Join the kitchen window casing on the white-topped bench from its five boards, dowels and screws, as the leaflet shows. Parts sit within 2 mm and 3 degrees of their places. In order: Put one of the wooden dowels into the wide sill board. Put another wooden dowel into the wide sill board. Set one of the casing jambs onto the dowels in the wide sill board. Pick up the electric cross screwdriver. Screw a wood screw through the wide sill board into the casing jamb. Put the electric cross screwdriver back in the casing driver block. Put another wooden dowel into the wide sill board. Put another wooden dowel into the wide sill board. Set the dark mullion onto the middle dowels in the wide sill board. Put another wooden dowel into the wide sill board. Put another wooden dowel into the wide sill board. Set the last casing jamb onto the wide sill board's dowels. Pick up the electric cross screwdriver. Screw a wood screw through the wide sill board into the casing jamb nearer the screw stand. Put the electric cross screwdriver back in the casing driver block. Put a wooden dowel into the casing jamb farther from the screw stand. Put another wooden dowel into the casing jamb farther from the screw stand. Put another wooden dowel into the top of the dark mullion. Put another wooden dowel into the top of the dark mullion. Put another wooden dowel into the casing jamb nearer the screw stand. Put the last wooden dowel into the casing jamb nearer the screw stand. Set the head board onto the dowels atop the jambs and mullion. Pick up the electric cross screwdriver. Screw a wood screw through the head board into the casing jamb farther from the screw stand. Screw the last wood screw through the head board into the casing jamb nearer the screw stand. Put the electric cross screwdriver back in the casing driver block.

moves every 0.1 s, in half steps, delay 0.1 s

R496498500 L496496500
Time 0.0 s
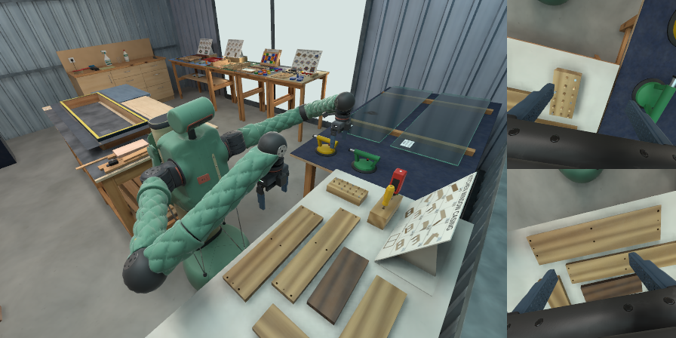C535 R507641404500600500571500571110e413640342 L598650512500600500570500571110e573650623

R496494501 L496494500
R496486501e507494502 L497486499e503490492
R498476501e507482502 L498474501e504478494
R496464500e507472502 L496462501e504466494
R496456500e509466501 L496454500e505462491
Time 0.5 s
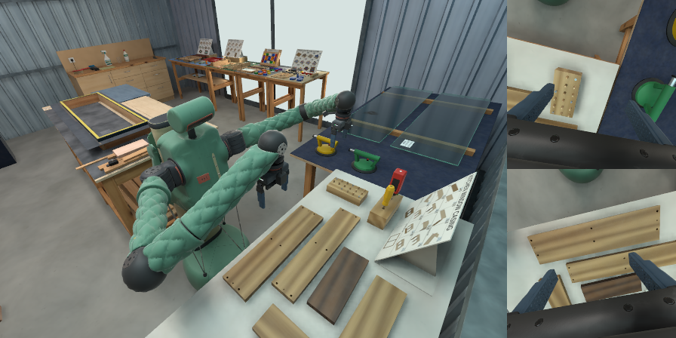C535 R507638404499600500571500571110e413638342 L598648512500600500570500571110e573648623

R496448500e510460503 L496446500e506456489
R498444501e510456503 L497444499e506454489
R498444501e510456503 L498444501e505452491
R496446501e510456503 L496446501e505454491
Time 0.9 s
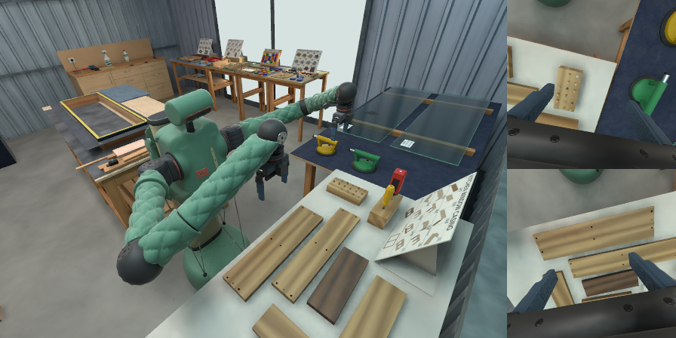C535 R507630404499600500571501571110e413628342 L598639512500600500570500571110e573639623

R496450500e507458502 L496448500e503454492
R496456500e507464502 L496456500e505458491
R497456499e507464502 L497454499e505458491
R498456501e509464501 L497456499e503458492
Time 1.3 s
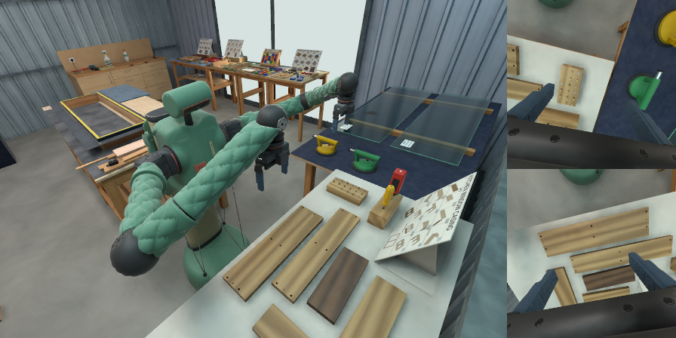C535 R507619404499600500571501571110e413619342 L598628512500600500570500571110e573629622

R496460501e507466502 L496458501e504460494
R496456501e507466502 L496456501e506462493
R496456500e507464502 L496456500e505460491
R496456500e509464501 L496454500e505458491
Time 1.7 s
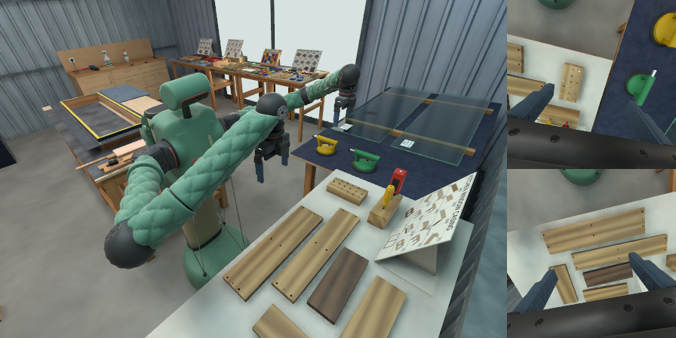C535 R507610404499600500571500571110e413610342 L598620512500600500570500571110e573621623

R496456500e507464502 L496454500e506456493
R496452501e509460501 L496450500e505454491
R496450501e510458503 L496448500e505452491
R496450501e510460503 L496450501e505454491
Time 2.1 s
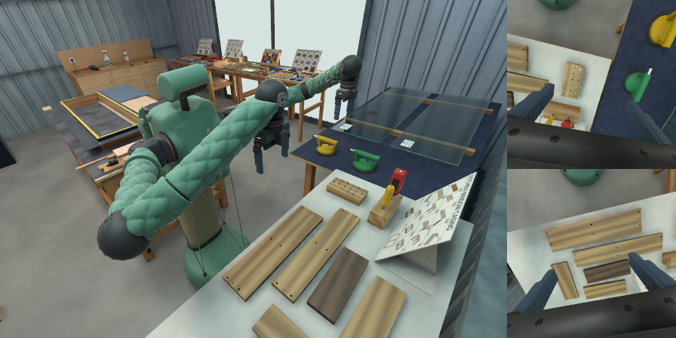C535 R507602404499600500571500571110e413601342 L598612512500600500570500571110e573611623

R496450500e507460502 L498450501e505456491
R496454500e507462502 L496454500e505458491
R497460499e507464502 L496458500e505458491
R497468499e506470500 L496468500e503462497
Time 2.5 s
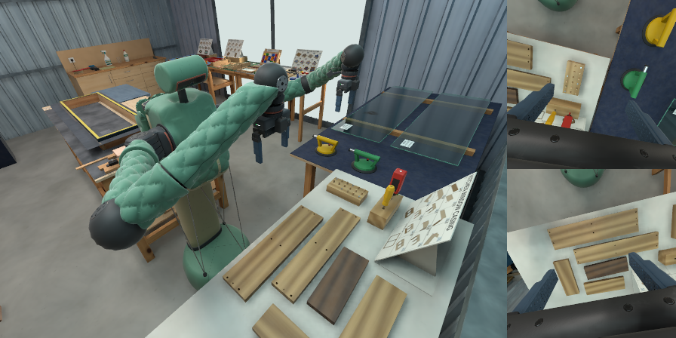C535 R507591404499600500571500571110e413592342 L598601512500600500570500571110e573602623

R496480500e506484500 L498478501e503474497
hold
hold
R498494501
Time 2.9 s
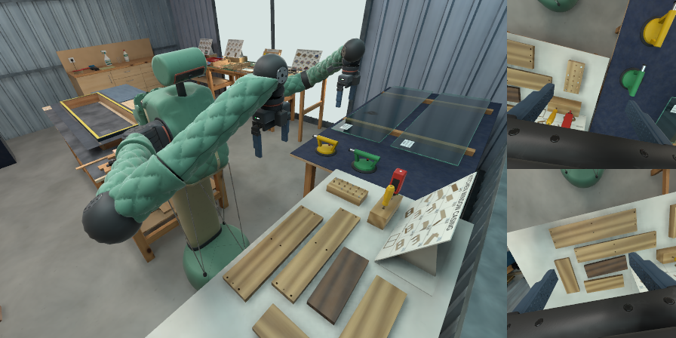C535 R507588404499600500571500571110e412587342 L598597512500600500570500571110e573597623

L496494500
hold
L494494500
R496490500e507498502 L496488500e504494490
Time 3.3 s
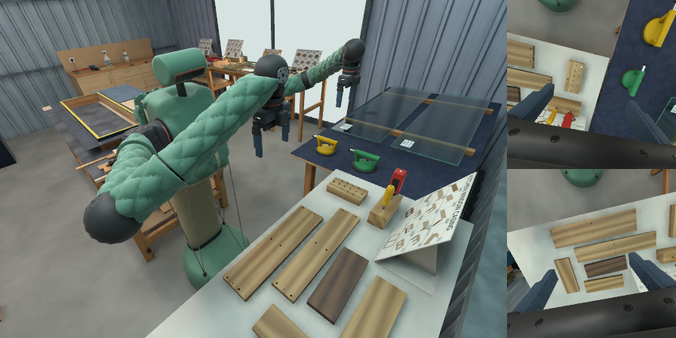C535 R508587404499600500571501571110e413587342 L598597512500600500570500571110e573597623

R496480500e509488501 L496478500e506482489
R496468500e509476501 L496466500e505470491
R496458501e509466501 L496458500e505460491
R496450501e510458503 L496450501e504454490
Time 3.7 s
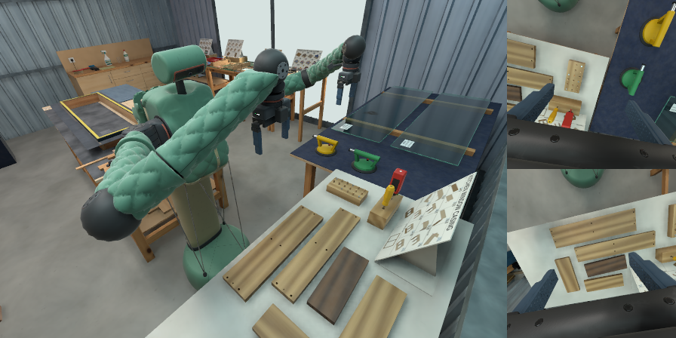C535 R508584404499600500571500571110e412583342 L598594512500600500570500571110e573593623

R496438501e510454504 L496440500e507452486
R496446500e510462504 L496444500e507458486
R496458500e510470503 L497456499e507466486
R496466500e509472501 L497462499e506468489
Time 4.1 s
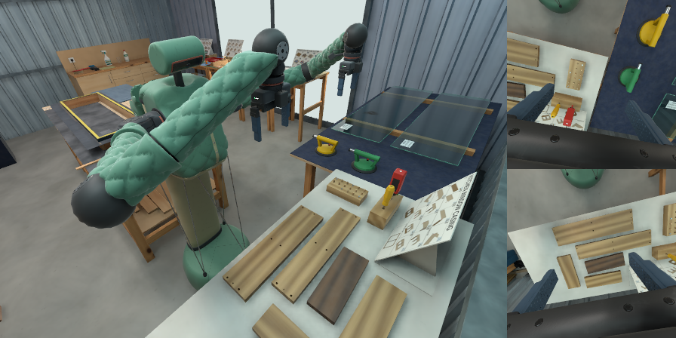C535 R507573404500600500571500571110e413574342 L598583512500600500570500571110e573584623

R496460500e509466501 L496458500e505462491
R496454500e510462503 L494454500e505456491
R496454501e510464503 L494454502e505458491
R496456501e512466502 L496456501e504460490
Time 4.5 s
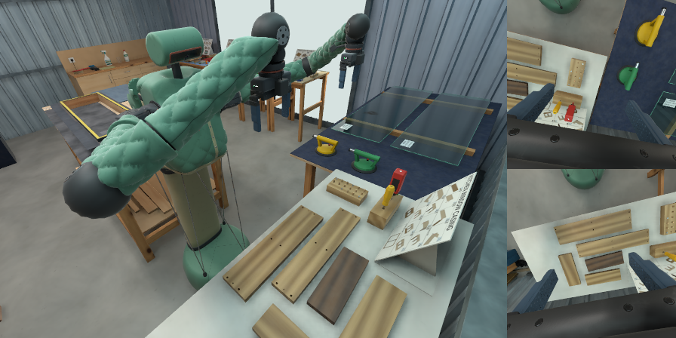C535 R507566404499600500571501571110e413566342 L598575512500600500570500571110e573576623

R496458501e510466503 L496458500e505460491
R496462500e509470501 L497462499e506462489
R496458500e509466501 L496456500e506460489
R496452500e510460503 L496450500e506456489
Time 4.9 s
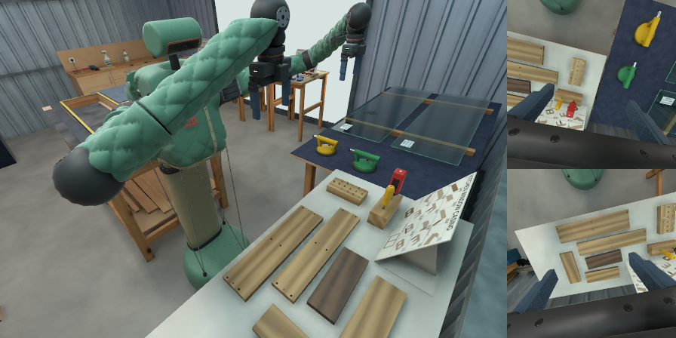C535 R507557404499600500571501571110e413558342 L598567512500600500570500571110e573568623

R496452501e510460503 L496452500e504456490
R494460500e510468503 L496460501e505462491
R496460500e510468503 L496458501e506462489
R496458500e512468502 L496456500e506462489
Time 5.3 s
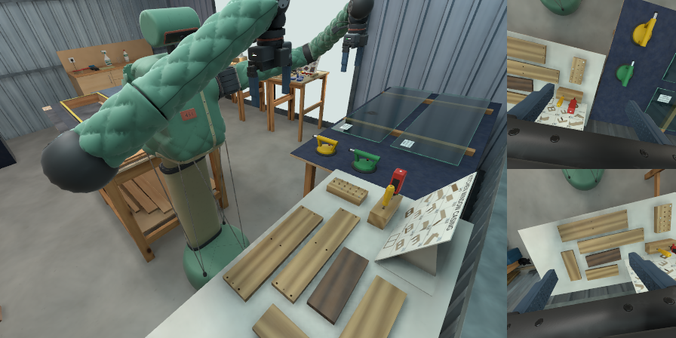C535 R507550404499600500571500571110e413549342 L598560512500600500570500571110e573559623

R496456501e512466502 L496456500e506460489
R496454501e510462503 L496454500e506456489
R496460500e510466503 L494458500e506460489
R494462500e509470501 L494460500e506462489
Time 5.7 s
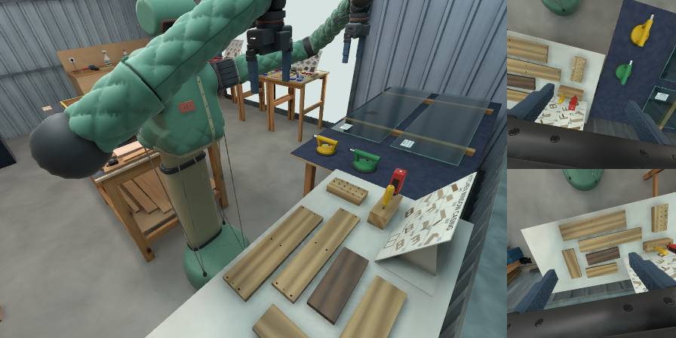C535 R508540404499600500571500571110e413541342 L598550512500600500570500571110e573551623

R496468500e509472501 L496466500e504462494
R496478500e509480501 L496476500e504472494
R496488500
hold
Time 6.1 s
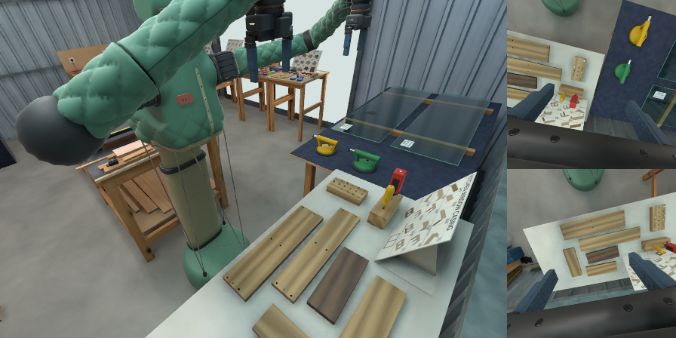C535 R508535404499600500571500571110e412534342 L598544512500600500570500571110e573544623

hold
hold
hold
hold
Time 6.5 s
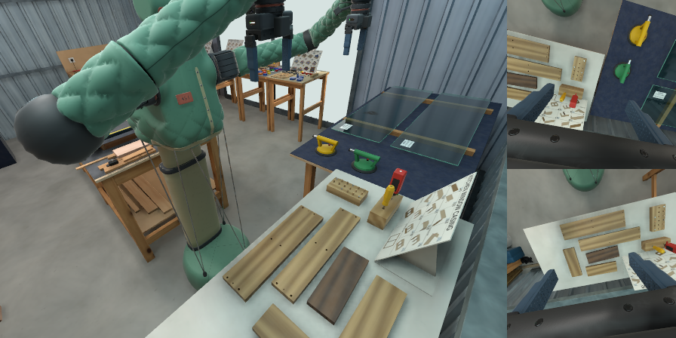C535 R508534404499600500571501571110e412534342 L598544512500600500570500571110e573544623

L496496500
L497498497499498498500
L500500494498496494500
L502502488497494493500
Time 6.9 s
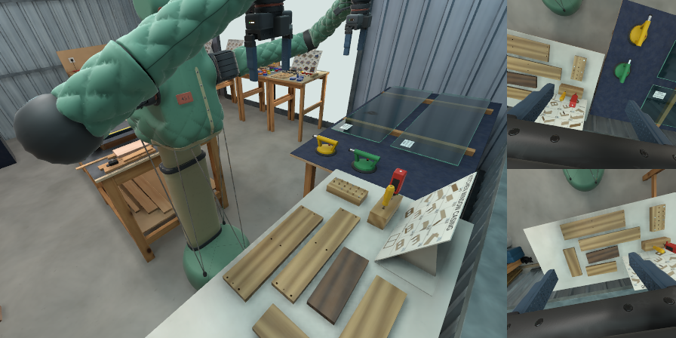C535 R507534404499600500571500571110e412533342 L598544512501600500570500572110e573544623

R496498501 L505506485496492491500
L507508480497490488500
L508510477495490487500
L509512473493488483500
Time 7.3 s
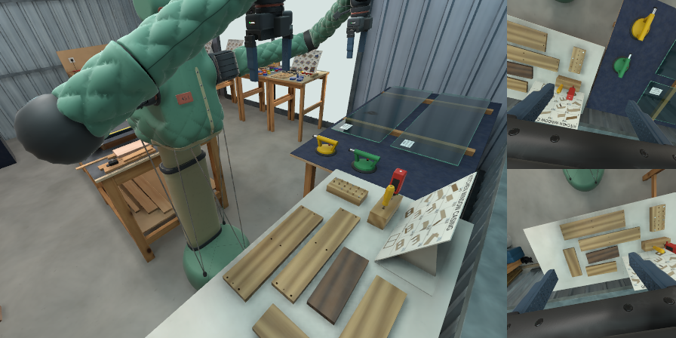C535 R508534404499600500571501571110e412534342 L600546509507600498566497575110e573544623

L512512471492486480500e506498489
L515512466489486478500e507492484
L515510462487486477500
L516510459486486475500
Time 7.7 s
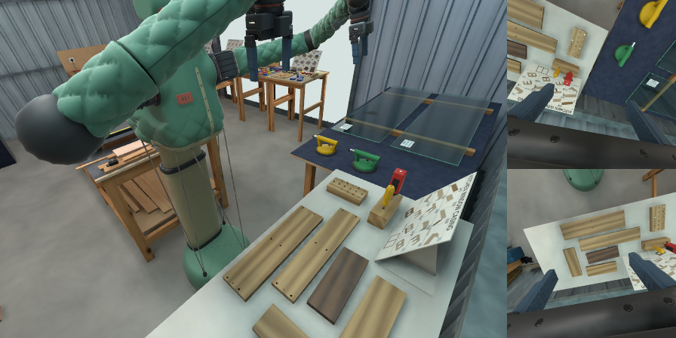C535 R507534404499600500571501571110e412534342 L604550502522597493557493582110e574543622

L517510457483486472500
L518510452480486471500
L514504449477486470500e509498484
L511500446477488468500e509492484
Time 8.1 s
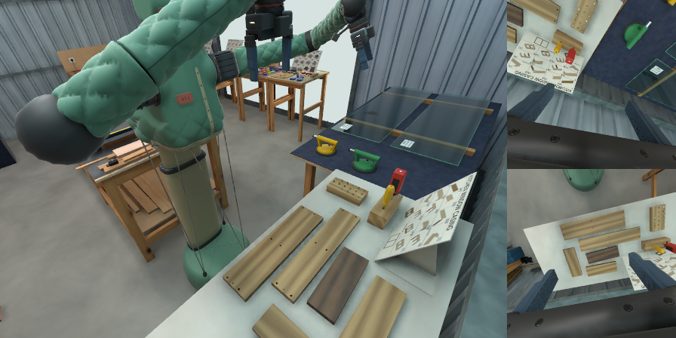C535 R508534404499600500571501571110e412534342 L609553493541590485547494588110e575544620

L507496441472492468500e509496484
L504494438470496469500e510502481
L498490434468498468500e510504483
L488486432465502466500e510502481
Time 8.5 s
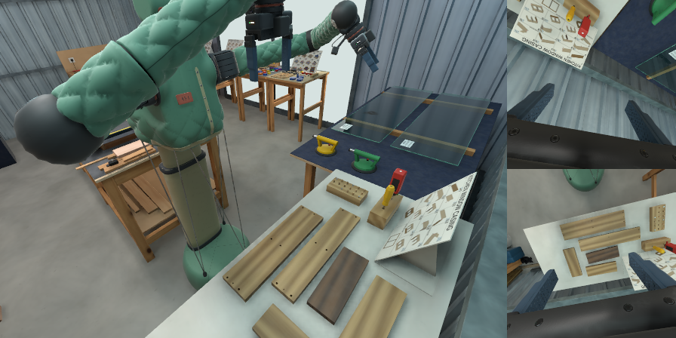C535 R507534404499600500571500571110e412533342 L611553480560575472541501591110e575543619

L478482429461508468500e508502482
L468478425460514471500e508498482
L455472423457520472500e507502484
L444466430456526476500e503504492
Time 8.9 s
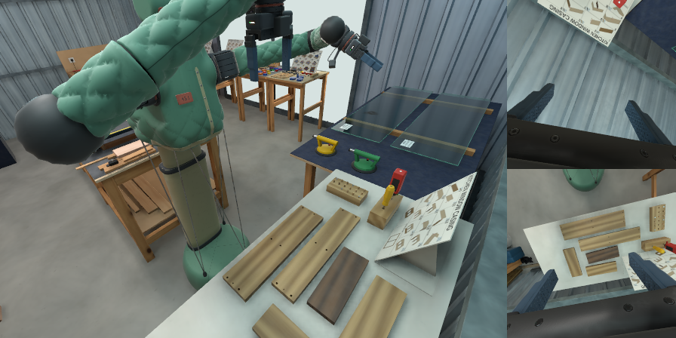C535 R508534404499600500571501571110e412533342 L607549465572550451548516586110e576543617

L442462441457532483500e497506503
L452458461460534492500e489504522
L466454484464534497500e482510535
L483448505468532502500e476516544
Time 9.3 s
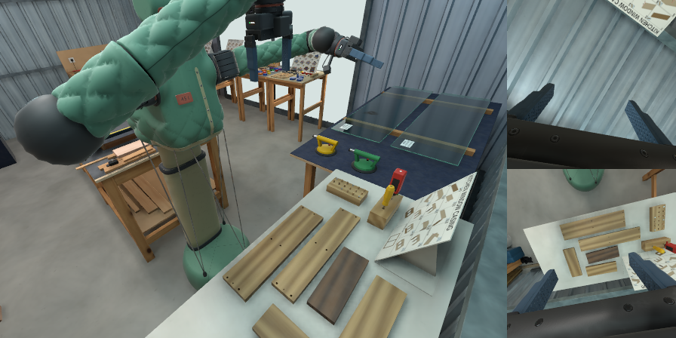C535 R507534404499600500571500571110e413533342 L597542454562525426567533567110e575544619

L498442522470528505500e472518550
L508432536469528508500e468520554
L509424544467528504500e465518553
L504418548468528500500
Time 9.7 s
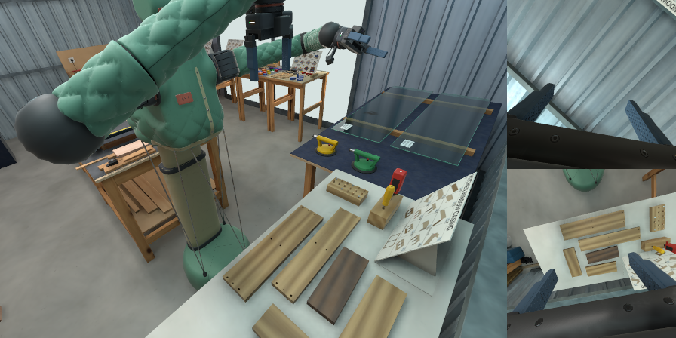C535 R508534404499600500571501571110e413534342 L598530459545509411576548543110e568547631

L492418544467530494500
L474422538468532485500
L451436524474534474500
L428456507482538464500
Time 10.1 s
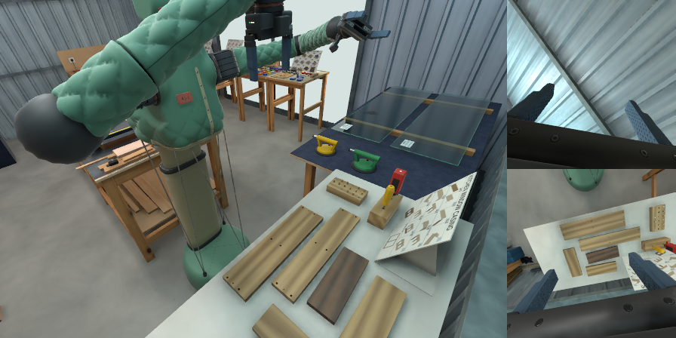C535 R507534404499600500571500571110e412534342 L595515468525486404586549515110e561551641

L409480493490540459500
L404504486500540457500
L403524485506538457500
L406542486512536459500
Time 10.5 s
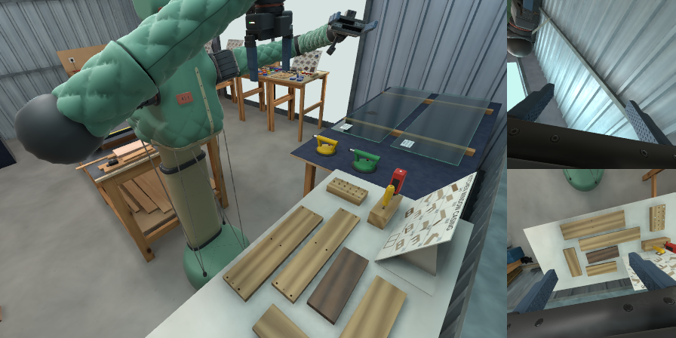C535 R508534404499600500571500571110e412534342 L578513466492479403597522487110e560552642

L410554490517536461500
L416566495521536461500
L425580495526534462500
L436590495529532465500
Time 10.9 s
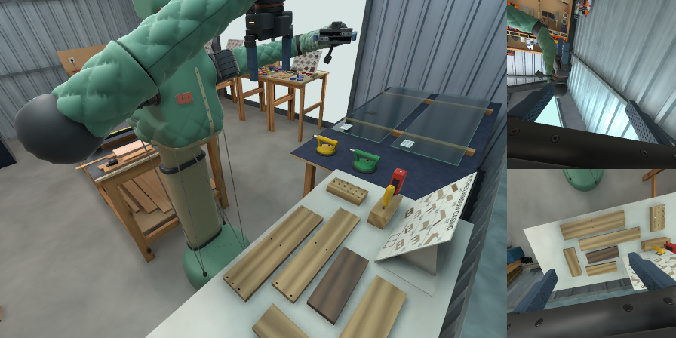C535 R507534404499600500571501571110e412534342 L561526465464497407593499464110e562550640

L447596497534530467500
L457604500539530467500
L469606504539526469500
L480604508541522469500
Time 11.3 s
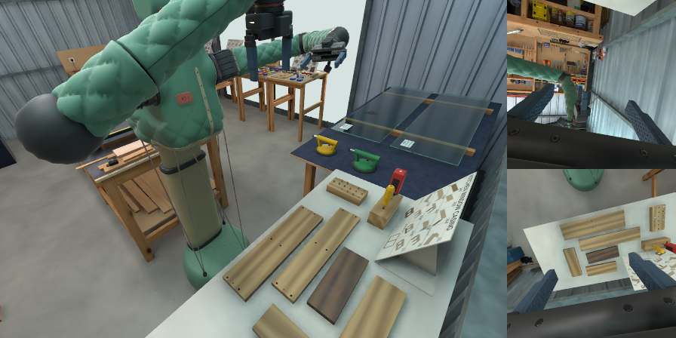C535 R508534404499600500571501571110e412534342 L551547464448528419582489443110e566548634

L490602513543518468500
L501600514544516470500
L511592517542512470500e531492447
L518586519542510470500e531494447
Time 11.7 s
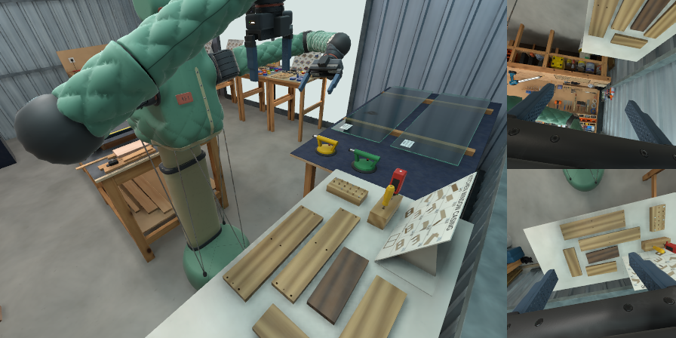C535 R508534404499600500571501571110e412534342 L550566466448557437573491432110e571545627

L523580521539506469500e527490448
L528570521538504470500
L530560522536502471500
L535552523534500471500
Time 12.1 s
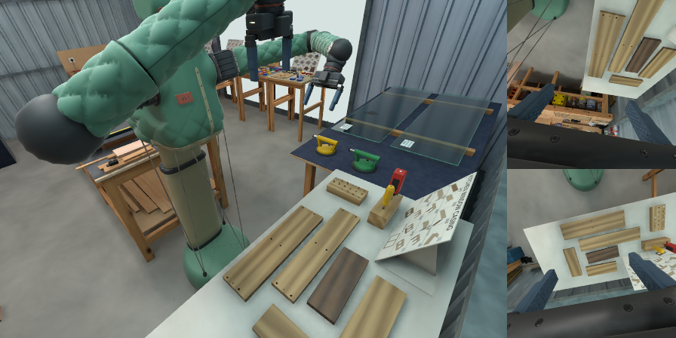C535 R508534404499600500571501571110e413533342 L557585471461584462567498426110e575544620

L534542521530498473500
L533536519527498476500
L533530519525498477500e518494458
L532524515522496479500e516500466
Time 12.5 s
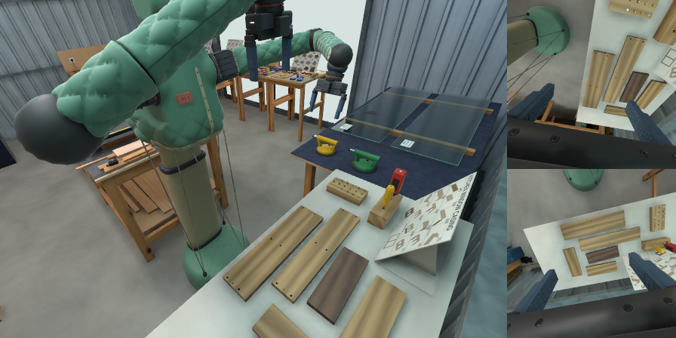C535 R507534404499600500571501571110e412533342 L565595475477595480568501427110e578541613

L529520514520496479500
L524514512518496480500
L522508511514498481500
L519506510511498485500
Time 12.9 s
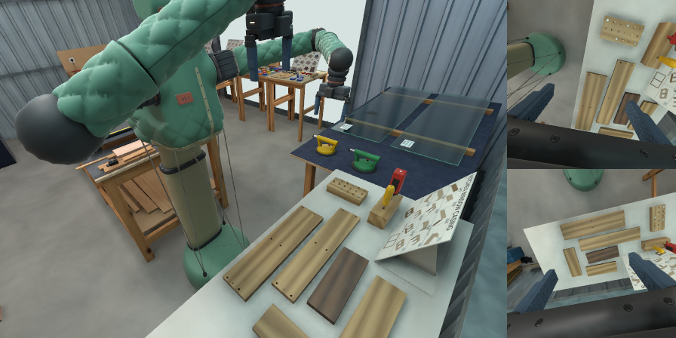C535 R508534404499600500571501571110e413533342 L571599478490599492570501429110e580541609

L514504507509498490500
L509502505507498491500
L506500504506498493500
hold
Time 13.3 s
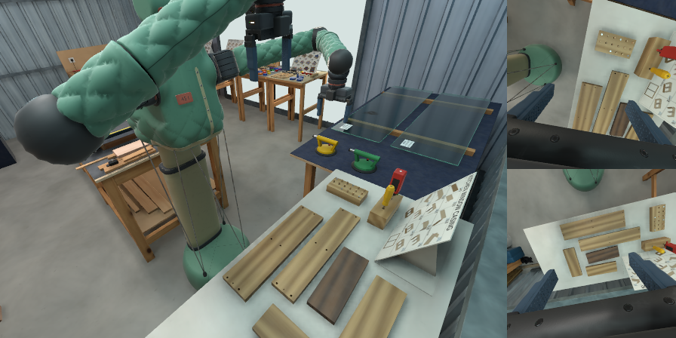C535 R507534404499600500571501571110e413533342 L575601480499600499571500430110e581540607

hold
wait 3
L494496500
L492494501
hold
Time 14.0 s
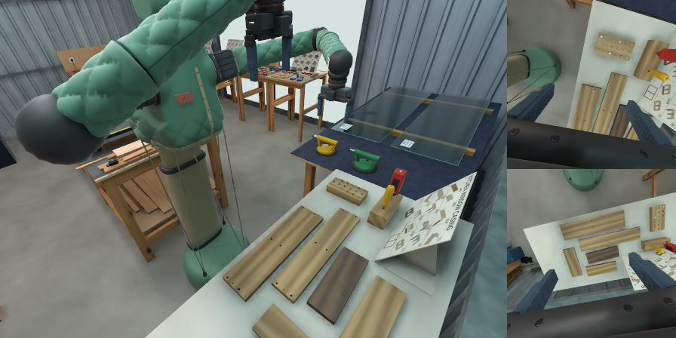C535 R507534404499600500571501571110e413533342 L575601480500600500571500430110e581540606

hold
L497502499500500500460
L509532494499500498460
L520566490499500498460
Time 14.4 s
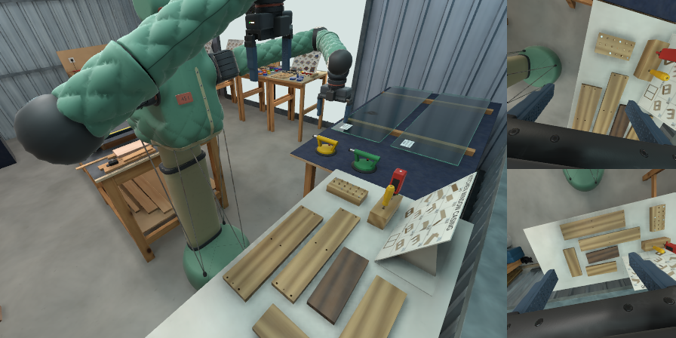C535 R507534404499600500571501571110e413533342 L575601480500600500571500430110e581540606

L530590488500500500460
L533602487500502500460
L533608487500502500460
L533608487e516528459
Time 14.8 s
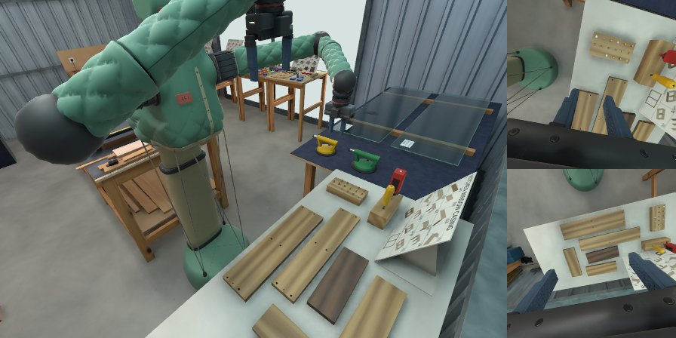C535 R508534404499600500571501571110e413533342 L581618477500600500571500430038e583545603

L533604487e516526455
L533606487e517532450
L533604487e517532450
L533606487e517538446
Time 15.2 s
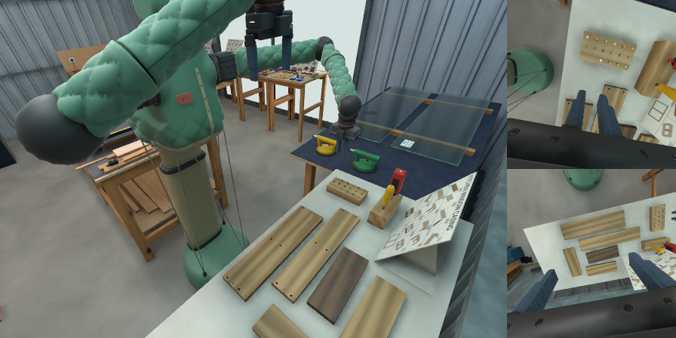C535 R507534404499600500571501571110e413533342 L590644474499600500571501429019e585551597

L535604486499502498500e515534447
L533608487e515540440
L535606486e513544441
L533600487e511544442
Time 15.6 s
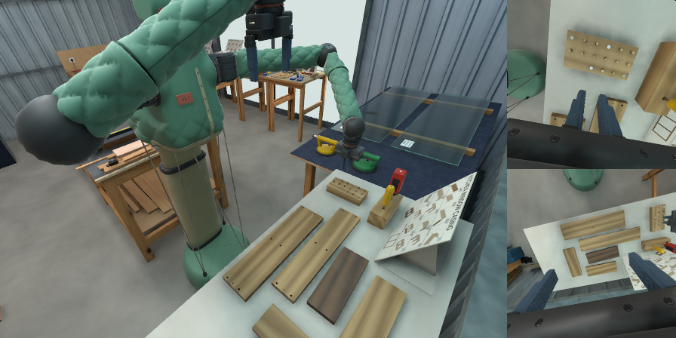C535 R508534404499600500571501571110e413534342 L597666471500600500570501429019e588557588

L528586489e509540442
L520576492
L510560494
L503546497
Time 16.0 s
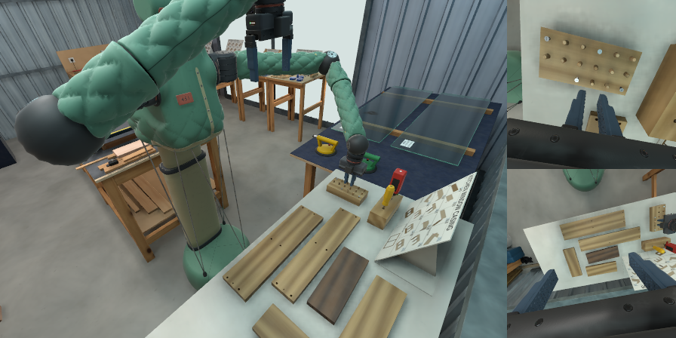C535 R508534404499600500571501571110e413533342 L603685469500600500570501429019e589565580

L499526498
hold
hold
hold
hold
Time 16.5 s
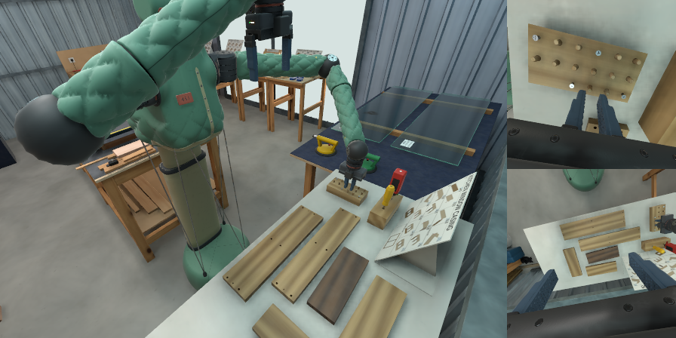C535 R507534404499600500571501571110e413533342 L604690469500600500570500429019e590568577

hold
L498496501
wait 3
L498508505
L498520512
L497528510
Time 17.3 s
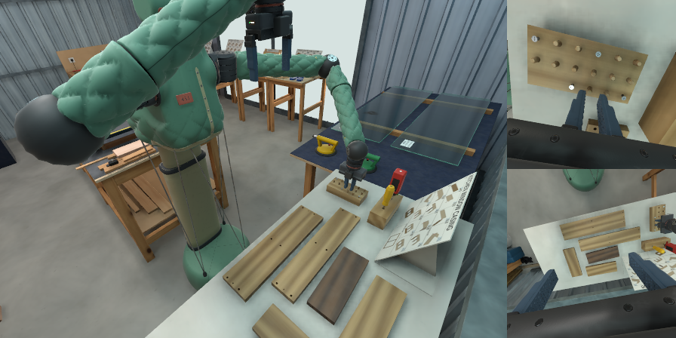C535 R507534404499600500571501571110e413533342 L604691470500600500570500429019e589569577

L495524504
L496514500
L498502501499500498500
hold
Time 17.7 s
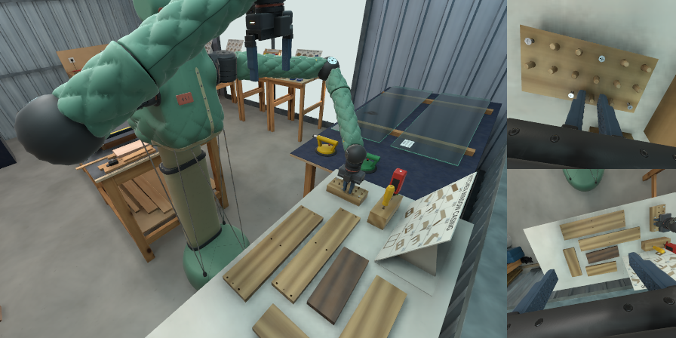C535 R508534404499600500571501571110e413533342 L604696470500600500570500429019e589571577

hold
hold
L498496501500500500481
hold
hold
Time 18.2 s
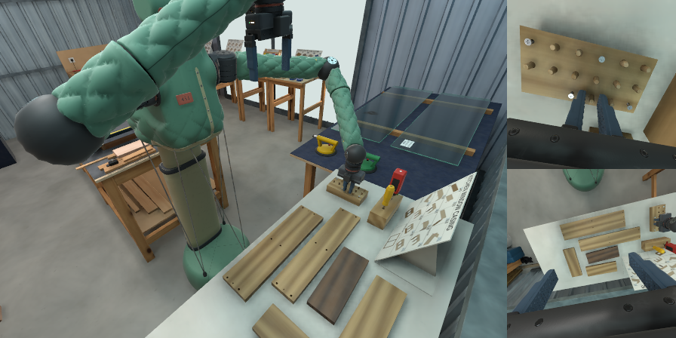C535 R507534404499600500571501571110e413533342 L604696471500600500570500429019e589571577

L496498500
hold
hold
L496482501e503496481
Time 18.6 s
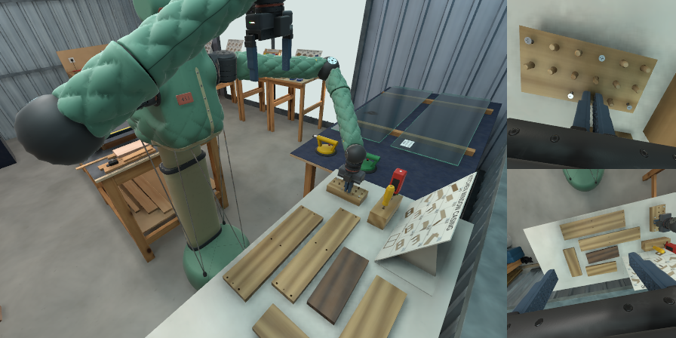C535 R508534404499600500571501571110e413533342 L604696471500600500570500429006e589571577

L496458500
L491438495500502500500
L478438489500506500500
L457450472500512500500
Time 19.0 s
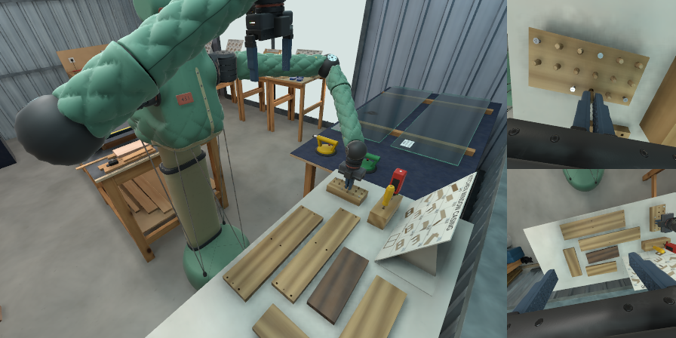C535 R508534404499600500571501571110e413533342 L604691470500600500570499429006e589568579

L430474455500520500500e508496445
L412494440502526499500
L404498433502530499500
L403502435500530500500
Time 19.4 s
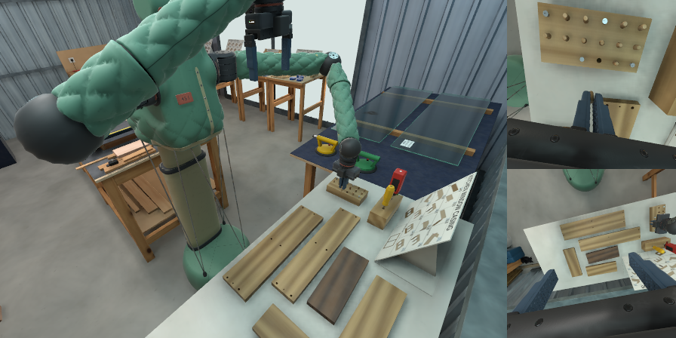C535 R507534404499600500571501571110e412533342 L591683462501600500560499420006e590565572

L405500434498528501500e504516417
L401500436500528500500e502512407
L401498434500530500500e499512399
L401500434500530500500e496514403
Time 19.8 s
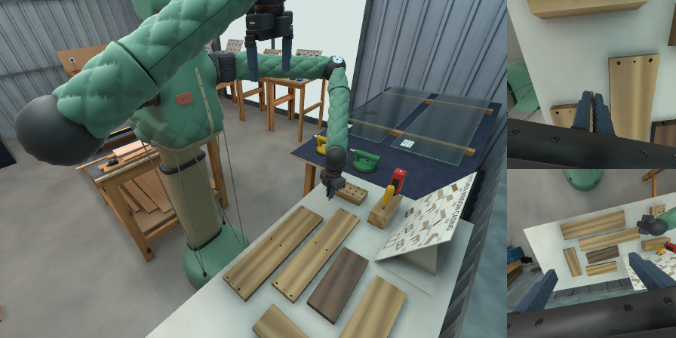C535 R508534404499600500571501571110e413533342 L572684448501600500542500409006e591567557

L401502434500530500500e492516398
L403502435500530500500e488518399
L403502435500530500500e484522401
L403500435500528500500e481516398
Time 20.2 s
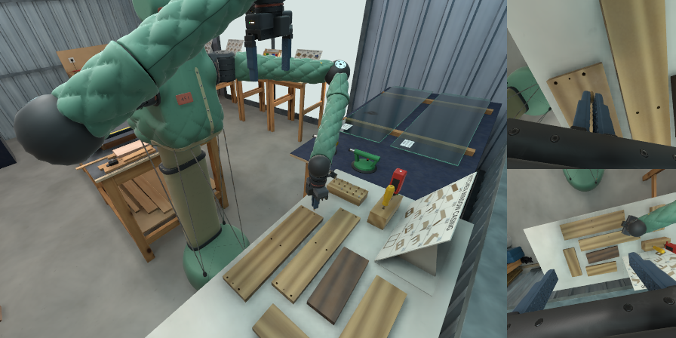C535 R507534404499600500571501571110e413533342 L552685434501600500521500402006e590569539

L406500436500528500500
L403498435500528500500
L401500436500530500500e464522394
L405500434498528501500e461518395
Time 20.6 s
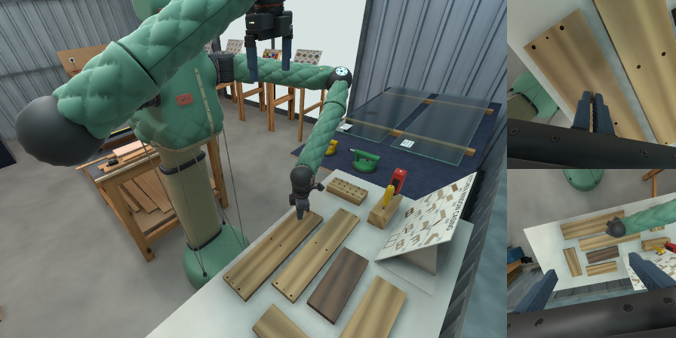C535 R507534404499600500571501571110e413533342 L536686422501600500504500400006e586572519

L405500434498528501500e457518397
L403502435500530500500e453522398
L407500438500528500500e451518403
L404500437500528500500
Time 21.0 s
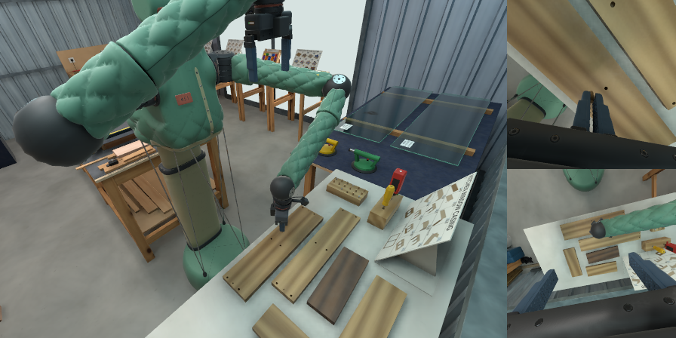C535 R507534404499600500571500571110e413533342 L514686406500600500480500402006e578574499

L407500438498528501500
L407502438498530501500
L407500438498530501500e432520409
L404500437500530500500
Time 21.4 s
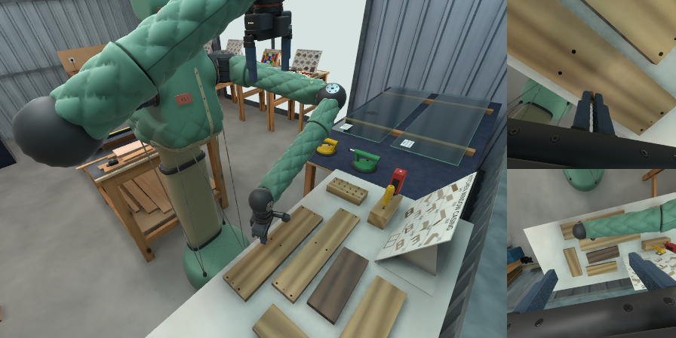C535 R507534403500600500571500571110e413533342 L497687394500600500463500407006e567578480

L403500435499530498500
L408500437497528499500
L409500439498528501500
L421502447498524501500e427520436
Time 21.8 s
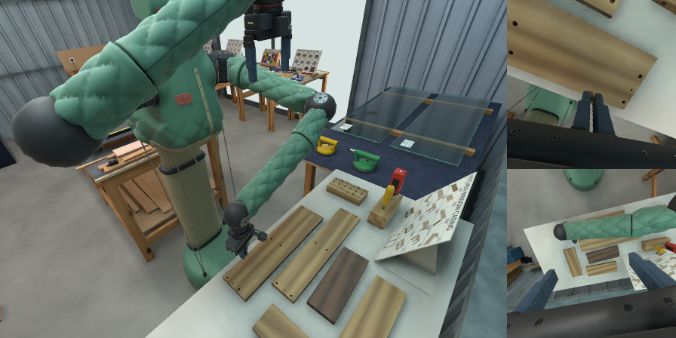C535 R507534403500600500571500571110e413533342 L474688378501600500442500419006e552580463

L431508456500522500500
L453516469498516501500
L473532485498508501500
L492530497
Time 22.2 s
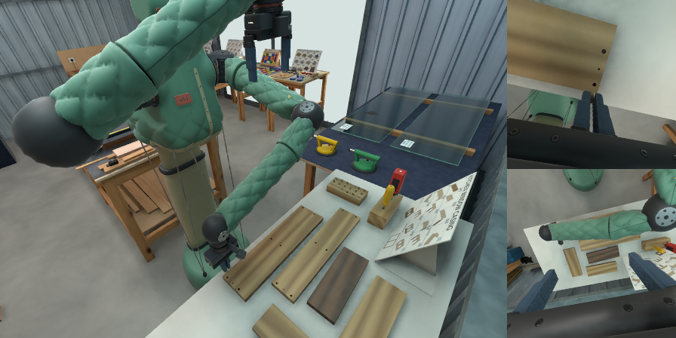C535 R507534403500600500571500571110e414533342 L460690368500600500430500429006e540583452

L499516503
hold
hold
hold
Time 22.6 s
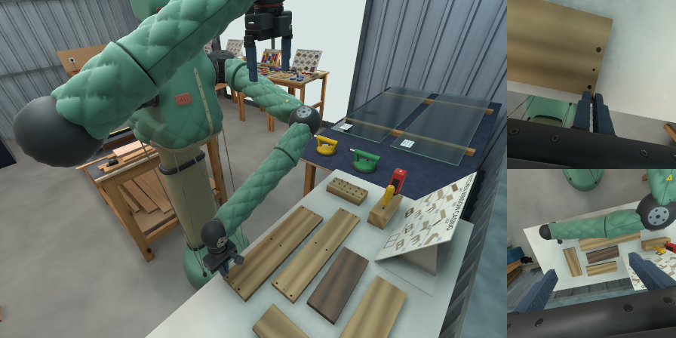C535 R507534404499600500571500571110e414533342 L459695368500600500429500430006e538586451

hold
hold
L501496504
hold
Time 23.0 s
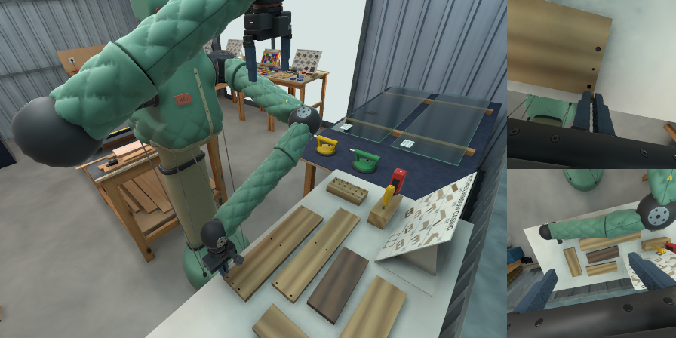C535 R507534403500600500571500571110e413533342 L459695368500600500429500430006e538586451

hold
hold
hold
hold
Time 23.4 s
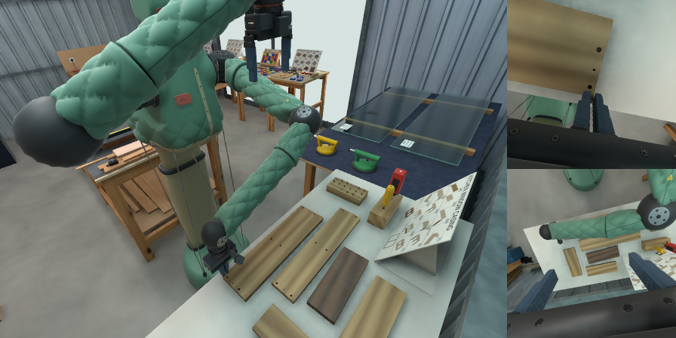C535 R507534404500600500571500571110e414533342 L459695368500600499429500430006e538586451

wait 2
L506502504
L512506502501500502500
L510508503
L505508502
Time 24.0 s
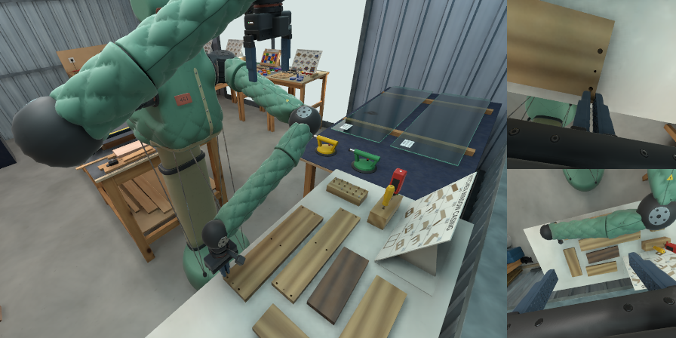C535 R507534403500600500571500571110e414533342 L460696368500600500429500430006e538587452

L501510502
L499510503
hold
hold
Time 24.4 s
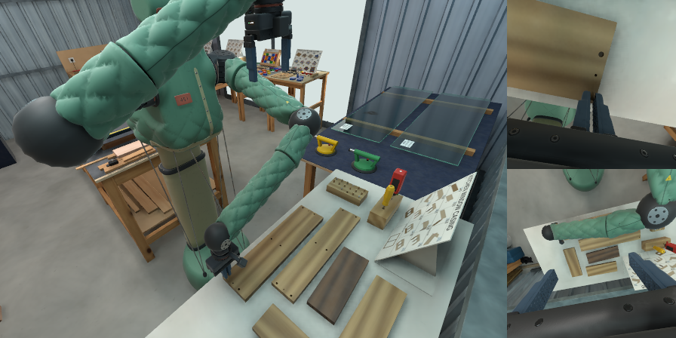C535 R507534404500600500571500571110e413533342 L461698367499600500429499430006e538588452

hold
L500508504
L500516504
L500522504
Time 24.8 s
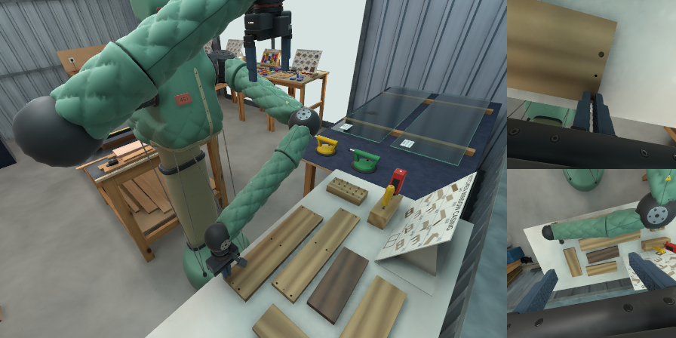C535 R507534404500600500571500571110e414533342 L461699367499600500429499430006e538588452

L500524504
L500522504
L500516504
L500508504
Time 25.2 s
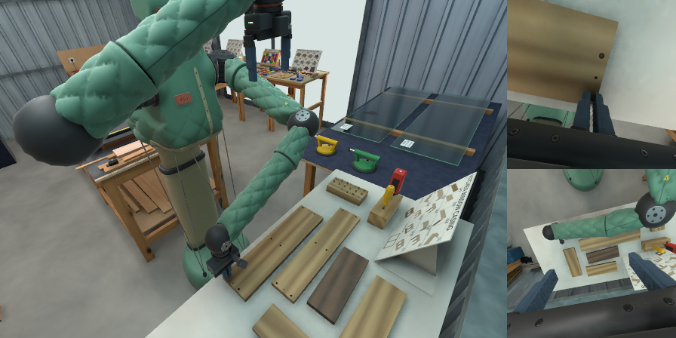C535 R507534404500600500571500571110e413533342 L461700367499600500429499430006e537590452

L500502504500500500514
L500500504500500500513
hold
hold
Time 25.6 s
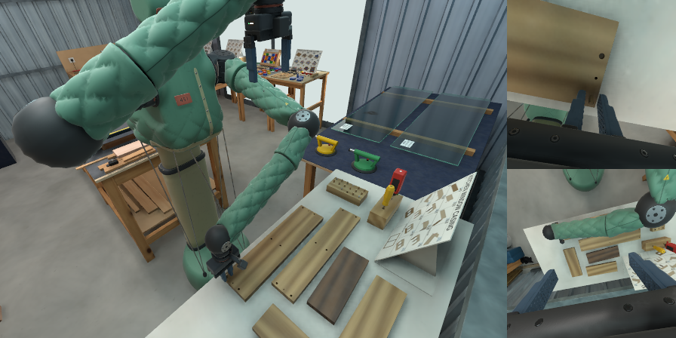C535 R507534403500600500571500571110e413533342 L461701367499600500429499430020e537590452

hold
hold
hold
hold
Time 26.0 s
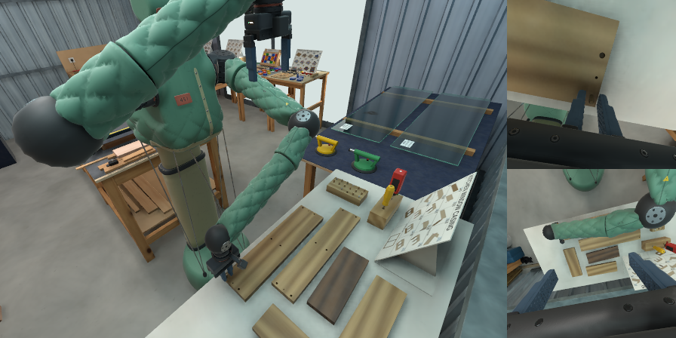C535 R507534404500600500571500571110e414533342 L461701368499600500429499430019e538590452

hold
L507468508
L519442516
L548446535e549464530
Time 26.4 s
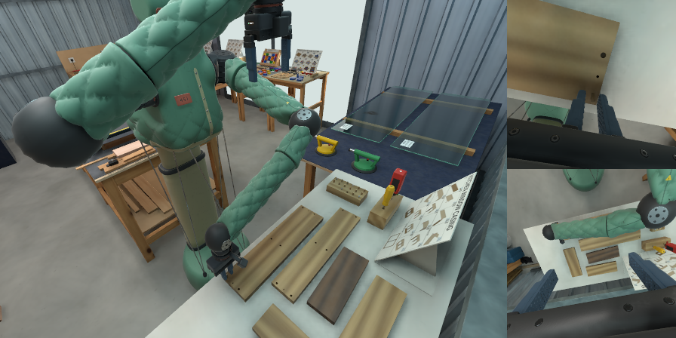C535 R507534403500600500571500571110e414533342 L461699368499600500429500430019e538589452

L575472554e562476548
L594488564e570484563
L597492565e567490566
L596492563e567486570
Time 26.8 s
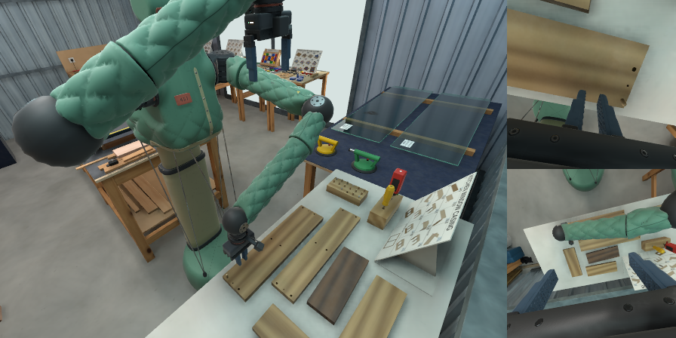C535 R507534404500600500571500571110e414533342 L478692379499600499429499430019e552581462

L594494564
L595492566
L595492566
L597492565e551486574
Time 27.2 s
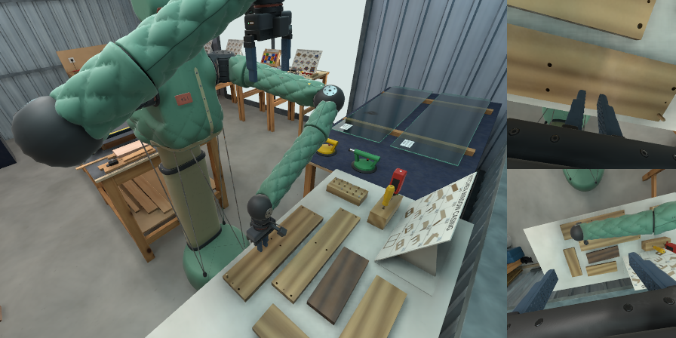C535 R507534403500600500571500571110e413533342 L497691392499600500429499430019e565577477

L595492566e547486574
L597492565e546482578
L594492564
L596492563
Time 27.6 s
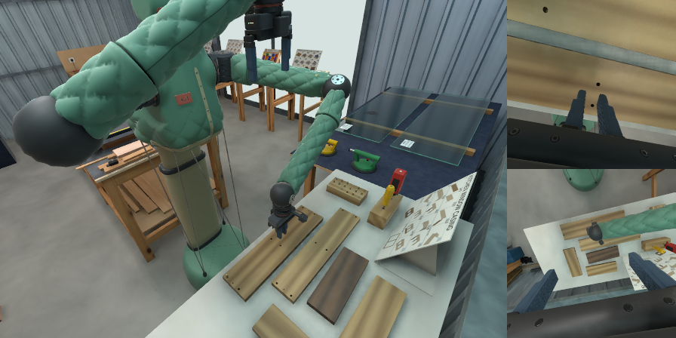C535 R507534404500600500571500571110e413533342 L517689405499600499429499430019e577572495

L595494566
L597494565e531486578
L594492564
L594490564
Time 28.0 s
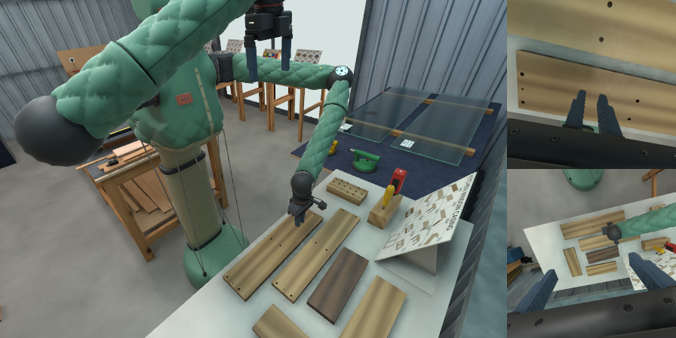C535 R507534404500600500571500571110e413533342 L535689416499600500429499430019e585569513

L595492566
L594492564e516492573
L593492562e512486564
L596492563501500497500
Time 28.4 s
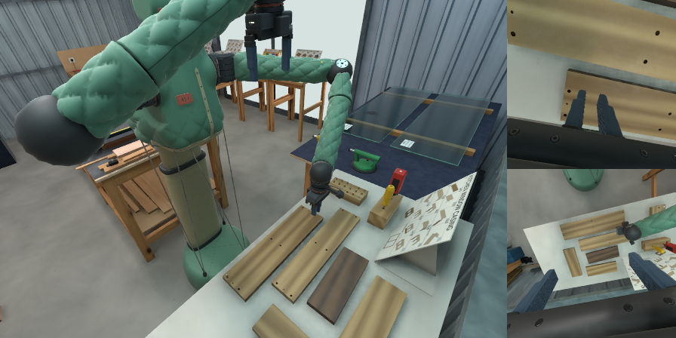C535 R507534404499600500571500571110e413533342 L557687431499600500429499430019e590565531

R496498500 L596492563
L593492562
L593492562e504494559
L594492564
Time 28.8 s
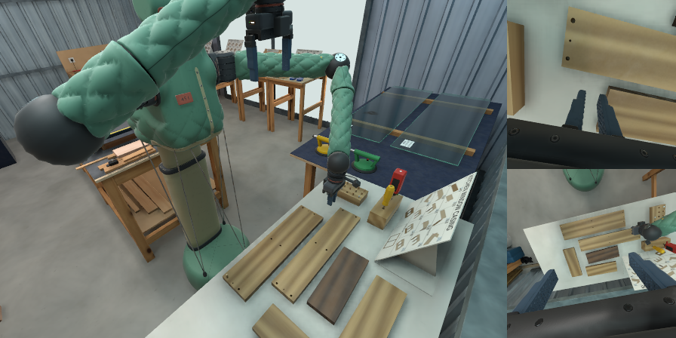C535 R508534404499600500571501571110e413533342 L577686444500600500429500430019e592563548

L591490561
L591490561499500498500
L588492558e498502539
L580494554e499500524
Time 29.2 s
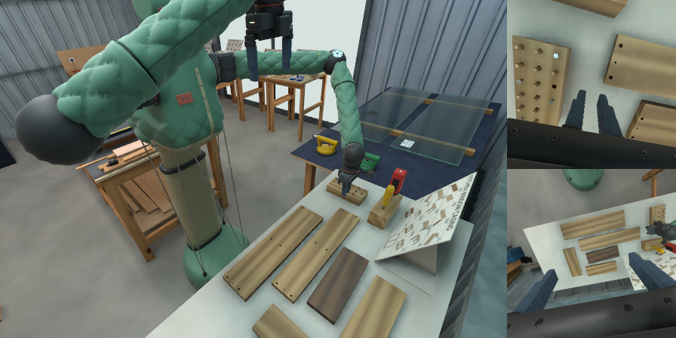C535 R508534404499600500571501571110e413533342 L597685457500600499429500430019e592561563

L566498543
L544512530
L520526513
L504522505
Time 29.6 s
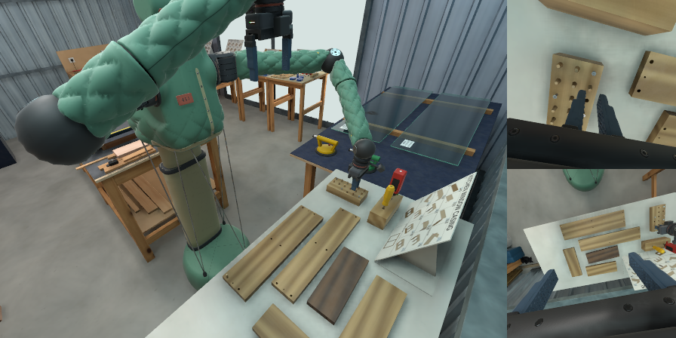C535 R507534404499600500571501571110e413534342 L609687465500600499429500430019e591561570

hold
hold
hold
L496496501
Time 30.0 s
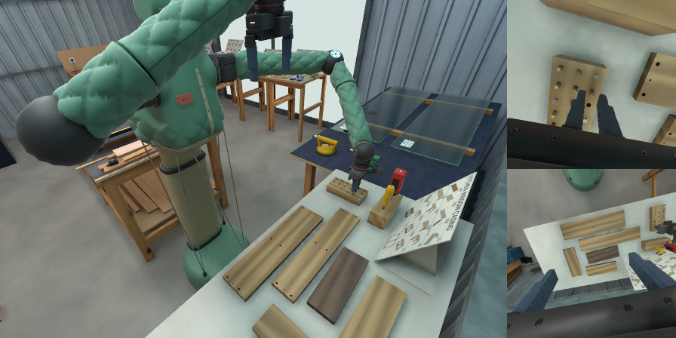C535 R508534404499600500571501571110e413534342 L610689465500600500429500430019e591562569

hold
L496498500
L495496498
L495496498
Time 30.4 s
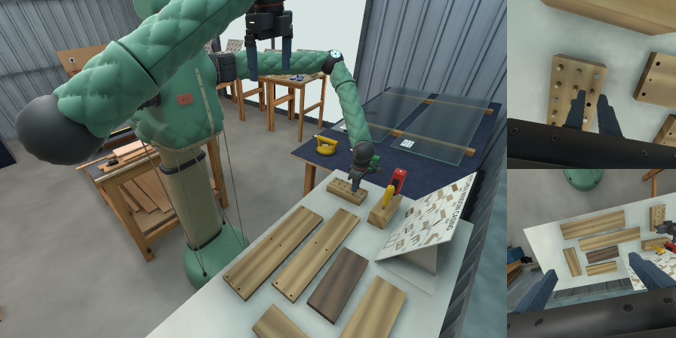C535 R507534404499600500571501571110e413534342 L610690465500600499429500430019e591562569

hold
hold
hold
L496510501
L494524502502500499500
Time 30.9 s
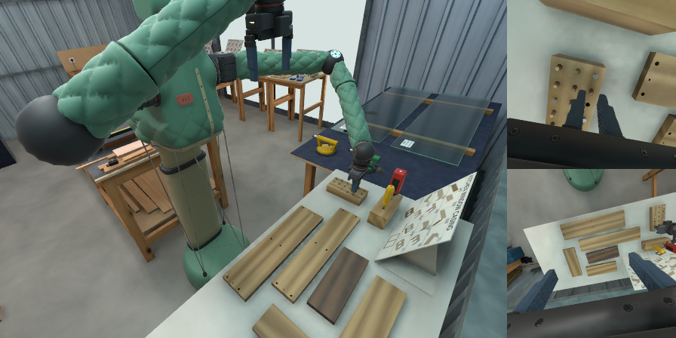C535 R507534404499600500571501571110e413534342 L609690465500600500429500430019e591562569

L493530503
L494526502
L498514501
L498502501
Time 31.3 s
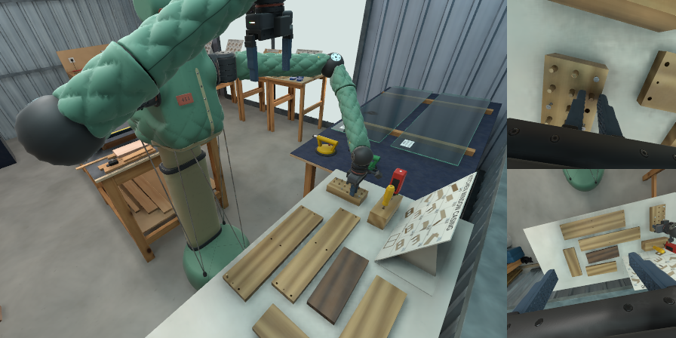C535 R508534404499600500571501571110e413534342 L609696465500600500429501430019e591565567

hold
L496496501500500500481
hold
hold
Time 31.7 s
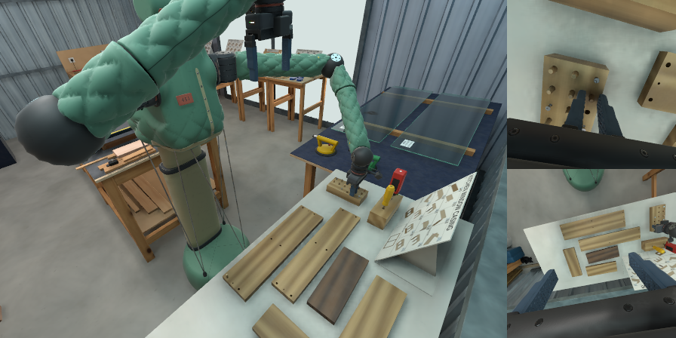C535 R507534404499600500571501571110e413534342 L609696465500600500429500430011e591566567

hold
L498492501
L496470501
L496446500e501482497
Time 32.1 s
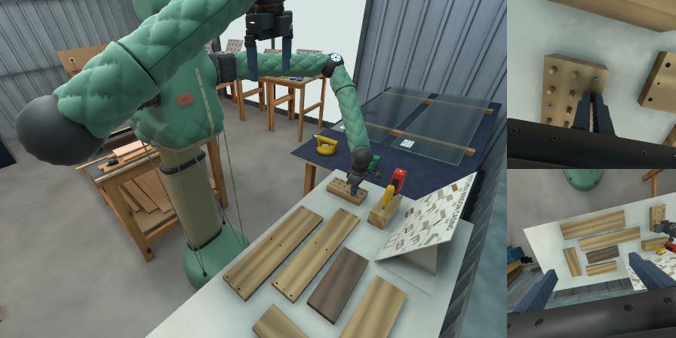C535 R508534404499600500571501571110e413534342 L609695465500600500429500430006e591566567

L486436493e502478493
L471442481e503480480
L446464461
L423482442
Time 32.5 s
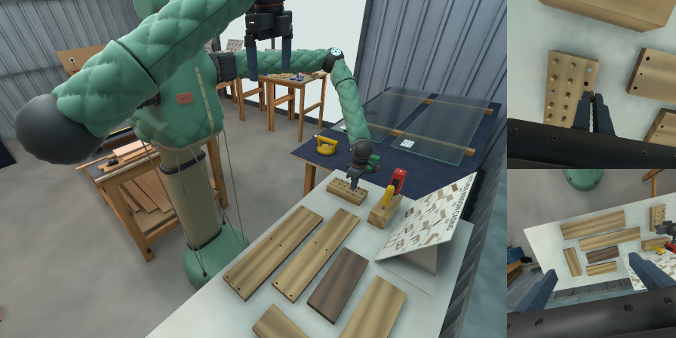C535 R507534404499600500571501571110e412533342 L606684463500600500429500430006e591560569

L410496430
L407500429e502510413
L406502432e499512412
L409498433e497512411
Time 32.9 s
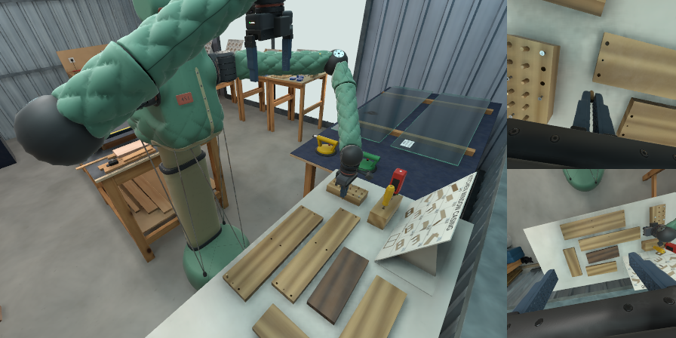C535 R508534404499600500571500571110e412533342 L588684448501600501429501430006e592560557

L404500433e494518410
L406498432e492518409
L408500431e488518406
L410500430e485520407
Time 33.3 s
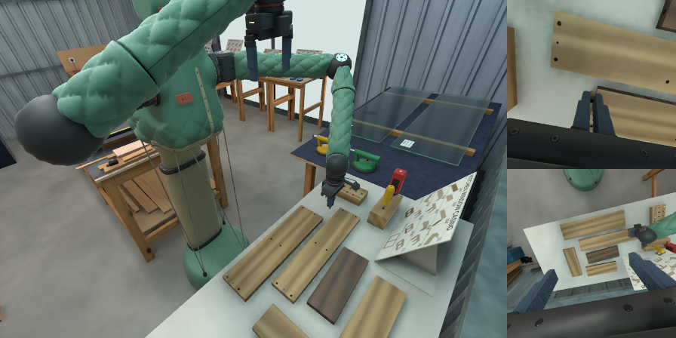C535 R507534404499600500571501571110e413533342 L572684436500600500429501430006e591561542

L408500431e481520402
L408500431
L406504432
L410498430
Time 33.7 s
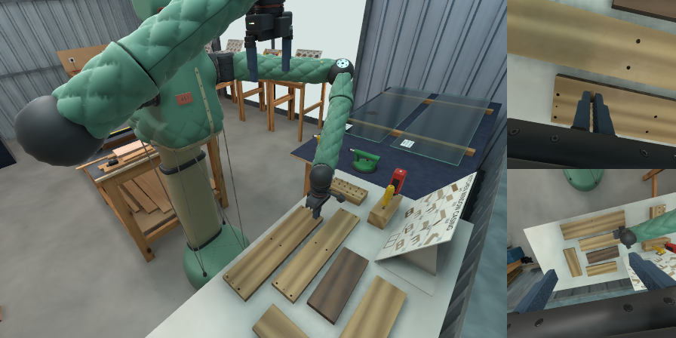C535 R507534404499600500571501571110e413533342 L551686419500600501429501430006e588564523

L411498432498500501500e467522406
L410500435e462522403
L407500434e456526401
L409500433e454528406
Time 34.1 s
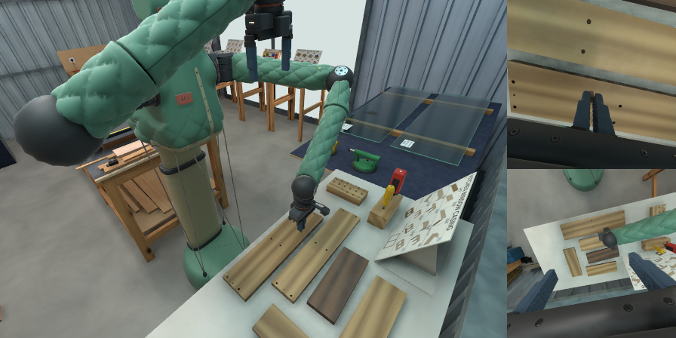C535 R507534404499600500571500571110e413533342 L532686405500600500429500430006e582567505

L407500429e450530406
L411500432e447528411
L411500434e444528413
L410500435
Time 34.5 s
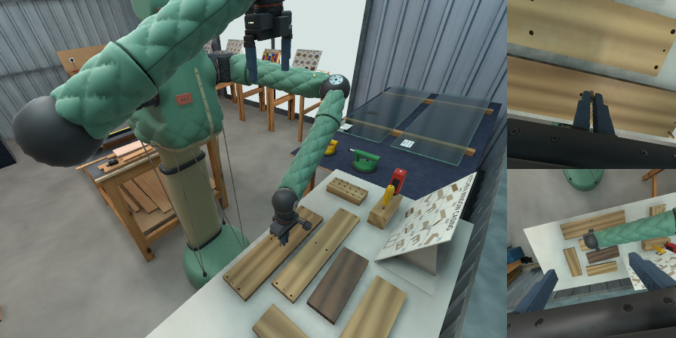C535 R507534403499600500571500571110e413533342 L514687390500600500429500430006e573570487

L409500433
L409500433
L411500434
L412500436e424528423
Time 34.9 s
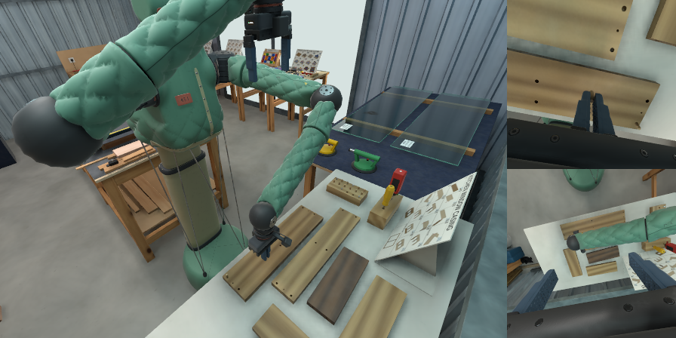C535 R507534403500600500571500571110e413533342 L495687375500600500429500430006e561575471

L412500436e420526424
L417500438
L428504449
L443510460
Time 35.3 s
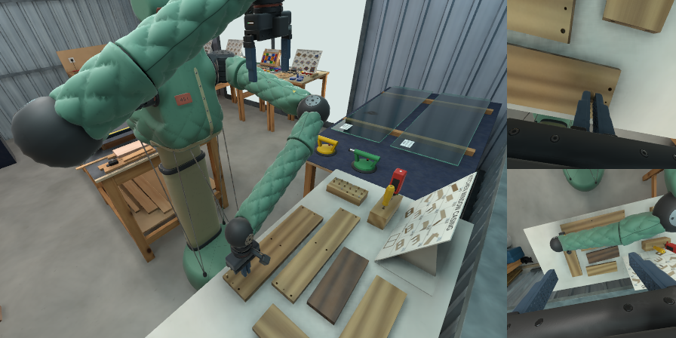C535 R507534403500600500571500571110e413533342 L477688361500600500429500430006e546578456

L467524477
L484534491
L497524499
hold
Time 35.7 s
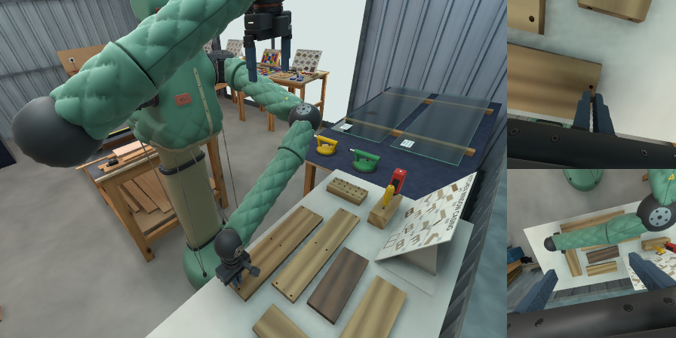C535 R507534403500600500571500571110e414533342 L471694357500600500429500430006e538583450

hold
L500496504
hold
hold
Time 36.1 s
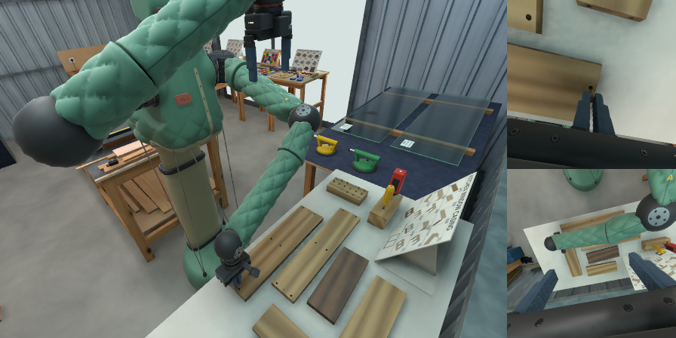C535 R507534403500600500571500571110e413533342 L471694356500600500429500430006e537584450

hold
hold
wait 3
L502496506
hold
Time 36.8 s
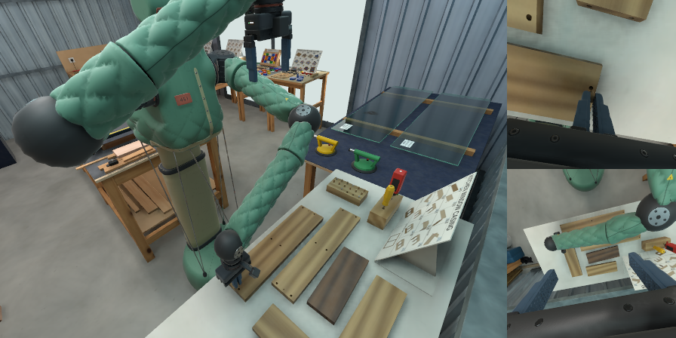C535 R507534403500600500571500571110e414533342 L471694357500600500429500430006e537584450

hold
hold
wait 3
L501506502
L501516502
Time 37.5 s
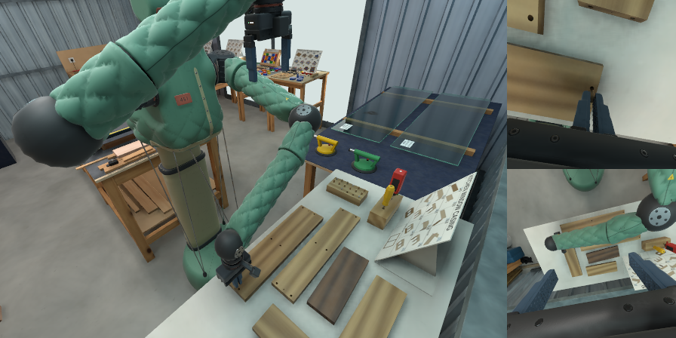C535 R507534403500600500571500571110e413533342 L472694357500600500429500430006e538584450

L501520502
L501514502499498498500
L501508502
L499502503500500500500
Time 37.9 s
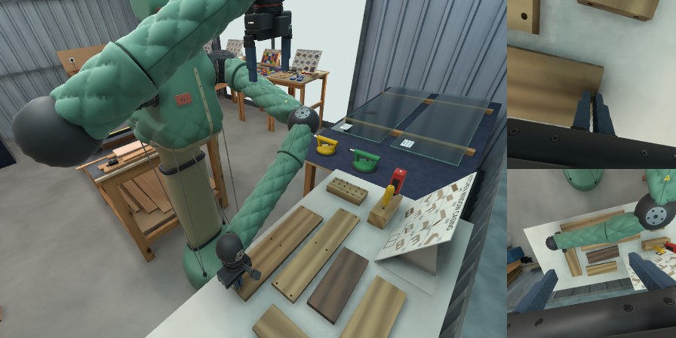C535 R507534403500600500571500571110e413533342 L472698357500600500429500429006e536587450

hold
hold
L499508503
L499516503
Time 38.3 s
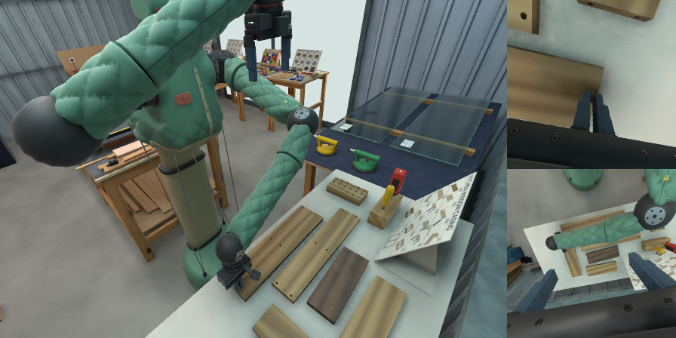C535 R507534404500600500571500571110e413533342 L472698356501600500429500429006e536587450

L500522504
L500524504
L500522504
hold
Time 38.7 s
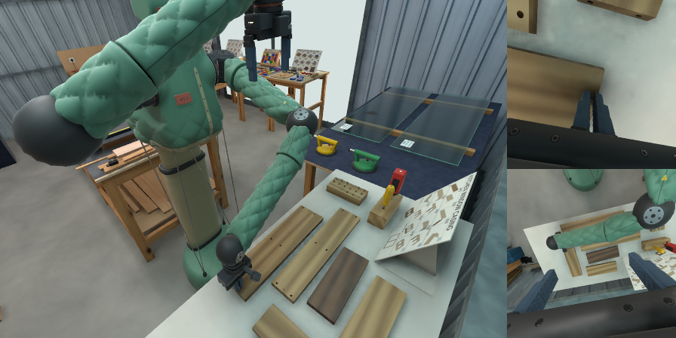C535 R507534404500600500571500571110e413533342 L472700356500600500429500429006e535588450

L500510504
L500502504500500500514
L499496503500500500513
hold
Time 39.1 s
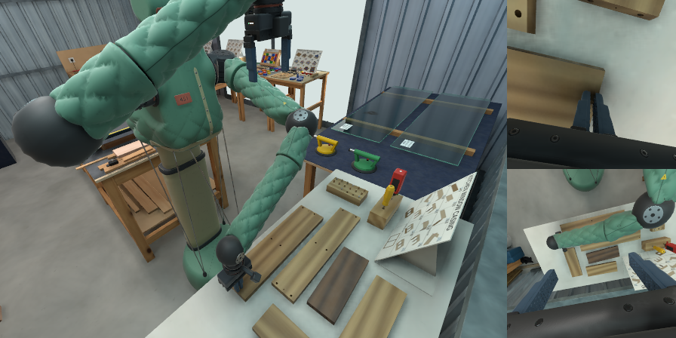C535 R507534403500600500571500571110e413533342 L472701357501600500429500429006e535589450

hold
hold
hold
hold
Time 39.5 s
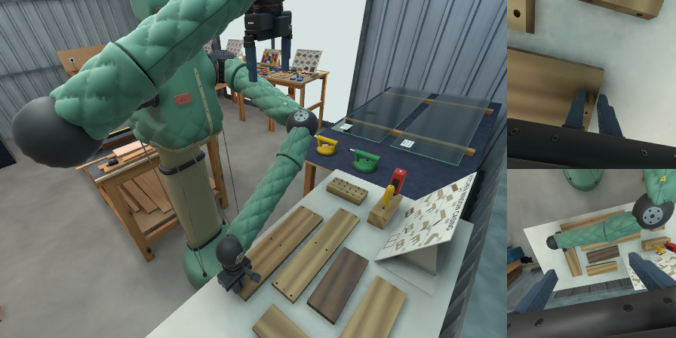C535 R507534403500600500571500571110e413533342 L472701356501600500429501429019e536588450

hold
hold
hold
hold
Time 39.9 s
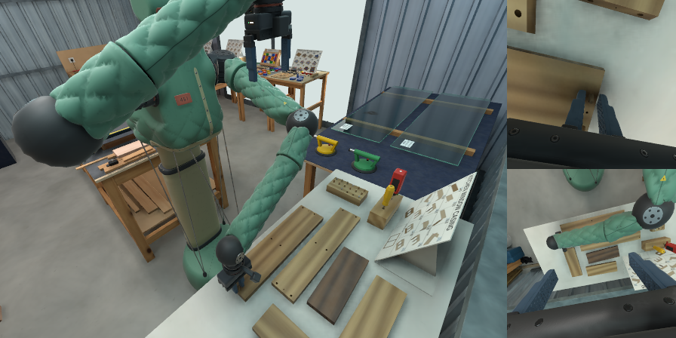C535 R507534404500600500571500571110e414533342 L472701357501600500429500429019e535588450

hold
R501528487e467490492 L500476504
R503560464e437472486 L500460504
R503580447e421464486 L499454503
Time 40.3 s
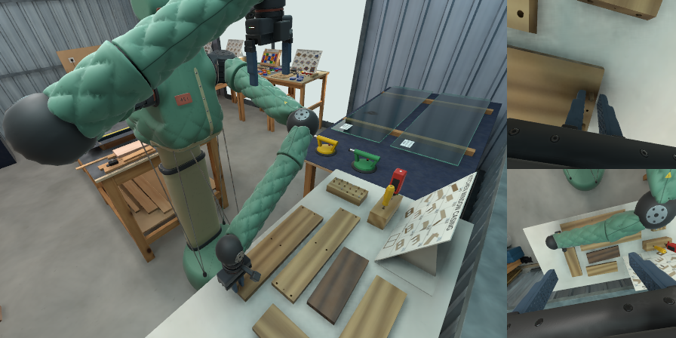C535 R507536402499600500571500571110e411531342 L472700357501600500429500429019e536588450

R505586442e434472490 L499464503
R506592439e452506489 L501478502
R508592439e470544484
R509596441e478562483
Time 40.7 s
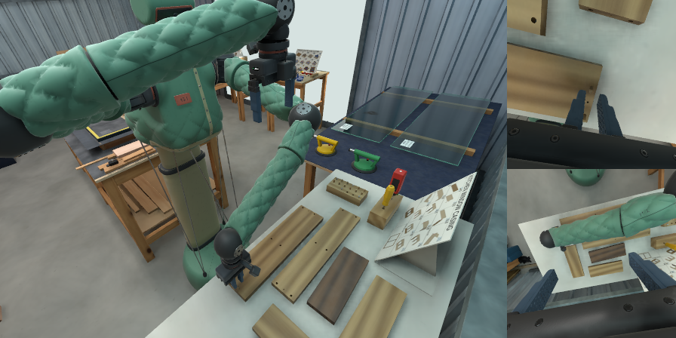C535 R508557389499600500571500571110e397525339 L472693357501600500429500429019e538583450

R509592441e481560486
R505592442e482558488
R504590440e480558488
R503588443e486556491
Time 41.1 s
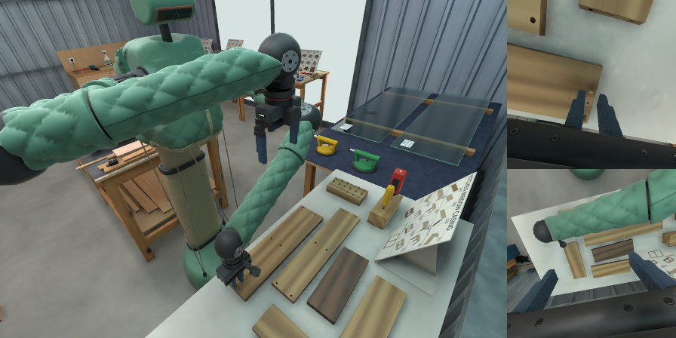C535 R510577375499600500571500571110e392536337 L472693356501600500429500429019e538584450

R505590442e491554493
R507590441
R507594441
R507594441499500498500
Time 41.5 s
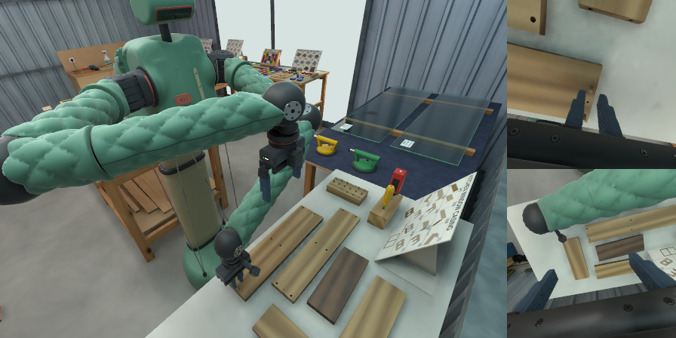C535 R511596362499600500571500571110e389545335 L472693357501600500429500429019e538583450

R507590441
R506592439e504566500
R505590442
R504592440
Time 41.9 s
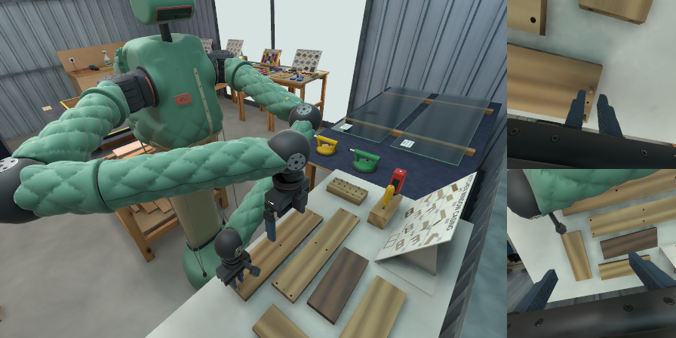C535 R512616349500600501571500571110e387556334 L472693357501600500429500429019e538583450

R506590439
R507590441
R507594441
R506592439
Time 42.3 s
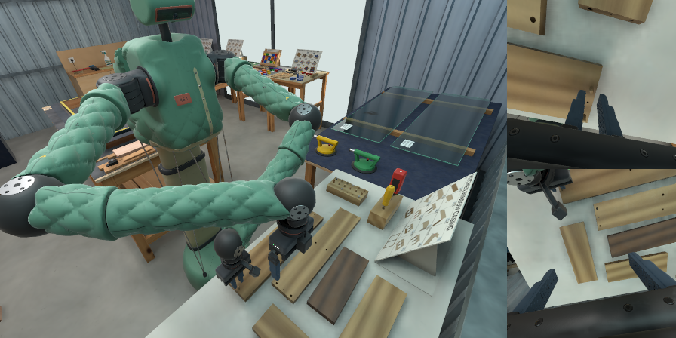C535 R514636336500600501571500571110e387566335 L472693357501600500429500429019e538583450

R505590442
R505590442 L499496503
R507590441
R507586441
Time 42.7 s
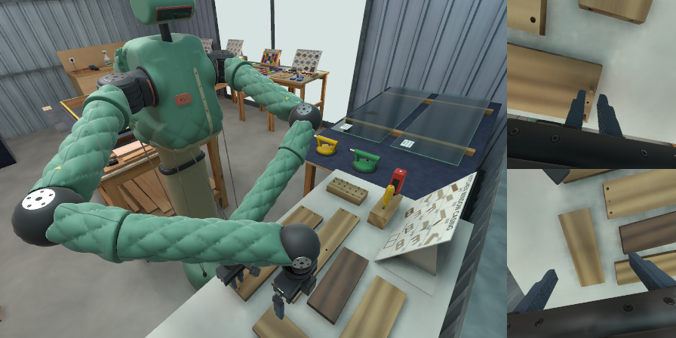C535 R515656323500600501571500571110e390575336 L472693356501600500429500429019e538583450

R506584446
R505576453e545538516
R503564464e547536516
R505552479
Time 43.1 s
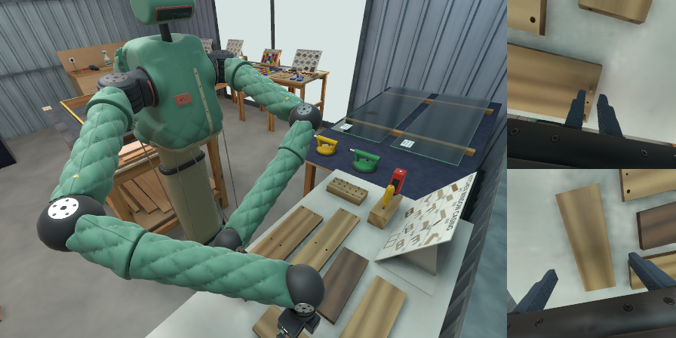C535 R516673311500600501571500571110e395583338 L472693356501600500429500429019e538583450

R502546493
R500524500
hold
hold
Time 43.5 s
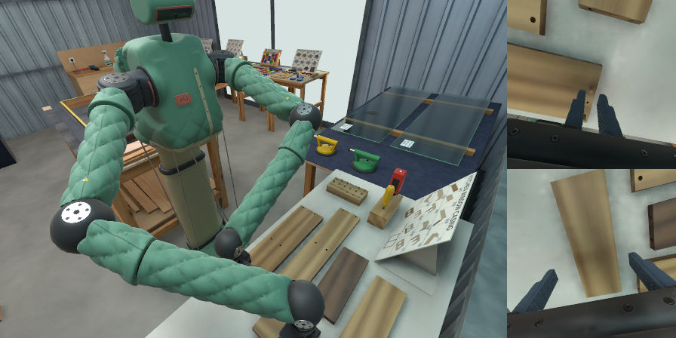C535 R516681309500600500571500571110e398587340 L472693356501600500429500429019e538583450

hold
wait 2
R500492506
hold
hold
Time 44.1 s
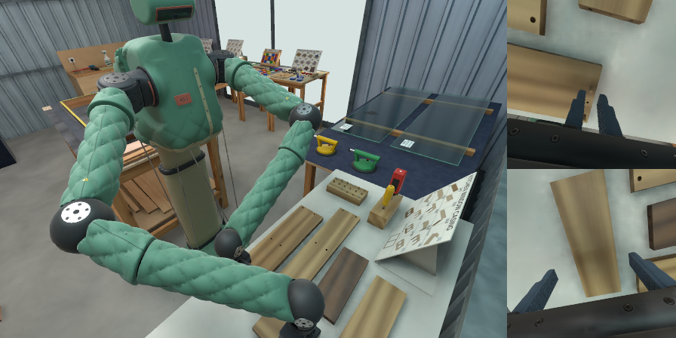C535 R516681309500600500571500571110e398587340 L472693356501600500429500429019e538583450

hold
R501530504 L507464512500500500481
R502564506500502500500 L514430520
R502580510 L522406523e531448513
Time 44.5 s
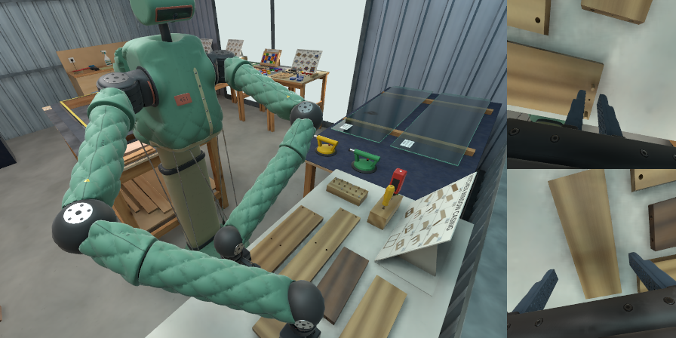C535 R517685309500600500571500571110e399588340 L473689358501600500429500429011e539582451

R502568506 L523400525e533442517
R500558504 L521394526
R500546504 L522394528
R499544503 L522394528
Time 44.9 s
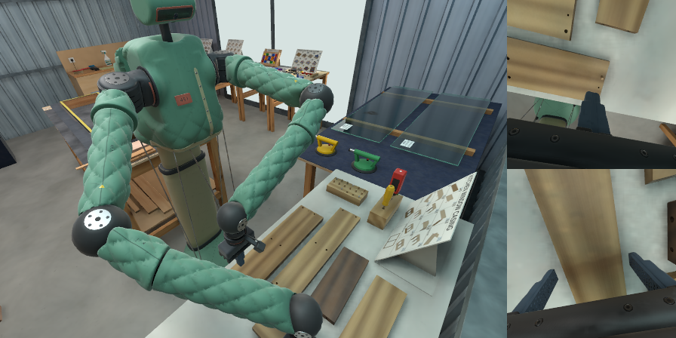C535 R517698310500600501571500570110e402595343 L477671362501600500429500429000e548568456

R499538503 L522394528
R499522503 L522396528
R500506504498500501460 L521394526
R499496503498500501460 L522396528
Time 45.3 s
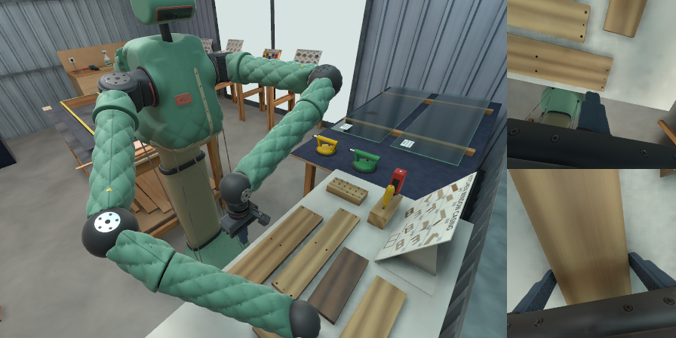C535 R517707310500600501571500570110e405600345 L481650367501600500429500429000e555555462

R501490504500500500460 L522398528e519448525
R501466502499500498490 L521400526
R499438503499502498490 L518406523
R494420507502504499490 L508426514
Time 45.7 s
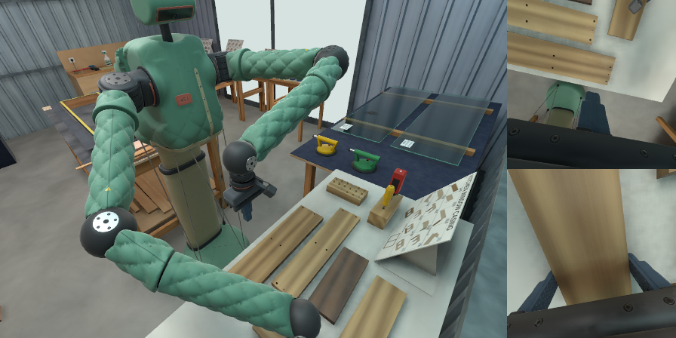C535 R517704310500600500571500570100e404599345 L486627372501600500429500429000e560542469

R490420513507506497500 L496442501
R483440522514514492500 L483470490
R472458528519522488500 L475494480
R468472534523526487500 L481506484
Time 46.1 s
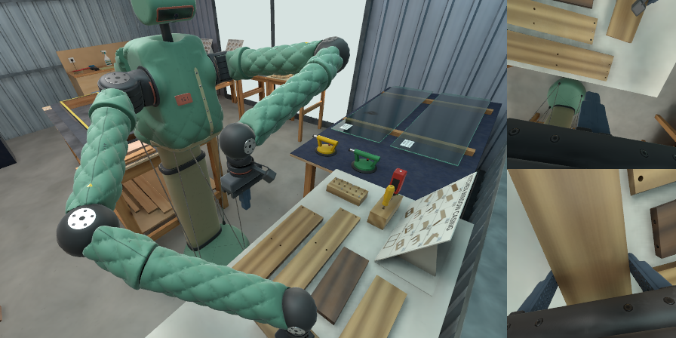C535 R514690313504600506576493564100e396593341 L485618372501600500429500429000e560536471

R468474534525526486500
R472474537526526485500 L501496504
R472472537526528485500
R470474538525526486500
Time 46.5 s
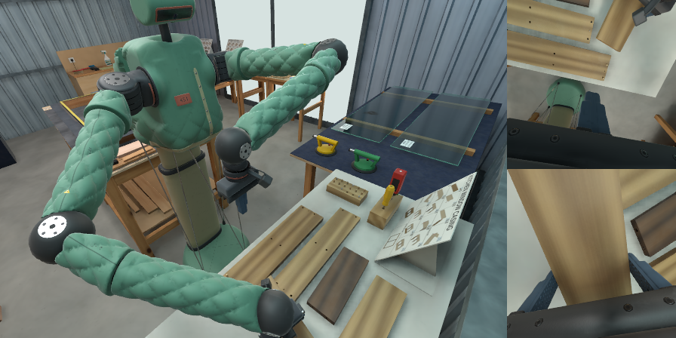C535 R509687318515597520584477548100e382594340 L483619370501600500429501429000e559537468

R467474537525526488500
R469474536528524489500
R468474534530524488500
R468474534530524488500e457516506
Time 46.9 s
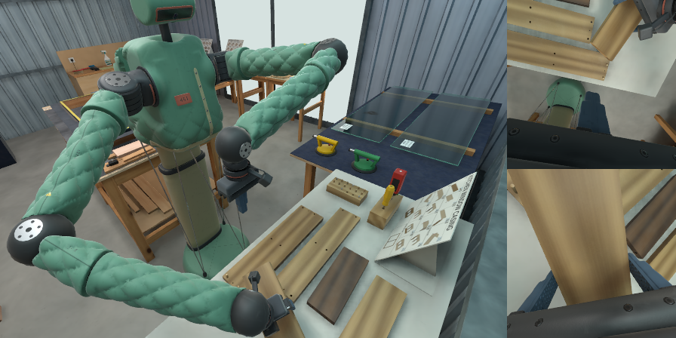C535 R503682326528590533589463527100e368597340 L483618370501600500429500429000e559537468

R468474534529524491500
R466472535531522492500
R467472537532522494500
R468472534532520494500
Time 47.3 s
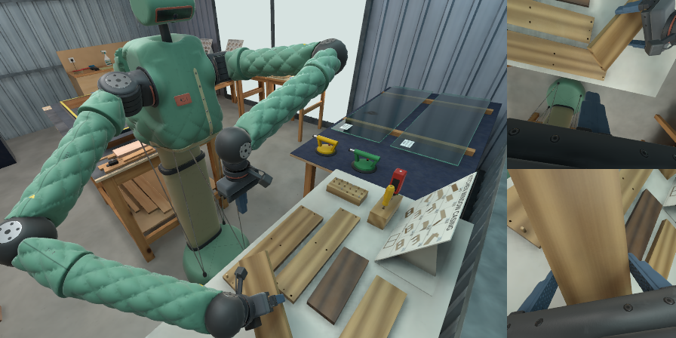C535 R495677333542578547588453499100e355598341 L483618370501600500429501429000e559537468

R470472533532520494500
R469474531534518493500
R468472534535518495500
R466472535535516495500
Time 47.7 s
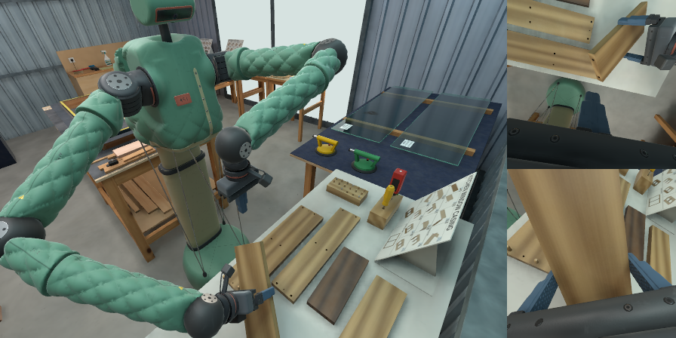C535 R489672340552564557585453476100e344600344 L483618370501600500429500429000e559537468

R466470535535516497500
R466472533535514497500
R468472532535512497500
R466472533536512499500e475514514
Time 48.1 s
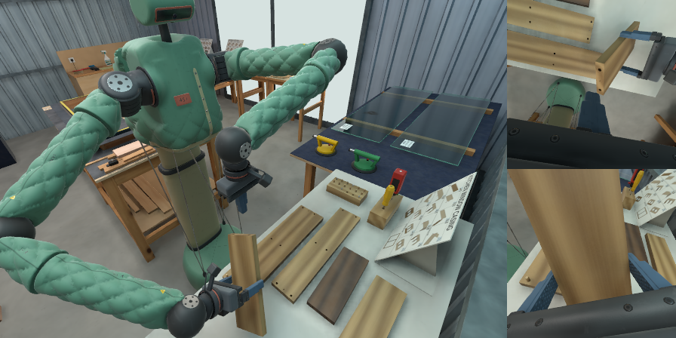C535 R482667346560547565580460455100e334602347 L483618370501600500429501429000e559537468

R468472532536510499500e477510513
R468470534538510498500e479512513
R468472532538508498500
R466472533539506500500
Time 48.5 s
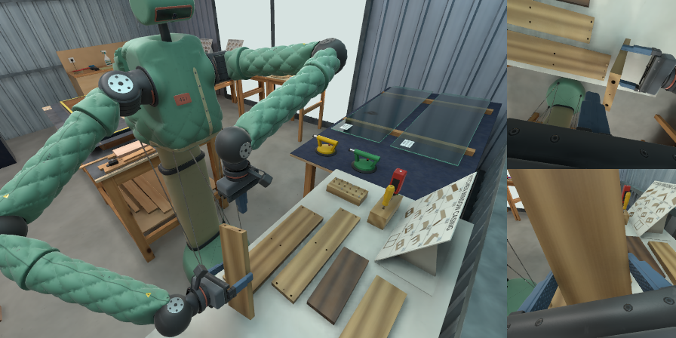C535 R476662351565531569576471442100e326602350 L483618370500600500429500429000e559537468

R467470530536506499500
R468472528534506499500
R470476527532506500500
R475484525528504500500
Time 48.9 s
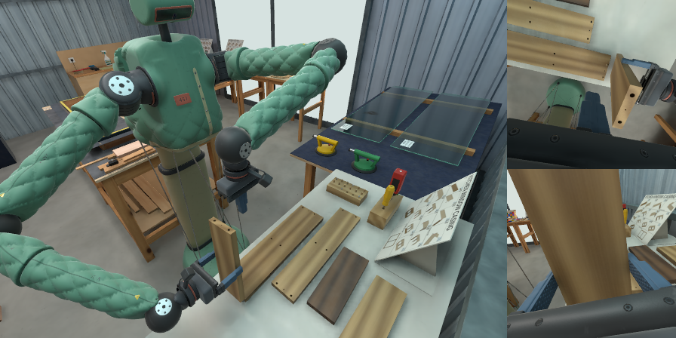C535 R468657358569510572573491432100e319603353 L483618370501600500429501429000e559537468

R481496518521504498500
R490514513513502499500
R495528509506502500500
R500520504
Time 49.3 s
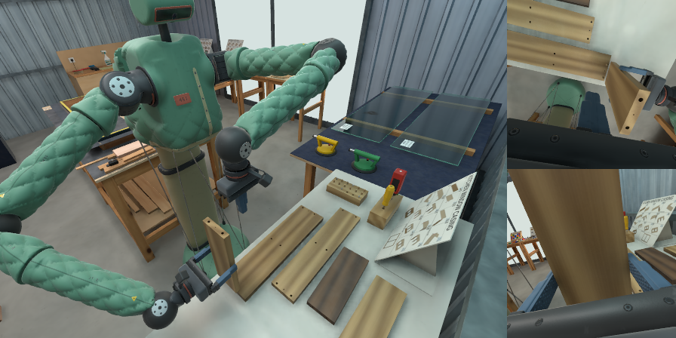C535 R465658361571500571571500429100e315605356 L483618370501600500429501429000e559537469

hold
R500496504
hold
hold
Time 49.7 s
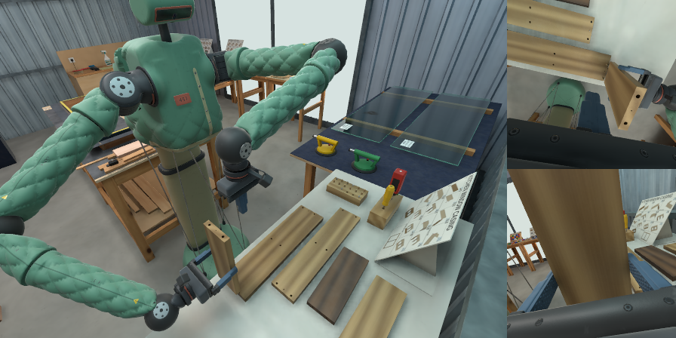C535 R465661361571500570570500429100e315607356 L483619370500600500429501429000e559537468

hold
hold
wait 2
R507494512502500499500 L476504494
R514496520 L453510484
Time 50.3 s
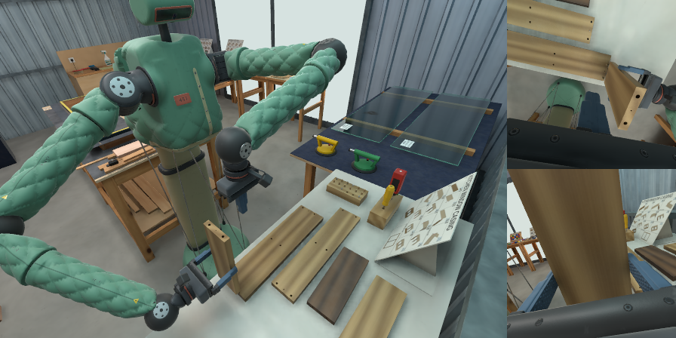C535 R465661361571500570570500429100e315607356 L483619370501600500429501429000e559537468

R514500520 L437514476
R509502512 L438514475498500501500
R505504507 L447516480
R501506504e521508494 L461516488
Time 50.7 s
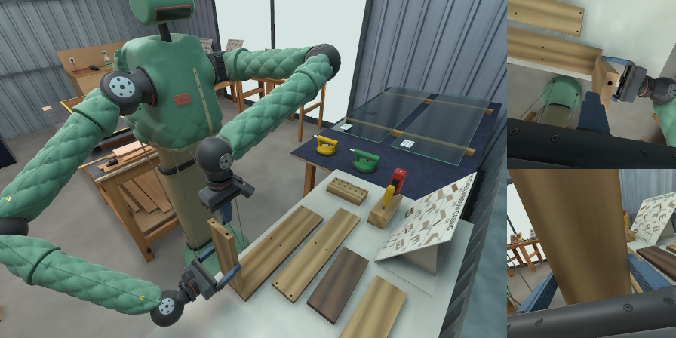C535 R467661364571499571571500429100e317609357 L472622365500600500429500429000e552539460

R501506504e520512496 L476518494
R501506504e516512498 L489520500
R500502506500500500500 L497514503
R500500504
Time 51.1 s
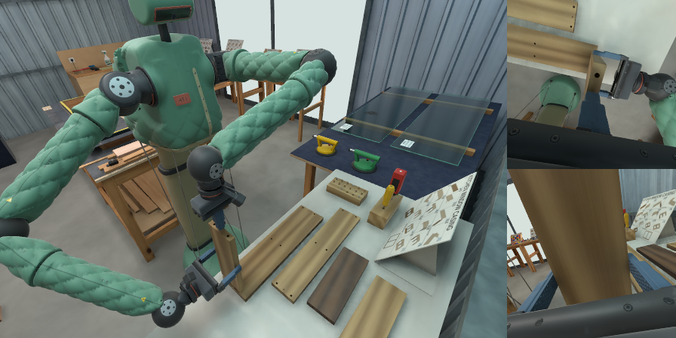C535 R468663364571499571571501429100e318609356 L466627362500600500429500429000e548542456

hold
hold
L501506502
R500502504 L501514502
R500504504 L500518504
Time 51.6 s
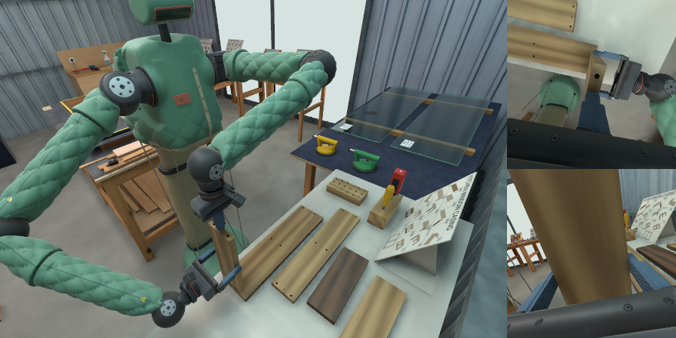C535 R468663364571499571571501429100e318609356 L466627362500600500429500429000e548543456

R500508504 L500518504
R501510504 L500522504
R501510504 L500526504
R501512502 L500530504
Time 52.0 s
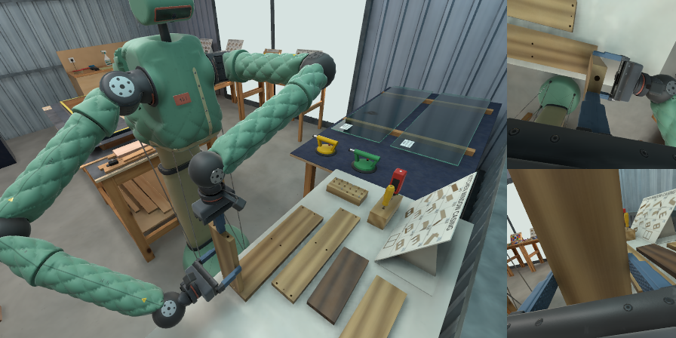C535 R468664364571499571571500429100e319610356 L466630362500600499429500429000e548545455

R501512502 L501534502
R501512502 L501538502
R501512504 L500538504
R501512504 L500540504
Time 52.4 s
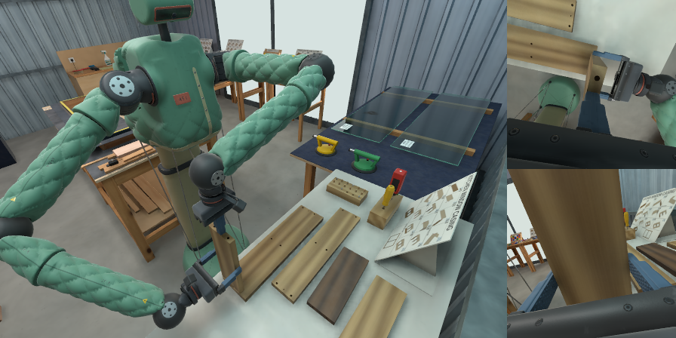C535 R468666364571499571571501429100e319611357 L466631362500600499429500429000e547546455

R501514504 L500542504
L500544504
R501512504
L500542504
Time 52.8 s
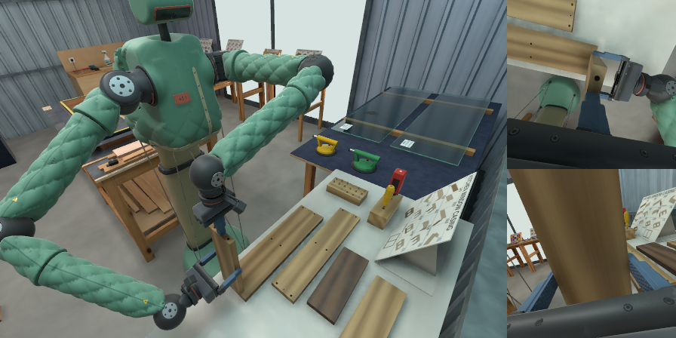C535 R468667364571499571571500429100e320612357 L466632362500600499429500429000e547547455

L500538504
R501504504 L500524504
R500500504 L500508504
R500498504 L500504504
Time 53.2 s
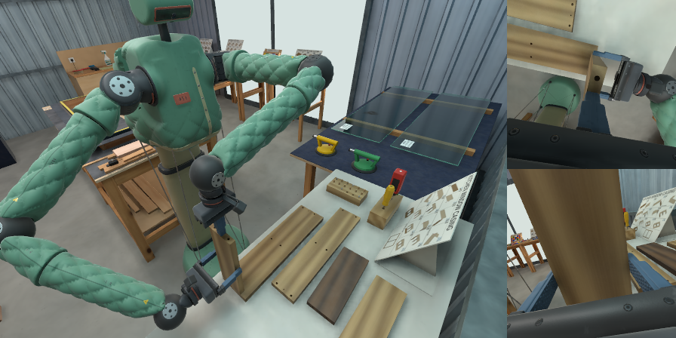C535 R468667364571499571571501429100e320612357 L466632362500600500429500429000e547547455

hold
R500498504
hold
R500498504498500501514 L500500504
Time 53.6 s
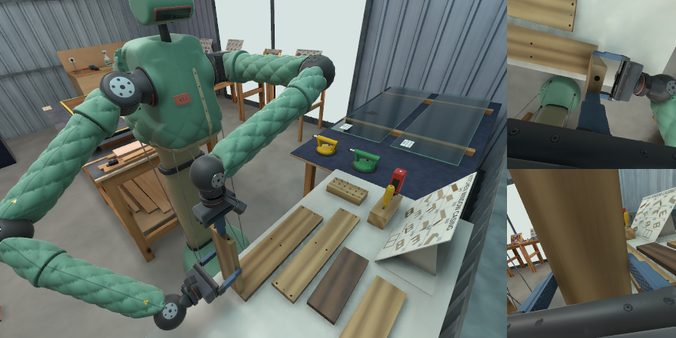C535 R468667364571499571571501429100e319612357 L466632362500600500429500429000e547547455

L500484504
R496498500 L500464504e494486496
R477498481 L498454505e495478498
R455496462 L498458505
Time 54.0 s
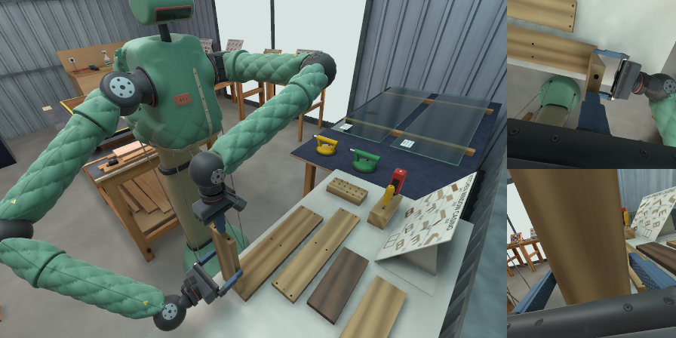C535 R467667363571499571571501429110e319611357 L467628362500600500429500429000e548544456

R441498448 L498476505
R435498440
R432500432e492486497
R429500429
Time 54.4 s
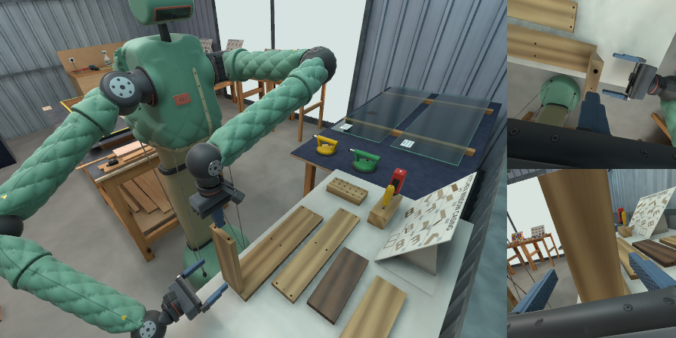C535 R455667351571499571571500429110e314607357 L466624362500600499429500429000e548541456

R433498434 L501498504
R440498442
R452496455
R463496467
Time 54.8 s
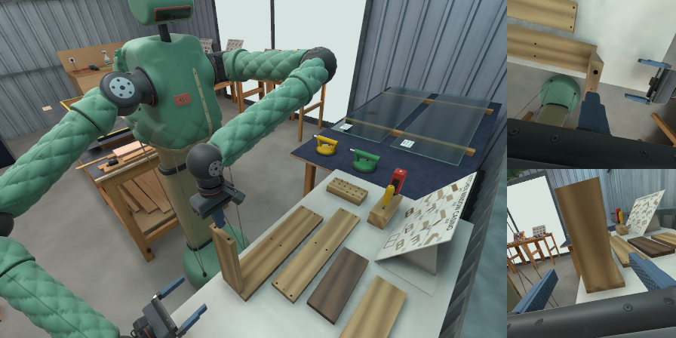C535 R442667337571499571571500429110e310603357 L466624362500600500429500429000e548541456

R478498483
hold
hold
hold
hold
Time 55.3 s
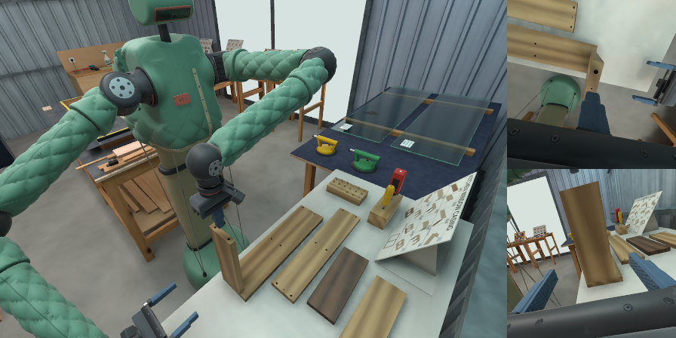C535 R438667333571499571571500429110e309602358 L466624362500600500429500429000e548541456

B500500501
B504500507
B510501518
B516503531
B521504542
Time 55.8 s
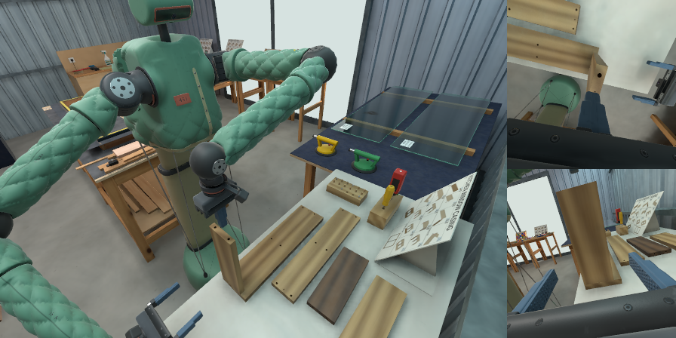C535 R443667333569499572572500431110e314602354 L470624363501600499431500428000e551541459

B526504549
B528505553
B528505553
R493494505500500500500 B526505550
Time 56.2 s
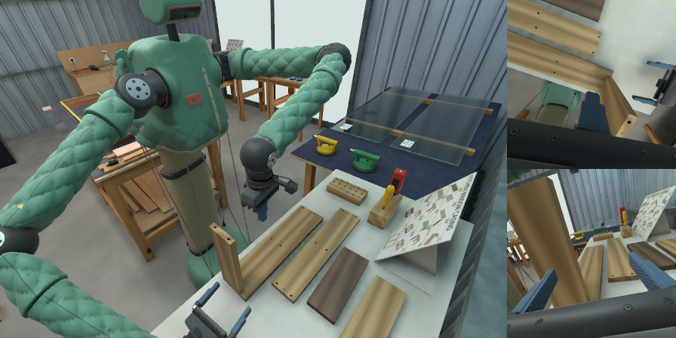C535 R477668335559499581581501441110e346602339 L501625367500600500441500419000e567541474

B521504541
B515503531
B509501518
hold
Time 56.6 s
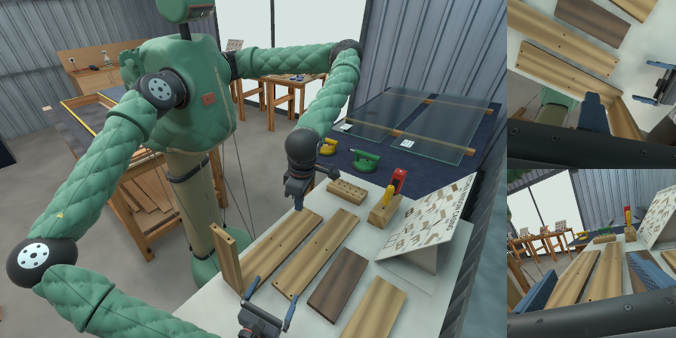C535 R507668340549499587587501451110e375601329 L526624376500600500451500413000e579540488

hold
hold
hold
hold
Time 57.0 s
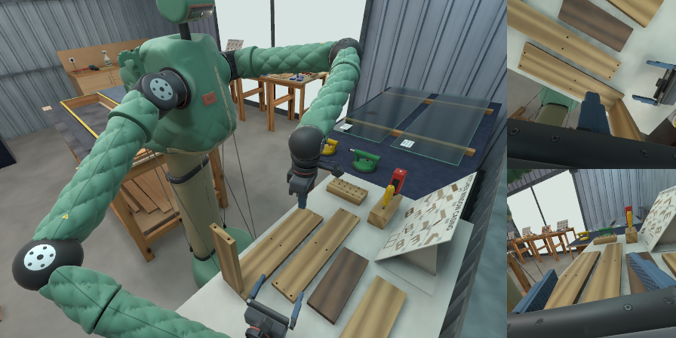C535 R508667341548499588588501452110e378602328 L527624377500600500452500412000e580541490

hold
hold
hold
hold
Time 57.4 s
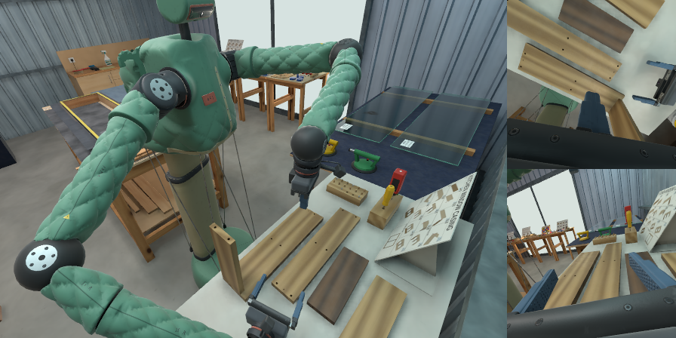C535 R510668341548499588588501452110e379602328 L529625377500600500452500412000e580541490

hold
R527492526493500505460 L510500541
R559488550485502512460 L521504580
R579482570481502516460 L530504609
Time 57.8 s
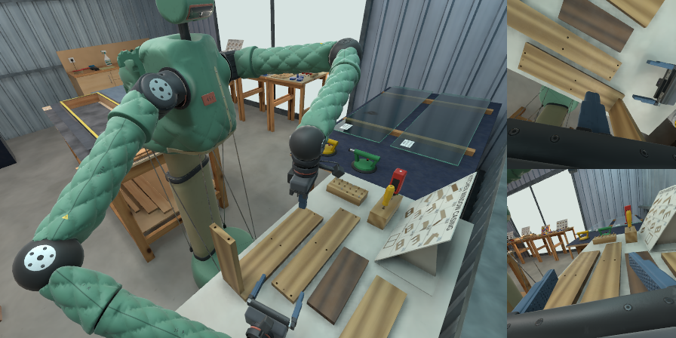C535 R511667342548501588588501452106e379602328 L528625379500600500452500412000e581541492

R584480572477502518481 L531506617
R584480572477502518500e558500490 L529506617
R583482568477502518500 L529506617
R582484566477502518500 L526506614e529500590
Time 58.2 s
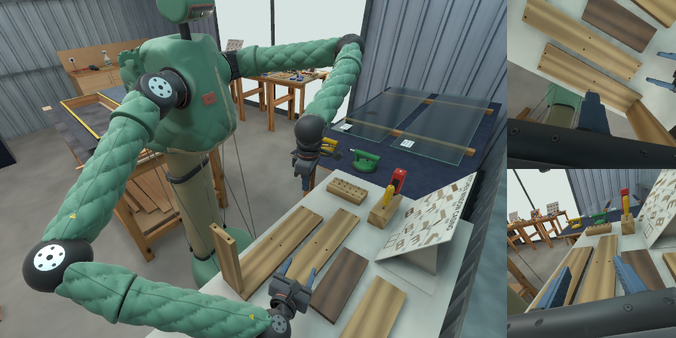C535 R528664356548520586587505451065e386601326 L535626402500600499452499412000e590540512

R582484566477502518500 L526508614
R582482566477504518500 L528506614
R582482571477504518500 L531506615
R582480571477502518500e603482494 L531506617e515504604
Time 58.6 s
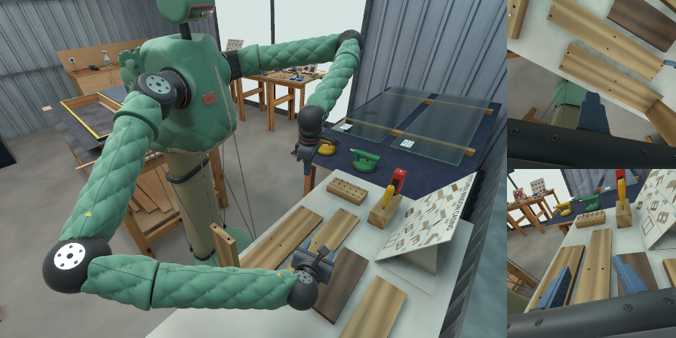C535 R545662370545539580585508448065e400599324 L541628425500600499452499412000e596539534

R582480571477502518500 L529506617e510502606
R583480568477502518500 L529504616e505502610
R580484567477502518500 L528508614
R580480565476504516500 L527506612
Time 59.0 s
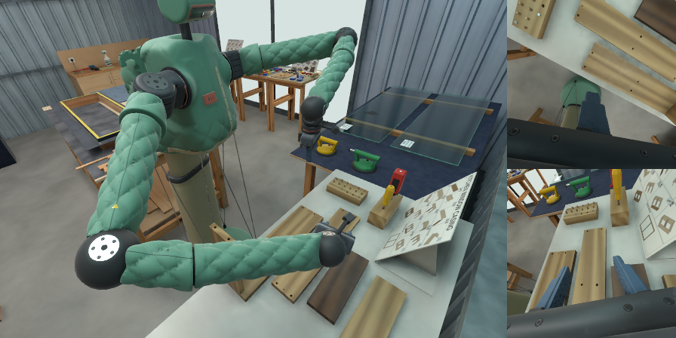C535 R563659384540557572583510446065e420594323 L547630449500600499452499412000e599539559

R583480568476504516500e632462519 L529506616e490510622
R580480567476504516500e635460526 L529506616e483508621
R580480567476504516500e638460533 L531506615e476510624
R580482567476504516500e639462542 L527508616e468516627
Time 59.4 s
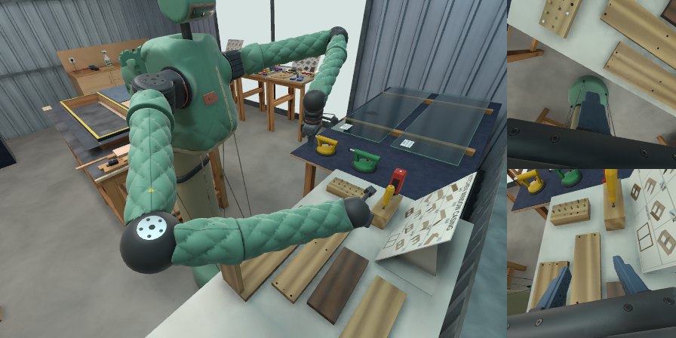C535 R580655398534572560581510442065e444586325 L554632472500600499452499412000e596540585

R583480568476504516500e641460552 L529506616e460516632
R583478568476506516500e640458561 L529506617e451518627
R580480565476506516500e637460568 L529506616e445520623
R580480565476504516500 L528508614e437524624
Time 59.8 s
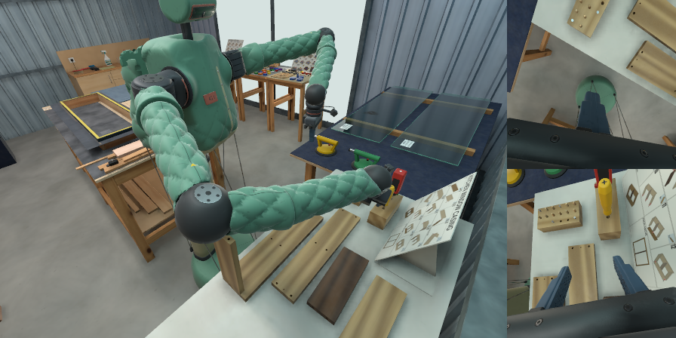C535 R597652411527584547578510438065e470576334 L560634496500600499452499412000e587542614

R579480563475504514500 L526506610e432522615
R579478563475506514500 L527506612
R578476561475506514500 L526506610502500499500
R576478562476506516500 L527506612
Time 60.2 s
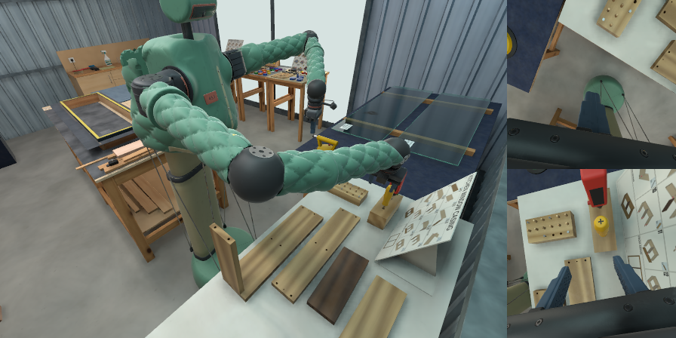C535 R615648425518594530575507434065e495566350 L566636520500600499452499412000e571547642

R578478561476504516500 L527506612
R576478560475504514500 L526506610
R573480559477504513500 L525506606
R566482553479504513500 L524504598
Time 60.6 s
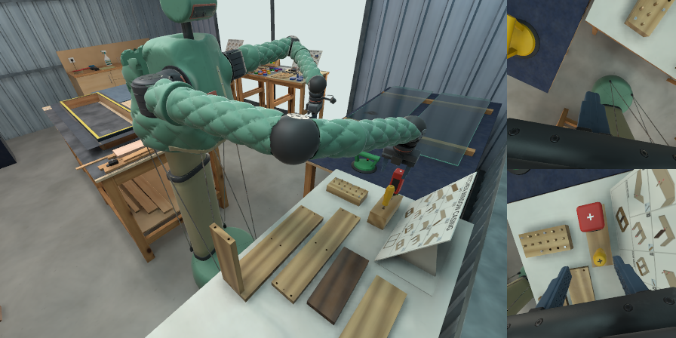C535 R632645438508599514572504431065e517560373 L573638543500600500452500412000e549555664

R556486542482504509500 L521504586
R534506525487502505500 L517502569
R514526509 L511500549
R502524499498500501500 L503498525e480512508
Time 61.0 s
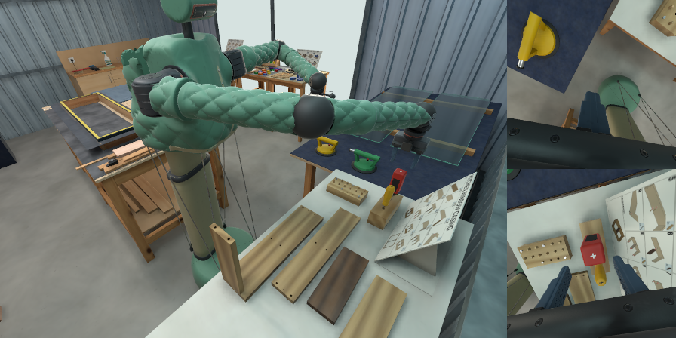C535 R644643448500600501570500428065e529559395 L578639562500600500452500412000e531559677

L500496506
hold
L496498501
hold
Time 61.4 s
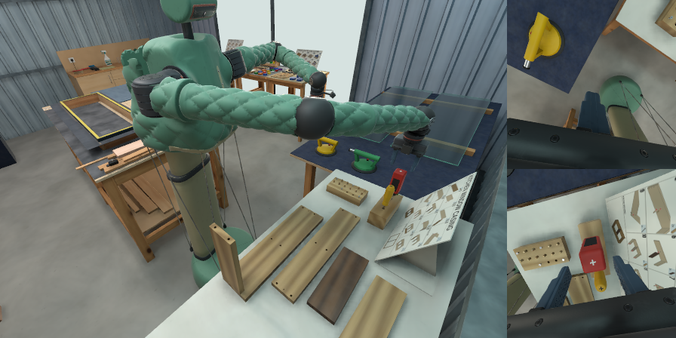C535 R645646448500600500570500428065e530561397 L579639566500600500452500412000e527561679

hold
R495496498 L495496498
R494496496
L496498495
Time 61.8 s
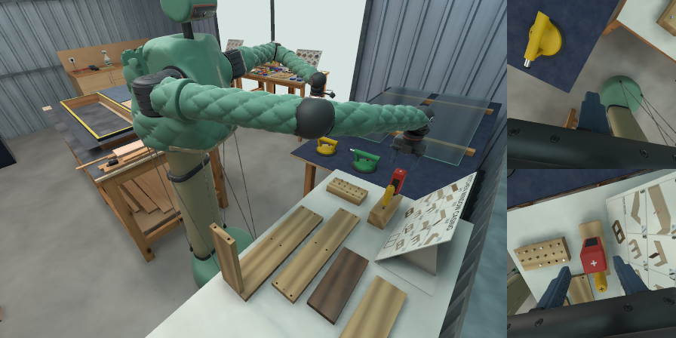C535 R645646449500600500570500429065e531561397 L578639566500600500452500412000e526562679

L497498497
hold
hold
R497524497499502498500
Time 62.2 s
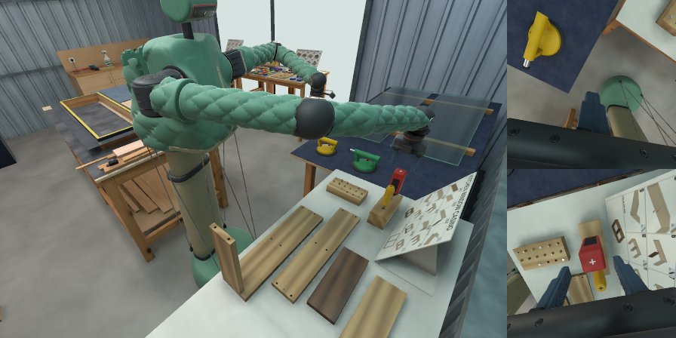C535 R644646448500600500570500428065e530561397 L578639565500600500452500412000e527561679

R496550495497504499500
R496568495
R499562496
R497558499
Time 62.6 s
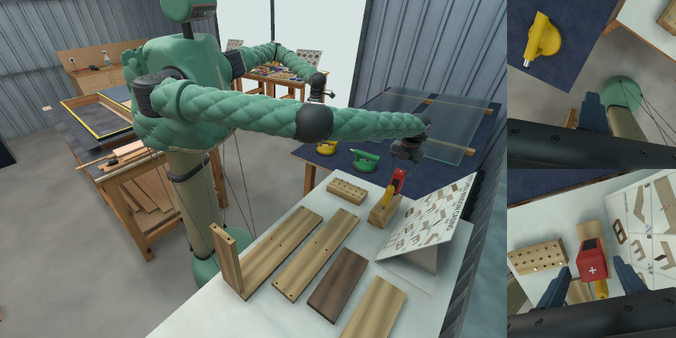C535 R644655448500600499569499427065e531566399 L578639566500600500452500412000e527561679

R496548500
R496526500
hold
R496496500
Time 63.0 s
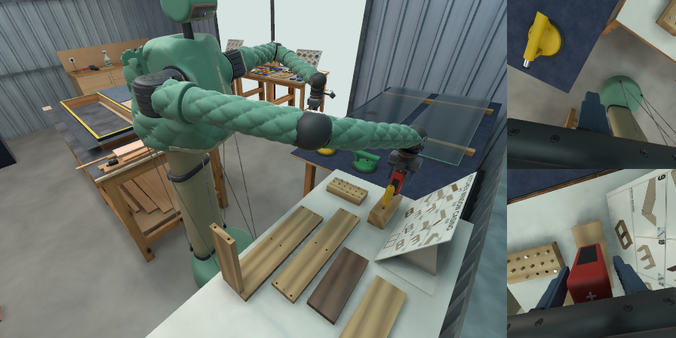C535 R645666447500600499569499427065e531572401 L578640565500600500452500412000e527561679

R496494500500500500460
R496496500500500500460
R497498499500500500460
R497498499500500500460
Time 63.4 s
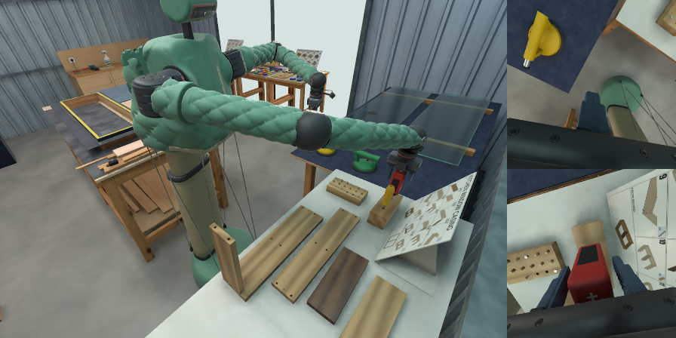C535 R644665447500600499569499427053e531572401 L578639566500600500452500412000e527561679

R497496499500500500490
R496496500500500500490
R496492500501500497490
R496468500
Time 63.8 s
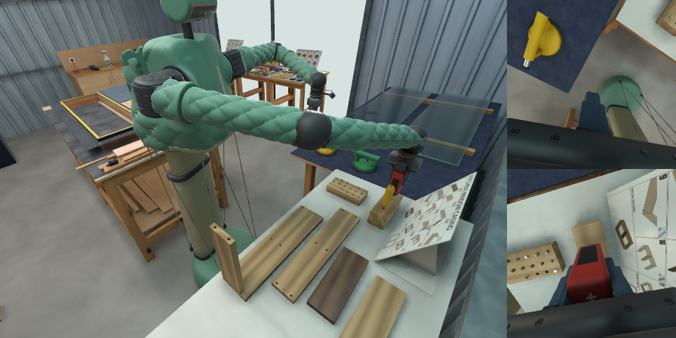C535 R645666447500600499569499427042e531572401 L578640566500600500452500412000e527561679

R497440499500500500500
R497420499e509466516
R494416502e510464515
R493416503e506466510
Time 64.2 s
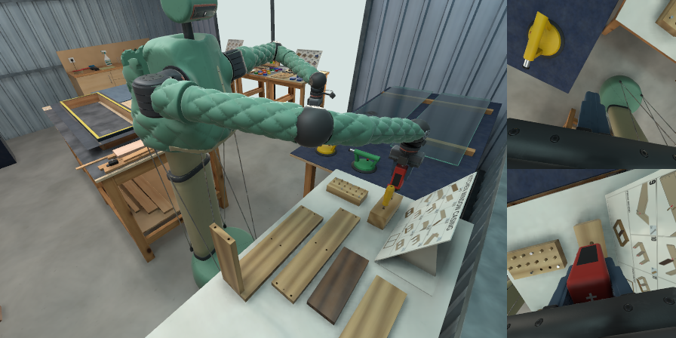C535 R645659447500600499569499427042e531566399 L578639565500600500452500412000e527561679

R485424506e506470509
R464440518
R440458534
R417480550502498499500
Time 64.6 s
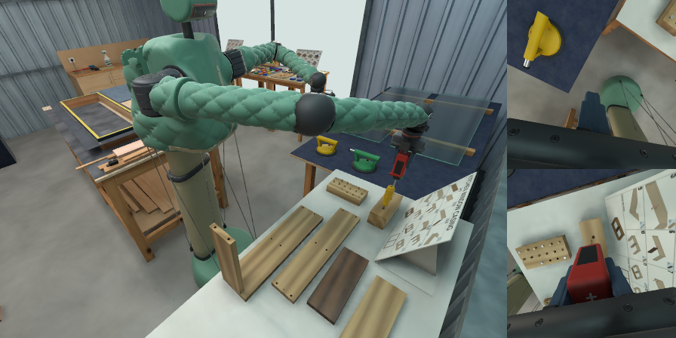C535 R642642449500600499569499427042e529556395 L578639566500600500452500412000e527561679

R407492554
R399502560501498502500
R399502560501498502500
R403504558
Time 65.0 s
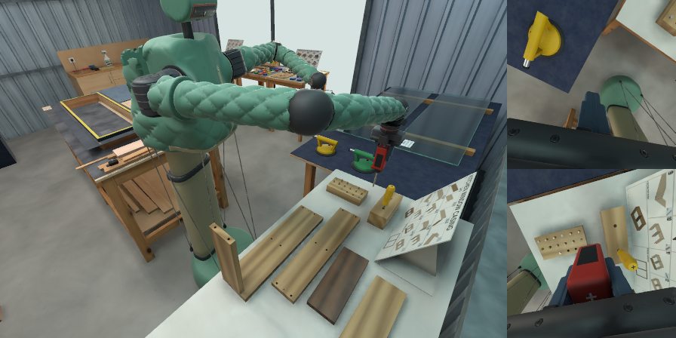C535 R624641460501600499569499428042e525552386 L578639565500600500452500412000e527561679

R406504557e499498498
R417504550501498502500e501500502
R429504543e501502504
R447514530e506512509
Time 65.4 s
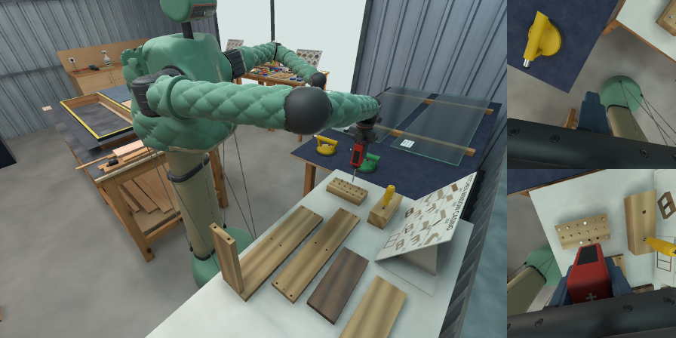C535 R605642472500600499570499429042e523549382 L578639566500600500452500412000e527561679

R463522521
R480530510
R491532504
R496520500
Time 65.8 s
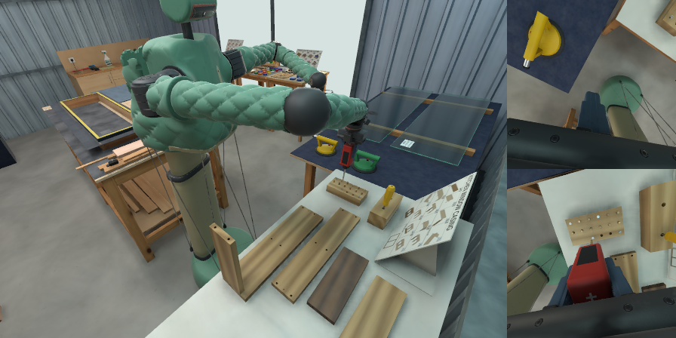C535 R598647477500600500571500429042e523551382 L578639566500600500452500412000e527561679

hold
hold
hold
hold
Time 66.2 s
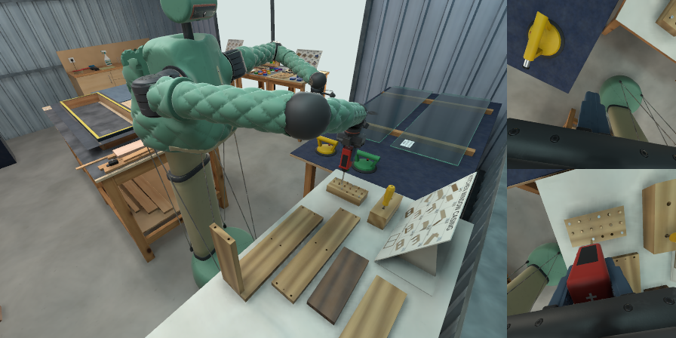C535 R598651477500600500570500429042e523553383 L578640565500600500452500412000e527561679

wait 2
R497496499
hold
R497496497
R497496497
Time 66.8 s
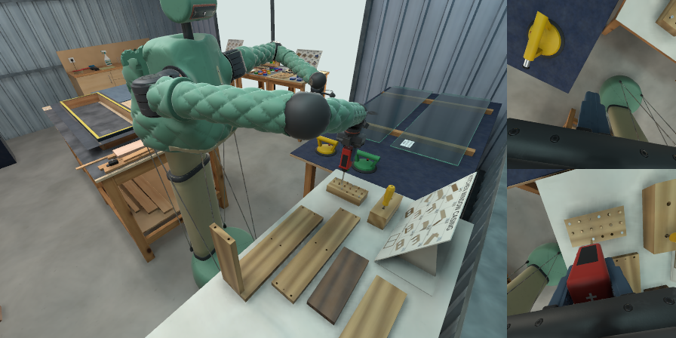C535 R598650477500600500570500429042e523553383 L578640566500600500452500412000e527561679

hold
hold
R498504494
R501512491
R499516492502500499500
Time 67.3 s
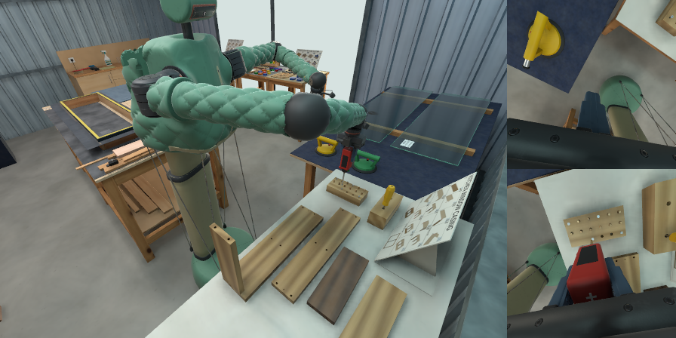C535 R598652476500600500570500429042e523553382 L578639566500600500452500412000e527561679

R499512496
R497510497
R496508500
R496506500
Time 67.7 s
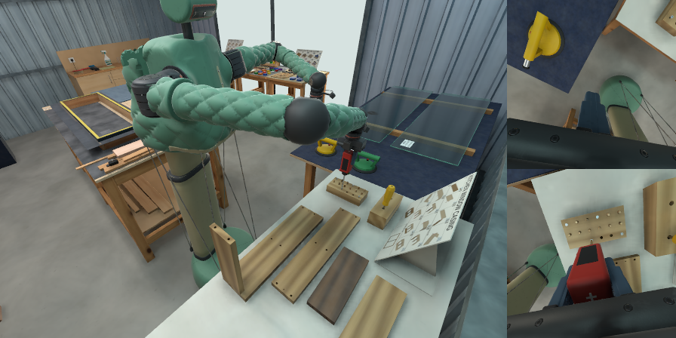C535 R598655475500600501570501429042e523556382 L578639565500600500452500412000e527561679

hold
hold
hold
R497498497
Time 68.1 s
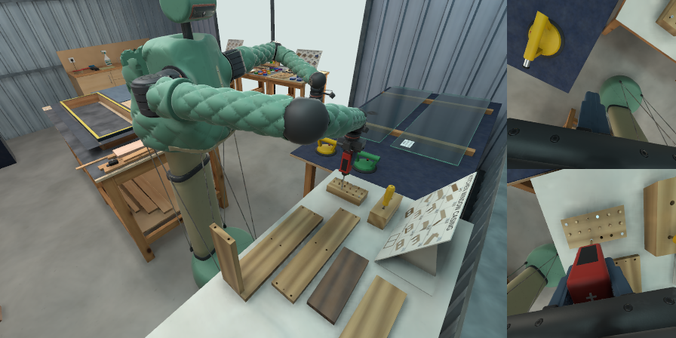C535 R598655475500600500571500429042e523556382 L578639566500600500452500412000e527561679

R496494495
R496484495
R495470498
R496458500
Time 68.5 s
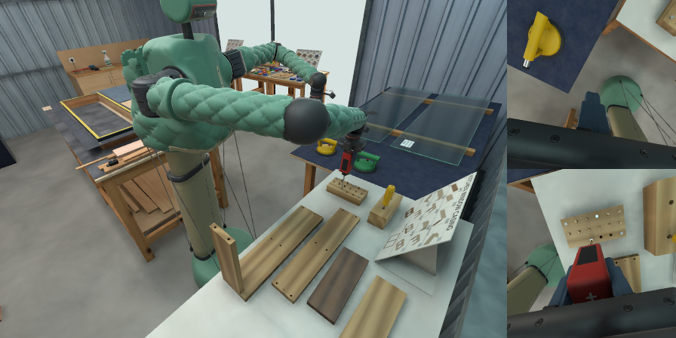C535 R598654475500600501570501429042e522556382 L578640565500600500452500412000e527561679

R496450501
R496450501
R498454501
R497470499
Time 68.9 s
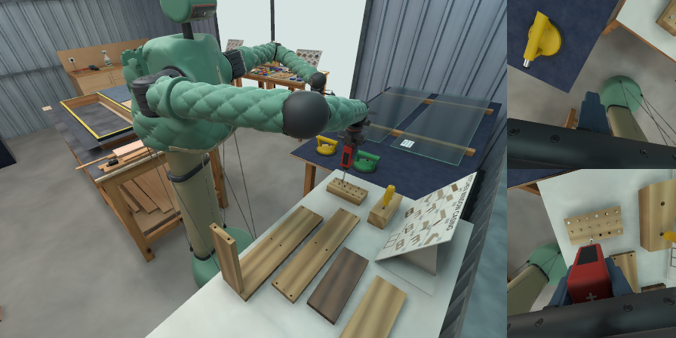C535 R598645475500600501570500429042e522551381 L578639566500600500452500412000e527561679

hold
hold
hold
R497464499
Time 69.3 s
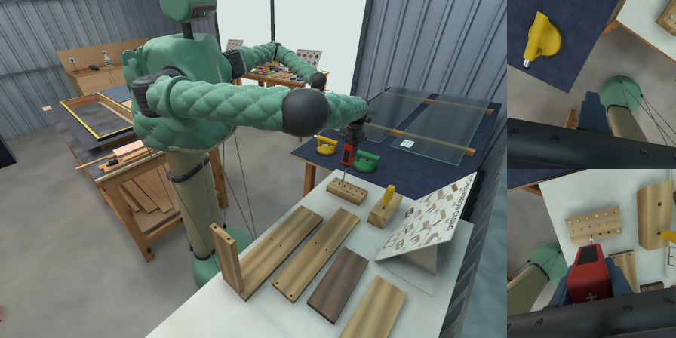C535 R598643475500600501570501429042e521549380 L578640565500600500452500412000e527561679

R496432500e504468509
R496412500
R496414500
R497428497
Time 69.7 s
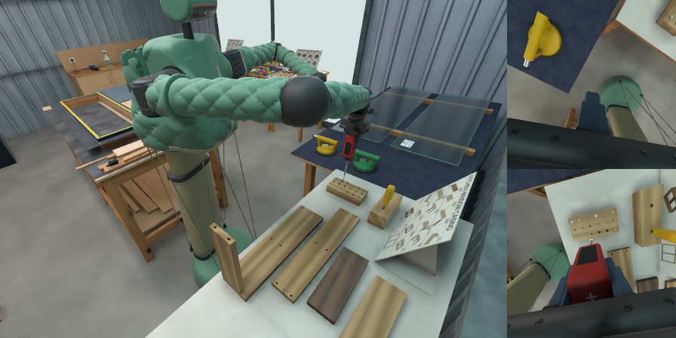C535 R598631475500600501571500429042e520543380 L578639566500600500452500412000e527561679

R497446499
R497466499
hold
hold
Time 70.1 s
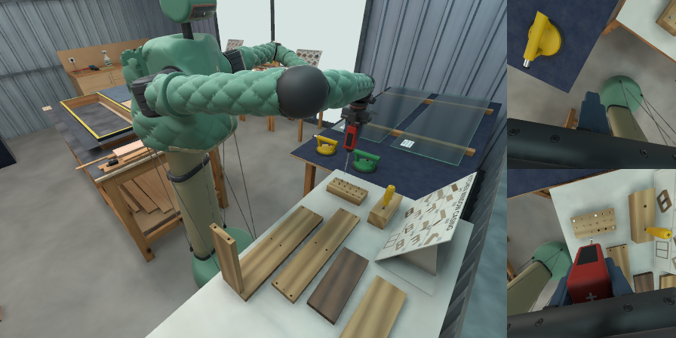C535 R598622475500600501570500429042e519537379 L578639566500600500452500412000e527561679

hold
hold
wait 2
R496494500
hold
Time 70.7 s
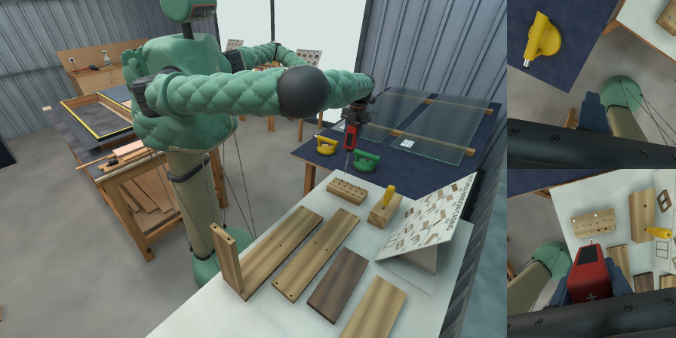C535 R598622475500600501570501429042e519537379 L578639566500600500452500412000e527561679

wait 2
B502500496
B506499483
B511497465
B516495449
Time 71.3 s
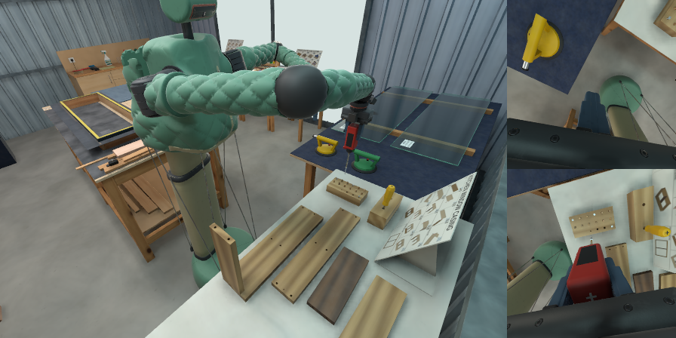C535 R598622473500600500570500428042e517537376 L579639564500600500451500413000e531561676

B519495440
B521494433
B519494438
B517495445
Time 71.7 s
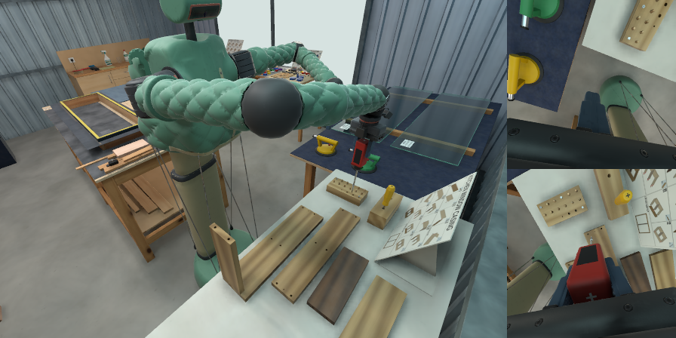C535 R594623436500600501556501417042e498538356 L591640529500600500437500422000e562561650

B512497461
B507498480
hold
hold
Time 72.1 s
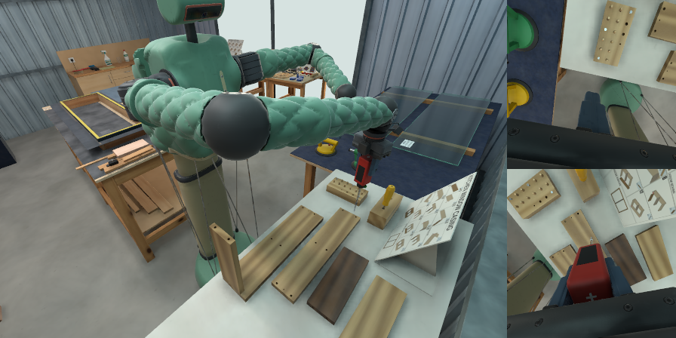C535 R588622414500600501547501412042e484537345 L595639506500600500429500430000e578562631

hold
R498500490500500500500
hold
hold
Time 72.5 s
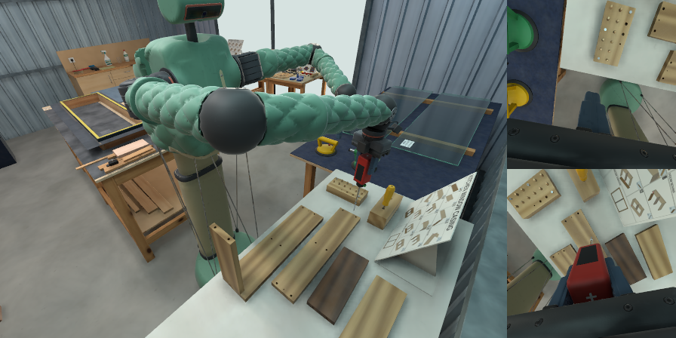C535 R588622414500600500546500411042e484537345 L596640506500600500428500430000e580561629

hold
hold
R496492506
hold
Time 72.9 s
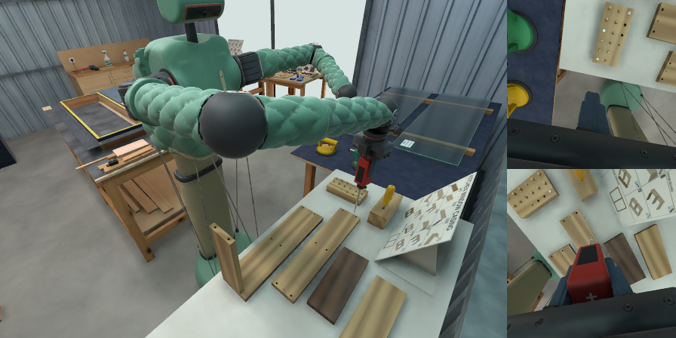C535 R588622413500600500546500411042e484537345 L596639505500600500428500430000e580561629

R486494491 L490496487500500500540
R461492466 L473492455500500500540
R435486444 L457488424500500500540
R417484432 L445484406500500500532
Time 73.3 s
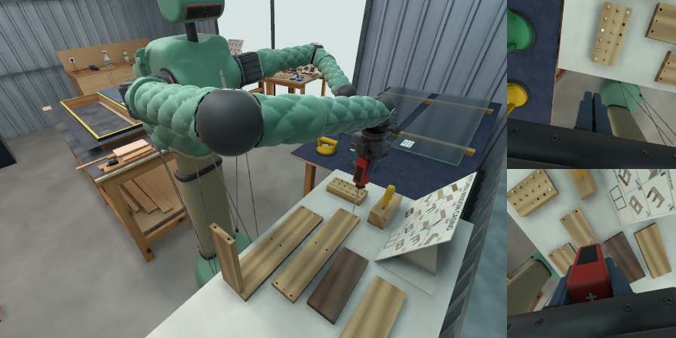C535 R585622411500600500547500412042e481537342 L594639503500600500428500430013e583560626

R407482429 L440484399
R405482430e420490454 L440484399e585460372
R411480434e418490457 L443484404500500500500e574458367
R411478434e415492459 L444484402e569462359
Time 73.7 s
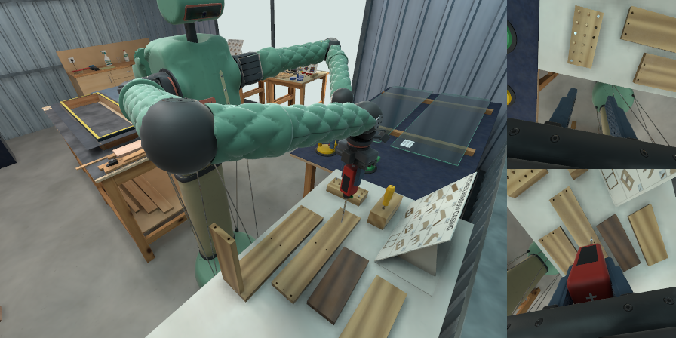C535 R570620398500600501547500412042e463534331 L585637485500600500428500430045e600553604

R411480434e412498462 L443486404e561468355
R410482430e406498464 L443486400e555470351
R412482430e406500469 L443486400e545474353
R412482430e405502473 L441486401e536478352
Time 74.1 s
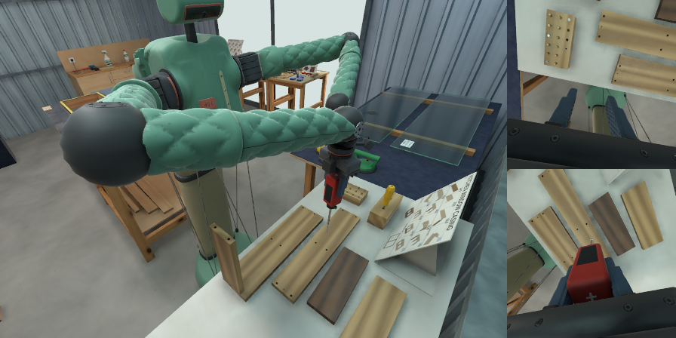C535 R550616383500600500547500412042e442532322 L572634462500600500428500430045e613545576

R409484433e404504476 L442484403e523482357
R405482434e399504480 L439484401e518484355
R405480441e399506484 L437484407e510488358
R405480445e399506489 L433484408e502488359
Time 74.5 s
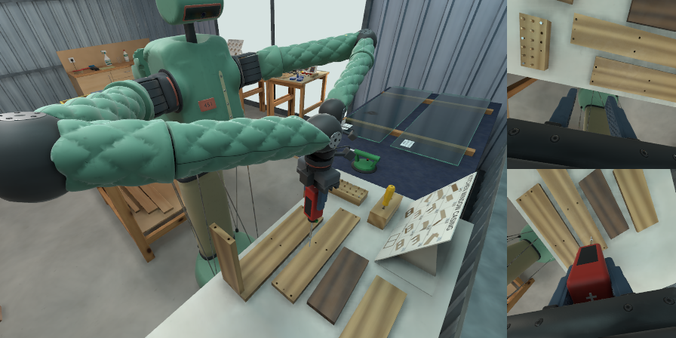C535 R531614368500600500547500412042e418531316 L561632441500600500428500430045e619540546

R402482448e396508494 L430486411e497492361
R398482454e392510498 L427486415e489494364
R395480458e389512503 L422486417e484496367
R393484463e391516507 L419486420e477498371
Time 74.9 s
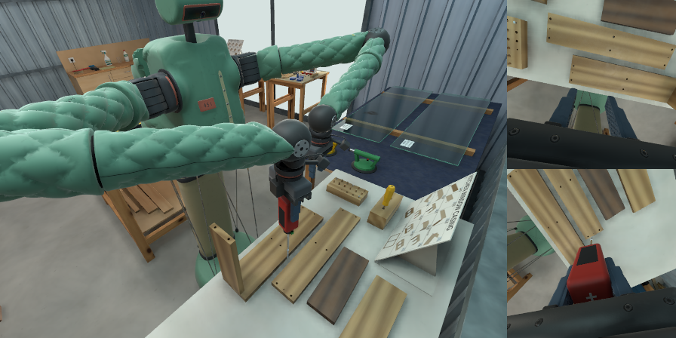C535 R514611358500600500547500412042e394532315 L549630424500600500428500430045e618537518

R393482469e391516513 L417486426e471498374
R393482476e391518518 L414484429e464500377
R393482480e391522524 L412486436498498501500e461502384
R394482482e391524528 L411486438e456504388
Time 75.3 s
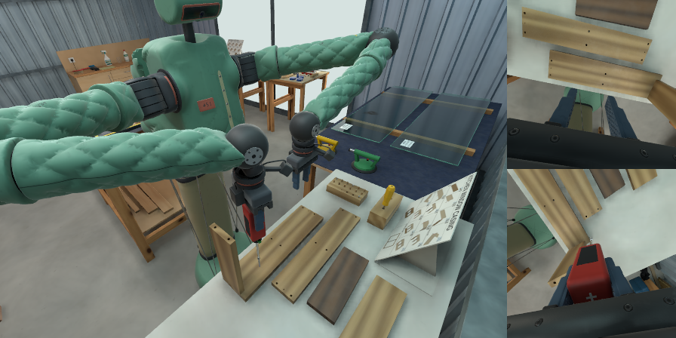C535 R489608349500600501547500412042e367535318 L529627405500600501428501430045e612535492

R392480483e387528536 L407486438e451504386
R392482483e390532542 L407486438e445506388
R392482483e390536548 L407486438e443508394
R392482483e392540554 L407486438e438504398
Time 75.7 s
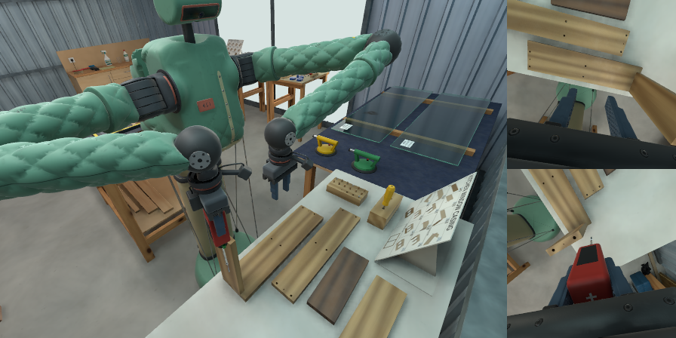C535 R466605344500600501547500412042e342541326 L510624391500600500429500429045e602534470

R392482483498500501500e393544560 L407486438
R394482482e403544564 L409486439
R396482483 L409486439
R406482486 L409486439
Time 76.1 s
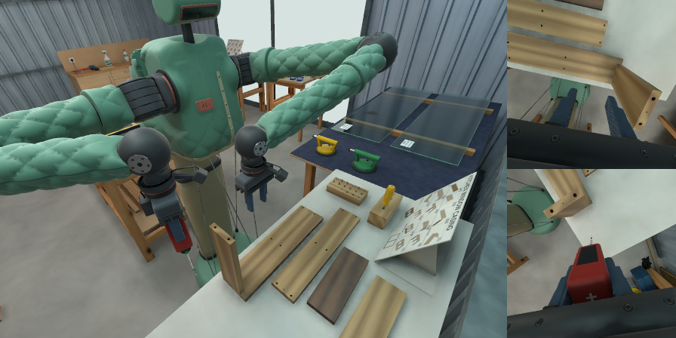C535 R447603340501600500547500412042e318550339 L493622379500600500429500430045e589533450

R423486490 L415486443
R438486490 L424490449
R459490495 L443498460
R480492499 L464516475
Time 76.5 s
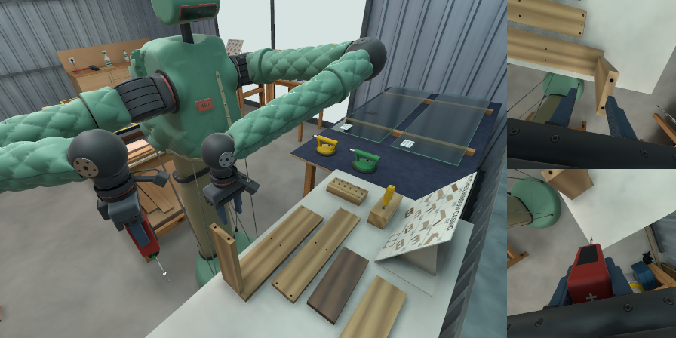C535 R427600337501600500547500412042e303559352 L473620365500600500429500429045e575534434

L484526491
L496520501
hold
L500496504
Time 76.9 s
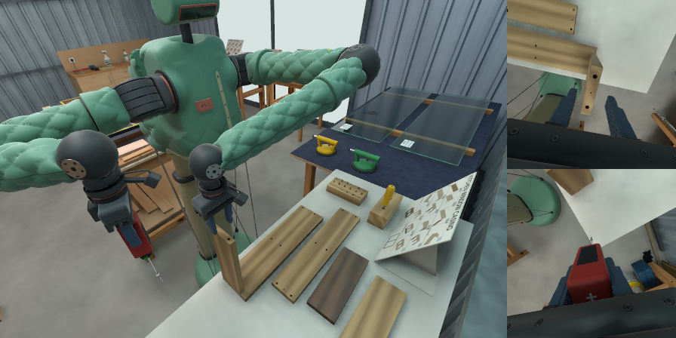C535 R424600336500600500547500412042e301560354 L468624361500600500429500429045e570538430

hold
hold
hold
hold
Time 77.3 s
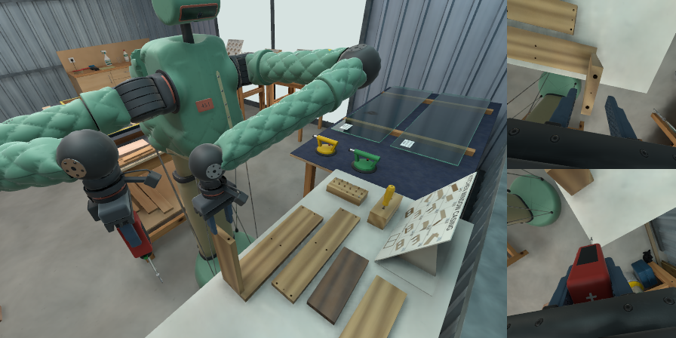C535 R424600336500600500547500412042e300560354 L468624361500600500429500430045e570537429

R504494505
hold
hold
hold
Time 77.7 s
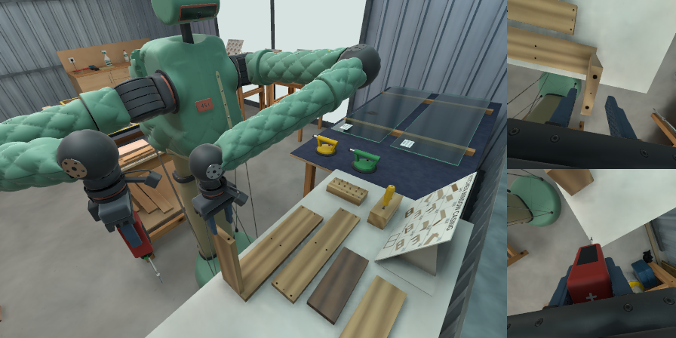C535 R424600336500600500547500412042e301560354 L468624361500600500429500430045e570537430

L499522503
L498548501502498499500
L500562500
L500558500
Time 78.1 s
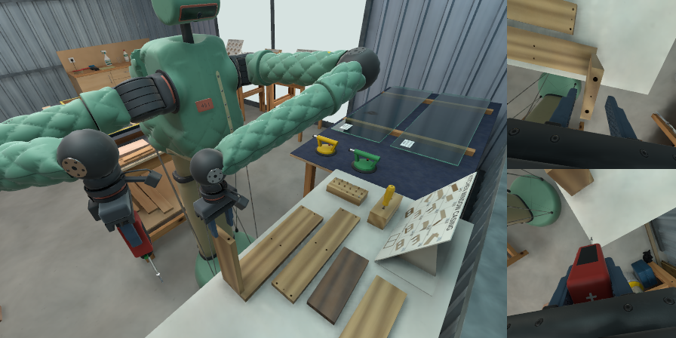C535 R424600336500600500547500412042e301560354 L468629361500600500429500429045e570540429

L501556504
L500554506
L500552504
L500554504e483534485
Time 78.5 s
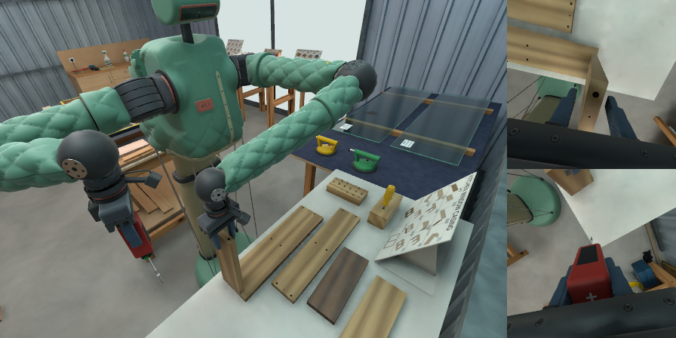C535 R424600336500600500547500412042e301560354 L468640360500600501430501429045e569548427

L500550504
L501540502
L501524502
hold
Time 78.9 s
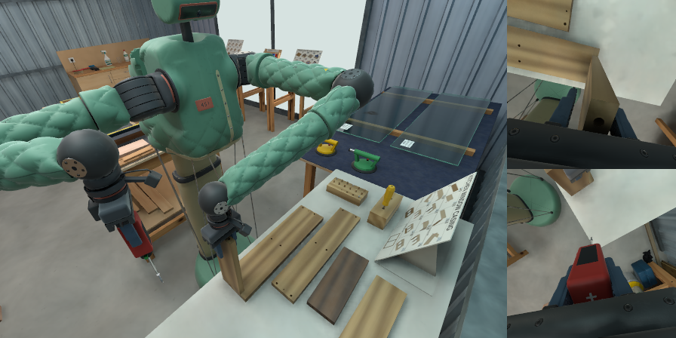C535 R424600336500600500547500412042e301559354 L468652360500600501430501429045e567553426

hold
L500496504500500500460
L500496504500500500460
L500496504500500500460
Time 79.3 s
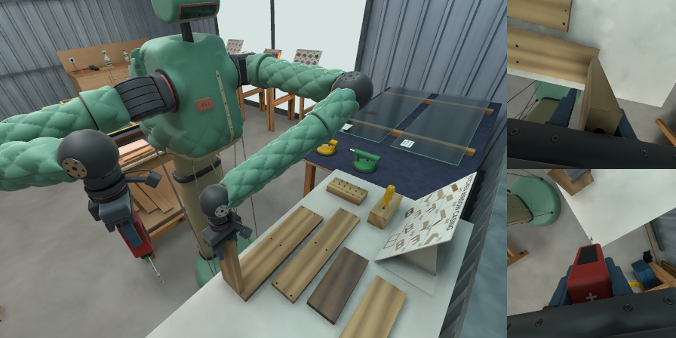C535 R424600336500600500547500412042e301559354 L468653360500600501430501429041e567554426

L499498503498500501470
hold
hold
L500496504
L506484509496500501500
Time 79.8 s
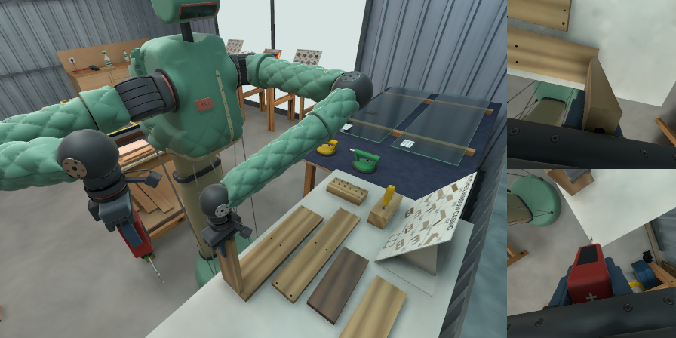C535 R424600336500600500547500412042e301559354 L468653360500600500429500429020e567554426

L510468513495500504500
L516446519492500507500
L521432526489500511500
L530414533485500512500
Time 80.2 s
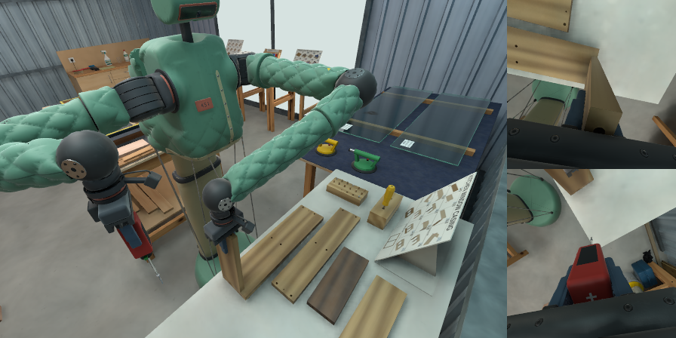C535 R424600336500600500547500412042e301559354 L469650361498600499429498429020e572552429

R503496507502500499500 L537406539484500515500
R511504511509498490500 L541402544484500515500
R522512517516496481500 L544406545484500515500e566474579
R529518523522496474500 L544408547484500515500e567474587
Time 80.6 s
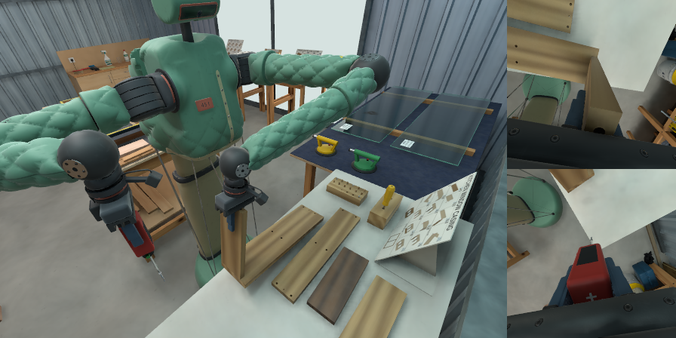C535 R426601337503600503547501412042e300559354 L477632369487598487430482431020e586545444

R532520526524496473500 L545414549484500515500e561482590
R534520525525496471500 L549416552484498515500e566488601
R534518527525494471500 L554418554483498516500e562494609
R534518527527494470500 L557420557483498516500e558500615
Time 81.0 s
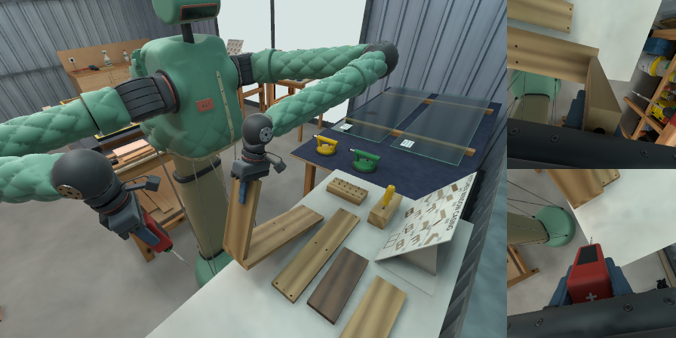C535 R432606341521596520551506414042e297562357 L486615379476594476433466434020e601541465

R534518527527494470500 L559424561484498515500e554506619
R534518527526496468500 L559428563483498516500e548506625
R533518528524496469500 L562432564484498515500e543510631
R532518526524496469500 L563434566484498515500e537514636
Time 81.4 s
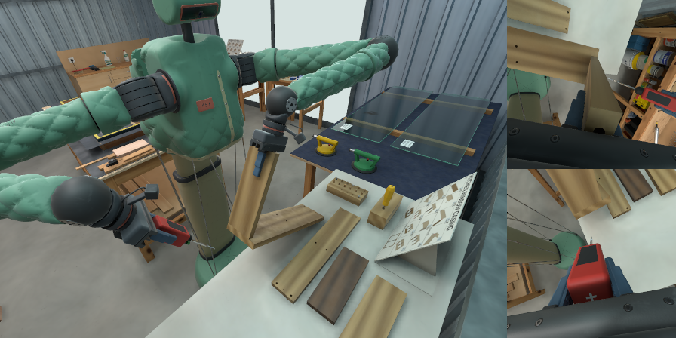C535 R440610346539584538556511418042e296564359 L498600391465587466438451439020e613541491

R531518524525496471500 L563440567484498515500e529524639
R533516523526496468500 L566442569484498515500e524524648
R532516526526496468500 L569448570484498515500e515524651
R531516524524498469500 L571452571484498515500e505526653
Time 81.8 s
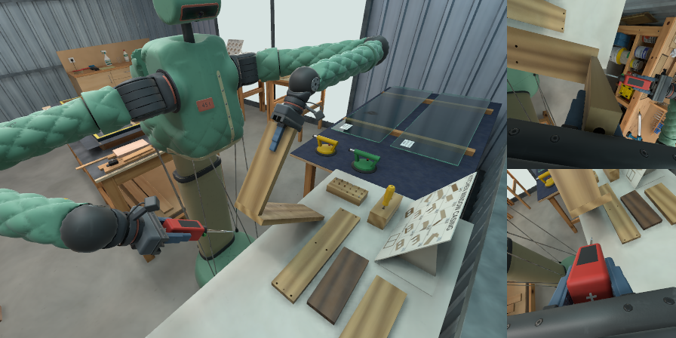C535 R446614351552569551560513421042e296564359 L509590402457579457443439444020e619545522

R531514524524498469500 L571456571484498515500e496532652
R530514522523498467500e535480458 L572460573484496515500e484534649
R530516522523498467500 L574464574483496516500e474534650
R531516524525498466500 L573468574483498516500e467532644
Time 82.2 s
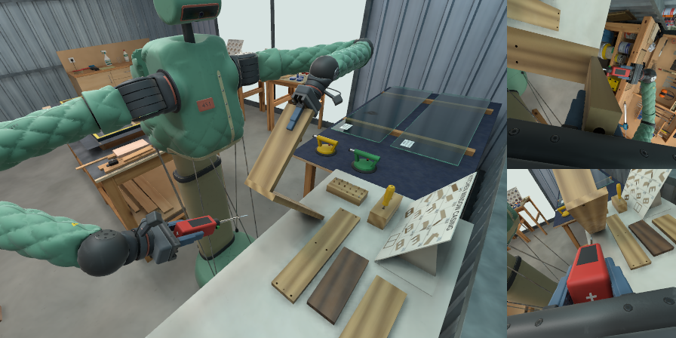C535 R453618356565543563565512425042e299563355 L525580418447567448452426453020e618551556

R530514522525498466500e537488464 L572472573484498515500e461530634
R530514522523498467500e563488443 L568478568486496514500e457522620
R528516521523498467500e571494440 L560482560487496511500e456518601
R528512521524498469500e573500441 L549486547490498508500e464508572
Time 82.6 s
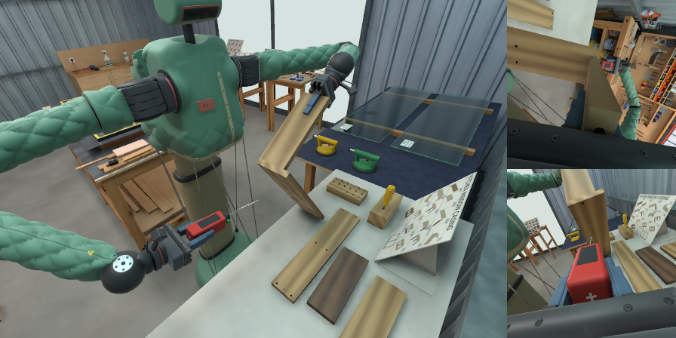C535 R459622360571515569569509428042e308561347 L539575433440554441461416462020e610557585

R527516519522500470500e572512443 L536490535490498508500e472506550
R528514521523500467500 L519490520
R527514519523500467500
R524512518522500470500
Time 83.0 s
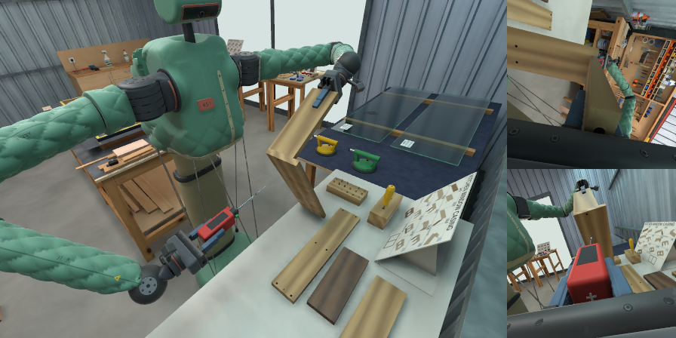C535 R465626364571487570571505429042e322563336 L547574440439549438465413465020e603558598

R523512519522500470500e574548460
R521508520519502473500
R521504520517502478500
R526492526511500485500
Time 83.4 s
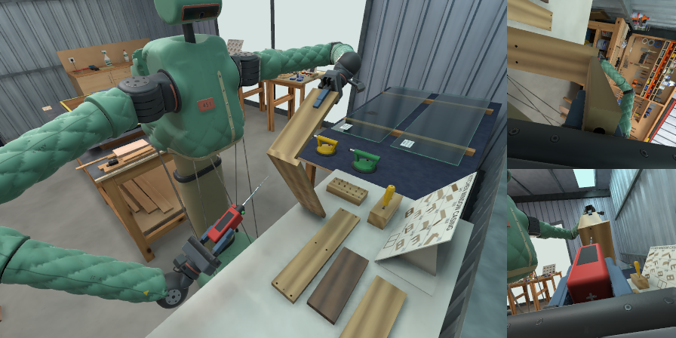C535 R470629367566462565571502429042e335571329 L547574440439549438465413465020e603558598

R530484531507500491500
R530478531502500495500
R525478531
R514484520
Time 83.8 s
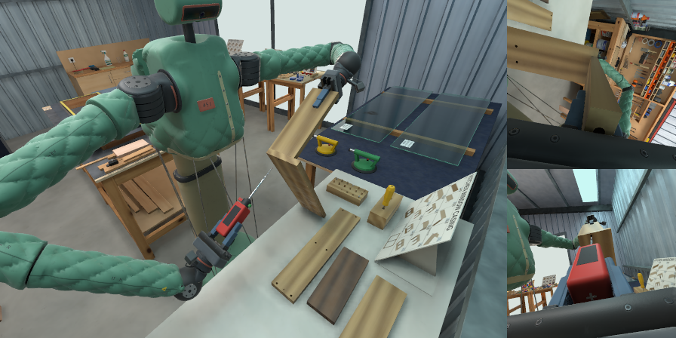C535 R476627372563453562571500429042e342575326 L547574440439549438465413465020e603558598

R503490507
hold
hold
hold
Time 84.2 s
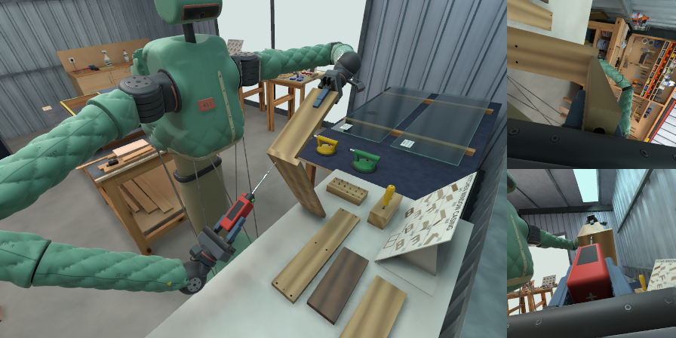C535 R478626374563453563571500429042e343576326 L548574440439549438466413465020e603558598

hold
R499498503501500497500
hold
hold
hold
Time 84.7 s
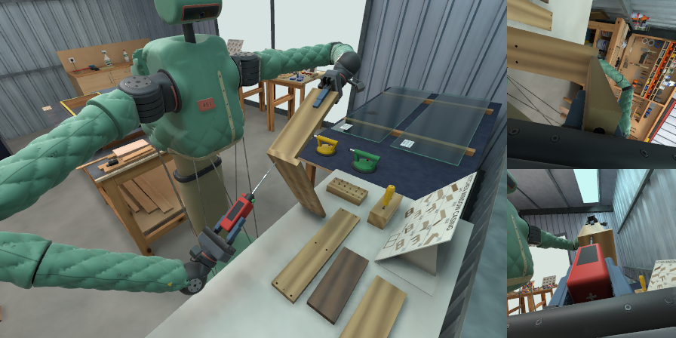C535 R478626374562453562571500429042e344576326 L547574440439549438465413465020e603558598

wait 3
R507496508502500499500
R516496513503498497500e535508486
R517492517
R517488517
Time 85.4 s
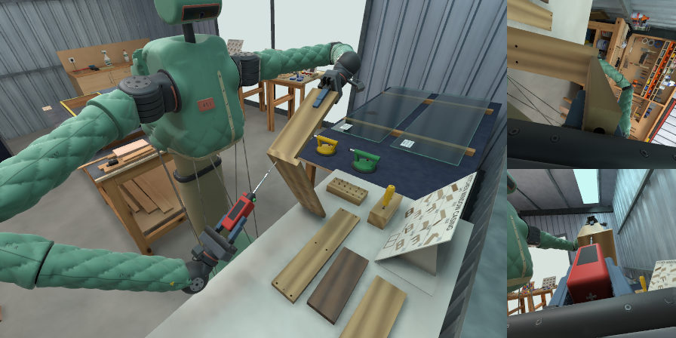C535 R480626375562452562571500430042e346577325 L547574440439549438465413465020e603558598

R513486516
R512484519
R512484519
R511484517
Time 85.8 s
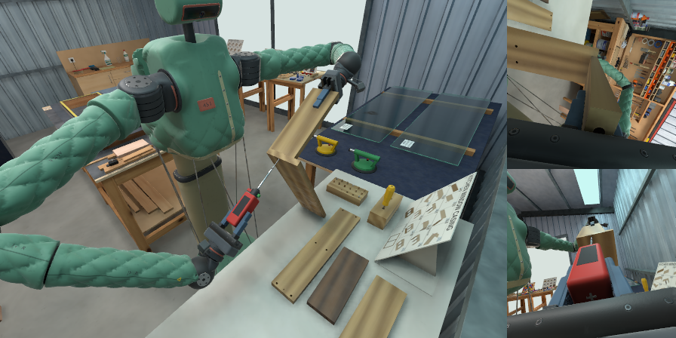C535 R483624378561451562571500430042e348577324 L548574440439549438465413465020e603558598

R510486513 L496496500
R509488512 L492498497
R510486513 L488502492
R513484516 L483504490
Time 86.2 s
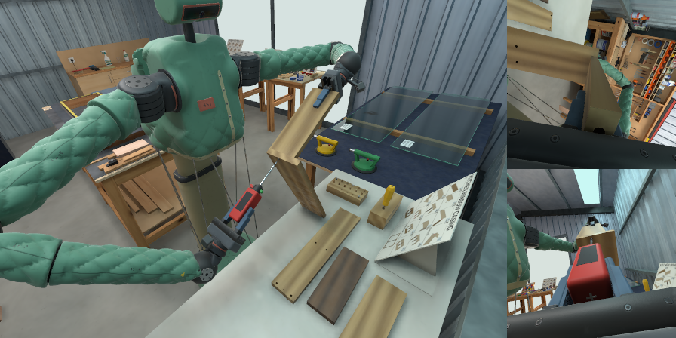C535 R485622380561452562571500430042e349578323 L548574440439549438466413465020e603558598

R514482518e524500490
hold
R514480520
hold
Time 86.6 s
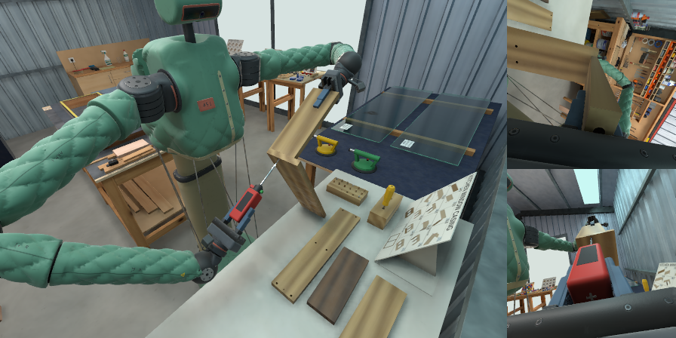C535 R485623380561452562571499430042e350577323 L548574440439549438465413465020e603558598

hold
R514480518
hold
R512478519
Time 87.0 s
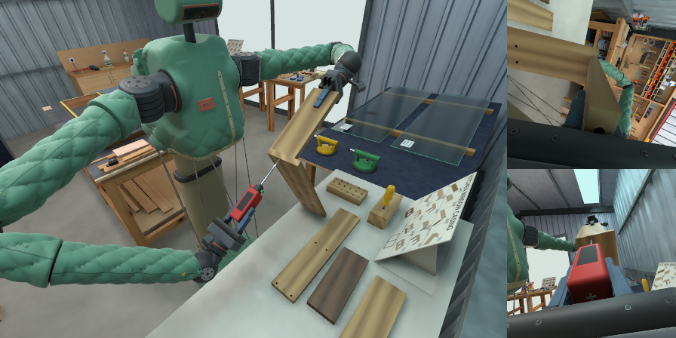C535 R486623380562452562571499430042e350577323 L548574440439550438465413465020e603558598

R512478519
hold
R514480518 L481504490495500504500
R514480518
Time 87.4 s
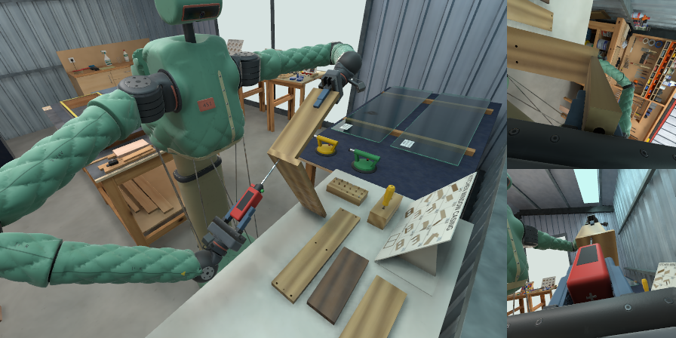C535 R486622381562452563571499429042e350577323 L548574440439550438465413465020e603558598

hold
R512480519
R512480519
R514480518
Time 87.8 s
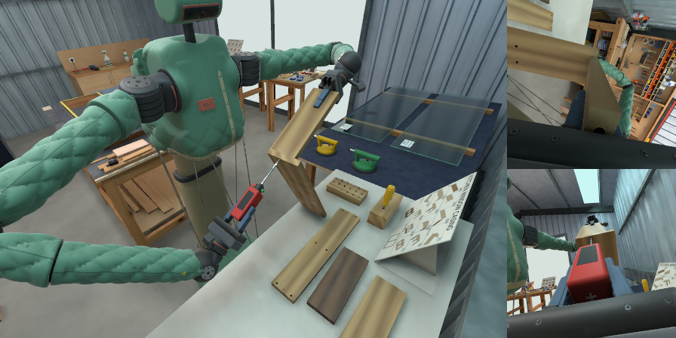C535 R486622381562452563571499429042e350577323 L548574440439550438465413465020e603558598

R514480518
hold
R512478519
hold
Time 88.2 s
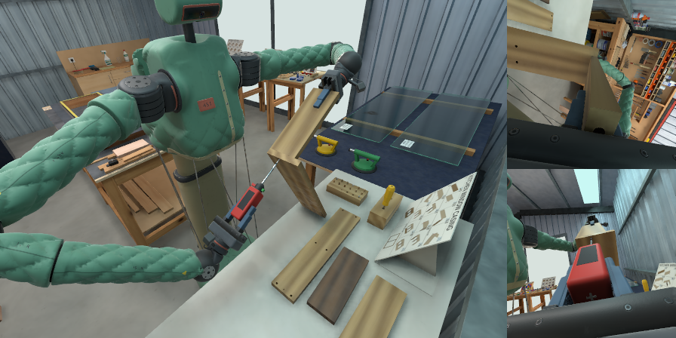C535 R486622381562452563571499429042e350577323 L548574440439550438465413465020e603558598

R512480519
R514480518
R514480518
hold
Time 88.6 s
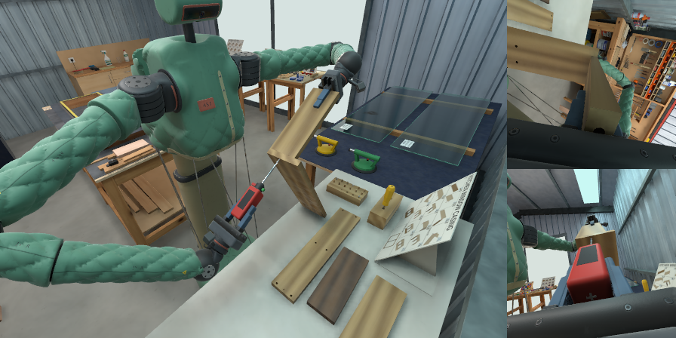C535 R487622381562452562571499429042e350577323 L548574440439550438465413465020e603558598

R512480519
R512480519
R512480519
R512478519
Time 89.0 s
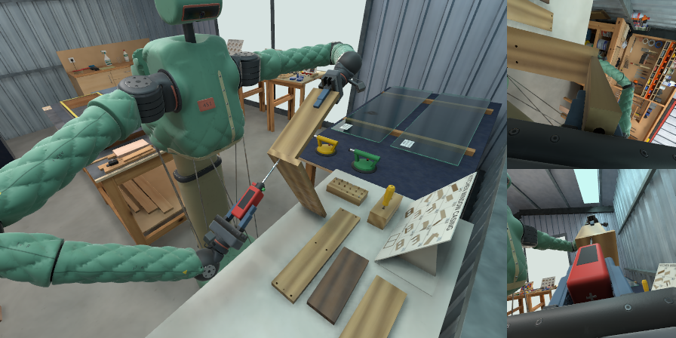C535 R487622382562452562571499429042e350577323 L548574440439550438465413465020e603558598

hold
R514480518
R514480520
hold
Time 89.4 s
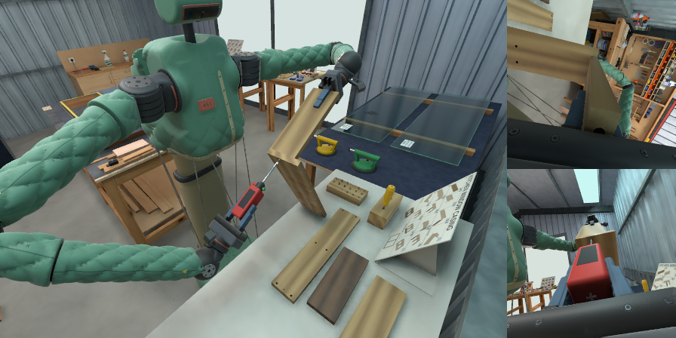C535 R487621382562452562571499429042e351577323 L548574440439550438465413465020e603558598

hold
R512478519
hold
hold
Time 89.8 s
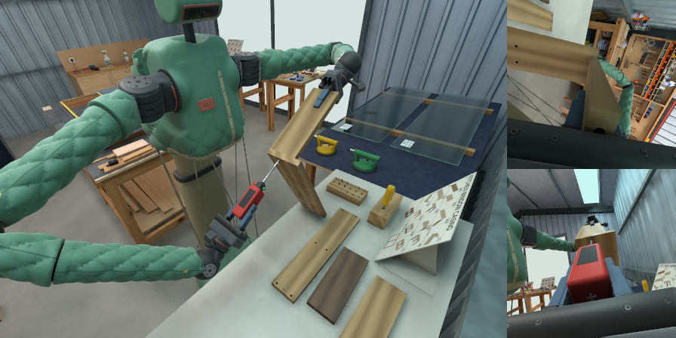C535 R487621382562452562571499429042e351578323 L548574440439550438465413465020e603558598

R514480520504498499500
hold
hold
R512478519
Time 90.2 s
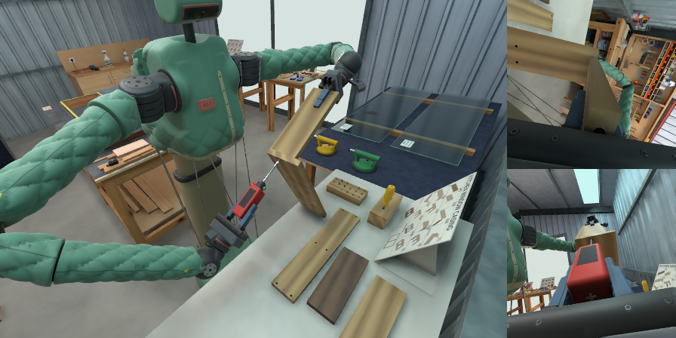C535 R488621382562452562570499429042e351578323 L548574440439550438465413465020e603558598

R512478519
hold
R514478520
hold
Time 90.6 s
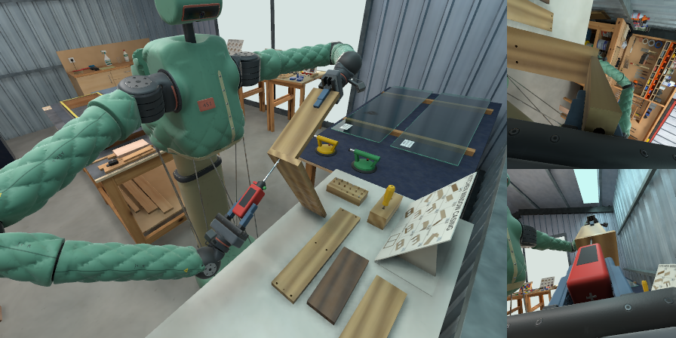C535 R488621382562452562570499429042e351578323 L548574440439550438465413465020e603558598

hold
hold
R513478521
hold
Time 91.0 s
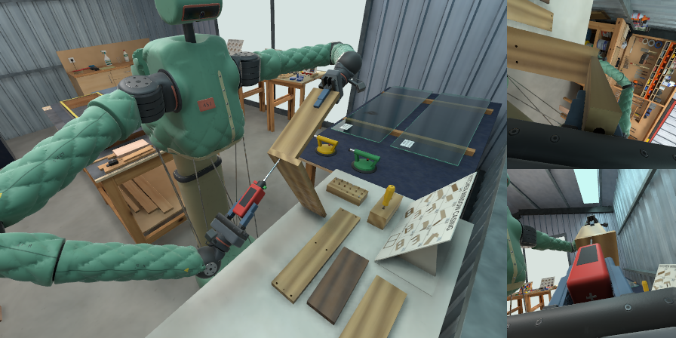C535 R488621383562452562570499429042e351578323 L548574440439549438466413464020e603558598

hold
R514478518
R514478520
hold
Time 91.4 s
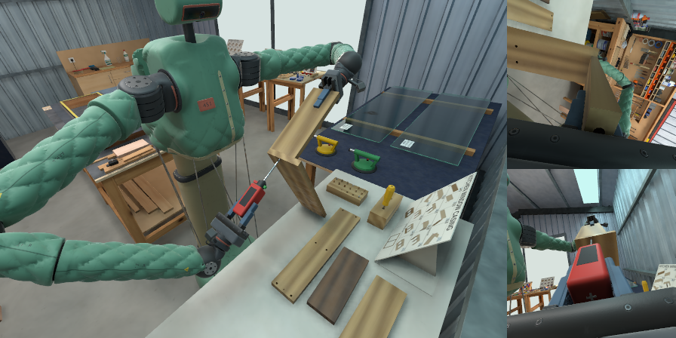C535 R488620383562452562570499429042e351578323 L548574440439550438466413464020e603558598

hold
R514478520
hold
hold
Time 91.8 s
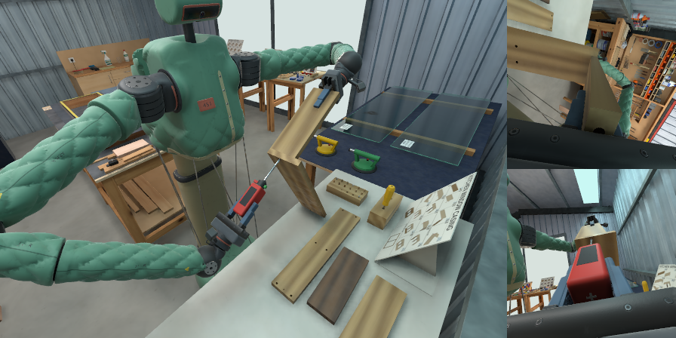C535 R488620383562452562570498429042e351578323 L548574440439549438466413464020e603558598

R514478520
hold
hold
hold
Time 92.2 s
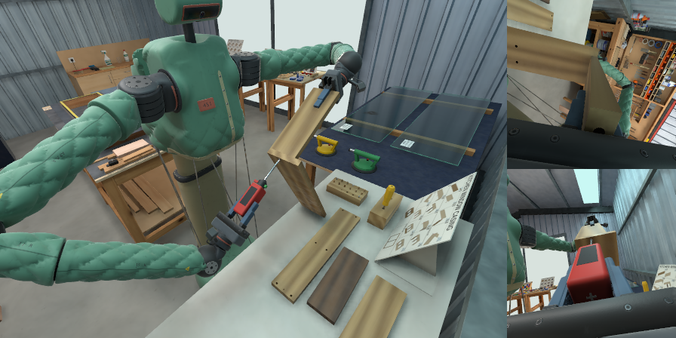C535 R489620383562452562570498429042e351578323 L548574440439549438466413464020e603558598

hold
hold
hold
hold
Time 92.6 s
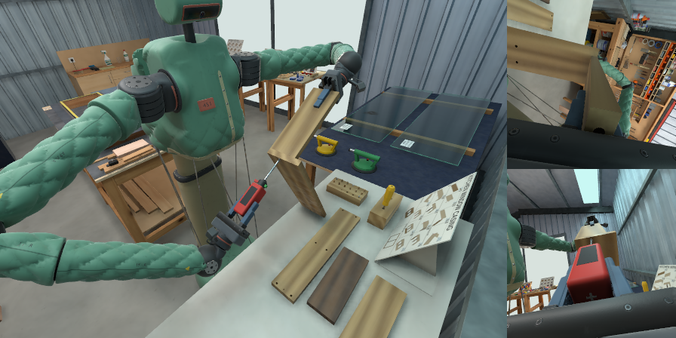C535 R489620383562452562570498429042e351578323 L548574440439549438466413464020e603558598

hold
hold
hold
hold
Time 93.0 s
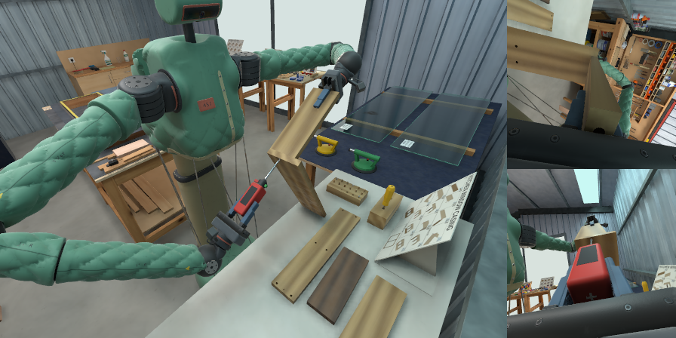C535 R489620383562452562570498429042e351578323 L548574440439549438466413464020e603558598

hold
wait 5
R508484514 L488498496
R504488509 L493494503
R498492505e517498493 L493494503
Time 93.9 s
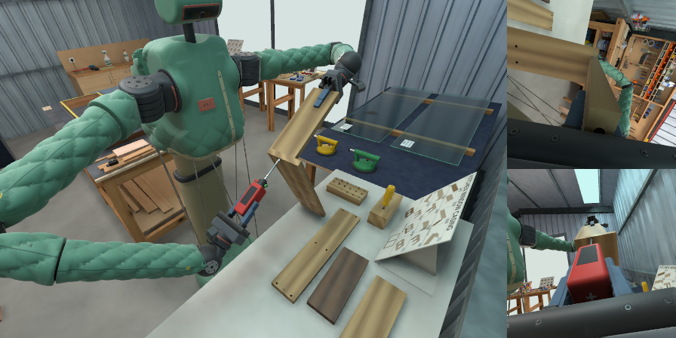C535 R489620384562452562570498429042e351578323 L548574440439549438466413464020e603558598

R490498496
R475510480 L493494498
R457524463500500500500
R443524458494500507500e454480514
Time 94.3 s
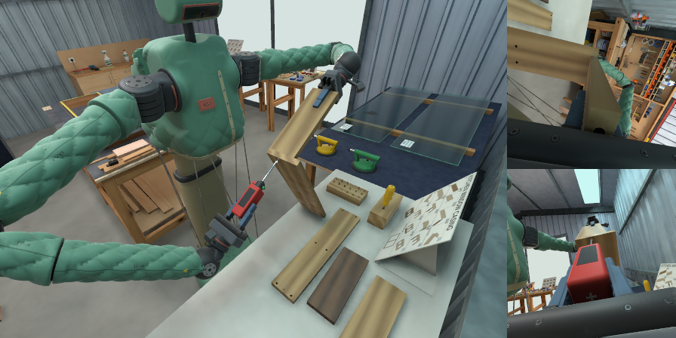C535 R486622381561452563571499430042e351577323 L548574440439549438465413465020e603558598

R438512464485500517500e435460521 L493492498
R438498475477500522500e422452531 L471496477501500497500
R442492484474500526500e419456539 L447500454506502493500
R444490484474500526500e416458544 L428506434509504490500
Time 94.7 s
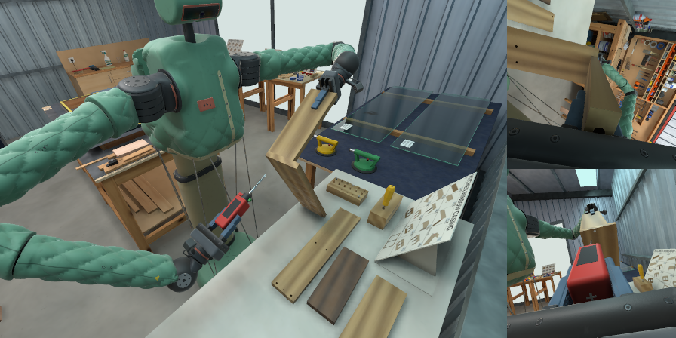C535 R475624375566465567571500430042e336570328 L546574438440551438464414463020e605558595

R445490481474500527500 L421508426508504493500
R443488482474500527500 L415512422507504495500
R442488484474502526500e459488531 L416518428510504494500e537478339
R441488487474500526500 L418524434513502490500
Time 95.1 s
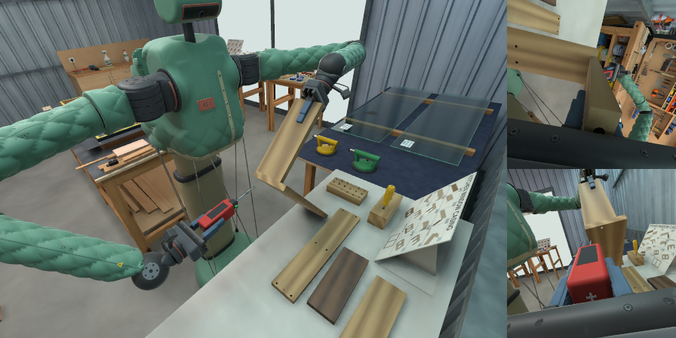C535 R463623370570495571571501430042e317562340 L530579421448566446453425453020e616553567

R435486483469500530500e418494571 L421526432512502491500
R423484479465502536500 L424530433511504489500
R428484481469502531500 L424532438513502489500
R440488483474500527500 L427540441515502488500
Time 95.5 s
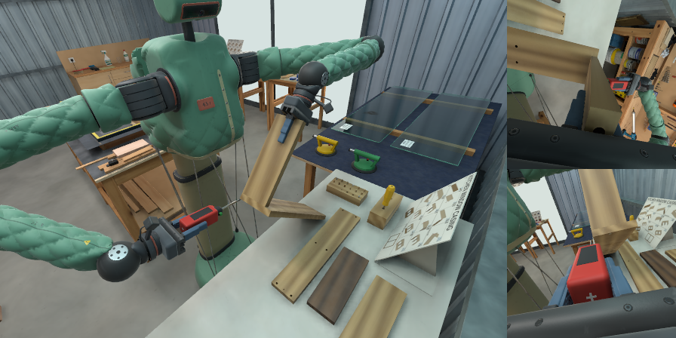C535 R450622366569523569571501429042e300562355 L514587406455577454446436446020e620545531

R450488477474500527500e474480527 L432546437515502488500e472484337
R456488470472500528500e483472517 L436552435514502486500e459482338
R457486463471500529500 L439554438514502486500
R460484458472500528500 L439556445514502486500
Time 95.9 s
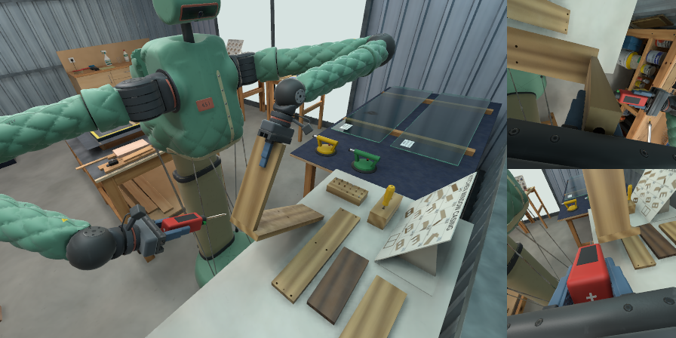C535 R441620361563545563571501429042e291561365 L501597394464585463440448439020e615541498

R468484457474500527500 L439558449514502486500
R473484453474500527500 L440564451514502486500e434508367
R477484447472500526500 L442568452516500485500e427508370
R479484442472500526500 L447572452516500485500
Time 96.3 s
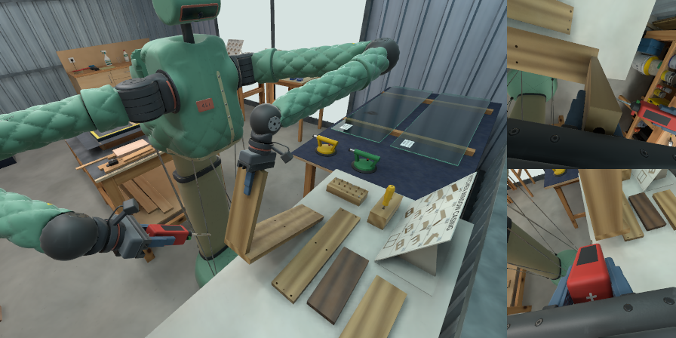C535 R433618349550571550570501429042e289559368 L487614379476594475434465433020e603540470

R481484441474500527500 L452572455514500486500
R483482440474500527500 L453580456516500485500
R483482440472500528500 L456580459516500485500
R481480441472500528500 L458578465514502486500e416534408
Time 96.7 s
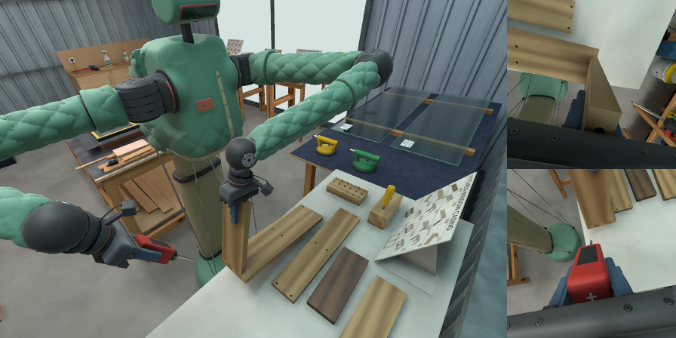C535 R429616336535587535569501428042e291557364 L477631369487598487431482430020e588544447

R479480442474500527500e531500464 L465570471512502487500
R480480443474500526500 L472556479509502490500
R482480445472498526500 L478550483507500491500
R485480450475498525500 L484536487506500493500
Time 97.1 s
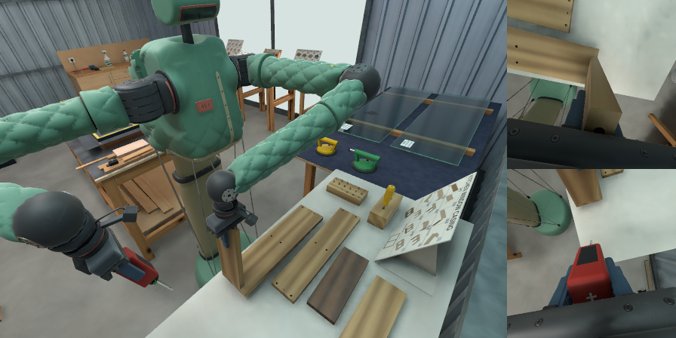C535 R424613323517597516569500427042e296557359 L470647362497600497430495429020e574550431

R487484458480500521500 L488528492505500496500
R489486466485500517500 L493512498501500497500
R490486474488500513500 L496502501501500497525
R495490487493498509500
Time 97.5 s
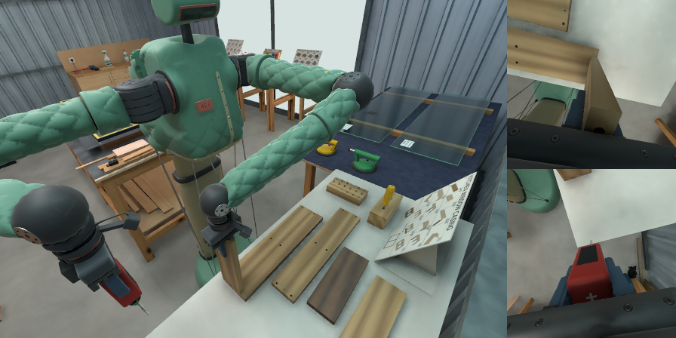C535 R421611314504600504569500427042e300556355 L468653360500600500430500429020e568554426

L500498504500500500500
hold
hold
hold
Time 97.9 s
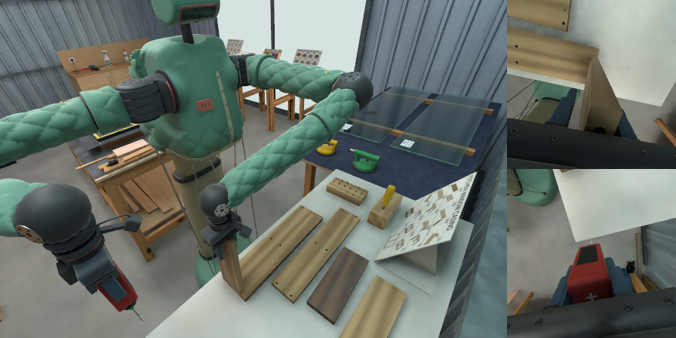C535 R421610312500600500569500428042e301556354 L468653360500600500429500429045e567554426

R501494504498500501500
hold
hold
hold
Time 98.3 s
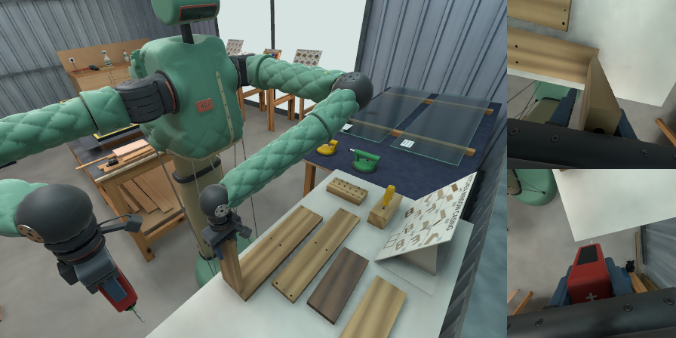C535 R421610312500600500569500428042e301556353 L468653360500600500429500429045e567554426

hold
R500494506 L501496504
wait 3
L501464504
L501430504
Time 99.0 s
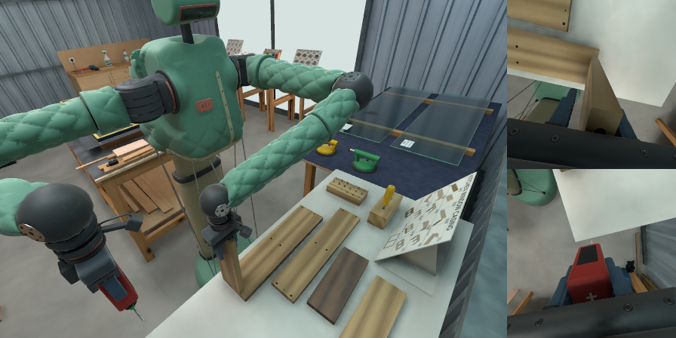C535 R421610312500600500569500428042e301556353 L468653360500600501429500429045e568554426

L501412504
L500414504e499456503
L500426504
R500494504 L499440503
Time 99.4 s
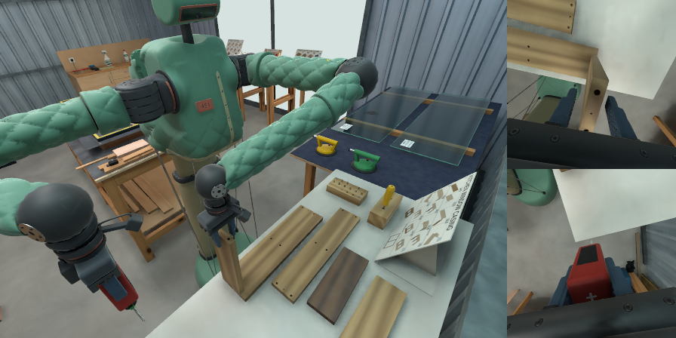C535 R421610312500600500569500428042e301556353 L468638361500600500429500429045e569545428

L499452503
L499460503
L500464504
L500470504
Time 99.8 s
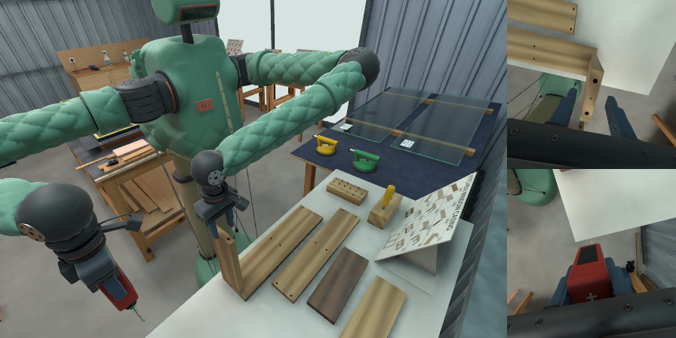C535 R421610312500600500569500428042e301556353 L468628360500600500430500429045e570539429

L500482504
hold
hold
hold
B499500504
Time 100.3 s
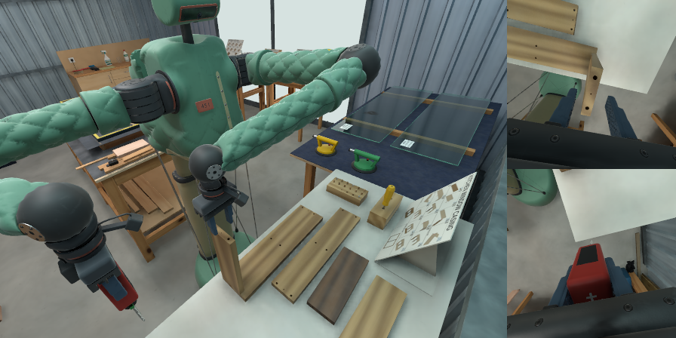C535 R421610312500600500569500428042e301556353 L468624360500600500429500429045e570537429

L501496504 B494501517
B487503535
B481504550
B477504560
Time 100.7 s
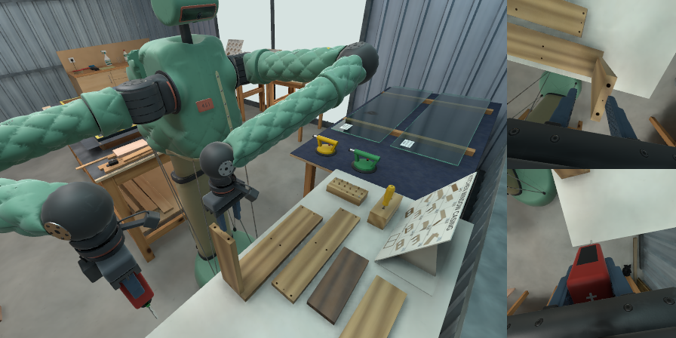C535 R432611314500600500574500433042e307556349 L476625366500600501434501424045e572537439

B475504565
B475504564
B479504553
B486503538
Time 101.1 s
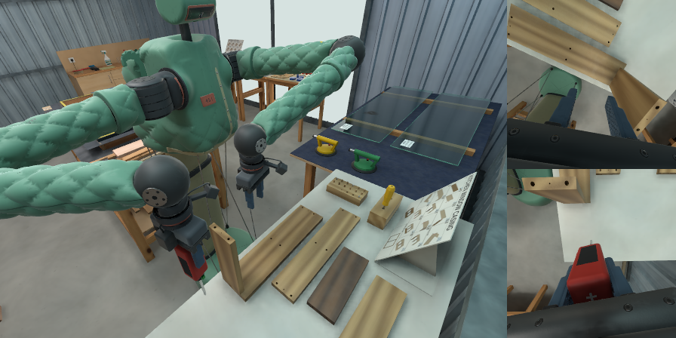C535 R459609328500600499585500447042e330556338 L494624386500600500449500414045e575537473

B493502520
hold
hold
hold
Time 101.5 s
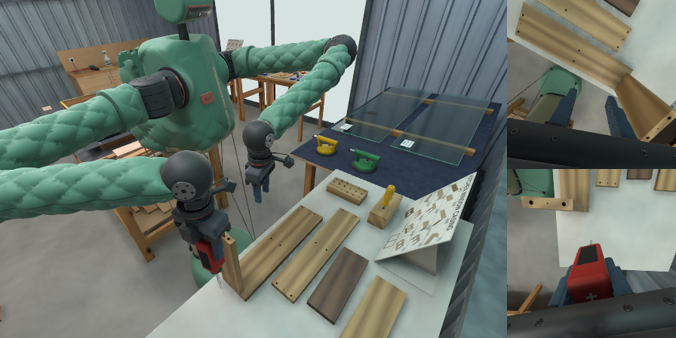C535 R466610330500600500587500451042e340556335 L498624391500600500453500412045e574538486

hold
hold
hold
hold
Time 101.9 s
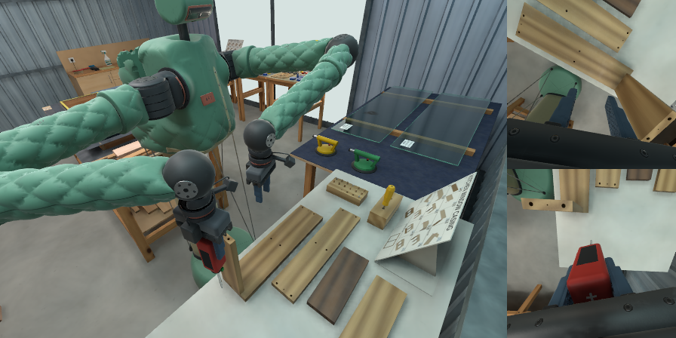C535 R467610331500600500587500451042e340556335 L498624391500600500453500412045e575537487

hold
hold
hold
R526492528500502500500 L521500532
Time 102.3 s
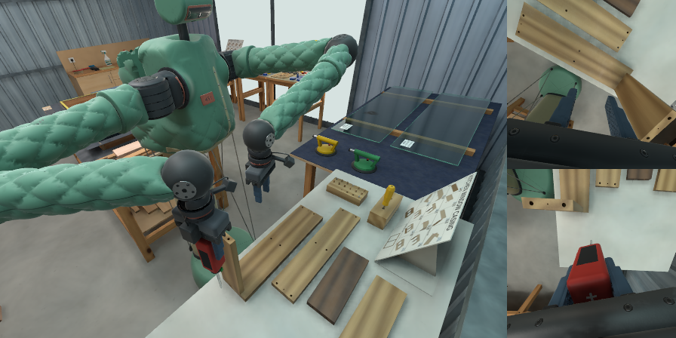C535 R467610331500600500587500451042e340556335 L498624391500600500453500412045e575537486

R556490555 L545502564
R582488577498504501500 L564504586
R587488579500504500500 L568506591
R587490579500504500500 L568506591
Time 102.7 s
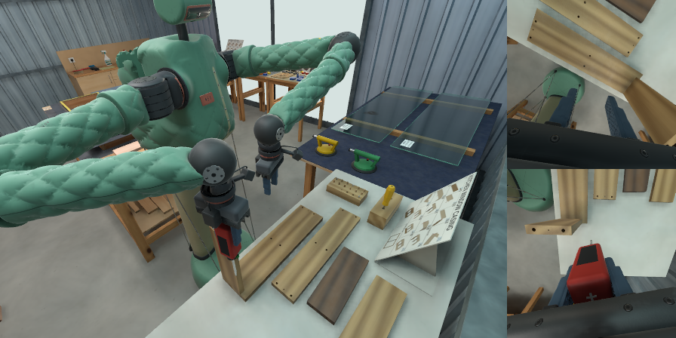C535 R476610339500600500586500450042e351556330 L505625400500600500453500412045e581537497

R584490576500504500500 L566506590
R582490575499504498500e613494466 L563506587e533498588
R582490575501504497500 L561506588
R582488575502504499500 L563504589
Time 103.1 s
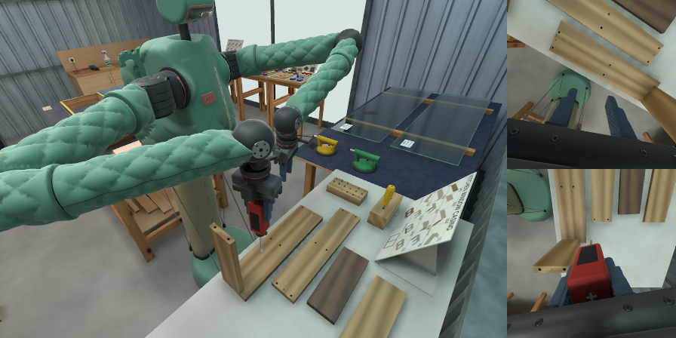C535 R497609357500600499585500447042e373556322 L522627421500600500453500412045e590536518

R585490578500504500500 L567506592
R587488579500504500500 L571506592
R587490579500504500500e631494493 L569506593e516506606
R587490577500504500500e629492500 L567506592e512504607
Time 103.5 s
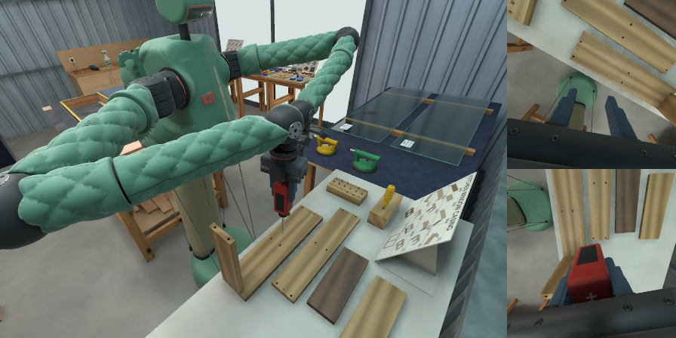C535 R514607372500600500583500444042e397555319 L536629439500600500453500412045e596537541

R585488578499504498500e628496509 L562506592e508506607
R583488579499504498500e629500511 L558506593e502510609
R582490577500504500500e628500518 L555506596e497510611
R582490577500504500500e628500524 L552506598e492512615
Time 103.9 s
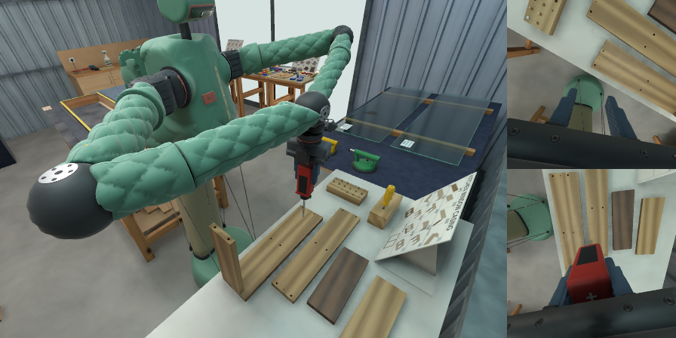C535 R533606388500600499581500442042e423553320 L549631458500600500453500412045e597537566

R585490578502504499500e626500530 L547506602e486514617
R587490579499504498500e626500536 L542508606e481514620
R587488577499504498500e626498540 L539506609e473514622
R585488578499504498500e620500547 L535508611e467516618
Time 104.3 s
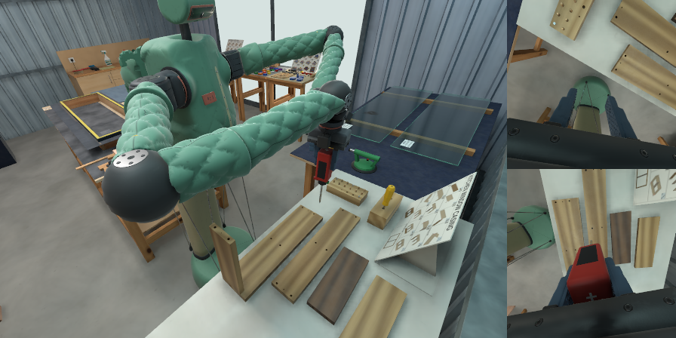C535 R551605403500600500579500439042e447552325 L559633479500600500453500412045e594539591

R582490577500504500500e615500551 L528506607e462516616
R584490576500504500500e615500557 L524506609e455518615
R585490574500504500500e611502562 L521506608e449520615
R586494569501504497500e602504563 L519506608e442524613
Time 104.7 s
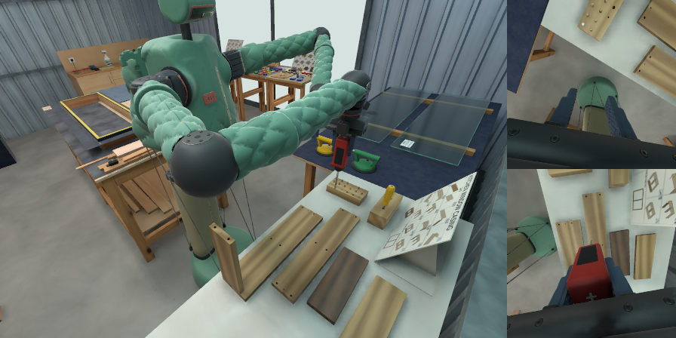C535 R569604419499600499578500437042e471551335 L565635502500600500453500412045e585542618

R587500567501504497500 L517506607e435524614
R588506560499504498500 L518506605e431524607
R592516554499506498500 L519506607e423528604
R594526547 L519506608e416528602
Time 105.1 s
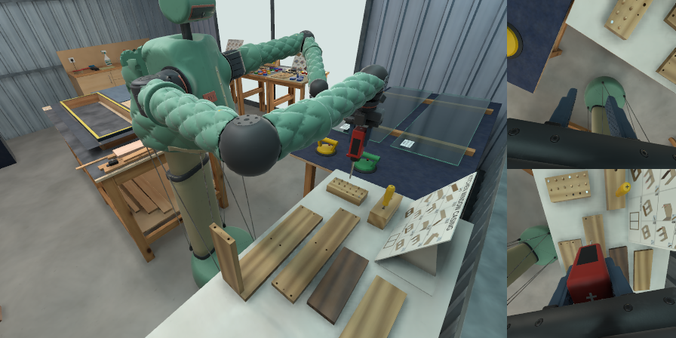C535 R588605433499600499576500435042e490551348 L569637525500600500453500412045e570547643

R593532540501504497500 L519506607
R595542533502504499500 L518506605
R593548523500506500500 L519506602
R593554517 L518506594
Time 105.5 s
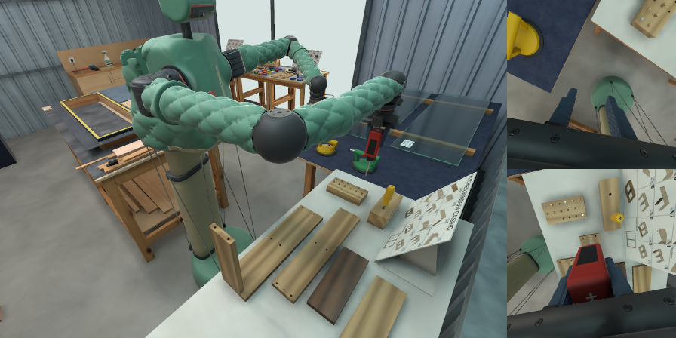C535 R608614442499600500573501432042e505555363 L574638547500600500453500412045e550554665

R591558511499504498500 L513504581
R591562507501504497500 L509502567
R588562506499504496500 L507500551
R582558506499504496500 L504498526
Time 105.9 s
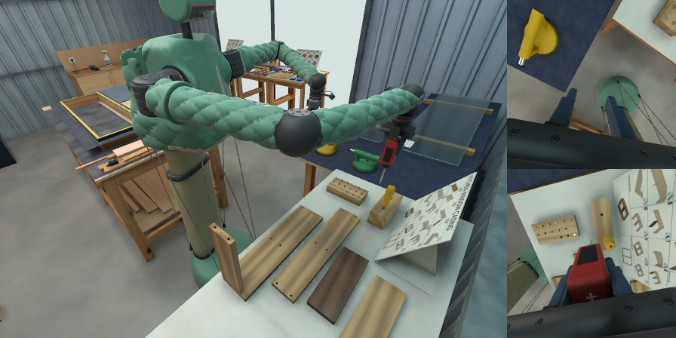C535 R628627446499600500571501430042e517561378 L577640564500600500453500412045e531559677

R575554505499504498500
R559552502
R540548499499502498500
R518544497
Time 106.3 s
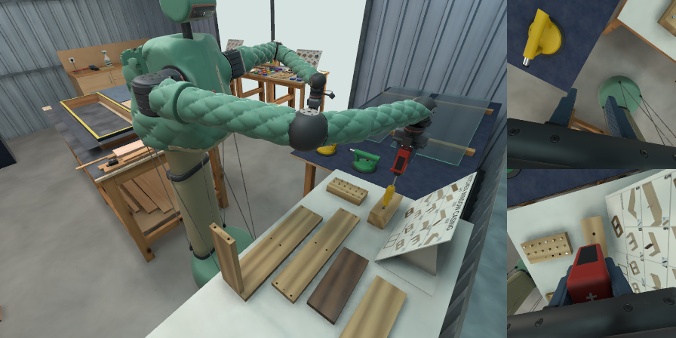C535 R642637448499600500569501428042e526568394 L578640566500600500453500412045e528560679

R503540497
R496524495
hold
hold
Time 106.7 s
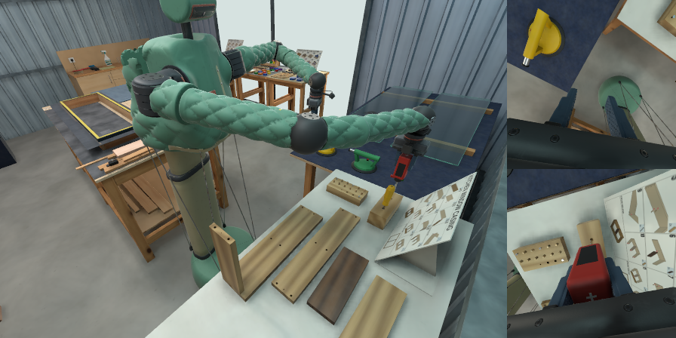C535 R645646448500600500569500428042e528573398 L578640566500600500453500412045e528560679

hold
hold
hold
R497494497
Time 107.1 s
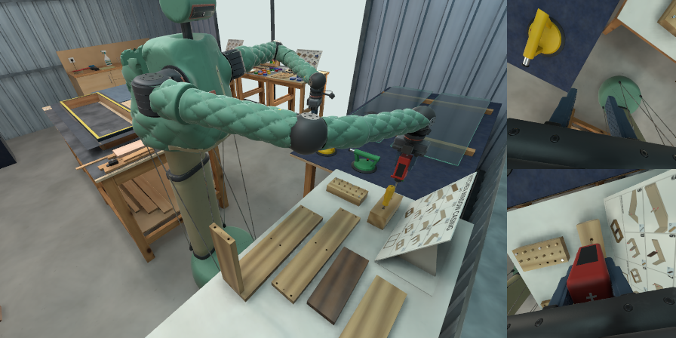C535 R645646447500600499569500428042e528573398 L578640566500600500453500412045e528560679

R494494496 L494496496
R494494496
hold
hold
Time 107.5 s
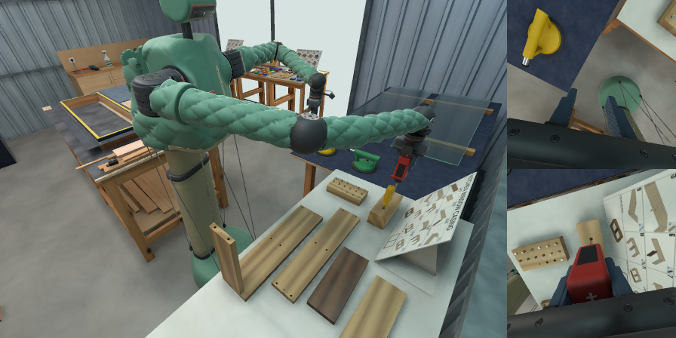C535 R645646447500600499569500428042e527573398 L578640565500600500453500412045e528560679

hold
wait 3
R495506498
R495520498
R495530498
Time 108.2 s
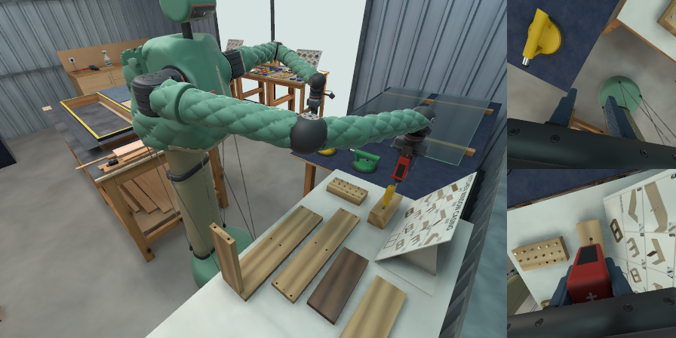C535 R645647447500600499569500428042e527573398 L578640566500600500453500412045e528560679

R497534499
R497542499
R496550500
R496552500
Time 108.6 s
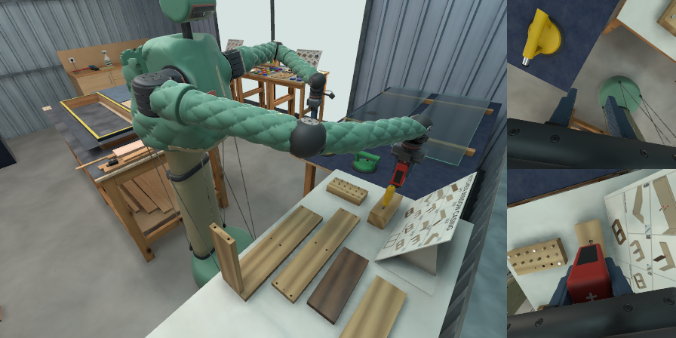C535 R645655447500600500569500428042e527578400 L578640565500600500453500412045e528560679

R495546498
R495524498
R495508498502500499523
hold
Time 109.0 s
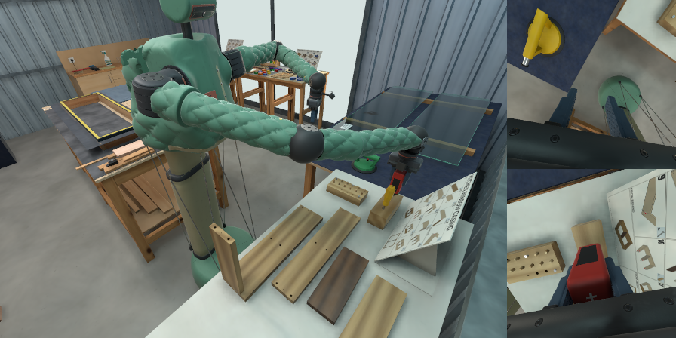C535 R645666447500600500569500428042e527583402 L578640565500600500453500412045e528560679

hold
hold
hold
hold
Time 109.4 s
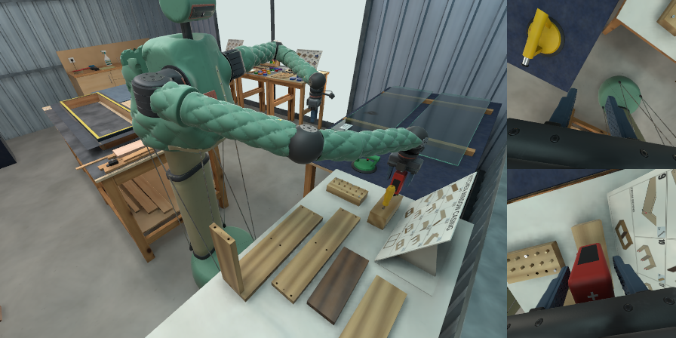C535 R644665447500600500569500428065e527583402 L577640565500600500453500412045e528560679

R496472500 L505516468500504500474
R496448500 L509534436500508500500
R499436496 L514548411500510500500
R497446497 L516552405499510498500
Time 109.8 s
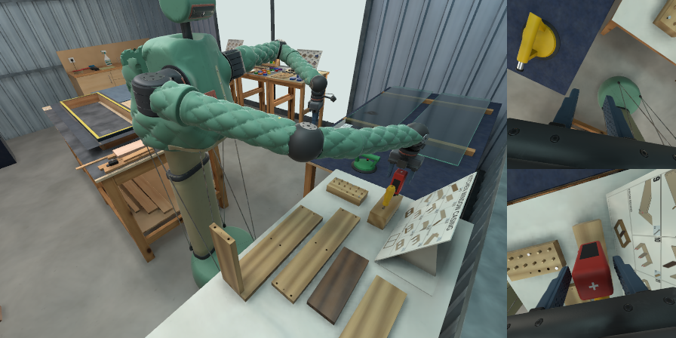C535 R644660447500600500569500428065e527580400 L579644559500600500451500413028e537558674

R497446499e513490521 L517554401499512498500e622474396
R494452502e515486522 L515554403500512500500e615476388
R493460503 L514550406500512500500e605486390
R494456502 L514554404497512499500e597498382
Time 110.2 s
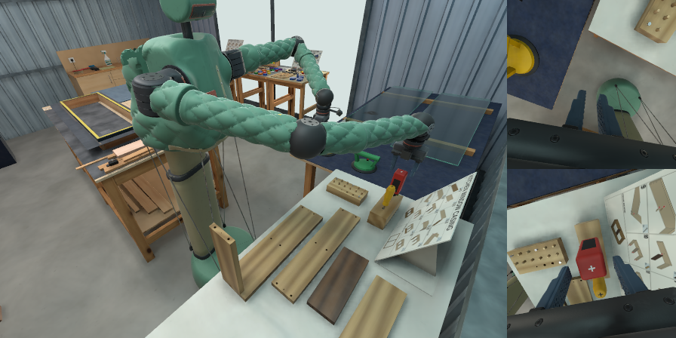C535 R645651447500600500569500428065e527576398 L583656540500600501444500417019e560553655

R496460501 L515552402497512499500
R496472500 L516552405499512498500
R495482498 L515552403500512500500
L516554405500512500500
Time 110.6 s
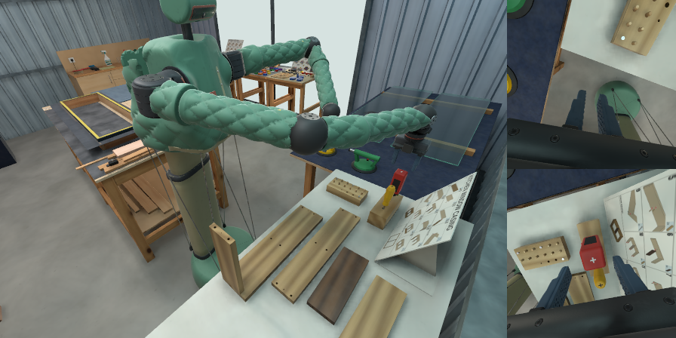C535 R645644447500600500569500428065e527572397 L587668520500600500437500422019e578554631

L516552405499512498500e555526384
L515550412499510498500e546528387
L511546420497510499500e537528397
L509544436497508499500e526534414
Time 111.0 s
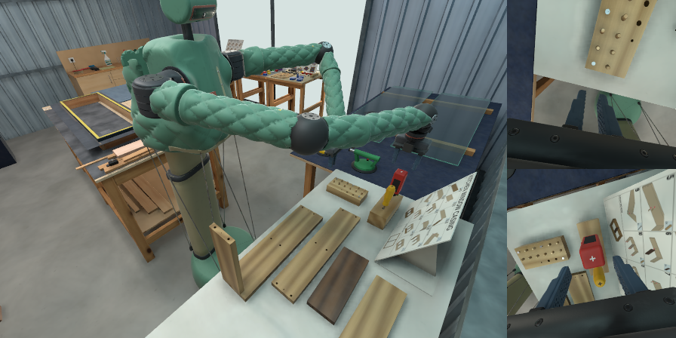C535 R644643447500600500569500428065e527571396 L591679500500600501431500428019e590558609

L505540459
L502536482500502500500
L498524494
hold
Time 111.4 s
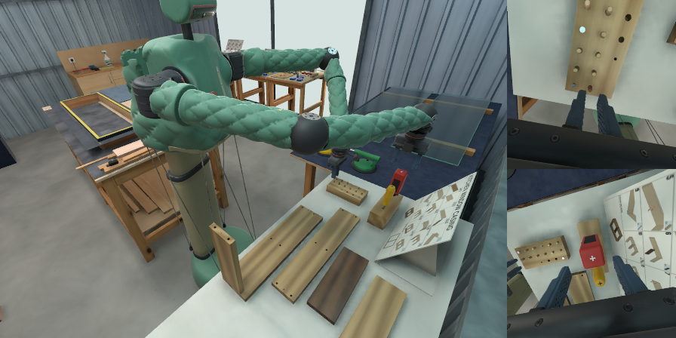C535 R644643447500600500569500428065e527571396 L593689491500600500428500430019e593564597

R497496499
hold
L497500499
L499510503
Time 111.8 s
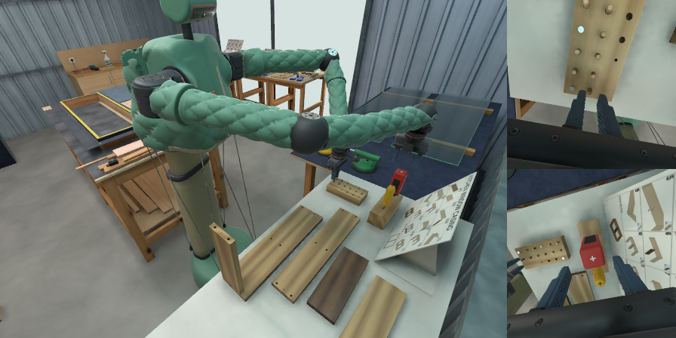C535 R644643447500600500569500428065e527571397 L593690491500600500428500431019e593564596

L500522504501500497500
L498526505
L496524501
L496514501
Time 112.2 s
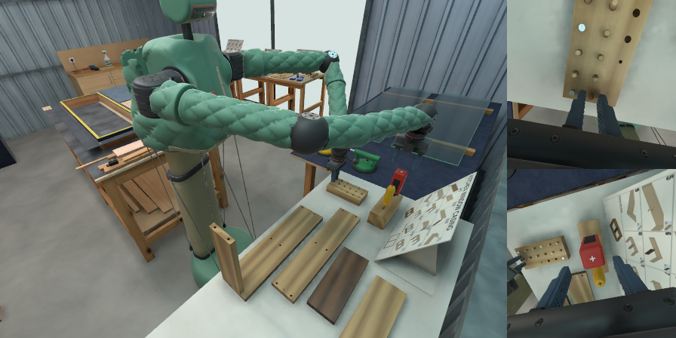C535 R645643447500600500569500428065e527571397 L593695492500600500428501431019e593567596

L497504499
hold
L497496499500500500481
hold
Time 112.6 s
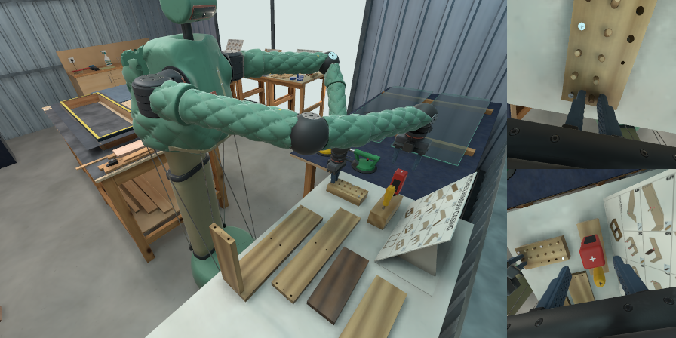C535 R645643447500600500569500428065e527571397 L593696492501600500428501431019e593568595

hold
hold
L496492500
L496470500e502488495
L495448498e501476504
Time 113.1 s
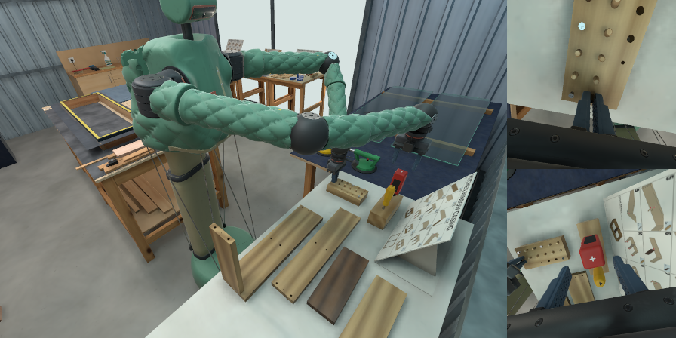C535 R645643447500600500569500428065e527571397 L593696492500600500428500431006e593568595

L488438492e502476499
L478438483500500500500e503480492
L457450461e509488468
L434462442e515494445
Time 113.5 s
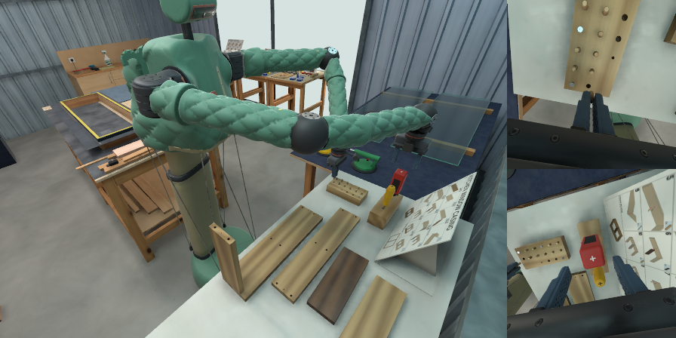C535 R644643447500600500569500428065e527571397 L592685490501600500428500430006e593562597

L421472430e517502424
L417474427e515508419
L412476425e514512415
L415476426e511512414
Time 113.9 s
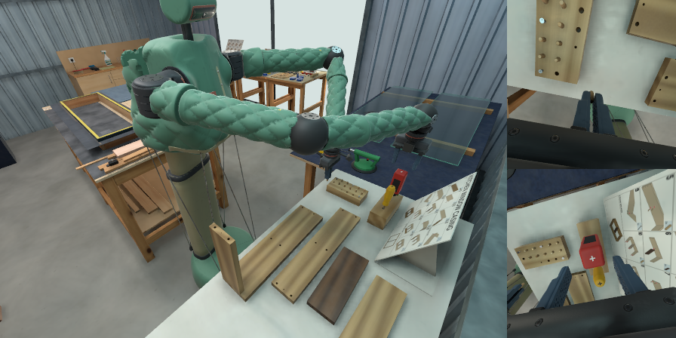C535 R645643447500600500569500428065e527571397 L580679479501600500428500430006e596561584

L414480429e509510408
L413482427500498500500
L414486424
L414492424e498526402
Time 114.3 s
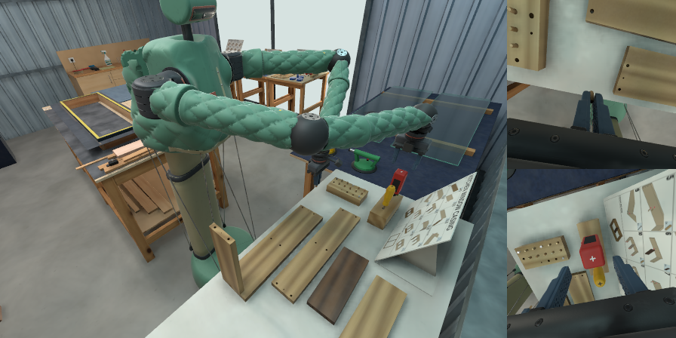C535 R644643447500600500569500428065e527572397 L560675462501600500429501430006e598562566

L413500423e493528395
L416506424498500501500e489526397
L414512424
L415514426
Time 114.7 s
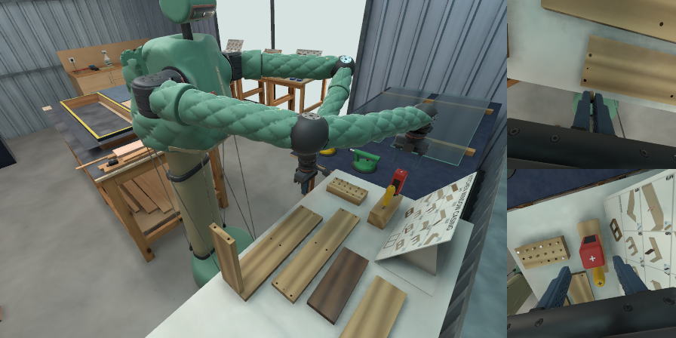C535 R645643447500600500569500428065e527571397 L545674448500600500429501430006e597566545

L416518430
L416524430e469540400
L416528428500498500500e465540400
L417528427e460544404
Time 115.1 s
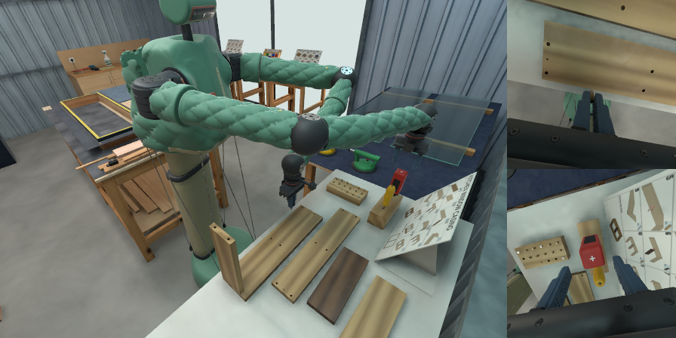C535 R645643447500600500569500428065e527571397 L526679431500600500429500430006e592573524

L421528430e459544413
L424526433
L437528445
L449530458
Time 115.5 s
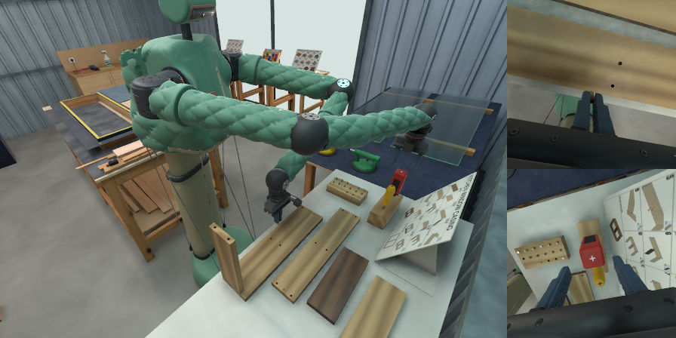C535 R644643447500600500569500428065e528571397 L510685416500600500429500429006e584581504

L469536476
L485538489
L496526500
hold
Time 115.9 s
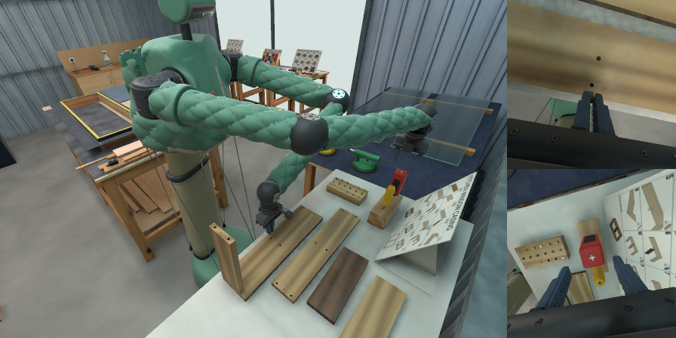C535 R644643446500600501569500428065e527571397 L503692410500600500429500429006e578588496

L499498503
hold
hold
hold
hold
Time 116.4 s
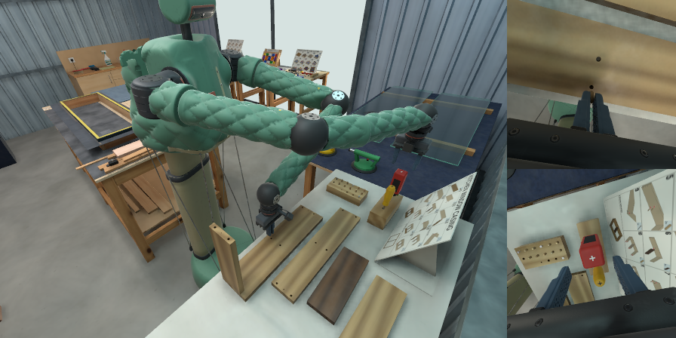C535 R644643447500600500569500428065e527571397 L503694410500600500429500429006e578589496

L499498503
hold
hold
hold
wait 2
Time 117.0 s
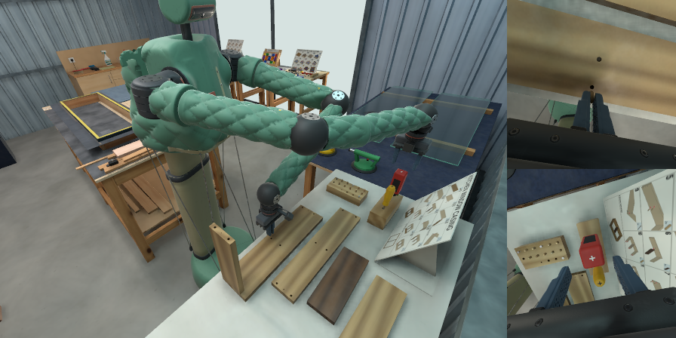C535 R644643447500600500569500428065e527571397 L503694410500600500429500429006e578589497

hold
L501506497499500503500
L504514494
L503520497
L500516500
R496496501 L498508501
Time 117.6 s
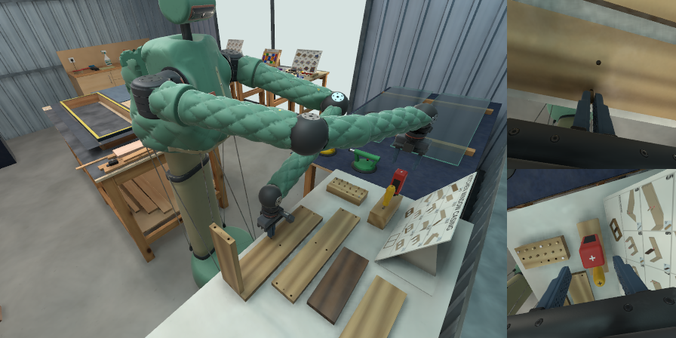C535 R644643446500600500569500428065e527571397 L504697409499600500429499429006e578591497

hold
L498500501
hold
L498502501
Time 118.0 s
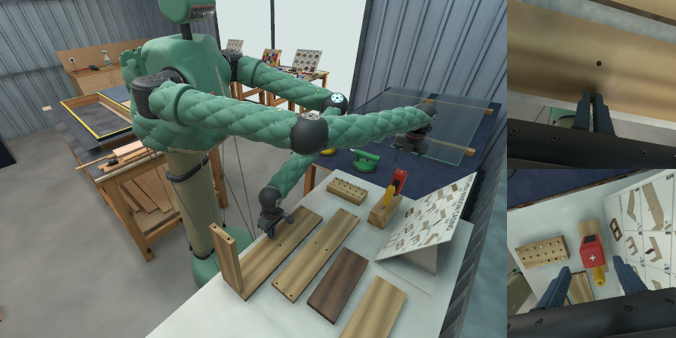C535 R644643447500600500569500428065e527571397 L504698409499600499429499429006e577592497

L498508501
L498516501e496512500
L498522501e496514500
L498524501e496516501
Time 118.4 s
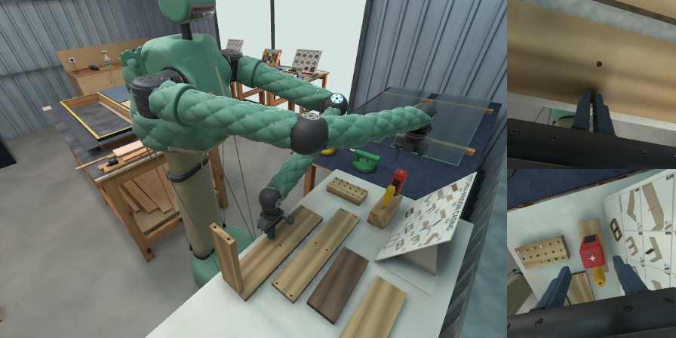C535 R644643447500600500569500428065e527571397 L504700409499600499429499429006e577592497

hold
hold
L498508501
L498502501500500500514
L498500501500500500513
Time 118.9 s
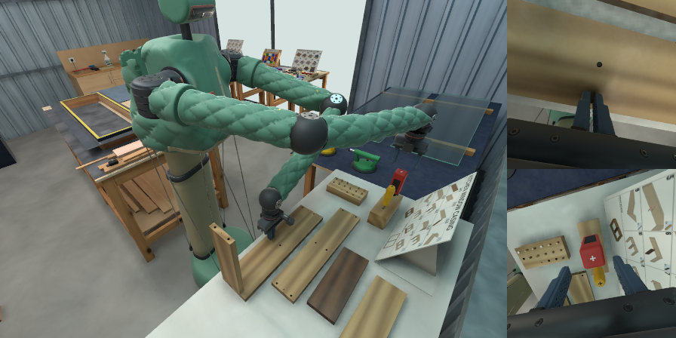C535 R644643447500600500569500428065e528571398 L504700409499600499429499429006e577592497

hold
hold
hold
hold
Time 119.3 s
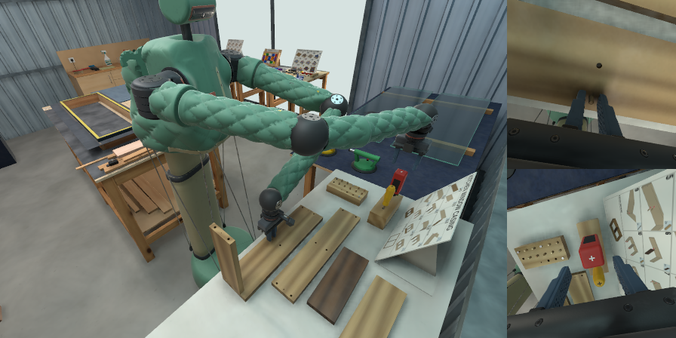C535 R644643446500600500569500428065e527571397 L504701409499600499429499429019e577593497

hold
hold
hold
hold
hold
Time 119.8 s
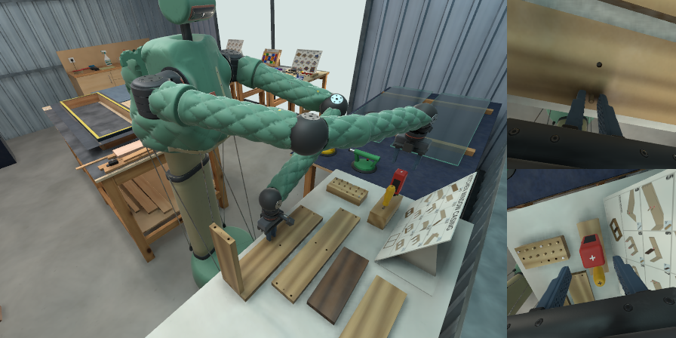C535 R644643447500600500569500428065e527571397 L504701409499600499429499429019e577593497

L505468507
L517442517
L546446540
L569472561e546466578
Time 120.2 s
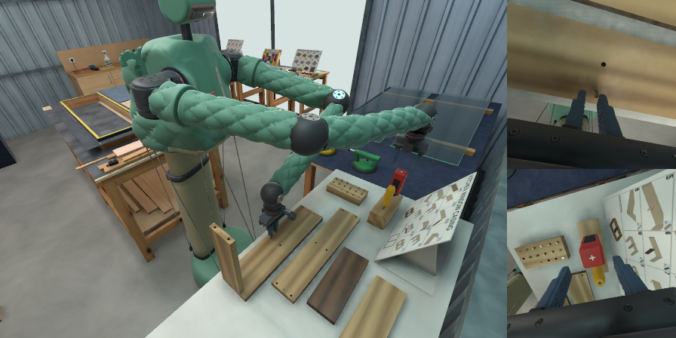C535 R644643446500600501569500428065e527571397 L507693411499600499429499429019e579589499

L588486575e548470593
L590490574e542476595
L590492574e539476599
L592490575e535472600
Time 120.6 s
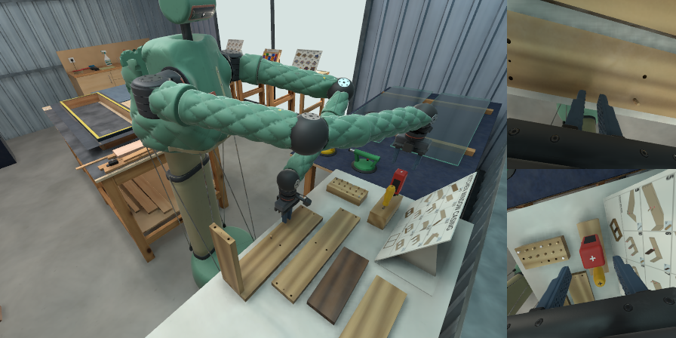C535 R645643447500600500569500428065e527571397 L525691426499600499429498429019e589582516

L588490575502500499500
L588490575
L590490574e521474595
L588490575
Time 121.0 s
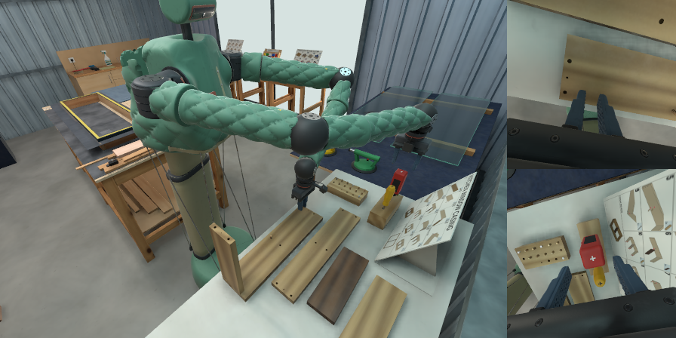C535 R644643447500600500569500428065e527571397 L544689441499600499429499429019e595576538

L590490574
L589490572
L589490572e503478585
L590490574501500497500e500478582
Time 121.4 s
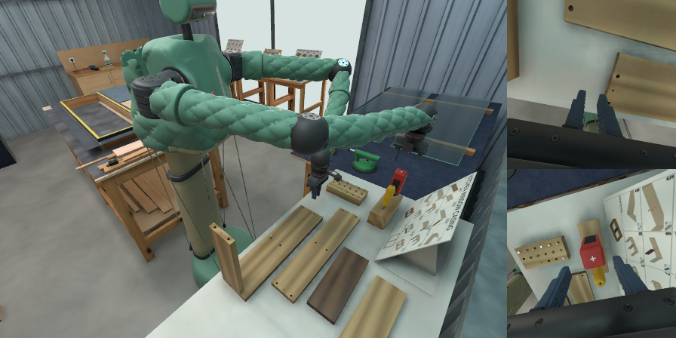C535 R645643447500600500569500428065e527571397 L563688457499600499429499429019e598570558

L589490572e498480581
L587492573e494488578
L588490570e493486574
L586490571e491490568
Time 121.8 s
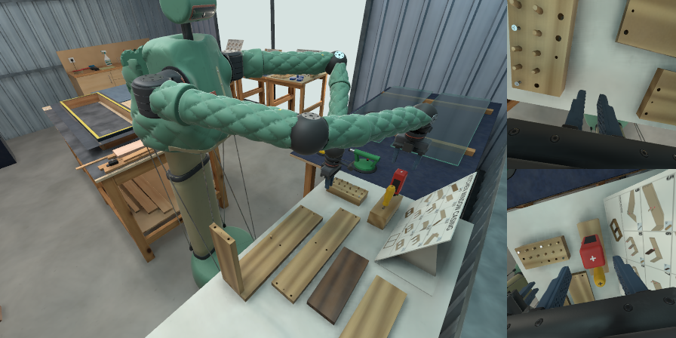C535 R644643447500600500569500428065e527571397 L579687470500600499429499429019e597565577

L577492564e491492558
L564496554502502499500e492500540
L542512535e496512517
L519526516e500524494
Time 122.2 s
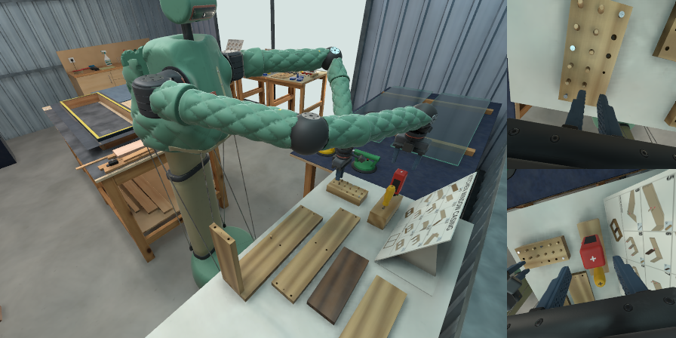C535 R644643447500600500569500428065e527571397 L597686485500600500429500430019e595562591

L504524505e502520488
Le502514488
hold
hold
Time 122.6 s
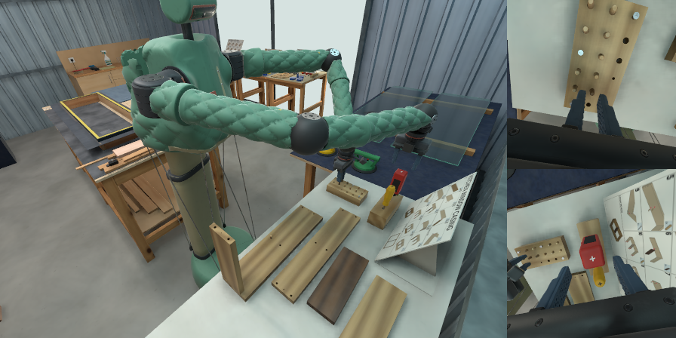C535 R645643447500600500569500428065e527571397 L599690486500600500429500430019e595564592

hold
hold
hold
L495496498
hold
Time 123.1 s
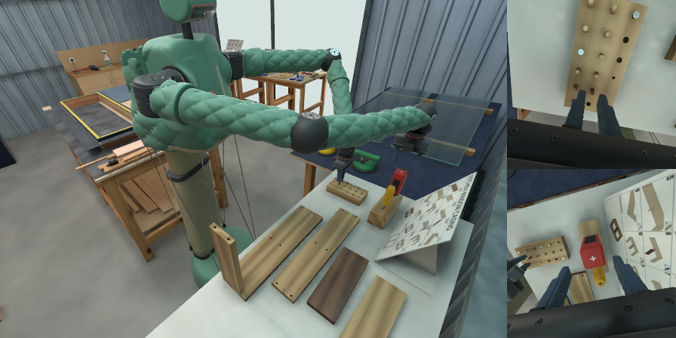C535 R644643447500600500569500428065e527571397 L599690487500600500429500430019e595564592

hold
hold
L497510499
L497524499
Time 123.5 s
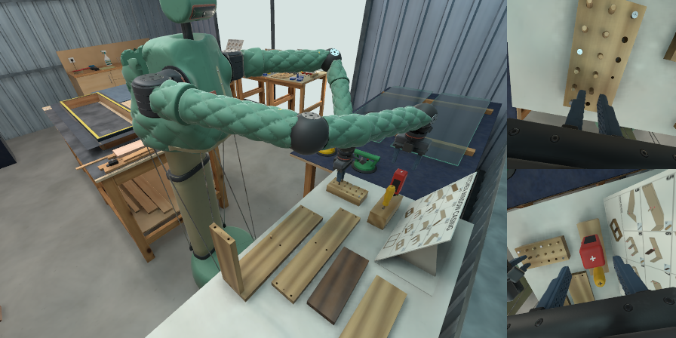C535 R644643447500600500569500428065e527571397 L599690486500600500429500430019e595564592

L496530500
L498524501499500498500
L498514501
hold
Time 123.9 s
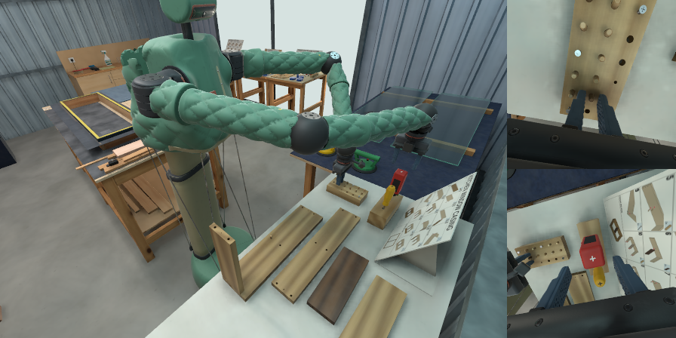C535 R645643447500600500569500428065e527571397 L599695486500600500429500430019e595567590

hold
L496496500500500500481
hold
hold
hold
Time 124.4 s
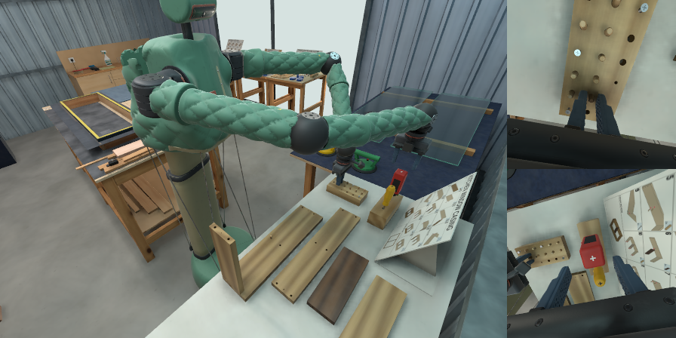C535 R644643447500600500569500428065e527571397 L598696486500600500429500430015e595568590

L497492499
L497470499e502490495
L497448497e502478499
L490436491e502476499
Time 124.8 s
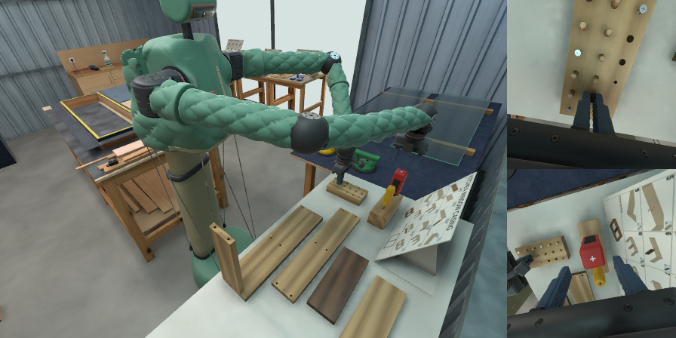C535 R645643447500600500569500428065e527571397 L599694486500600500429500430006e595566591

L478440483e504480488
L457450461e508486467
L438462441e512494444
L424470427e514504426
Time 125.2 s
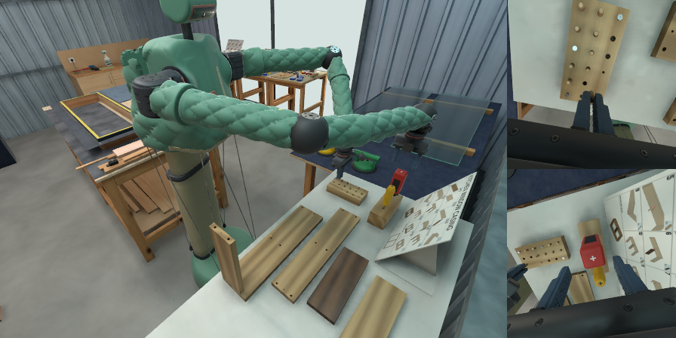C535 R644643447500600500569500428065e527571396 L596684484500600500429500430006e595560590

L420476424e512508422
L417476421e510510412
L415476422e508508413
L417480426500498500500e505510410
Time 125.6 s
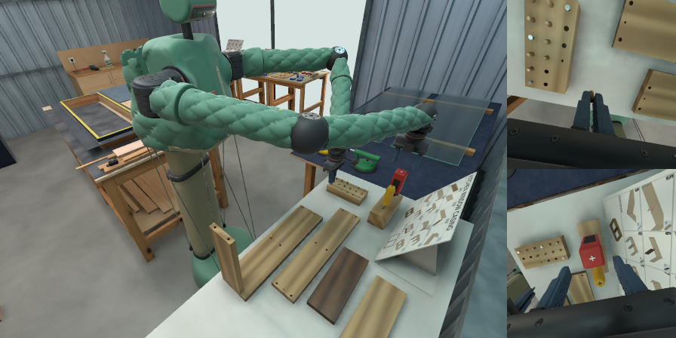C535 R645643447500600500569500428065e527571397 L579677467500600500429500430006e598560575

L416480424e502512409
L418488423e498520404
L417494421e494522399
L417500421e491526402
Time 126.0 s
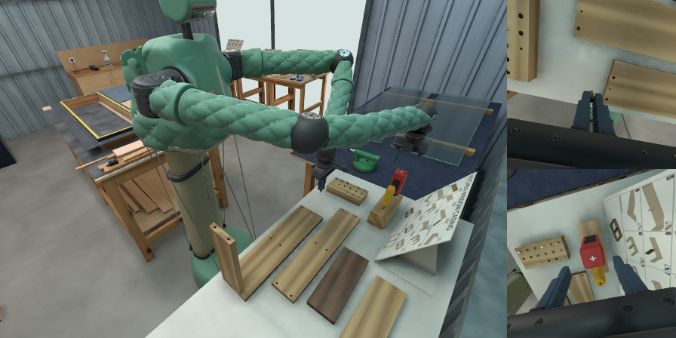C535 R644643447500600500569500428065e527571397 L563674451500600500429500429006e598561556

L417502421e487528402
L417510421e482534400
L417516421e476536396
L418520423e473536399
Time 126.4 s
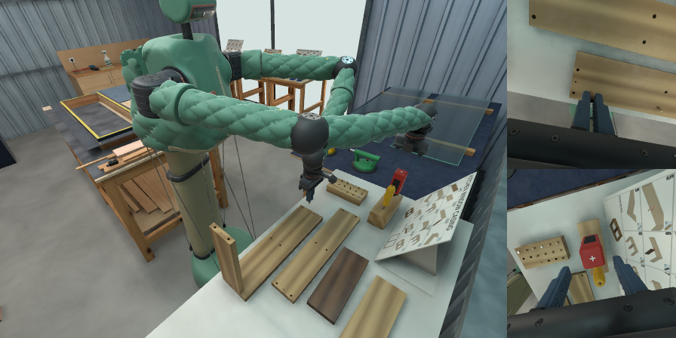C535 R644643447500600500569500428065e527571397 L546675435500600500429500429006e596565536

L418524425e467544401
L419526427e466544410
L423526425e459546409
L422528428e457546414
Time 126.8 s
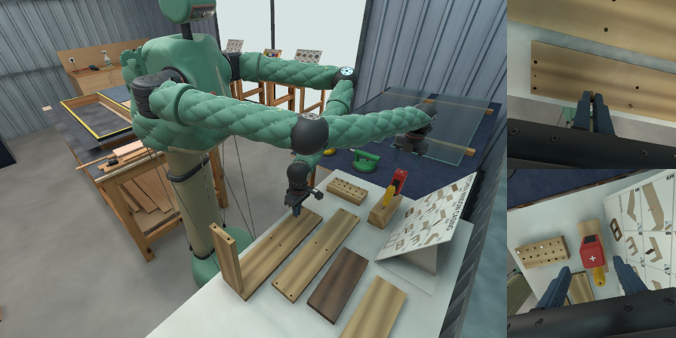C535 R644643447500600500569500428065e527571397 L530681419500600500429500429006e590572515

L426526433e455544419
L437528443498500501500e458544433
L454530456e465540449
L473536474
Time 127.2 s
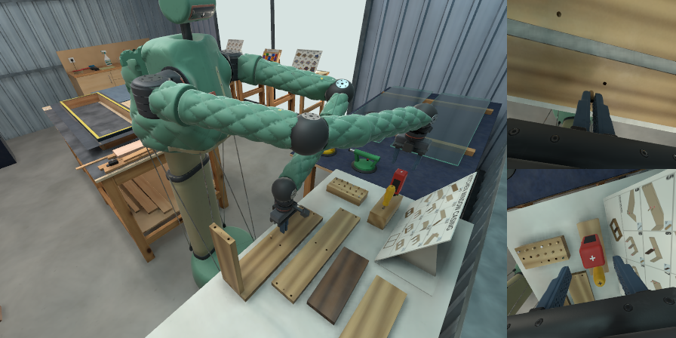C535 R644643447500600500569500428065e527571397 L516687405500600500429500429006e581579498

L486538491
L496526500
hold
hold
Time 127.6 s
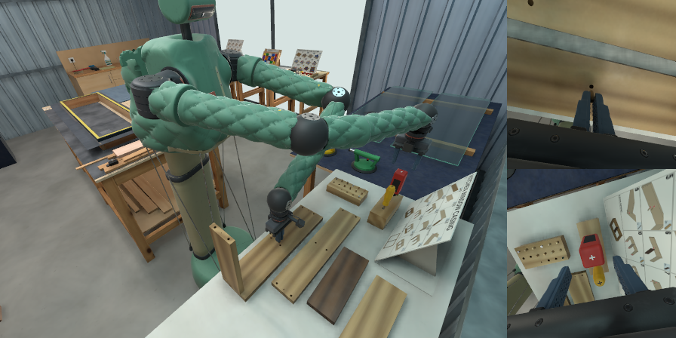C535 R644643446500600501569500428065e527571397 L512694401500600500429500429006e577585494

hold
hold
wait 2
L501498502
hold
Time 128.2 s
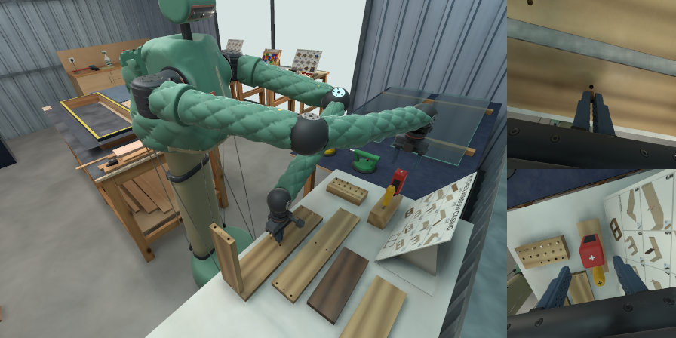C535 R644643446500600500569500428065e527571397 L512694401500600500429500429006e577585494

hold
hold
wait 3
L499506498
L501514497498500501500
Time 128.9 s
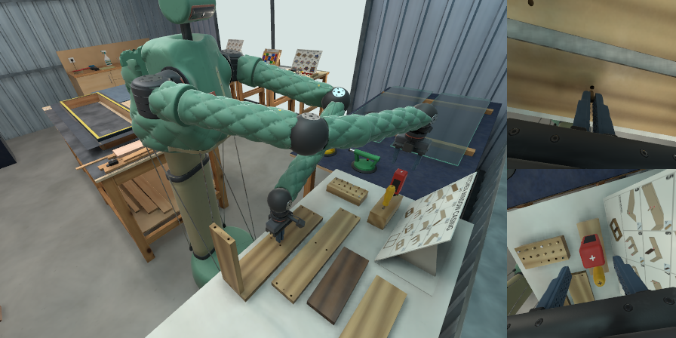C535 R644643446500600500569500428065e527571397 L512694401500600500429500429006e577585494

L499518498
L500516500
L498508501
hold
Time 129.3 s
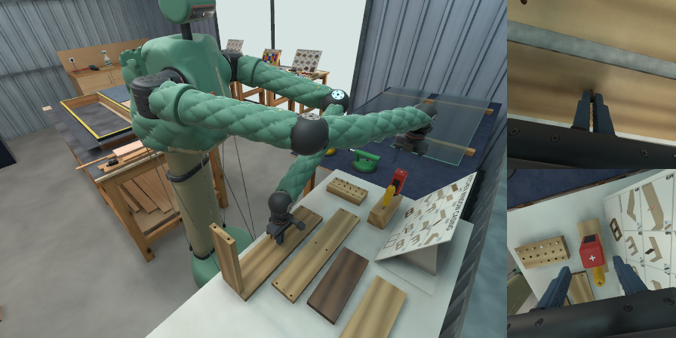C535 R644643446500600500569500428065e527571397 L513698400499600499429499429006e577587494

hold
L498506501
L498514501
L498522501
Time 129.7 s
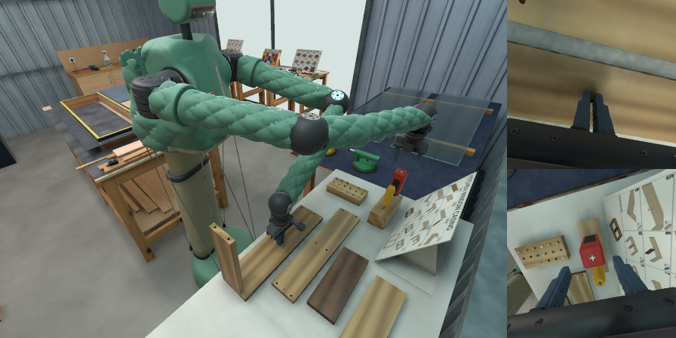C535 R644643447500600500569500428065e527571397 L513699400499600499429499429006e577588494

L498524501
L498522501
L496516501
L496508501
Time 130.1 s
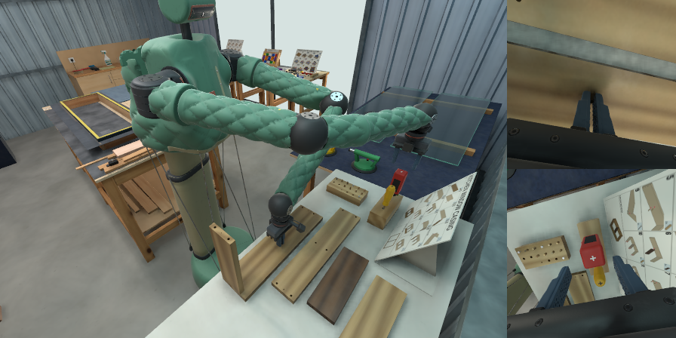C535 R644643447500600500569500428065e528571398 L513701400499600499429499429006e576589494

L498500501500500500514
L498496501498500501513
hold
hold
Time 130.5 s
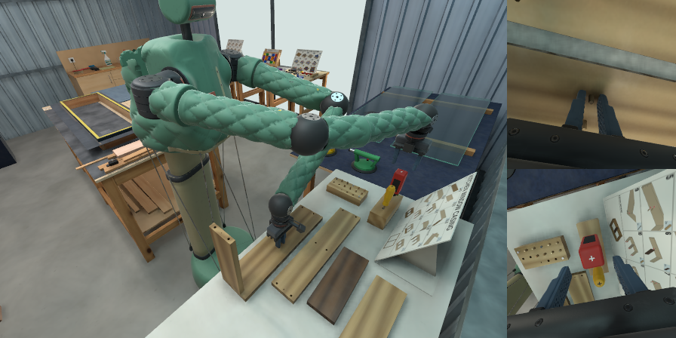C535 R645643446500600501569500428065e528571398 L513701400499600498429498429019e576590494

hold
hold
hold
hold
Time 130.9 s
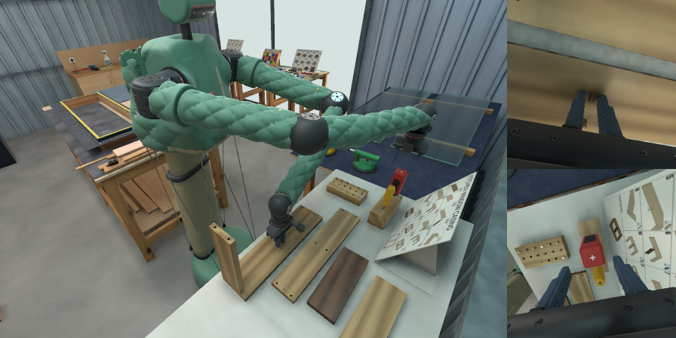C535 R644643447500600500569500428065e527571397 L513701400499600498429498429019e576589494

L501468497501496502540e505486502
L507440495501492502540e511472506
L520442486498480505540e515480516
L531466479497470508540
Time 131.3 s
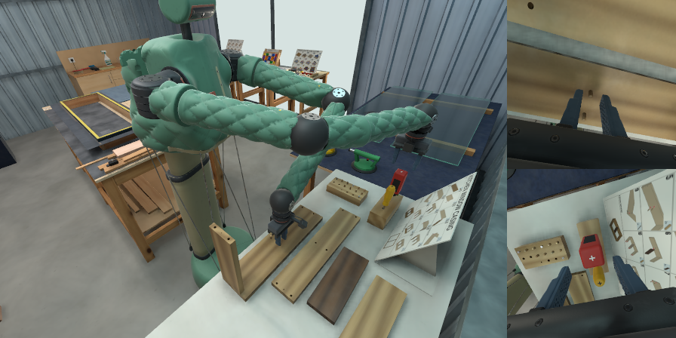C535 R644643446500600501569500428065e527571397 L514695400498600498431498427028e578586495

L537482474497466510540
L539484474496464510540
L538484472496462510521
L540484471496462510500
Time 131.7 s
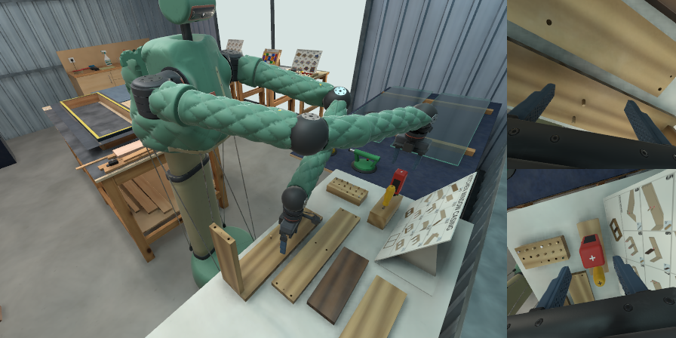C535 R644643447500600500569500428065e527571397 L521690395493600495450492414108e580586499

L540482471496464510500
L539484474496464510500
L538484472496464510500
L538484472498462512500
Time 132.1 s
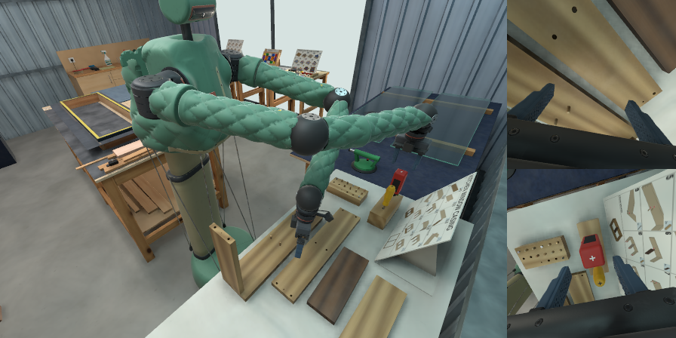C535 R644643447500600500569500428065e527571397 L530687389487599489475486404110e582589504

L538484472498464512500
L538484472498466512500e497514503
L538484472499464513500
L540482471499464513500
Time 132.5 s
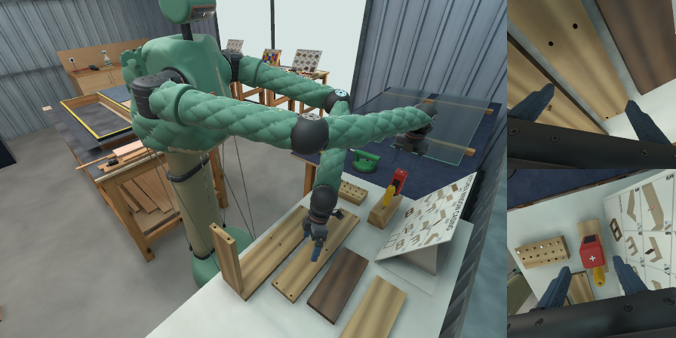C535 R644643447500600500569500428065e527571397 L539684382482597483506484401110e582591506

L540484471500464515500
L540482471500464515500
L538482472501464514500
L538482472501466514500
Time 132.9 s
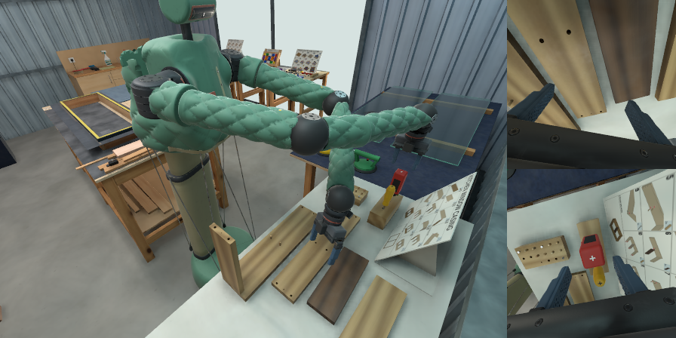C535 R644643447500600500569500428065e527571397 L548681376476595478533486407110e582593508

L538484472501466514500
L538484472500464517500
L536484473500466515500
L536484473501468514500
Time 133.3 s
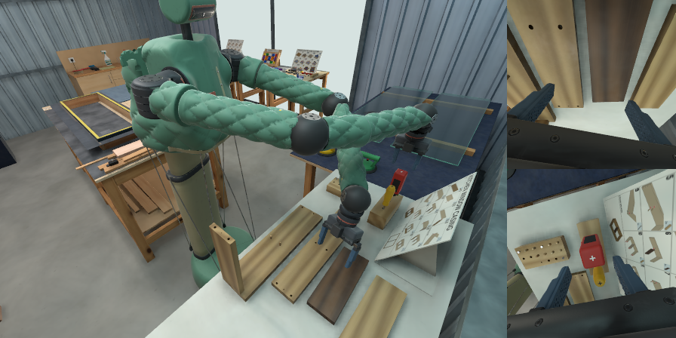C535 R644643447500600500569500428065e527571397 L557678370471592472556493418110e582595508

L533484474501470513500
L528490478501474513500
L518510486500484506500
L508526493501492502500
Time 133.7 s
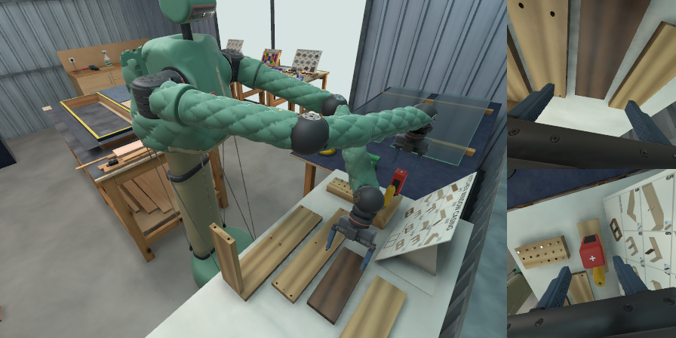C535 R644643447500600500569500428065e527571397 L563676366469589468571499429110e581597507

L501522497500496500500
hold
L498496501
L496496500500500500500
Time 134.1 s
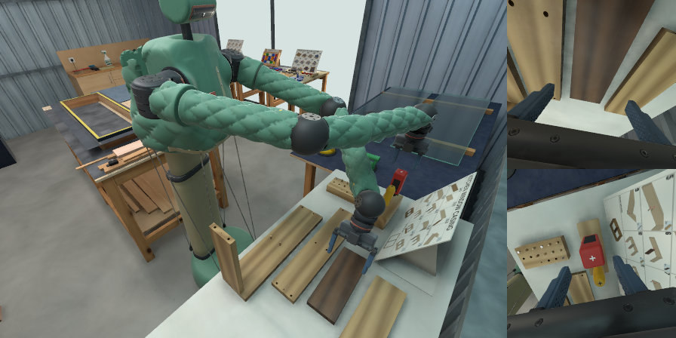C535 R644643447500600500569500428065e527571397 L565680365469589467574500432110e579599506

R493492498500502500460 L496502500
R470476488500510500460 L498532501
R441458476500518500460 L500562500
R419446463500526500461 L497578499
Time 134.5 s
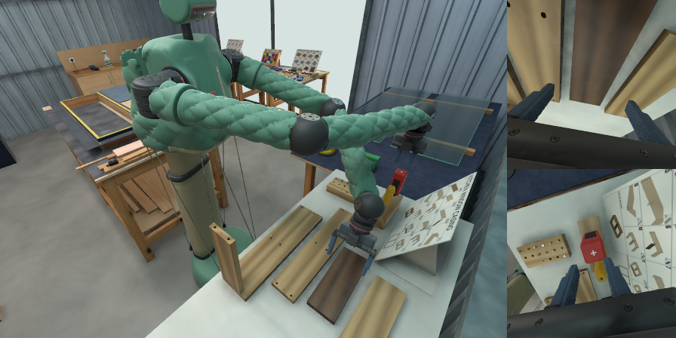C535 R641641445500600500566500425029e526570394 L565685365469589467574500432110e579601506

R409442461500528500500 L497572499
R405442460500530500500 L498558501
R404444463501530502500 L496548501
R404452463501530502500 L498542501
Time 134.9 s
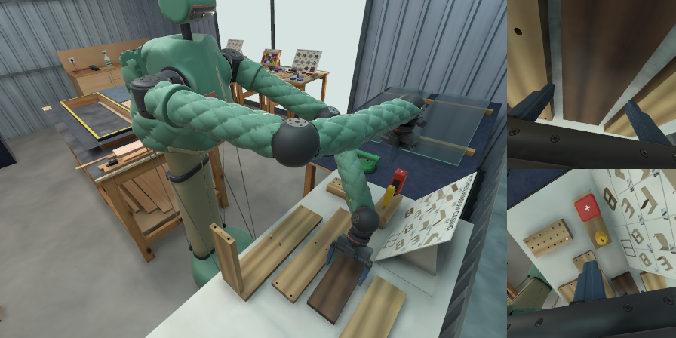C535 R625631438501600500552499414000e515564375 L565698364469589467574501432110e574609504

R404456463501530502500 L500540504
R400462460501530502500 L500524504
R398464459501530502500 L501506502500500500460
R396470460501530502500 L498496501500500500460
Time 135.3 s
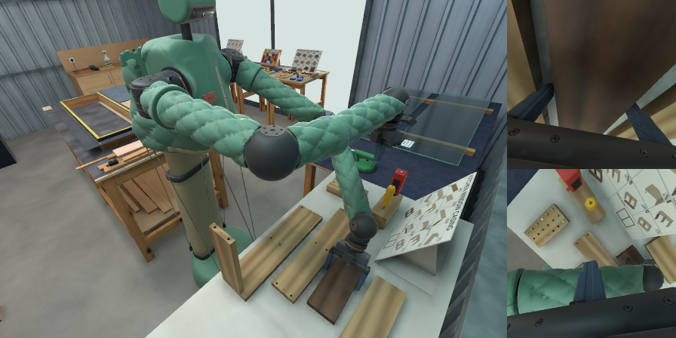C535 R603621428501600500530500404000e501560358 L565706364469589467574500432109e571613502

R396474461501530502500 L497490503500500500460
R396478460499530503500 L499466503500500500460
R396478460499530503500 L500438504498500501490
R394478460501530502500 L498418505495504498490
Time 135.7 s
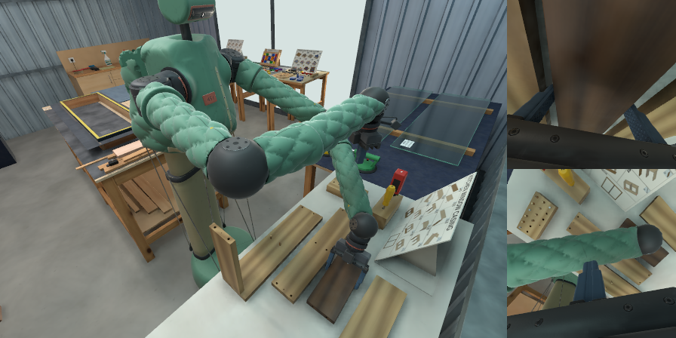C535 R582617419501600500509500400000e484558343 L565703364469589467574501432100e572613502

R394478460501530502500e413496449 L494422511494510496490
R394478460501528502500e412494453 L484440513490520496500
R394478460501530502500e410492458 L481460516484528493500
R396480460501530502500e410498463 L478476520482532492500
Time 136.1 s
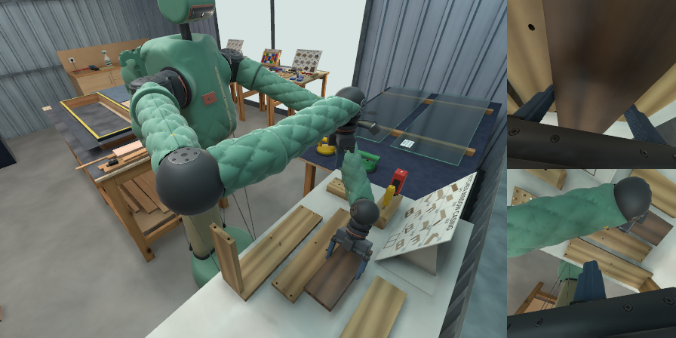C535 R563613411501600500490500400000e464555332 L563690365469589466568496427100e577606507

R395480458499530503500 L478478520479532491500
R395482458499530503500 L478478521479532491500
R396488460501530502500 L477480522482532492500
R394494460500530500500 L476476520482532492500
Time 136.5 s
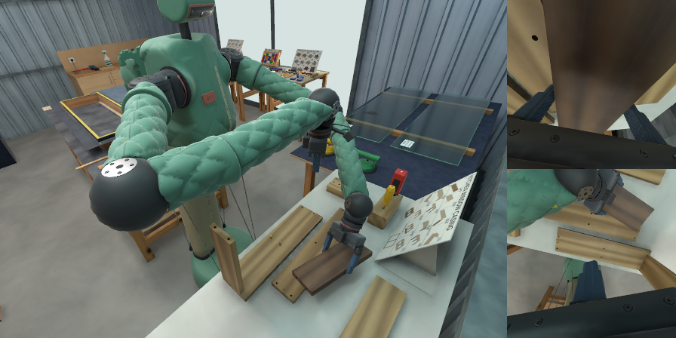C535 R539610401500600500467500406000e443554324 L558686369466585461546479414100e579606513

R393500459500530500500 L476478520479532491500
R396506460499530503500 L476478520479532491500
R396510460499530503500e384508490 L477478522478532489500
R402516464501528502500e386508496 L478478520478532489500
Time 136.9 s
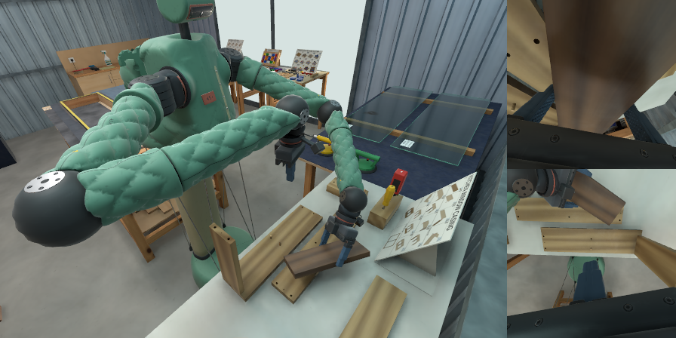C535 R520610392501600500449500414000e418555319 L554683372462583458526466410100e581608519

R406520464500528500500e386508500 L477478522478532489500
R423522475500524500500 L477478522481530490500
R444524488500520500500 L477478522478530489500
R480522510501514502500 L476480520478530489500
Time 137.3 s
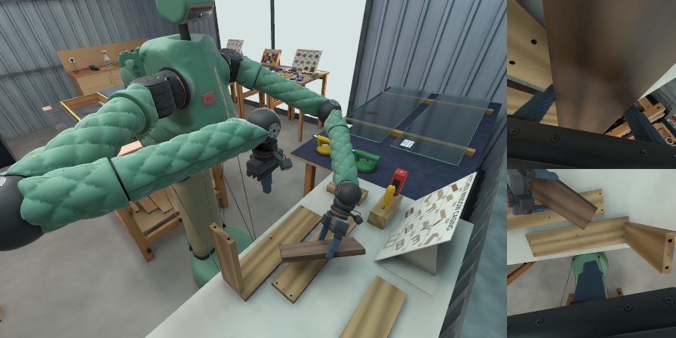C535 R501614385501600500434501425000e394556319 L549679376460580455502452412100e582609525

R511516523 L478480520478528489500
R520508522 L480478519477528490500
L478480521477530490500
L475478523478530487500
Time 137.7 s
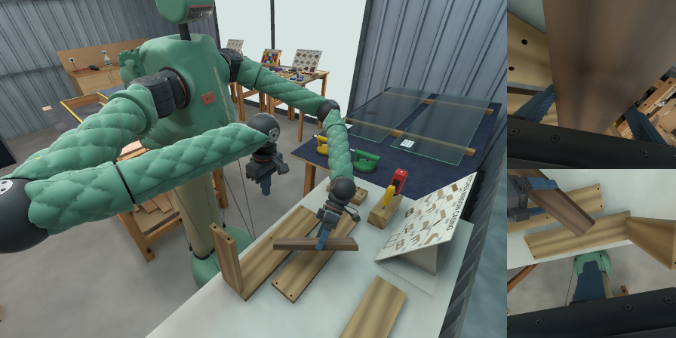C535 R501619387500600500429500429000e395558319 L544676380456575452477438425100e583612530

L472476522477528485500
L471474520475528486500
L476478520476528488500
L478478521476528488500e496512512
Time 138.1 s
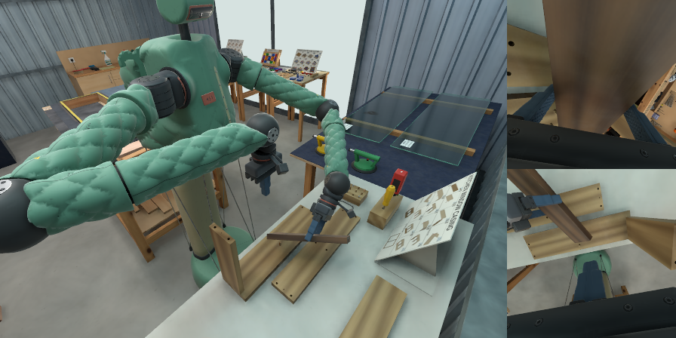C535 R500618387500600501429500429000e395558319 L538672384453572449456431443100e583613536

L478480521475526486500
L477480522475526486500
L476480520475526486500
L476478520475526486500
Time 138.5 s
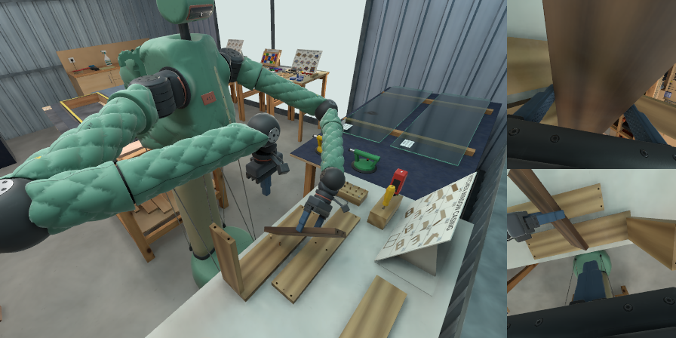C535 R501619387500600501429500429000e395558319 L535669387451569447441428463100e584615541

L476476520475526486500
L476478520475524486500
L476478520475524486500
L477480522474524484500
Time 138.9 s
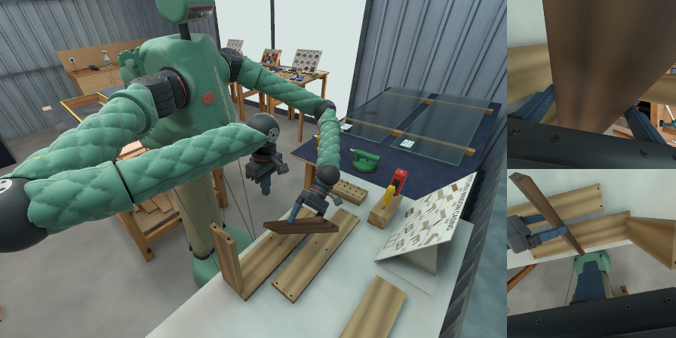C535 R500618387500600501429500429000e395558319 L529665391447564444427432490100e583617545

L477478522473524485500
L477478522473524485500
L477478522474524484500
L476478520474522482500
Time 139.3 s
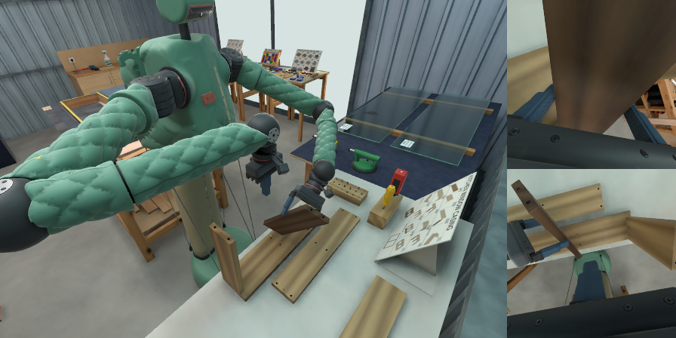C535 R501618387500600501429500429000e395558319 L525661395445559442420442516100e582620550

L474478521472522483500
L474478521472522483500
L477478522473522485500
L478478521473520485500
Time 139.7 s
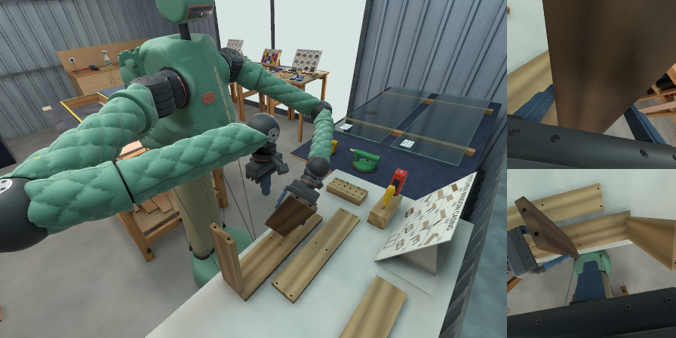C535 R500618387500600501429500429000e395558319 L520658399443555439418458539100e581622555

L478478521472520483500
L476478520471520481500
L476480520472520483500
L476480520474520484500
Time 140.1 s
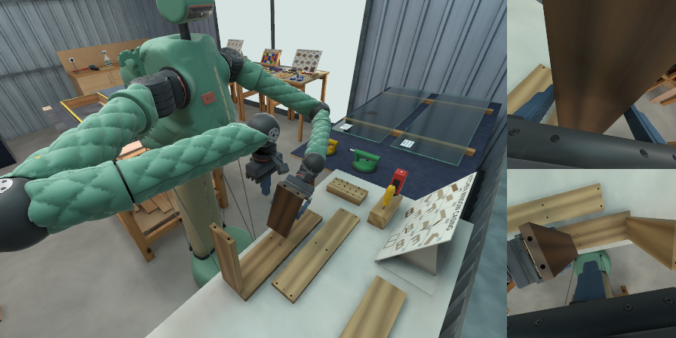C535 R501618387500600501429500429000e395558319 L515654402441550437421478557100e580624559

L478482520477518485500e495510509
L481488518480514487500e494512507
L486500514483512490500e490518506
L491516510489508494500e486522501
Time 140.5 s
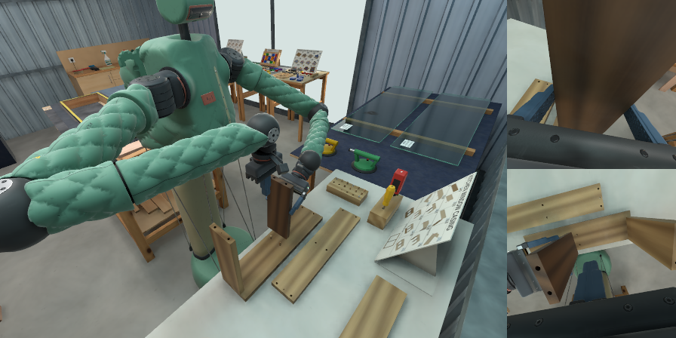C535 R500619387500600501429500429000e395558319 L511652406438547437427496568100e579626562

L494528507e487522499
L498522505498500501500e490516497
hold
hold
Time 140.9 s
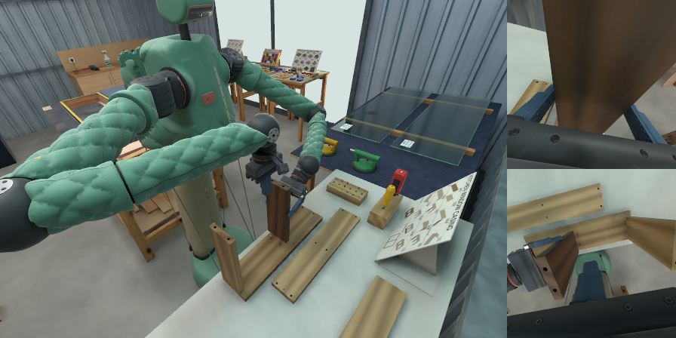C535 R500618387500600501429500429000e395558319 L511657406437545437429500570100e577630563

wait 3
R500496504
R501496508
L500496504
hold
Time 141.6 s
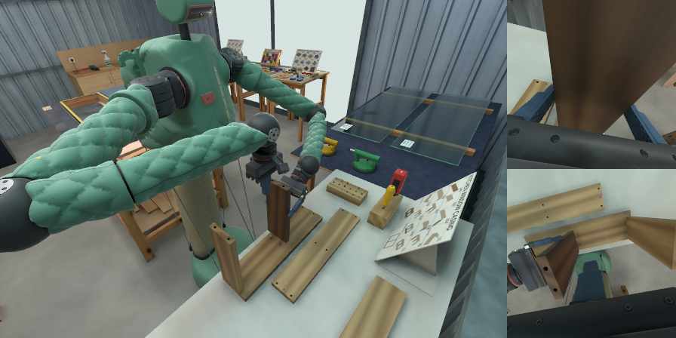C535 R501618388500600501429500429000e395558319 L511657406437546437429500570100e577630564

hold
L497494503
hold
hold
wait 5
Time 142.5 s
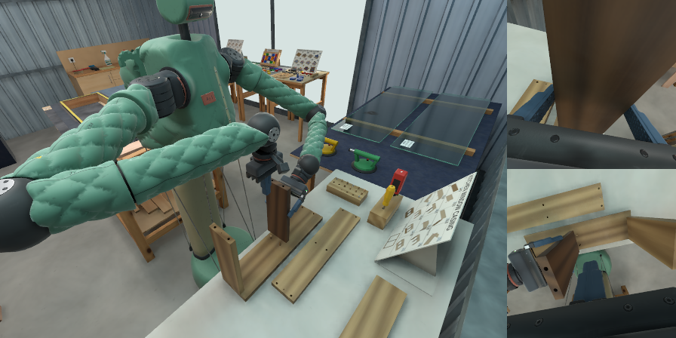C535 R501618388500600501429500429000e396558319 L511657407437546437429500570100e577630564

R511504528 L490498496
R522512549 L483500490
R528516564498500501500 L482504488
R527514562e579504499 L491506493
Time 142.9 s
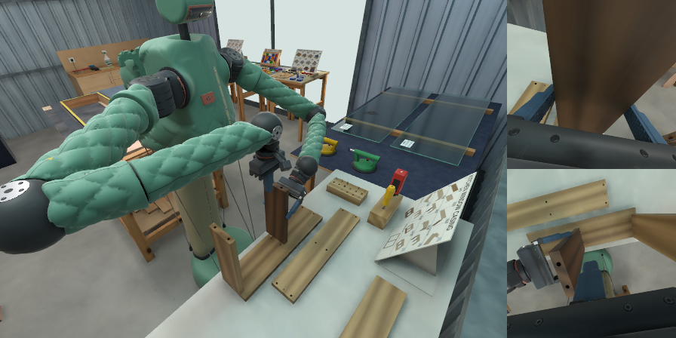C535 R504620394500600500429500429000e401559318 L508657405437546437429500570100e576630562

R522514556 L493506498
R516514545 L496506501
R508518531 L495506504
R502520516 L497506503
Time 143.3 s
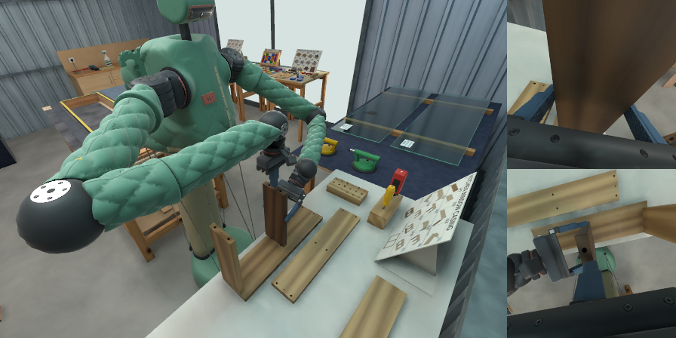C535 R508624404500600500429499429000e415560319 L508660404437546437429500570100e576632560

R500514506
L499500503
hold
R499498503
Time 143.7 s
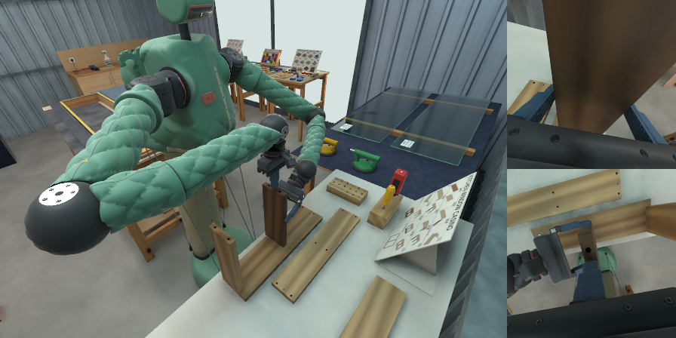C535 R508627405500600500429500429000e418562319 L507660404437546437429500570100e575632560

hold
hold
R499504503
R499514503 L499502503
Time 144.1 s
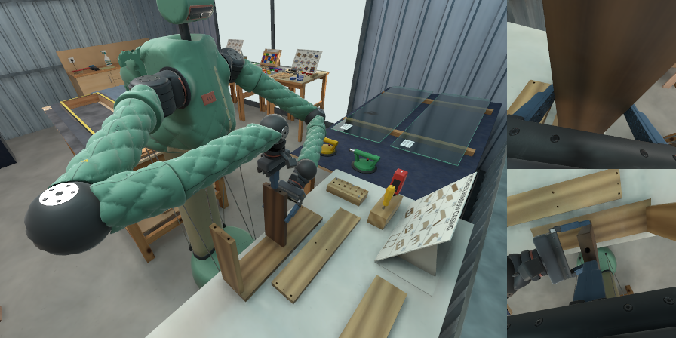C535 R508627405500600500429500429000e417562319 L508660404437545437429500570100e575632561

R500520504 L499506503
R500518504 L499508503
R500522504 L499508503
R499528503 L498510501
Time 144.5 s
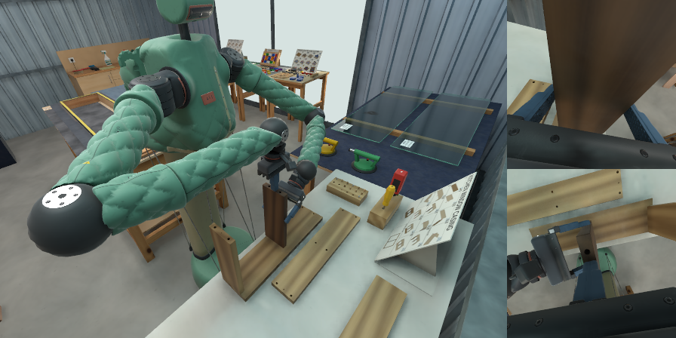C535 R508630405500600500429500429000e418563319 L508662404437545436429500570100e575633561

R499532503 L498510501
R499534503 L498512501
R499536503500500500500 L497512499
R501538502 L497512499
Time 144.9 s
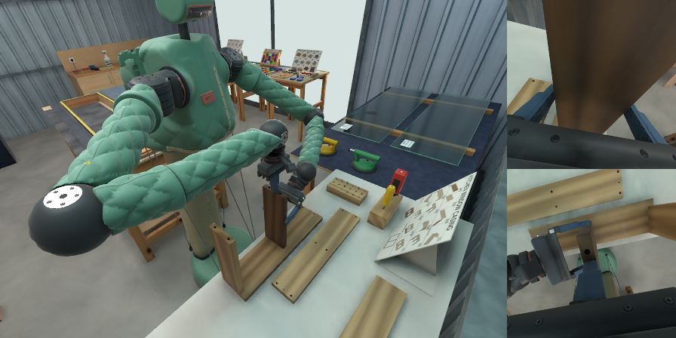C535 R508631405500600499429500429000e418564319 L508663404437545436429500570100e574634561

R501540502 L495514498
R499542503 L495514498
R499542503 L495514498
R501542502 L494514496
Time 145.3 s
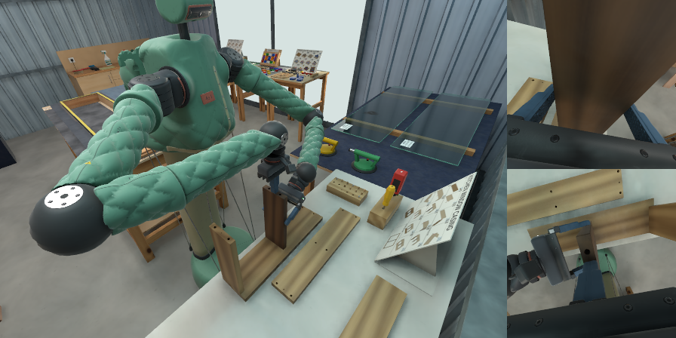C535 R508632405500600499429499429000e418565319 L508664404437545436429500570100e574635560

hold
R500500500500500500514 L500498500500500500500
R500500500500500500505
hold
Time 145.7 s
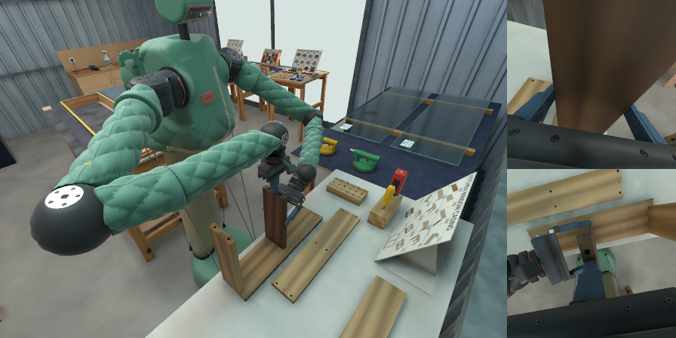C535 R509632404499600499430499429000e418565319 L508664404437545436429500570100e573635560

hold
R497500508
hold
R497492508 L499500503500498500514
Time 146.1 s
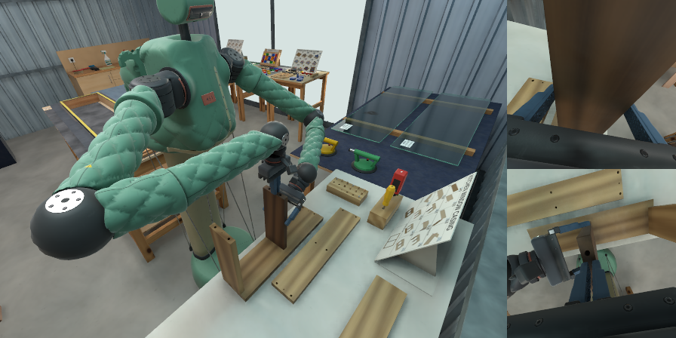C535 R509632404500600500429499429000e417565319 L508664404437545437429500571100e574635561

R497476508
R497462508 L506494509
R495458509 L523478530
R497466508 L543470550501500497460
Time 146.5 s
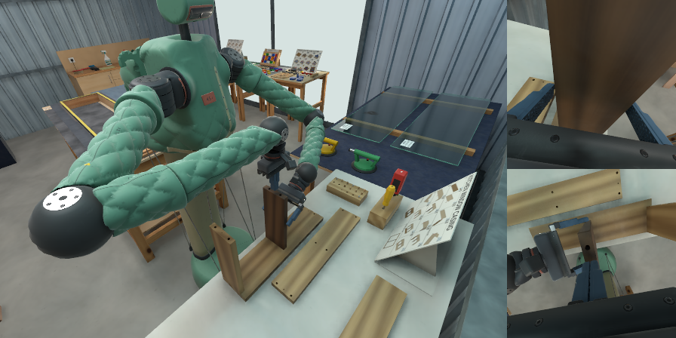C535 R508628405500600499429499429000e418564319 L509664404437545436429500570110e574635561

R498482507 L559478561506500493460
L571494564511500489460
L579512568517500483460
L586524571522500479460e531436539
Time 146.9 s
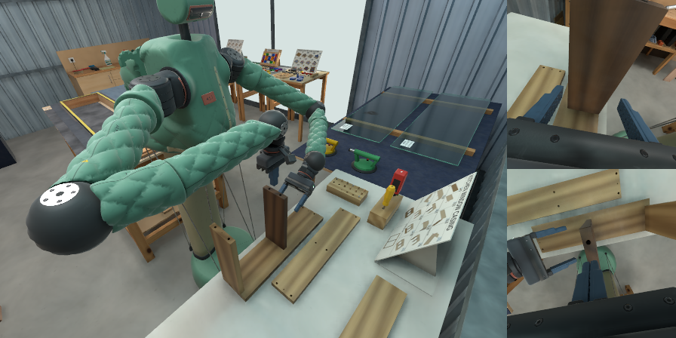C535 R508624406500600499429499429000e418562319 L522661417440551439429500570073e578628573

L591528572525502475460e530434538
L592528573525502475474e525440535
L590528576525500475500
L590526574525500475500
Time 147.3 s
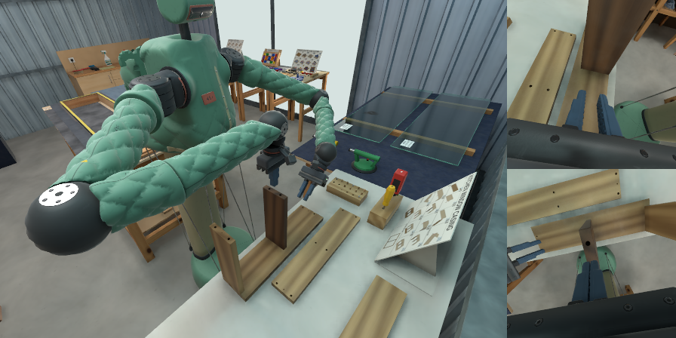C535 R508625405500600499429499429000e417562319 L540667431450570449429500570019e583614583

R498496505499500498500 L592526575525500475500
L593526577525500475500
R499498503 L590526576525500475500
L592526575525500475500e511458517
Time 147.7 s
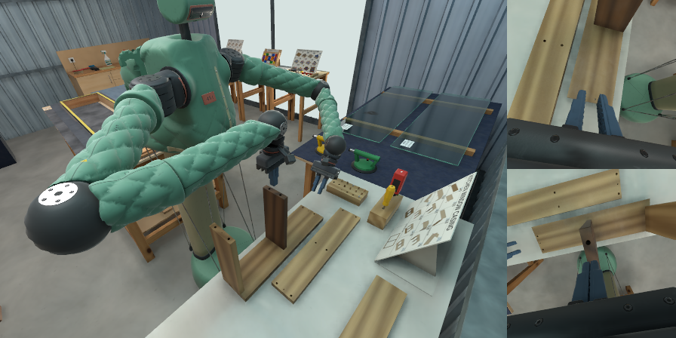C535 R508624405501600499429500429000e417562319 L557672445462583461429500570019e586605591

L590524574525500477500
L593524577525500477500
L591524578525502475500
L590522574523502476500
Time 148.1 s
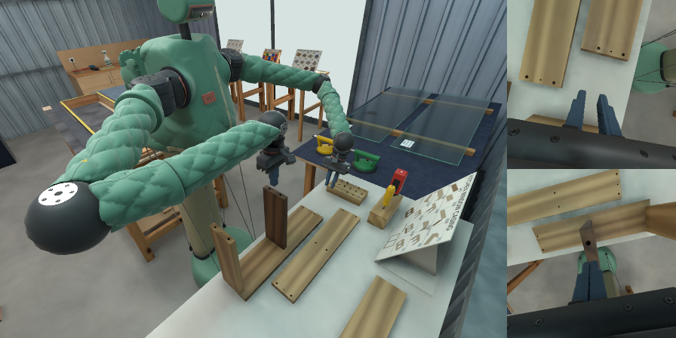C535 R508625405500600499429500429000e417562319 L576677460476594477429500570019e587596597

L589522572523500476500
L585522567523500476500e507478497
L573520559520500479500
L555524547516500485500
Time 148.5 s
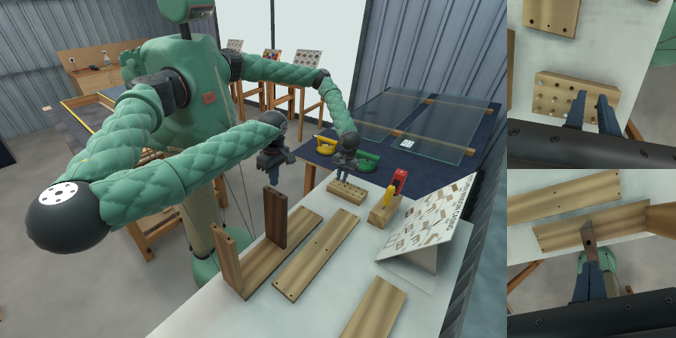C535 R508624406500600499429500429000e417562319 L597683477494600494429500571019e588591600

L533532530509500490500
L511532513
L502518506501500497500
hold
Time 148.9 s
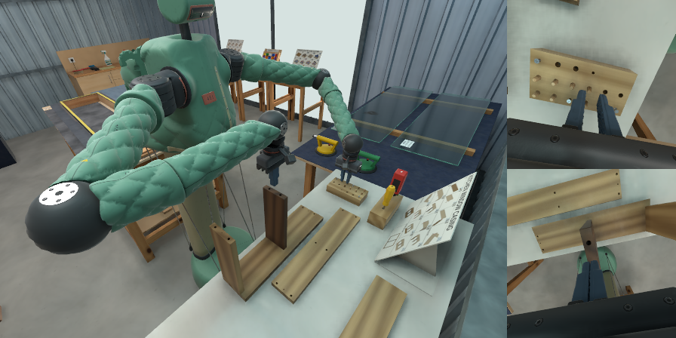C535 R508625406500600499429500429000e417562319 L603689482500600500429500571019e588591601

hold
L498498501
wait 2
R498500501 L497498499
R497500499 L499500498
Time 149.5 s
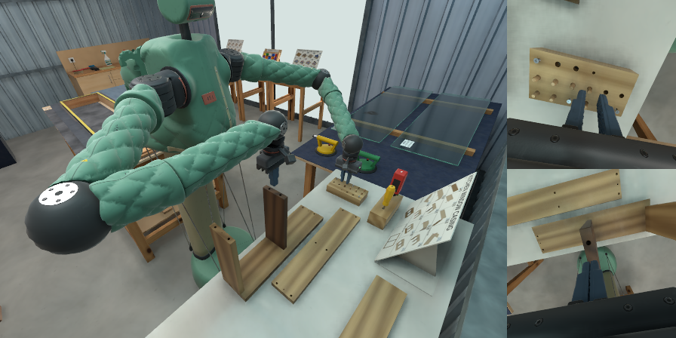C535 R508625405500600499429500429000e417562319 L603690482500600500429500571019e588591600

hold
hold
hold
L498510501
L500522500
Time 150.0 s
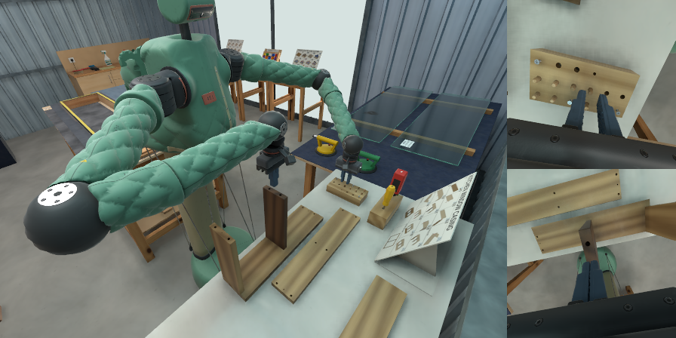C535 R508625405500600499429500429000e416562319 L603690481500600500429500571019e588592600

L500528500
L500524500
L499516503
hold
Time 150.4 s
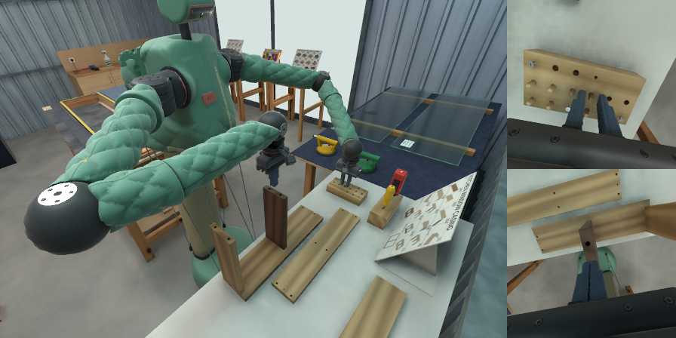C535 R508625405500600499429500429000e416562319 L604695481500600500429500571019e587594599

hold
L498496501500500500481
hold
hold
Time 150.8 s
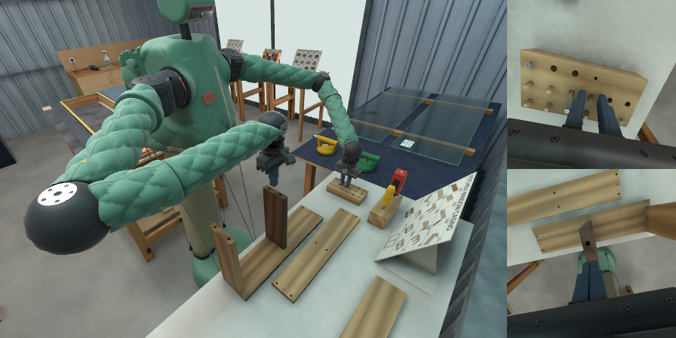C535 R508625405500600499429500429000e416562319 L604696481500600500429500571017e587595599

hold
L498492501
L498470501
L496446501
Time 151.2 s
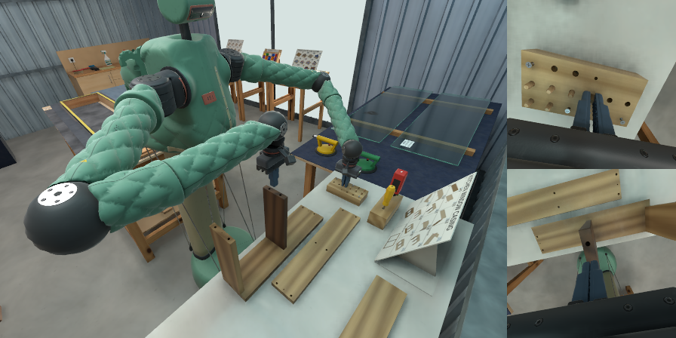C535 R508625405500600499429500429000e416562319 L604695481500600500429500571006e587595598

L488434498
L476438493e510476487
L451444479
L424452466
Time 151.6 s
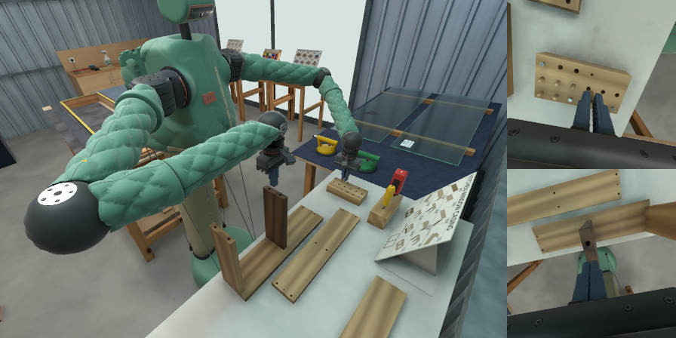C535 R508625405500600499429500429000e416562319 L601683480500600500429501571006e588589600

L403466457
L397476453
L393490452
L394500454
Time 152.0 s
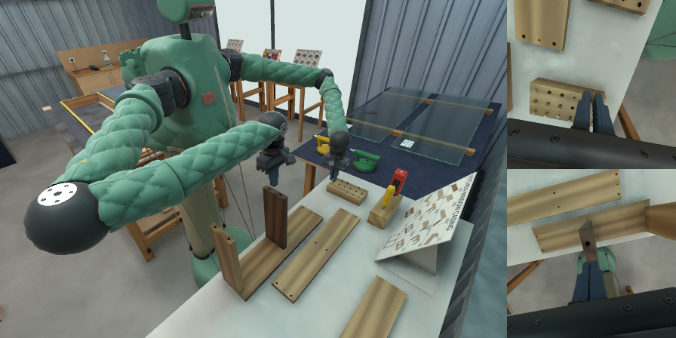C535 R508625405500600499429500429000e416562319 L581677470500600500429500571006e590590594

L394514456
L396524455e502536424
L402532459
L412538462500498500500
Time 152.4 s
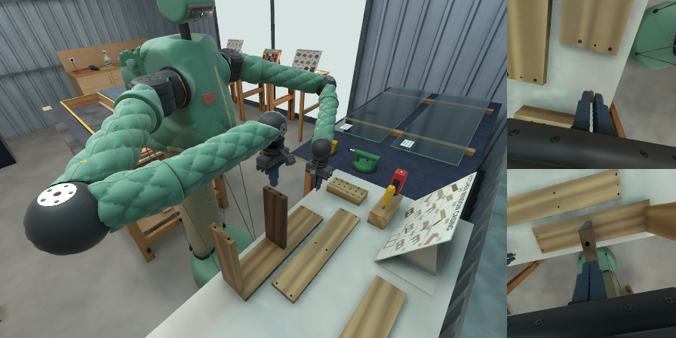C535 R508625405500600499429500429000e416562319 L560681460500600500429500571006e591596581

L425544469
R500496504 L444542477
L468544489
L484542498
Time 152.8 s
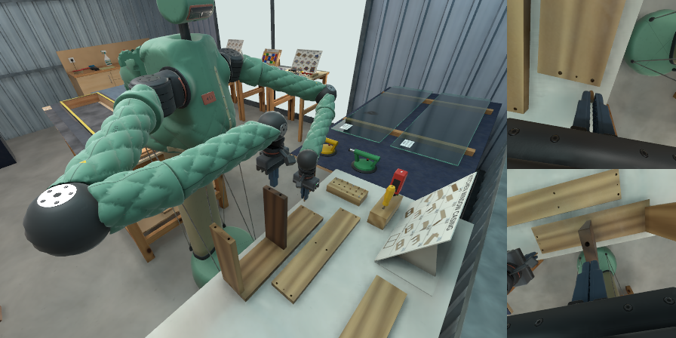C535 R508625405501600499429500429000e417562319 L546690454500600500428500570006e589605570

L496526501
hold
L499498503
L499498503
hold
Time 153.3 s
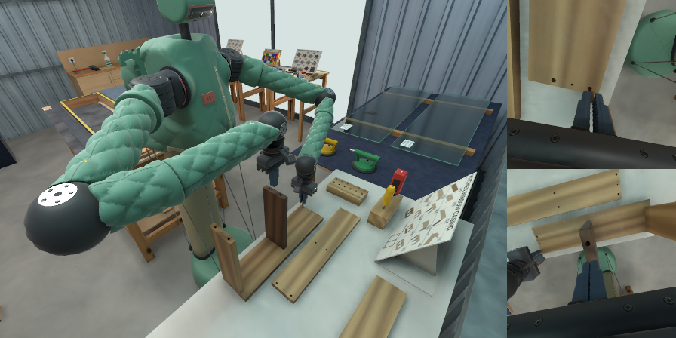C535 R508625405500600499429500429000e417562319 L545695454500600500428500570006e588608568

hold
hold
L500496504
hold
hold
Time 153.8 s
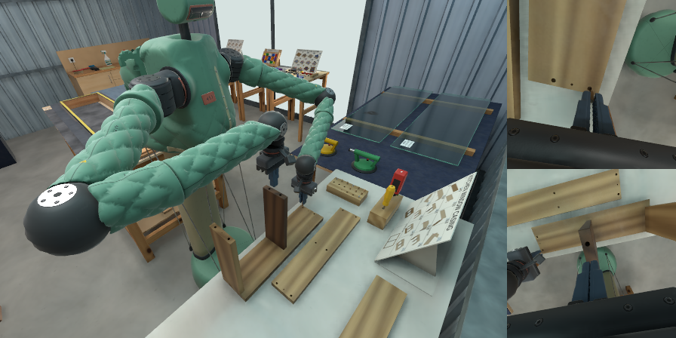C535 R508625405500600499429500429000e417562319 L545695454500600500429500570006e588608568

hold
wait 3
L502504499501500502500
L503508497501500504500
L503512497
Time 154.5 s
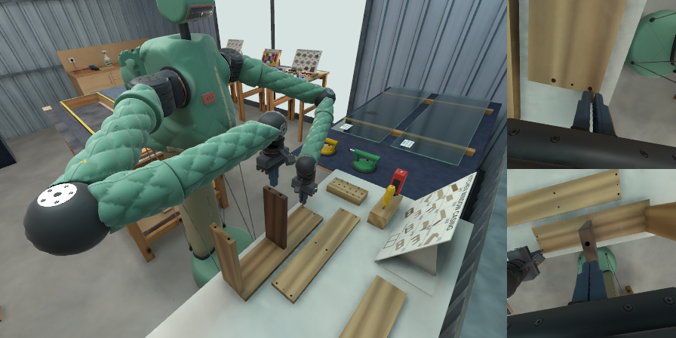C535 R508625405501600499429500429000e417562319 L545695453499600501428499570006e588608568

L500510500501500502500
L499510503
L499508503
L499506503
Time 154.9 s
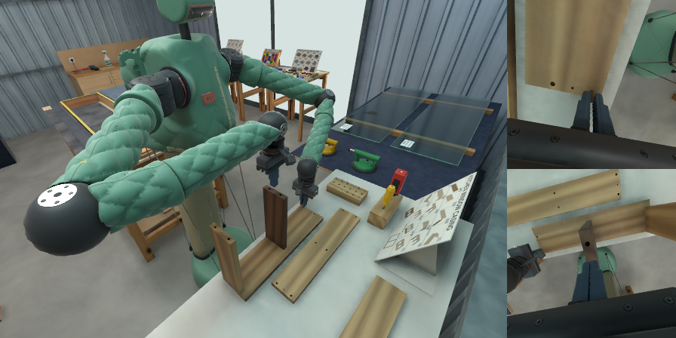C535 R508625405500600499429500429000e417562319 L546698453498600501428498570006e587610567

hold
hold
L501510502
L499518503
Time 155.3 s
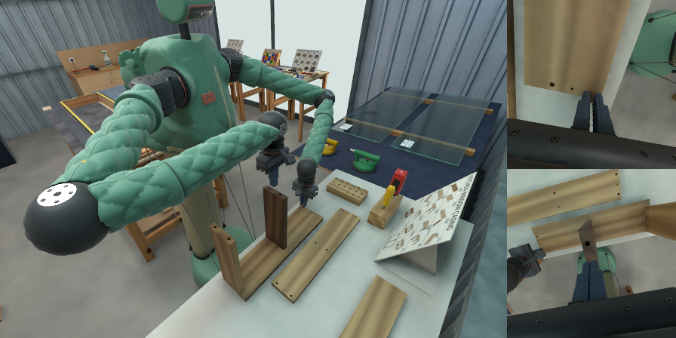C535 R508625405501600499429500429000e417562319 L546698453498600501428498570006e587610567

L499522503
L501524502
L501522502
L501516502
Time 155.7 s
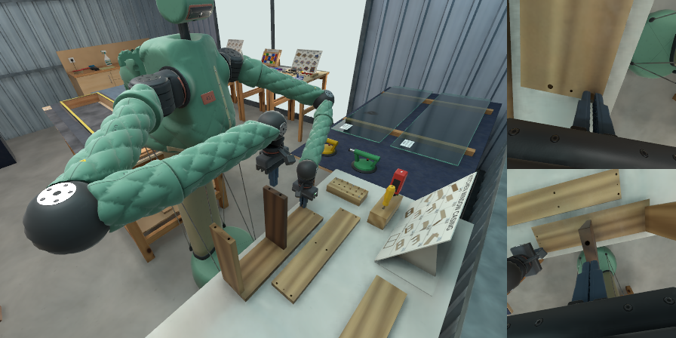C535 R508625405501600499429500429000e417562319 L546700453498600501428498570006e587611567

L501508502
L501502502500500500514
L501500502500500500513
hold
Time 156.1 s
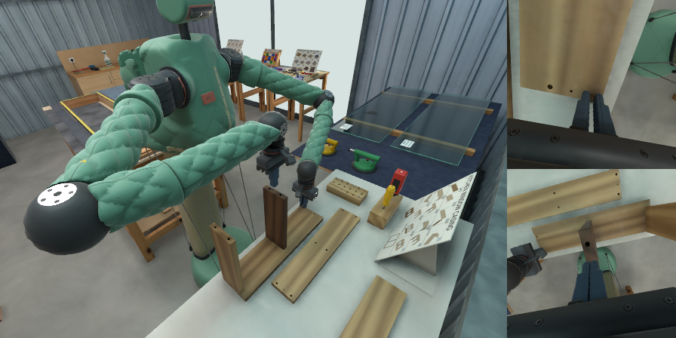C535 R508625405500600499429500429000e417563319 L546701453498600502428497570018e587611566

hold
L496496506
hold
hold
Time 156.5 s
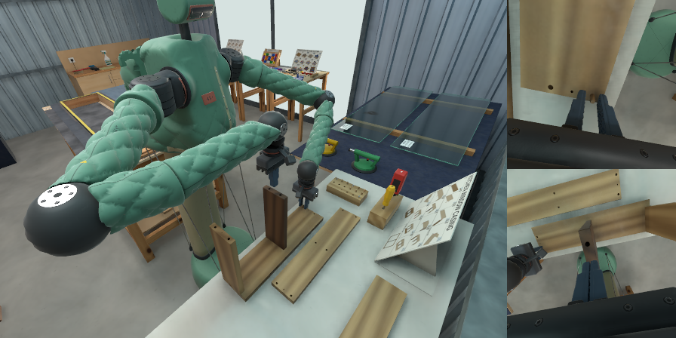C535 R508625405501600499429500429000e417562319 L546701453498600502428497570019e587611567

hold
hold
L506468504
L519442510
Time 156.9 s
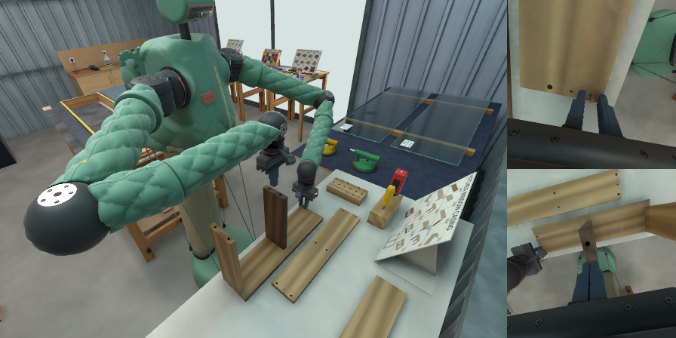C535 R508625405500600499429500429000e417562319 L546701453498600502428497570019e587611567

L549444521499500498500e517456526
L578466534
L600478540
L602484539
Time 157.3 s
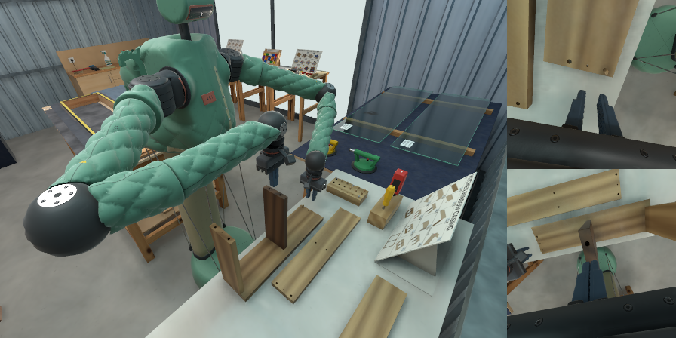C535 R508625405501600499429500429000e417562319 L558691457499600501429498570019e589604573

L602486539499502498500
L604484539
L604482540
L602484541
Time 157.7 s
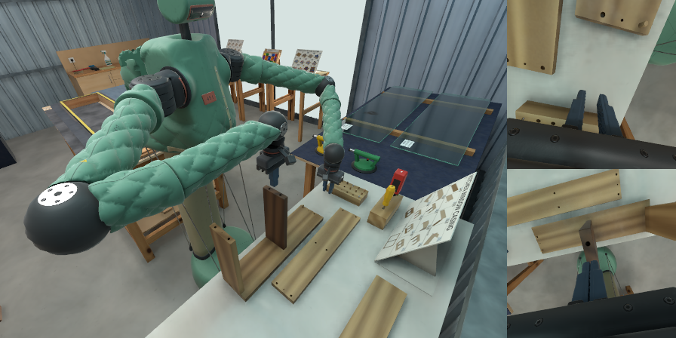C535 R508625405500600499429500429000e416562319 L579688465499600501429499571019e590597584

L600486540499500498500
L600486540e503474523
L587488534497500499500
L572494530
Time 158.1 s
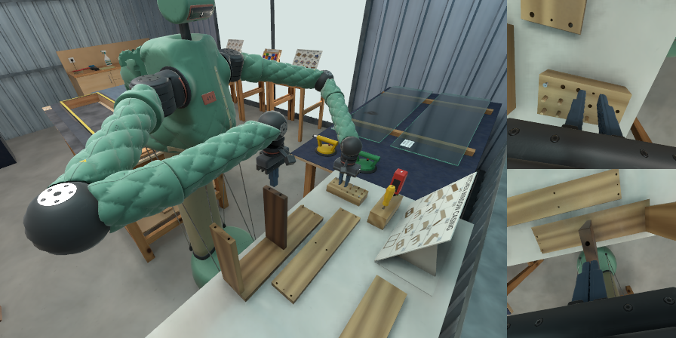C535 R508625405501600499429500429000e416562319 L597686472500600501429499571019e590592592

L546512518
L523526508
L506522504
hold
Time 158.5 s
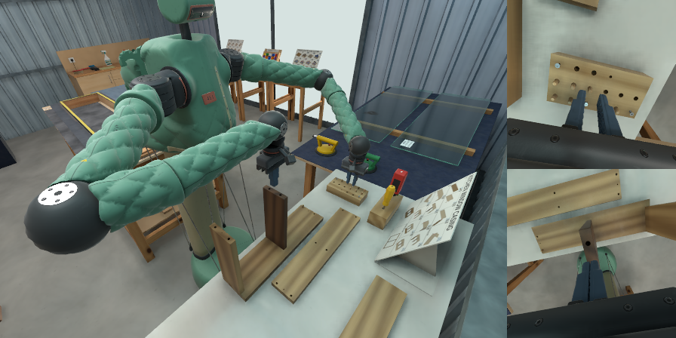C535 R508625405500600499429500429000e416562319 L609688476499600500429500571019e590591594

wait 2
L499498503
hold
L500506500
L501518497
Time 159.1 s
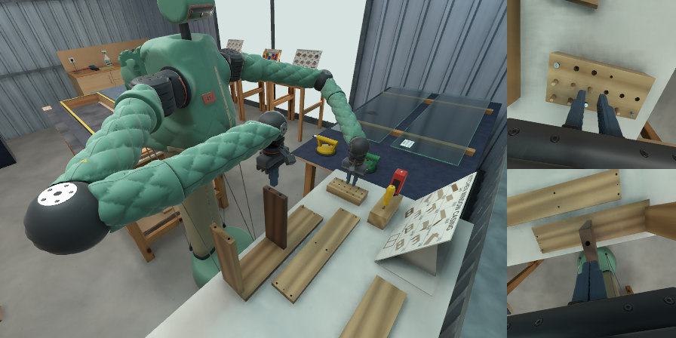C535 R508625405501600499429500429000e416562319 L609690476500600500429500571019e589591594

L501528497
L500528500499500498500
L499520503
L499510503
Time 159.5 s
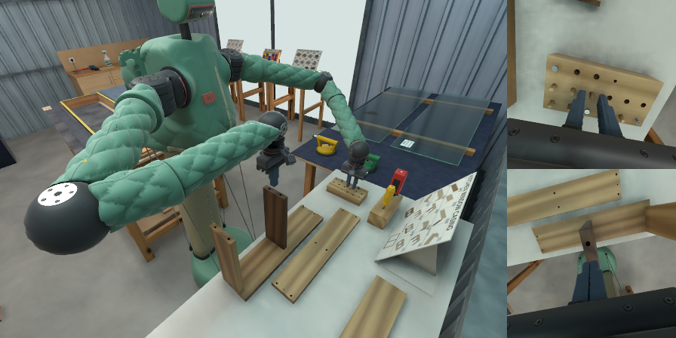C535 R508625405500600499429500429000e416562319 L609694476500600500429500570019e589594593

hold
hold
L497496503500500500481
hold
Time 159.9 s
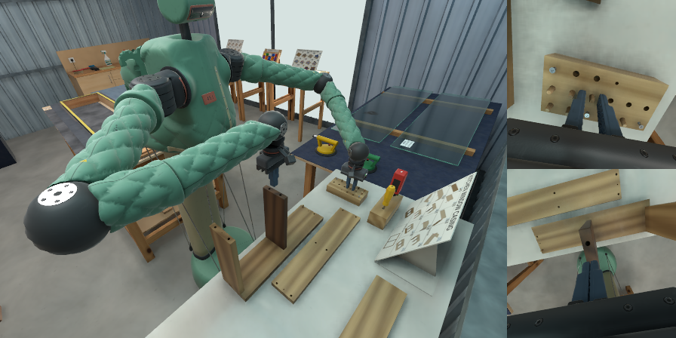C535 R508625405500600499429500429000e416562319 L609696476500600500429500571019e589595592

hold
hold
hold
hold
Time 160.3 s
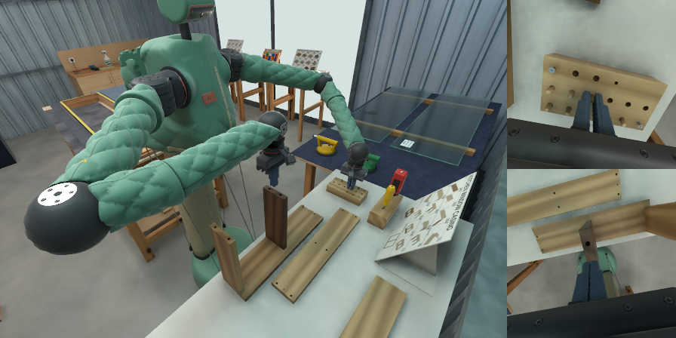C535 R508625405500600499429500429000e416562319 L609696476500600500429500571006e589595593

L498494501
L498472501
L498448501
L492436497
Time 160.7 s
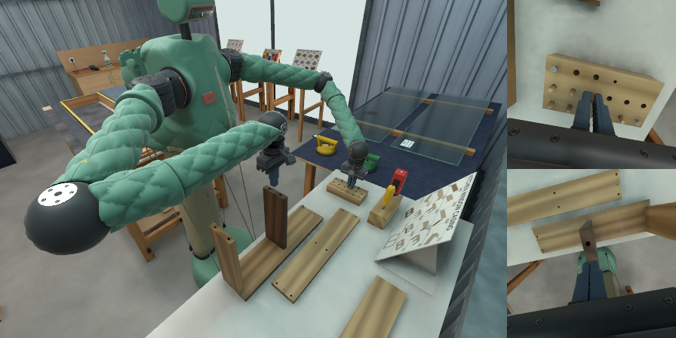C535 R508625405500600499429500429000e416562319 L609693476500600500429500571006e589594593

L481436490
L455442475
L433452460
L417464449e513498445
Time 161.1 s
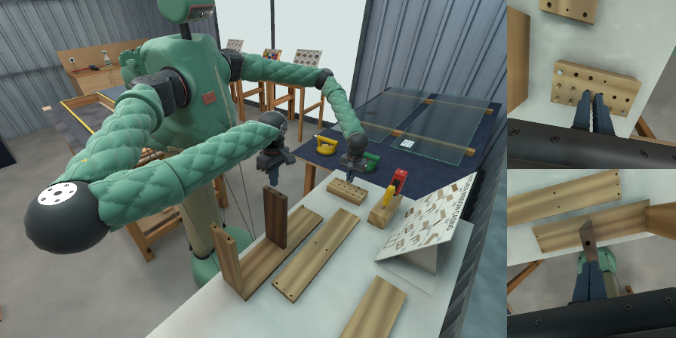C535 R508625405500600499429500429000e416562319 L603681472501600500429501571006e590589594

L411474443
L406488443
L404502441
L404514443
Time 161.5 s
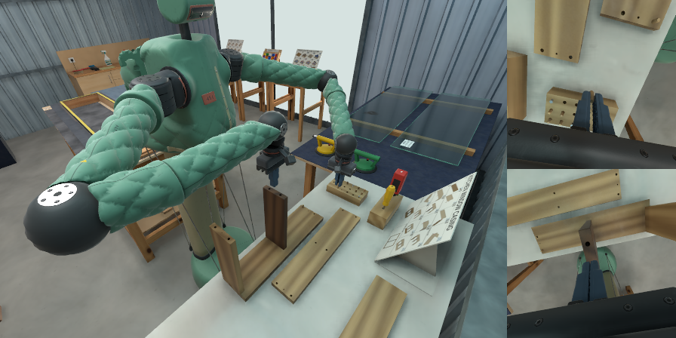C535 R508625405500600499429500429000e416562319 L585677460501600500429500571006e592590584

L408522446
L415530450
L419538453
L433542462
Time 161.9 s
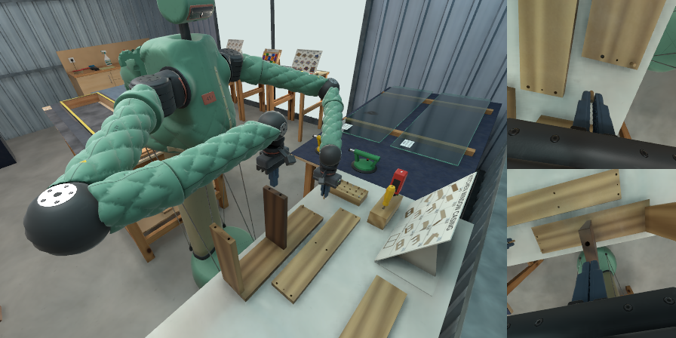C535 R508625405500600499429500429000e417562319 L568682449500600500429500571006e592597570

L450542472e490532448
L473544485
L487540494
L494526502
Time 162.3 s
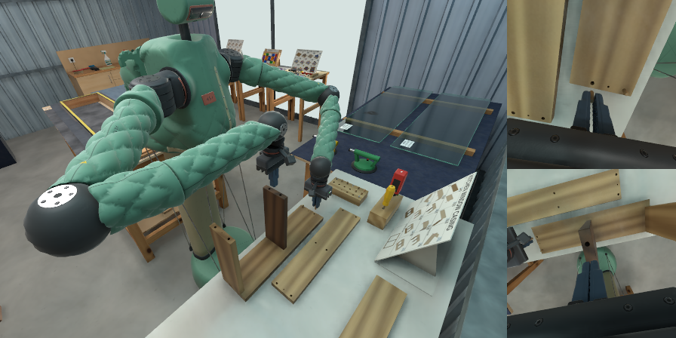C535 R508625405500600499429500429000e417563319 L558691443500600500429500570006e590603561

L500508504
hold
hold
hold
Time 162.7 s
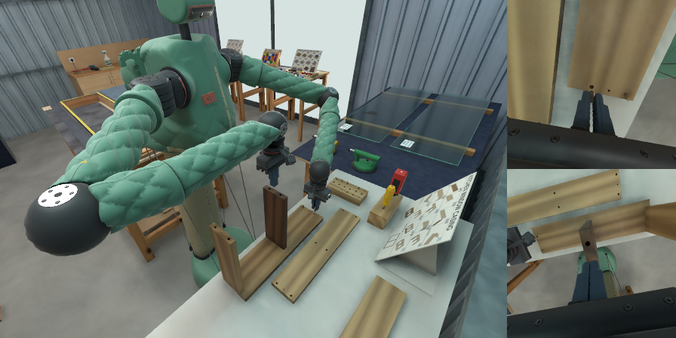C535 R508625405500600499429500429000e417562319 L557695442500600500429500571006e589605560

hold
hold
L497506499501500502500
L497514497
L495518498
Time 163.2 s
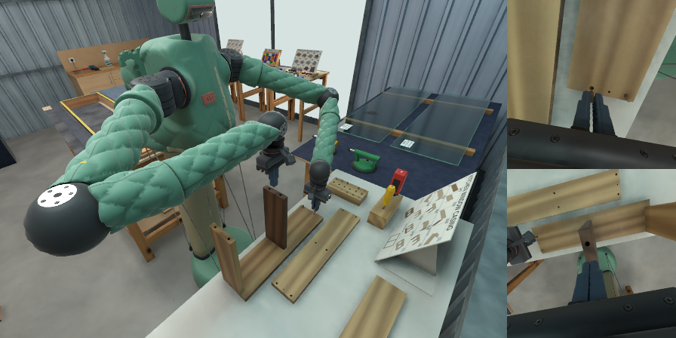C535 R508625405500600499429500429000e417562319 L557696442500600500429499571006e589606560

L498516501
hold
L499502503
L499500503502498499500
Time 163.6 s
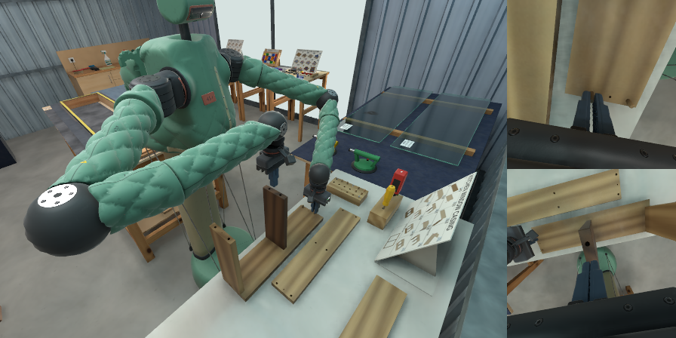C535 R508625405501600499429500429000e417562319 L557698442500600500429499571006e588608559

hold
L499500503500500500500
hold
L499508503
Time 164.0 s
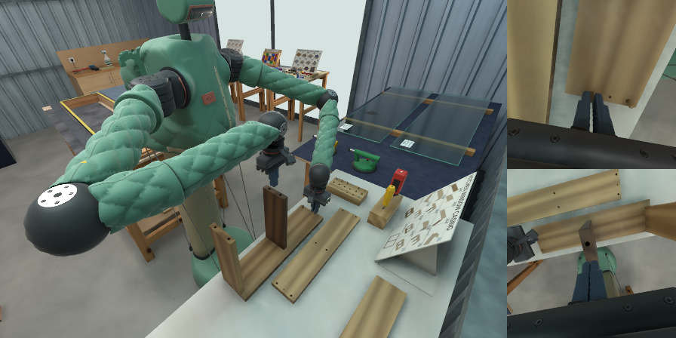C535 R508625405501600499429500429000e417563319 L557698442500600501429499570006e588608558

L499516503
L499520503
L499522503
L499522503
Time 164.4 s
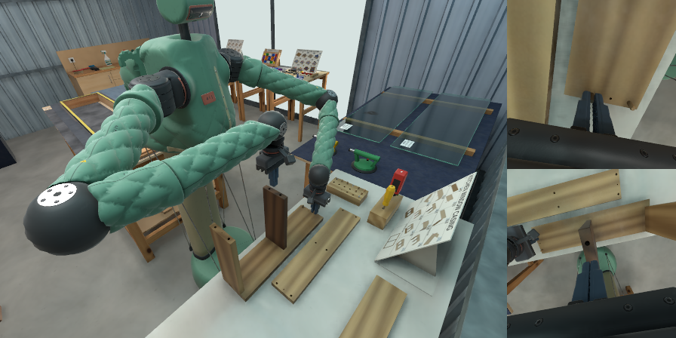C535 R508625405501600499429500429000e417562319 L557700442500600501429499570006e588608558

hold
L499508503
L499500503500500500514
L499498503500500500513
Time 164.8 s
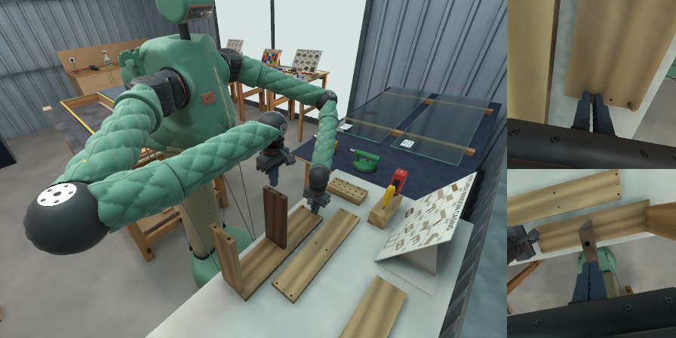C535 R508625405500600499429500429000e417563319 L557701441500600501429499570006e588609558

L499498503
hold
hold
hold
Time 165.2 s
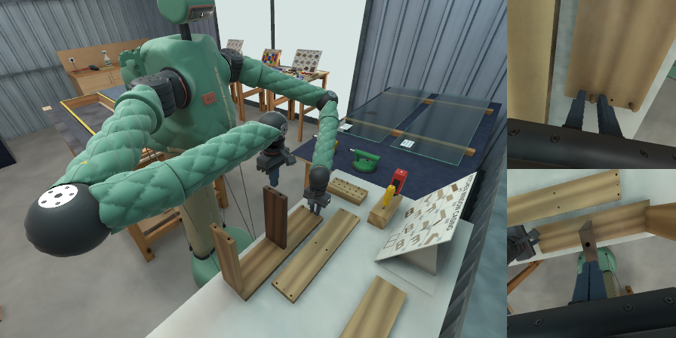C535 R508625405500600499429500429000e417563319 L557701441500600501429499570019e588609558

hold
hold
L501468502
L501434502
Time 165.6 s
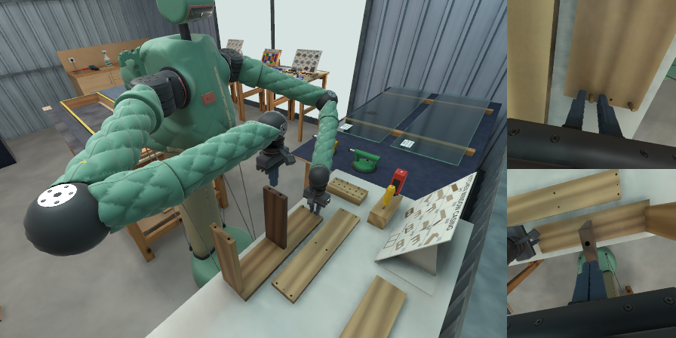C535 R508625405501600499429500429000e417562319 L557700442500600501429499570019e588609558

L499408503
L497396503
L499390503
L501386502e517444495
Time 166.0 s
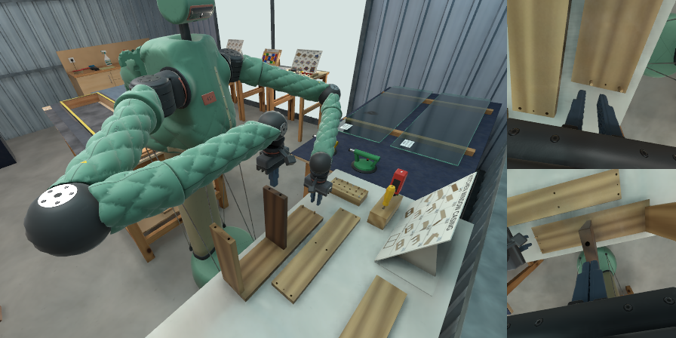C535 R508625405500600499429500429000e417562319 L557685441500600501429499570019e591601560

L499386503e517442495
L499388503
L499388503
L499386503
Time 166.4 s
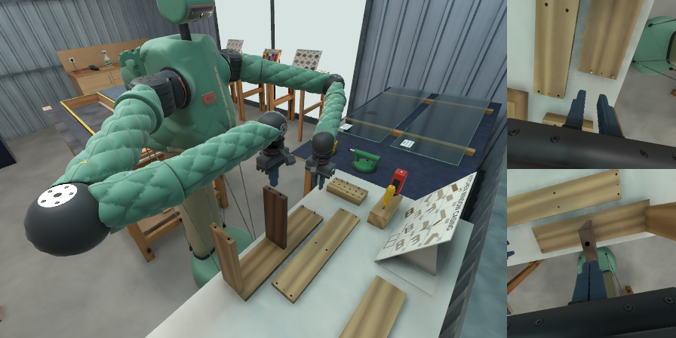C535 R508625405500600499429500429000e417563319 L557659441500600501429500570019e594590561

L497388503
L497390503
L499404503
L499414503
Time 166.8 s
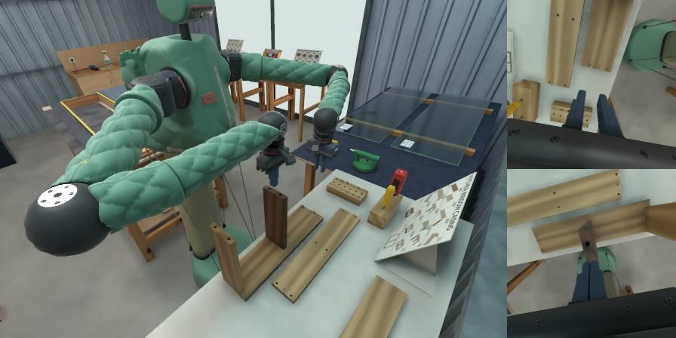C535 R508625405501600499429500429000e417562319 L557636441500600501429500570019e597579561

L499430503
L499446503e503470492
L500470504
hold
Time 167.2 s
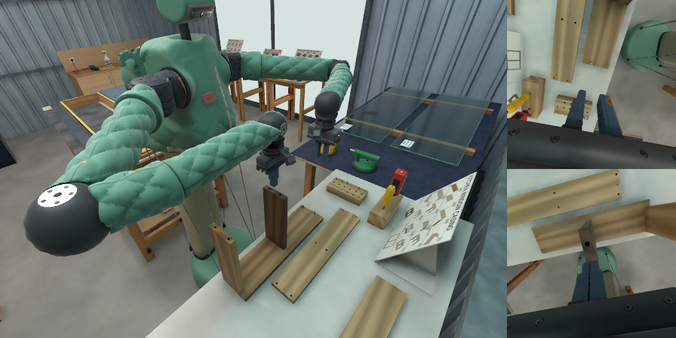C535 R508625405500600499429500429000e417562319 L557623441500600501429499570019e598571560

L499498503
L499496503
hold
hold
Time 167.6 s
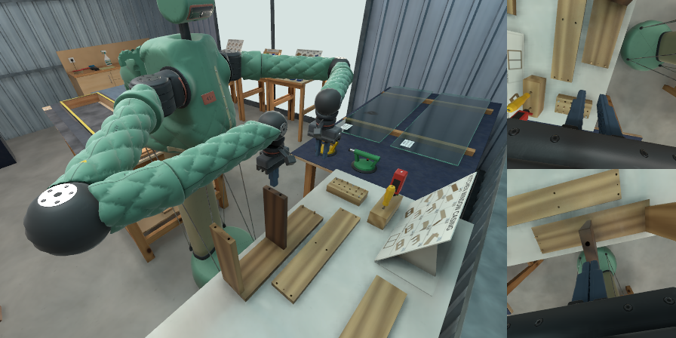C535 R508625405500600499429500429000e417562319 L557623441500600501429499570019e598570560

hold
L498500505
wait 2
L499496503
hold
B501500497
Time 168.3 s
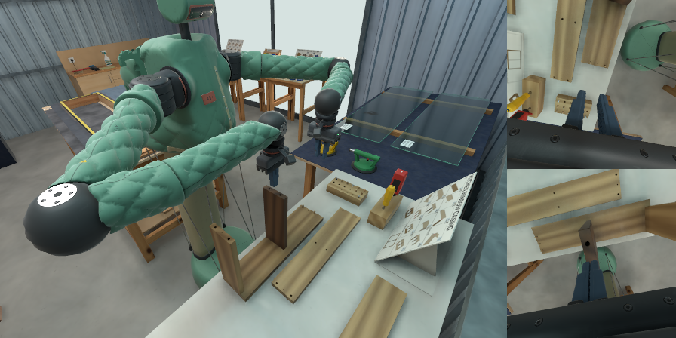C535 R508625405500600499429500429000e417562319 L557623442500600501429499570019e598570560

B502500487
B505500474
B508499460
L497498499 B510499448
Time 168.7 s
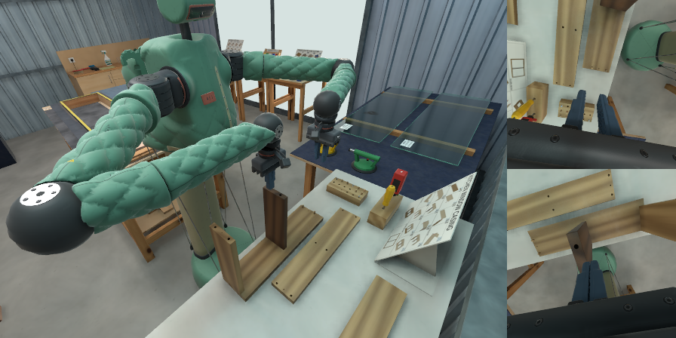C535 R503625400500600499426500433000e410562319 L554623434500600501433499574019e600570553

B512499437
B514499428
B515498424
B516498421
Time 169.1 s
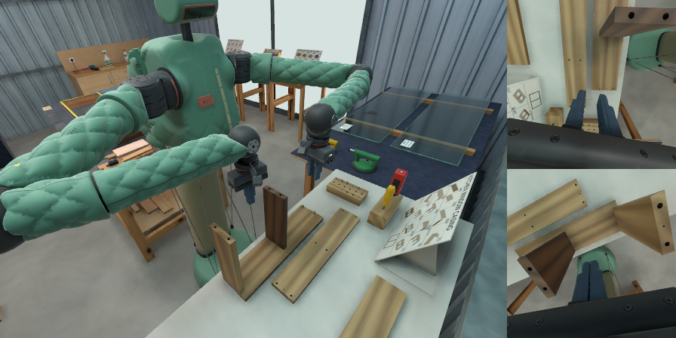C535 R485625383500600499415500448000e380562320 L541623407500600501447499585019e608570518

B515498422
B514498426
B513498432
B512499442
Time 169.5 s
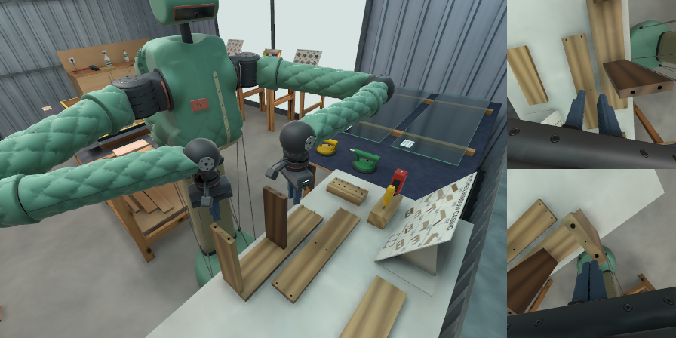C535 R459625368500600499406500467000e344562330 L519623380500600501467499594019e609570474

B509499454
B506499467
B503500483
hold
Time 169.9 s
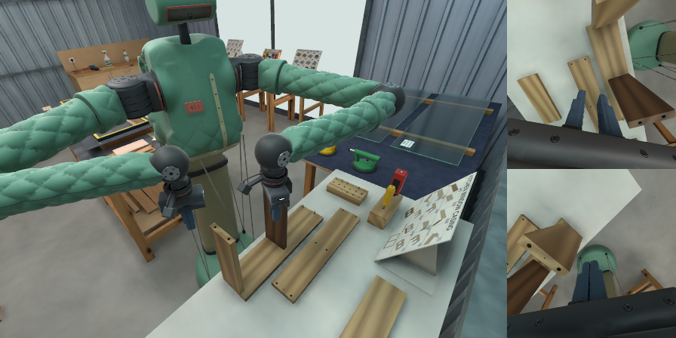C535 R444625362500600499402500478000e323562339 L505623367500600501478499598019e605570446

hold
hold
hold
hold
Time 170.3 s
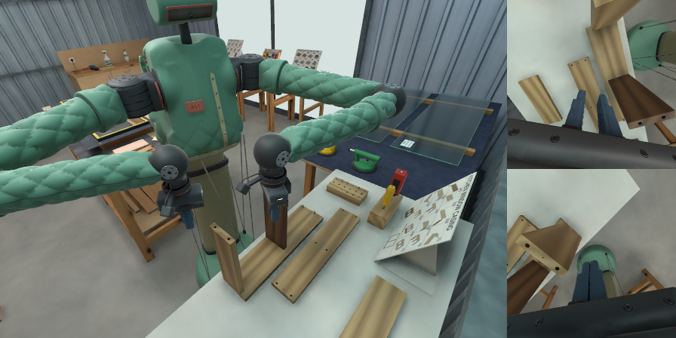C535 R444625363500600499402500479000e321562340 L505623367500600501479499598019e604570444

L527518487500494500540 B500500500
L557536475500488500540
L578550469500484500540
L583554465498482501540
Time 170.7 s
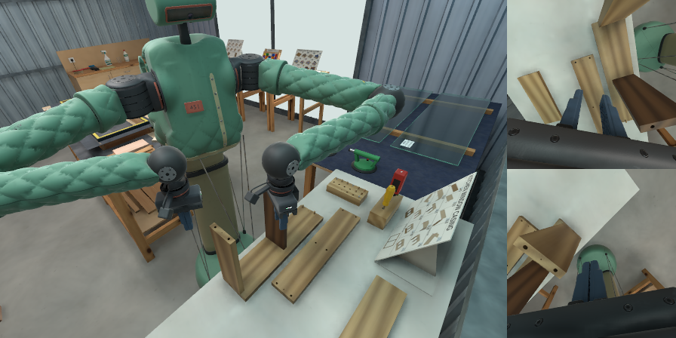C535 R444625362500600499402500479000e321562340 L512628363500600501473499596038e605572446

L588560461498482501540
L583558460497482499540
L583556460499482498521
L581556461499482498500
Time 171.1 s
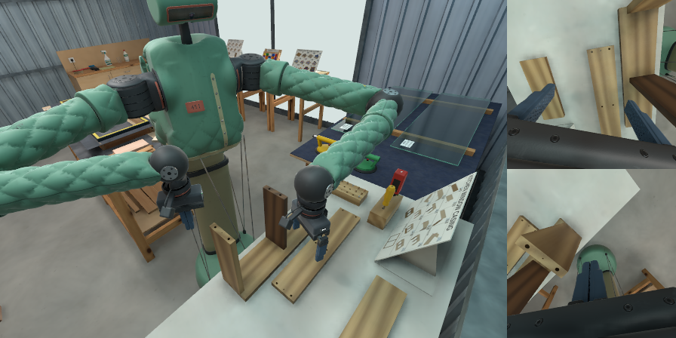C535 R444625363500600499402500479000e321562340 L530640354500600501461499592110e608577452

L585558460498482501500
L583556460498482501500
L588558461497482499500
L585556460497482499500e489520489
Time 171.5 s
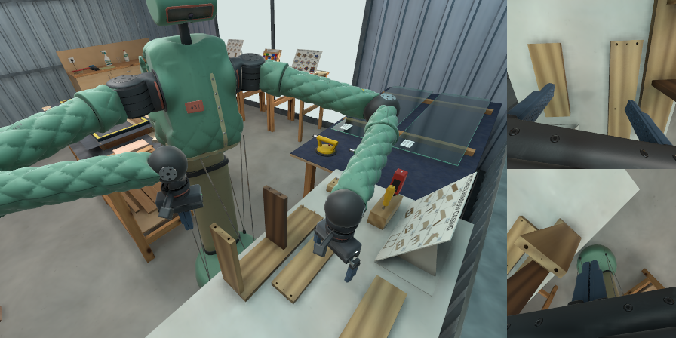C535 R444625362500600499402500479000e320562340 L547653346500600501449499586110e609582455

L584556462500482500500
L583556460500482500500
L580556462497482499500
L578552463497482499500
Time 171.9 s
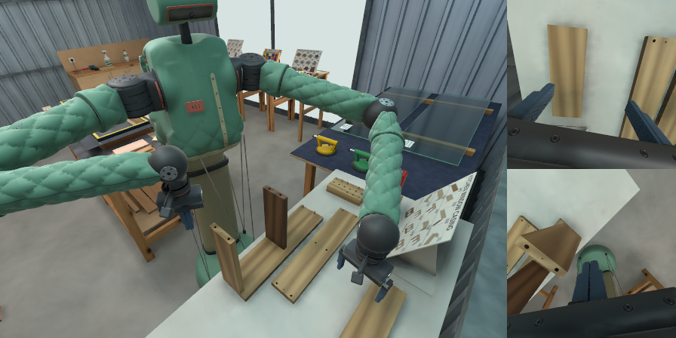C535 R444625362500600499402500479000e320562340 L565666337499600501439499579110e607586455

L567548469497484499500
L552544475497488499500
L535542484
L517538493
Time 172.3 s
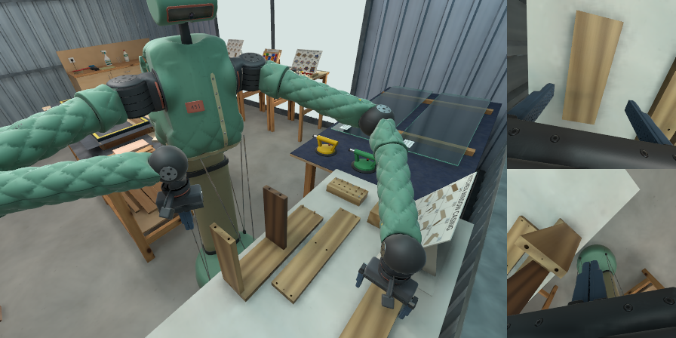C535 R444625362500600499402500479000e320562340 L578676330500600500431500572110e605591452

L504524500500498500500
hold
hold
hold
hold
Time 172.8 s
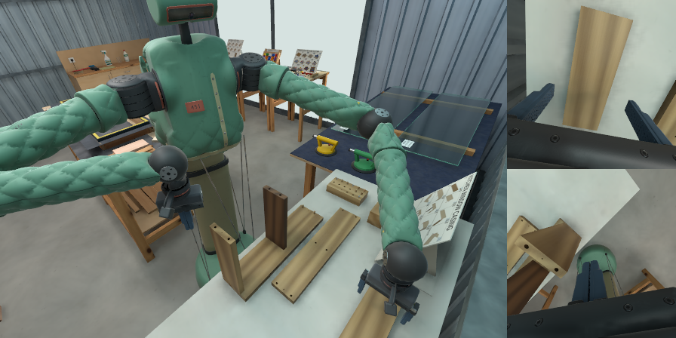C535 R444625362500600499402500479000e320562340 L579681330500600500430499571110e603593451

hold
hold
L501496502
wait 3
R530494522500494500500 L502532506
R562492542500490500500 L506566509
R588490558500486500500 L509586512
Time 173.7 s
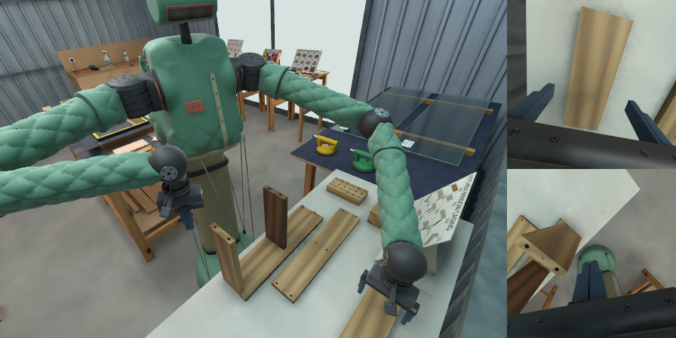C535 R446624364500600499403500478000e323562339 L579682330500600500430500571110e603594451

R595488561500484500500e629504451 L508576510497500499500
R593488562500484500500e629500457 L503560507
R590488565500484500500e627502462 L500550506
R589488566500484500500e635508470 L498542505
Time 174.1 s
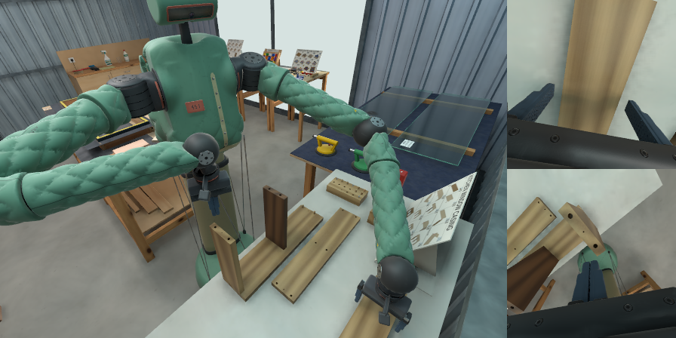C535 R464623375500600499405500467000e347563329 L580699331500600500430500571110e600601451

R590488565500484500500e635508477 L498536505
R589488562500484500500e630508485 L499522503
R592488564502484499500e630506491 L498506501500500500460
R592490563502484499500e627506499 L498498501500500500460
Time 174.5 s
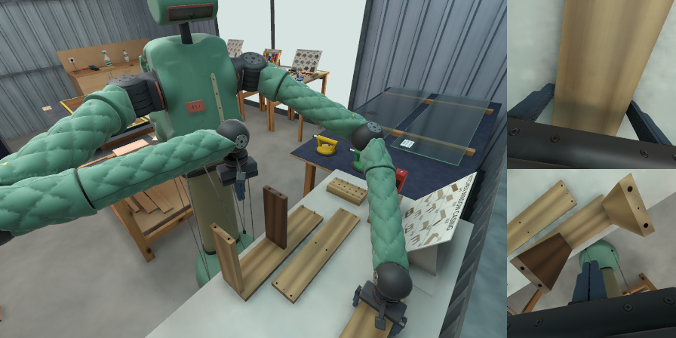C535 R483621388499600499410499457000e376563324 L580707332500600500430500571110e598605450

R592490563499484498500e627504506 L499492503500500500460
R588488560499484498500e618504511 L499466503500500500490
R590490563501484497500e619504517 L498436501500500500490
R590488563502484499500 L497414503498500501490
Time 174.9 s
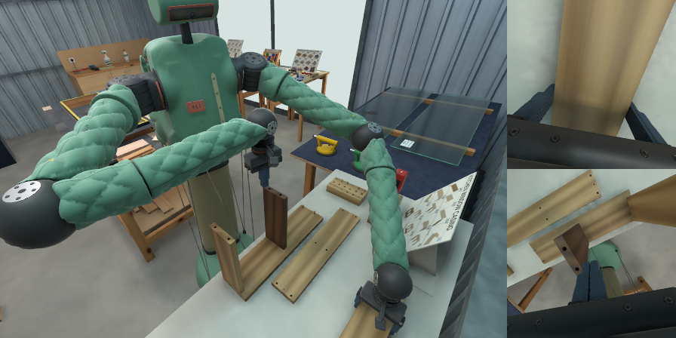C535 R500620399500600499415499448000e403563325 L581707332500600500430500571100e598605450

R587488562500484500500 L494412511495500504500
R586488560499484498500 L488406524487500511500
R586488560499484498500 L485400538482500520500
R580490556502486499500 L483404554478500526500
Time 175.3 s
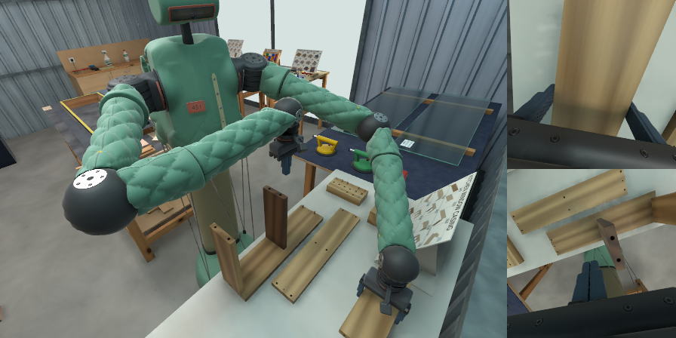C535 R521618413499600500422499437000e428562331 L580689334497600495430501571100e605597457

R573490553502488499500 L478412565474500527500
R556496544499492498500 L476426574472500528500e542494610
R545502538499494498500 L472436582471500529500
R534506532 L471448589473500530500
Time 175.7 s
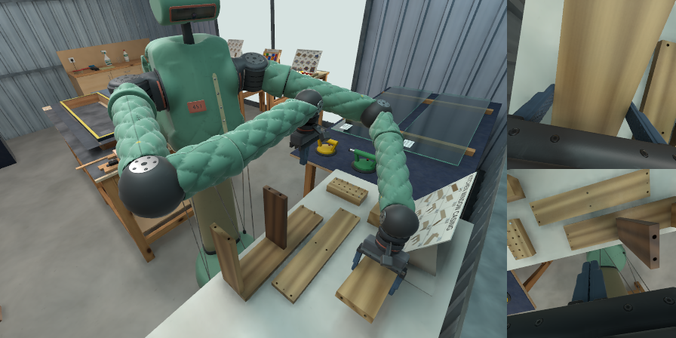C535 R537617424499600500428499431000e445562339 L576672346479595478430501571100e616594480

R526508528 L472460597473500530500
R516506517 L472474604473500530500
L473484610472500528500
L473488610472500528500
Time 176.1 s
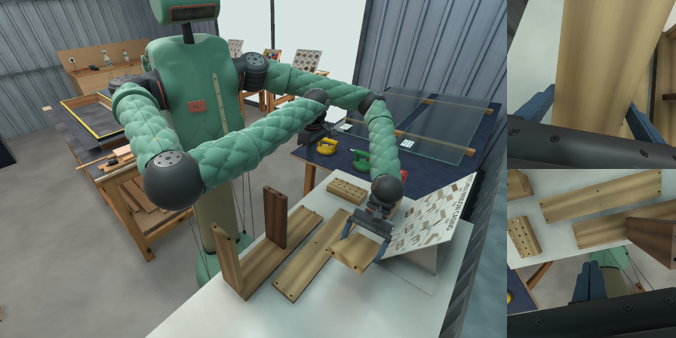C535 R543618429499600500429500430000e453563343 L571664363462584462430501571100e621594509

L471488612472500528500
R496496501 L471488611474500527500e492488620
L473488610474500527500e487484613
L477488599477500524500e483488599
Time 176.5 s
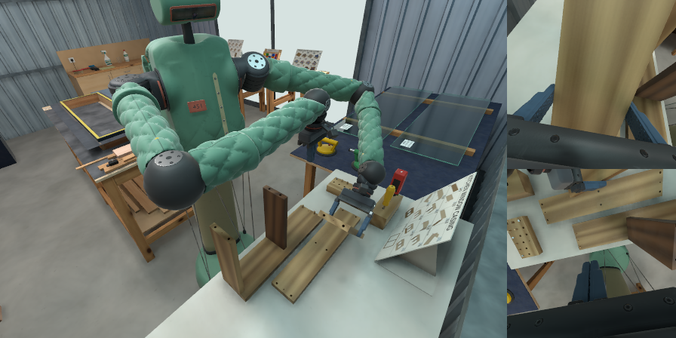C535 R544618429500600500429500430000e453563342 L565661388446564446430501571100e620591537

L480490592479500523500e482490585
L479490584480500521500e483488571
L482490578481500518500e484486562
L481490576483500517500e485484553
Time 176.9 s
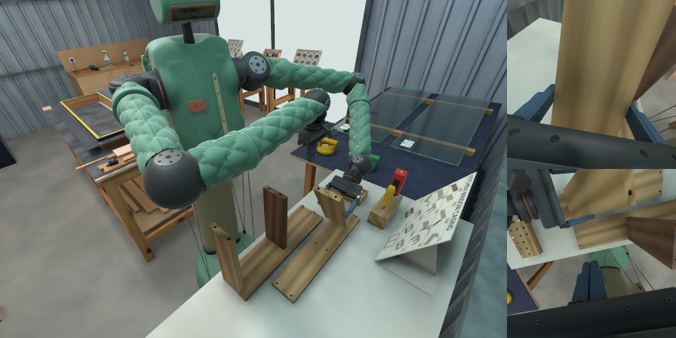C535 R544618429500600500429500430000e452563342 L561660407437545437429500571100e617587557

L482488574483502517500
L483488576482502520500
R496498501 L480488581480500521500
L480486585480500521500
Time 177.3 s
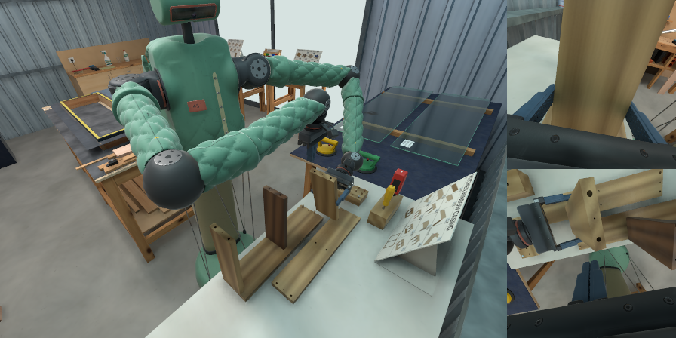C535 R544618429500600500429500430000e452563342 L558658423432529433430500571100e614581569

L480484592478500521500
L481486587480500521500
L483496571483500517500
L488510550487500511500
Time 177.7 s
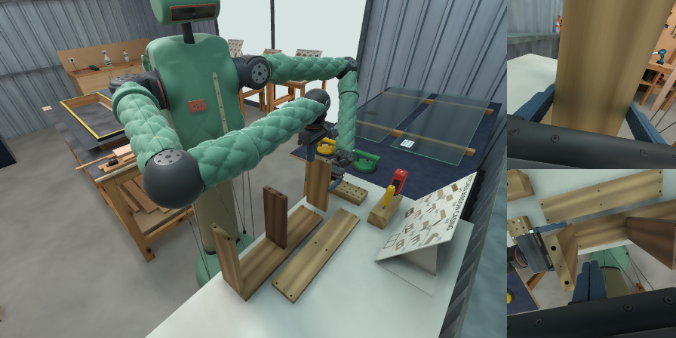C535 R544618429500600500429500430000e452563342 L554656440429508430429500571100e612572576

L491526527492500507500
L494526511
L494512502
L498500501
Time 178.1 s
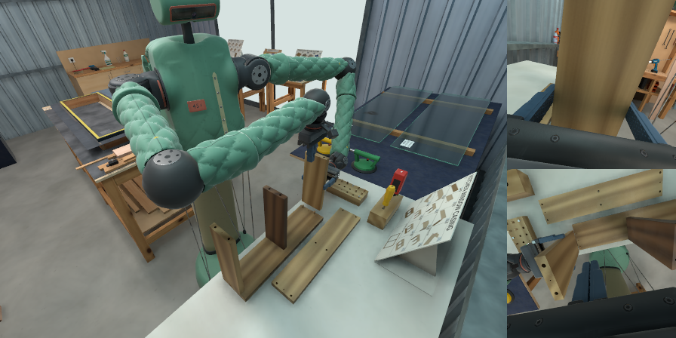C535 R544619429500600500429500430000e452564342 L553660447429500429429500571100e612574577

L496496501
hold
hold
hold
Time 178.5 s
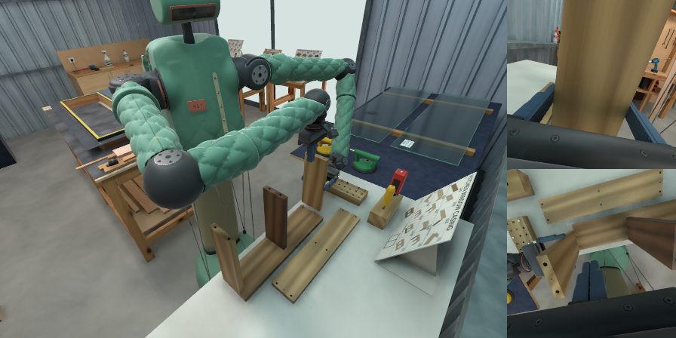C535 R544619429500600500429500430000e452563342 L553661447429500429429500571100e612575577

R494496500 L496496500
hold
hold
L496494500
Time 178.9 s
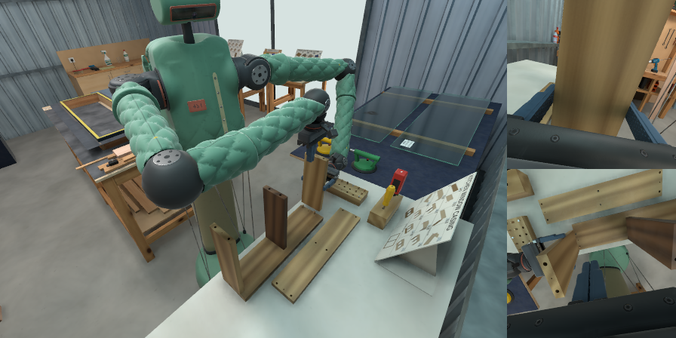C535 R543618429500600500429500430000e452563342 L553661447429500429429500571100e612575577

hold
hold
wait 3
R506504526 L488498496
R517512549 L478498494
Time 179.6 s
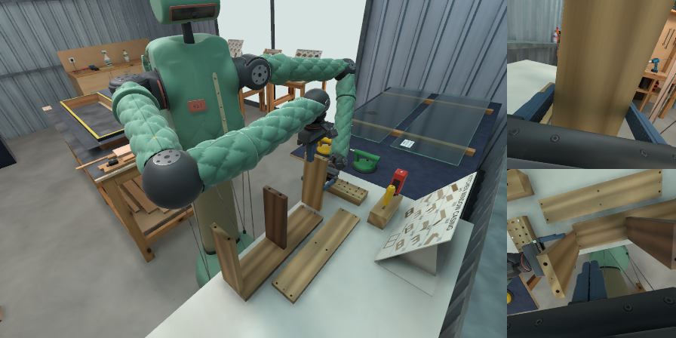C535 R543618429500600500429500430000e452563342 L553661447429500429429500571100e612575576

R525516563 L481500495
R524514561 L488504498
R520514557 L493506498
R516516545 L496506500
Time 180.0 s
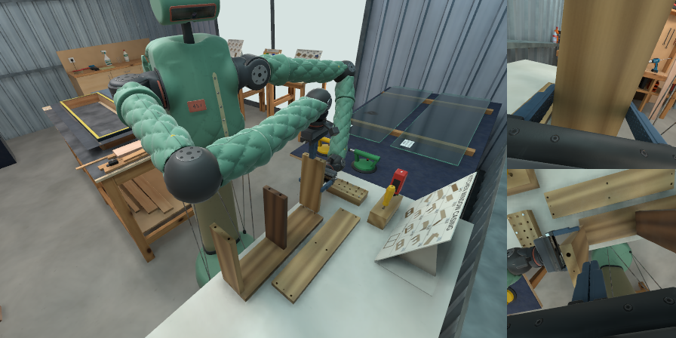C535 R548622440499600500429500430000e462565348 L550662446429500429429500571100e611578576

R508520527 L496506500
R501522513 L496506500
R497514503
L496500501
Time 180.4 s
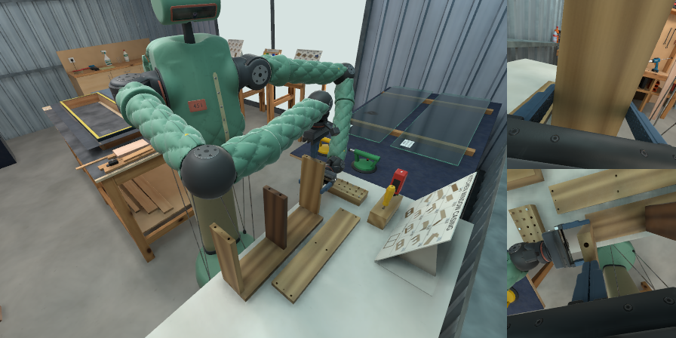C535 R551626446500600500429500430000e467568352 L550664445429500429429500571100e611580576

hold
L496500501498500501500
hold
hold
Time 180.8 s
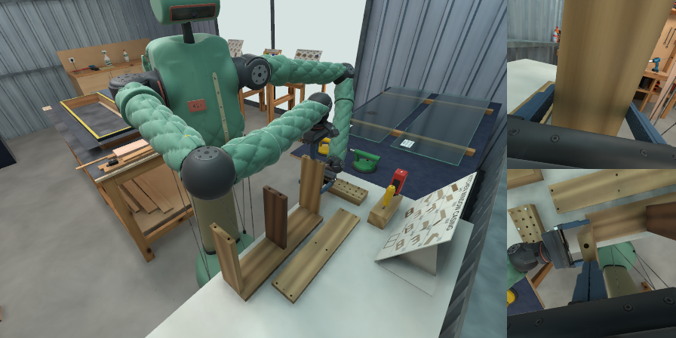C535 R551627447500600500429500430000e467569353 L550664446429500429429500571100e611580576

R496504501
R496514500 L496500501
R496518500 L496504501
R496518501 L496508501
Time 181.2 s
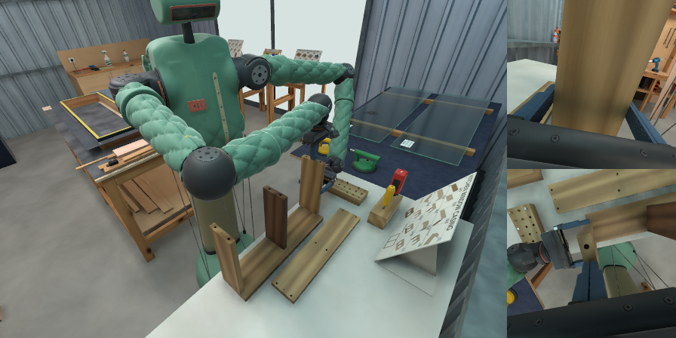C535 R551628447500600500429500430000e467570353 L550664446429500429429500571100e611580576

R496522501 L496508501
R496528501 L496510501
R496530501 L498510501
R496534501 L498510501
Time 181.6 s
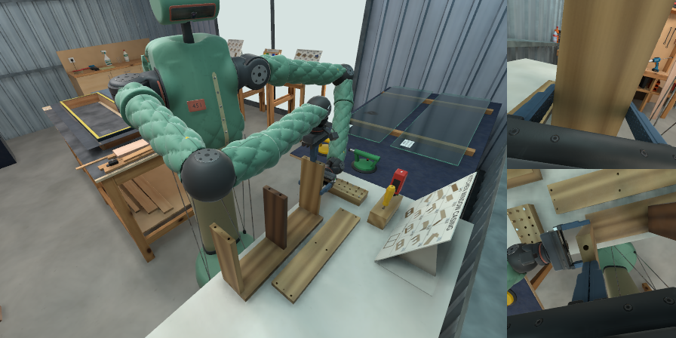C535 R551631447500600500429500430000e467571353 L550666446429500429429500571100e610582576

R496536501 L498512501
R496540501 L497512499
R496540501 L497512499
R496542501
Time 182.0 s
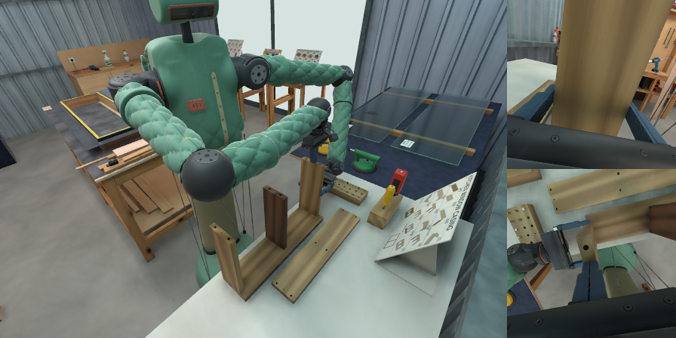C535 R551632447500600500429500430000e467571353 L550667446429499429429500571100e610584576

R496542501 L496510501
R496542500 L496510501
hold
R496540501
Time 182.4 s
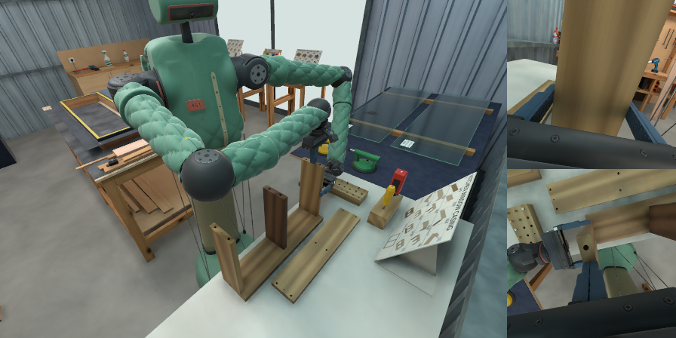C535 R551632447500600500429500430000e467572353 L550668446429498429429500571100e610585576

R496524501 L496504501
R496510501 L496498501
R496506501
hold
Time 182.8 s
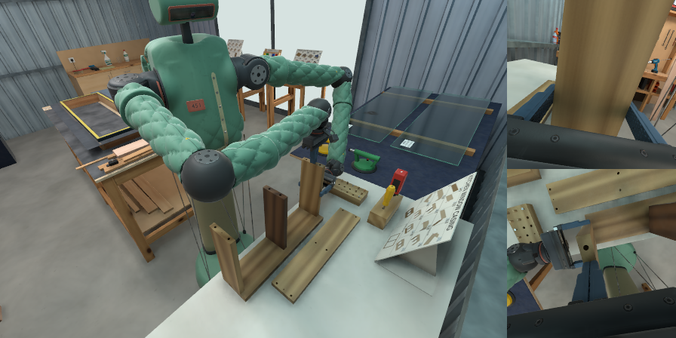C535 R551632447500600500429500430000e467572353 L550668446429498429429500571100e610585576

L496496501
hold
R494502502 L496498501501500497514
R494484502
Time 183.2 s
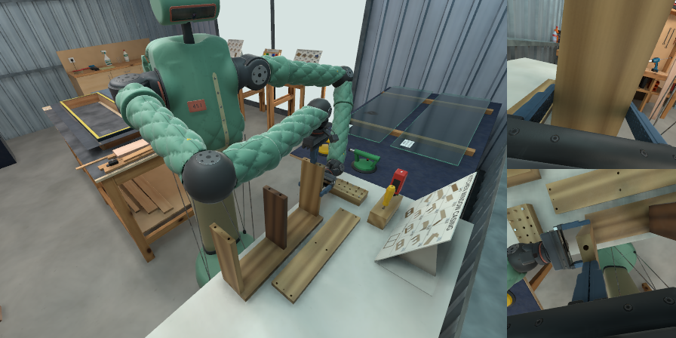C535 R551632447500600500429500430000e467572353 L550668445429499429429500571100e610584576

R496466501 L500498504
R496456501 L518498523
R494462502 L540496542501500497460
R494476502 L560494543506500493460
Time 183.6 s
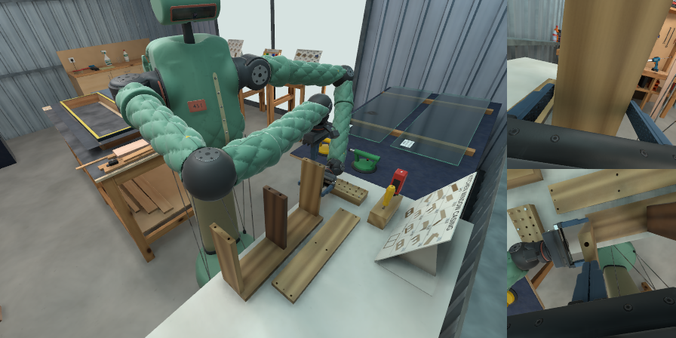C535 R551627447500600500429500430000e467569353 L551668447429500429429500571110e610582576

L566490530512500487460
L566484510520500479481
L567480495525500475500
L567478489526500473500
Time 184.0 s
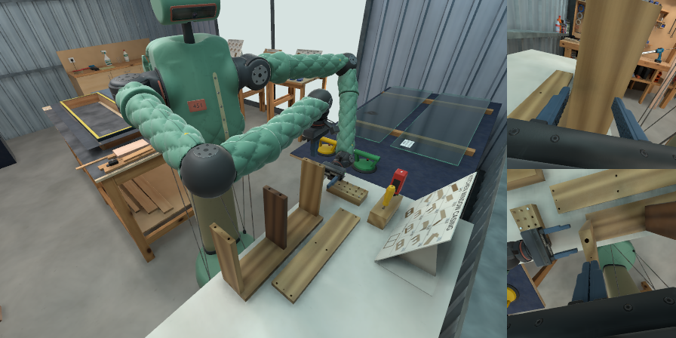C535 R551624447500600500429500430000e467567352 L565666453430512430429500571065e612566577

L565478489526500473500
L568478492527500470500
L566478493528500472500
L568476492526500473500
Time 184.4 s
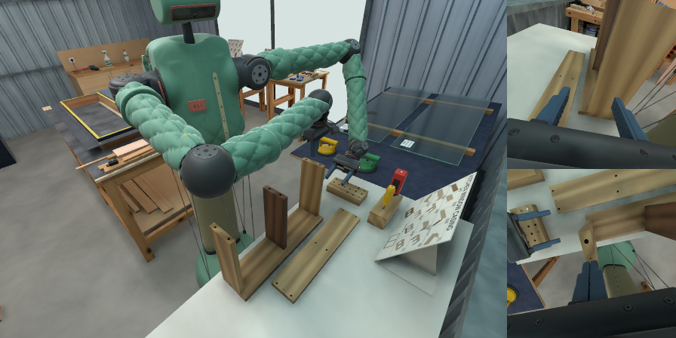C535 R551624447500600500429500430000e467567352 L579662451434538435430501571065e613551577

L570476492526500473500
L571476493528500472500e500478496
L571476493528500472500e503480490
L569476494526500473500
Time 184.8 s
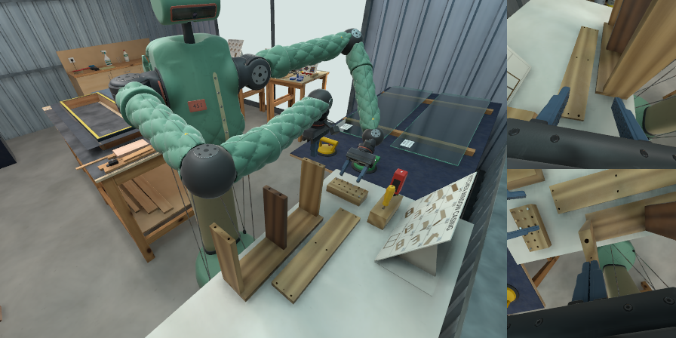C535 R551625447500600500429500430000e467567352 L594658449444562445430500571065e613541576

L569476496528500472500
L569474494528500472500
L571474495527500470500
L571474495525500471500e513476456
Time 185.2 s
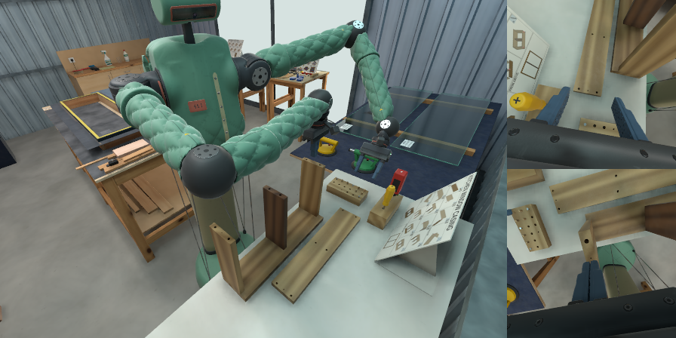C535 R551625447500600500429500430000e467567352 L607654448456579457430500572065e613532571

L570472498526500473500e514464443
L568470497528500472500e513454430
L568470497526502473500e511442414
L569470496526502473500e507432398
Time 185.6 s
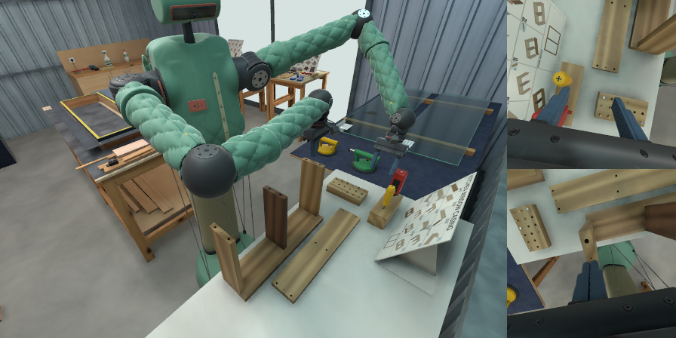C535 R551625447500600500429500430000e467567352 L625649447475594476430500572065e615521560

L565472496526500474500e504436395
L559474496523500476500
L549480498520500479500
L533502502514500486500
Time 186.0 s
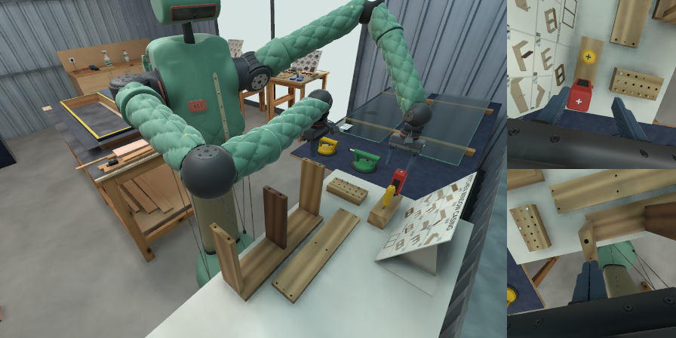C535 R551625446500600500429500430000e467567352 L639644446493600493431500572065e614505542

L516522502508500493500
L505520502
hold
L496496501499500498500
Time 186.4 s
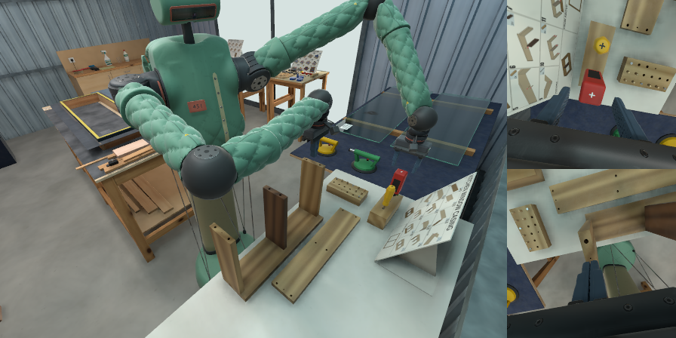C535 R551625447500600500429500430000e467567353 L645646445499600500431499572065e615502533

hold
R496496500
hold
hold
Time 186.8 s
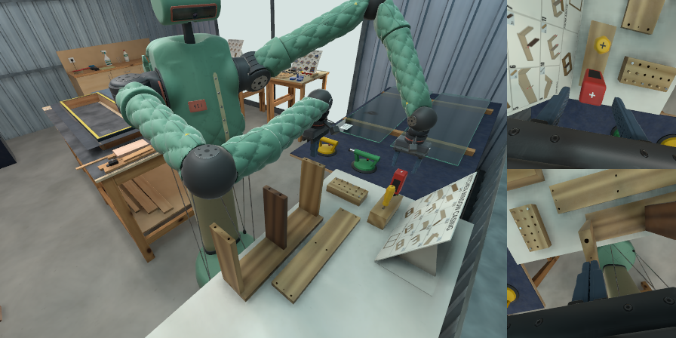C535 R551624447500600500429500430000e467567352 L645646445500600500431500572065e614502533

L498524507502500499500
L500550511504500499500
L500566511
L498564505
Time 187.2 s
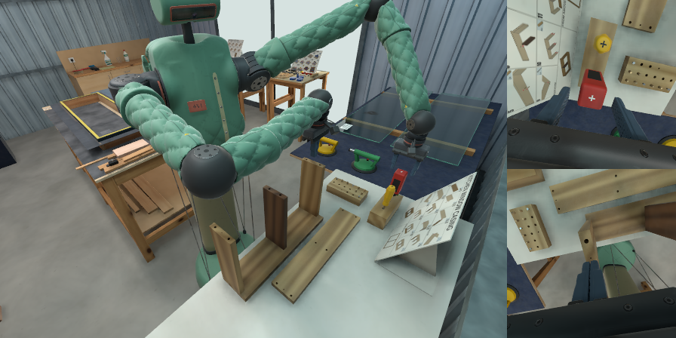C535 R551624447500600500429500430000e467567353 L645650446500600501431499572065e616504530

L496556501
L495546504
L494526502
hold
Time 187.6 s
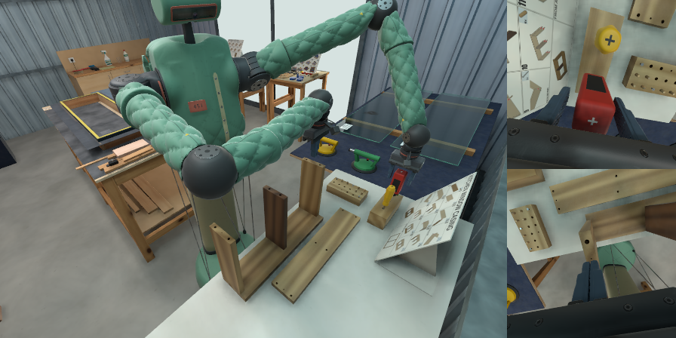C535 R551625447500600500429500430000e467567353 L645663447500600502431499572065e619511524

hold
L497496503500500500460
L496496501500500500460
L496496501500500500460e505514485
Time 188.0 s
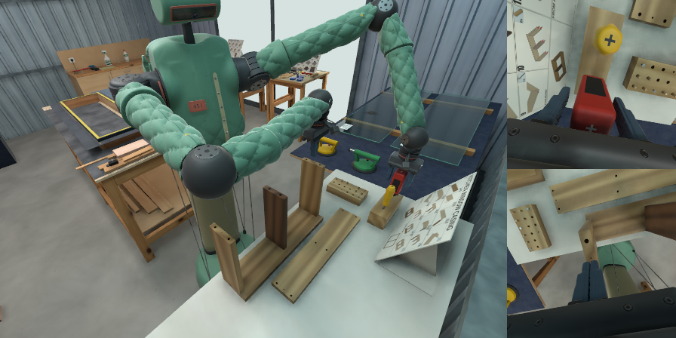C535 R551624447500600500429500430000e467567353 L645666447500600502431499572059e619512524

L496496501500500500460
L496490501500500500490
L496466500500500500490
L497438499500500500490
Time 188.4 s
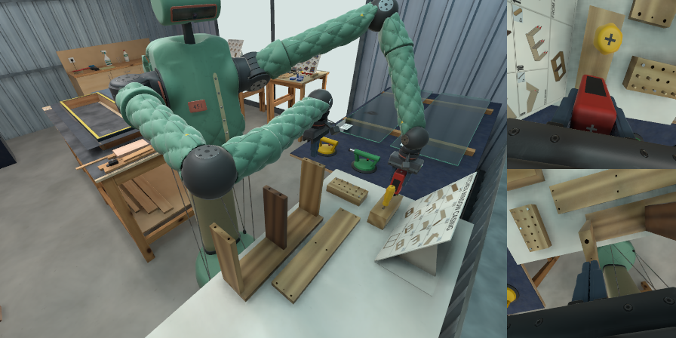C535 R551625447500600500429500430000e467567353 L645666447500600502431499572042e619511523

L496420500
L494418500
L492416501
L484422504
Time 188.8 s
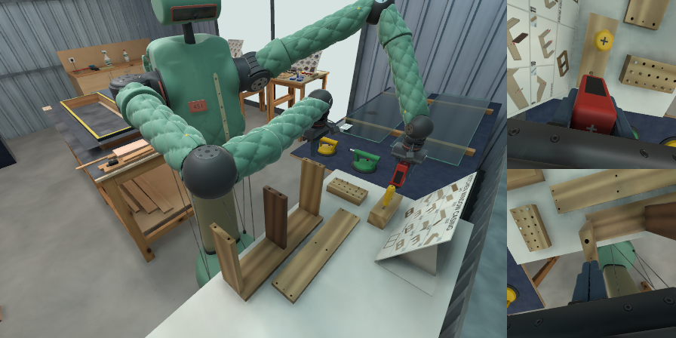C535 R551625447500600500429500430000e467567353 L645655447500600502431498572042e616505530

L458444514e487474516
L431466527500498500500e485470510
L409486536e486472503
L401498539498500501500e490480502
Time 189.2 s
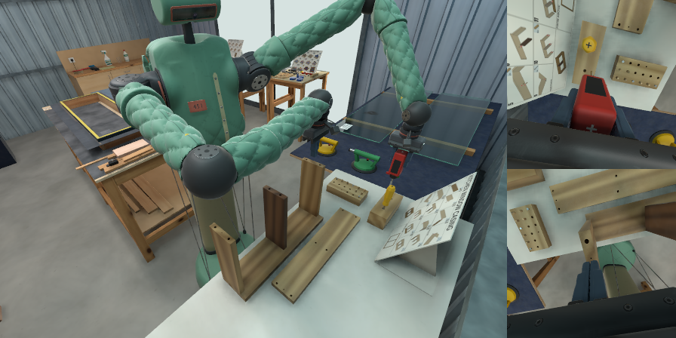C535 R551625447500600500429500430000e467567352 L638642449500600502430499572042e611496536

L409504536498500501500
L420508532
L444516522
L461526515
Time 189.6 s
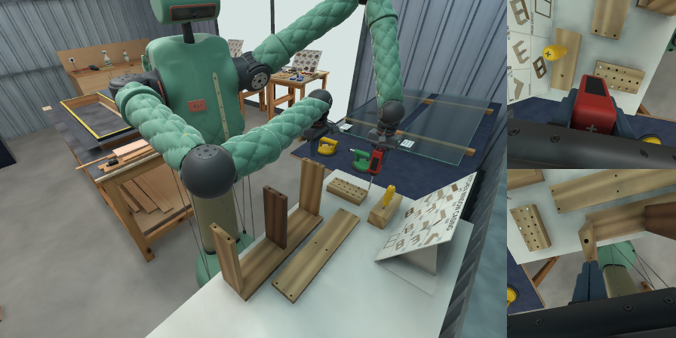C535 R551624447500600500429500430000e467567353 L620643456500600500430500572042e607488536

L480532508
L491532504
L494518502
hold
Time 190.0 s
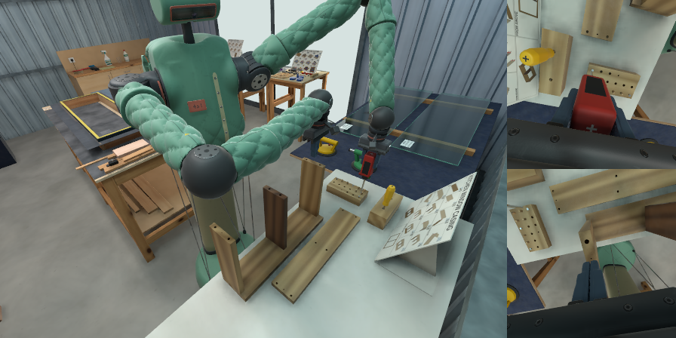C535 R551625447500600500429500430000e467567353 L615650458500600501430499572042e609491532

hold
hold
L496494501
hold
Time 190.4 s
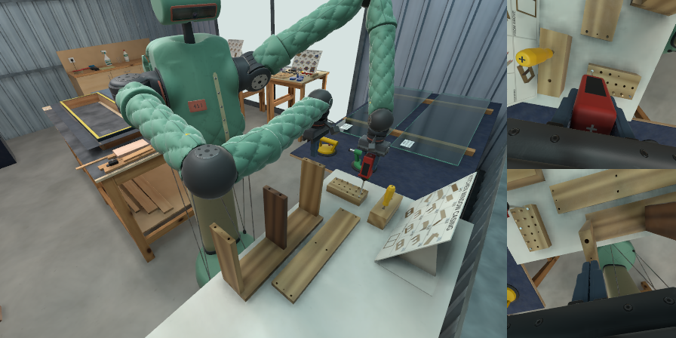C535 R551624447500600500429500430000e467567353 L615651459500600500430499572042e609491532

hold
hold
hold
hold
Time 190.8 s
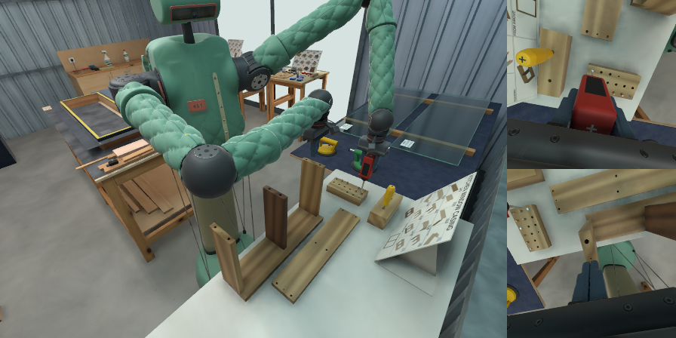C535 R551625447500600500429500430000e467567353 L615651458500600501430499572042e609492532

hold
hold
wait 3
L494504507497500499500e510518492
L494512511
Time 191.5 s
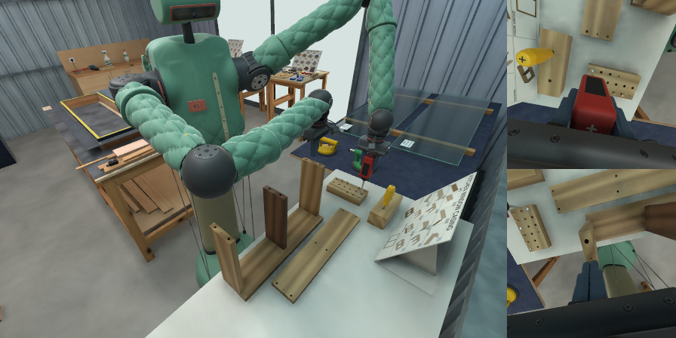C535 R551625447500600500429500430000e467567353 L615651459500600501430499572042e609492532

L496514510
L496512506
L496510501
L496510501
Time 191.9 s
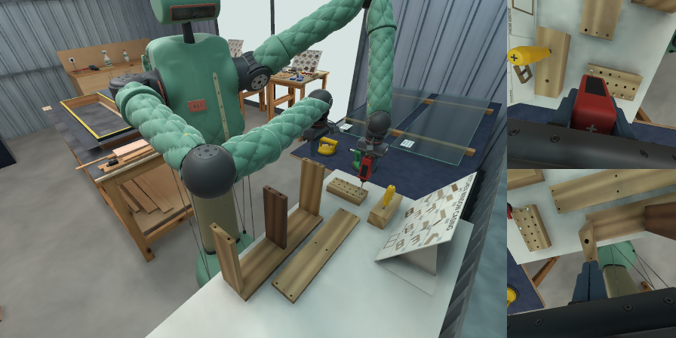C535 R551625447500600500429500430000e467567353 L614654460500600499430500572042e610493531

hold
hold
hold
L497498503
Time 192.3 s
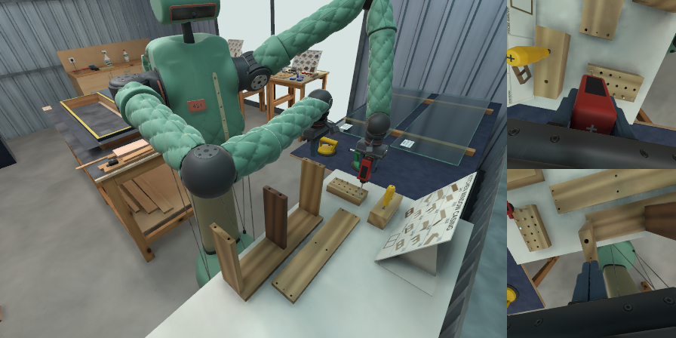C535 R551624447500600500429500430000e467567353 L614655460500600499430501572042e611494530

L497492503
L497482503
L496470501
L496458501
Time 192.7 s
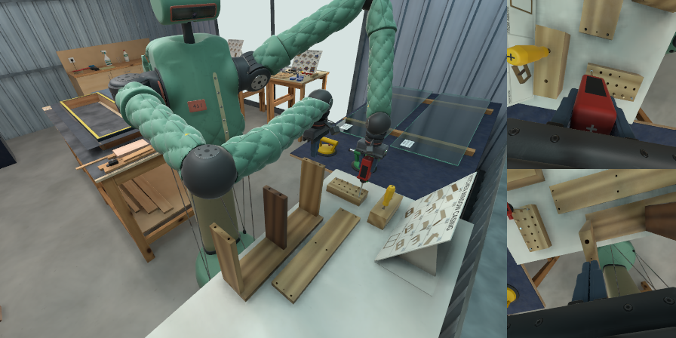C535 R551625447500600500429500430000e467567353 L615655460500600499430500572042e611493531

L494452500
L494450500e490488513
L496456501
L498472501
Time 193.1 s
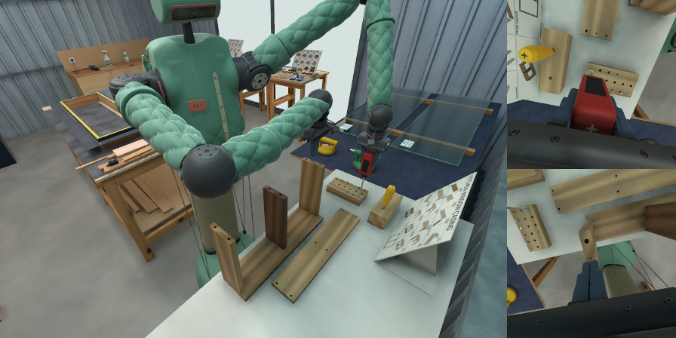C535 R551624447500600500429500430000e467567353 L614647460500600499430501572042e607488535

hold
hold
hold
hold
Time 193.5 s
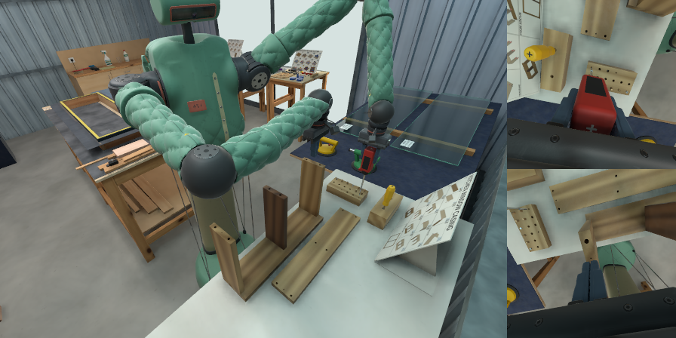C535 R551624447500600500429500430000e467567353 L614644460500600500430500572042e606486536

L494492502
R497510499499500498540 L494484502
R505534491499500498540 L496472501
R507552491499500498540 L496466501
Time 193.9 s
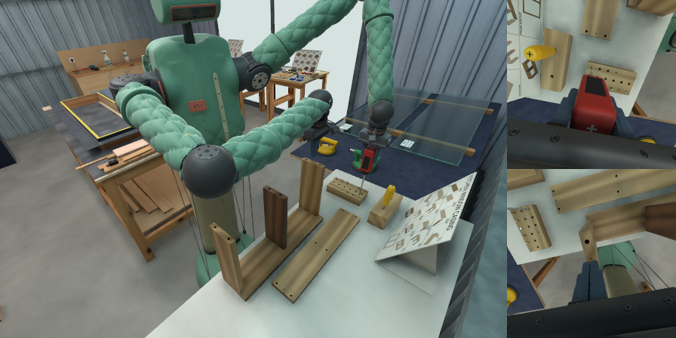C535 R551625446500600500429500430000e467568353 L614643460500600499430500572042e605486537

R505554496502500499540 L496468501
R500554500500500500524 L496476501
R497554499 L496486501
R496554501
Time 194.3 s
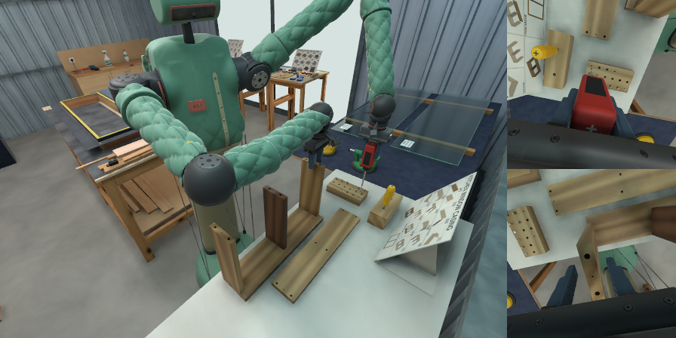C535 R553637445500600500429500430046e467574353 L614638460500600499430500572042e603483540

R496554501
R496550501
R496546501
R496532501
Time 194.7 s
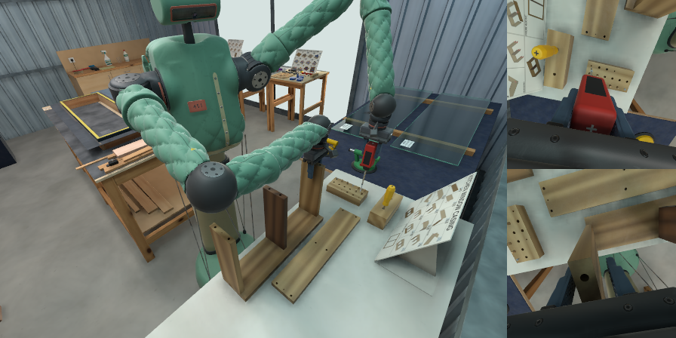C535 R553647445500600500429500430046e466580354 L615637460500600500430500572042e603483540

R496514501
hold
hold
R496496501502500499460
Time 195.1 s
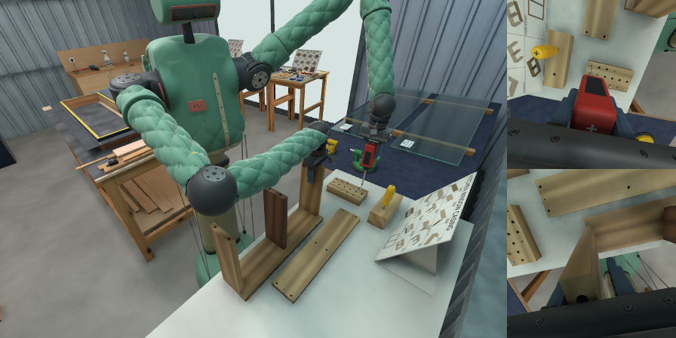C535 R553653445500600500429500430046e466582354 L614637460500600499430500572042e603483540

R496496501502500499460
R496498501500500500461
hold
hold
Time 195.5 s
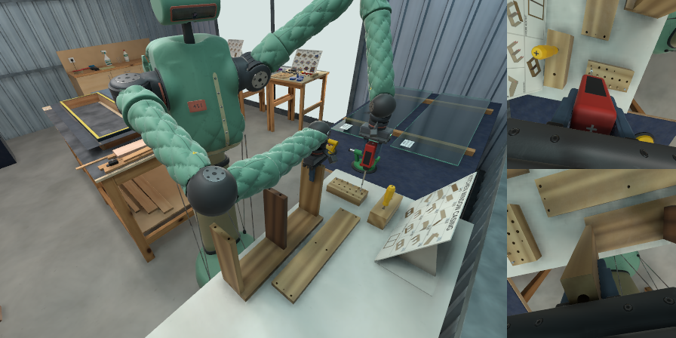C535 R553653445500600500429500430020e466583355 L614637460500600499430500572042e603483540

hold
R495490498501500497500
R489476494504500494500
R484456487507500491500
R477440481509500490500
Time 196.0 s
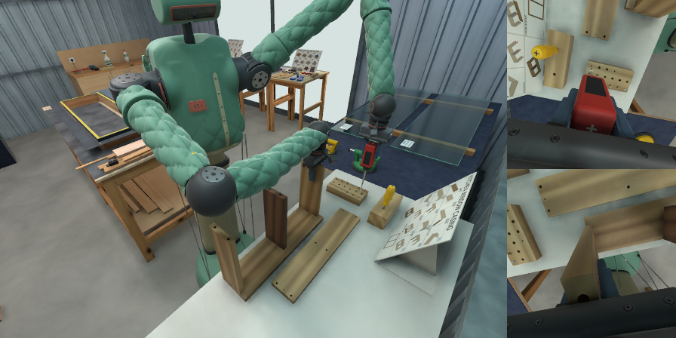C535 R552652445501600501429501430020e465582353 L615638460500600499430500572042e603483540

R471426475512500487500
R463414467515500483500
R457404461517500483500e419478448 L488494498495500504500
R453402456516500481500 L473496491487500511500
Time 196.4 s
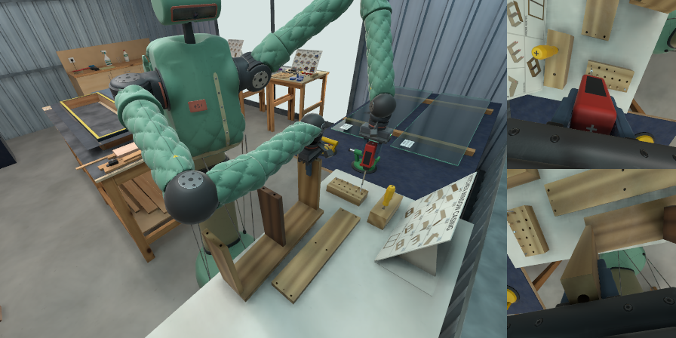C535 R547639440508599508429512430020e454579345 L614637460500600499430500572042e603482540

R452404455516500481500 L459496488480498521500
R451410453516500481500 L452496489475500525500
R449414452516500481500 L450496488472500528500
R444416447516500481500 L447496486472500528500
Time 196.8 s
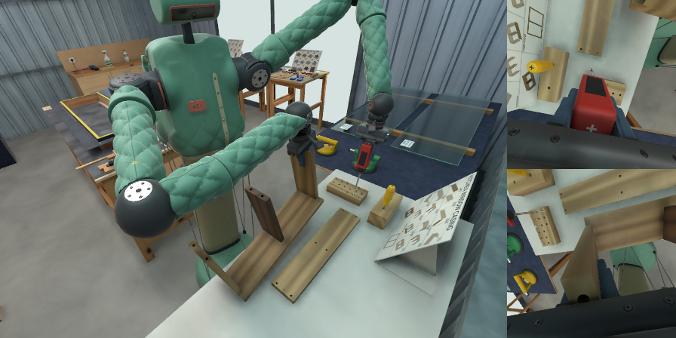C535 R538621431520596520432528432020e434575335 L608637458487598487430500571042e605492554

R443420443516502481500 L447496485472500528500
R440422442516502481500 L448494482472500528500
R438426441516502481500 L448494482472500528500
R437428439516502481500 L448494484472500528500
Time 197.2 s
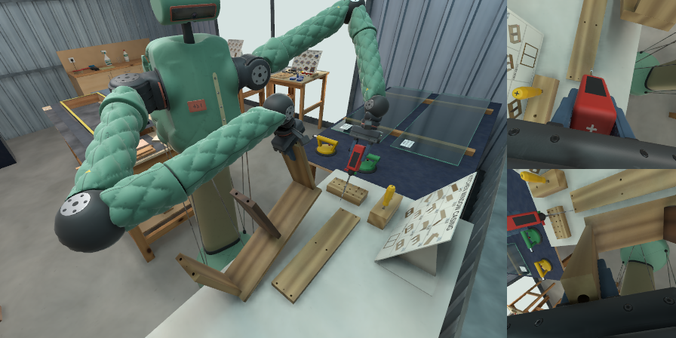C535 R527606420531590531436544436020e410576328 L597637455468589468430500571042e606509572

R436432435514502481500e378508490 L449492486472500526500
R431436435516502481500e374510498 L450492488472500528500
R430440433514502481500 L448492488472500528500
R430444433514504481500 L450492488472500528500
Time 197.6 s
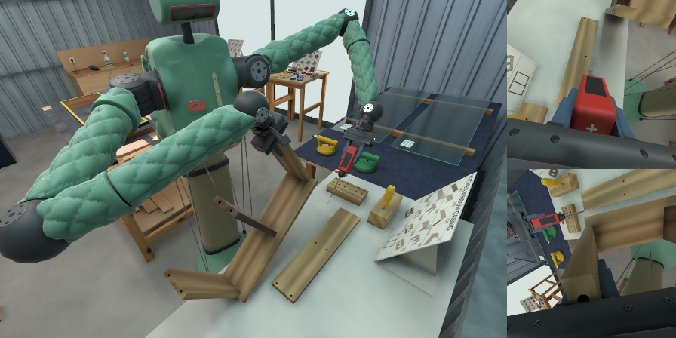C535 R516594409539583540442556442020e384577326 L588637451454575453429501571042e606523582

R427450430514504481500 L450490488472500528500
R426452428516504481500 L452490487472502528500
R426458428516502481500 L451490489472502528500
R427462430514502481500 L452490489472500528500
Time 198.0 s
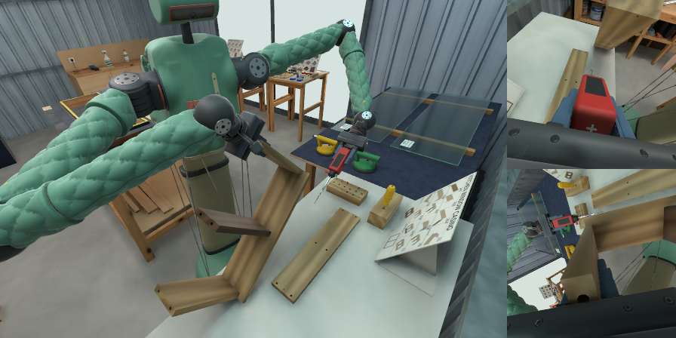C535 R500583393550571550450571450020e357581329 L577635448439551439430500571042e606535586

R426466428514504481500 L453490491472500528500
R426470428515504483500 L453490491472500528500
R430476431513504484500 L453488491472500528500
R435482440513504484500 L451490491472500528500
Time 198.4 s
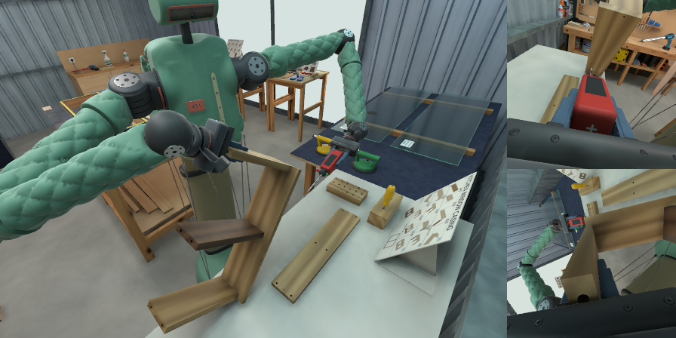C535 R485576378557558558459581459020e335585337 L568634446431525432429500571042e608544585

R443484447510504487500 L451490491471500529500
R456488459509504490500e454500525 L454488492472500528500
R470492473506502493500 L456488492472502528500
R484492487 L457490494472502528500
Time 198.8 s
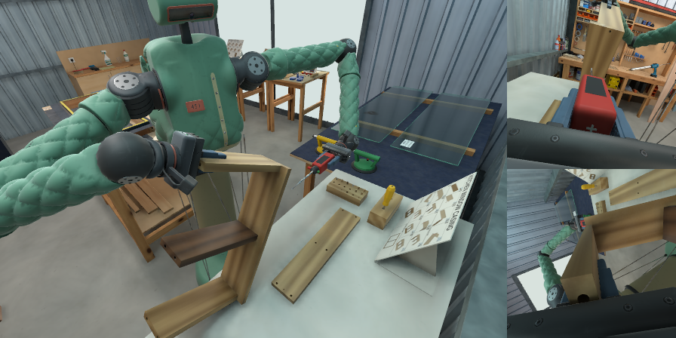C535 R474574367562548562466588466020e320587344 L559632443429497429429500571042e611555580

L458490493472500528500
L459490495474500527500
L459488495477500524500
L458488493480500521500
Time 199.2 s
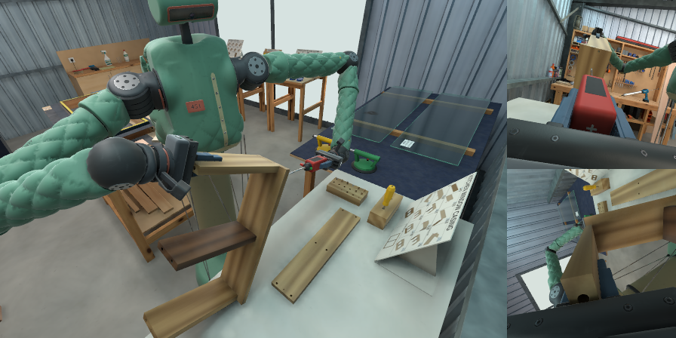C535 R473574366563547562466588467020e318586345 L551631442432470433430500571042e614568574

L460484486484500515500
L461478479489500511500
L464476475493502505500
L467476477
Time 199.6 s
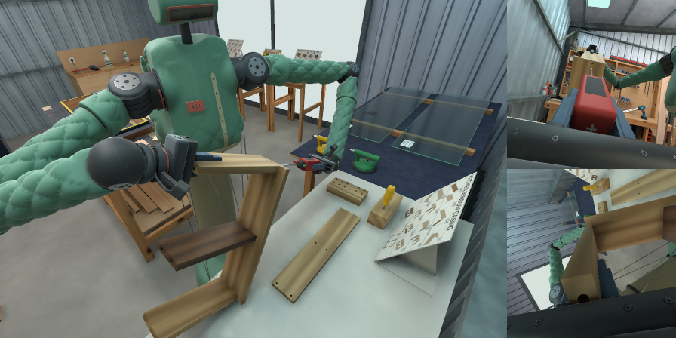C535 R472574366563547562466588467020e318586345 L543628438437455437429500571042e615579568

L476480482498500501500
hold
hold
L496496501
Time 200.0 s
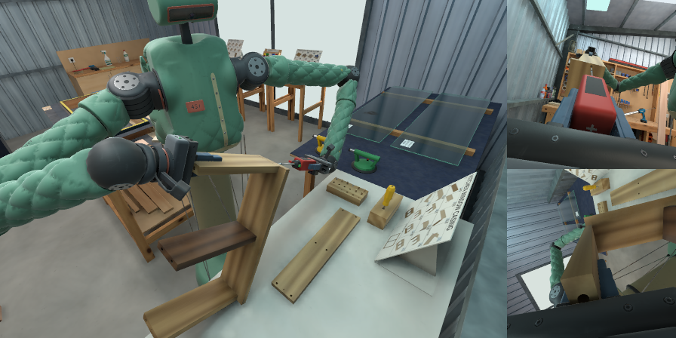C535 R472574366563547562466588467020e318586345 L539625435437453438430500571042e615582566

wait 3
L498496501
hold
L498496501
hold
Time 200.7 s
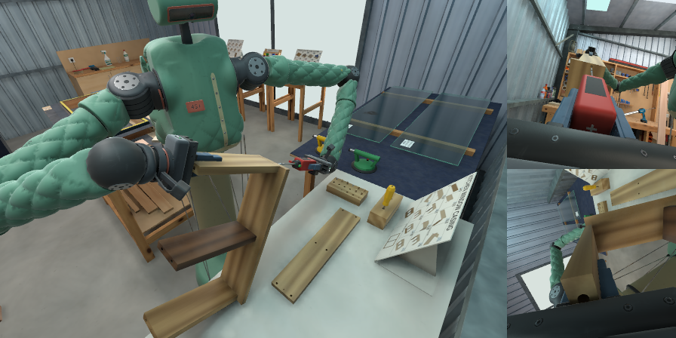C535 R472574366563547562466588467020e318586345 L539625434437453438430500571042e615582566

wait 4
L491488495
L487480490
L484480487
L484484487
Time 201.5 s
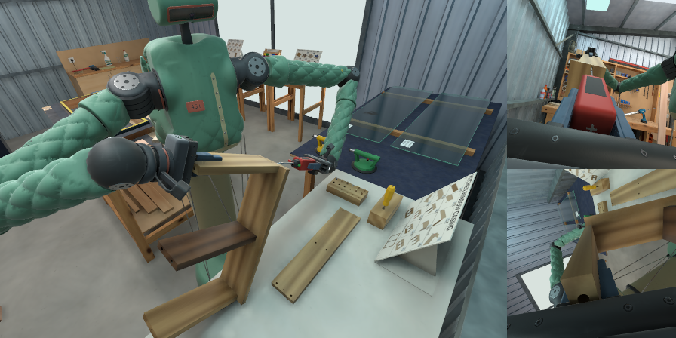C535 R472574366563547562466588467020e318586345 L538623433437453438430500571042e615582566

L482484488
L482484488
L480486488
L482486488
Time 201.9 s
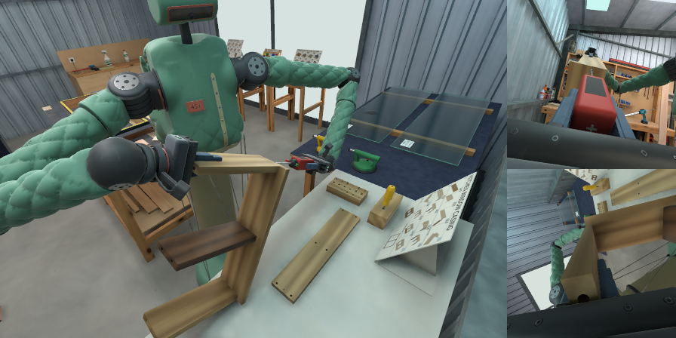C535 R472574366563547562466588467020e318586345 L535621430437453438430500571042e615584564

R499498503 L483486490
R503500507 L486488491
R506502510 L486486491
R509506516 L482484488
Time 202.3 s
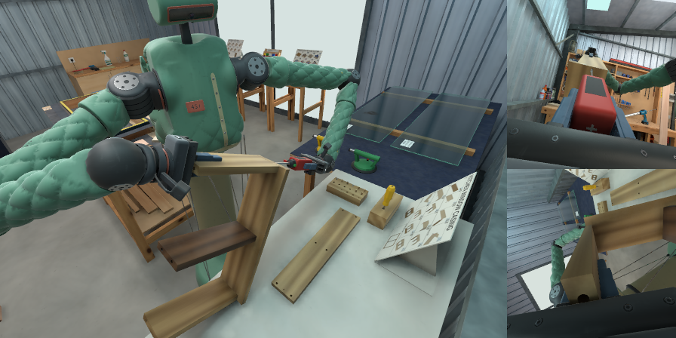C535 R472574365563547562466588467020e318586345 L533620428437453438430500571042e615586563

L480482488
R509506518 L480482488
hold
L481482486
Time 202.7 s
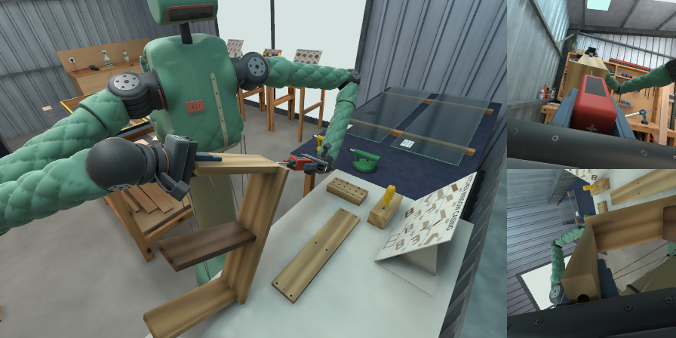C535 R472573365563547562466588467020e318586345 L533620428437453438430500571042e615586563

hold
L480482487
hold
L480482487
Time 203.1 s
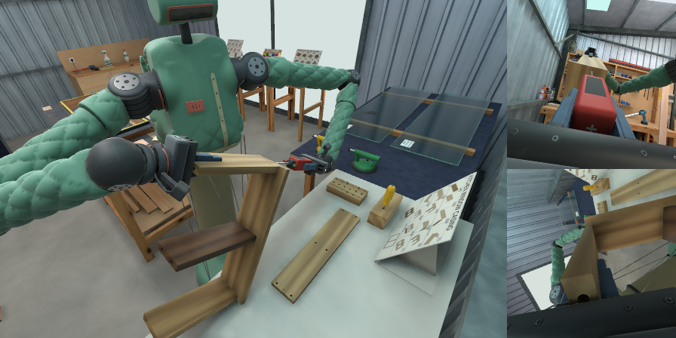C535 R472573365563547562466588467020e318586345 L533620428437453438430499571042e615586563

hold
L480480487
hold
hold
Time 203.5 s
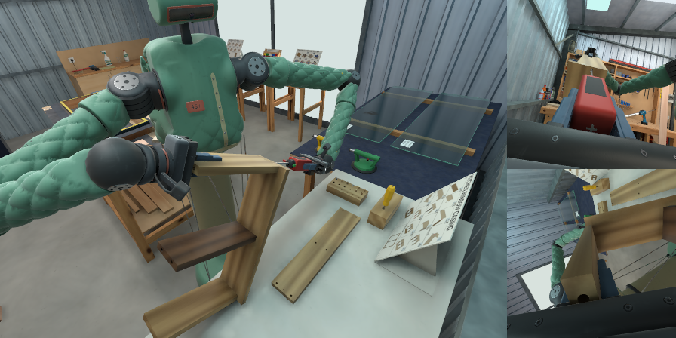C535 R472573365563547562466588467020e318586345 L533620428437453438430499571042e615586562

L481482486
hold
L480482487
hold
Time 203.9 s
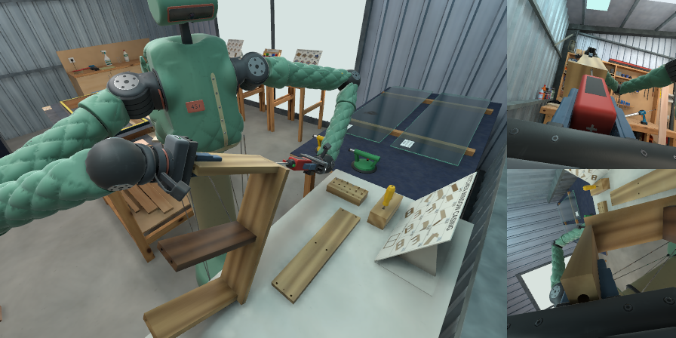C535 R472573365563547562466588467020e318586345 L532620427437453438430499572042e615586562

L480482487
L480482487497500499500
hold
hold
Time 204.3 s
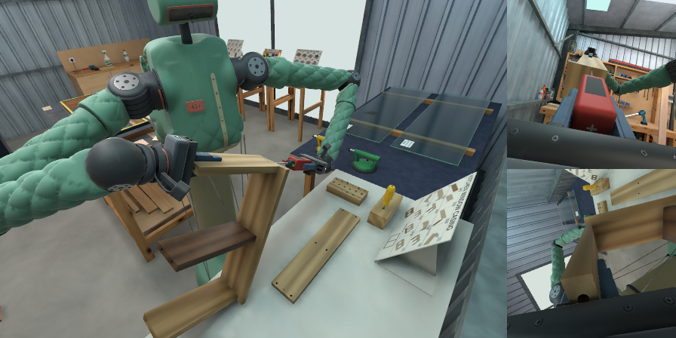C535 R472573365563547562466588467020e318586345 L532619427437453438430499572042e615587562

L481482486
L480480487
hold
hold
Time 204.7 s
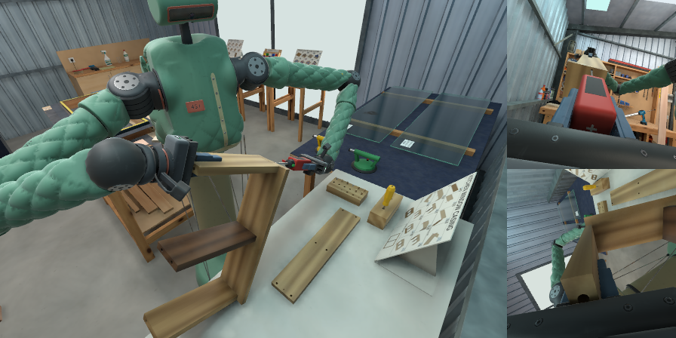C535 R472573365562547562466588467020e318586345 L532619427437453438430499572042e615587562

hold
L480482487
hold
hold
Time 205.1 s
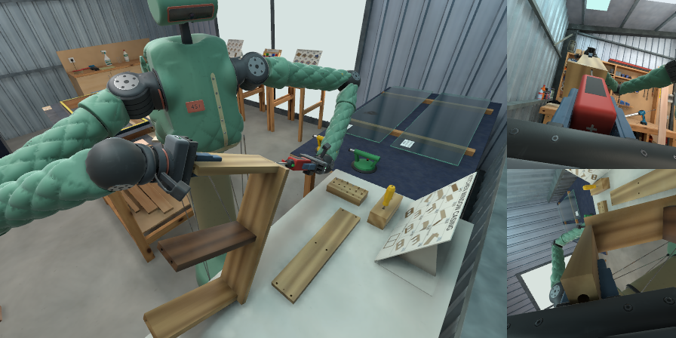C535 R472573365562547562466588467020e318586345 L532619427437453438430499572042e615587562

L480482487
L480480487
hold
hold
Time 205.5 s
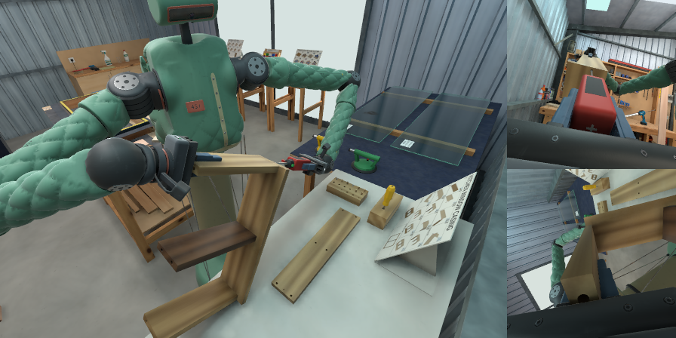C535 R472573365562547562466588467020e318586345 L531619426437453438430499572042e615587562

L480482487
hold
L480482487
hold
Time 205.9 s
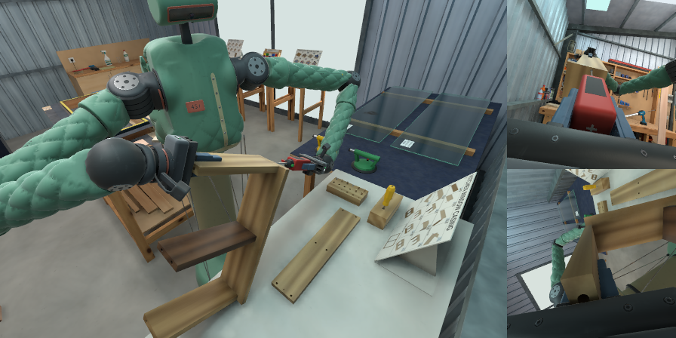C535 R472573365562547562466588467020e318586345 L531619426437453438431499572042e615587561

L480480487
hold
L480480487
hold
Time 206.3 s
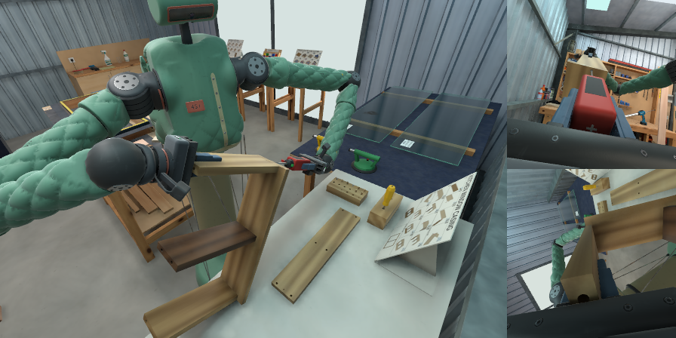C535 R472573365562547562466588467020e318586345 L531619426437453438431499572042e615588561

L480482487
L480482487
hold
L480480487
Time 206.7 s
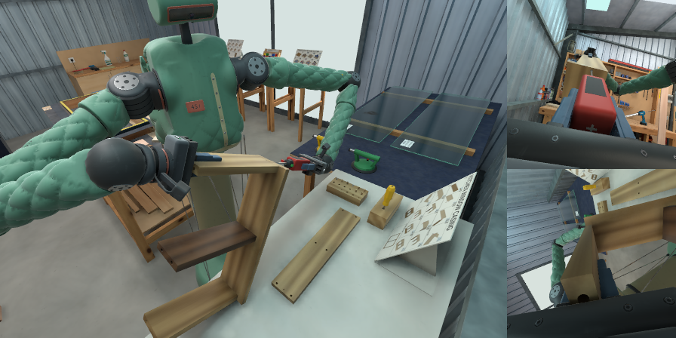C535 R472573365562547562466588467020e318586345 L531618426437453438431499572042e615588561

hold
L480480487
hold
L479480485
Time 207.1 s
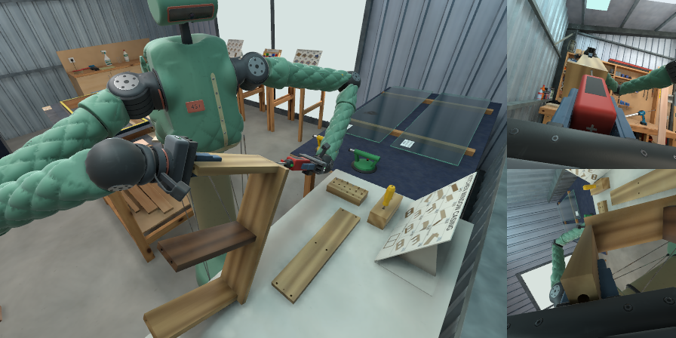C535 R472573365562547562466588467020e318586345 L530618426437453438431499572042e615588561

hold
hold
hold
L480480487
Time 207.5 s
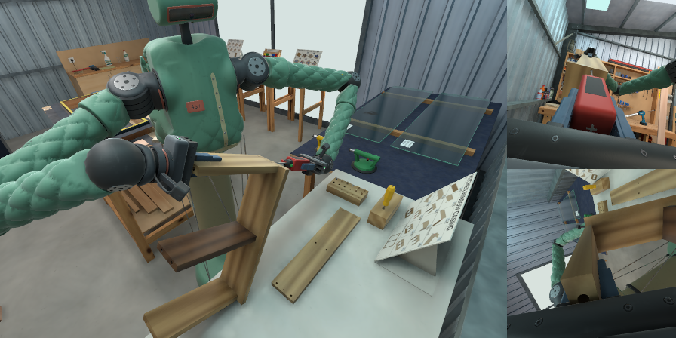C535 R472573365562547562466588467020e318586345 L530618425437453438431499572042e615588561

hold
L479480485
hold
hold
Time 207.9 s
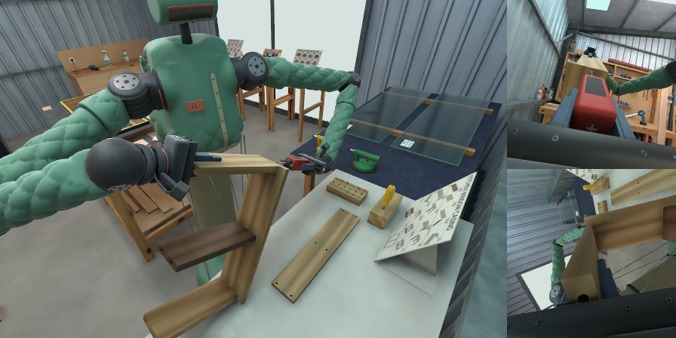C535 R472573365562547562466588467020e318586345 L530618425437453438431499572042e615588561

L480480487
hold
L480480487
hold
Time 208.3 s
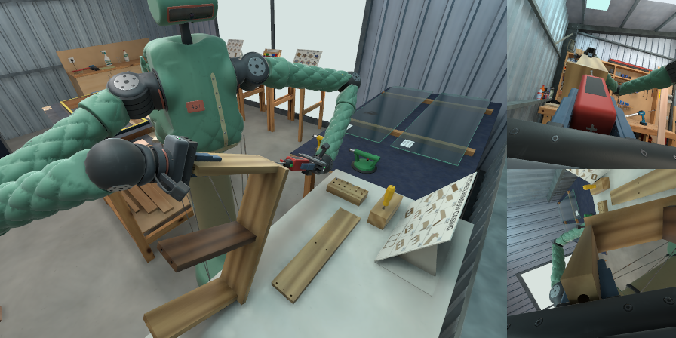C535 R472573365562547563466588467020e318586345 L530618425437453438431499572042e615588561

hold
hold
hold
hold
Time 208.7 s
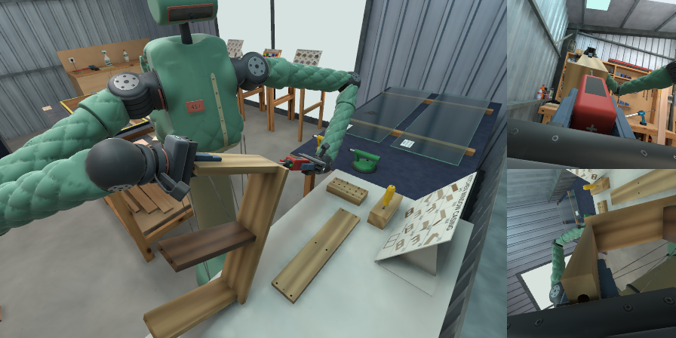C535 R472573365562547563466588467020e318586345 L530618425437453438431499572042e615588561

hold
hold
hold
hold
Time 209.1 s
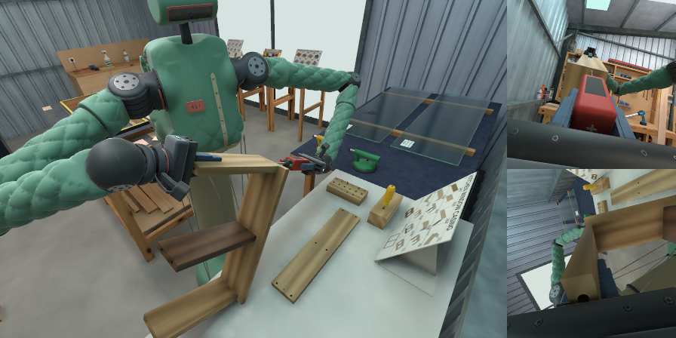C535 R472574365562547563467588467020e318586345 L530618425437453438431498572042e615588561

R511506517499502498500
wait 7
R503500512 L486486491
R498496505 L490490496
R498496505 L496494500
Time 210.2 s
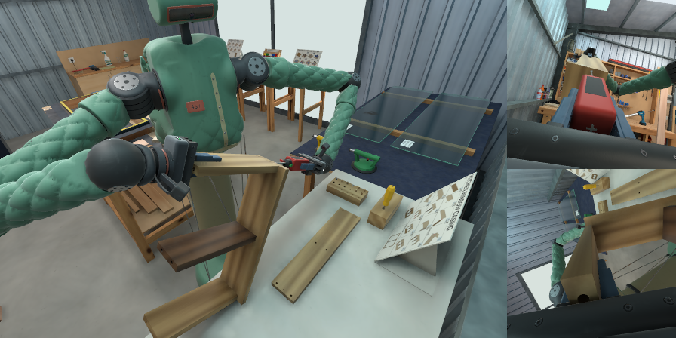C535 R472574365563547563467588467020e318586345 L529617425436453439431499572042e615588561

L504500509
L521512526
L540524542502500499500
L556528549508500493500
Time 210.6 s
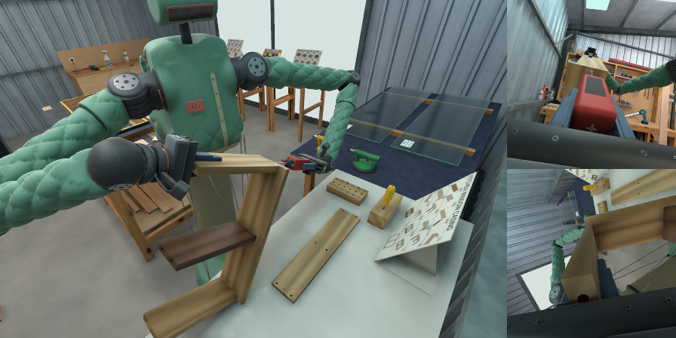C535 R472574366563547562466588467020e318586345 L532619428437453438430500571042e615587562

R500494504 L564524548515500483500
R523498525495500504500 L564516541523500476500
R548502550488500509500 L562512538528500472500
R566510569485498512500 L563508535528500472500
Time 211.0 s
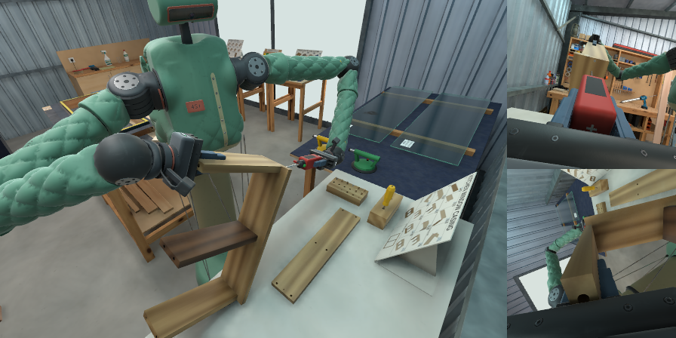C535 R476574369562550560464586465020e320586344 L546625437432470433430500571042e614572572

R571514577484496515500 L566510536528500472500
R574520578484496515500 L563510535527500470500
R571524577484496515500 L562510536527500470500
R566528573486494514500 L562508536526500473500e480438532
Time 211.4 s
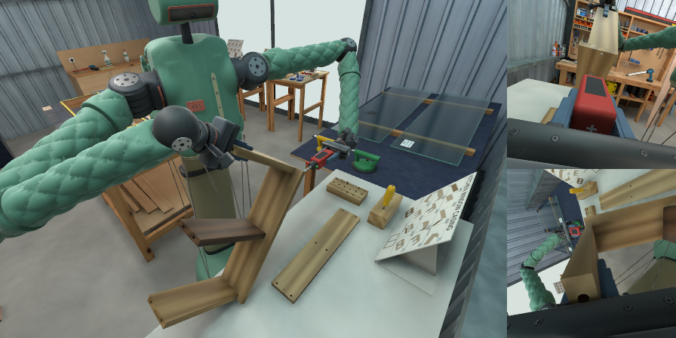C535 R492579384556564552453577456020e340583334 L560628444428499430430500572042e611552581

R564532576484494515500 L562506538526500473500e478442532
R564536576484496515500 L562506538528500472500
R566540573484496515500 L562508536528500472500
R564546569487496516500 L564508531528500472500
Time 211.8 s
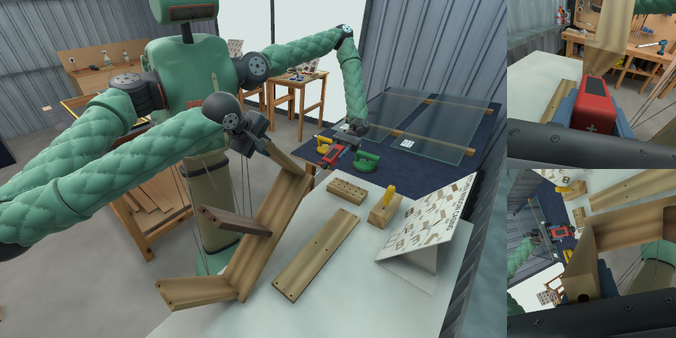C535 R507586399547576544445565447020e366579327 L573630452431527433430500572042e606538588

R564550569485496517500 L569508527527500470500
R560554569484496515500 L568508518525498471500
R557558568484496515500e637490510 L568506509527500470500
R556560564484498515500e633492516 L567504501528500472500
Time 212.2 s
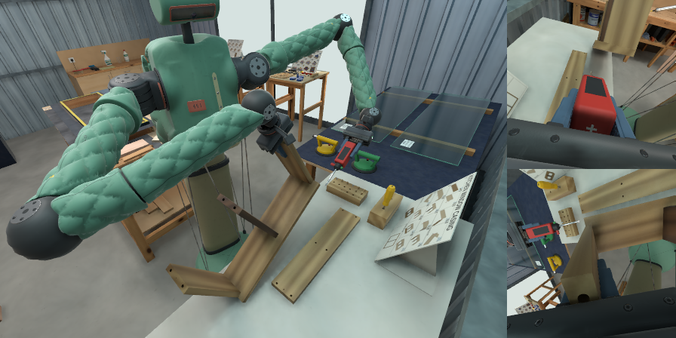C535 R519597412538585536439552441020e394576326 L586633457438550439430500572042e603527589

R554564560486498514500e627498523 L571504495528500472500
R551568557486498514500 L569504490526500473500
R548570556486498514500 L571504485525500471500
R548574556484498515500 L572504482527498470500
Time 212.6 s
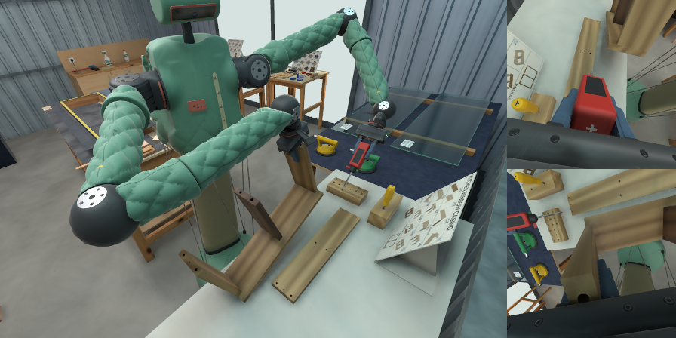C535 R533613426525594524433535435020e420574330 L604635455452575454431500572042e604521583

R547578552484498515500 L575502483527498470500e528508450
R543580550484498515500 L573500484528500472500e530512445
R538576547486498514500 L571500485526500473500e531536453
R531568539487498511500 L566500487524500473500e529546465
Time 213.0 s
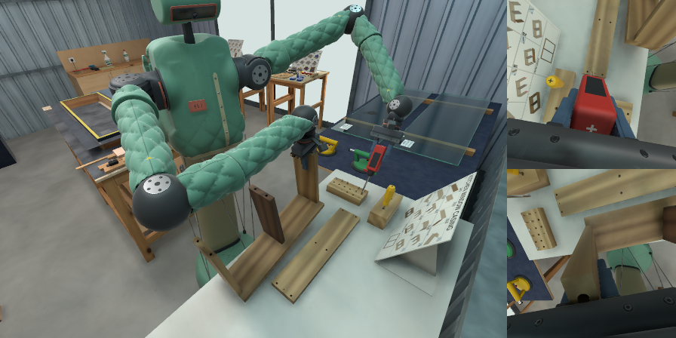C535 R544631436513598513430518431020e444576339 L620637451469591471431500572042e609518573

R526560533489498511500 L560500489522500474500e529542458
R521550526490500508500 L556498490521500477500e527524448
R516544524492498507500 L555496491522500479500e526508436
R512536519493500505500 L554498489522500479500e524506437
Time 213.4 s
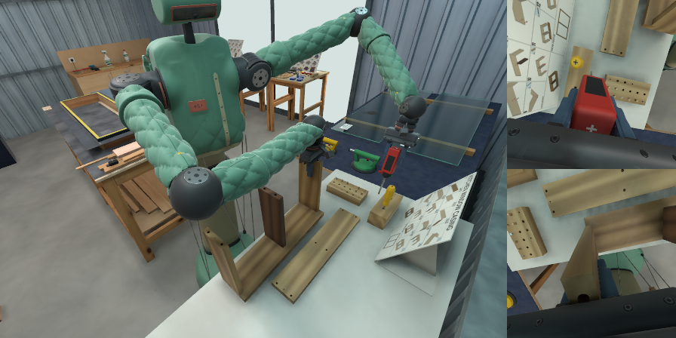C535 R549644441505600505429507430020e458579348 L632639449484598485431500572042e613520565

R511532517495500504500 L548506490518500480500e522500427
R510524513497500503500 L538518493515500483500e519494424
R504510509 L521528498
R500500504502500499525 L504534500503500497500
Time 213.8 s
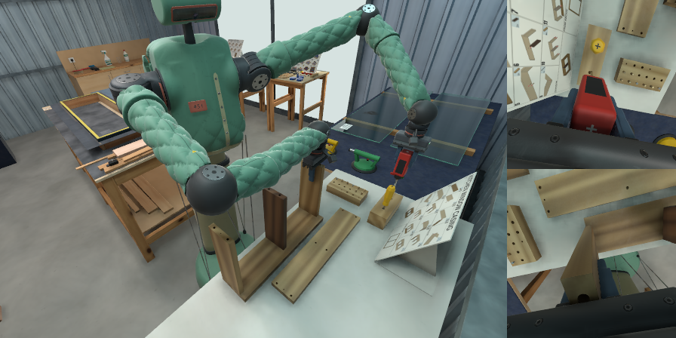C535 R552653445500600500429500430020e466581354 L644642446499600499430500572042e616518553

L495520504
R497498503 L497502503
L497494503
hold
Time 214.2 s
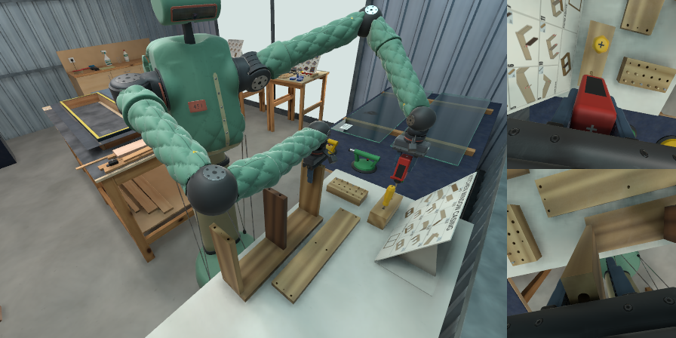C535 R553653445500600500429500430045e466582354 L644647446499600499430500572042e617519549

hold
L496494501501500497500
hold
R496476501
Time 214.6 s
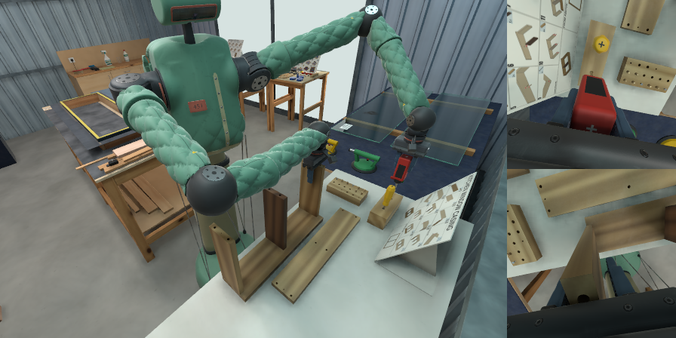C535 R553653445500600500429501430045e466582354 L644647446500600500430500572042e618519548

R496444501 L495492504
R496420501
R496416501
R496422501
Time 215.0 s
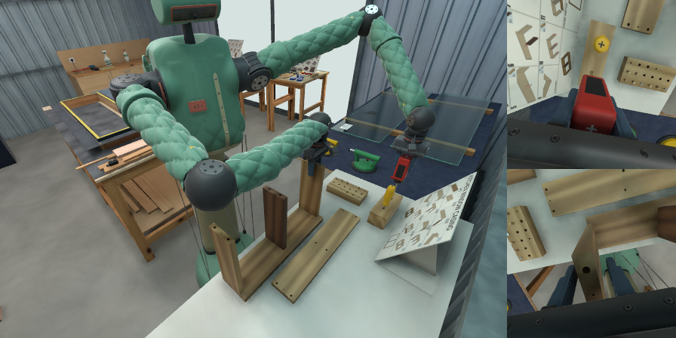C535 R553642445501600500429501430045e466577353 L644647446500600500430500572042e617518548

R498434501
R497446499
R498454501
R496464501
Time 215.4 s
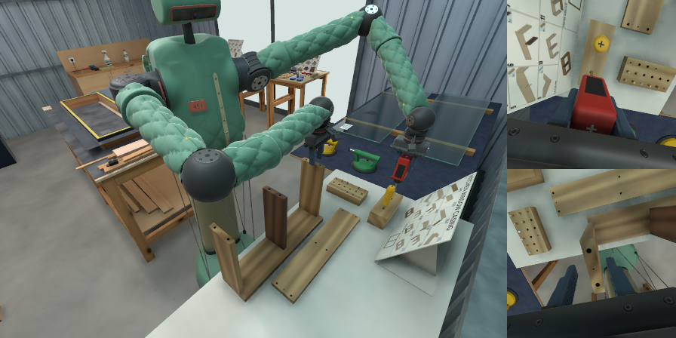C535 R553629445501600500429501430045e466570352 L644647446500600500430500572042e617518548

R496468501
R496476501
hold
hold
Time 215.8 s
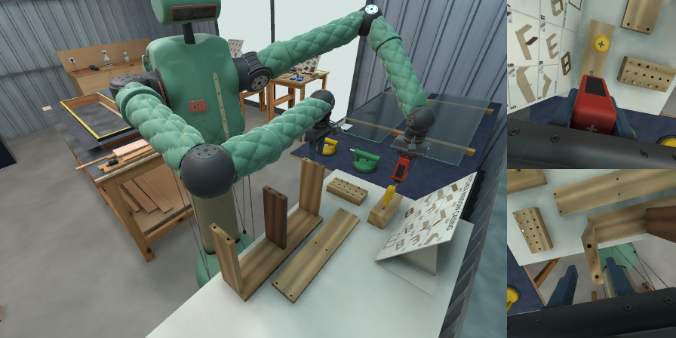C535 R553624445501600500429501430045e467567352 L644647446500600500430500572042e617518548

hold
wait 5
R496496501 L497490503
hold
hold
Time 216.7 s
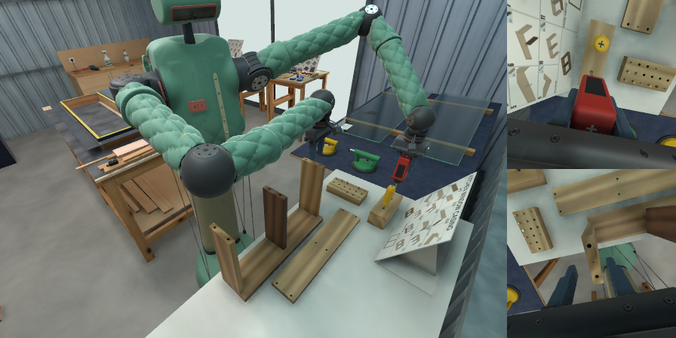C535 R553624445500600500429501430045e467566352 L644646446500600500430500572042e617518549

hold
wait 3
L498504507
L503512512
L502518510
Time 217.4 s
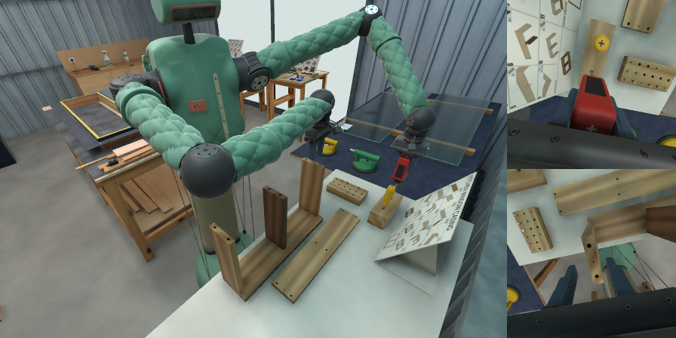C535 R553624445500600500429501430045e467566352 L644647447500600500430500572042e617519549

L500518504
L496526501
L496534501
L494540502
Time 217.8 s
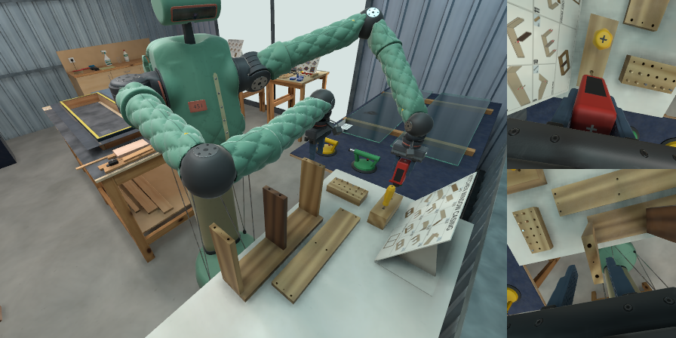C535 R553624445500600500429501430045e467566352 L645653448500600500430500572042e619521547

L495542504
L497540503
L497534503
L497516503
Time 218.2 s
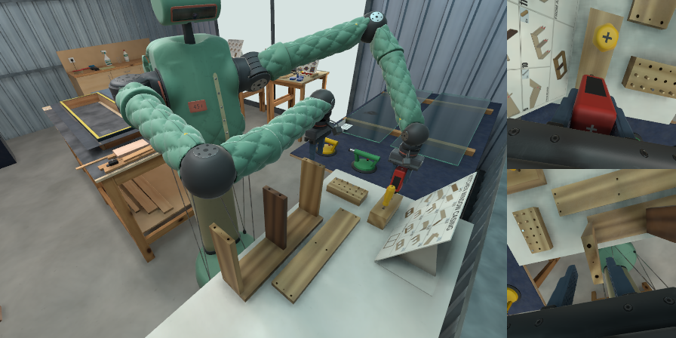C535 R553624445500600500429501430045e467566352 L645664448500600500430500572042e620524542

L496502501500500500523
hold
hold
hold
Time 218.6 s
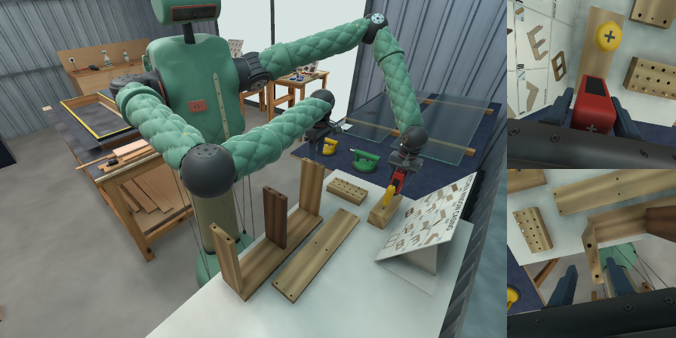C535 R553624445500600500429501430045e467566352 L645666448500600500430500572064e621525540

hold
L497496503
hold
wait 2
L496472501
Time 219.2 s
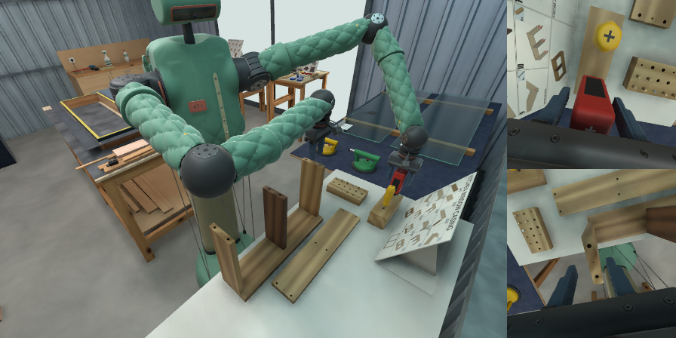C535 R553624445500600500429501430045e467566352 L645666448500600500430500572065e621525540

L496448501
L496436501
L495440504
L497446503
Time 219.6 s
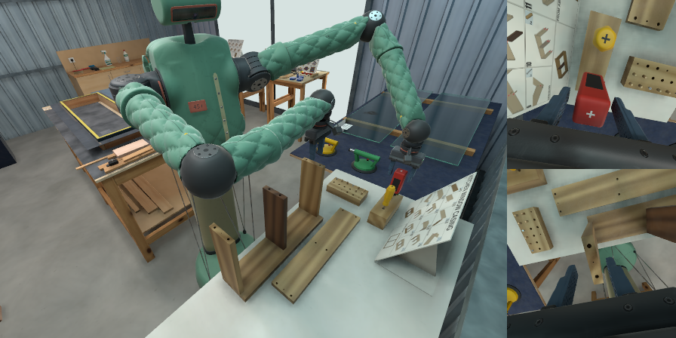C535 R553624445500600500429501430045e467566352 L645658448500600500430500572065e620523545

L497454503
L497460503
L498460501
L496462501
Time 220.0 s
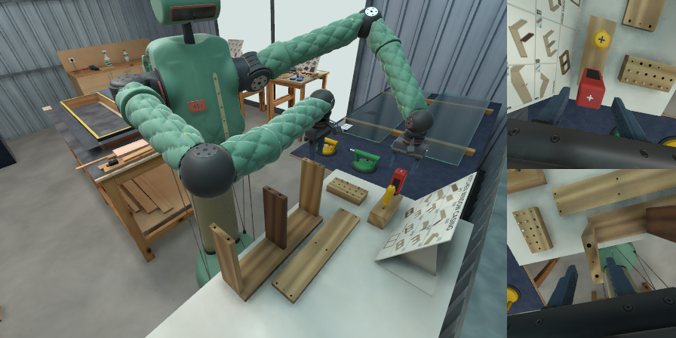C535 R553624445500600500429501430045e467566352 L645649448500600500430500572065e618520549

L496468501
L496480501
L497490503
hold
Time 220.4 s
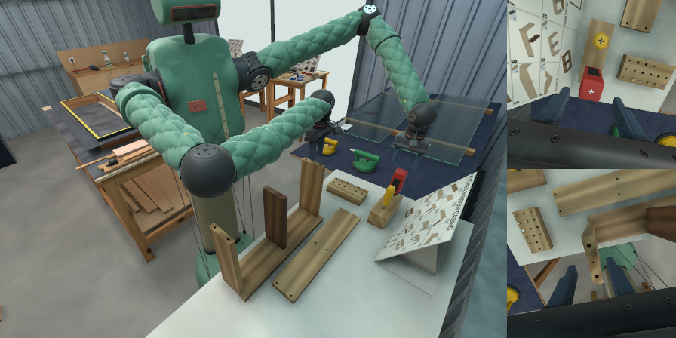C535 R553624445500600500429501430045e467566352 L645644448500600500430500572065e617518551

hold
hold
B504501499
B512503498
B519506497
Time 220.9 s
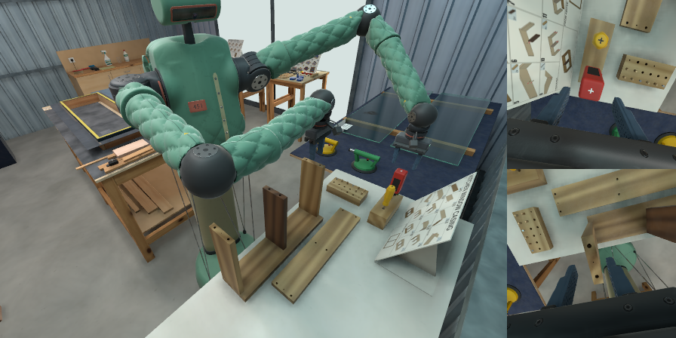C535 R553624445500600500429501430045e467566352 L645643447500600500430500572065e617518551

B524508497
B526508496
B525507497
B520506497
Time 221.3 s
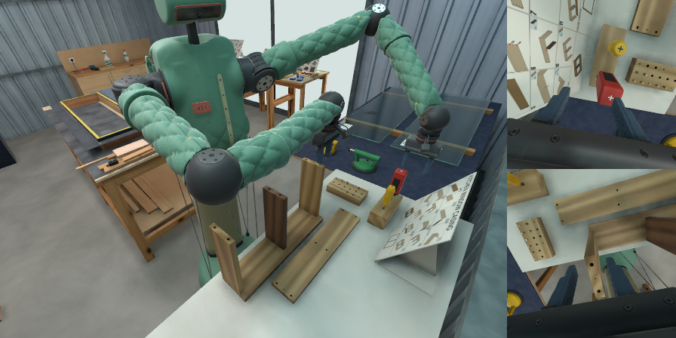C535 R560624436500600501428501431045e472567345 L652644438500600500431500572065e625518541

B513504498
hold
hold
hold
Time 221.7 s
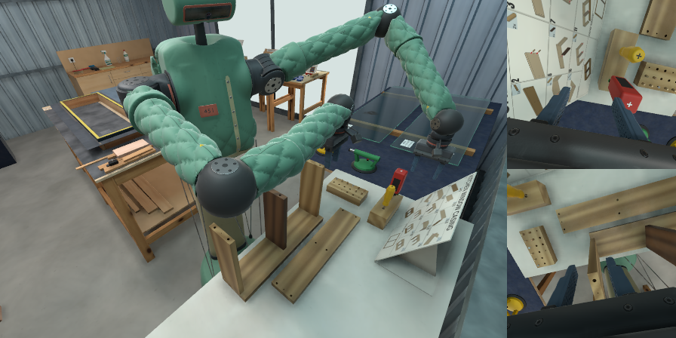C535 R564624431500600501428501431045e476566340 L656644433499600500431500573065e628518538

hold
hold
hold
hold
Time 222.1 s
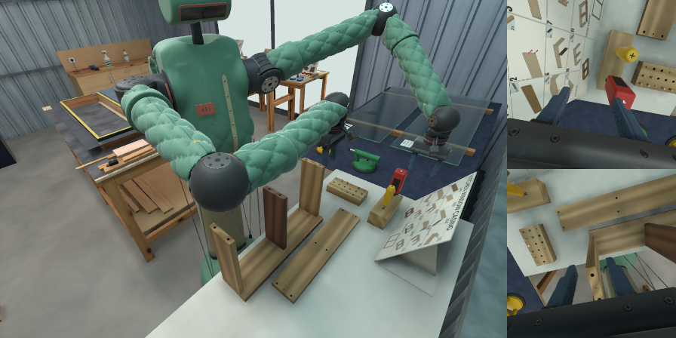C535 R562624432501600500428501431045e475566340 L654643433500600500431500573065e629518537

hold
hold
hold
L466494529500500500460
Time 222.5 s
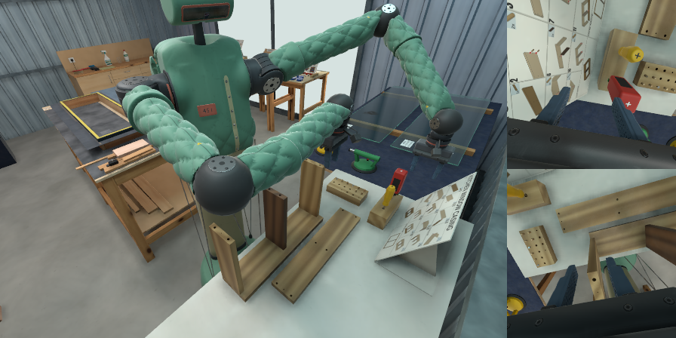C535 R563624432500600501428501431045e476566340 L656644433500600500431500573065e629518537

L443498551500500500460e492500529
L424500569500500500460e483474528
R498498501 L421498572500498500473e478456521
L416498574e477454518
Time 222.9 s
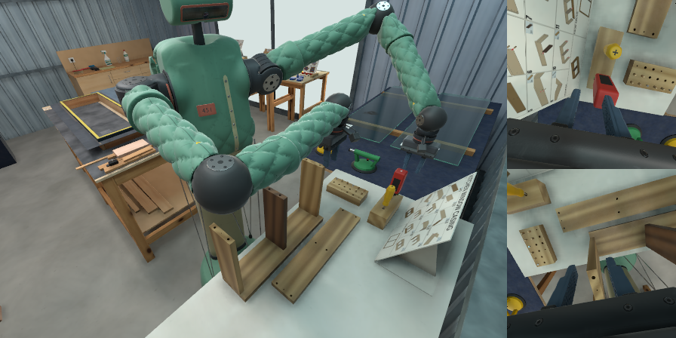C535 R563624432500600500428501431045e475566340 L646644441500600499431500573025e626514544

L414500575
L417506572
L420518570
L432544561
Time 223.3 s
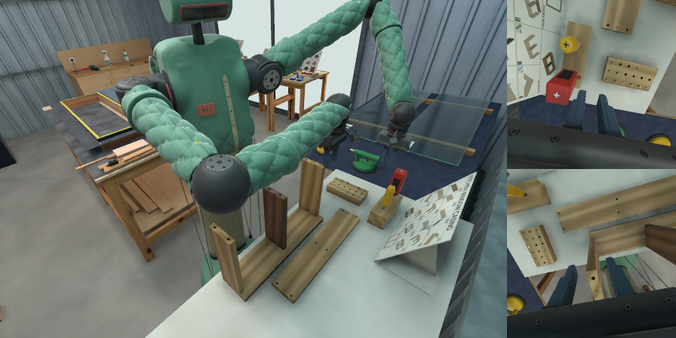C535 R563624432500600501428501431045e475567340 L631644455500600499431500572019e619501548

L445572550500498500500
L460594535e537584496
L469600525e540606503
L476602520e539620510
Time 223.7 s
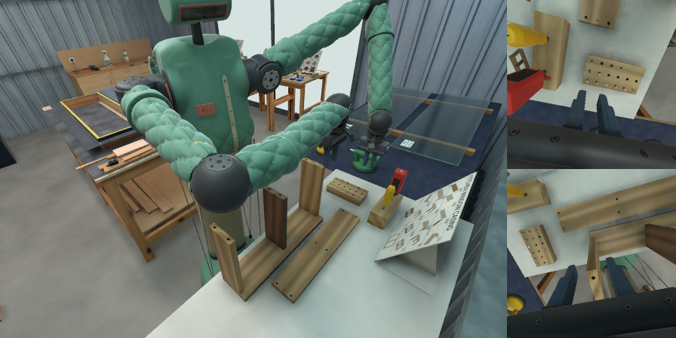C535 R563624432500600500428501431045e476567340 L619656466500600499430500572019e621506548

L481596516
L485584512
L486572508499498498500
L491556506
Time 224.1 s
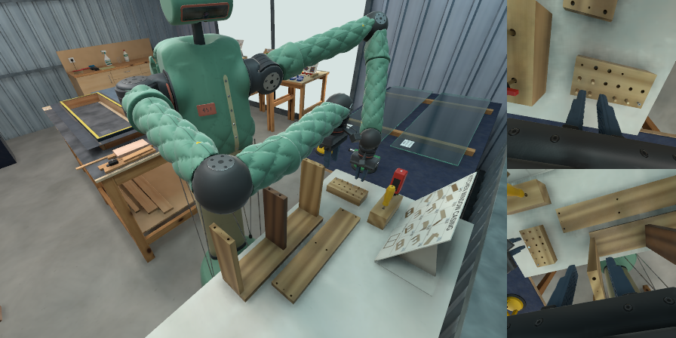C535 R563624432500600500428501431045e476567340 L615679470499600500430500572019e627527552

L493544503
L496524501
hold
hold
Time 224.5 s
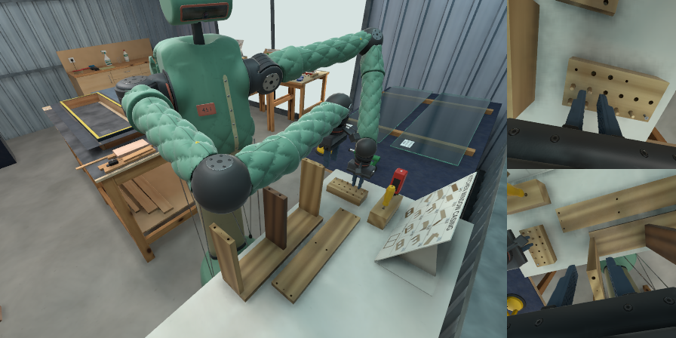C535 R563624432500600500428501431045e475567340 L614689471500600500429500571019e627541556

hold
hold
hold
L498498501
hold
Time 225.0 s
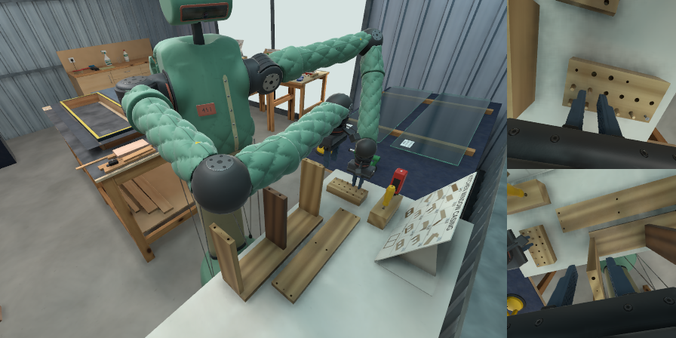C535 R563624432500600500428501431045e475567340 L614689470500600499429500571019e627541556

L498498501
hold
hold
R467494477 L498510501502500499500
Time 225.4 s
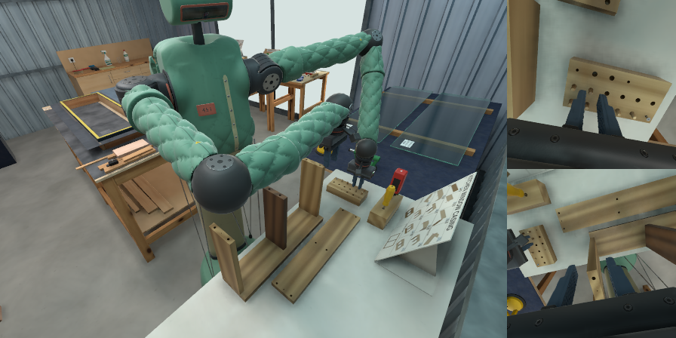C535 R563624432500600500428501431045e475567340 L614689470500600499429500571019e627541556

R437492450 L500524500
R416490430 L498530501
R408488425 L498524501
R408488425 L496514501
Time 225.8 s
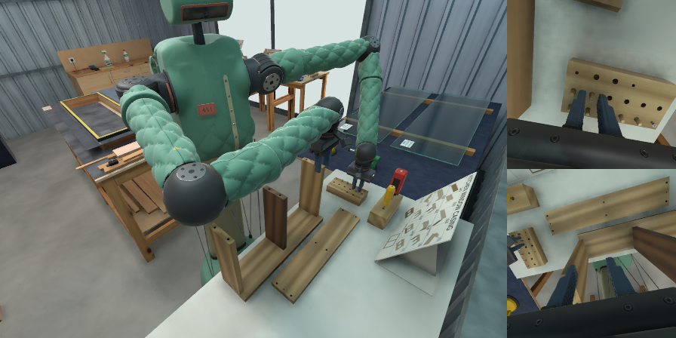C535 R551623421501600500428501431045e464566333 L614695470500600500430500571019e627548558

R408490425 L497504503500500500481
R410490426 L499498503
R410490424 L499492503
R410490426 L498470501
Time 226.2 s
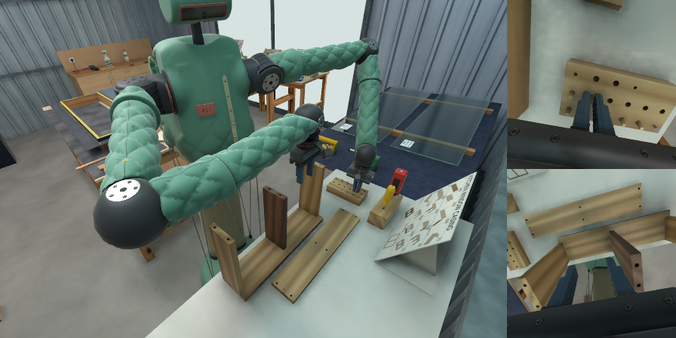C535 R532621405501600501428501431045e441565322 L614696470500600500429500571006e627551559

R407490423 L498446501
R408488425 L491434495499502498500
R407490423e379488483 L482434488499506498500
R406490425 L467434470500512500500e501478487
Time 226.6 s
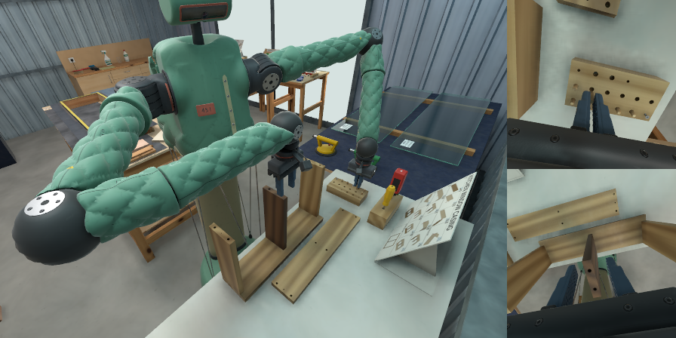C535 R514620389501600501428501431045e415564315 L614686469500600500430500572006e627540555

R407492427 L454432454500518500500
R405494430 L442434441500522500500
R406498436 L437438439500522500500
R412500447 L441444444500520500500
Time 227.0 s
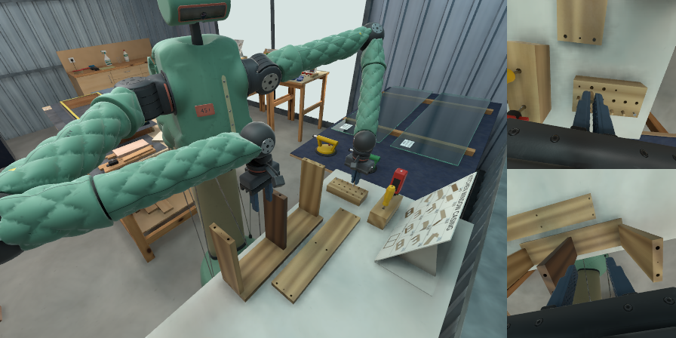C535 R497619375501600501428501431045e387561314 L606674461501600500439501579006e627536554

R420502454498500501500e403496517 L448450450500518500500
R425504463e413496519 L454454456500518500500
R427506467e414498521 L457456457500518500500e472708543
R427506469 L457456457500516500500e468710523
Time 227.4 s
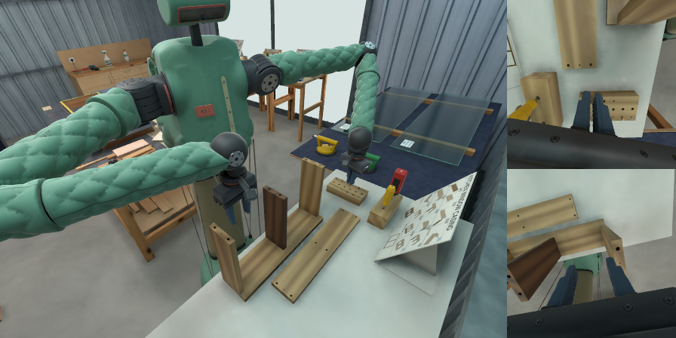C535 R481620365501600500428501431045e364561317 L595664449500600500450500587006e627555559

R422510471 L451456453500516500500e472696490
R414512467 L447452448500518500500
R409516467 L446448444500520500500
R406518470 L442446441499520498500
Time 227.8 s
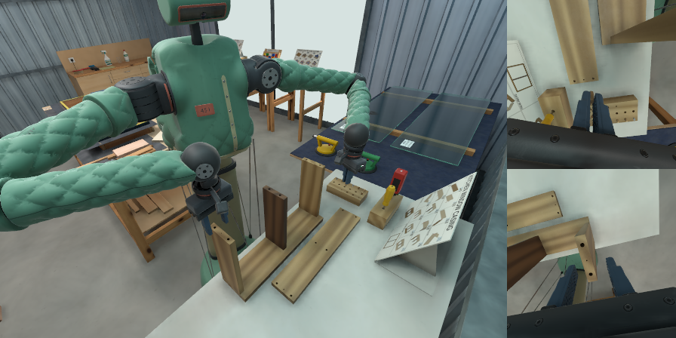C535 R463622358501600500428501431045e343561324 L584654438500600500463500593006e622590559

R405520473 L442446441499520498500
R402520474e400496561 L442446441500522500500
R400518475 L442444441500522500500
R402518474 L443444443500522500500
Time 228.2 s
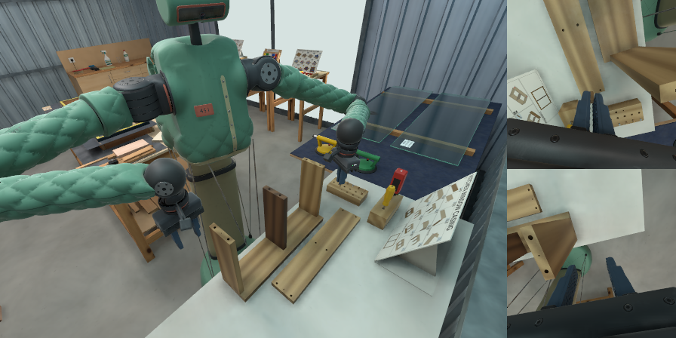C535 R443627352501600500428501431045e320562336 L573643425500600500477500597006e620612542

R395522473 L437442439500522500500e486574357
R392524472 L432442437500524500500e490552349
R395522473 L429448440502524499500e505510356
R399520473 L428452444500522500500e514476367
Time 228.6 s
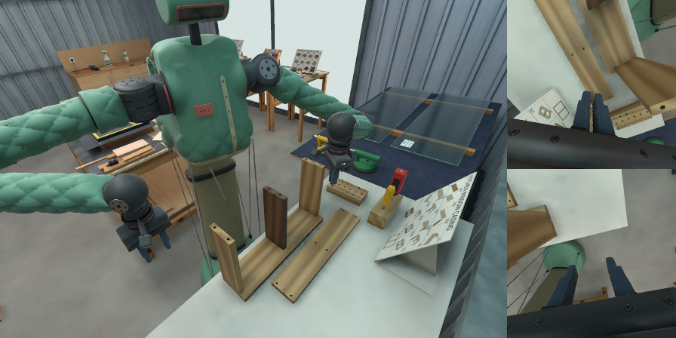C535 R422632345501600501428501431045e299561354 L560631412501600500494500600006e619625515

R399520473 L425458446500522500500e514468372
R395520473 L417462447499524503500e503468366
R402518476 L411468449499526503500e494464367
R410516480499500503500 L405472451499526503500e495448369
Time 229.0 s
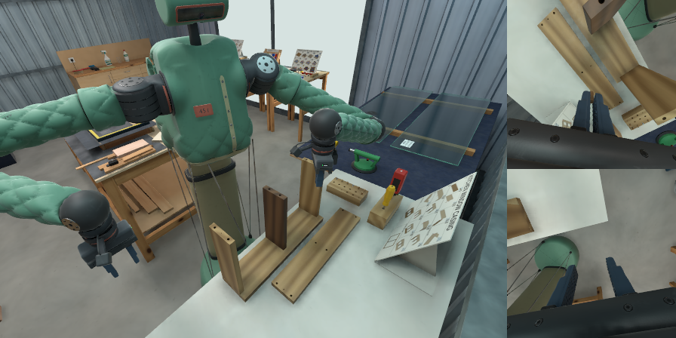C535 R400637339501600501428501431045e283559374 L543623400501600500511500599006e621619488

R428514481 L402478455500526500500e498428370
R445510487 L399486458501524502500e495418373
R467504494 L396490461499524503500e487412374
R487500499 L395494464499524503500e479408377
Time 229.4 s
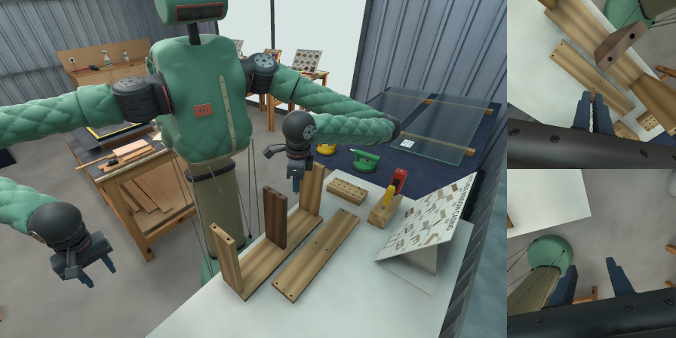C535 R386640335500600500428500431045e275557387 L522620390501600500529499596006e621606461

L394494467499524503500e468402377
L394494467499524503500e456410380
L394494467499524503500e447414383
L392494466501526502500e435438386
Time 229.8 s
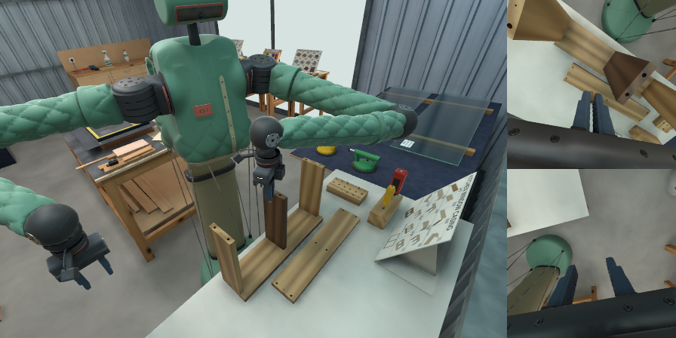C535 R385640335500600500428500431045e274557388 L500619382501600500545499589006e615586435

L395494464501524502500
L394494465499524503500
L399494467499524503500
L401496468499524503500
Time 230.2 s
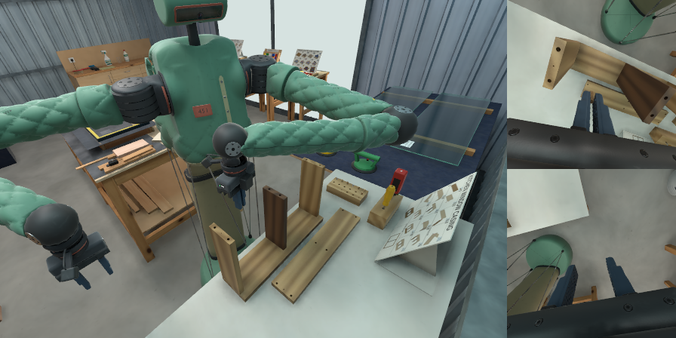C535 R385640335500600500428500431045e274557388 L478618374501600500560499580006e600578413

L412500473498520501500
L427506478498516501500
L454518488498510501500
L479532495
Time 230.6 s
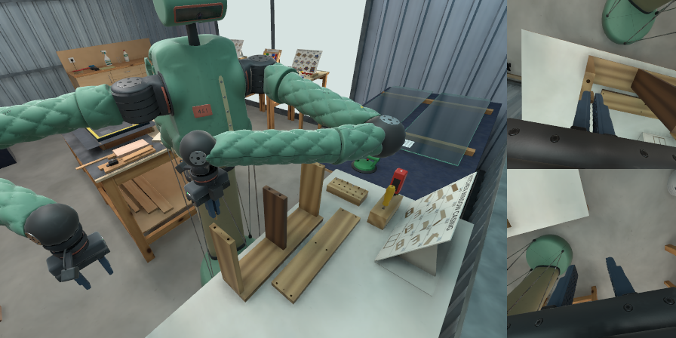C535 R385640335500600500428500431045e274557388 L461619367501600500570500571006e584578399

L496526501500502500500
L501512504
hold
hold
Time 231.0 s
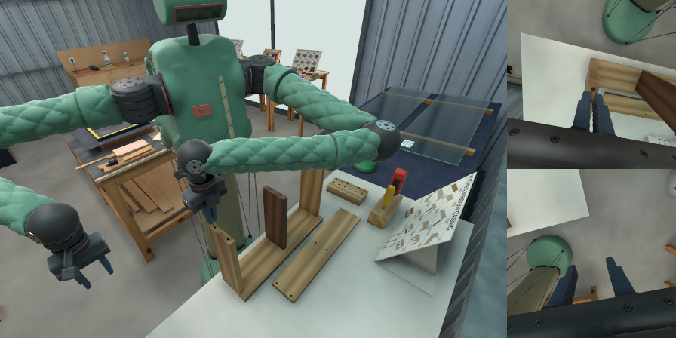C535 R385640335500600500428500431045e274557388 L460624367501600500571500570006e581581398

hold
hold
R501496504
R506496504 L506498504
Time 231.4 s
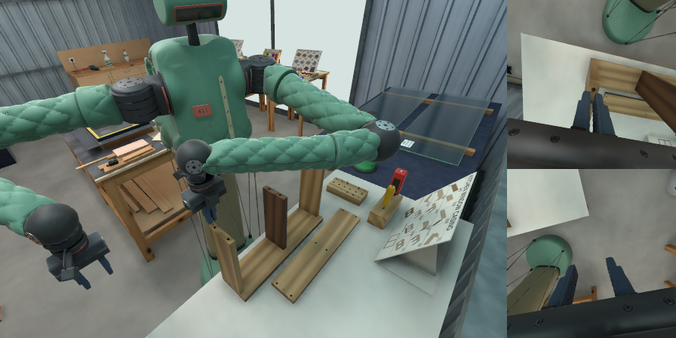C535 R385640335500600500428500431045e274557388 L459624367501600500571499570006e581581397

hold
R504498505 L504498505
hold
hold
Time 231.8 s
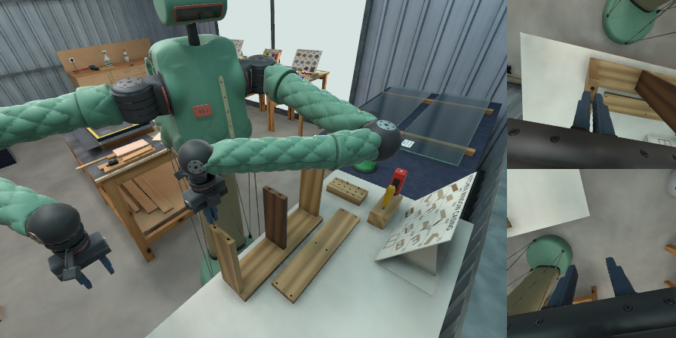C535 R386640335500600500428500431045e274557387 L460624367501600500571499570006e581581398

hold
hold
hold
L502508506501500502500
L503516507
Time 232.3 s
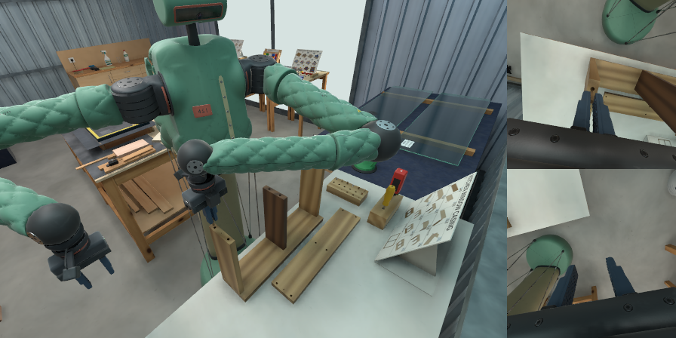C535 R386640335500600500428500431045e274557387 L460624367501600500571499570006e581581398

R501496504 L502520506
L500516504
hold
hold
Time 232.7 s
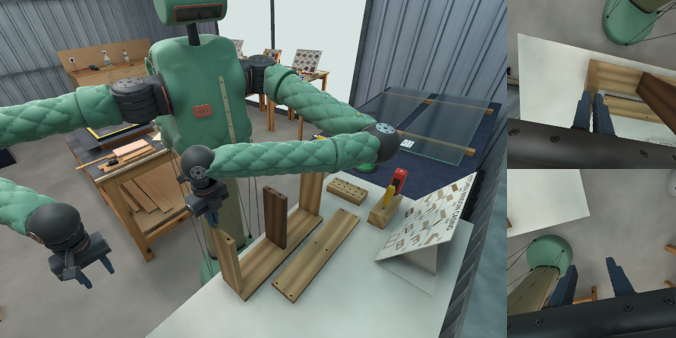C535 R386640335500600500428500431045e274557388 L460628368500600501571500570006e582583399

L501500504
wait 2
L501508504
L501516504
L501522504
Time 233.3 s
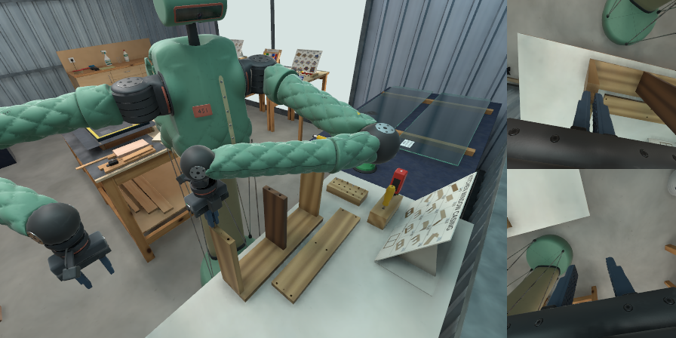C535 R386640335500600500428500431045e274557387 L460629368500600500571500570006e582584399

L501524504
L501522504
L501516504
L501508504
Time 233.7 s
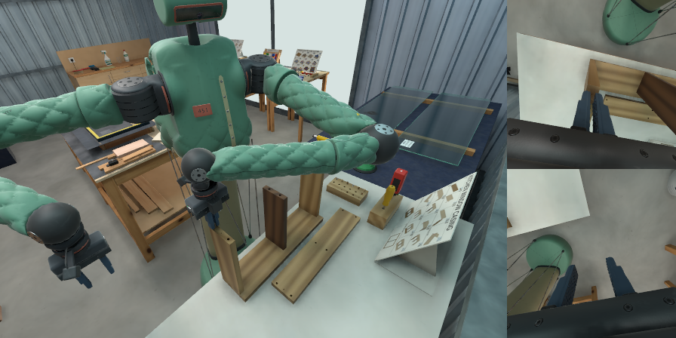C535 R386640335500600500428500431045e274557387 L460630368500600500571500570006e582585399

L501502504500500500514
L501500504500500500513
hold
hold
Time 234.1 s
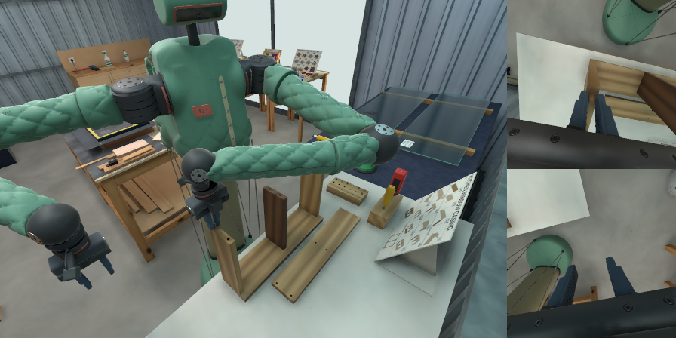C535 R386640335500600500428500431045e274557387 L460631368500600500571500570020e582585399

L501494504
L500480504
L500470504
L500476504
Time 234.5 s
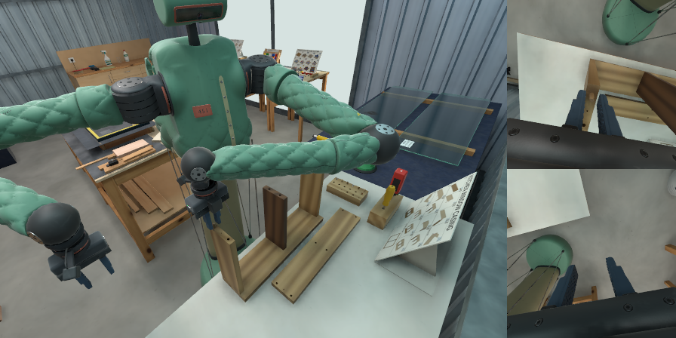C535 R386640335500600500428500431045e274557388 L460629368500600500571500570019e582584399

hold
L501496502
L501496502500500500481
hold
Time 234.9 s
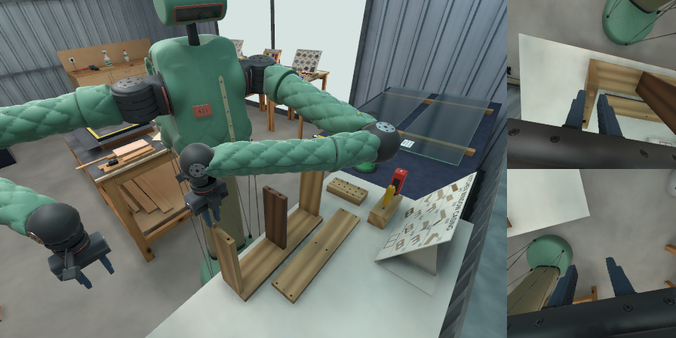C535 R386640335500600500428500431045e274557388 L460627368500600500571500570019e582582398

L501498504
hold
L501500504
L501512504
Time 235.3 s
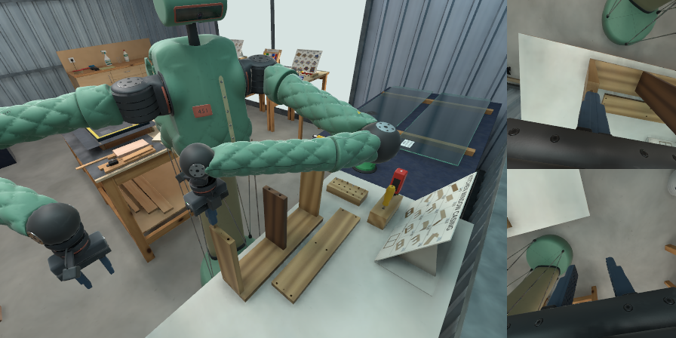C535 R386640335500600500428500431045e274557388 L460627368500600500571500570000e582582398

L501524504
L501528504
L501536504
L501540504
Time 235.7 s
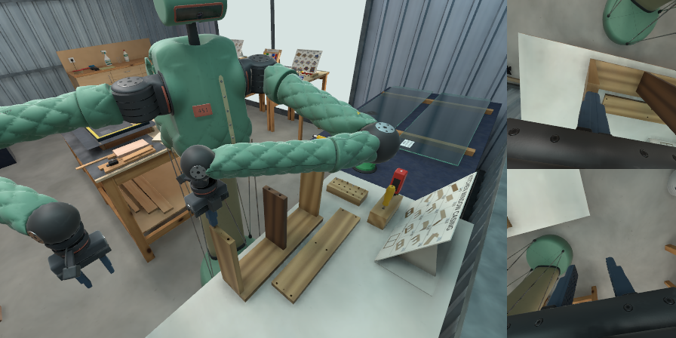C535 R386640335500600500428500431045e274557387 L460628368500600500571500570000e582583399

L501538504
L501522504
L501504504
L501502504
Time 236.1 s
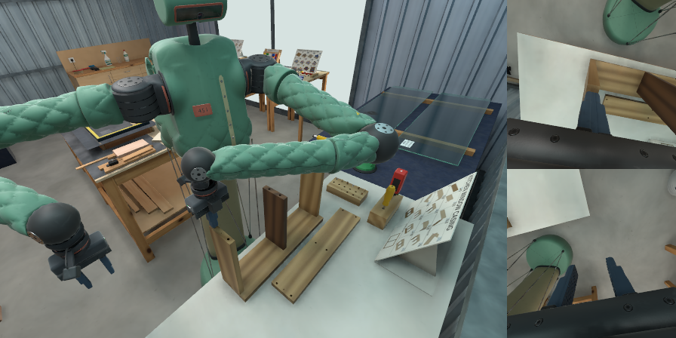C535 R386640335500600500428500431045e275557387 L460630368500600500571500570000e582584399

hold
L501502504
hold
L502496506500500500519
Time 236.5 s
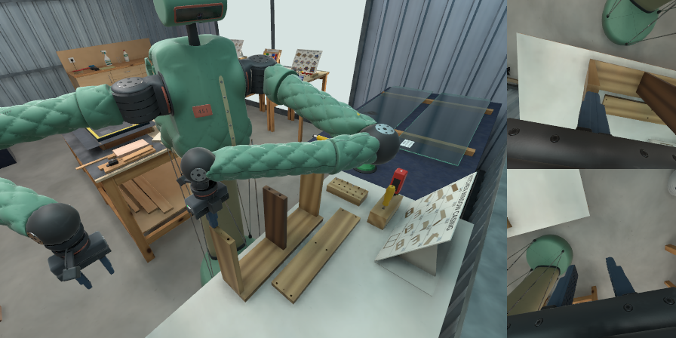C535 R386640335500600500428500431045e274557387 L460630368500600500571500570000e582584399

L511472506
L526448511
L558454522
L591478535
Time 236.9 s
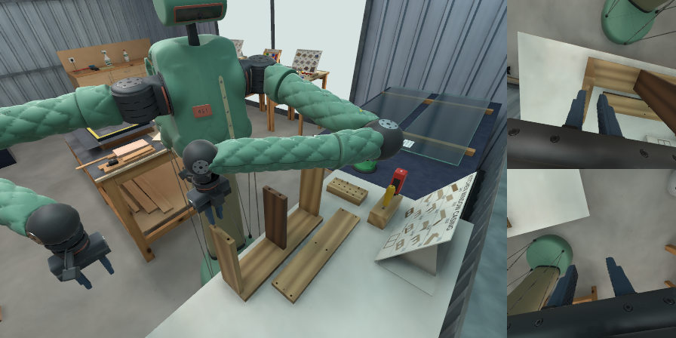C535 R386640335500600500428500431045e274557387 L464624369500600500571500570019e584581400

L613494541
L617498540
L612500539
L610500538
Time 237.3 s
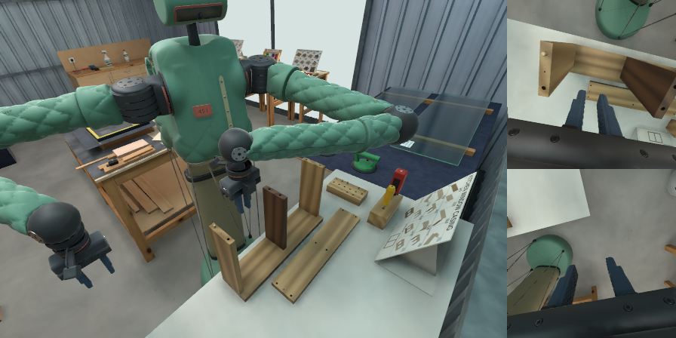C535 R386640335500600500428500431045e274557388 L486622376500600500571500570019e602579416

L609500536
L612500537
L610500538
L617500540
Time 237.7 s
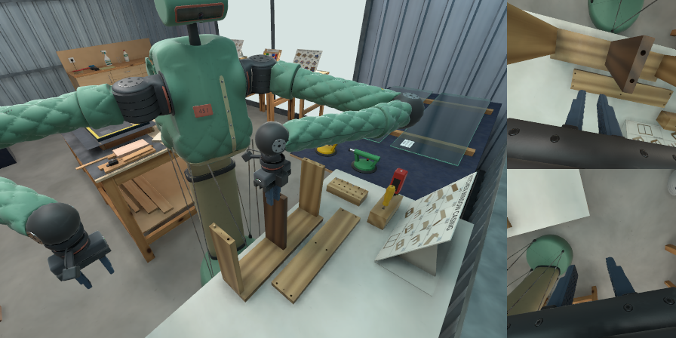C535 R386640335500600500428500431045e274557388 L509623384500600500571500570019e619577438

L615500540
L611502542
L608508545e541486624
L607516548e536486630
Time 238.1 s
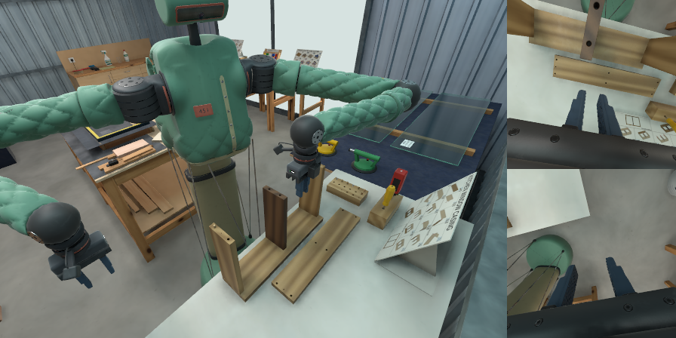C535 R386640335500600500428500431045e274557388 L533624392500600500571500570019e631575466

L602524552e527490627
L598530556e520494627
L593536560e513494624
L588542564
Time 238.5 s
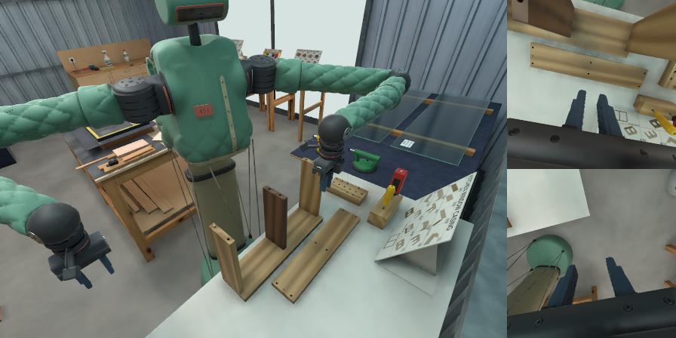C535 R386640335500600500428500431045e274557388 L553629403500600500571500570019e637572494

L585550567
L579556570
L573558570
L571560571497500499500
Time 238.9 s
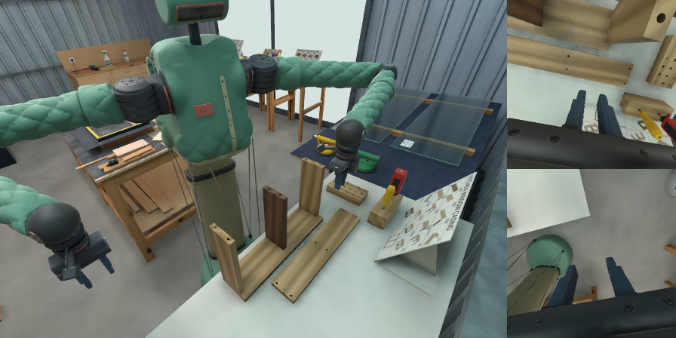C535 R386640335500600500428500431045e274557388 L570640416500600501571500570019e636571520

L572562573
L573562574
L569560571
L571562571
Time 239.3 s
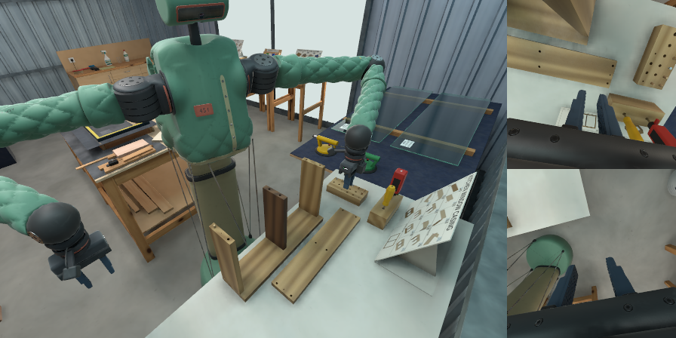C535 R386640335500600500428500431045e274557388 L585653431500600500571500570019e632568542

L571562571
L572562573
L572562573
L570560573
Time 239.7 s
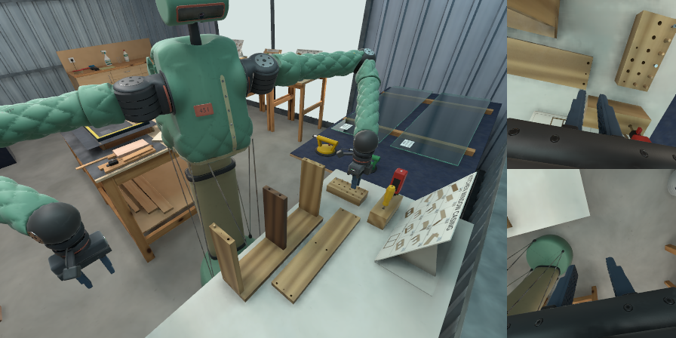C535 R386640335500600500428500431045e274557387 L600667445500600500571500570019e628563557

L569558570
L569558570
L558554559
L548550550
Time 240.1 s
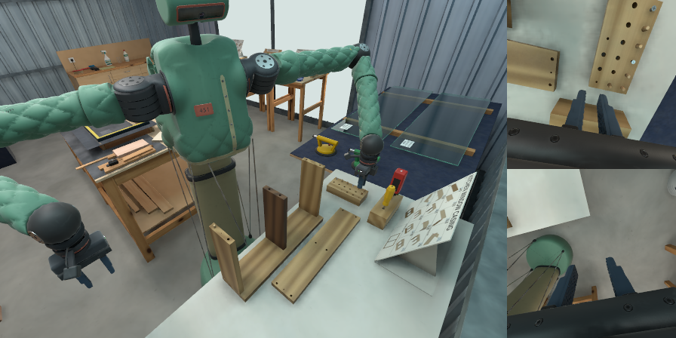C535 R386640335500600500428500431045e274557387 L614679460500600500571500570019e624558566

L530546531
L513540516
L503526507
hold
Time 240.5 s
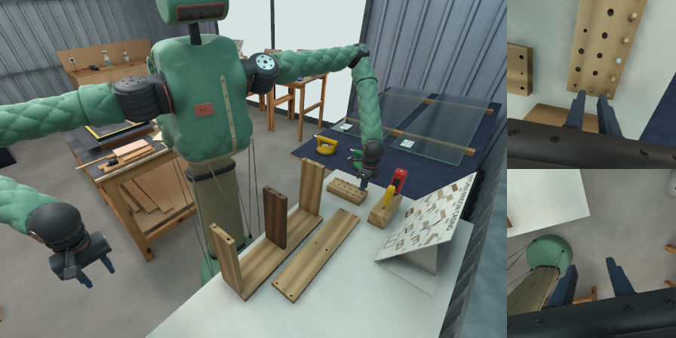C535 R386640335500600500428500431045e274557387 L620689465500600500571500570019e623558567

hold
hold
hold
L498498501
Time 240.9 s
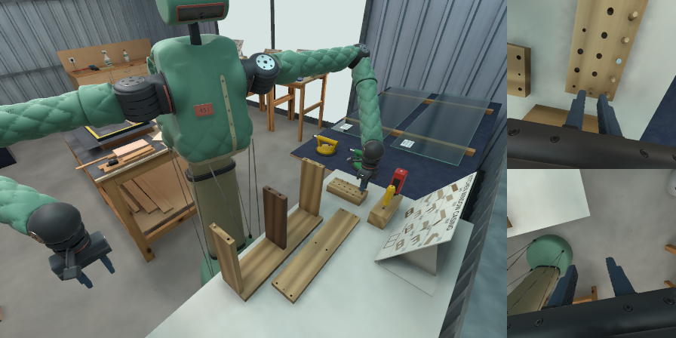C535 R386640335500600500428500431045e274557387 L620689466500600500571500570019e623558567

L497498499
hold
L497496499
hold
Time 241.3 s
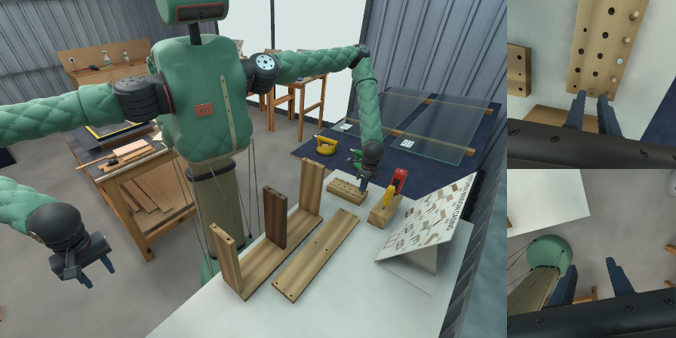C535 R386640335500600500428500431045e274557387 L620689465500600500571500570019e623559566

hold
L499512503
L499526503
L499532503
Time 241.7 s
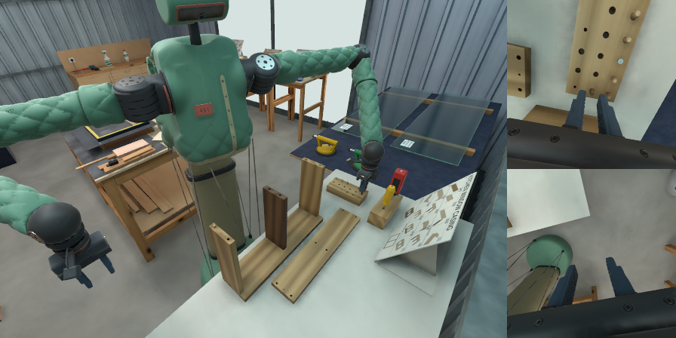C535 R386640335500600500428500431045e274557387 L620691465500600500571500570019e624559566

L500526500
L498516501500500500500
hold
hold
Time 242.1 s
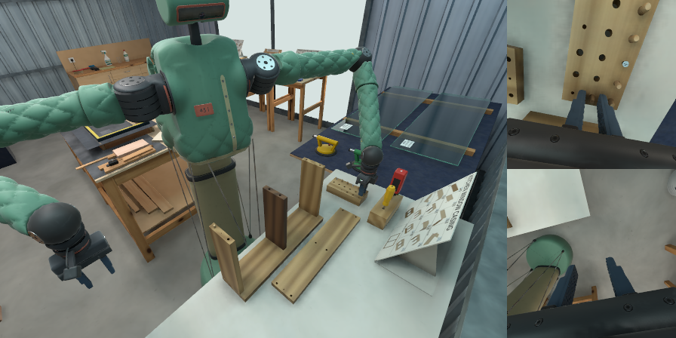C535 R386640335500600500428500431045e274557387 L620696465500600500571500570019e625562563

L499496503500500500481
hold
hold
hold
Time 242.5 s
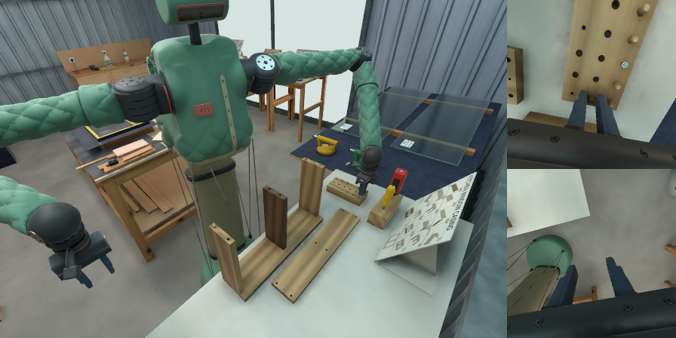C535 R386640335500600500428500431045e274557387 L620696465500600500571500570007e625562563

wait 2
L498494501
L498472501
L497448499
L494434491500498500500
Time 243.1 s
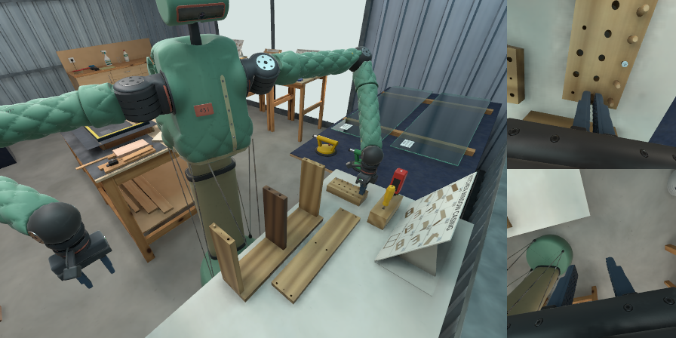C535 R386640335500600500428500431045e274557387 L620694465500600500571500570006e625561564

L487436479500494500500
L474446452500486500500
L464454426500480500500
L455460408500476500500
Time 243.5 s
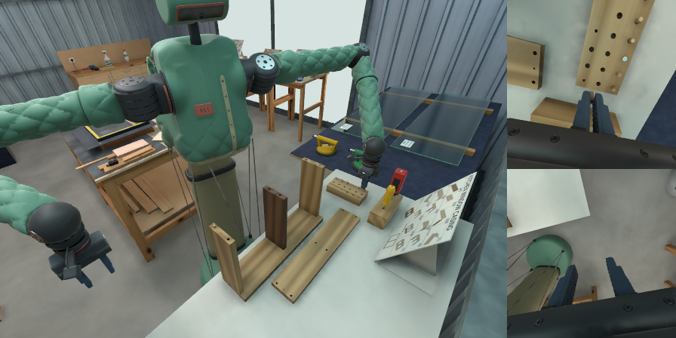C535 R386640336500600500428500431045e274557387 L617682460500600500568500573006e624558566

L451464403500474500500
L445464406500474500500e530538419
L441462411500474500500e529528415
L430454410500472500500e528530407
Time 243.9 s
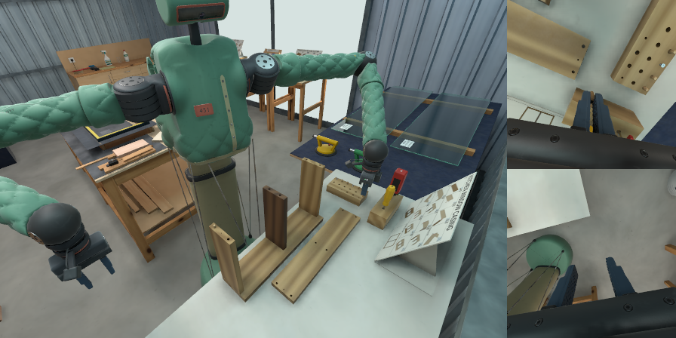C535 R386640335500600500428500431045e274557387 L608675441500600500554500584006e629566554

L422454413500472500500e524536404
L421462426500474500500e520532410
L421460430498474501500
L414460435498474501500
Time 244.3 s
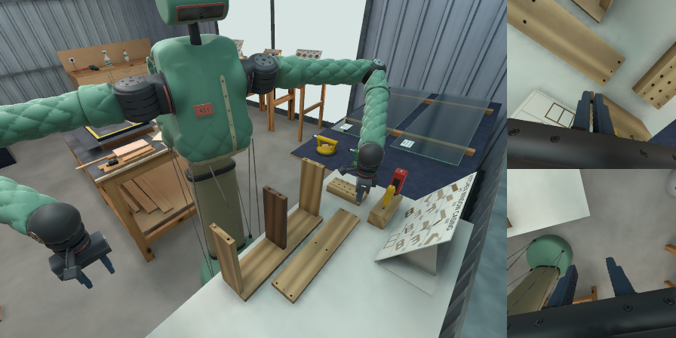C535 R386640335500600500428500431045e274557387 L594667424500600500537499593006e634572536

L411462443500472500500
L406460447500474500500
L406460453500474500500
L404460454500474500500e501522394
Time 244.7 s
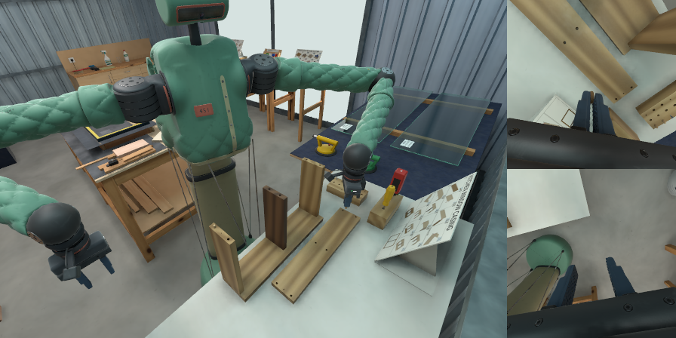C535 R386640335500600500428500431045e274557388 L575659410501600500518500598006e636577518

L404462454500474500500
L404460454499476503500
L402462455499474503500
L404460454498474501500
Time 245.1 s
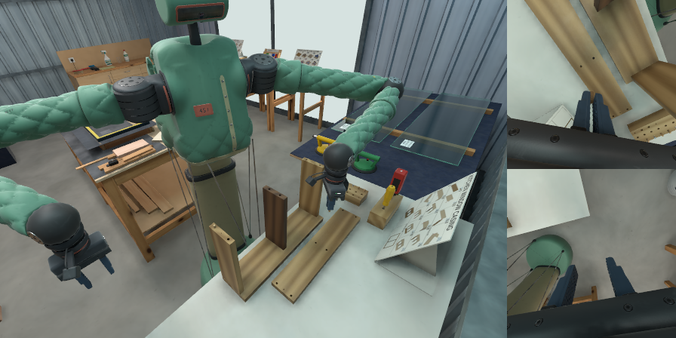C535 R386640335500600500428500431045e274557388 L556651400500600500500500600006e635582497

L405460456500474500500e475518377
L407460455500476500500e470512376
L404460454500476500500e462512373
L407462455500474500500
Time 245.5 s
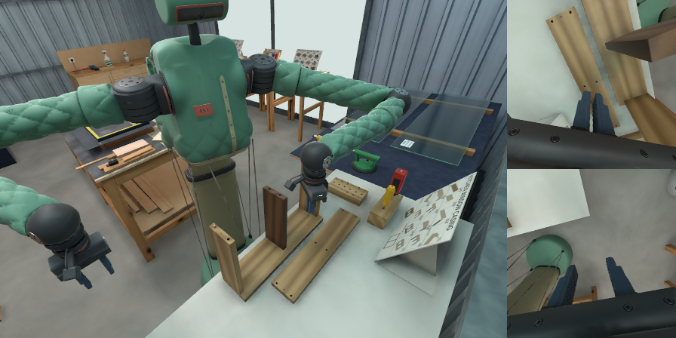C535 R386640335500600500428500431045e274557388 L535643390500600500481500598006e631586472

L407460455498474501500
L406460458498476501500
L405460456498476501500
L407460455500474500500
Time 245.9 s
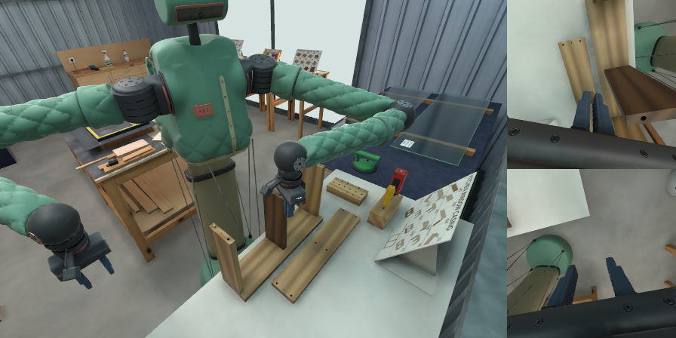C535 R386640335500600500428500431045e274557388 L518636381501600500465500594006e621588448

L405460456500474500500
L404460454498474501500e425494392
L404460454498474501500
L408460457499476503500e427462404
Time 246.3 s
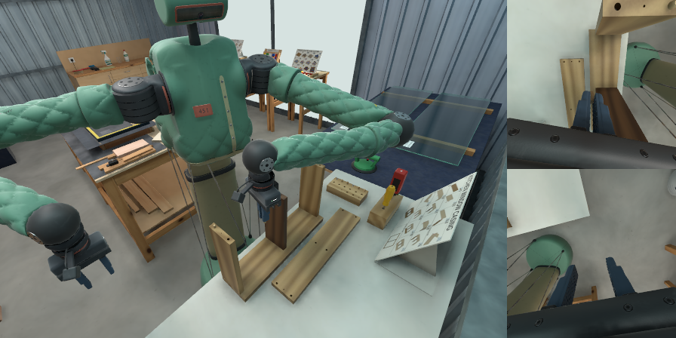C535 R386640335500600500428500431045e274557388 L496628369501600500447500585006e607588425

L411462460499476503500e430442410
L423468464498478501500
L435482472500482500500
L458506482
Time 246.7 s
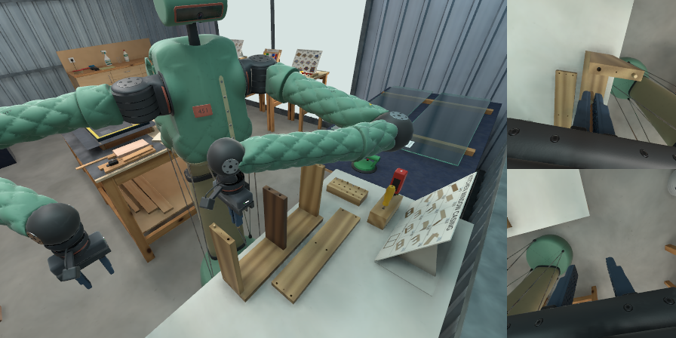C535 R386640335500600500428500431045e274557388 L477621360500600500433500574006e593580407

L482526492498496501500
L498524501
L501508504
L501498504500500500500
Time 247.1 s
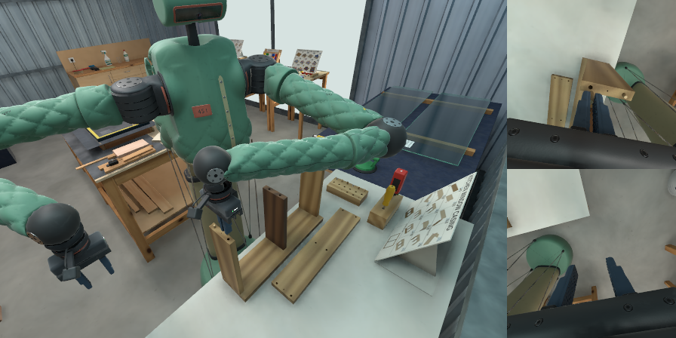C535 R386640335500600500428500431045e274557387 L472624357500600500430501571006e588582404

L500498504
hold
hold
L501498504
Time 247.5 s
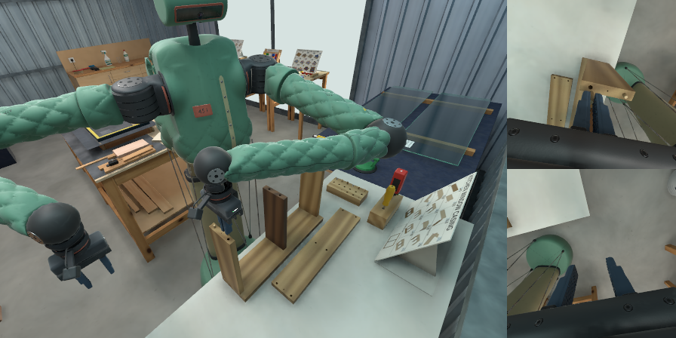C535 R386640335500600500428500431045e274557388 L472624357500600500430500571006e588582403

L504498505
hold
hold
hold
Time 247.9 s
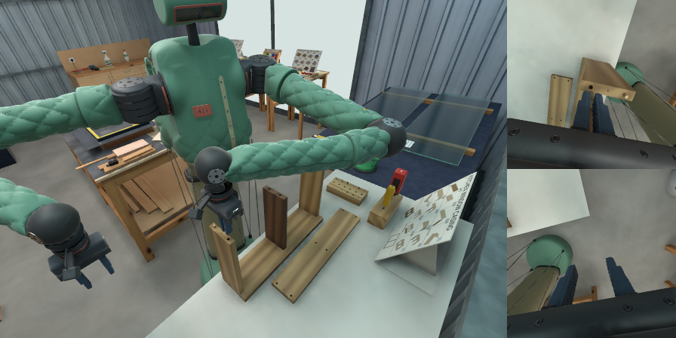C535 R386640335500600500428500431045e274557388 L472624357500600500430500571006e588582404

L500498504
hold
hold
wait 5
L499504498
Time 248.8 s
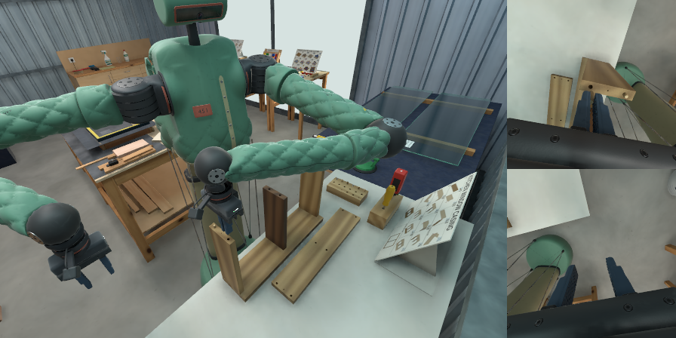C535 R386640335500600500428500431045e274557388 L472625357500600500430500571006e588582404

L498510494
L499512496
L500510500
L501510502
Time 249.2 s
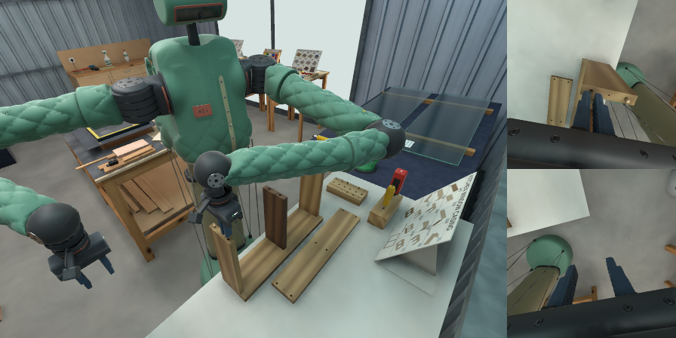C535 R386640335500600500428500431045e274557388 L471627356500600500430500571006e588583403

L501510504
hold
hold
hold
L501508504
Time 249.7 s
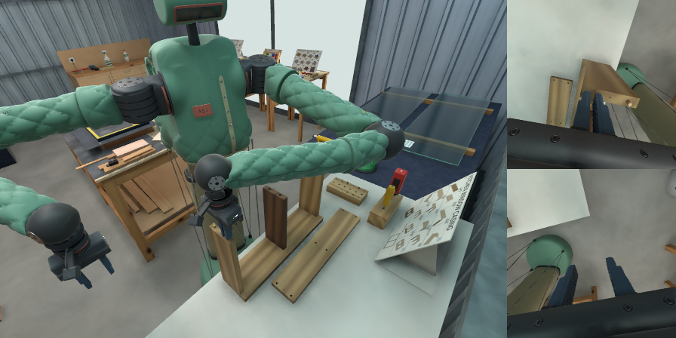C535 R386640335500600500428500431045e274557388 L472628356501600500430501571006e588584404

L501516504
L501522504
L501524504
L501522504
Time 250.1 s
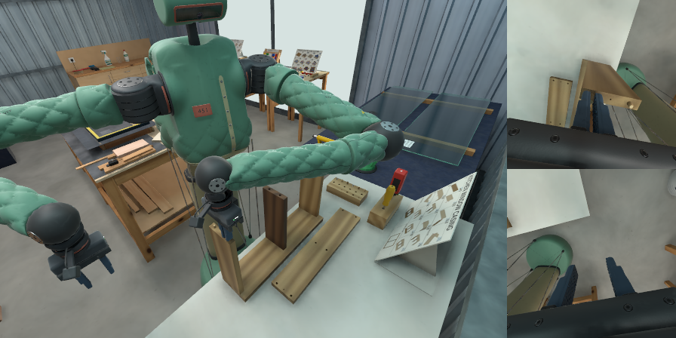C535 R386640335500600500428500431045e274557387 L472630356500600500430501571006e588585404

L501518504
L501508504
L501502504499500498514
L501500504499500498513
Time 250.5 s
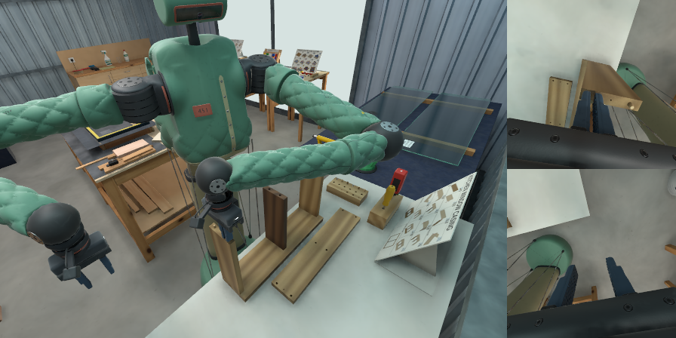C535 R386640335500600500428500431045e274557387 L472631356500600500429501571006e588586404

hold
hold
L500492504
L500480504
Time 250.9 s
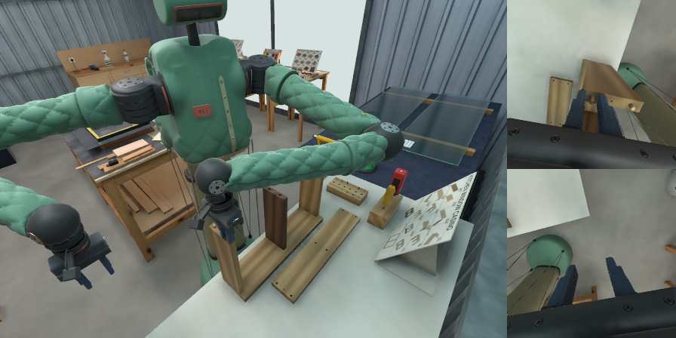C535 R386640335500600500428500431045e274557388 L472631356501600500429501571019e588585404

L500470504
L501476504
hold
hold
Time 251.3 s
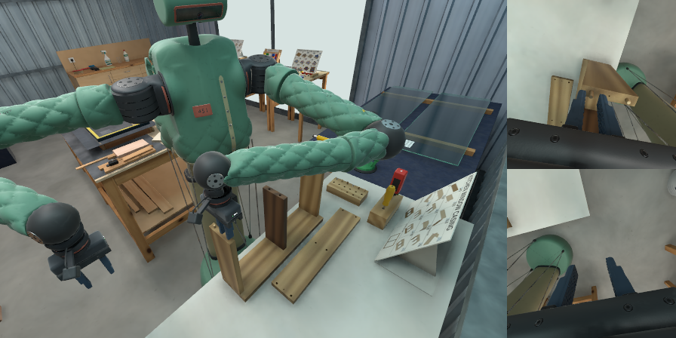C535 R386640335500600500428500431045e274557388 L471627356501600499430501571019e588583403

L501498502500500500481
hold
hold
hold
hold
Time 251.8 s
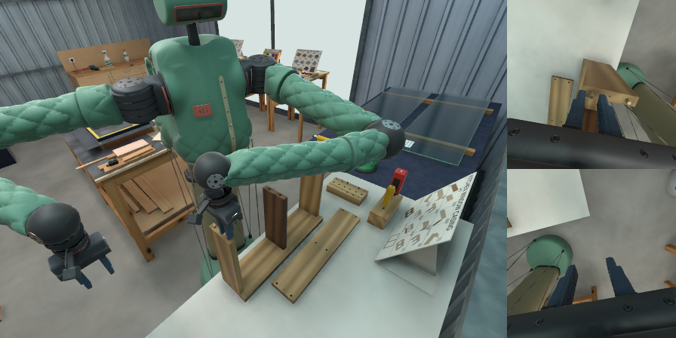C535 R386640335500600500428500431045e274557388 L471627356501600499430501571019e587583403

hold
hold
hold
L501500504
L501512504
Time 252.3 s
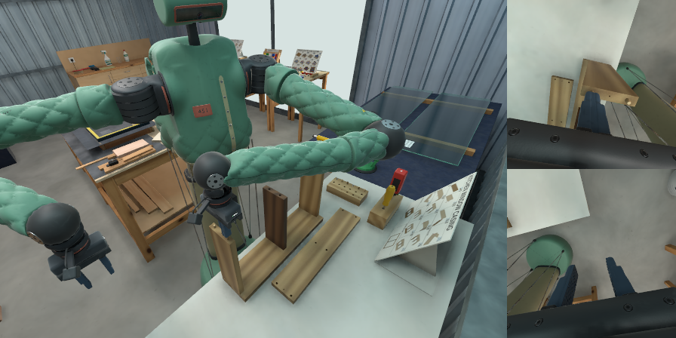C535 R386640335500600500428500431045e274557388 L471627356501600499430501571000e587583403

L501524504
L501528504
L501536504
L501542504
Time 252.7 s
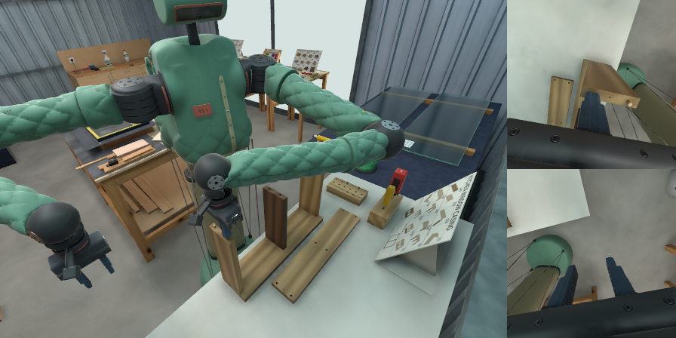C535 R386640335500600500428500431045e274557387 L472628356501600499430502571000e588584403

L501538504
L501520504
L501506504
L501502504
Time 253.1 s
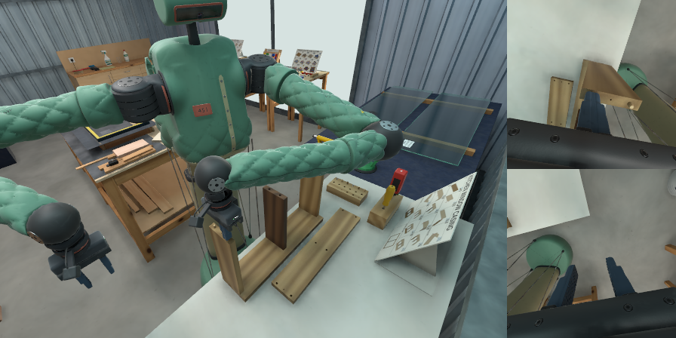C535 R386640335500600500428500431045e275557387 L472630356501600499430502571000e587585404

hold
hold
hold
L502484506
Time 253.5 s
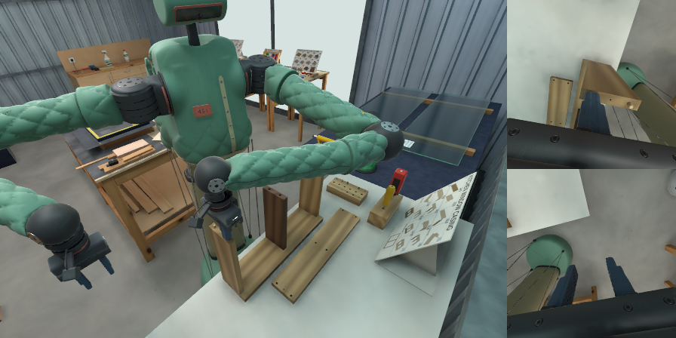C535 R386640335500600500428500431045e274557387 L471630356501600500430501571000e587585404

L501466504
L501458504
L500462504
L500478504
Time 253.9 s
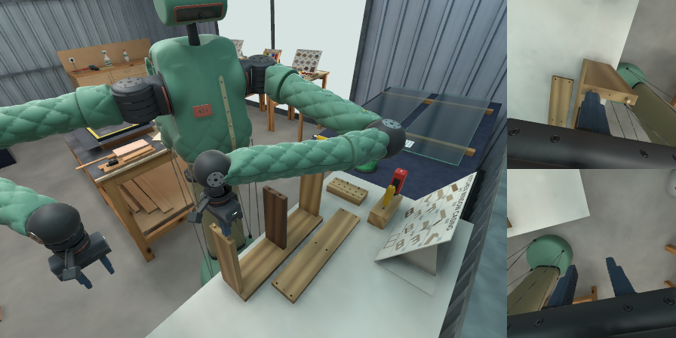C535 R386640335500600500428500431045e274557388 L472626356501600499430501571000e588582403

hold
hold
hold
hold
hold
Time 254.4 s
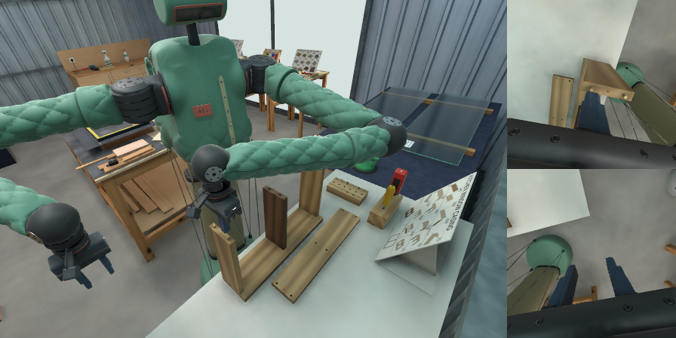C535 R386640335500600500428500431045e274557388 L471622356501600499430501571000e588581403

B497502500
B489507500
B477515501
B465523501
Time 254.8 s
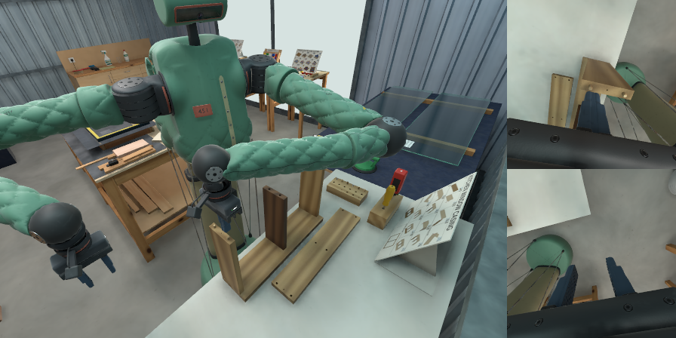C535 R386641337500600501428501431045e274557390 L472623358501600500430501571000e588581405

B456528501
B450531502
B447533502
B448532502
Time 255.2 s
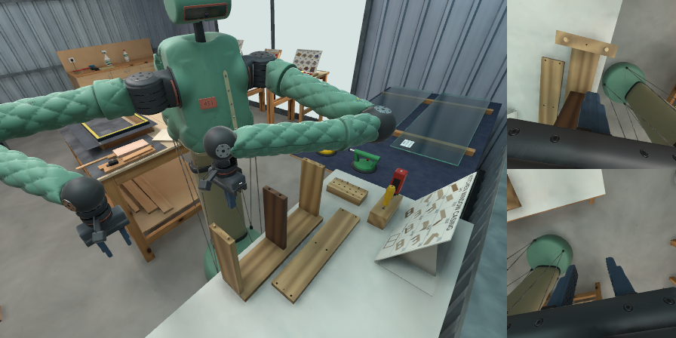C535 R389639362500600500428500431045e276557410 L475622383501600499429502571000e591580426

B454529501
B462524501
L499504487 B474517500
B487509500
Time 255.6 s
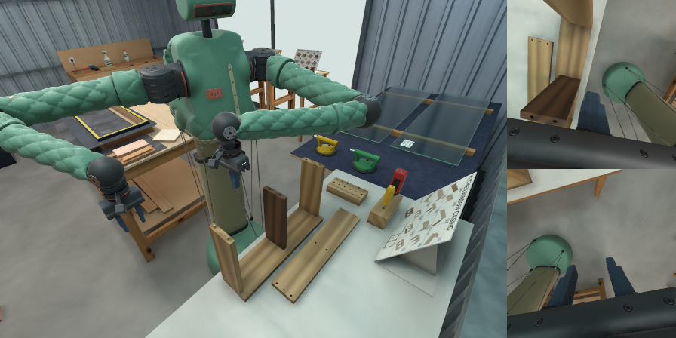C535 R391640381500600500428500430045e279557430 L476622403501600499429501570000e591581448

hold
hold
hold
hold
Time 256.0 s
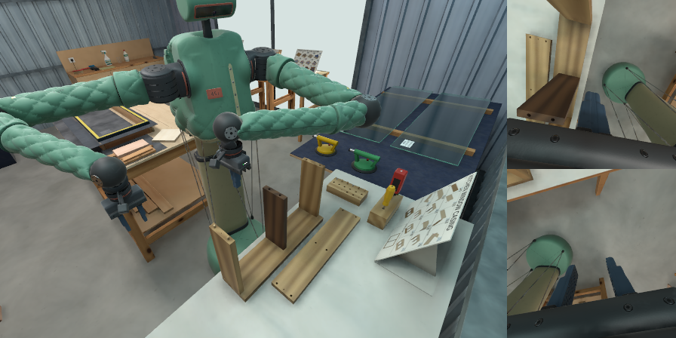C535 R391641382500600501428500430045e280557434 L477623404501600500429501570000e592581452

hold
hold
hold
hold
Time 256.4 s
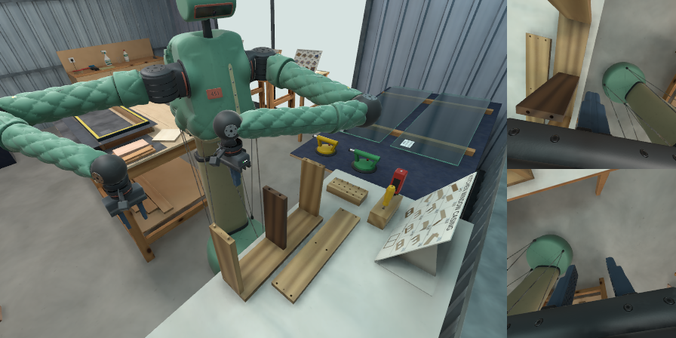C535 R391640384500600500428500430045e279557435 L477622405501600499429502570000e592581452

hold
hold
L531488524500500500519
L562478548
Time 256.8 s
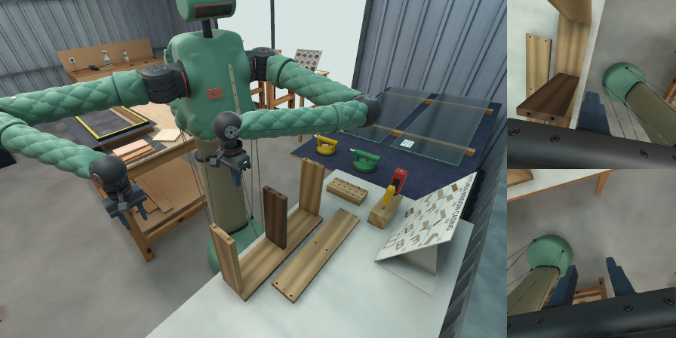C535 R391640383500600500428500430045e279557435 L477623404501600499429501570000e592581452

L588470564
L594470568
L593470566
L592472564
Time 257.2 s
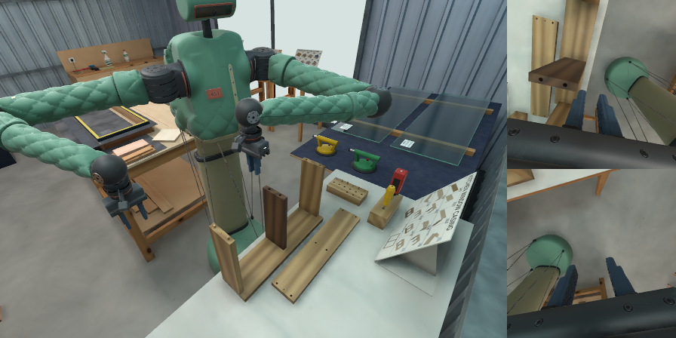C535 R391640383500600500428500430045e279557435 L492618415501600499429502570019e607578465

L592472563
L592472563
L592472564
L593476566
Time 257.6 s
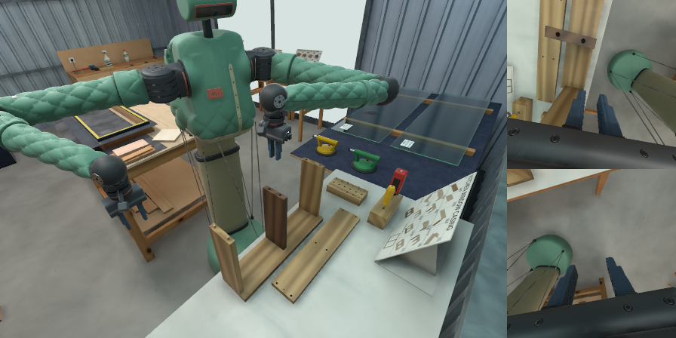C535 R391640383500600500428500430045e279557435 L511612428501600499429501570019e622575485

L596486567e558484619
L596496567
L598510567
L593524566
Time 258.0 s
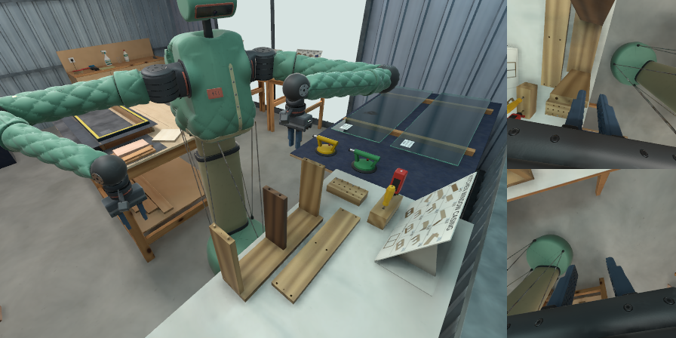C535 R391640383500600500428500430045e279557435 L533610443501600499429501570019e634571511

L589540562
L586552559
L578564555501500502500e509506621
L573572553
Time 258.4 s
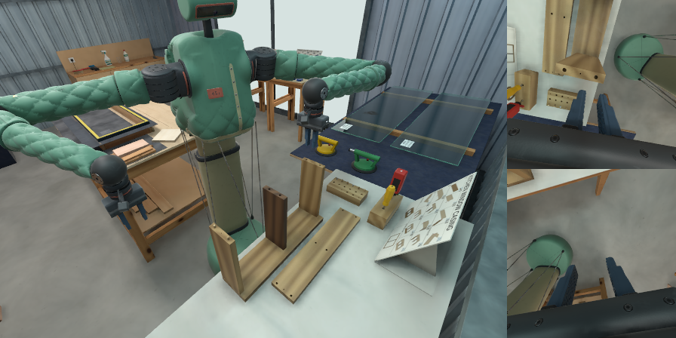C535 R391640383500600500428500430045e279557435 L551619455501600499429501570019e640573540

L569578550
L566580547
L568582546
L568582546
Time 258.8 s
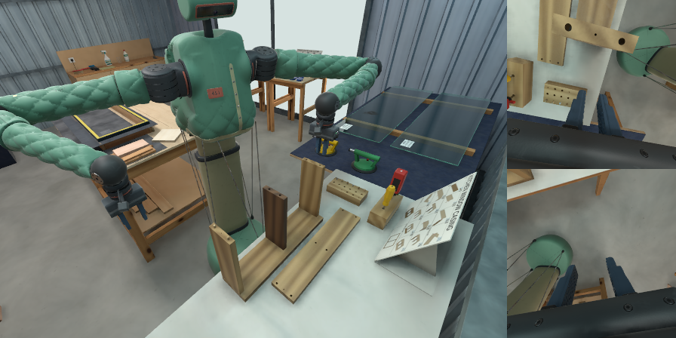C535 R391640383500600500428500430045e279557435 L563633464500600500429500571019e640574564

L568582546
L567582549
L567582549
L566580547
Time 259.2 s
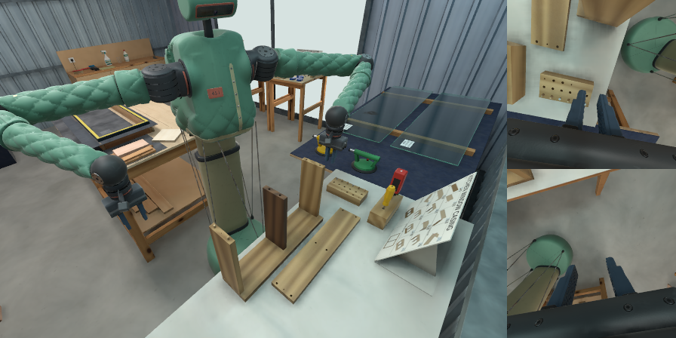C535 R391640383500600500428500430045e279557435 L579653475500600500429500571019e638573582

L568582546
L565580545500502500500
L565580545
L560576543
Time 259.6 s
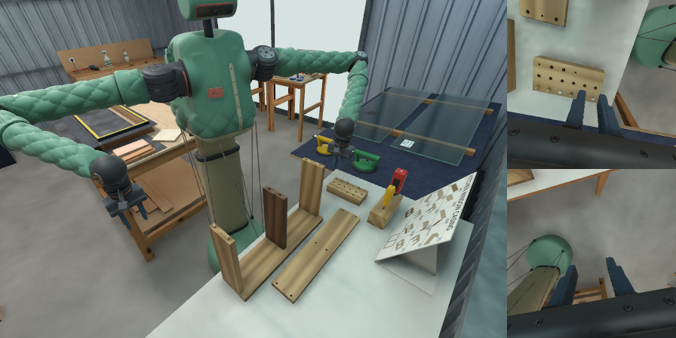C535 R391640383500600500428500430045e279557435 L593670484500600500430500571019e635572594

L554570539
L545560532
L528554521
L513544510e504512483
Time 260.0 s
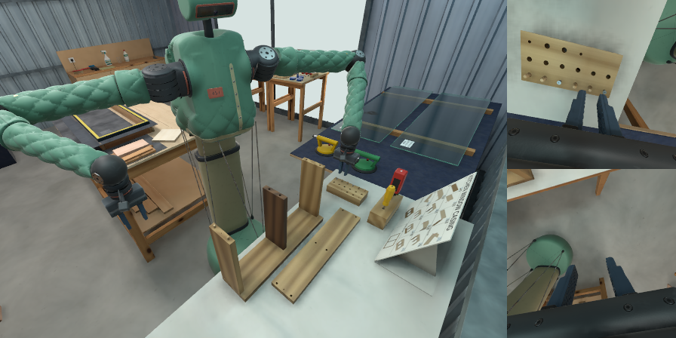C535 R391640383500600500428500430045e279557435 L603685491500600500430500571019e634571599

L501528504
hold
hold
L499496503
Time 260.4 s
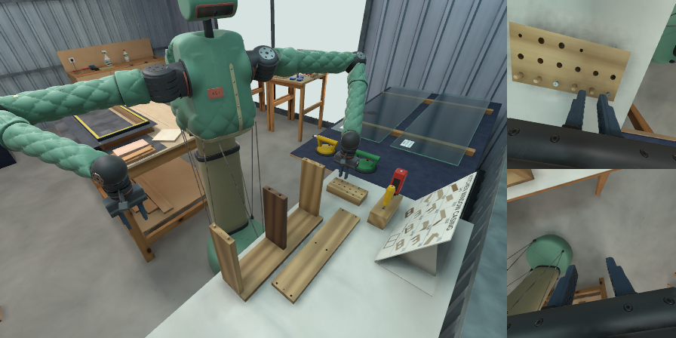C535 R391640383500600500428500430045e279557434 L604690492500600500430500571019e634572597

hold
hold
L500510500
L500524500
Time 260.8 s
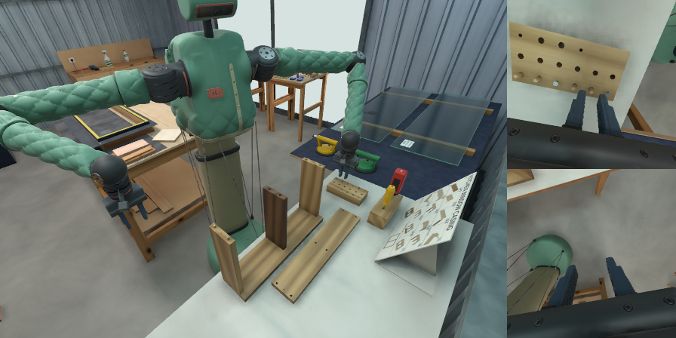C535 R391640383500600500428500430045e279557435 L604690492500600500430500571019e634572597

L498530501
L499526503
hold
L498502501
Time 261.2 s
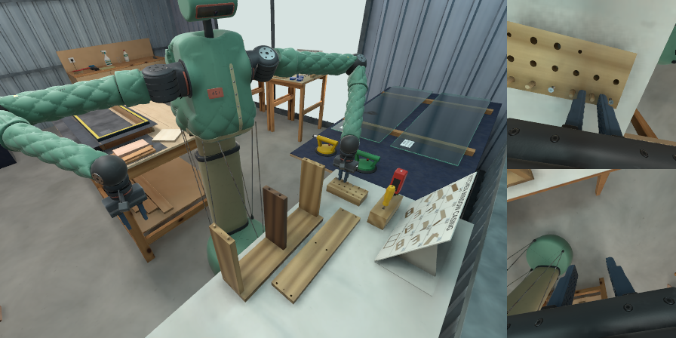C535 R391640383500600500428500430045e279557435 L604696492500600500430500571019e634575595

hold
L499498503500500500481
hold
hold
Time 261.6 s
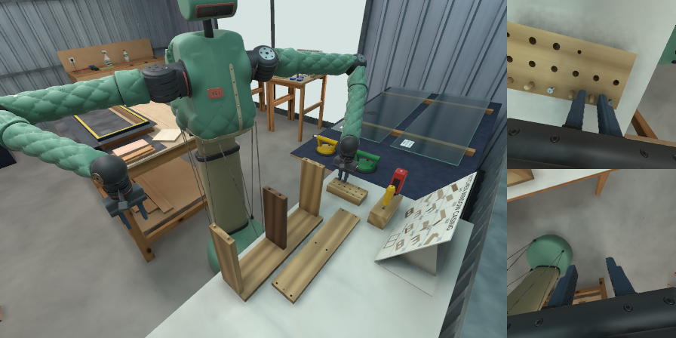C535 R391640383500600500428500430045e279557435 L604696492500600500430500571018e634575595

hold
hold
hold
L498484501
L498460501
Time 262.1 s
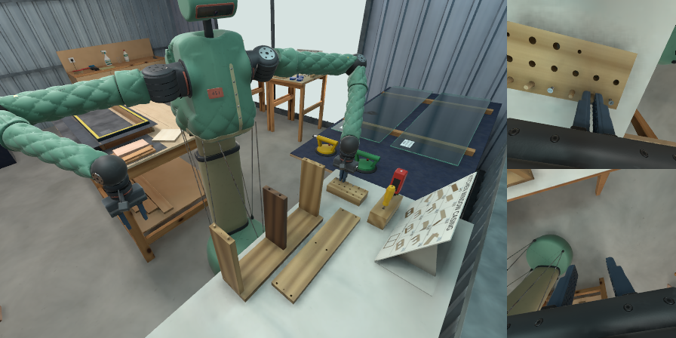C535 R391640383500600500428500430045e279557435 L604696492500600500430500571006e634575595

L499440496
L496434491
L490434474
L479436448
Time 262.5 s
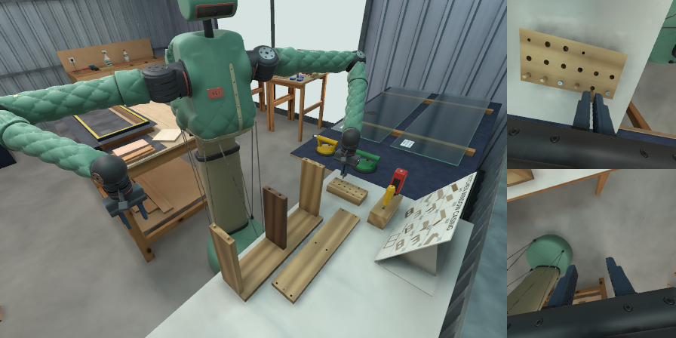C535 R391640383500600500428500430045e279557435 L604684490500600500430500571006e634571598

L474436424
L470438413e519520424
L468438409
L468436409
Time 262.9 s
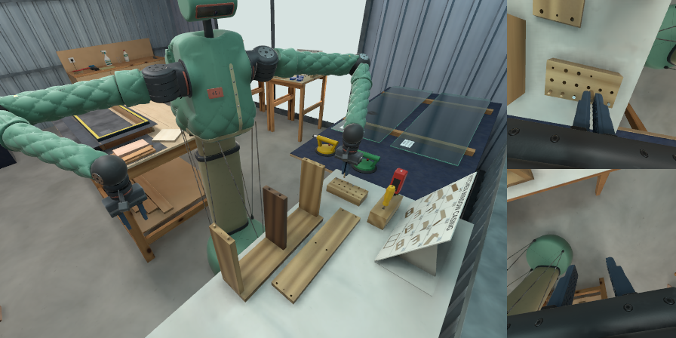C535 R391640383500600500428500430045e279557434 L599673477500600500430500571006e636574589

L469438416
L467436412
L467438412
L469438411
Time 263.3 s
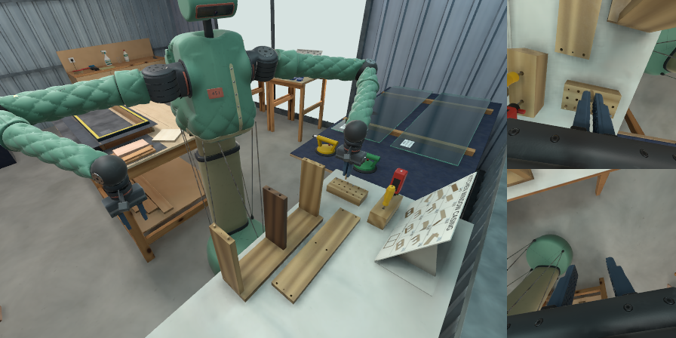C535 R391640383500600500428500430045e279557435 L592659455500600500430500571006e639577572

L468440414
L463438412
L453438415e497500389
L446440423
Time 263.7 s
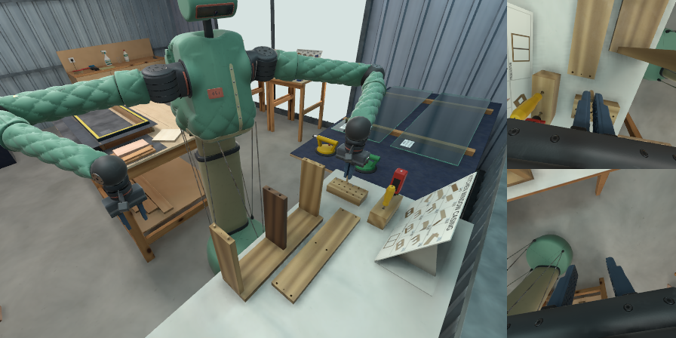C535 R391640383500600500428500430045e279557435 L585647437500600500430500571006e640580552

L436444431
L423448440
L414452450
L409456461
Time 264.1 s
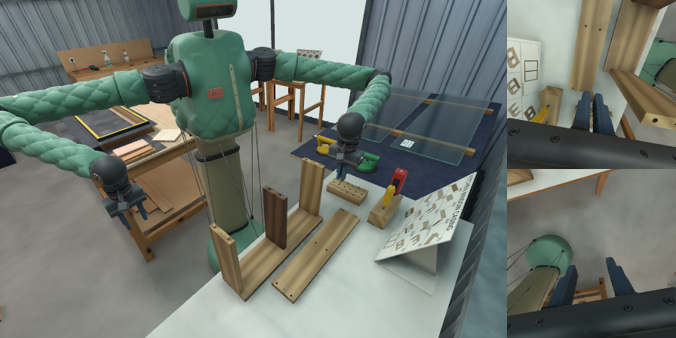C535 R391640383500600500428500430045e279557435 L570636422500600500430500571006e638579531

L399462469e474500401
R501496504 L395468479
L393470486
L390472490
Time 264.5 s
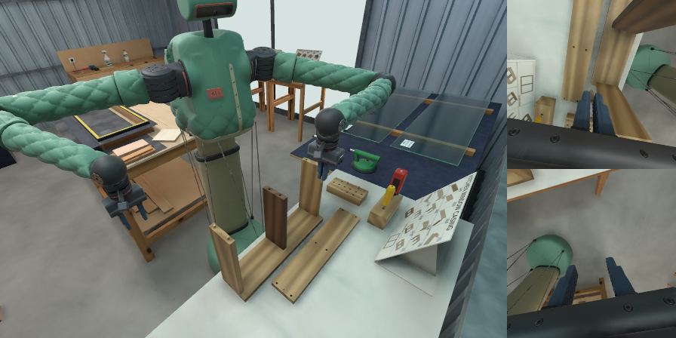C535 R391640383500600500428500430045e279557435 L549629415500600500430500571006e633579513

L392472489
L392474489
L392472489
L395472490e448496407
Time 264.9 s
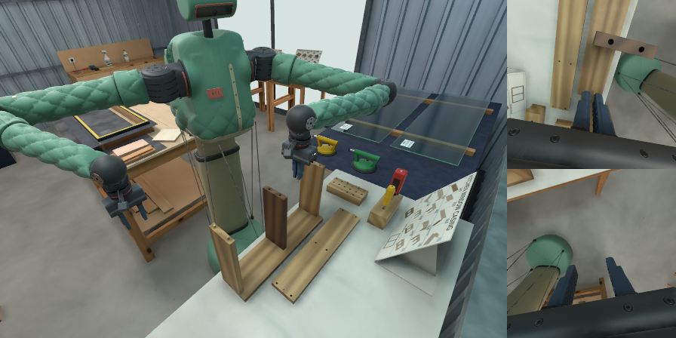C535 R391640383500600500428500430045e279557435 L527624412500600500430500571006e625580494

L404476491
L415486493
L441504498
L468524500
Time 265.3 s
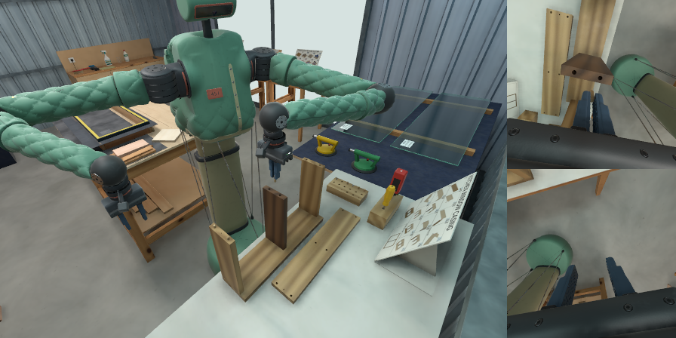C535 R391640383500600500428500430045e279557435 L510620410500600500430500571006e615580477

L490528502
L500516504
hold
hold
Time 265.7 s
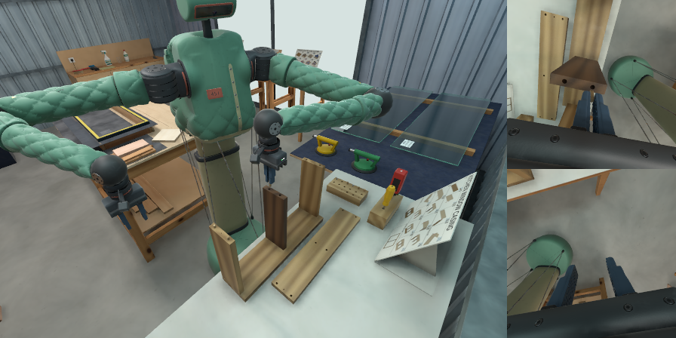C535 R391640383500600500428500430045e279557435 L505625409500600500430500571006e613583474

hold
L501498502500498500500
L501498502
hold
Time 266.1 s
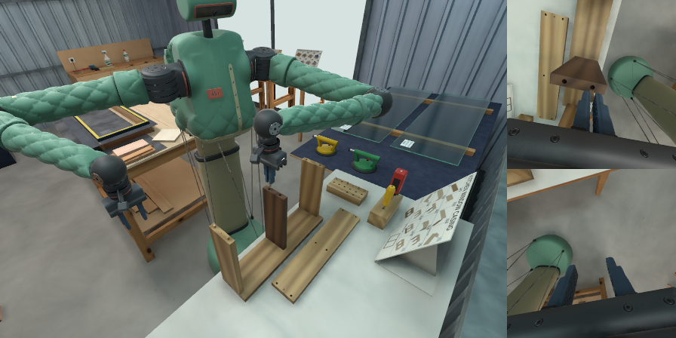C535 R391640383500600500428500430045e279557435 L505625409500600500429500571006e613583474

hold
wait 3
L501496504
hold
hold
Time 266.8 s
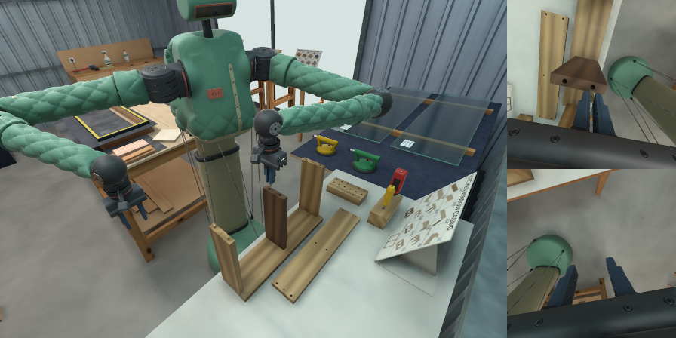C535 R391640383500600500428500430045e279557435 L505625409500600500429500571006e613583474

hold
L497504503501500502500
L494512502503500503500
L496518501
L498516501
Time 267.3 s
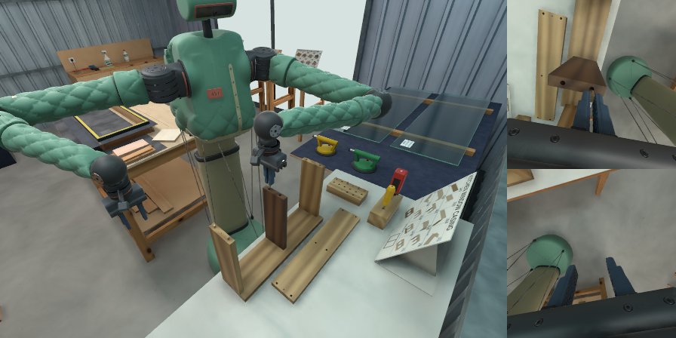C535 R391640383500600500428500430045e279557435 L505626409499600502429498570006e612584474

L499510503
hold
hold
L501508504
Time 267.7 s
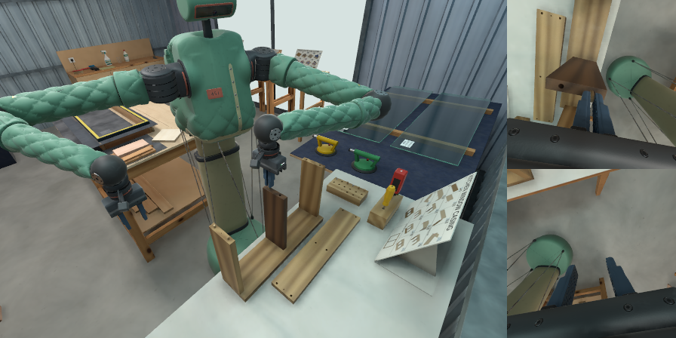C535 R391640383500600500428500430045e279557435 L504628409499600502429498570006e612585474

L501516504
L501522504
L501524504
L501522504
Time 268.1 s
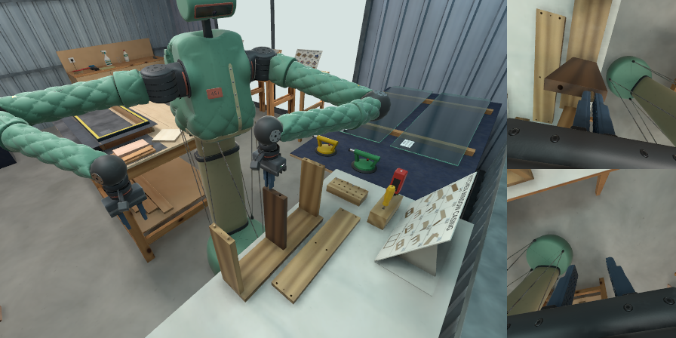C535 R391640383500600500428500430045e279557435 L504630409499600501429498570006e612586474

L501514504
L501506504
L501496504500500500515
L501492504500500500513
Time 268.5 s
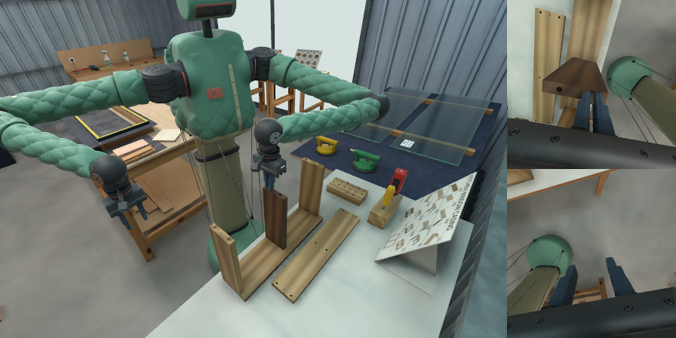C535 R391640383500600500428500430045e279557435 L504631409499600502429498571006e612587474

hold
hold
L500494506
L500482504
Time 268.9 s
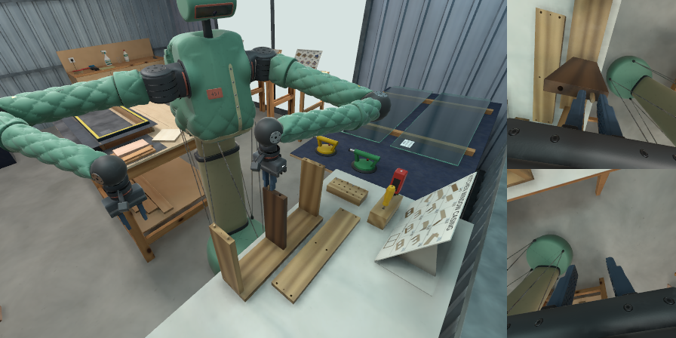C535 R391640383500600500428500430045e279557435 L505631409499600502429498571019e612586474

L499470503500500500481
L501476502
L501486502
hold
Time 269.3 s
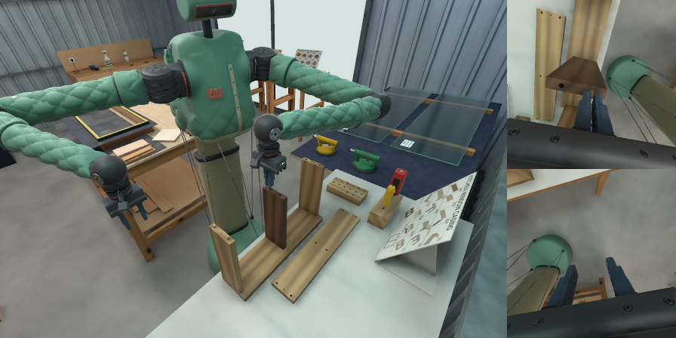C535 R391640383500600500428500430045e279557435 L504628409499600502429498571004e612585474

L500490504
L500510504
L501514504
hold
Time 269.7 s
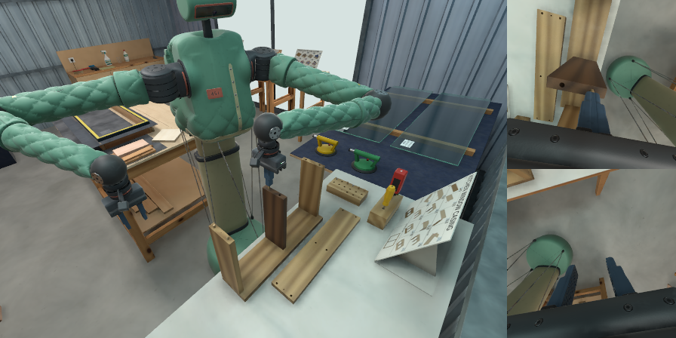C535 R391640383500600500428500430045e279557435 L504628409499600502429498571000e612585474

hold
L501498502
hold
hold
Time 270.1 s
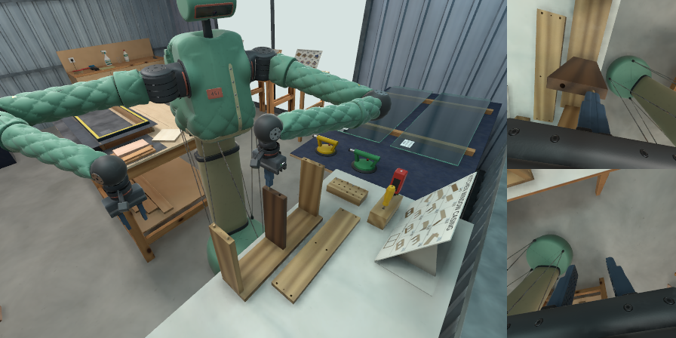C535 R391640383500600500428500430045e279557435 L504628409499600502429498571000e612585474

hold
hold
L500510506
L500522506
L500530506
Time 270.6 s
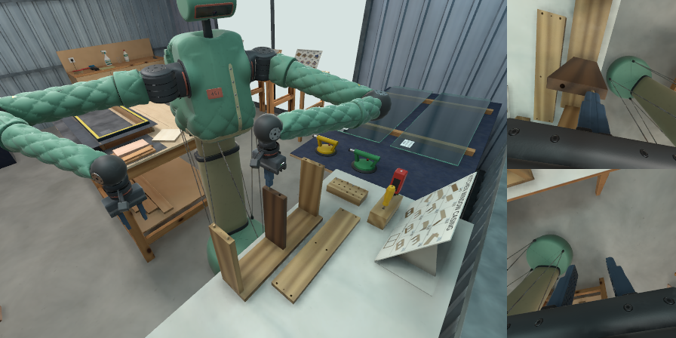C535 R391640383500600500428500430045e279557435 L504628409499600501429498571000e612585474

L500538506
L500538506
L500536506
L500520506
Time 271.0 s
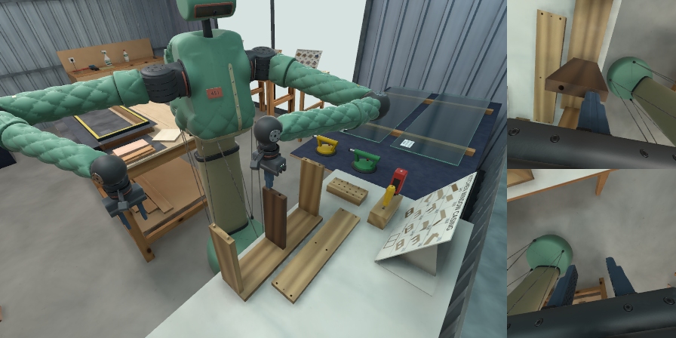C535 R391640383500600500428500430045e279557434 L504630409499600500429499571000e612586474

L500504506
L500500506
L500500506500502500500
hold
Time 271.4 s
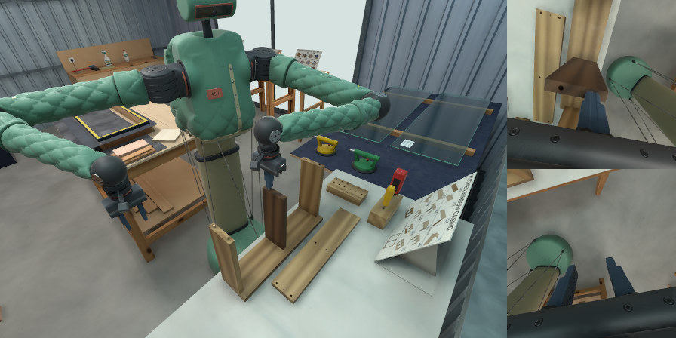C535 R391640383500600500428500430045e279557434 L504630409499600501429498571000e612586474

hold
L510472509500496500519
L527446513500492500500
L560452521500484500500
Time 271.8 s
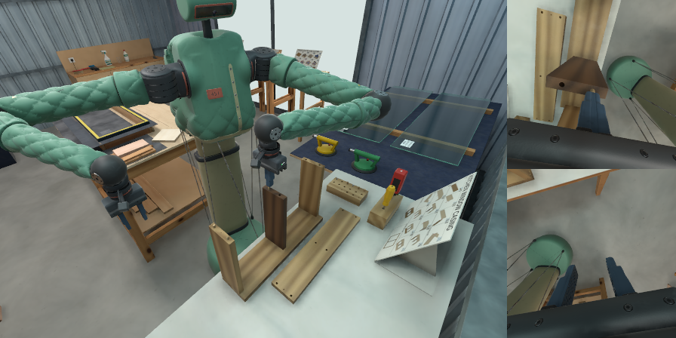C535 R391640383500600500428500430045e279557435 L505627410499600501428498570002e612586475

L592480532500474500500
L612496537500468500500
L616498538500466500500
L616500538500466500500
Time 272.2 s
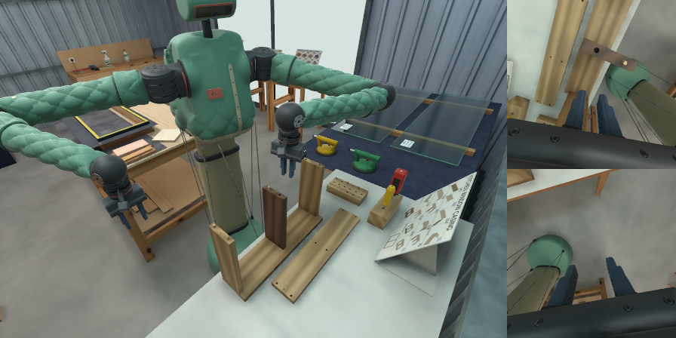C535 R391640383500600500428500430045e279557435 L524622415499600501417499555019e623582489

L612502537502468499500
L612504537502466499500e542486600
L611506540499466498500
L610514544499466498500
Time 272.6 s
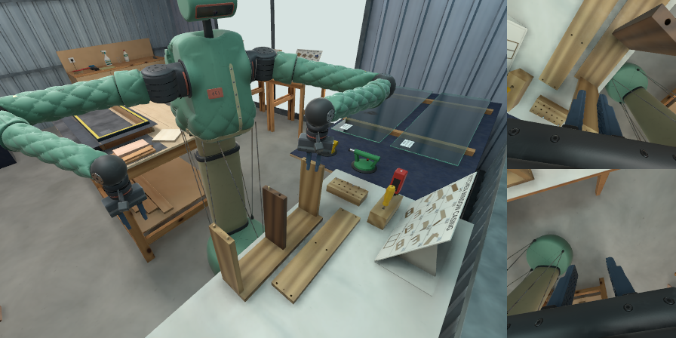C535 R391640383500600500428500430045e279557435 L547623423498600501406498534019e633580511

L606522550500464500500
L600532557500464500500
L593542562499464498500
L580552565501464497500
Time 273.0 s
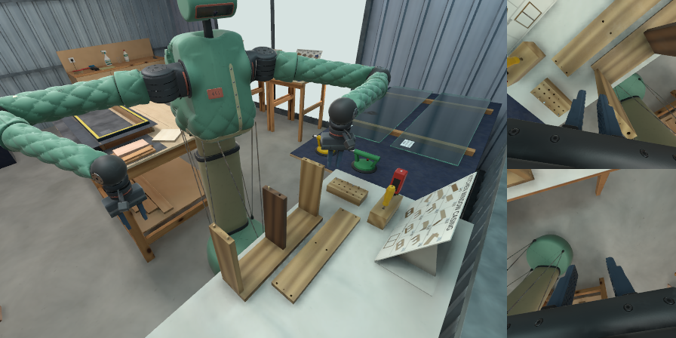C535 R391640383500600500428500430045e279557435 L569629433499600500400499509019e639579536

L570562569500464500500e505498593
L561572573500466500500
L553574574500468500500
L552578576500468500500
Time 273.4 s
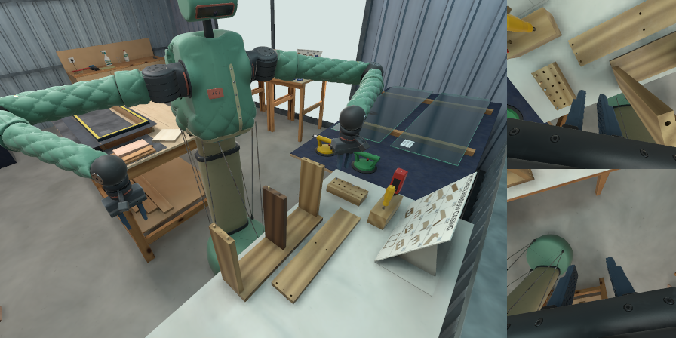C535 R391640383500600500428500430045e279557435 L582642447499600500401499484019e640578557

L552578576499466498500
L552578576499466498500
L550576573500468500500
L552576572500468500500
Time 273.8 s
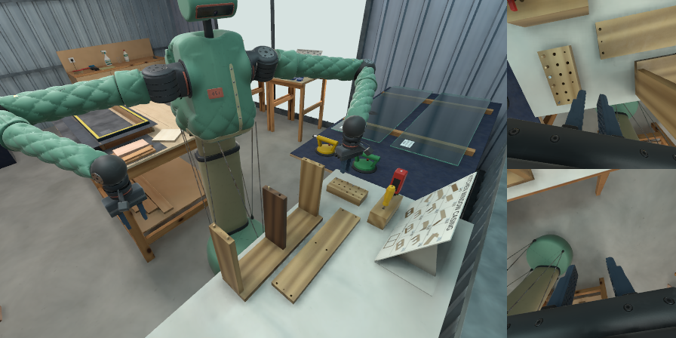C535 R391640383500600500428500430045e279557435 L593659462500600500408500461019e639578576

L550576573500468500500
L549576575499468498500
L547570570499470498500
L542564563500472500500
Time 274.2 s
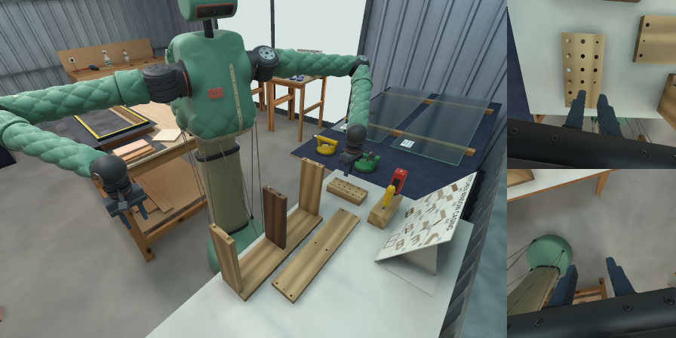C535 R391640383500600500428500430045e279557435 L602673475500600500418500443019e636576590

L533558551500476500500
L521552531500486500500
L509546516500494500500e502510488
L501526504
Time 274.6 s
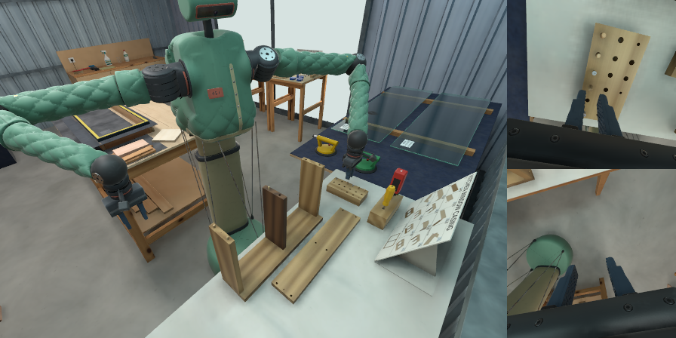C535 R391640383500600500428500430045e279557435 L609688486499600500428500430019e634575596

hold
hold
L500496504
hold
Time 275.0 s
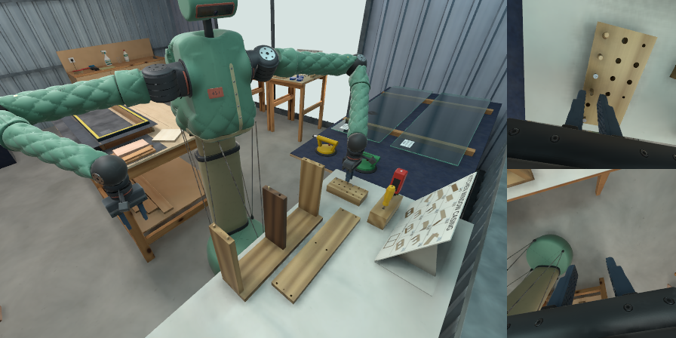C535 R391640383500600500428500430045e279557435 L610690486500600500428500430019e634575595

L499498503
L497500499
hold
hold
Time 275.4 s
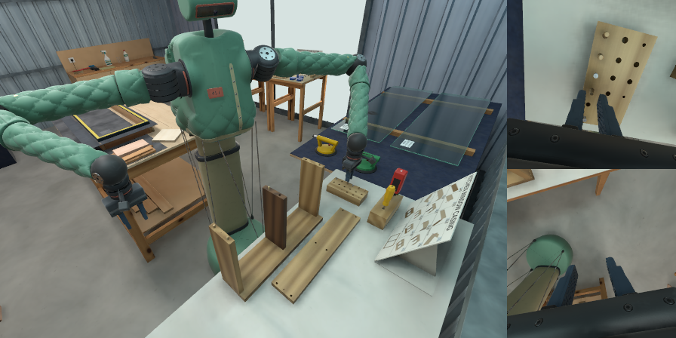C535 R391640383500600500428500430045e279557435 L610690486500600500428500430019e634575595

hold
hold
L497510503499500498500
L498522505
L498528505
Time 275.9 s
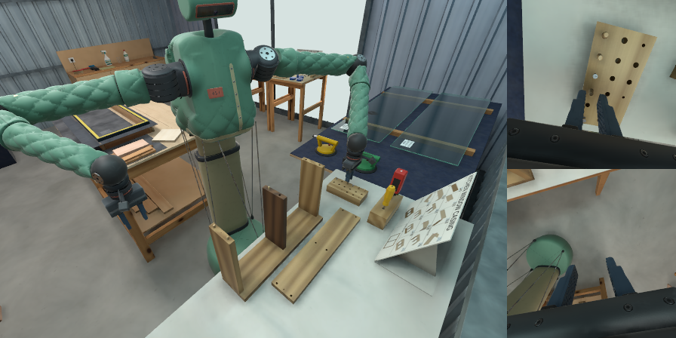C535 R391640383500600500428500430045e279557435 L609691486500600500428500430019e634576594

L501522502
L498514501
hold
hold
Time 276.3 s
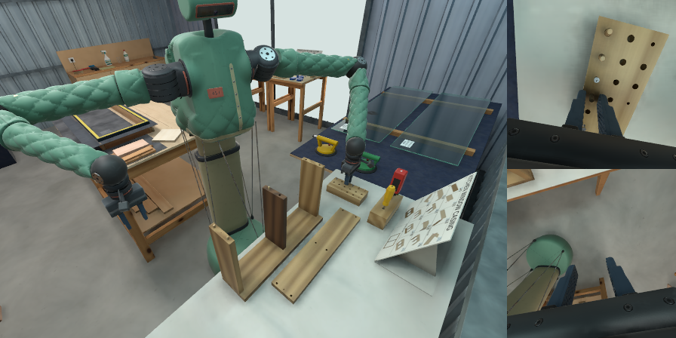C535 R391640383500600500428500430045e279557435 L609696486500600500428500430019e634578593

L499496503500500500481
hold
hold
hold
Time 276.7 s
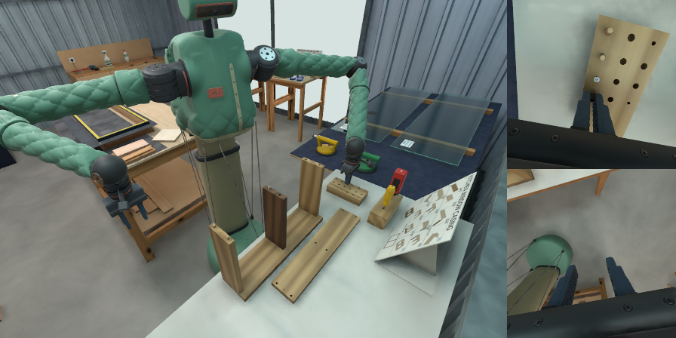C535 R391640383500600500428500430045e279557435 L609696487500600500428500430006e634578593

L500494500
L500472500
L498446501
L494434496
L490434487
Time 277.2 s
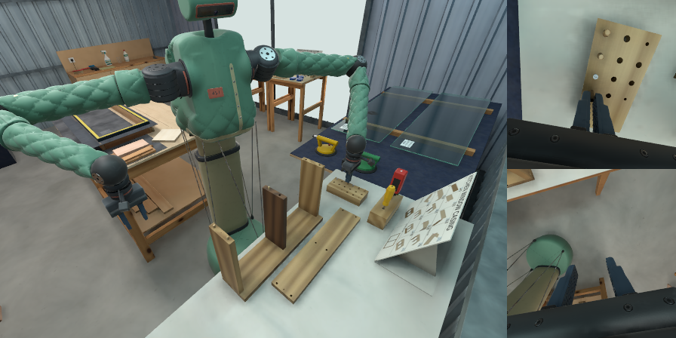C535 R391640383500600500428500430045e279557435 L609691486500600500428500430006e634576594

L479434463
L466434442
L457432424
L454434422e515522425
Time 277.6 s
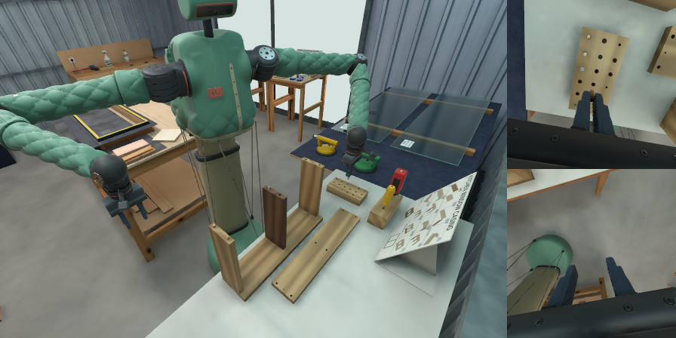C535 R391640384500600500428500430045e279557435 L605677479500600500428500430006e635575592

L453432420
L452432422
L450432423
L452432422
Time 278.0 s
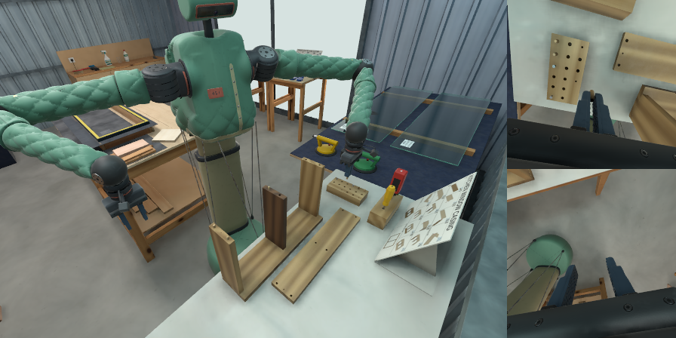C535 R391640383500600500428500430045e279557435 L597665464500600500428500430006e638579577

L452434422
L451434420e504510397
L445436421
L441438427
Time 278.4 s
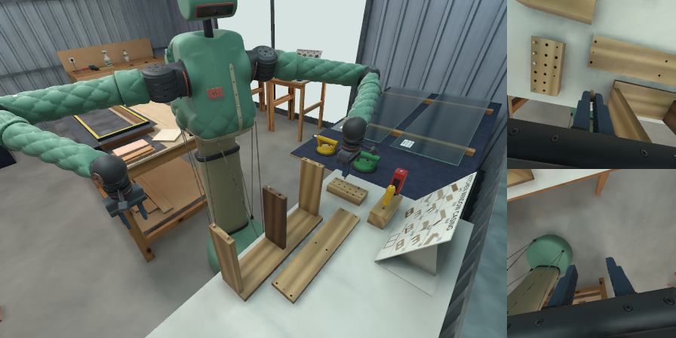C535 R391640383500600500428500430045e279557435 L587652447500600500428500430006e639583559

L431442430
L427444434
L420450439
L417452443e479504388
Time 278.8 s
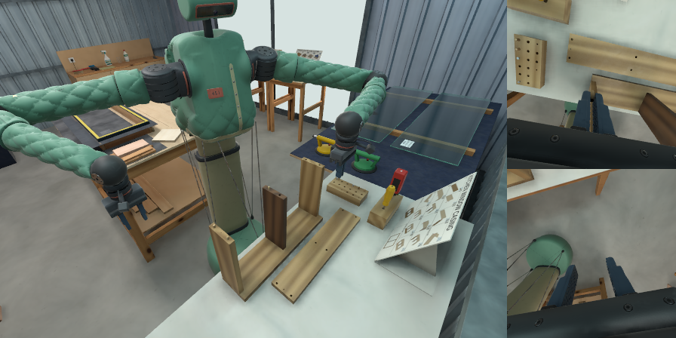C535 R391640383500600500428500430045e279557435 L572638430500600500428500430006e638584537

L408456448498500501500e475500387
L406462453
L401466457
L400468460
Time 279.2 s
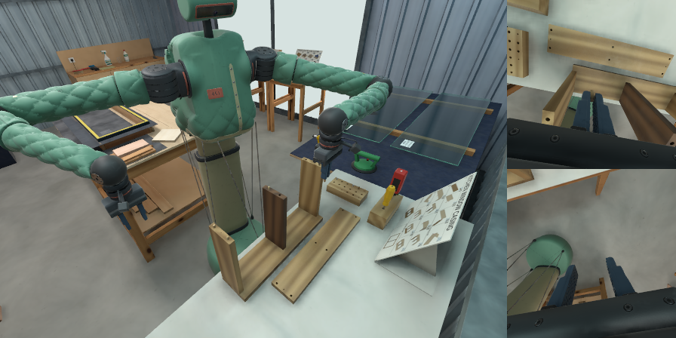C535 R391640383500600500428500430045e279557435 L553630418500600500429500430006e633585515

L399470463
L399470463
L399470463
L404470465
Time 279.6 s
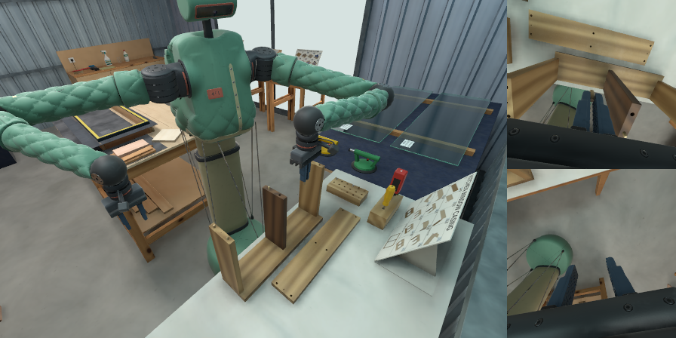C535 R391640383500600500428500430045e279557435 L532624409500600500429500430006e624586494

L415478469
L432490475e454498432
L456512487
L481528497
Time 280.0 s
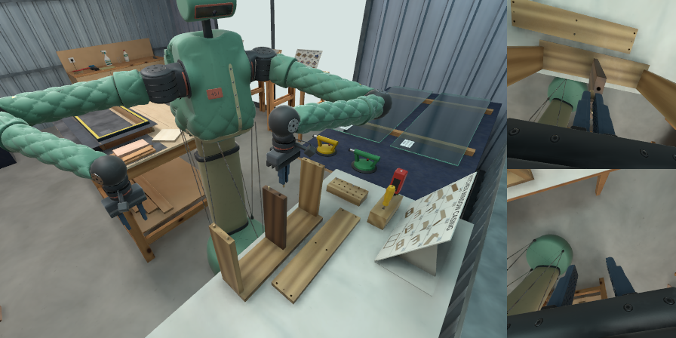C535 R391640383500600500428500430045e279557435 L514620402500600500428500430006e614586477

L494526502
hold
hold
hold
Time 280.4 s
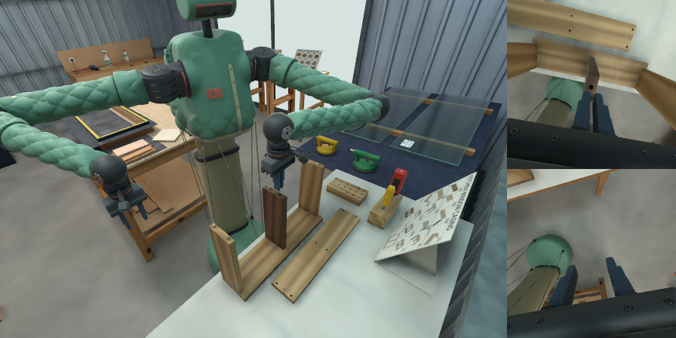C535 R391640383500600500428500430045e279557435 L512624401500600500429500430006e612588475

hold
hold
hold
hold
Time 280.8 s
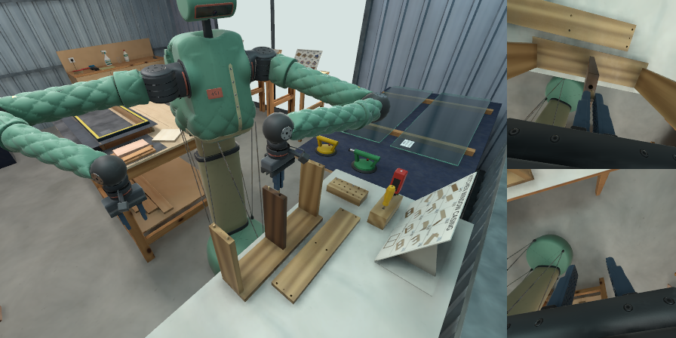C535 R391640383500600500428500430045e279557435 L512624400500600500428500430006e612588475

hold
hold
L504496505
hold
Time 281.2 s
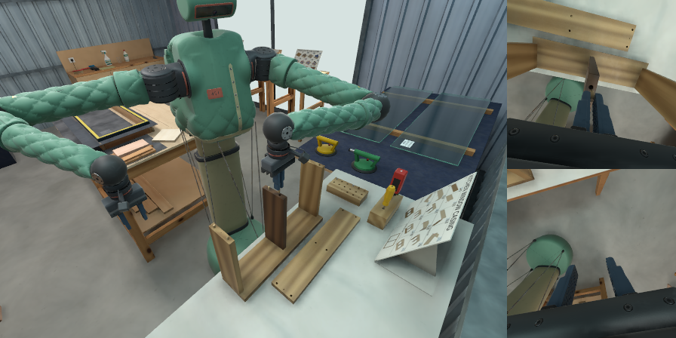C535 R391640383500600500428500430045e279557435 L512624401500600500428500430006e612588475

hold
L501498504
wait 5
L501506502
L503514501502500499500
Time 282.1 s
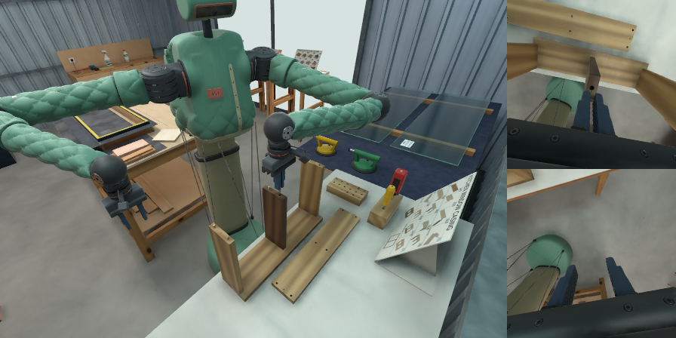C535 R391640383500600500428500430045e279557435 L512624401500600500428500430006e613588476

L503516501
L501514504
L501508504
hold
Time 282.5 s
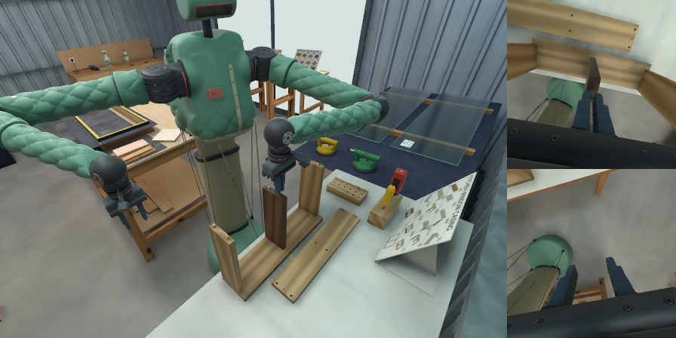C535 R391640383500600500428500430045e279557435 L513628400501600500428501430006e612589476

hold
L501506504
L501514504
L501520504
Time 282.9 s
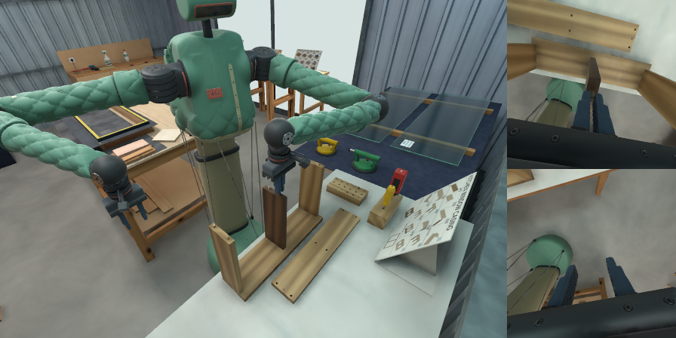C535 R391640383500600500428500430045e279557435 L513628400501600500428501430006e612590476

L501524504
hold
hold
L501506504
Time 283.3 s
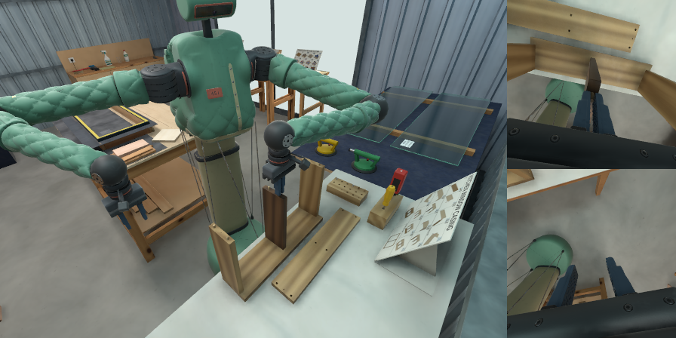C535 R391640383500600500428500430045e279557435 L512630400500600500428500430006e612591476

L501498504501500502515
L501496504501500502513
hold
hold
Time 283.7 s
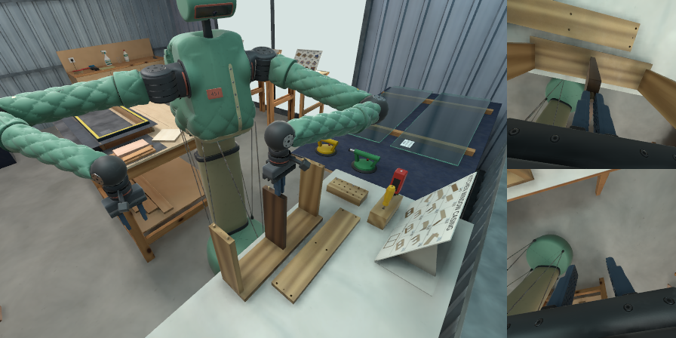C535 R391640383500600500428500430045e279557435 L513630400500600501428500430019e612591477

L500494504
L500482504
L500470504500500500481
L501474504
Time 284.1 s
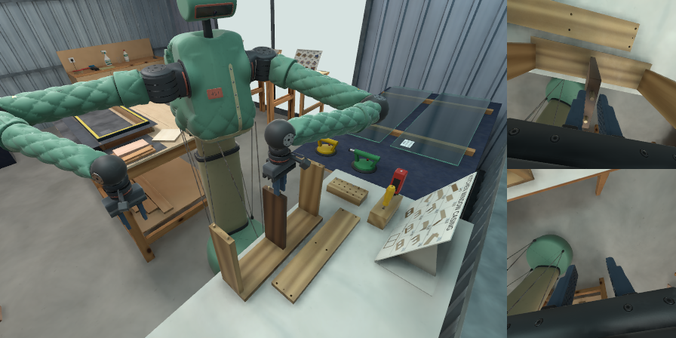C535 R391640383500600500428500430045e279557435 L513629401500600501428500430019e612590476

hold
hold
L501486504
L500500504
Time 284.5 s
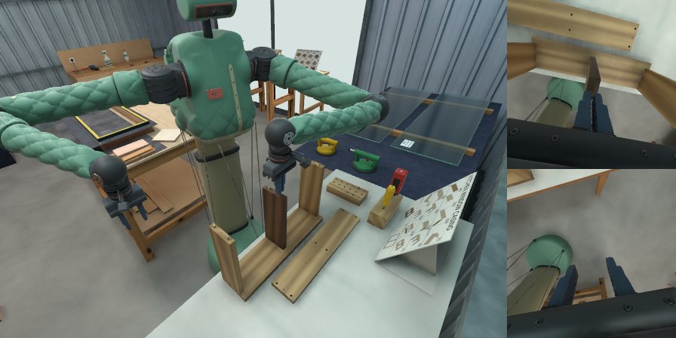C535 R391640383500600500428500430045e279557435 L513628400500600501428500430004e612590476

L500514504
L499528503
L503498501
R502498499
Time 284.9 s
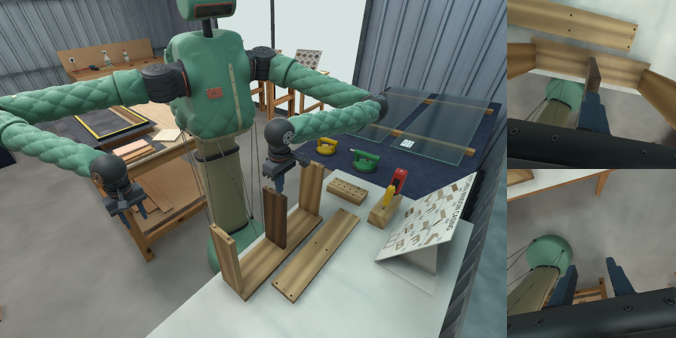C535 R391640384500600500428500430045e279557435 L512628401500600500428500430000e612590476

hold
hold
hold
L500510506
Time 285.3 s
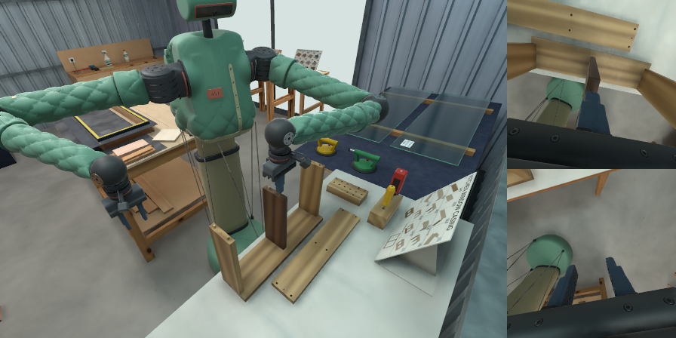C535 R391640383500600500428500430045e279557435 L513628400500600501428500430000e612590476

L498522507
L498530507500498500500
L498536507
L500538504
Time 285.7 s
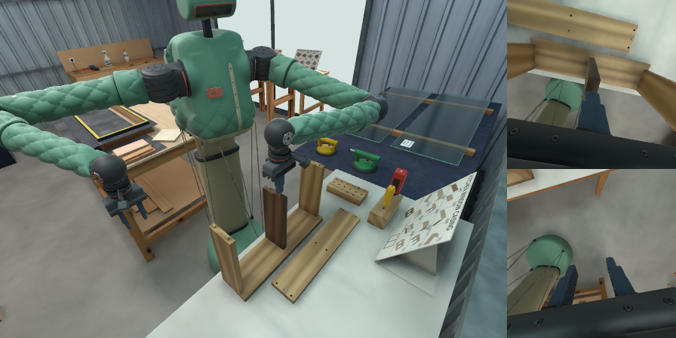C535 R391640383500600500428500430045e279557435 L512629400500600499429500430000e612590476

L500536506
L500520506
L500504506
L498500507
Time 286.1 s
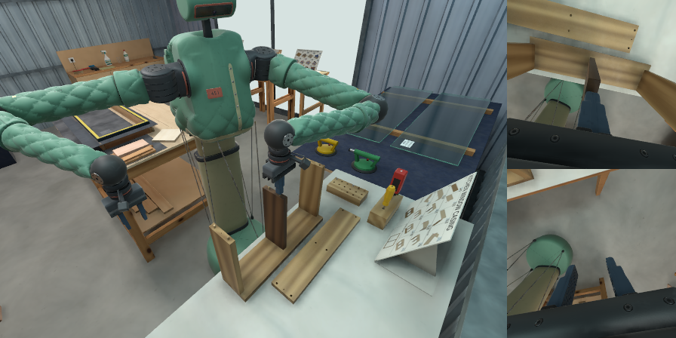C535 R391640383500600500428500430045e279557434 L513630400500600500429500430000e612591476

hold
hold
hold
L502496506500500500519
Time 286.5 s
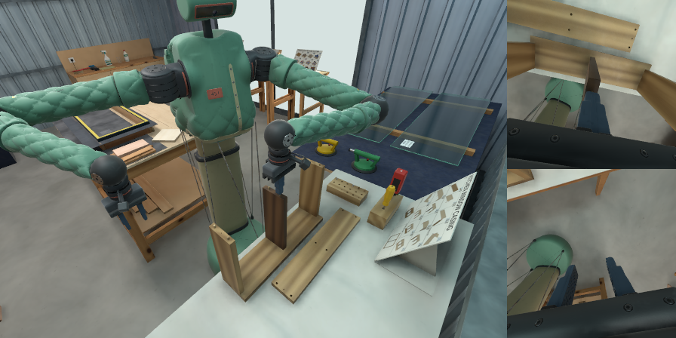C535 R391640383500600500428500430045e279557435 L512630400500600500429500429000e612591476

L510474504
L527456502
L558474501
L589512501
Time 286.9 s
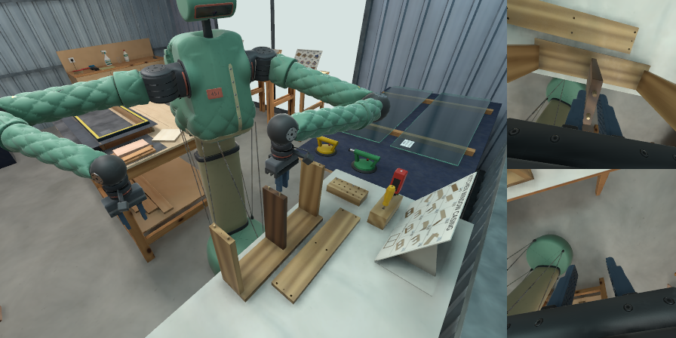C535 R391640383500600500428500430045e279557435 L516624400500600500429500430019e613589477

L604536506
L610542512
L602542520
L600546529
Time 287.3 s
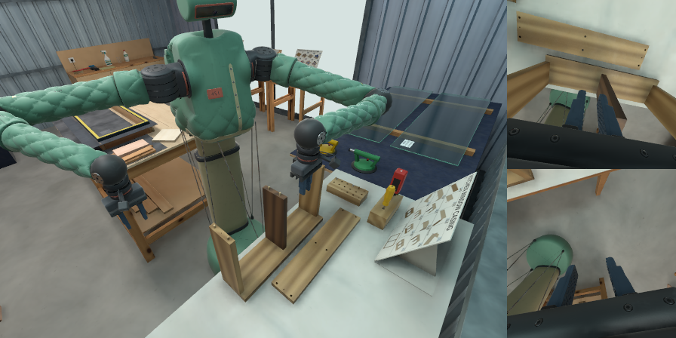C535 R391640383500600500428500430045e279557435 L534630401500600500429500430019e622589491

L593544538e535500577
L589546546e535498583
L587546556e531506589
L582548564e527508590
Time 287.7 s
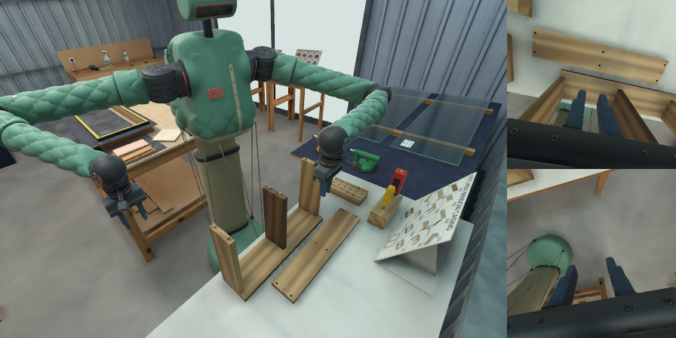C535 R391640383500600500428500430045e279557435 L556642409500600500429500430019e630589509

L579546570
L574546574
L571546577
L570548578498500501500
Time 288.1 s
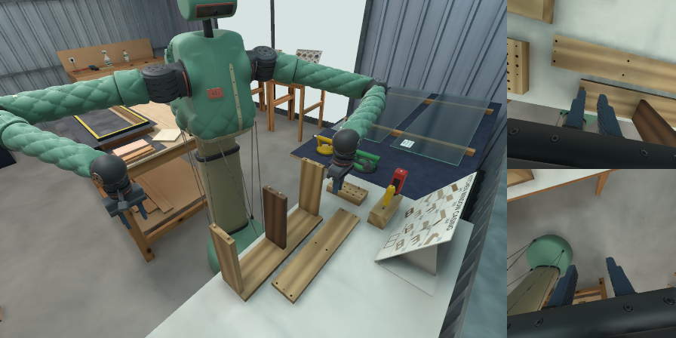C535 R391640383500600500428500430045e279557435 L572652424500600500429500430019e635590530

L570546578
L570548580
L571548577e505486584
L571548577e504480580
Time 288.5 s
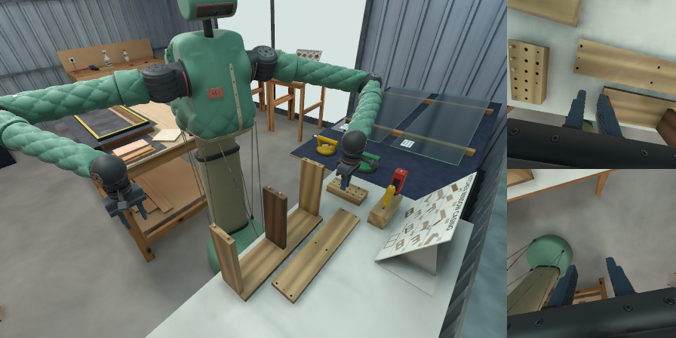C535 R391640383500600500428500430045e279557435 L586662439499600500429499430019e638588551

L569544576
L570546578
L571546577
L571546577
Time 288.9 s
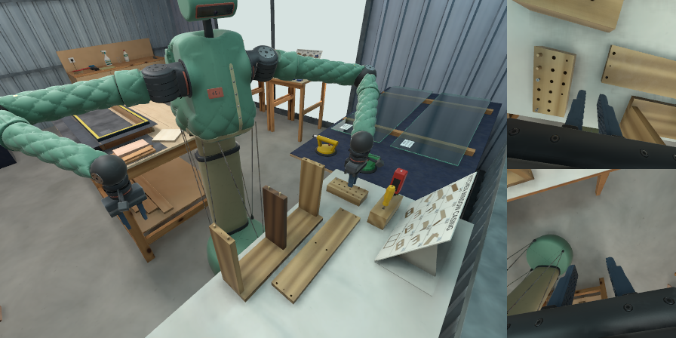C535 R391640383500600500428500430045e279557435 L600672455499600500429499430019e638584569

L568544574
L565544571
L558542565
L547538552
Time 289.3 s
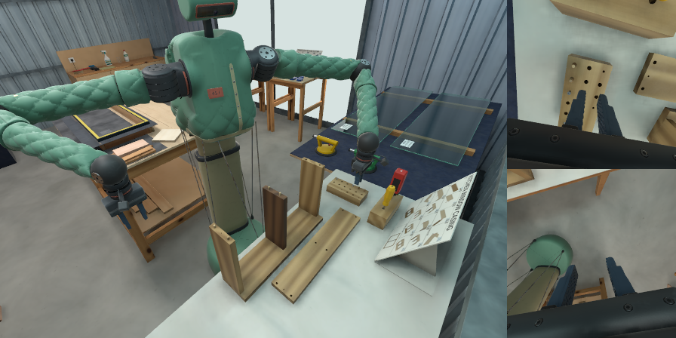C535 R391640383500600500428500430045e279557435 L613681468499600500429499430019e637580584

L530540533
L513540516
L502524506
hold
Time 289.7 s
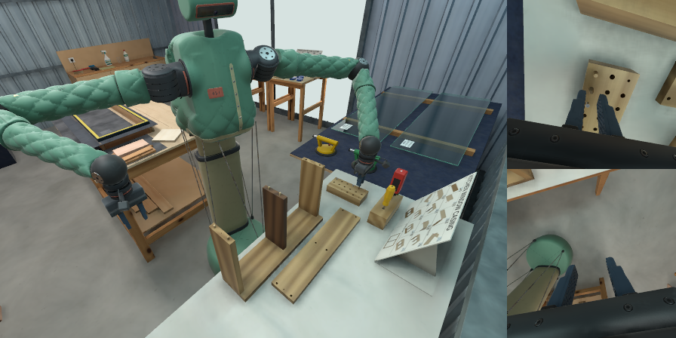C535 R391640383500600500428500430045e279557435 L620690476499600500429499430019e636579588

hold
hold
hold
hold
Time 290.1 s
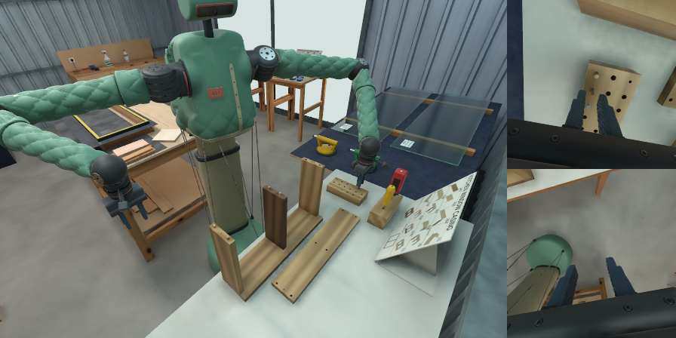C535 R391640383500600500428500430045e279557435 L620690476500600500429499430019e636579588

L498498501
L496498500
Le503500486
L498498501
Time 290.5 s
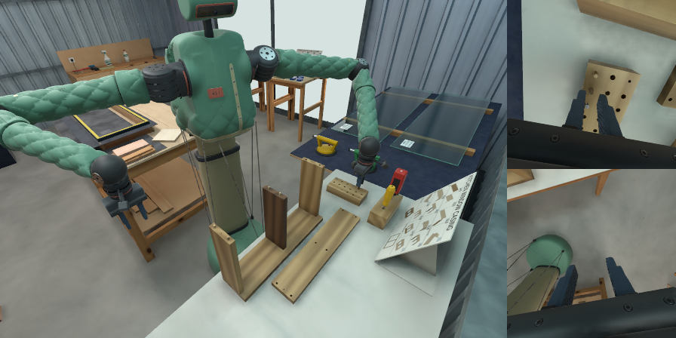C535 R391640383500600500428500430045e279557435 L620690476500600500429499429019e636579588

hold
hold
L501508502
L501520504499500498500
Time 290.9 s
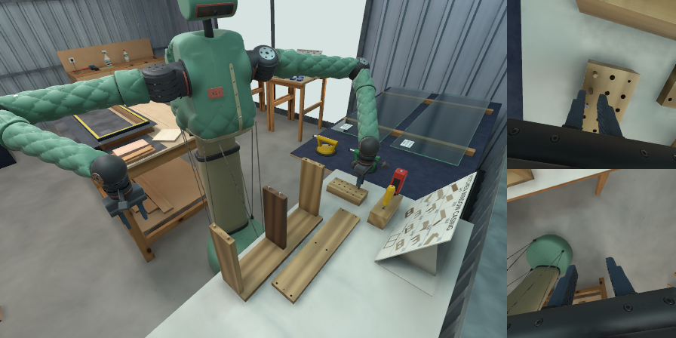C535 R391640383500600500428500430045e279557435 L619690475500600500429499430019e636579588

L501528504
L501524502
L501514502
hold
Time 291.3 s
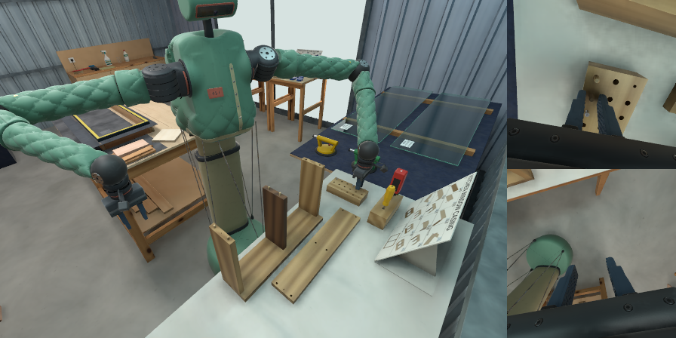C535 R391640383500600500428500430045e279557435 L620696476500600500429500430019e636581586

hold
L498496501500500500481
hold
hold
hold
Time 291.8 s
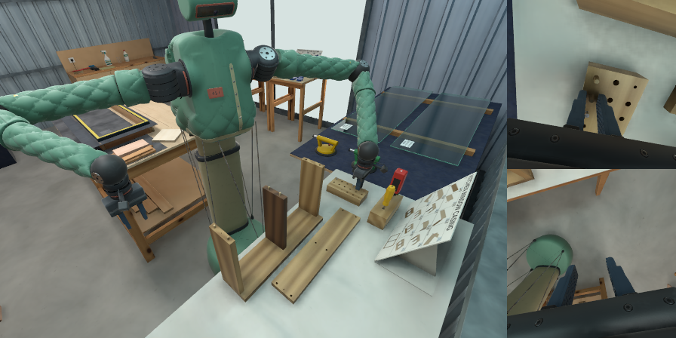C535 R391640383500600500428500430045e279557435 L620696476500600500429500430007e636581586

L499494503
L499472503
L499448503
L496434501
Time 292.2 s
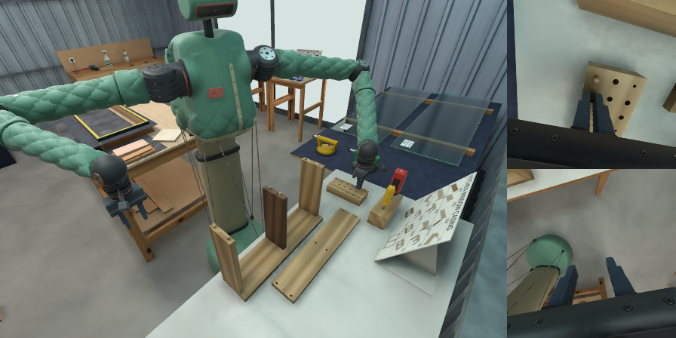C535 R391640383500600500428500430045e279557435 L620694476500600500429500430006e636580587

L485432500
R499498503 L467426494
L450418488
L437412482
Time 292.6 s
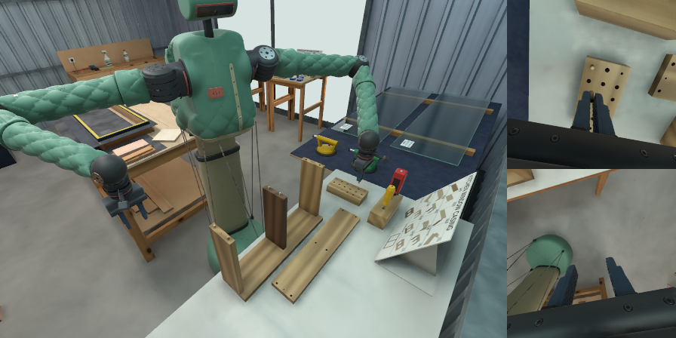C535 R391640383500600500428500430045e279557435 L617680475500600499429500430006e636576590

L431412482
L428410481
L426410482e509494468
L426414482
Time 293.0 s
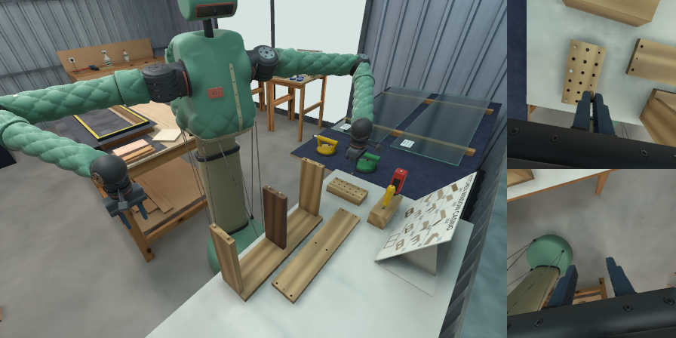C535 R391640383500600500428500430045e279557435 L605665471501600499429500430006e636574588

L424418483
L419418480
L416422478
L413428476
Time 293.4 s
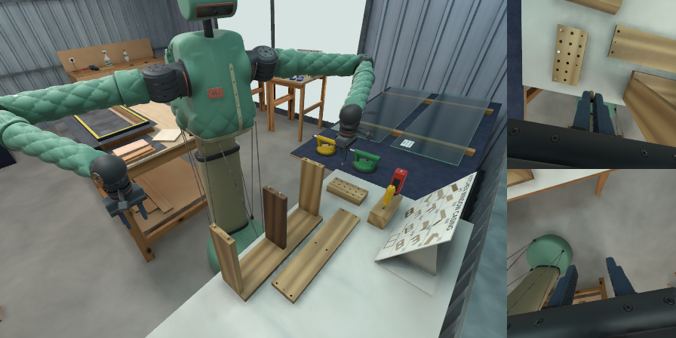C535 R391640383500600500428500430045e279557435 L587645466501600499429500430006e638574581

L411434477
L407436477e510508406
L404440476e505512393
L404446476e500516386
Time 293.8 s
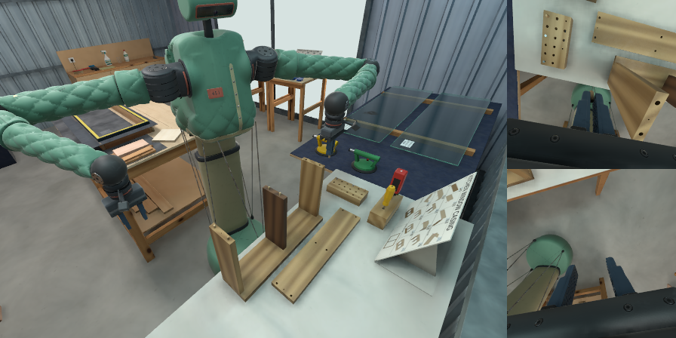C535 R391640383500600500428500430045e279557435 L569631461501600499429500429006e640576565

L408454479e497518389
L415462480e494512393
L431476482
L455504490
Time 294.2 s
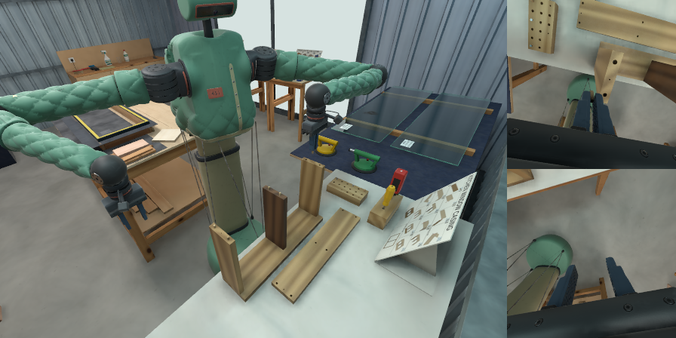C535 R391640383500600500428500430045e279557435 L550622455501600499429500429006e640578543

L480526497
L495524504
hold
hold
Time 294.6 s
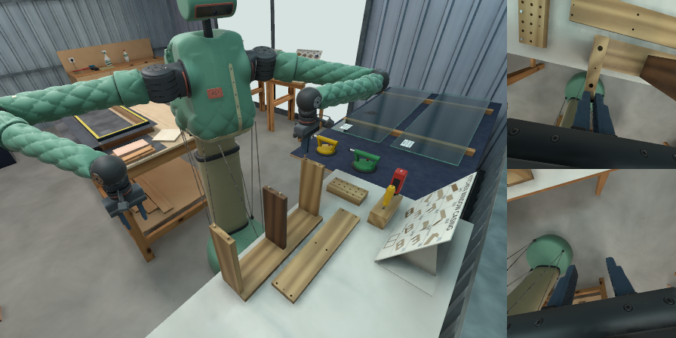C535 R391640383500600500428500430045e279557435 L544625453500600500429500429006e638582536

hold
hold
hold
hold
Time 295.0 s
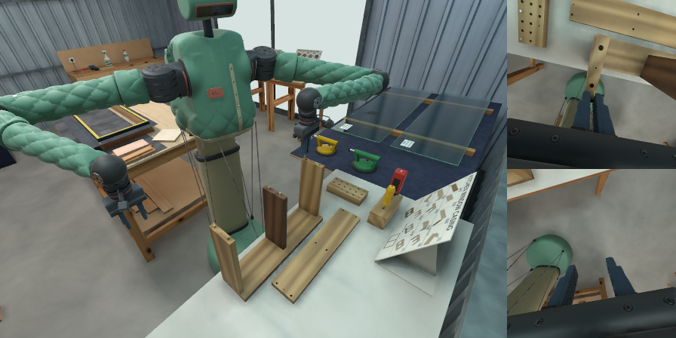C535 R391640383500600500428500430045e279557435 L544625454500600500429500429006e638582536

L503500503
hold
hold
hold
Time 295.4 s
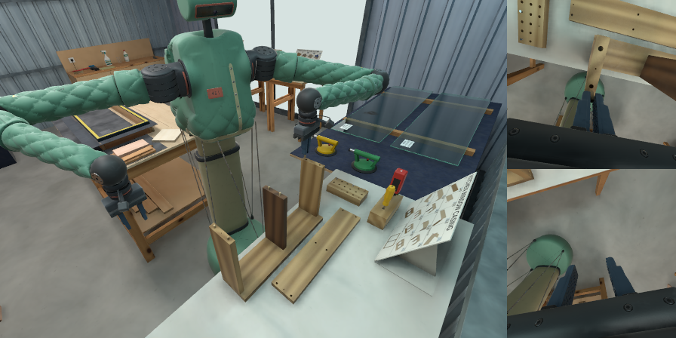C535 R391640383500600500428500430045e279557435 L544625453500600500429500430006e638582536

hold
hold
L501498504
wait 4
L506504500499500503500
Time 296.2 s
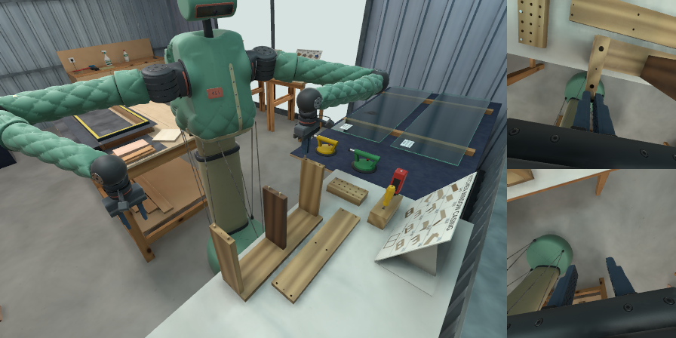C535 R391640383500600500428500430045e279557435 L544625454500600500429500429006e638582536

L509510496497500503500
L508514499
L503514501
L501510502
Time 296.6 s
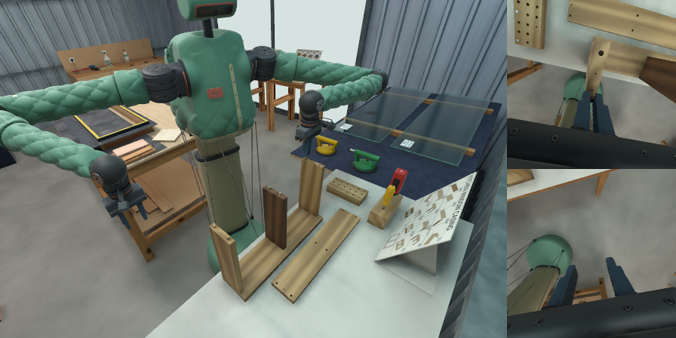C535 R391640383500600500428500430045e279557435 L545627453499600498429498429006e639582538

hold
hold
L501508504
L501516504
L501522504
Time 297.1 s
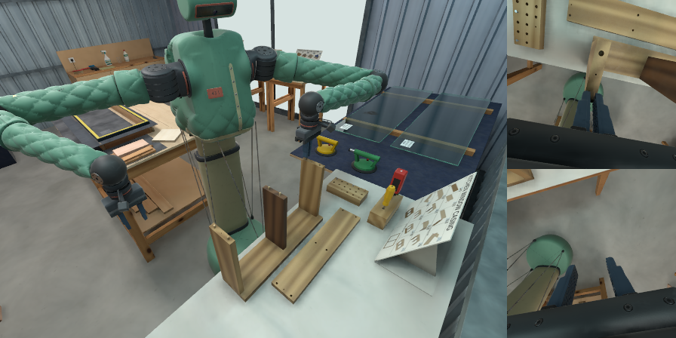C535 R391640383500600500428500430045e279557435 L545629453499600498429498430006e638583539

L501524504
hold
hold
L501506504
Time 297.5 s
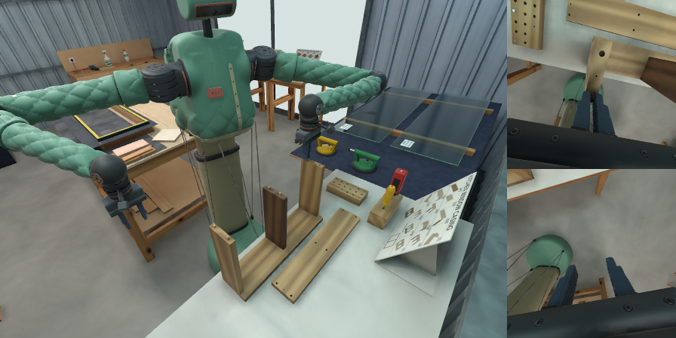C535 R391640383500600500428500430045e279557435 L545631453499600498429498430006e638584539

L503498501501498502514
L503496501501498502513
hold
hold
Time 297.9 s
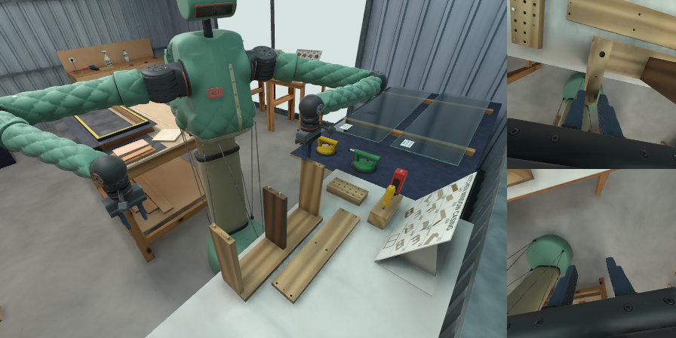C535 R391640383500600500428500430045e279557434 L545631452498600499430498429020e638585539

L498494505
L500486504
L501480504
L503476501
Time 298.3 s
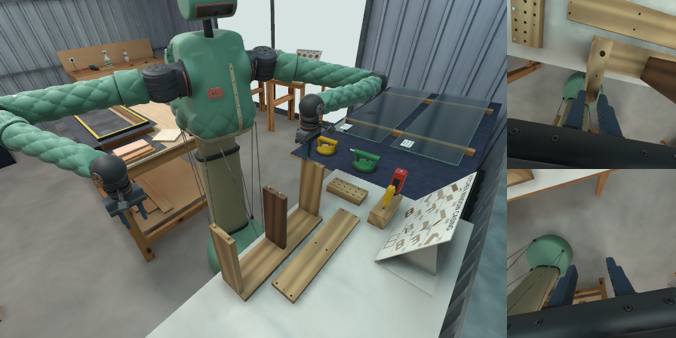C535 R391640383500600500428500430045e279557435 L545630453498600499430498429019e638584539

L501478502
L501484504
hold
hold
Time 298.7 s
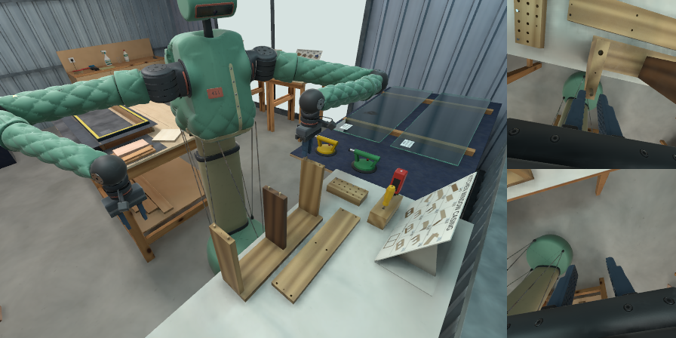C535 R391640383500600500428500430045e279557435 L545626453498600499430498429019e638583538

L500498504500500500481
hold
L501498502
hold
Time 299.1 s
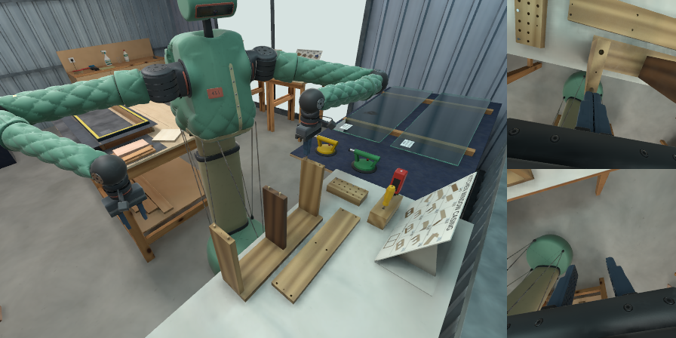C535 R391640383500600500428500430045e279557435 L545626453498600499430498429000e638582538

L501500502
L501510504
L501520504
L501526504
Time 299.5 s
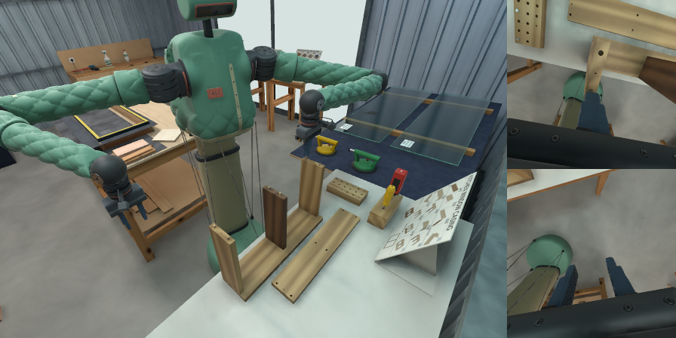C535 R391640383500600500428500430045e279557435 L545627453498600499430498429000e638583538

L500526504
L501530504e497510497
L501536502e497512497
L499536503
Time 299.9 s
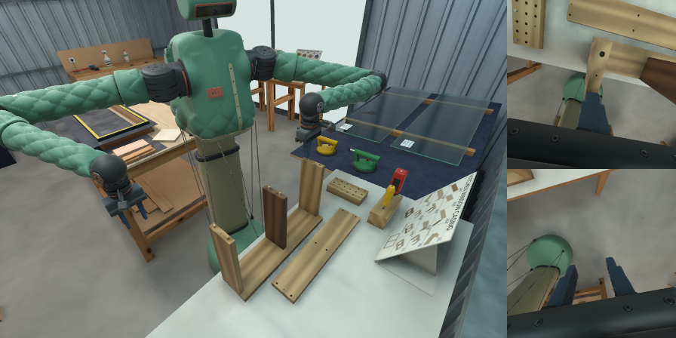C535 R391640384500600500428500430045e279557435 L545629453499600498430498429000e638584539

L501534502
L501518504
L501504504
L501500504500500500500
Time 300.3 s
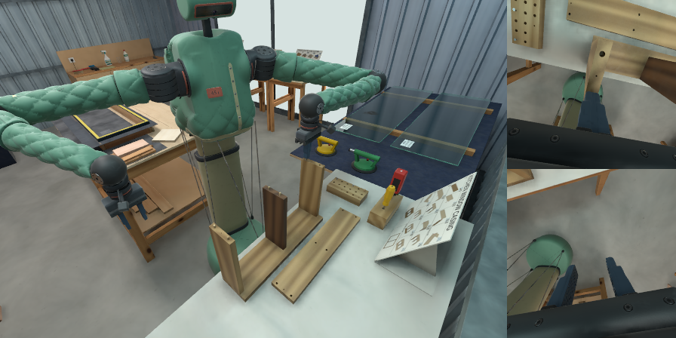C535 R391640383500600500428500430045e279557434 L545630453498600499430498429000e638584539

L499500503
hold
hold
L507476506500506500519
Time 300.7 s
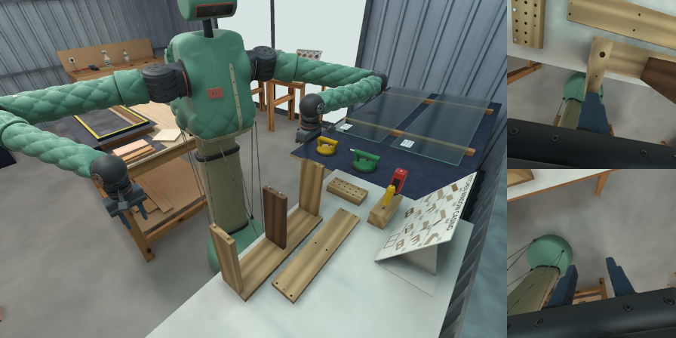C535 R391640383500600500428500430045e279557435 L545630453499600499430498429000e638584539

L520460507500512500500
L541482512498522501500
L559526518500532500500
L571550521499538498500
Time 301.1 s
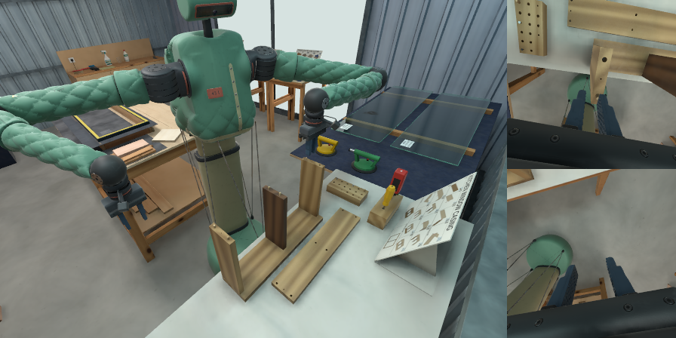C535 R391640383500600500428500430045e279557435 L551627454498600499422498438019e639581543

L573554521499540498500
L571554517497540499500e501490562
L571554515500540500500
L571554515499540498500
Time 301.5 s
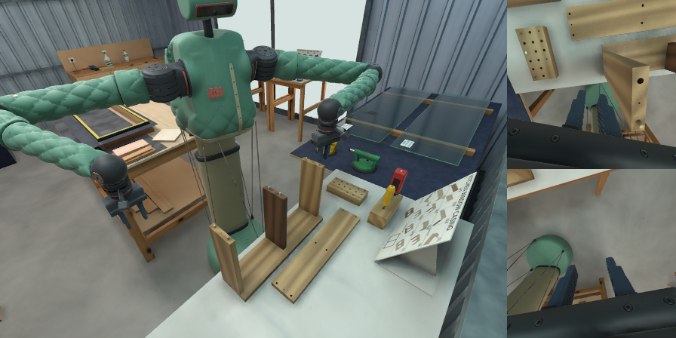C535 R391640383500600500428500430045e279557435 L565638457499600499407498462019e640580558

L571554517499540498500
L569554518499540498500
L569552518497540499500
L571554517497540499500
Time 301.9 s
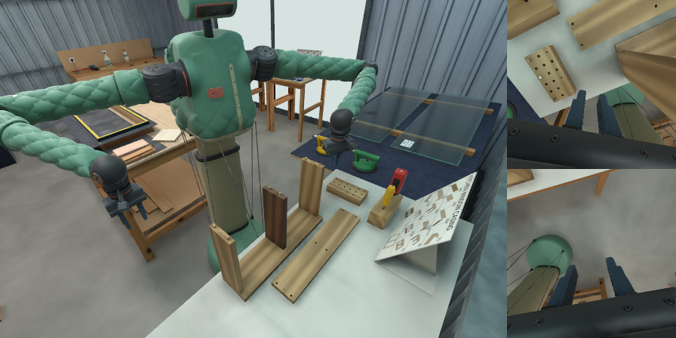C535 R391640383500600500428500430045e279557435 L578648460499600500401499486019e639578570

L572554519499540498500
L569554518500540500500
L571554517500540500500
L569552516499538498500
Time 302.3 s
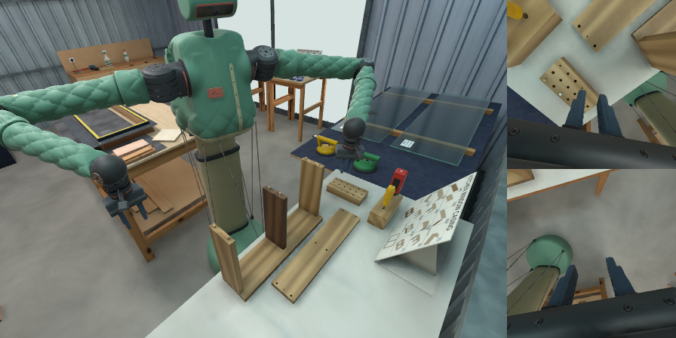C535 R391640383500600500428500430045e279557435 L593660463499600499401499516019e638577578

L571552517499540498500
L569552518499540498500e499496509
L567552517499540498500
L569552516499538498500
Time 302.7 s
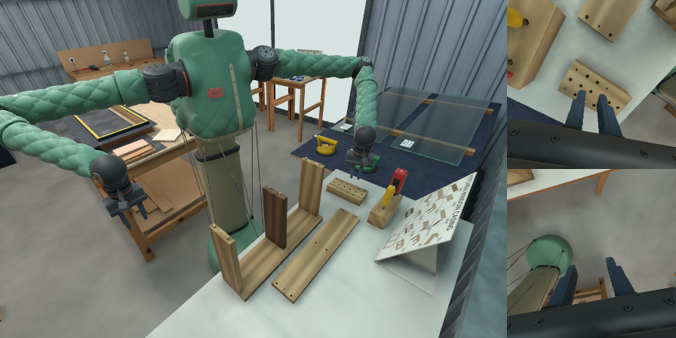C535 R391640383500600500428500430045e279557435 L609673466499600500411500546019e637576583

L565550517500536500500
L560548515499534498500
L550544512499530498500
L531542507499518498500
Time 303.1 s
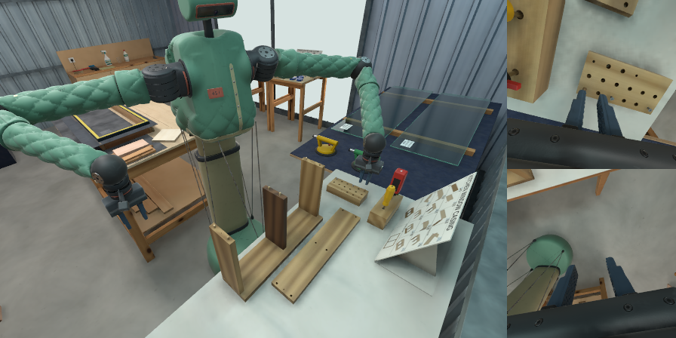C535 R391640383500600500428500430045e279557435 L622683469500600500426500567019e637577584

L515540505500508500500
L503526503
hold
hold
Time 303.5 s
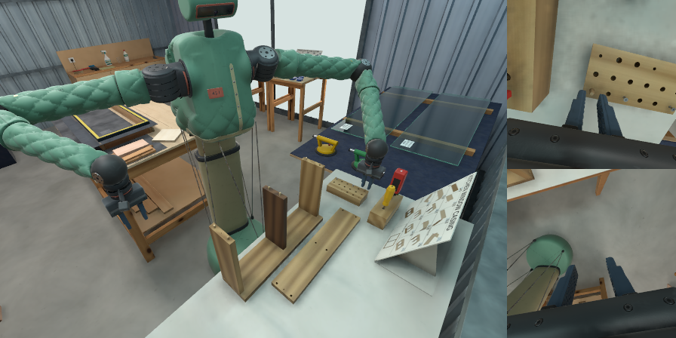C535 R391640383500600500428500430045e279557435 L625691470500600500430500571019e637579583

hold
hold
hold
L498498501
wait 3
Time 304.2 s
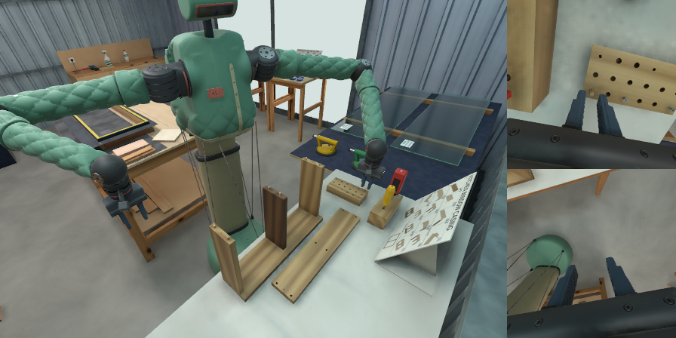C535 R391640383500600500428500430045e279557435 L625690470500600500430500571019e637579583

L499508503
L499520503
L499526503
L499524503
hold
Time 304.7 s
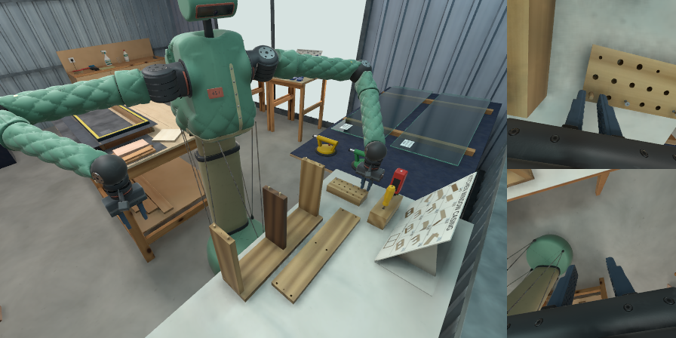C535 R391640383500600500428500430045e279557435 L625693470500600500430500571019e637581582

L501502502499500498500
hold
L499498503500500500481
hold
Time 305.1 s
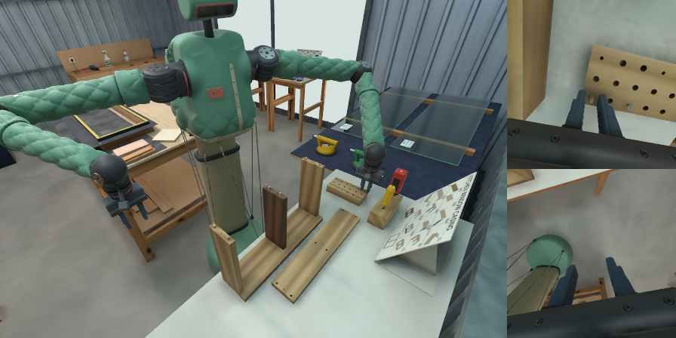C535 R391640383500600500428500430045e279557435 L625696470500600500430500571019e637582581

hold
hold
hold
hold
L499484503
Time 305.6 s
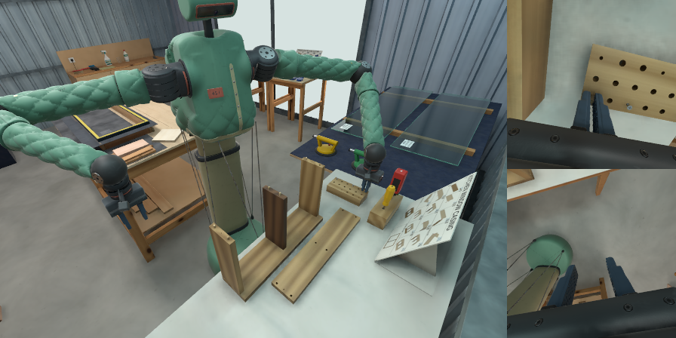C535 R391640383500600500428500430045e279557435 L625696470500600500430500571006e637582581

L499460503
L498440501
L493434498
L481430495
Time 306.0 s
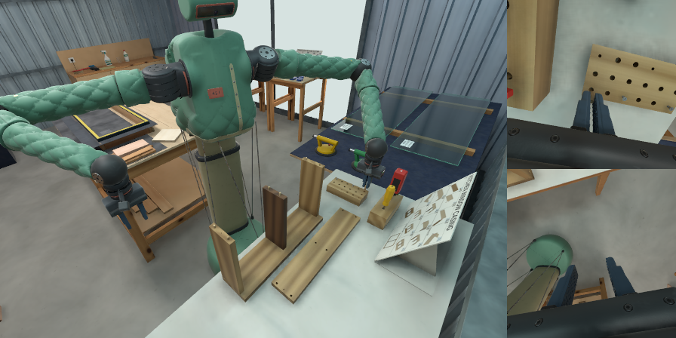C535 R391640383500600500428500430045e279557435 L625688470500600500430500571006e637579584

L466424490e504480494
L452416482
L442412478
L435412476
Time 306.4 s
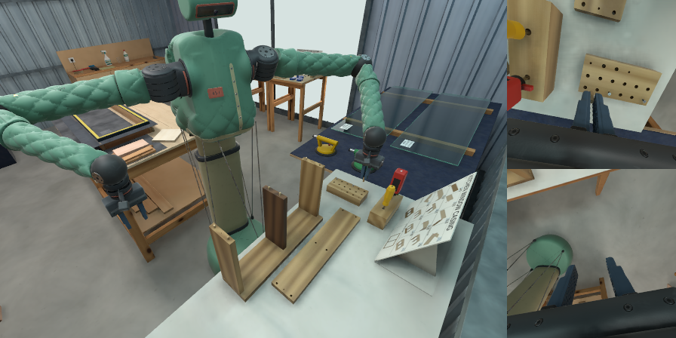C535 R391640383500600500428500430045e279557435 L617672467500600500430500571006e637574585

L435412476
L435412476
L432412475
L430416474
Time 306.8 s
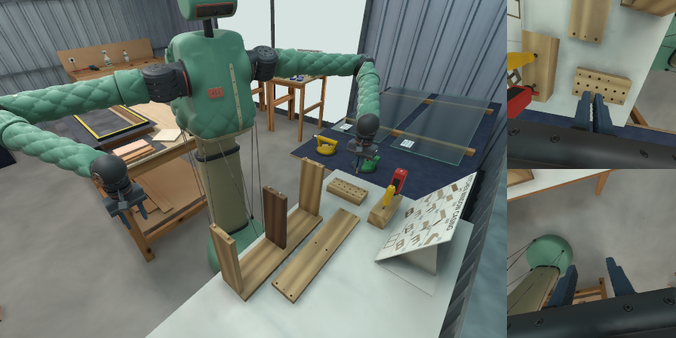C535 R391640383500600500428500430045e279557435 L606656462500600500430501571006e638573581

L427422473
L422424471e511496435
L421430469e510498427
L417432469
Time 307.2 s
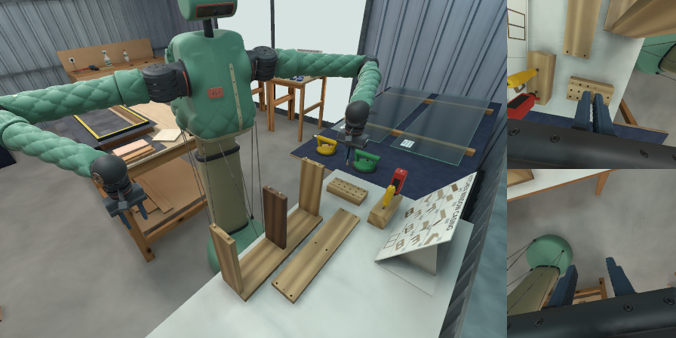C535 R391640383500600500428500430045e279557435 L589638455500600500430500571006e640573572

L415438469500498500500
L415442469
L417448469
L419456470
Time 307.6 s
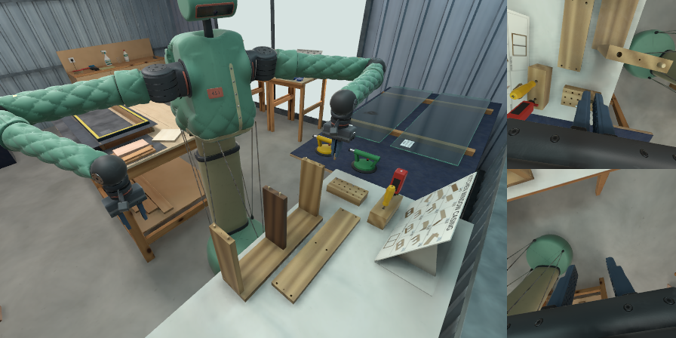C535 R391640383500600500428500430045e279557435 L571626448501600499429501570006e641573556

L430468474e492504410
L448490484e494504436
L471516492
L489526500
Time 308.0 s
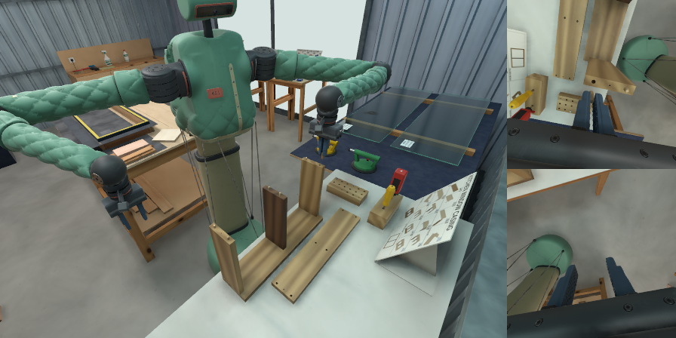C535 R391640383500600500428500430045e279557435 L558621443501600500429501570006e640574539

L499516503
hold
hold
hold
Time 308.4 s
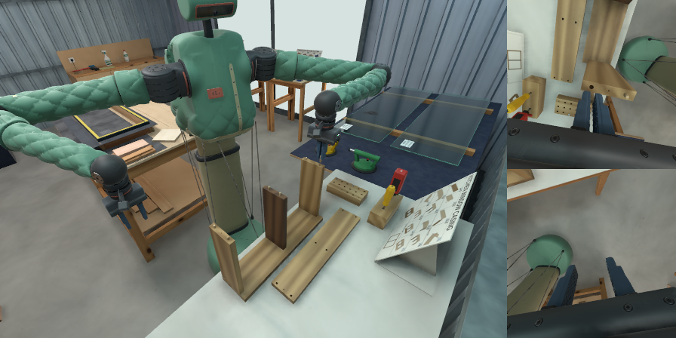C535 R391640383500600500428500430045e279557435 L557625442500600499429501570006e640576538

hold
hold
L502500506
hold
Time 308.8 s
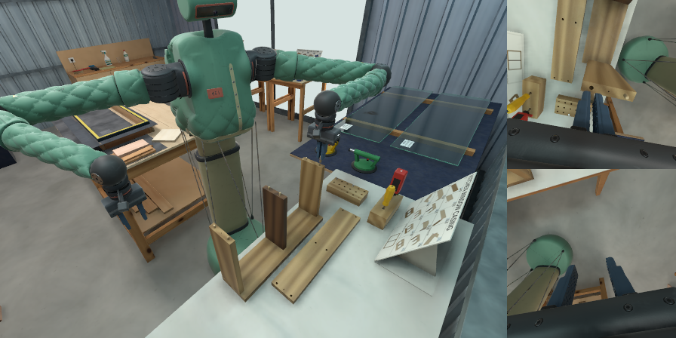C535 R391640383500600500428500430045e279557435 L557625442500600500429501571006e640576537

hold
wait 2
L501498502
hold
hold
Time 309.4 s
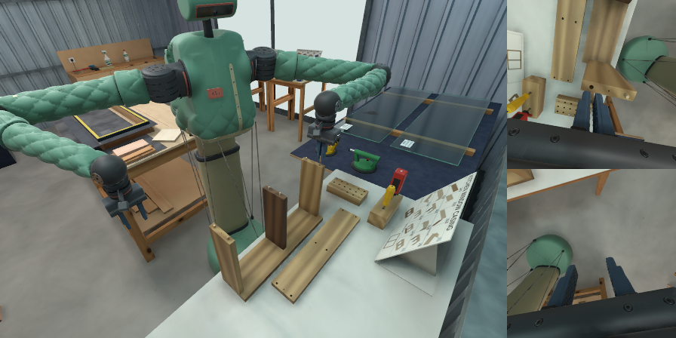C535 R391640383500600500428500430045e279557435 L557625442500600500429501570006e640576538

hold
L500504500501500502500
L497512497503500503500
L497516497503500503500
L500516500
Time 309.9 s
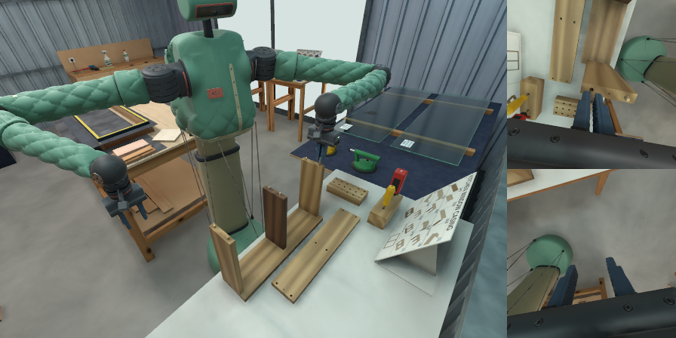C535 R391640383500600500428500430045e279557435 L557627441499600501429498570006e639577537

hold
L501502504
hold
hold
L501500504
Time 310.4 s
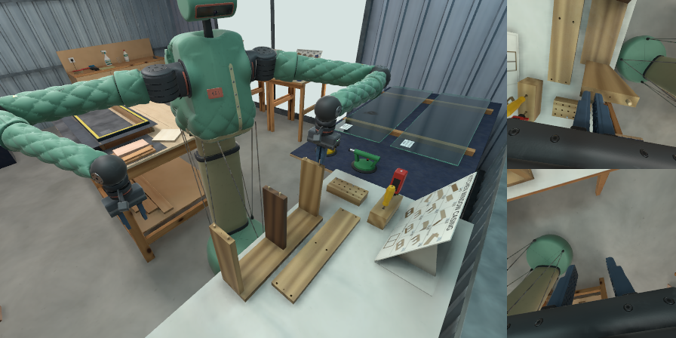C535 R391640383500600500428500430045e279557435 L557629441499600501429498570006e639578537

L501506504
L501514504
L501522504
L501524504
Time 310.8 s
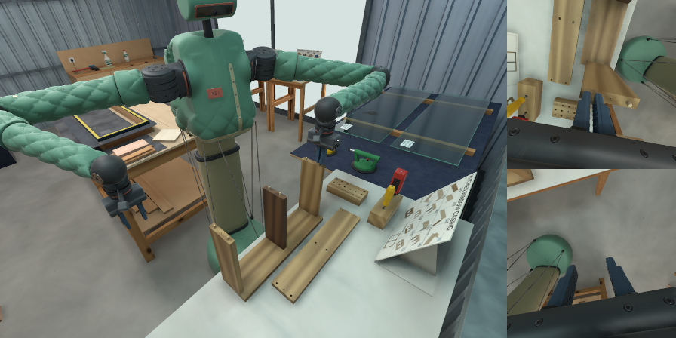C535 R391640383500600500428500430045e279557435 L556630441499600501429498570006e639578537

hold
hold
L502502506
L501494504501500502515
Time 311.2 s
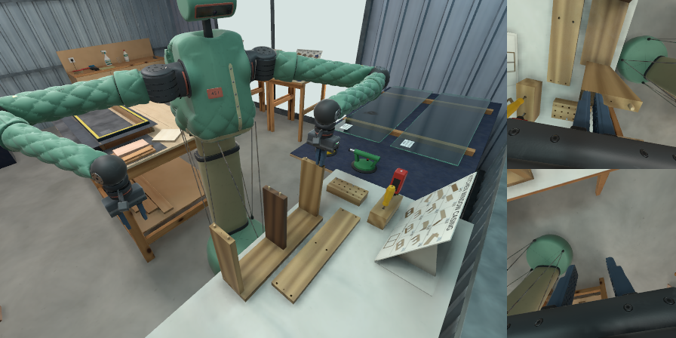C535 R391640383500600500428500430045e279557435 L556631441499600501429499570006e639579537

L501490504501500502513
L502490506500500500500
hold
L500496504
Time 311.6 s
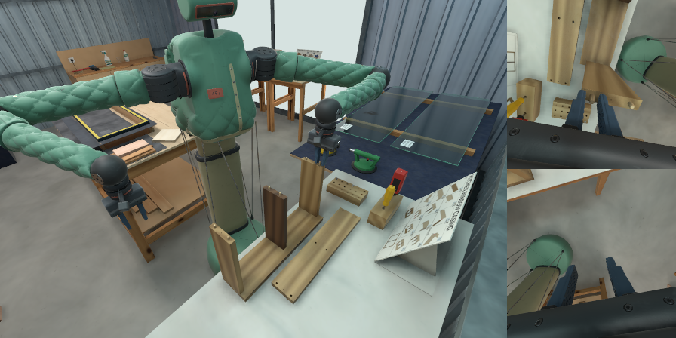C535 R391640383500600500428500430045e279557435 L557631441498600501429498570019e639579537

L499488503
L501480502
L501476502
L501478504
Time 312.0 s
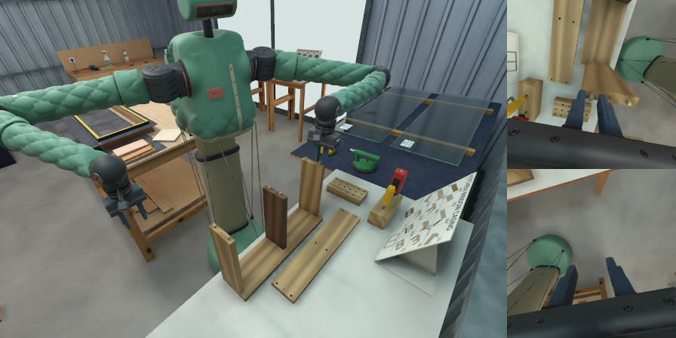C535 R391640383500600500428500430045e279557435 L557629441499600501429498570019e639578537

L501484504
hold
hold
L501498504500500500481
hold
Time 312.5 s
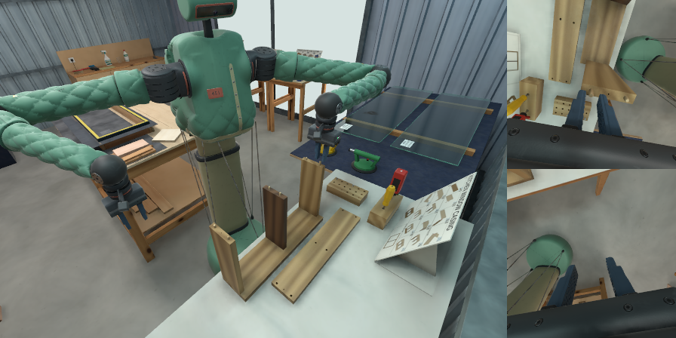C535 R391640383500600500428500430045e279557435 L557626441499600501429498570019e639577537

hold
hold
hold
L499508503
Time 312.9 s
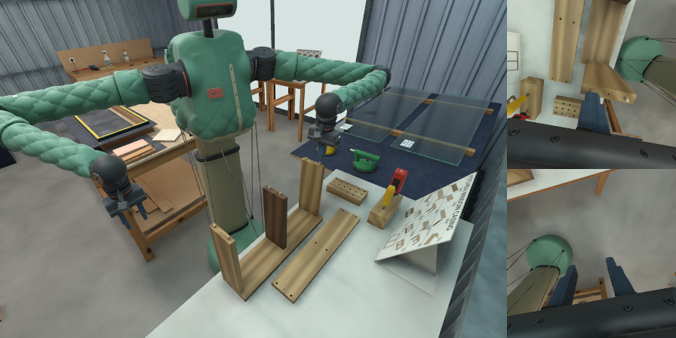C535 R391640383500600500428500430045e279557435 L557626441499600501429498570000e639577537

L499520503
L501528504
L501528504
L501534504
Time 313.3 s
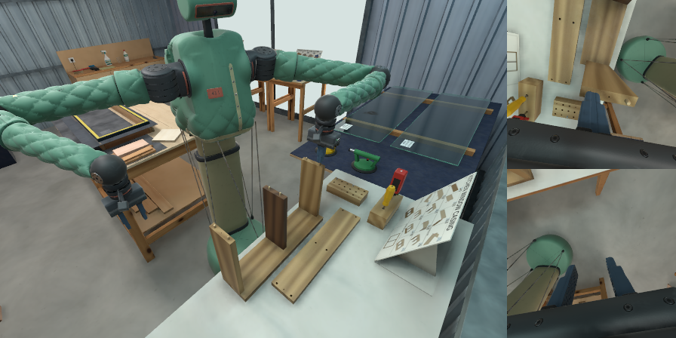C535 R391640383500600500428500430045e279557435 L556628441499600501429499570000e639578537

L503536503e499510496
L503538503
L503536503
L504520505
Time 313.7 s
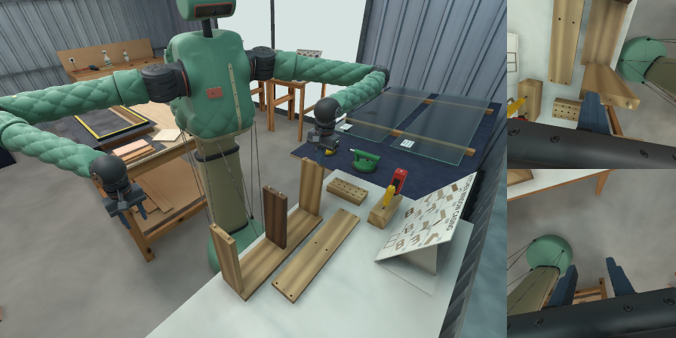C535 R391640383500600500428500430045e279557434 L556630441499600501429499571000e639578537

L504504505
L504500505
hold
hold
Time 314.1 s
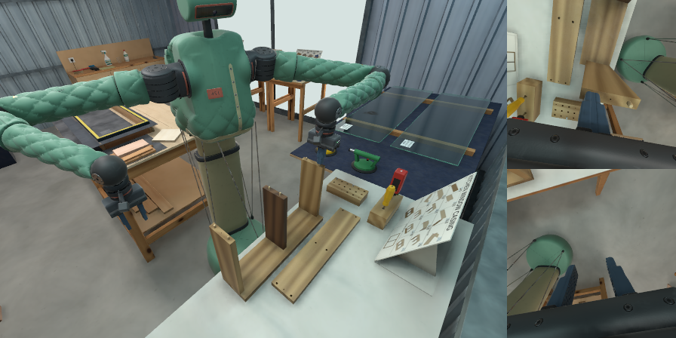C535 R391640383500600500428500430045e279557434 L557630441498600502429498571000e639578537

hold
hold
L497484493500500500540
L496474478500500500540
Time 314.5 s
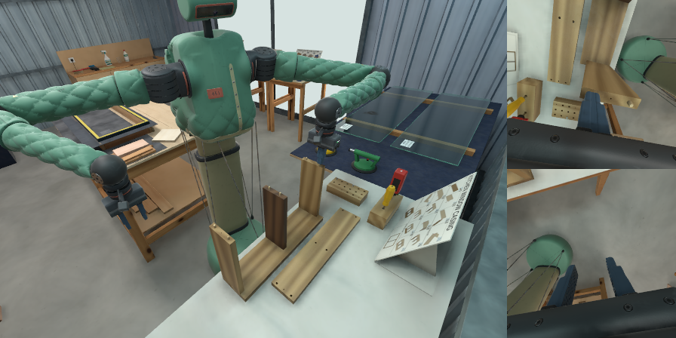C535 R391640383500600500428500430045e279557435 L557630441499600501429498570000e639578537

L492506454498500501540
L492552436498500501540
L490582426499502498540
L491586424499500498540
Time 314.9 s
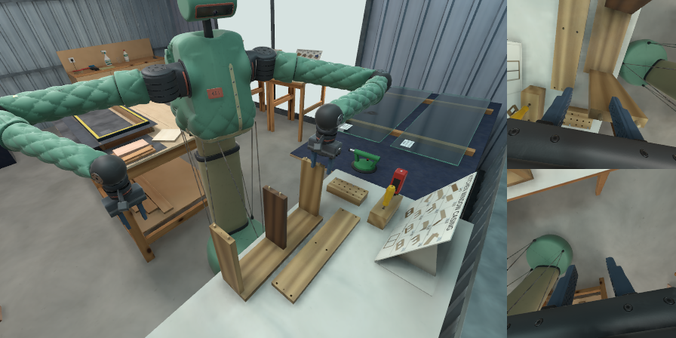C535 R391640383500600500428500430045e279557435 L555632432498600501429498570057e637581529

L490584426497500499532e470544430
L492582430e470538436
L491582428
L491584428
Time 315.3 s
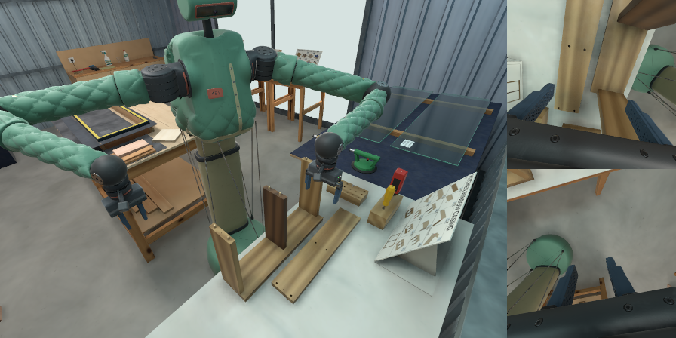C535 R391640383500600500428500430045e279557435 L553652415499600501429499571110e632589515

L492584426497500499500
L492580430
L493572438
L493564451
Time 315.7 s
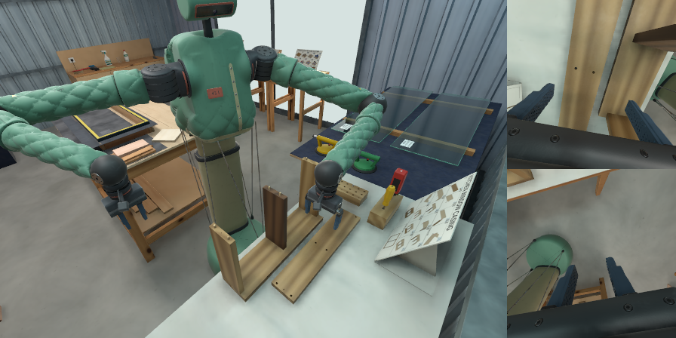C535 R391640383500600500428500430045e279557435 L551669399499600501429499571110e625598503

L499554470
L499544487
L500528500497500499500
hold
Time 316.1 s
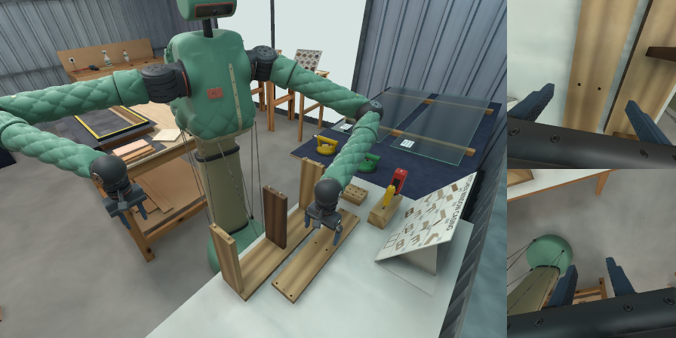C535 R391640383500600500428500430045e279557435 L551680393499600500429499571110e620604498

hold
hold
R528484495503492490540 L503532503
R556470490505484481540 L507566506
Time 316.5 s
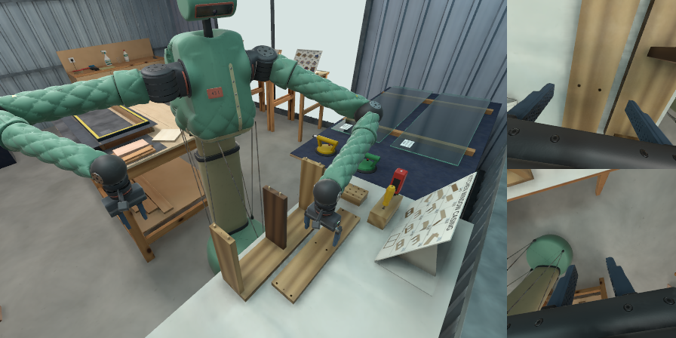C535 R391640383500600500428501430045e279557435 L551681393500600499429500571110e620605498

R578458486507478474540 L507582508
R585456488506478472540 L507570506
R585454488508476471533 L504558505500502500500
R584452488508476471500 L502550506
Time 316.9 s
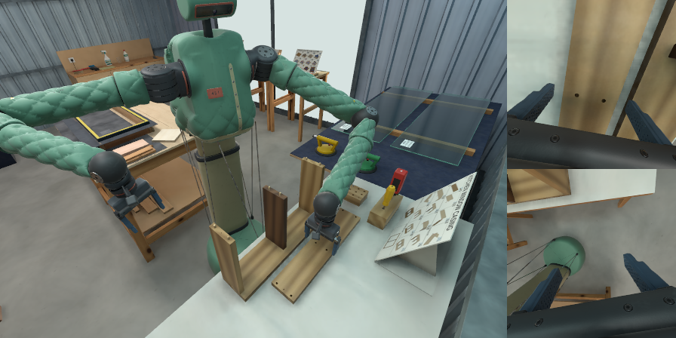C535 R407632380518598507441516421106e282557429 L552697394500600500429500571110e617611499

R581452487507476469500 L499542503
R583452486505478470500 L500540504
R585452488505478468500 L501524502
R585452488505478468500 L501506502498500501460
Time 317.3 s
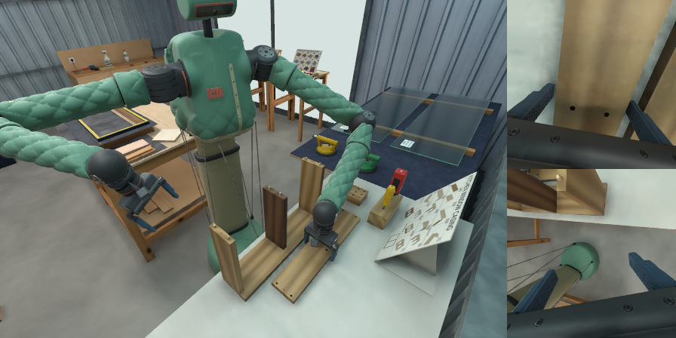C535 R424623377536592516461531413110e288558420 L552707394500600500430500571110e615615498

R585452488504478466500 L501496502498500501460
R585450486502480467500 L501492504500500500460
R583450486500480468500e545502446 L501468504500500500460e503484486
R585450488499480466500 L501438502500500500490
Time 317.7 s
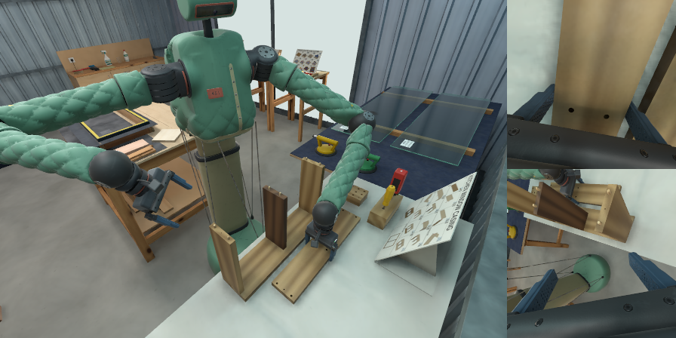C535 R442613373553581525483540410110e295559410 L552707394500600500430500571100e615616499

R581448487499482466500 L500416500498500501490
R580450490499484466500 L496408500496500506490
R582448489497484465500 L490398491491504514500
R583450486494484464500 L485394484485506523500
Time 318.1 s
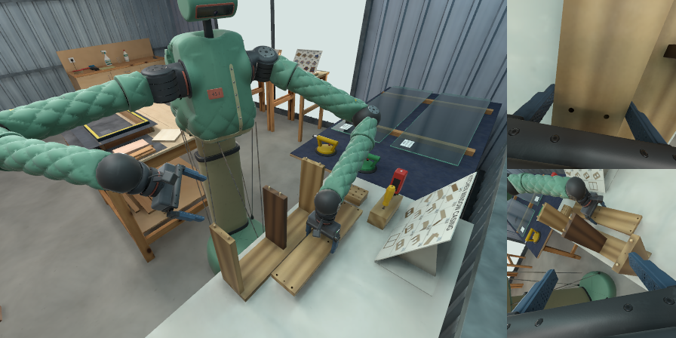C535 R459603370567566533505541409110e304560401 L551691394497600497430499571100e619609500

R582448485494486464500 L483390479483506528500
R582450485496488463500 L480388478482506531500
R581448487496488463500 L478386477480506532500
R583448486494490464500e567532452 L478386477479506534500
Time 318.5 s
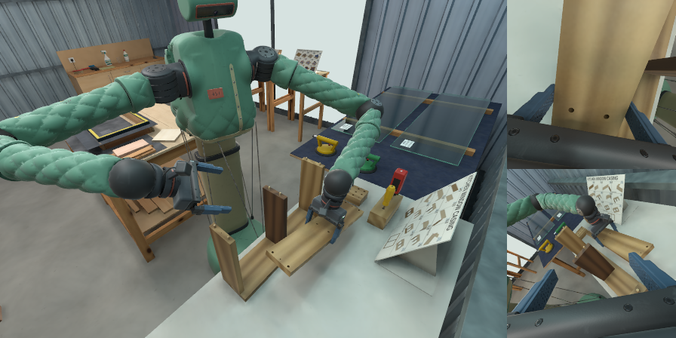C535 R476593366578549539524534409110e313564393 L547670389476596486434495575100e623605505

R580448485494492464500e568532454 L480384478479506534500
R578448486493492462500 L480384478478506532500
R578448486493492462500 L479382478478506532500
R578448484492494462500 L478380477478506532500
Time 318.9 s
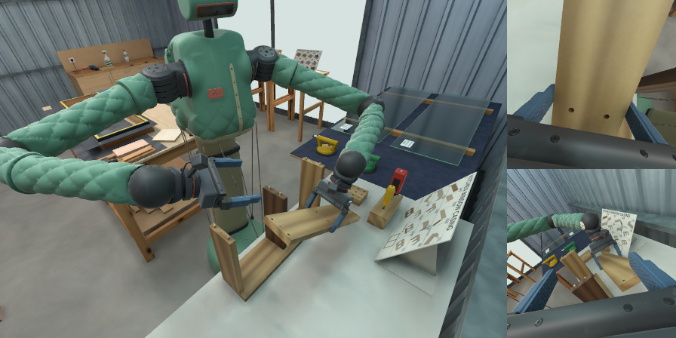C535 R492583362586529543538522410110e325570385 L543647384454584473439492579100e626603511

R578448486492494462500 L480380476478506532500
R575452488492496464500 L480382478477506533500e495508493
R567456491494496468500 L481382480477506533500
R561462495496496474500e578546473 L481378480477504533500
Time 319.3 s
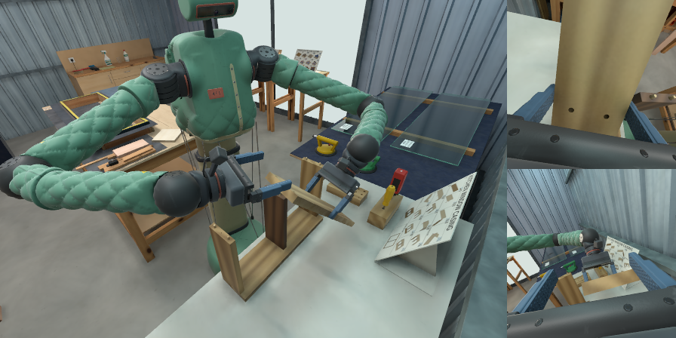C535 R506574359588511545545508411110e339580378 L539627379437569465444491583100e627604513

R552474507497498482500 L481376480476504531500
R549502526 L475362475468506532500
R536514531 L472358472462506534490
L474362472462508534460
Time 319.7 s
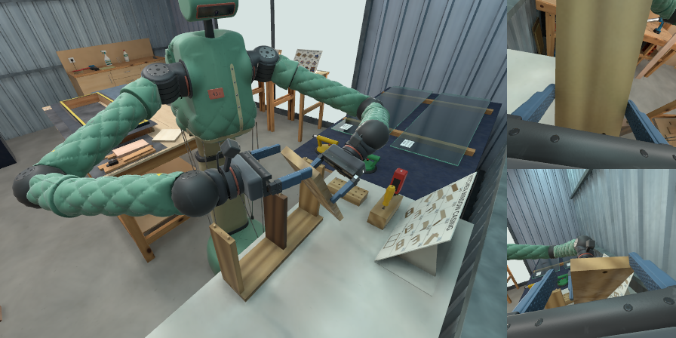C535 R516567357590499544544496410110e348586375 L536606375424550458447489584103e626605512

R508510514507492506500 L474364474462508534490
L481382480468504534490
L485394484475502529490
L489402487478502526500
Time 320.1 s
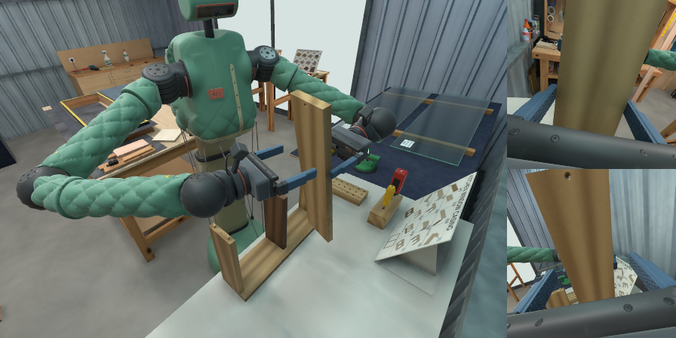C535 R519569359588499547547499412110e351587374 L531577369414517453451497587100e620612506

L490422491485502521500
L491438495489502515500
L497464499495500509500
R502498506 L501482502497500503500
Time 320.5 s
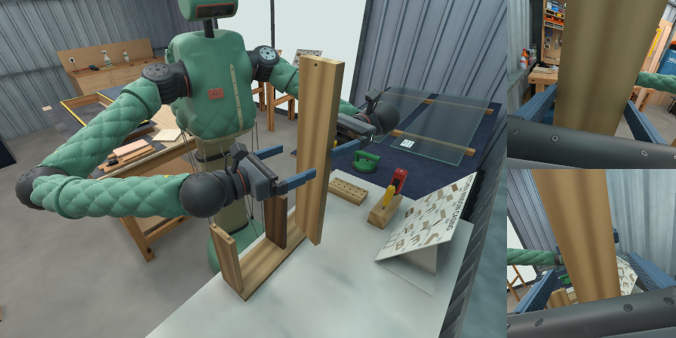C535 R518569359588500547547500412110e351587374 L529564366412501453453500588100e614618500

hold
hold
hold
hold
L498494505499500503500
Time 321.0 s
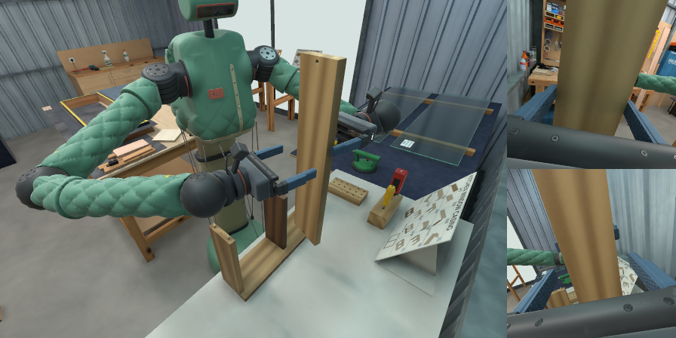C535 R519569360588500547547500412110e351587374 L529562366412500453453500588100e614618499

L498494507
R501496504
hold
L501492504
hold
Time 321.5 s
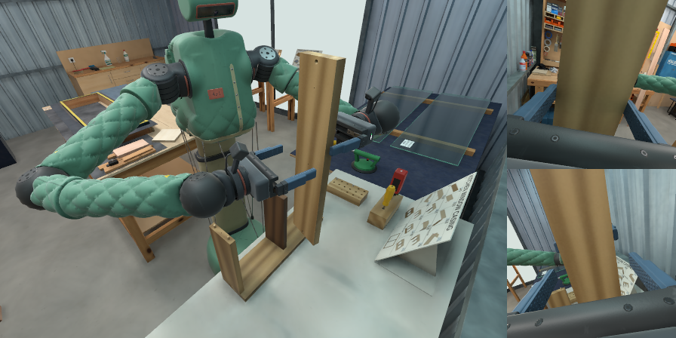C535 R519569360588500547547500412110e351587374 L529562366412500453453500588100e614618500

R511496513
R527498526503500501500
R542498535
R543498532503500501500
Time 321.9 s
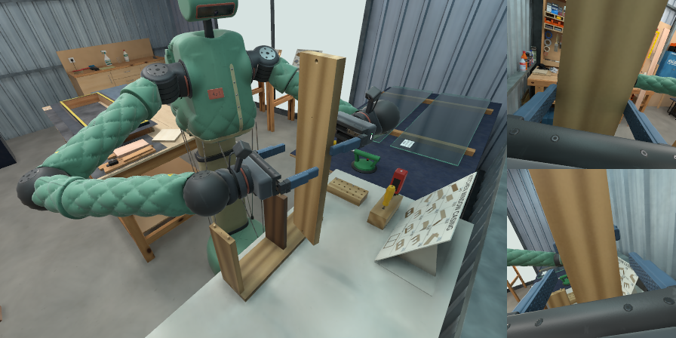C535 R520569361588500547547500412110e352587374 L529562366412500453453500588100e614618500

R539496528
R535496523
R526496518
R513496512
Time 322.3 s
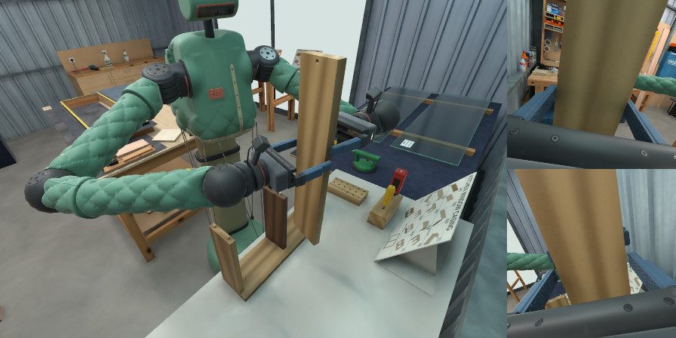C535 R529569366588500547547502412110e358588372 L529562366412500453453500588100e614618500

hold
hold
R500498504500500500460
R501498504500500500460
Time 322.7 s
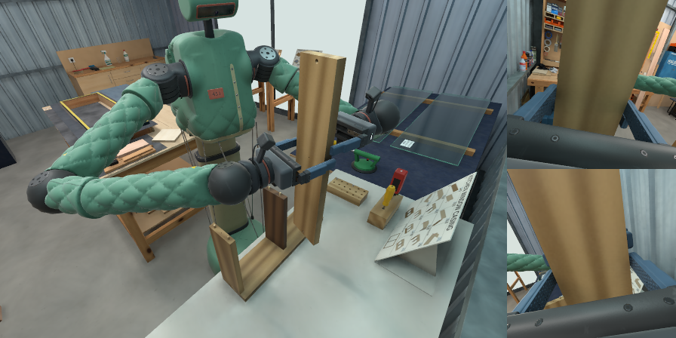C535 R531569368588500547547502412110e360588371 L529562366412500453453500588100e614618500

R501498504500500500460
R501496504500500500460
R500496504500500500490
R500496504500500500490
R500496504500500500490 L500496504498500501514
hold
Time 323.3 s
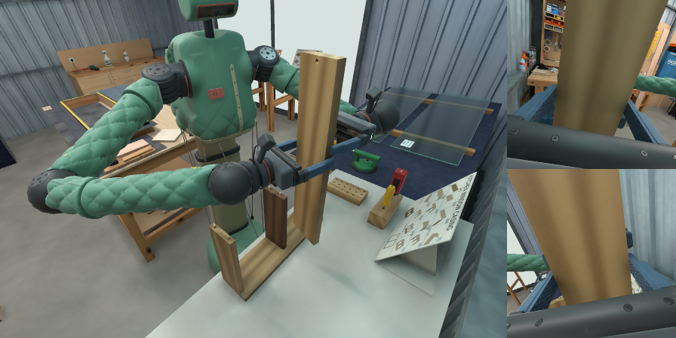C535 R531570368588499547547502412100e360588371 L529562366412500453453500588100e614618500

hold
hold
R499492503499500498500
hold
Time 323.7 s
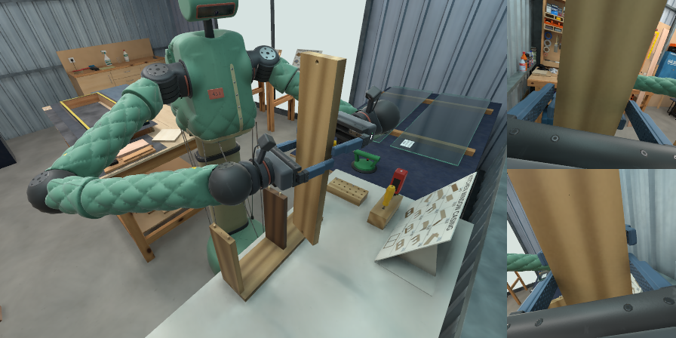C535 R531570368588500547547502412100e360588371 L529562366412499453453500588110e614619499

R500494504
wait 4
R501492504
hold
hold
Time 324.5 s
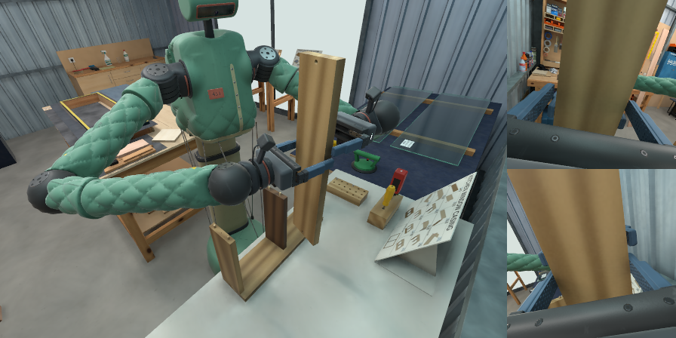C535 R531570368588500547547502412100e360588371 L529562366412499453453500588110e614619500

R500492504
Re516502496
hold
L516498513
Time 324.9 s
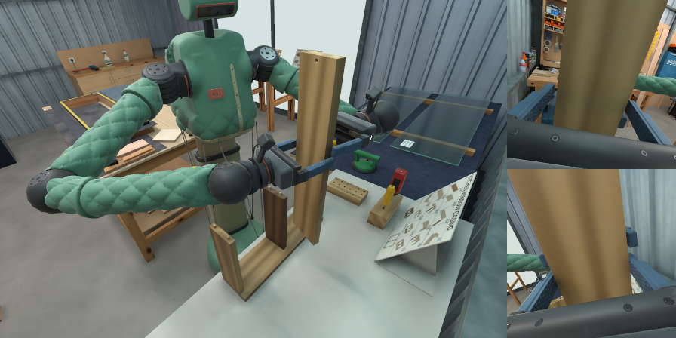C535 R531569368588500547547502412100e360588371 L529562366412499453453500588110e614619500

L545498525
L567500540504500499460
L570504547509498496460e532482548
R499500513495500504500 L562510547519496494460
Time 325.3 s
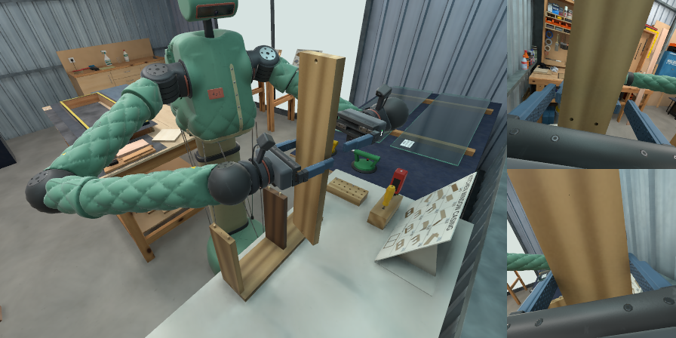C535 R531569367588500547547502412100e360587371 L536563370412500453453500588106e616619505

R490512528489498515500 L546520540530496495460
R481522540481498523500 L532524537536496492460
R477528546476498527500 L526526537538494492460
R474532547475498529500 L528526538539492491474
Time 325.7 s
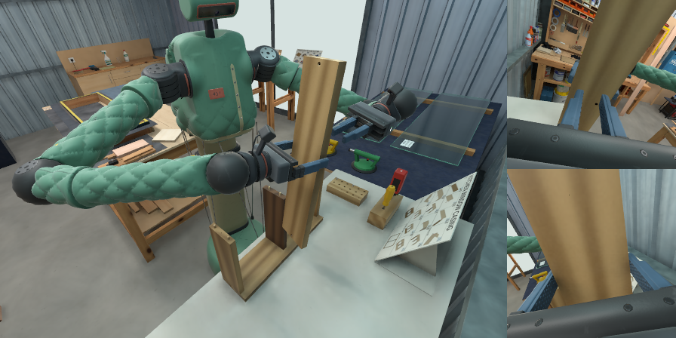C535 R529573372587512547548500412100e357579370 L547567378413512452450485586026e626610517

R474530547476496531500e499420492 L528526538539492491500
R475530546476496531500e502422493 L530526538538492492500
R475530546475496529500e510426492 L532528537537490490500
R474532547475496529500e517432495 L531528539537490490500
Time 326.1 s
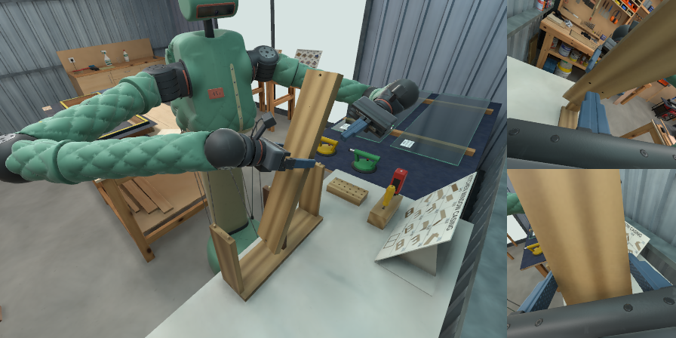C535 R523582382579543543550494414100e353560370 L554574387418533453443464574000e632598527

R472530548476496531500e517432495 L531526539537488490500
R471528546478494530500e524436495 L528526538537486490500
R471526546478494530500e532442494 L528522538537486490500
R468532545478494530500e535446495 L526528539537484490500
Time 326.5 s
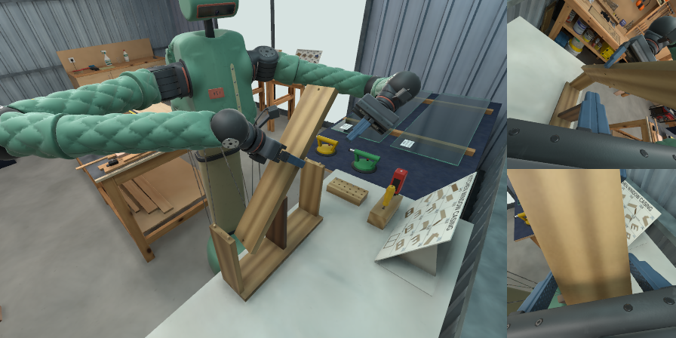C535 R518589391566566536555491417100e355544370 L560580394425550457434450557000e637588534

R469530542477494533500e545448493 L526526539534482489500
R473532534477492533500e553450492 L520524539532482487500
R473536530477492535500 L514528542533480487500
R475540523478494537500 L507524540532480487500
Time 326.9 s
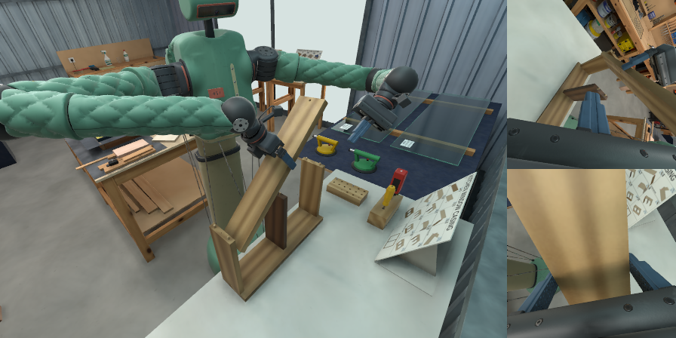C535 R513597399547584526561490421100e361532369 L566586402435565462424444535000e639580540

R477542518476494537500 L501524540532478487500
R479544513475494536500 L495524541532476487500
R480546508477494535500 L488524541529476486500
R482546503477494535500e592466494 L484524541528476484500
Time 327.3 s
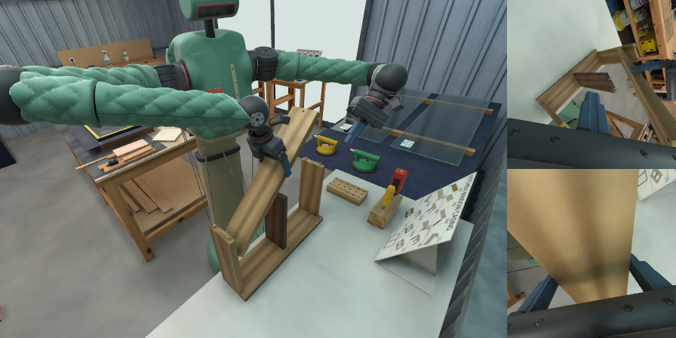C535 R509608402525596513566493425099e374524368 L566592411446578468416446508000e640575543

R484542498481494533500e591472496 L480524542526476485500
R488542496483496528500e585480497 L478522543526474485500
R488542498487496522500 L478524543526472483500
R491542499491498514500 L478520543523472482500
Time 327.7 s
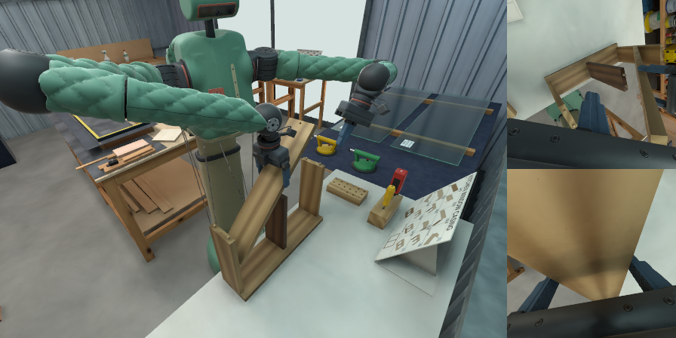C535 R507618402505600504570499429100e389519367 L563597419460588475412456483000e641571544

R494542500495498509490 L476524544523472482500
R493530498498500505490 L478522543521472483500
R493512498497500503490 L478520541520470481500
L478520543520470481500
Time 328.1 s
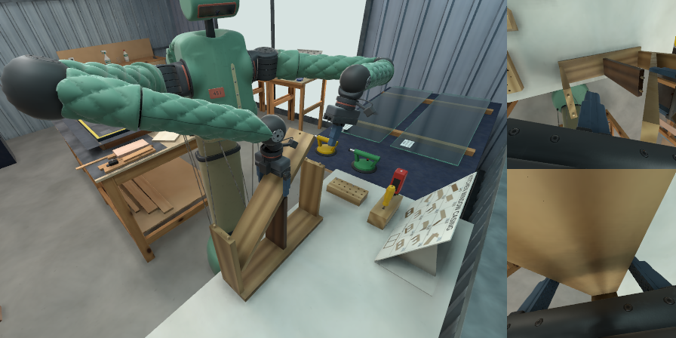C535 R507626402501600502570501429100e395522366 L560603428476596483414471459000e641569541

L478520543519470482500
L481522544518470480500
L482520542516474481500
L478520530513478484500e496496463
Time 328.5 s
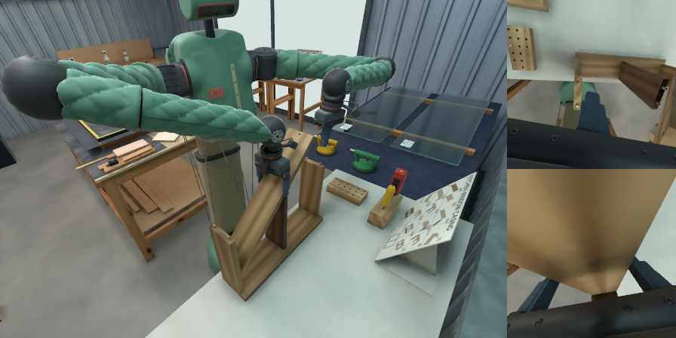C535 R507626402501600501570500429100e395522366 L556608437492599493422489438000e640568537

L471524514511482489500e492502452
R496492501 L466524496508488493500e488512442
L466524484505494496500
L474520482
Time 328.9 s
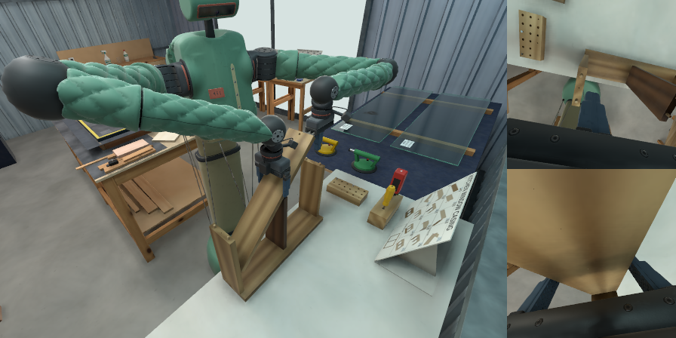C535 R507626402501600501570500429100e395522366 L551613438499600499429499429000e639568529

L486508491
hold
hold
hold
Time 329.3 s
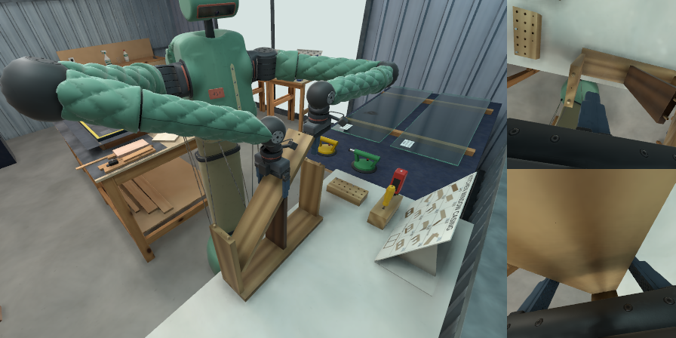C535 R506627402500600501570500429100e395522366 L548615436499600499429498429000e638570525

hold
hold
hold
hold
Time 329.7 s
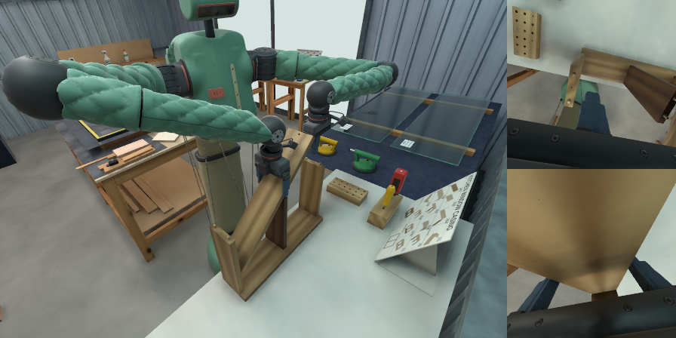C535 R506627402500600501570500429100e395522366 L548615436499600498429498429000e638570525

hold
hold
L520496524
R500488504 L543494548
R506482510 L560490564
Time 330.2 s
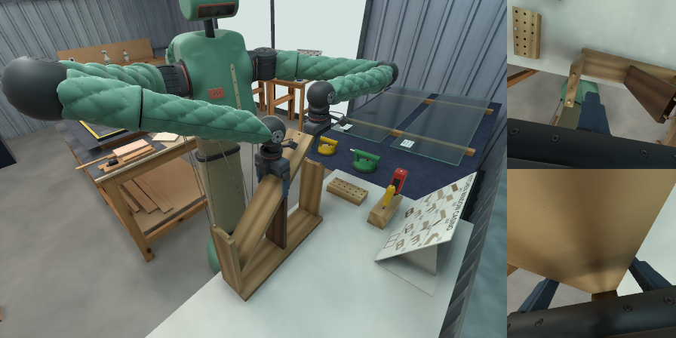C535 R506627402500600501571500429100e396522366 L550615437499600499429498429000e639570527

R511472517 L561488568
R513462516 L557490563
R508454510e513478506 L552492555
R501436504e502468510 L540492542
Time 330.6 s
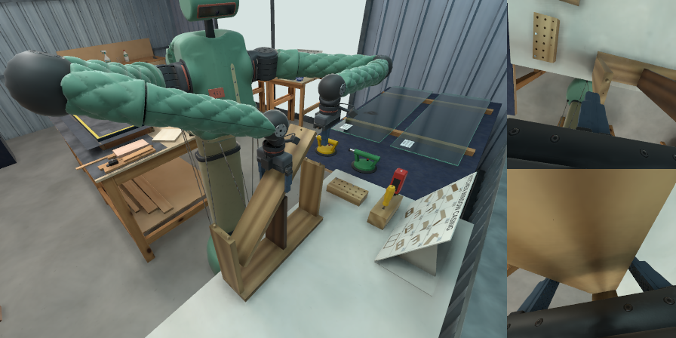C535 R509623404500600500570500429100e398519366 L562614451499600499429499429000e641567549

R496418500e492464512 L527492530
R495404498e488462513 L513494516
R495400498e486460514
R496400500e489462515
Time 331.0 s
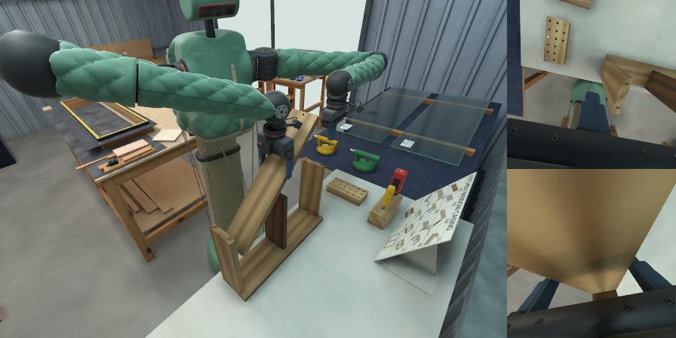C535 R509608405500600500570500429100e395511369 L569613457500600499429499429000e642565560

R496398501e489462515
R496406501e493466514
R496416501e494470513
R496432500
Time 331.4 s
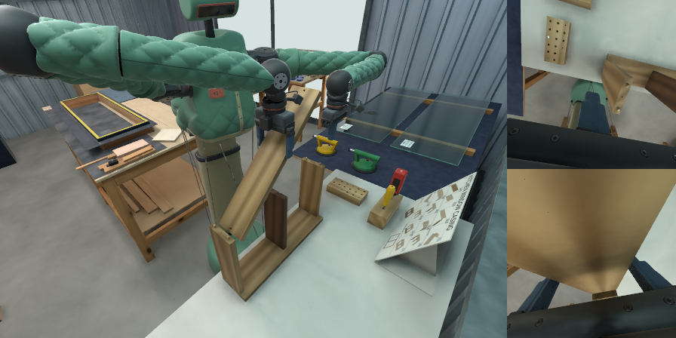C535 R509588405500600500570500429100e390502373 L570613457500600499429499429000e642565561

R496442500 L496496501
R496466500
hold
hold
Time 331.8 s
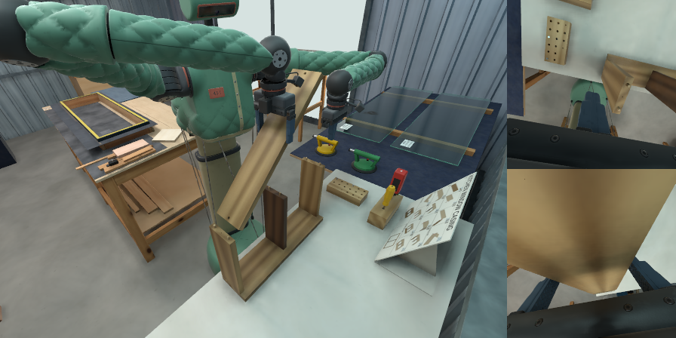C535 R509578405500600500571500429100e388498375 L570613457500600499429499429000e642565561

R498494501
hold
hold
R493492503 L494496502
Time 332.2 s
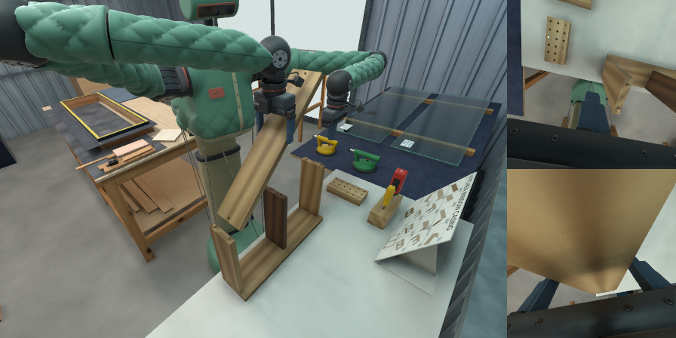C535 R509578404500600501571500429100e388498375 L570613457500600499429499429000e642565561

R492492501 L494496500
hold
L496498500
R496492500
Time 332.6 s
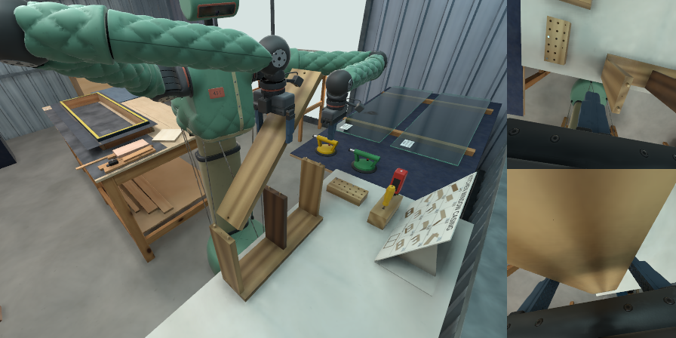C535 R509578404500600500571500429100e388498375 L569613457500600499429499429000e642565560

hold
R486492491 L496496501
R466490473
R451490459e457514500
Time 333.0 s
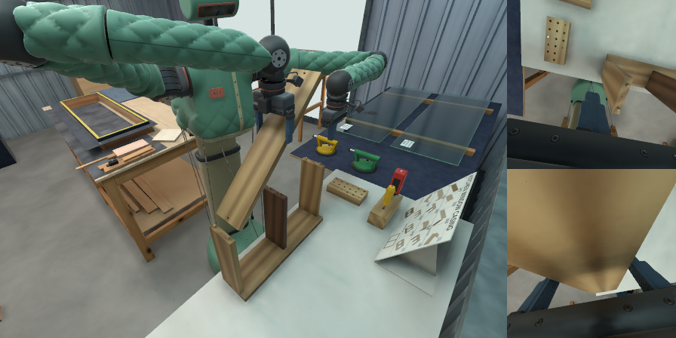C535 R508578404500600500571500429100e387499375 L569613457500600499429499429000e642565560

R448494456e455514501
R458506465
R475522480
R493534494
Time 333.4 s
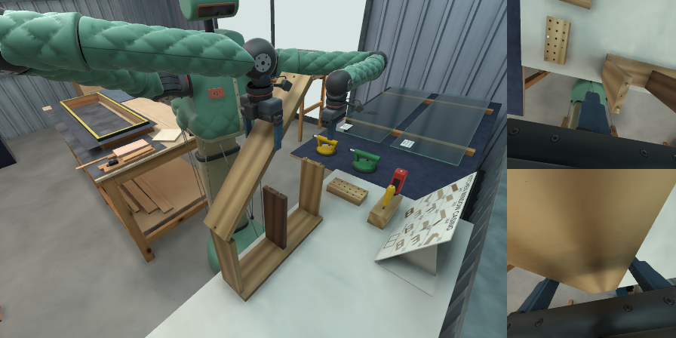C535 R500578396501600500571500429100e376502375 L569613457500600499429499429000e642565560

R505538507
R513538516
R521540526e547512488
R526542533
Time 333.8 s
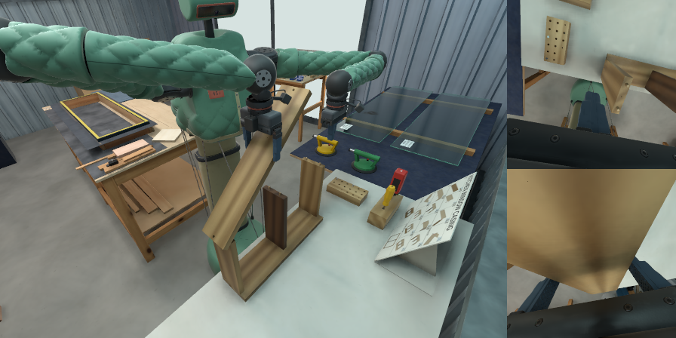C535 R500587395499600499570500429100e379505373 L569613457500600499429499429000e642565561

R524542533
R521544531
R521546526
R521550526e545530484
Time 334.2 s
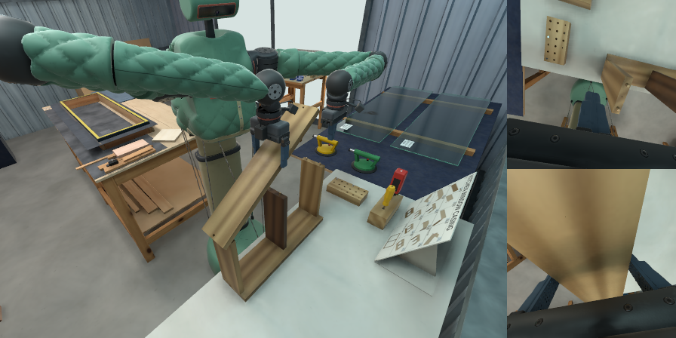C535 R505597401499600498571500429100e388507371 L569613457500600499429499429000e642566560

R520550524e543532485
R518552523e544534487
R515552522e538538487
R510552520e533540487
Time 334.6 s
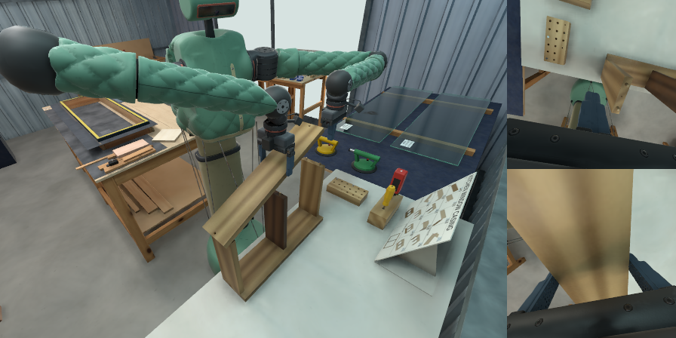C535 R510609405499600498571500429100e397511369 L569613457500600499429499429000e642565560

R509550516e532542487
R507546512e525540488
R504538509e522536491
R501532508e519528493 L486498493
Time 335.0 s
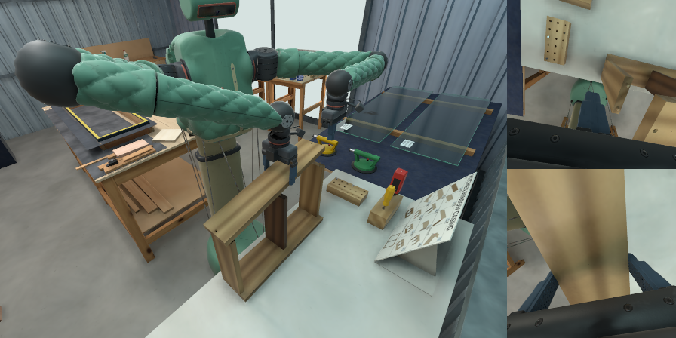C535 R513621408499600499571500429100e404517367 L569613457500600499429499429000e642565560

R501530508 L471502475
R500522506 L457506461
R499510503503500497490 L453506456e498510419
R499494503503500497490 L457504461
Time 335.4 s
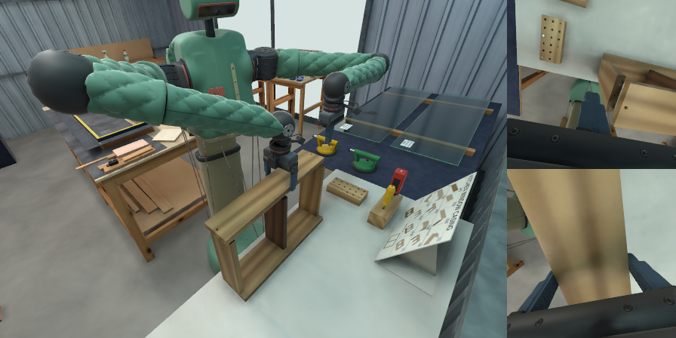C535 R513628409499600499571500429100e407521366 L565614453500600499429499429000e642567552

R500480506501500497490 L465502471
R503476512 L474502482
R509482516
R509490516
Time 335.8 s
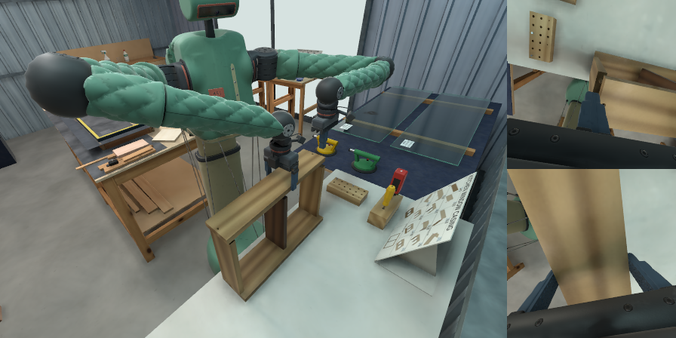C535 R514626410501600500571500429100e407521366 L558615446500600500429500429000e641568541

hold
R499494503
hold
hold
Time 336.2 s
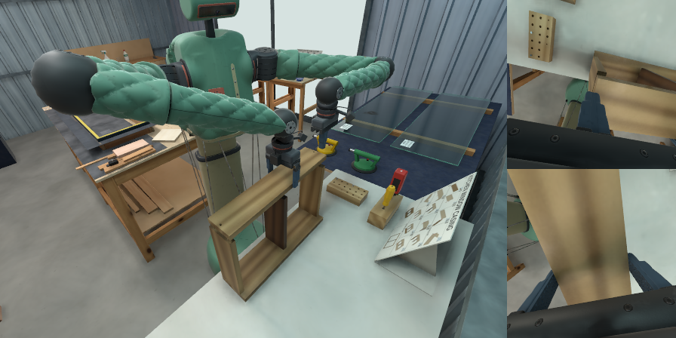C535 R516626412500600500571500429100e409521366 L558615446500600499429499429000e641568540

hold
hold
R496492501
hold
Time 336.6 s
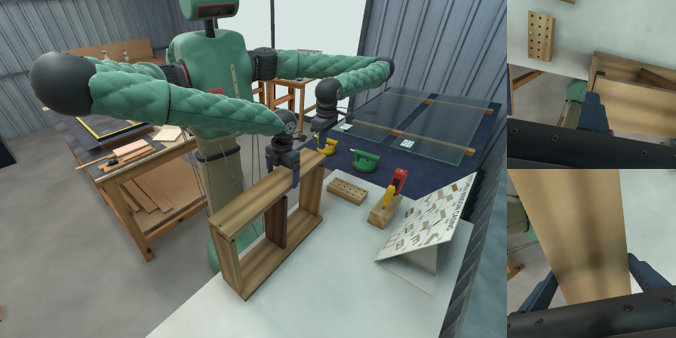C535 R516626412501600500571500429100e409521366 L558615446500600499429499429000e641568540

hold
R496494500
hold
hold
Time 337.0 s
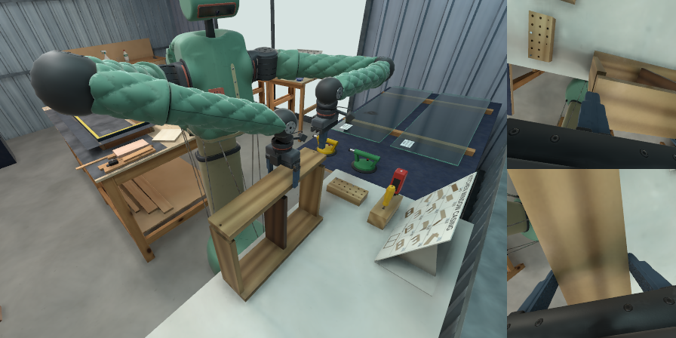C535 R516626412500600500571500429100e408521366 L558615446500600499429499429000e641568540

hold
hold
hold
hold
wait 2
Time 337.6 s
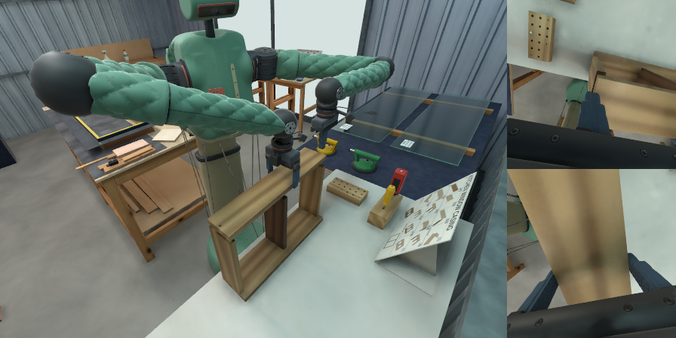C535 R516626412500600500571500429100e408521366 L558615446500600499429499429000e641568540

hold
L496496500
hold
L496498500
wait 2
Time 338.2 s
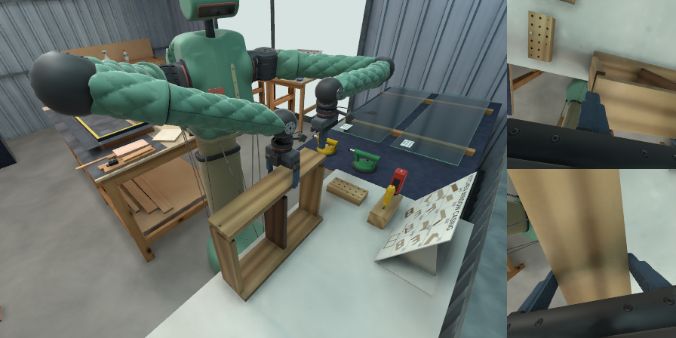C535 R516626412501600500571500429100e408521366 L558615445500600499429499429000e641568540

L496496501
hold
R496498501499500503500
R496502501497500503500
R496504501495500504500
R496504501
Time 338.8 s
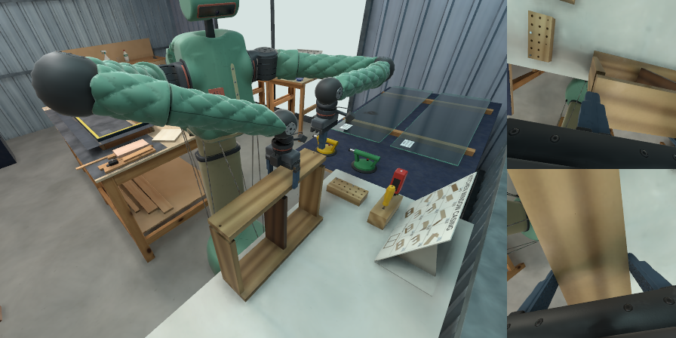C535 R516627412500600500571500429100e409521366 L558615445500600499429499429000e641568540

R496504501
R496506500
R496506500
R496506501
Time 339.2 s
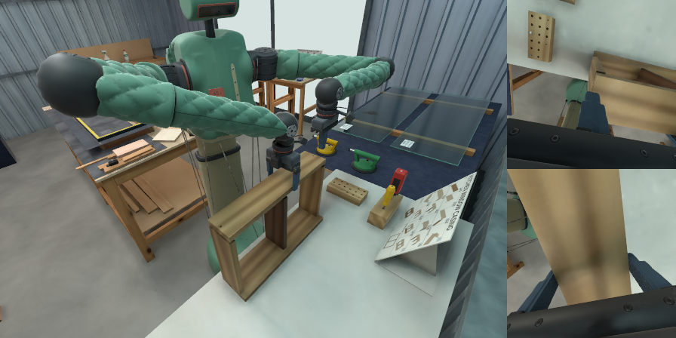C535 R516629412498600498571500429100e411522366 L558615445500600499429499429000e641568540

hold
hold
hold
R496498501
R496496501500500500514
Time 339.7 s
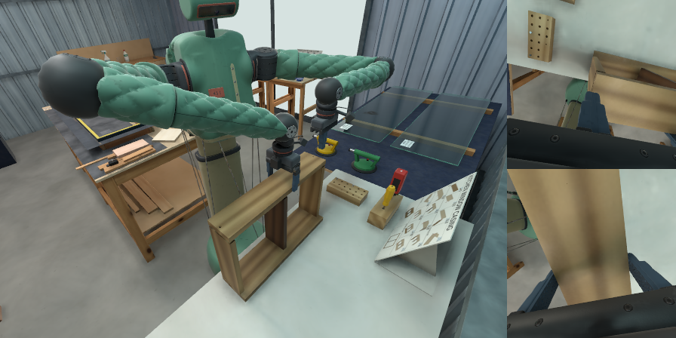C535 R516630412498600498570500429100e411522366 L558615446500600499429499429000e641568540

R496494501
hold
hold
R496492501
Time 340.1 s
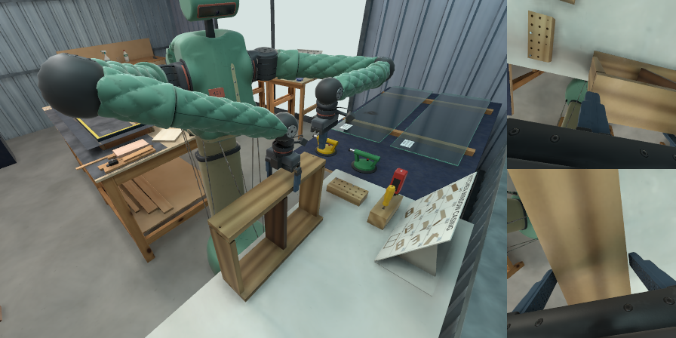C535 R516629412498600498570500429110e411522366 L558615445500600499429499429000e641568540

R496466501e502482506
R492440497500500500460e488470507
R472440479500500500460e458478504
R450458455500500500460e431496499 L492498501
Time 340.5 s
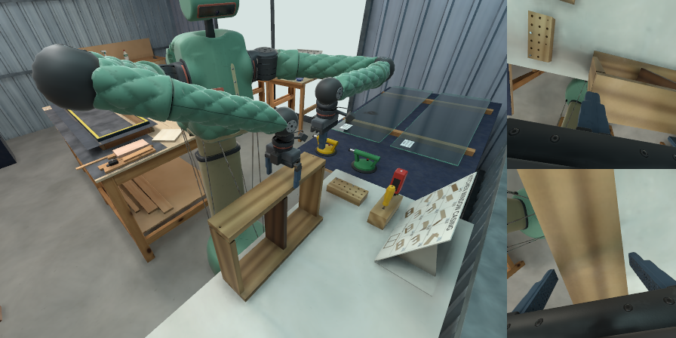C535 R515623411498600498570500429110e409517367 L558615445500600499429499429000e641568540

R431480435e411508497 L468506491
R420492424502500499460e405516499 L446516483
R416498419502500499460e402518502 L441522481502500499500
R420498422500500500460e407520505 L451522485
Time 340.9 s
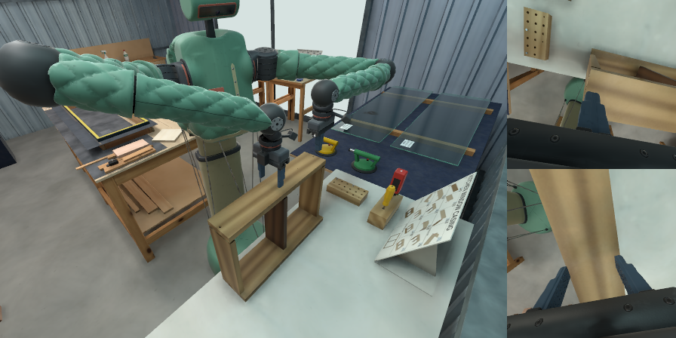C535 R503618399498600499570500429070e390517368 L553617444500600499429499429000e640570533

R422498423500500500460e410524508 L469526493
R424496427499500498460e410522512 L487526499
R423496430499500498470e413524515 L495518504
R424496429e422522516
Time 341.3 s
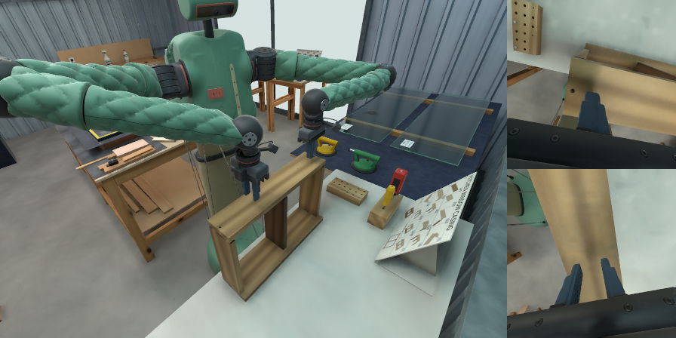C535 R487618383500600500570500429024e369520370 L546623441500600500429500429000e638573527

R434500436e439520514
R444508447e459520510
R466522468e483522500
R483532485e502524493
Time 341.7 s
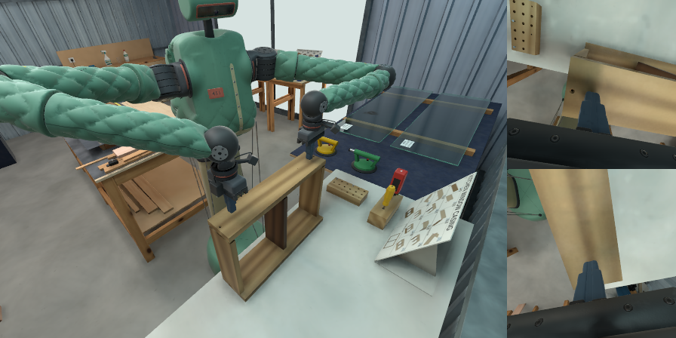C535 R475618371500600500571499429000e353524374 L545624442500600500429500429000e638574527

R497524497e513514490
R501506502500500500500
hold
hold
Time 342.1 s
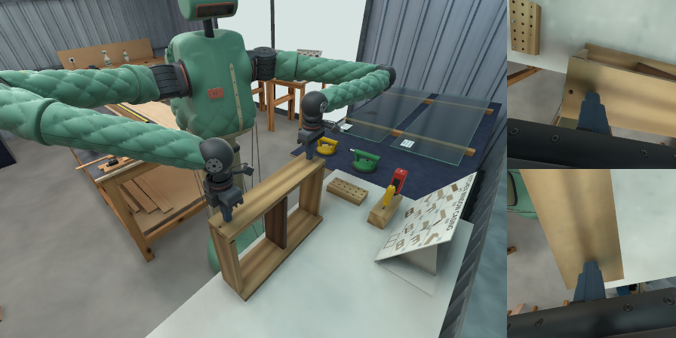C535 R471624367500600500571500429000e352526374 L545624441500600500429500429000e638574526

hold
hold
L501498502
R501502502
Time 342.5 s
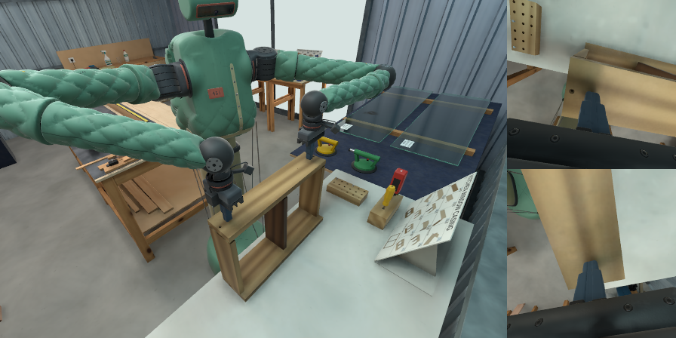C535 R471623367500600500571500429000e352526374 L545624442500600500429500429000e638574527

hold
hold
hold
R500504504 L499504503
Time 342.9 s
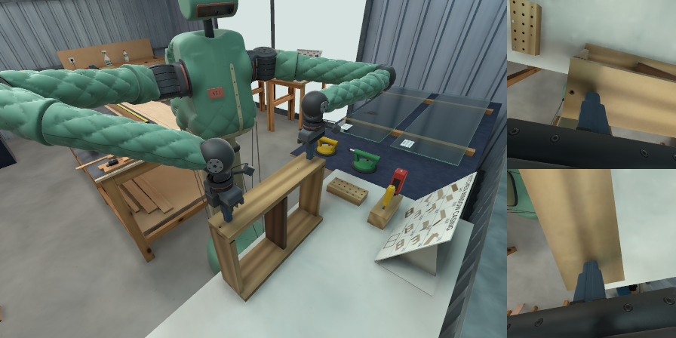C535 R472624367500600500571500429000e352526373 L546624441500600500429500429000e638574527

R500512504 L499512503
R500518504 L501518502
R499518503 L501518502
R499522503 L501520502
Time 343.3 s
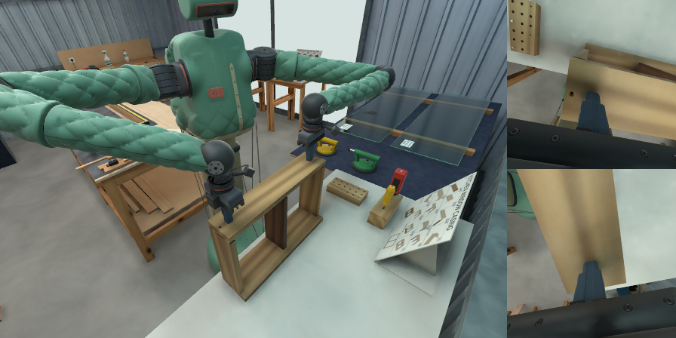C535 R472626367500600500571500429000e353527373 L546626442500600500429500429000e638575527

R499526503 L501526502
R499530503 L501530502
R499534503 L501532502
R499536503 L500534500
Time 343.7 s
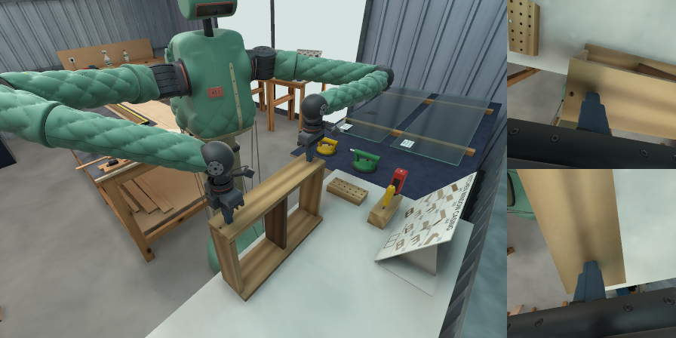C535 R472627367501600499571499429000e353528373 L546627442500600499429500429000e638576527

R499538503 L500536500
L500536500
L501538502
R499534503 L501540502
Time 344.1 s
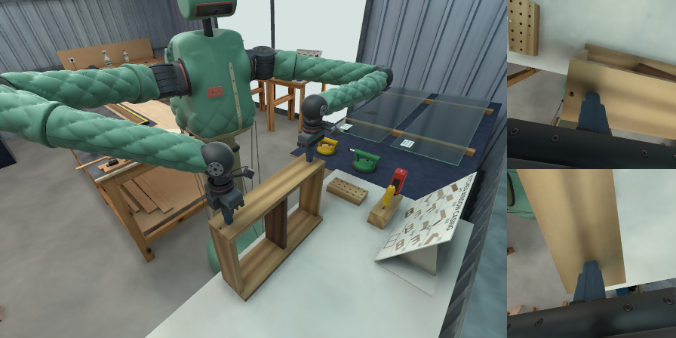C535 R472627367501600499571499429000e354528372 L546627442500600500429500429000e638576527

R499532503 L501542502
R499530503
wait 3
R499534503 L501538502
R499538503 L501532502
R499540503 L501530502
R499542503 L501528502
hold
R500500500500500500514 L500500500
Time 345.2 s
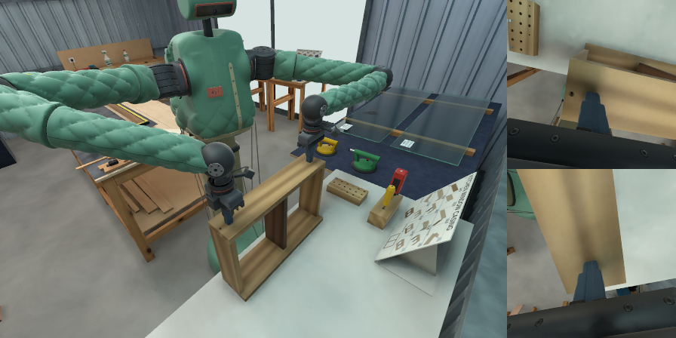C535 R472627367500600499571499429000e354529372 L546627442500600500429500429000e638577527

R500498500500500500505
hold
hold
hold
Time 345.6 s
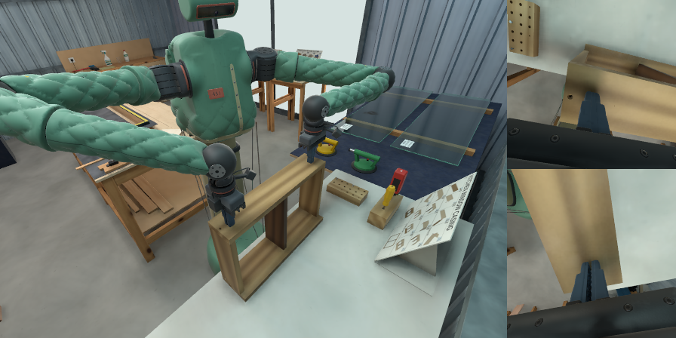C535 R472627366500600500571500429000e353529373 L547627440500600500429500429000e638576527

R496478510 L497472510
R497456508 L504448509500504500540
R499448503e505480502 L528454506500514500540
R499460503 L554482506500526500540
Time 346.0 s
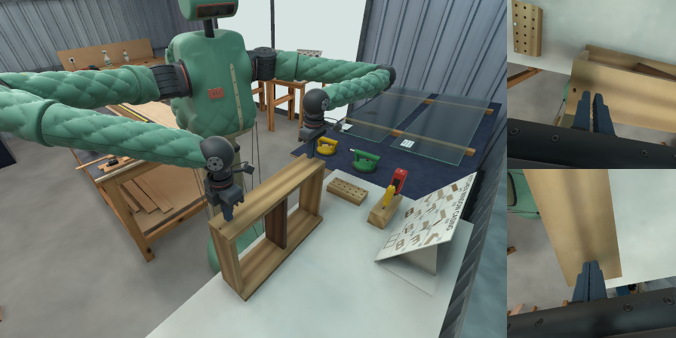C535 R472622367500600499571499429000e351527374 L547621442500600500428500431017e638574528

R501478502 L573504505500532500537
L580514507500536500500
L582520506500538500500e510494563
L578520506498538501500e504494554
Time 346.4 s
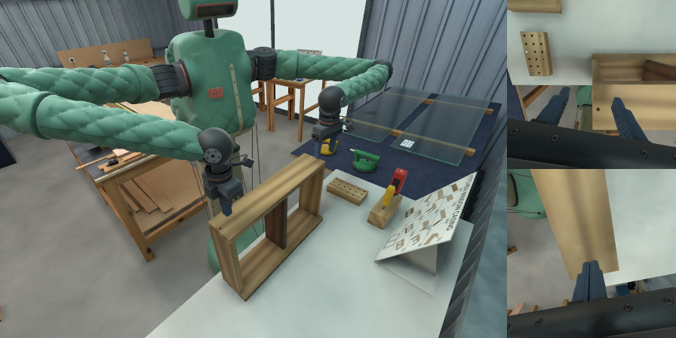C535 R472618367500600499571499429000e351525374 L562622443500600500414500450065e640571539

L578518506497538499500e504494552
L576518508499538498500
L578518508499538498500
L579518505500538500500
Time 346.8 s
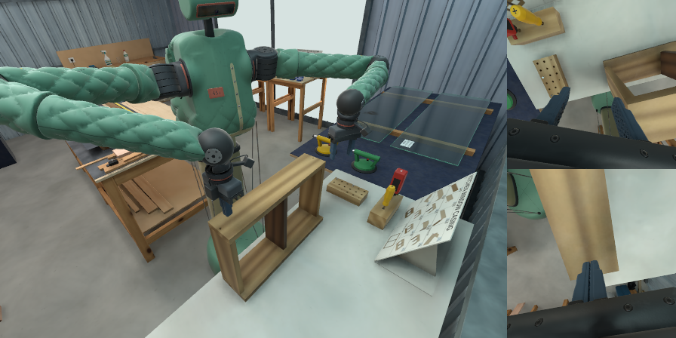C535 R472618367500600499571499429000e351524374 L577625443500600500404500472065e641569552

L579518505500538500500
L579518505499538498500
L580518507499538498500
L578518508499538498500
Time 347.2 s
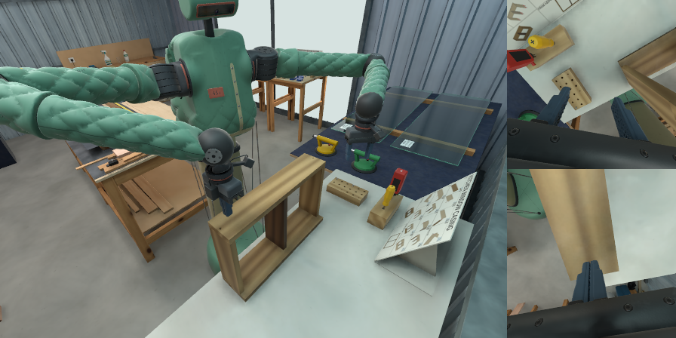C535 R472618367500600499571499429000e351524374 L594629444499600500400499499065e641569562

L580516507499538498500
L577516504499536498500
R496498501 L578516506499538498500e500496511
L576518507500538500500e500496506
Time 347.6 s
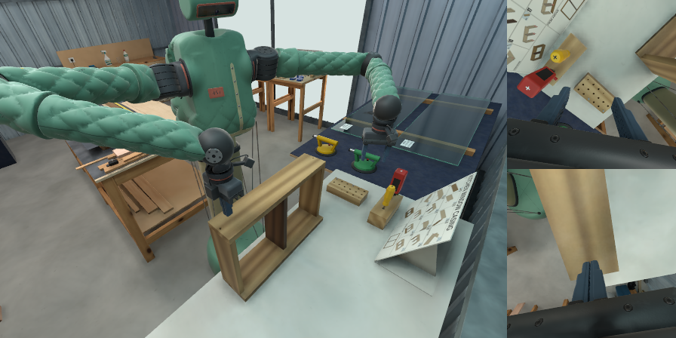C535 R472618367500600499571499429000e351524374 L613634446500600500404500529065e641568569

L578516506500538500500
L577516504499536498500
L575516505499536498500
L571516506499536498500
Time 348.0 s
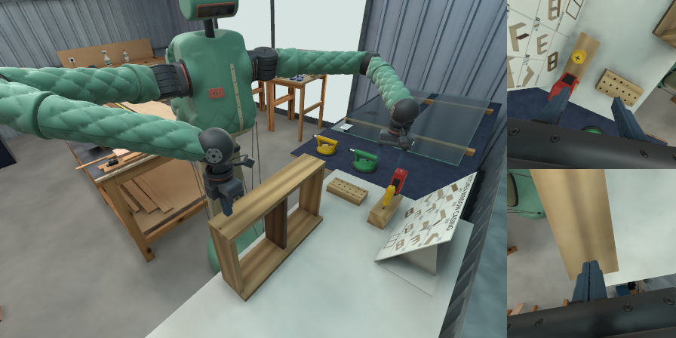C535 R472618367500600499571499429000e351525374 L629638447500600500415500553065e640567573

L565514506499532498500
L553516505499526498500
L533526502500518500500
L515534500
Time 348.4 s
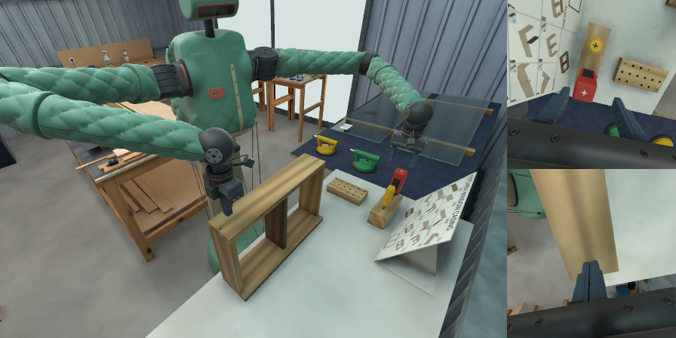C535 R472618367500600499571499429000e351525374 L642642448500600499429500570065e640568574

L503524501
L498506501499500498500
hold
hold
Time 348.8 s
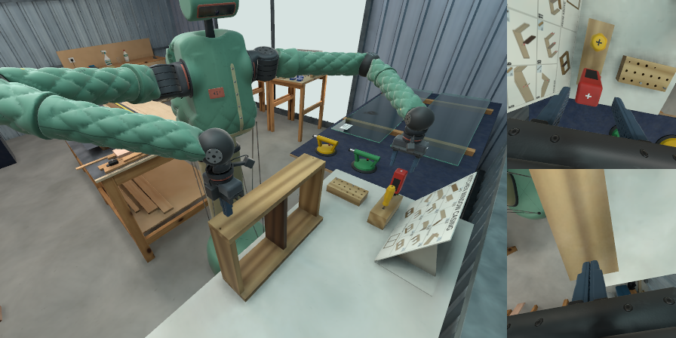C535 R472618367500600499571499429000e351525374 L644647448500600500430500572065e640569573

hold
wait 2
R496500500 L496496500
hold
hold
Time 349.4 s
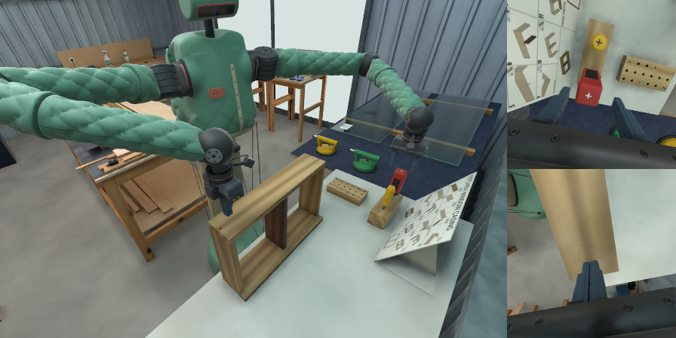C535 R472618367500600499571499429000e351525374 L644647448500600499430500572065e640569573

hold
L504524505498500501500
L510550504499500503500
R496498501 L509566505e501518476
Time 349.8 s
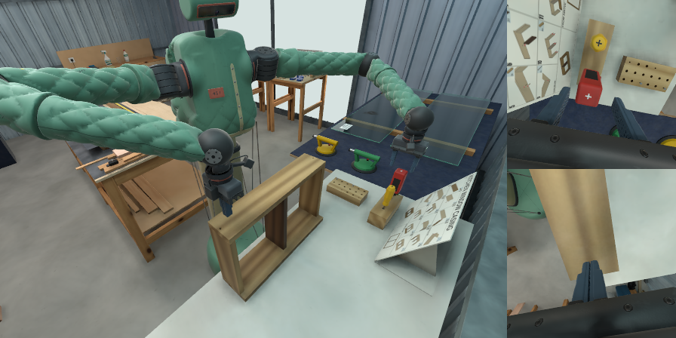C535 R472618367500600499571499429000e350525374 L644647447500600499430501572065e640570574

L502560499
L498558501
L496550500
L494528500
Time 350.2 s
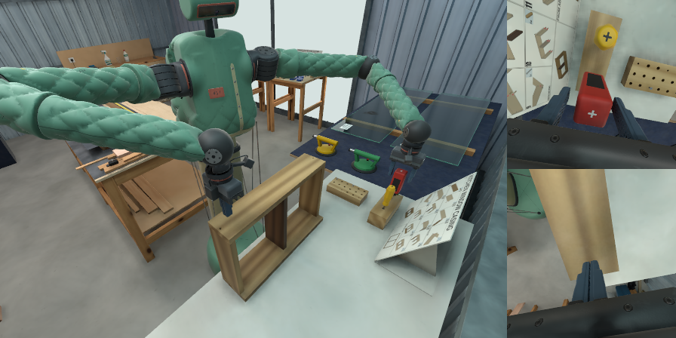C535 R472618367500600499571499429000e350525374 L646660448499600499430500572065e640573571

hold
hold
L499496503500500500460
L498496501500500500460
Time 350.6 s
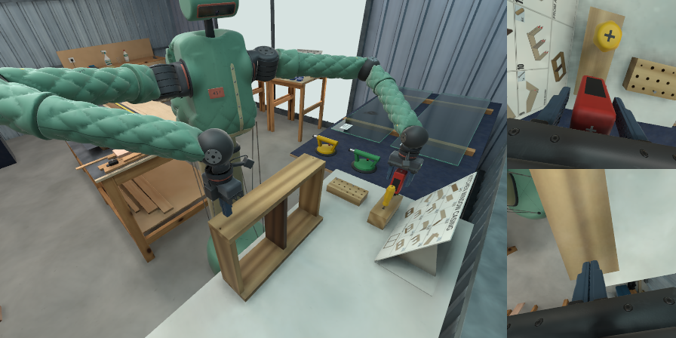C535 R472618367500600499571499429000e350525375 L645666448499600499430500572065e640574571

L498496501500500500460
L496496501500500500460
L496496501500500500460
hold
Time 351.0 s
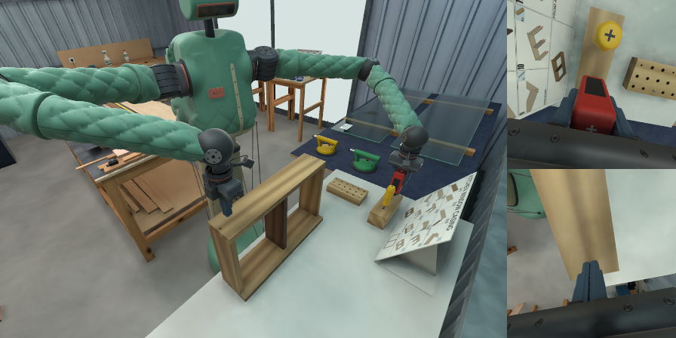C535 R472618367500600499571499429000e350525374 L645666448499600499430500572042e640574570

L496492501
L499468503
L499438503
L499420503
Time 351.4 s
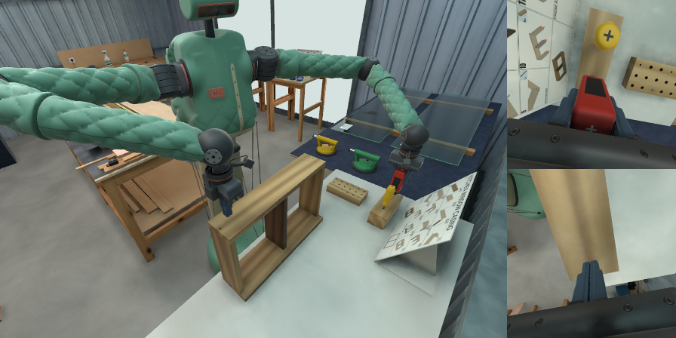C535 R472618367500600499571499429000e350525375 L646662448498600499430500572042e640574571

L497418503
L496416506
L488424513
L469440531
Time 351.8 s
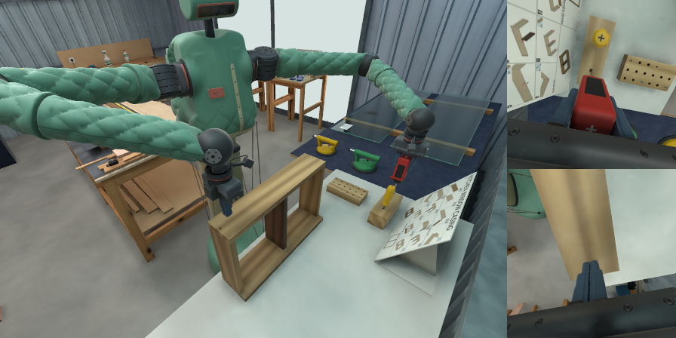C535 R472618367500600499571499429000e350525375 L645647449499600499430500572042e640569574

L448460553e495482536
L434482572e491484549
L424494580e489484554
L419502584500500500500
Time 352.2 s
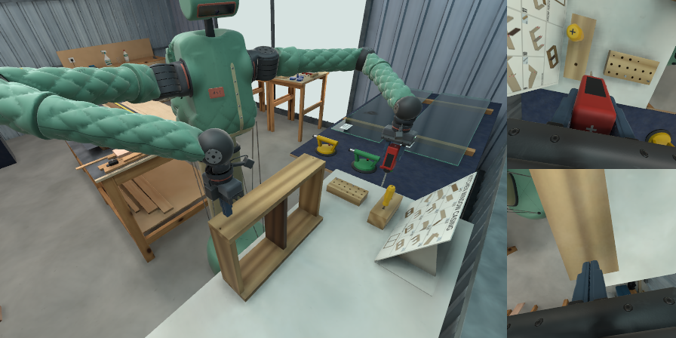C535 R472618367500600499571499429000e350525374 L635641460499600499430500572042e638565585

L417502584
L419504584
L421504583502500499500
L420504581
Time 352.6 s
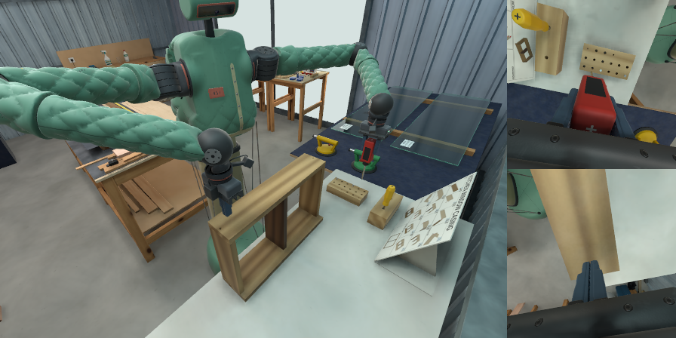C535 R472618367500600499571499429000e350525375 L618642477499600499430500572042e634561600

L423502578
L432502572500498500500
L443504562
L456514546
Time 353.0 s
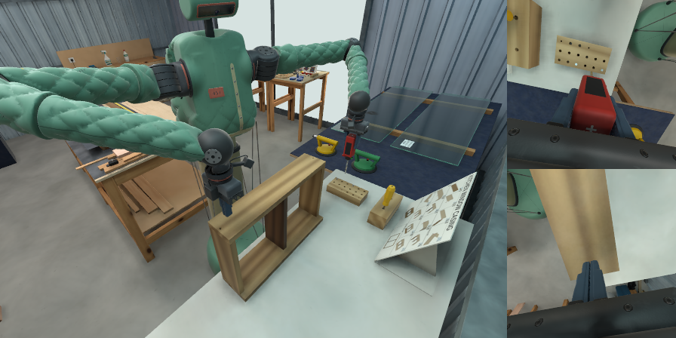C535 R472618367500600499571499429000e351525374 L605643491500600499430501571042e629558612

L471522529
L484530515
L491532506
L496520501
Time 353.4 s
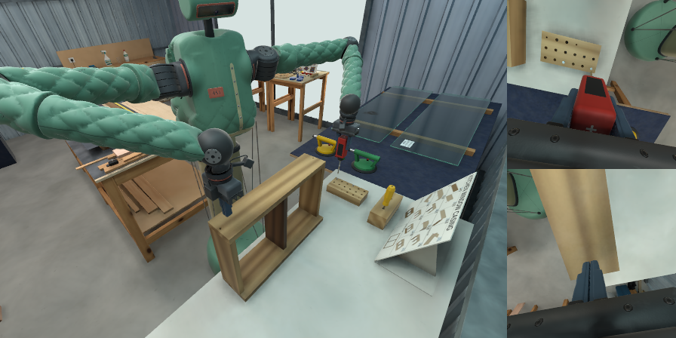C535 R472618367500600499571499429000e351525374 L599649498500600499430501571042e627556616

hold
hold
hold
hold
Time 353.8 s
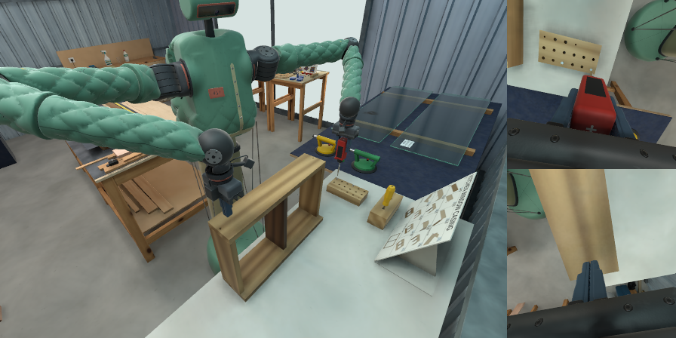C535 R472618367500600499571499429000e351525374 L599652498500600499430500571042e627557615

hold
hold
hold
L497502497
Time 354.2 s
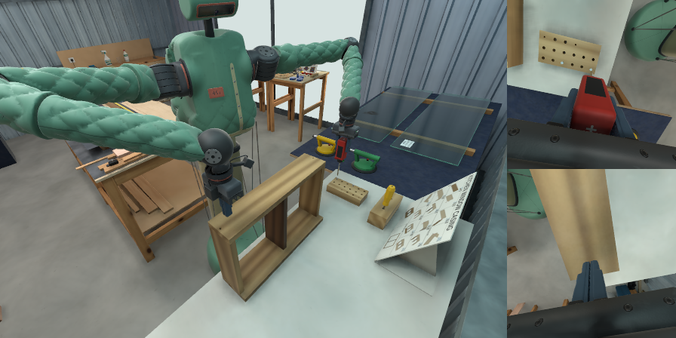C535 R472618367500600499571499429000e351525374 L599651498500600499430501571042e627557615

L497508493502500499500
L496512495
L497510497
L498508501
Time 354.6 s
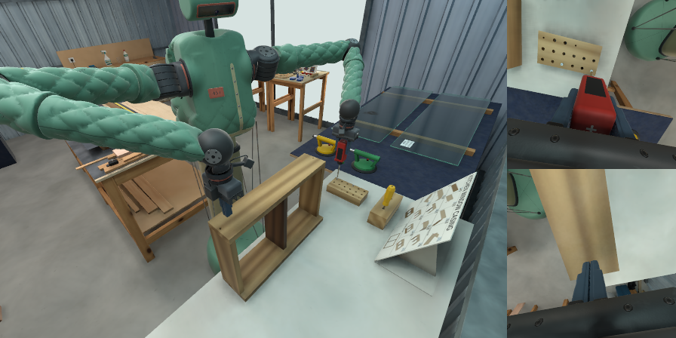C535 R472618367500600499571499429000e351525374 L599654497500600500430500571042e628558613

L496508501
hold
hold
hold
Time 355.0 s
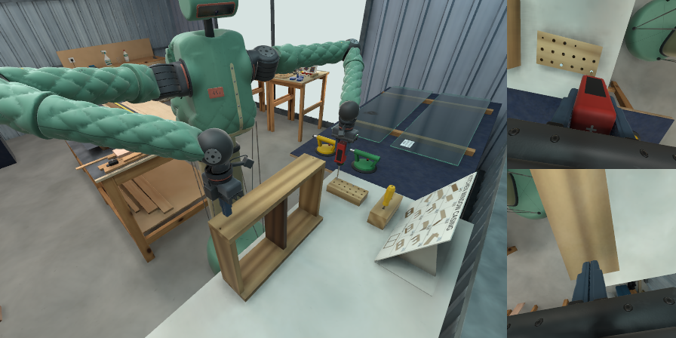C535 R472618367500600499571499429000e351525374 L599655497500600500430500571042e629559612

hold
L499496503
L499492503
L497482503
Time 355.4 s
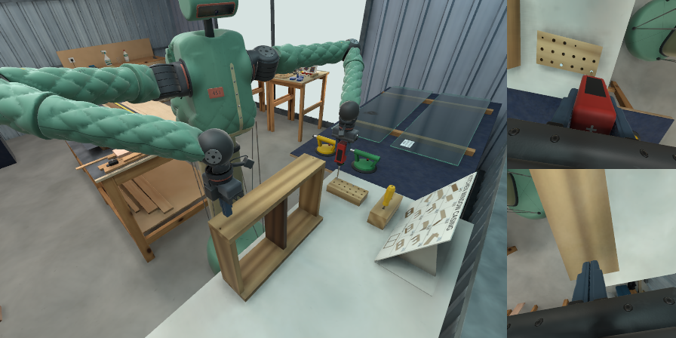C535 R472618367500600499571499429000e351525374 L599655497500600500430500571042e629559612

L497470503
L496458501
L496452501
L496450500
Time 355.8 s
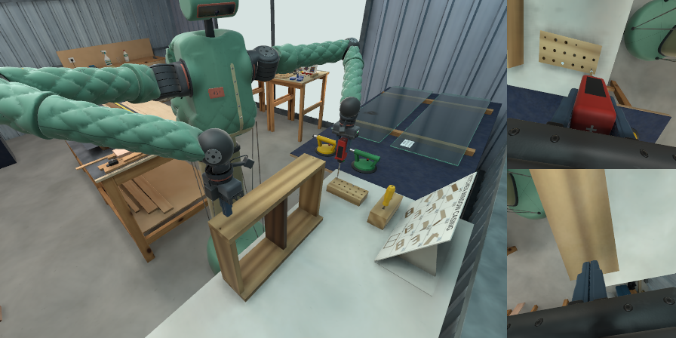C535 R472618367500600499571499429000e351525374 L599651497500600500430500571042e628557614

L496458501
L498472501
hold
hold
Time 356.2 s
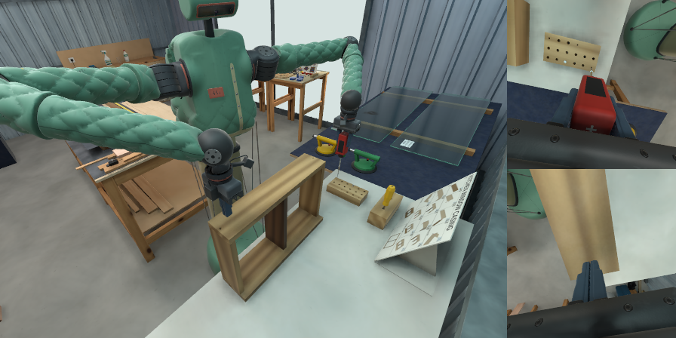C535 R472618367500600499571499429000e351525374 L599643497500600500430500571042e627556616

hold
R465502510 L492464490
R431506517 L486432475
R403508521 L473418448
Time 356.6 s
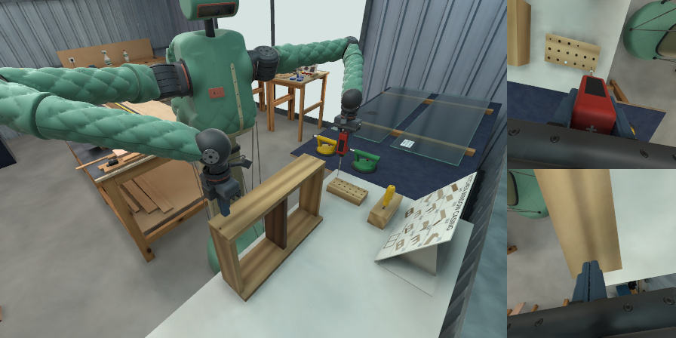C535 R468619368500600499570500429000e349525375 L599640495500600500430500571042e627556616

R395506522e415520540 L462426425
R390504522 L457430407e549530379
R397504522 L461434406
R397508524e403560558 L462430405
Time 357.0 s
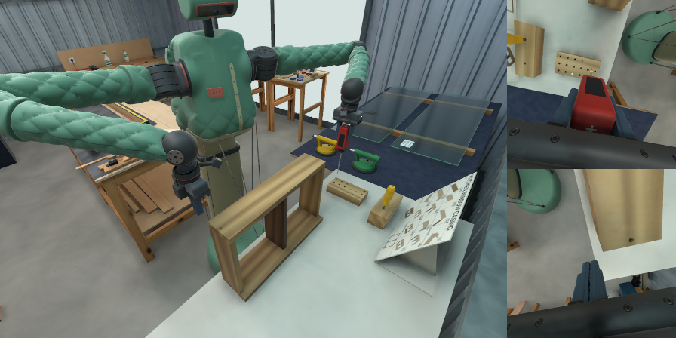C535 R447620372501600499571499429000e328530384 L592625480500600500430500571042e633560602

R398512525e405566564 L462432410
R396520524 L460432410
R396524524 L458430409
R398534525 L458432411
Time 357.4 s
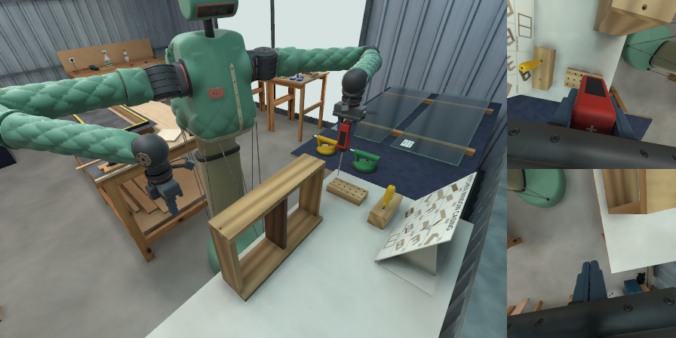C535 R429623376501600499571499429000e306543399 L585614463500600500430500571042e640562577

R400538525 L460432410e507492366
R407542522e438550576 L463434412e500486371
R413540519 L465434411e498482376
R420542521e453546572 L463434412
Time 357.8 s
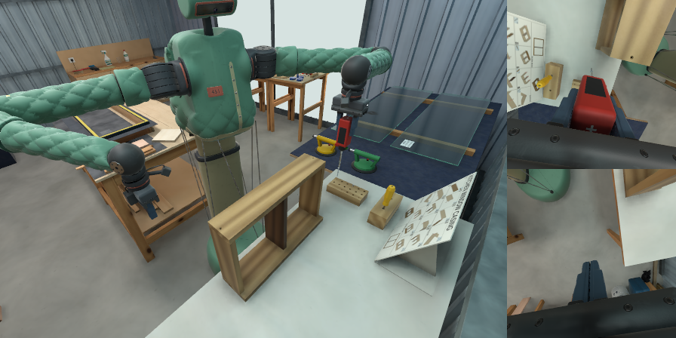C535 R407632381501600500571499429000e290553418 L576599442500600500430500571042e642560552

R431530517 L462428410e485478377
R446524515 L461432412
R458524514 L458442416
R478510509 L451436414
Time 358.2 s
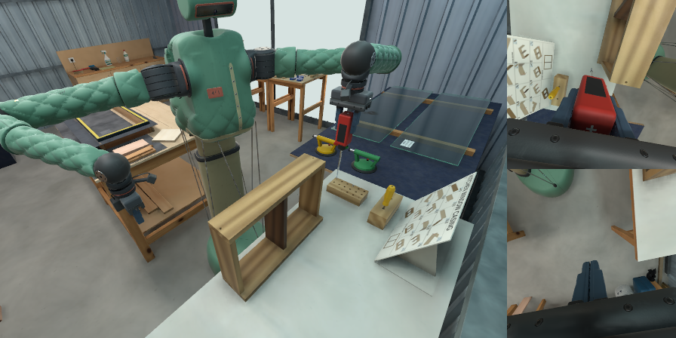C535 R394639383501600500571499429000e280561434 L569587425500600500430500571042e639556527

L442444420e463468386
L430450422e460444393
L421456426e454442396
L412462436e448456396
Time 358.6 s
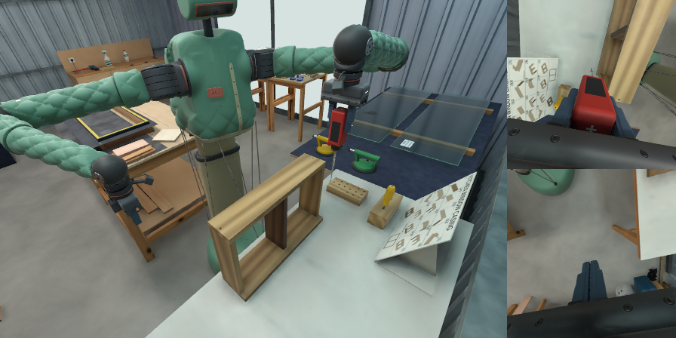C535 R391640384500600500571499429000e278562437 L557576407500600500430500571042e632548505

L407468444
L399476452
L396484455
R501496504 L395488458
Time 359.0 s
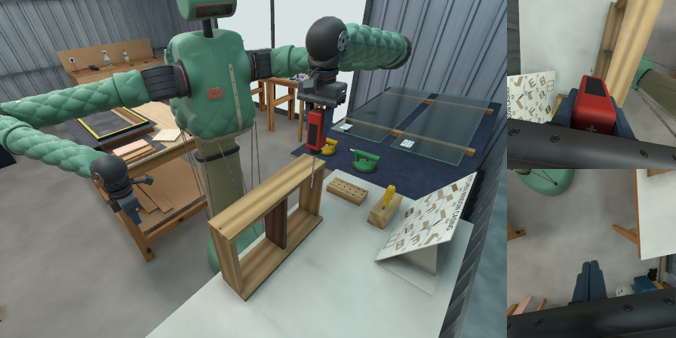C535 R391640384501600500571499429000e278563437 L535570392500600500430500571042e622540485

L393490459498500501500
L391488459
L393490463
L390490462e414488414
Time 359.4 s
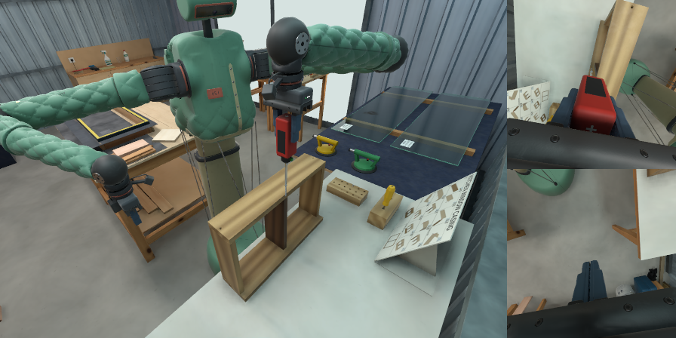C535 R391640384500600500571499429000e278563437 L513569383500600500430500571042e609538467

L393490463e412488419
L393488463e410486424
L395488462
L396488461
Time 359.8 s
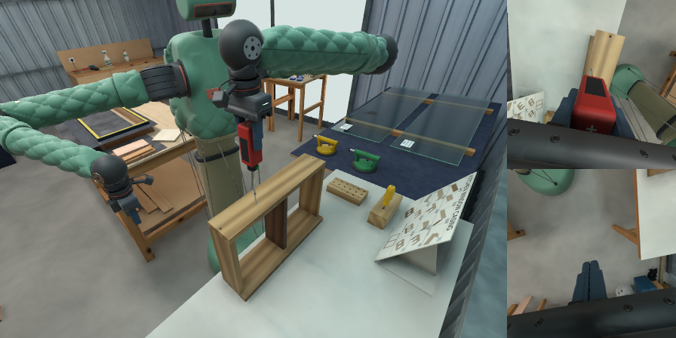C535 R391641384500600500571499429000e278562437 L490568374500600500430500571042e592535451

L402490464
L415494469
L430502476
L456518487
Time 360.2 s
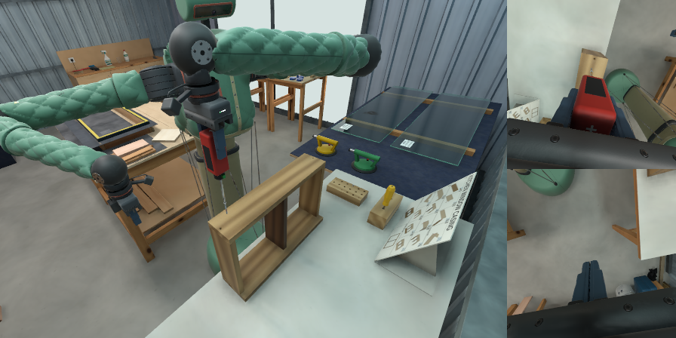C535 R391640384501600500571499429000e278562437 L472567366500600500430500571042e574532439

L481532497
L499524503
L503506503
L501494504
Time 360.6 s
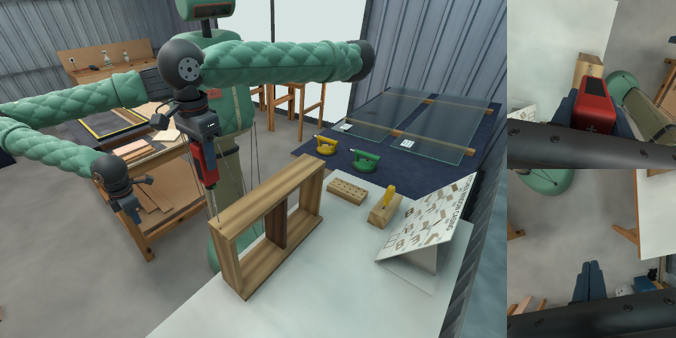C535 R391640384500600500571499429000e278562437 L466573364500600500430500571042e569535436

hold
hold
hold
R501496504 L502494506
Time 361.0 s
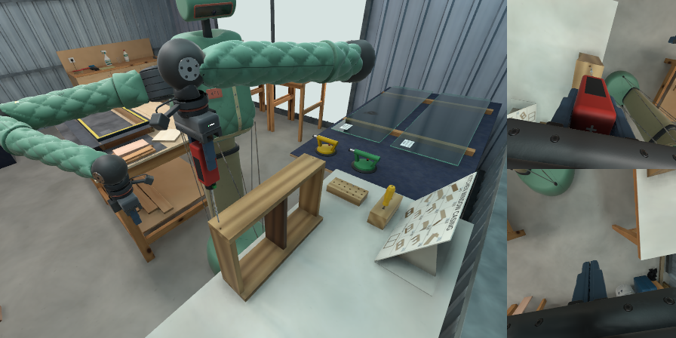C535 R391640384501600500571499429000e278562437 L465572364500600500430500571042e569535436

R504496505 L505494507
hold
hold
R501496504
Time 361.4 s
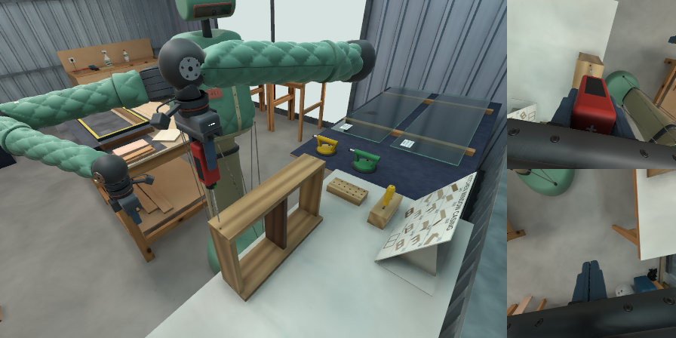C535 R391640384501600500571499429000e278562437 L466572364500600500430500571042e570535436

hold
hold
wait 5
L502496506
hold
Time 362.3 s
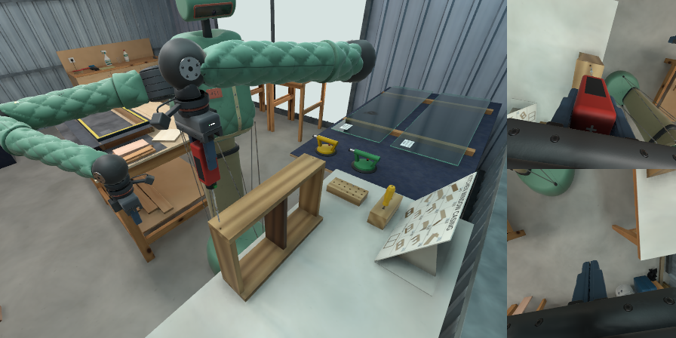C535 R392640384501600500571499429000e278562437 L466572364500600500430500571042e570535436

hold
L501494504
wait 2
L503500497
L503508490
L503514490
L501514497
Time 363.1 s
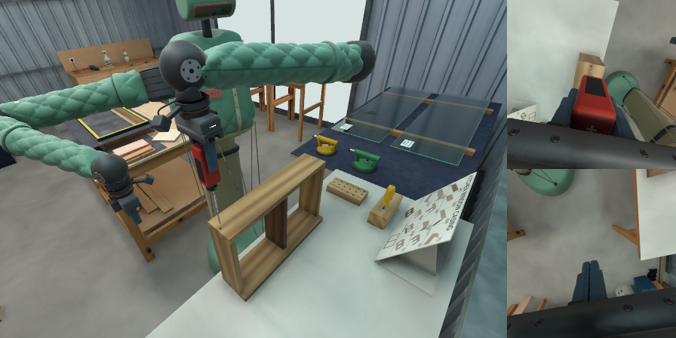C535 R391640384501600500571499429000e278562437 L466574363500600500430500571042e569535436

L501514502
L501514504
L501514504
L502516506
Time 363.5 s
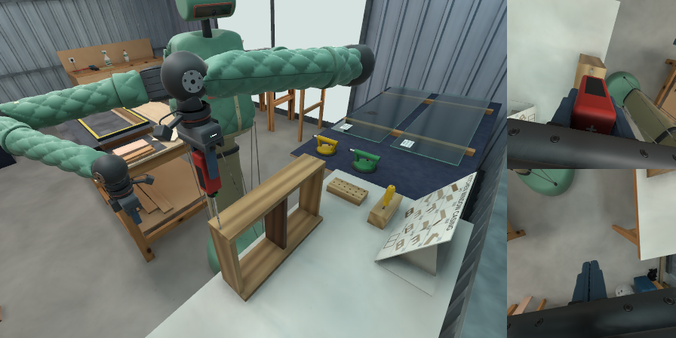C535 R391640384501600500571499429000e278562437 L466578362500600500430500571042e569537435

L501516504
L501514504
L500512504
L500510504
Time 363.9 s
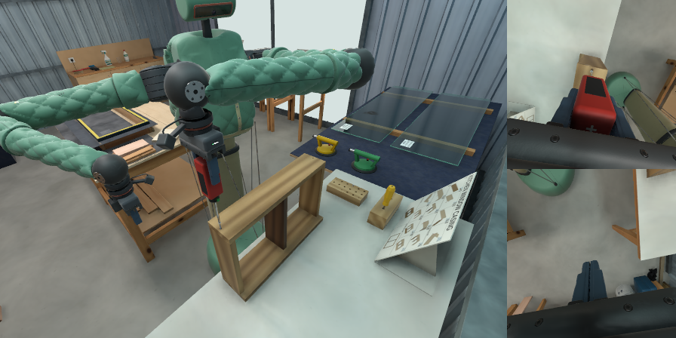C535 R392640384501600500571499429000e278562437 L466581362500600500430500571042e570540435

L501512504
L501518504
L501520504
L503520501
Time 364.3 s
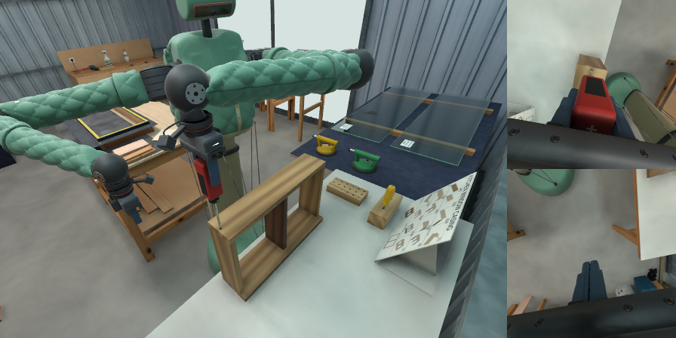C535 R391640385501600499571499429000e278562436 L466583362500600499429501571042e570540435

hold
L503520501
L501522502
hold
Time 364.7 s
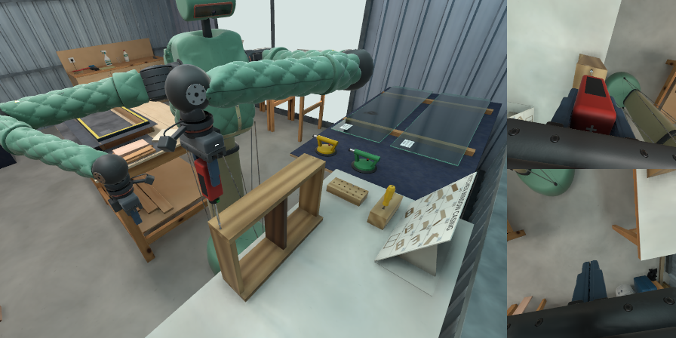C535 R391640384500600500571499429000e279562436 L466583362500600500429500571042e570541435

L501522504
hold
hold
hold
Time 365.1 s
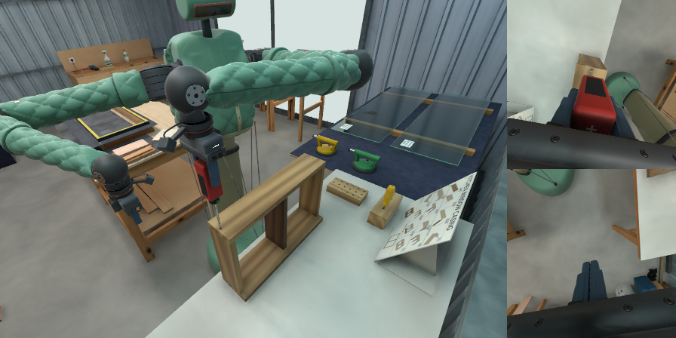C535 R391640384501600500571499429000e279562436 L466583362500600500429500571042e569541435

L501522504
hold
hold
hold
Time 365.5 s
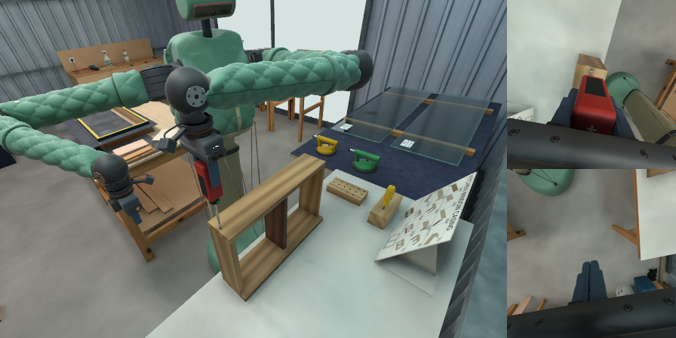C535 R392640384501600500571499429000e279562436 L466584362500600500429500571042e569541435

L503522501
hold
L501522504
hold
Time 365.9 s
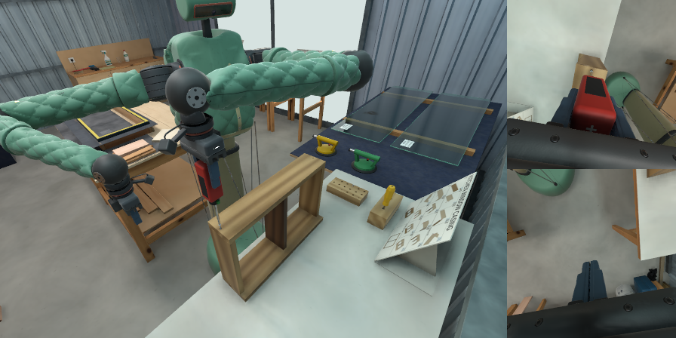C535 R391640384501600500571499429000e279562436 L466584362500600500429500571042e569541435

hold
hold
L501522504
hold
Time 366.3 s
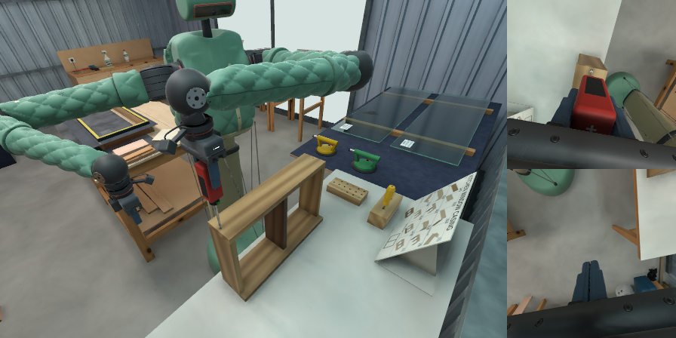C535 R391640384501600500571499429000e279562436 L466584362500600500429500570042e569541435

hold
L503522501
hold
hold
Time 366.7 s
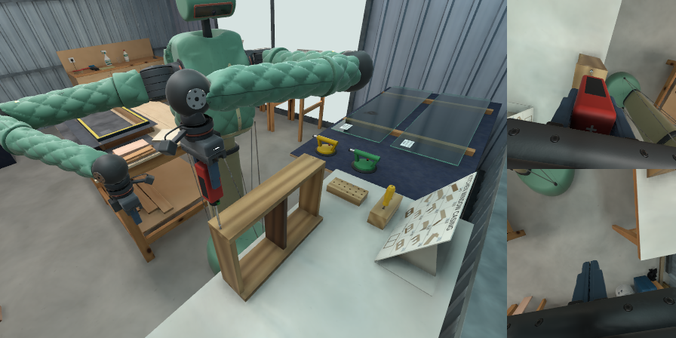C535 R391640384501600500571499429000e279562436 L466585362500600500429500570042e569542435

L501522504
hold
L501522504
hold
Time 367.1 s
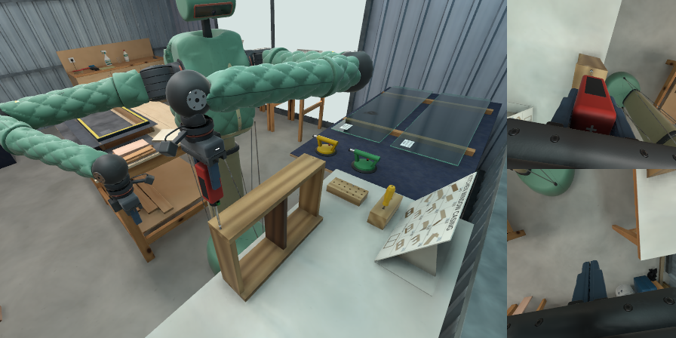C535 R391640384501600500571499429000e279562436 L466585362500600500429500570042e569542435

L501522504
hold
L501522504
hold
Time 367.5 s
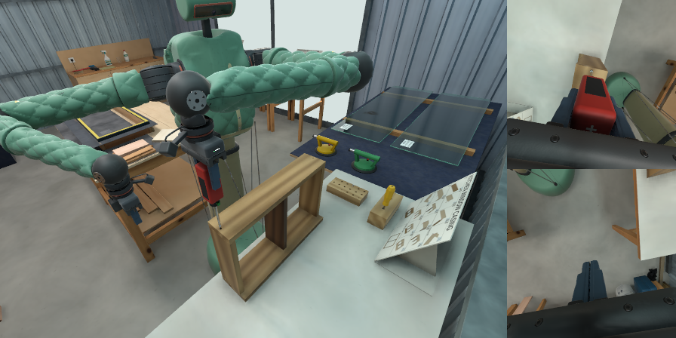C535 R391640384501600500571499429000e279562436 L466585362500600500429500570042e569542435

L503522503
hold
L501522504
L501522502
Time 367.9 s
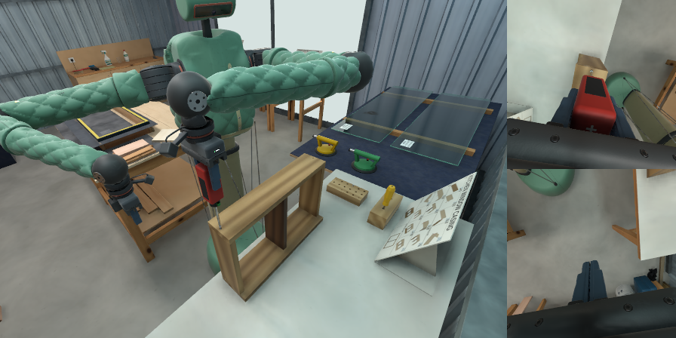C535 R391640384501600500571499429000e279562436 L466586362500600500429500570042e570542435

L501522502
hold
L501522504
L501522504
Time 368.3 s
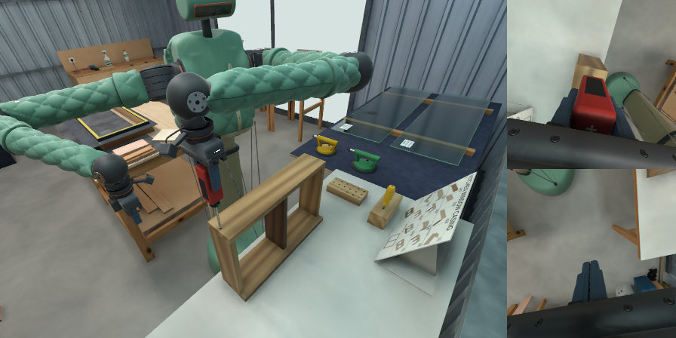C535 R391640384501600500571499429000e279562436 L466586362500600500429500570042e569542435

L503524503
hold
hold
L501524504
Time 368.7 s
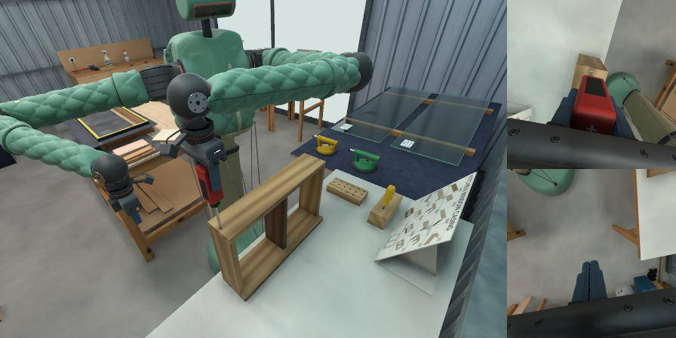C535 R391640384501600500571499429000e279562436 L466586362500600500429500570042e570543435

hold
L501524504
hold
L501524502
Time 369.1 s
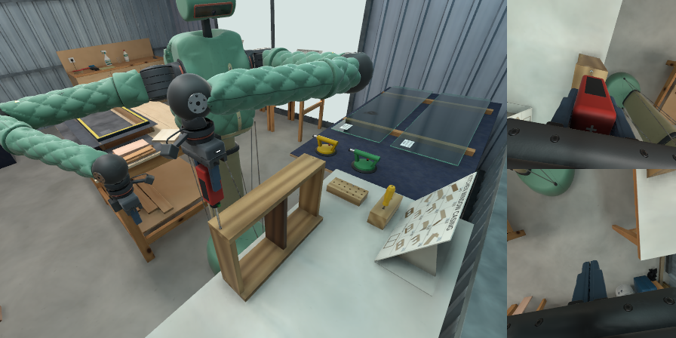C535 R391640384501600500571499429000e279562436 L466587362500600500429500570042e570543435

hold
L501524504
L503524503
L503526503
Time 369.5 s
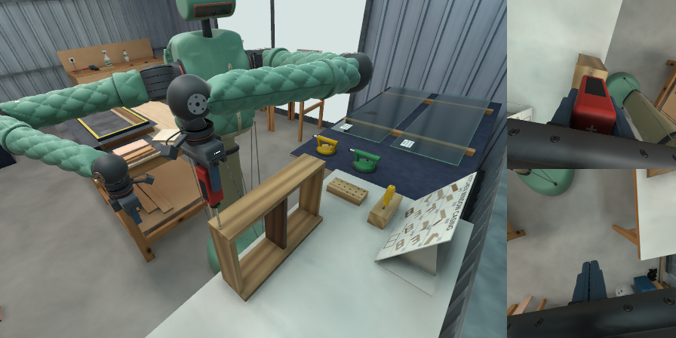C535 R391640384501600500571499429000e279562436 L466587362500600500429500570042e569543435

hold
hold
L501526502
hold
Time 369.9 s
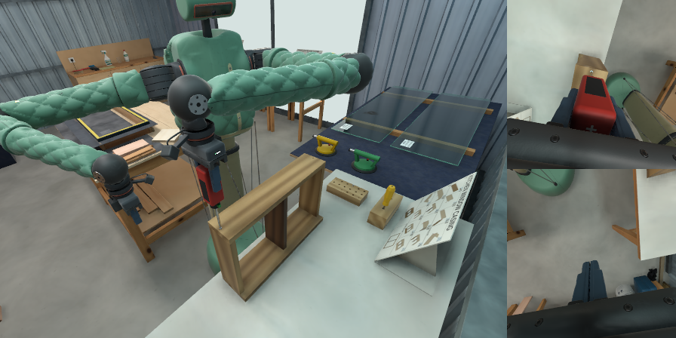C535 R391640384501600500571499429000e279562436 L466587362500600500429500570042e570543435

hold
hold
hold
hold
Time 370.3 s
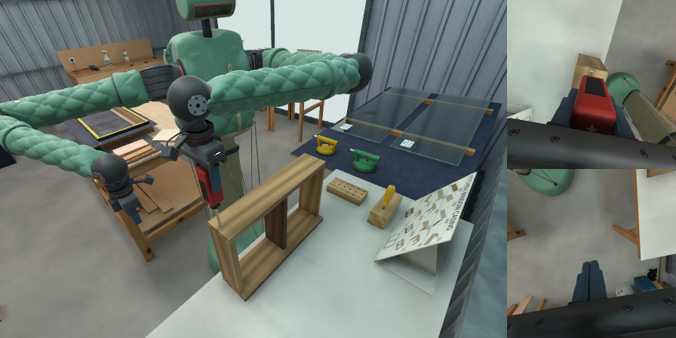C535 R391640384501600500571499429000e279562436 L466588362500600500428500570042e569543435

hold
hold
hold
hold
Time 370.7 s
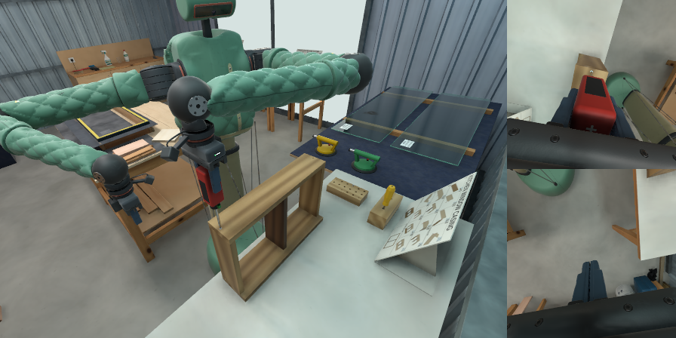C535 R392640384501600500571499429000e279562436 L466588362500600500428500570042e569543435

hold
hold
hold
hold
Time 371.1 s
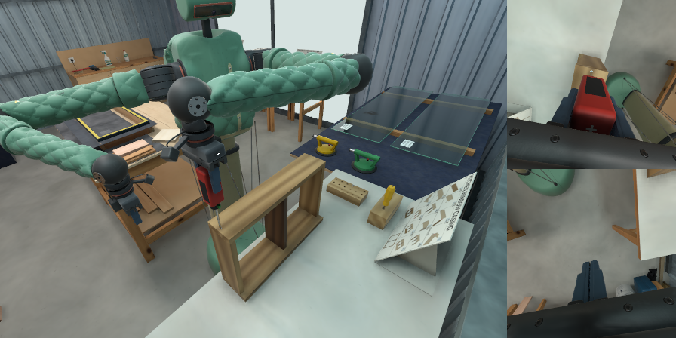C535 R391640384501600500571499429000e279562436 L466588362500600500428500570042e569543435

hold
hold
hold
hold
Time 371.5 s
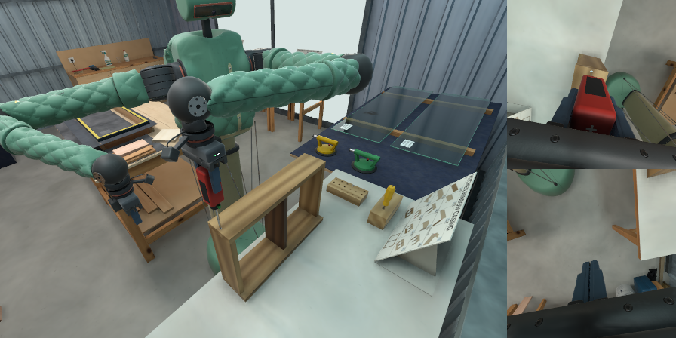C535 R391640384501600500571499429000e279562436 L466588362500600500428500570042e569543435

L501514504
L501506504
L501500504
L501488504
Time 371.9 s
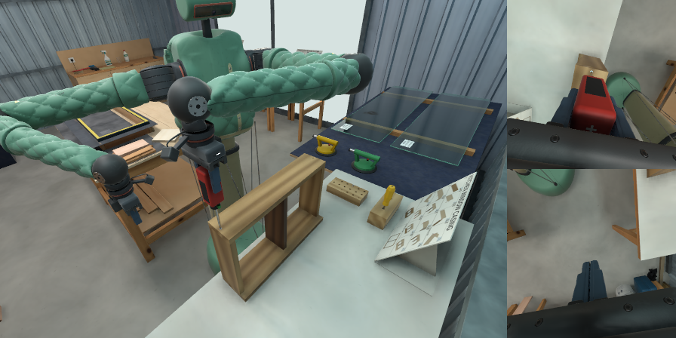C535 R391640384501600500571499429000e279562436 L466588362500600500429500570042e570543435

L505460507
L511434511
L538436526
L570456541
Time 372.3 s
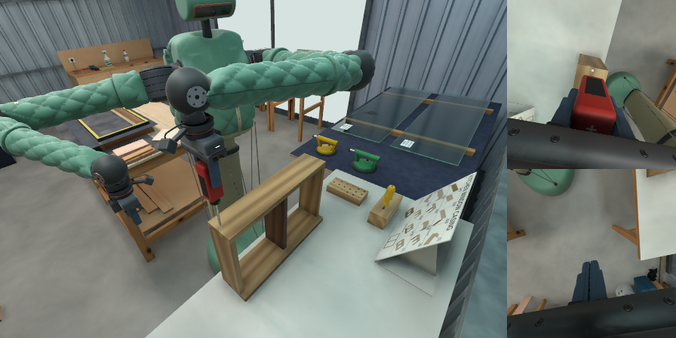C535 R392640384501600500571499429000e278562437 L467582362500600500430500571042e570540436

L596480548
L607494552
L609502553
L605502553
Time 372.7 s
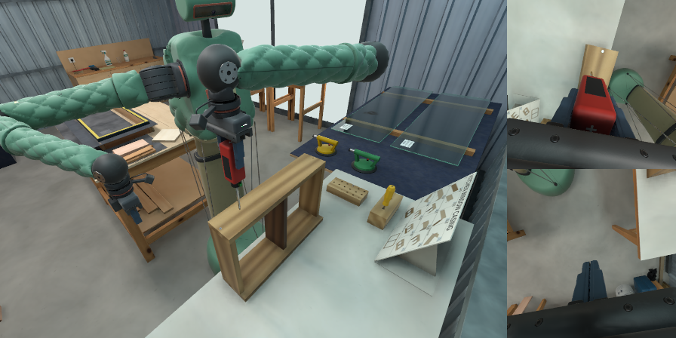C535 R392640385501600499571499429000e278562436 L484577371500600499430501571042e586538446

L605502553
L603500554
L603500554
L606500555
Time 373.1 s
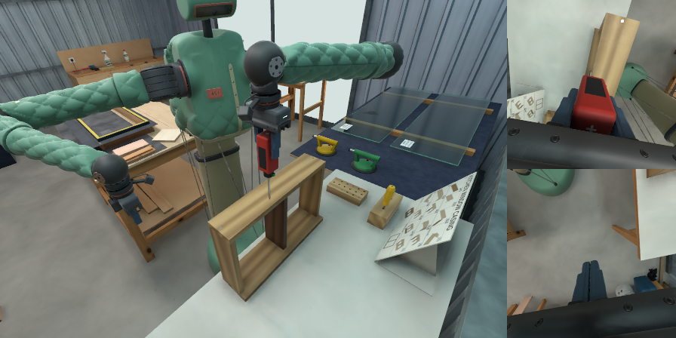C535 R392640384501600500571499429000e278562437 L503578380500600499430501571042e603541460

L608502554
L607502552
L603506554e555510579
L603508558
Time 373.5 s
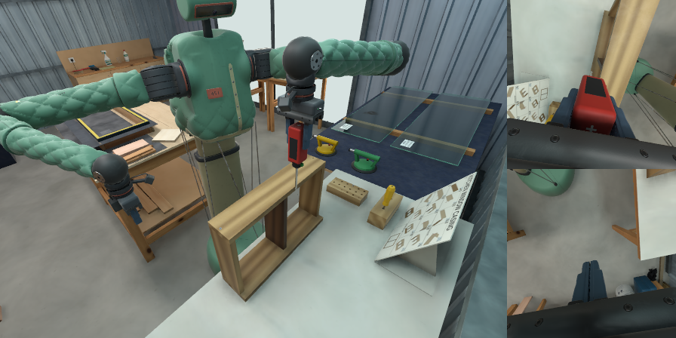C535 R392640384501600500571499429000e278562437 L524578390500600499430501571042e618544478

L597514560
L594520564
L590528570
L587534573
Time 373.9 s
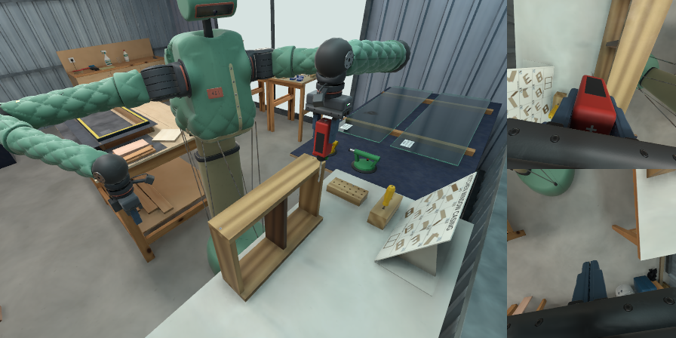C535 R392640384501600500571499429000e278562437 L545582402500600499430500571042e630547498

L581540573e537526597
Re508494482 L574544574e531524593
L569552576e524526594
L566558579e522530599
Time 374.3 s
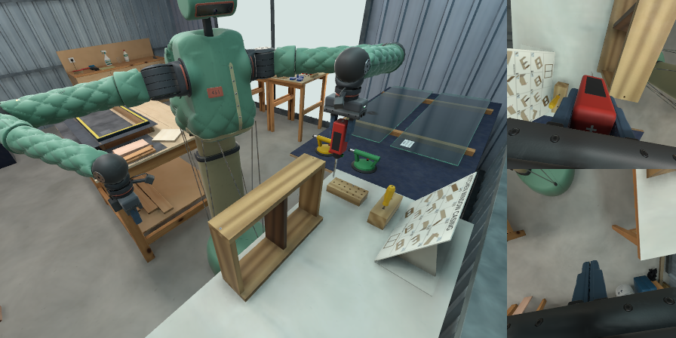C535 R392640384501600499571499429000e278561437 L564591418500600499430500571042e638552520

L561554579e514526595
L562560581e515524602
Re510498483 L562560581
L560558580
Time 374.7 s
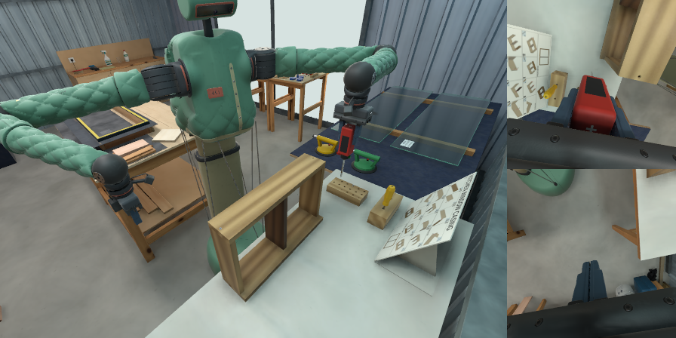C535 R392640384501600500571499429000e278562437 L576602432500600499430500571042e642557543

L559556578
L560564580
L561560579
L559558578
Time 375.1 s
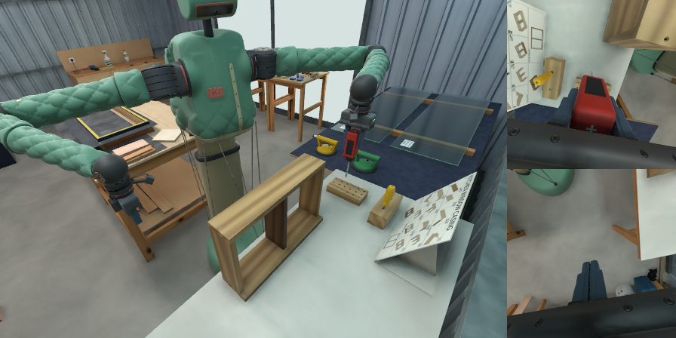C535 R392640384501600500571499429000e278562437 L590617450500600500430500571042e641560566

L559558578
L561560579
L559558578
L556556575
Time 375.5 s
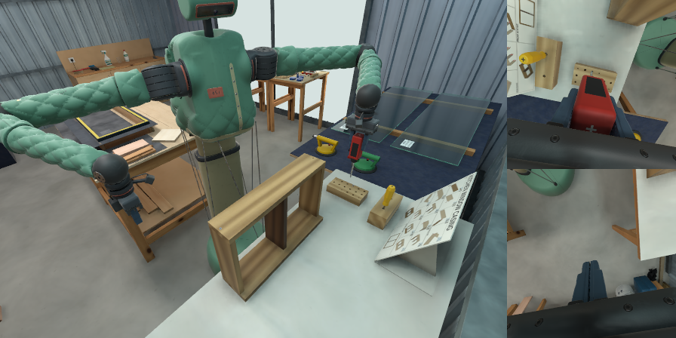C535 R392640384501600500571499429000e278562437 L601629464500600500430500571042e638562587

L550550566
L541544555
L527538536
L516538524
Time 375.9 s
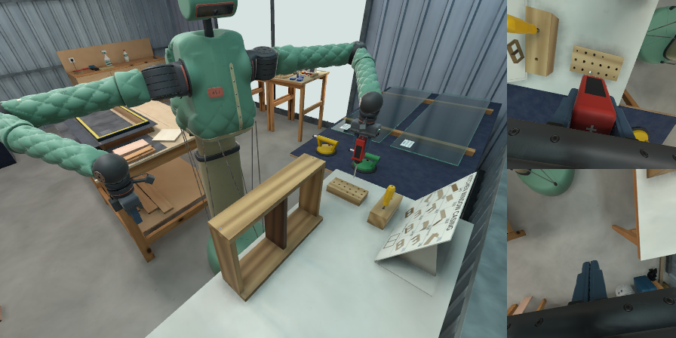C535 R392640385500600499571499429000e278562437 L613642479500600499430500571042e633560601

L504536511
L502532506
L499518503
hold
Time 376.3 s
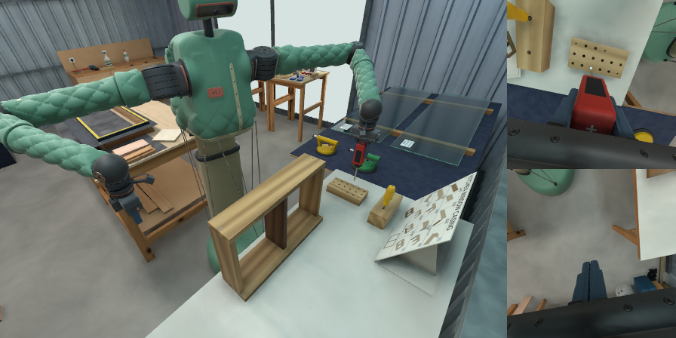C535 R392640384500600500571499429000e278562436 L615650482500600500430500571042e633561603

L496496501
hold
hold
hold
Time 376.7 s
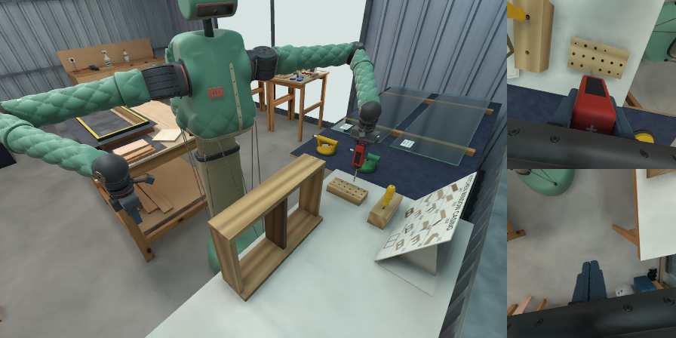C535 R392640384500600500571499429000e278562436 L615651482500600500430500571042e633561603

hold
L497496499
hold
L497496499
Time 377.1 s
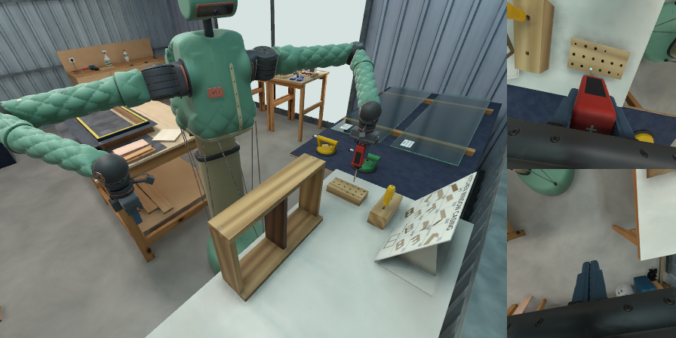C535 R392640384500600500571499429000e278562436 L615651482500600500430500571042e633561603

hold
hold
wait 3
L497502499
L497510497
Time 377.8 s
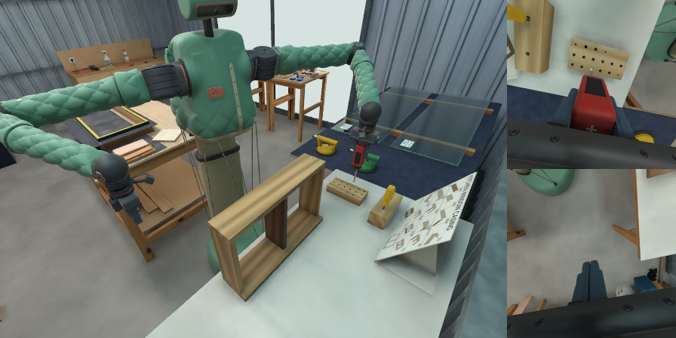C535 R392640384500600500571499429000e278562436 L615651482500600500430500571042e633562602

L499512496
L500510500
L499510503
L499508503
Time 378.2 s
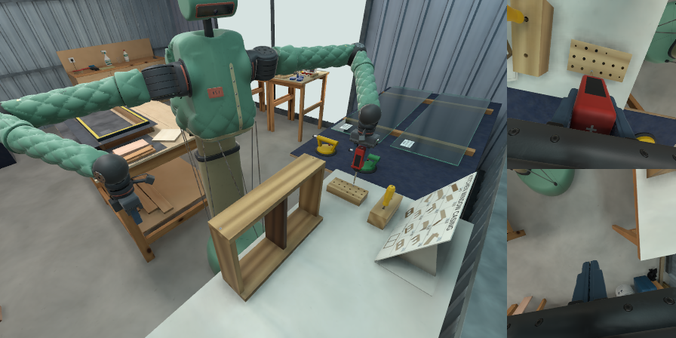C535 R392640384500600500571499429000e278562436 L615655481500600500430500571042e634562601

L499504503
hold
L499502503
hold
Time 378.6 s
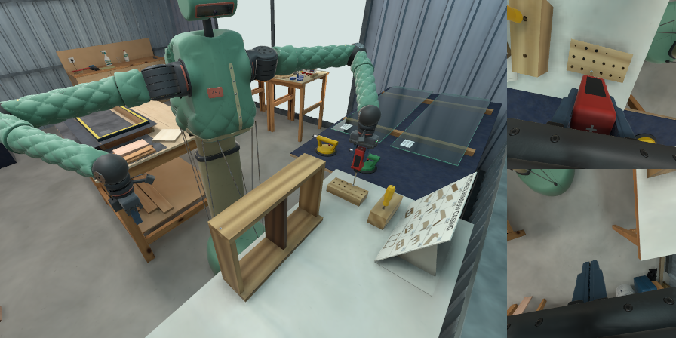C535 R392640384500600500571499429000e278562436 L615655481500600500430500571042e634563600

hold
L499498503
L498492505
L500484504
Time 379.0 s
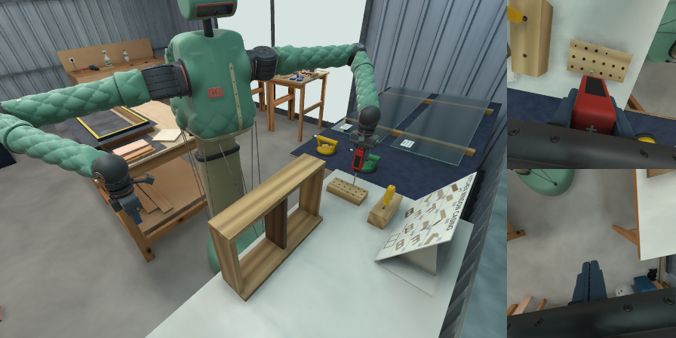C535 R392640384500600500571499429000e278562436 L615655481500600500430500571042e634563600

L499472503
L499462503
L499454503
L498452501
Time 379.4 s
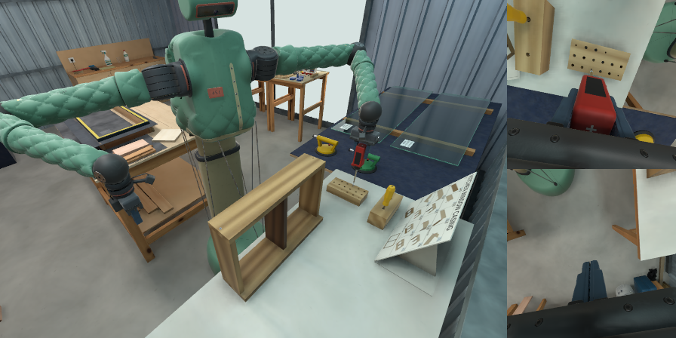C535 R392640384500600500571499429000e278562436 L615650481500600500430500571042e633562602

L496456501
L498468501
hold
hold
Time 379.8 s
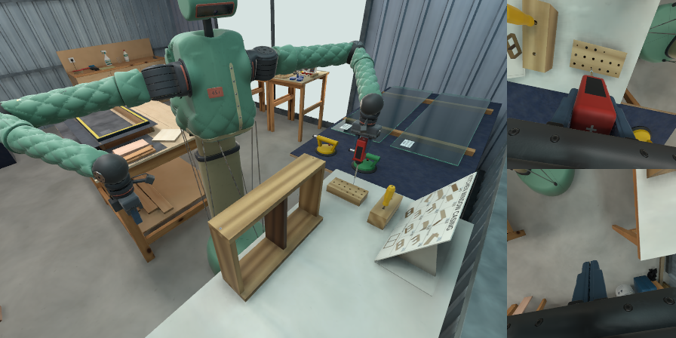C535 R392640384500600500571499429000e278562436 L614643481500600500430500571042e633560603

hold
hold
hold
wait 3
L492466501
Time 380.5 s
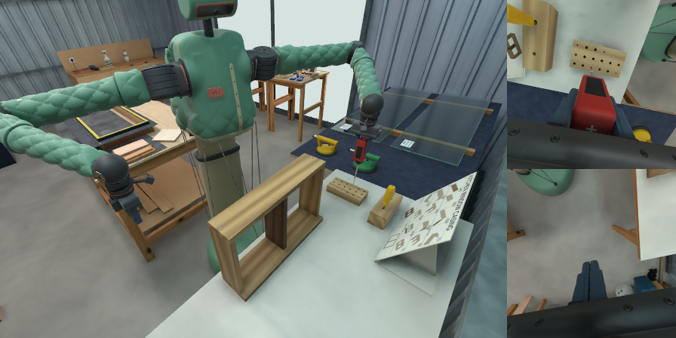C535 R392640385500600500571499429000e278562436 L615643481500600500430500571042e633560603

L481436497
L461418483
L442418473
L434420468e520498447
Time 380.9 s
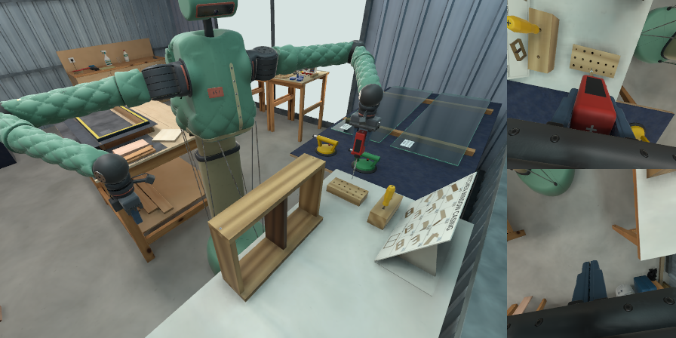C535 R392640385500600499571499429000e278562436 L611633480500600499430500571042e633559603

L430420465e521496440
L430418465e522494435
L429420468e521494427
L429420468e521490423
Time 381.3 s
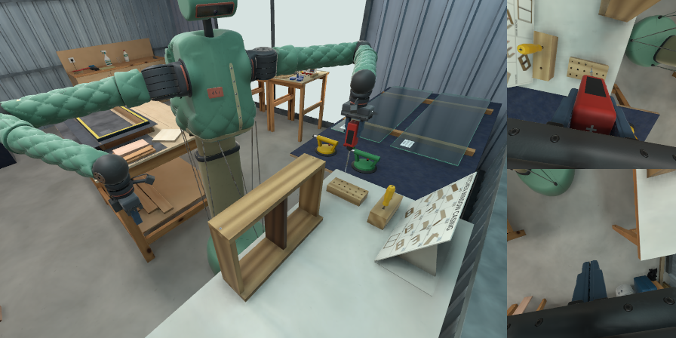C535 R392640384500600500571499429000e278562436 L595616472500600500430500571042e636559593

L429420468
L431418467
L431420467
L431422467
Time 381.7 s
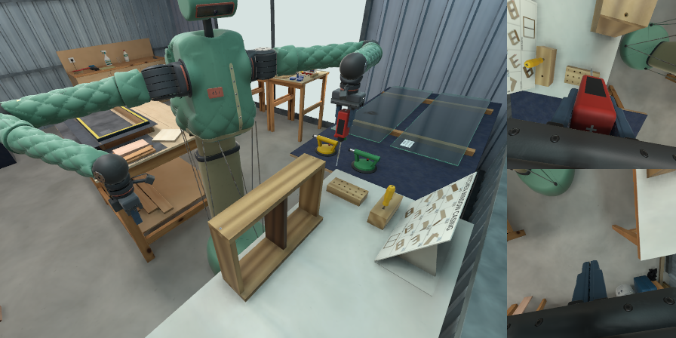C535 R392640384500600500571499429000e278562437 L581600464500600500430500571042e640556577

L429420468
L431418467e504468397
L431420467e500460397
L432422469
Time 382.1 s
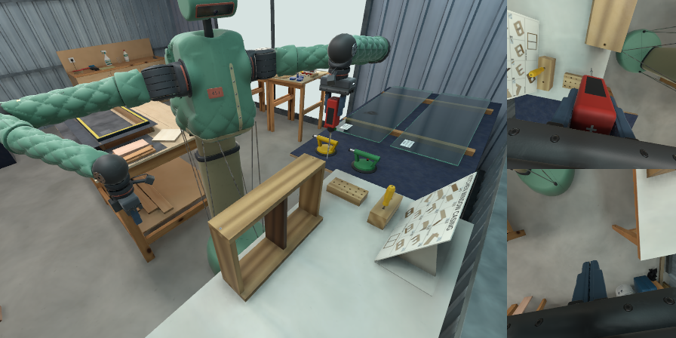C535 R392640384500600500571499429000e278562437 L567584457500600500430500571042e642551558

L435424472
L443434475
L453452480
L469488487
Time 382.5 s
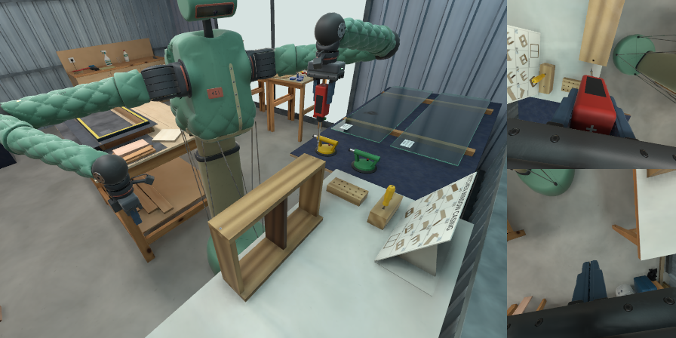C535 R391640384500600500571499429000e278562437 L555571451500600500430500571042e641543540

L485516495
L497520503
hold
hold
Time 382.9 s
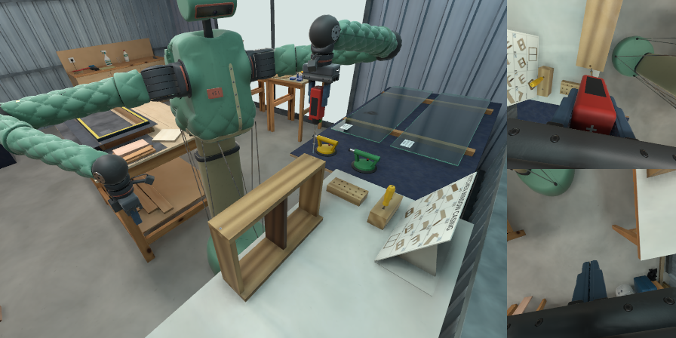C535 R392640384500600500571499429000e278562437 L551572449500600500430500571042e640543534

hold
hold
hold
hold
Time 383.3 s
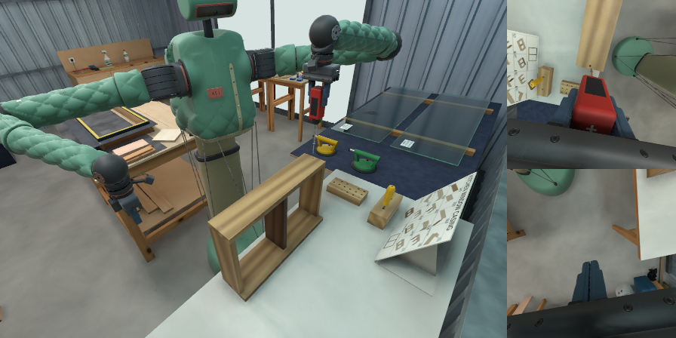C535 R392640384501600500571499429000e278562437 L551572449500600500430500571042e640543534

hold
hold
hold
hold
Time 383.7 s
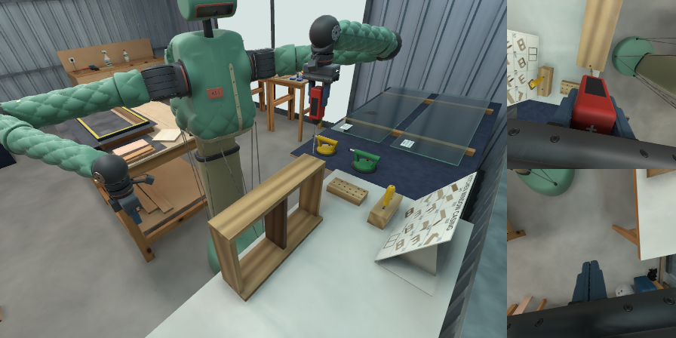C535 R392640384500600500571499429000e278562437 L551572449500600500430500571042e640543534

L502496506
hold
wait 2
L503502497
L503510492
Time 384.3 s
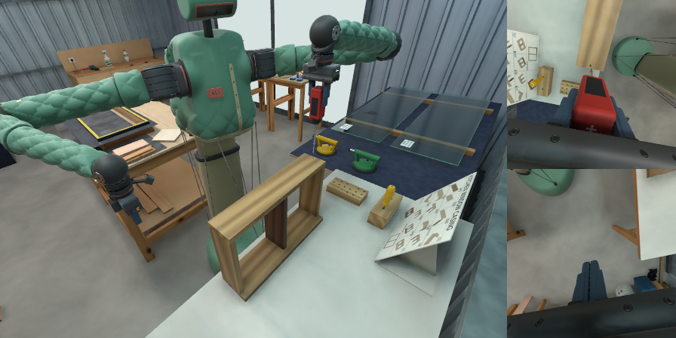C535 R392640384501600500571499429000e278562437 L551572449500600500430500571042e640543534

L502514493
L501514497
L500516500
L501516504e501508497
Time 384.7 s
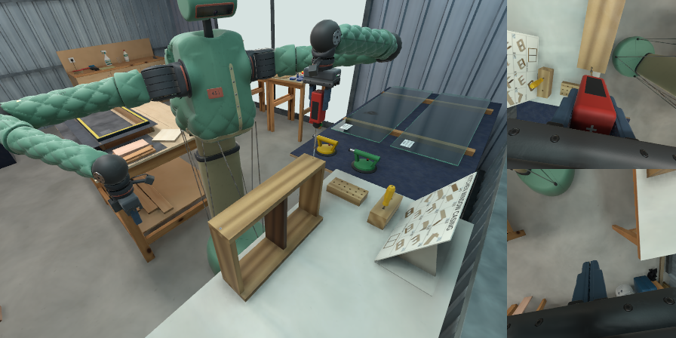C535 R392640384500600500571499429000e278562437 L551576447500600500430500571042e640545533

L501516504e502506499
L501514504
L501516504
L501514504
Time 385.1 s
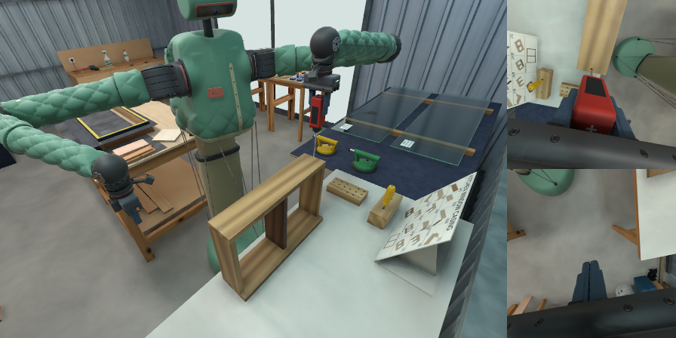C535 R392640384500600500571499429000e278562437 L551580447500600500430500571042e640546534

L501514504
L500512504
L501514504
L501520504
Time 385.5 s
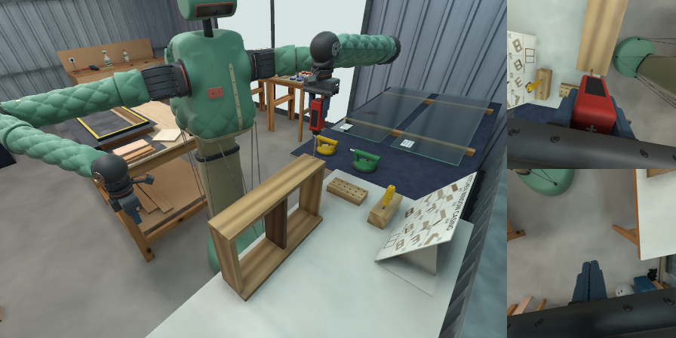C535 R392640384501600500571499429000e278562437 L551582447500600500430500571042e640548534

L503522501
L503522501
hold
L503522503
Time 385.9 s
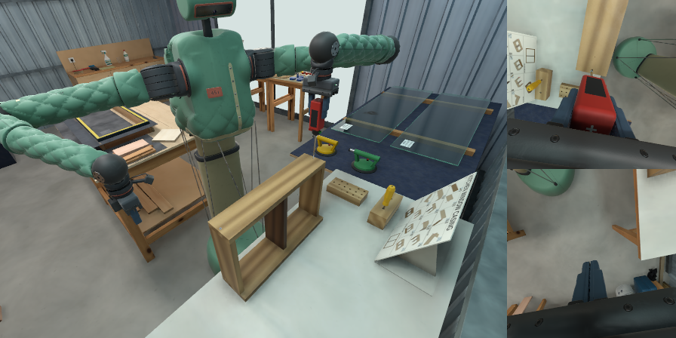C535 R391640385501600499571499429000e279562436 L551583447500600500429501571042e640548534

L501524504
hold
hold
L501524504
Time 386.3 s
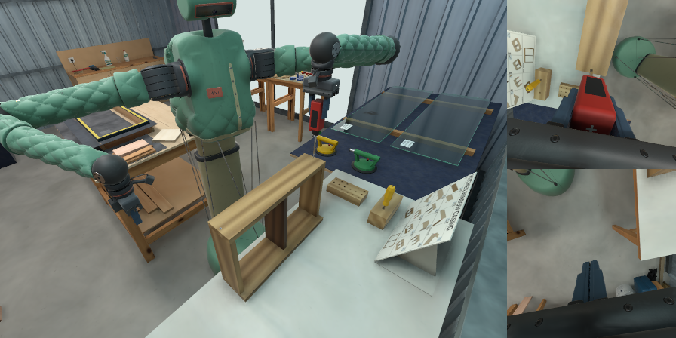C535 R391640384501600500571499429000e279562436 L551583447500600500429500571042e640548534

hold
hold
hold
L501524502
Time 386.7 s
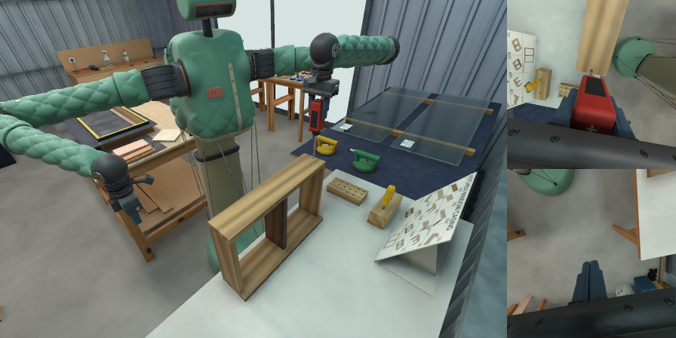C535 R391640384501600500571499429000e279562436 L551583447500600500429500571042e640549534

hold
hold
L501524504
hold
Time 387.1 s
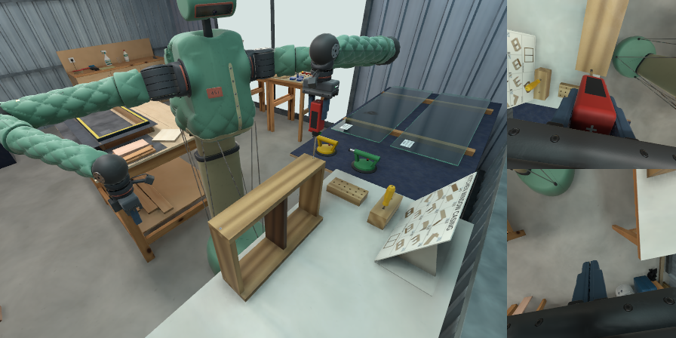C535 R391640384501600500571499429000e279562436 L551584447500600500429500571042e640549534

hold
hold
L501524504
hold
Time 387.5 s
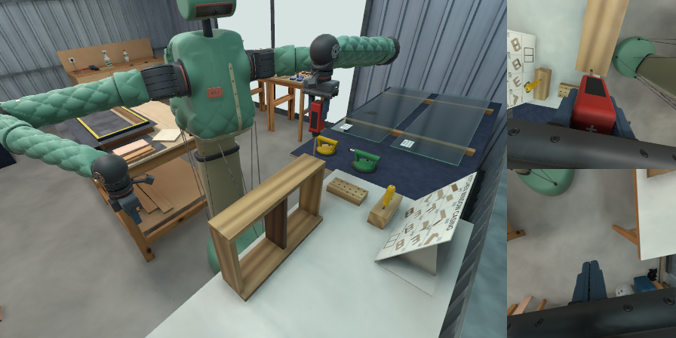C535 R391640384501600500571499429000e279562436 L551584447500600500429500570042e640549534

hold
L501524502
hold
hold
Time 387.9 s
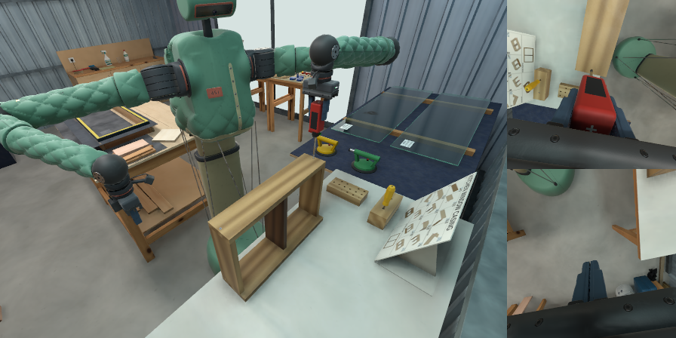C535 R391640384501600500571499429000e279562436 L551585447500600500429500570042e640549534

L501524504
hold
L501524504
hold
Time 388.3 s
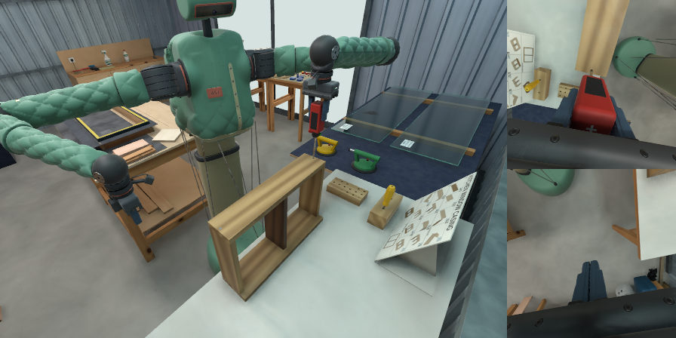C535 R391640384501600500571499429000e279562436 L551585447500600500429500570042e640549534

hold
L501524504
hold
L501524504
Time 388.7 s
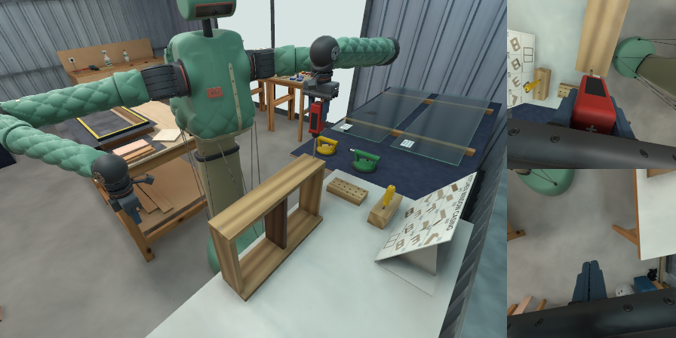C535 R391640384501600500571499429000e279562436 L551585447500600500429500570042e640549534

hold
L501524502
L501524502
hold
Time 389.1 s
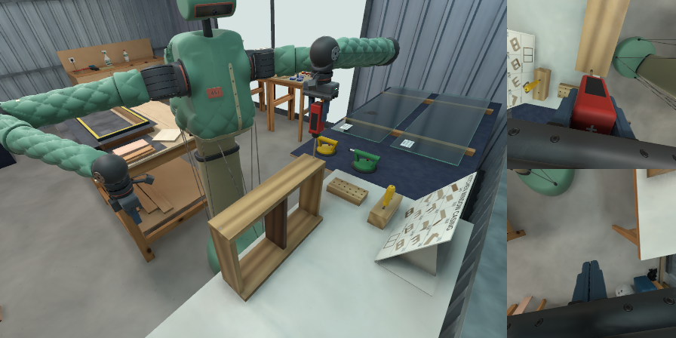C535 R391640384501600500571499429000e279562436 L551586447500600500429500570042e640550534

L501524504
L501524504
L501524504
hold
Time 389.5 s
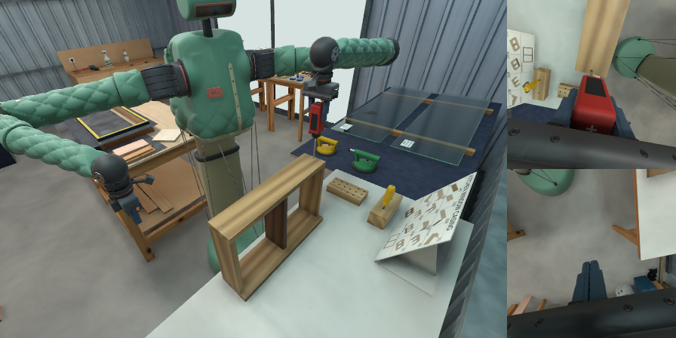C535 R391640384501600500571499429000e279562436 L551586447500600500429500570042e640550534

L501524504
L501524502
L501526502
hold
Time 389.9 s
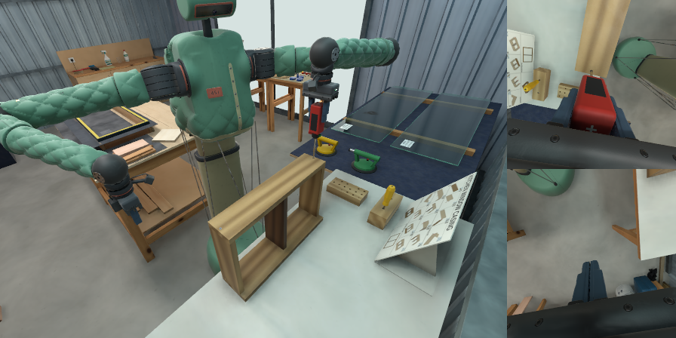C535 R391640384501600500571499429000e279562436 L551586447500600500428500570042e640550534

hold
L501526504
hold
L501526504
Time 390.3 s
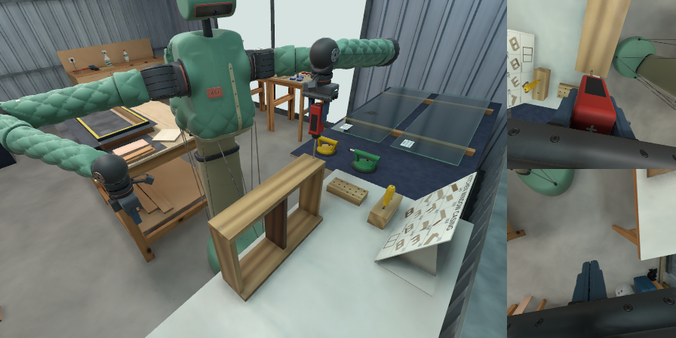C535 R391640384501600500571499429000e279562436 L551587447500600500429500570042e640550534

hold
hold
L501526502
hold
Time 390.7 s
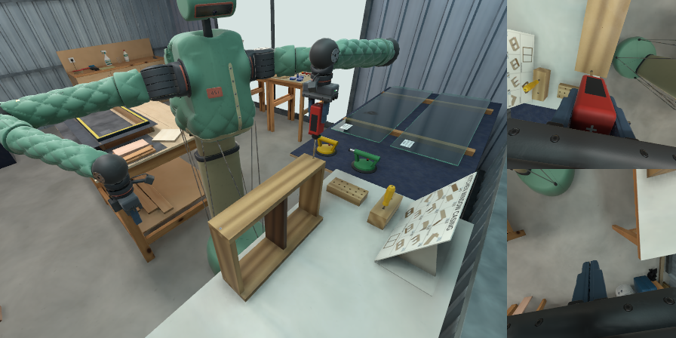C535 R391640384501600500571499429000e279562436 L551587447500600500428500570042e640550534

L501526504
L501526504
L501528504
hold
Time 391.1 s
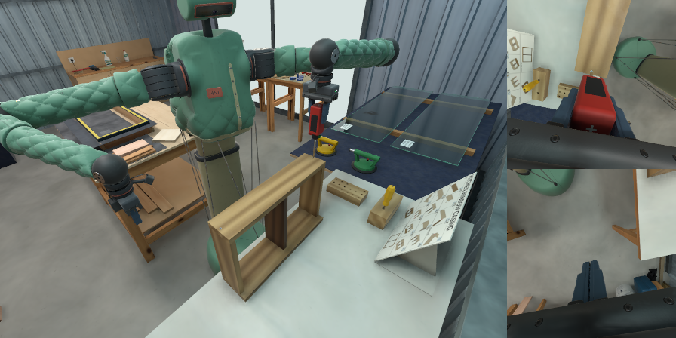C535 R391640384501600500571499429000e279562436 L551587447500600500428500570042e640550534

hold
hold
hold
hold
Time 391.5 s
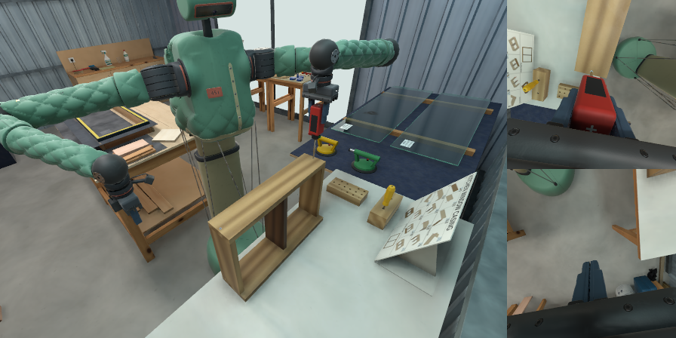C535 R391640384501600500571499429000e279562436 L551587447500600500428500570042e640551534

L501526504
hold
hold
hold
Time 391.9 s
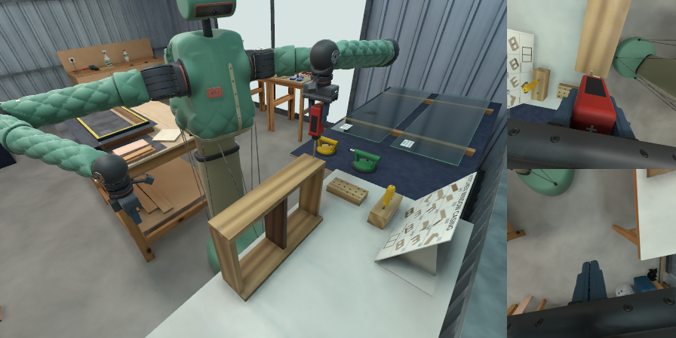C535 R391640384501600500571499429000e279562436 L551588447500600500428500570042e640551534

hold
hold
hold
hold
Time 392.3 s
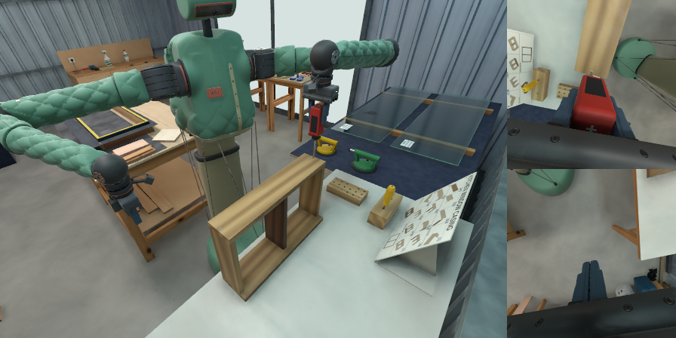C535 R391640384501600500571499429000e279562436 L551588447500600500428500569042e640551534

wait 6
L501516502
L501508502
L501502504
L501490504
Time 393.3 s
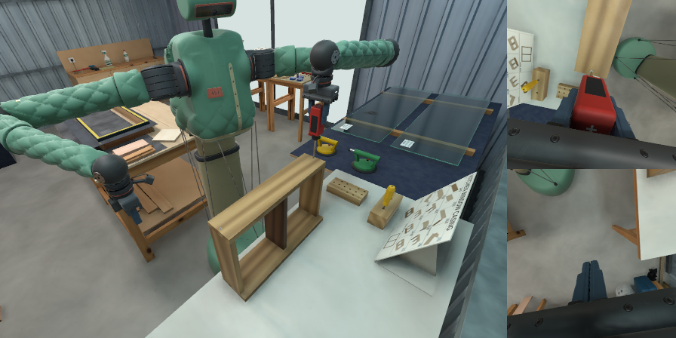C535 R392640384500600500571499429000e279562436 L551588447500600501428499570042e640551534

L502462506497502499500e498480494
L510440504e497468497
L539462506
L571506506
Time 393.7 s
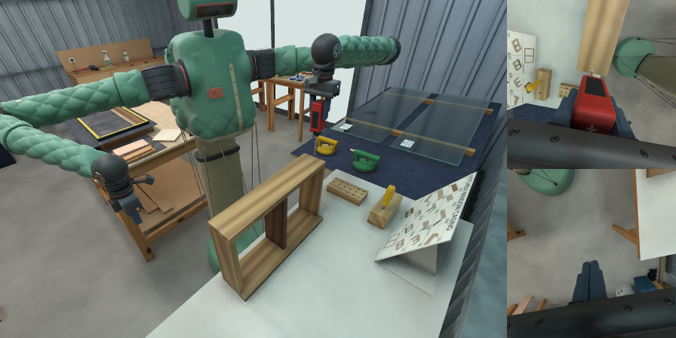C535 R392640384500600500571499429000e278562437 L552582447500600500430500571042e640547535

L593542506
L598558504
L598564502
L595564501e502526555
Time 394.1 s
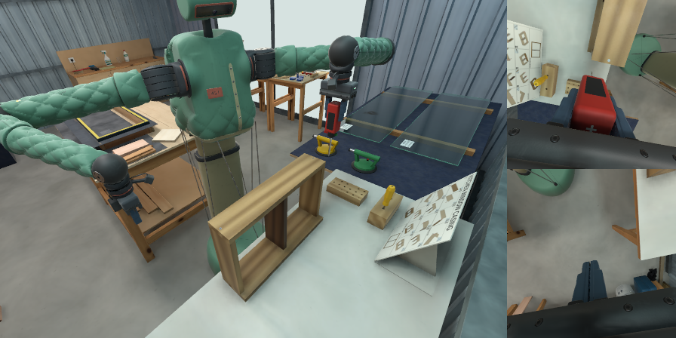C535 R392640385501600499571499429000e278562437 L569588447500600500430500571042e642552549

L595562501e502518553
L593560502
L591562502499502498500
L593562502
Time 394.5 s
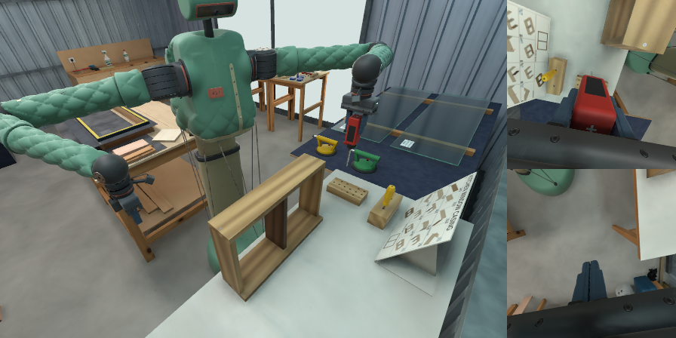C535 R392640384500600500571499429000e278562437 L586600447500600500429500571042e642557561

L598564502
L596562503
L598564502
L595560501
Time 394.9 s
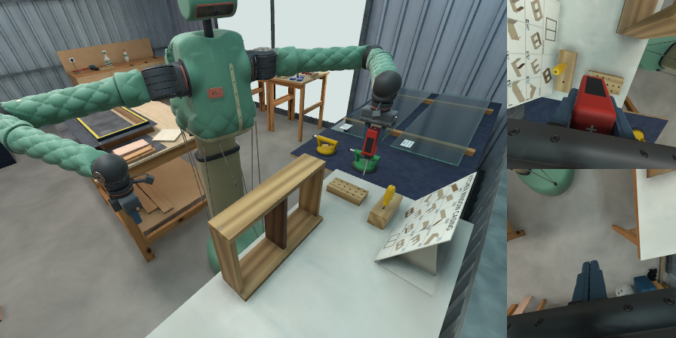C535 R392640384501600500571499429000e278562437 L606613447500600500430500572042e641561570

L595562501e499512509
L591560502e499510498
L589558501e500510496
L580554501e501512491
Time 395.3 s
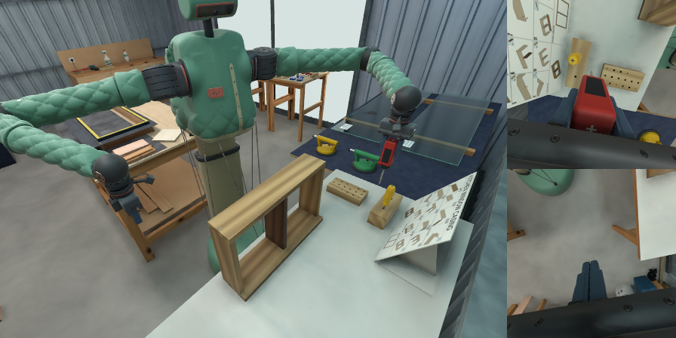C535 R392640384500600500571499429000e278562437 L628629447500600500430500572042e640563573

L565552500498502501500
L545548499
L523546499
L507542502
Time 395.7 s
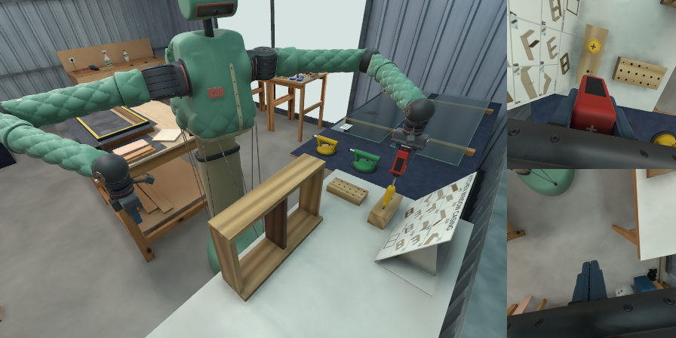C535 R392640384500600500571499429000e278562437 L641639447499600499431500572042e640565573

L498524501
L498506501
hold
hold
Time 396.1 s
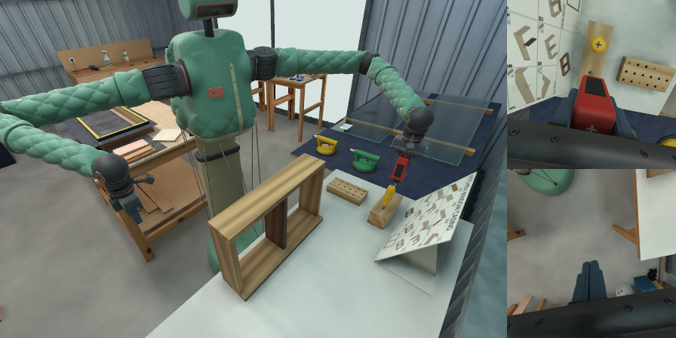C535 R392640384500600500571499429000e278562437 L643647447500600499431500572042e640567572

hold
hold
hold
L496494500
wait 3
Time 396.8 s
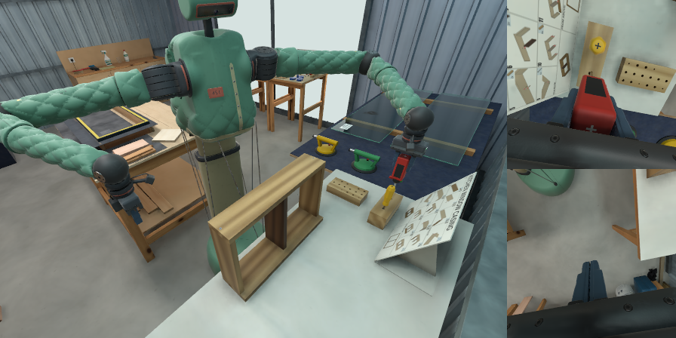C535 R392640384500600500571499429000e278562437 L643647447500600499431500572042e640567572

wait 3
L509504505502500499500
L514512507
L511518506501500497500
L503520503
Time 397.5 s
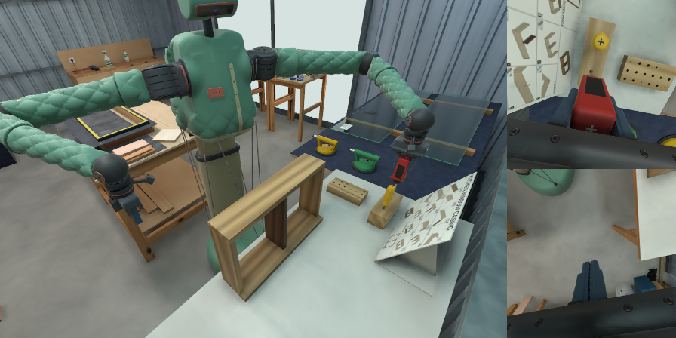C535 R392640384500600500571499429000e278562437 L645648447500600500431500572042e640568572

L498528501
L498536501
L499544503
L499564503
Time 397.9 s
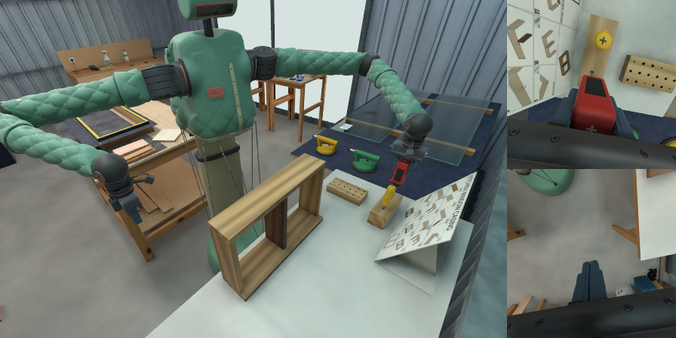C535 R391640385501600499571499429000e278562437 L645653447501600500431500572042e640569571

L501578502e500522474
L504544500e501510480
L501520502
L498504505497500499523
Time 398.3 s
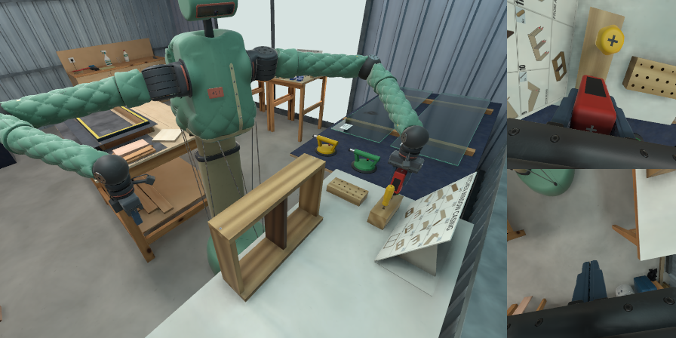C535 R392640384500600500571500429000e278562436 L645666447500600501431499572042e640572568

R494496507500500500500
L497496503
hold
hold
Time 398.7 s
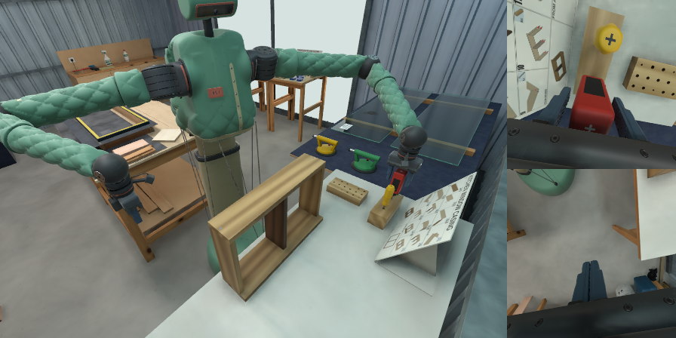C535 R392640385500600500571500429000e278562437 L645666448501600500431500572063e640572568

hold
hold
R499498503
hold
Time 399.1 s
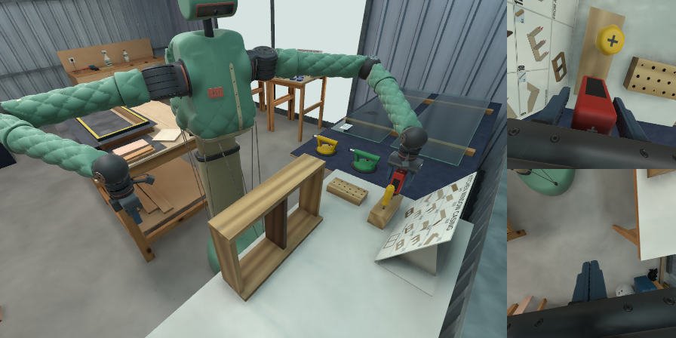C535 R392640384500600500571500429000e278562437 L645666447500600500431500572065e640572568

hold
hold
R499498503500500500540 L499472503
R501498502500500500540 L499450503
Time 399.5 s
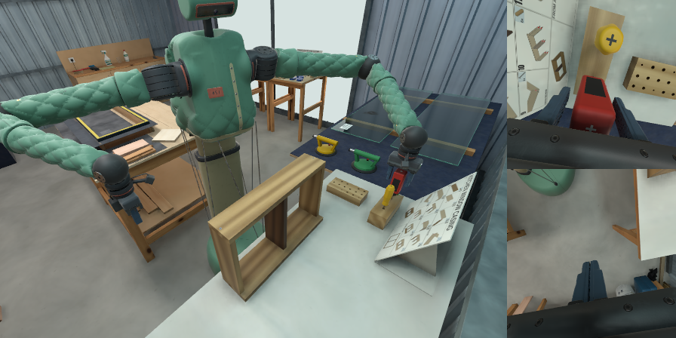C535 R392640385500600500571500429000e278562437 L645666448500600500431500572065e640572568

R499498503500500500540 L501436502
R499498503500500500540 L499442503
R498496501500500500540 L499448503
R498496501500500500540 L497456503500500500540
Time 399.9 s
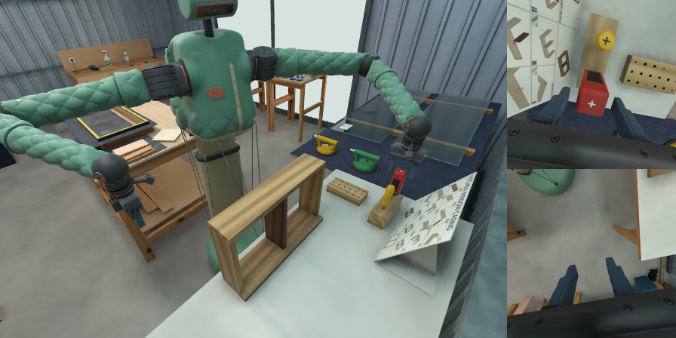C535 R392640385500600500571500429055e278562437 L645654448501600500431500572065e640569571

R498498501500500500540 L494446507500500500540
R499498503500500500526 L488434513500500500540
R499498503 L474424527500500500540
L461426541500500500524
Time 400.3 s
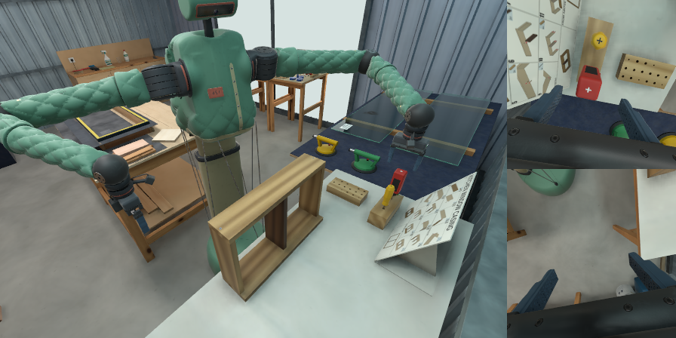C535 R392640384500600500571500429110e278562436 L644642449501600500431501572097e640567574

L455432548
L459442544
L466452535
L475466525
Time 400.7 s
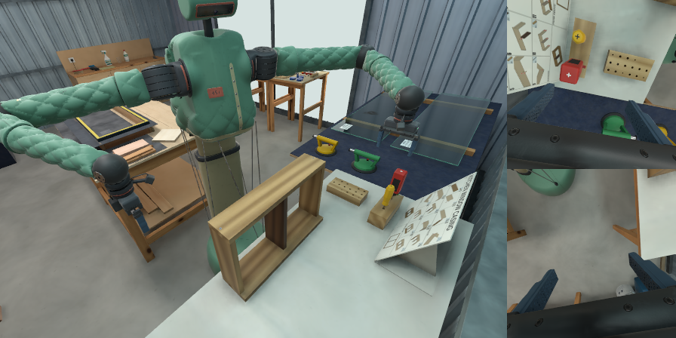C535 R392640385500600500571500429110e278562436 L635629458501600499431501572110e639563583

L486480514
hold
L499496503
hold
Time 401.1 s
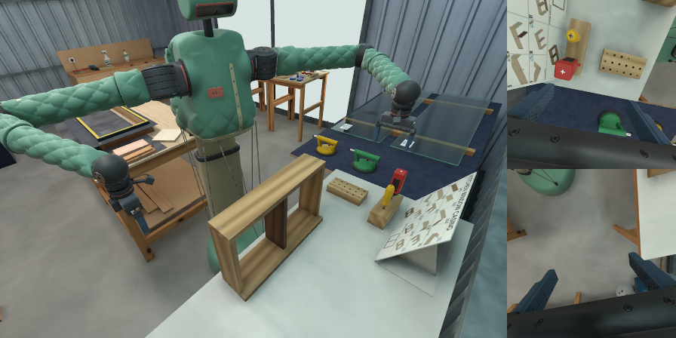C535 R392640384500600500571500429110e279562436 L633626460501600500431501572110e638561586

hold
hold
hold
R497498503
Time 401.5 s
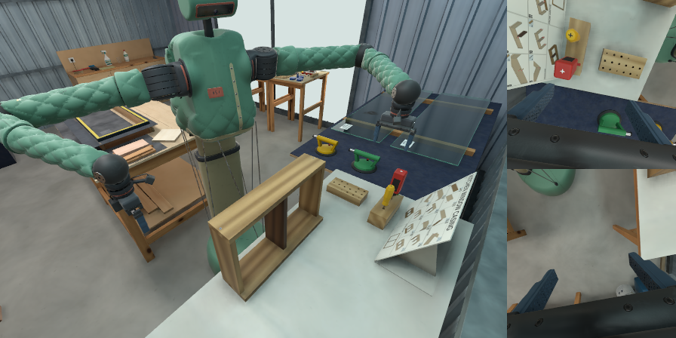C535 R392640384500600500571500429110e278562436 L633626460501600500431501572110e638561587

hold
hold
L499496503
hold
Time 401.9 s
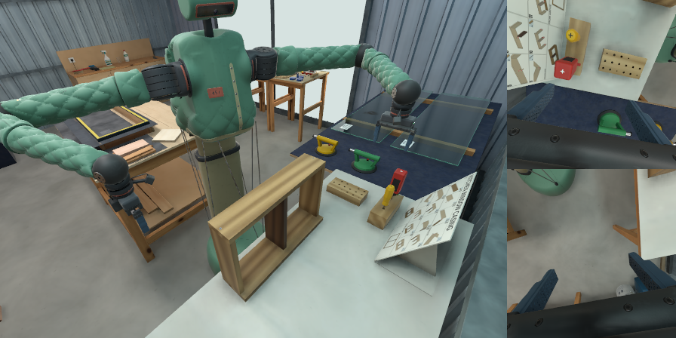C535 R392640385500600500571500429110e278562437 L633626460501600500431500572110e638561586

hold
hold
L499498503
hold
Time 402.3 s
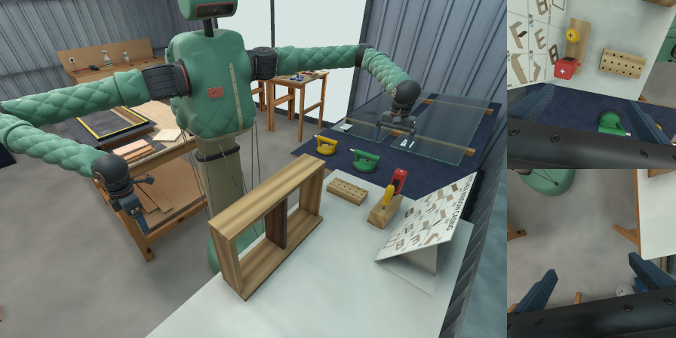C535 R392640385500600500571500429110e278562437 L633626460501600500431501572110e638561587

hold
hold
hold
hold
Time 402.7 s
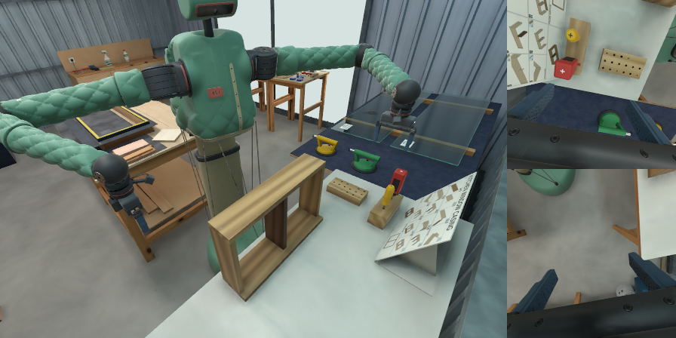C535 R392640385500600500571500429110e278562437 L633626460501600500431501572110e638561587

done
